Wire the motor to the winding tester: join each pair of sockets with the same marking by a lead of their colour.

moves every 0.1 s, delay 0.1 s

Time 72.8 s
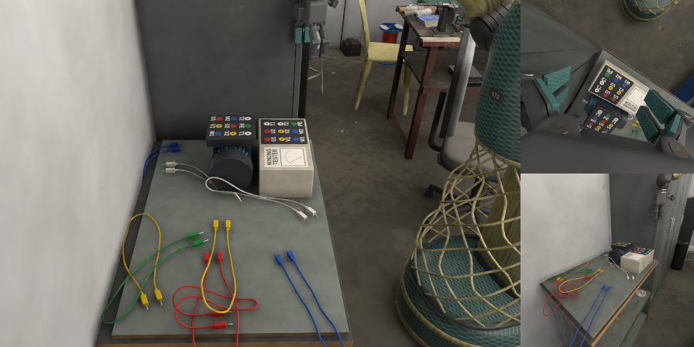C536 R534636588500600500527500404112e610534670

hold
B500500502
B500500507
R500500499 B500500514
B500500521
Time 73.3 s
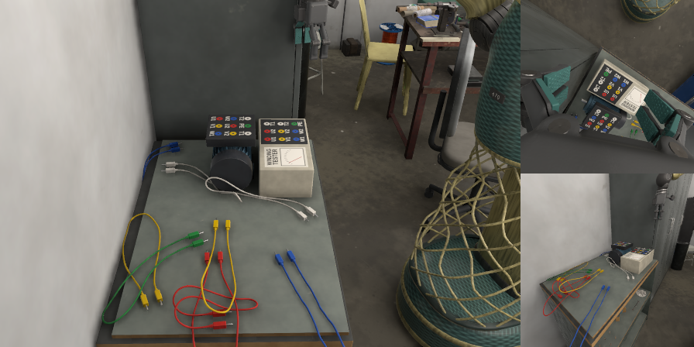C536 R534636585500600500529500404112e609534669

R500500498 B500500527
B500500534
B500500541
B500500547
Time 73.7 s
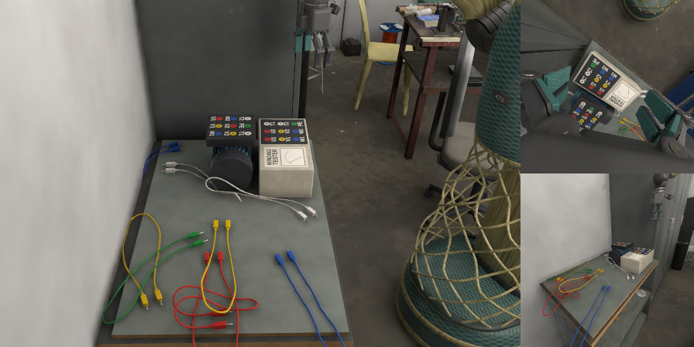C536 R535636566501600500538500408112e600534656

R501500498 B500500552
B500500557
B500500563
R500499499 B500500568
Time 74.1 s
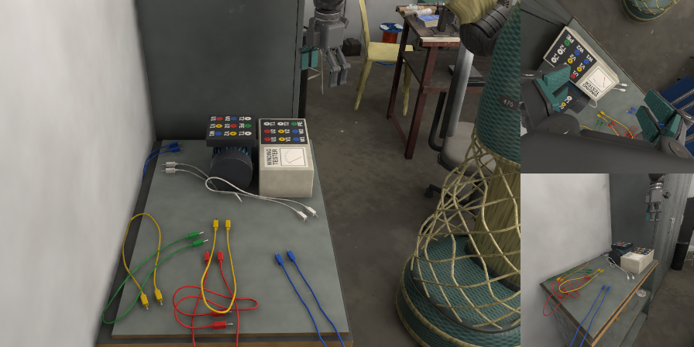C536 R539636539501600500551500414112e592534641

B500500572
B500500575
R501500499 B500500578
B500500581
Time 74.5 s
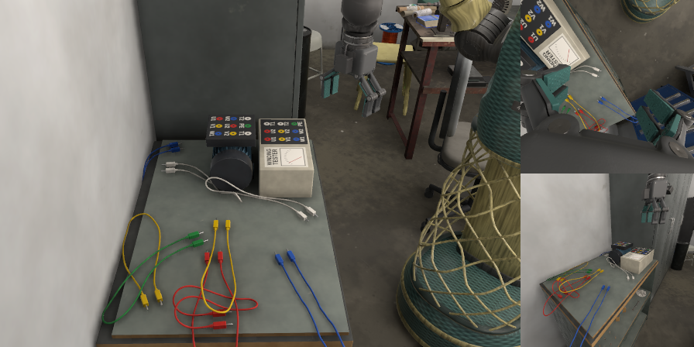C536 R553636501501600500569500427112e582534613

B500500582
B500500584
B500500585
B500500586
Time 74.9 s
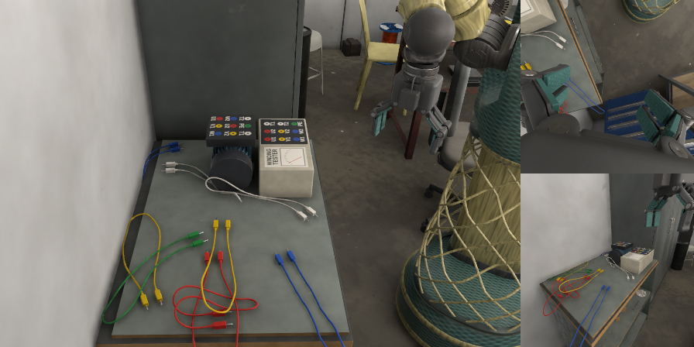C536 R577636463501600500585500447112e578534579

B500500586
B500500584
B500500583
B500500581
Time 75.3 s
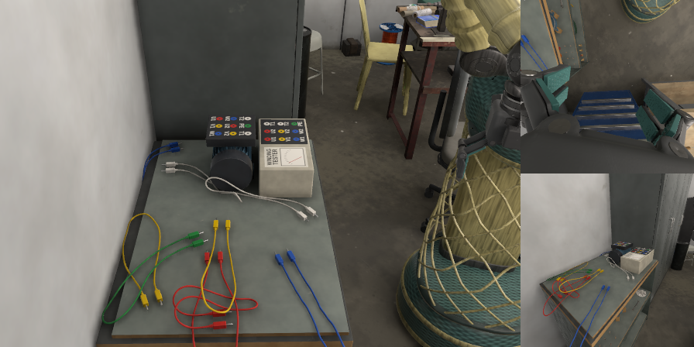C536 R617636428500600501596500473112e586534535

B500500579
B500500576
B500500572
B500500567
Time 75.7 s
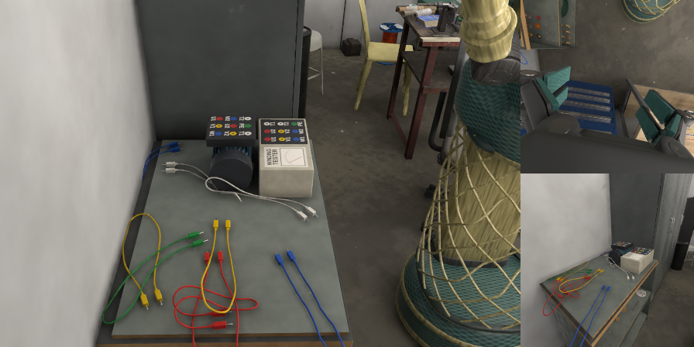C536 R650636411500600501600500493112e596534513

R500499501 B500500563
B500500558
B500500553
R500500501 B500500547
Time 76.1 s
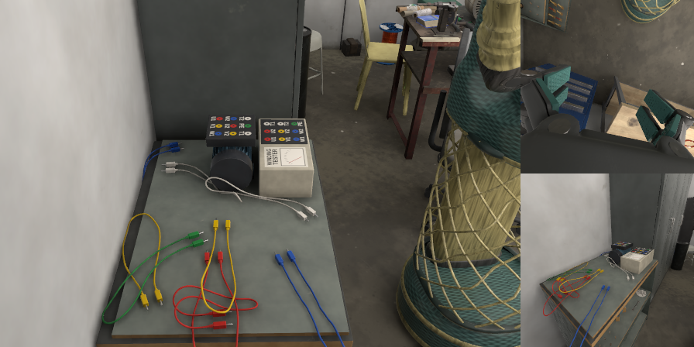C536 R682636401500600501599500511112e612534491

B500500542
B500500535
R499499500 B500500529
B500500522
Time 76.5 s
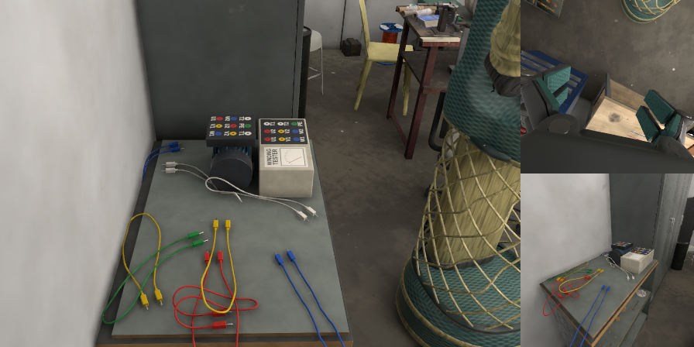C536 R704636398500600501597500523112e624534478

B500500515
R499500501 B500500508
B503500500
B511500490
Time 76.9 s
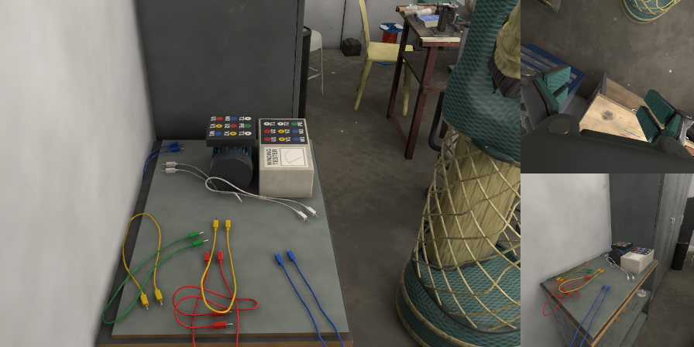C536 R711636398500600500596500527112e629534474

R500500499 B522500480
B534499470
R499502497 B544498461
B552498455
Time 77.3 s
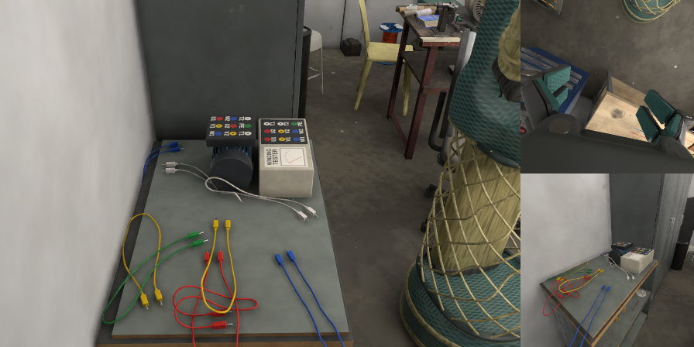C536 R698636386500600500598500518112e623534469

R499500500 B558497451
B563497446
B565497445
B563497446
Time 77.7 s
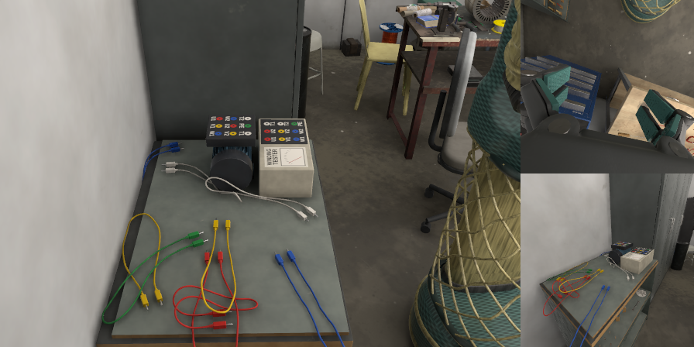C536 R676636368500600500600500505112e614534462

B560497448
B555498454
B547498461
B537499468
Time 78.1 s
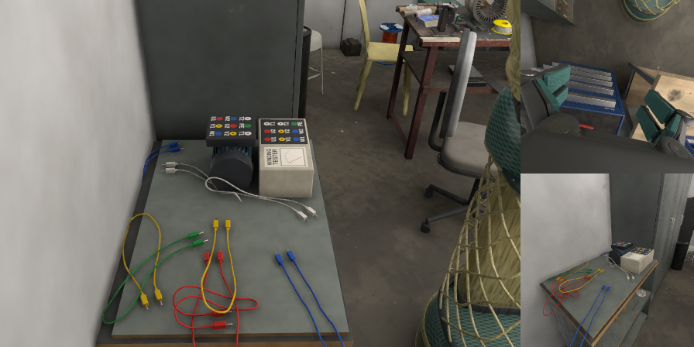C536 R647636351501600501599500489112e600534452

B526499478
B515499488
R503498501
hold
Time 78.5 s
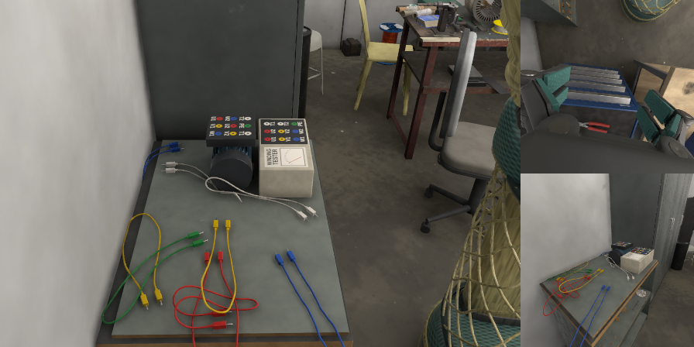C536 R639636347501600500599499484112e596534450

hold
hold
hold
hold
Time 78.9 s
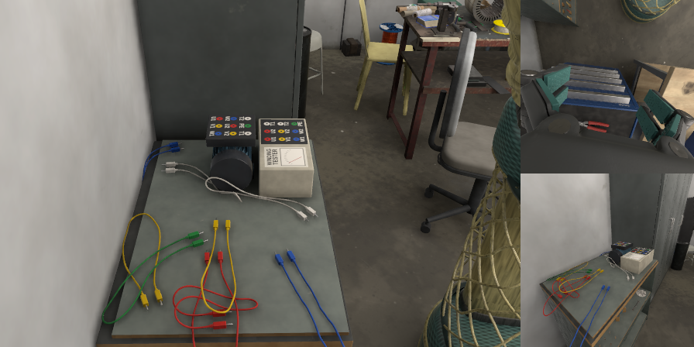C536 R640636347500600500599500484112e597534450

hold
R495501505500503501460 B500500500
R487503511500506502460
R478505518500512504460
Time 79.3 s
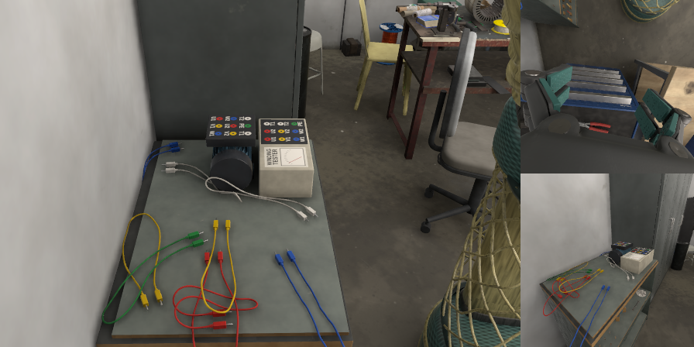C536 R638636348499600500598501482101e597533451

R472506523500517507460e506487519
R467507527500522509460
R463508530499526510500
R461508532498527510500e520480522
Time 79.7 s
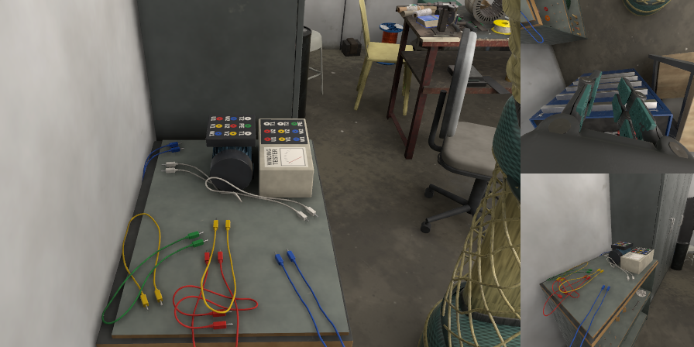C536 R623640360488599502586511451030e601526461

R460509533498527510500e519482521
R459510533497526509500e519484519
R459510533496525508500e519484518
R459510534495524508500e518486517
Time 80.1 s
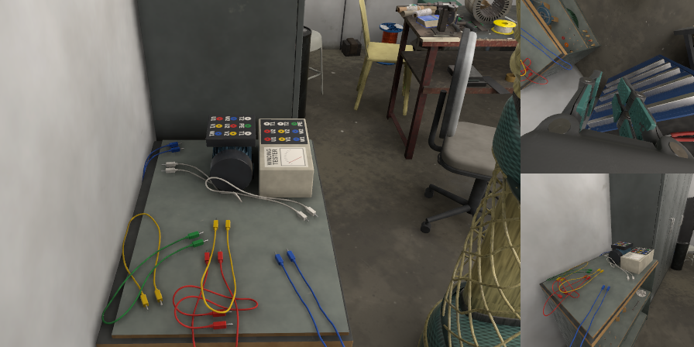C536 R606644374477597504560517422030e608519470

R458510535495523507500e516488515
R458511535495522506500e514490513
R458511534495521506500e512492512
R458512534494521505500e511494510
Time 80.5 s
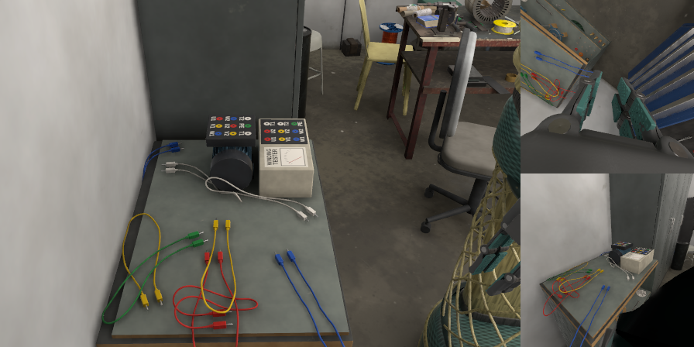C536 R587649389470595505530514406030e613515477

R458512534494520505500e511494507
R458512535494520504500e513494502
R458512535494520503500e512495499
R458512534494519502500e514496492
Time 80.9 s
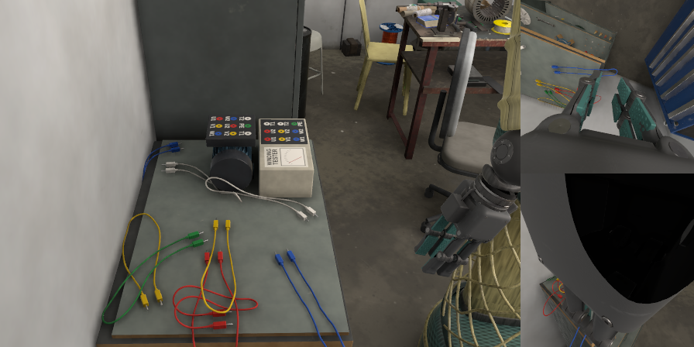C536 R572654402467594505503507400030e616513479

R458513534494519502500e520496481
R459514534493519501500e521498472
R459513533493519501500e509502477
R458513533493519500500
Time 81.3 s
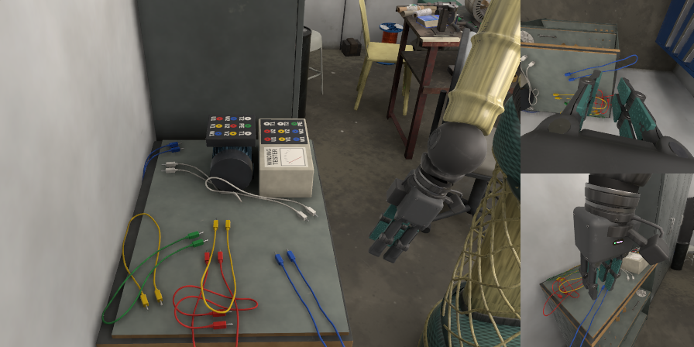C536 R554660416468595505475496403030e622512473

R457514534493520499500
R457516535494520499500
R460516534494520498500
R461515533494520498500e470513507
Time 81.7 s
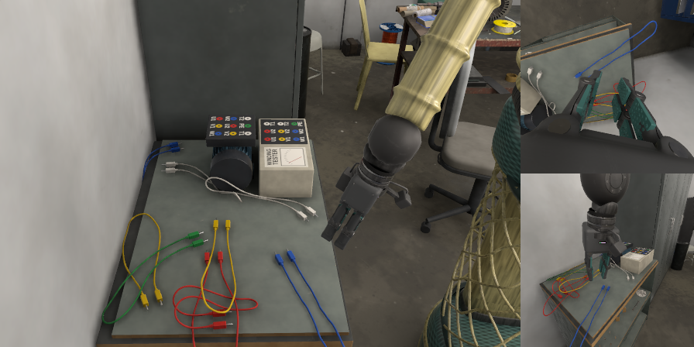C536 R533667432472596504444488418030e610517475

R460516534494520497500e471514503
R459517533494521496500e470516503
R460518532494521495500e469518502
R461518532495522495500e470520499
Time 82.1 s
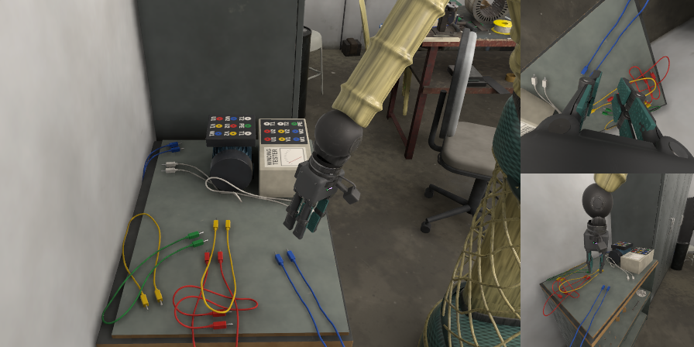C536 R516675447480598503421486440030e596524477

R462519532495523494500e469522498
R463520531495523494500e469525493
R463521531496522494500e468527492
R463523531497521493500e467531490
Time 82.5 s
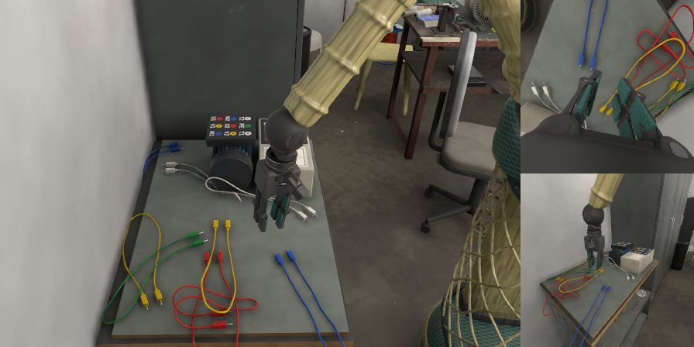C536 R499684460490600501405491471030e582534476

R463525530498520494500
R464529529498516495500
R467531528499512496500
R474531523500507498500
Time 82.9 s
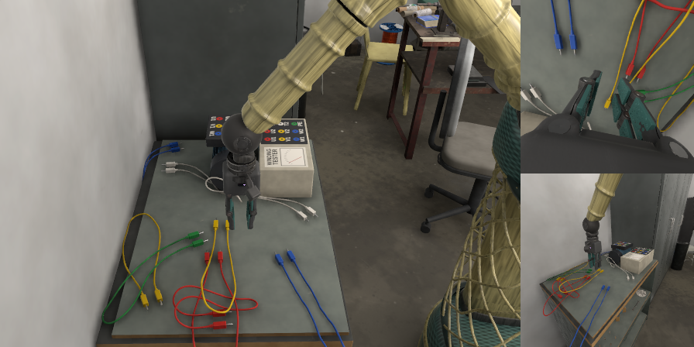C536 R484696473500600500400500496030e567550477

R482529515500503500500
R492523507
R500515503
R504504501
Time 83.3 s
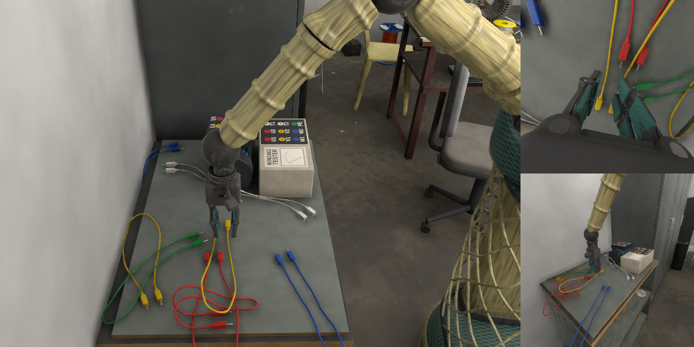C536 R477707478501600500400501499030e561557479

R507496499
hold
hold
R509495500500500501488
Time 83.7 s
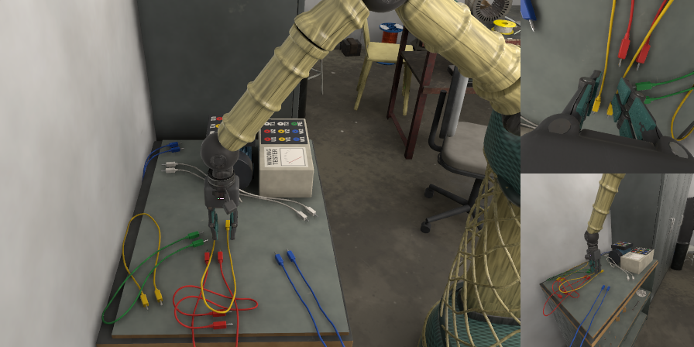C536 R476709478501600500400501499030e563554478

R507499502
R505504504
R503509505
R501513504
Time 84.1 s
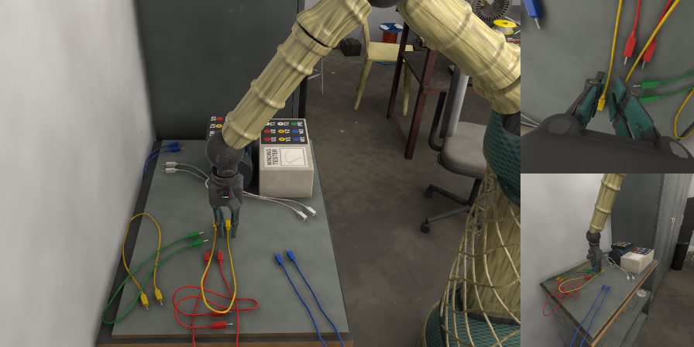C536 R479710480500600500400500499018e564553479

R499514502500501500500
R498513500
R498510499
R499507500
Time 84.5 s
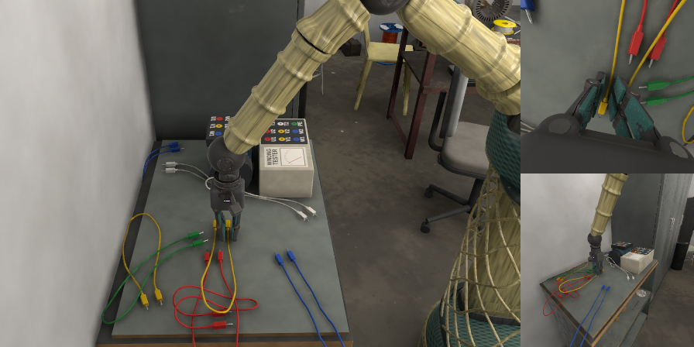C536 R479713481499600500400499500018e561556479

hold
R499502499
hold
hold
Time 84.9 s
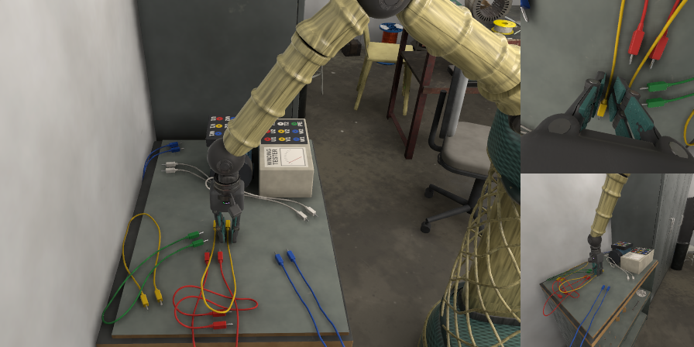C536 R478714481500600500400500500018e559559480

R500501500500500500482
Re487518506
hold
hold
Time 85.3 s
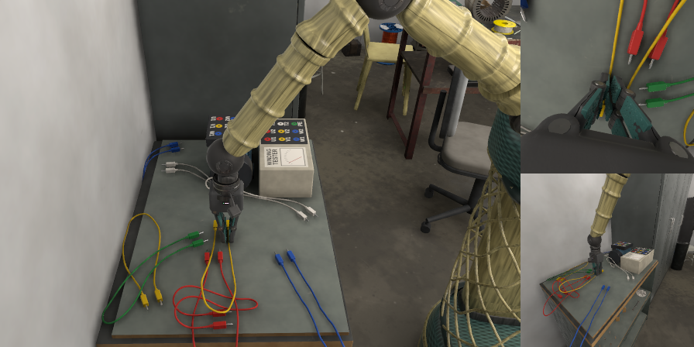C536 R478715481500600500400500500006e559559480

hold
hold
hold
hold
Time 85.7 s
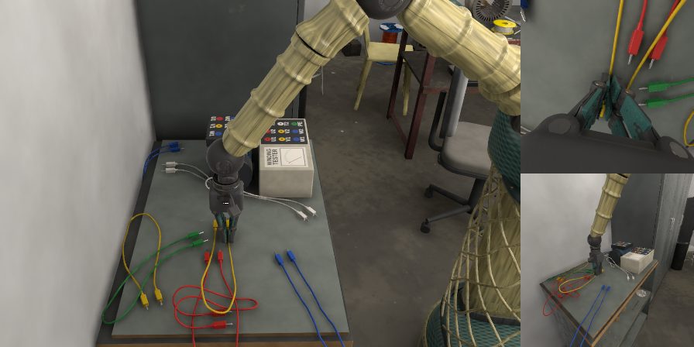C536 R478715481500600500400500500006e558560480

R502501499
hold
hold
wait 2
R502492500
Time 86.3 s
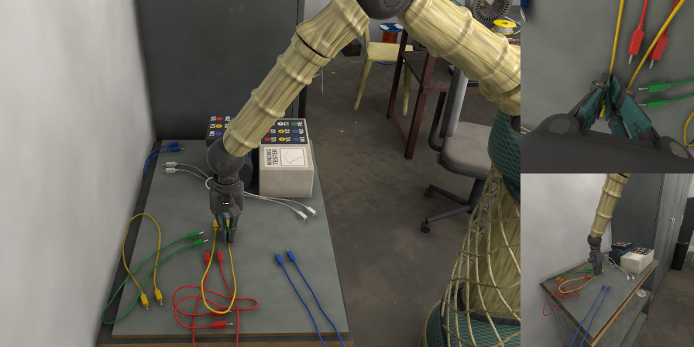C536 R478715481499600500400499500006e558560480

R502482500500499500500
R502469502500497500500
R503460505500494500500e506493495
R503451509501485500500e509491490
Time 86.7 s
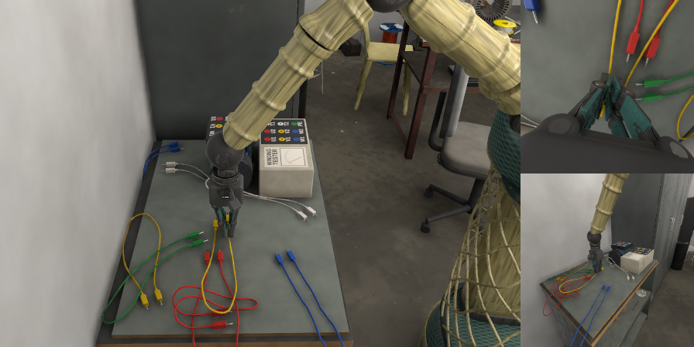C536 R478706482500600500400500497006e564552479

R504448511501475500500e508493490
R505453514501468500500e504498491
R504461517500464500500e498505490
R503469517500462500500e493511491
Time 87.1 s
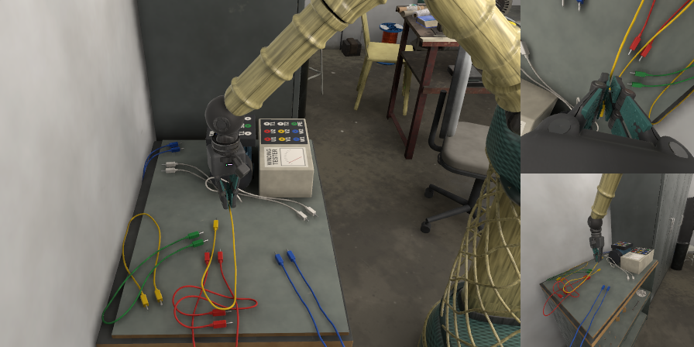C536 R479688486499600500406499465006e573543476

R501475517501462500500e489512497
R499478518502461501500e488512497
R498480520502461501500e489511498
R498484521504462502500e492508500
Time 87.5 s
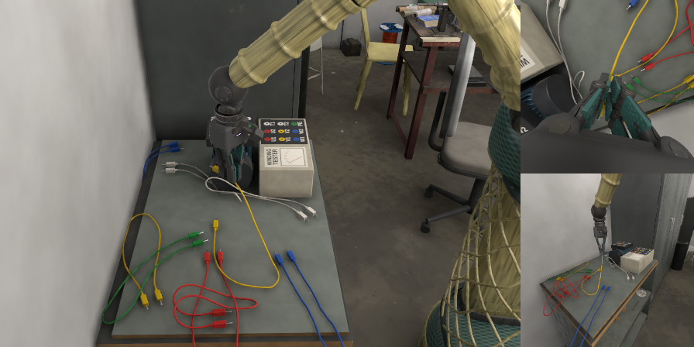C536 R480675494499600500440499420006e578540472

R497485522505462504500e496504500
R497487522507463505500e500501497
R497488523509463506500e504498497
R496488523512464506500e509493499
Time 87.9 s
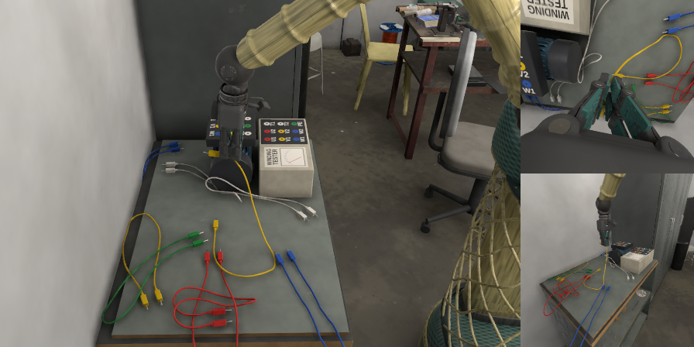C536 R480666503492600505491504400006e580538471

R496488524514465507500e512487507
R499488524515465507500e515483512
R501486524516466508500
R503486524518467507500
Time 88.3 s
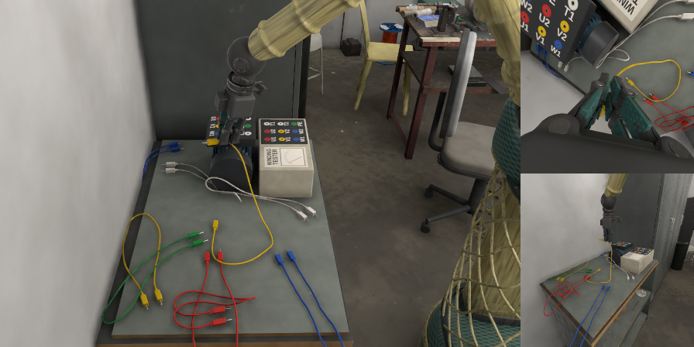C536 R479662513477596515542523412006e584533474

R504486524520468506500
R503487524521468505500
R502489524522469504500
R501491524523470503500
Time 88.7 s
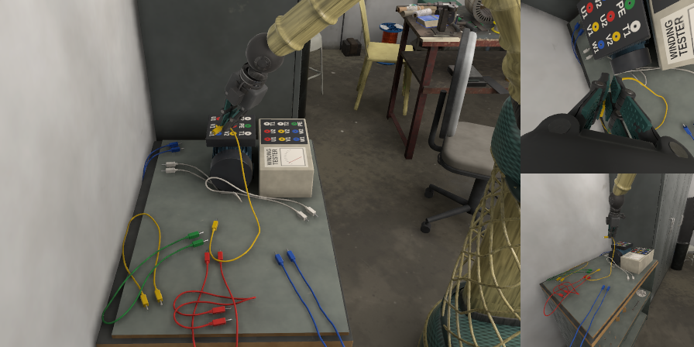C536 R479656525457586526576550458006e592526480

R499493524524470503500
R497495523525470502500
R496498523525472501500
R497497522526473501500
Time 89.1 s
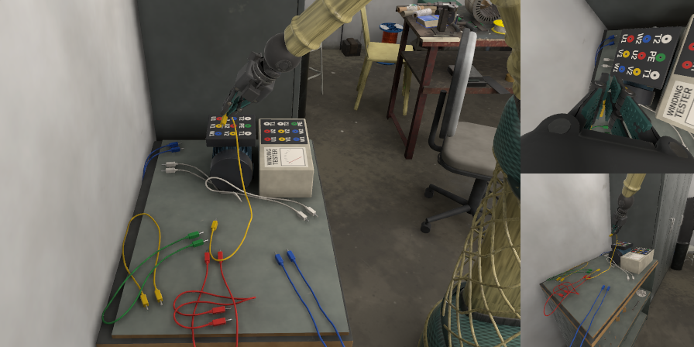C536 R479653534443576531581558508006e592526480

R500495520527473502500
R501495519528473502500
R500496517528474502500
R499498516528476502500
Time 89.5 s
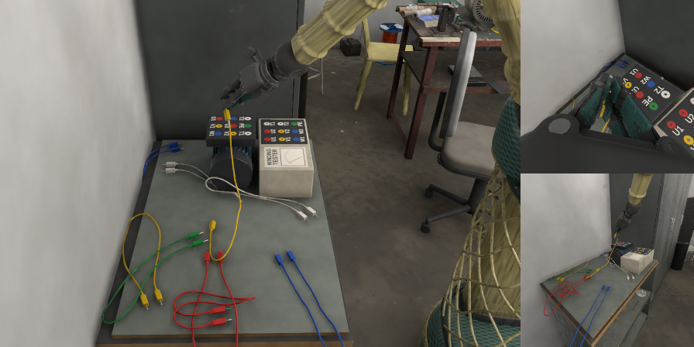C536 R477652544427560532563542565006e584536464

R497500516528478503500
R496501515526480505500e467557461
R496500515524480509500e466557473
R497501515520481514500e462556492
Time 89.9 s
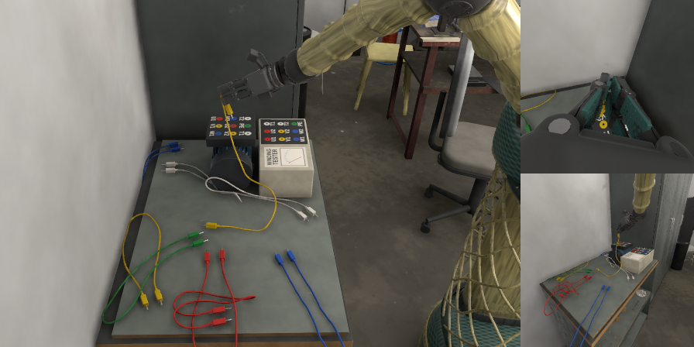C536 R476652550416547528539516591006e575553450

R497503515514481520500e458552514
R496505514509481525500e457544534
R495511512504483525500e460538546
R495517508500487520500e469529543
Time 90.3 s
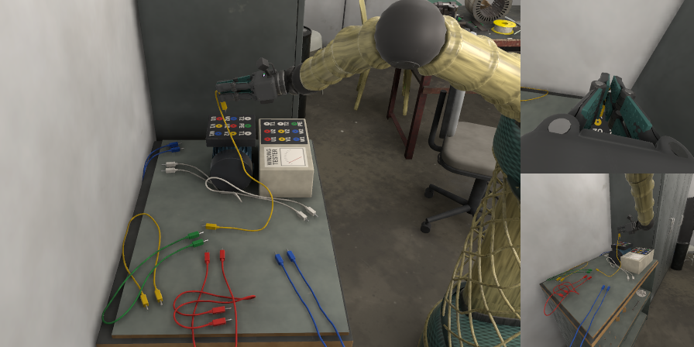C536 R474652556402518510510499600006e558575454

R498517503499493511500e481519530
R502514500499498504500
R504505498
hold
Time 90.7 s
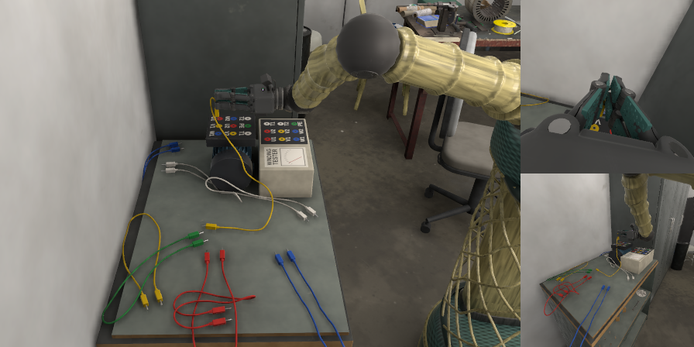C536 R471661558400500498498499600006e549583466

hold
hold
hold
hold
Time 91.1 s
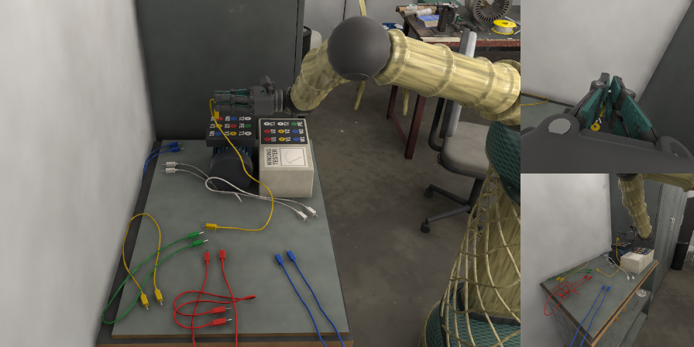C536 R471661558400500498498500600006e550582464

hold
hold
hold
hold
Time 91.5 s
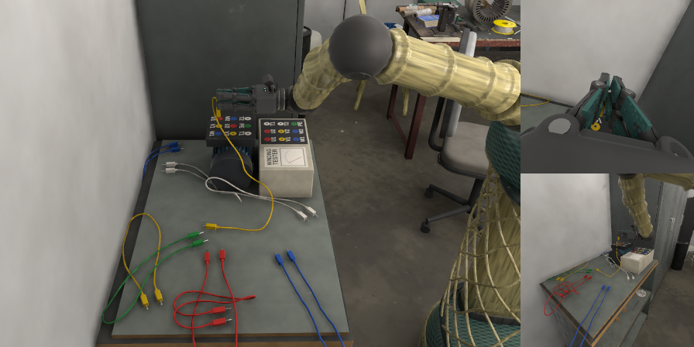C536 R473660557400500498498500600006e551581464

R499505501
R499509501
R499511501
R498511501
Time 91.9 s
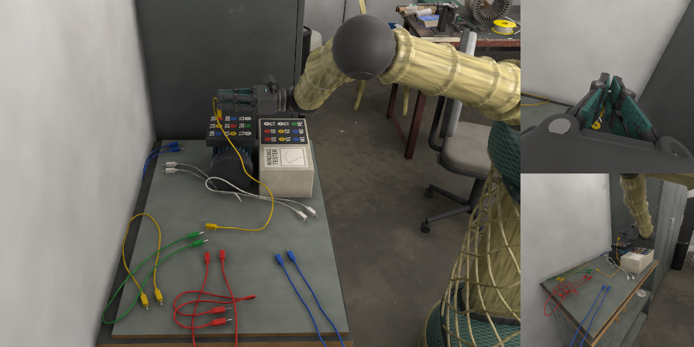C536 R474661557400499498498500600006e549583465

R497510500
R498510500
R499511501
R499511501
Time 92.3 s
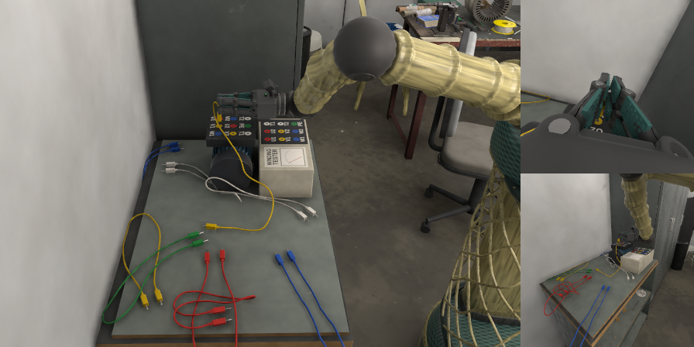C536 R473664557400499498498500600006e548585467

R498514500e495506510
R498518500
R497521501
R495524502
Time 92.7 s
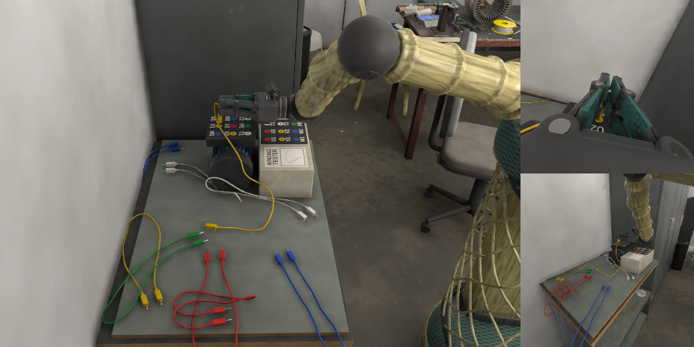C536 R474665557400496498498499600007e546588470

R497523501
hold
hold
R496509501
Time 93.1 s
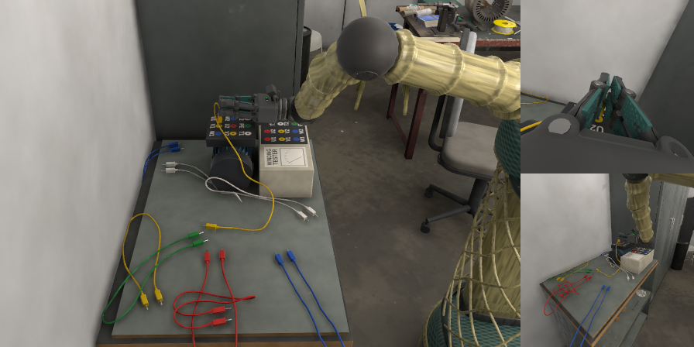C536 R474665557400494498498499600007e546588471

R496496501e507490490
R497487501
R500480500
R504479500
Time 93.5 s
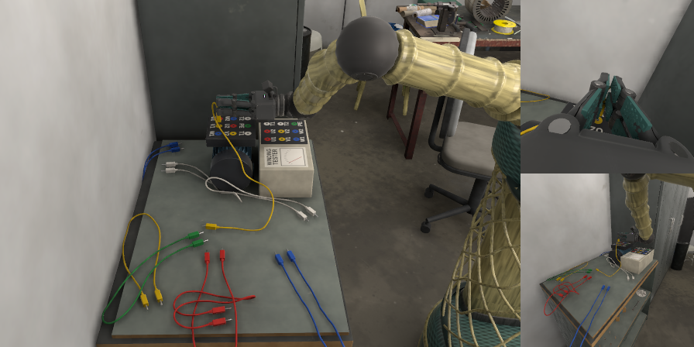C536 R472663558400501498498500600007e549585466

R507484499
R507488499
hold
R506496499
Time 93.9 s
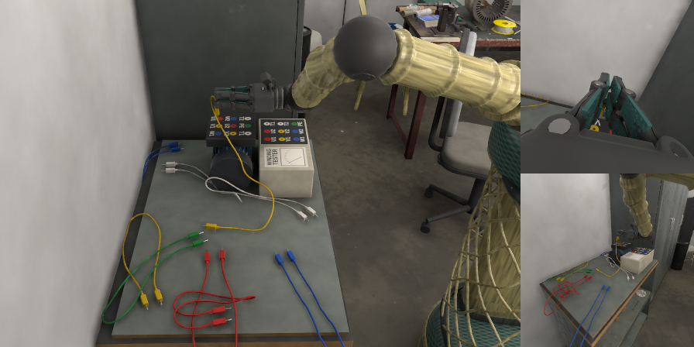C536 R472659558400501498498500600006e550582464

hold
hold
hold
hold
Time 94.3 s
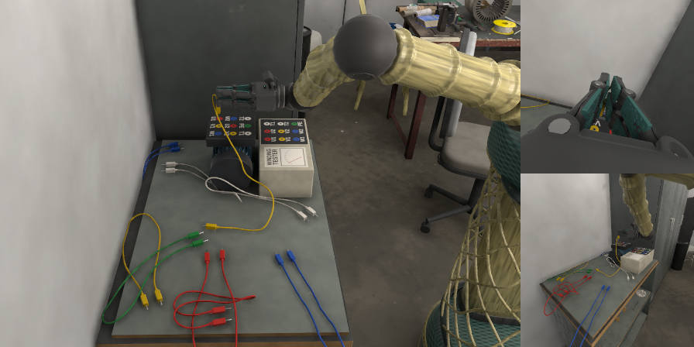C536 R473658557400500498498500600006e551582463

R502501501
R501501501
hold
hold
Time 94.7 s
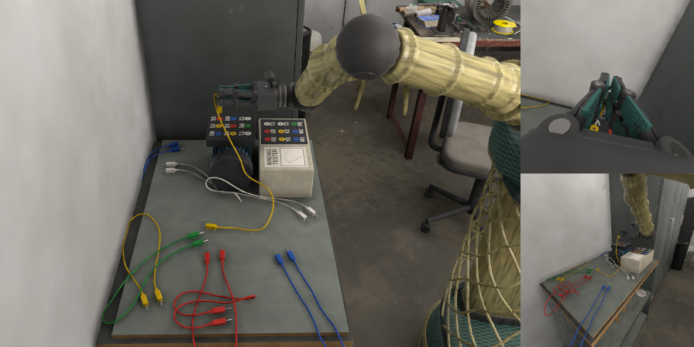C536 R474657557400500498498500600006e551582463

hold
R496508500
R494514500e492509514
R495519501e492508514
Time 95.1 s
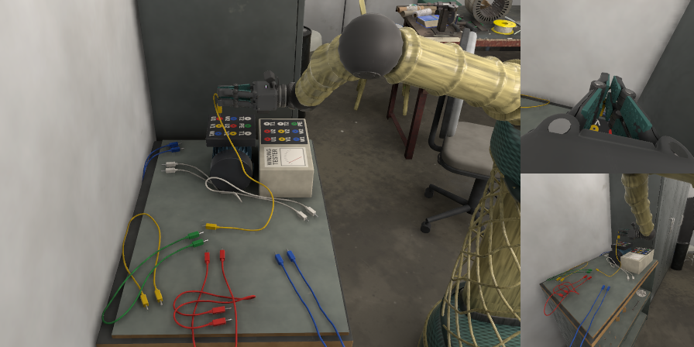C536 R473659557400500498498500600006e549584465

R497519501
R499516500
R499511500
R500507500
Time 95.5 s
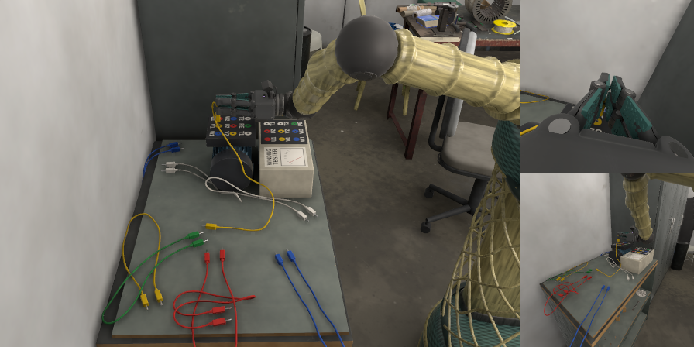C536 R472665558400500498498500600007e547587469

R501505500
hold
hold
hold
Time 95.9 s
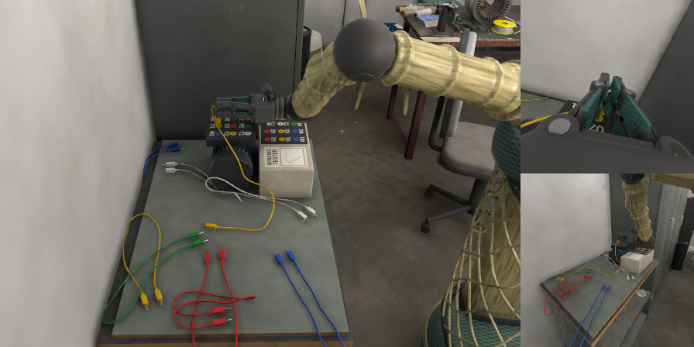C536 R472667558400499498498500600006e547587469

R500504500
R500507500
R500510500
R500513500
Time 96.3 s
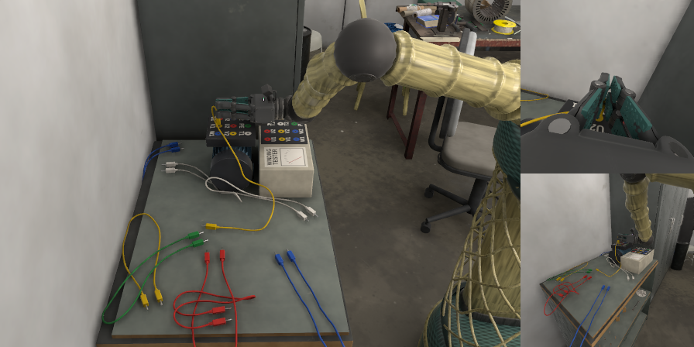C536 R472667558400499498498499600006e546588470

R500516500
R499515500e498502505
hold
R498515500499500497500
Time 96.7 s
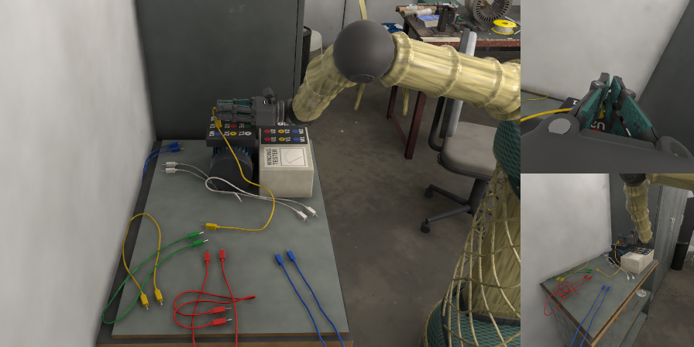C536 R473668558400497498498499600006e545589471

hold
hold
R499506500
R501499500
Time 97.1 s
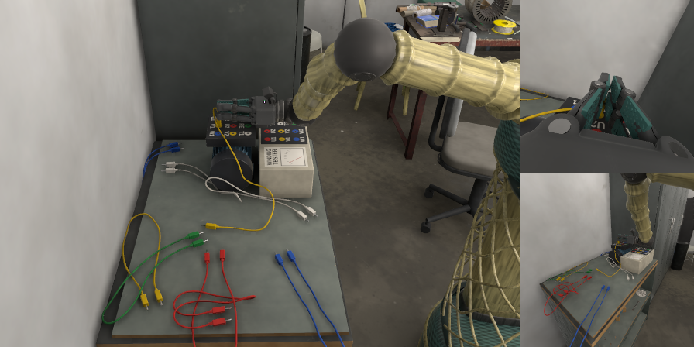C536 R473669558400497498498499600006e546589471

R501497500
R501498499500500499514
R502498499
hold
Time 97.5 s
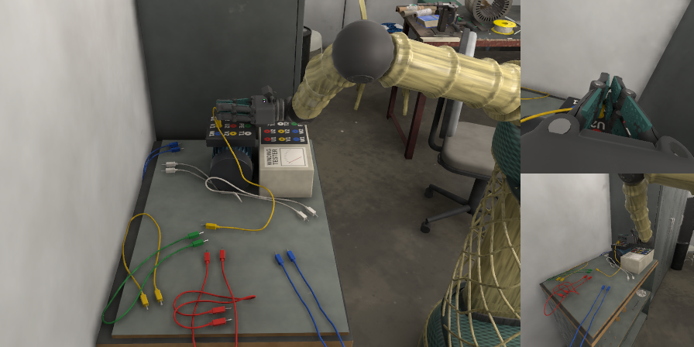C536 R472668558400500498498500600012e546588470

hold
R503497500
R508497500
R513496500500500500510
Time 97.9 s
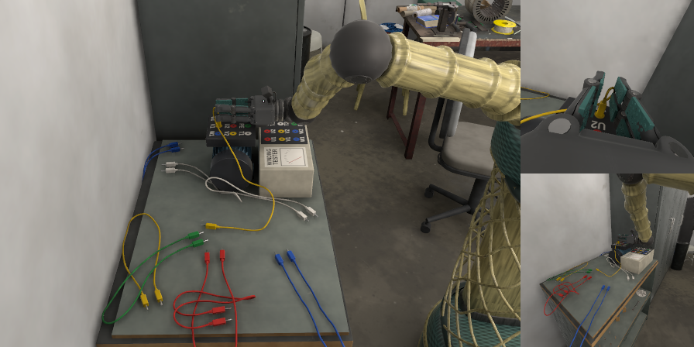C536 R472668558400500498498500600021e547588469

R517493500e500498502
R518491500e500498503
R514494500
hold
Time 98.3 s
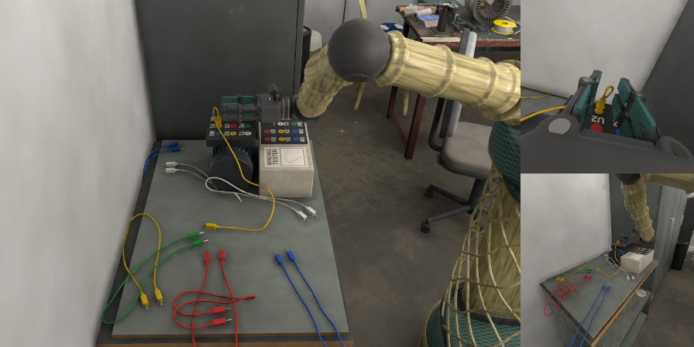C536 R477667558400500498498500600031e548585468

R503498499
hold
hold
hold
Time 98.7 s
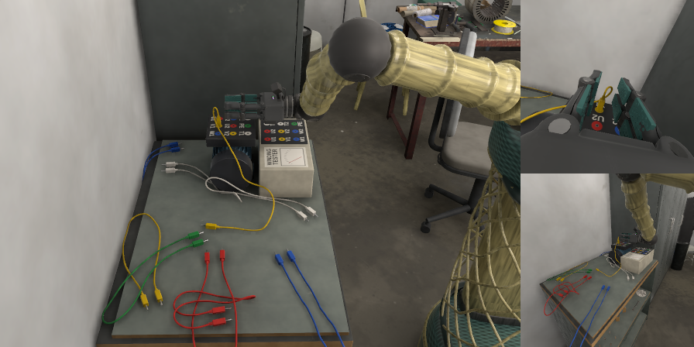C536 R479666558400500498498500600031e548585467

hold
hold
hold
hold
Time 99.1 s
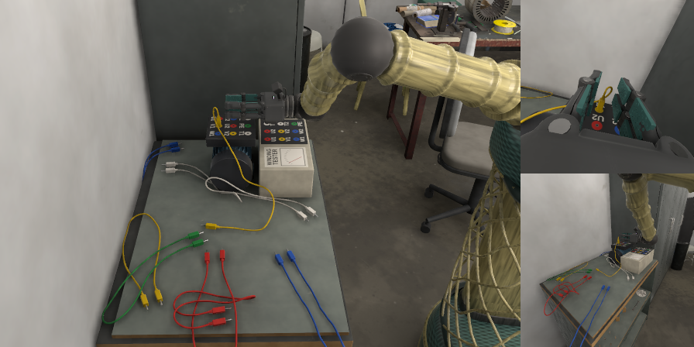C536 R479665558400500498498500600031e548585468

R499502500
R497503501
R497503501
hold
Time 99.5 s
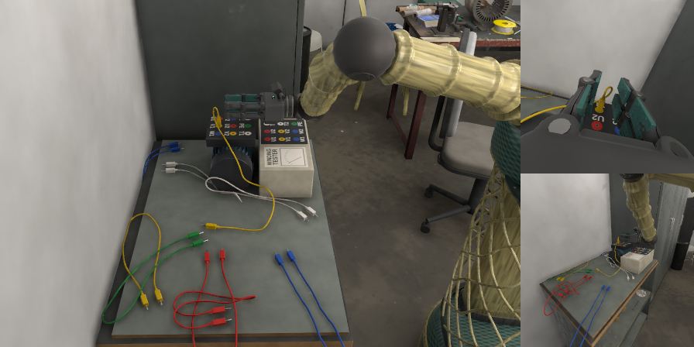C536 R479666558400500498498500600031e548586468

hold
hold
hold
R501497500
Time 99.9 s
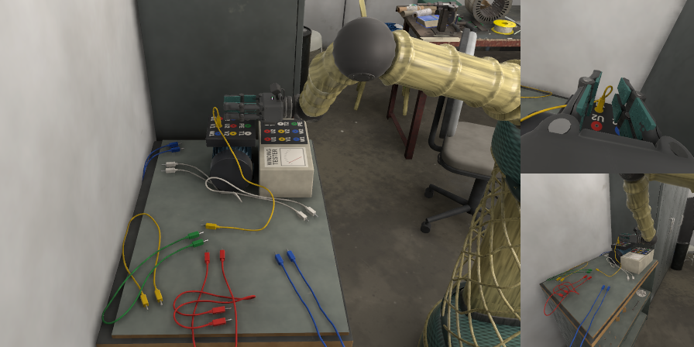C536 R478666558400500498498500600031e547586468

R501491500e499493503
R502483499e498485503
R503476499e498480503
R503472500e499479501
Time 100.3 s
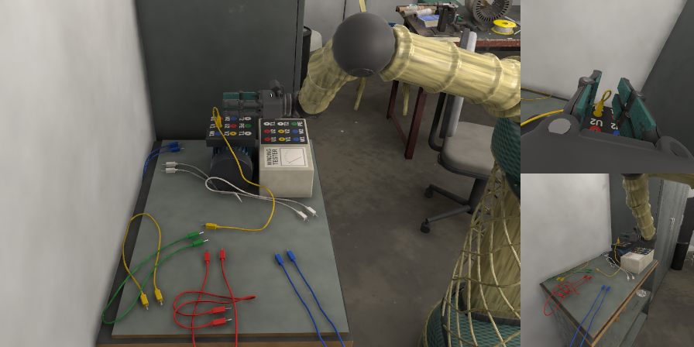C536 R477663558400500498498500600031e548582468

R503471500e499479501
R503473500e499480502
R504478500e497484505
R503479500e496485505
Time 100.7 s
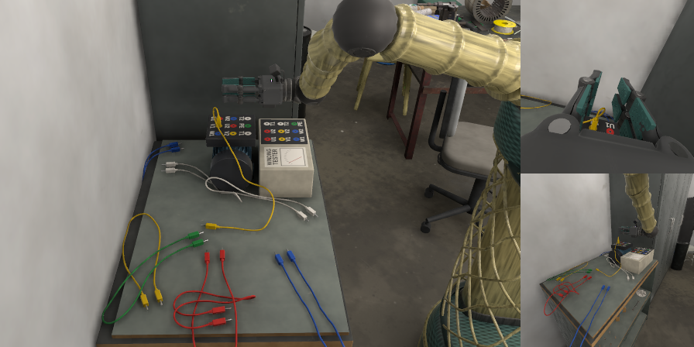C536 R477652558400500498498500600031e548572467

R502478499e496484505
R502477499e496483506
R502478500e496483507
R502481501e495485508
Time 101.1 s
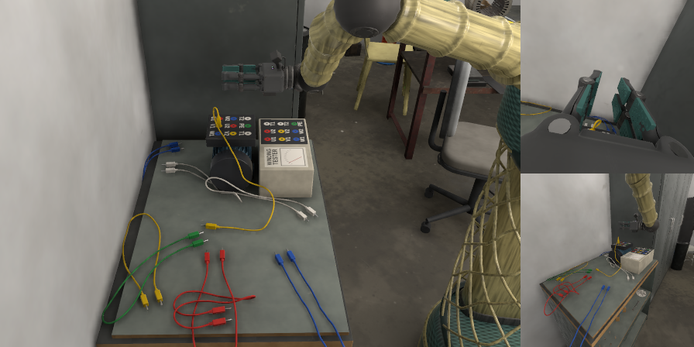C536 R478642558400500498498500600031e548562467

R501488500e494489510
R500495500
hold
R500501500
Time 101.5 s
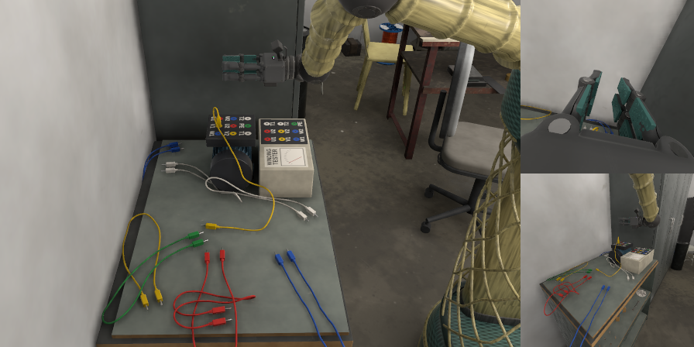C536 R478636558400500498498500600031e548555468

hold
hold
hold
R500500499
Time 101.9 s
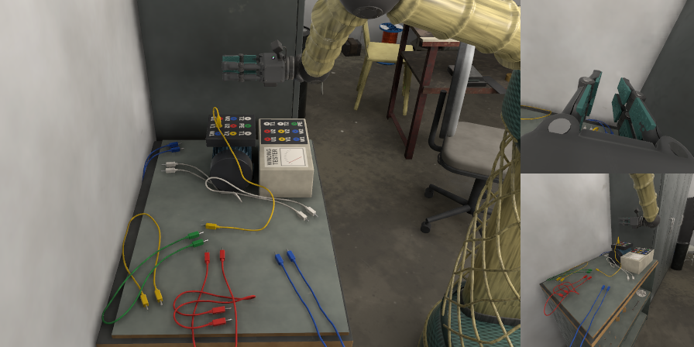C536 R478636558400500498498500600031e548556468

R500500498 B500500498
R501500498 B501500497
R501500498 B501500496
R500500496500499500500 B502500495
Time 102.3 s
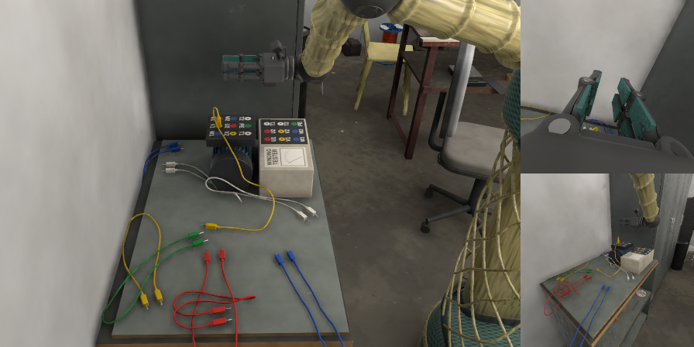C536 R478637558400500498498500600031e547556468

R500499495 B502500493
R500499494500499500500 B502500492
R500499492500498500500 B502500491
R500500490 B503500490
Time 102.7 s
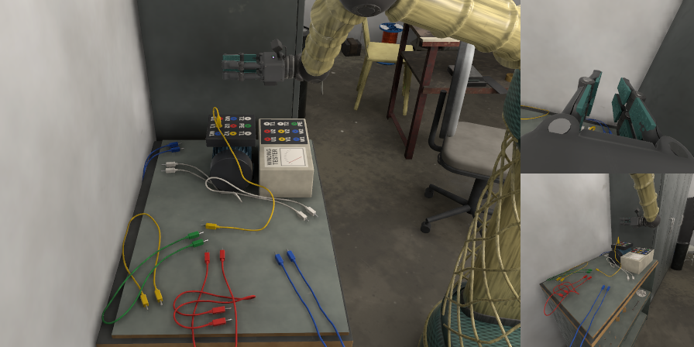C536 R478636560400500499499500600031e547555471

R500500488500498501500 B503500489
R499499486500498501500e500500500 B503500488
R499499485500498500500e502496499 B503500487
R498499483500498500500 B504500486
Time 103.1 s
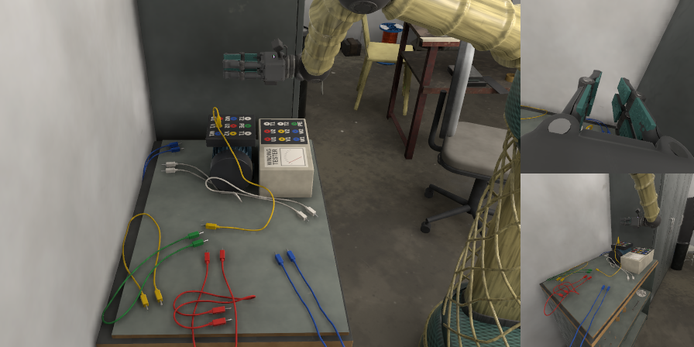C536 R479637562400499500500500600031e546554472

R498499481500497500500 B504500485
R498499480500497500500 B504500484
R497499479500497500500e501499497 B504500483
R497499478500497500500e502497497 B505500482
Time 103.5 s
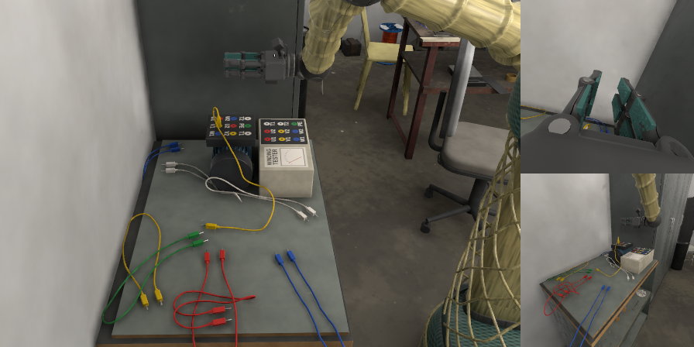C536 R479637563400500500500500600031e547552475

R497500477500496500500 B505500481
R496500475500496500500 B505500480
R495500473500496500500 B505500480
R494501472500496500500e502498494 B506500479
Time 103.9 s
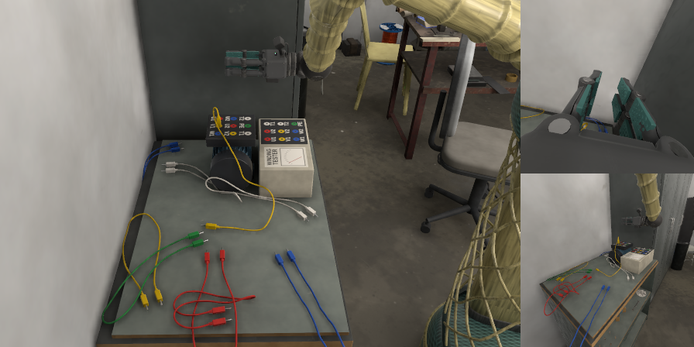C536 R480636565400500501501500600031e546550478

R494501472500496500500e502498495 B506500478
R494501470500495500500e503497492 B506500478
R493501470500495500500e503498490 B506500478
R492501469500495500500e504496489 B506500477
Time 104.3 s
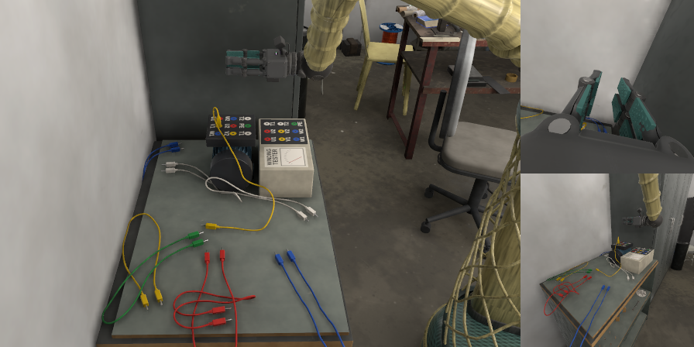C536 R481636566400499501501500600031e546547483

R492500468500495500500e504496488 B506500476
R493501468500495500500e504497487 B506500476
R492501468500495500500e505495485 B507500475
R492501467500495499500e506494484 B507500475
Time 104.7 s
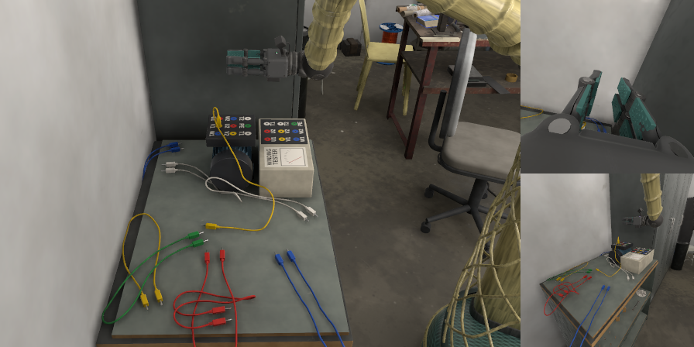C536 R481636566400499501501500600031e546545487

R493499465500495500500e506495484 B507500475
R494498463500495500500e507494483 B506500475
R495498464500495500500e507494483 B506500474
R495498463500495500500e506495484 B507500474
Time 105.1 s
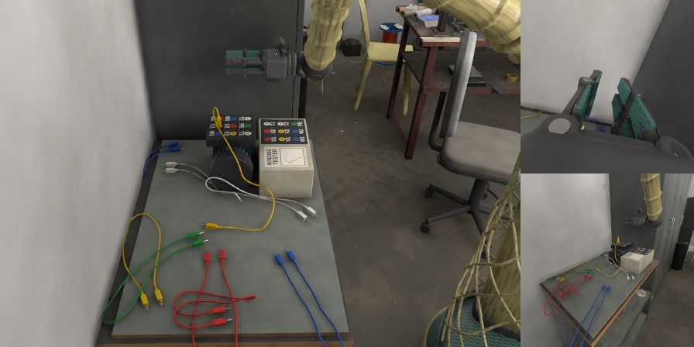C536 R480637567400500502502500600031e547542491

R494498463500495500500e505495484 B507500475
R492499462500494500500e505496483 B507500475
R492500463500494500500e505497483 B507500475
R492500465500495500500e506496483 B507500475
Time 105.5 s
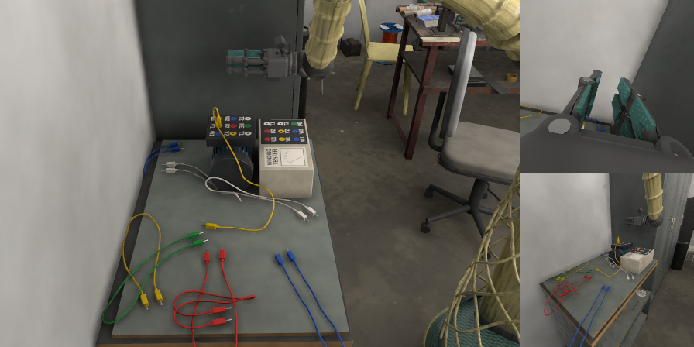C536 R481636566400499502502500600031e547540493

R492500464500495500500e506495483 B506500475
R493499463500495500500e506494483 B506500475
R494498464500494500500e505495483 B506500476
R494498464500494500500e505496483 B506500476
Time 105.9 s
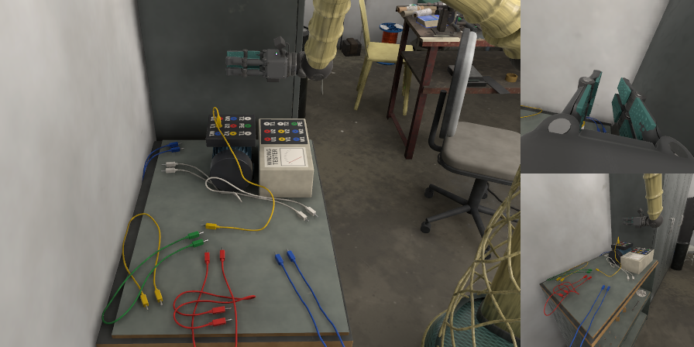C536 R481637567400500502502500600031e548538496

R493500464500495500500e505496482 B506500477
R492500465500495500500e505496483 B507500477
R493499466500495500500e505496483 B506500478
R494499467500495500500e505497484 B506500479
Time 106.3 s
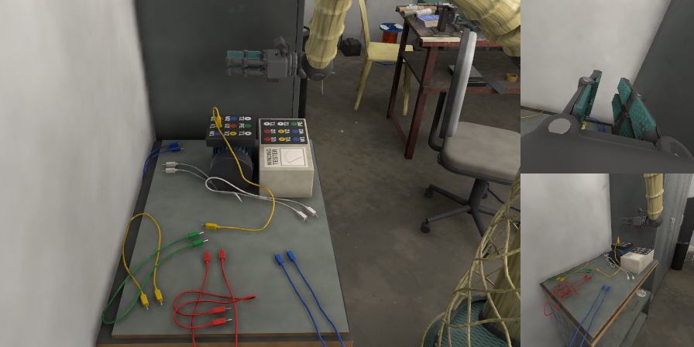C536 R480637566400499502502500600031e549536498

R494499468500495500500e505497484 B506500479
R494499468500496500500e505497484 B505500479
R494499469500496500500e504497485 B505500481
R494499471500496500500e504497486 B505500482
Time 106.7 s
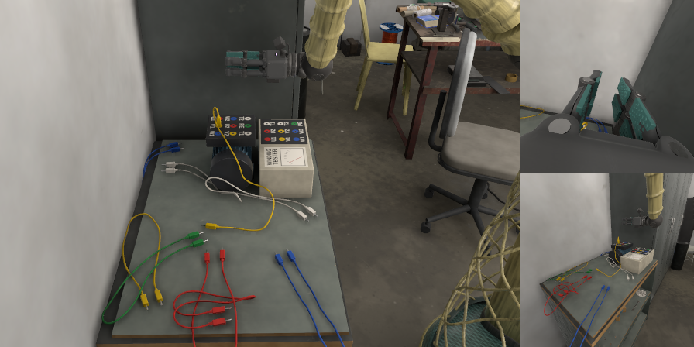C536 R480637565400499501501500600031e550535499

R494499471500495500500e504498486 B505500482
R495499472501496500500e504498486 B504500483
R495499474500496500500 B504500484
R495499475500496500500 B504500485
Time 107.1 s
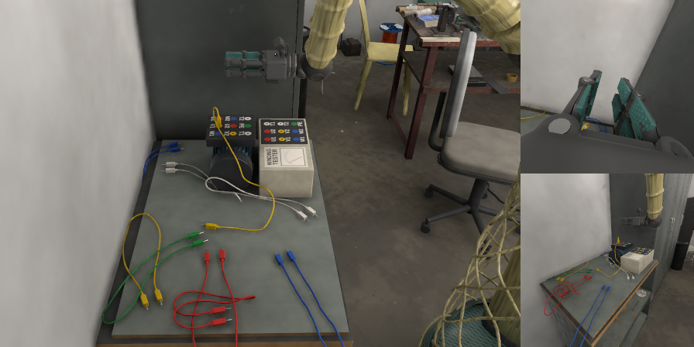C536 R480637563400500501501500600031e550534500

R495500476500497500500 B504500486
R495500477500497500500e503498490 B504500487
R496499478500497500500e503497492 B503500488
R497499481500497500500e503498491 B503500489
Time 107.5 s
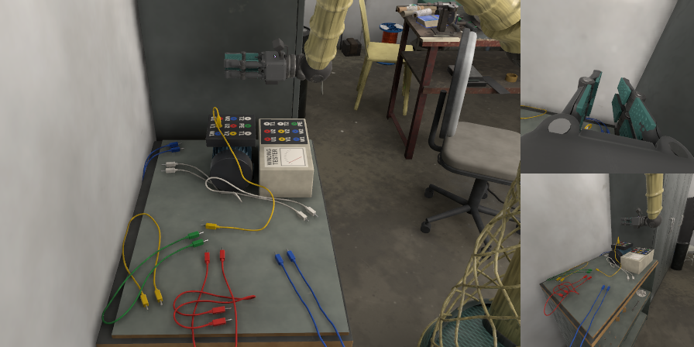C536 R479637562400499500500500600031e551533501

R497499482500497500500e503499491 B502500490
R496499483e502499492 B502500492
R497499484500498500500e502498492 B502500493
R498499486500498500500e502499493 B502500494
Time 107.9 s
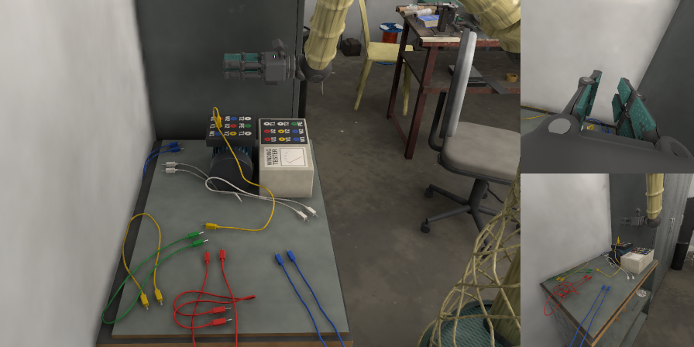C536 R479637560400500499499500600031e552533501

R498500489500498500500e501500495 B501500495
R498499491e501500496 B501500496
R499499492500499500500
R499499493 B501500498
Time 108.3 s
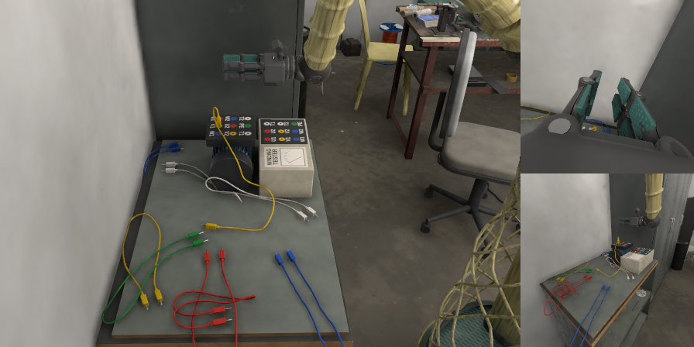C536 R478637559400500499499500600031e552532500

R499499494500499500500
R499499495
R499500496
hold
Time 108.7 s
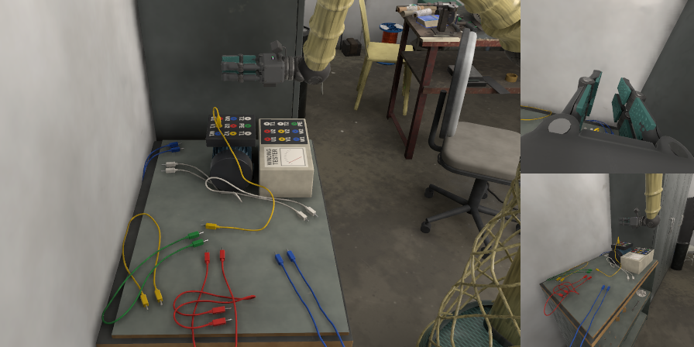C536 R478637557400500498498500600031e552532499

hold
R501499499
hold
hold
R501501496496500498500
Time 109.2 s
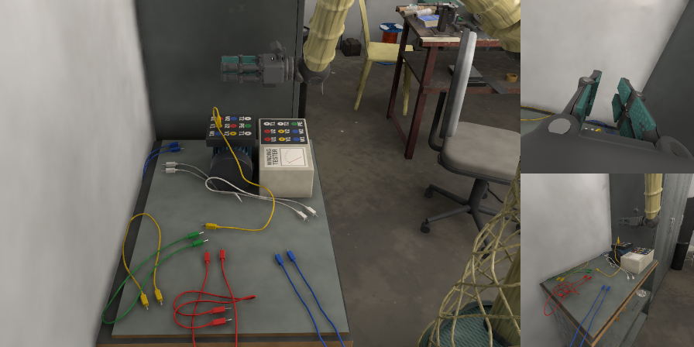C536 R478637556400500498498500600031e552532499

R500503492491500495500
R500505490485501493500e510482514
R500506488480502490500e514475522
R501507486476503487500e519470528
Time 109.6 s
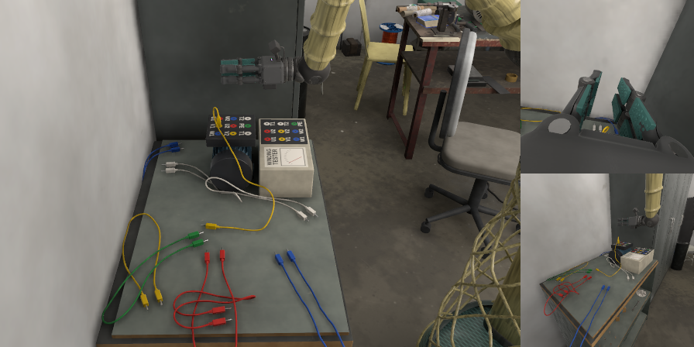C536 R477638553400505498499513599031e555528502

R501508485473504486500e521469532
R501509484471505485500e522472536
R500510483471507485500e522474538
R500511483472509485500e520479538
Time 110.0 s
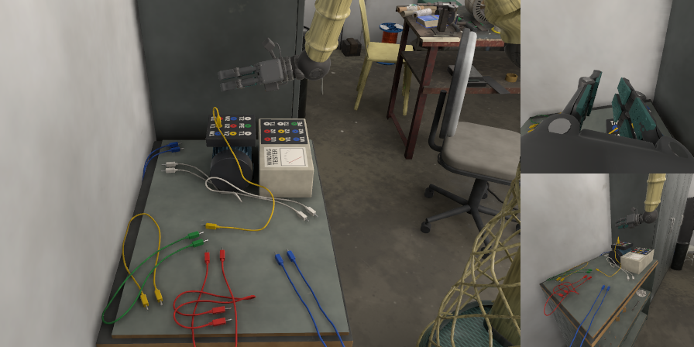C536 R477642547403524498511550586031e563516515

R500511482473510485500e518483537
R500511481473511485500e515488535
R500512479473512485500e512492533
R500513478475514485500e508496527
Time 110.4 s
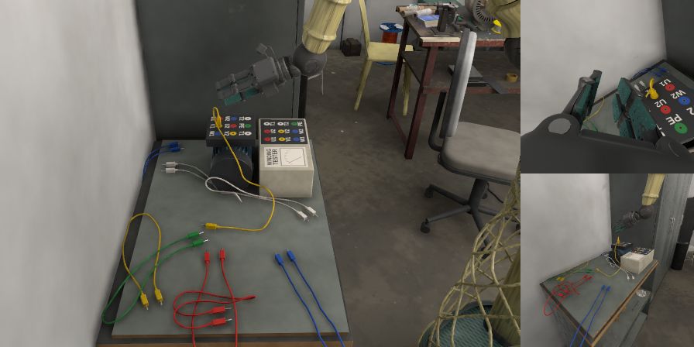C536 R477648538411546498539576551031e571508534

R500515478476516485500
R500516477476517485500
R500516477477518485500
R501516477478519485500
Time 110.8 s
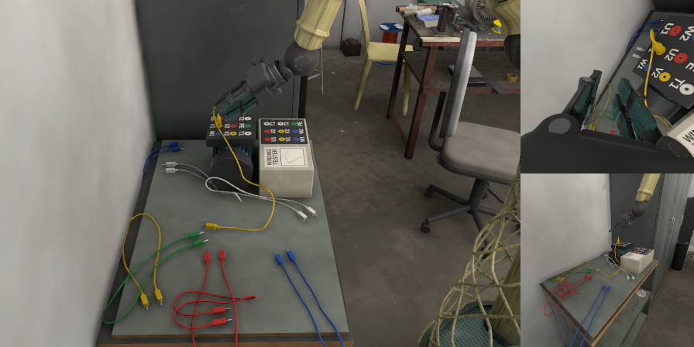C536 R477654530422562499561578516031e572508539

R501516476479520486500
R500517476481521486500
R500518476482522485500
R500519476483524485500
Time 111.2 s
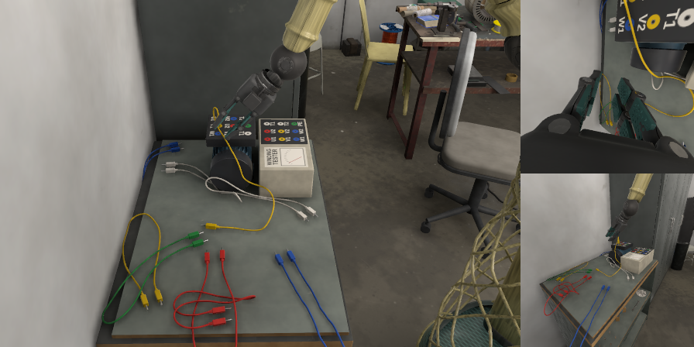C536 R477661520436577499574561472031e569510534

R501519477484525486500
R501519478486525486500
R501520478487526485500
R500520478488526485500e493523423
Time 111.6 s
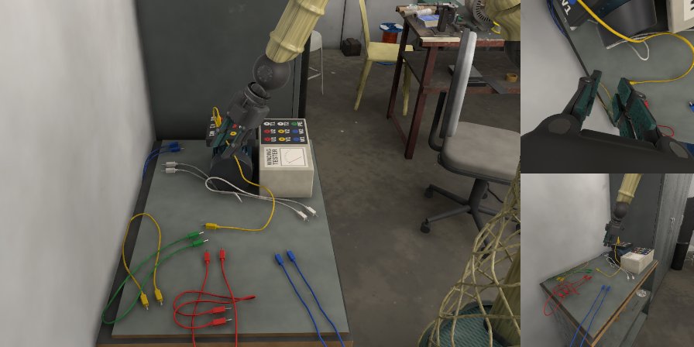C536 R477670511454589499567534434031e564514514

R500521478490527486500e494530420
R500521478492528486500e496537422
R501522480493528486500e496542430
R501524481494529486500
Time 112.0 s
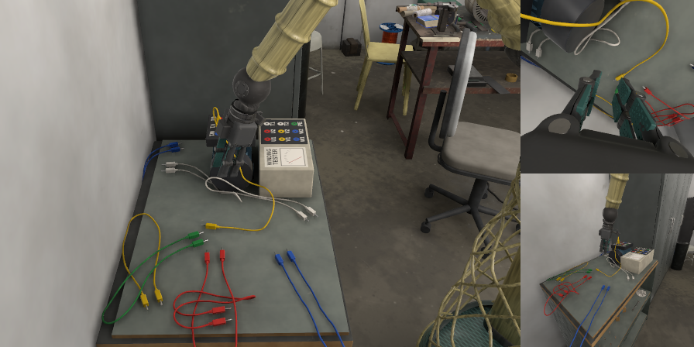C536 R477679501474597500538510408031e561526481

R501526481496529486500
R501533480497526487500
R501539479499523489500e490551472
R500539484500515493500e490544482
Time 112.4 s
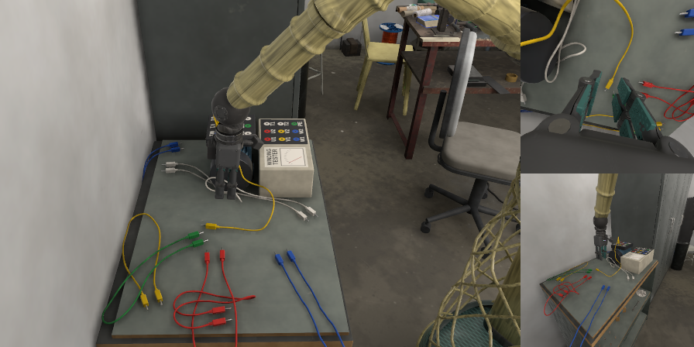C536 R477691493494600500498500400031e559547460

R500535488500506497500e491532492
R500526495499502500500e492519500
R501518499
R501508500
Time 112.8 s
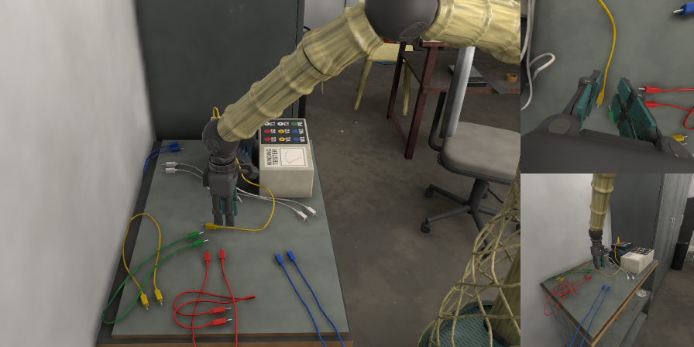C536 R477706488501600500484500401031e555562454

R500502499
hold
hold
hold
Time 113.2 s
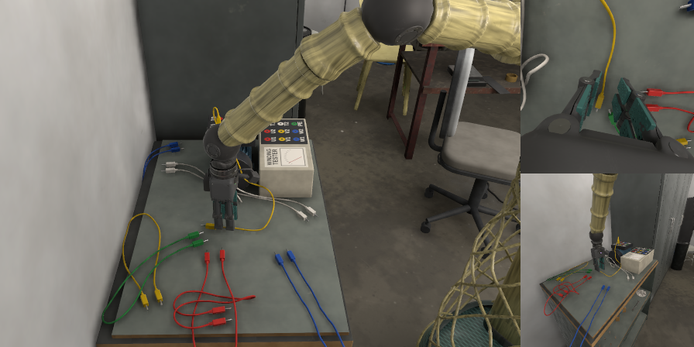C536 R477708487501600500484500401031e554564455

hold
R501498500
R501497500
hold
hold
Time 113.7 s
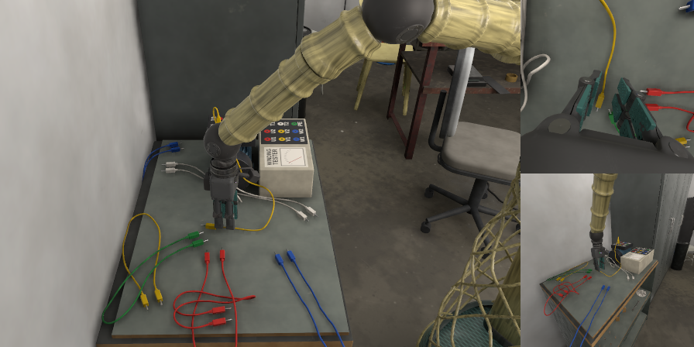C536 R477708488501600500484500401031e554563455

hold
R500502500500500500488
R500504500
R500508501500501501500
R500511501
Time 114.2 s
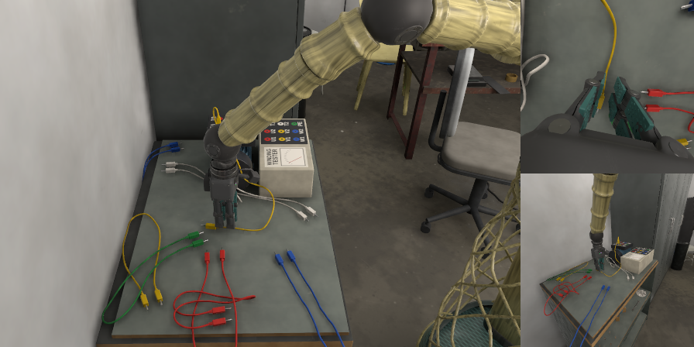C536 R477709488501600500484500401018e554564455

R500512501
R500511500
R500508499
R501505500
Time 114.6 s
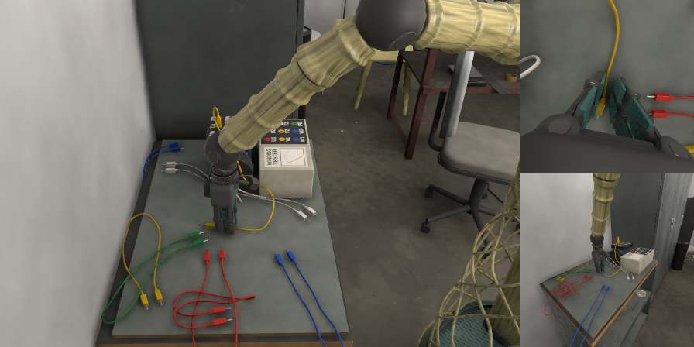C536 R477714488500600500483500401019e552567456

R501502500
hold
R501501500501500500482
hold
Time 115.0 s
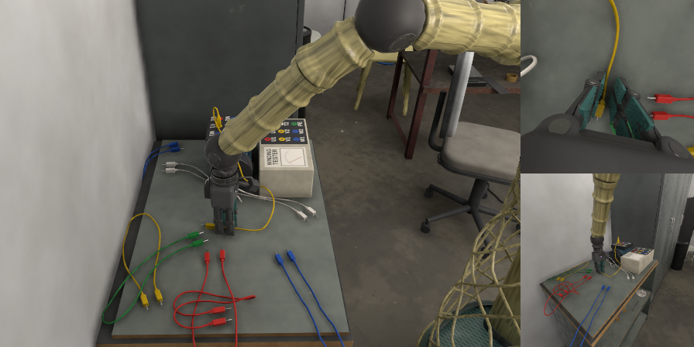C536 R477715488500600500483500401014e552568456

R500500499500500500500
R500500500
hold
hold
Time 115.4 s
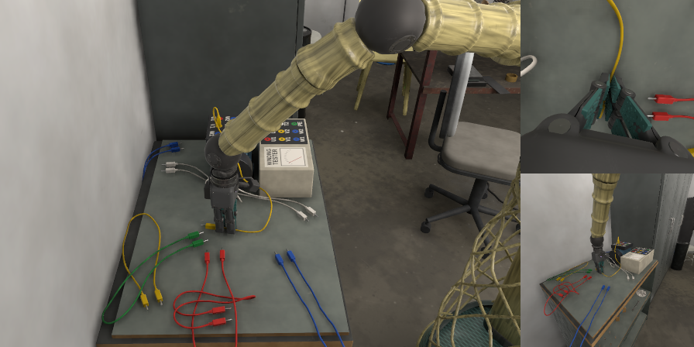C536 R477715488500600500483500401006e552568456

hold
R501491500
R501481500e506488497
R501468501500499500500e510479496
R502458502500497500500e513471497
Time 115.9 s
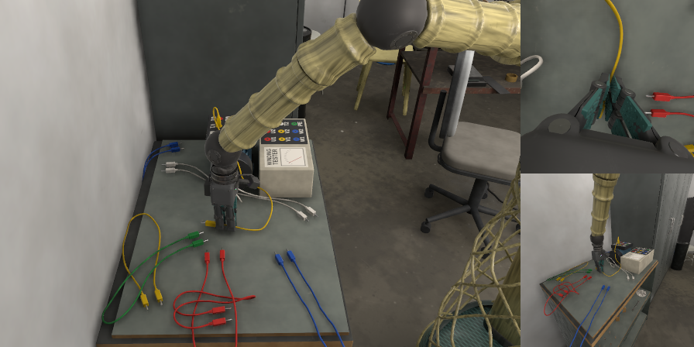C536 R477710488500600500483500401006e554563455

R504449505500493500500e515463501
R507444508500489500500e517458505
R510444512500483499500e518455509
R511446515501477499500
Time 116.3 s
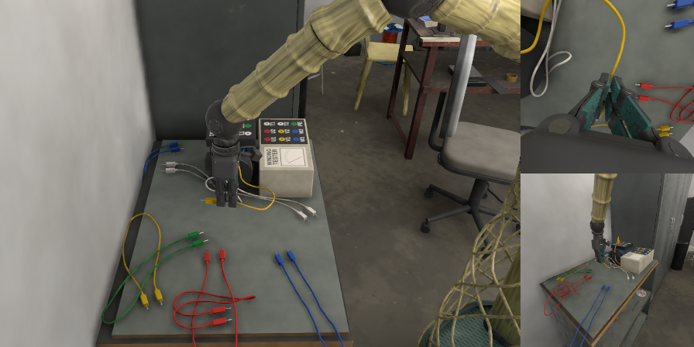C536 R479688491499600500496500400006e561545457

R512451518501472500500
R514458519501469500500
R515463522501468500500e515461526
R515467523503468501500
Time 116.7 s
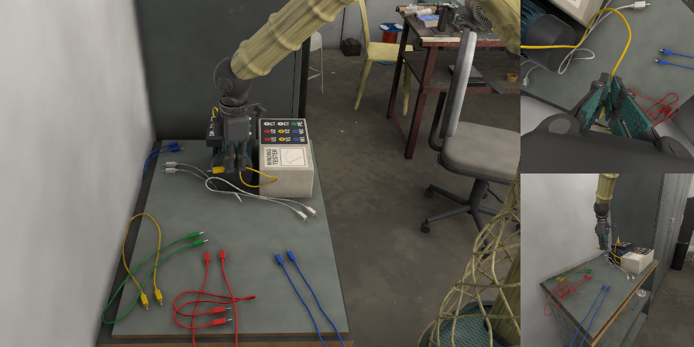C536 R485668499499600500537501407006e568526468

R516471524506468503500
R517474524508469504500
R518478525511470506500
R517481526514471507500
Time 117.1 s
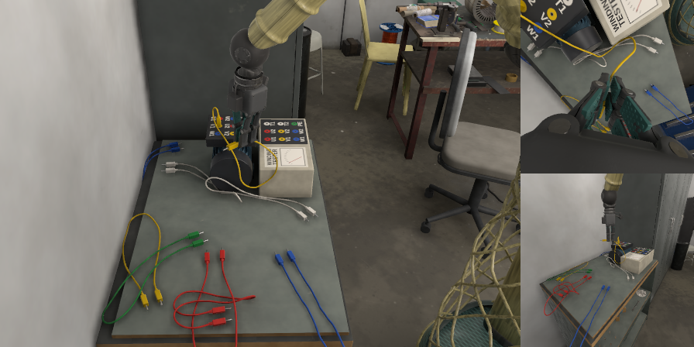C536 R490658508494600506572508431006e575515475

R517484526517472508500
R517487526518473508500
R517489527519474507500
R517491528521475506500
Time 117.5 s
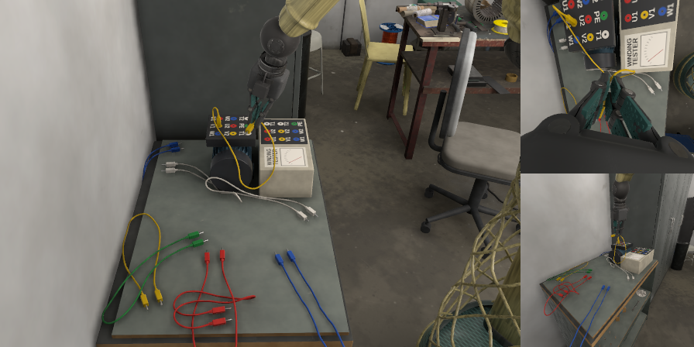C536 R499650521475594523592531476006e587504475

R517494528522475506500
R517496528522475505500
R517498528523476504500
R517501528523477504500e498521465
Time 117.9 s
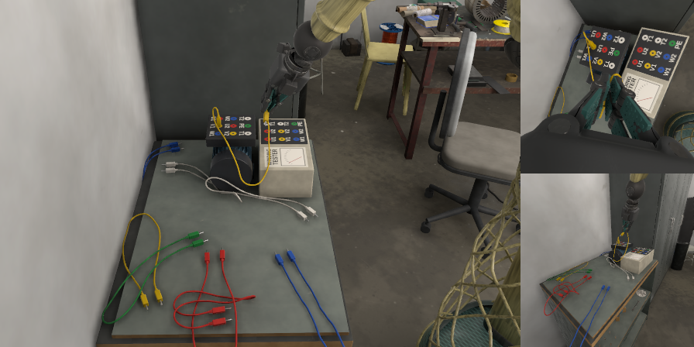C536 R505648531458583536591538517006e591504469

R515503526524477503500e492529463
R514504525525477503500
R513506524525477503500
R512508522524478503500e476559460
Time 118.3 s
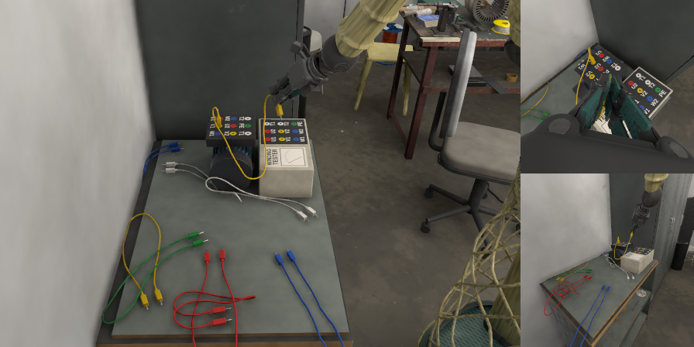C536 R511648543440567545576529559006e588516454

R510510520523480504500e471563469
R509511518523481506500e467571474
R507512517520483509500
R505512515516484513500
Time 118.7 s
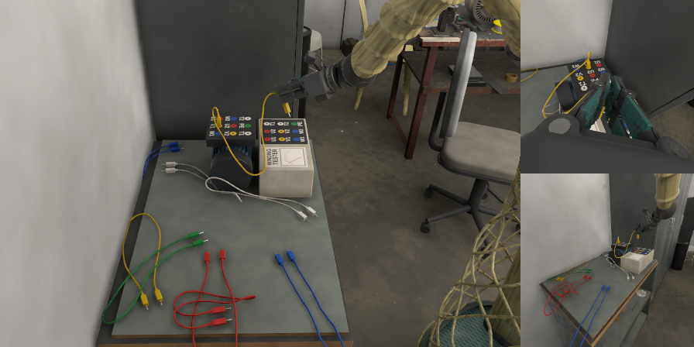C536 R516652552423548543551507585006e577541441

R504514514513485515500
R503517513509485520500
R502519512505485524500e456590531
R501525509503487520500e465578534
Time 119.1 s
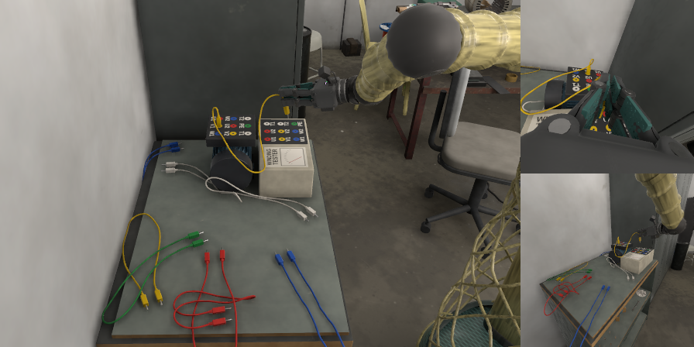C536 R518657557407522530530498595006e560577441

R500532506501491514500e476562528
R500530503500495508500
R501523501
R501514500
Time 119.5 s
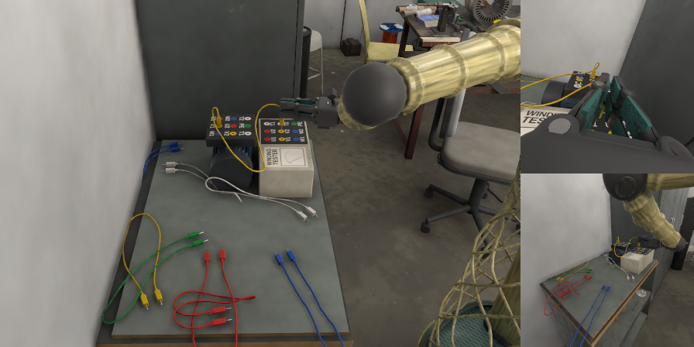C536 R518670560401500516516500599006e549606452

hold
hold
hold
R501502499502500500500
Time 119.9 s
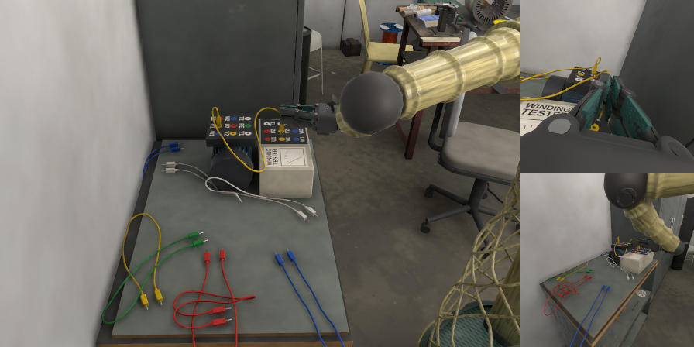C536 R518673560401500516516500599006e549606453

R502505498503500500500
R502507499
R501507500
R500506500e498502503
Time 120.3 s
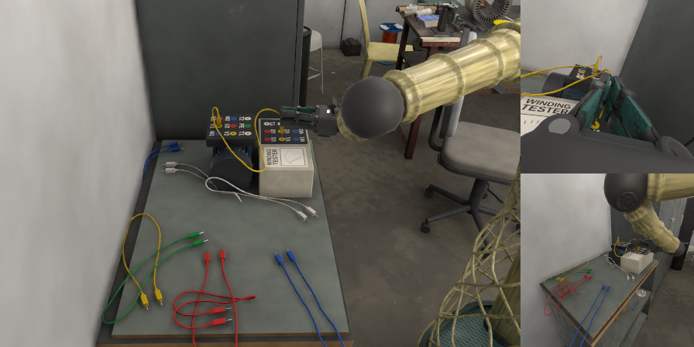C536 R518675559401500516516497599006e550610452

R500506499
R500505499
R501504499
hold
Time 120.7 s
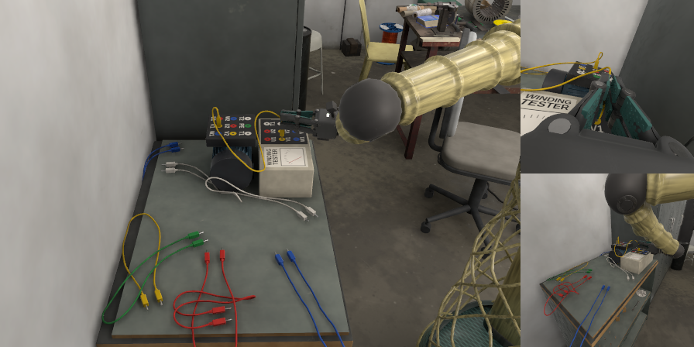C536 R518677559401500516516497599006e549610453

R500502500500500499500
hold
hold
R500504500
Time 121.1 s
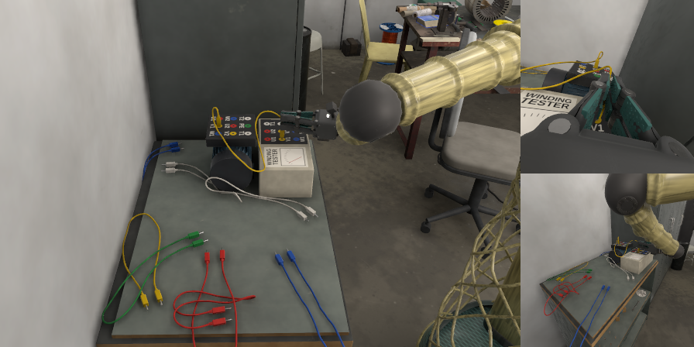C536 R518678559401500516516497599006e549611453

R500507500
R500509500
R500511500
R500514500
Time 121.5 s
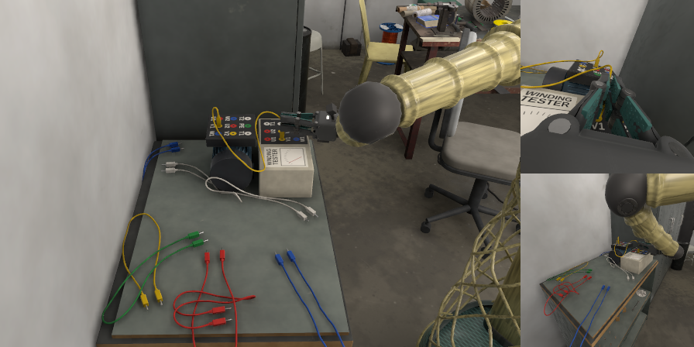C536 R518679559401499516517497599006e549612453

R500513500
R500513500
hold
hold
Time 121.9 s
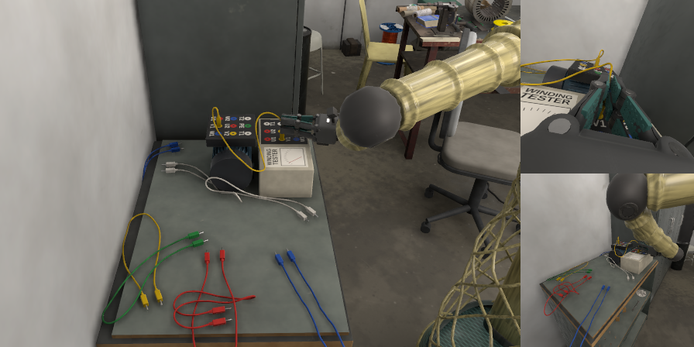C536 R518680559401497516516497599006e549615454

R500504500
R500498500e500490498
hold
R501498500500500500514
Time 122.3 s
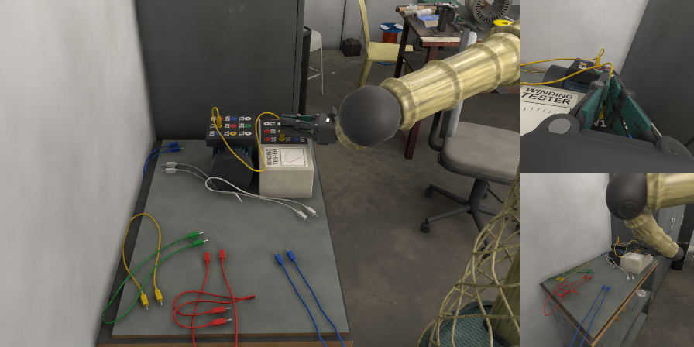C536 R518680559401499516516497599006e549613453

hold
hold
hold
R501499499
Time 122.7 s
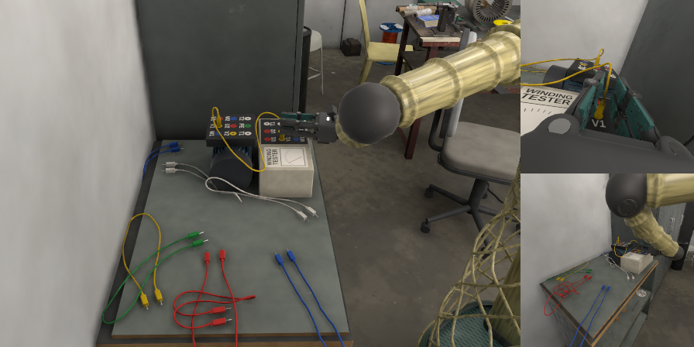C536 R518680559401500516516497599021e549612453

R506494498
R511487498500500500510
R511475498
R510465498
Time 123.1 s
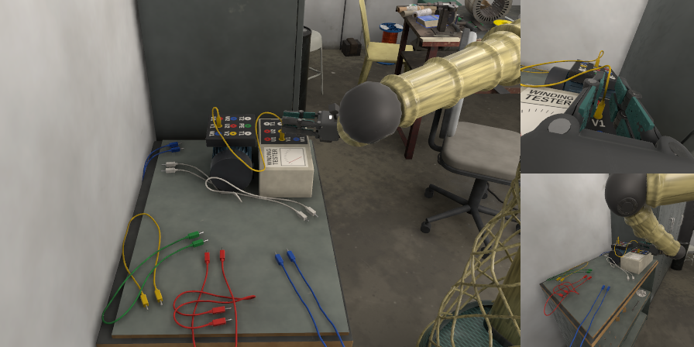C536 R521676559401500516516497599027e550609451

R513460492501500500500e507471487
R516463484502500499500
R505478468504499498500
R490496455506498495500e535476455
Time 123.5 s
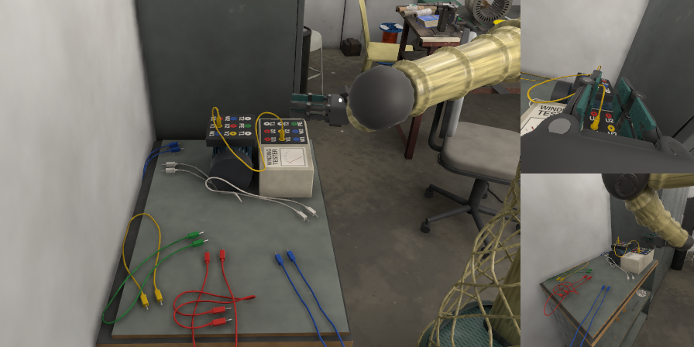C536 R527661554401501516516495599031e556598442

R478507449506497492500e538472457
R473510451503496488500e531458473
R473511453501495486500e524447485
R474510454500494485500e523449490
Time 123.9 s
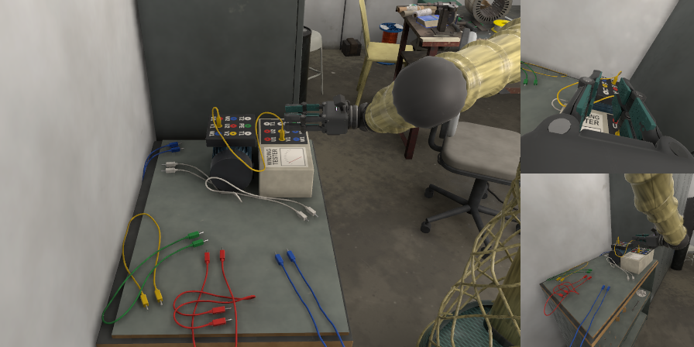C536 R517664533402514512510487599031e570581429

R476511452500494485500e520445498
R478511450500494485500e516439507
R480511449500494485500e515440511
R483512448499495485500e519454505
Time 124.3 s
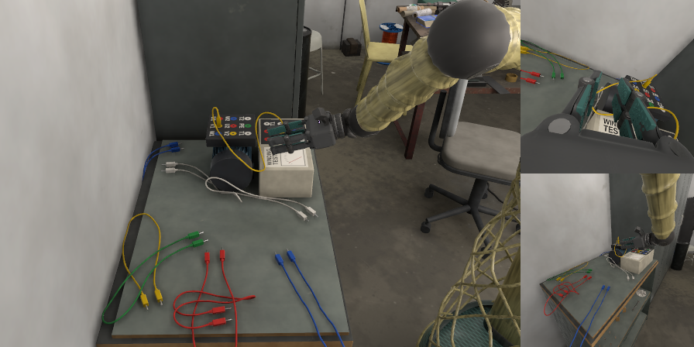C536 R508668515405532505500486599031e576563429

R485512447499495485500e522466498
R486512446500496486500e522473497
R488512446500496486500e519475500
R489513447499497485500
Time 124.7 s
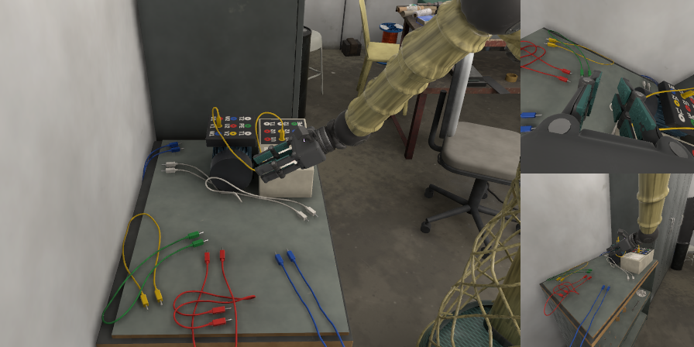C536 R501674492414551499491487599031e585548429

R488513448500497485500
R488514447500497485500
R488514447500497484500e492478522
R486514448500497483500e483478530
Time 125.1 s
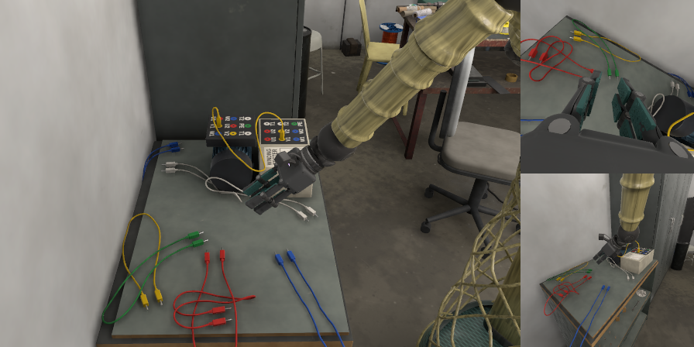C536 R496680469427568495484490598031e590540430

R484514450501498483500e476483535
R482515451501498483500e467489542
R479515451501498482500
R476515453501498481500
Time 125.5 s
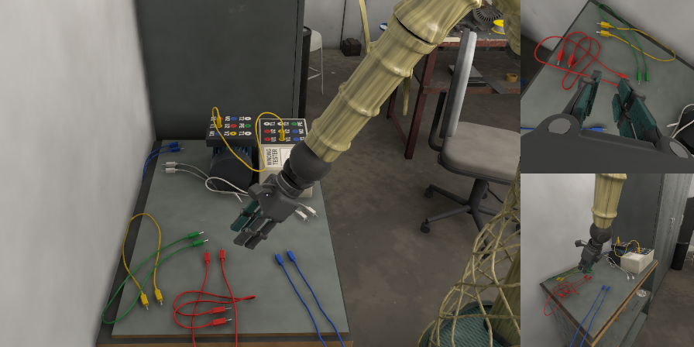C536 R489687447445584495479493598031e581534443

R473516456502498479500
R472517459502499479500e442537556
R472518462501500479500e450552539
R474519464501500480500
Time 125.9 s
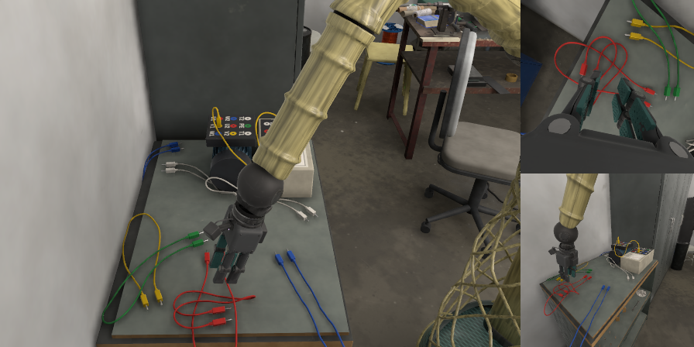C536 R478693427472596498476495597031e558543466

R477522469501500483500
R482525476500500488500
R489524485500500494500
R496520493
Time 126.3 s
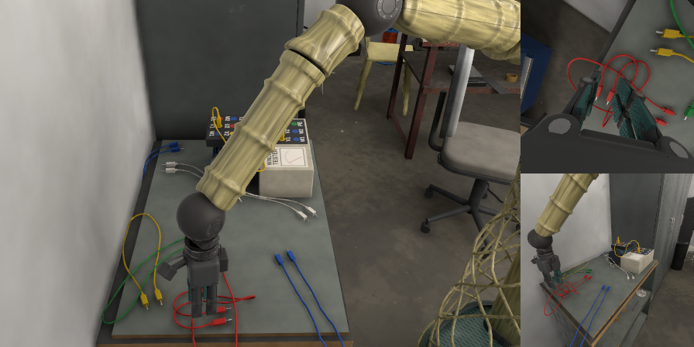C536 R467703413498600500476499597031e544573469

R500512497
R502505500
R501501500
hold
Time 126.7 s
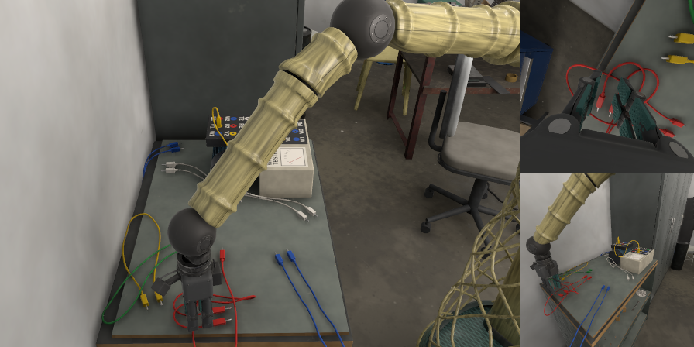C536 R466708412498600500475499597031e544576469

hold
hold
R501502500500500499488
R501504500
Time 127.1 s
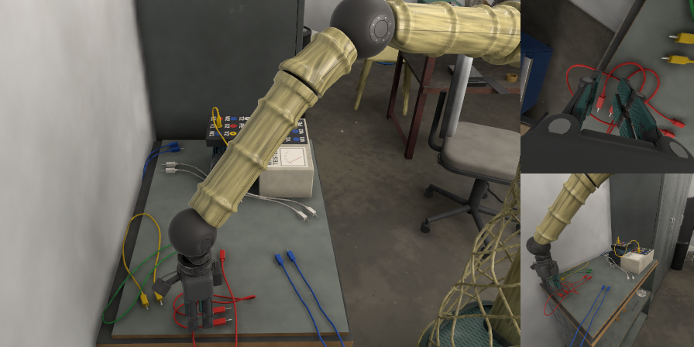C536 R466708412498600500475500597030e543576469

R500508500500501499500
R500509500
R501510500
R501510500
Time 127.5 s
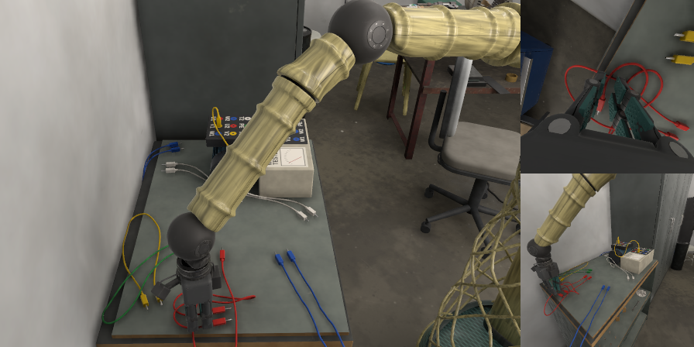C536 R466711412500600500476500597018e543579468

R501508499
R500504499
R500501500
hold
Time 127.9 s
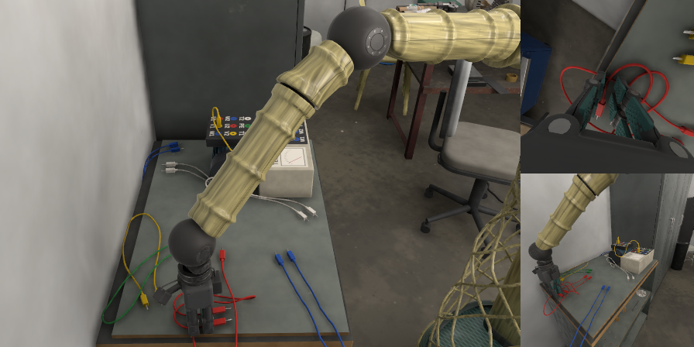C536 R466714412500600500476500597019e543582468

hold
R500501500500500499491
R500501500500500499491
R501501499500500500491
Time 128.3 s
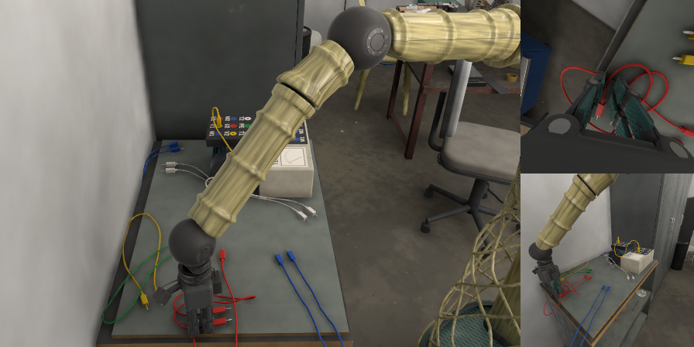C536 R466714412500600500476500597014e543582468

R501501499500500500495
hold
hold
hold
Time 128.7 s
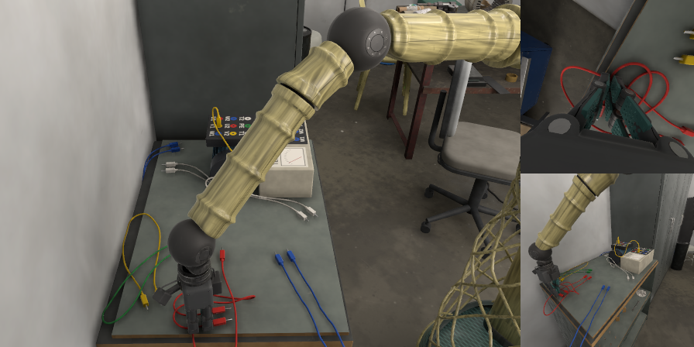C536 R466714412500600500476500597006e543582468

hold
R501492500
R501482501
R501468504
R503459508502500501500
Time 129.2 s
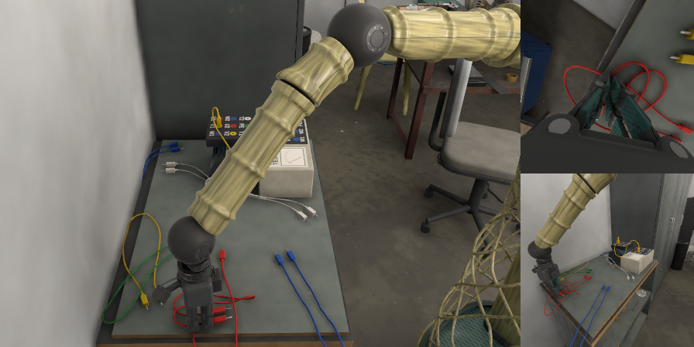C536 R466711412500600500476500597006e543579469

R504451514504500501500
R507448520507500502500
R509449528510500502500e520450497
R511452534514500503500e524452493
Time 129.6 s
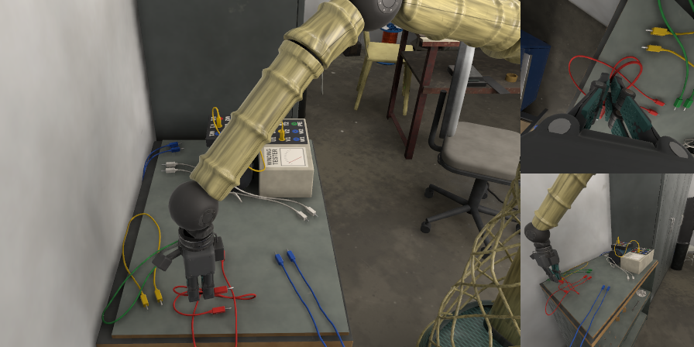C536 R469689419497600507477493597006e549555471

R512457539516500504500e525457489
R513461543517500504500e528461485
R514466548518502505500e529466484
R514470550518504506500e528471483
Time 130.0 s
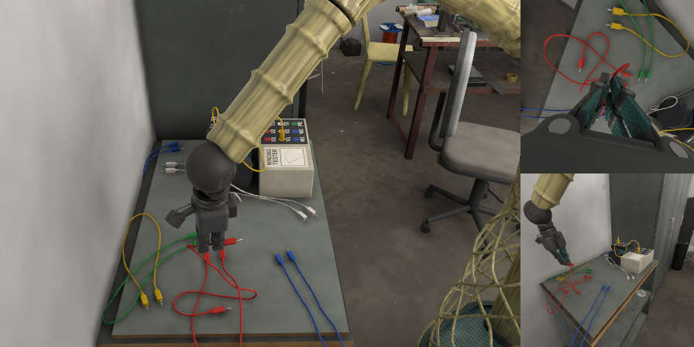C536 R474672437492596528478471593006e560538467

R515473551517507507500e529475480
R516476552516509508500e529480477
R516479553515511510500e529485474
R515481553514512511500e528490471
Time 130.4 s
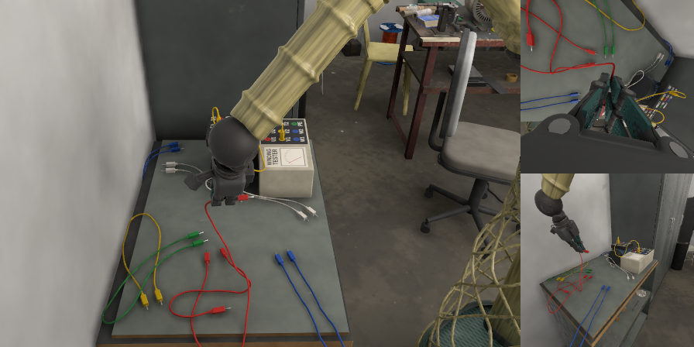C536 R479662456486587548489451586006e570530461

R516484553514512513500e527497469
R516485554514512514500e526502467
R516487554514512515500
R515489554513512516500
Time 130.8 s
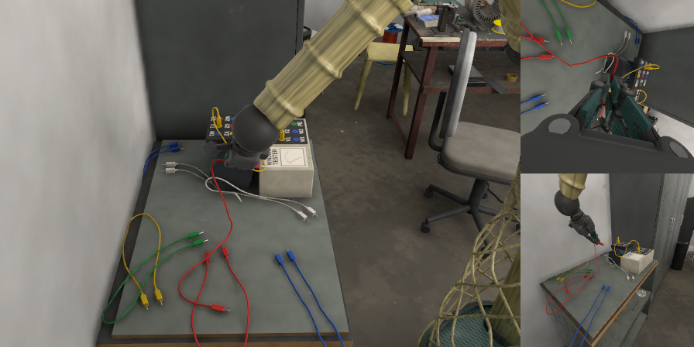C536 R487654482481571568518434573006e583528446

R515491553513511517500e515518469
R515492554513510517500e507516480
R516494554513509518500e499515488
R515496553513509520500e494516492
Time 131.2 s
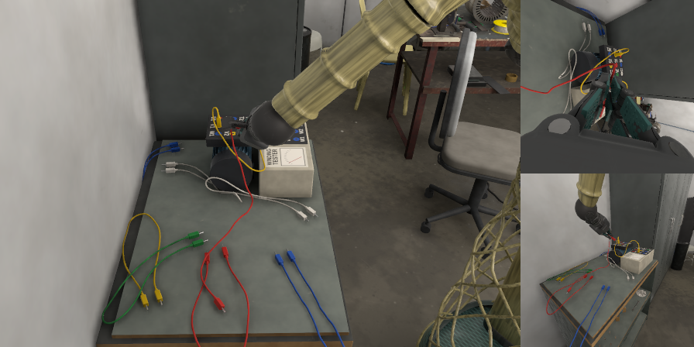C536 R493650505478552582545431556006e587533437

R515498551514508521500e489520494
R514499550514507521500e485524496
R513500548514505522500e482526498
R512501546513504524500e482535493
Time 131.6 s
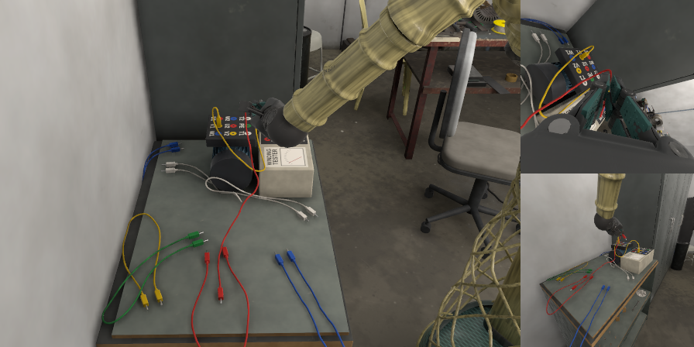C536 R498649524475532592567438540006e583539436

R511503544511504525500e481540492
R511505541509503526500e480541495
R509508538505502527500e483541495
R508512534500501527500e487541493
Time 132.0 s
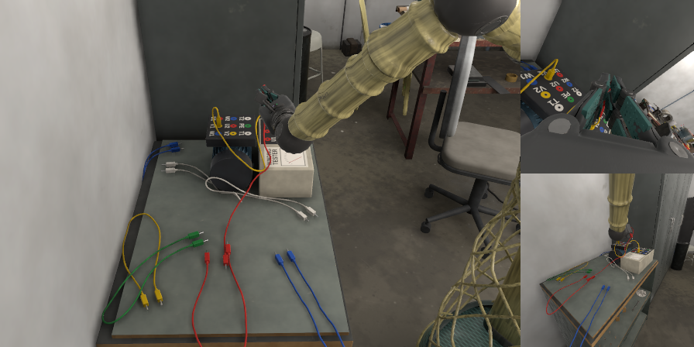C536 R503651545474505596590466526006e573558434

R506520527497500525500
R504529520496500521500
R502537511497500512500
R501538504
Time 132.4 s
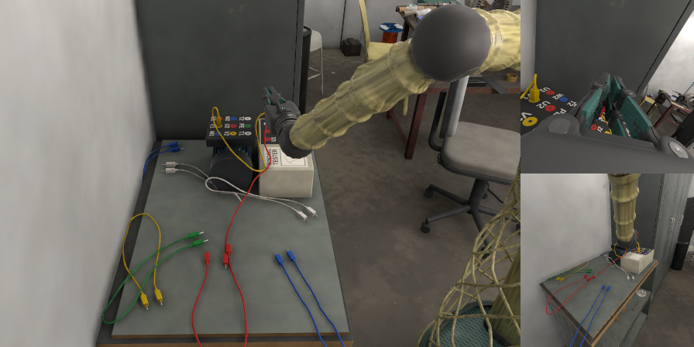C536 R505659556474500596596496526006e569572432

R500531500499500500500
R501520499
R501509499
hold
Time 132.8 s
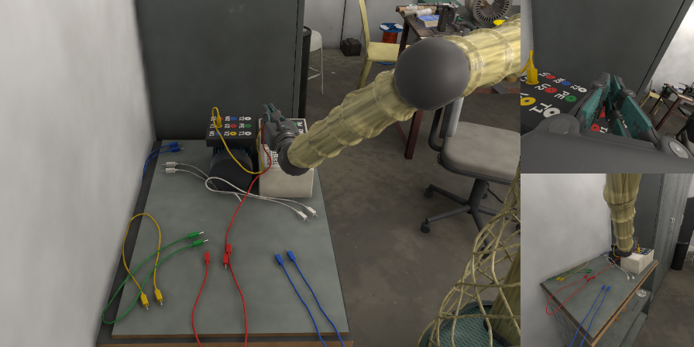C536 R505672557474500597597500526006e566583432

R500500500
hold
hold
R501502500
R501505500e497502503
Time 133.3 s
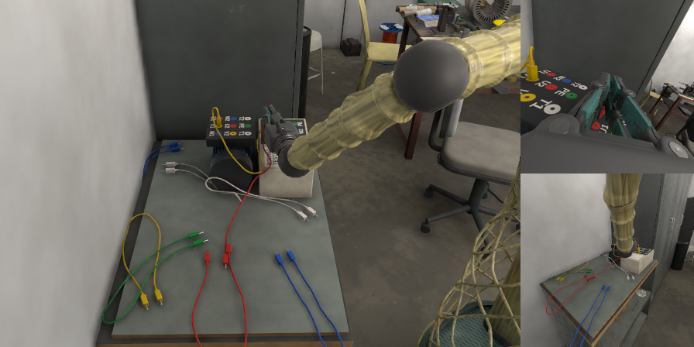C536 R506673557474501596596500526006e566584432

R500506500
R500506500
R501506500
R501506500
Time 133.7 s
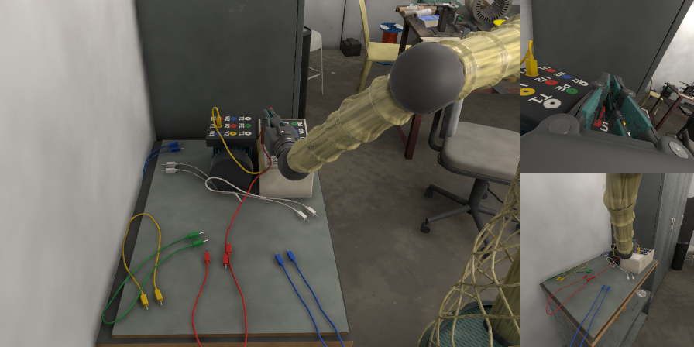C536 R506676557474501597597500526006e565586433

R500505499
R500504499
R500503500
hold
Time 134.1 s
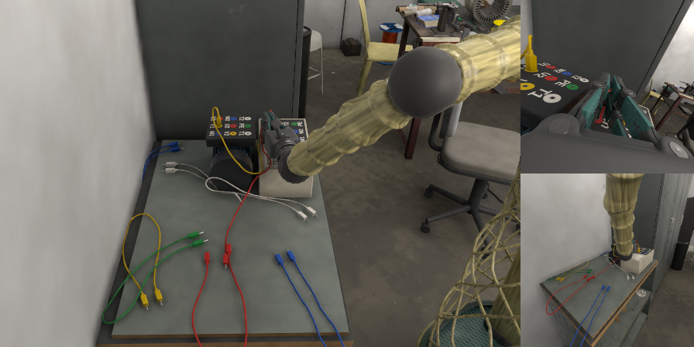C536 R506677557474500597597500526006e564587433

hold
R500504500
R500507499
R500511499
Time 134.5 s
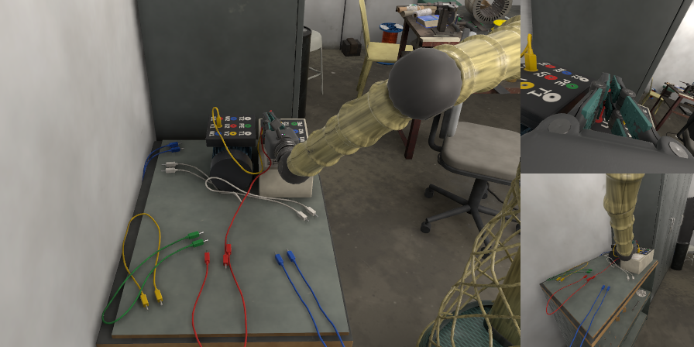C536 R506678557474500597597500526006e564587433

R500512499
R500514500
R500515500
R500513500
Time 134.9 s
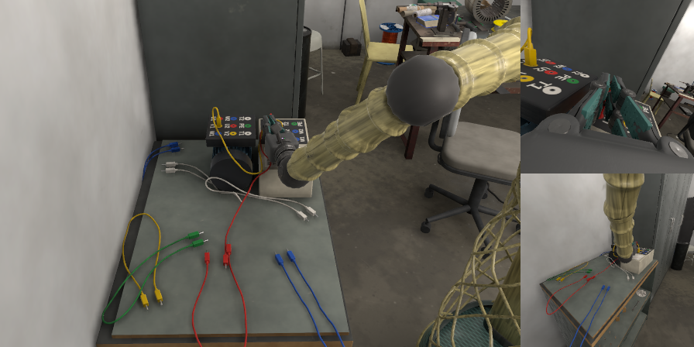C536 R506680557474499597597500526006e564591434

hold
hold
R500504500
R500499500
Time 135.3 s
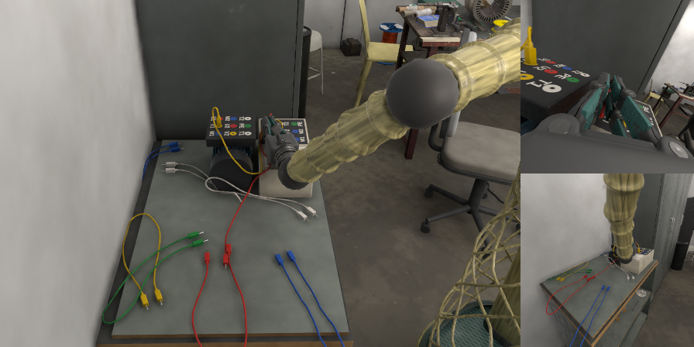C536 R506681557474498596596500526007e564592433

R500498499
R500499499499500500513
hold
hold
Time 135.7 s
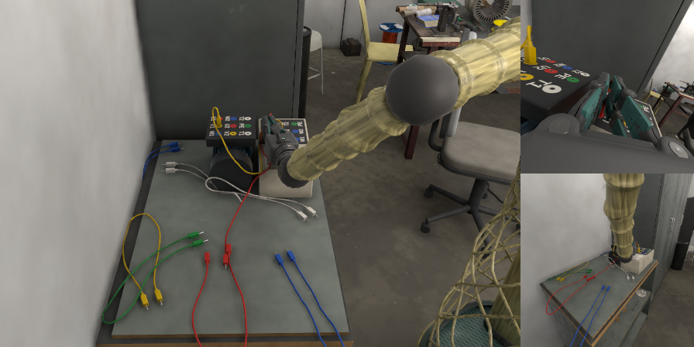C536 R506681557474500597597500526015e564590433

hold
R501499499
R502494495
R503487490500500500510
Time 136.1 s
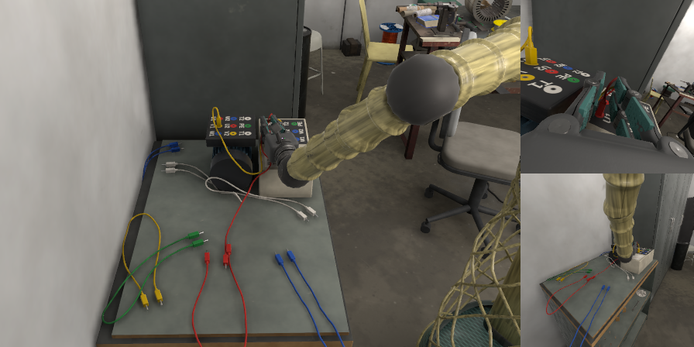C536 R506680556474500596596500526020e564590433

R504475489e509474495
R503464490499500500500
R504457485498501500500
R505457477496502499500
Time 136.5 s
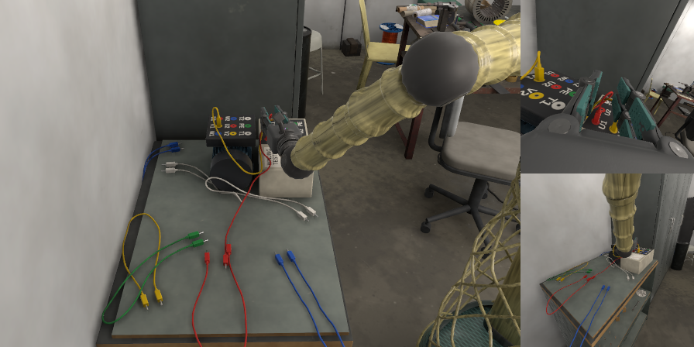C536 R507668552474501596596500526030e568580431

R504465467490504498500e524440500
R503475460484506497500
R500483456480508496500
R496487454477508495500
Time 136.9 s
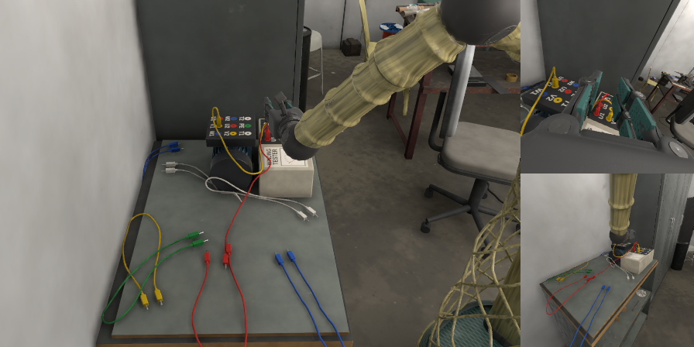C536 R509655536480519596598501520030e578554431

R491492451476508495500
R488495449476507494500
R484500449476506494500e493463549
R480506451476505494500
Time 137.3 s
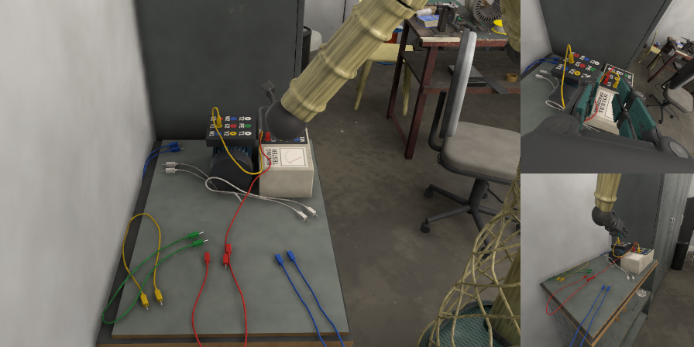C536 R504652513494555583600497509030e580523455

R478514453476503495500
R476520455475502496500
R475526459475502497500
R475532463475501498500
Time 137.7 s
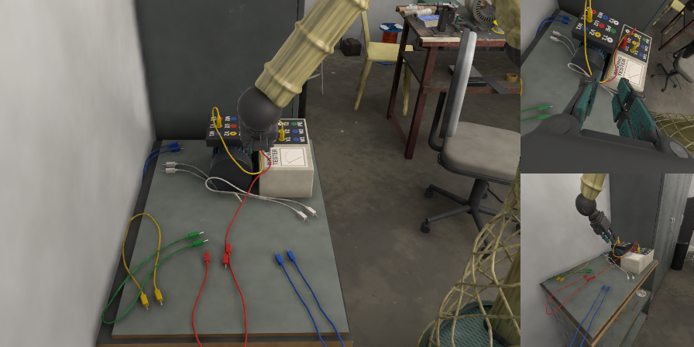C536 R495658495500578563600494507030e573520470

R476538468475501499500
R477542472475501500500
R479546477475501501500
R482549481475501501500
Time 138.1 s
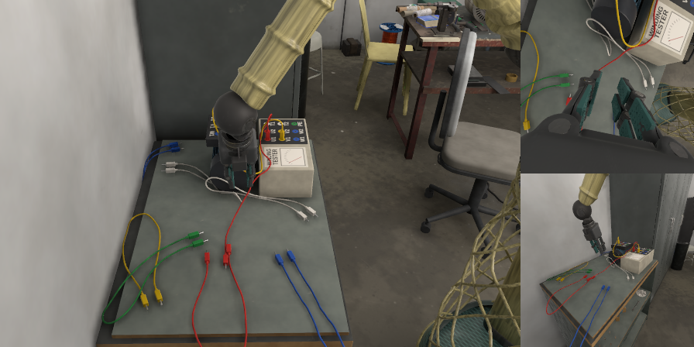C536 R486674482502594533600495508030e559526489

R485551485477501502500
R488554489481501502500
R492551493487501502500
R495544496493501501500
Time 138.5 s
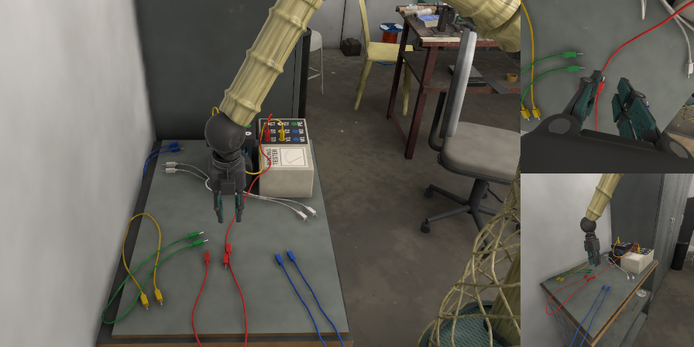C536 R480695476501600504600499507030e546541508

R498533498
R500523500
R501512501
hold
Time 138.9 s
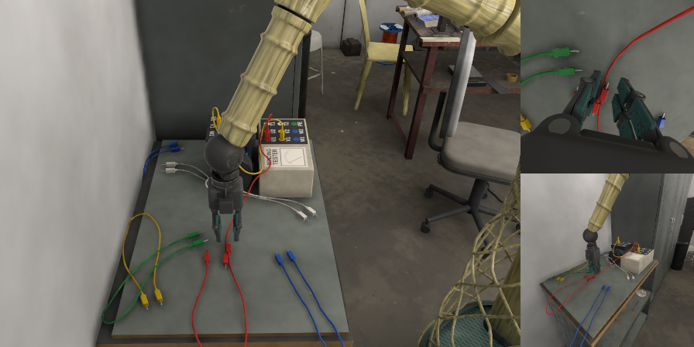C536 R479708475500600501600500507030e540552510

hold
hold
R501502499499500500492
R501505499499501500500
R501508499
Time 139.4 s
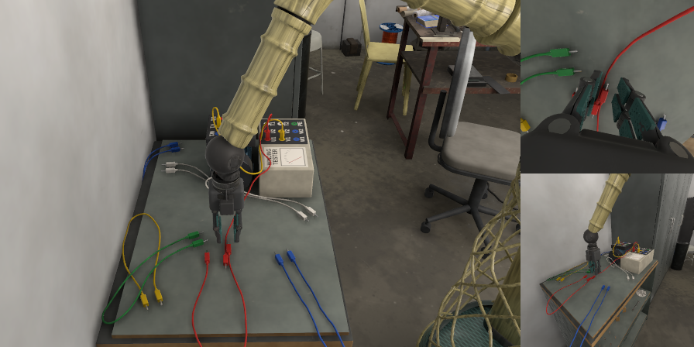C536 R479709475500600500600500507028e540553510

R501509498
R502508498
R501505499
hold
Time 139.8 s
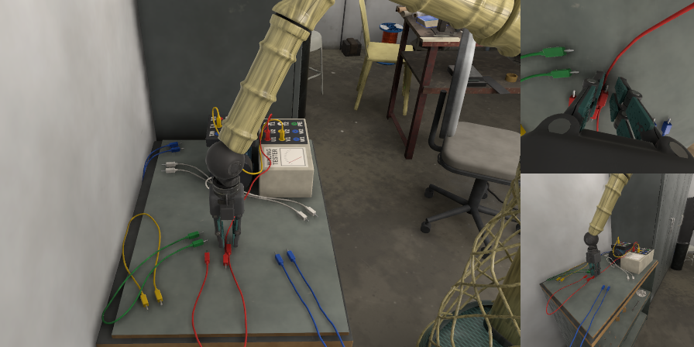C536 R479712475500600500600500506022e539556509

hold
R501499500500500500487
hold
hold
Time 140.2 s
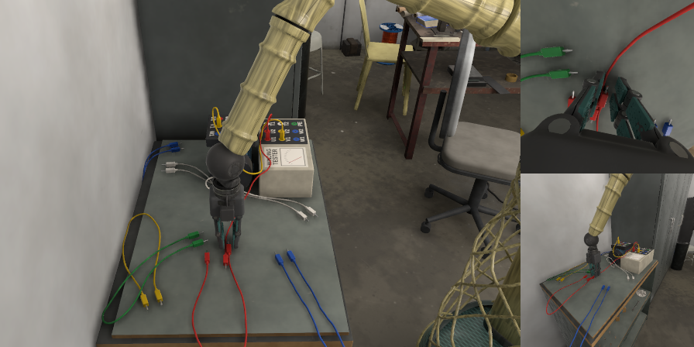C536 R479713475500600500600500506018e539556509

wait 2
R500500499500500500497
R500500499500500500497
R501500500500500500504
hold
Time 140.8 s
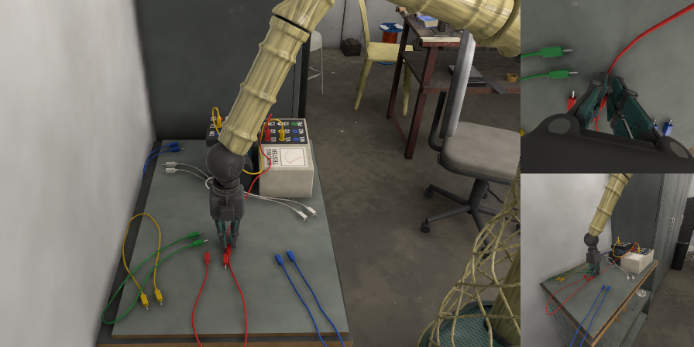C536 R479713475500600499600500506011e539556509

hold
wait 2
R505499500
R510499500
R515499499
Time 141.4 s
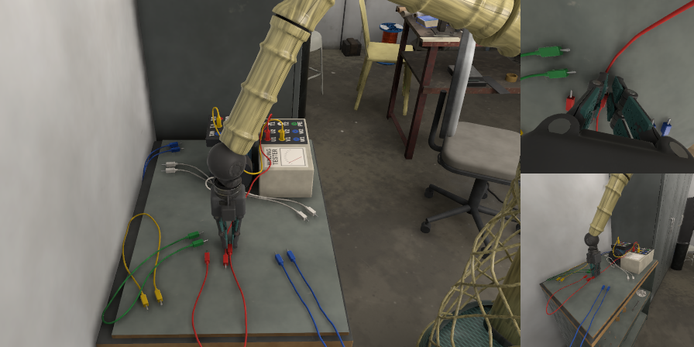C536 R481713475500600499600500506011e539555509

R518499499
R517500500
R513500500500500500510
R507499500
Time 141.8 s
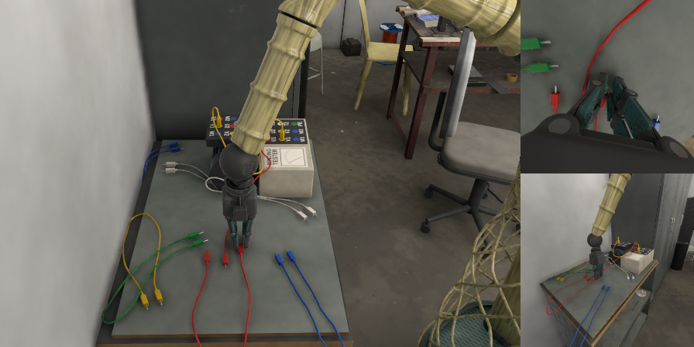C536 R487713475500600500600500506012e540552508

hold
hold
hold
R499495499
R497491498500500500509
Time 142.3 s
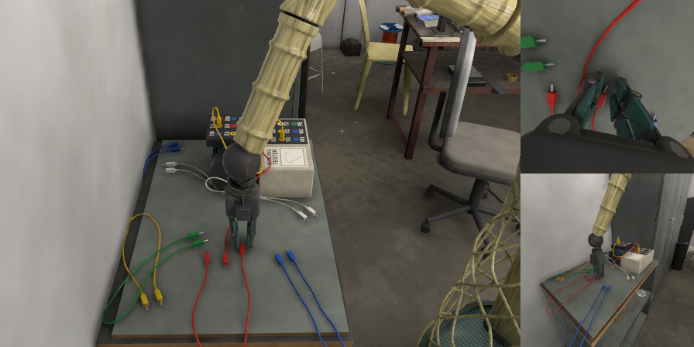C536 R488713475500600499600500506022e541551507

R490488496
R484490493
R481494492
R481498493
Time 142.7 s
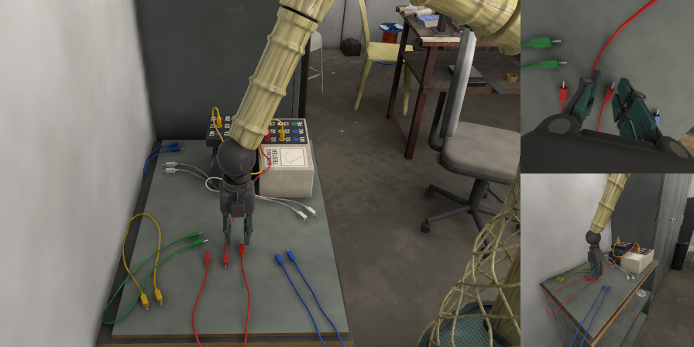C536 R483708473500600499600500506031e541551508

R485500494
R490500495
R495500497
hold
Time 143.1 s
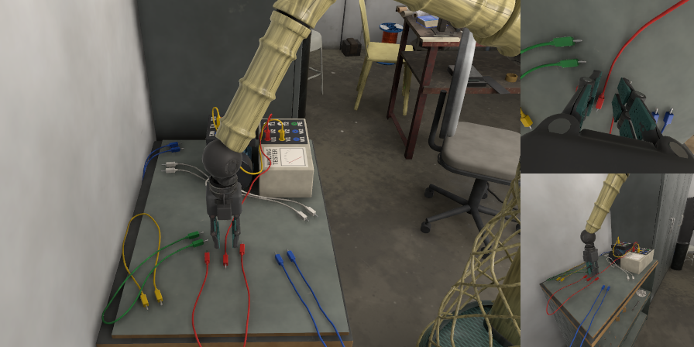C536 R477708470501600499600500506031e540554507

hold
hold
R502502500500500500488
R502504499
R502508498500501500500
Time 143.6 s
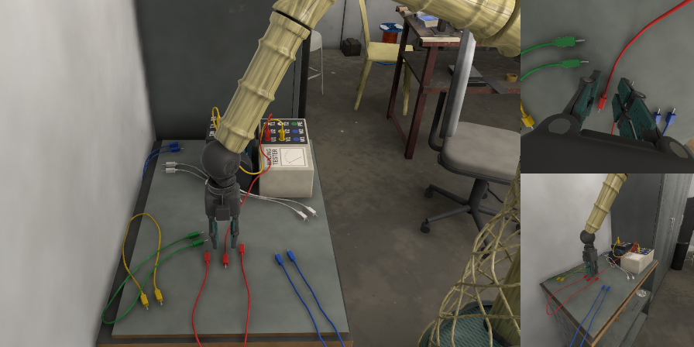C536 R477709470500600499600500506024e539555507

R501510498500502501500
R501511499
R501510499
R501507499
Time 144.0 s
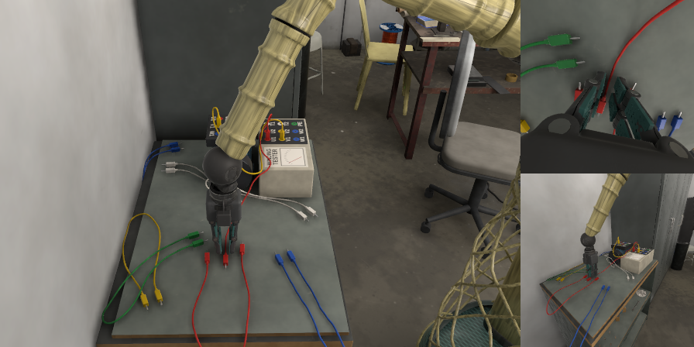C536 R477713470500600499600500504019e539557506

R501504500
R501502500
R501502500500500500482
hold
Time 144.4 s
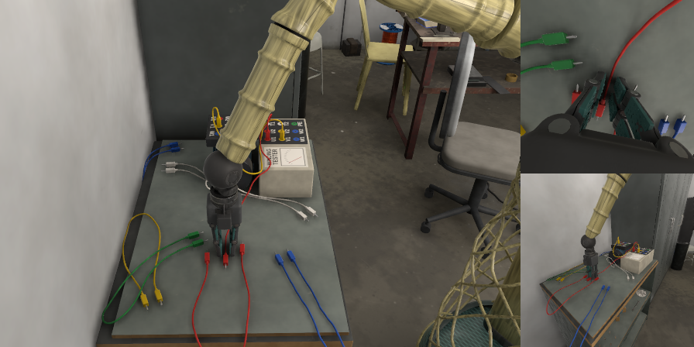C536 R478715470500600500600500504018e538559505

hold
hold
hold
hold
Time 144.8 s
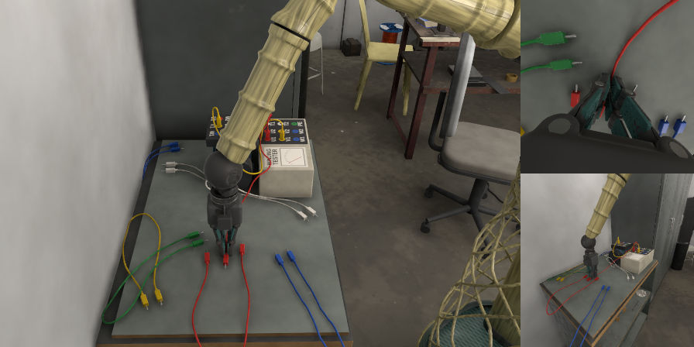C536 R478715470500600499600500504006e538559505

R500493500
R500483501
R500469502
R501458504500499501500
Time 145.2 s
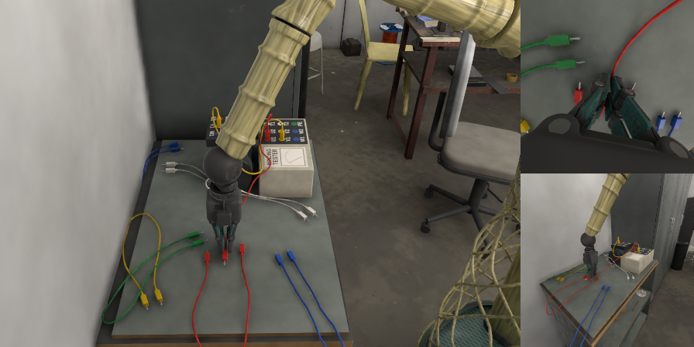C536 R477709470500600499600500504006e540554507

R501449508500497503500
R501446514501496504500
R501446520501494506500
R501448524501491509500
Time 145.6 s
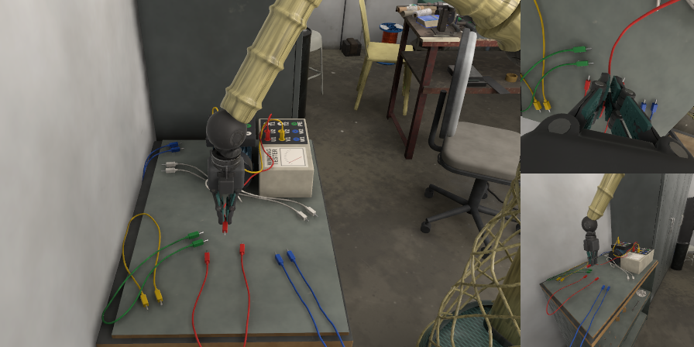C536 R478686476493600499599507510006e548535514

R501451529502488512500
R501454533503486514500
R500458537504485515500
R500462540505485516500
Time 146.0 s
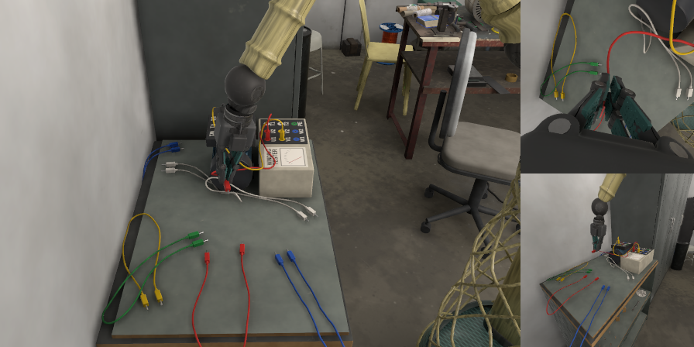C536 R478669488476597499593523527006e558521519

R500467543506485516500
R500470545507485516500
R500473546508486517500
R500476547509487517500
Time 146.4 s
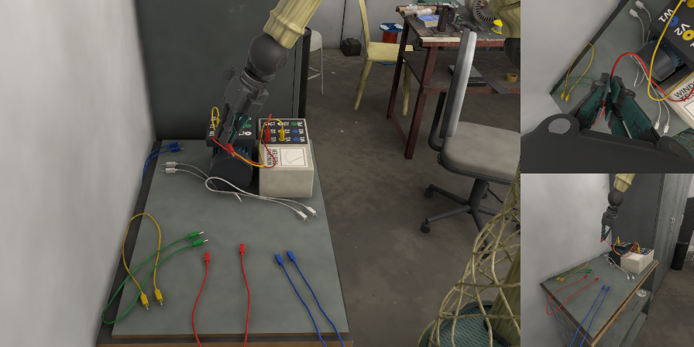C536 R477655507454589498577541549006e572506519

R500479547510487517500
R499481548511487518500e502515423
R498484549512487519500
R497487549513488519500
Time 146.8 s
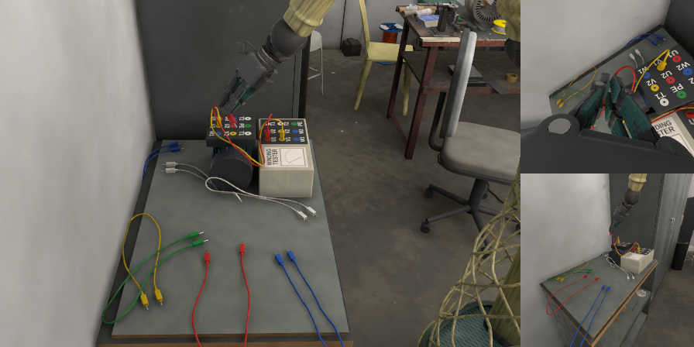C536 R477646528433574498553550569006e578505494

R496490548514489519500
R496492546515489520500e469544477
R496495543517490521500e465547487
R496498540517491521500
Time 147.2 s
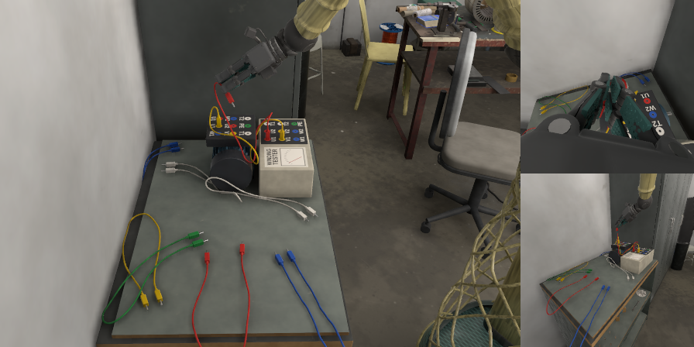C536 R476641550414550498522543588006e565525477

R495501535518493521500
R495503531518494521500
R495504526519495522500e467556504
R495508521519496521500e470556507
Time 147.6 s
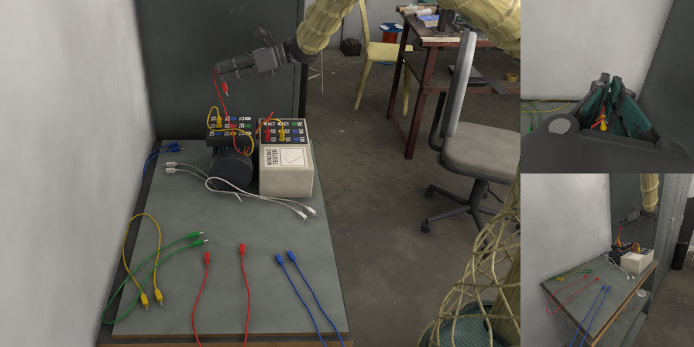C536 R474640563403523498503521598006e551546476

R495518517517498519500e472559508
R494528513514500517500e475559510
R496536507509500510500e481549511
R499540503e486538511
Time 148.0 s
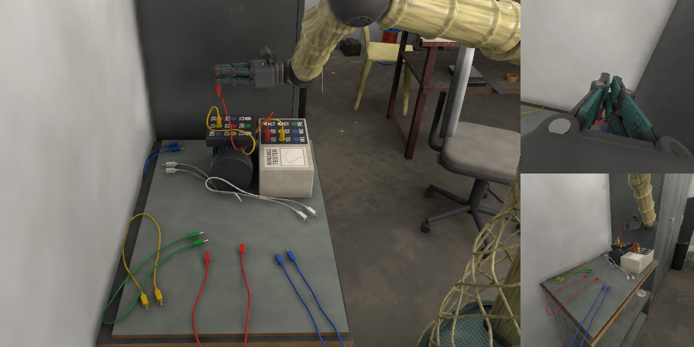C536 R472648568400502498498501600006e543564479

R501531500e492525506
R502521500500501500500e495516505
R501510499
hold
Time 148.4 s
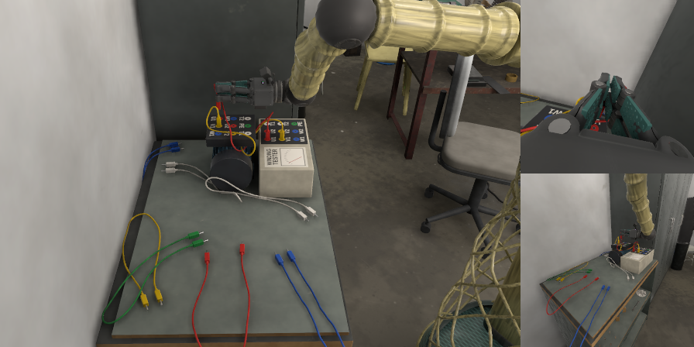C536 R472660569400500498498500600006e538576482

R501501500
hold
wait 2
R501502499502500500500
R501504498504500500500
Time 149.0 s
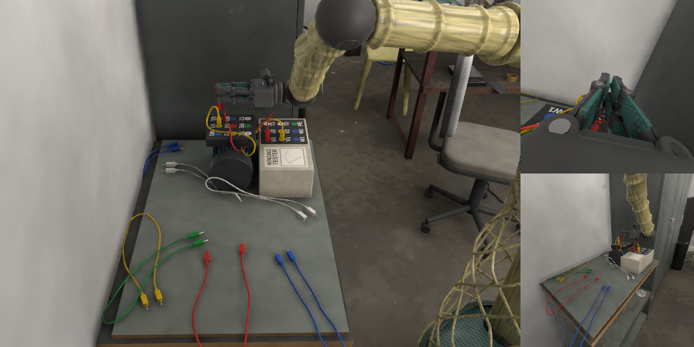C536 R472661569400501498498500600006e538577482

R501506498
R501506499
R501506500
R501506500
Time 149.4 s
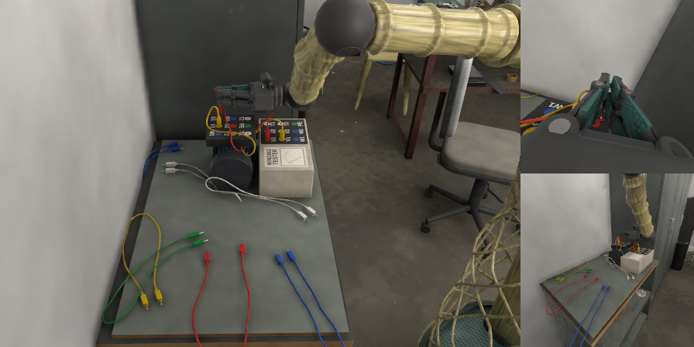C536 R472663568400501498498496600006e538580481

R501507500
R500508499
R500510499
R500512500
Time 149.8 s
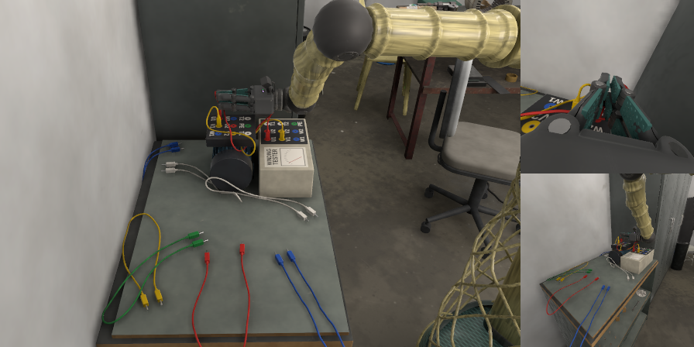C536 R472666568400500498498496600006e537583482

R500513500
R500512500
R500512500e499503502
Re499501504
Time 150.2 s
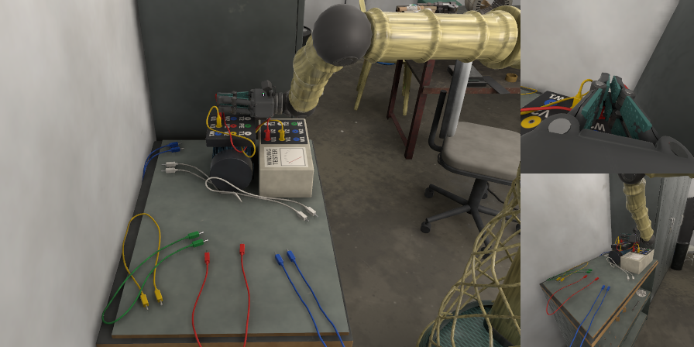C536 R472668568400498498498496600006e536586483

R499512500
hold
R499510500
R499505500
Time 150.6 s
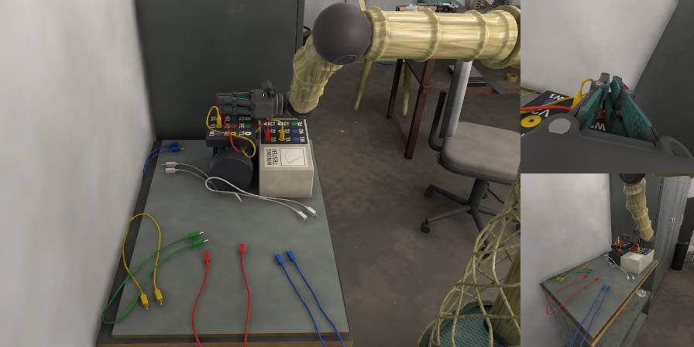C536 R472668568400498498498496600006e536585483

R500500500
R500499500
R500499500500500499514
hold
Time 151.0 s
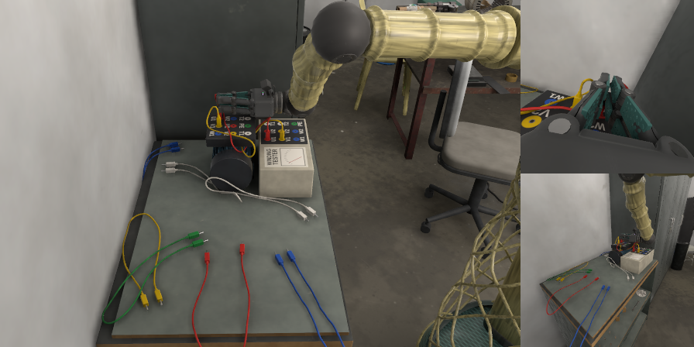C536 R472668568400500498498496600009e537584482

hold
hold
R502499500
R507497500
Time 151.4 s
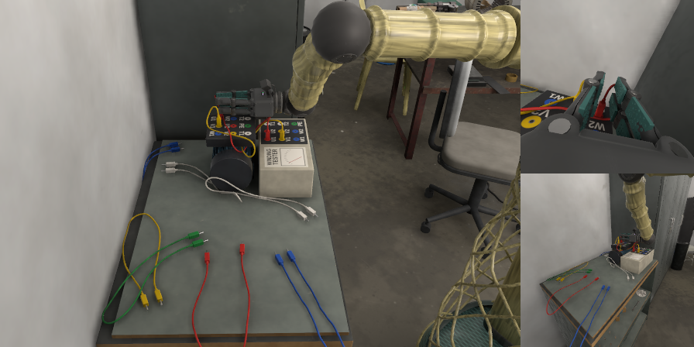C536 R472668568400501498498496600020e537584482

R513493499500500500510
R516483500
R516474500e505480495
R512468499e506476496
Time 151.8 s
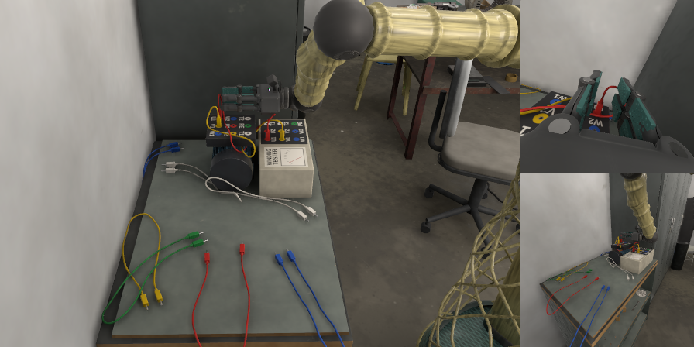C536 R478662568400501498498496600030e538579480

R507469500
R503475500
R502484500
R501491500
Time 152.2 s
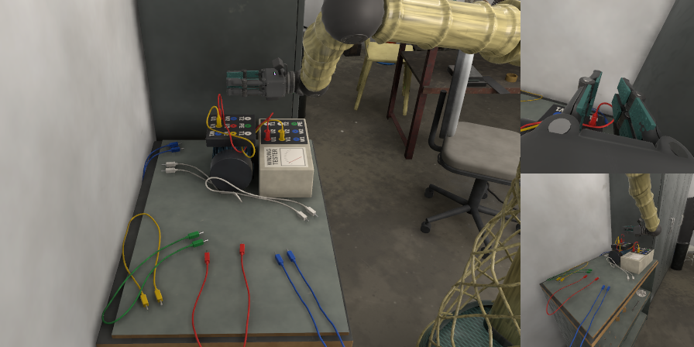C536 R480652568400501498498496600030e540572478

hold
hold
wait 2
R500499499
R500499497 B500500498
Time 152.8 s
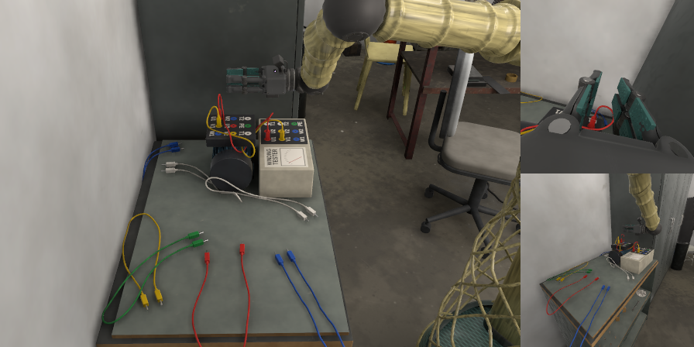C536 R480651568400501498498496600030e541571478

R500499495500499500500 B501500495
R500500494 B503500490
R500500493500499500500 B504500487
R499500490500498500500 B504500484
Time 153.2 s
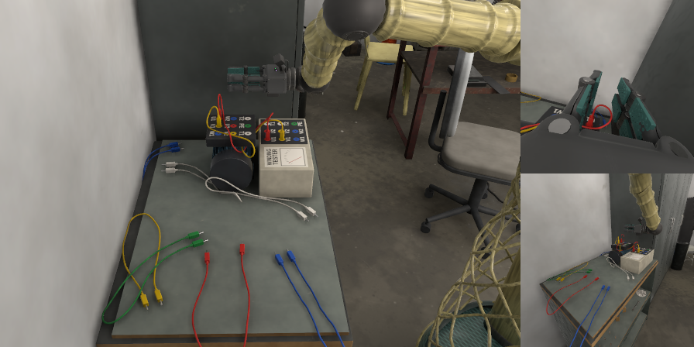C536 R481650571400501500500497600030e540571480

R498499485500498500500e504497493 B504500482
R497499481500497500500e505495490 B505500479
R496499477500497500500e505498489 B505500478
R494499475500496500500e505498486 B505500478
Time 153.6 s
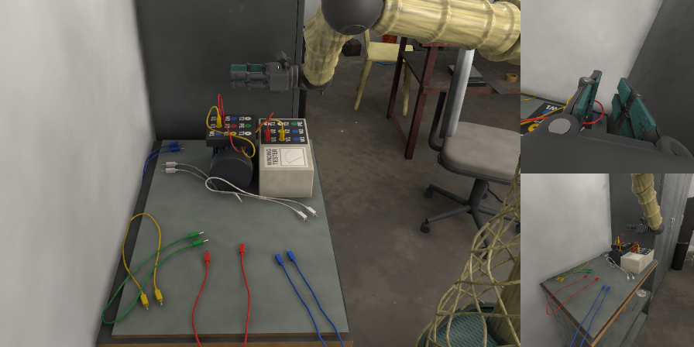C536 R483650576400501502502497600030e541570484

R493500473500496500500e506498484 B505500479
R493500472500496500500e506499484 B505500479
R493499472500496500500e506498484 B505500481
R493498473500496500500e506498485 B505500484
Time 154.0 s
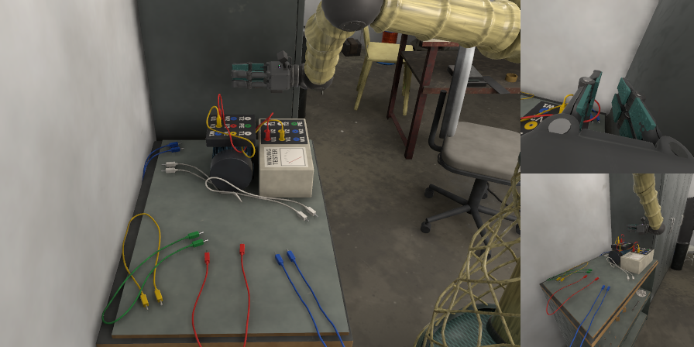C536 R484651577400501502502497600030e541569486

R492499475500497500500e506498485 B504500487
R493499477500497500500e506498485 B502500490
R494500481e505498488 B501500494
R496500485500498500500e503499492
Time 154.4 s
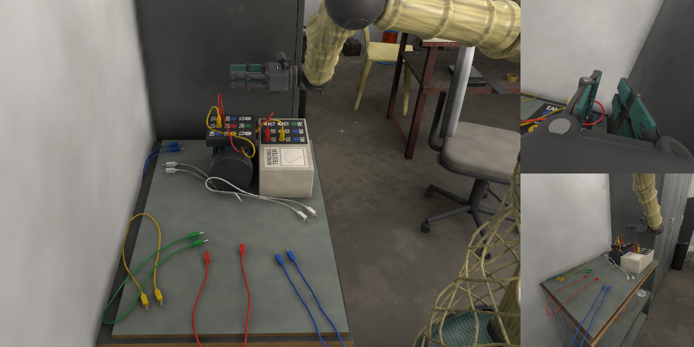C536 R482651574400501501501497600030e542568485

R495499487500498500500e502500494
R496500490e502500495
R498500493500499500500e502499495
Re501499498
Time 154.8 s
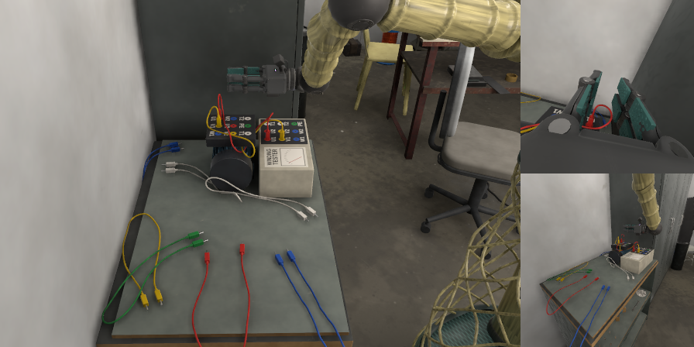C536 R480651569400501499499497600030e543567482

hold
hold
R499499500
R494495501500500499500
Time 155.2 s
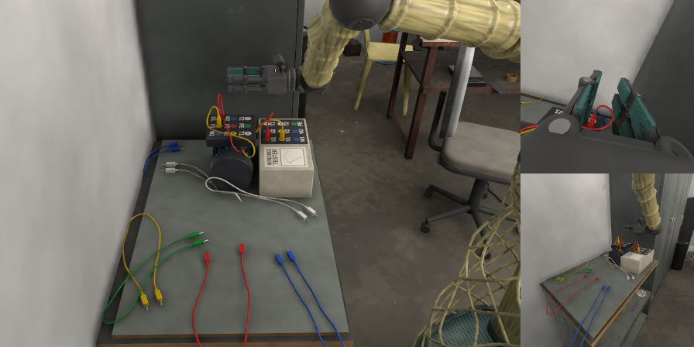C536 R480650569400501498498497600030e544567482

R488491502501500497500
R481488502502500493500
R476488503502500489500
R475490504502500485500
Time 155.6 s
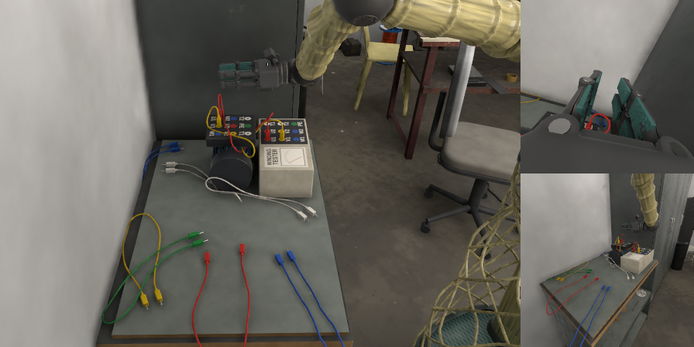C536 R472646570401510498498495600030e546563480

R477494505503500483500e508482496
R479497505503499482500
R480499505503499481500
R480501505504499481500
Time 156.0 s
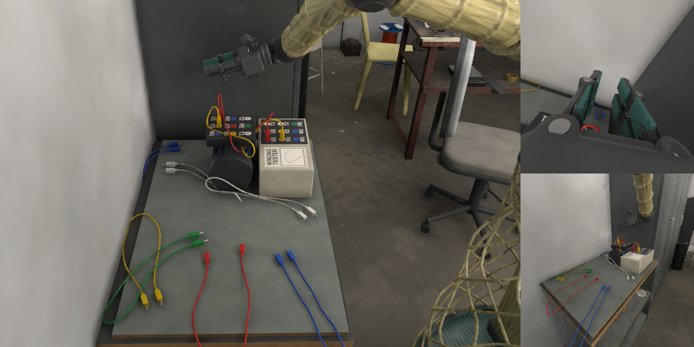C536 R464645572405532498495492600030e548557479

R480502505504499481500
R481504505503499481500
R482507505503499481500
R483509506503498482500
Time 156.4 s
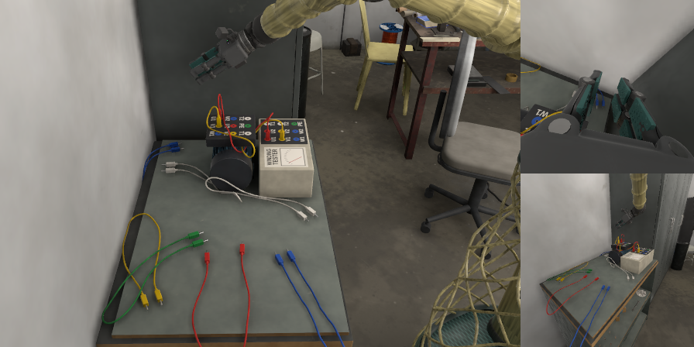C536 R455647574418558498490490599030e549553481

R483510505503498482500
R484512504503498481500
R485514504503498481500
R486516505502497482500
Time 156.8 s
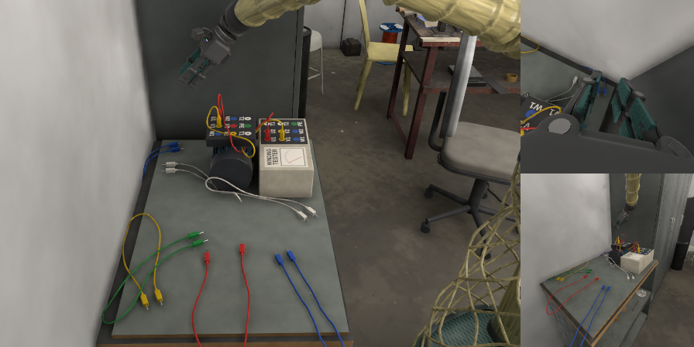C536 R447652577437578499484489598030e547554487

R487517504502497482500
R488519504502497481500
R489521503502497482500
R490522503501497482500
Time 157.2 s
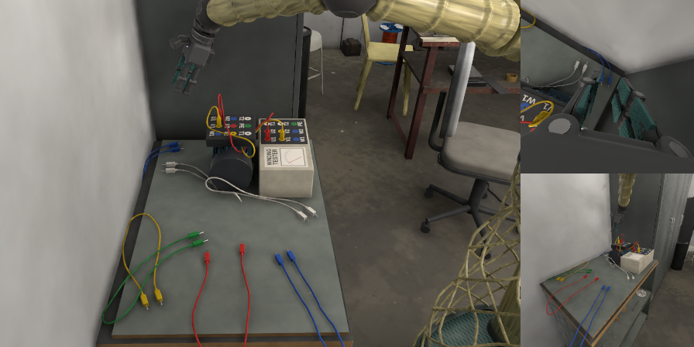C536 R442660579461592499477491597030e541565493

R491524502501497482500
R491527503501497482500
R492533503501497483500
R492541503500498487500
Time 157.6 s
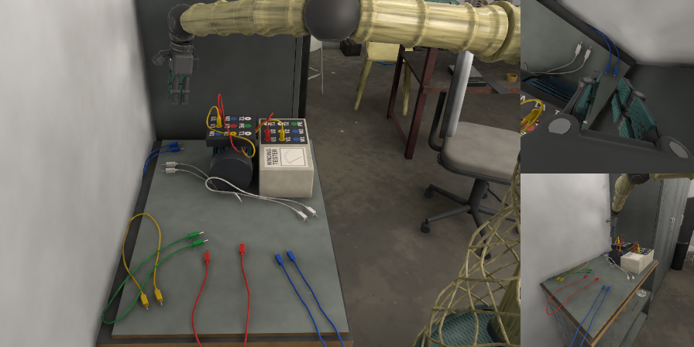C536 R437671580488599500471497596030e535582503

R492548503500499491500
R494551502500499496500
R496551500
R498545499
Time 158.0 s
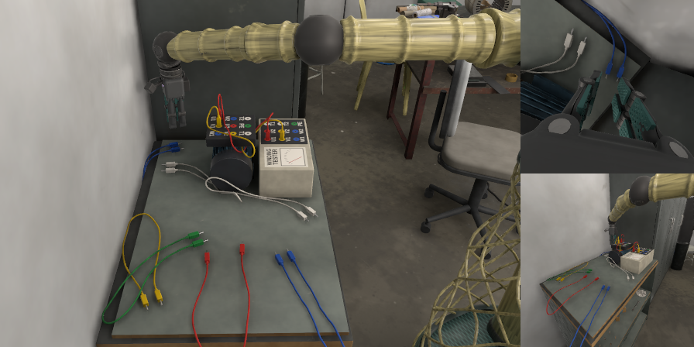C536 R434692582500600500469500595030e532601516

R500537499
R500527499
R500518499
R500508499
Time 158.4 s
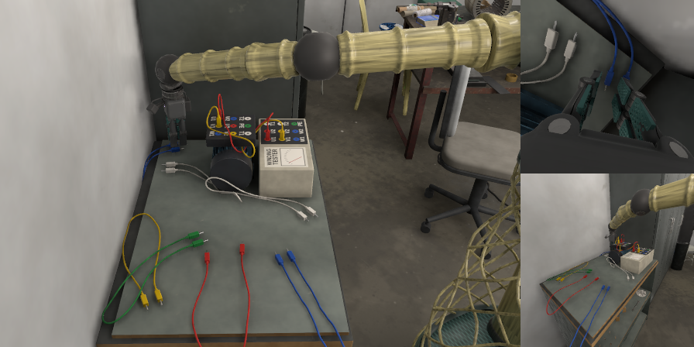C536 R434708582499600500469500595030e532613521

hold
hold
hold
hold
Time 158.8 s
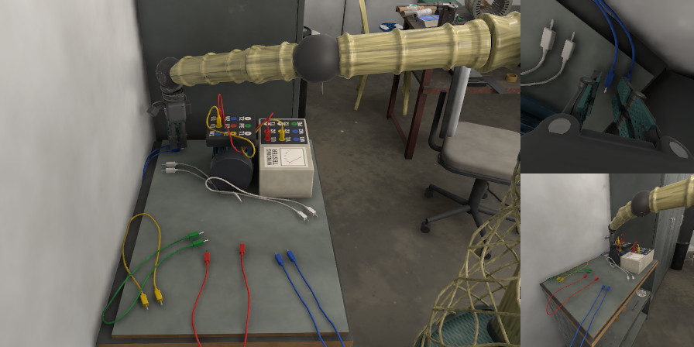C536 R434708582499600500469500595030e532614521

R501499499
hold
hold
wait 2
R501502500500500499488
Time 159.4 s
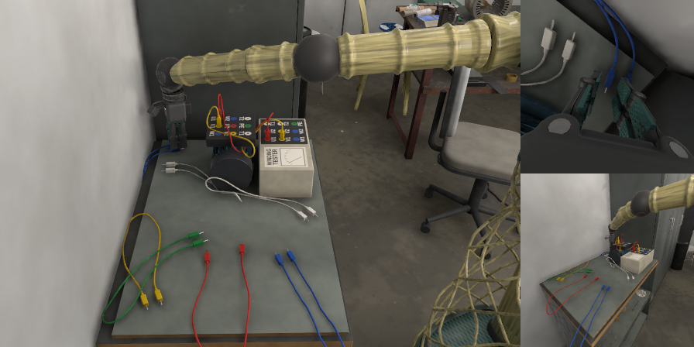C536 R434708581499600500469500595030e532613520

R502505501
R502509502
R501511501
R501510500
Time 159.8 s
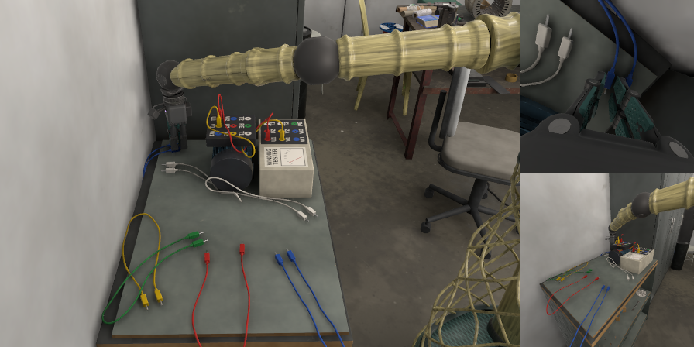C536 R434712582500600500469500595018e532615522

R501506500500501500500
R500502500
R500500499500500500500
hold
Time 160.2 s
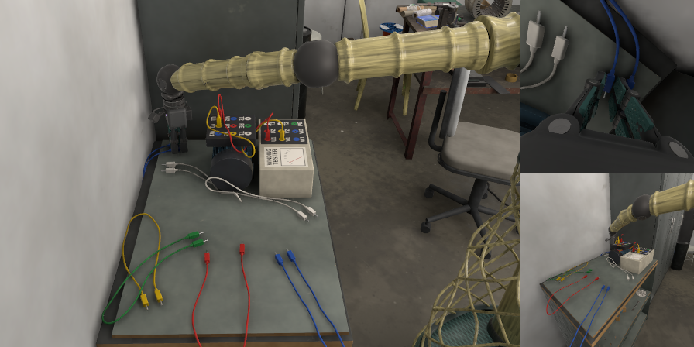C536 R434714582500600500470500595018e532618523

hold
R501499500500500500482
hold
hold
hold
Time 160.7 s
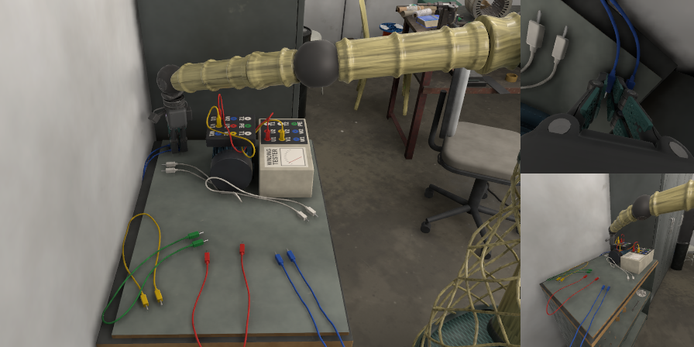C536 R434714582500600500470500595011e532618523

hold
hold
R508499500
R516499500
R524499501
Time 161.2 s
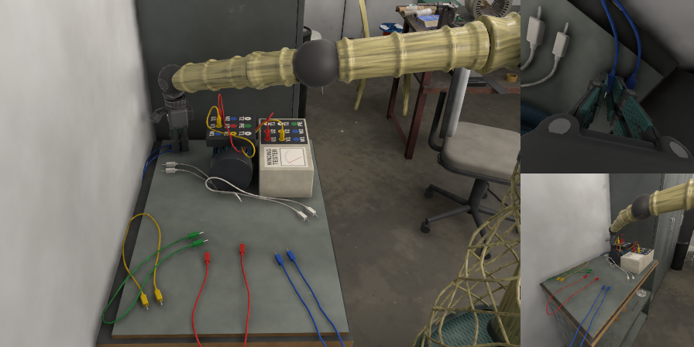C536 R437714582500600499470501595011e532616519

R527498501
R523498502
R516499501501500499510
R508500501501500499507
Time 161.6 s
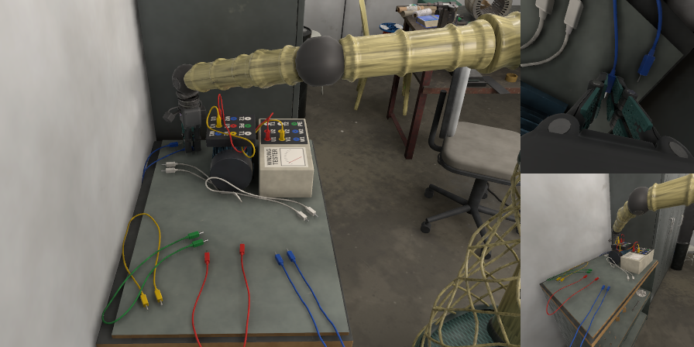C536 R446714583500600500469500595016e532611511

R503499500
hold
hold
R500496499
R498492499500500500512
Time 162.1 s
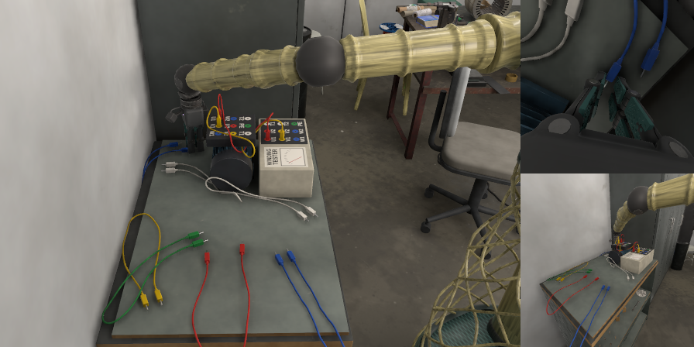C536 R447714583500600500470500595018e532611510

R494489497
R489488496
R484490494
R481493492
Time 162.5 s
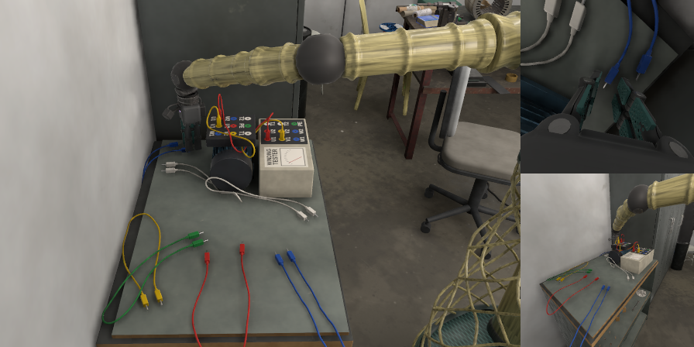C536 R444710582500600500470500595030e532610511

R481496492
R484497494
R489498496
R492499496
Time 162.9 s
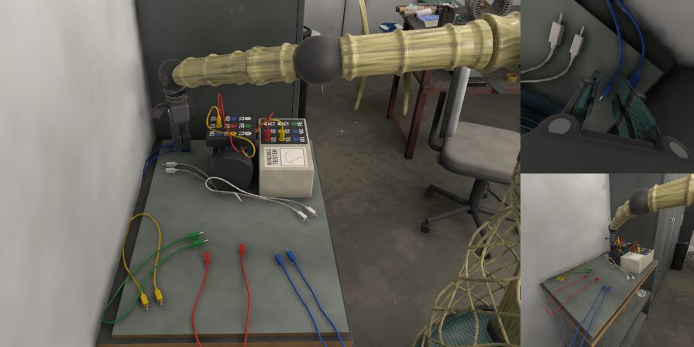C536 R436708579501600500470500595030e532613516

hold
hold
hold
hold
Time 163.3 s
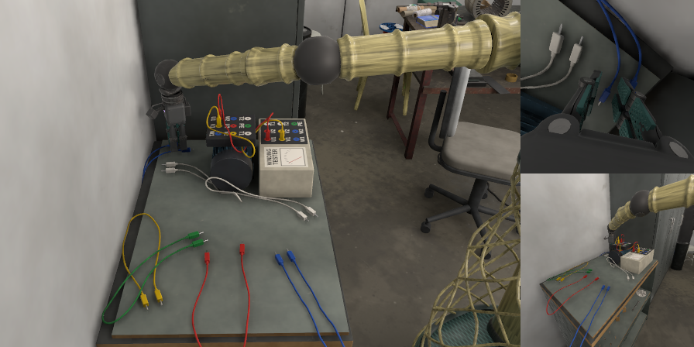C536 R434709578501600500470500595030e532614518

R498500501500502501488
R496501502499504502500
R496502503499507503500
R495502502499511504500
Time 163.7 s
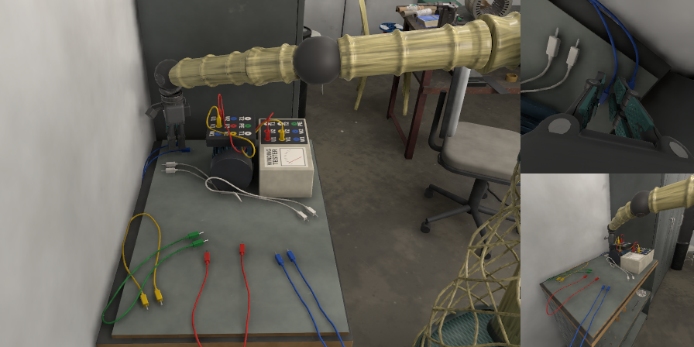C536 R433709580498600499475500597018e532614520

R495504501499513505500
R495505502499513505500
R496508501499508504500
R498509501
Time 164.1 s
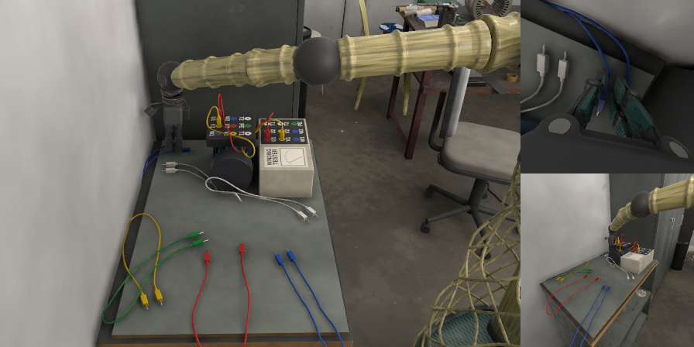C536 R431711580492600499491500600018e532615520

R499508500
R500505499
hold
R501502499500500500500
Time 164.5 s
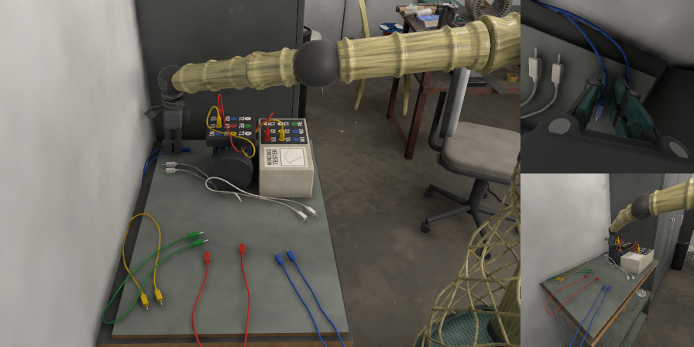C536 R430714580491600499492500600019e532617521

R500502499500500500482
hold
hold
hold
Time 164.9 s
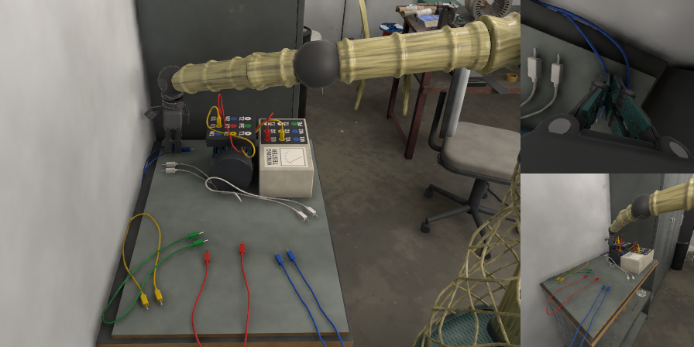C536 R430714581491600499492500600006e532617521

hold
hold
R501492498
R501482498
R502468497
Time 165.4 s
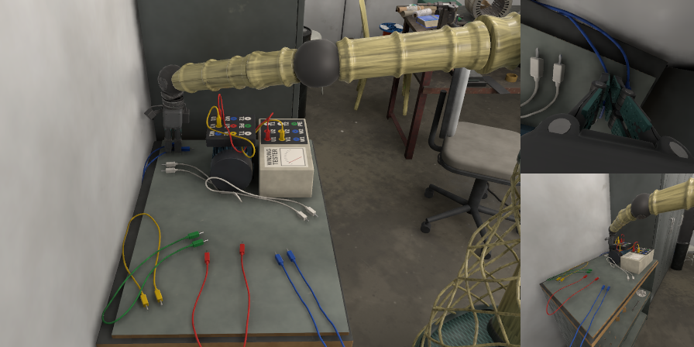C536 R430713580491600499492500600006e532617520

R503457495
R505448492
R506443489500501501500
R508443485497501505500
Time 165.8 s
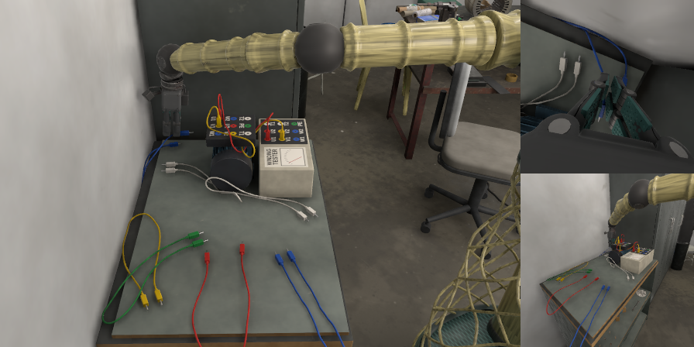C536 R431694578490599499492501600007e532605513

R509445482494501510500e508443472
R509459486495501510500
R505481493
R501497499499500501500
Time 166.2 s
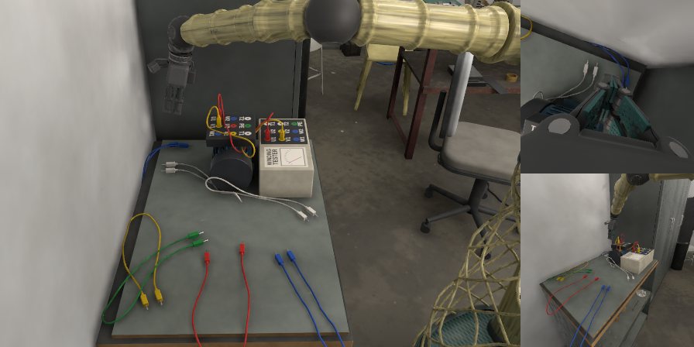C536 R435674572477597492493506600000e535583502

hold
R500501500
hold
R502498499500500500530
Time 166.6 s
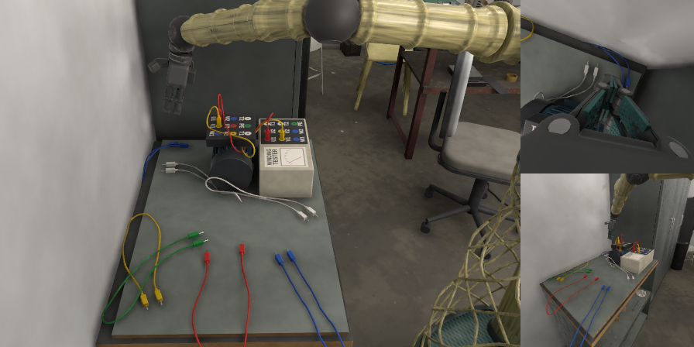C536 R434675572477597492493507600000e535582501

R501504503
R500512508501500499500
R500522513502499496500
R500529516503497493500
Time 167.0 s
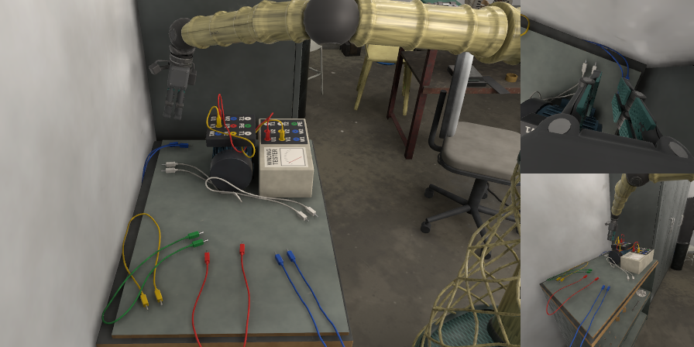C536 R435678574479597493493506600030e535584503

R501537519505496489500
R501543520506495487500
R501544516504496489500
R501540510502497494500
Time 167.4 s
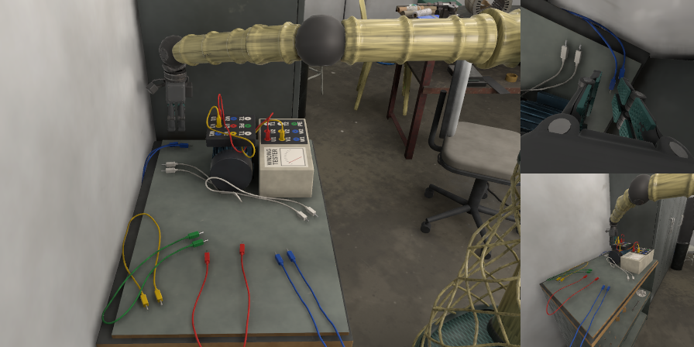C536 R435695582496600499487501599030e532600514

R501530504501499498500
R501519501
R501510499500500500500
hold
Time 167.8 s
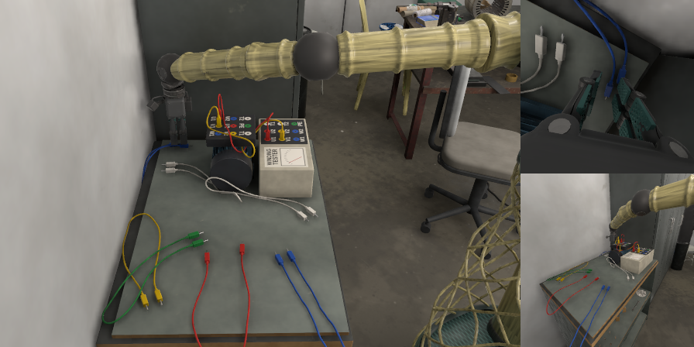C536 R435707584500600500486500599030e532613521

hold
hold
R503498500500500500488
R507498502
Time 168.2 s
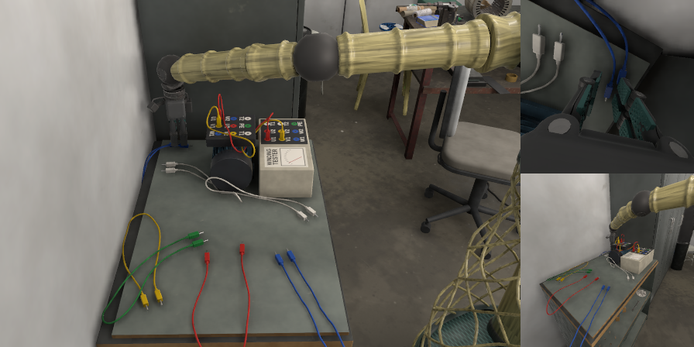C536 R435708584500600500485500599030e532613522

R511500504
R514501505500499500500
R516503505501497500500
R516506505501497500500
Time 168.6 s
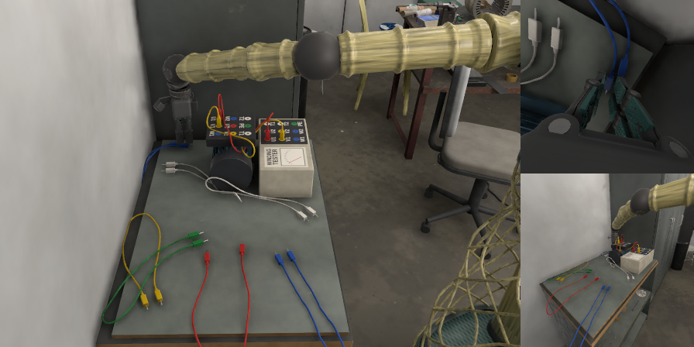C536 R440708586500600500484500599018e532612519

R512510504
R506512502
R502510500
R501507500
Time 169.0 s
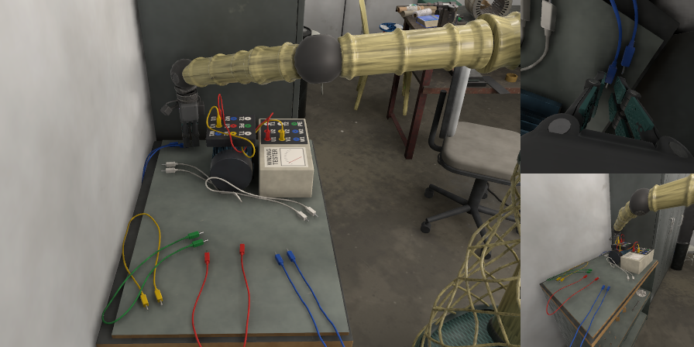C536 R444713588500600500482500598018e532612516

hold
hold
R501499499500500501482
hold
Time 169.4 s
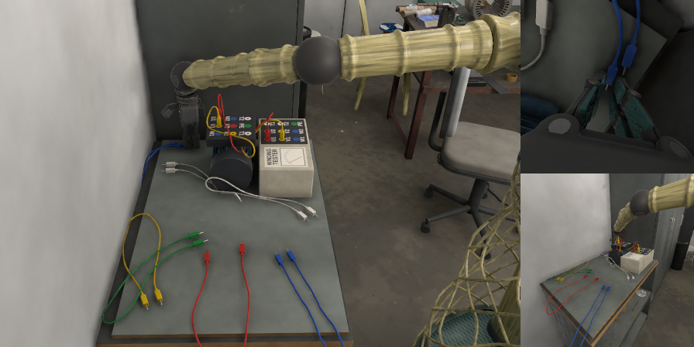C536 R444714588500600500482500598018e532613517

hold
hold
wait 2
R501499495500501500500
R502499491500502500500
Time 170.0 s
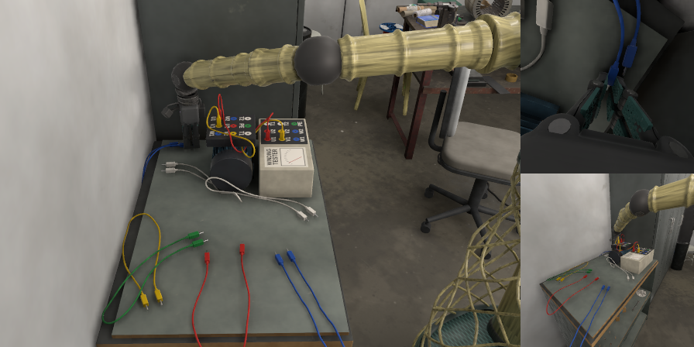C536 R444714588499600500482499598011e532613516

R502498486500503500500
R503498484500504500500
R502499486500503500500
R501499491500502500510
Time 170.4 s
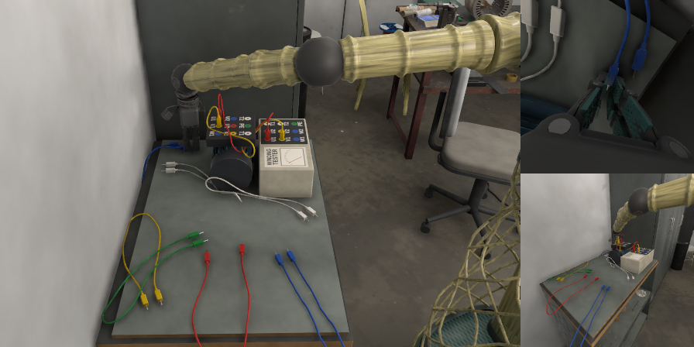C536 R445714583499600500487500599011e532612511

R501499496500502500506
hold
hold
R500499500
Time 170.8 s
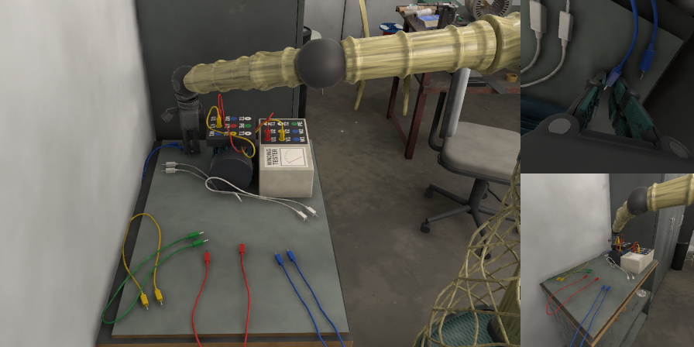C536 R445714581499600500489499599017e533612509

R497499499
R493498499
R489498498500500501500
R485498498500500503500
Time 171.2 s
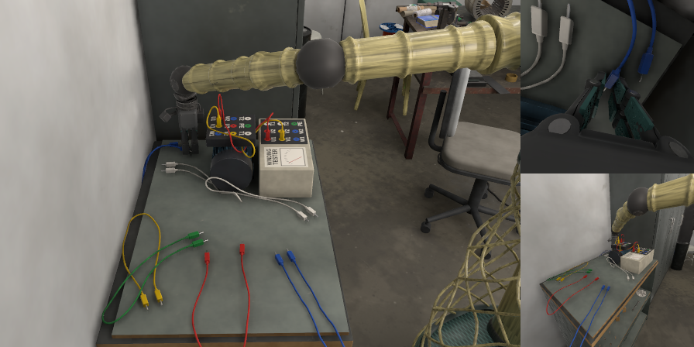C536 R443714580499600500489500599017e533612510

R481498497499499506500
R479497497499500509500
R481498498499500509500
R484498498499500508500
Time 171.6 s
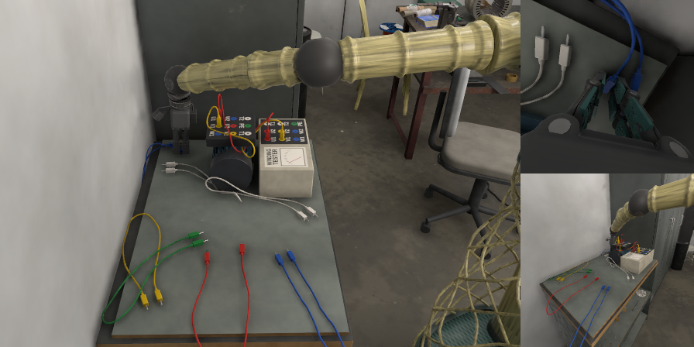C536 R434713579490600499489500599017e532613514

R489498498499500506500
R493499498
R496499499
hold
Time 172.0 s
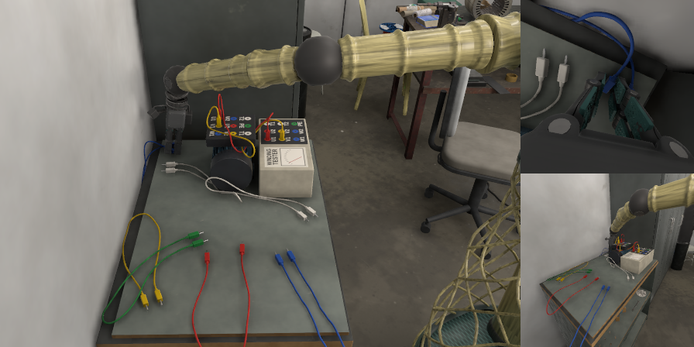C536 R430713579484599498489500599017e532613516

hold
hold
hold
R501499499500500500491
R501499499500500500491
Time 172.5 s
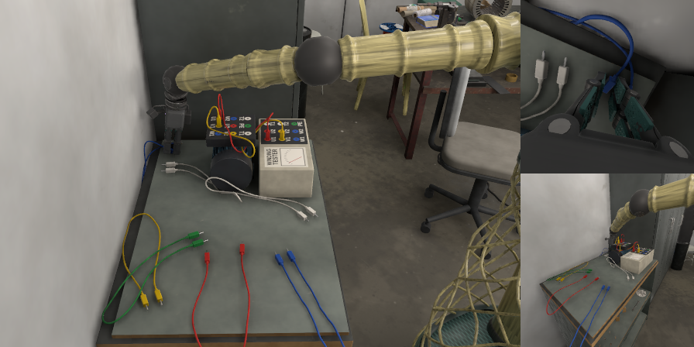C536 R429713579484599498489500599017e532613516

R501499499500500500493
R500499500500500500494
R500499500500500500494
R501499500500500500494
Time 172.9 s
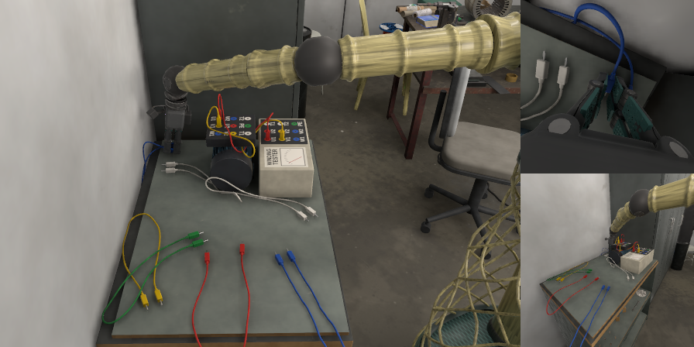C536 R429713579484599498489500599011e532613516

hold
hold
R500493499
R499487499500500502500
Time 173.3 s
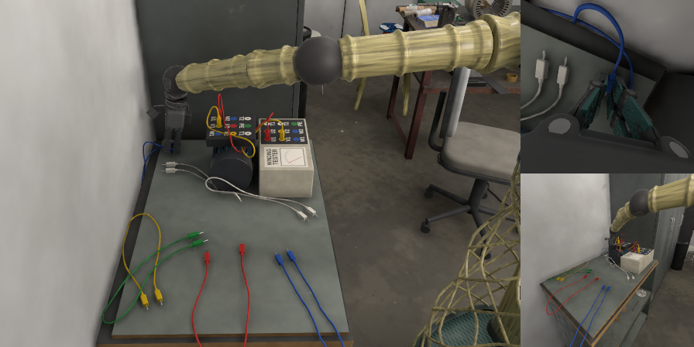C536 R430713579484599498489500599011e532613516

R497480497500501506500
R496476495500503510500
R494473493500504514500
R491473492500505518500
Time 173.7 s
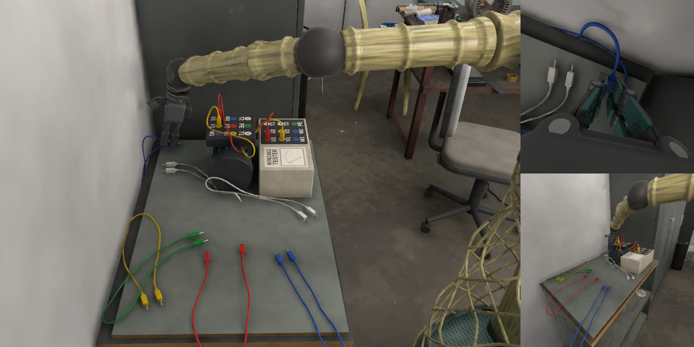C536 R428705577473596498492500600011e532606511

R490473492499505519500
R490473491499504517500
R492473492499503511500e504471492
R493474493500502506500e503479494
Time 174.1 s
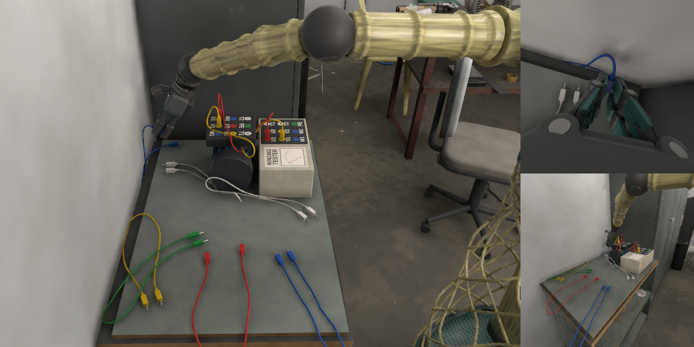C536 R424694574450586499498500600011e534592502

R496479495
R498485496
R500492498
hold
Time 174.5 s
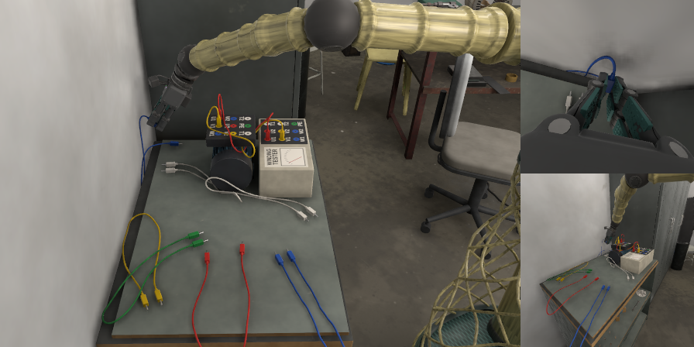C536 R422686572447585500499500600011e535585500

hold
hold
R500492499
R500484498
R501480498
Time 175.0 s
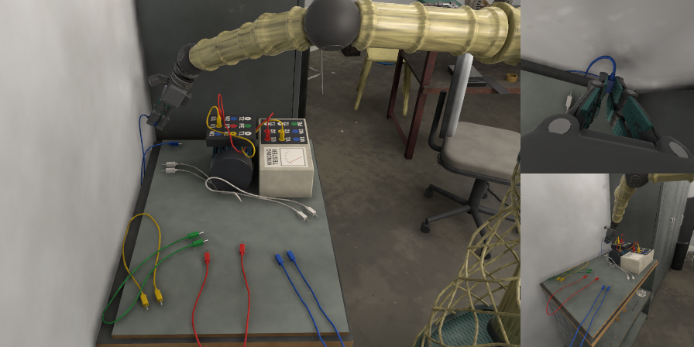C536 R422684572447585500499500600011e535583499

R502483498
R501490499
hold
hold
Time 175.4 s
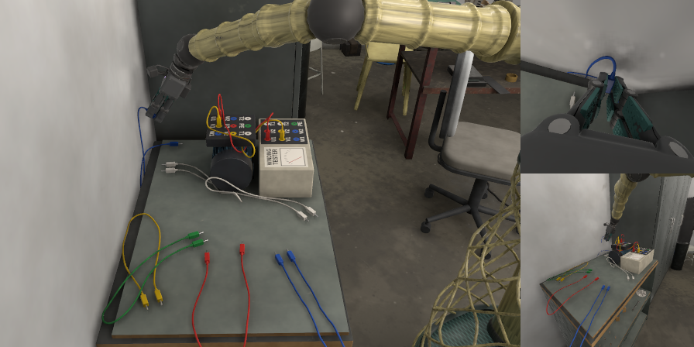C536 R422678572447585500499499600011e536581499

R500499500
hold
R501497499
R501494499
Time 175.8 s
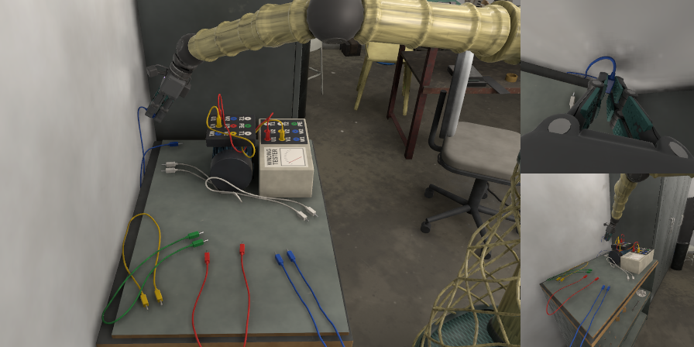C536 R422678572447585500499500600011e536581499

R500490499
R500483498
R501477498
R501472498
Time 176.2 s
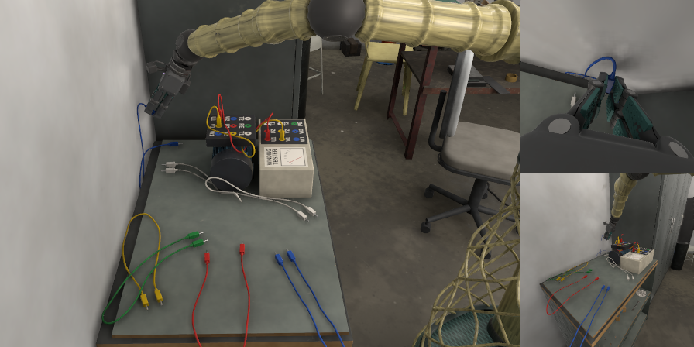C536 R422673571447585500499500600011e537577497

R501469497
R501468496
R501469497
R501472498
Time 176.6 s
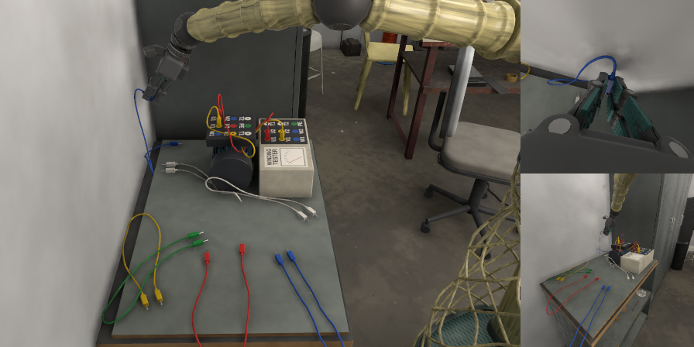C536 R422662570447585500499500600011e538571496

R501477498
R500483499
R500488499
R500494499
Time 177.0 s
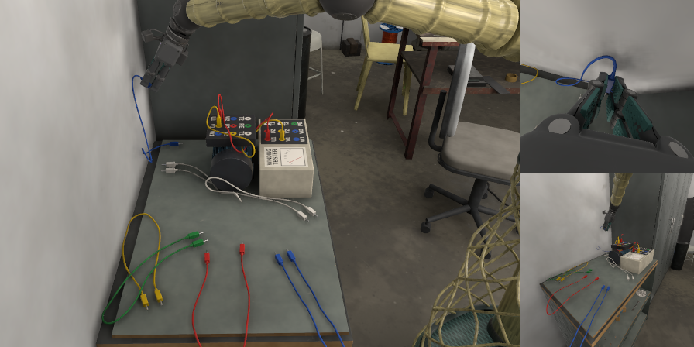C536 R422652570447585500499500600011e540566494

hold
hold
hold
hold
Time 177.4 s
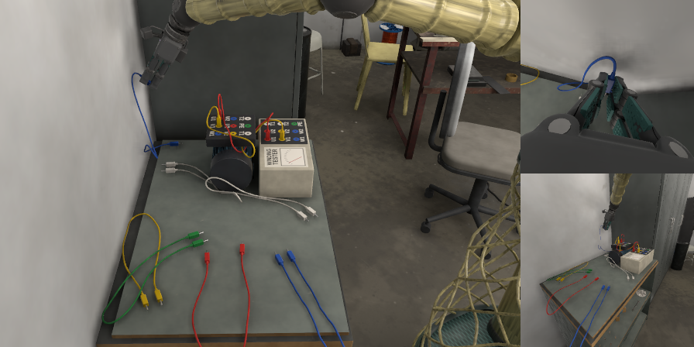C536 R422651570447585500499500600011e540566494

R501499499
hold
hold
hold
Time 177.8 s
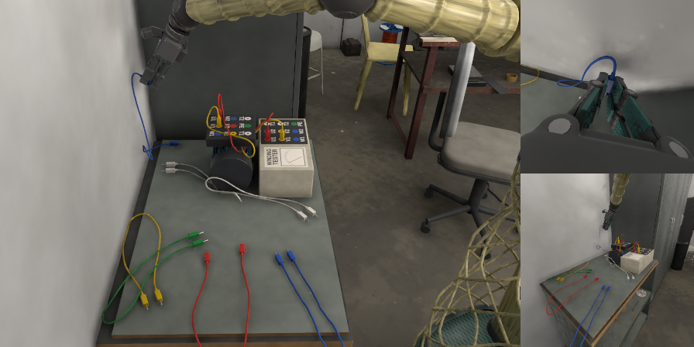C536 R422651570447585500499500600011e540566494

hold
R501499498
R502499492
R504498484
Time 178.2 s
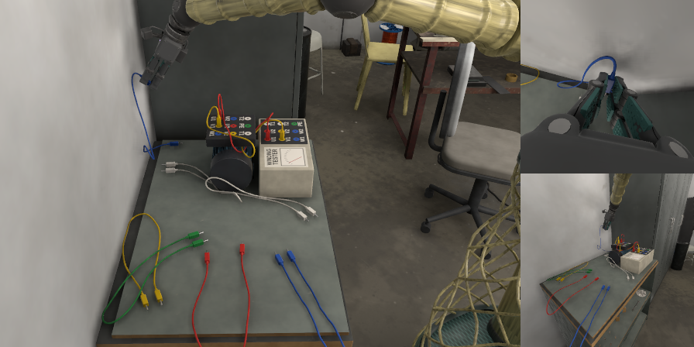C536 R422651569447585500499500600011e540566494

R508498474
R513499466499501499500
R517501459498503497500
R521504457497506495500
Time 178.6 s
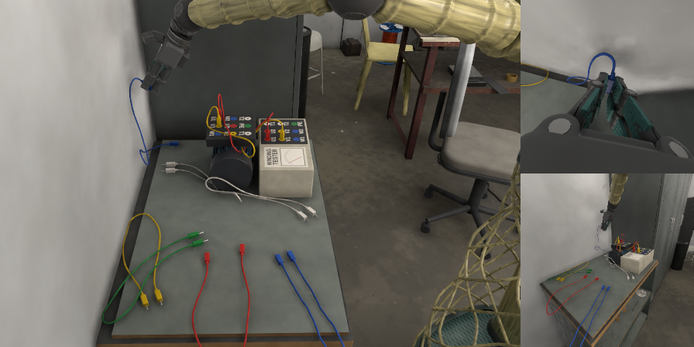C536 R426651557447585500501501600011e545563482

R524507456496509494500
R525510458495510492500
R526512459494511491500
R527514461494512491500
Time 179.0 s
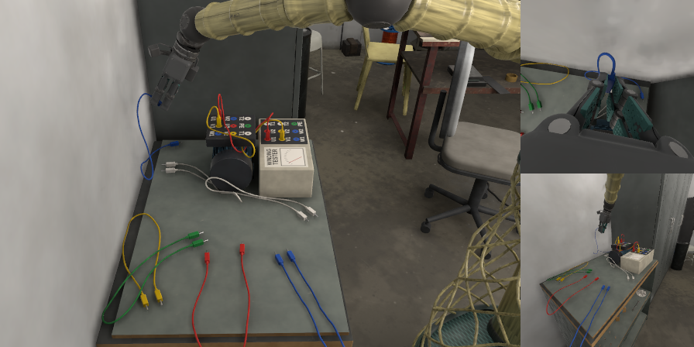C536 R435654541454589501512506599011e551563469

R527515462494512491500
R528517463495512491500
R529519465496512491500
R529520467496513491500
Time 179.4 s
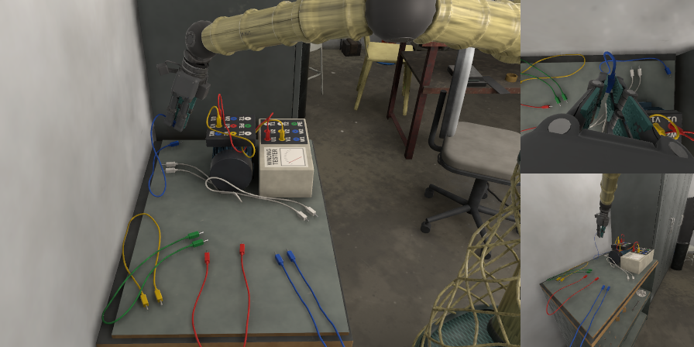C536 R446660525465594500530511595011e557565457

R529522469496513490500
R528524470496513490500
R528526472497514491500e510505485
R528527473497514491500e507489496
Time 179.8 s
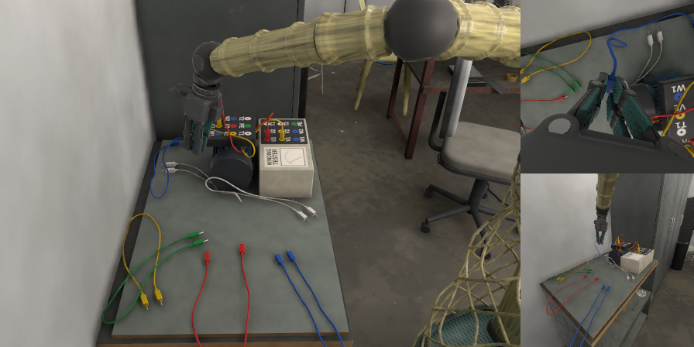C536 R459669511478598500549511586011e563569446

R527527476498514491500e502479507
R526528478498514490500e498480512
R525532479498513491500e495485514
R524536480499511492500e495496509
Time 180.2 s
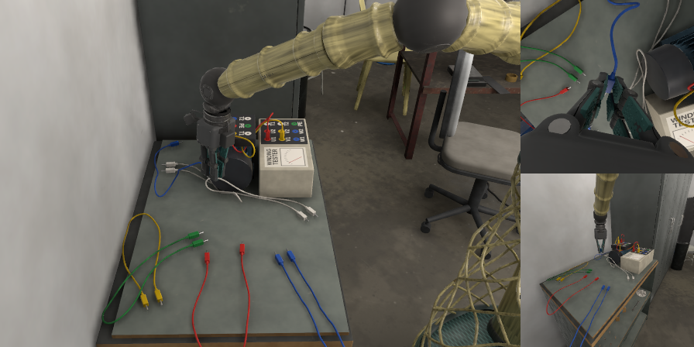C536 R472684499493600500570504572011e564562448

R523539483500507495500e494502507
R521541485500504498500e494505505
R516538490e494509503
R511534494e494514501
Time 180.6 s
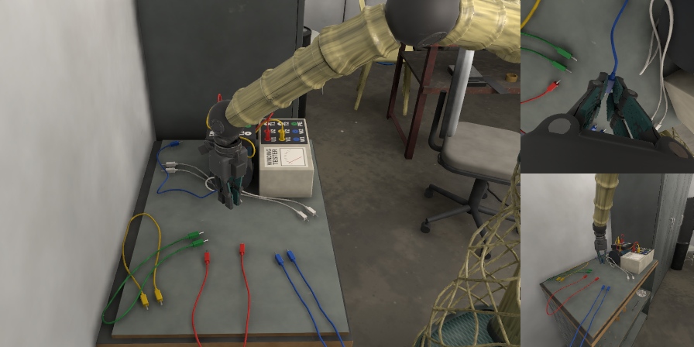C536 R480698493499600501576500565011e563563450

R506525497
R503518498
R501513499
R500511500
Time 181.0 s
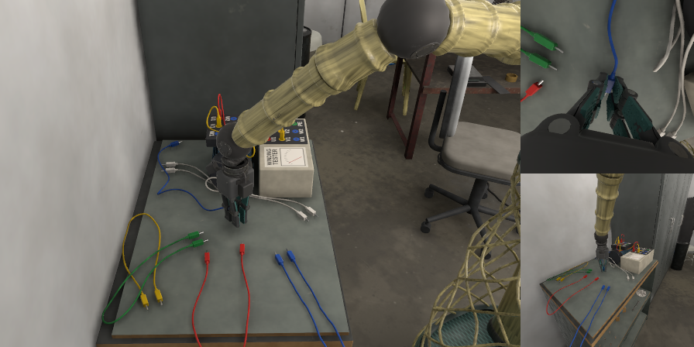C536 R483710491499600500576500565011e560568450

R500508500
R500505500500500500510
R500501500500500500509
R500501500
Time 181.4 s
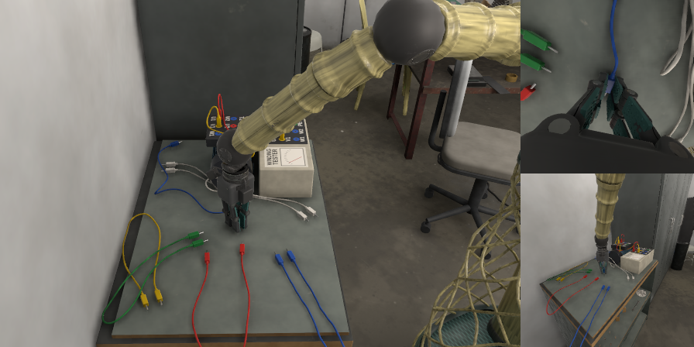C536 R483714491499600500576500565012e559571451

hold
R500499500500500500506
R501497500
R501495500500500500510
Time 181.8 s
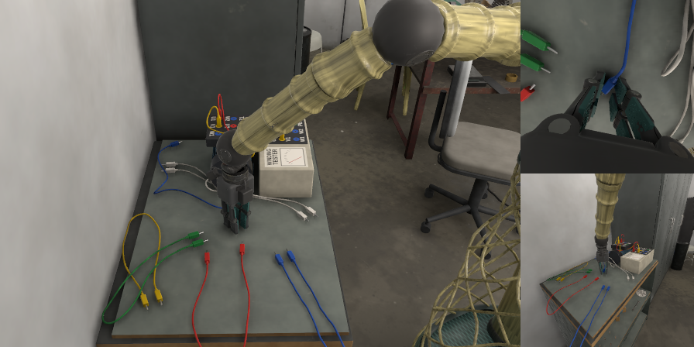C536 R483714491500600500576500565021e559571451

R500491500
R499487501
R495485506
R489485512
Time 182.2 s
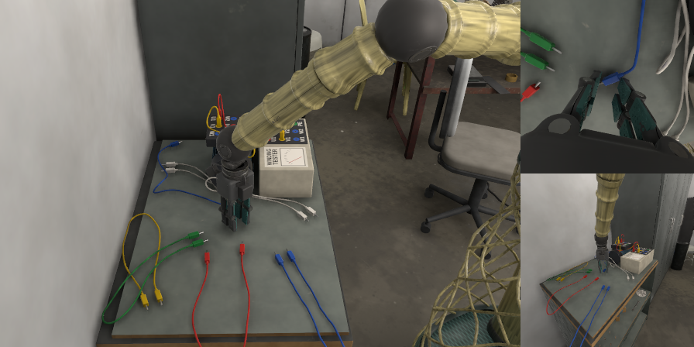C536 R483711492499600500576500565031e560569450

R483490518
R482497521
R484502519
R488502514
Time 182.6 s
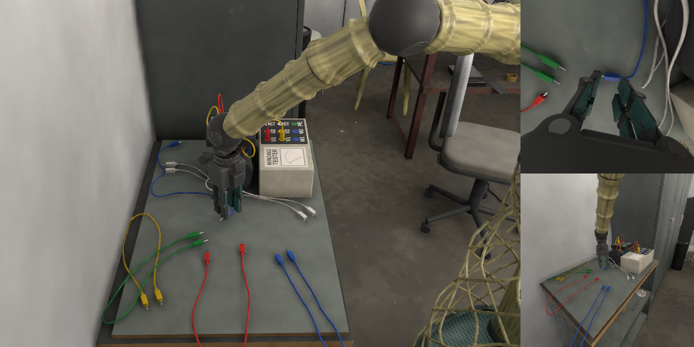C536 R477707498500600500576500565031e557569455

R493501507
R498499502
hold
hold
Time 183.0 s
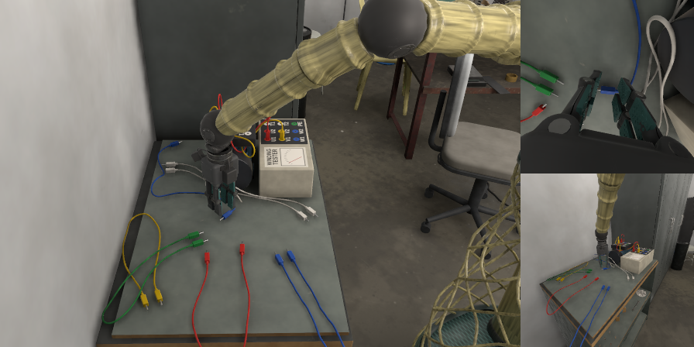C536 R473707502500600500576500565031e554571458

R503498500500504500500e501497500
R505496500500510500500e503496497
R506495500501517499500e505500492
R506495500501523499500
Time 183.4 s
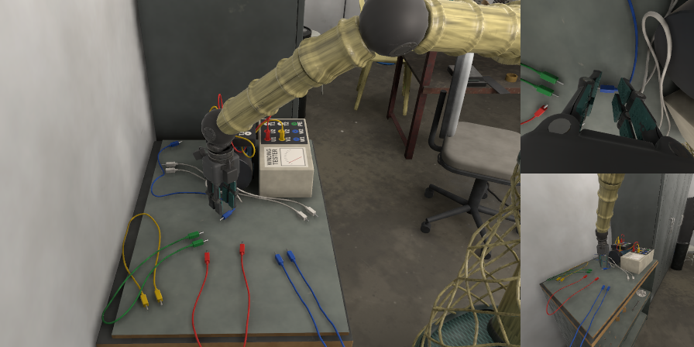C536 R475706502500600500583500556031e555570457

R506497501501528499500
R506498502502532499500
R507499502502534499500
R507499503502534499500
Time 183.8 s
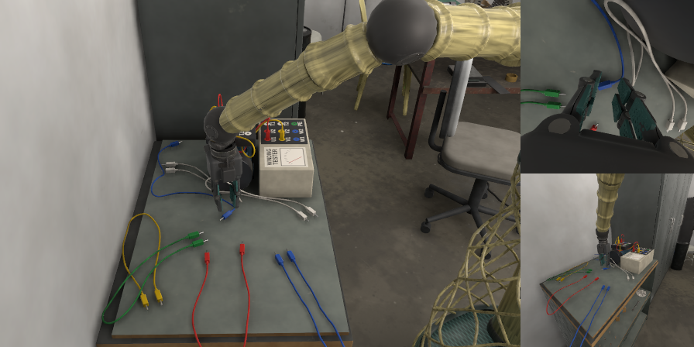C536 R477705503502600502599498516031e558574451

R506500503502533500500
R506501504502533500500
R507503505503534500500e503509493
R506503504503533500500e503510493
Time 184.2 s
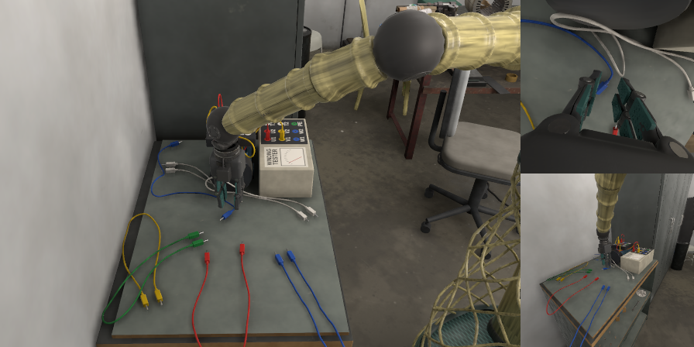C536 R479705504504600504596498473031e560577447

R506503505502529500500e501506497
R506503505502524500500e497497505
R505504506502518500500e496495507
R505504506501511500500
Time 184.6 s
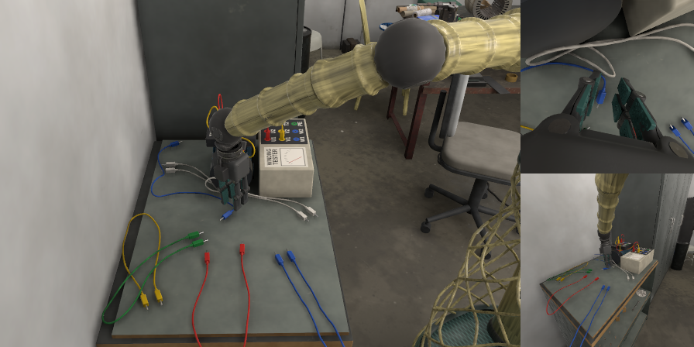C536 R482707507506600506573500432031e559579447

R504503503500505500500
hold
hold
hold
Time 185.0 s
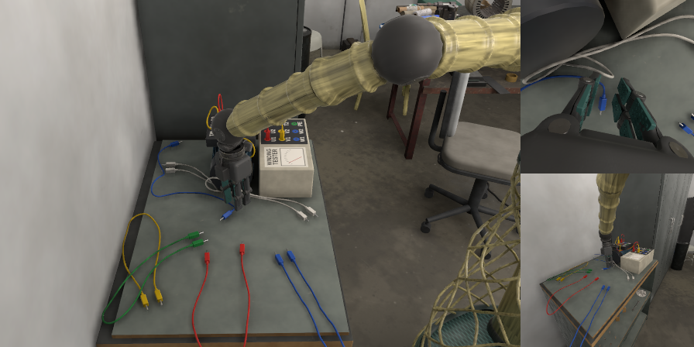C536 R483708508506600506568500427031e559579448

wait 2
R500502499500499500488
R500505499500499501500
R500508500500499501500
R500510500499498501500
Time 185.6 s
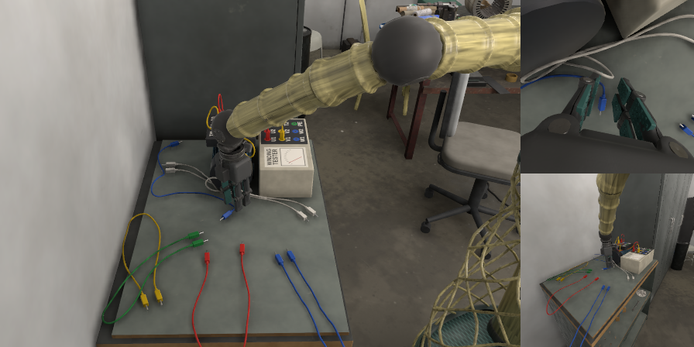C536 R483709508505600506569501428031e559580448

R501511500
R501510500
R501507501
R500504500
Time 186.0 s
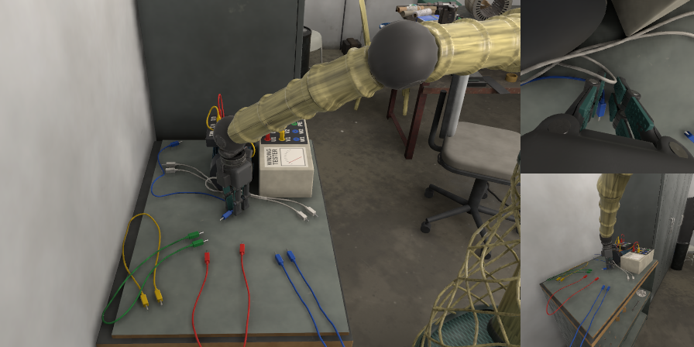C536 R483713508505600505570500429019e558582449

R500502500
R500502500500500500481
hold
hold
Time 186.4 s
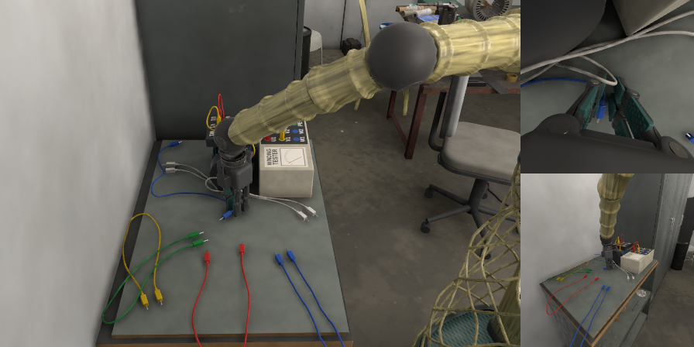C536 R484714508505600505570500429006e558582449

hold
hold
hold
R500494496
R500487490e506491494
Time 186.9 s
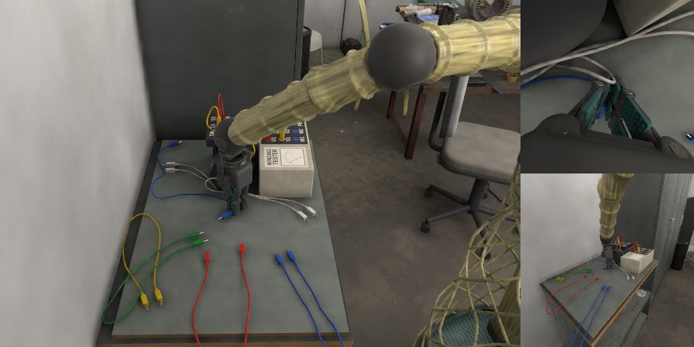C536 R484714508505600505570500429005e558582449

R500483477e508480495
R501480468e509468499
R500467472500497504500e510448508
R499454482499492508500e514437512
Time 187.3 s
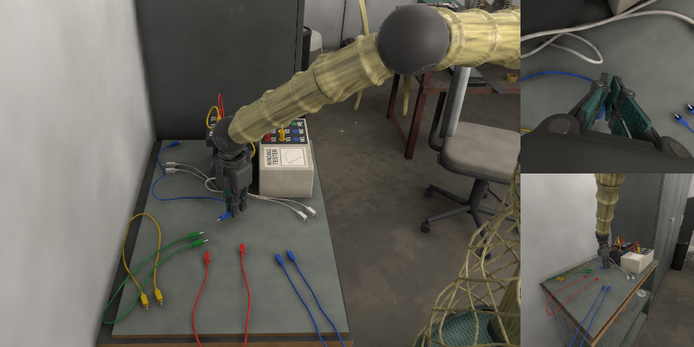C536 R484707498504600505571501429005e561574447

R499448493499487512500e518436513
R499452502500483515500e518439517
R498457508501480517500
R497463511502480517500
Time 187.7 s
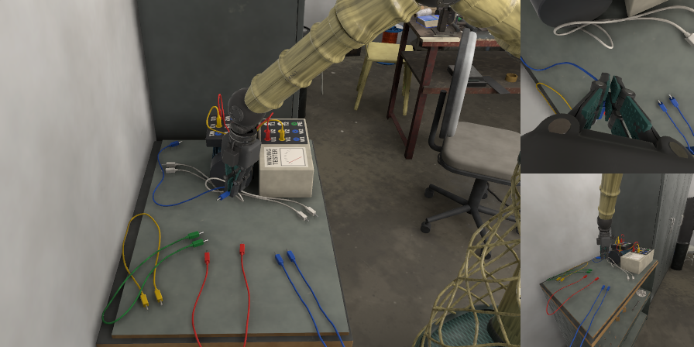C536 R483686496483599503582516446005e568547453

R498470511503484514500
R499476510504487511500
R498480508504488510500e499462563
R499482508504489509500e495464580
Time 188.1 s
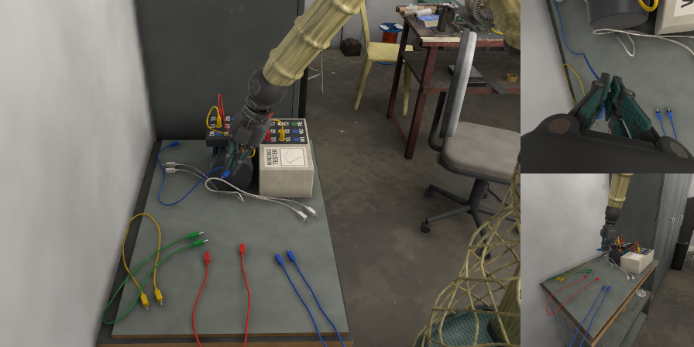C536 R482674500463593502588535467005e571525472

R500485510504491507500e494471587
R499486510504491506500e495480586
R498486508505491507500e497488575
R498485507505491508500e500492562
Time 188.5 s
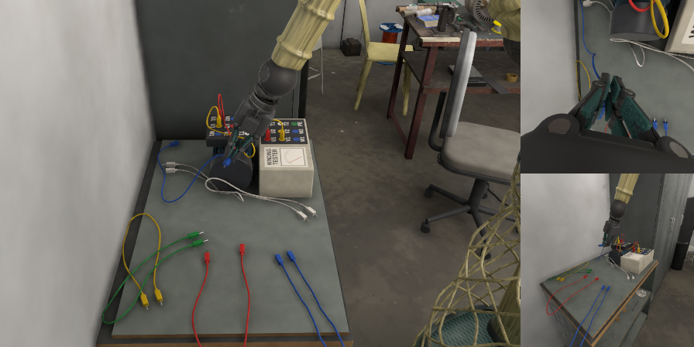C536 R481668504453588502587546482005e569513506

R498481511507489510500e504494560
R497475518511485512500e508495562
R497473523515483514500e510495553
R497475525517484515500
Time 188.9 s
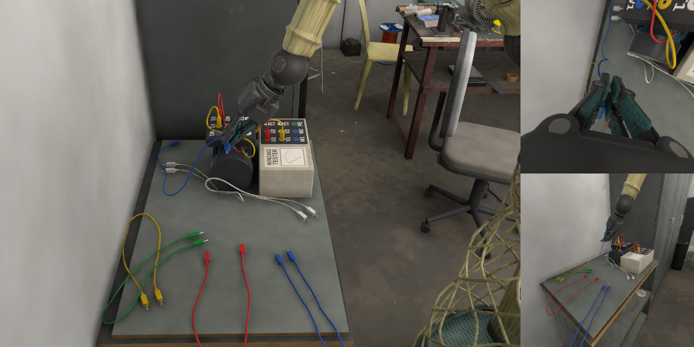C536 R480658510439579503579560506005e571509532

R496478523519485514500
R496480523521487513500
R496483524522489512500
R496485525523490512500e500496480
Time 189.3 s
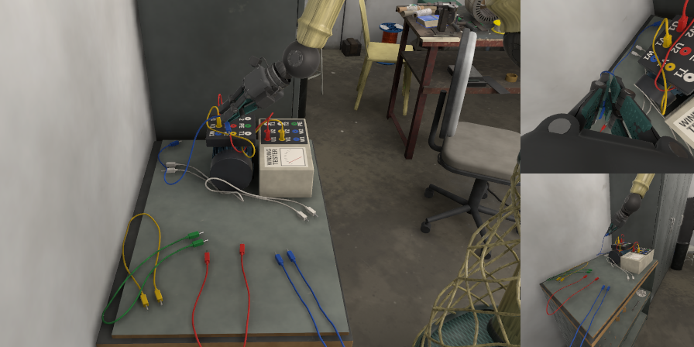C536 R478649520424564508561568540005e574507544

R496488525525492511500e496499467
R495490523526495511500
R495492522526497510500
R495494521526498509500
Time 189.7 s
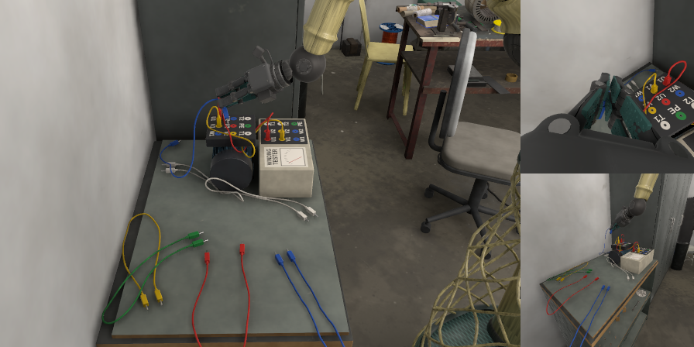C536 R476644532412543520543554573005e572507528

R495497520527501509500
R495499518527503508500
R495501515527505508500
R495502515527506508500
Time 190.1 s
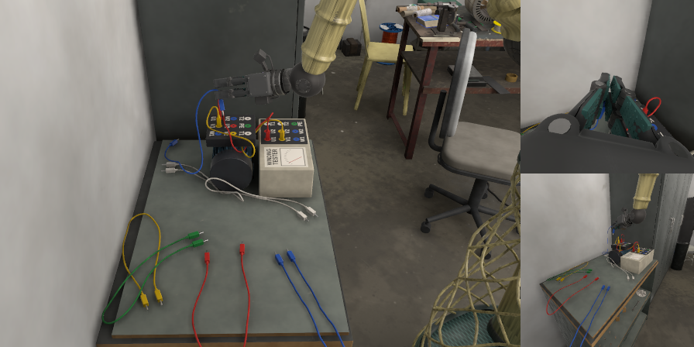C536 R473643540409522535540526588005e565517503

R494509514526507507500
R493518513524509506500
R495528509516507505500e477560457
R498536503e481551474
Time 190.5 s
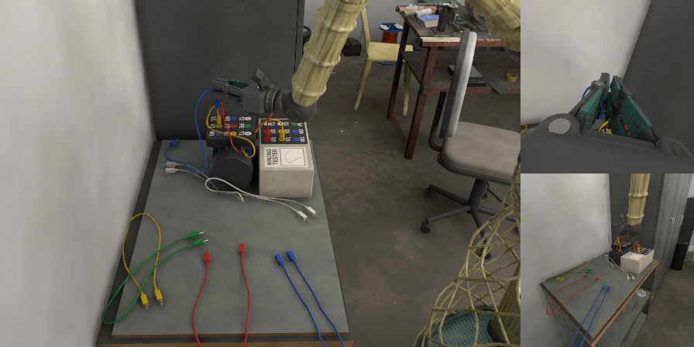C536 R471650546412500547547501588005e556539482

R501532501e485536490
R502524501500501500500e489524499
R501513500
hold
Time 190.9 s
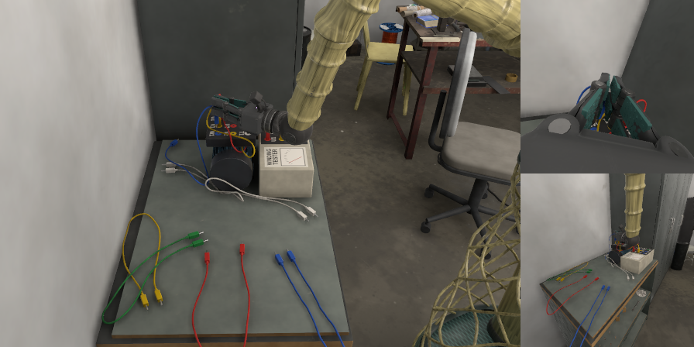C536 R471660546412499548548500588005e552549479

hold
R501500500
hold
hold
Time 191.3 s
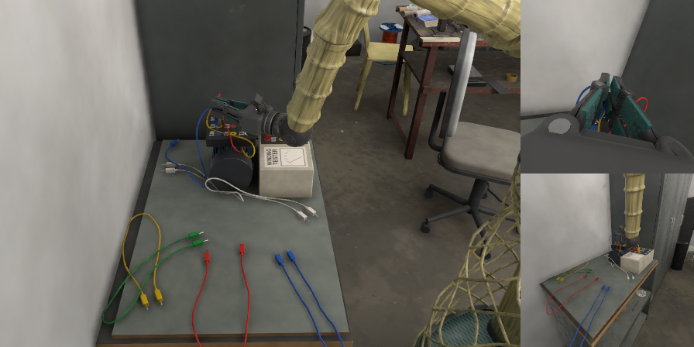C536 R471661546412499548548500588005e551551479

hold
R500500500
hold
hold
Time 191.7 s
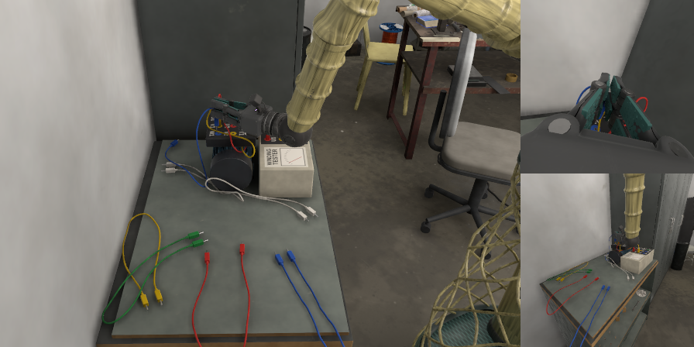C536 R471661546412499548548500588005e551551479

hold
R500505499
R501509499
R501508499
R500504500
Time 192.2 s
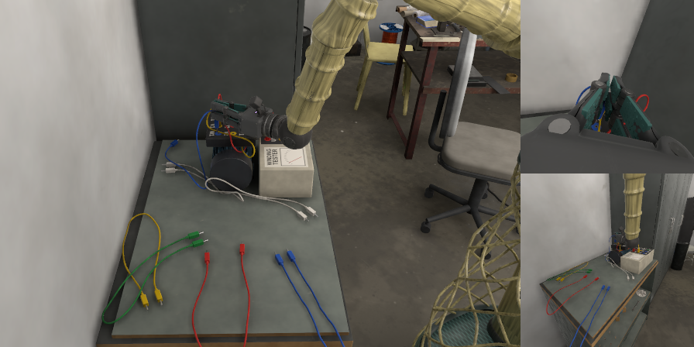C536 R471663546412499548548500588005e550553479

R499501501
R499500503
R501500506
R504500509
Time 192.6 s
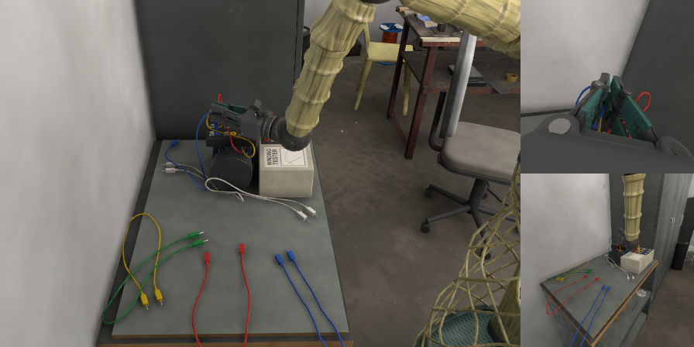C536 R470664547412499548548500588005e549554480

R508499511
R510499511
R508499507
R503499501
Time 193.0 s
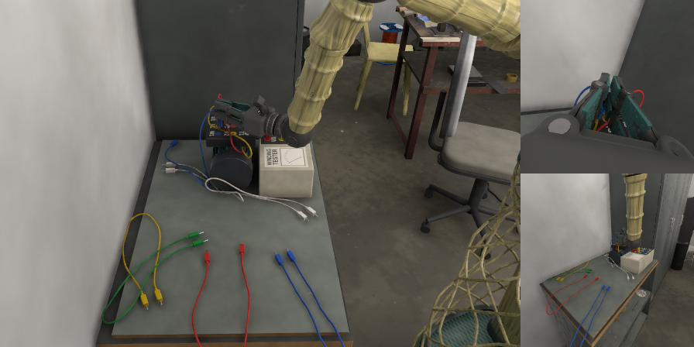C536 R474664552412499548548500588005e549554481

R497497493e502497499
R493496487e503496496
R494496488e503497495
R497497492e502498497
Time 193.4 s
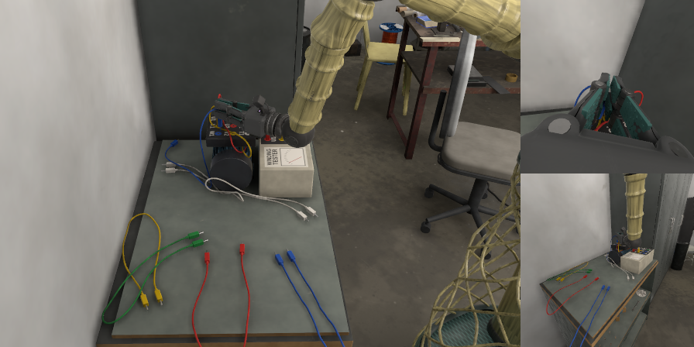C536 R472664549412499548548500588005e549553481

hold
R499499499
hold
hold
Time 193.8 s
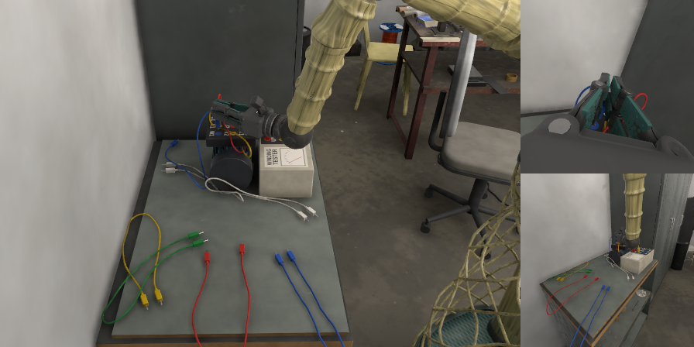C536 R471663547412499548548500588005e550552480

hold
hold
R501499500
hold
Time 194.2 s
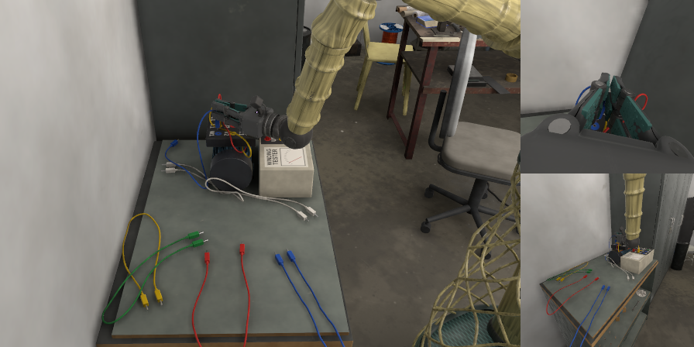C536 R471663547412499548548500588005e550552480

hold
hold
hold
R501501497505500501500
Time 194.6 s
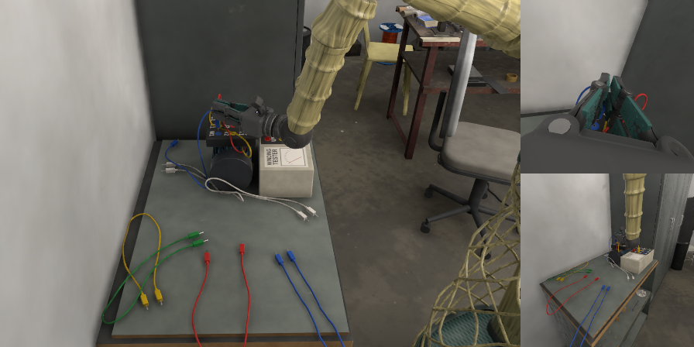C536 R471663547412499548548500588005e550552480

R502503495509500502500
R501505495507500502500
R500506498
R500506501499500497500
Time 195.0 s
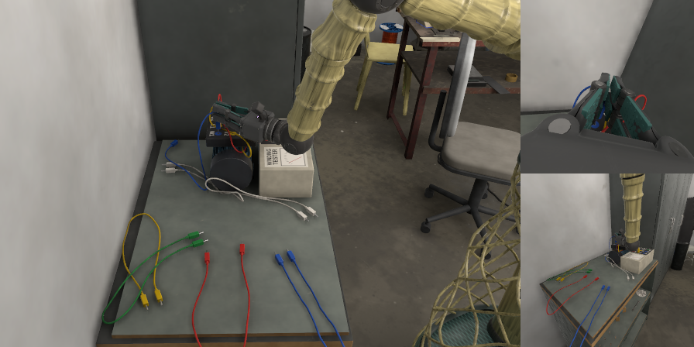C536 R472664545412493548548493587005e549559475

R500505501497500495500
R500504500498500495500
R501505500
R501509500
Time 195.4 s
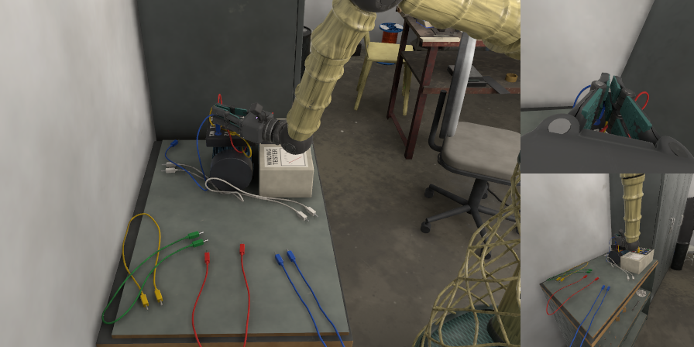C536 R471666546412499548548493588005e549557476

R501513500
R501514500
R500515500
Re497505505
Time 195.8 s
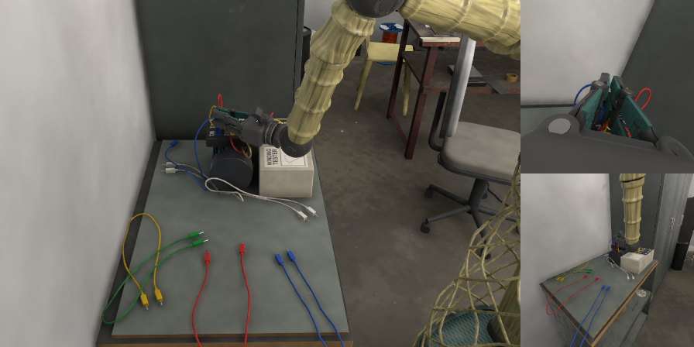C536 R471668546412497548548493588005e548560476

hold
R500513501498500497500
hold
R500511500
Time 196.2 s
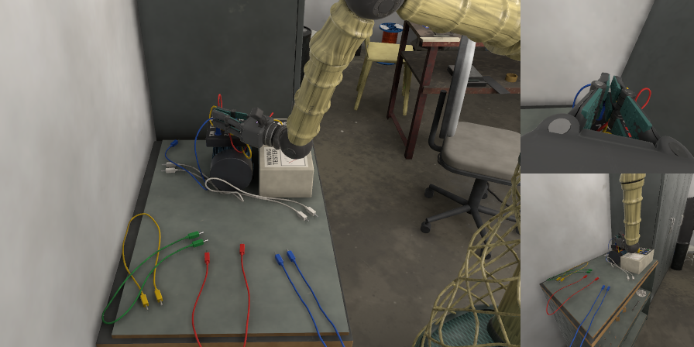C536 R472668546412496548548494588006e548561477

R500505500
R500499500
R500498500
R501499500500500499514
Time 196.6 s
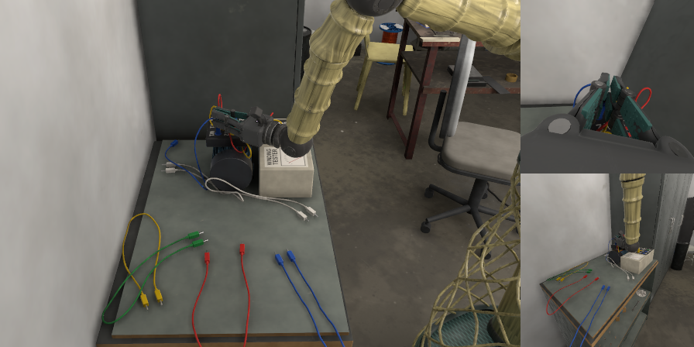C536 R471668546412499548548493588006e549559477

hold
hold
hold
R501499499
R506497496
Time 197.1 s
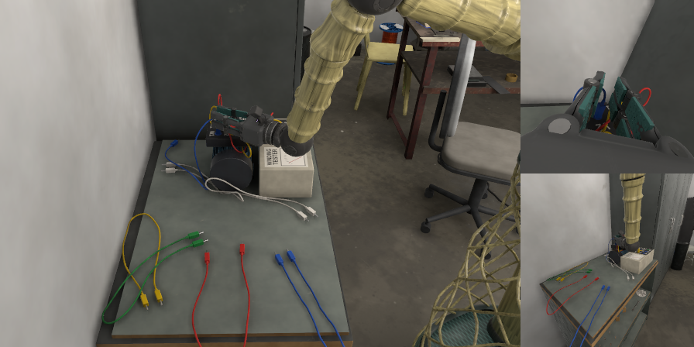C536 R472668546412499548548493588020e549558477

R511493494500500500510
R514483492
R514474492
R510469494e515471497
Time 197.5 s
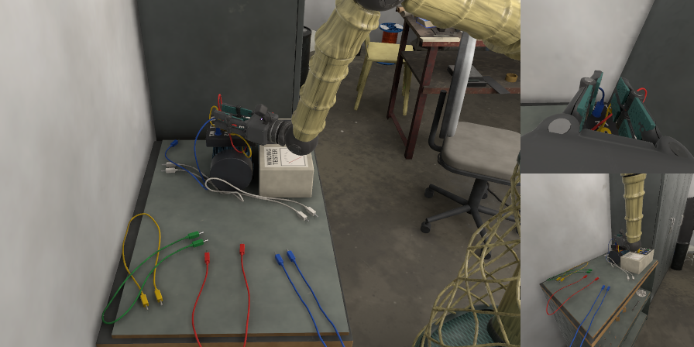C536 R476663543412499547547493588030e553551473

R506470497e514472500
R503476499e512478499
R501484499e508486499
R501491499
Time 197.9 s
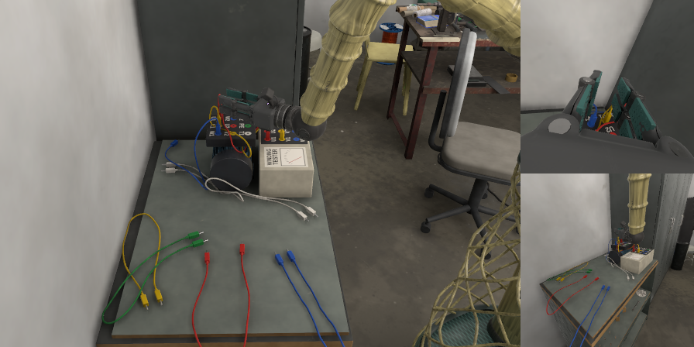C536 R478653542412500548547493588030e558543473

hold
hold
hold
R500500500
R499499500
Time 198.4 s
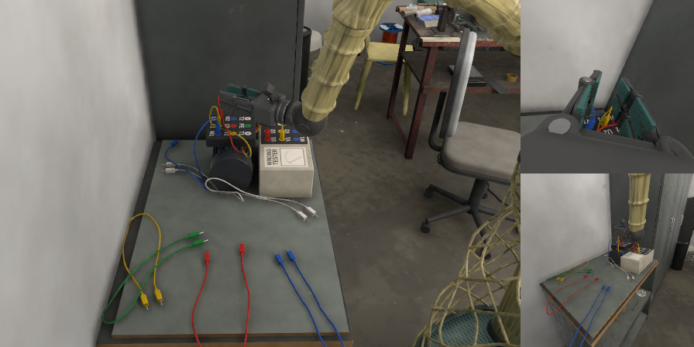C536 R479651542412499548548493588030e559541473

R495494498
R489489496500501500500
R481485496500503494500
R474484497500505487500
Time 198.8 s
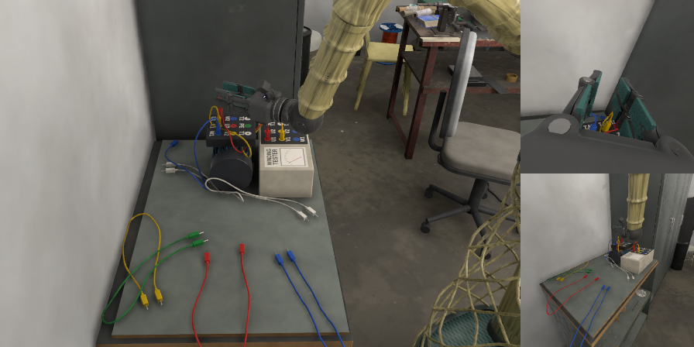C536 R474647541413502549549491587030e561537473

R472486500500507482500
R474491503500507478500
R474496506498506476500
R475499508495504476500
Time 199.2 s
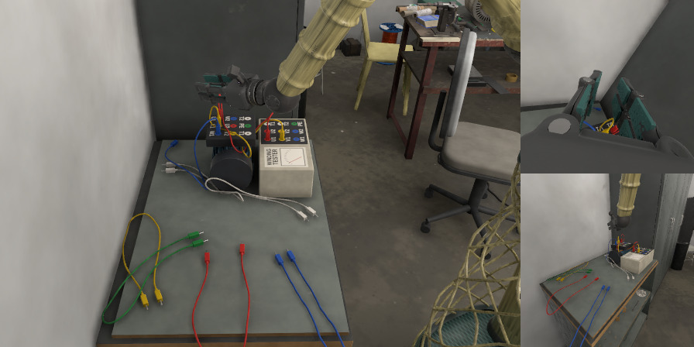C536 R462643542423527558552476582030e567529474

R477502509492502477500
R479504510490501478500
R483506509491500482500
R484505504492497488500e496536463
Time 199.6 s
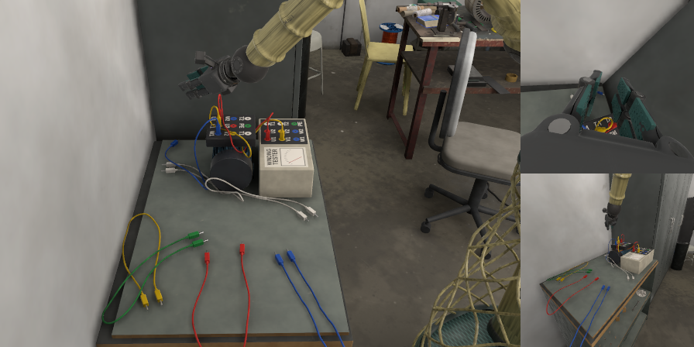C536 R453644547436554555547471583030e567529473

R488504502493497491500e496545459
R493504503494499491500e495538471
R495504503496499493500e494523488
R498502503498500496500e496509498
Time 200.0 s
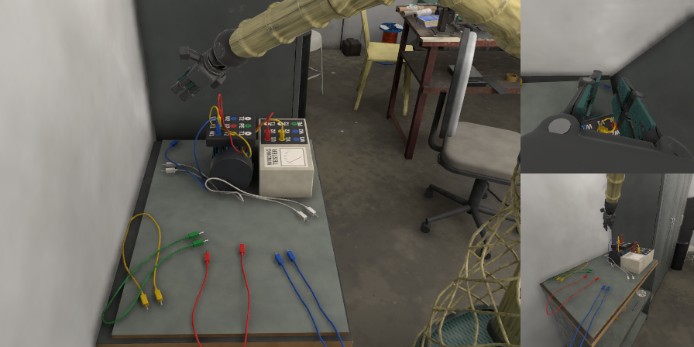C536 R448646548443568546540473588030e565547458

Re499502500
R501499500500500500500
hold
hold
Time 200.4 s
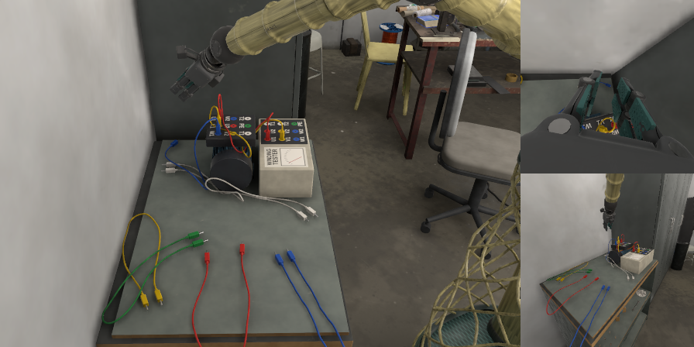C536 R448646548444569546540473588030e564547458

hold
hold
R494503503
R487507507499500499500
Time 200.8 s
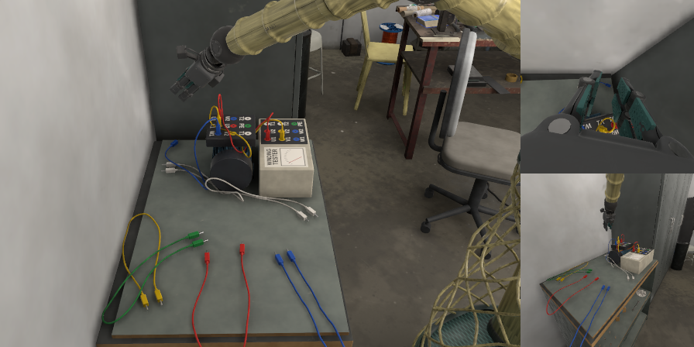C536 R447647549444569546540473588030e563548458

R480515514495499496500
R476520519492498493500
R476526525491495488500
R477530525491490484500
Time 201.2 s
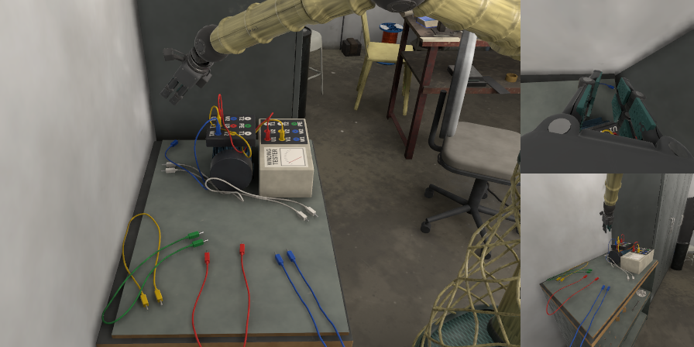C536 R439654555449577539536477591030e556553466

R482529523494484484500
R487525521498479485500
R491523518499476486500
R493521516500476486500
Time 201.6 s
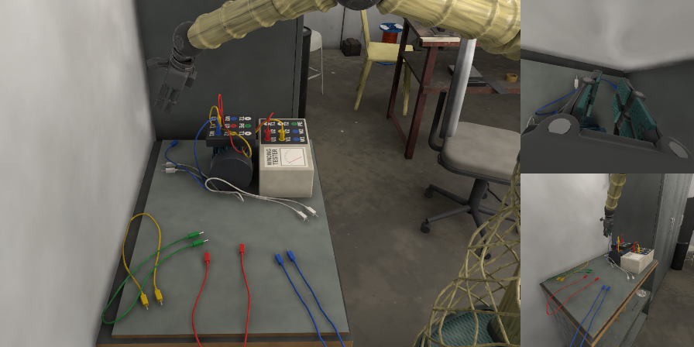C536 R432666565462590523507478597030e544559488

R493522515499475487500
R493523514498475488500
R495523514497475490500
R496523513497474491500
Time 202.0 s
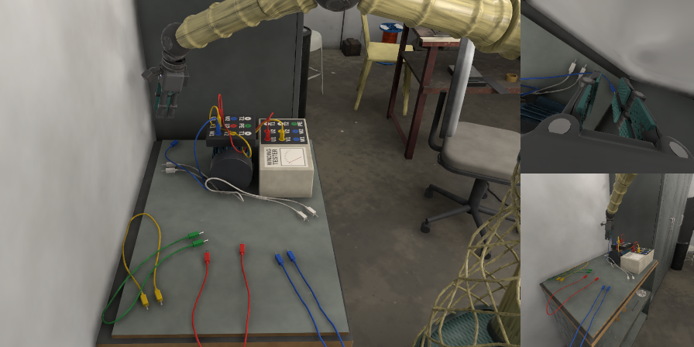C536 R428678572476597508462483591030e536569512

R496521511496474491500
R497522510496474492500
R497522510497473495500
R498523509498472497500
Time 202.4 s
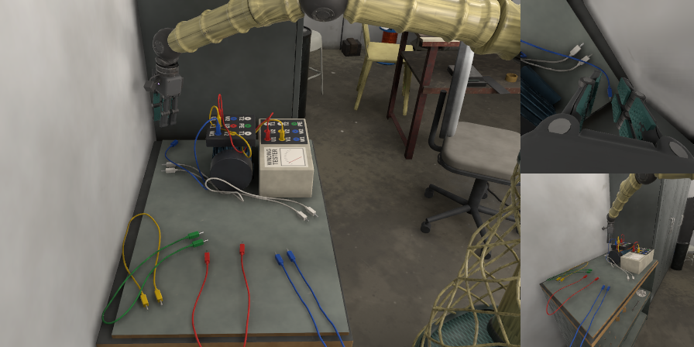C536 R427687577487599496428493569030e533581529

R499524508500473499500
R499526507501474501500e499525522
R498529505501481502500e499526517
R498531505501489501500e501528513
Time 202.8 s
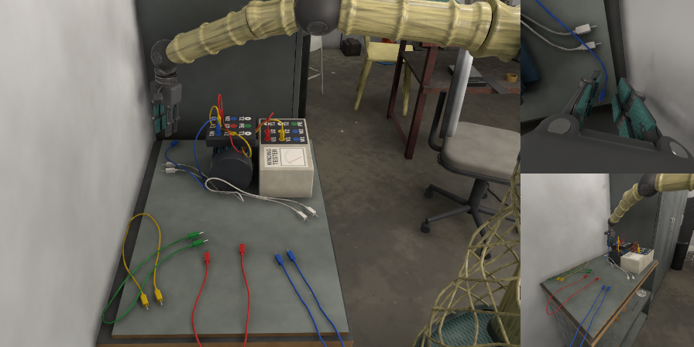C536 R426699580490599492408494540030e532593539

R499527502501495501500
R500518501
R501508499
hold
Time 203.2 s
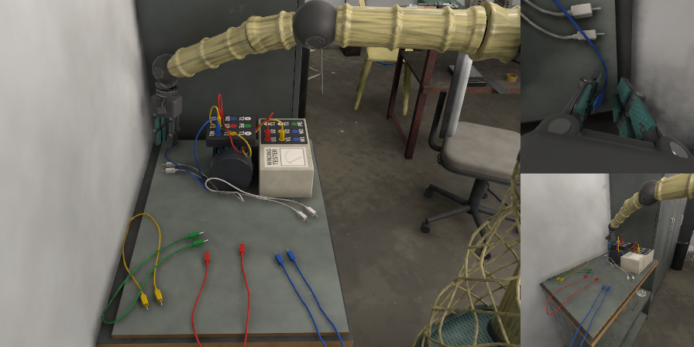C536 R425708581490599493407493535030e532601541

R501498498
hold
hold
hold
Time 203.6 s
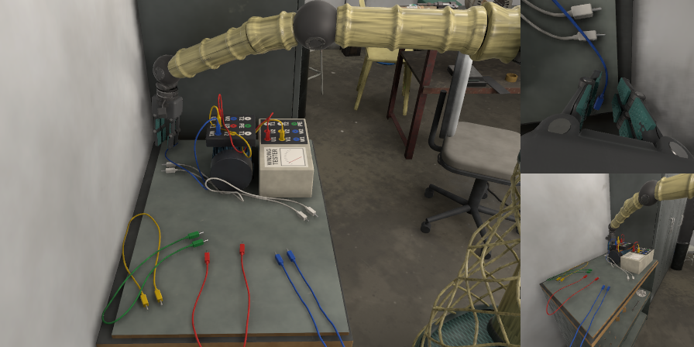C536 R425708581489599493407493535030e532601541

R501501500500500500488
R501503500500501500500
R501507501
R500510501500501500500
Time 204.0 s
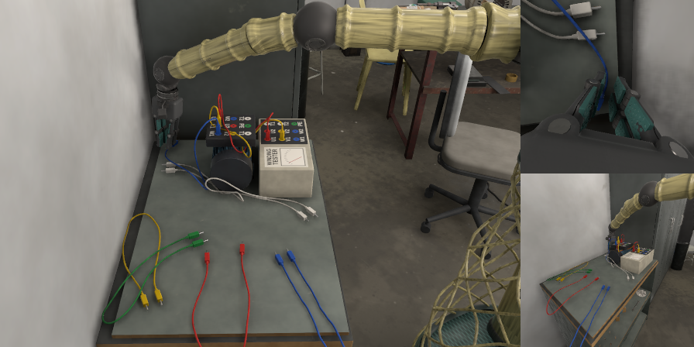C536 R425709581489599493407493536018e532602541

R500511500
R500509499
R500506499
R500504499
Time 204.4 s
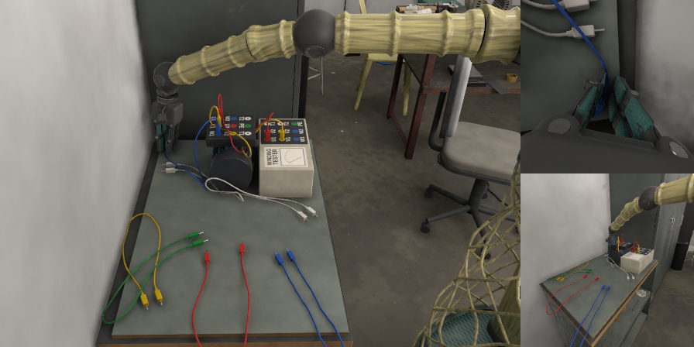C536 R425714581490599493407493537018e533607542

R500502499
hold
R500502500500500500482
hold
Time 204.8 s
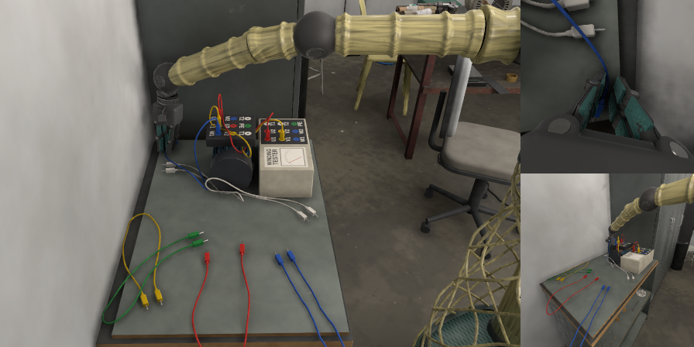C536 R425714581490599493407493537017e533608542

hold
hold
hold
hold
R500492498
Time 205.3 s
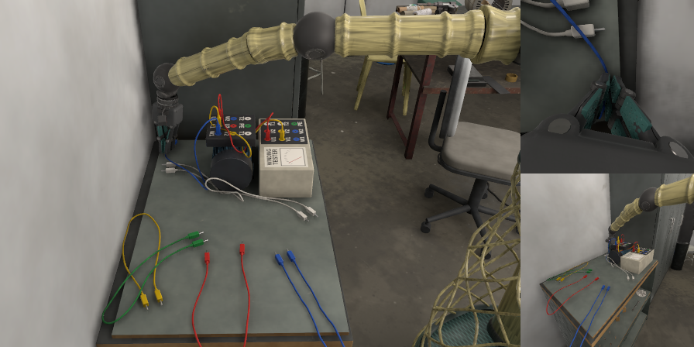C536 R425714581490599493407493537006e533608543

R500482495
R501470488
R502462480
R503456469
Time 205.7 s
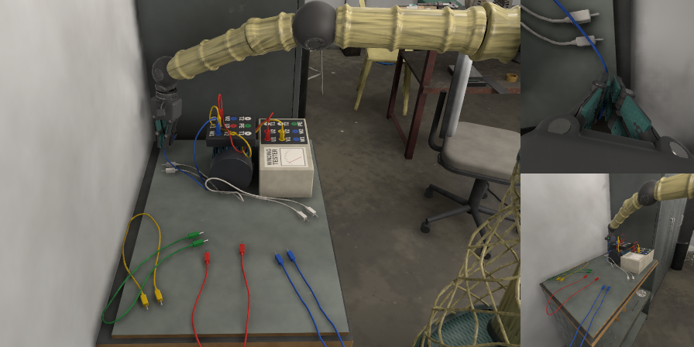C536 R425706578489599492407493537006e532601539

R505455461
R507457455e505454467
R509462453501501499500
R510466452500504499500
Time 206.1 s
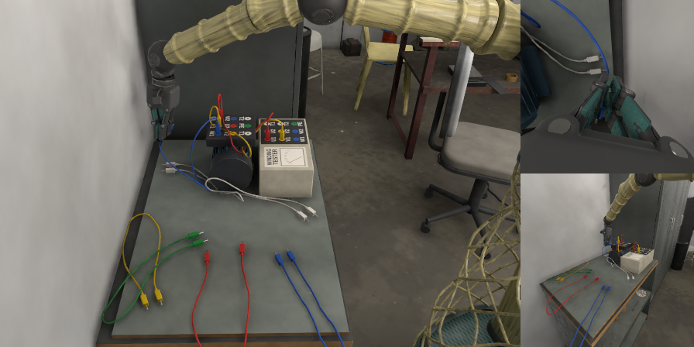C536 R427688562489599493407492537006e533580526

R512469453499507499500
R516472451499510498500
R519472450499512498500
R523473450498515498500e519467459
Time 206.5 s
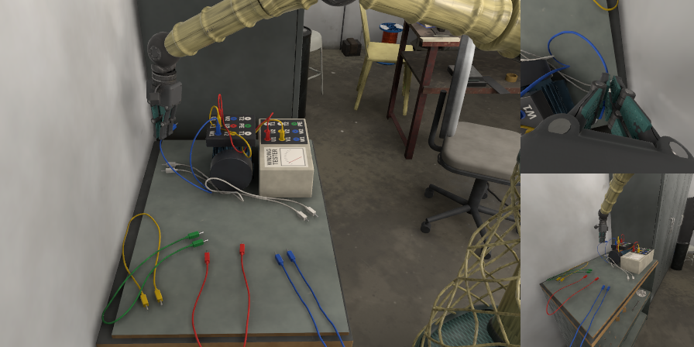C536 R433676541489599493412494548006e538564509

R526476452498518498500e521469459
R530479455498520498500e524470457
R533482456497521498500
R537483459497521498500
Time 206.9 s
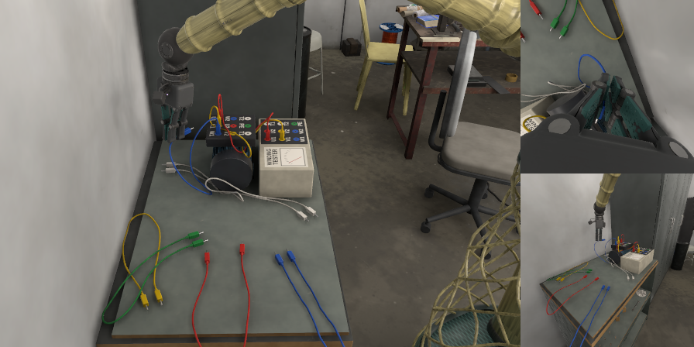C536 R444666521489599493428497570006e547550490

R541485464497522499500
R544488470497523502500
R545491476496523507500
R543494484494521512500
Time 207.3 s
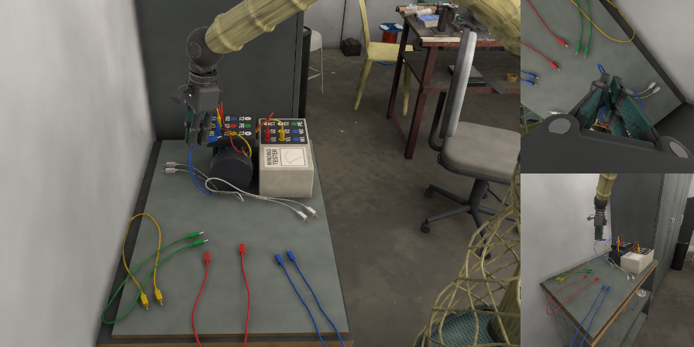C536 R464660506482598493459499591006e565534469

R539495491493518516500
R529497497495513513500
R519499501497508509500e512471525
R513501500497506507500e506475534
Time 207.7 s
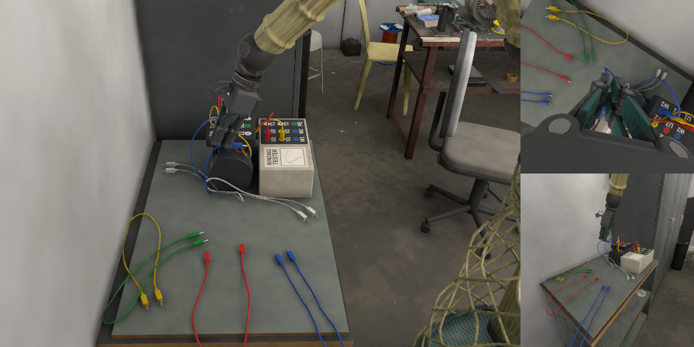C536 R477658503463592491478500597006e575521472

R513500500497505507500e505477535
R514499501497505507500e505484523
R515499501497505507500e507492504
R517501502497506508500e510503476
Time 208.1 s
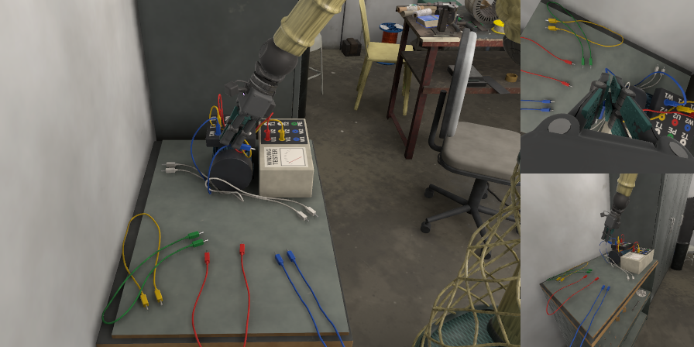C536 R483659504451587491486503599006e578511484

R517501503497506509500e512512454
R517500504497506510500e512520445
R518500505497507511500e512523447
R523501510495509514500
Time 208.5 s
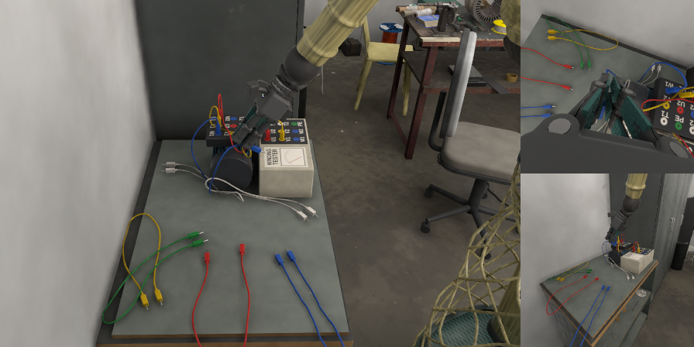C536 R491659506438578492495506600006e583518464

R531502517494511518500e508536447
R536503524494513521500e499532466
R538503529496513523500e486522493
R537505536500513523500e473519511
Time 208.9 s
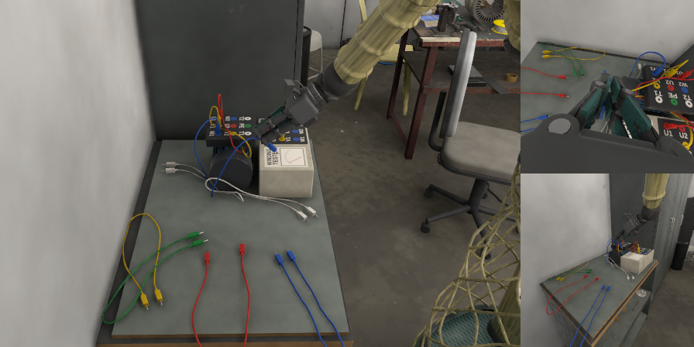C536 R503659513420560498508514599006e585528451

R535506540504512522500e463522521
R531506541509512521500e461536514
R528505540512513520500e467554496
R524505539514514520500e471563487
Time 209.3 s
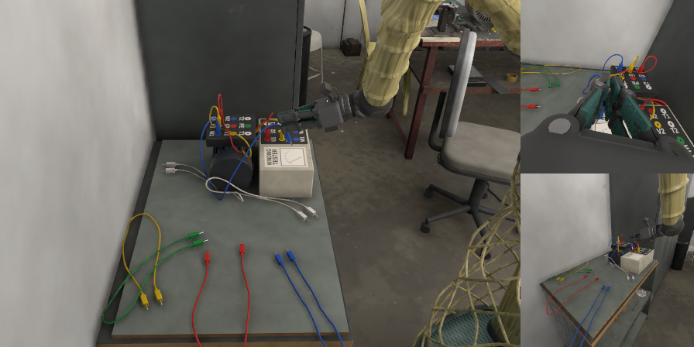C536 R517661530407532517521510597006e572538456

R521505537514516519500e475563490
R519506540512517519500e474560499
R517508543510518519500e472556510
R514514538507514515500
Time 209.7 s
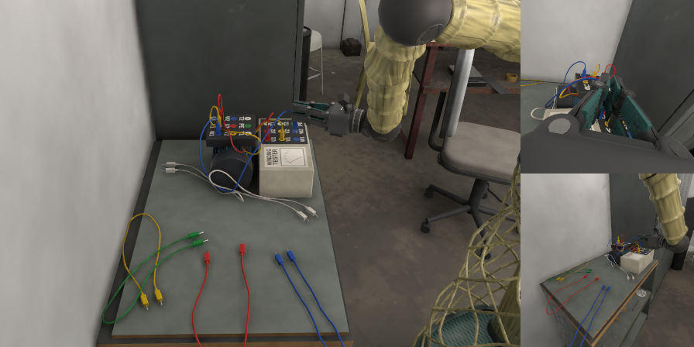C536 R526662547409500541541499591006e561563453

R508522528503507508500
R504525517
R502522507
R501514500
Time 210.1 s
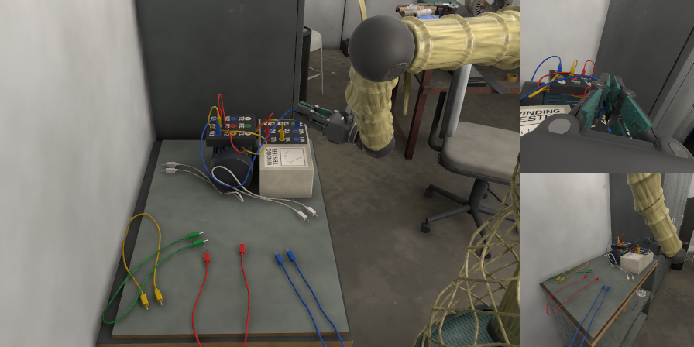C536 R529672558414488549550500587006e551585459

R500506499
hold
hold
hold
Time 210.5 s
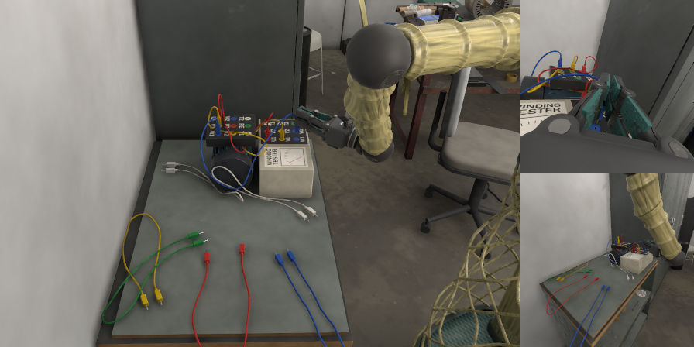C536 R529674558414489549550500587006e550586459

R501502500501500501500
R501504501502500502500
R500505501501500502500
R500505500e497504504
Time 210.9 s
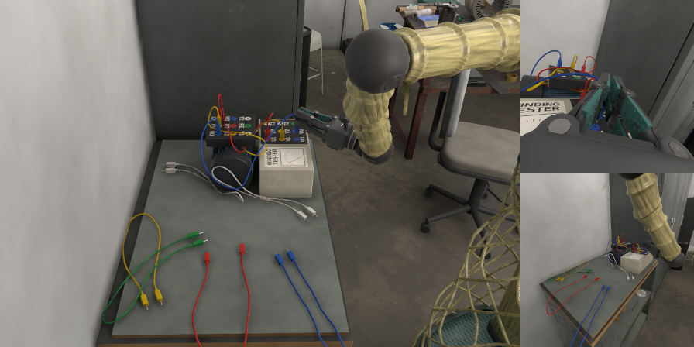C536 R529675558414486549550500587006e550589459

R501506500
R501506500
R500507500
R500508500
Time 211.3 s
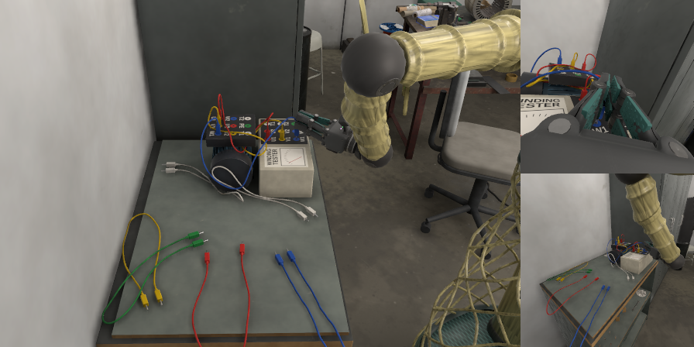C536 R530677558414486549550500587006e549591460

R500511500
R500514500
R500515499
R500515499
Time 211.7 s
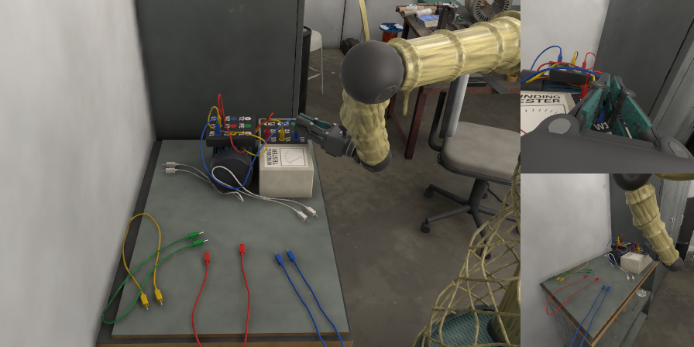C536 R530680558414483549550500587006e548596461

R500513500
hold
hold
R499505500
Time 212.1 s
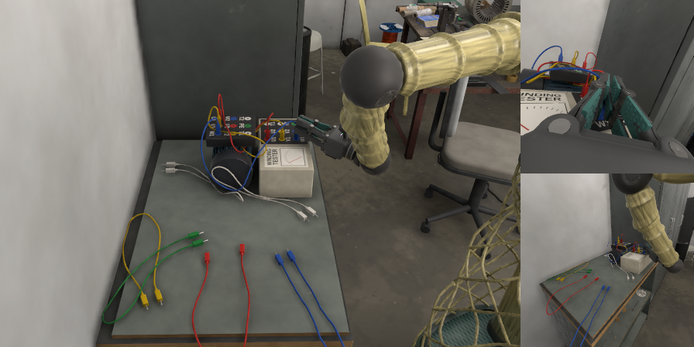C536 R530681558415482549550500587006e548597461

R500500500
R500499500
R500499500499501499514
hold
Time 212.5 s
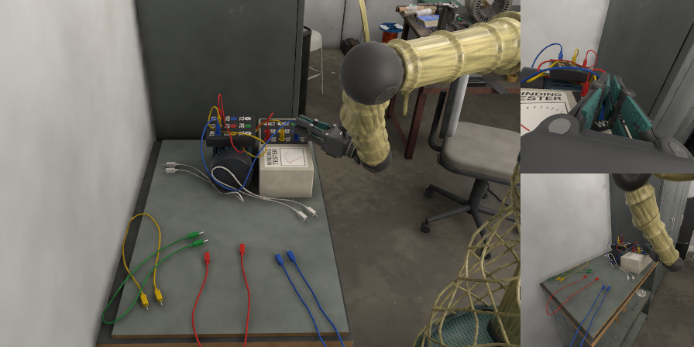C536 R530681558414486550550500587009e549595460

R500500500500500500500
hold
R501499499
R506494497e500493500
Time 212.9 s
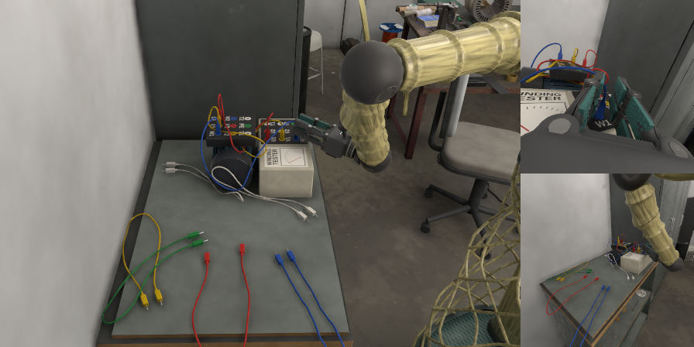C536 R530681558414486550550500587020e549595460

R510488495500500500510
R510476495
R509465494
R510460492495502501500e512451494
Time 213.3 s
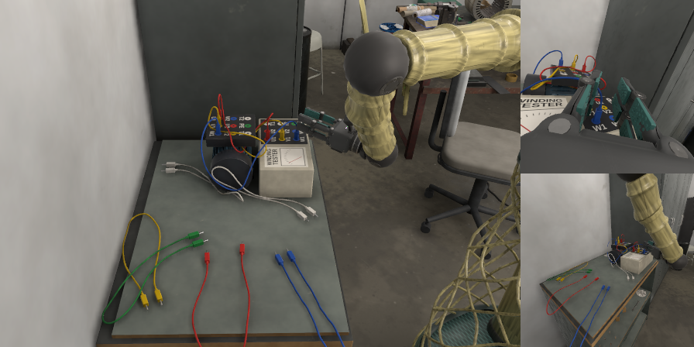C536 R533673556414486550550500587030e550590459

R512462489489505503500e513437502
R511475486480510505500
R507489483472513507500
R503496481469516509500
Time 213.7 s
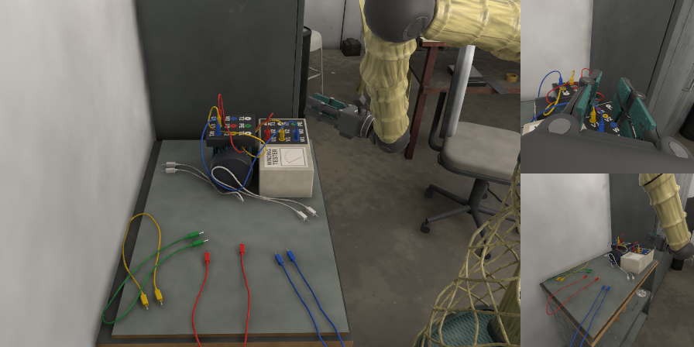C536 R538660551420494560558521579030e556564459

R500499480469518511500e513435539
R496501478471520512500e511445542
R493503476473521513500e508455542
R490504472474522515500
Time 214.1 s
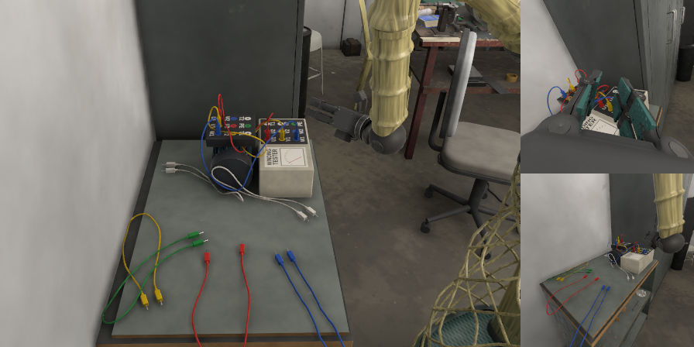C536 R537660541442515580568563537030e562532478

R487505469476523516500
R483506466478523516500
R480507463480523517500
R477509461482522518500
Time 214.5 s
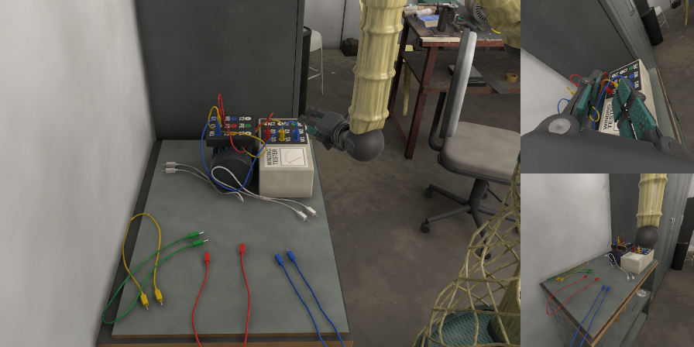C536 R532662528462530588557582497030e563525488

R474510460483522518500
R472511459485520518500
R470512459486519518500
R469513460487518518500
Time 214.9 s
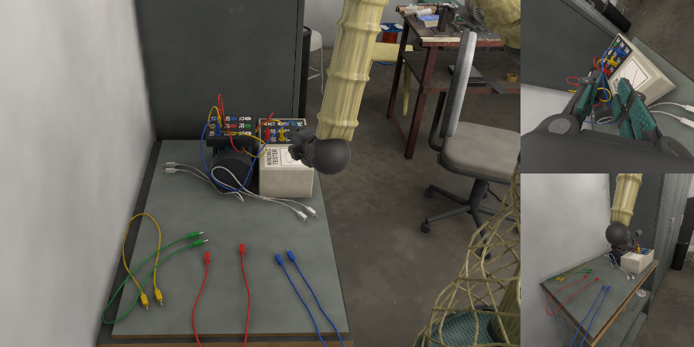C536 R521666511481543588527589463030e560528492

R468513460487517519500
R468515460486516518500
R467515461485516518500e491517496
R466516462485517518500e491517496
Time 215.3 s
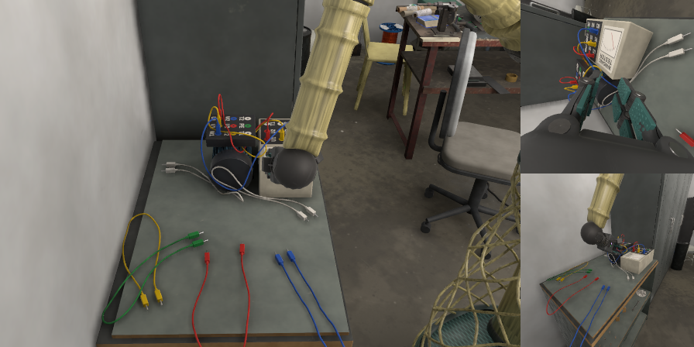C536 R505673492491558581487580441030e554537490

R466517463484517518500e490517498
R467518464482518518500e490516503
R468518466481519518500e489517506
R469518468480521517500e489516510
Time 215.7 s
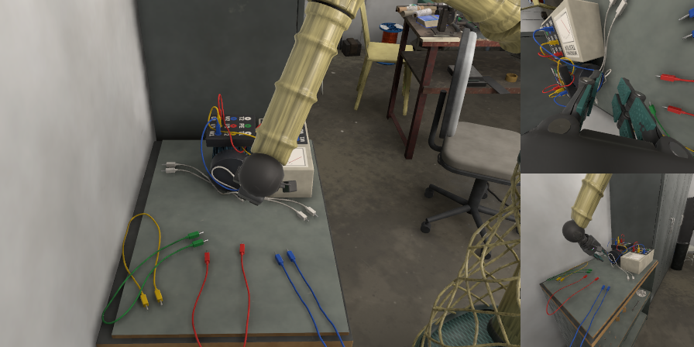C536 R493679477494572569455559433030e551542490

R470519470478522515500e488516513
R473520472478523513500
R475520475477525512500
R477519478477526510500
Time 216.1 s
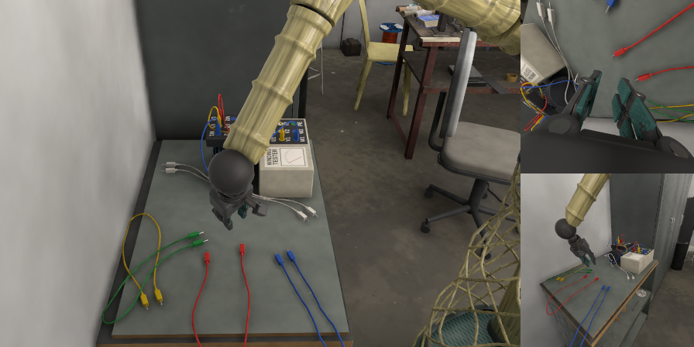C536 R480687465497589545424527441030e546550495

R479519480477527508500
R481523480477528506500e487521525
R481526482478528504500e487525523
R484529485483522502500e488529517
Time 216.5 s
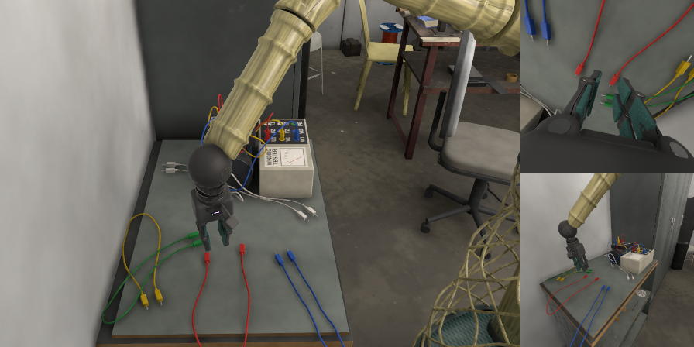C536 R471696455499599515404503473030e541558505

R488531490488515500500e490530510
R494527493494507500500e493524503
R498520498e495517500
R501511500e498508500
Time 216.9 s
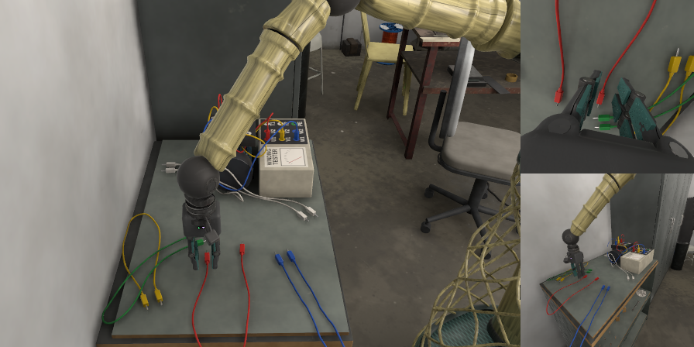C536 R467707451500600501400500492030e537569509

Re500502500
hold
hold
R501502500499500500488
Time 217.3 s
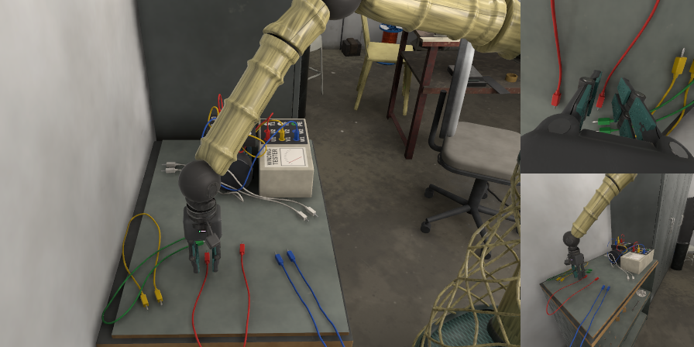C536 R467709451500600501400500491030e536571508

R501505500
R501508501
R501510500
R501511500
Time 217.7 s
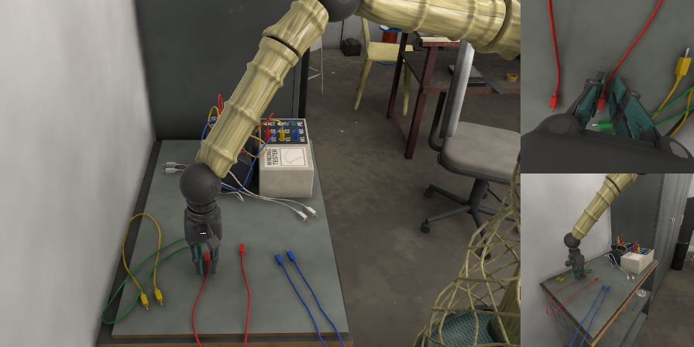C536 R467711452500600500400500491018e536573509

R501510499
R501507500
R501505500
hold
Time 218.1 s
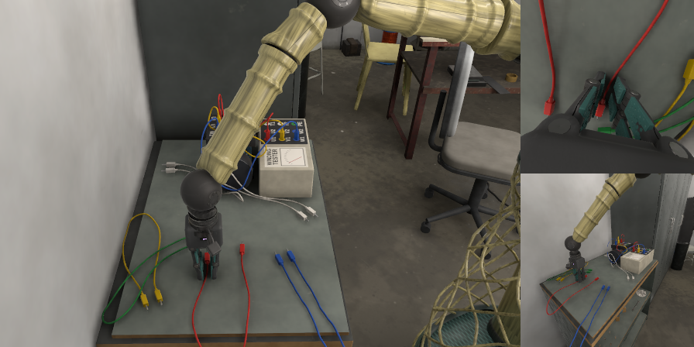C536 R467715451500600500400500491018e535576508

hold
R500502500500500500482
hold
hold
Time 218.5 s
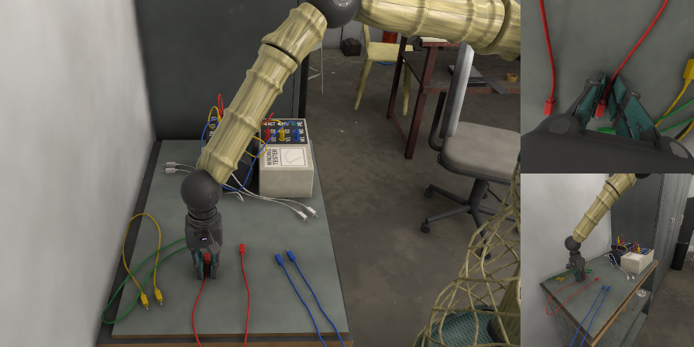C536 R467715451500600500400500491014e535576508

hold
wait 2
R500493500
R500483501e503485503
R501469503500501500500e506474506
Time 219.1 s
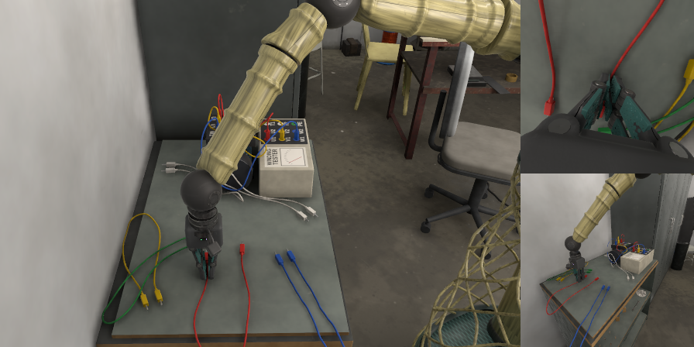C536 R467714451500600500400500491006e535575509

R502458505e507469511
R503450510500503500500e509463516
R504446515500506499500e512459520
R505446522500509499500e514458523
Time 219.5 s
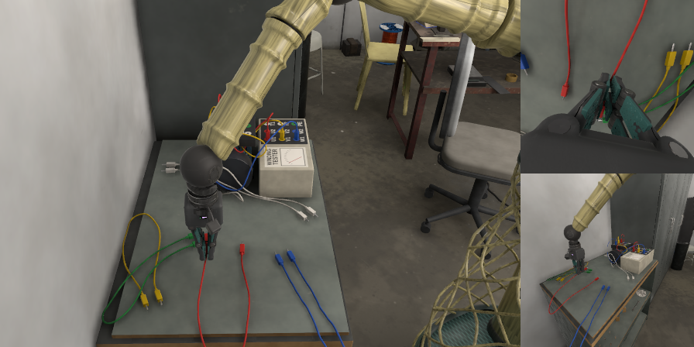C536 R468695455499600500400499495006e540557515

R507449527500511499500e516459525
R508452532500514500500e516464534
R508455536501516500500e516469541
R509459541501517502500e520466535
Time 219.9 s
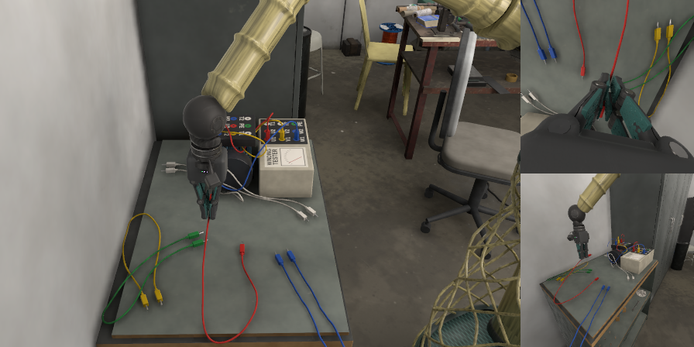C536 R470676465499600499401499510006e545545525

R509463544502517505500
R509467546503517510500
R510470546504517514500e536450500
R509475545504517517500e540447478
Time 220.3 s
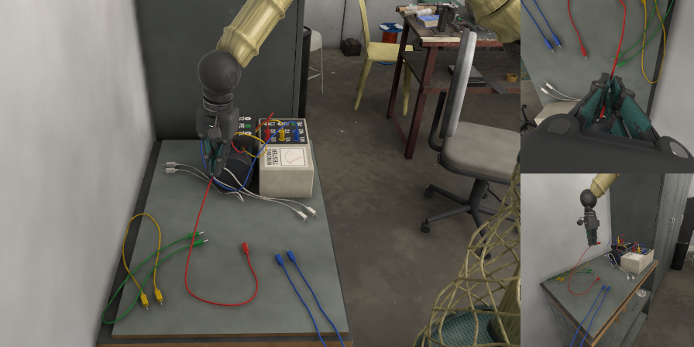C536 R474660483491600502406491534006e556528538

R508478544503517519500e541450461
R507482541502516519500e538459451
R507484539501515518500e534469441
R506487537499514517500e530479431
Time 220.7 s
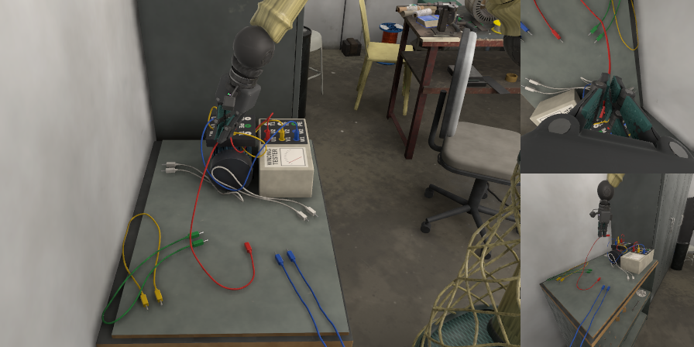C536 R477651502467594510423467555006e572508526

R505489535497513516500e525490423
R505490534496513516500
R505490536494514518500e514517411
R506491539492514520500e507529413
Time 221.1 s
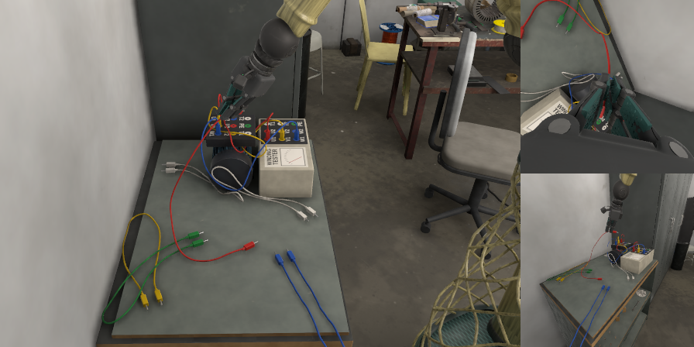C536 R480646518448584514445454570006e583502497

R506492538489513521500e498532435
R505492538487512521500
R504495538484511521500
R504497536482509520500e477508523
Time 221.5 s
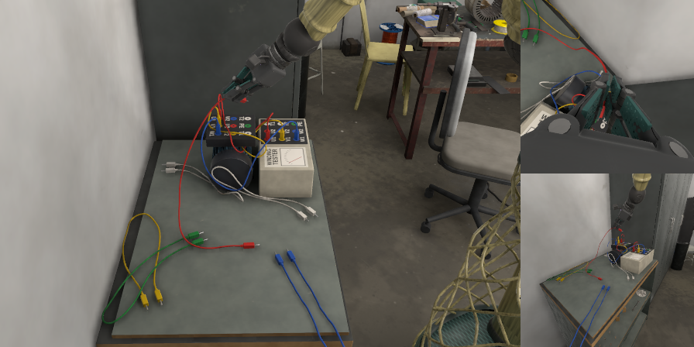C536 R482642534428568514474455586006e583513472

R503499533481506520500e474500547
R503500529480502520500e472500561
R502501526480498520500
R500503523481494520500
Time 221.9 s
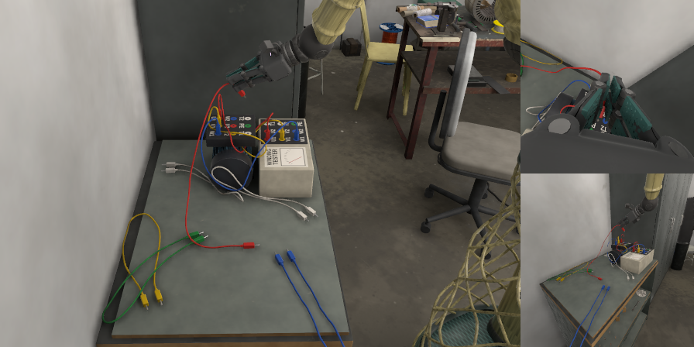C536 R483641548412547505493477597006e573514489

R499505519484490520500
R499508515487487521500
R498516510490486520500
R498525507493486518500
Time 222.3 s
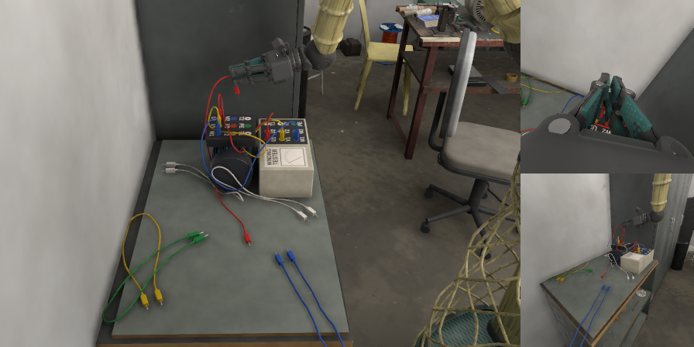C536 R483642557403518486485497599006e560521520

R499534503497491511500e475545553
R500538501e487532553
R500530499500499501500e493523537
R501521498e493517516
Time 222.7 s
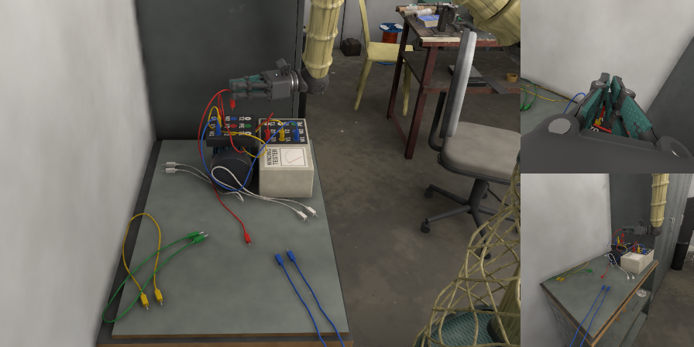C536 R482657559404500474474500596006e549541546

R500511497
hold
hold
hold
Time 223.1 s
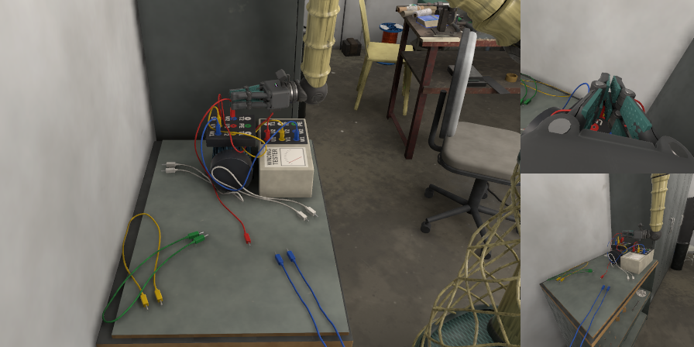C536 R482661559404500473473500596006e547543547

hold
hold
R501502498499500500500e501501507
R501505497e502502515
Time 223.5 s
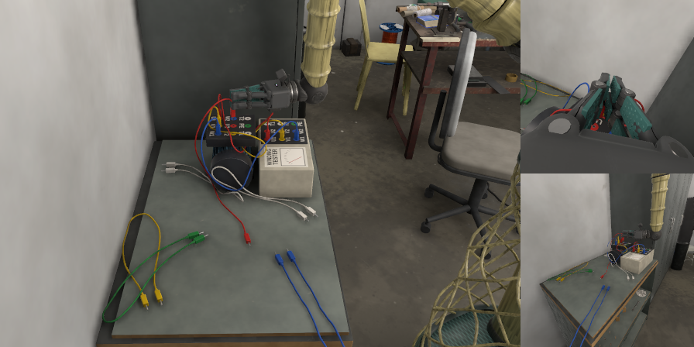C536 R482661559404500473473500596006e548543547

R501507498e503502519
R500507499e502504516
R500507499e500505510
R501506499
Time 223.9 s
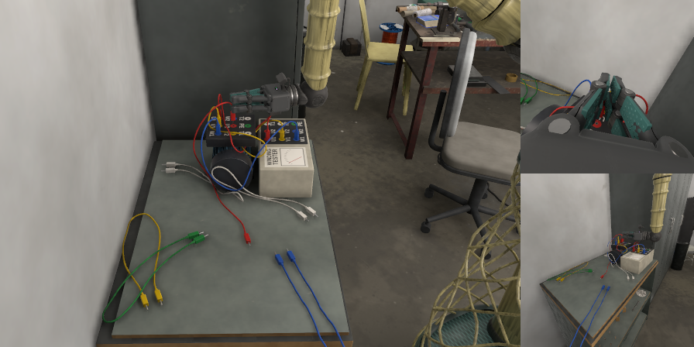C536 R482664558404500473473501596006e548545554

R501507499
R500508499
R500511499
R500513500
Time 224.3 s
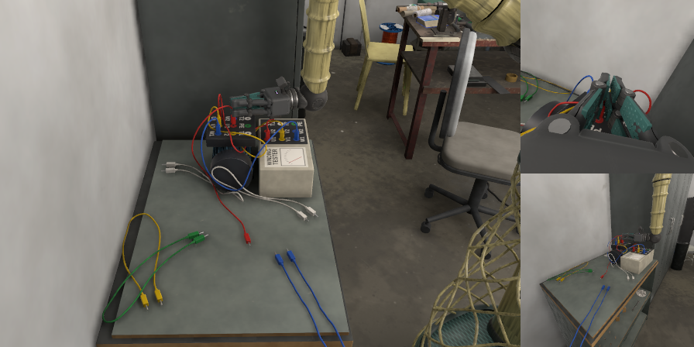C536 R483667558404500473473501596006e547548555

R500513500
R500516500
R499513499e496508498
Re497506497
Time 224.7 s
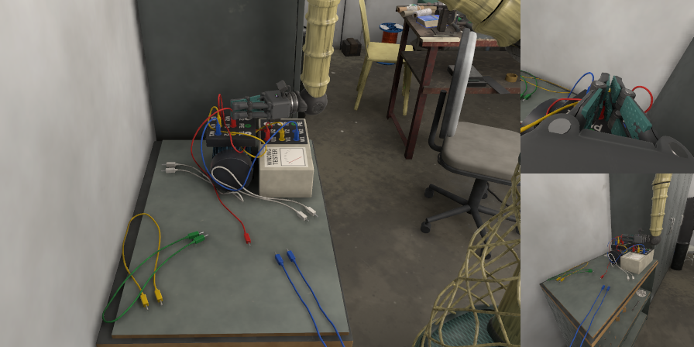C536 R483669558404498473473500596006e546551557

hold
hold
R500505499
R500500500
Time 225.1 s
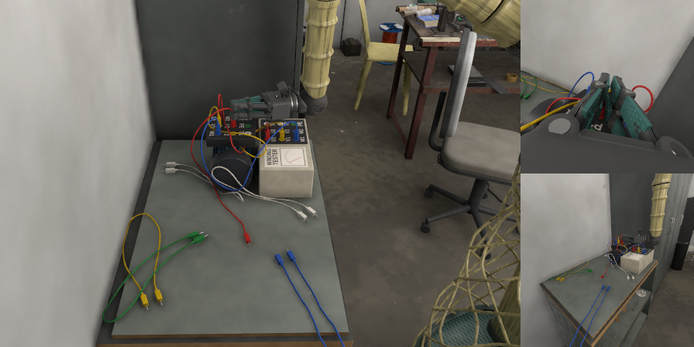C536 R483669558404498473473500596006e546551556

R500499500
R501500499499501499514
hold
R501500499500500500500
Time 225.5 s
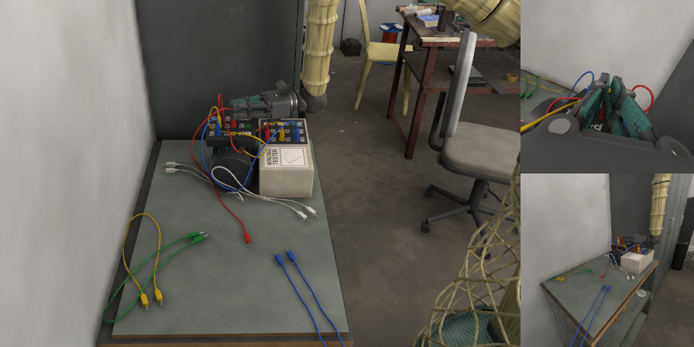C536 R483669558404500473473501596010e547549556

hold
R500499500
R506497501
R512493502500500500510e502495499
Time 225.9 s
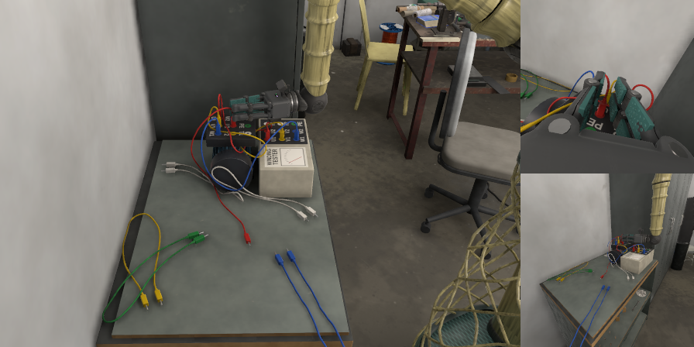C536 R483669558404501473473501596020e547549556

R516483503e507485499
R515473503e511476497
R512468503e514472495
R507468501500500501500e514474494
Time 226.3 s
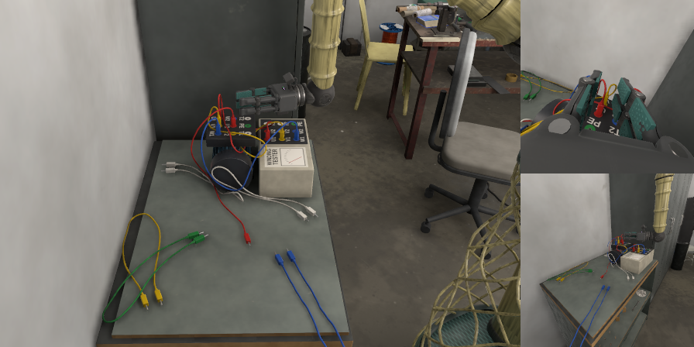C536 R488662560404501473473501596030e550542555

R503475500
R501483500
R501492500
R501497500
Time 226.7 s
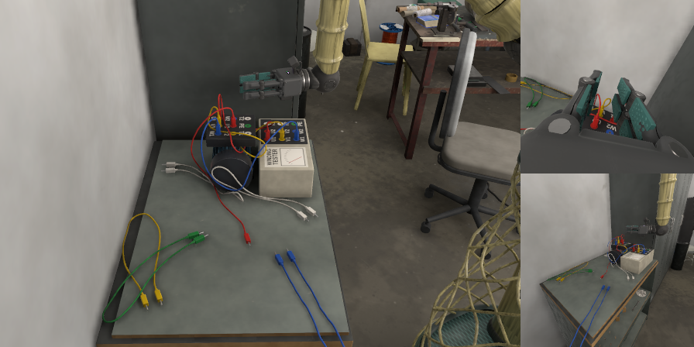C536 R490651560404500473473501596030e555533553

hold
hold
R506494501
R513488501
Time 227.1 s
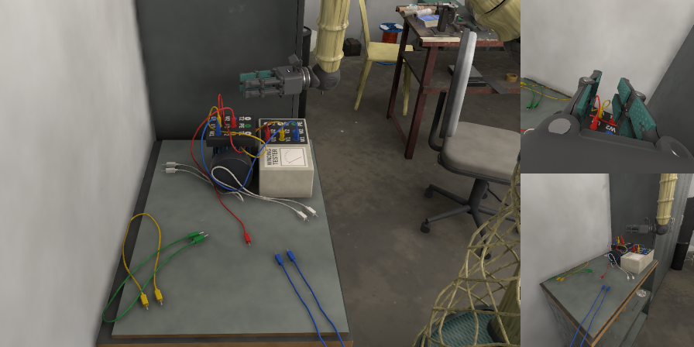C536 R491651560404500473473501596030e556532553

R523482499502500500500e510482492
R529479495506500500500e511479481
R526482488519499499500e507479457
R520487483531498499500e502483431
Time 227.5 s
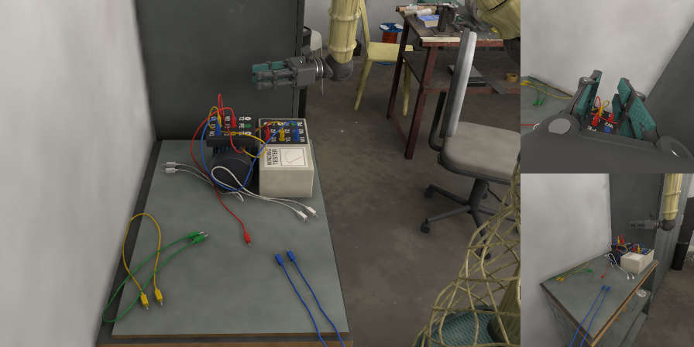C536 R501643560404503473473494596030e560525550

R513493481537497499500e499491418
R508497482539495498500e499500415
R505499483539493498500e501507414
R503500483538492499500e503514416
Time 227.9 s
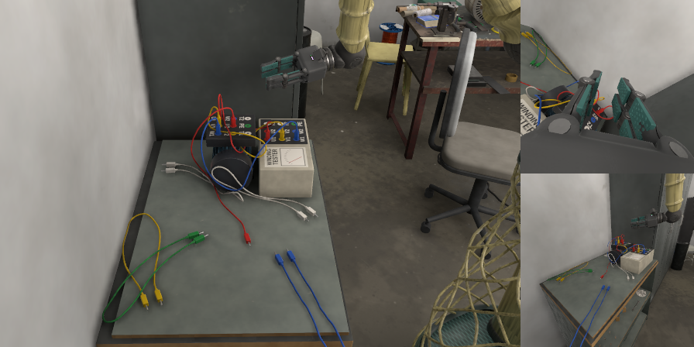C536 R506640553406520473466446577030e560521518

R501502481538491498500e507520417
R501503480537489498500e509524420
R500504479537487498500e511529424
R499506479536486498500e514532428
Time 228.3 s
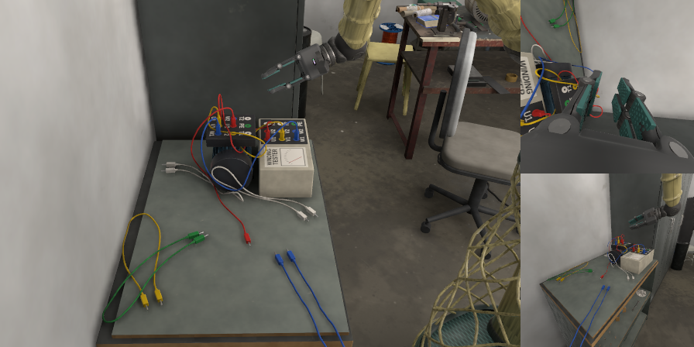C536 R507641544412540475455414524030e564532475

R497507477535484497500e519518447
R497508476534483497500e523493473
R497508478533481497500e523476492
R496509478532480497500e522472500
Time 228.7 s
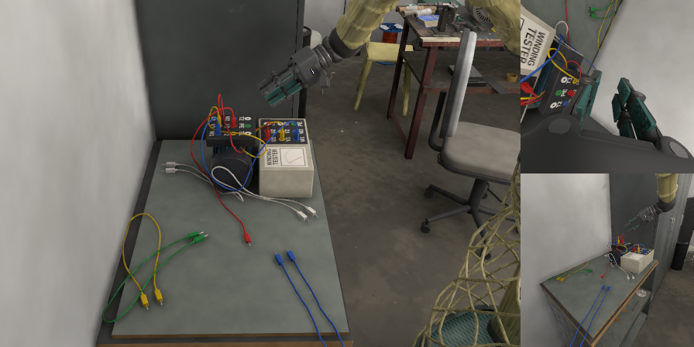C536 R505645534420555477453418468030e573532461

R494511477532478496500e521473504
R493513475531477496500e519474507
R494514475530476496500e515476511
R493514476529475495500e511477515
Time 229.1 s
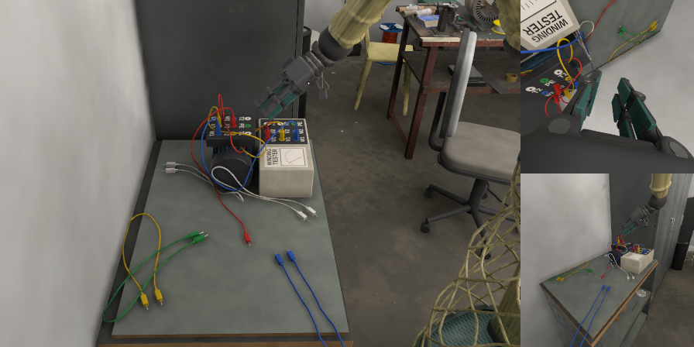C536 R503650525429568480465442426030e579524462

R493516477527473494500e507484511
R492517476526472494500e504495502
R491519476525471494500e501499501
R491519476523470494500e498502500
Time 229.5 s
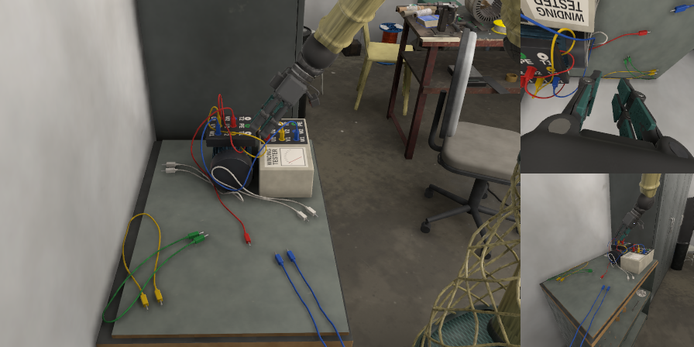C536 R499658514445582484504484401030e582518465

R492520478521470494500e494502506
R492521479520469494500e492508499
R492522480519468493500e489508504
R493524480518467492500e488511501
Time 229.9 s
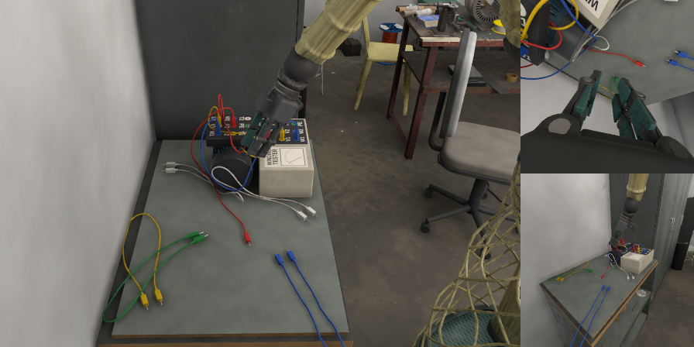C536 R496666506457590488543508410030e580520466

R492523482516466492500e488520490
R493524483515466492500e489526482
R494524484514466492500e486522493
R494525485512465491500
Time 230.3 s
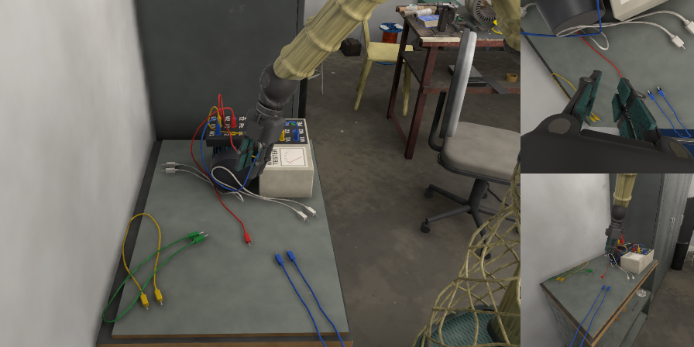C536 R492677498474596493583518447030e575528462

R494526488510464490500
R495529487509464490500e485533489
R494534486507465491500e483536491
R495539487505468491500e480539495
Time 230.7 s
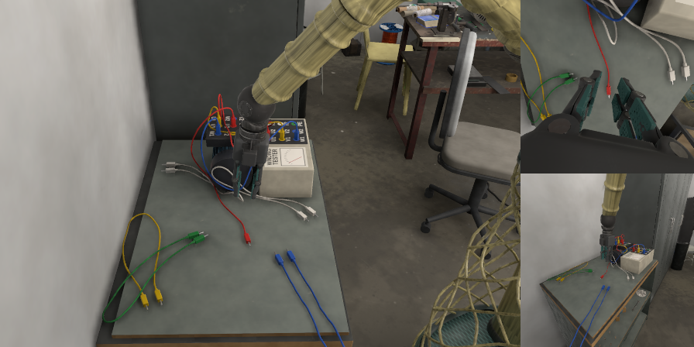C536 R489689492491600498600509499030e568540459

R496540491503478493500e481534500
R497537495501489497500e484528502
R499528497
R500518498
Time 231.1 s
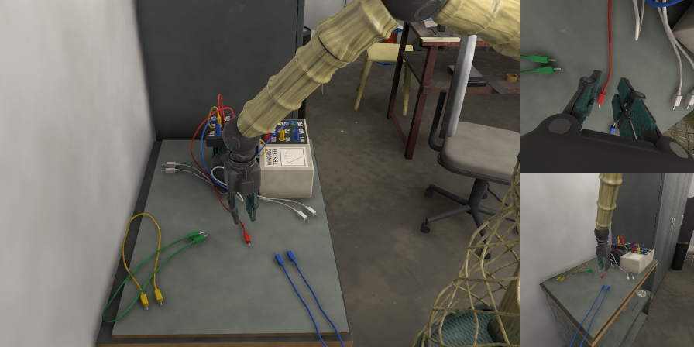C536 R488707489500600500596500527030e560557458

R500508499
R501502500500500500500
hold
hold
R500502499500500500488
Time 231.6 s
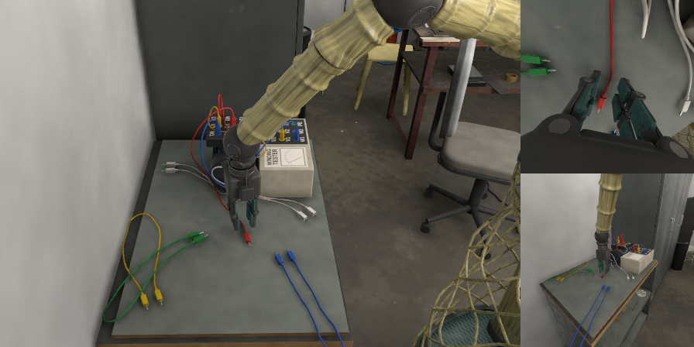C536 R488709489500600500596500527030e559558458

R501504499
R501508499
R501510499500501500500
R501510499
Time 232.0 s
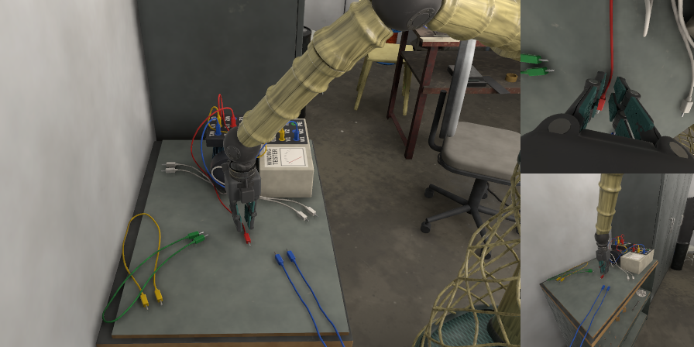C536 R488711488500600500596500527018e558560459

R500509499e498506500
R500507499e498506500
R500505500e499504500
R500503500e499502500
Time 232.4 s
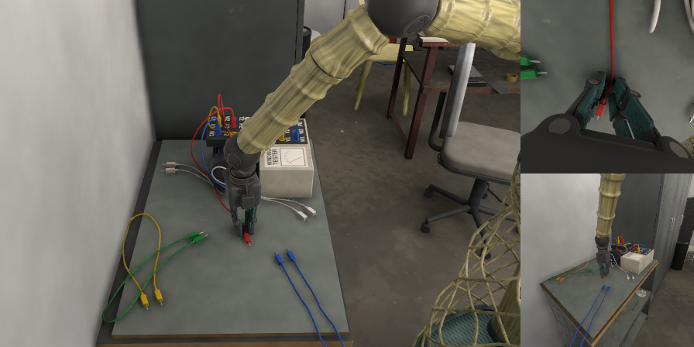C536 R488715488500600500596500526018e557562459

Re499502500
hold
R501503500500500500491
R501503500500500500491
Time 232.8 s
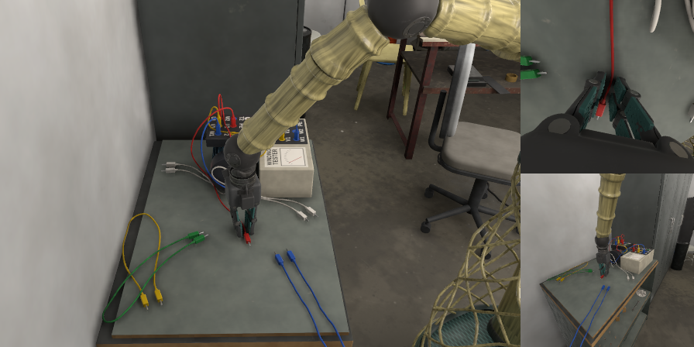C536 R488715488500600500596500526018e557562458

R500503500500500500491
R500502500500500500491
hold
hold
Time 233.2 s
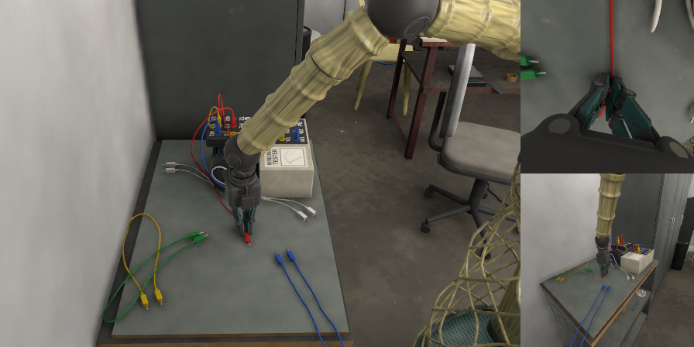C536 R488715488500600500596500526007e557562458

hold
hold
Re497497507
Re492489521
Re488485532
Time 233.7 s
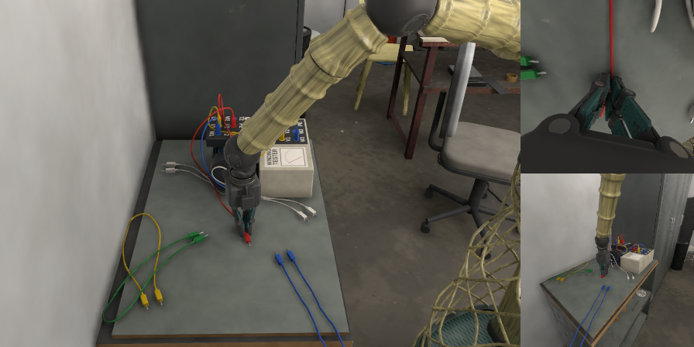C536 R488715488500600500596500526006e556562460

Re488485534
Re488488534
Re489490533
Re490492532
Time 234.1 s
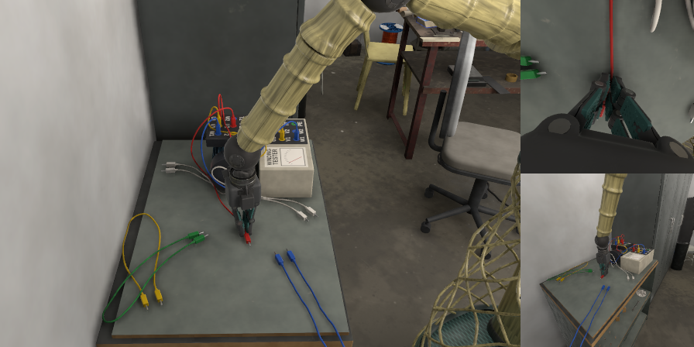C536 R488715488500600500596500526006e551555476

R500502501e491493530
Re491496529
Re492496529
Re493497528
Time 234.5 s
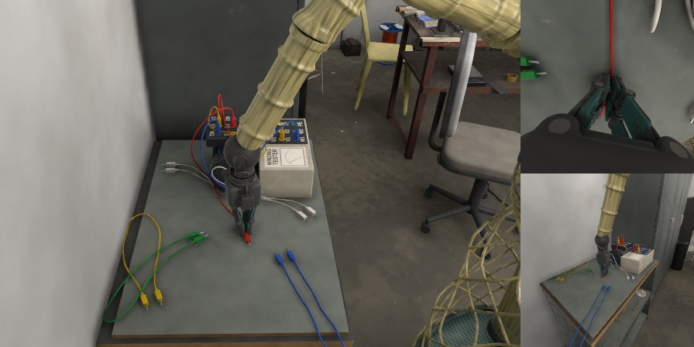C536 R488715488500600500596500527006e547552488

Re493498527
Re493500527
Re494500527
Re494501527
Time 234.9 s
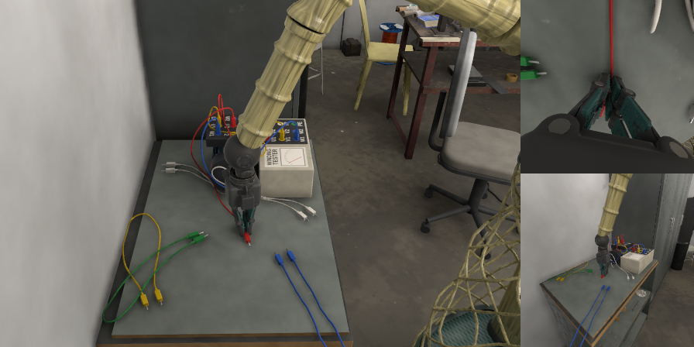C536 R488715488500600500596500527006e545551496

Re494502527
Re495502527
Re495503527
Re495504528
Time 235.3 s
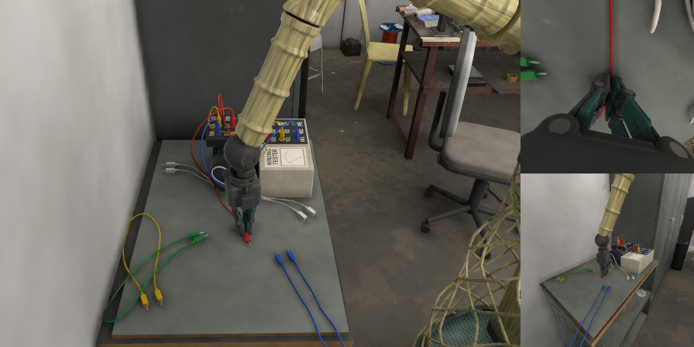C536 R488715488500600500596500527006e543552507

Re495506529
Re495508530
Re496508531
Re496510532
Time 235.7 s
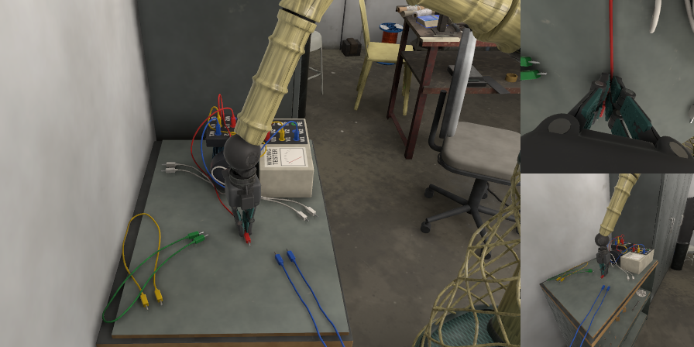C536 R488715488500600500596500527006e540554522

Re496512534
R500500501e497511533
R500492501e501501523
R501481502500500501500e505489513
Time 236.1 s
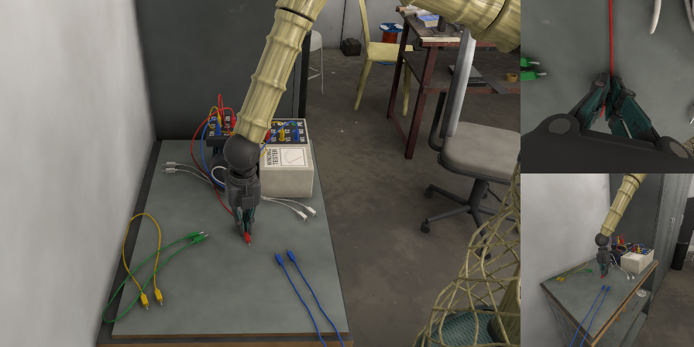C536 R488714488501600500596500527006e540558534

R502467502501500502500
R504457506503500503500
R505451513506500506500
R507449519509501510500e529443478
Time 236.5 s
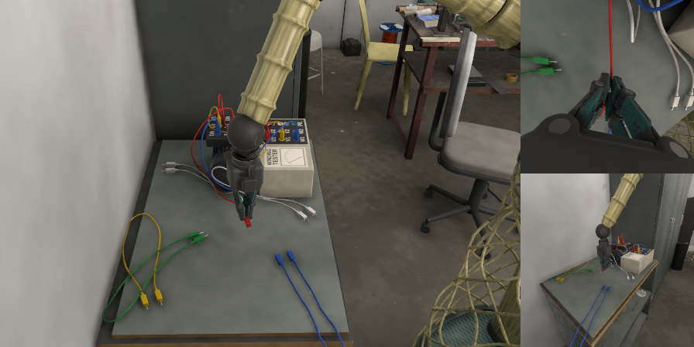C536 R489700490496600502596503527006e544548536

R510451523513502514500e534441465
R514455526515502517500e537445452
R518464526516501518500e536454441
R520471525517499517500e533467440
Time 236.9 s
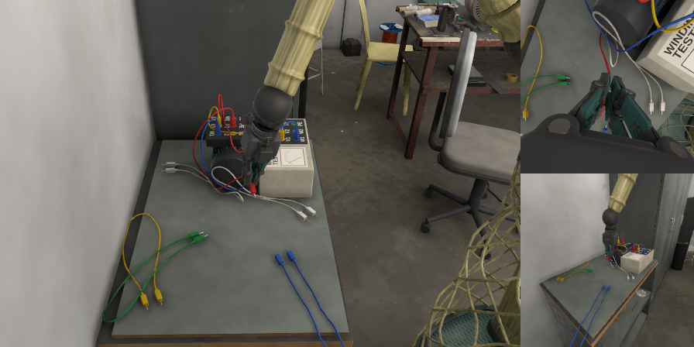C536 R493681501475595519594519527006e558524523

R521477524518498516500e530478436
R521480524518497516500e526487439
R523482525519495515500e520494450
R524483528521493515500e512501462
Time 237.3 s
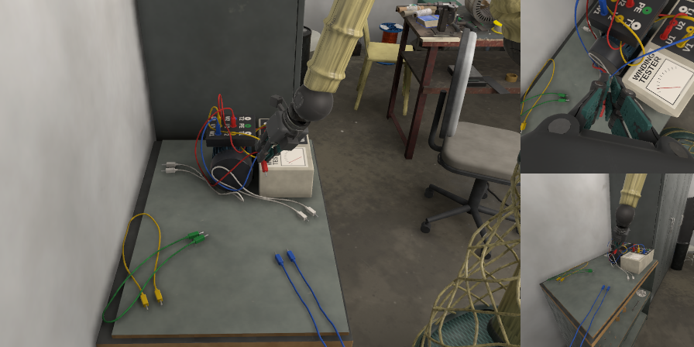C536 R504670512451576542585534539006e573512494

R523484530522492515500e505508466
R522485532522491515500
R519486534522490515500
R516486536522488515500
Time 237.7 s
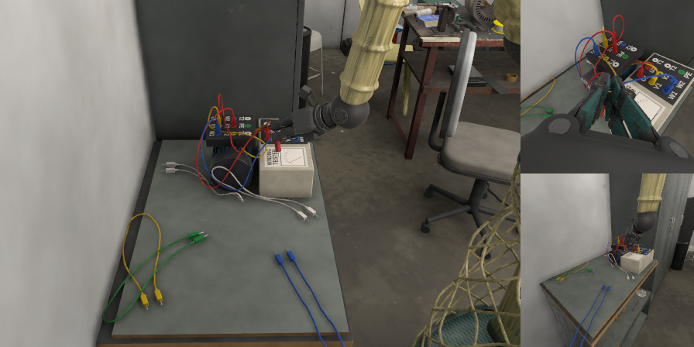C536 R512664524433552552573536558006e574514485

R511486538521487514500
R505486540520485514500
R500487541519482513500
R495488541517480511500
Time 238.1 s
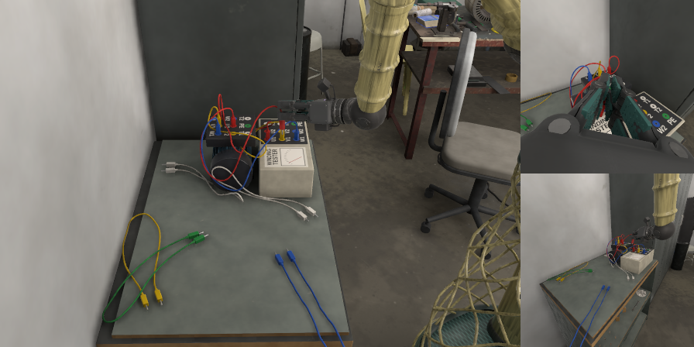C536 R516657541415522547552528581006e567528476

R492490537513480509500
R494494526509485506500
R497497519506490504500e484536495
R497497514505492503500e493555463
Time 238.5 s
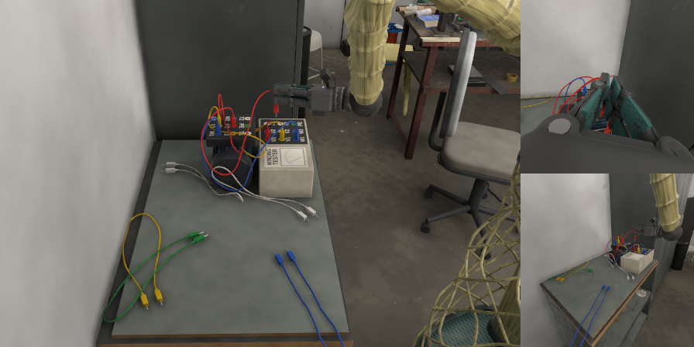C536 R513654556403506525525517595006e553549477

R496497511505491503500e497572448
R495497510504492503500e499575455
R495498514504491504500e496577472
R495500519505488505500e490580491
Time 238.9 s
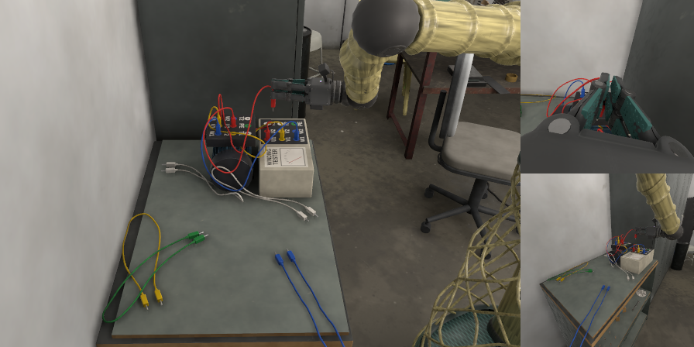C536 R511652561401501511511512599006e551579459

R495501521507487505500e486574510
R496505523507487504500
R500520528506491500500e486563529
R503535531505495497500e492569525
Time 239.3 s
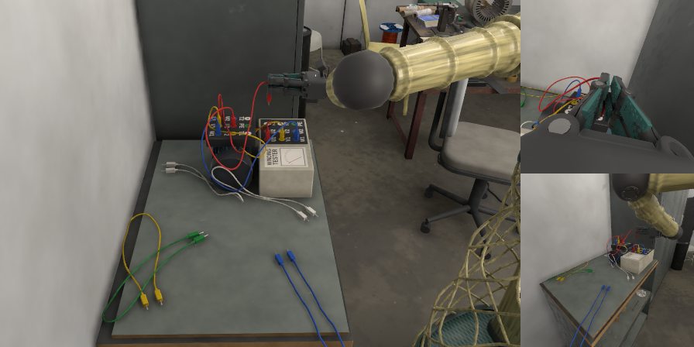C536 R509656571400497493493503600006e545608467

R503540520503498497500e503568511
R502537507e513561497
R502530499e517551489
R501520498e515537490
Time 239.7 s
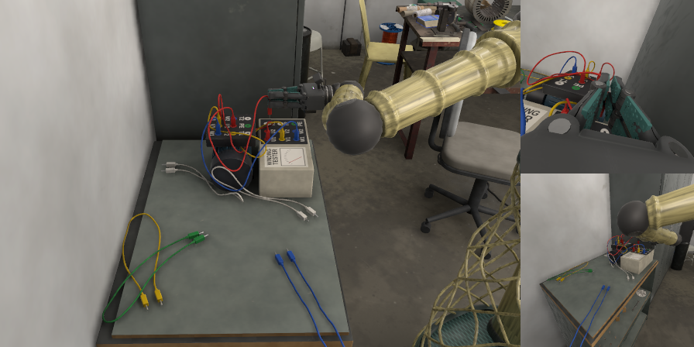C536 R509671576400500491491500600006e549634468

R501510500e509520494
hold
hold
R500499499
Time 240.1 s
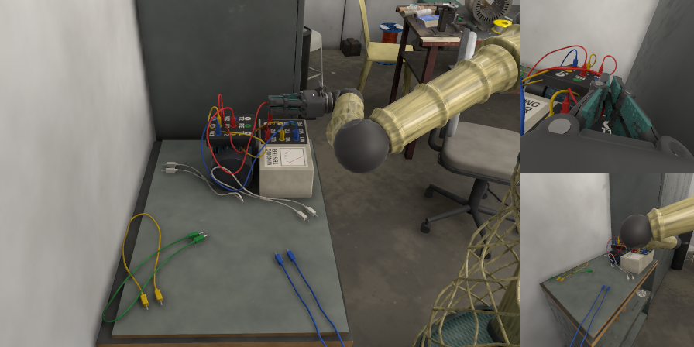C536 R510674577400500492492500600006e551639467

hold
hold
R501502499
R503504498e506511496
R504506496e510517493
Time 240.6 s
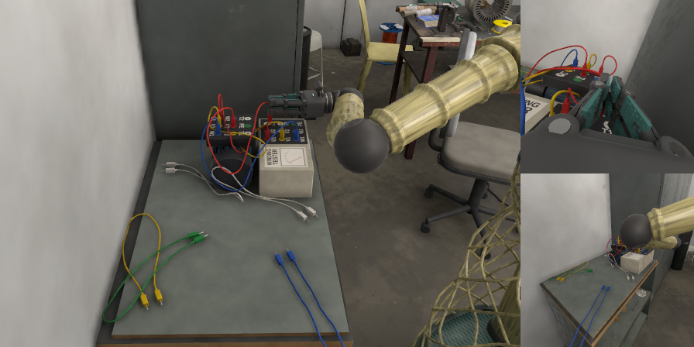C536 R510674576400500492492500600006e551639466

R503506495e511517492
R499504494e511514491
R495501493e511511489
R493500491e513512487
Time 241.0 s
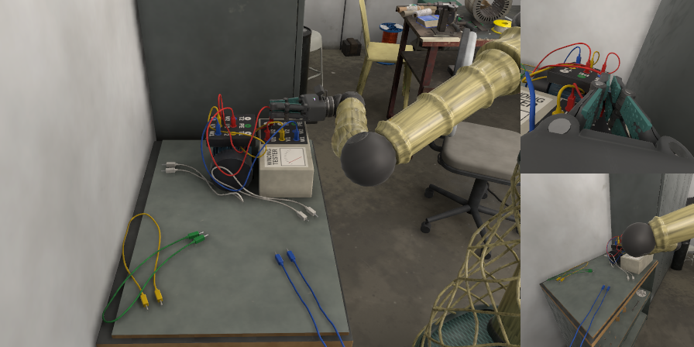C536 R510677574400500491491500600006e557647462

R491500489e513509486
R492500491
R495499495
R499499499
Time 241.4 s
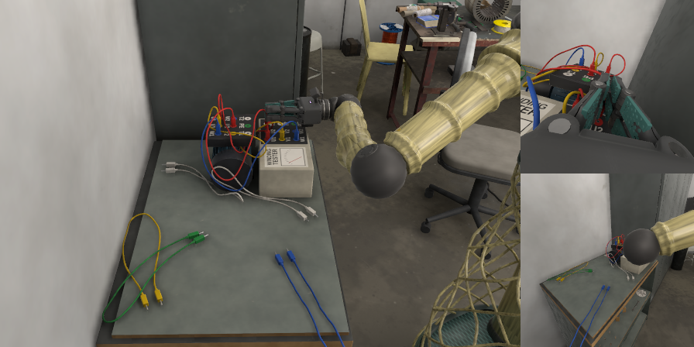C536 R506677570400500492492500600006e560649457

R504499503
R505499504
hold
hold
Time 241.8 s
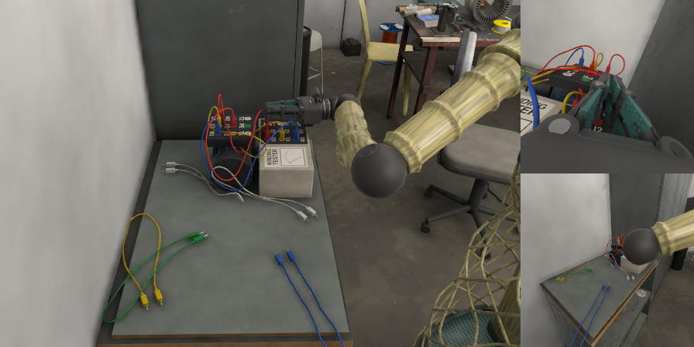C536 R507676571400500492492500600006e560650458

hold
R499500498
R498501497
R497501494
R496500491
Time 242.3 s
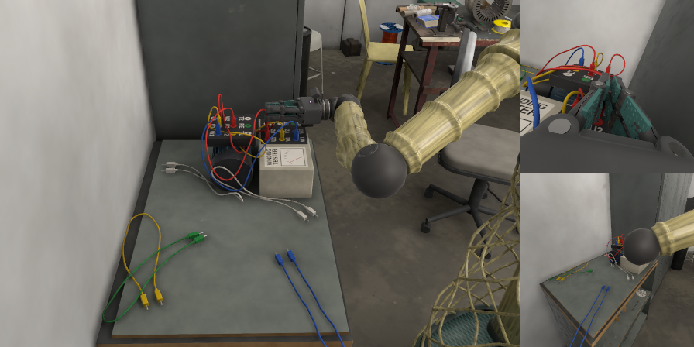C536 R507677571400500492492500600006e560649457

R496499490
R496499491
hold
hold
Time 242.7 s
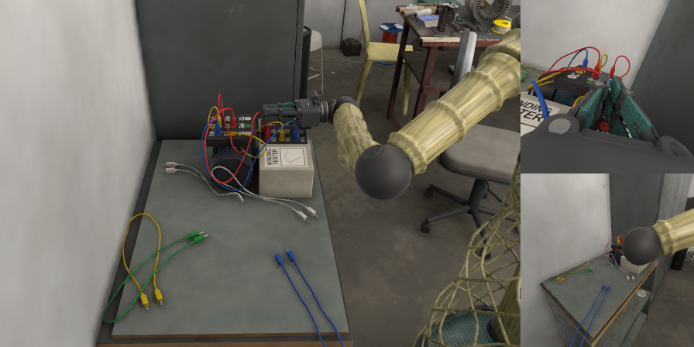C536 R505677567400500492492500600006e562648455

R503499505
R505499511
R506499512
R505499509
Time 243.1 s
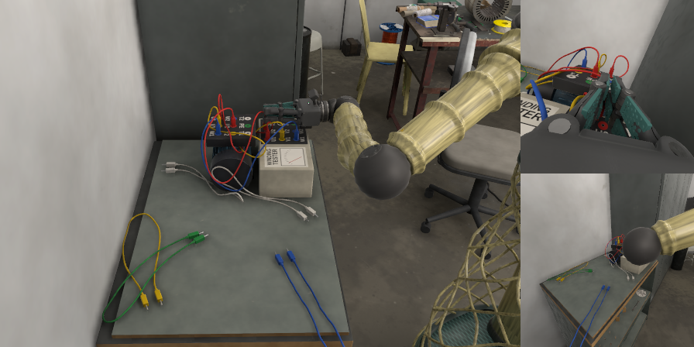C536 R506677570400500492492500600006e560649457

R503499504
hold
hold
R501495500
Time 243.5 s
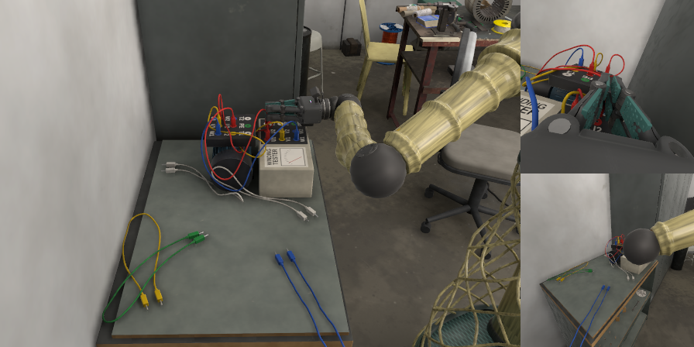C536 R507676571400500491491500600006e560649458

R501490499
R500487498
R499487497
R498492495
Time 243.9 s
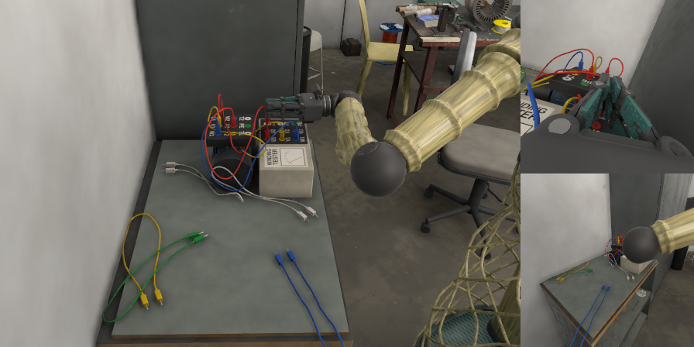C536 R507673571400500492492500600006e560648458

R498499494
R499507495
R500513498
R500513500
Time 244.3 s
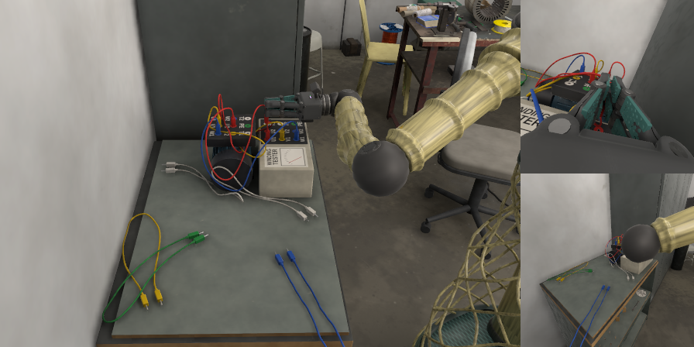C536 R507673569400500492492500600006e561647456

R500509502
R502504504
R504501508
R506500512e503518508
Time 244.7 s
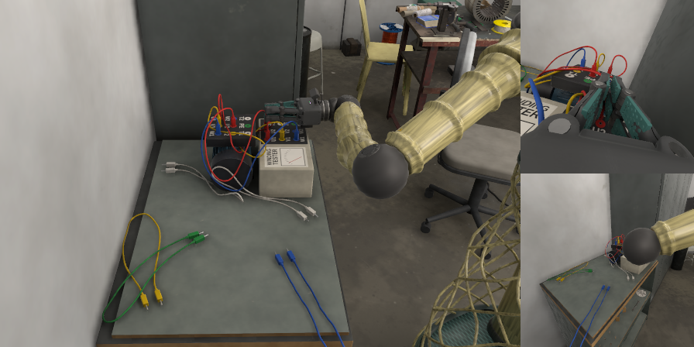C536 R507677570400500492492500600006e561649457

R506500514e508528509
R506500514e506524510
R506499513e506521510
R504500508e509520505
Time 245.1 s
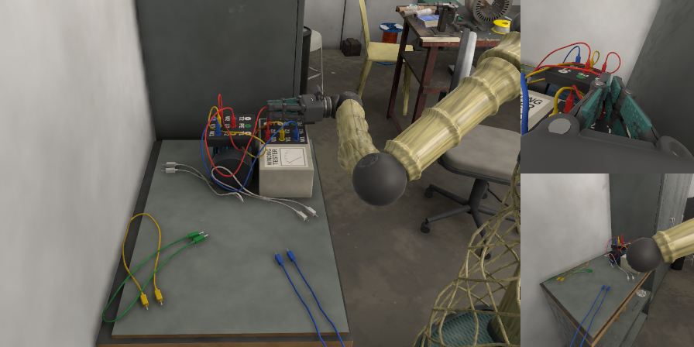C536 R509677575400500491491500600006e562657461

R501500502e510515500
R498499492e508504492
R496499485
R494499484
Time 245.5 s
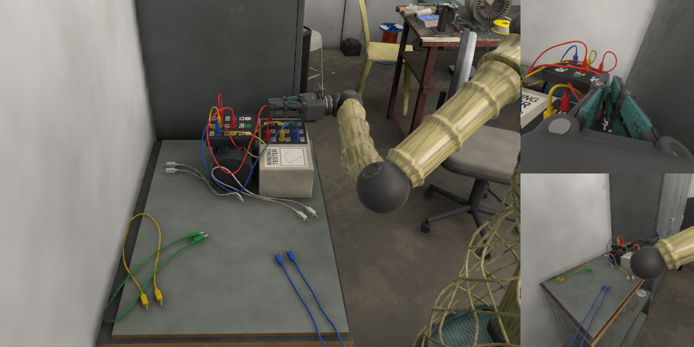C536 R509677575400500491491500600006e566663459

R495499488
hold
R500500498
hold
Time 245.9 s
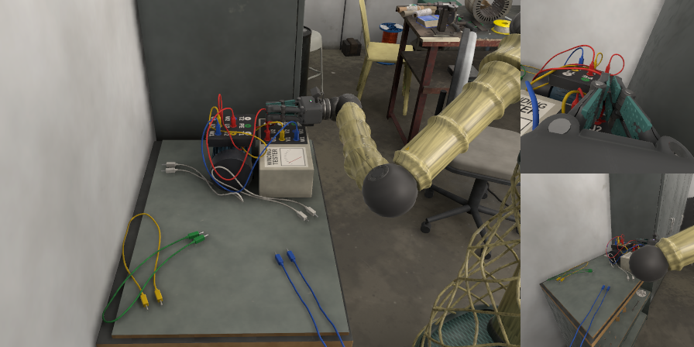C536 R508677571400500492492500600006e568661456

hold
R500499500
hold
R499498500
hold
R499500499
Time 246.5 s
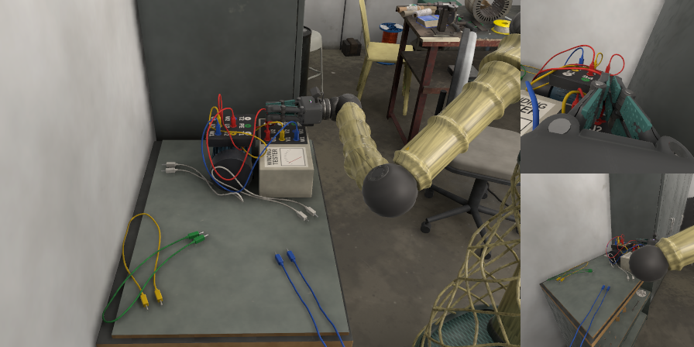C536 R507676571400500492492500600006e567661456

R500504499
R500507500
R501509500
R501511500
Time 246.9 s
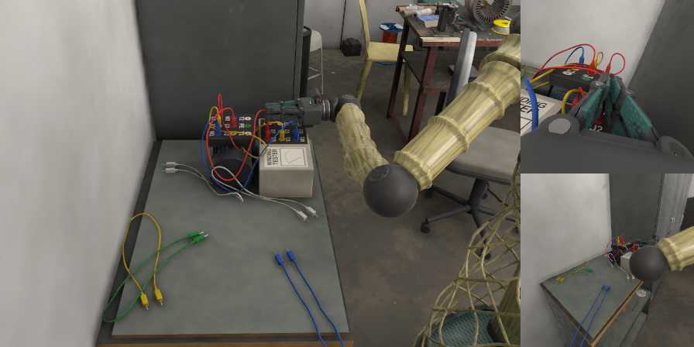C536 R507678571400500492492500600006e568662456

R500512500
R500513500
R500513500
R499512499
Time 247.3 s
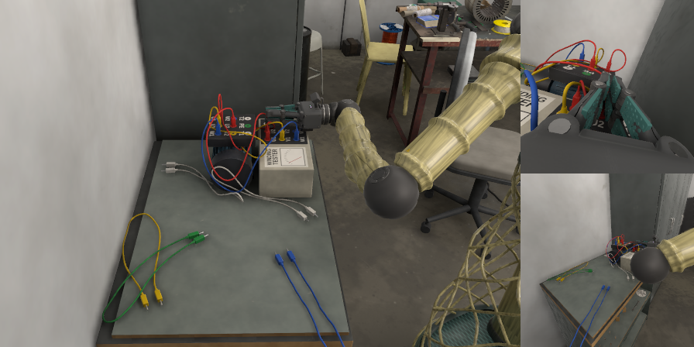C536 R507680571400498492492500600006e568663457

hold
hold
R499505500
R499500500
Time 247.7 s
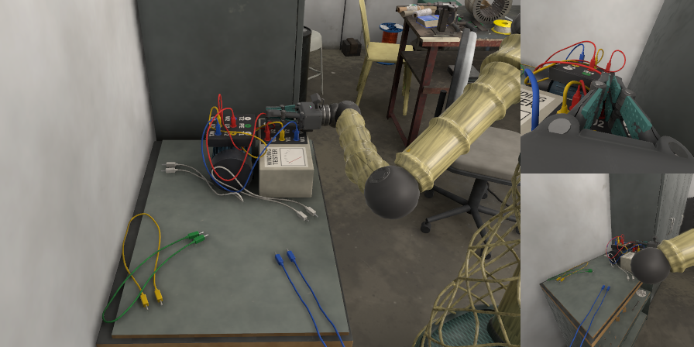C536 R508680571400498492492500600006e568663457

R499499500
R500499499499500499514
hold
R500500500500500500500
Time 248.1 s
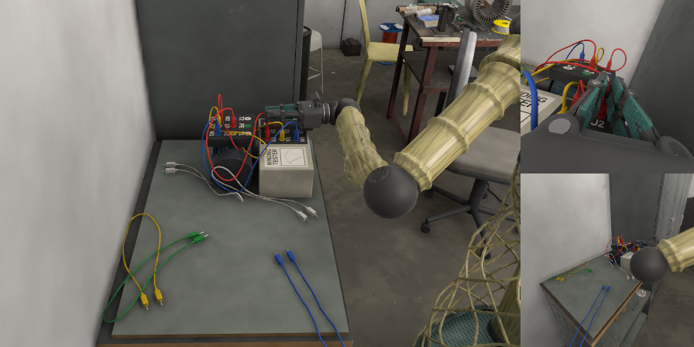C536 R507680571400500492492501600019e568662457

R500500500
R501499500
R506494500
R511488500500500500510
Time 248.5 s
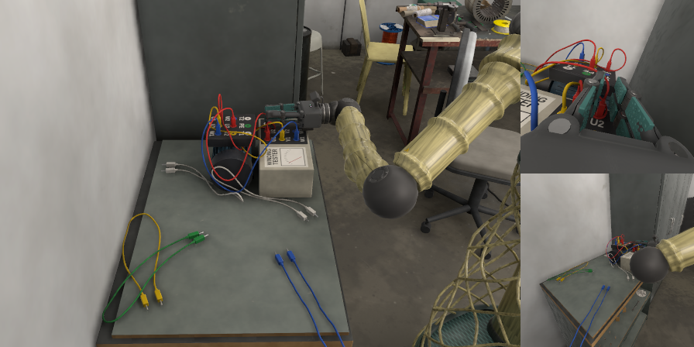C536 R508680571400500492492501600020e568662457

R512476501
R511465500
R512460497496500500500
R515464492490500500500
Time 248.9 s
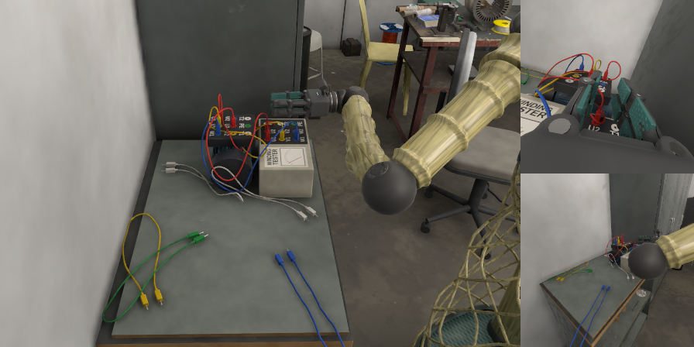C536 R513668572400500492492502600030e567659456

R513478481481500499500
R508492470473499498500
R504498461470499499500e505456469
R502501457471499499500e510456467
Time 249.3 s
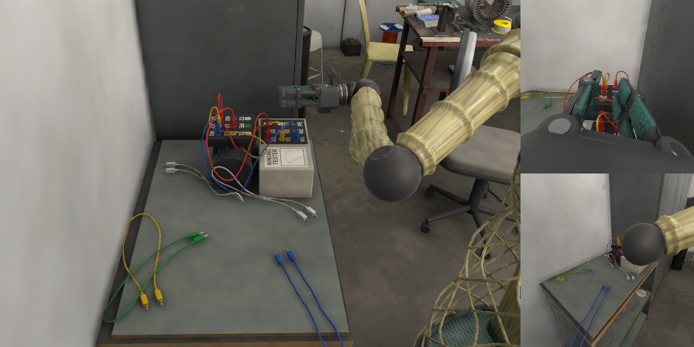C536 R517660562400499492492533594030e564645449

R500502457474499499500e514459467
R499502459477500500500e514458472
R497503461480500500500e506445479
R495503462481500499500e498431489
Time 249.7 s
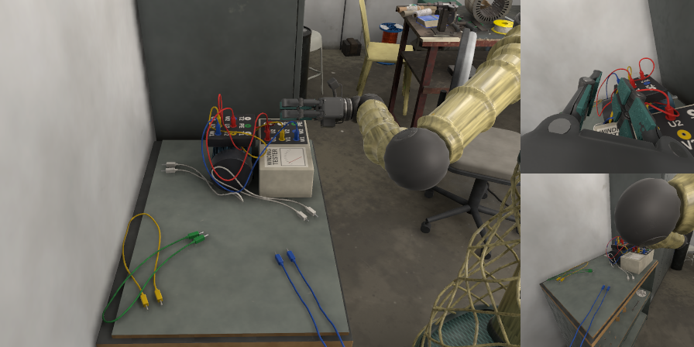C536 R517662544400496493492565576030e570626436

R493503463482501497500
R492503462482502496500e499425502
R491504461483502495500e498423507
R487504462482503495500e500424510
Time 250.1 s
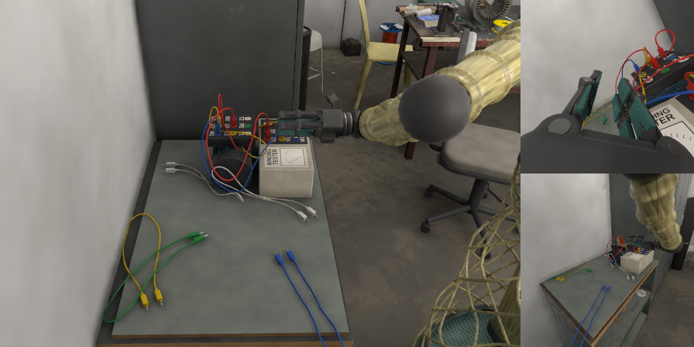C536 R515663528400498496496583555030e570598432

R486506462482504493500e509437505
R484506461482504492500e506435513
R482508458481505491500e496427534
R478510458480507490500e487423555
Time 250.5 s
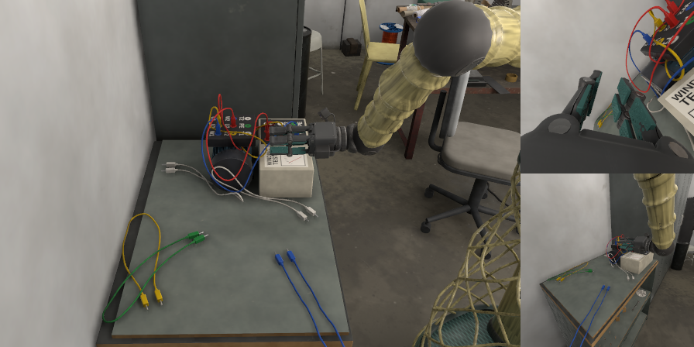C536 R507667508400509504509596527030e571561441

R474511457479507489500e488435556
R471512457479507489500e494455542
R469513458480507489500e496472530
R467514460480507489500e494481527
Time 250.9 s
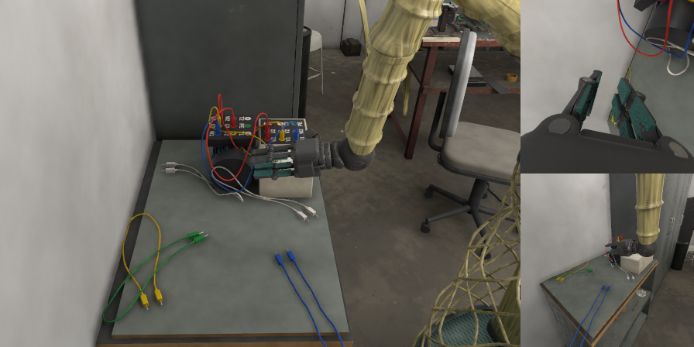C536 R495672490404525510525597495030e568541458

R464514463480506489500e490487528
R462516465481506489500
R462515466481506489500
R461515466482506488500
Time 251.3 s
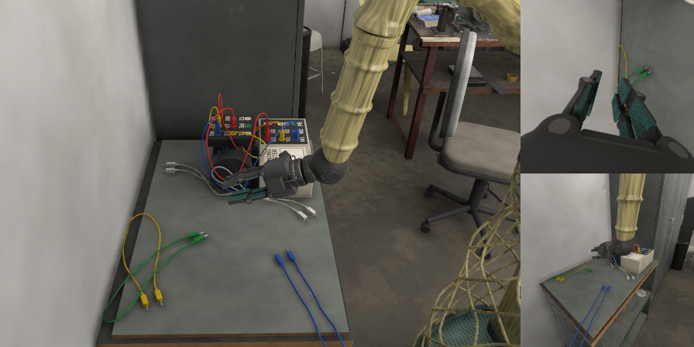C536 R479679474410543510537586465030e563538470

R460515468482505487500e483506528
R460516468482504487500e482510525
R461516467484502486500e483513521
R461516466486500485500e484517514
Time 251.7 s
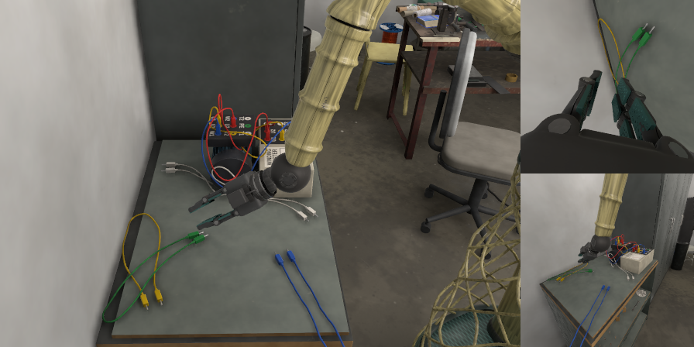C536 R464685461419558504547569445030e557540477

R462515465488498484500
R464515463490495483500
R465515462490492482500
R465516462490488482500
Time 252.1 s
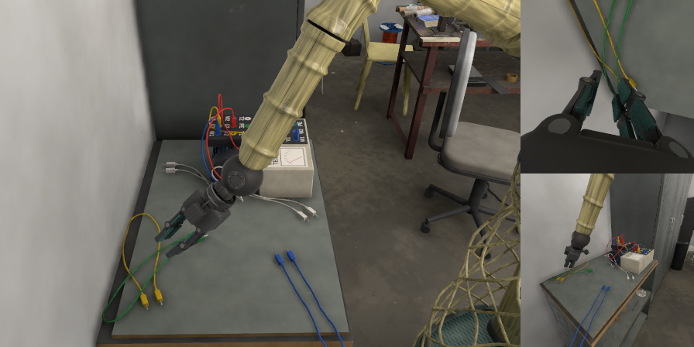C536 R448691445436576490563545437030e553549477

R466516465490486483500e487546489
R467517467490486483500e481555502
R470519473490488485500e479561510
R474522480492492490500e481561512
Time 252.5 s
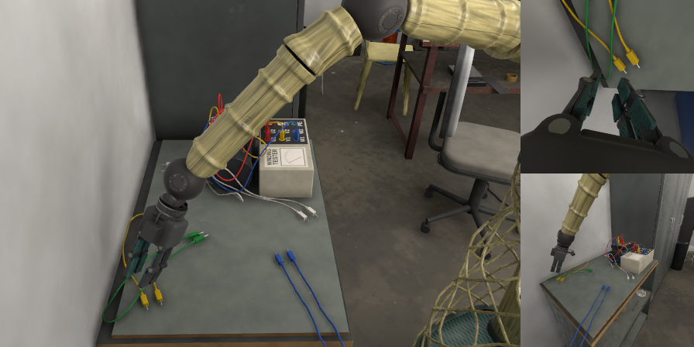C536 R432698428464587466584514447030e546575472

R482523486494495494500
R491521493
R497516499
hold
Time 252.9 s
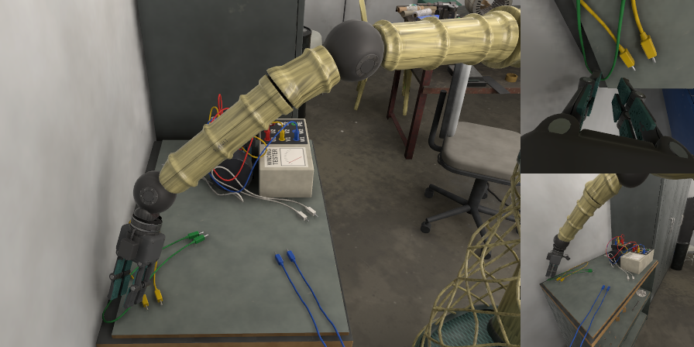C536 R427706424471587460587507451030e542590474

hold
hold
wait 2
R500501500
hold
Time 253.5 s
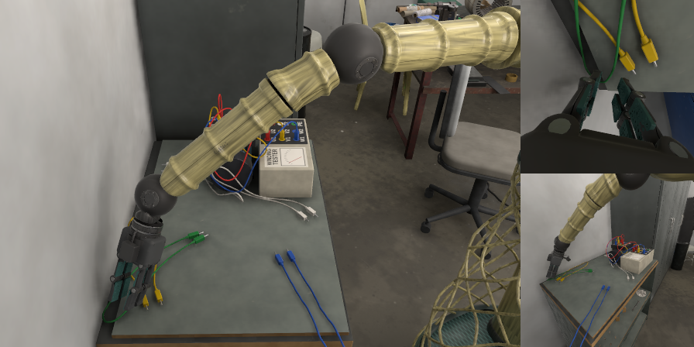C536 R427707424470586460587507451030e542592474

hold
hold
R499503498500500500490
R498508496500500500488
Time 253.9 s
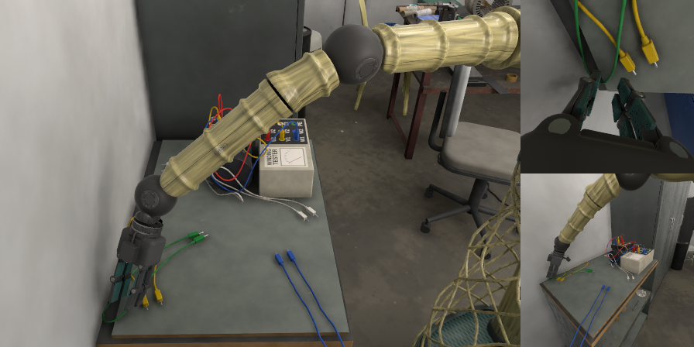C536 R427707424470586460587507451030e542592474

R498511494
R497510494
R498507496
R498504498
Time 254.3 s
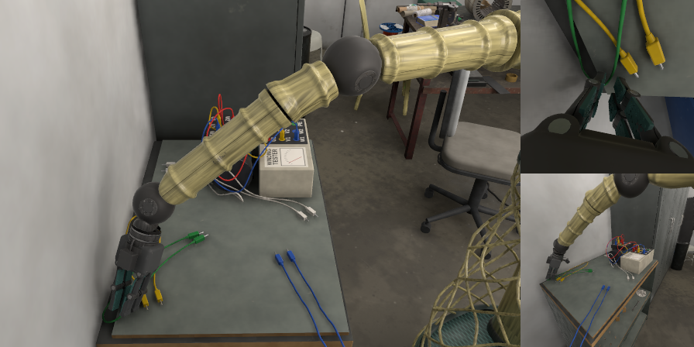C536 R426712422470587460587507451018e542599473

hold
hold
hold
R500500500500500500482
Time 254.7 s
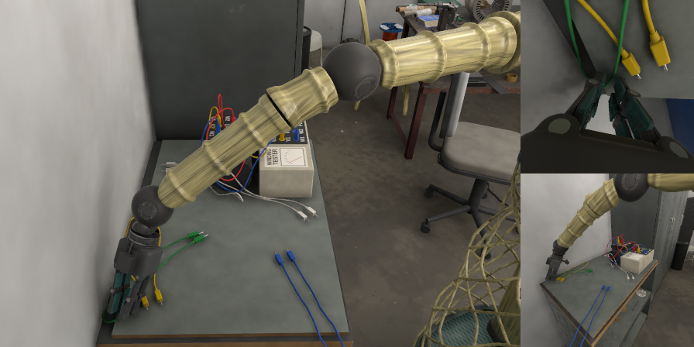C536 R425712421470587460587507451018e542600473

hold
hold
hold
hold
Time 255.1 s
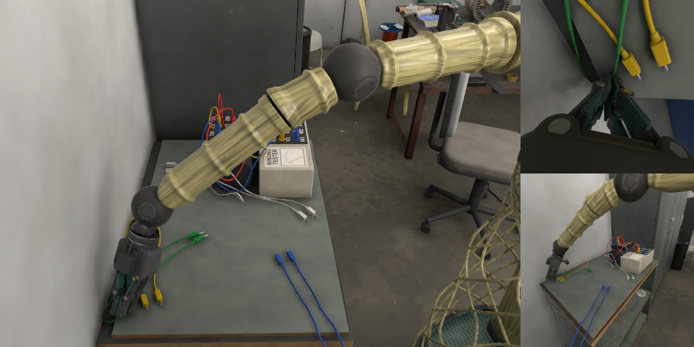C536 R425713421470587460587507451003e542601473

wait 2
R502493500
R503485500
R507475500
R513471499500499500500e504461498
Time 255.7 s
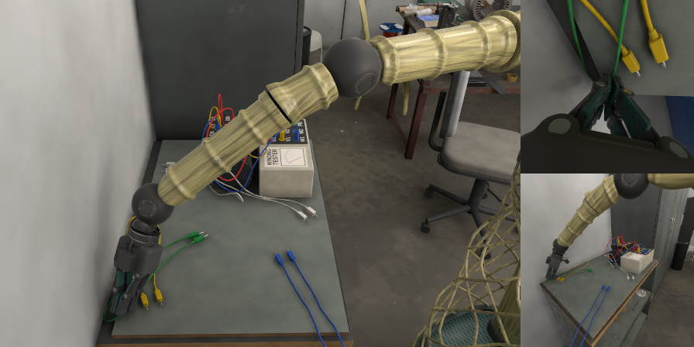C536 R426710421470586460587507450003e542597473

R521468497501496500500e506453499
R529471496503493499500e509453498
R532477496505489498500e509461497
R533484495505485497500
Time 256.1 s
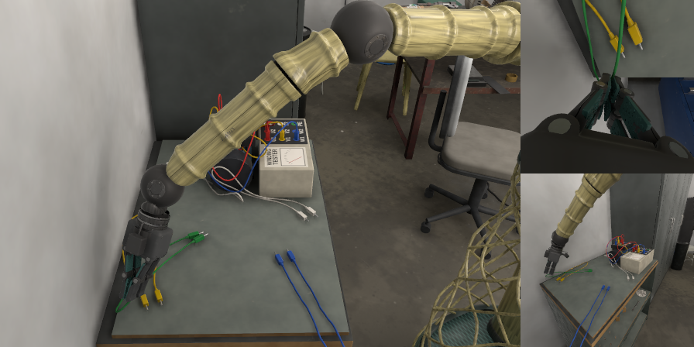C536 R436696420472587460590508457003e546574472

R534491495505483497500
R535496496505482497500
R536499497504482497500
R537502498504482497500
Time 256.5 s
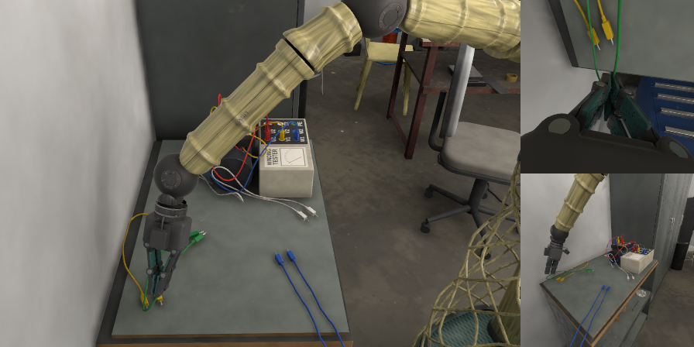C536 R450692419485591461598508481003e549564471

R537506499503482497500e507491492
R535509500503482497500e505495493
R534513501502482497500
R532515502502482497500
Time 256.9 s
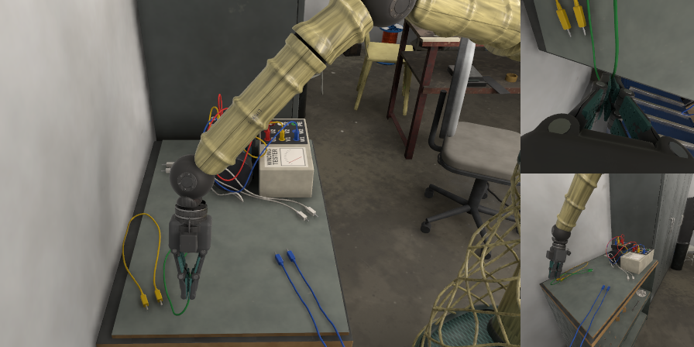C536 R466695418498593462600505507003e551561470

R531521503501483497500e500507494
R529525503500485497500e500510493
R524528503500491498500e498512496
R516527503500496499500e496513499
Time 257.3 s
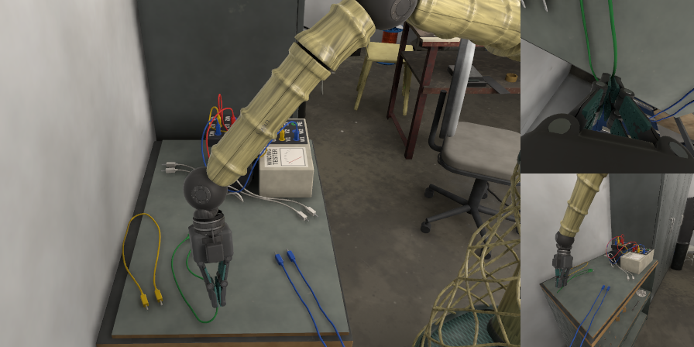C536 R477703420510593464596501528003e551563468

R509521503e496511501
R504515502e497509501
R501508501e498506500
R500502500501500500517e499502500
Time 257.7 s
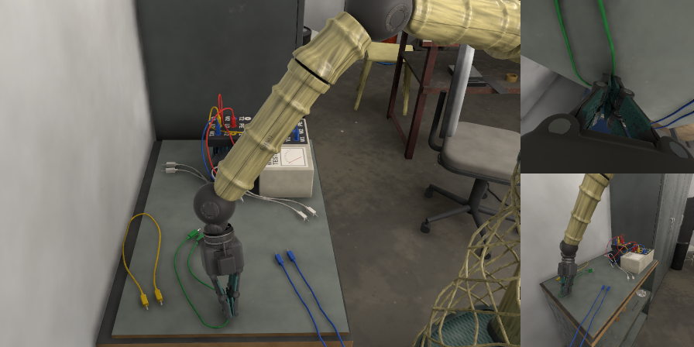C536 R482712421512593464595500532003e550568468

Re500499501
hold
hold
R500498500500500500510
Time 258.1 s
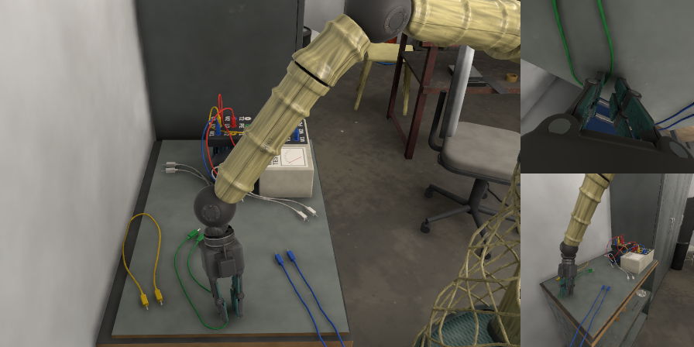C536 R482713421512593465595500532020e549568468

R500493502
R499486504
R499473503
R500466500
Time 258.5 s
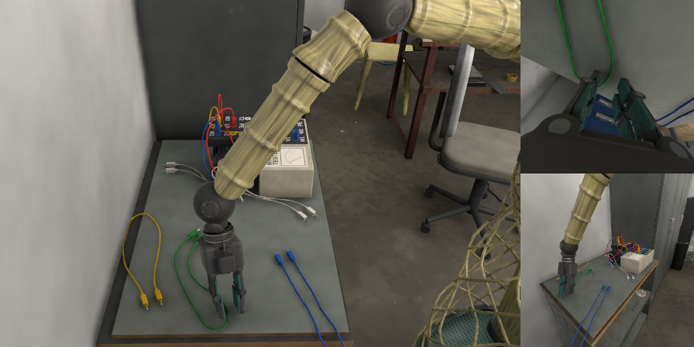C536 R481709422512593465595500532030e551563469

R501475499
R502491499
hold
hold
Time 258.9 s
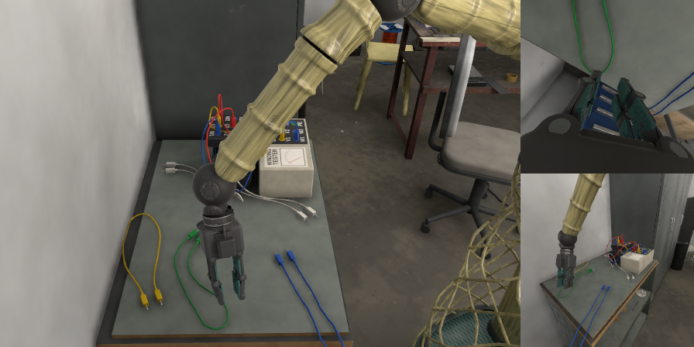C536 R482700422512593465595500532030e553558468

R494498503501500501500
R488495506502499503500
R479495510505499505500
R472498514507499507500
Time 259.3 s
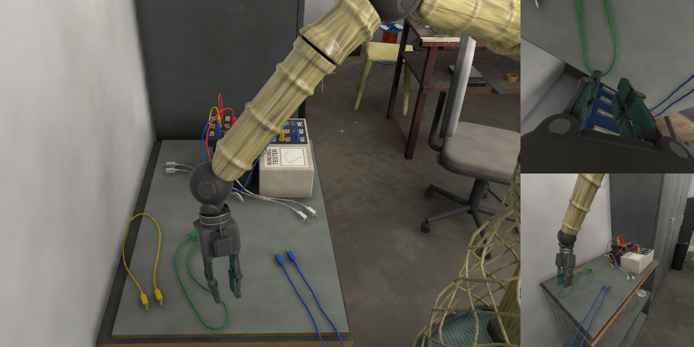C536 R479699423510594466595501532030e553559468

R465499517508498507500e503516483
R460500519508498507500
R458502520508498508500
R458505520509498508500
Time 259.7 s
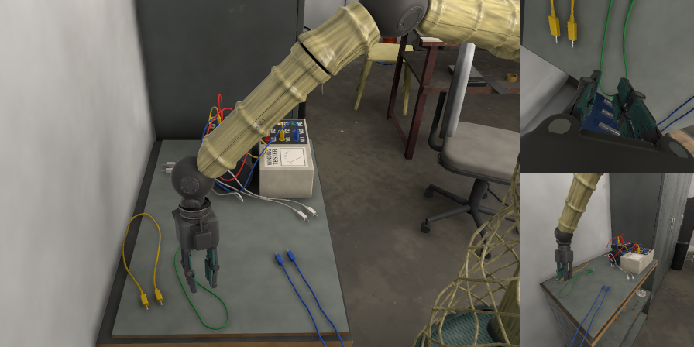C536 R464699430502597477594506535030e554565462

R459508520509498508500
R460510519509498508500e495538491
R465513516507499507500e496537494
R473515512505499505500e494534500
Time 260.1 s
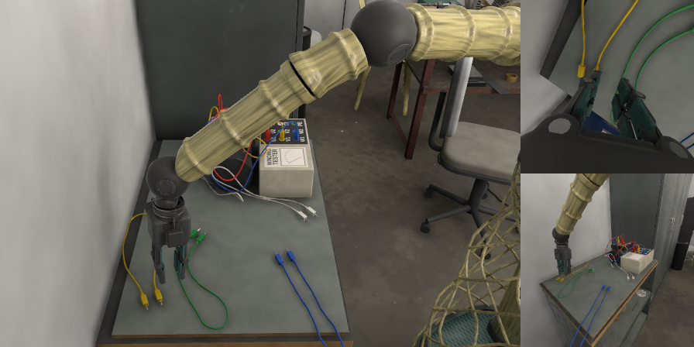C536 R446702439492599489591512539030e551579460

R484515509503500503500e494524504
R492513505
R497507502
hold
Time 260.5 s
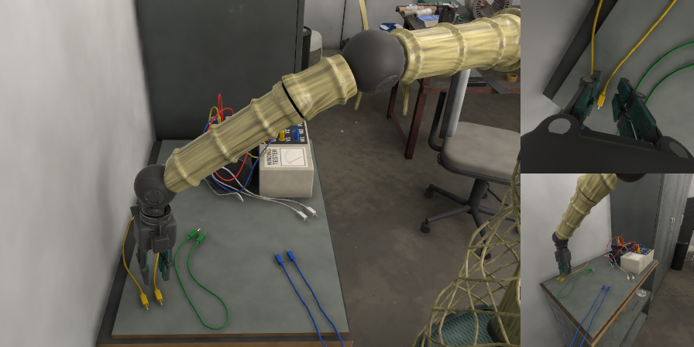C536 R438708443488599494591513540030e549590461

hold
hold
R500501500500500500488
R500504499
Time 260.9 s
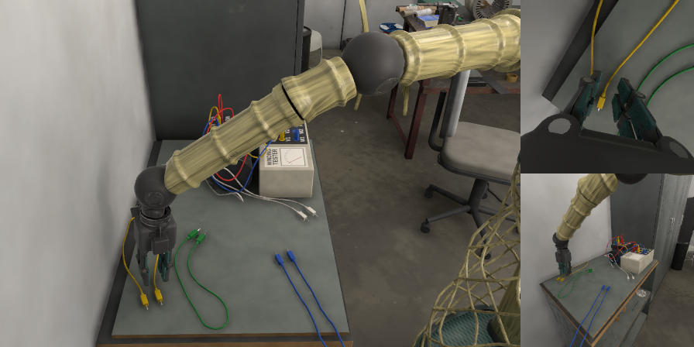C536 R438709443487599494590514540030e549591461

R500507499
R499509499
R499510499
R500510500
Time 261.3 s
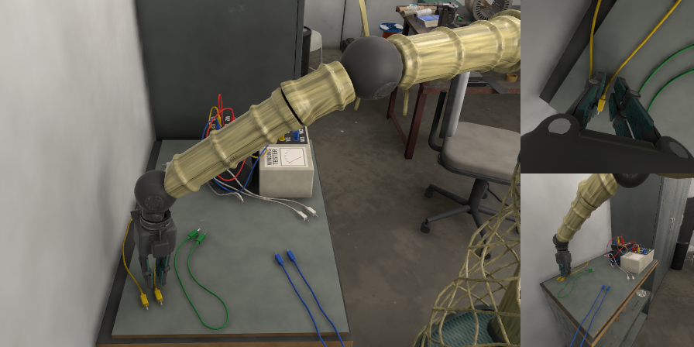C536 R438711442488599494591514540018e548593461

R500507500
R499503499500500501500
R500501499
hold
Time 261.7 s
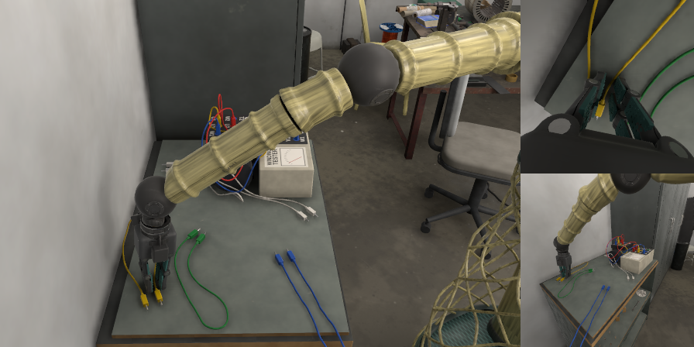C536 R437714442487599494590514540018e548596461

hold
R500501500500500500482
hold
hold
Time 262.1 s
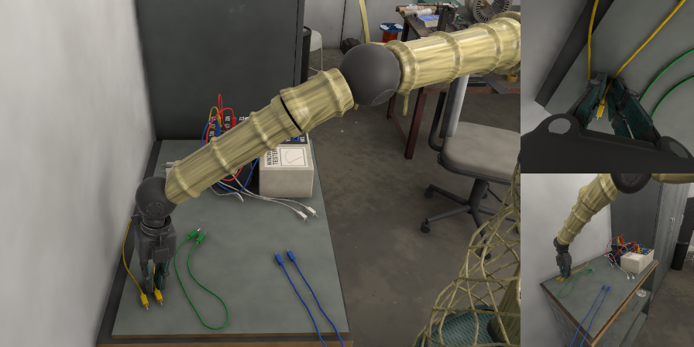C536 R437715442487599494590514540007e548596461

hold
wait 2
R501491500
R501481500
R501468502
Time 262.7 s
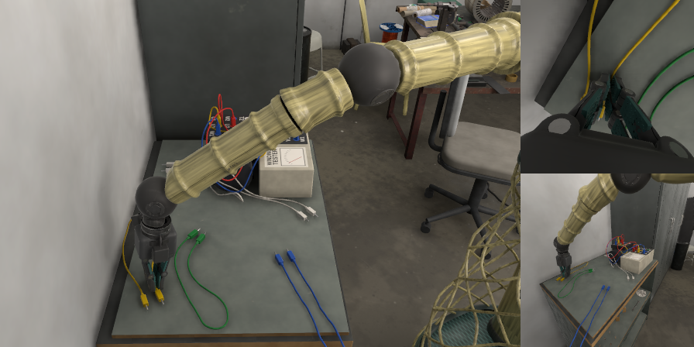C536 R438714443487599494590514540006e548595461

R503460505501501501500e506464497
R505451510502501504500
R508447514502500506500
R510447519503501510500
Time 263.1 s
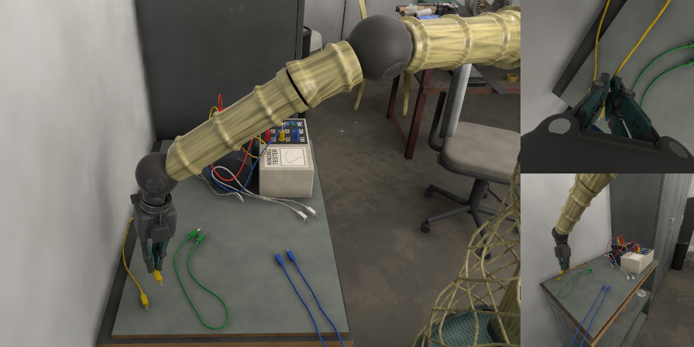C536 R438698445484599495590517540006e552579459

R512449524504502513500e529440488
R515453529505502516500e531441491
R516456534505501517500
R518461537505502518500
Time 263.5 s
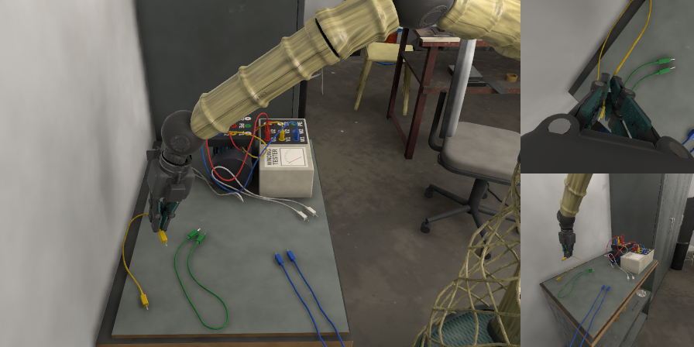C536 R444674456462593501585534539006e566548455

R519463540505502518500
R520467542506502518500
R521470544506501518500
R522474546507500518500e507458543
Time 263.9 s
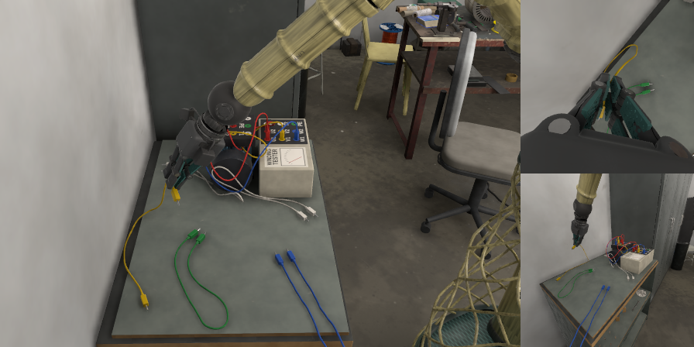C536 R451660471441581507576551540006e574532459

R522477547508499517500e504465545
R521480547511497517500e503475537
R521481546514495517500e502484526
R522483545516495516500e501492513
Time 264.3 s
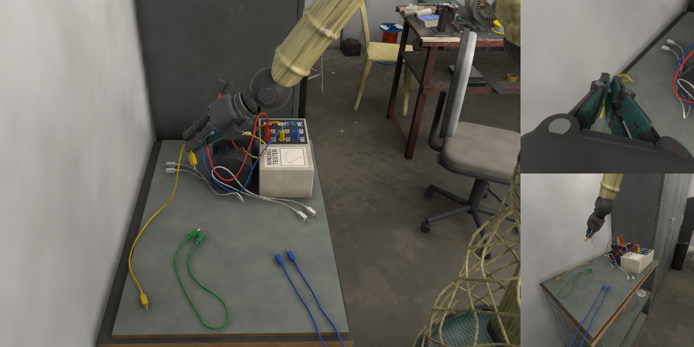C536 R462649494420559515557564552006e576514480

R521486545517495516500e498500502
R520489546518496517500e494510491
R519491545519497517500e490520483
R518492544520498517500e485528477
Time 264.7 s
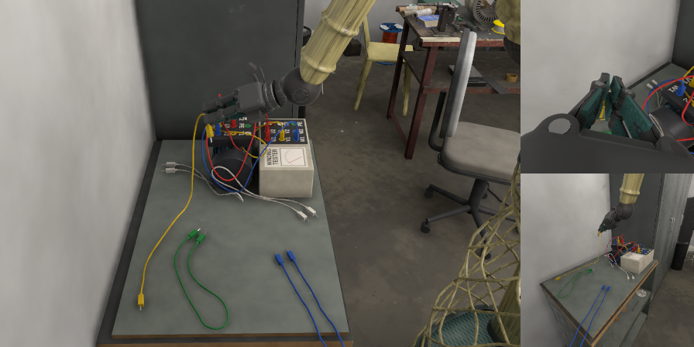C536 R472643513408534520537560571006e575517480

R517494544521499517500e480537474
R517496543522500515500
R515499543524500511500
R513503541526500504500
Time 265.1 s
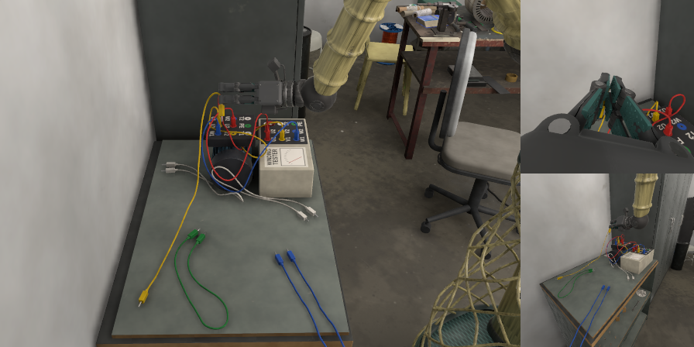C536 R479640529403509523525545586006e569527473

R510508536526501498500
R505518526524501496500
R500528517520501496500
R498535508512501497500
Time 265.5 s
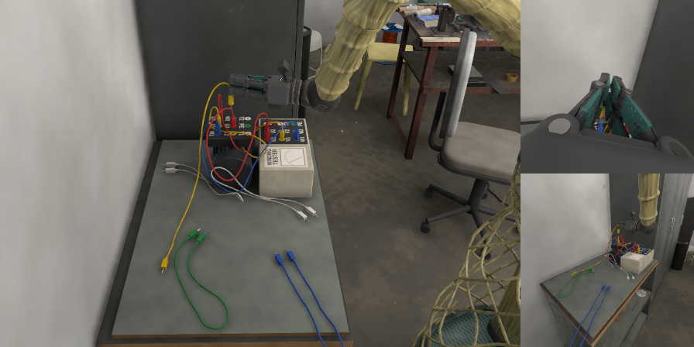C536 R483644545403500524524511597006e561545465

R499537502
R501530500
R501520500500500500500
R500510500
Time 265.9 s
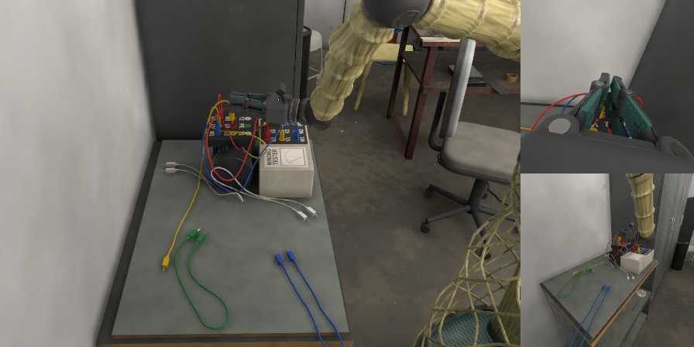C536 R483658547403500525525500597006e555560463

hold
hold
hold
hold
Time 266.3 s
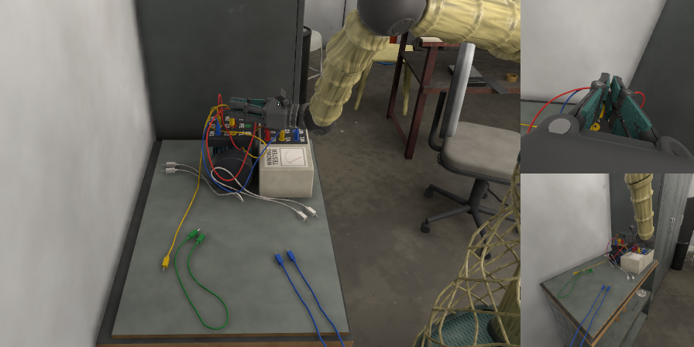C536 R483661547403500524524500597006e554563463

hold
R500499499
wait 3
R501503499
R502506499
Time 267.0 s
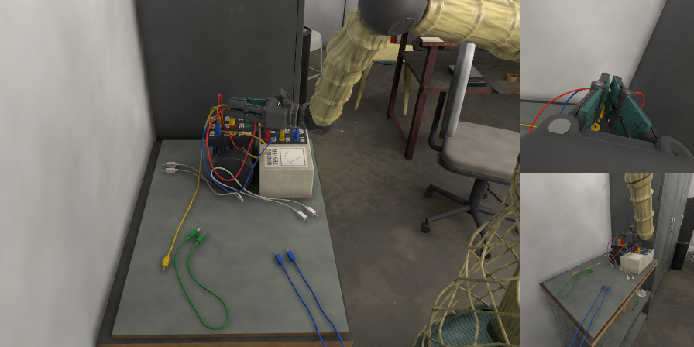C536 R483661547403500525525500597006e554563463

R502507498
R502505497
R503503493
R504501490
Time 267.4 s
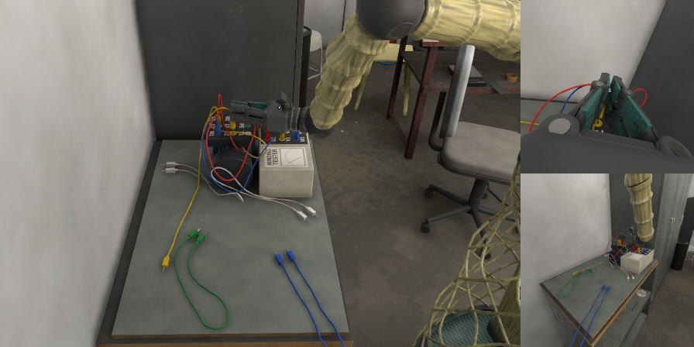C536 R483663546403500525525500597006e554565462

R504500488
R504500489
R502500493
R500499499
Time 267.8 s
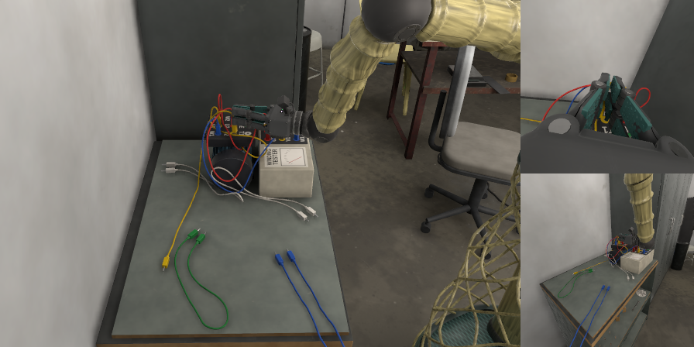C536 R485664541403500525525500597006e555564460

R498498507
R496498513
R496498513
R497499509
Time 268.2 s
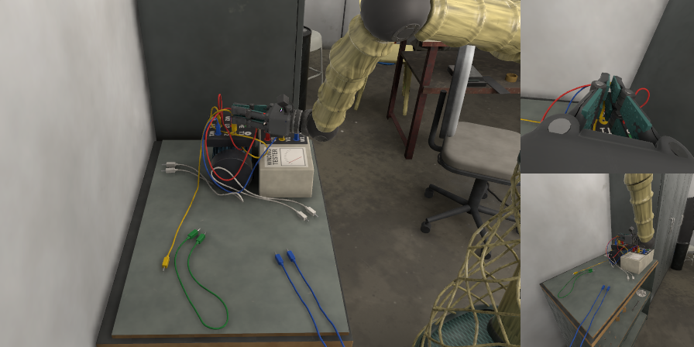C536 R484663545403500525525500597006e554565462

hold
hold
R501499500
hold
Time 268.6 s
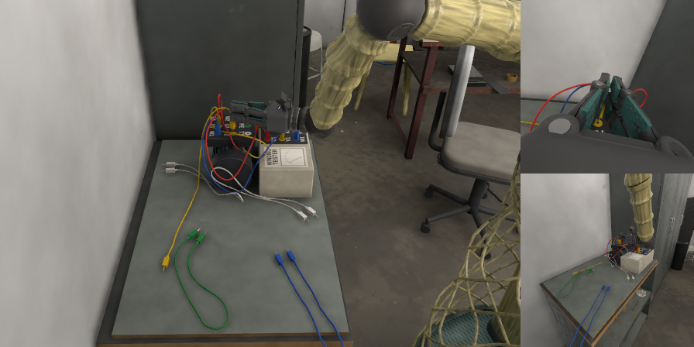C536 R483663546403500524524500597006e553565463

hold
hold
R500500500
R499501501498500501500
R500503501
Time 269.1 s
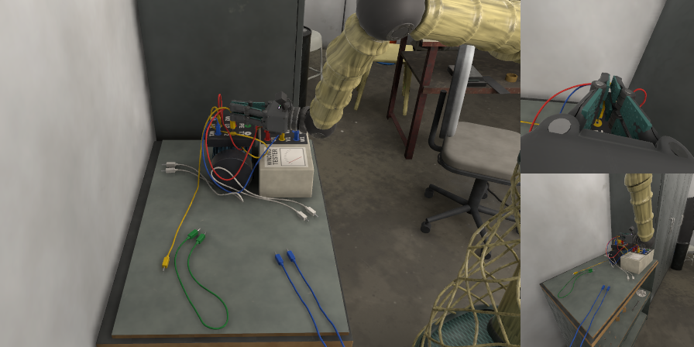C536 R483663546403500525525501597006e553565463

R500505500
R500507499
R500508499
R500511500
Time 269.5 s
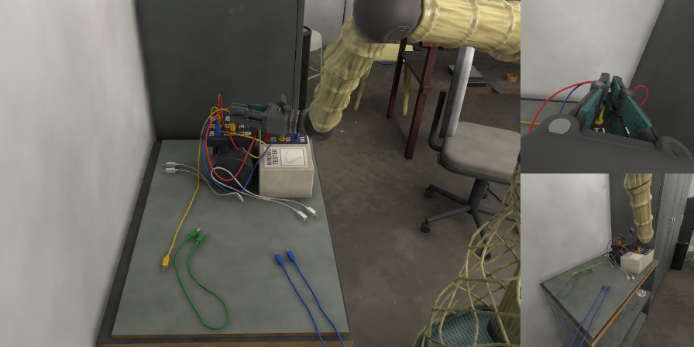C536 R483665547403499525525502597006e552567464

R500515500500500499500
R501515500
R501517499
R499514500
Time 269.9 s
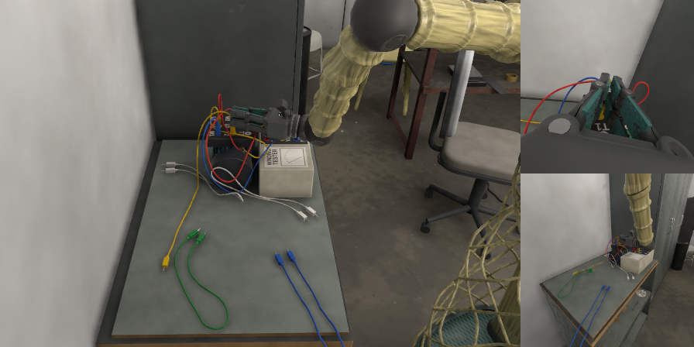C536 R483668547403496525525502597006e551571464

hold
hold
R499511499
R499510499
R499504499
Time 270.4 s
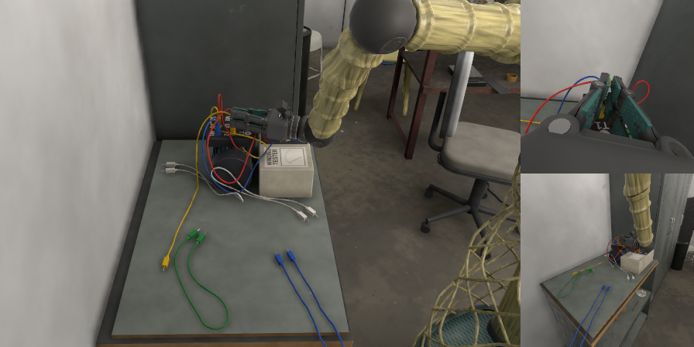C536 R483668547403496525525502597006e550572464

R499499499
R500498499
R500499499499500499514
hold
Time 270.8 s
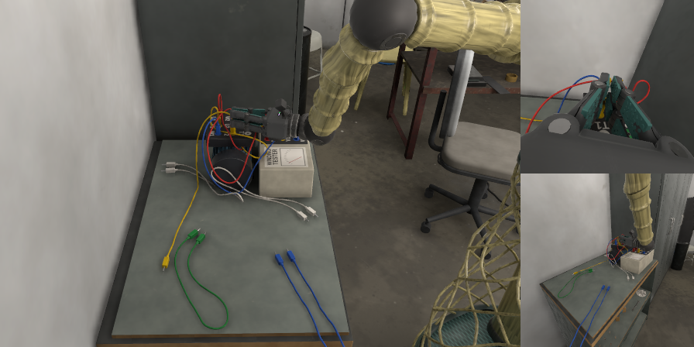C536 R483668547403500525525502597006e551569464

hold
hold
hold
hold
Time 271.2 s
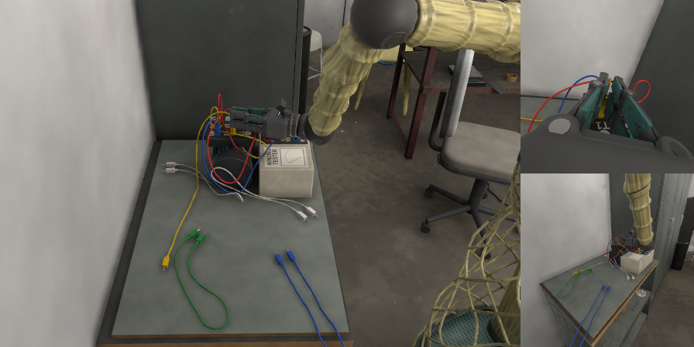C536 R483668547403500525525502597018e551569464

R501499500
R506495499
R511488497501500500510
R512475497e510478496
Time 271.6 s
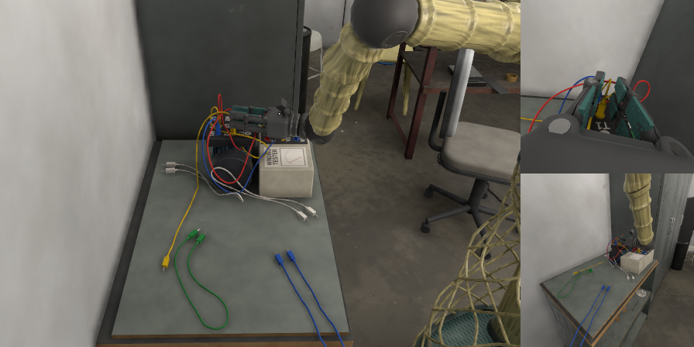C536 R484667546403500525525502597020e552568464

R510464497500500500500
R513458495497500501500
R517458492494500502500
R518468484486500504500
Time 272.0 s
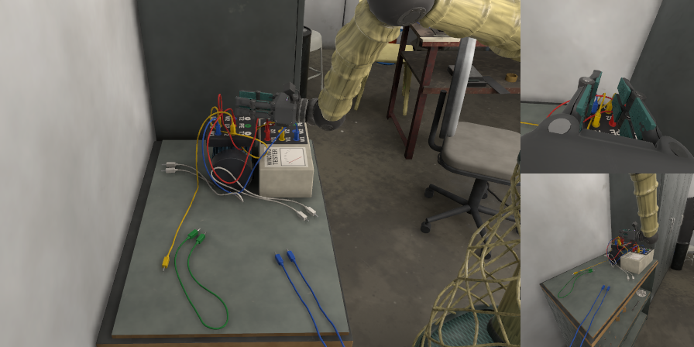C536 R490652544403500525525505597031e560551461

R516480476478500505500
R508490471475503503500
R499496469475507498500
R492501468477511493500
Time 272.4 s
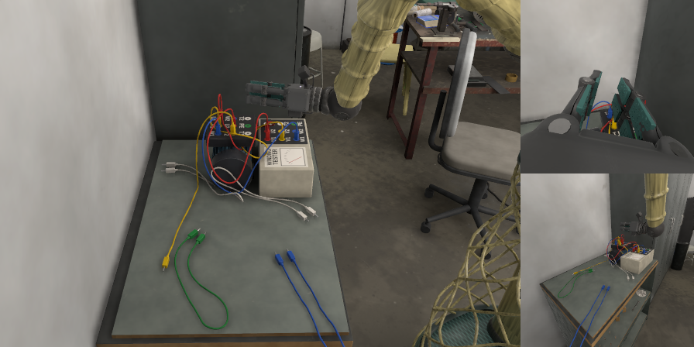C536 R495644536404502526526531592031e567537464

R488504468479513489500
R485507468482515487500
R482509469484516486500
R479511468485515485500
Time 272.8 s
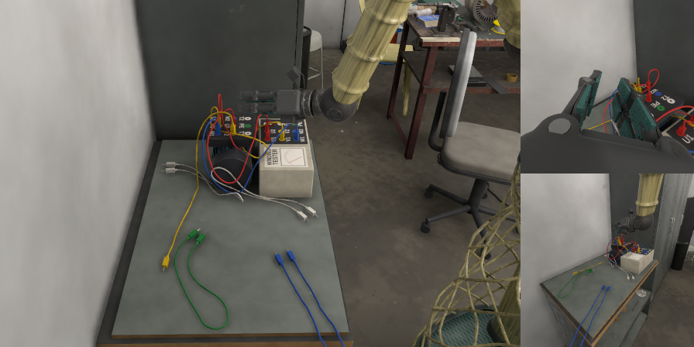C536 R490646521414528543551553568030e580519467

R477513467486514486500e511498487
R476514468487513487500e499501499
R476516469488512488500e485499523
R474518471488512488500e474501538
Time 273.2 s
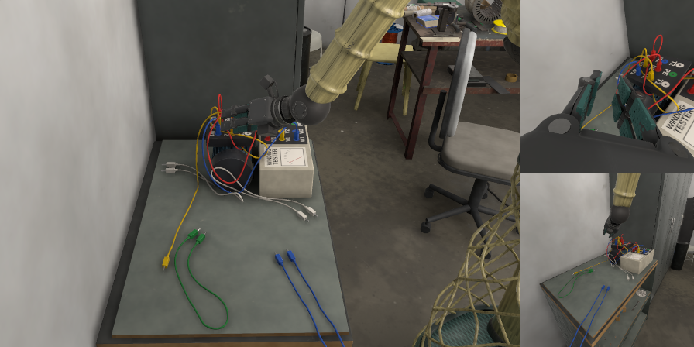C536 R480652506432552551573552545030e580519468

R472521471487512487500e465508547
R470524468486512487500e458516554
R470527468486511487500e455525556
R470528471485511487500
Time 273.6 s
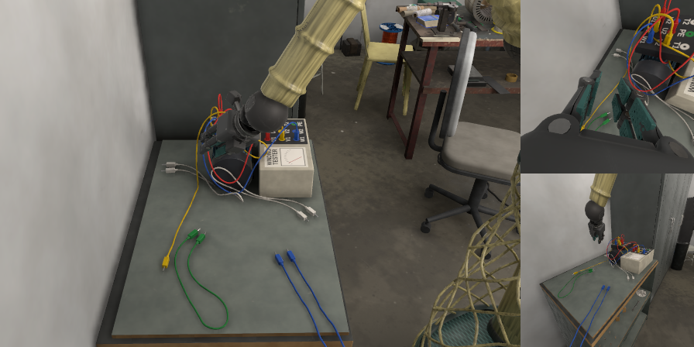C536 R469660494450570550586544524030e568522483

R470530472484510487500
R472532473484508486500
R474534475484507484500
R476536478483505483500
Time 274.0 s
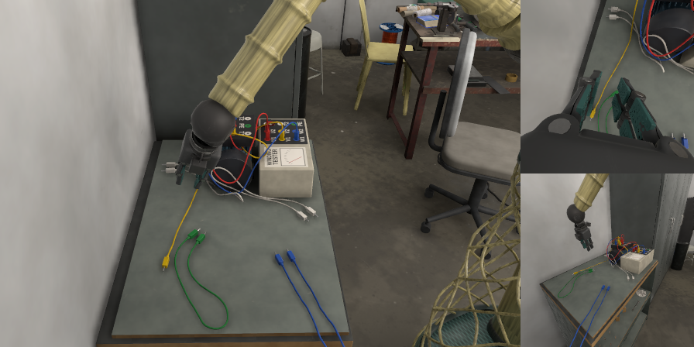C536 R454674480476590536597526500030e546546506

R478537480482502482500
R481539483482501482500
R483542486482501483500
R487544488485501487500e486570499
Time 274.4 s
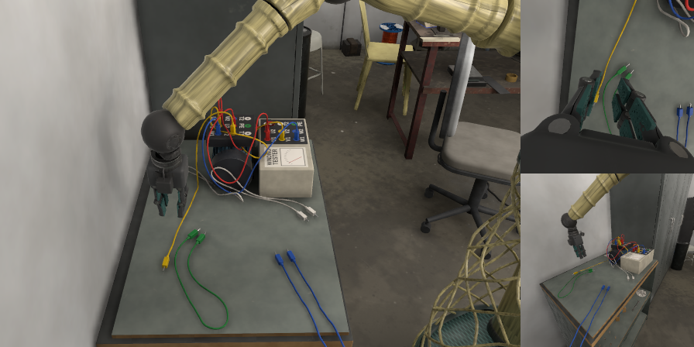C536 R446687472500599515600501493030e536568514

R492542491490500492500e493556491
R497535494495500496500
R500525497
R501515499
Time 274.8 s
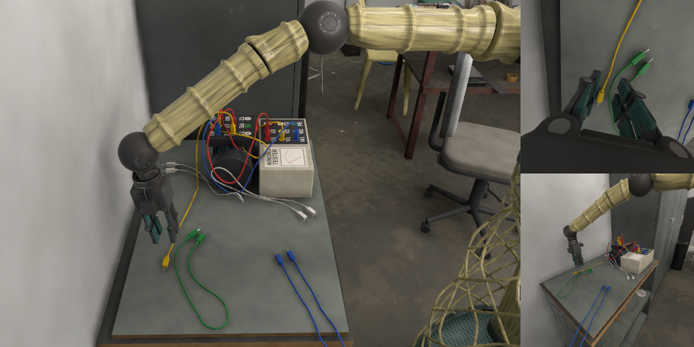C536 R441704469514599499599486493031e532594512

R501507500
hold
hold
R501502499500500501488
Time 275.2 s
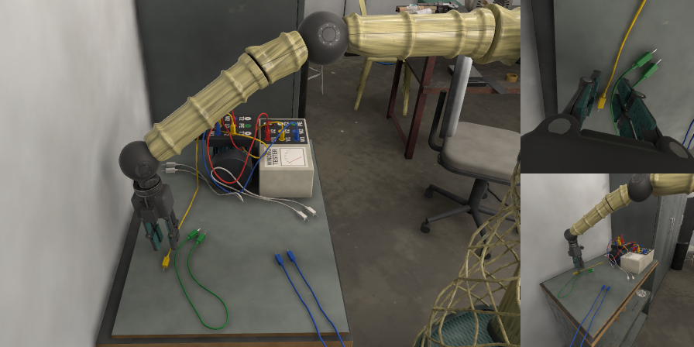C536 R441708469514599499599486493031e532597511

R501504499
R502507499
R502510499
R502511499
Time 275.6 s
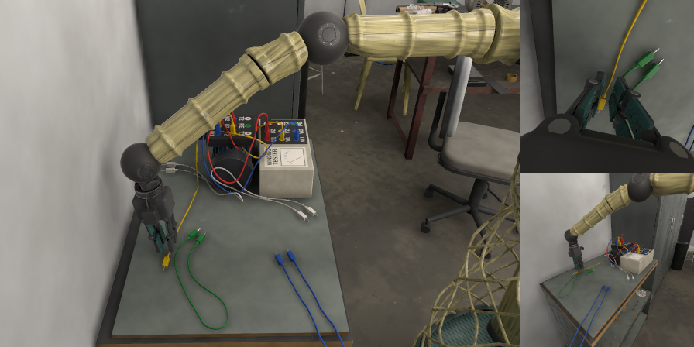C536 R441711468513599499599487493018e532599510

R502510499
R502507499
R501504500
hold
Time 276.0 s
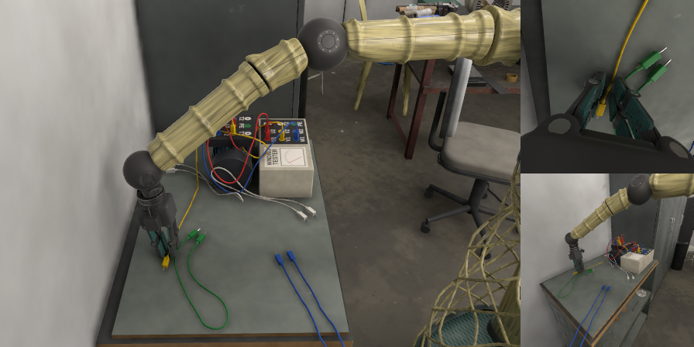C536 R442715468514599499599486493018e532601510

hold
R501502500500500500482
hold
hold
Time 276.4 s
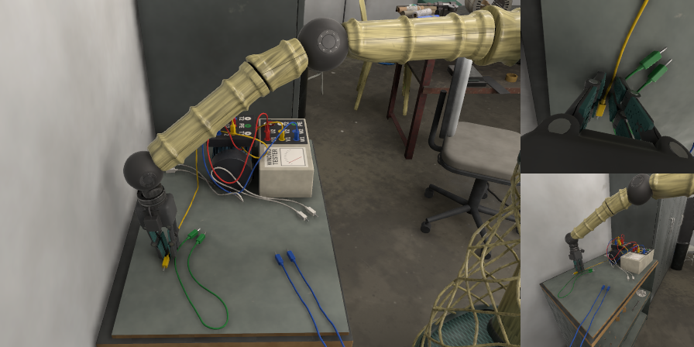C536 R442715468513599499599487493018e532601510

hold
hold
hold
R500491500
R501481500
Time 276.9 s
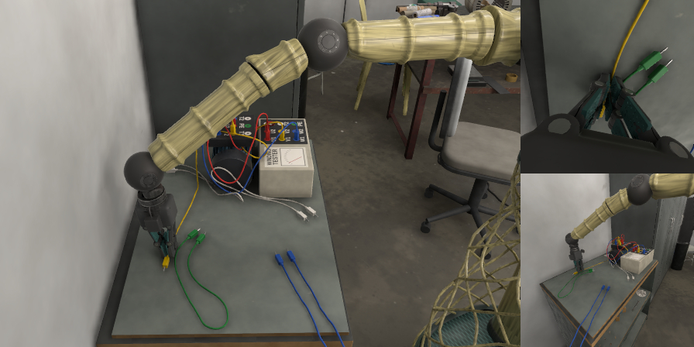C536 R442715468513599499599487493006e532601510

R503468502
R506459505500500501500
R510451510501500504500
R515449515501500507500e510434532
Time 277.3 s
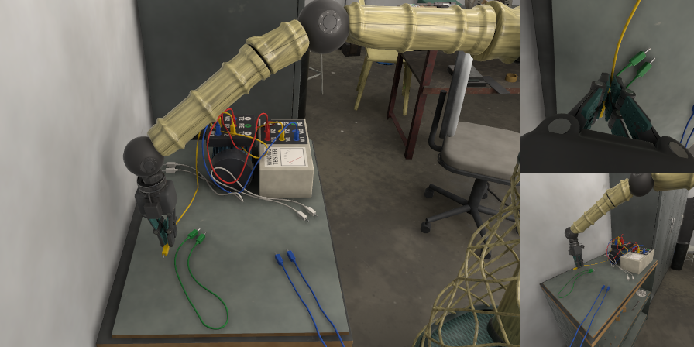C536 R443701470511599499599489493006e533582516

R519451520501500510500e514433539
R521455522501500512500e519435538
R523461524502500514500
R525466526502500515500
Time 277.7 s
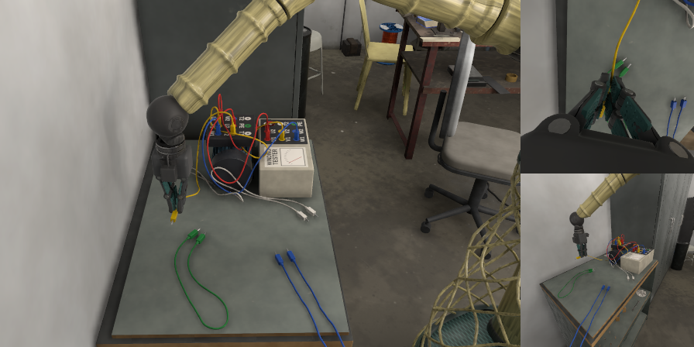C536 R451681478494600500600506492006e541553532

R528468529502499516500
R530469533503497517500
R530473533504495516500
R527480528504495513500
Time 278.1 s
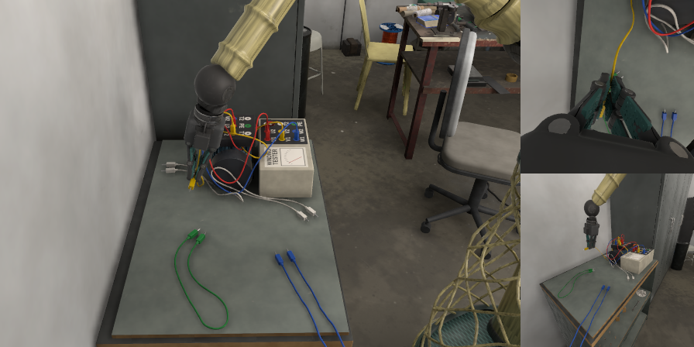C536 R462669489473596502596528495006e553531535

R523485524504495511500
R519488521505495509500
R515491517505495507500
R513494513504496506500
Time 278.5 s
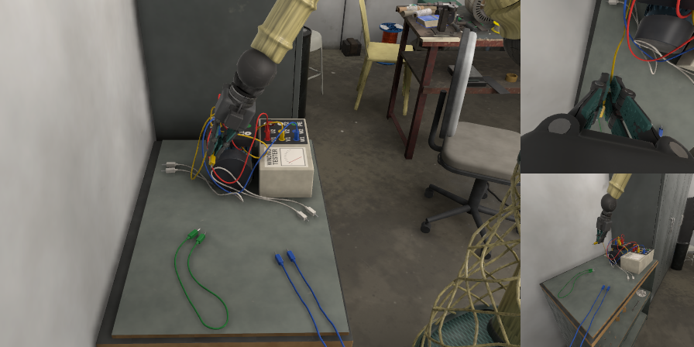C536 R472662501456590503590544504006e567513519

R511495511503496505500
R511495511504496505500
R511495512504496505500
R513494513504495506500e517519429
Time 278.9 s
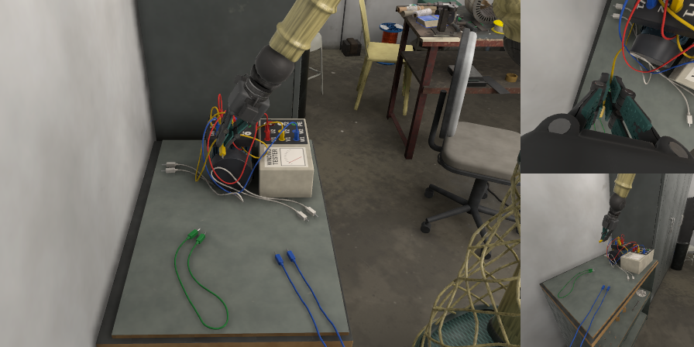C536 R477659507448586504585551512006e575511490

R517493518505494508500e517523434
R520491524507493510500e515526440
R523491527509491512500e511526452
R528491532511490514500e505524465
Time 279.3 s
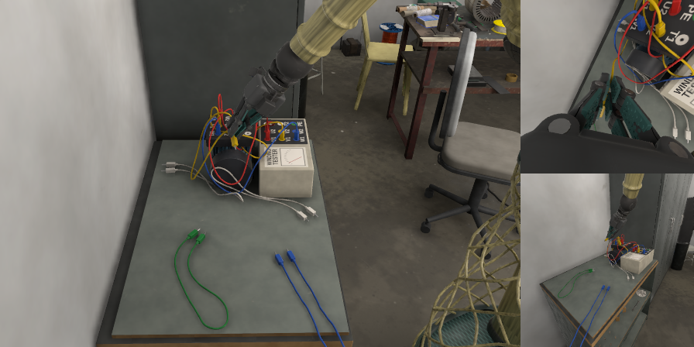C536 R484656515439579505577559523006e583520462

R532491539513489516500e497522479
R532492541515489517500e488519494
R531495541516490517500e479520503
R530497540517491517500e472535499
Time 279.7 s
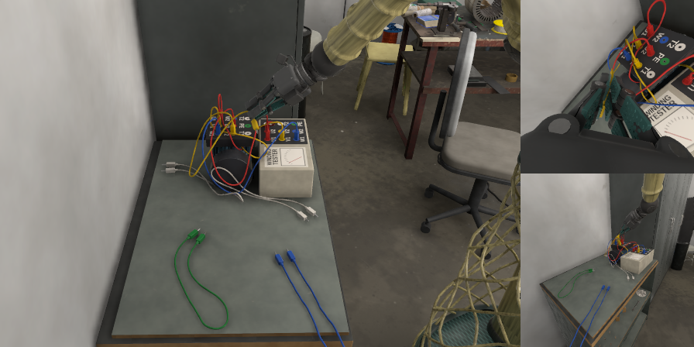C536 R497651530421562506557568546006e582528453

R529498539517491518500e465551495
R527500536518492518500e461562498
R525501536519494519500e458566505
R522503535520495519500e457569513
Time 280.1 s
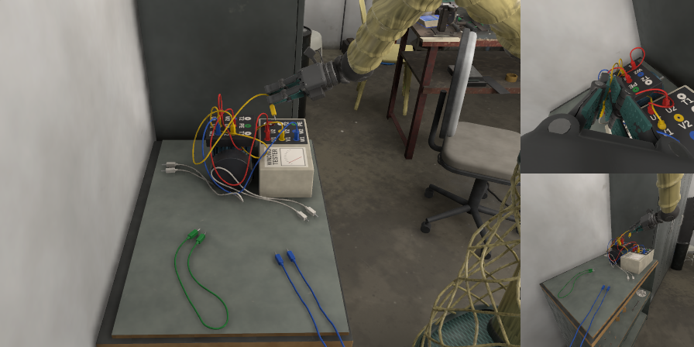C536 R510649548406534508529563572006e565554453

R520505533521496518500
R517507531523497516500
R514509528524498513500
R510511526526499509500
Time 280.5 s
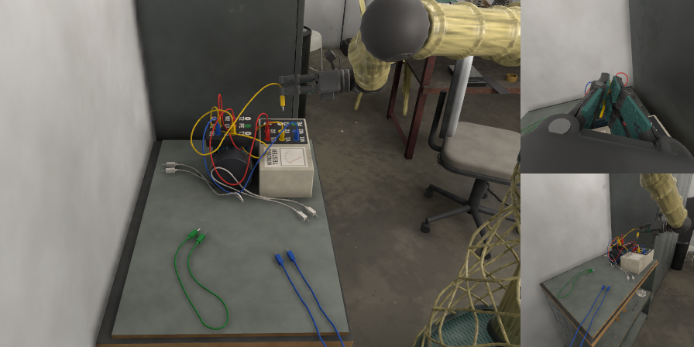C536 R518650561401508508511540591006e551583459

R505515523526500504500e489558510
R499525518523500501500
R495534512519501499500
R496539506510501499500
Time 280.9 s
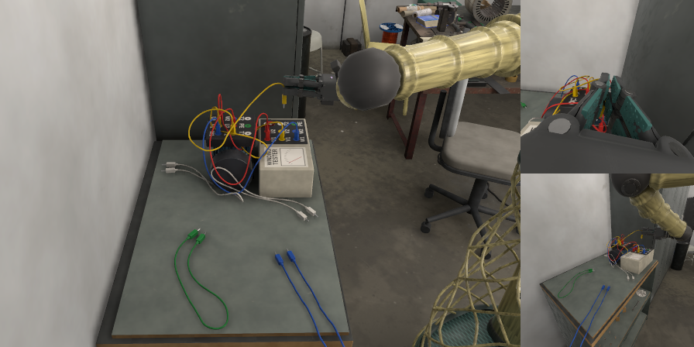C536 R519658570400499508508505600006e548607461

R499537502
R501529501
R501519500e499511505
R501509500e498502503
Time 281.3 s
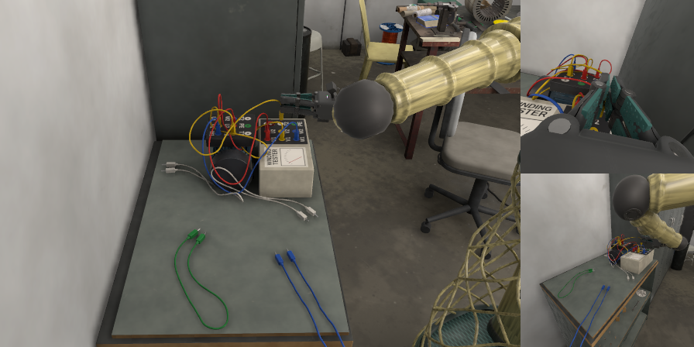C536 R518672571400499508508500600006e548617463

hold
hold
R501502500
R501505500
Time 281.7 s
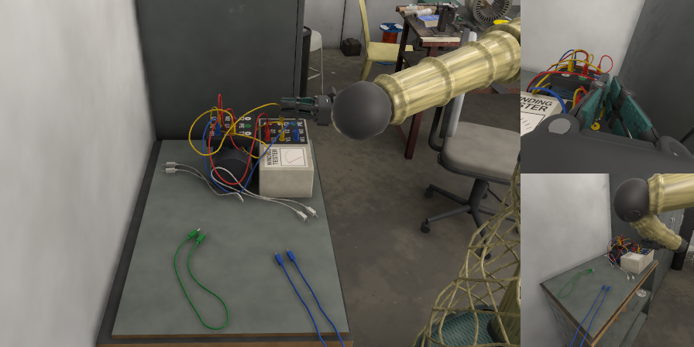C536 R519673571400500509509500600006e548617463

R501506500
R500506500
R500506499
R500506499
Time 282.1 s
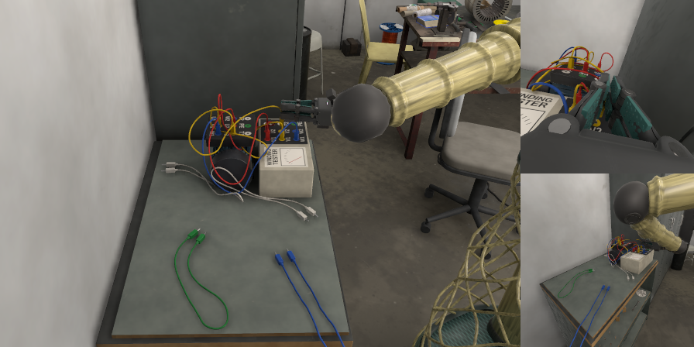C536 R519675571400500508508500600006e548618464

R500507500
R500508500
R501511500
R501513500
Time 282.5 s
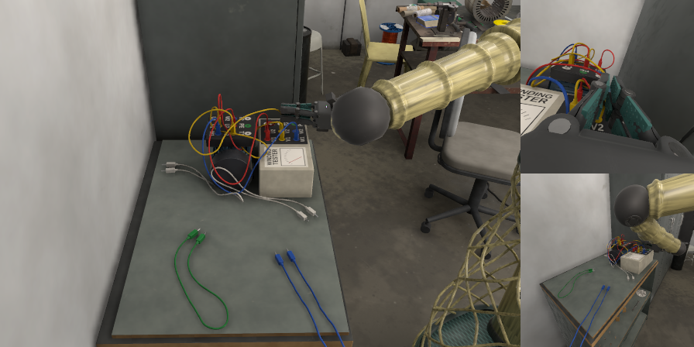C536 R519678571400499509509500600006e548620464

R500515500
R500514500500500498500
R500513500
hold
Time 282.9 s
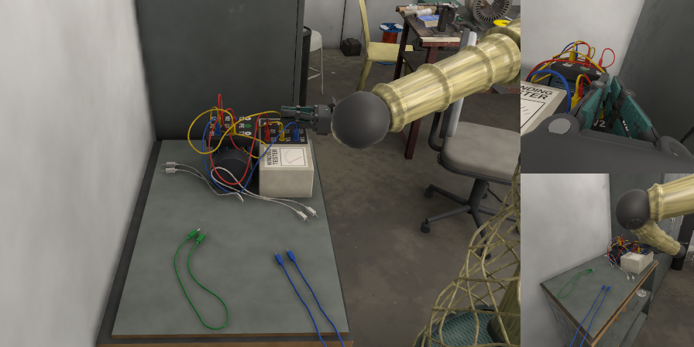C536 R519680571400496508508499600007e548623465

hold
R500505500
R500499500
R500498500
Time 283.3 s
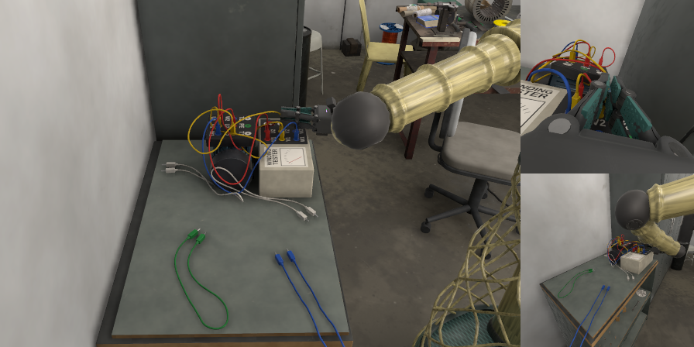C536 R519681571400498508508500600006e548623465

R501499500500500499514
R501499500
hold
hold
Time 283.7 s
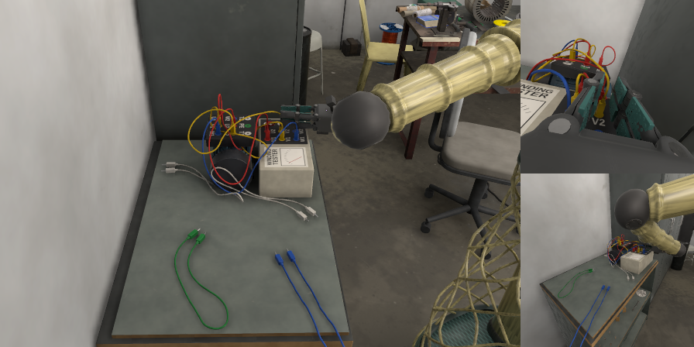C536 R519680571400500508508500600021e548622464

R501499499
R506494499
R511490499e498493502
R508492499e491480511
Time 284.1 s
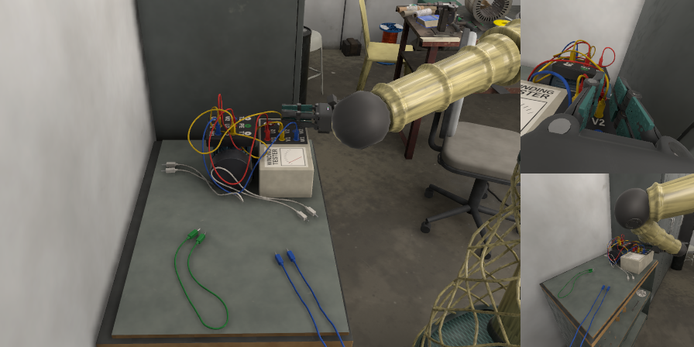C536 R520679571400500508508500600021e548622464

Re486472521
Re484468526
Re485469527
hold
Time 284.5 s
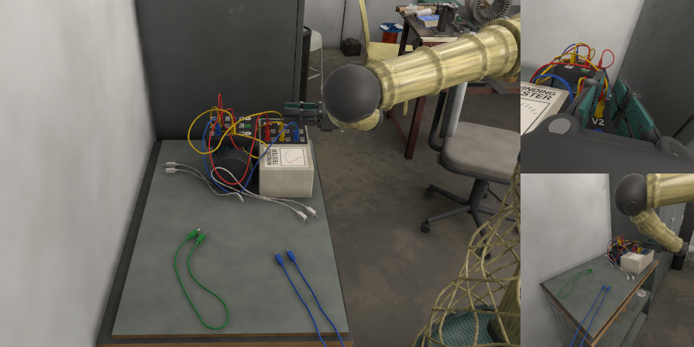C536 R522678571400499509509500600021e543611471

hold
hold
R500499500
hold
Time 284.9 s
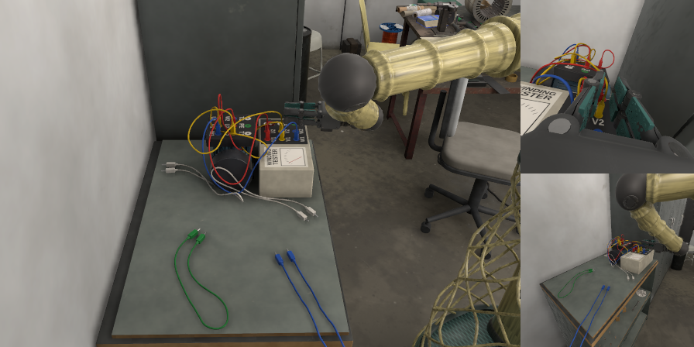C536 R522677570400500508508500600021e541607475

hold
R502494499500500500510
R505479499
R509465498500500499500e491437530
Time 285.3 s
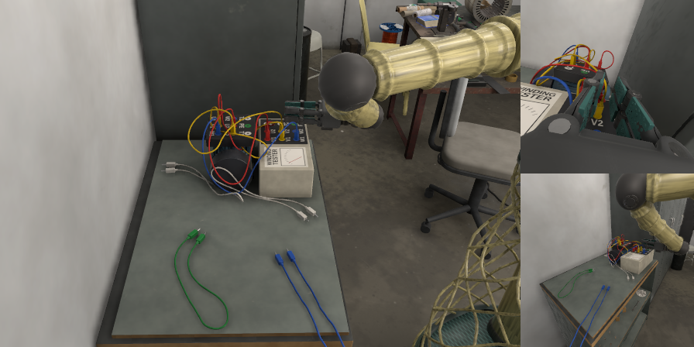C536 R522674571400500508508500600030e542605474

R516460492500500496500e488391566
R517463487500499492500e502408536
R505472478502496484500e520435478
R488482468506495477500e536451442
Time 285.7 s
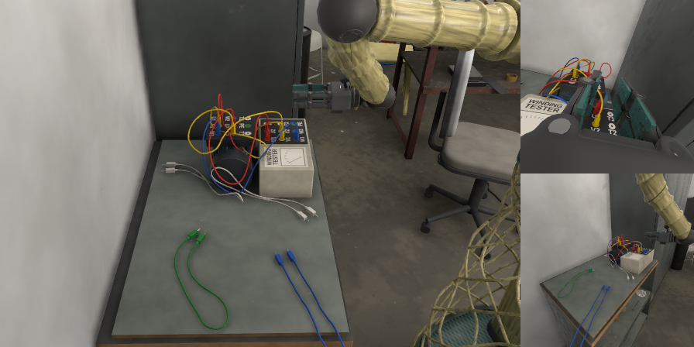C536 R528661567401509508508499600031e540576487

R476487463510493476500e542452437
R472488463512492476500e548458439
R470492466512490477500e547469444
R470497464512488478500e544475454
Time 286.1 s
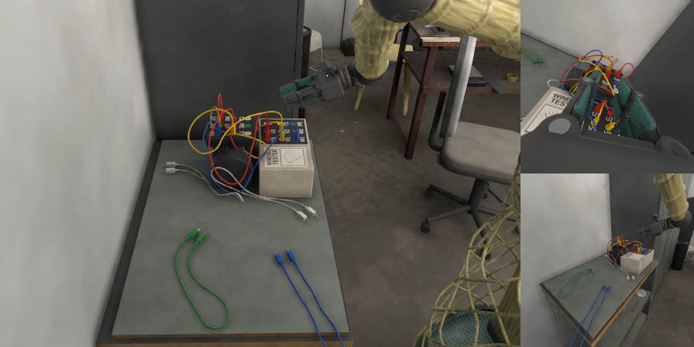C536 R517656552409541501494484599031e556556463

R475499457512486479500e541469468
R483500452511484481500e536454491
R492501450509483482500e533442509
R499503450508483483500e531439521
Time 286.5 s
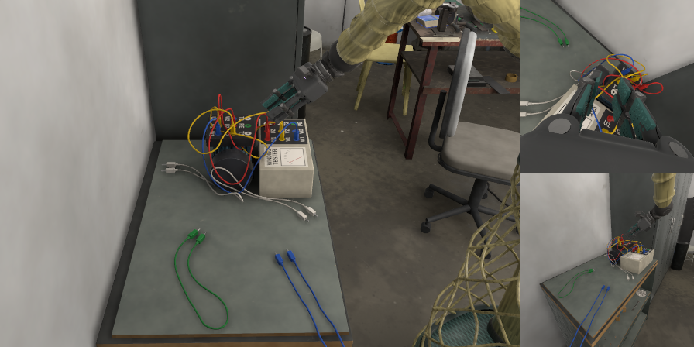C536 R508656534426566492467474590031e574542450

R505506448507483485500e529442528
R511508445507483486500e525453526
R516510446506483487500e520463524
R518511448506483488500e516473517
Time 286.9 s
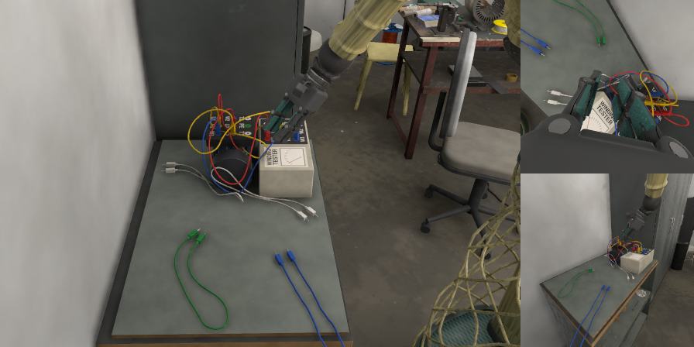C536 R510659511445582485440474576031e586520458

R520515449506482489500e511478519
R521517450507482490500e508485513
R521519451507482490500e502489515
R520520451507481490500e495492518
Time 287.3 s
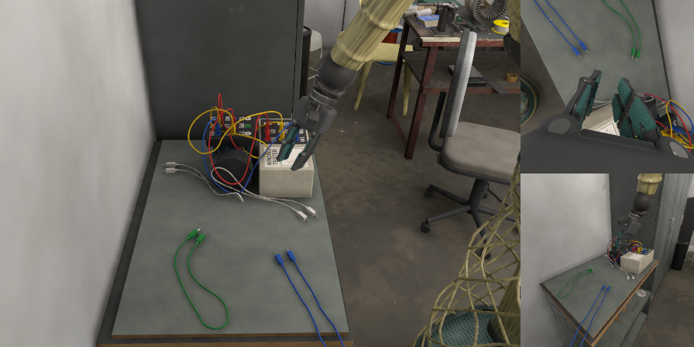C536 R519666490462591482419477554031e592510464

R516522453507480490500e493502505
R512525455508479489500e494514486
R506528457509478489500e494525470
R500528460509477490500e492531467
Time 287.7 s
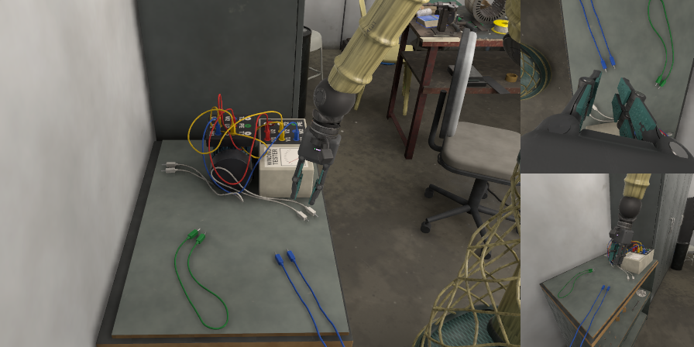C536 R525675470481597485404486525031e591512464

R493530466509475490500e485534474
R486532472509474492500e479535483
R481537478508475495500e477540483
R480541482507476497500
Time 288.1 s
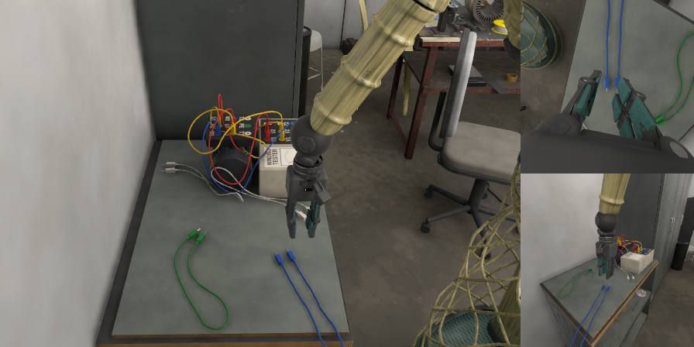C536 R521689456498600495401497487031e585526452

R484540486504482499500
R489536491502489501500
R494528498
R498519500
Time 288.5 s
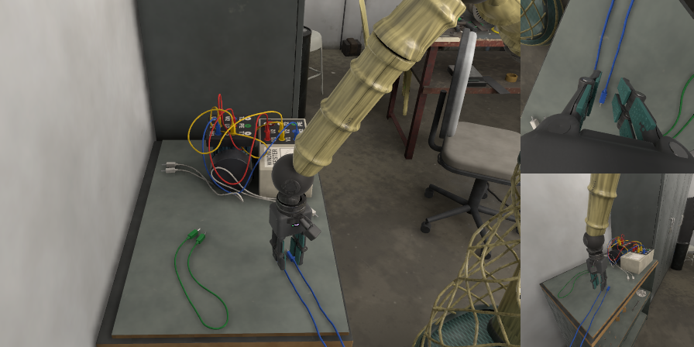C536 R514707451500600501406501465031e576545445

R499508500
R501502500
hold
hold
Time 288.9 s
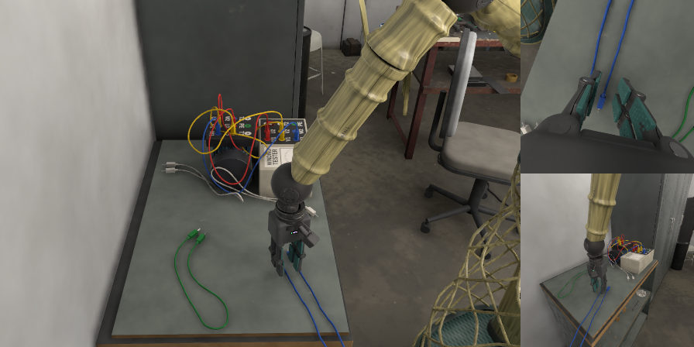C536 R514709450500600501406500465031e575547445

R500500500
hold
hold
R500500500
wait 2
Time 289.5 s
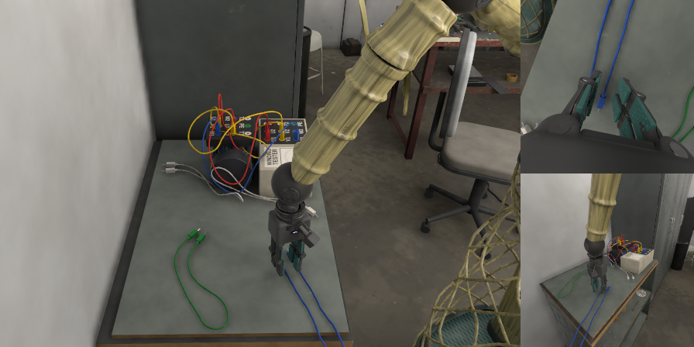C536 R514709451500600501406500465031e575547445

hold
R500502500500500500488
R500504500
R500507500
R500509500
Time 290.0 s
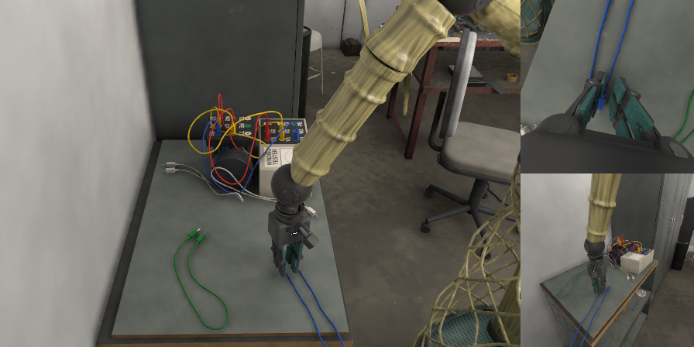C536 R514711451500600501406500465019e574548445

R500510500
R500509500
R500507500
R500504500
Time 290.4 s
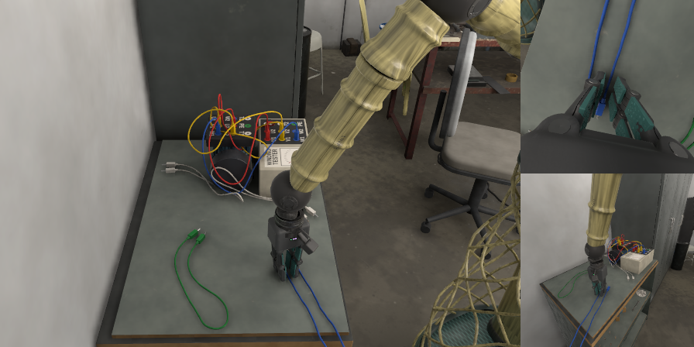C536 R514714451500600501406500465019e572551445

hold
hold
R500502499500500500482
hold
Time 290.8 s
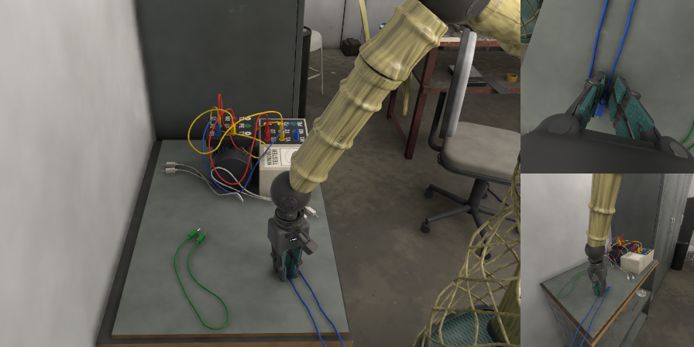C536 R514715451500600500406500465019e572551445

hold
R500501500
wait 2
R500493500
R500483501
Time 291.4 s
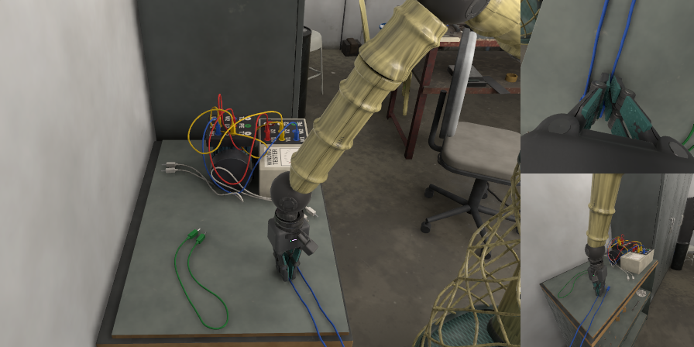C536 R514715451500600500406500465006e572551445

R500469503500501500500
R500459506500503500500
R498451511500507500500
R497448516500511499500
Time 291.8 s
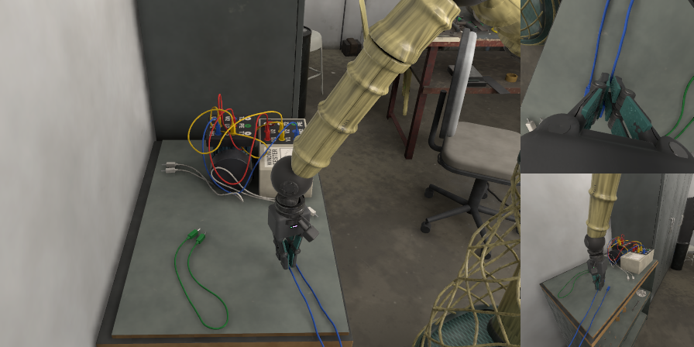C536 R514703452499600500406499467006e577543446

R496449521500515499500e517466513
R495452526500520499500e512467519
R494456531500523500500e513473514
R493460535500524500500
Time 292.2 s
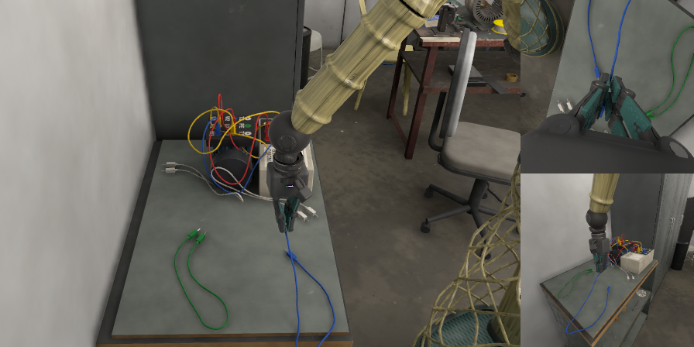C536 R512682460500600500401500488006e585528451

R493464536500525500500
R492466538501525500500e505484512
R492470542501525499500e500484519
R491473545500525500500e498488517
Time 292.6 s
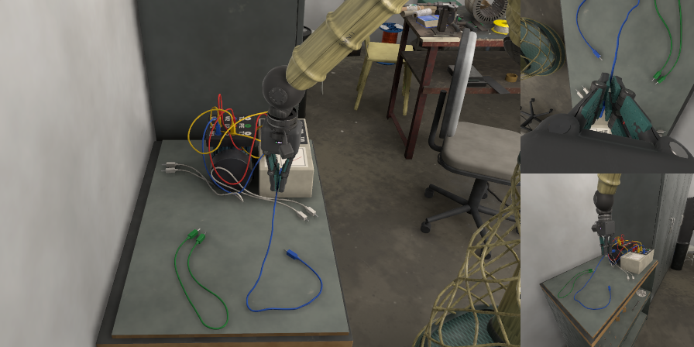C536 R509665476500600500403500525006e589519455

R491476546500524500500e498494512
R490477546500524501500e497496509
R490480546500525503500e496496510
R490482547500525506500e497494512
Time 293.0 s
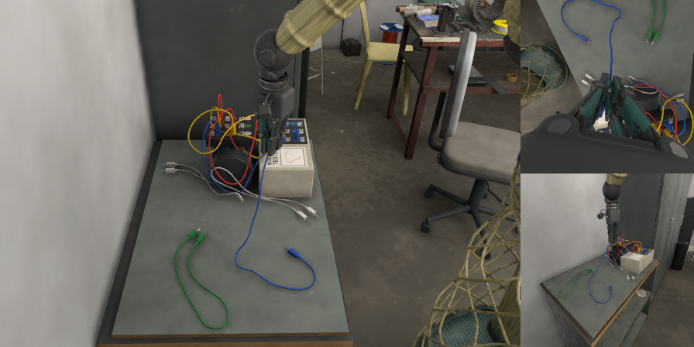C536 R504653498499600499422499562006e587515463

R490484547500523510500e499491514
R490486545499522513500e501488518
R490488542498522516500e502483526
R490490539497521518500e503478537
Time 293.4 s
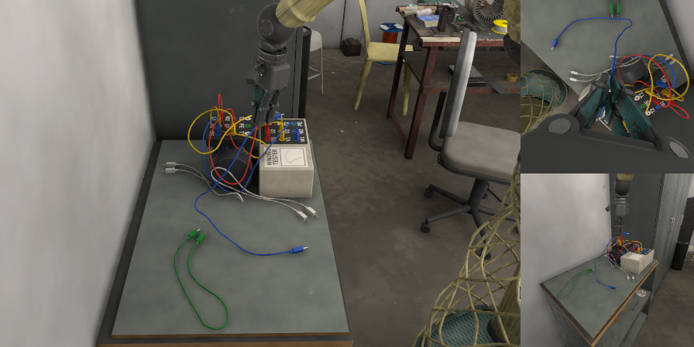C536 R500647518484599500449491585006e587509472

R489491538496520519500e503472554
R490492536495519519500e503471566
R493495527496514515500e503478560
R496497517497509510500e503485550
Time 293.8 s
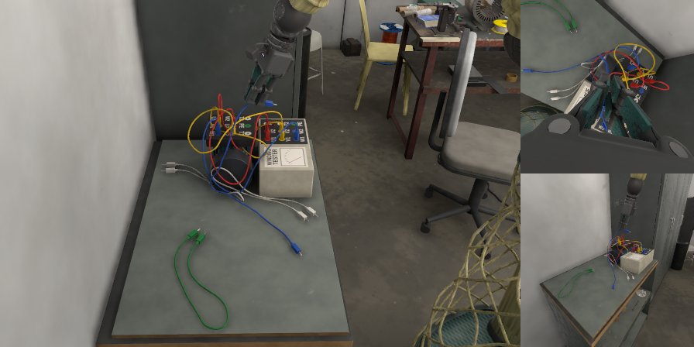C536 R495644534458591502479488597006e588499496

R497497511497507507500e503489543
R497497510497506507500e501493530
R498499512497506507500e497501502
R497499514497506508500e492512467
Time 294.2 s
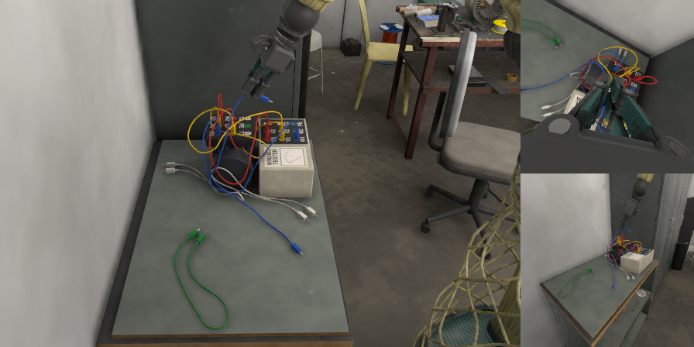C536 R494643538450587503489490599006e588496508

R494498517496507512500e485526440
R491497521495509516500e479534441
R489496527495508520500
R488498534497505524500
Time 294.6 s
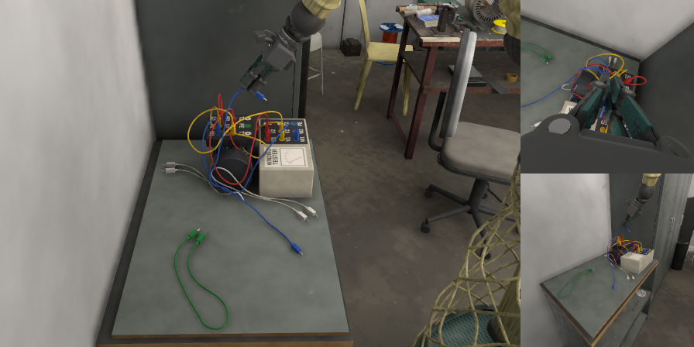C536 R491642548434575504503497600006e580508487

R487500535499503528500
R488501530501502530500e456552493
R489502524502501530500e457551505
R492504520502500530500e458551513
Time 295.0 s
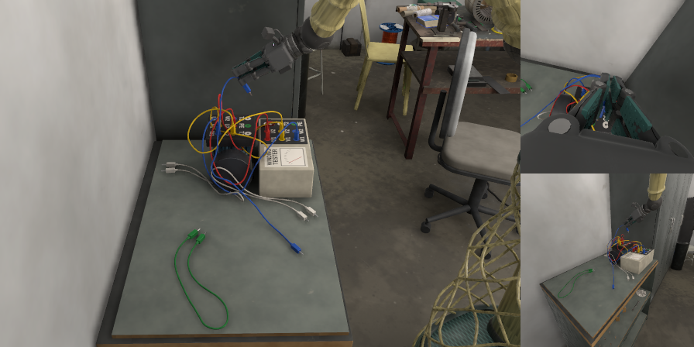C536 R485642562410544506507500600006e563528483

R493510516502500529500e459552519
R493518511502500527500e461554524
R495528506501500520500e466552523
R499536502500499510500e475544517
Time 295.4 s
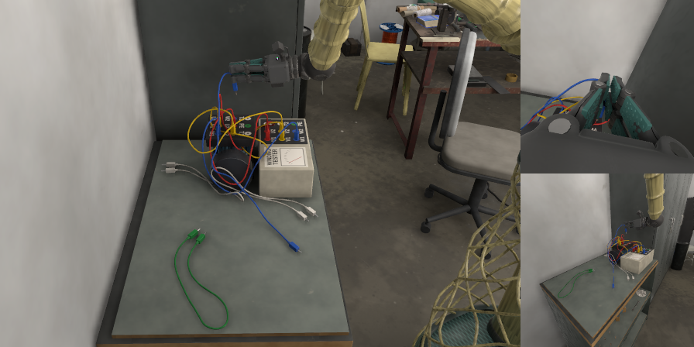C536 R482647568400506508508499600006e547550492

R501535499e483534511
R501527499
R501516498
R501507499
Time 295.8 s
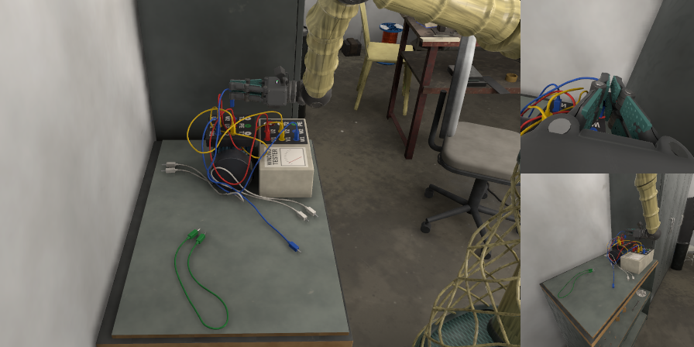C536 R482659568400500507507500600006e542560495

hold
hold
hold
hold
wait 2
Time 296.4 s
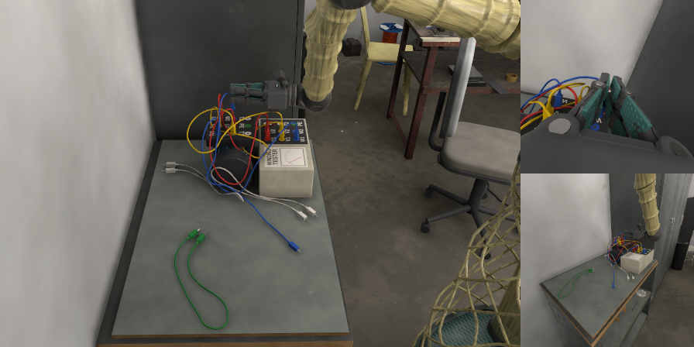C536 R482661568400501507507500600006e542561495

hold
R501501499
R502504499
R502506499
R501506499
R500506500
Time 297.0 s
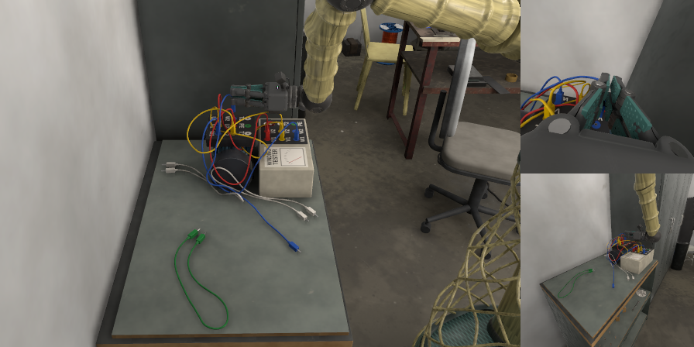C536 R482663568400501507507500600006e541564495

R500506500
R501507499
R501508499e497506505
R501511500
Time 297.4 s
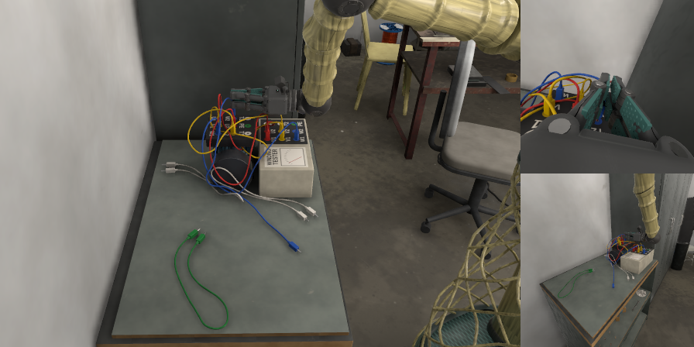C536 R482665568400501507507500600006e540566495

R501513500
R500513500
R500513500
hold
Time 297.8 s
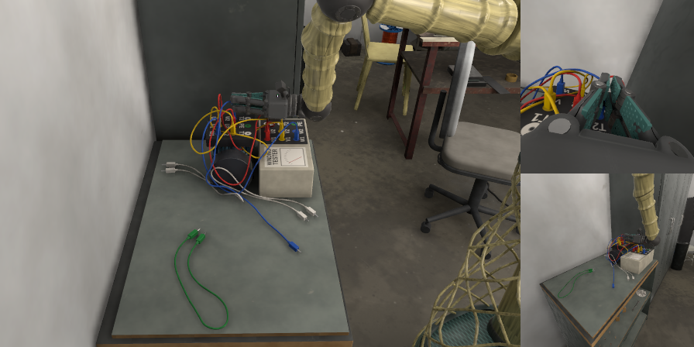C536 R482668568400499507507499600006e539569497

hold
R499512500
hold
hold
R499514499
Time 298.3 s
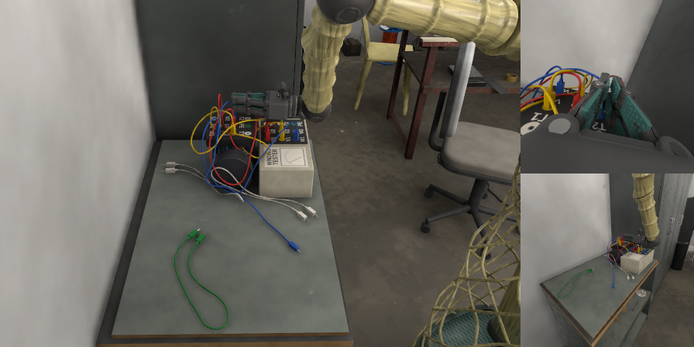C536 R483668568400498507507499600006e539570497

R499515499
R499515499
hold
R499515500499500496500
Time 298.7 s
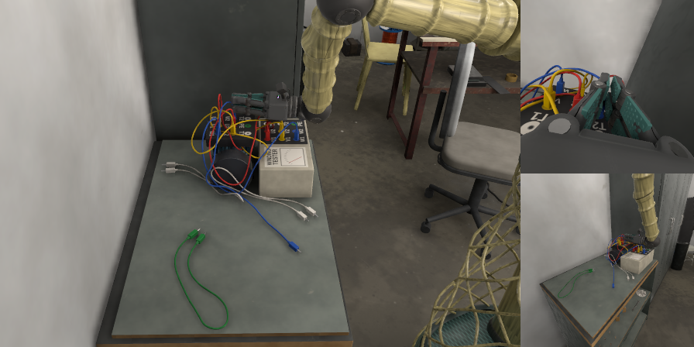C536 R483669568400497507507499600006e538571497

hold
R499513500
R499506499
R500500499
R500498499e503491500
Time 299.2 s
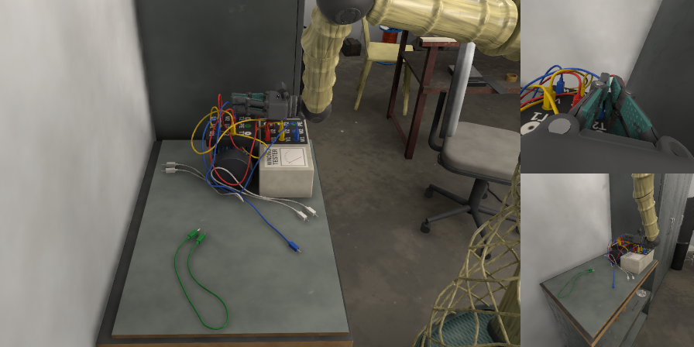C536 R482668568400499507507499600006e539570496

R500499499500500499514
hold
hold
hold
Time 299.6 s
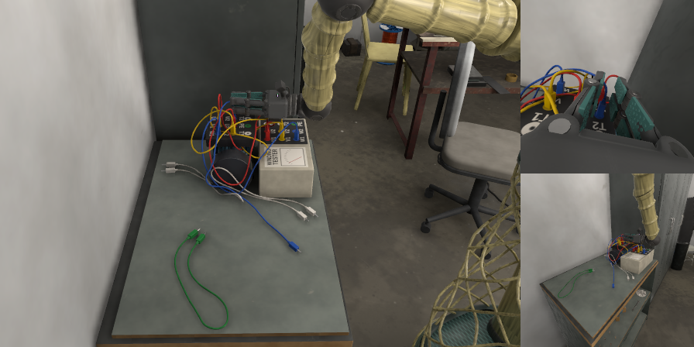C536 R482668568400500507507499600020e539568496

R501499500
R506495500
R511488499500500500510
R512476498
R511465498e512468494
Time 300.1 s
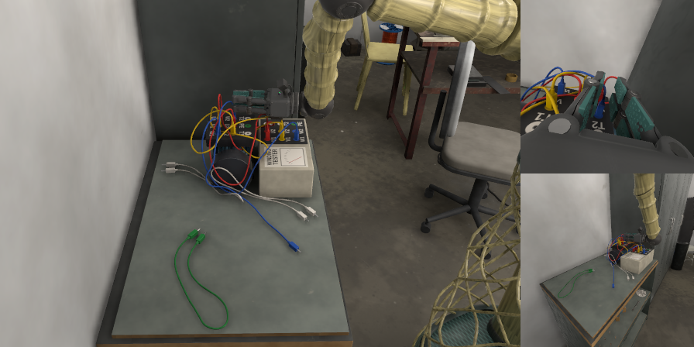C536 R485666568400501507507500600021e540566495

R515460497498502498500
R519462495496504495500
R523476488494509489500
R525493481491513484500e536448476
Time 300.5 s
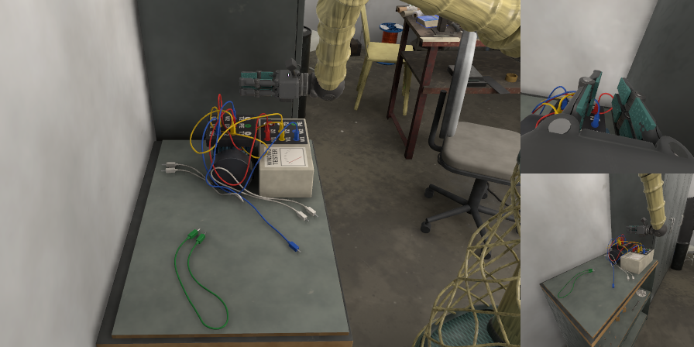C536 R491651567401505510510502599030e548549491

R524504474490515481500e540450473
R522509469491516480500e543456468
R520514463492515480500e544465463
R518517457492514480500e543474461
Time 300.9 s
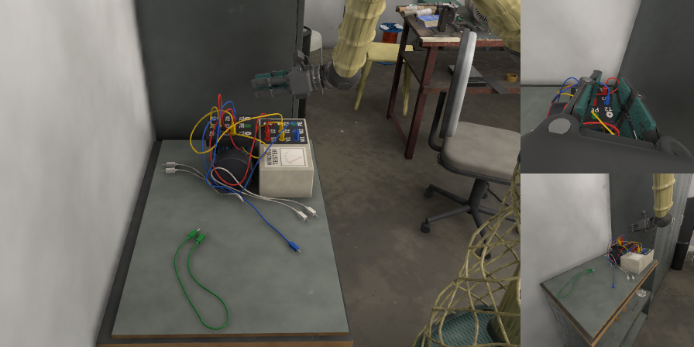C536 R501650557409532527532510594030e564529479

R516519453492513481500e540483461
R514521452493511482500e535490463
R511523452493509483500e528496468
R508523451492507484500
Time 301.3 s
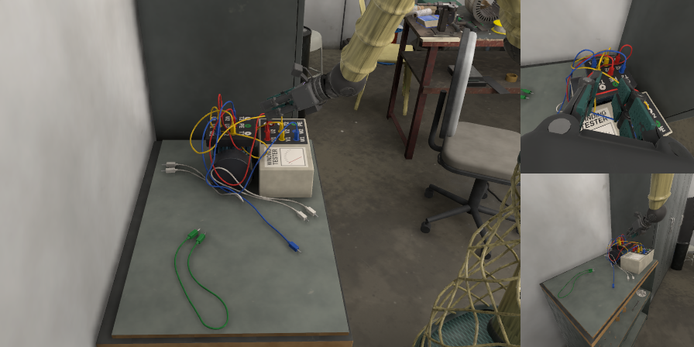C536 R509659536430560539553508585030e584521459

R507525451491506485500
R507526452491506485500
R505527453490505485500
R504528453489505485500
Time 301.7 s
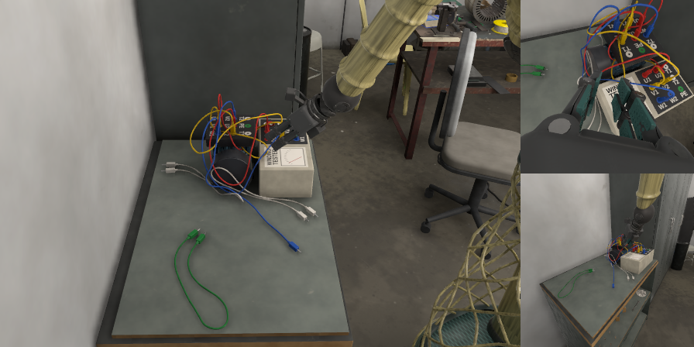C536 R512670515448578536562505578030e589522452

R503530456487505484500
R502531458486505484500
R501531461484506483500
R500532463483507482500e462506544
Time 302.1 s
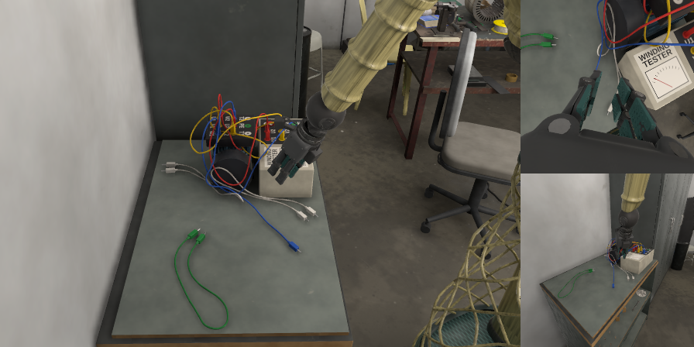C536 R513683496471593524569504572030e580523461

R499534467483508483500
R500537471484507484500
R499537479488506488500
R499535487493504493500
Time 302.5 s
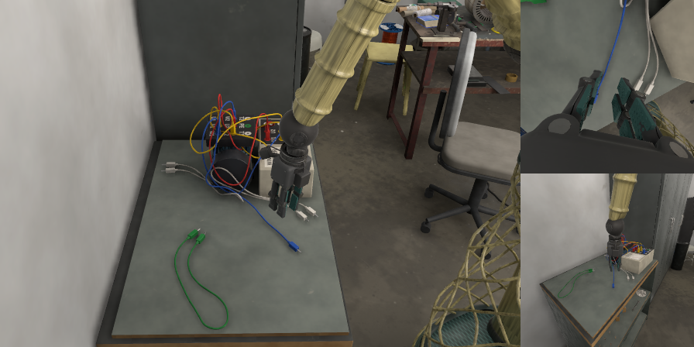C536 R514698482496600504577501563030e564532476

R500528493496502497500
R500518497e488515505
R500509500e495508500
Re498503500
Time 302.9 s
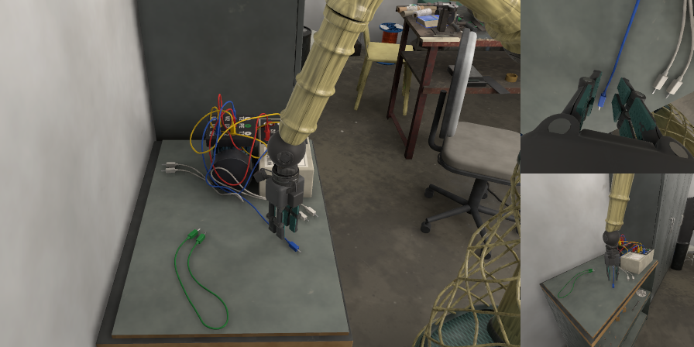C536 R513708479501600499579500561030e558538478

hold
hold
R501502500501500500488
R502505499
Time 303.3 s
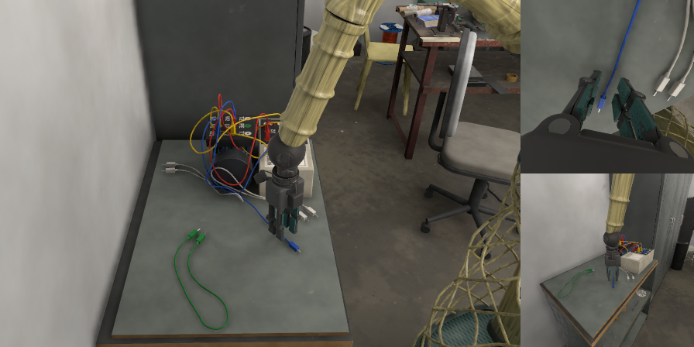C536 R513709480501600499579500561030e558539478

R502508498
R501510499
R501510500
R501509500
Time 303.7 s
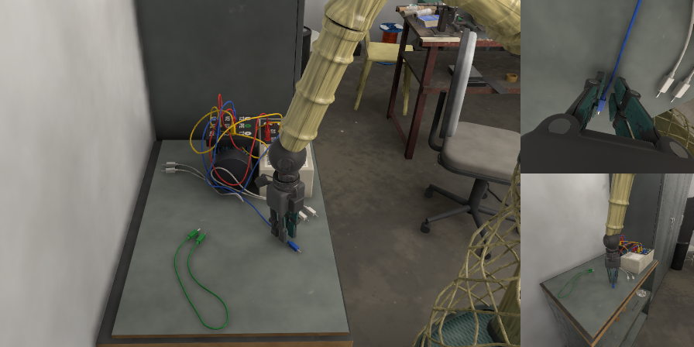C536 R514712479501600500579500561018e556542477

R500507499500500501500
R500505499
R501503500
R501502501500500500482
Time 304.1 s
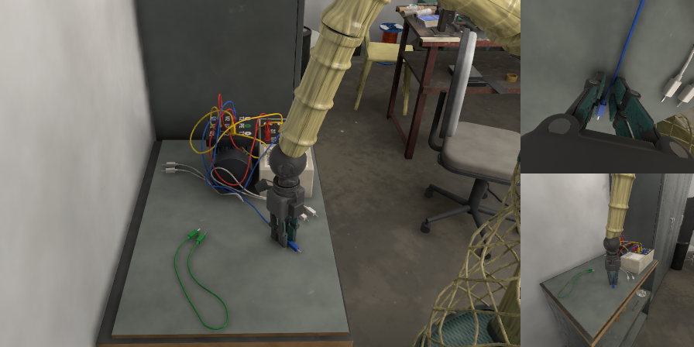C536 R514715479500600500579500561018e555544477

hold
hold
hold
hold
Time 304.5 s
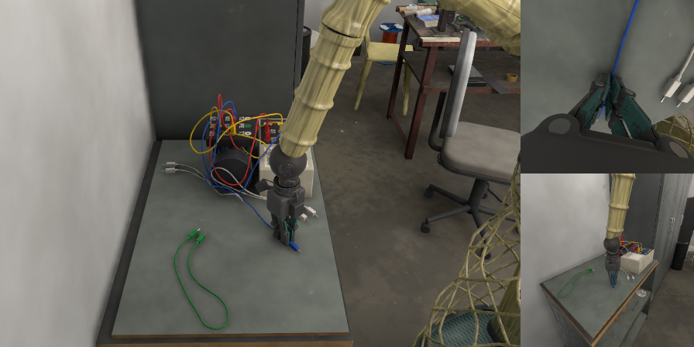C536 R514715479500600500579500561006e555544478

hold
Re499501502
Re496500509
R500501500501500500500e494500515
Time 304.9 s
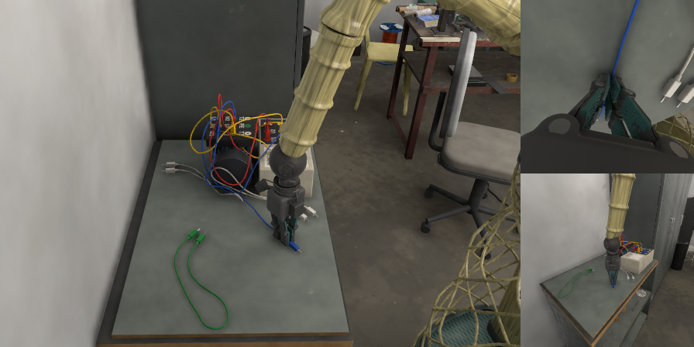C536 R514715479500600500579500561006e555544478

Re493500517
Re493501518
Re494500517
Re494501516
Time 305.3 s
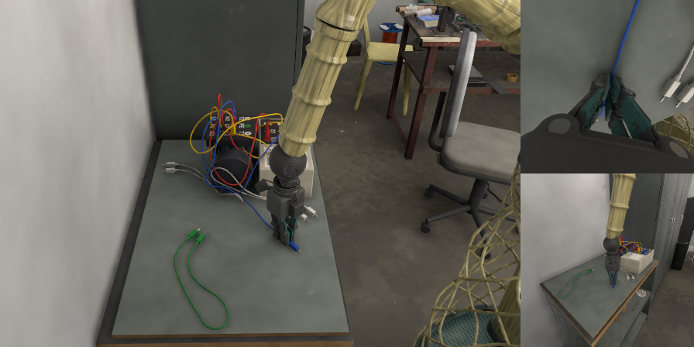C536 R514715479500600501579499562006e553543485

Re494501517
Re494501517
Re494503517
Re495502516
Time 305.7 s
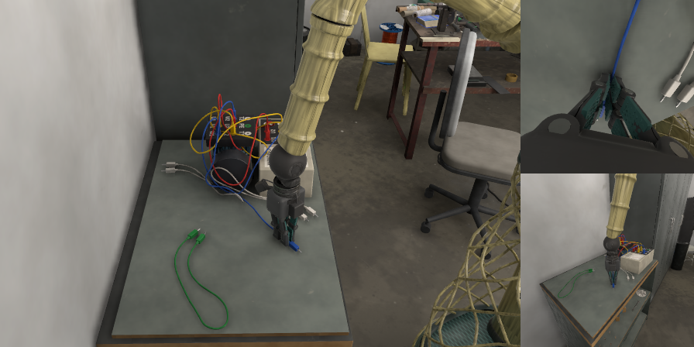C536 R514715479500600501579499562006e550543492

Re495502517
Re495502517
Re494503518
Re494504520
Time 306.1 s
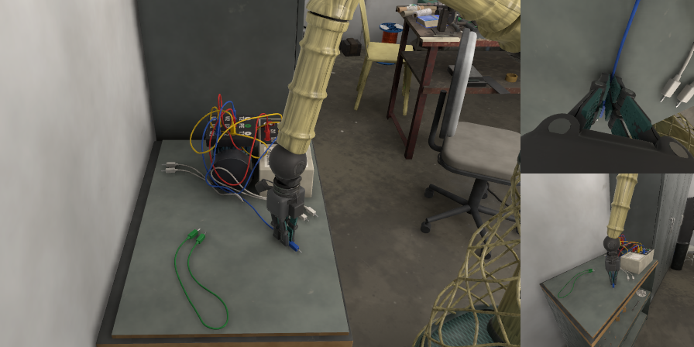C536 R514715479500600500579500562006e548543499

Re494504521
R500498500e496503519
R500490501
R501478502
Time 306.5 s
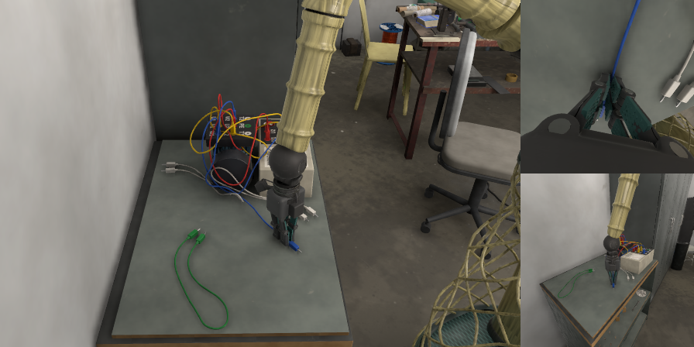C536 R514714479500600500579500561006e546544508

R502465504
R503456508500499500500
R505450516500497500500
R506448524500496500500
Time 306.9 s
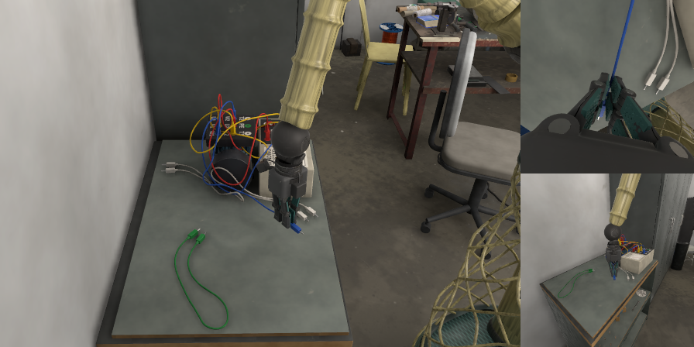C536 R515696483499600500578500563008e554529518

R508451530500494499500
R510455537502493500500
R511460543506493502500
R512465545510493504500
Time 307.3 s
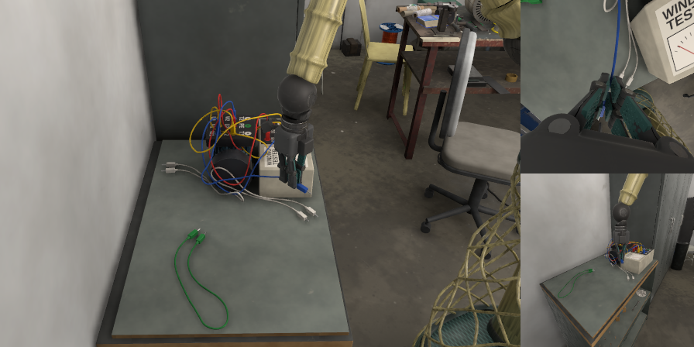C536 R519676499498600502571500570006e567514535

R512471545516494507500e534465473
R511475546520495510500e532469454
R510478548523497512500e529476438
R510482548523498513500e525485428
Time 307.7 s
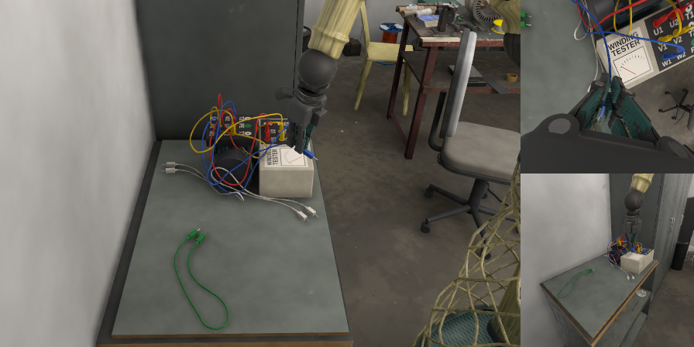C536 R523666516486596523567492574006e577503526

R509485545521499513500e519495428
R508488541519499513500e512503435
R507490538517499513500e505509446
R506493536515498513500e498512464
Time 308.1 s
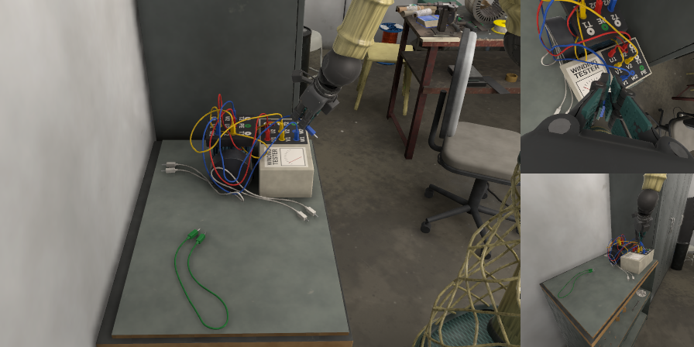C536 R527660535468582548567484572006e586499500

R505494535513498513500e489511491
R505495538513496516500e478512518
R506496543514494520500e467519531
R504499540514491523500e457530532
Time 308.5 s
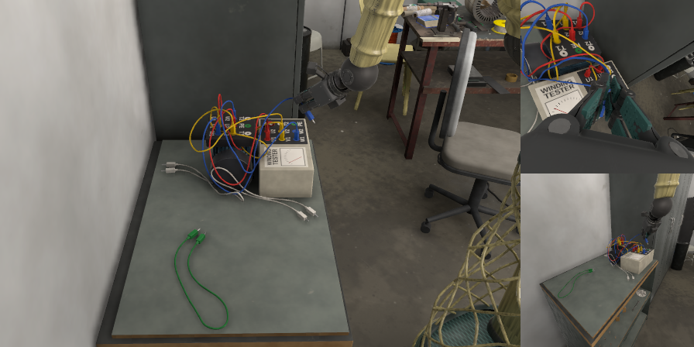C536 R529657551450562560568485572006e582503496

R502501534513489524500
R500503526511487525500
R499504520509486525500
R499507516509485524500
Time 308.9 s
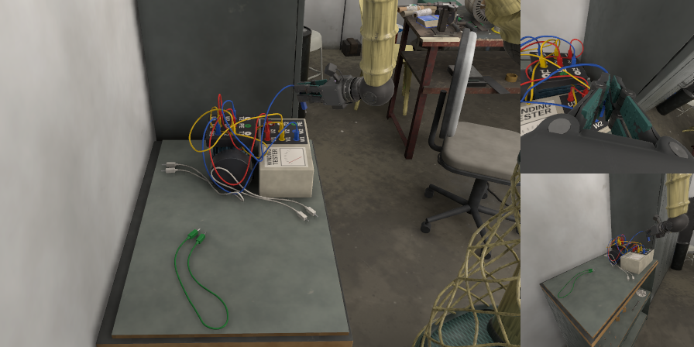C536 R530657565424530557559494581006e563519507

R498511513509485522500e451580508
R498519508507487517500e459580499
R499530504504493510500e470576478
R500533500502497504500e482567464
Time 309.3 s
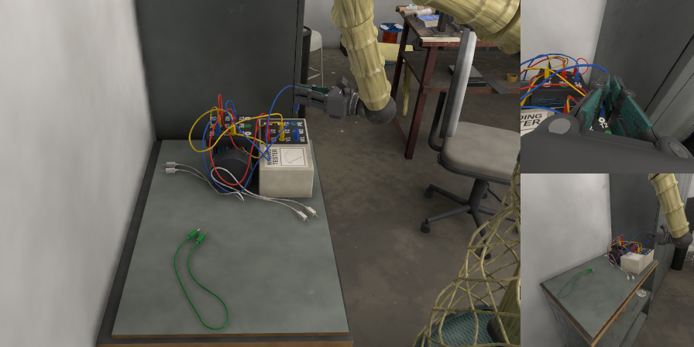C536 R528666570409501542542500591006e541558506

R501527498e492549465
R501516499e497527475
Re500511488
hold
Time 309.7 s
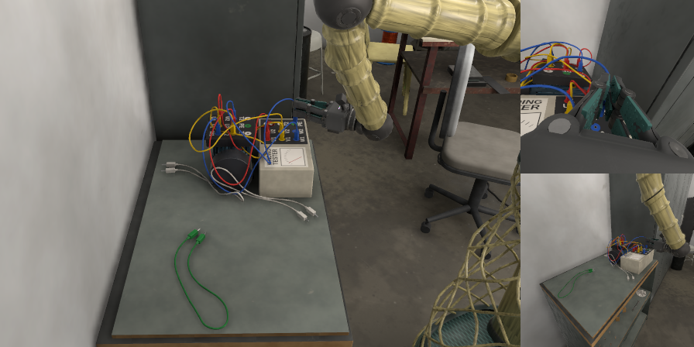C536 R529673570409500542542500591006e538572495

hold
hold
R502502499499500500500e500505495
R502505499498500501500e500511490
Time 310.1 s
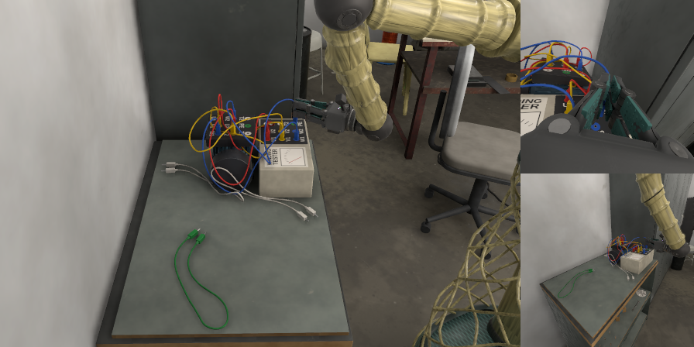C536 R529673570409500542542500591006e539572495

R501506498e500513488
R500506498e501513485
R500506499e502515484
R501507500e501514485
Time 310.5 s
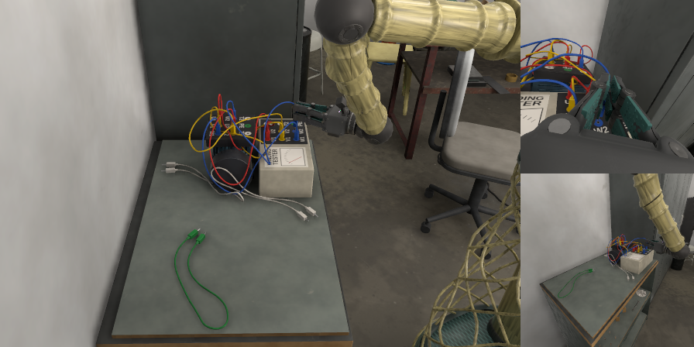C536 R529676569409500542542502591006e539579488

R501508500e501514486
R501509500e501515486
R501510500e502518484
R500512499e503520485
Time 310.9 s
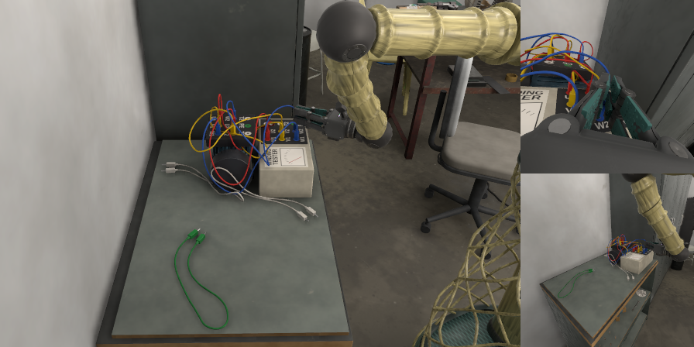C536 R529679569409499542542502591006e539584484

R500514500e502518487
R500513499e503515487
R500513499
hold
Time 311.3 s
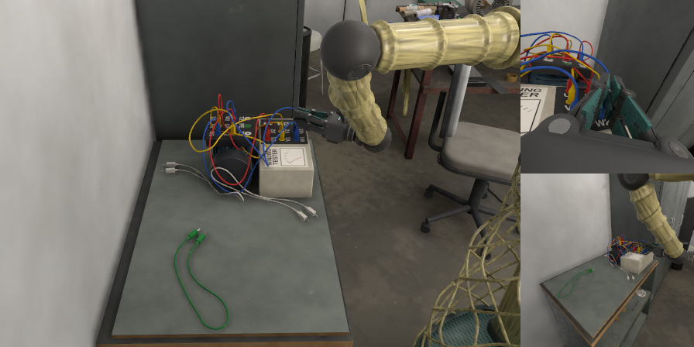C536 R529681570409496542542501591006e541591478

hold
R500505499e505501486
R500500498e510504476
R500499498e508503481
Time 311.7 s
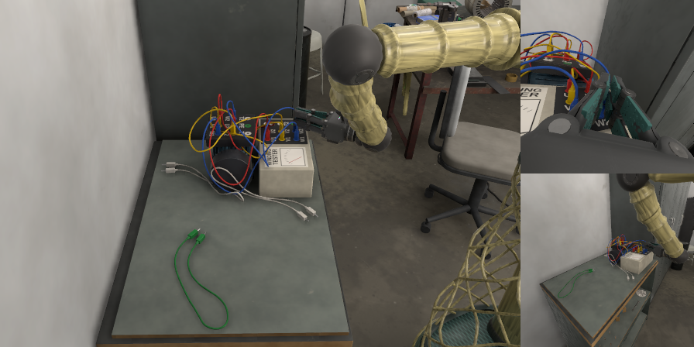C536 R529681570409498542542501591006e542593475

R500499498499500499514
hold
hold
R501500499
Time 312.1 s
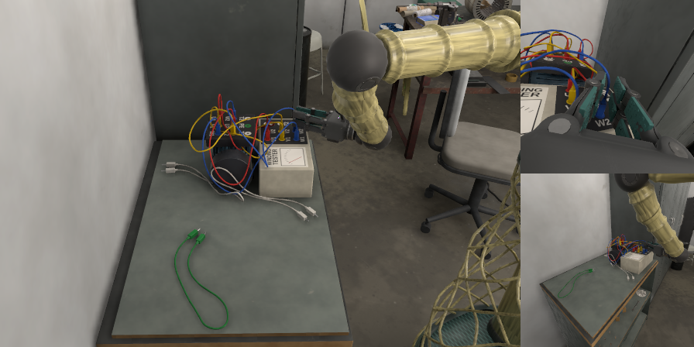C536 R529680570409500542542501591020e544593470

R501499499
R505495498
R509488496500500500510
R510476495
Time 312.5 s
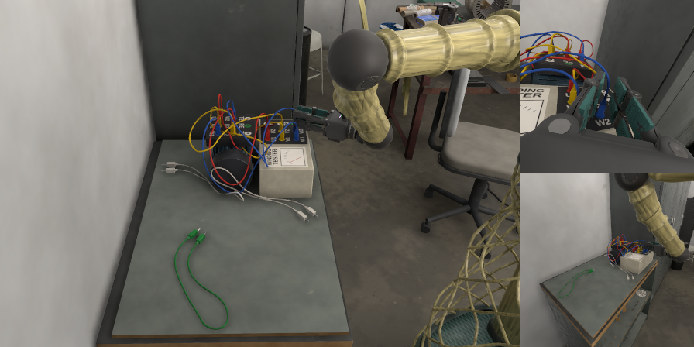C536 R530679569409500542542502591024e544593470

R507464495
R501457493500500500500
R495455487e519449484
R489463474498500501500e525445480
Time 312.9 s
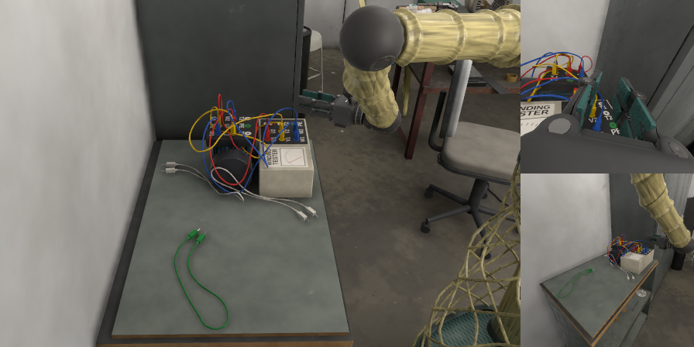C536 R532664566409500542542501591030e548580465

R484475461495500503500
R483487453491500505500
R484497450487500505500
R487505452484500501500e519454505
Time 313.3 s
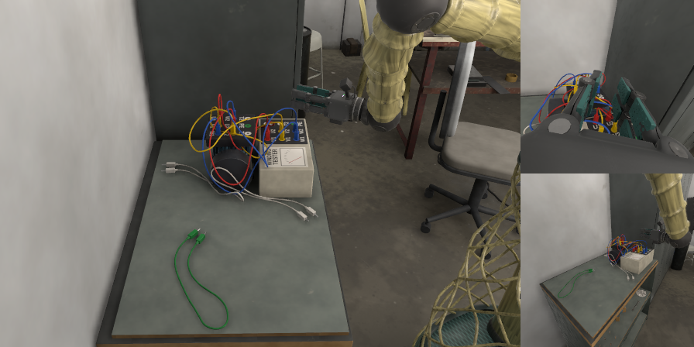C536 R525655546409501542542516589030e563555454

R489510457482501495500e513443527
R491512466481501487500e515439534
R494513473481501482500e519440535
R497513476482501479500
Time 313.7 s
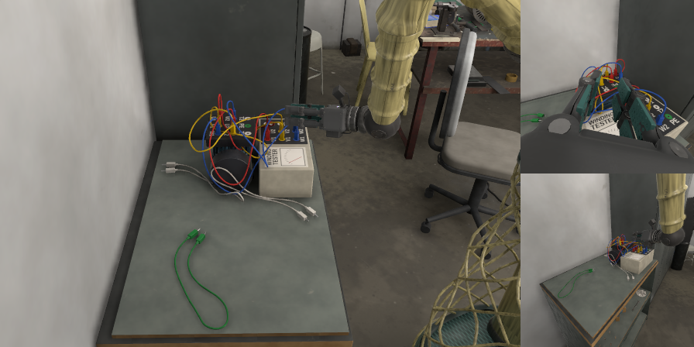C536 R521659532412521542547531583030e567537463

R497514478482502478500
R497515480482503478500
R498517481482503478500
R499518482483503477500
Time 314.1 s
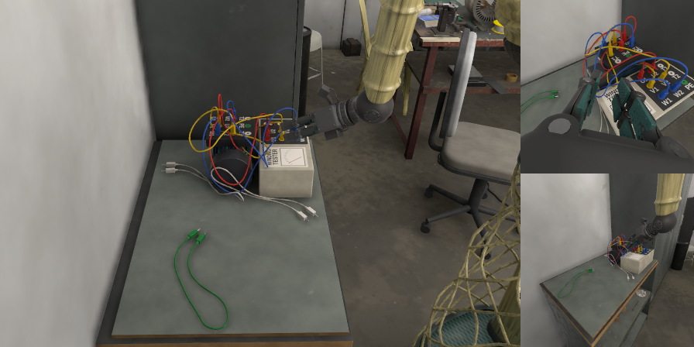C536 R520666522426557535560534572030e575516479

R500519483485503477500
R500520484486503476500
R500520485487502475500
R501521487487501475500
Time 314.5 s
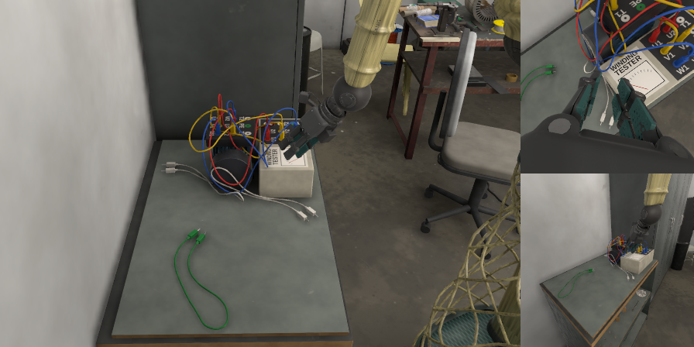C536 R520674515452584523574526562030e577509493

R502522489488500475500
R502524490488500475500
R502527491489500476500
R502537493491500482500
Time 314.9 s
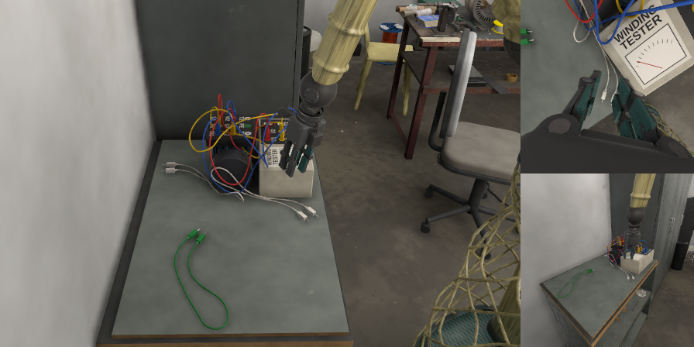C536 R521685510490599505581506558030e570516491

R501546495495500489500
R501545498498500495500
R501538500499500498500
R502527500
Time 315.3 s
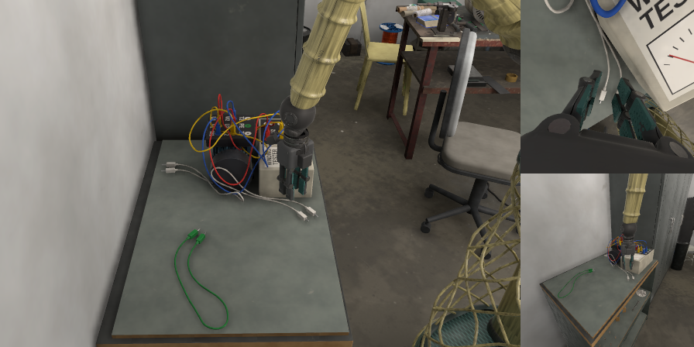C536 R521702508501600500581499558030e559529492

R502518500
R501509501
hold
hold
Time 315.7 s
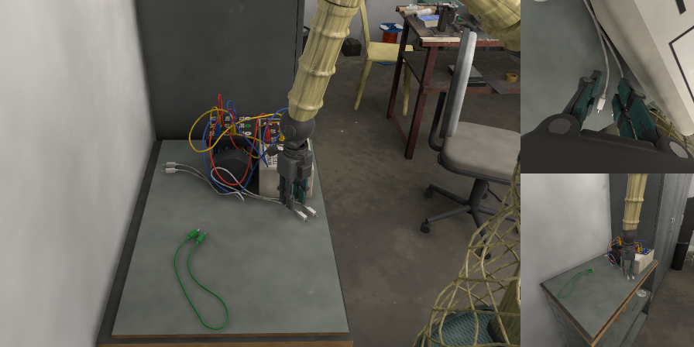C536 R521709509501600500581499558030e554536495

hold
hold
R500501499501500499488
R499503498503500496500
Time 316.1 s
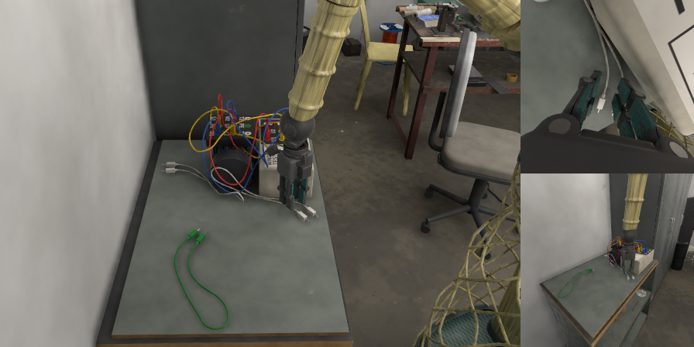C536 R521709509501600500581499558030e554536494

R500505497506500493500
R501506496507500492500
R501508497505500494500
R501510500
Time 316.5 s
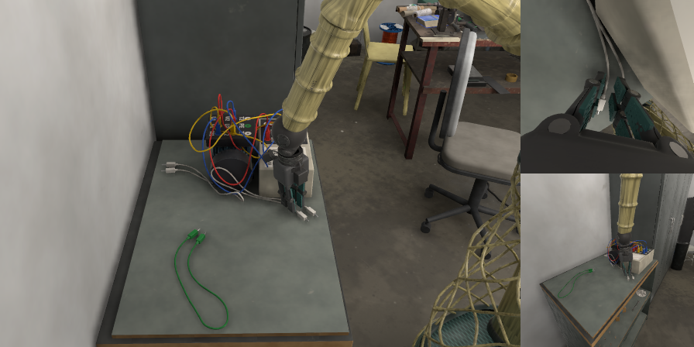C536 R521711507511599508581486558018e556544475

R501510502
R500506501
R501503499
hold
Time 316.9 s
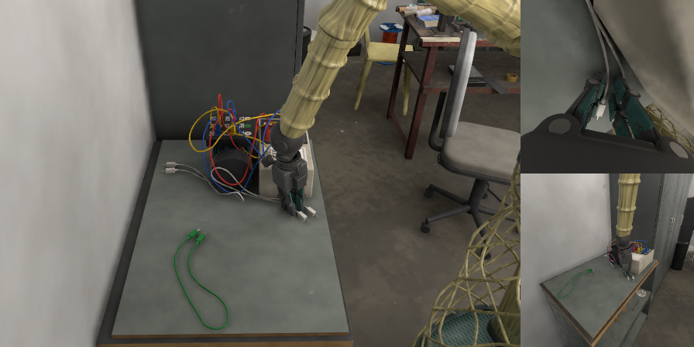C536 R521714508512599508581486557018e555546475

hold
R501502500500500500482
hold
hold
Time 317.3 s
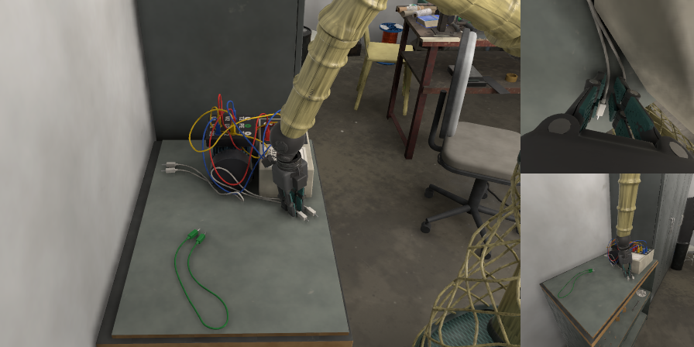C536 R522714508511599508581486557007e555547475

R500500500
hold
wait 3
R500500501
hold
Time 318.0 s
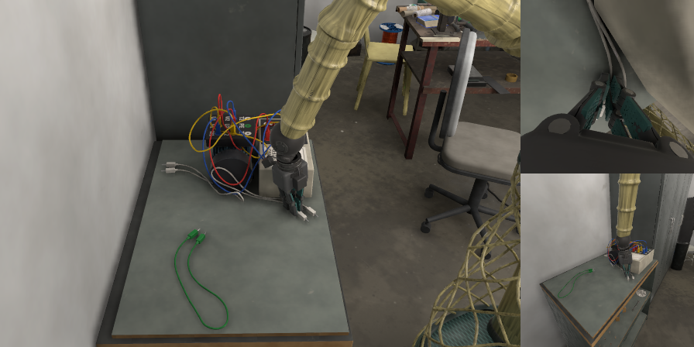C536 R522714508511599508581486557006e555547475

hold
hold
R502496493e503496497
R503491485e509492490
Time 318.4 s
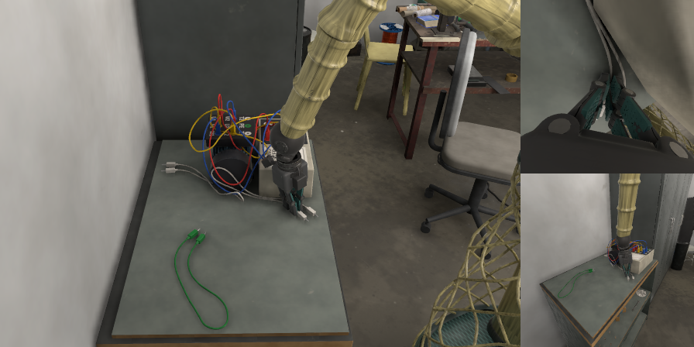C536 R522714508511599508581486557006e555547475

R504486474e516490479
R504482464e522489470
R503479455e528488463
R503478450e532489462
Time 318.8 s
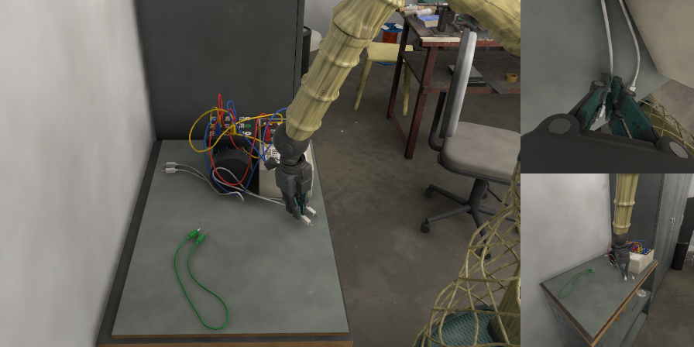C536 R523708496511599508581486557006e561543467

R501477448499500501500e533488465
R500476448499499503500e534486469
R499475449498498506500
R498473450497497509500
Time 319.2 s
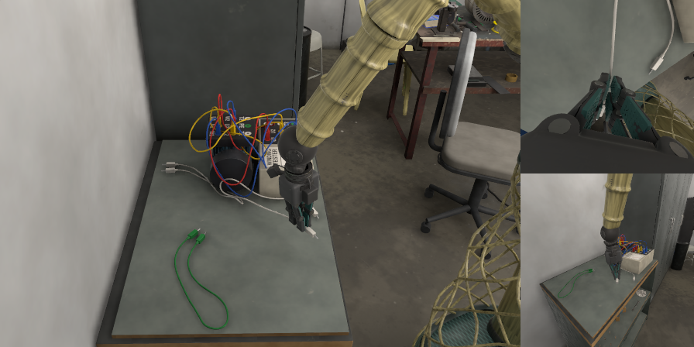C536 R523698473508599508580489558006e576537452

R495469454496495513500e529469498
R493466458496493517500e524462513
R491463467496491521500
R489462477496489523500
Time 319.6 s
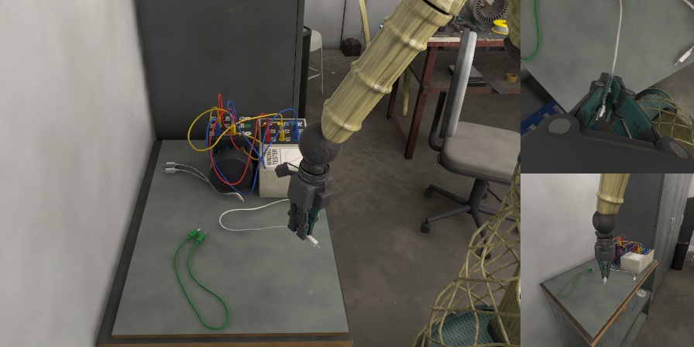C536 R521685454486599503575509565006e589526448

R487460489498488523500
R485460501500488523500
R485461515503488522500e495470551
R484463527505489522500e493475551
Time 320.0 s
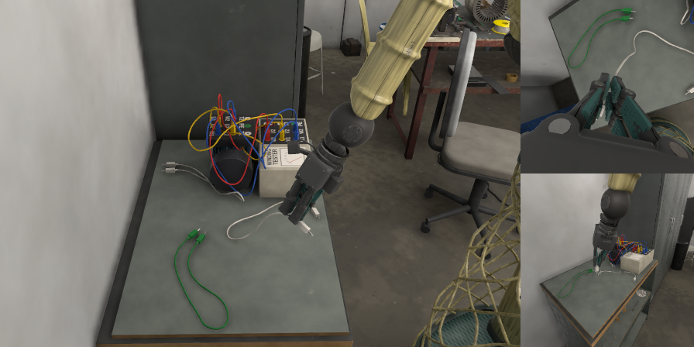C536 R515668451453588496555533577006e594510462

R485466537507491521500e493481545
R486471543508492519500e490486546
R486476548510494517500e490491539
R486480551511496516500e493496525
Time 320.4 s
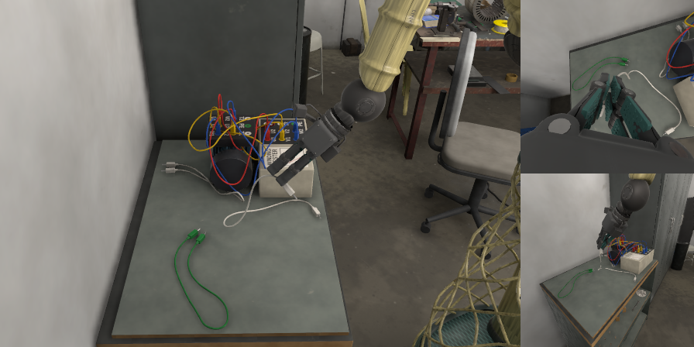C536 R508652469428570497531537588006e590500487

R487483553512497516500e495500512
R489485553512499516500e493503505
R489488554512500515500e490507499
R489490556513502514500
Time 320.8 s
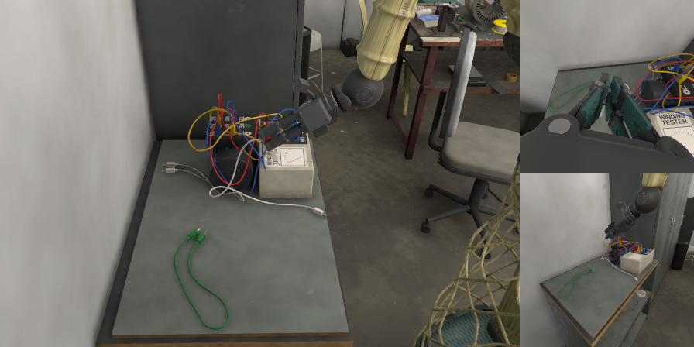C536 R503646489416554503522529593006e588500492

R489493557513503514500
R490495556514504515500
R491497556514506516500
R491499555514507516500e469538477
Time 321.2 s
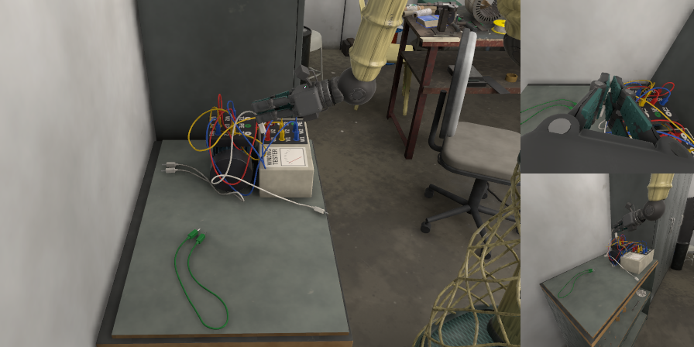C536 R498643516406530516521513597006e578509489

R491502555514508516500e466547471
R491506555513509516500e462552479
R491513552510508513500
R492522548507506509500
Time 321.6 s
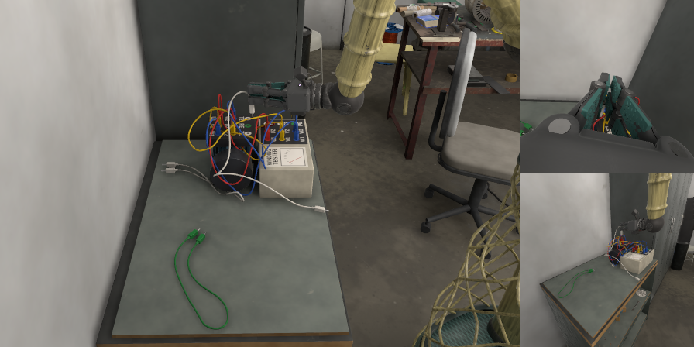C536 R495645539405506530530501595006e563528483

R496531531504503505500
R499535512
R501530500500501501500
R501520498
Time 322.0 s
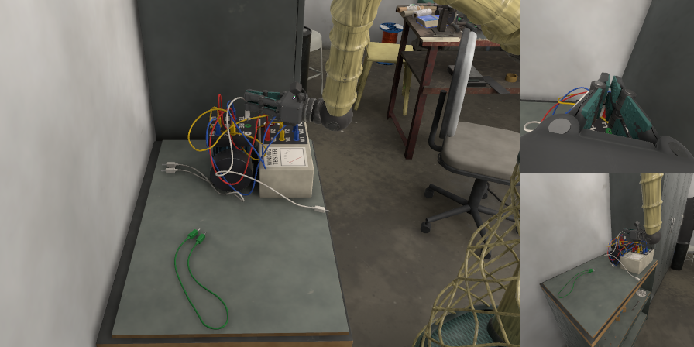C536 R493658547405500533533500595006e552545485

R501510500
hold
R500500500
hold
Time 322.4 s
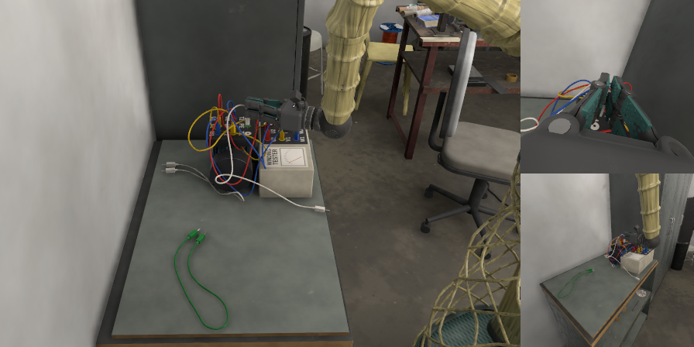C536 R493661547406500533533500594006e550548485

hold
hold
R500503500e498501503
R500505499501500499500
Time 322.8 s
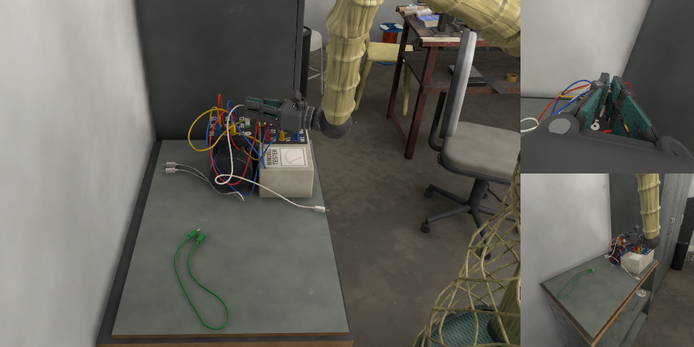C536 R493661547406500533533500594006e550548485

R500507499
R501507500
R501506500
R501506500
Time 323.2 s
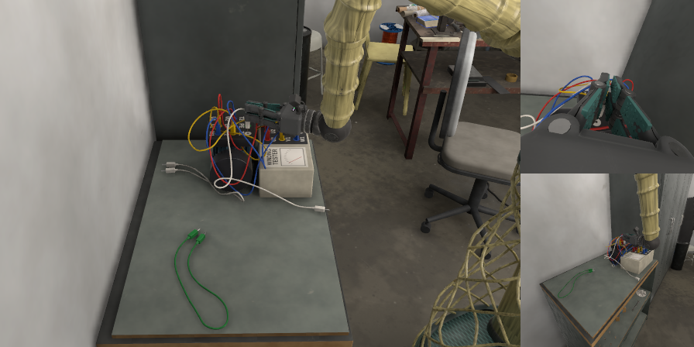C536 R493664547406500533533499594006e549550485

R500508500
R500509499
R500510499
R500512499
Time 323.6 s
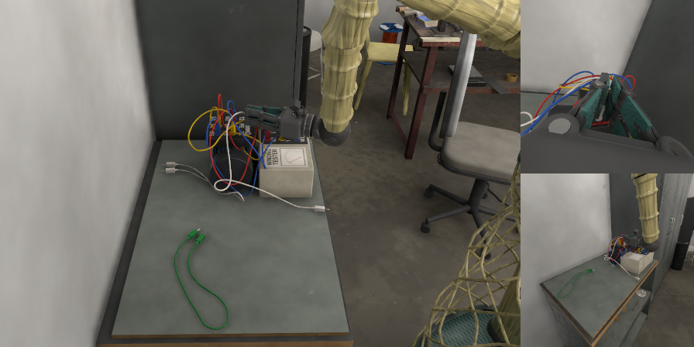C536 R493667547406500533533499594006e548553485

R500513500
R500512500
hold
R499512500
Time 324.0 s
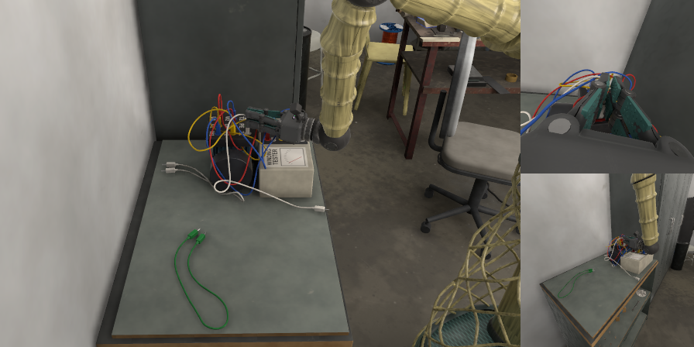C536 R494669546406497533533499594007e546557485

hold
hold
R500505500e501495504
R500500500e503490504
R500499500
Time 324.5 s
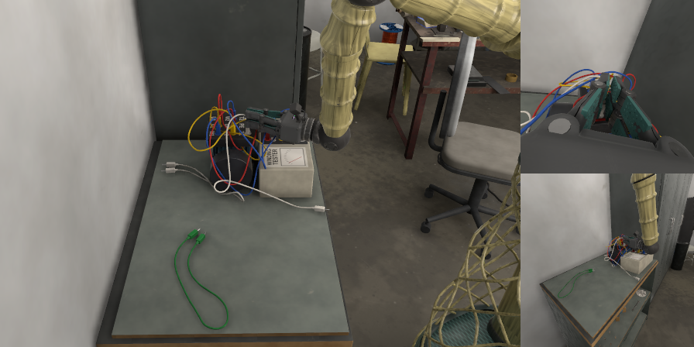C536 R494669546406498533533499594007e546557485

R500499500500500499514
hold
hold
R501500500
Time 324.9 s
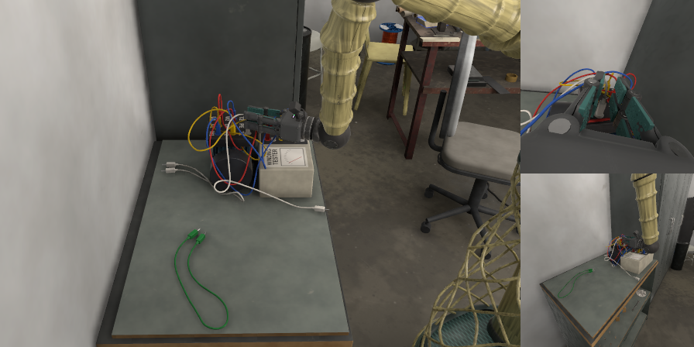C536 R493668546406500533533498594021e547555485

R502499499
R506495498
R510488496500500500510
R511477496
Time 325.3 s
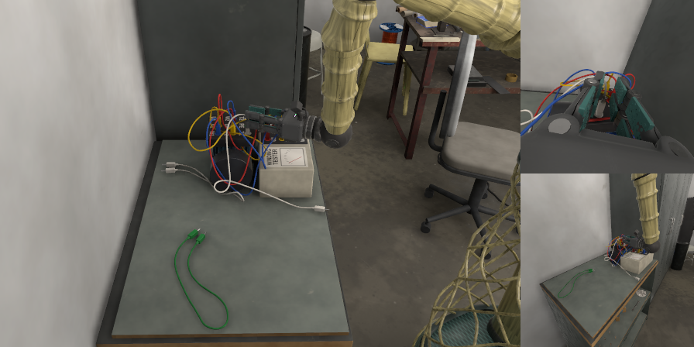C536 R496666546406500533533498594023e548553484

R510466496e517466498
R512460495499501498500
R517461492499503495500
R523476486499508489500
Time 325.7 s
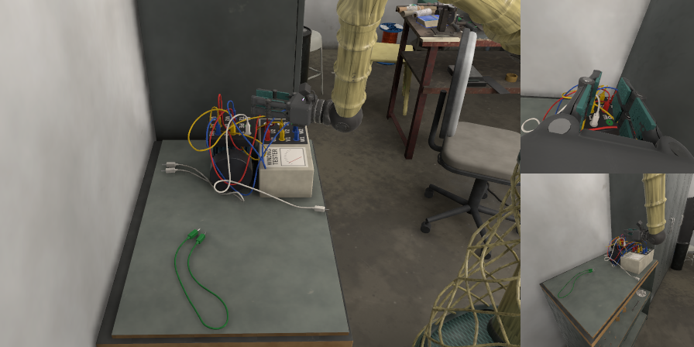C536 R501651544406504534534498594031e558535482

R527493480498512482500
R526504476498513478500
R524510473499513476500e542466479
R522516470499511475500e539475475
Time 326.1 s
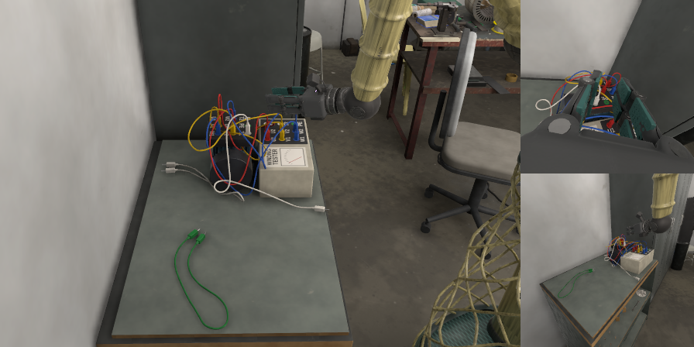C536 R511650536416527548547489588031e572521477

R521520466499508475500e535485471
R520524463498506475500e526489482
R518526462497504475500e515491494
R515530462496501475500e506495499
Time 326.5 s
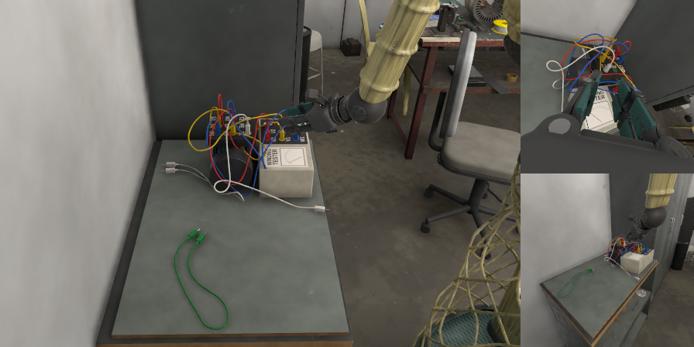C536 R520659521437554556550473582031e586514467

R513533462494499476500e492497516
R511536462493497477500e481500527
R509537465491496478500e475504530
R508538468488494479500e469508537
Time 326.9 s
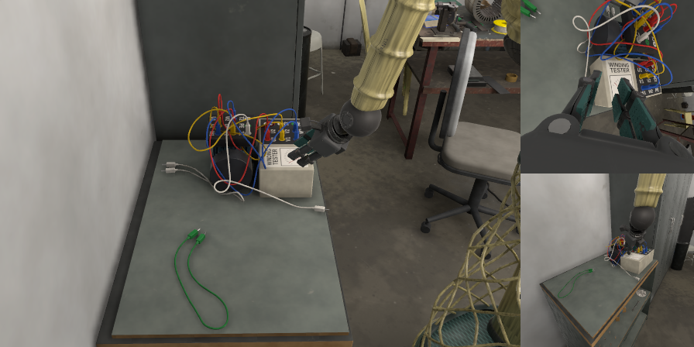C536 R526672505458576550537464586031e584512471

R507538471486493480500e462511550
R505537477485493482500e459515560
R503535482485494483500e458520568
R503533487484495485500e461524569
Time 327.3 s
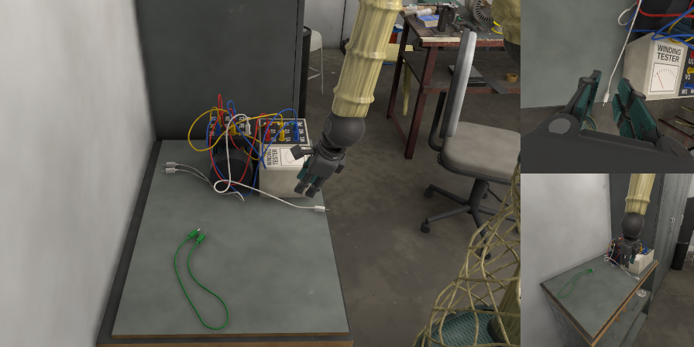C536 R529688494477592531520474594031e570517489

R502532492483495486500e464527569
R502532499483496487500e467533572
R501533514486497489500e471537576
R501532528489498492500e478537574
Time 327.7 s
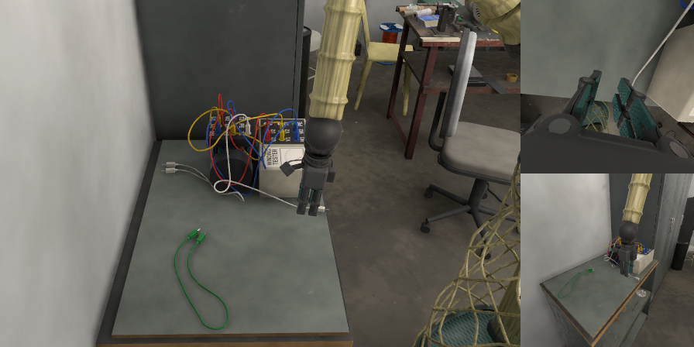C536 R530701492495600508510493599031e555528517

R500521535e490524558
R501509534498500499500e499509538
R502501526e502501522
R501500517e502500513
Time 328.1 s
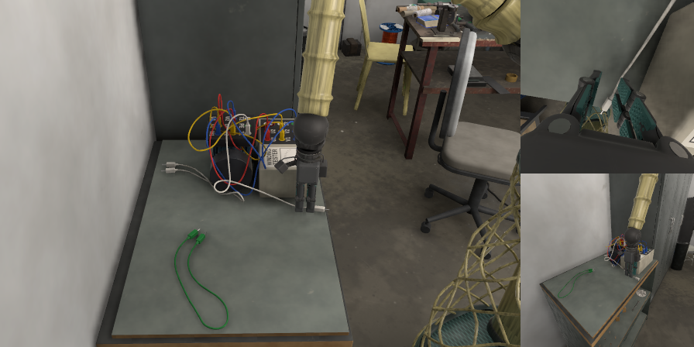C536 R530709506501600500508500600031e550538541

R500501509e501500505
Re500500501
hold
hold
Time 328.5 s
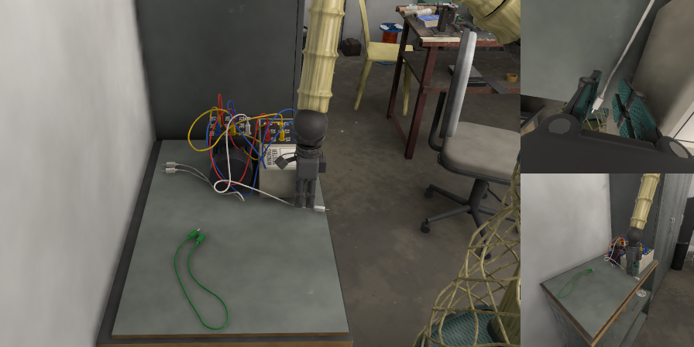C536 R530709509501600500509500600031e550538545

hold
R500500500500500500488
R501500500501502500500
R502501499503504500500
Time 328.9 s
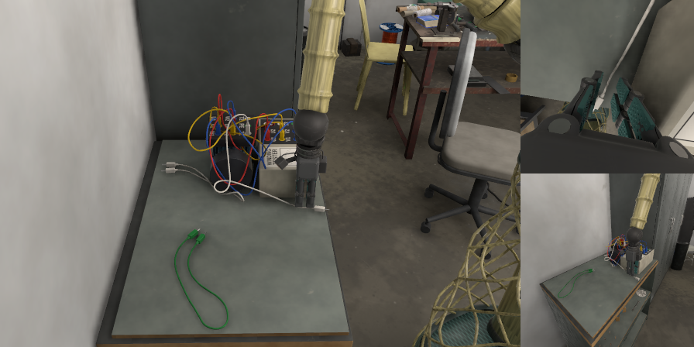C536 R530709509501600501510499600019e550538544

R502501498505507501500
R502501498506509501500
R502502499508511501500
R502505501508512502500
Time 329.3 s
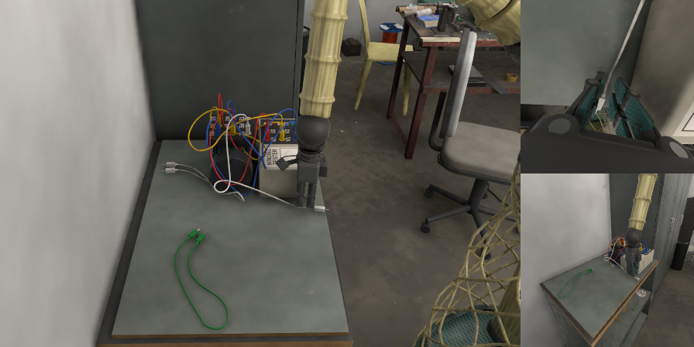C536 R531710509500600510522491597019e550536529

R501508501506508501500
R501509500
R501508501
R500506502
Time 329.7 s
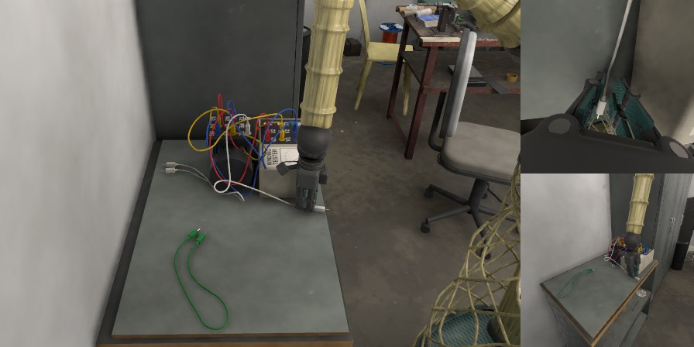C536 R531713509500599515529486595019e548538519

hold
hold
hold
R500500500500500500482
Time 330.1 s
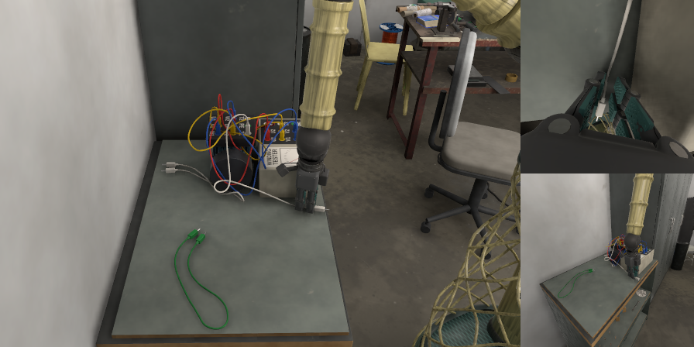C536 R531714510500599515529486595019e548539519

hold
hold
R500500499
hold
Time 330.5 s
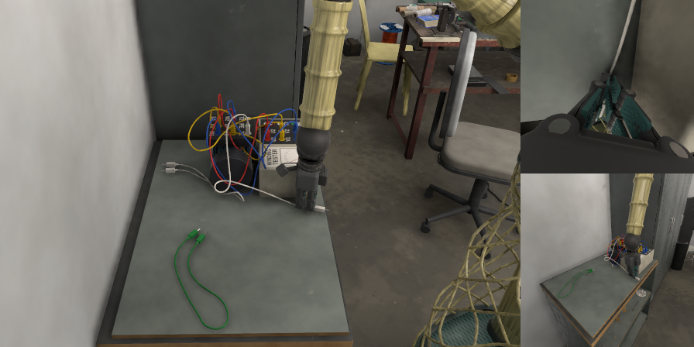C536 R531714509500599515529486595006e548539519

hold
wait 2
R501493495
R501487488
R500485475
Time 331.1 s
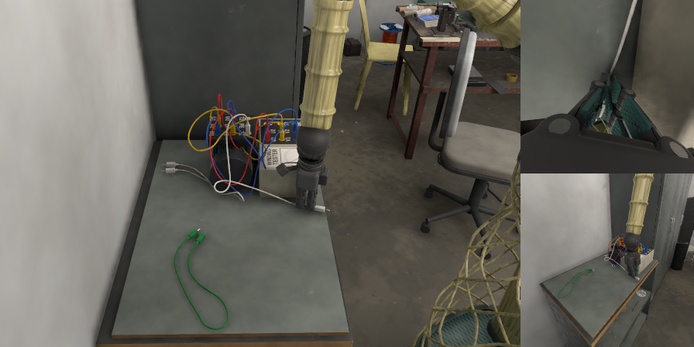C536 R531711507500599515529486595006e549537519

R501485464499500501500
R499474464497499504500
R499463471495499506500
R500467485494499507500e523469493
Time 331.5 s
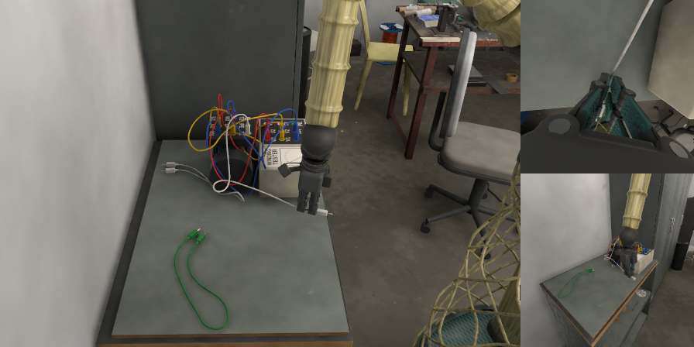C536 R530703494496599512529490595006e553532514

R500480498494498506500e518479490
R498489503495498505500e515484481
R499490502496499504500e517486468
R502490501496499504500e523488446
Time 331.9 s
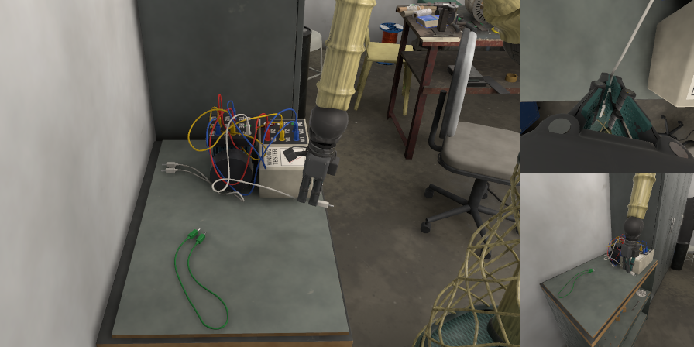C536 R530694493487599503527501596006e563519505

R501488501496498506500e527492434
R498487502496498507500e524495443
R497484505494498508500e523497453
R496476513491496512500e525497456
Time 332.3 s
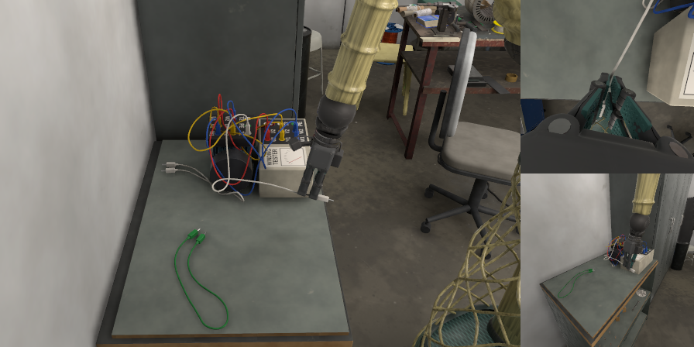C536 R530689494479598497525509597006e571517486

R496467519489494517500e523497465
R495461526489493521500e514499479
R493461532490492523500e503500496
R491463539493492524500e493502510
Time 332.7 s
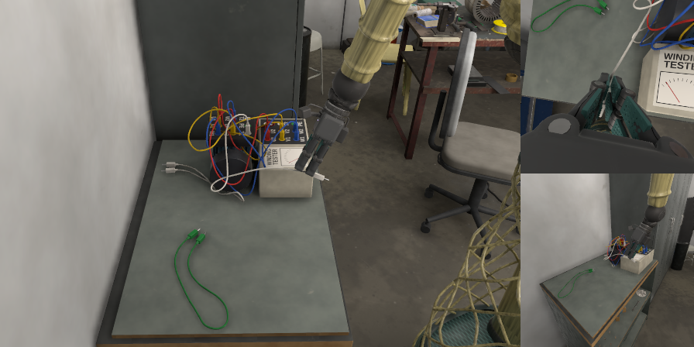C536 R527672505453585477508531595006e580515473

R490466543496494524500
R491469546498495524500
R492472547501496524500
R490476549503499524500e471513535
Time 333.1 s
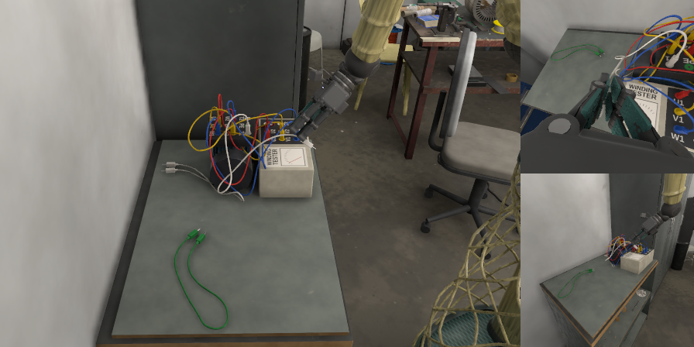C536 R524660521431566469491534594006e576516479

R489479550504501524500e470516539
R490482551505504525500e468521541
R490484551505506526500e467525544
R489487550505508525500e468528547
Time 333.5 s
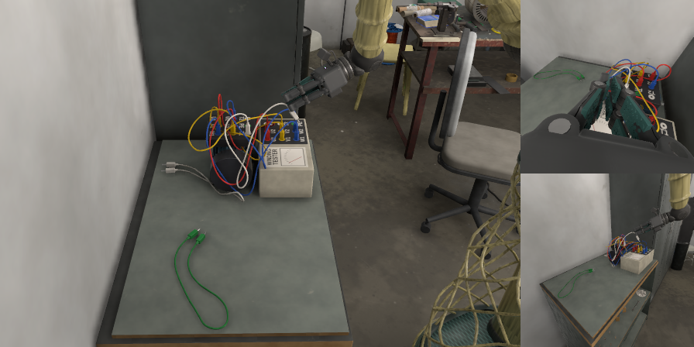C536 R518649545409535476483520596006e560525498

R488490550505509524500e471529551
R487493553505509522500e474528551
R486496556505508518500e478528549
R483504555506504511500e480528538
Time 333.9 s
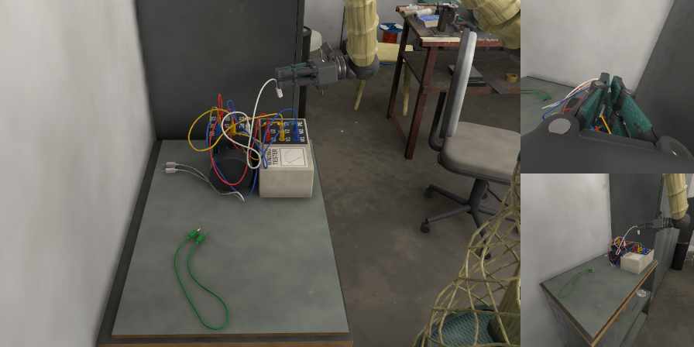C536 R512645568401507489490508599006e550536518

R482515550507502504500e482532530
R486534532505501501500e480539525
R492550514503501500500e479546523
R497552503e482545519
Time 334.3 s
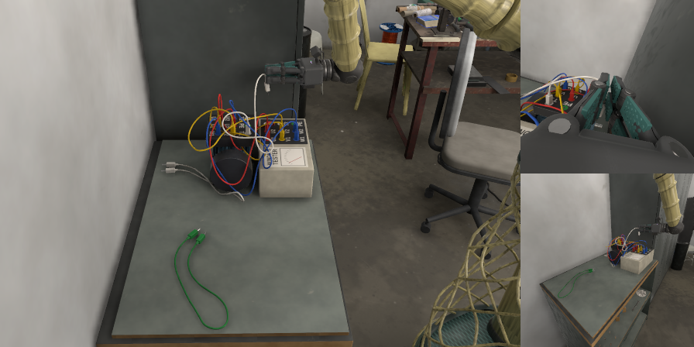C536 R507654582400503491491500600006e544547527

R500545500e487538515
R502532499499500499500
R502521499
R501510499
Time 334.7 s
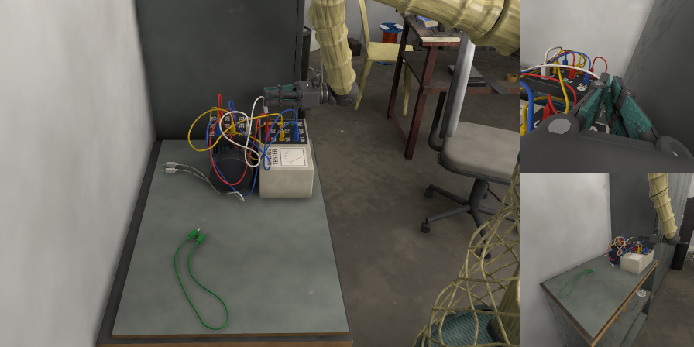C536 R506672583400503491491500600006e538564534

hold
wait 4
R500499499
hold
R501499499
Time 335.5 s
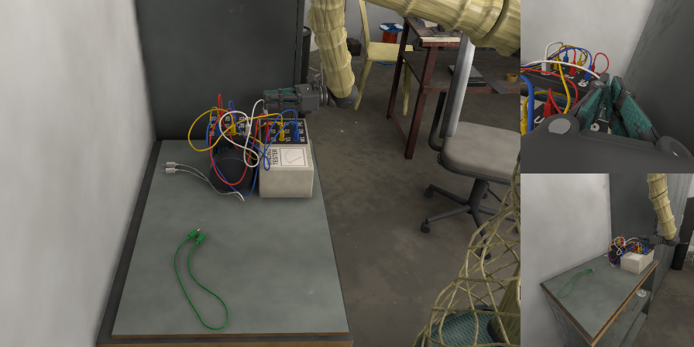C536 R506673582400503491491500600006e537566534

hold
hold
R502503500500500503500
R503506501501500505500
R503507501501500504500
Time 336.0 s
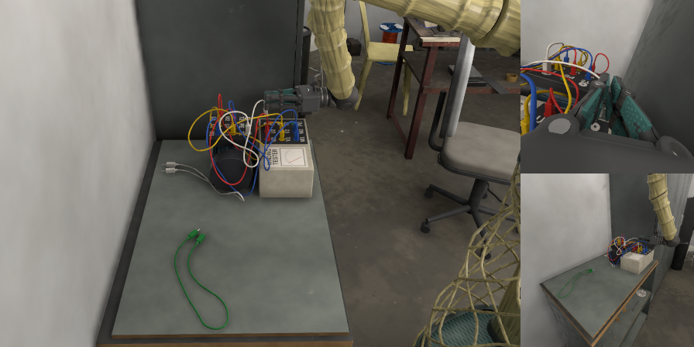C536 R507674582400501491491500600006e537567535

R501506500
R501506499
R501505499e499505504
R500504499e500503505
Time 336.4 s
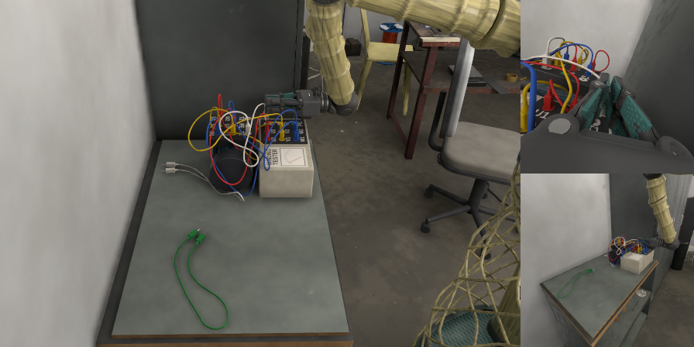C536 R507677583400498491491499600006e535572537

R500503500
hold
hold
R502501500
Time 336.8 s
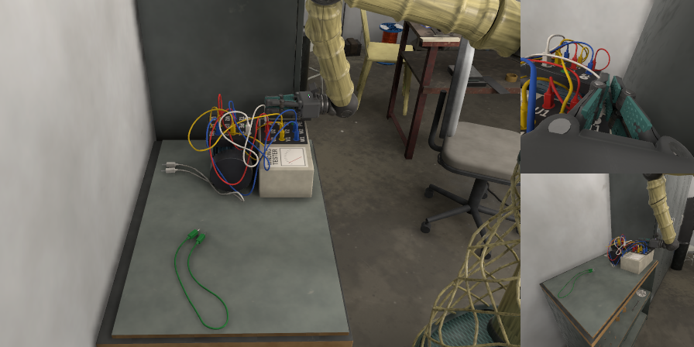C536 R507678583400498491491499600006e535573538

R503501500
R504502500
R504503500
R503505500
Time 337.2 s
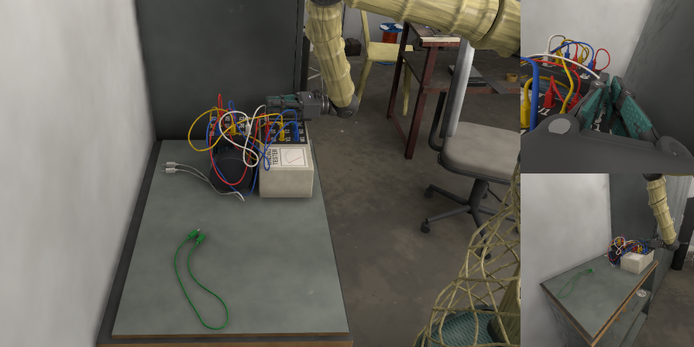C536 R508678583400498491491499600006e535573538

R502506500
R501508500
R501511500
R501513500
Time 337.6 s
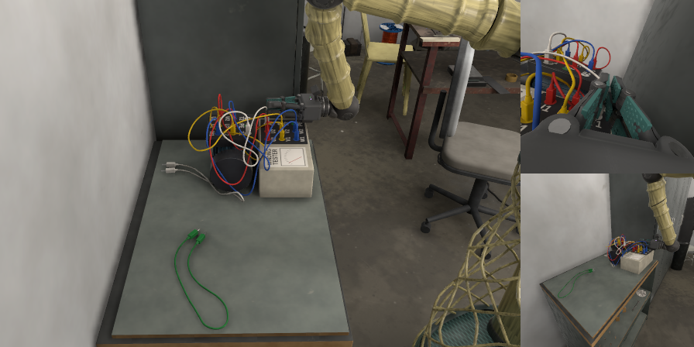C536 R509681583400497491491499600006e535576539

R500513501
R500512501
R499502501500500502500
hold
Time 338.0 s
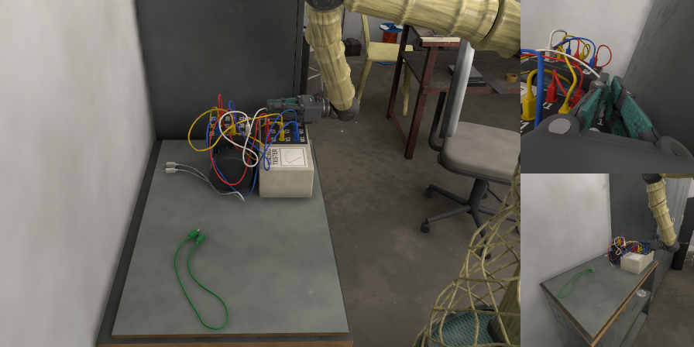C536 R509681582400498491491499600007e535576539

hold
hold
hold
R499501500
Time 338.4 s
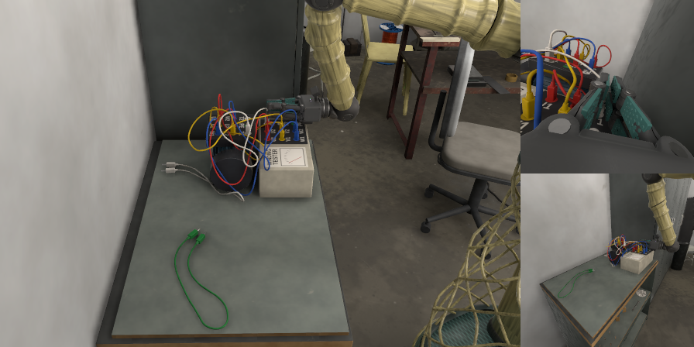C536 R509681582400497491491499600007e535576539

hold
hold
R499501500500500500513
hold
hold
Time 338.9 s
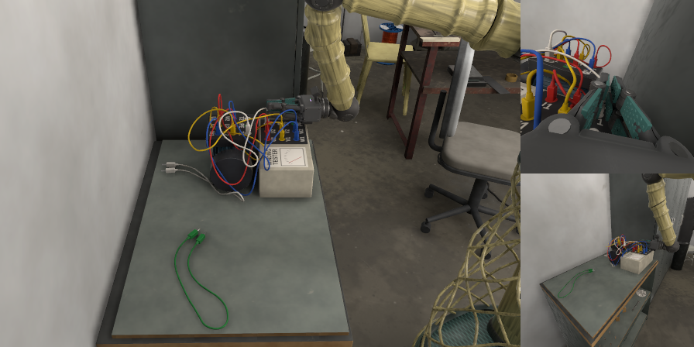C536 R509681583400497491491499600014e535576539

hold
R501500500
R506495500
R511488501500500501506
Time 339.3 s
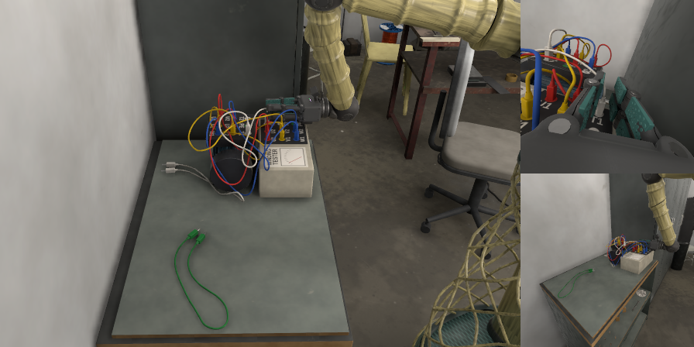C536 R508681583400498491491500600020e535576539

R512475501e504482498
R510464500500500500500e507470494
R514457499500499498500e509463488
R520456496499498496500e510461482
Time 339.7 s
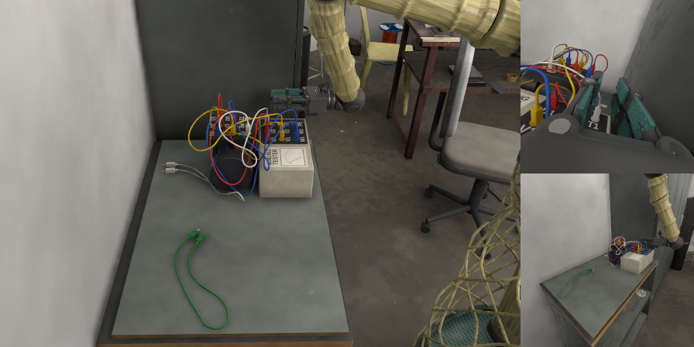C536 R513670583400499491491500600026e537564535

R525464489495496489500e512461473
R526474481492494481500e514461463
R520482473490494477500e517461455
R513487467489495476500e521461450
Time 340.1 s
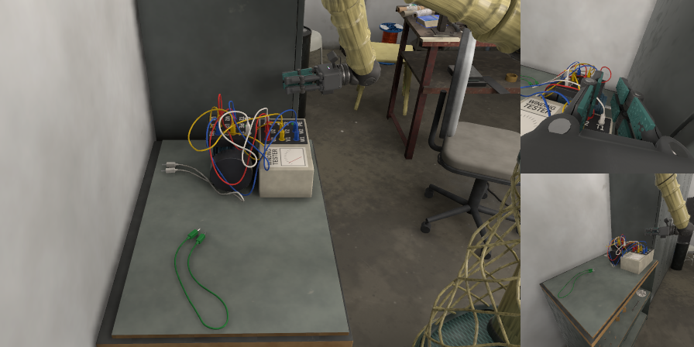C536 R522657579402514485486508599026e542552525

R506492461489497476500e525461444
R500495456489500477500e530461442
R494498451490502478500e534464440
R491502449491504479500e536470442
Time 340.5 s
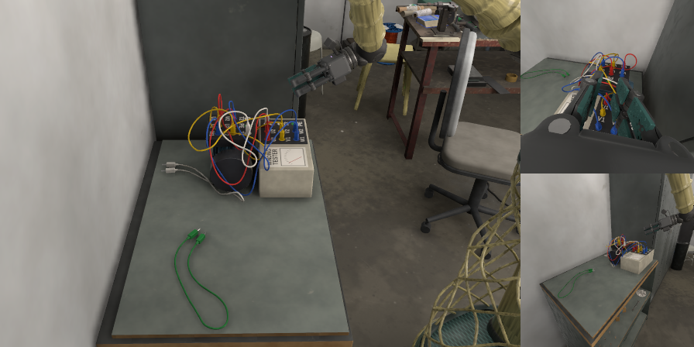C536 R525653561414546476490531594026e556531497

R487506449492505480500
R484509451493507482500
R481512452495508483500
R481514452496509484500
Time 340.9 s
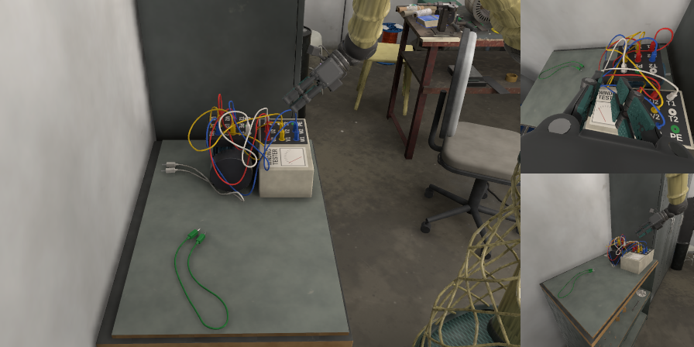C536 R519656539428565476509543590026e570524475

R480516453497510485500
R479519455498511486500
R478522458500512486500e515490494
R478524459501513486500e507484514
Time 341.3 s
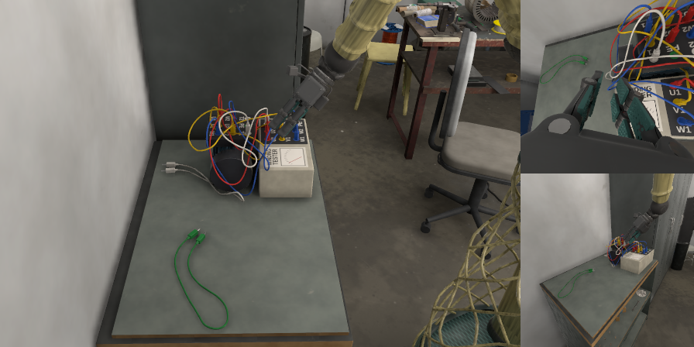C536 R511662522439577483529542586026e578523464

R478526462502514486500e498489519
R479528465503514487500e488496524
R481529470504514488500e480500534
R483528475505513489500
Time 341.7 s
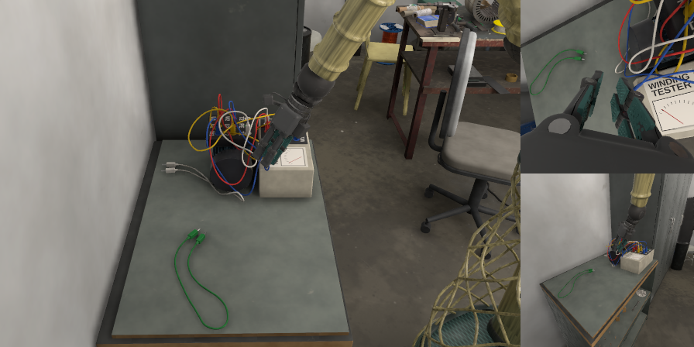C536 R501676503456590498556530577026e575519475

R484530479506513489500
R483535482508515489500e456525561
R484542487508515489500e456541538
R487548495508512490500e462549516
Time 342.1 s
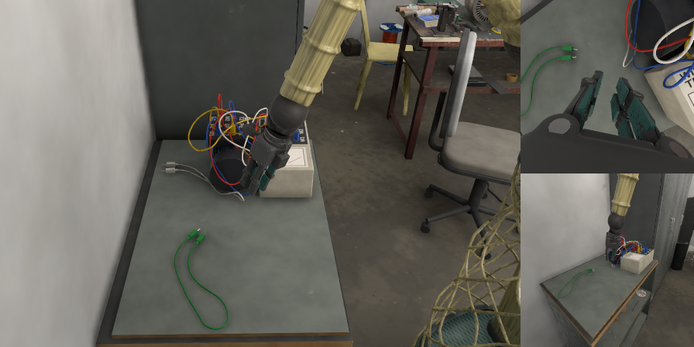C536 R494688495470595513573514567026e562524494

R492542507506508493500e472542507
R497526523503504497500e484524509
R500510530e493507511
R502503526e498500510
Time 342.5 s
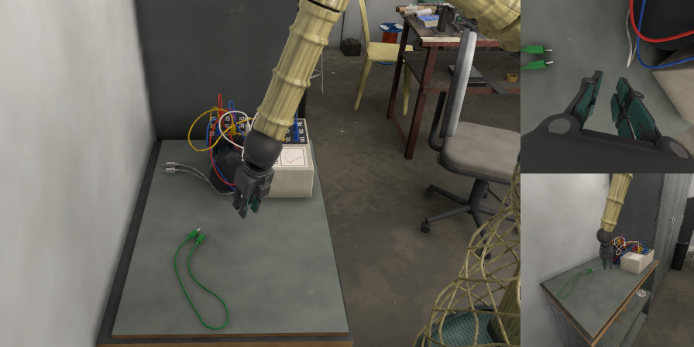C536 R490705499483595525582500557026e549541502

R501501515e499500506
Re500500502
R500499501
hold
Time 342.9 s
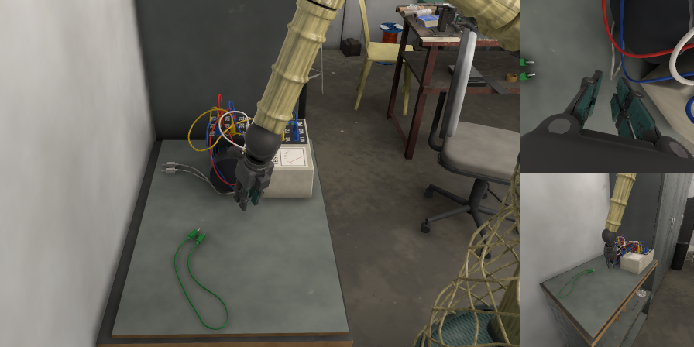C536 R490706505483595524582500558026e549541504

hold
hold
R500502500500500500494
R499505501
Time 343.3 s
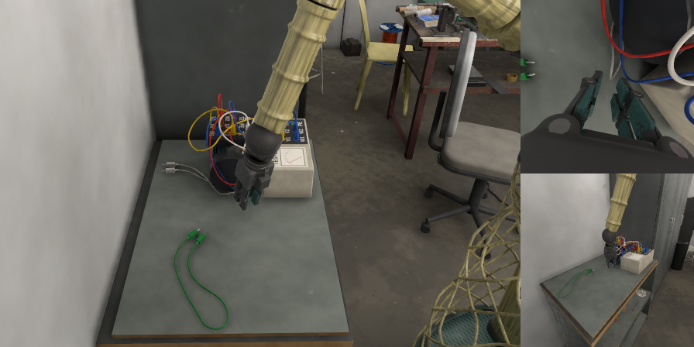C536 R490706505483595524582500558026e549541504

R499509502
R499512502
R499513503
R499512503
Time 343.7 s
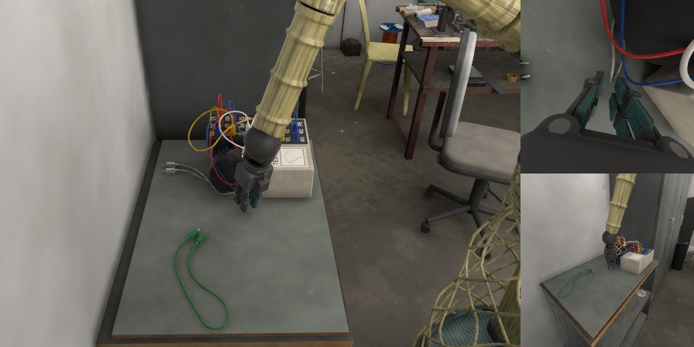C536 R490709506483595524582500558020e547544503

R499509502
R499506501
hold
R500502500500500500500
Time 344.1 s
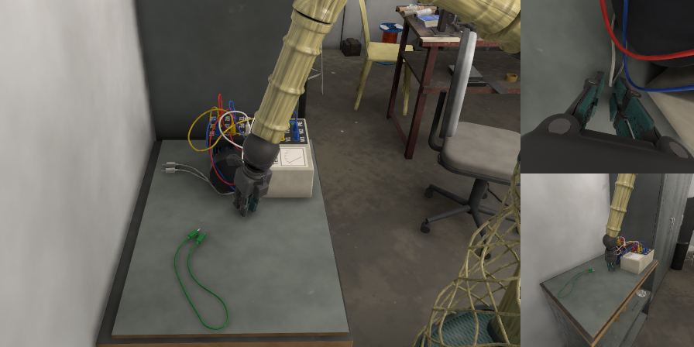C536 R489713507483595524582500558020e546547503

hold
R500502500500500500480
hold
hold
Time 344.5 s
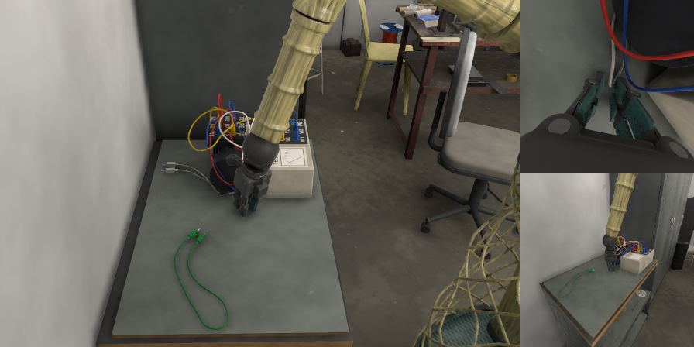C536 R489713507483596524582500558017e545547503

hold
hold
hold
R500495496
R499489491
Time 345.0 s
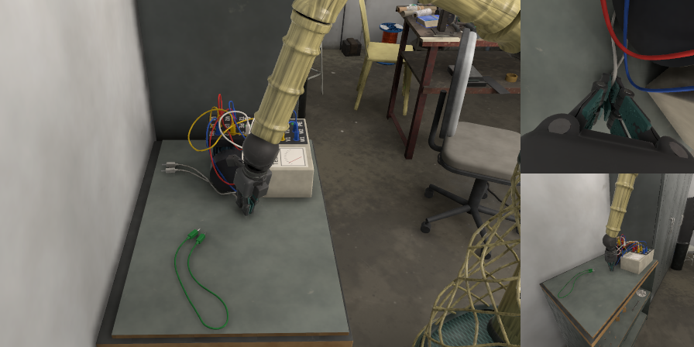C536 R489713506483596524582500558003e546547503

R495483483
R490480478
R483480472499501500500
R477482469498503499500
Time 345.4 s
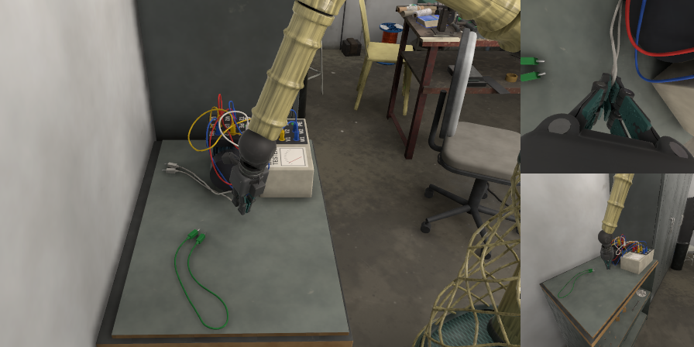C536 R486706499483596524582500558003e547544503

R473485467496505499500
R472488467494507499500
R472490466493508499500
R472492465494508498500
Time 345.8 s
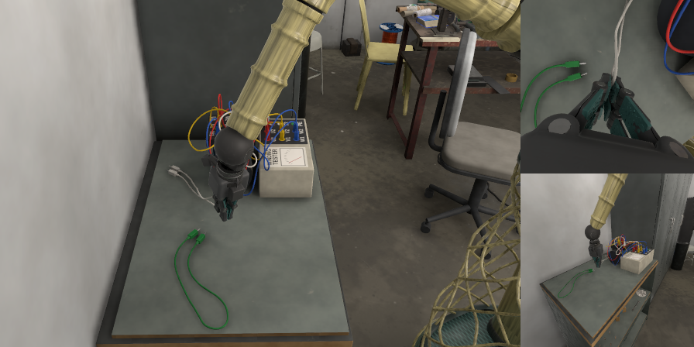C536 R474700485487597520587501550003e545546508

R472495463494508498500
R473497463494508499500
R475499463494508499500
R477500461494508498500
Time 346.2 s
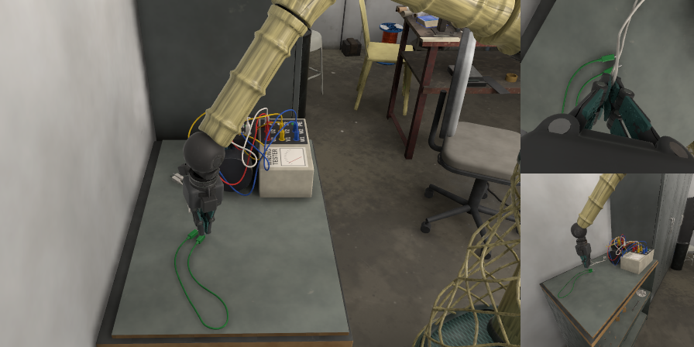C536 R462698469492599513592503539003e541556508

R478503460494508498500
R479505459494509498500
R482507459495509498500
R485510459495508498500
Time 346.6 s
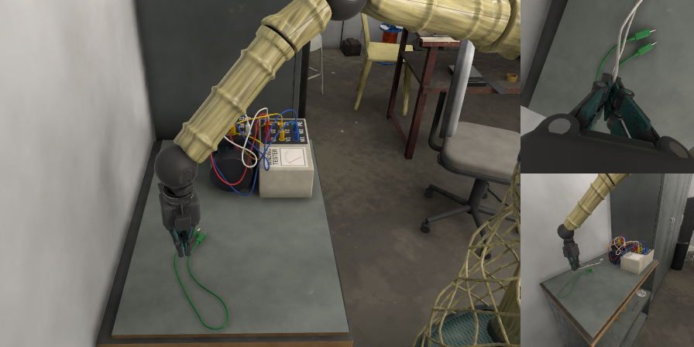C536 R453700452497600506596501526003e538569502

R488514459496506498500
R491517460497504499500
R495519466
R498520474
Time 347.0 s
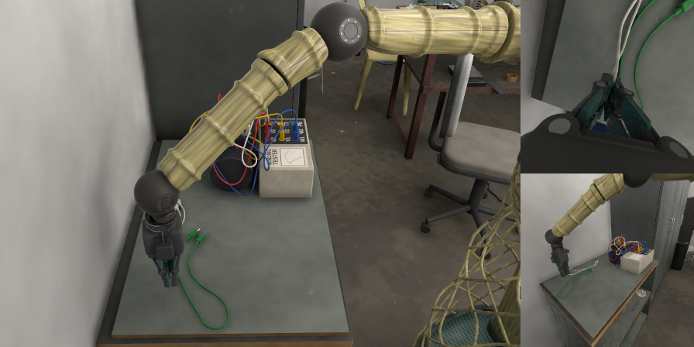C536 R448707434501600501598499518003e537591488

R500517483
R500513491
R500506496
hold
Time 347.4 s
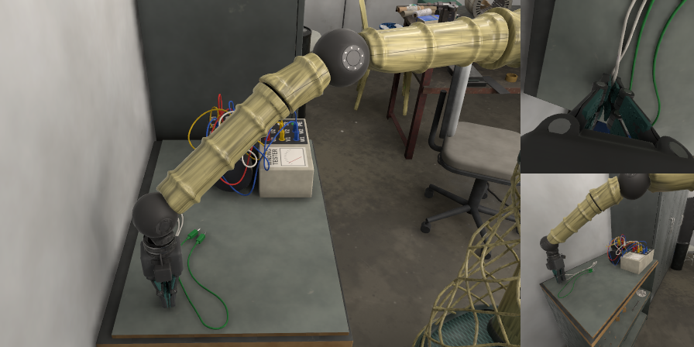C536 R447713429500600501598500518003e538598483

hold
R501500500
hold
hold
R500500500
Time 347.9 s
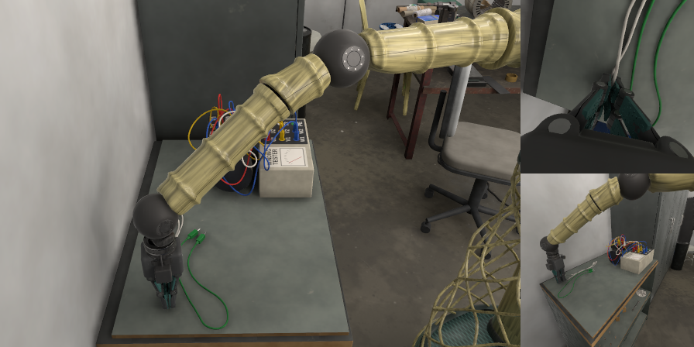C536 R448713429500600501598500518003e538598483

R500500501
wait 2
R500500500
hold
R500500500500501500521
hold
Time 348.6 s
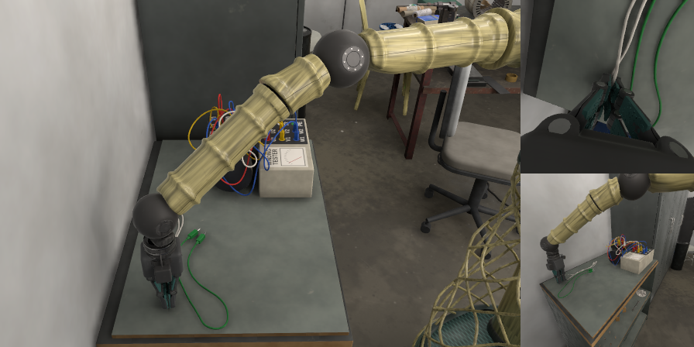C536 R447713429500600500598500518005e538598483

R501500500500500500500
hold
hold
R500498500
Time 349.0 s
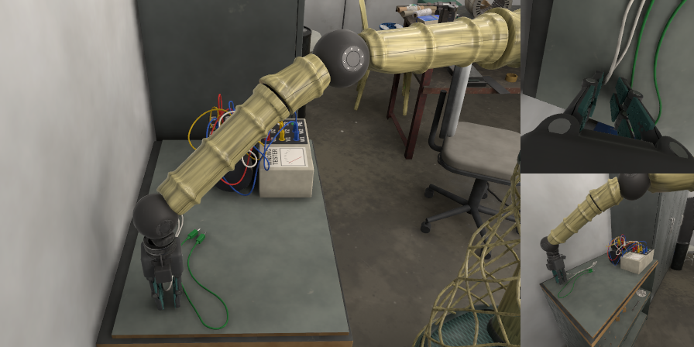C536 R448713429500600500598500518024e538598484

R500496500
R500493500
R500489501500501500506
R500486503500503500500
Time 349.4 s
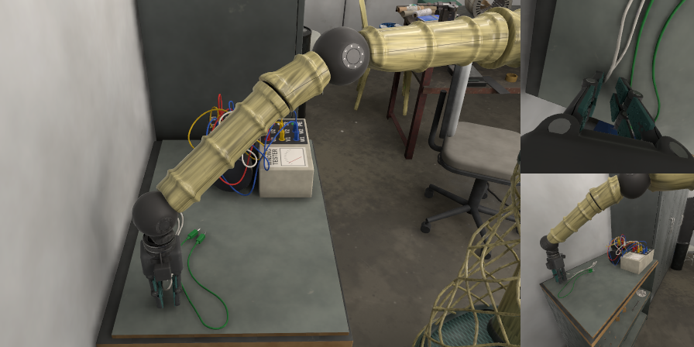C536 R447711429500600500598500518024e538597484

R500485507500509500500
R500486511500517499500
R500488514501523499500
R499490516501528499500
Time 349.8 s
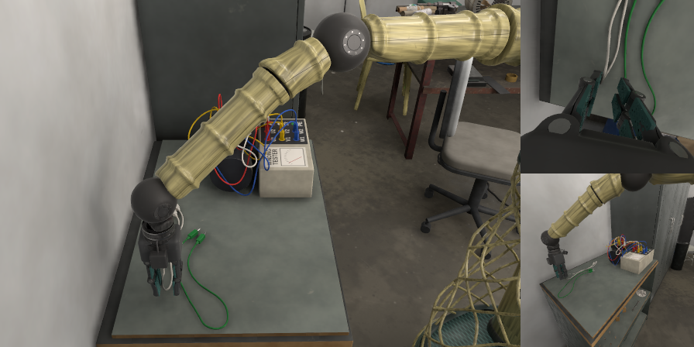C536 R447705433501600500600499500030e538590486

R499492518501530499500
R499492519501531499500
R499494520501531499500
R499495522502531499500e499491509
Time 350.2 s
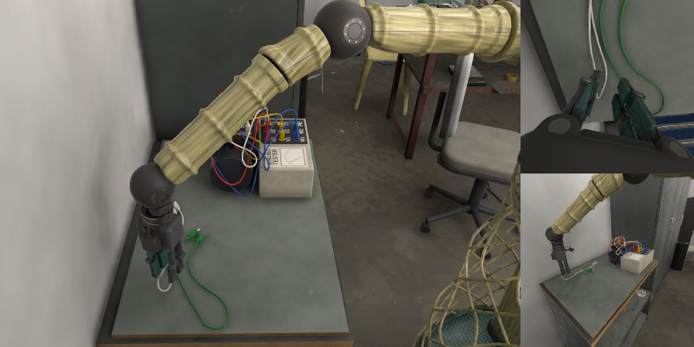C536 R447702442502600501587498451030e538583489

R499495523502530499500
R499496523502530499500
R500498524502530499500
R499497525502531499500
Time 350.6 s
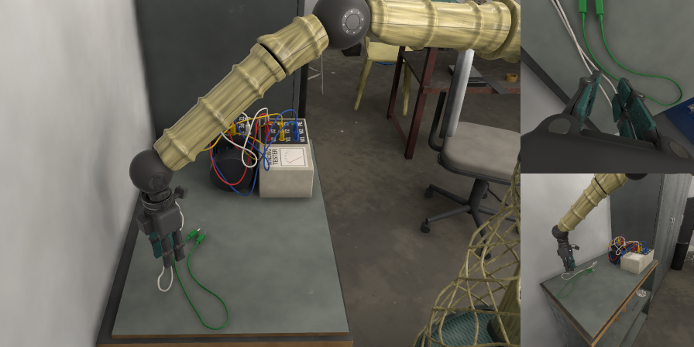C536 R446700451504600503561499421030e537581491

R498497526502531499500
R499499526502531499500
R499500526503530499500
R499500526503530500500
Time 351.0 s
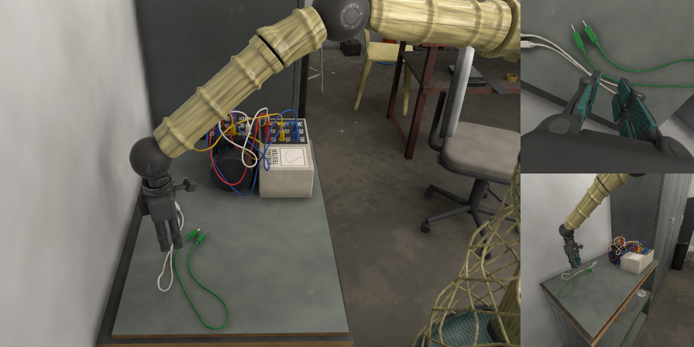C536 R446700462507600503519501402030e537578494

R499500525503530500500
R499501525503531500500
R499502525504531500500
R499503524504530500500
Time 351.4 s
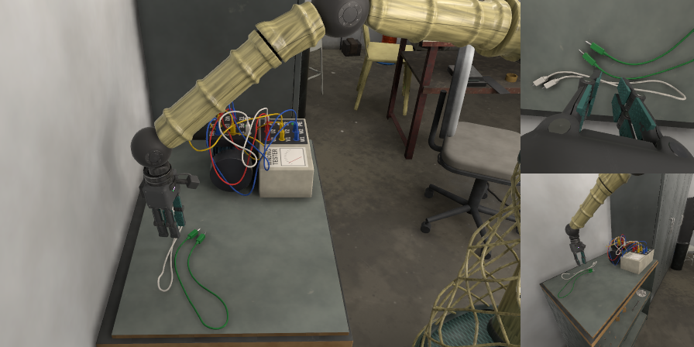C536 R445700473509600504474506404030e537576496

R499503522503530500500
R499503522503530500500
R499504522504530500500
R499505522504530500500
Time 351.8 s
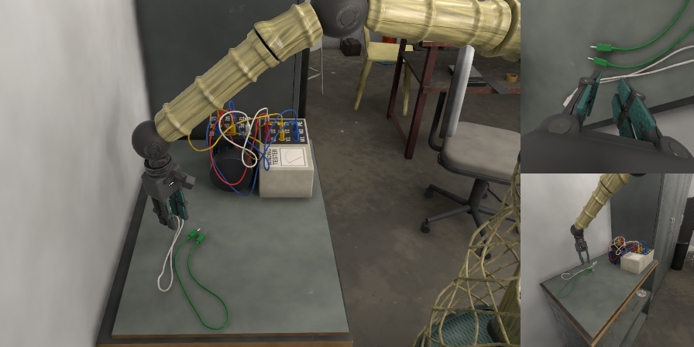C536 R444702483511599504434510425030e537577497

R499507521504528500500
R499509521504524500500
R500512518503516500500
R500513512501507500500
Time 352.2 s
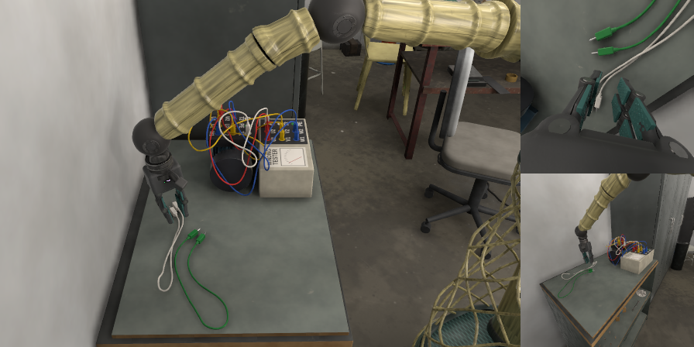C536 R444705492513599506411514457030e536580498

R500509507
R500504502
hold
hold
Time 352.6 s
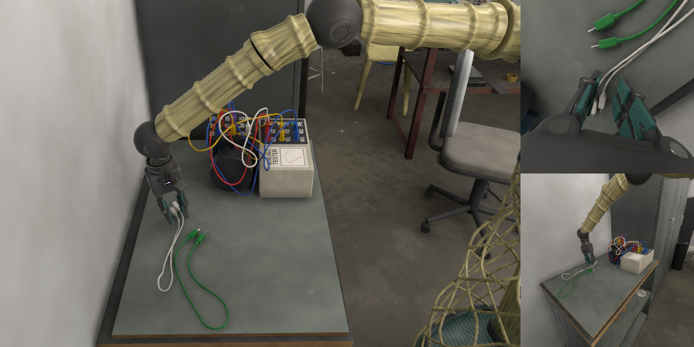C536 R443709495513599505410514460030e535583499

hold
hold
R501500502499499499486
R501502503497497498500
R501504503494493497500
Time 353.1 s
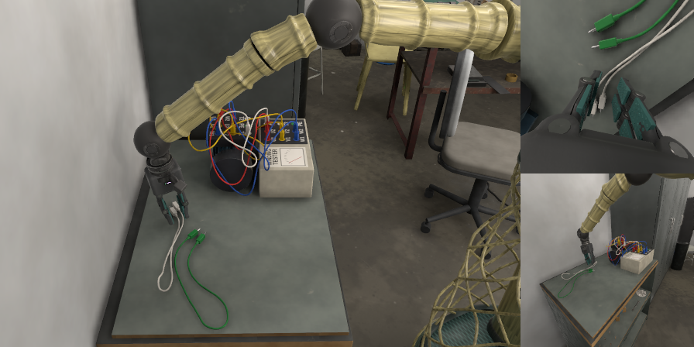C536 R444709495514599505410515458025e535584501

R501506502493492497500
R501508502495495498500
R502510501498498499500
R502509499
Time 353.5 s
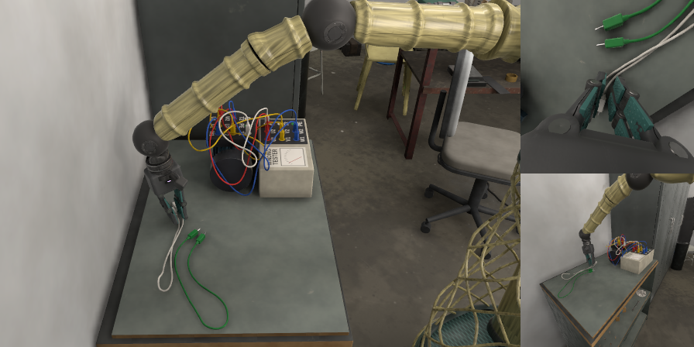C536 R444712496517599498415514450016e534587505

R501506499
R501502499
hold
hold
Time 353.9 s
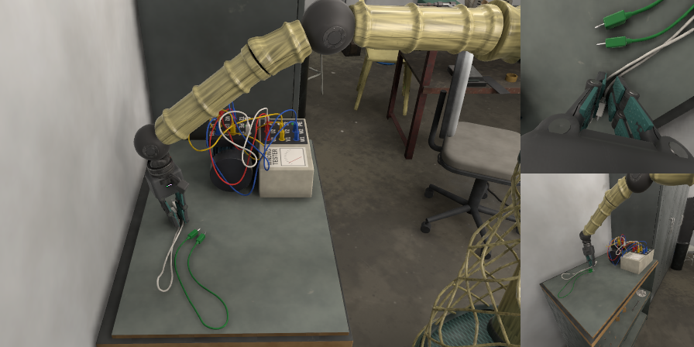C536 R444714496517599499415514450016e533589505

hold
R501502500500500500484
hold
hold
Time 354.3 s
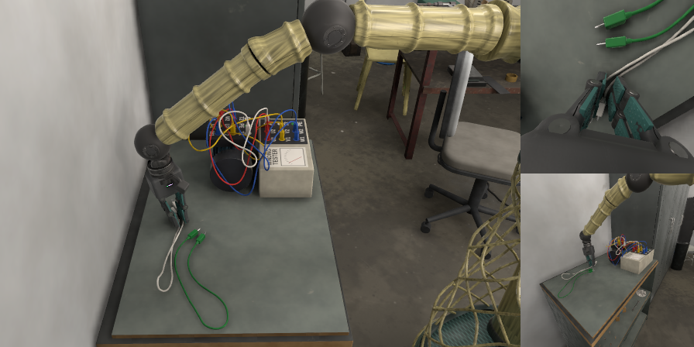C536 R444714496517599499415514450012e533589505

hold
hold
hold
hold
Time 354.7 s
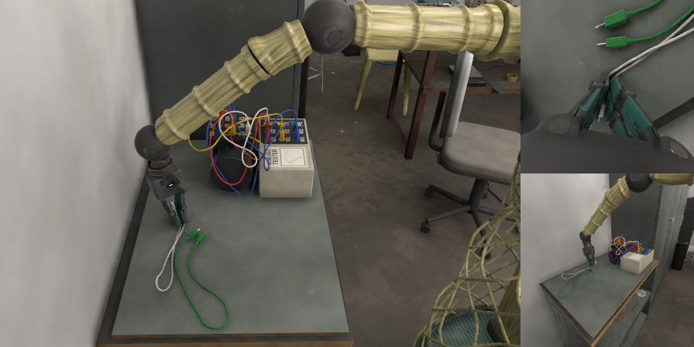C536 R444714496517599499415514450008e533589505

R500501499499500500506
hold
hold
hold
R501501499
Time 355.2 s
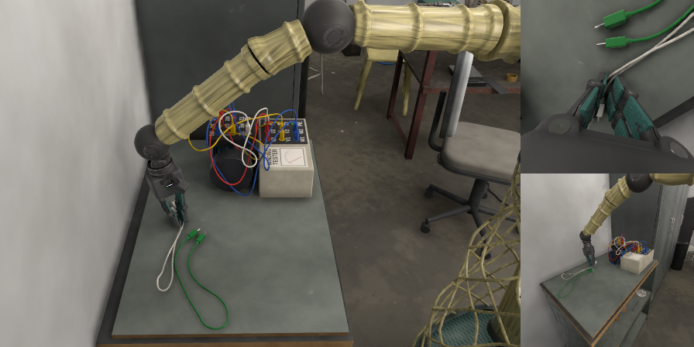C536 R444714496517599498415514449014e533589505

R502501498
hold
hold
R502502498500500499486
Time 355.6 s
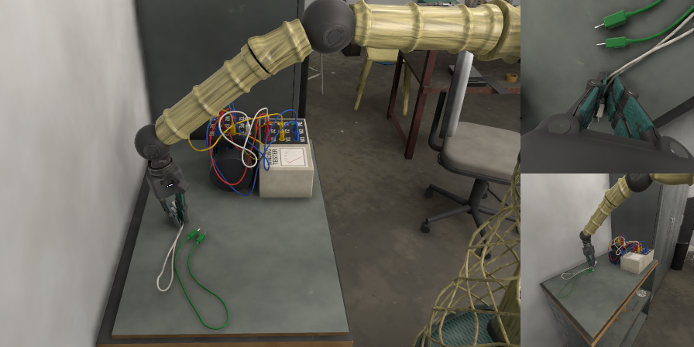C536 R444714496517599498415514450014e534588505

hold
hold
hold
hold
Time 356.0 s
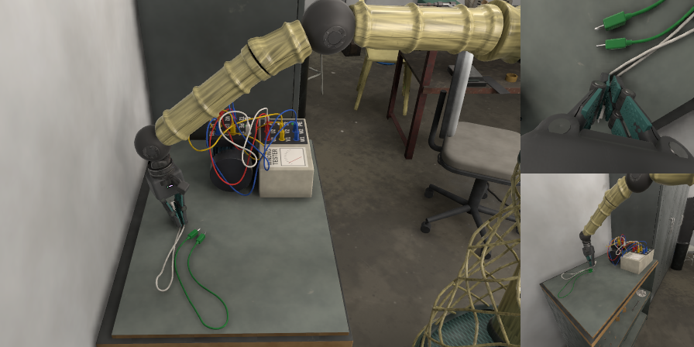C536 R444714496517598499415514450006e534589505

hold
R501492499
R501482499
R502467501500499500500
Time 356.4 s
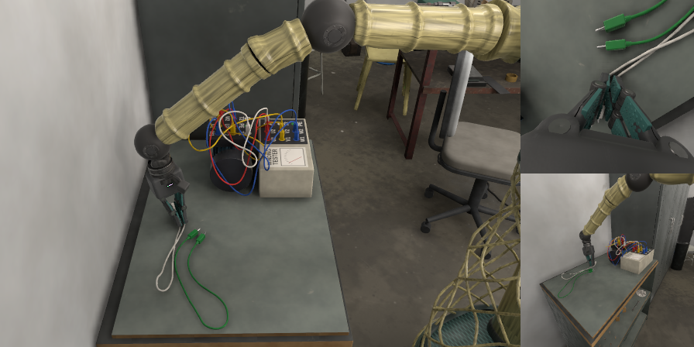C536 R444712496517598498415514449006e534588505

R505457504500496501500
R507447508499491502500
R510444512499486503500
R512445515499479506500e518437520
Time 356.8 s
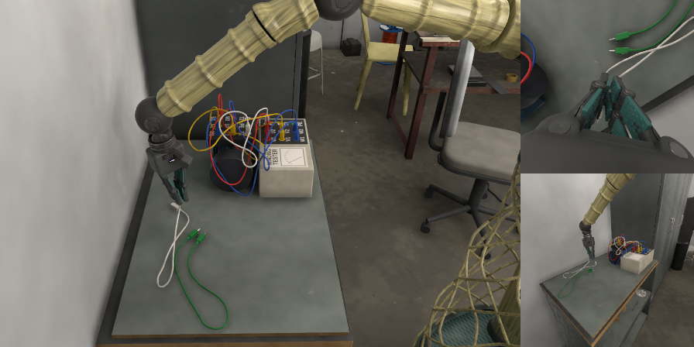C536 R447694498515599499420511441006e536571507

R515449518499473509500
R518455519500468510500
R520460519502466511500
R521464518504466511500
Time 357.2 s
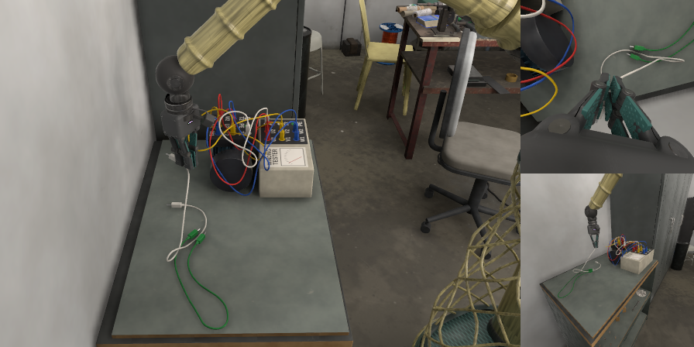C536 R454671507499600501456501410006e548538519

R522467519506466511500
R524469520507465510500
R525471521508465508500
R526473522510466507500
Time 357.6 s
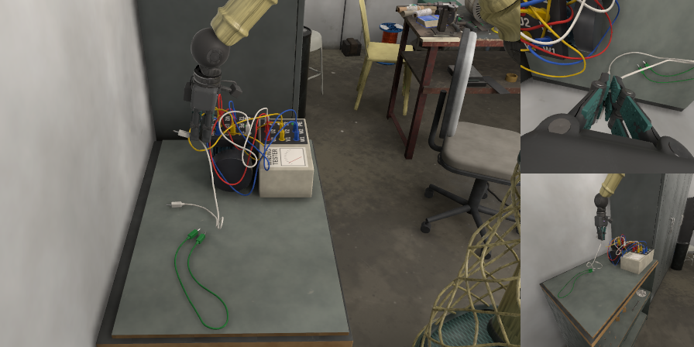C536 R463659514483598505500505400006e558523526

R526475523511466506500
R526477524512466506500e530471520
R526479526513466505500e529475519
R525483528514466504500e528477514
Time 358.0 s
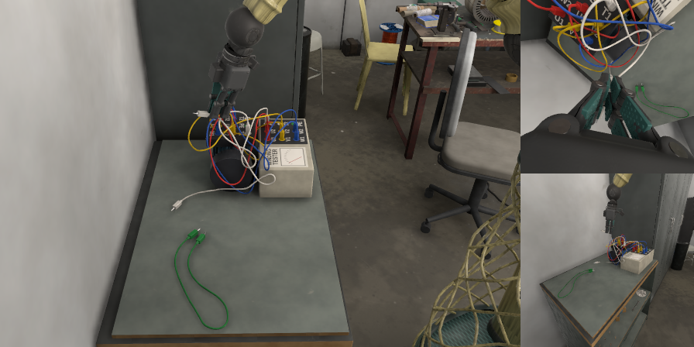C536 R474649524470595508548522415006e572508535

R523486528515466504500e527479510
R522488530516467505500e525481502
R521490530517468506500e522482490
R518493528516471506500
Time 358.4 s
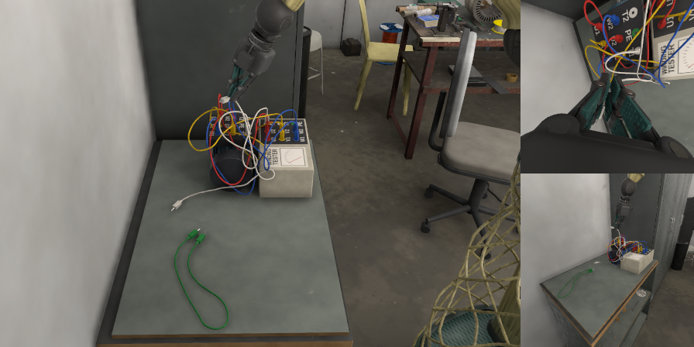C536 R484643537458590510579542455005e584499540

R514496524514475506500
R512498522514477506500e499500422
R510499520514479507500e492511412
R508498519514480508500e487520419
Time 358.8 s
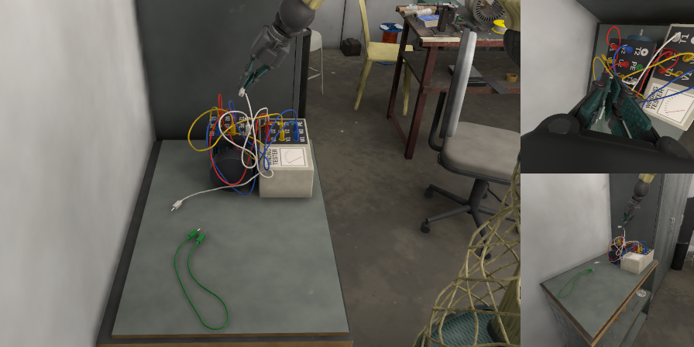C536 R490642548446583510584555498005e588495521

R508499521515480508500e482530425
R508501523517479510500e475542428
R506502522519478512500e470551437
R504502520522477515500e465558449
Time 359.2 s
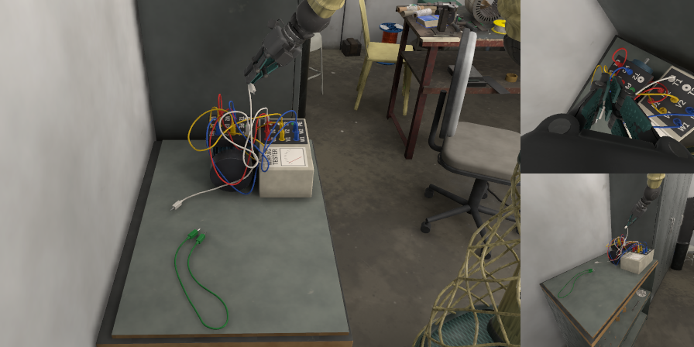C536 R494642559430571508567561541005e577512483

R505502520525477517500e462562462
R504503520526479518500
R503504517527481519500
R502504513528483520500
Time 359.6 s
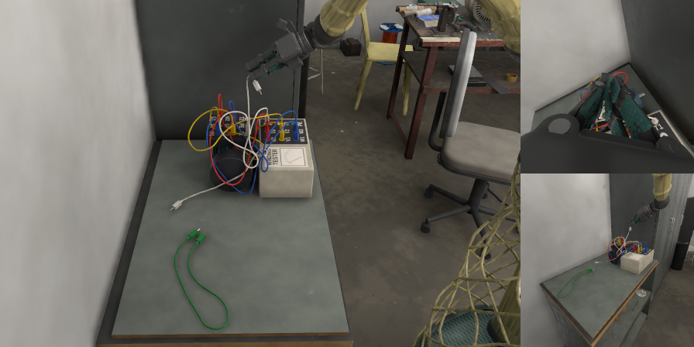C536 R495642566413549505533551580005e562538470

R501504510528485522500
R500505508528488523500
R499507507528491524500e474570503
R496514502524494526500e477566508
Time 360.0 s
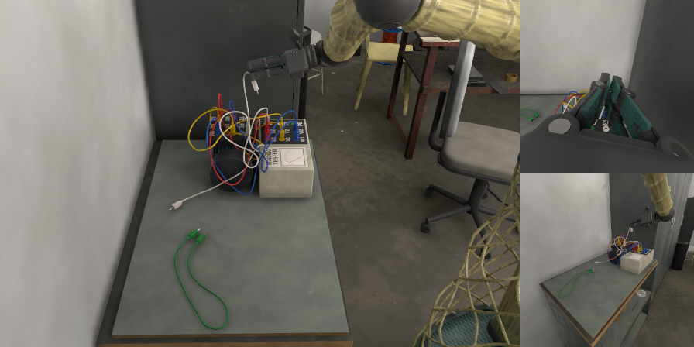C536 R495643569402521502506522597005e552561467

R493522498518496525500e481566508
R495533498510499516500e488561503
R498539499e493546504
R501532500e495527507
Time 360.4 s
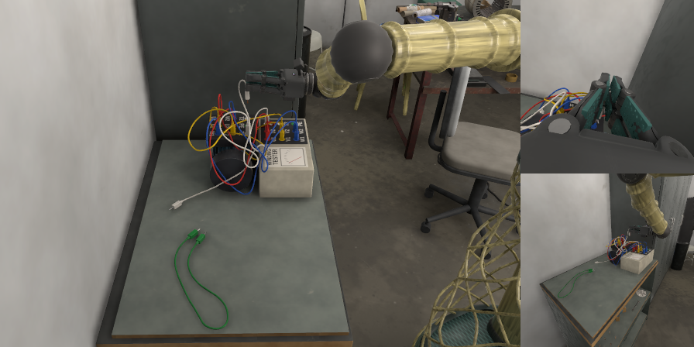C536 R493655569400493498498499600005e544592469

R501522500e497516505
R501511501500500499500e498507503
hold
R500500500
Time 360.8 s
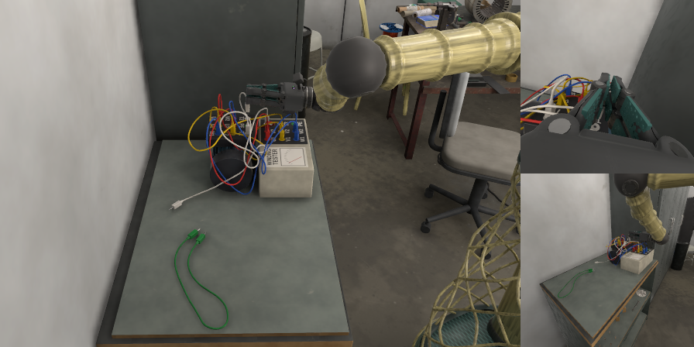C536 R493661569400494499499500600005e544597470

hold
hold
R500501500
R500503500
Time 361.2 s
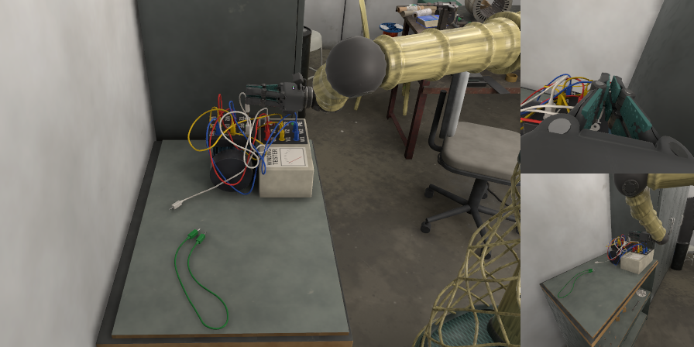C536 R493662569400494499499500600005e543597470

R500503500
R500503500
R500504500
R501505500
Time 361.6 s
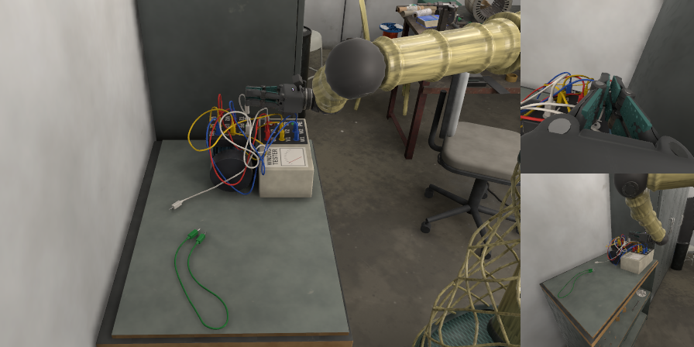C536 R493663569400494499499500600005e543598470

R501505500
hold
R500502500
hold
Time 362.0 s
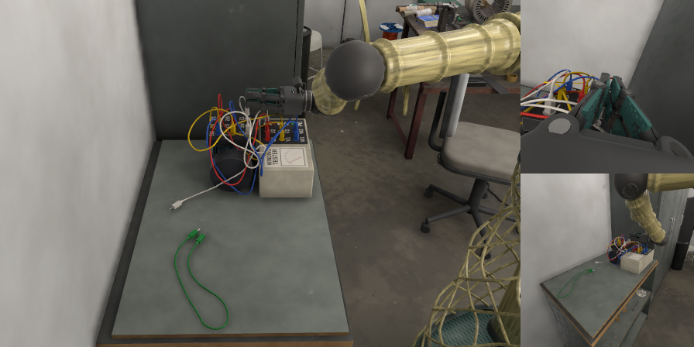C536 R493665569400494499499500600005e543599471

hold
hold
R501501500500500499500
R502501500501500498500
R502502500501500497500
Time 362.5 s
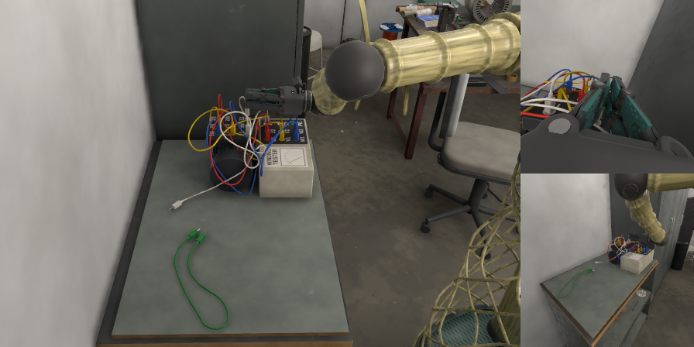C536 R493665569400495499499499600005e543599470

R502503500500500496500
R502504500
R501506500
R501508500
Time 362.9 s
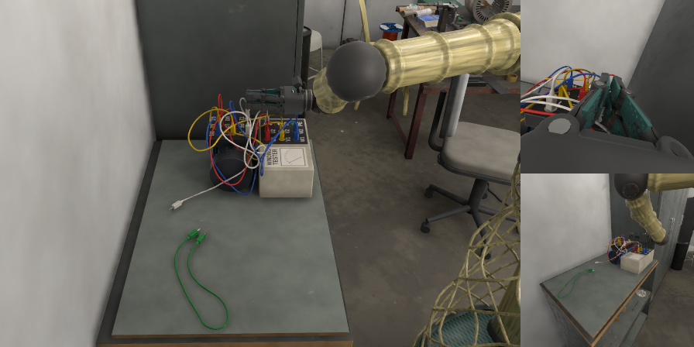C536 R493666569400498499499499600005e544599470

R501511500
R501513500
R500512500
R500513501
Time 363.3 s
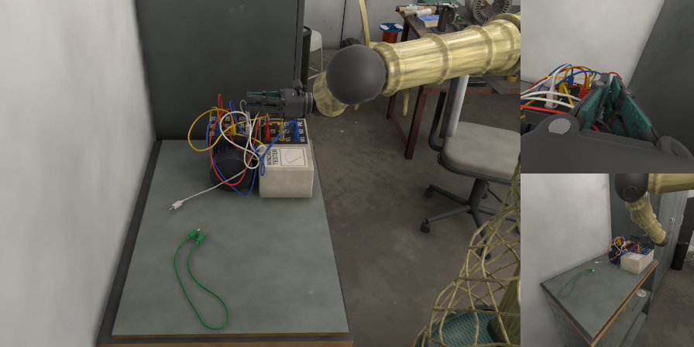C536 R493667569400497499499499600005e543601470

hold
hold
hold
R500505500
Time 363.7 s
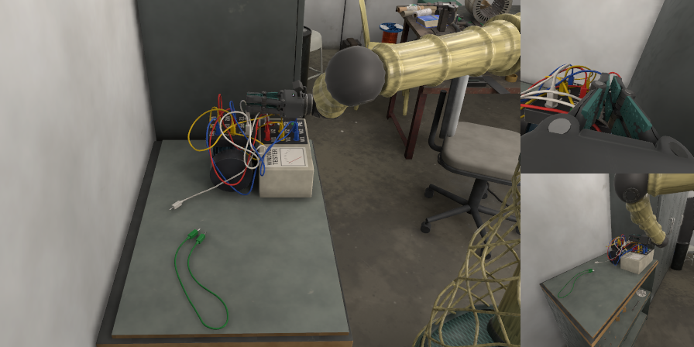C536 R494668569400495499499499600006e543602471

R500501500
R500500500
R501500500500500499514
hold
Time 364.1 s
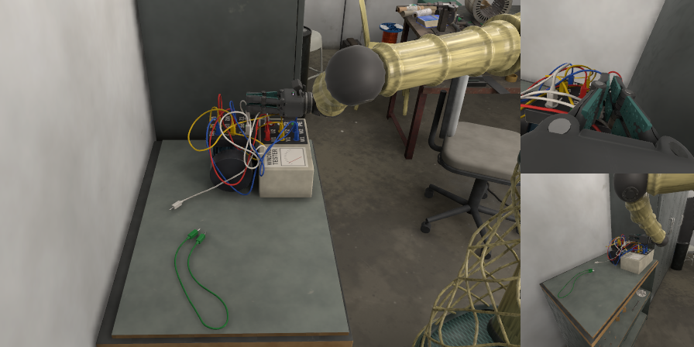C536 R493668569400498499499499600006e544601470

hold
R500500500
R501499500
R506494500
R511488500500500500510e500490501
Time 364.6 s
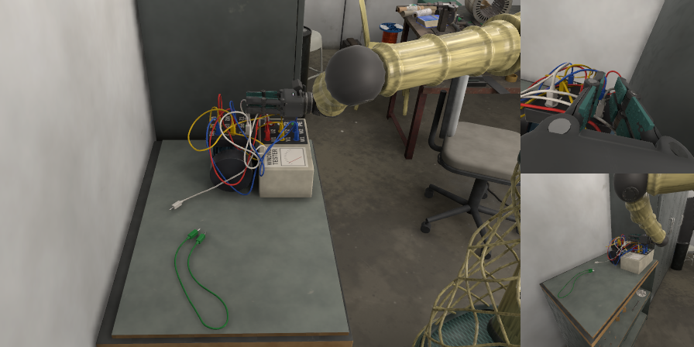C536 R494668569400498499499500600020e544601470

R512475500
R511465500
R514461498497500499500
R517464494492500498500
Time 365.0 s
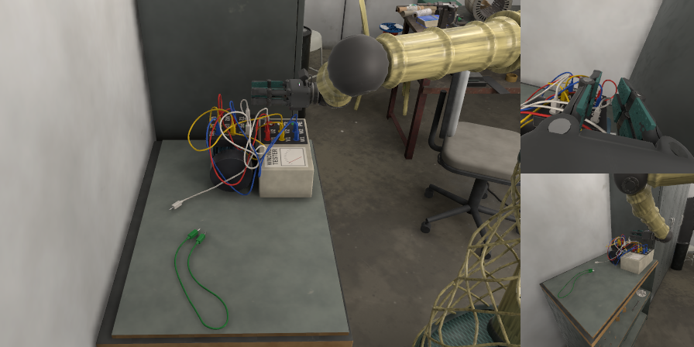C536 R498658569400499499499500600030e544594468

R513474488483503495500e512449493
R505486483477507491500e519437490
R497491479474509489500e525431489
R493492476474510488500
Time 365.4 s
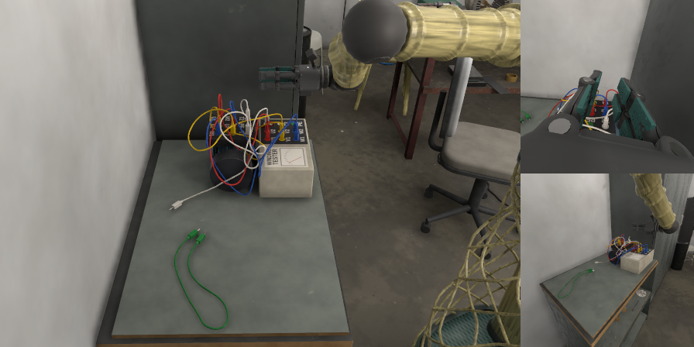C536 R503647563401509505507527596030e553566463

R489494474475512488500
R486496473476513488500
R483499472476513488500
R481501471476514488500e535442507
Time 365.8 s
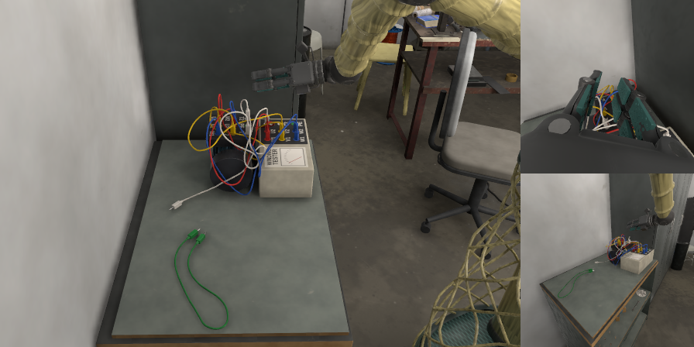C536 R498645554405526514527554580030e564545460

R480502468477515488500e533447511
R479502464478515488500e530453513
R479502460479515488500e526461515
R479503458480515489500e520468516
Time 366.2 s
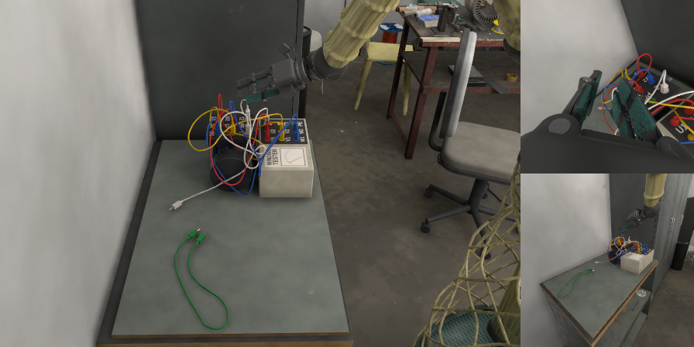C536 R490646540415548521551570549030e578524463

R479505457481516489500e513476516
R478508458482517488500
R478513460482518488500
R476517463483518488500
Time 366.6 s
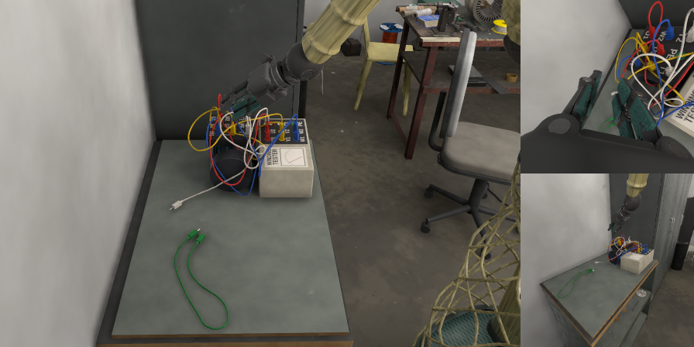C536 R479649520432569524572568509030e583514469

R476523470484519487500
R475528476485520487500
R475534484487521487500
R475536491489522487500
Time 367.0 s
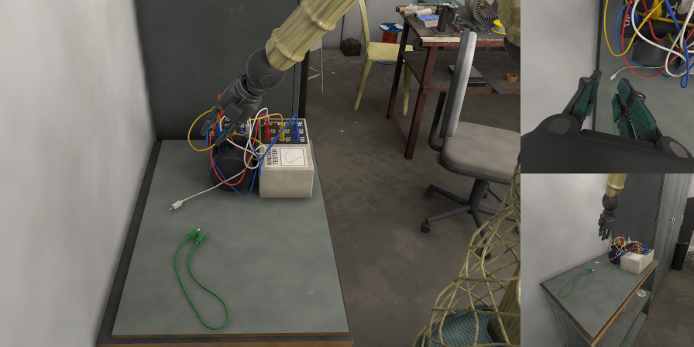C536 R470658508451584524581554476030e576520471

R476539497490522486500
R477540503491522487500
R478543510493520487500e462554512
R480545515495518488500e463557515
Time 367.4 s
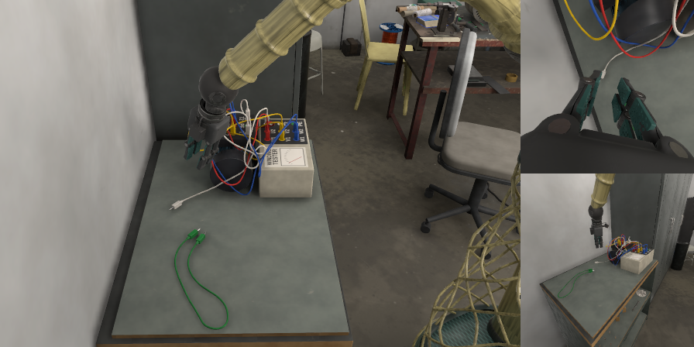C536 R458676507480595523574530440030e556545475

R483548517497514489500
R485547519498511491500
R489542517498506494500
R492535513499502497500
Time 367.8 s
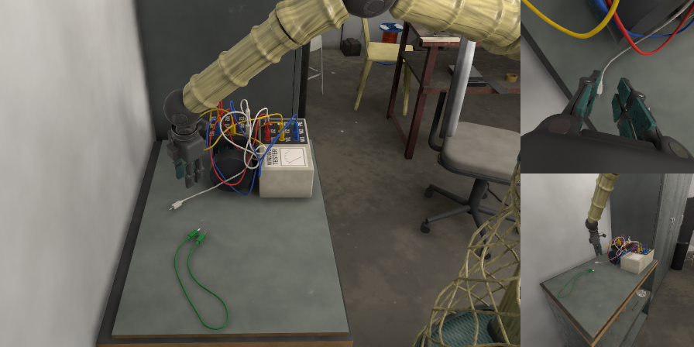C536 R450697515500598521564516425030e543568484

R496526506
R500518501
R501508498
R501502499
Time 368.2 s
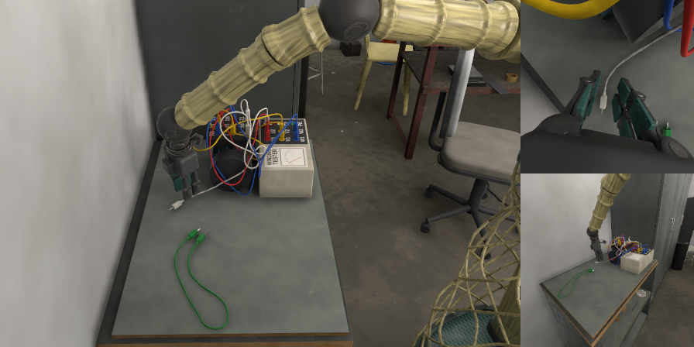C536 R449707517502598520564514424030e540575486

hold
hold
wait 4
R500499499
hold
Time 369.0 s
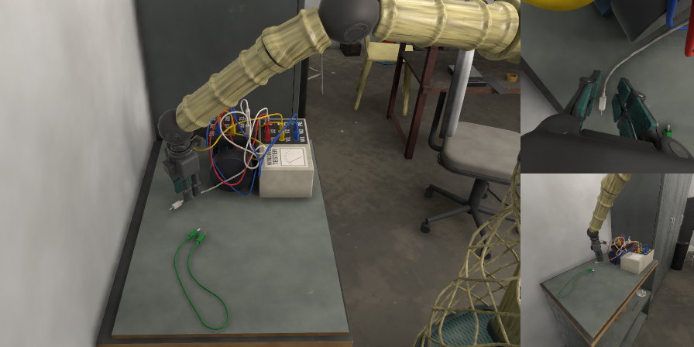C536 R449708517502598520564514424030e540575486

hold
R501499500
R501500500499500500488
R500502500
R500506501500501500500
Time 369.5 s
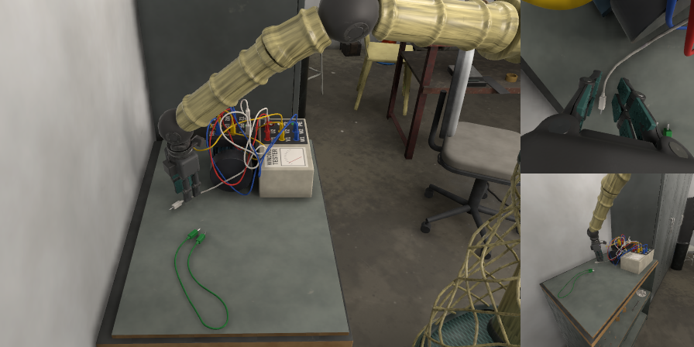C536 R449708517502598519564514424019e540575487

R500509502
R500510502
R501510502
R501509501
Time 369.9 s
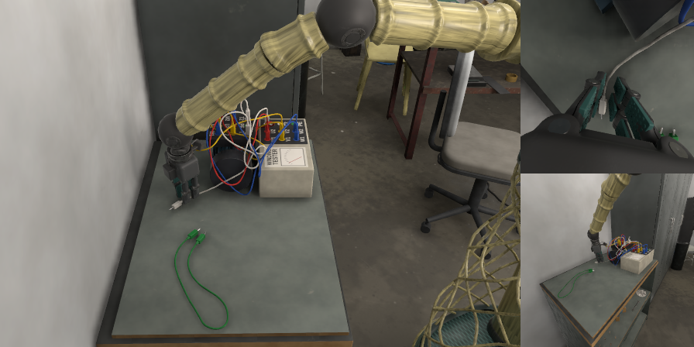C536 R449712518502598520563514424018e539578487

R500506501
hold
R500501500
R501501500500500500482
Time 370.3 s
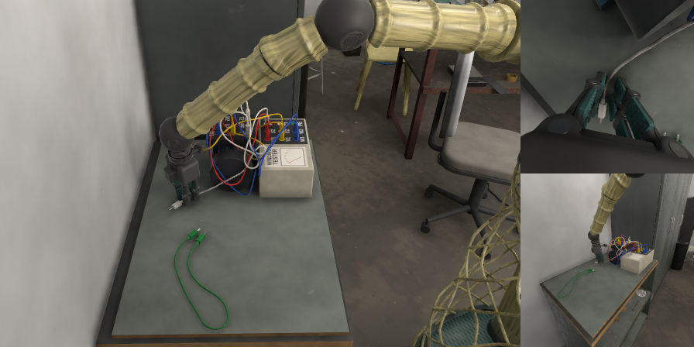C536 R449714518502598519563514424018e539580488

hold
R500501500
hold
hold
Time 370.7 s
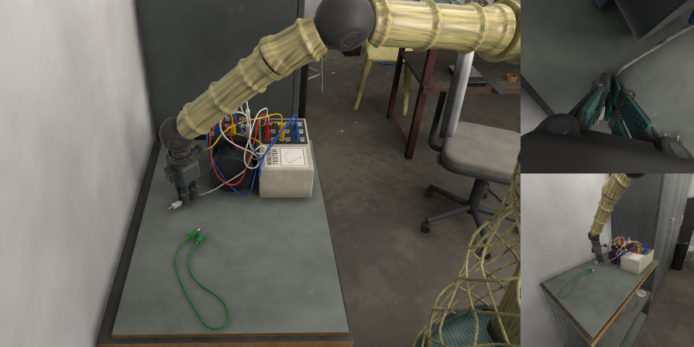C536 R449714518502598519563514424006e539580488

hold
Re502503493
Re503506488
Re504507486
R501499499e503507487
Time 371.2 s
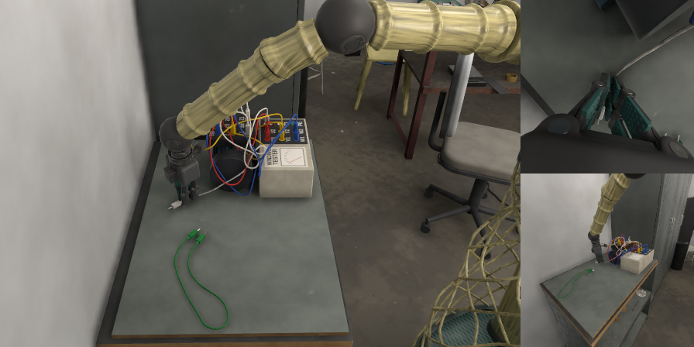C536 R449714518502598519563514424006e539581486

R502496494e503500491
R504491487e504490494
R511485478e510481484
R519481471
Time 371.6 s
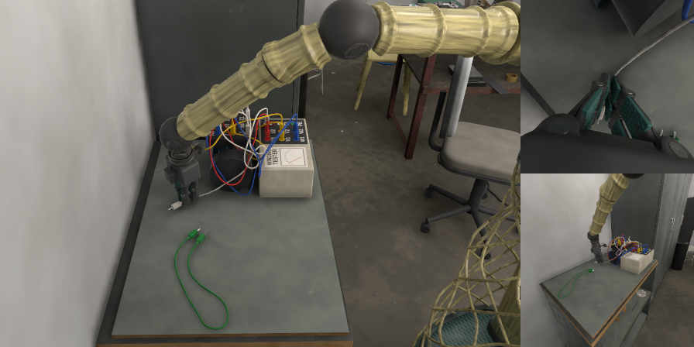C536 R449712516502598519563514424006e541581481

R529478467
R538477467
R544475473
R547473480
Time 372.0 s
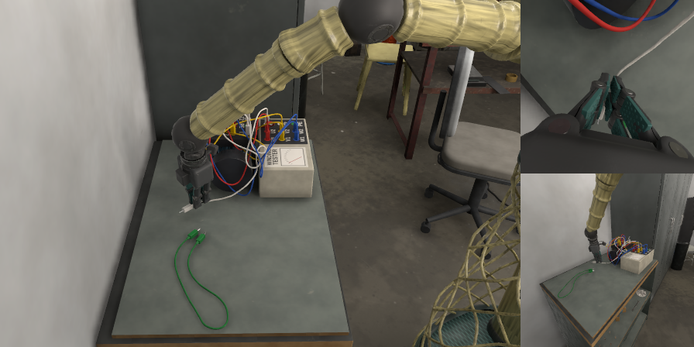C536 R463703501501598519563514424006e552563467

R548470489e529457480
R548468497
R546467507501499500500
R543466515502496501500
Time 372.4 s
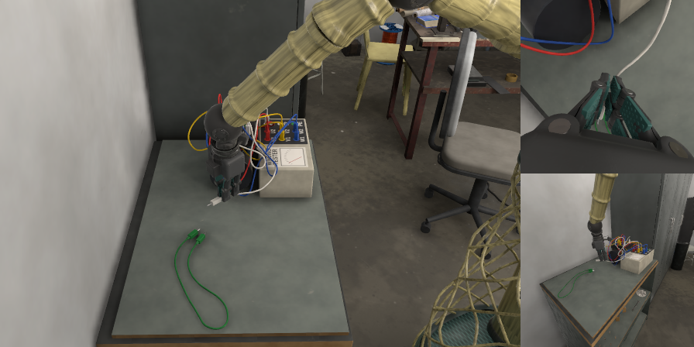C536 R481692497501598519563514424006e561548461

R539466523505490503500
R534468528509484506500
R527471531512480508500
R522474531514478508500
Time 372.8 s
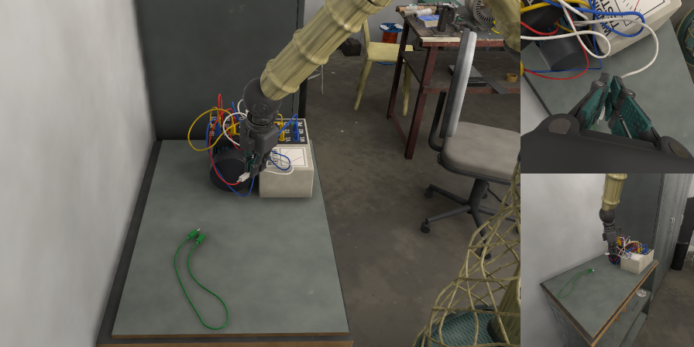C536 R499676507489596527574526438006e578526460

R518477534515477508500
R515478536516478508500
R514479538517479508500
R513480539518479508500
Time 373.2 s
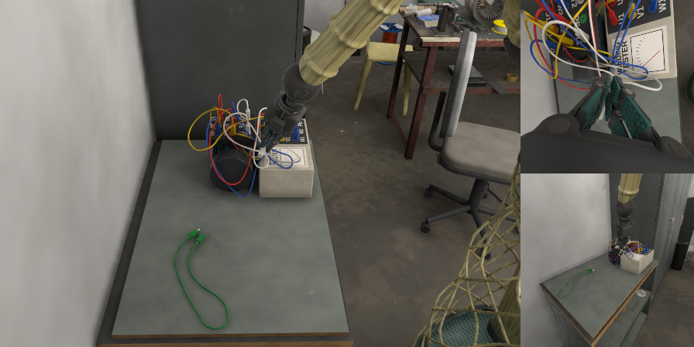C536 R506666522467586540585545473006e587521455

R511482542519479508500e505507488
R510483544519480507500e496507497
R509485546519481507500
R507487546519481507500
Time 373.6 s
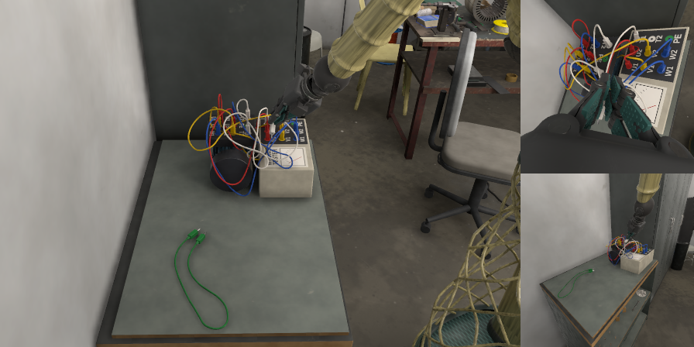C536 R511659537447571546583556508006e587522454

R506490545519480507500e473533496
R506492544519480507500e466541499
R505496541519480507500e459548504
R504498539520480508500e454556510
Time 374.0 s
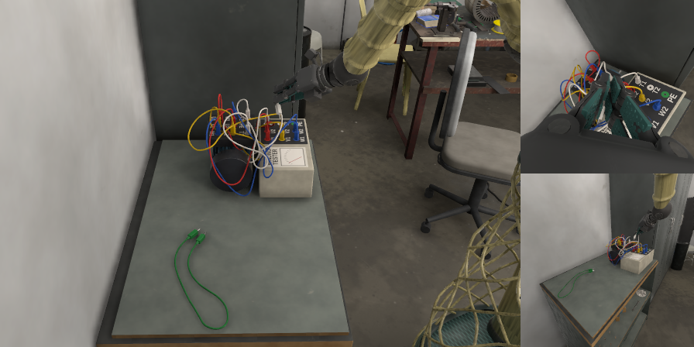C536 R514654557428553544569556546006e577533454

R504501536520480508500e452565514
R504503532520480509500e452572519
R503504527520480510500e455577523
R503506523521481510500e461581526
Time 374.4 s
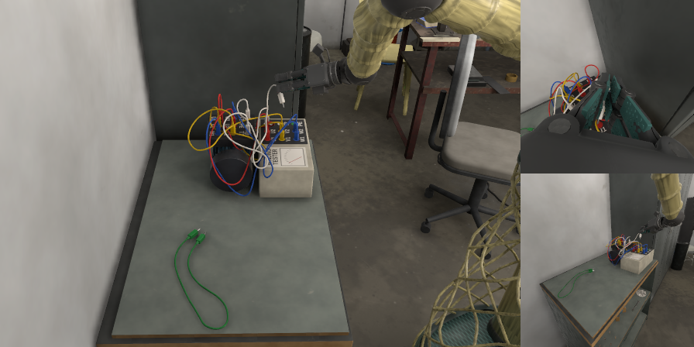C536 R516654573410530530541541581006e553566463

R503508519522482511500e467580527
R503510515522483512500e473577530
R503514512522483512500
R503520509521485512500
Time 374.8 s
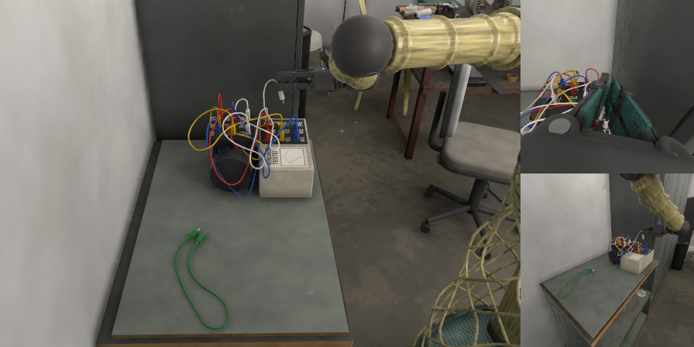C536 R517657580401509511513516598006e542598474

R503529506514491509500
R501535502
R501531500501499501500
R501521499e499513506
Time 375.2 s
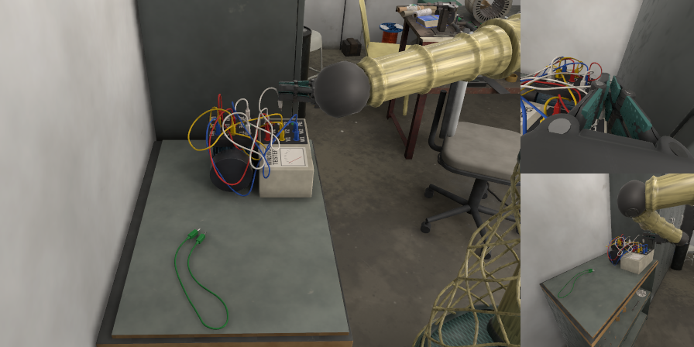C536 R517667582400498500500500600006e540614480

R500512500
hold
hold
R501499500
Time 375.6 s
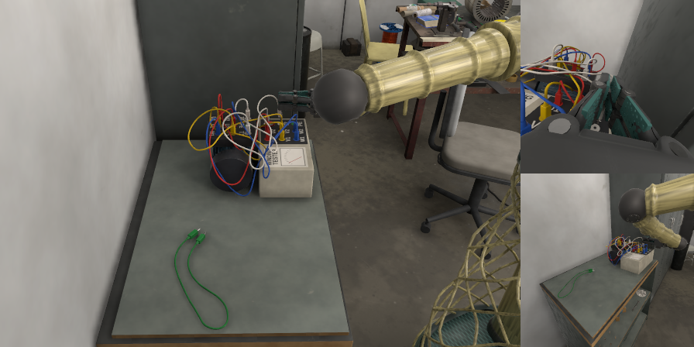C536 R517674582400498500500500600006e540618481

hold
R500501500499500500500
R499503499498500500500
R500504499
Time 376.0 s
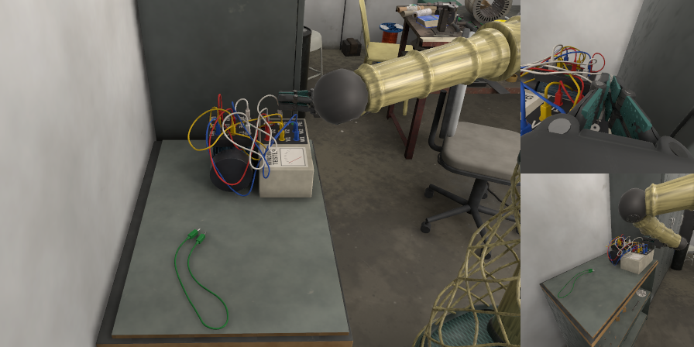C536 R517674582400498500500501600006e540618482

R500504499
R500505499
R500506500
R501505500
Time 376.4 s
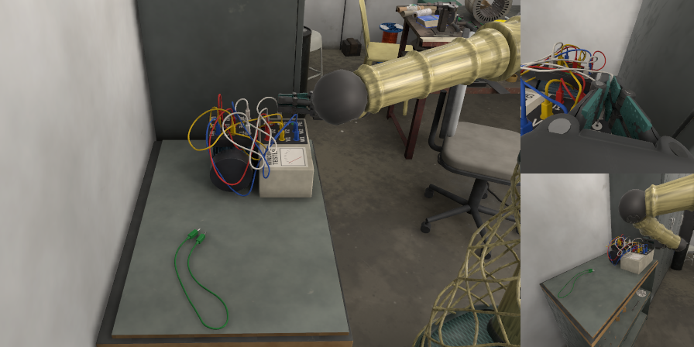C536 R517676582400498500500502600006e540619482

R501503500
hold
hold
R502501499
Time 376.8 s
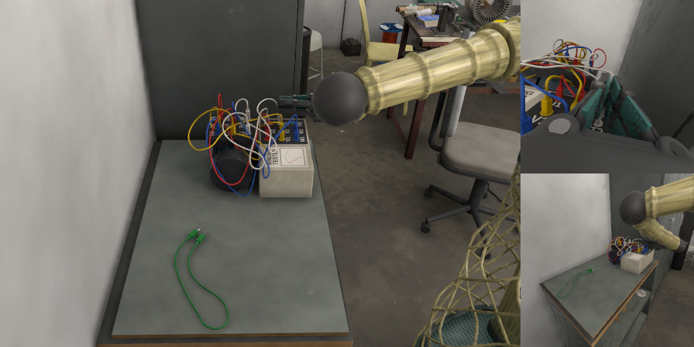C536 R517677582400498500500502600006e540620482

R505501499
R505502499
R504503499
R503504499
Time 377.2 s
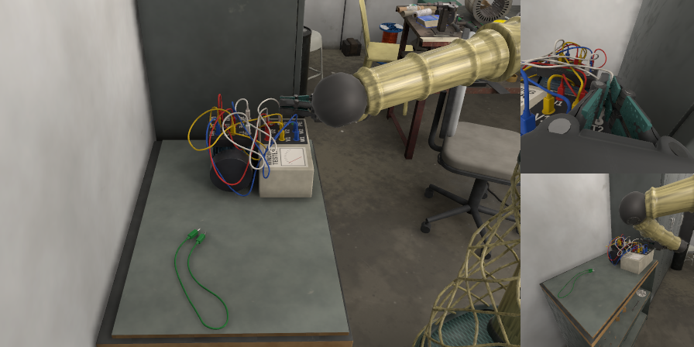C536 R519677582400497500500502600006e540621482

R501506500
R500509500
R500511500
R500513500e503512498
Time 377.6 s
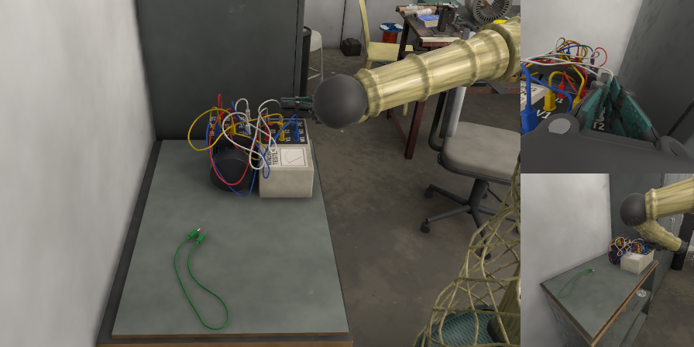C536 R519679582400497500500501600006e540622483

R500514499e505515494
R500512498e504511494
R500512498e503508496
hold
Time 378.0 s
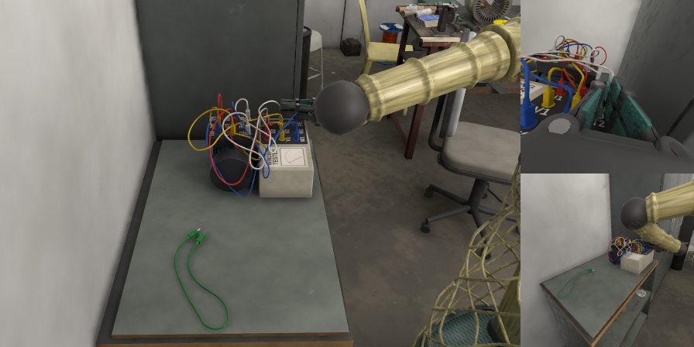C536 R519680582400495500500501600006e541626482

hold
R501504499e503505494
R501500499e505507490
R501499499e506509489
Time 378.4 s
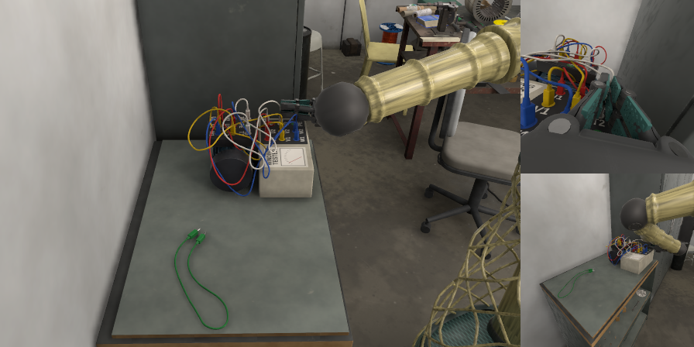C536 R519680582400496500500501600006e542627480

R501499499499500499514e506511490
hold
R501500499
hold
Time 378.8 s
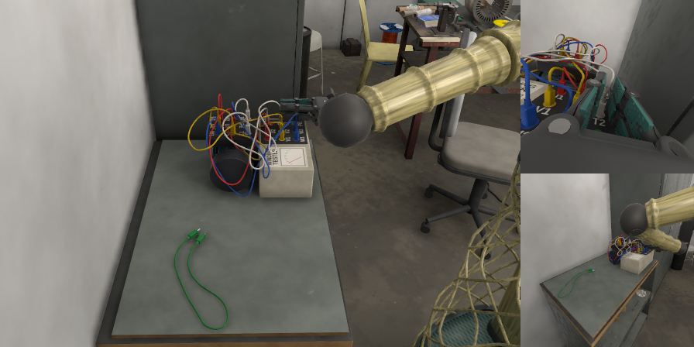C536 R519680582400498500500502600021e543630478

R501499500
R506495499e505508493
R511488499500500500510e511519486
R512477499e511516484
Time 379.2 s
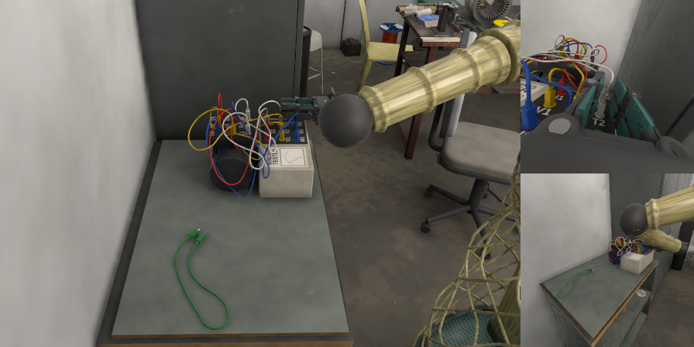C536 R521679582400498500500502600021e546634475

R511465499501500500500
R513460496503500500500
R516462490506500501500
R513475474512500501500
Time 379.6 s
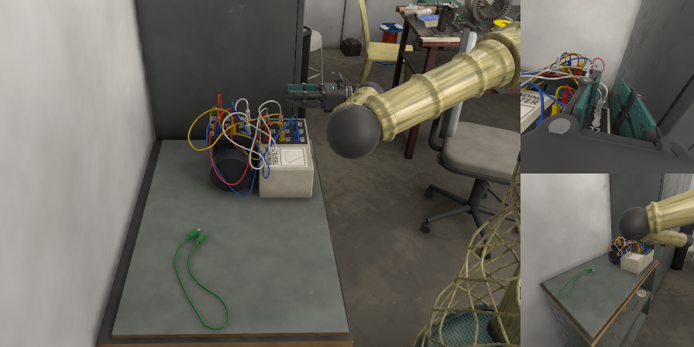C536 R525667581400499500500500600031e547633471

R505489458517500500500
R496498449515500498500
R490501446509499496500e537482440
R486503448503497493500e533472449
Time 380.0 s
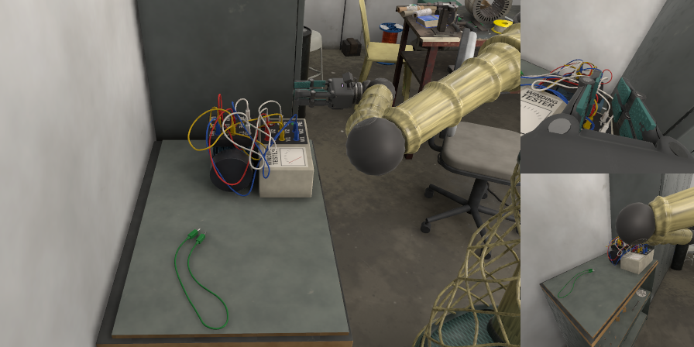C536 R527660563400501500499479598031e561629446

R482506450500495489500e523455462
R481507451500492486500e510436478
R480507451499489484500
R481508451499487482500
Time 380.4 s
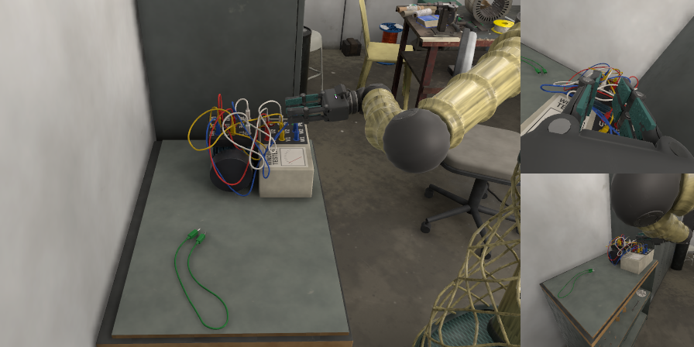C536 R520662544401515493490479597031e568612435

R481510451500485482500e497417507
R481509453502484484500e490404520
R478511451503482483500e496412521
R477512451505481484500e502432518
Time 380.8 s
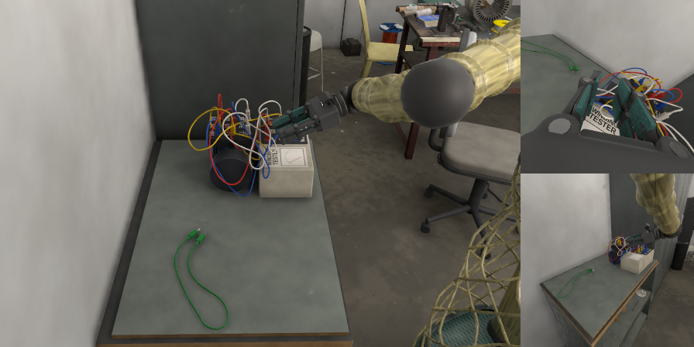C536 R513667524410537475467483593031e570585434

R478514455508482486500e502446518
R475515459510483487500e502452519
R473516462512483487500e502456520
R472517465514484488500e501461522
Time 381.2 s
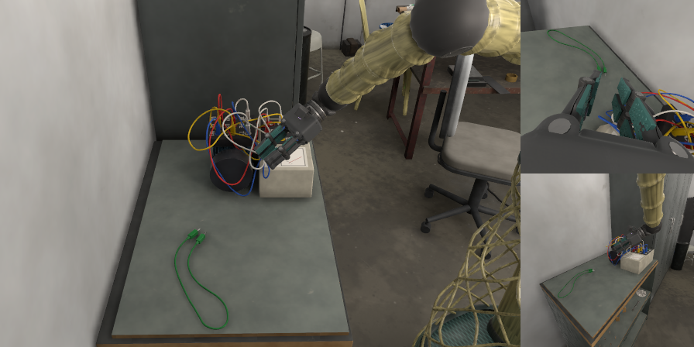C536 R501674502432560458438483577031e571556443

R471516467516485488500e499465524
R469518468517487487500e496469527
R468518469517489486500e491473532
R468518472516492486500e490487524
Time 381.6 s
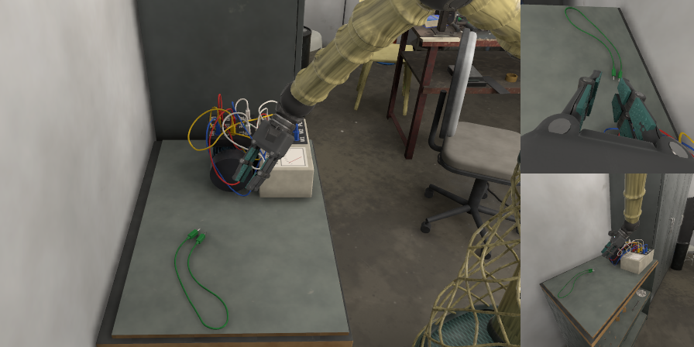C536 R488682488453580462421481558031e569543455

R467517474516494486500e493510501
R468519477516496485500e496534479
R469520478516497484500
R469523480515498484500
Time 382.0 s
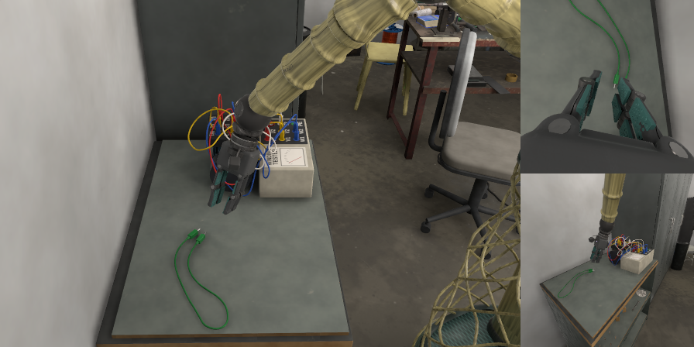C536 R475689478472593477413486547031e566549453

R466526482514500484500e484561489
R469528486512500486500e479557502
R474528491508500491500
R485525493503500495500
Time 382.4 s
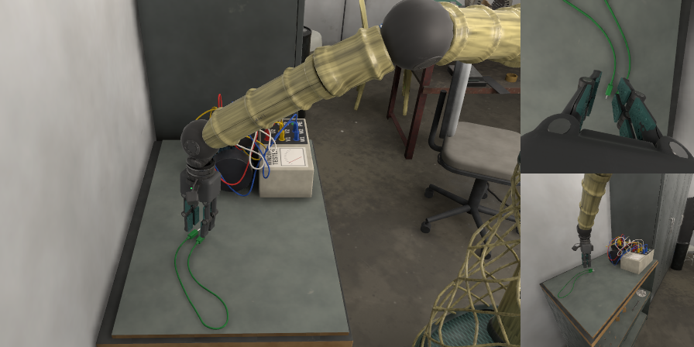C536 R461700471496600497410497544031e560574448

R494519496
R499510499
R501504500
hold
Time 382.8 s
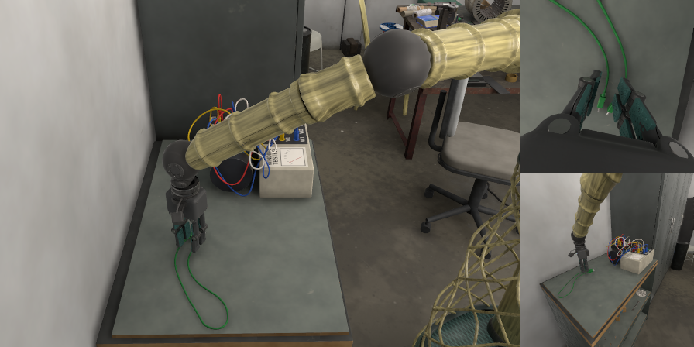C536 R456708469500600500410501544031e556586450

hold
R500502500500501500488
R500504501
R500508501
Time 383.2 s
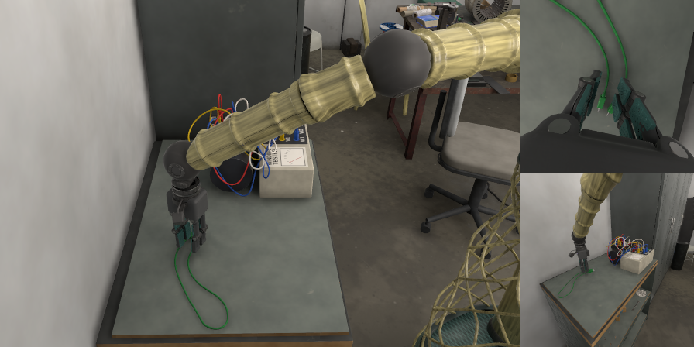C536 R456709469500600499410500544029e556586450

R500509501501501500500
R500510501
R500510500
R500508500
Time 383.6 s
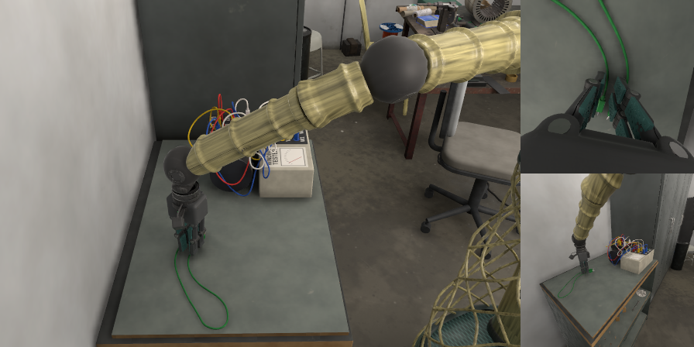C536 R456712470500600500411500545019e556589450

R500504500
R500501500
R501501500500500501481
hold
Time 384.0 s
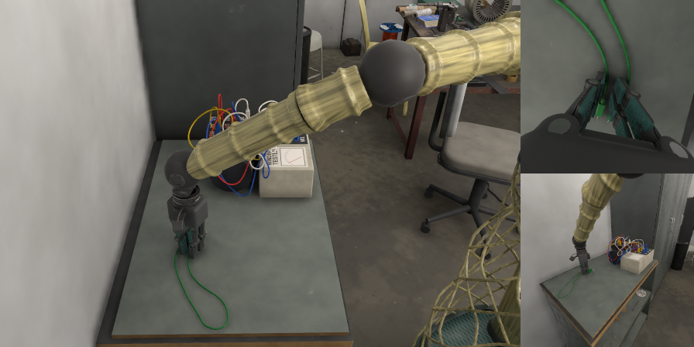C536 R456715470500600500411500545019e555591450

R500500500500500500500
hold
R500500500
hold
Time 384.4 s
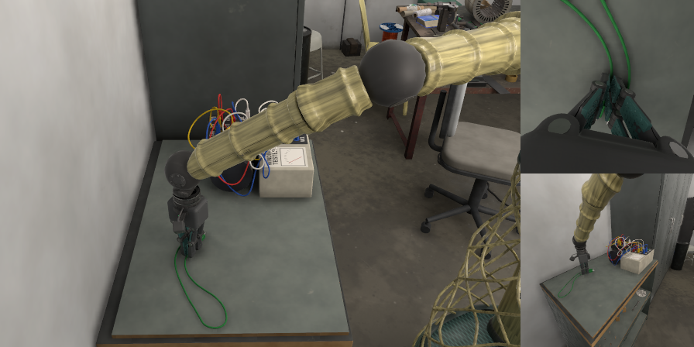C536 R456715470500600500411500545006e555591450

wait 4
R500501500
hold
hold
R500492501
R501482501
R501468502
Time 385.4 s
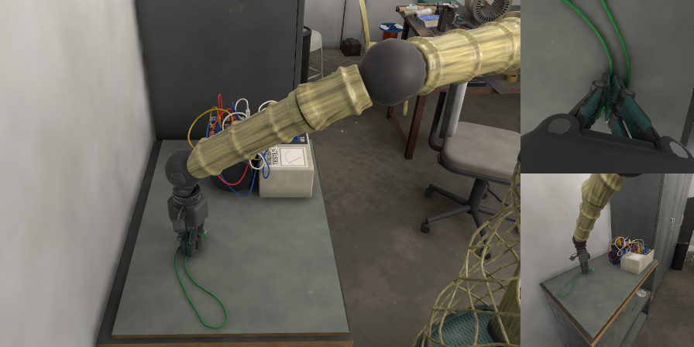C536 R456713470500600500411500545006e555590450

R503459504500501501500
R504450508500502503500
R507446513500503504500
R510445519500505507500
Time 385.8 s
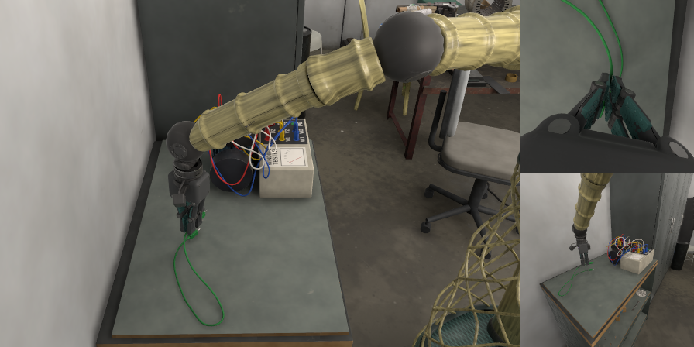C536 R458692473495600500412496548006e561572447

R512448523500507509500e522451495
R514451528499509512500e524449498
R515454532498510514500e525451500
R517458537497511515500
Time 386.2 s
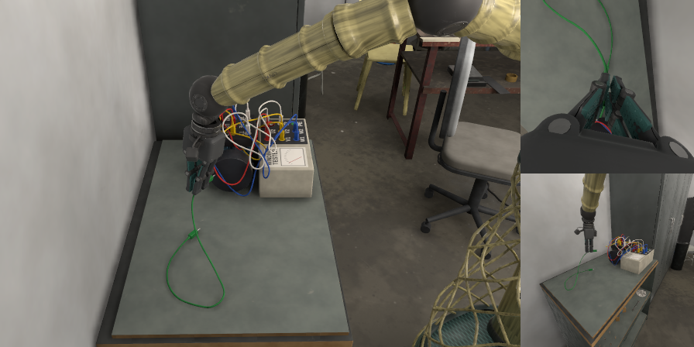C536 R463670485477597499421482558006e572551446

R518462539497511516500
R519466541496511517500
R519469543495511517500
R518475541495510515500
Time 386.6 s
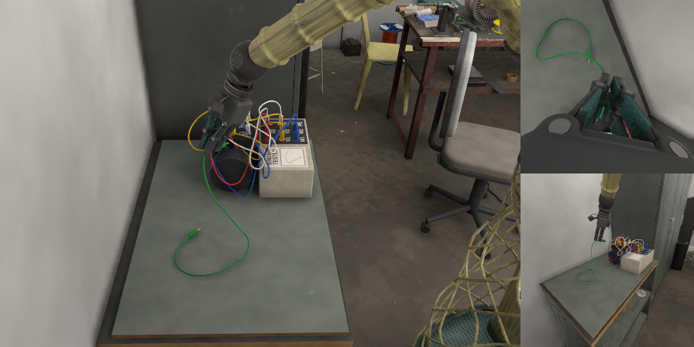C536 R470657500456590499436470570005e578534452

R517481538495509513500e507463537
R517485535495508512500e506480518
R518485537494508514500e505500493
R518485540493508516500
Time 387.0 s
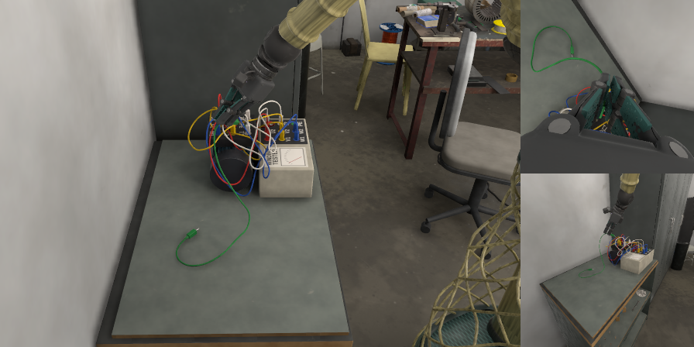C536 R478649516439579499452465580005e582518465

R518485543491509518500
R518487546490509520500
R517490547489509521500
R516493545487509522500e469523515
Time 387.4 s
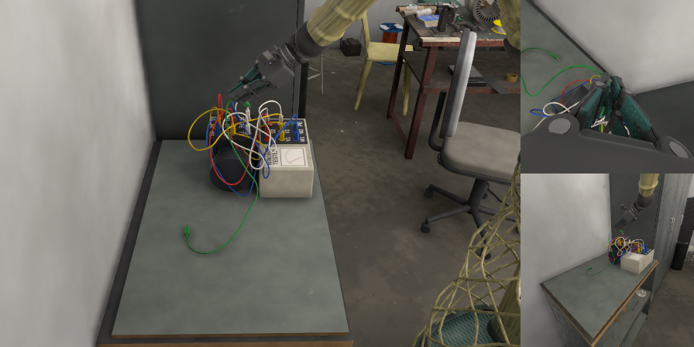C536 R487642538418557498476467591005e577525463

R514496540486508523500e464523527
R511498535485506524500e462519540
R508501530484505524500e462518550
R505506525484503524500e461522555
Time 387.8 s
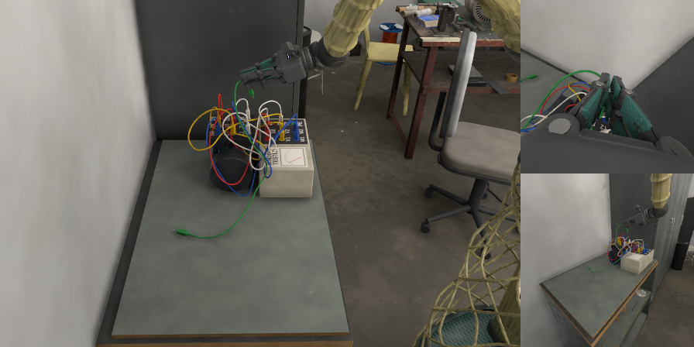C536 R492641553404527499494483598005e562533478

R501516518485502522500e460531555
R499527512487501518500e462539550
R498535506492500511500e469541535
R499537501e478539519
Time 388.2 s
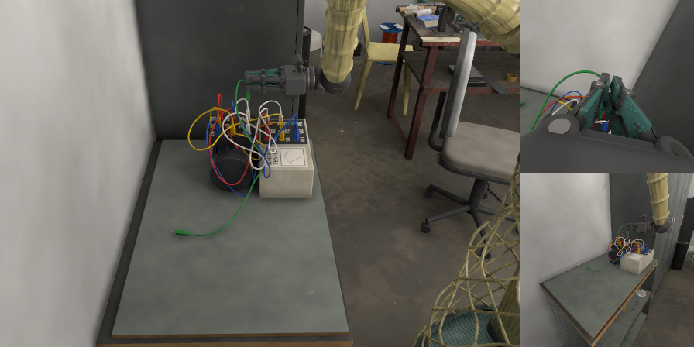C536 R493649560400503500500499600005e550543494

R500530498499499501500e485530509
R501520498e491520505
R501510499
hold
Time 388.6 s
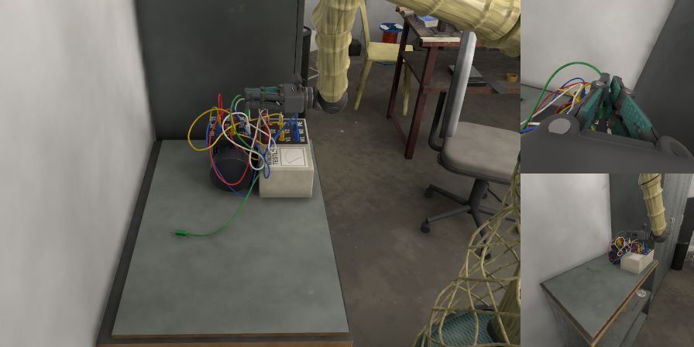C536 R493661560400500499499500600005e542555500

hold
hold
hold
hold
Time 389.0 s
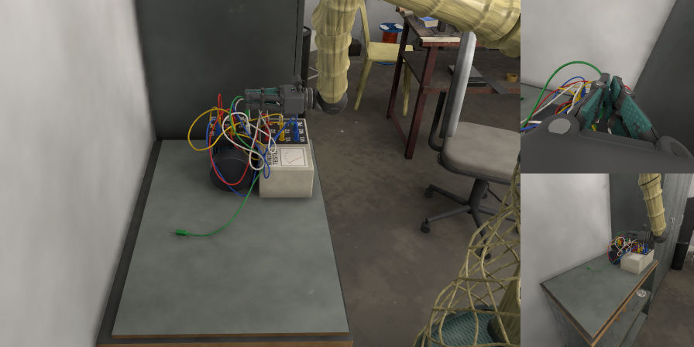C536 R492661560400500499499500600005e542556500

R500503500
R500505500
R500505499
R501504498
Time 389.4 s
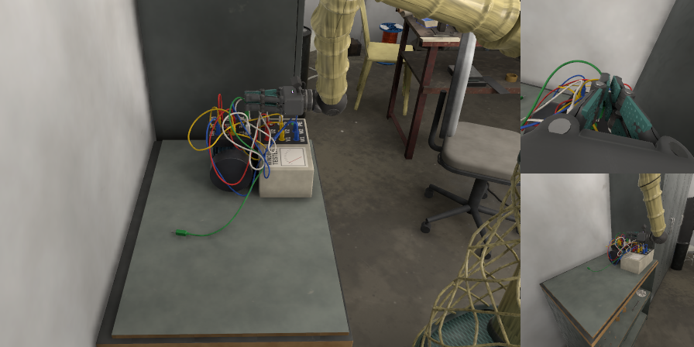C536 R492662560400500499499500600005e542557500

R502503497
R502501497
R502500496
R502499497
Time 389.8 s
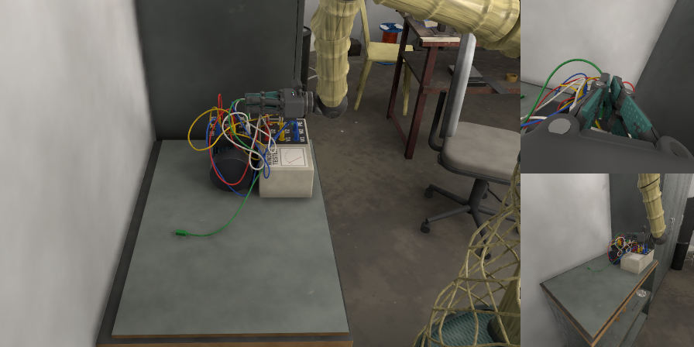C536 R493664559400500499499500600005e541559500

R501499498
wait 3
R501499500
hold
R501502500
R500505500
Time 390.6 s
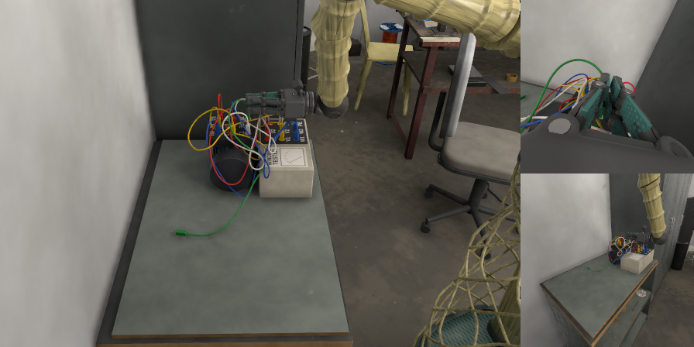C536 R493663558400500499499500600005e542559499

R500507500
R500508500e497506505
R501511499
R501513500
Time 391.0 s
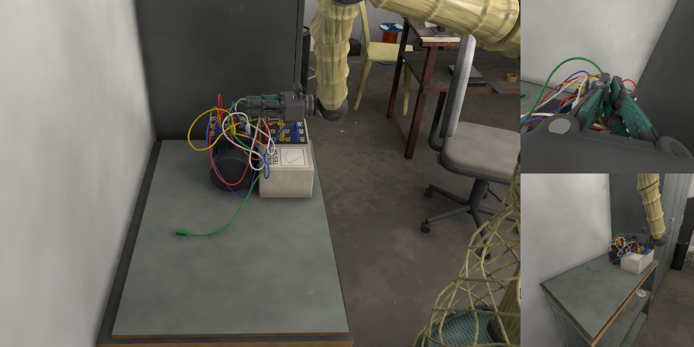C536 R493666558400500499499500600005e540562500

R500514500
R500515500
hold
hold
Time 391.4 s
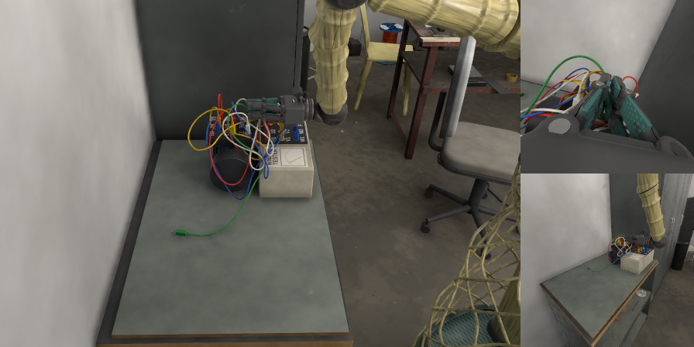C536 R493668558400498499499500600006e539564501

R500512500
hold
R500510500
R501505500
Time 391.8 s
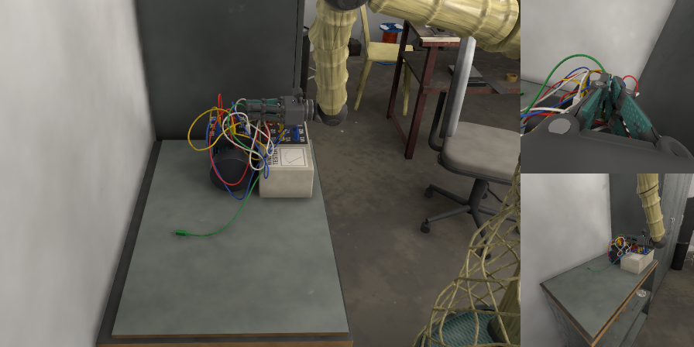C536 R493668558400499499499500600006e539564500

R501500500
R501499500
R501499500500500500514
Re499499504
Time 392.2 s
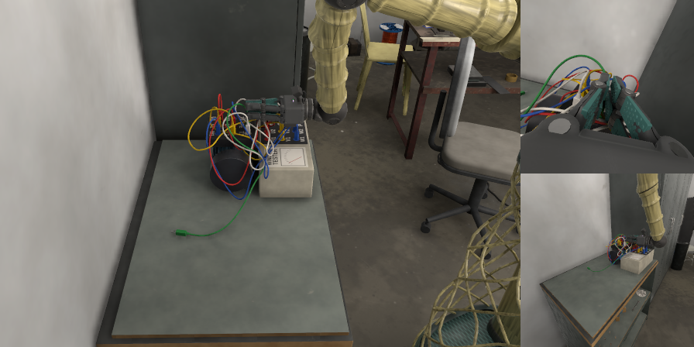C536 R493668558400500499499500600006e540563500

hold
hold
R501500499
R505496499
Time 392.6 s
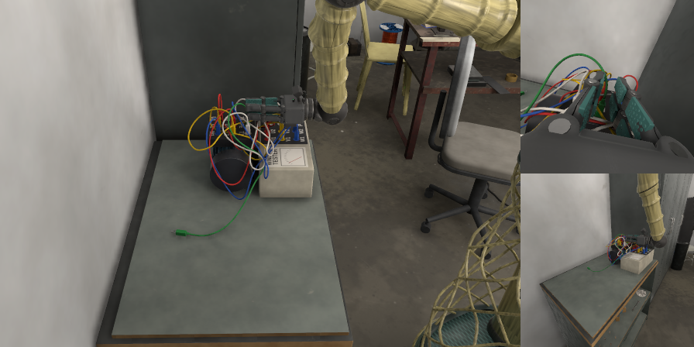C536 R493668558400500499499500600020e540562501

R510491500500500500510
R511482500
R509473499e510477496
R507469499e512473497
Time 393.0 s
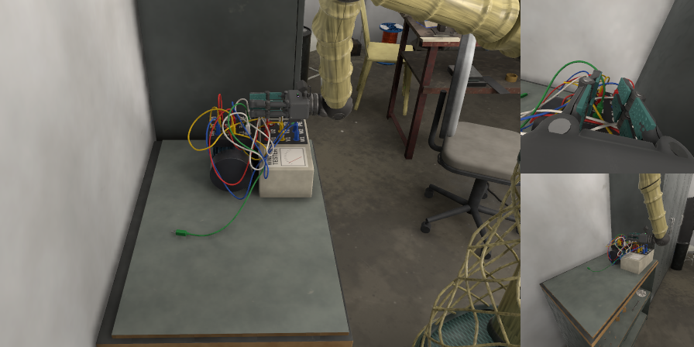C536 R497663558400501499499500600030e541559499

R505471500e512475496
R503478501e509481496
R501485500
R500493499
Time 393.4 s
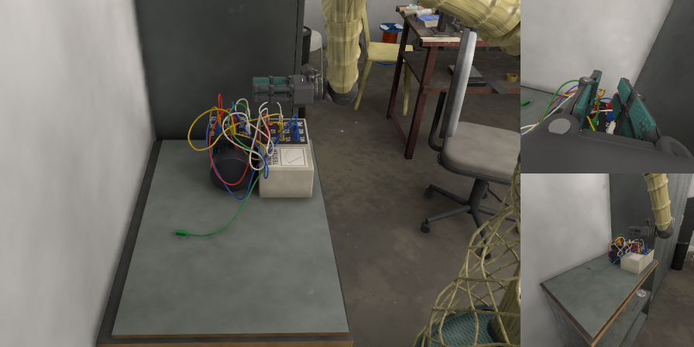C536 R499651558400501499499500600030e547547497

hold
R501499500
hold
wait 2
R506495499498500499500
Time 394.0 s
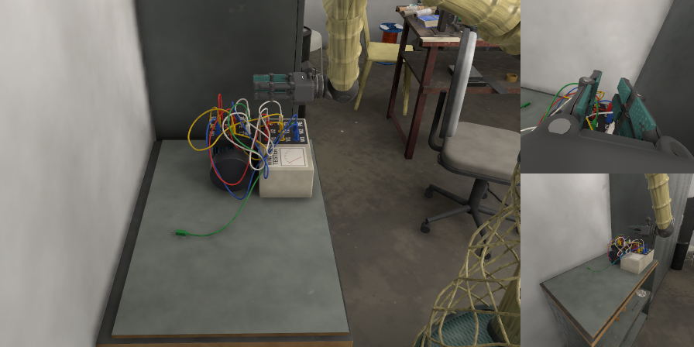C536 R499651558400500499499500600030e547547497

R512489499494500497500
R517485496487500494500
R518485493480501491500e523455516
R516487490475503488500e531445523
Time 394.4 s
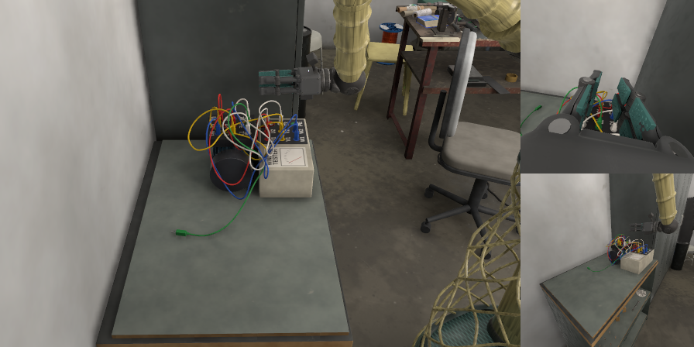C536 R504646557400507499500514599030e550540498

R513489488471504486500e537442526
R508490486470505485500e541443527
R505492484470507485500e543447529
R502494481470509484500e543453530
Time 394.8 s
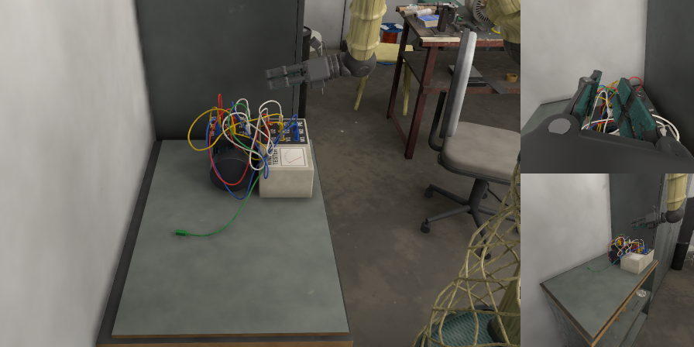C536 R508642551404529499516557580030e570511512

R498497478471511484500e542459530
R494498476472512485500e538467530
R492500474473513485500e532475529
R488503472473515484500e524482525
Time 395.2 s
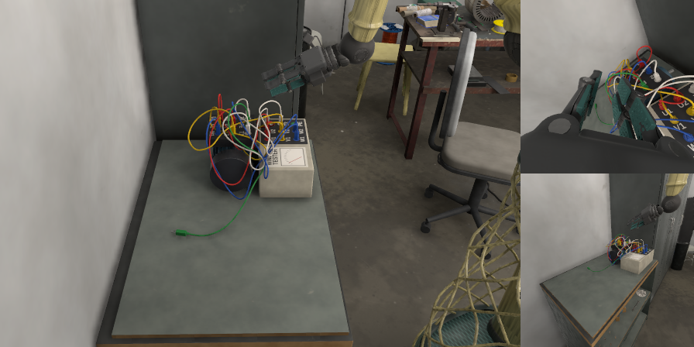C536 R507641542411546499540577550030e582499522

R485505470474517484500e516489521
R483508468476518485500
R481510468477519485500
R478513467477520485500
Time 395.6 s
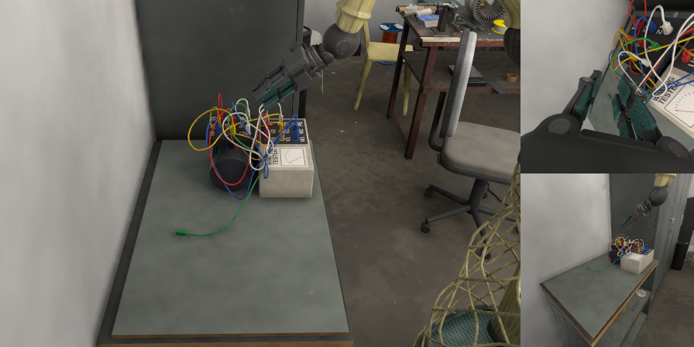C536 R500644529424565500565576507030e589494530

R477515467479520486500
R475517468481521486500
R475519468482523486500
R475521468483524486500
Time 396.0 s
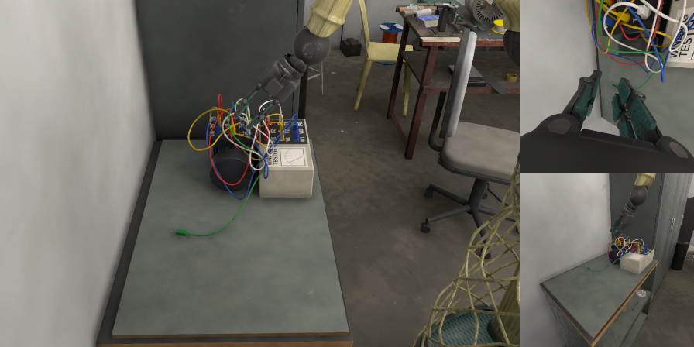C536 R488652514442581500574553458030e581500520

R474523468484524486500
R474525471486525487500
R475527472487525487500
R476528473488526487500
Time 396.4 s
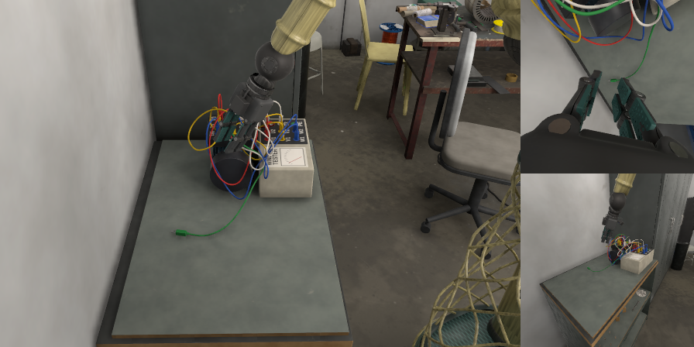C536 R477663501460592500559526423030e571512496

R477529474490527486500e482549434
R479531476491528486500e483555437
R480533477493528487500
R481535480495528487500
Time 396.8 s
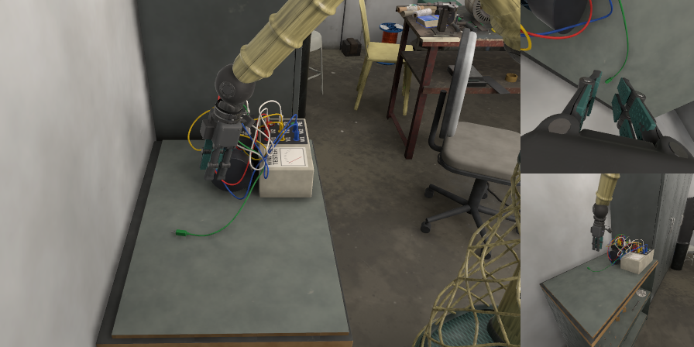C536 R469675492477597500530507405030e566529475

R482538482496528487500
R483543484497526488500
R485547486498522490500
R490545490499514494500e483551497
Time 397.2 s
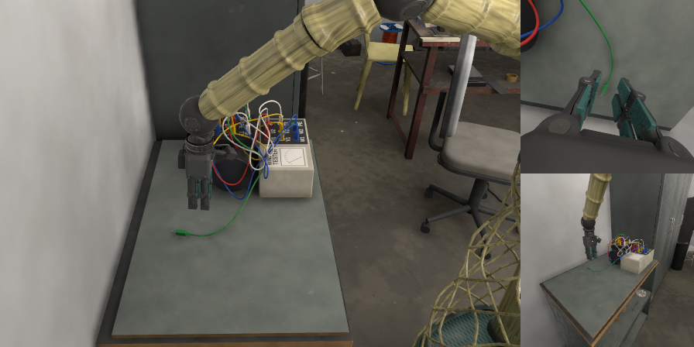C536 R460695483498600500487500401030e554563462

R494538494500507498500
R498527497
R499517499
R500509500499500501500
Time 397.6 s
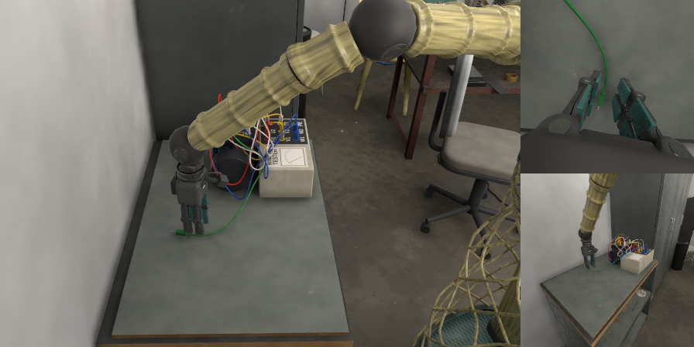C536 R458707481501600501481501402030e551574462

hold
hold
hold
hold
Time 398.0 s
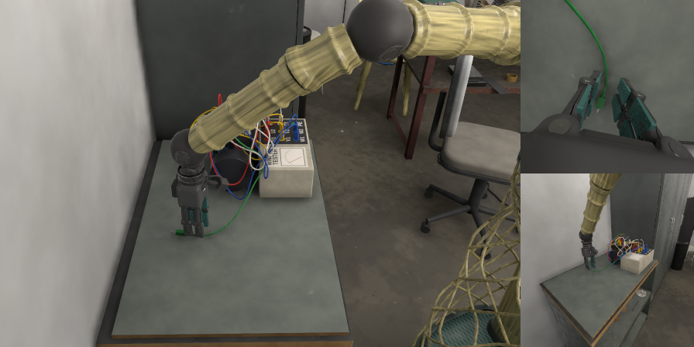C536 R458709482500600500481500402030e550575463

R499502500500500500488
R498504501
R498507501
R499509500
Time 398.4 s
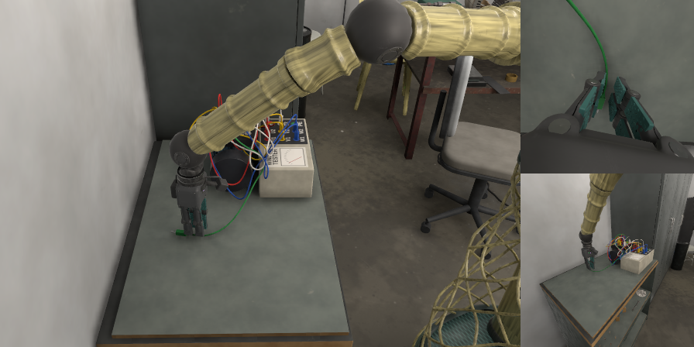C536 R458710482500600500481500402018e550576463

R500511500
R500510500
R500508500
R500505500
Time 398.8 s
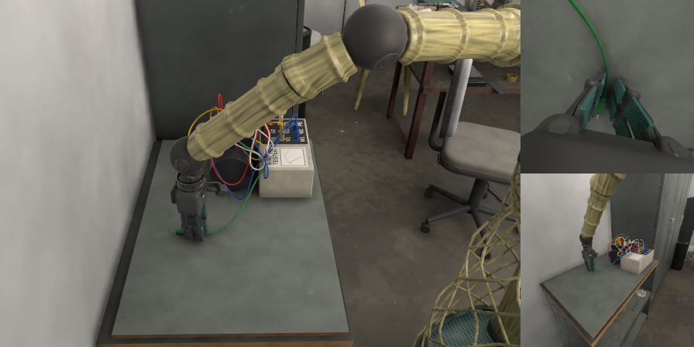C536 R457715482500600500481500402018e549580464

hold
hold
R500502500500501501482
hold
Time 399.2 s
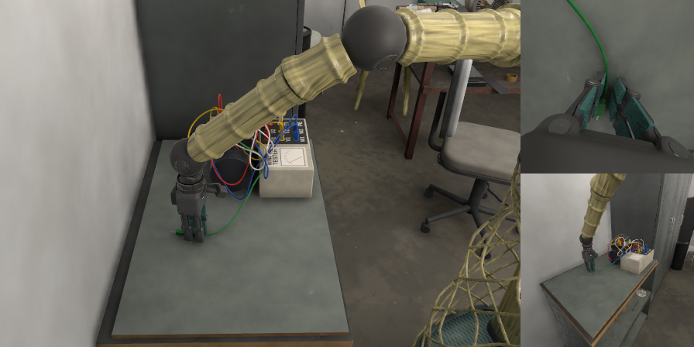C536 R457715482500600500481500402018e548580464

R500501499500500500500
hold
hold
hold
Re503504494
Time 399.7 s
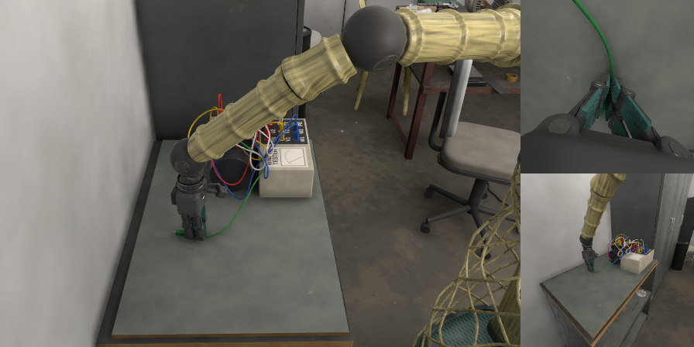C536 R457715482500600500481500402006e549580464

Re504508490
Re506510487
R501500499e506510487
R504493499e505496493
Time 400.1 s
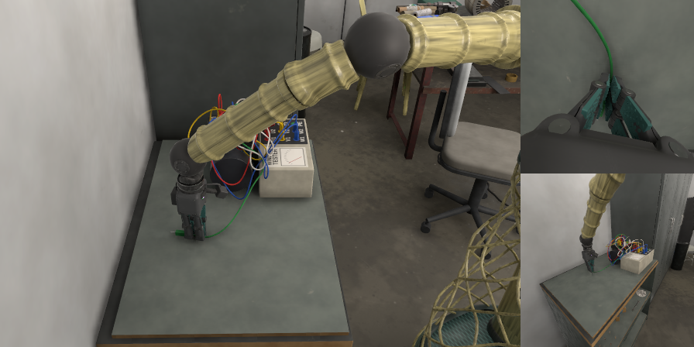C536 R457715482500600500481500402006e550583460

R508484498e506482496
R516473500
R527468501500499500500
R535464505501492500500
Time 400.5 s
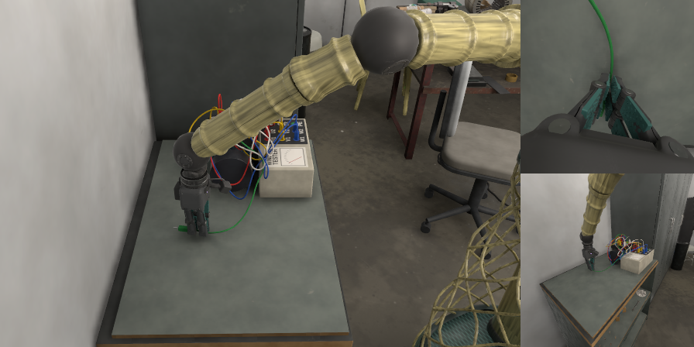C536 R462707482500600500481499402006e555572456

R541463510501483499500
R539466514500475499500e518450504
R535470517500470499500
R531474518501468499500
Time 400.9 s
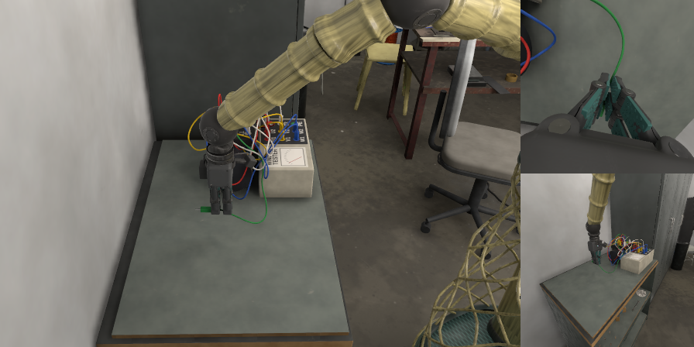C536 R477694485499600500503500400006e561555456

R529475519502467500500
R527475522504467501500
R526475524506467502500e516463515
R525476526508468503500e519467509
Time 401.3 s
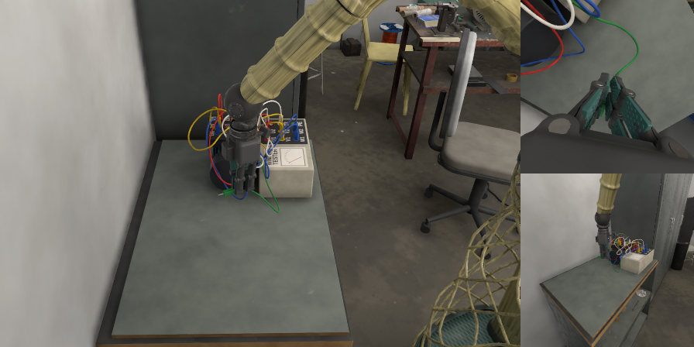C536 R491682495497600503554504416006e569532466

R523478527511470505500e522470504
R521479529515471506500
R520479530518472506500
R519479532519474506500
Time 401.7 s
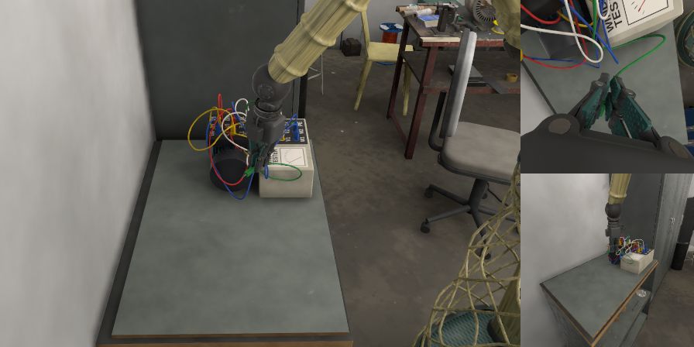C536 R499674505487598514582518445006e576522468

R518480533520475506500
R517481536521475505500
R517482538522475504500
R516483539523476503500
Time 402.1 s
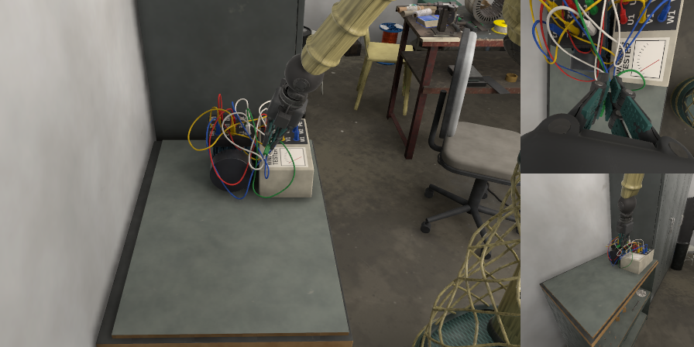C536 R508664522468588534593536493006e587516461

R515484540523477502500
R514485541523477502500e503514479
R513487542524477501500e496515486
R512490542525478501500e489521488
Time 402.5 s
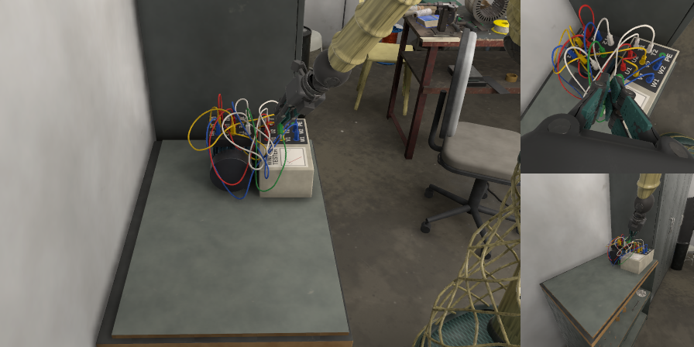C536 R514658537453575546588535533006e589518456

R512491542525478502500e483535480
R511493540525478502500e477549475
R511496538525479502500e470558478
R511498537524481505500e463567486
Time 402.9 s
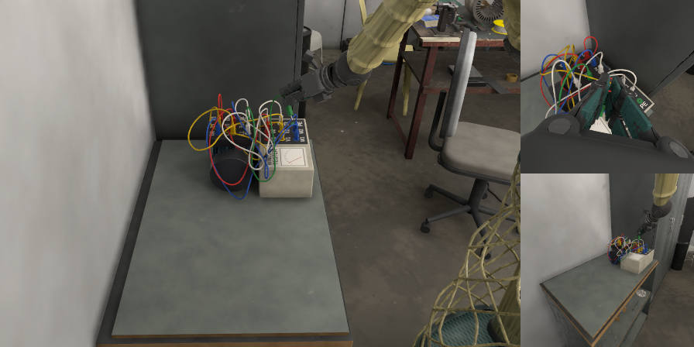C536 R519654554435557550570518570006e583530450

R510500536522482509500e455575497
R510502534518483513500
R510504531513485518500
R511508529509485520500
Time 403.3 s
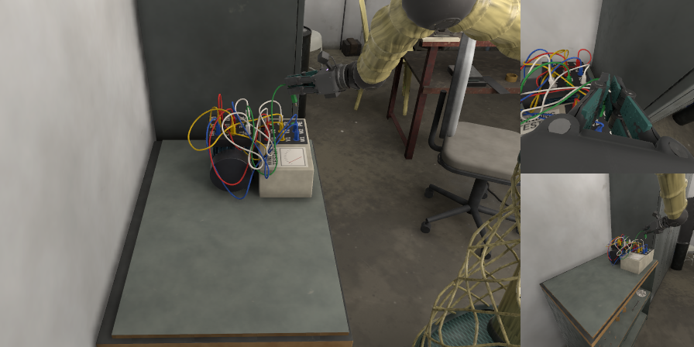C536 R524654571415530543545498589006e559567452

R513516527507485521500
R515524523505487520500
R511533514503492513500
R505537505e487542525
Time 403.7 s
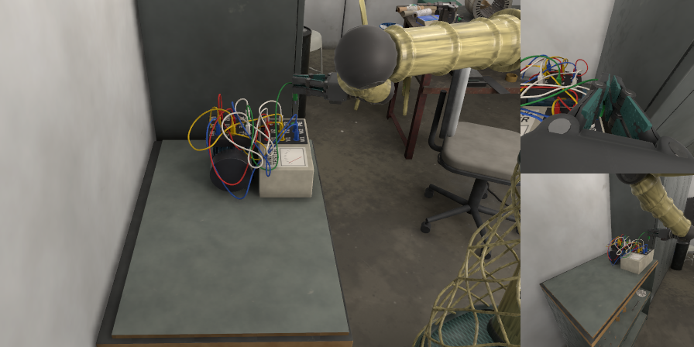C536 R528659580404504529529499596006e545594468

R502531500
R501521500499500500500
R500511500
hold
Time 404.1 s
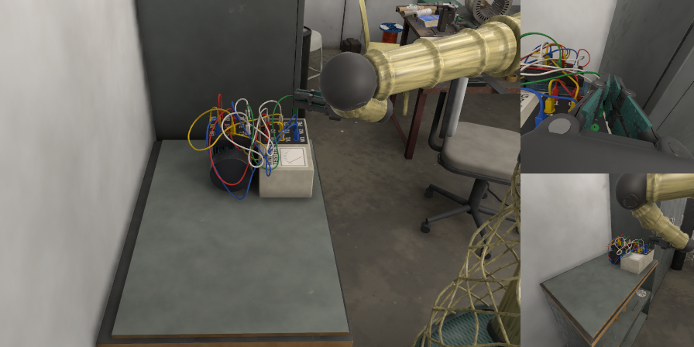C536 R530673581403500526526500597006e541608475

hold
hold
hold
R499503500
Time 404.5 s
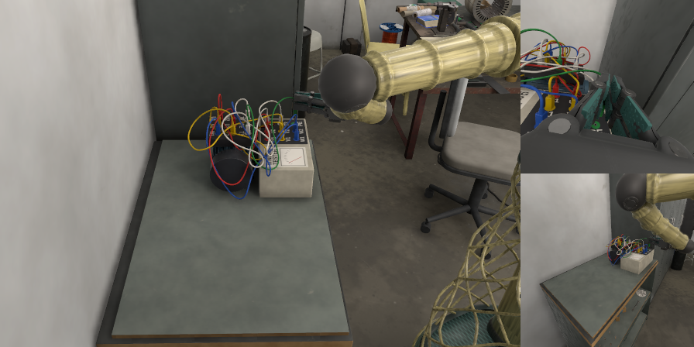C536 R530673581403500526526500597006e541607475

R499505501
R499506500
R500506500
R500506500
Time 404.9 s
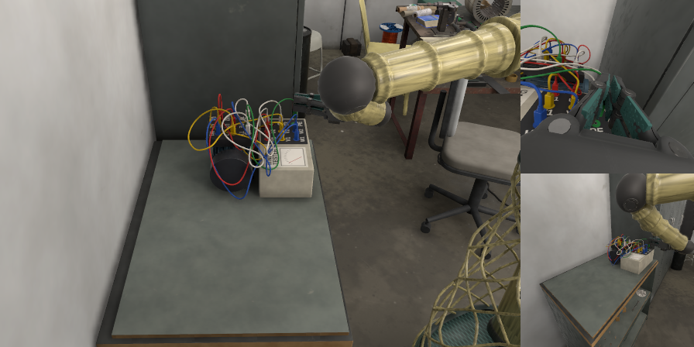C536 R529675582403500526526500597006e541609475

R500506500
R500506500
R501508500
R501511500
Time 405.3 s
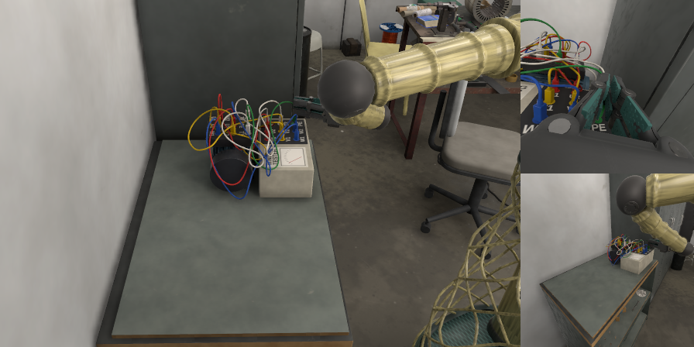C536 R529678582403499526526500597006e541612476

R500513500e499507504
R500513500
R500514500
R500512500
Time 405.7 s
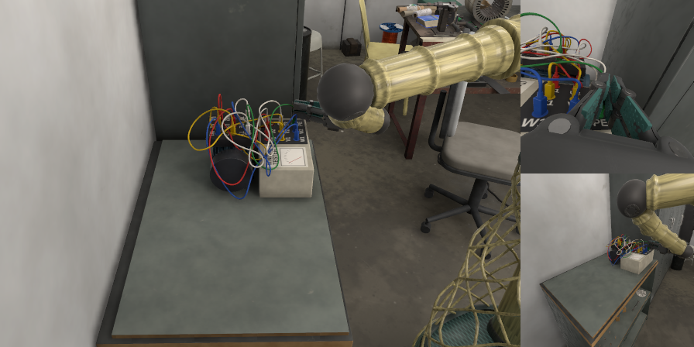C536 R529680582403498526526500597006e541614477

hold
hold
R499505500
R500500500
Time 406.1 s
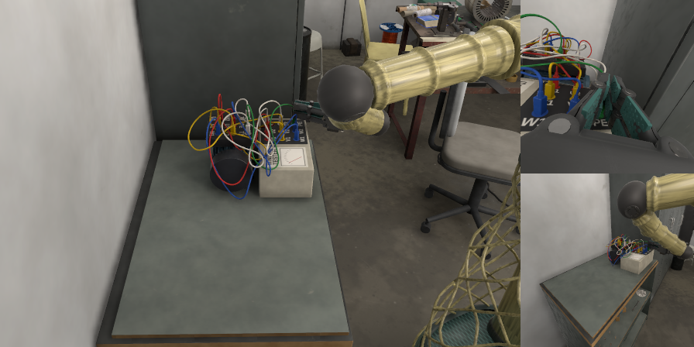C536 R529681581403496526526500597006e541615478

R500499500
R500499500500500499514
hold
hold
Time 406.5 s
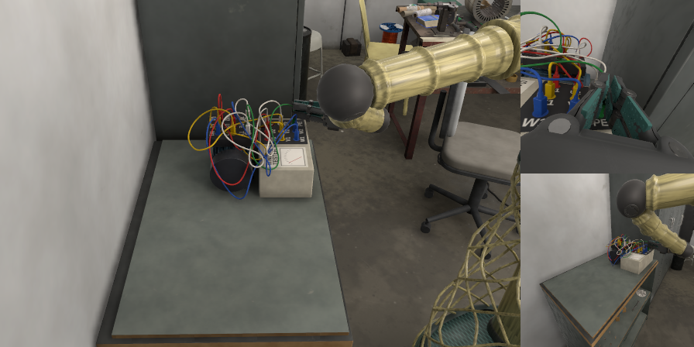C536 R529680582403500526526500597020e541613476

hold
R501500499
R506499498
R512497498500500500520
R519495499e503512496
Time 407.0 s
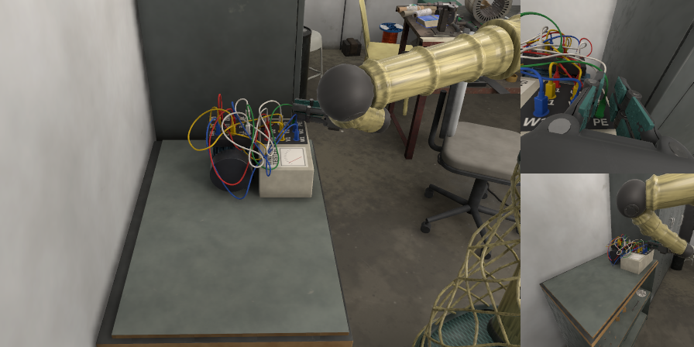C536 R530680581403500526526500597020e541613476

R524492500e509525487
R529489502500498500500e513540483
R532486505500497500500e517552487
R532484509500495501500e516558494
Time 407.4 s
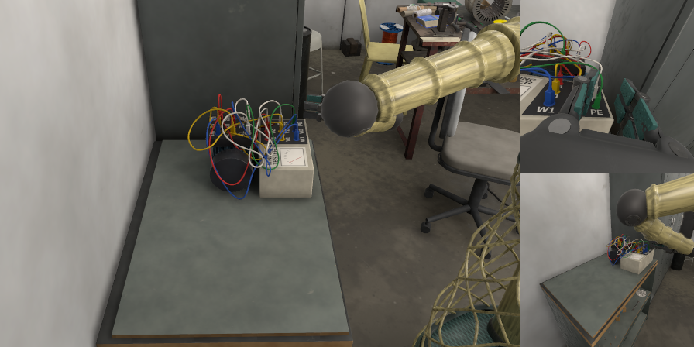C536 R542676582403500524524500597040e546629470

R530484512500495501500e517560503
R525486513500495501500e515555509
R520487512500496501500e513546512
R514490511e510533511
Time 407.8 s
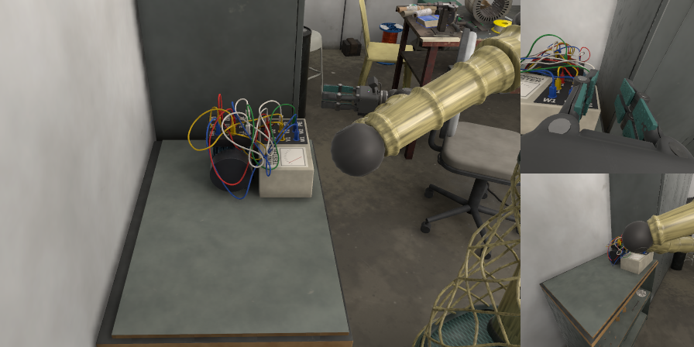C536 R553670587401500517517500599040e553652473

R509494509501499501500e507522508
Re504511504
R501499501
hold
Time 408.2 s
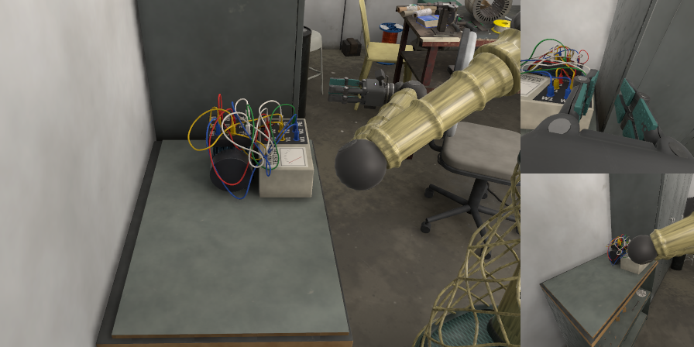C536 R556667590401500515515500599040e555658475

hold
hold
hold
hold
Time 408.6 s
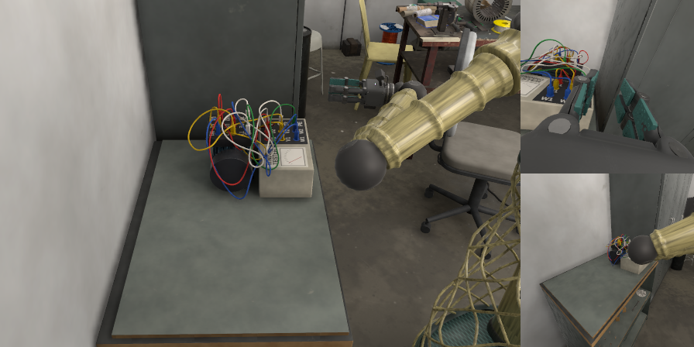C536 R556667590401500515515500599040e555658475

hold
hold
hold
hold
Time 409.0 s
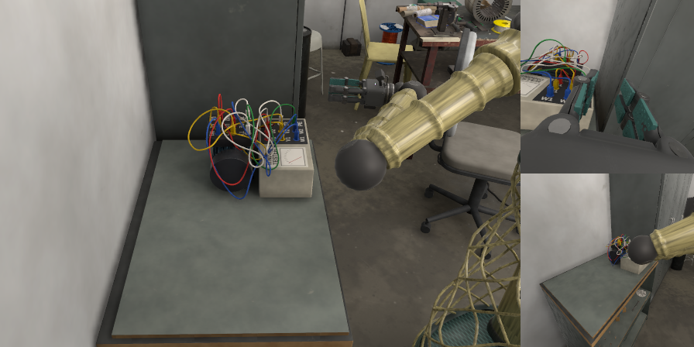C536 R556667590401499515515500599040e555658475

done
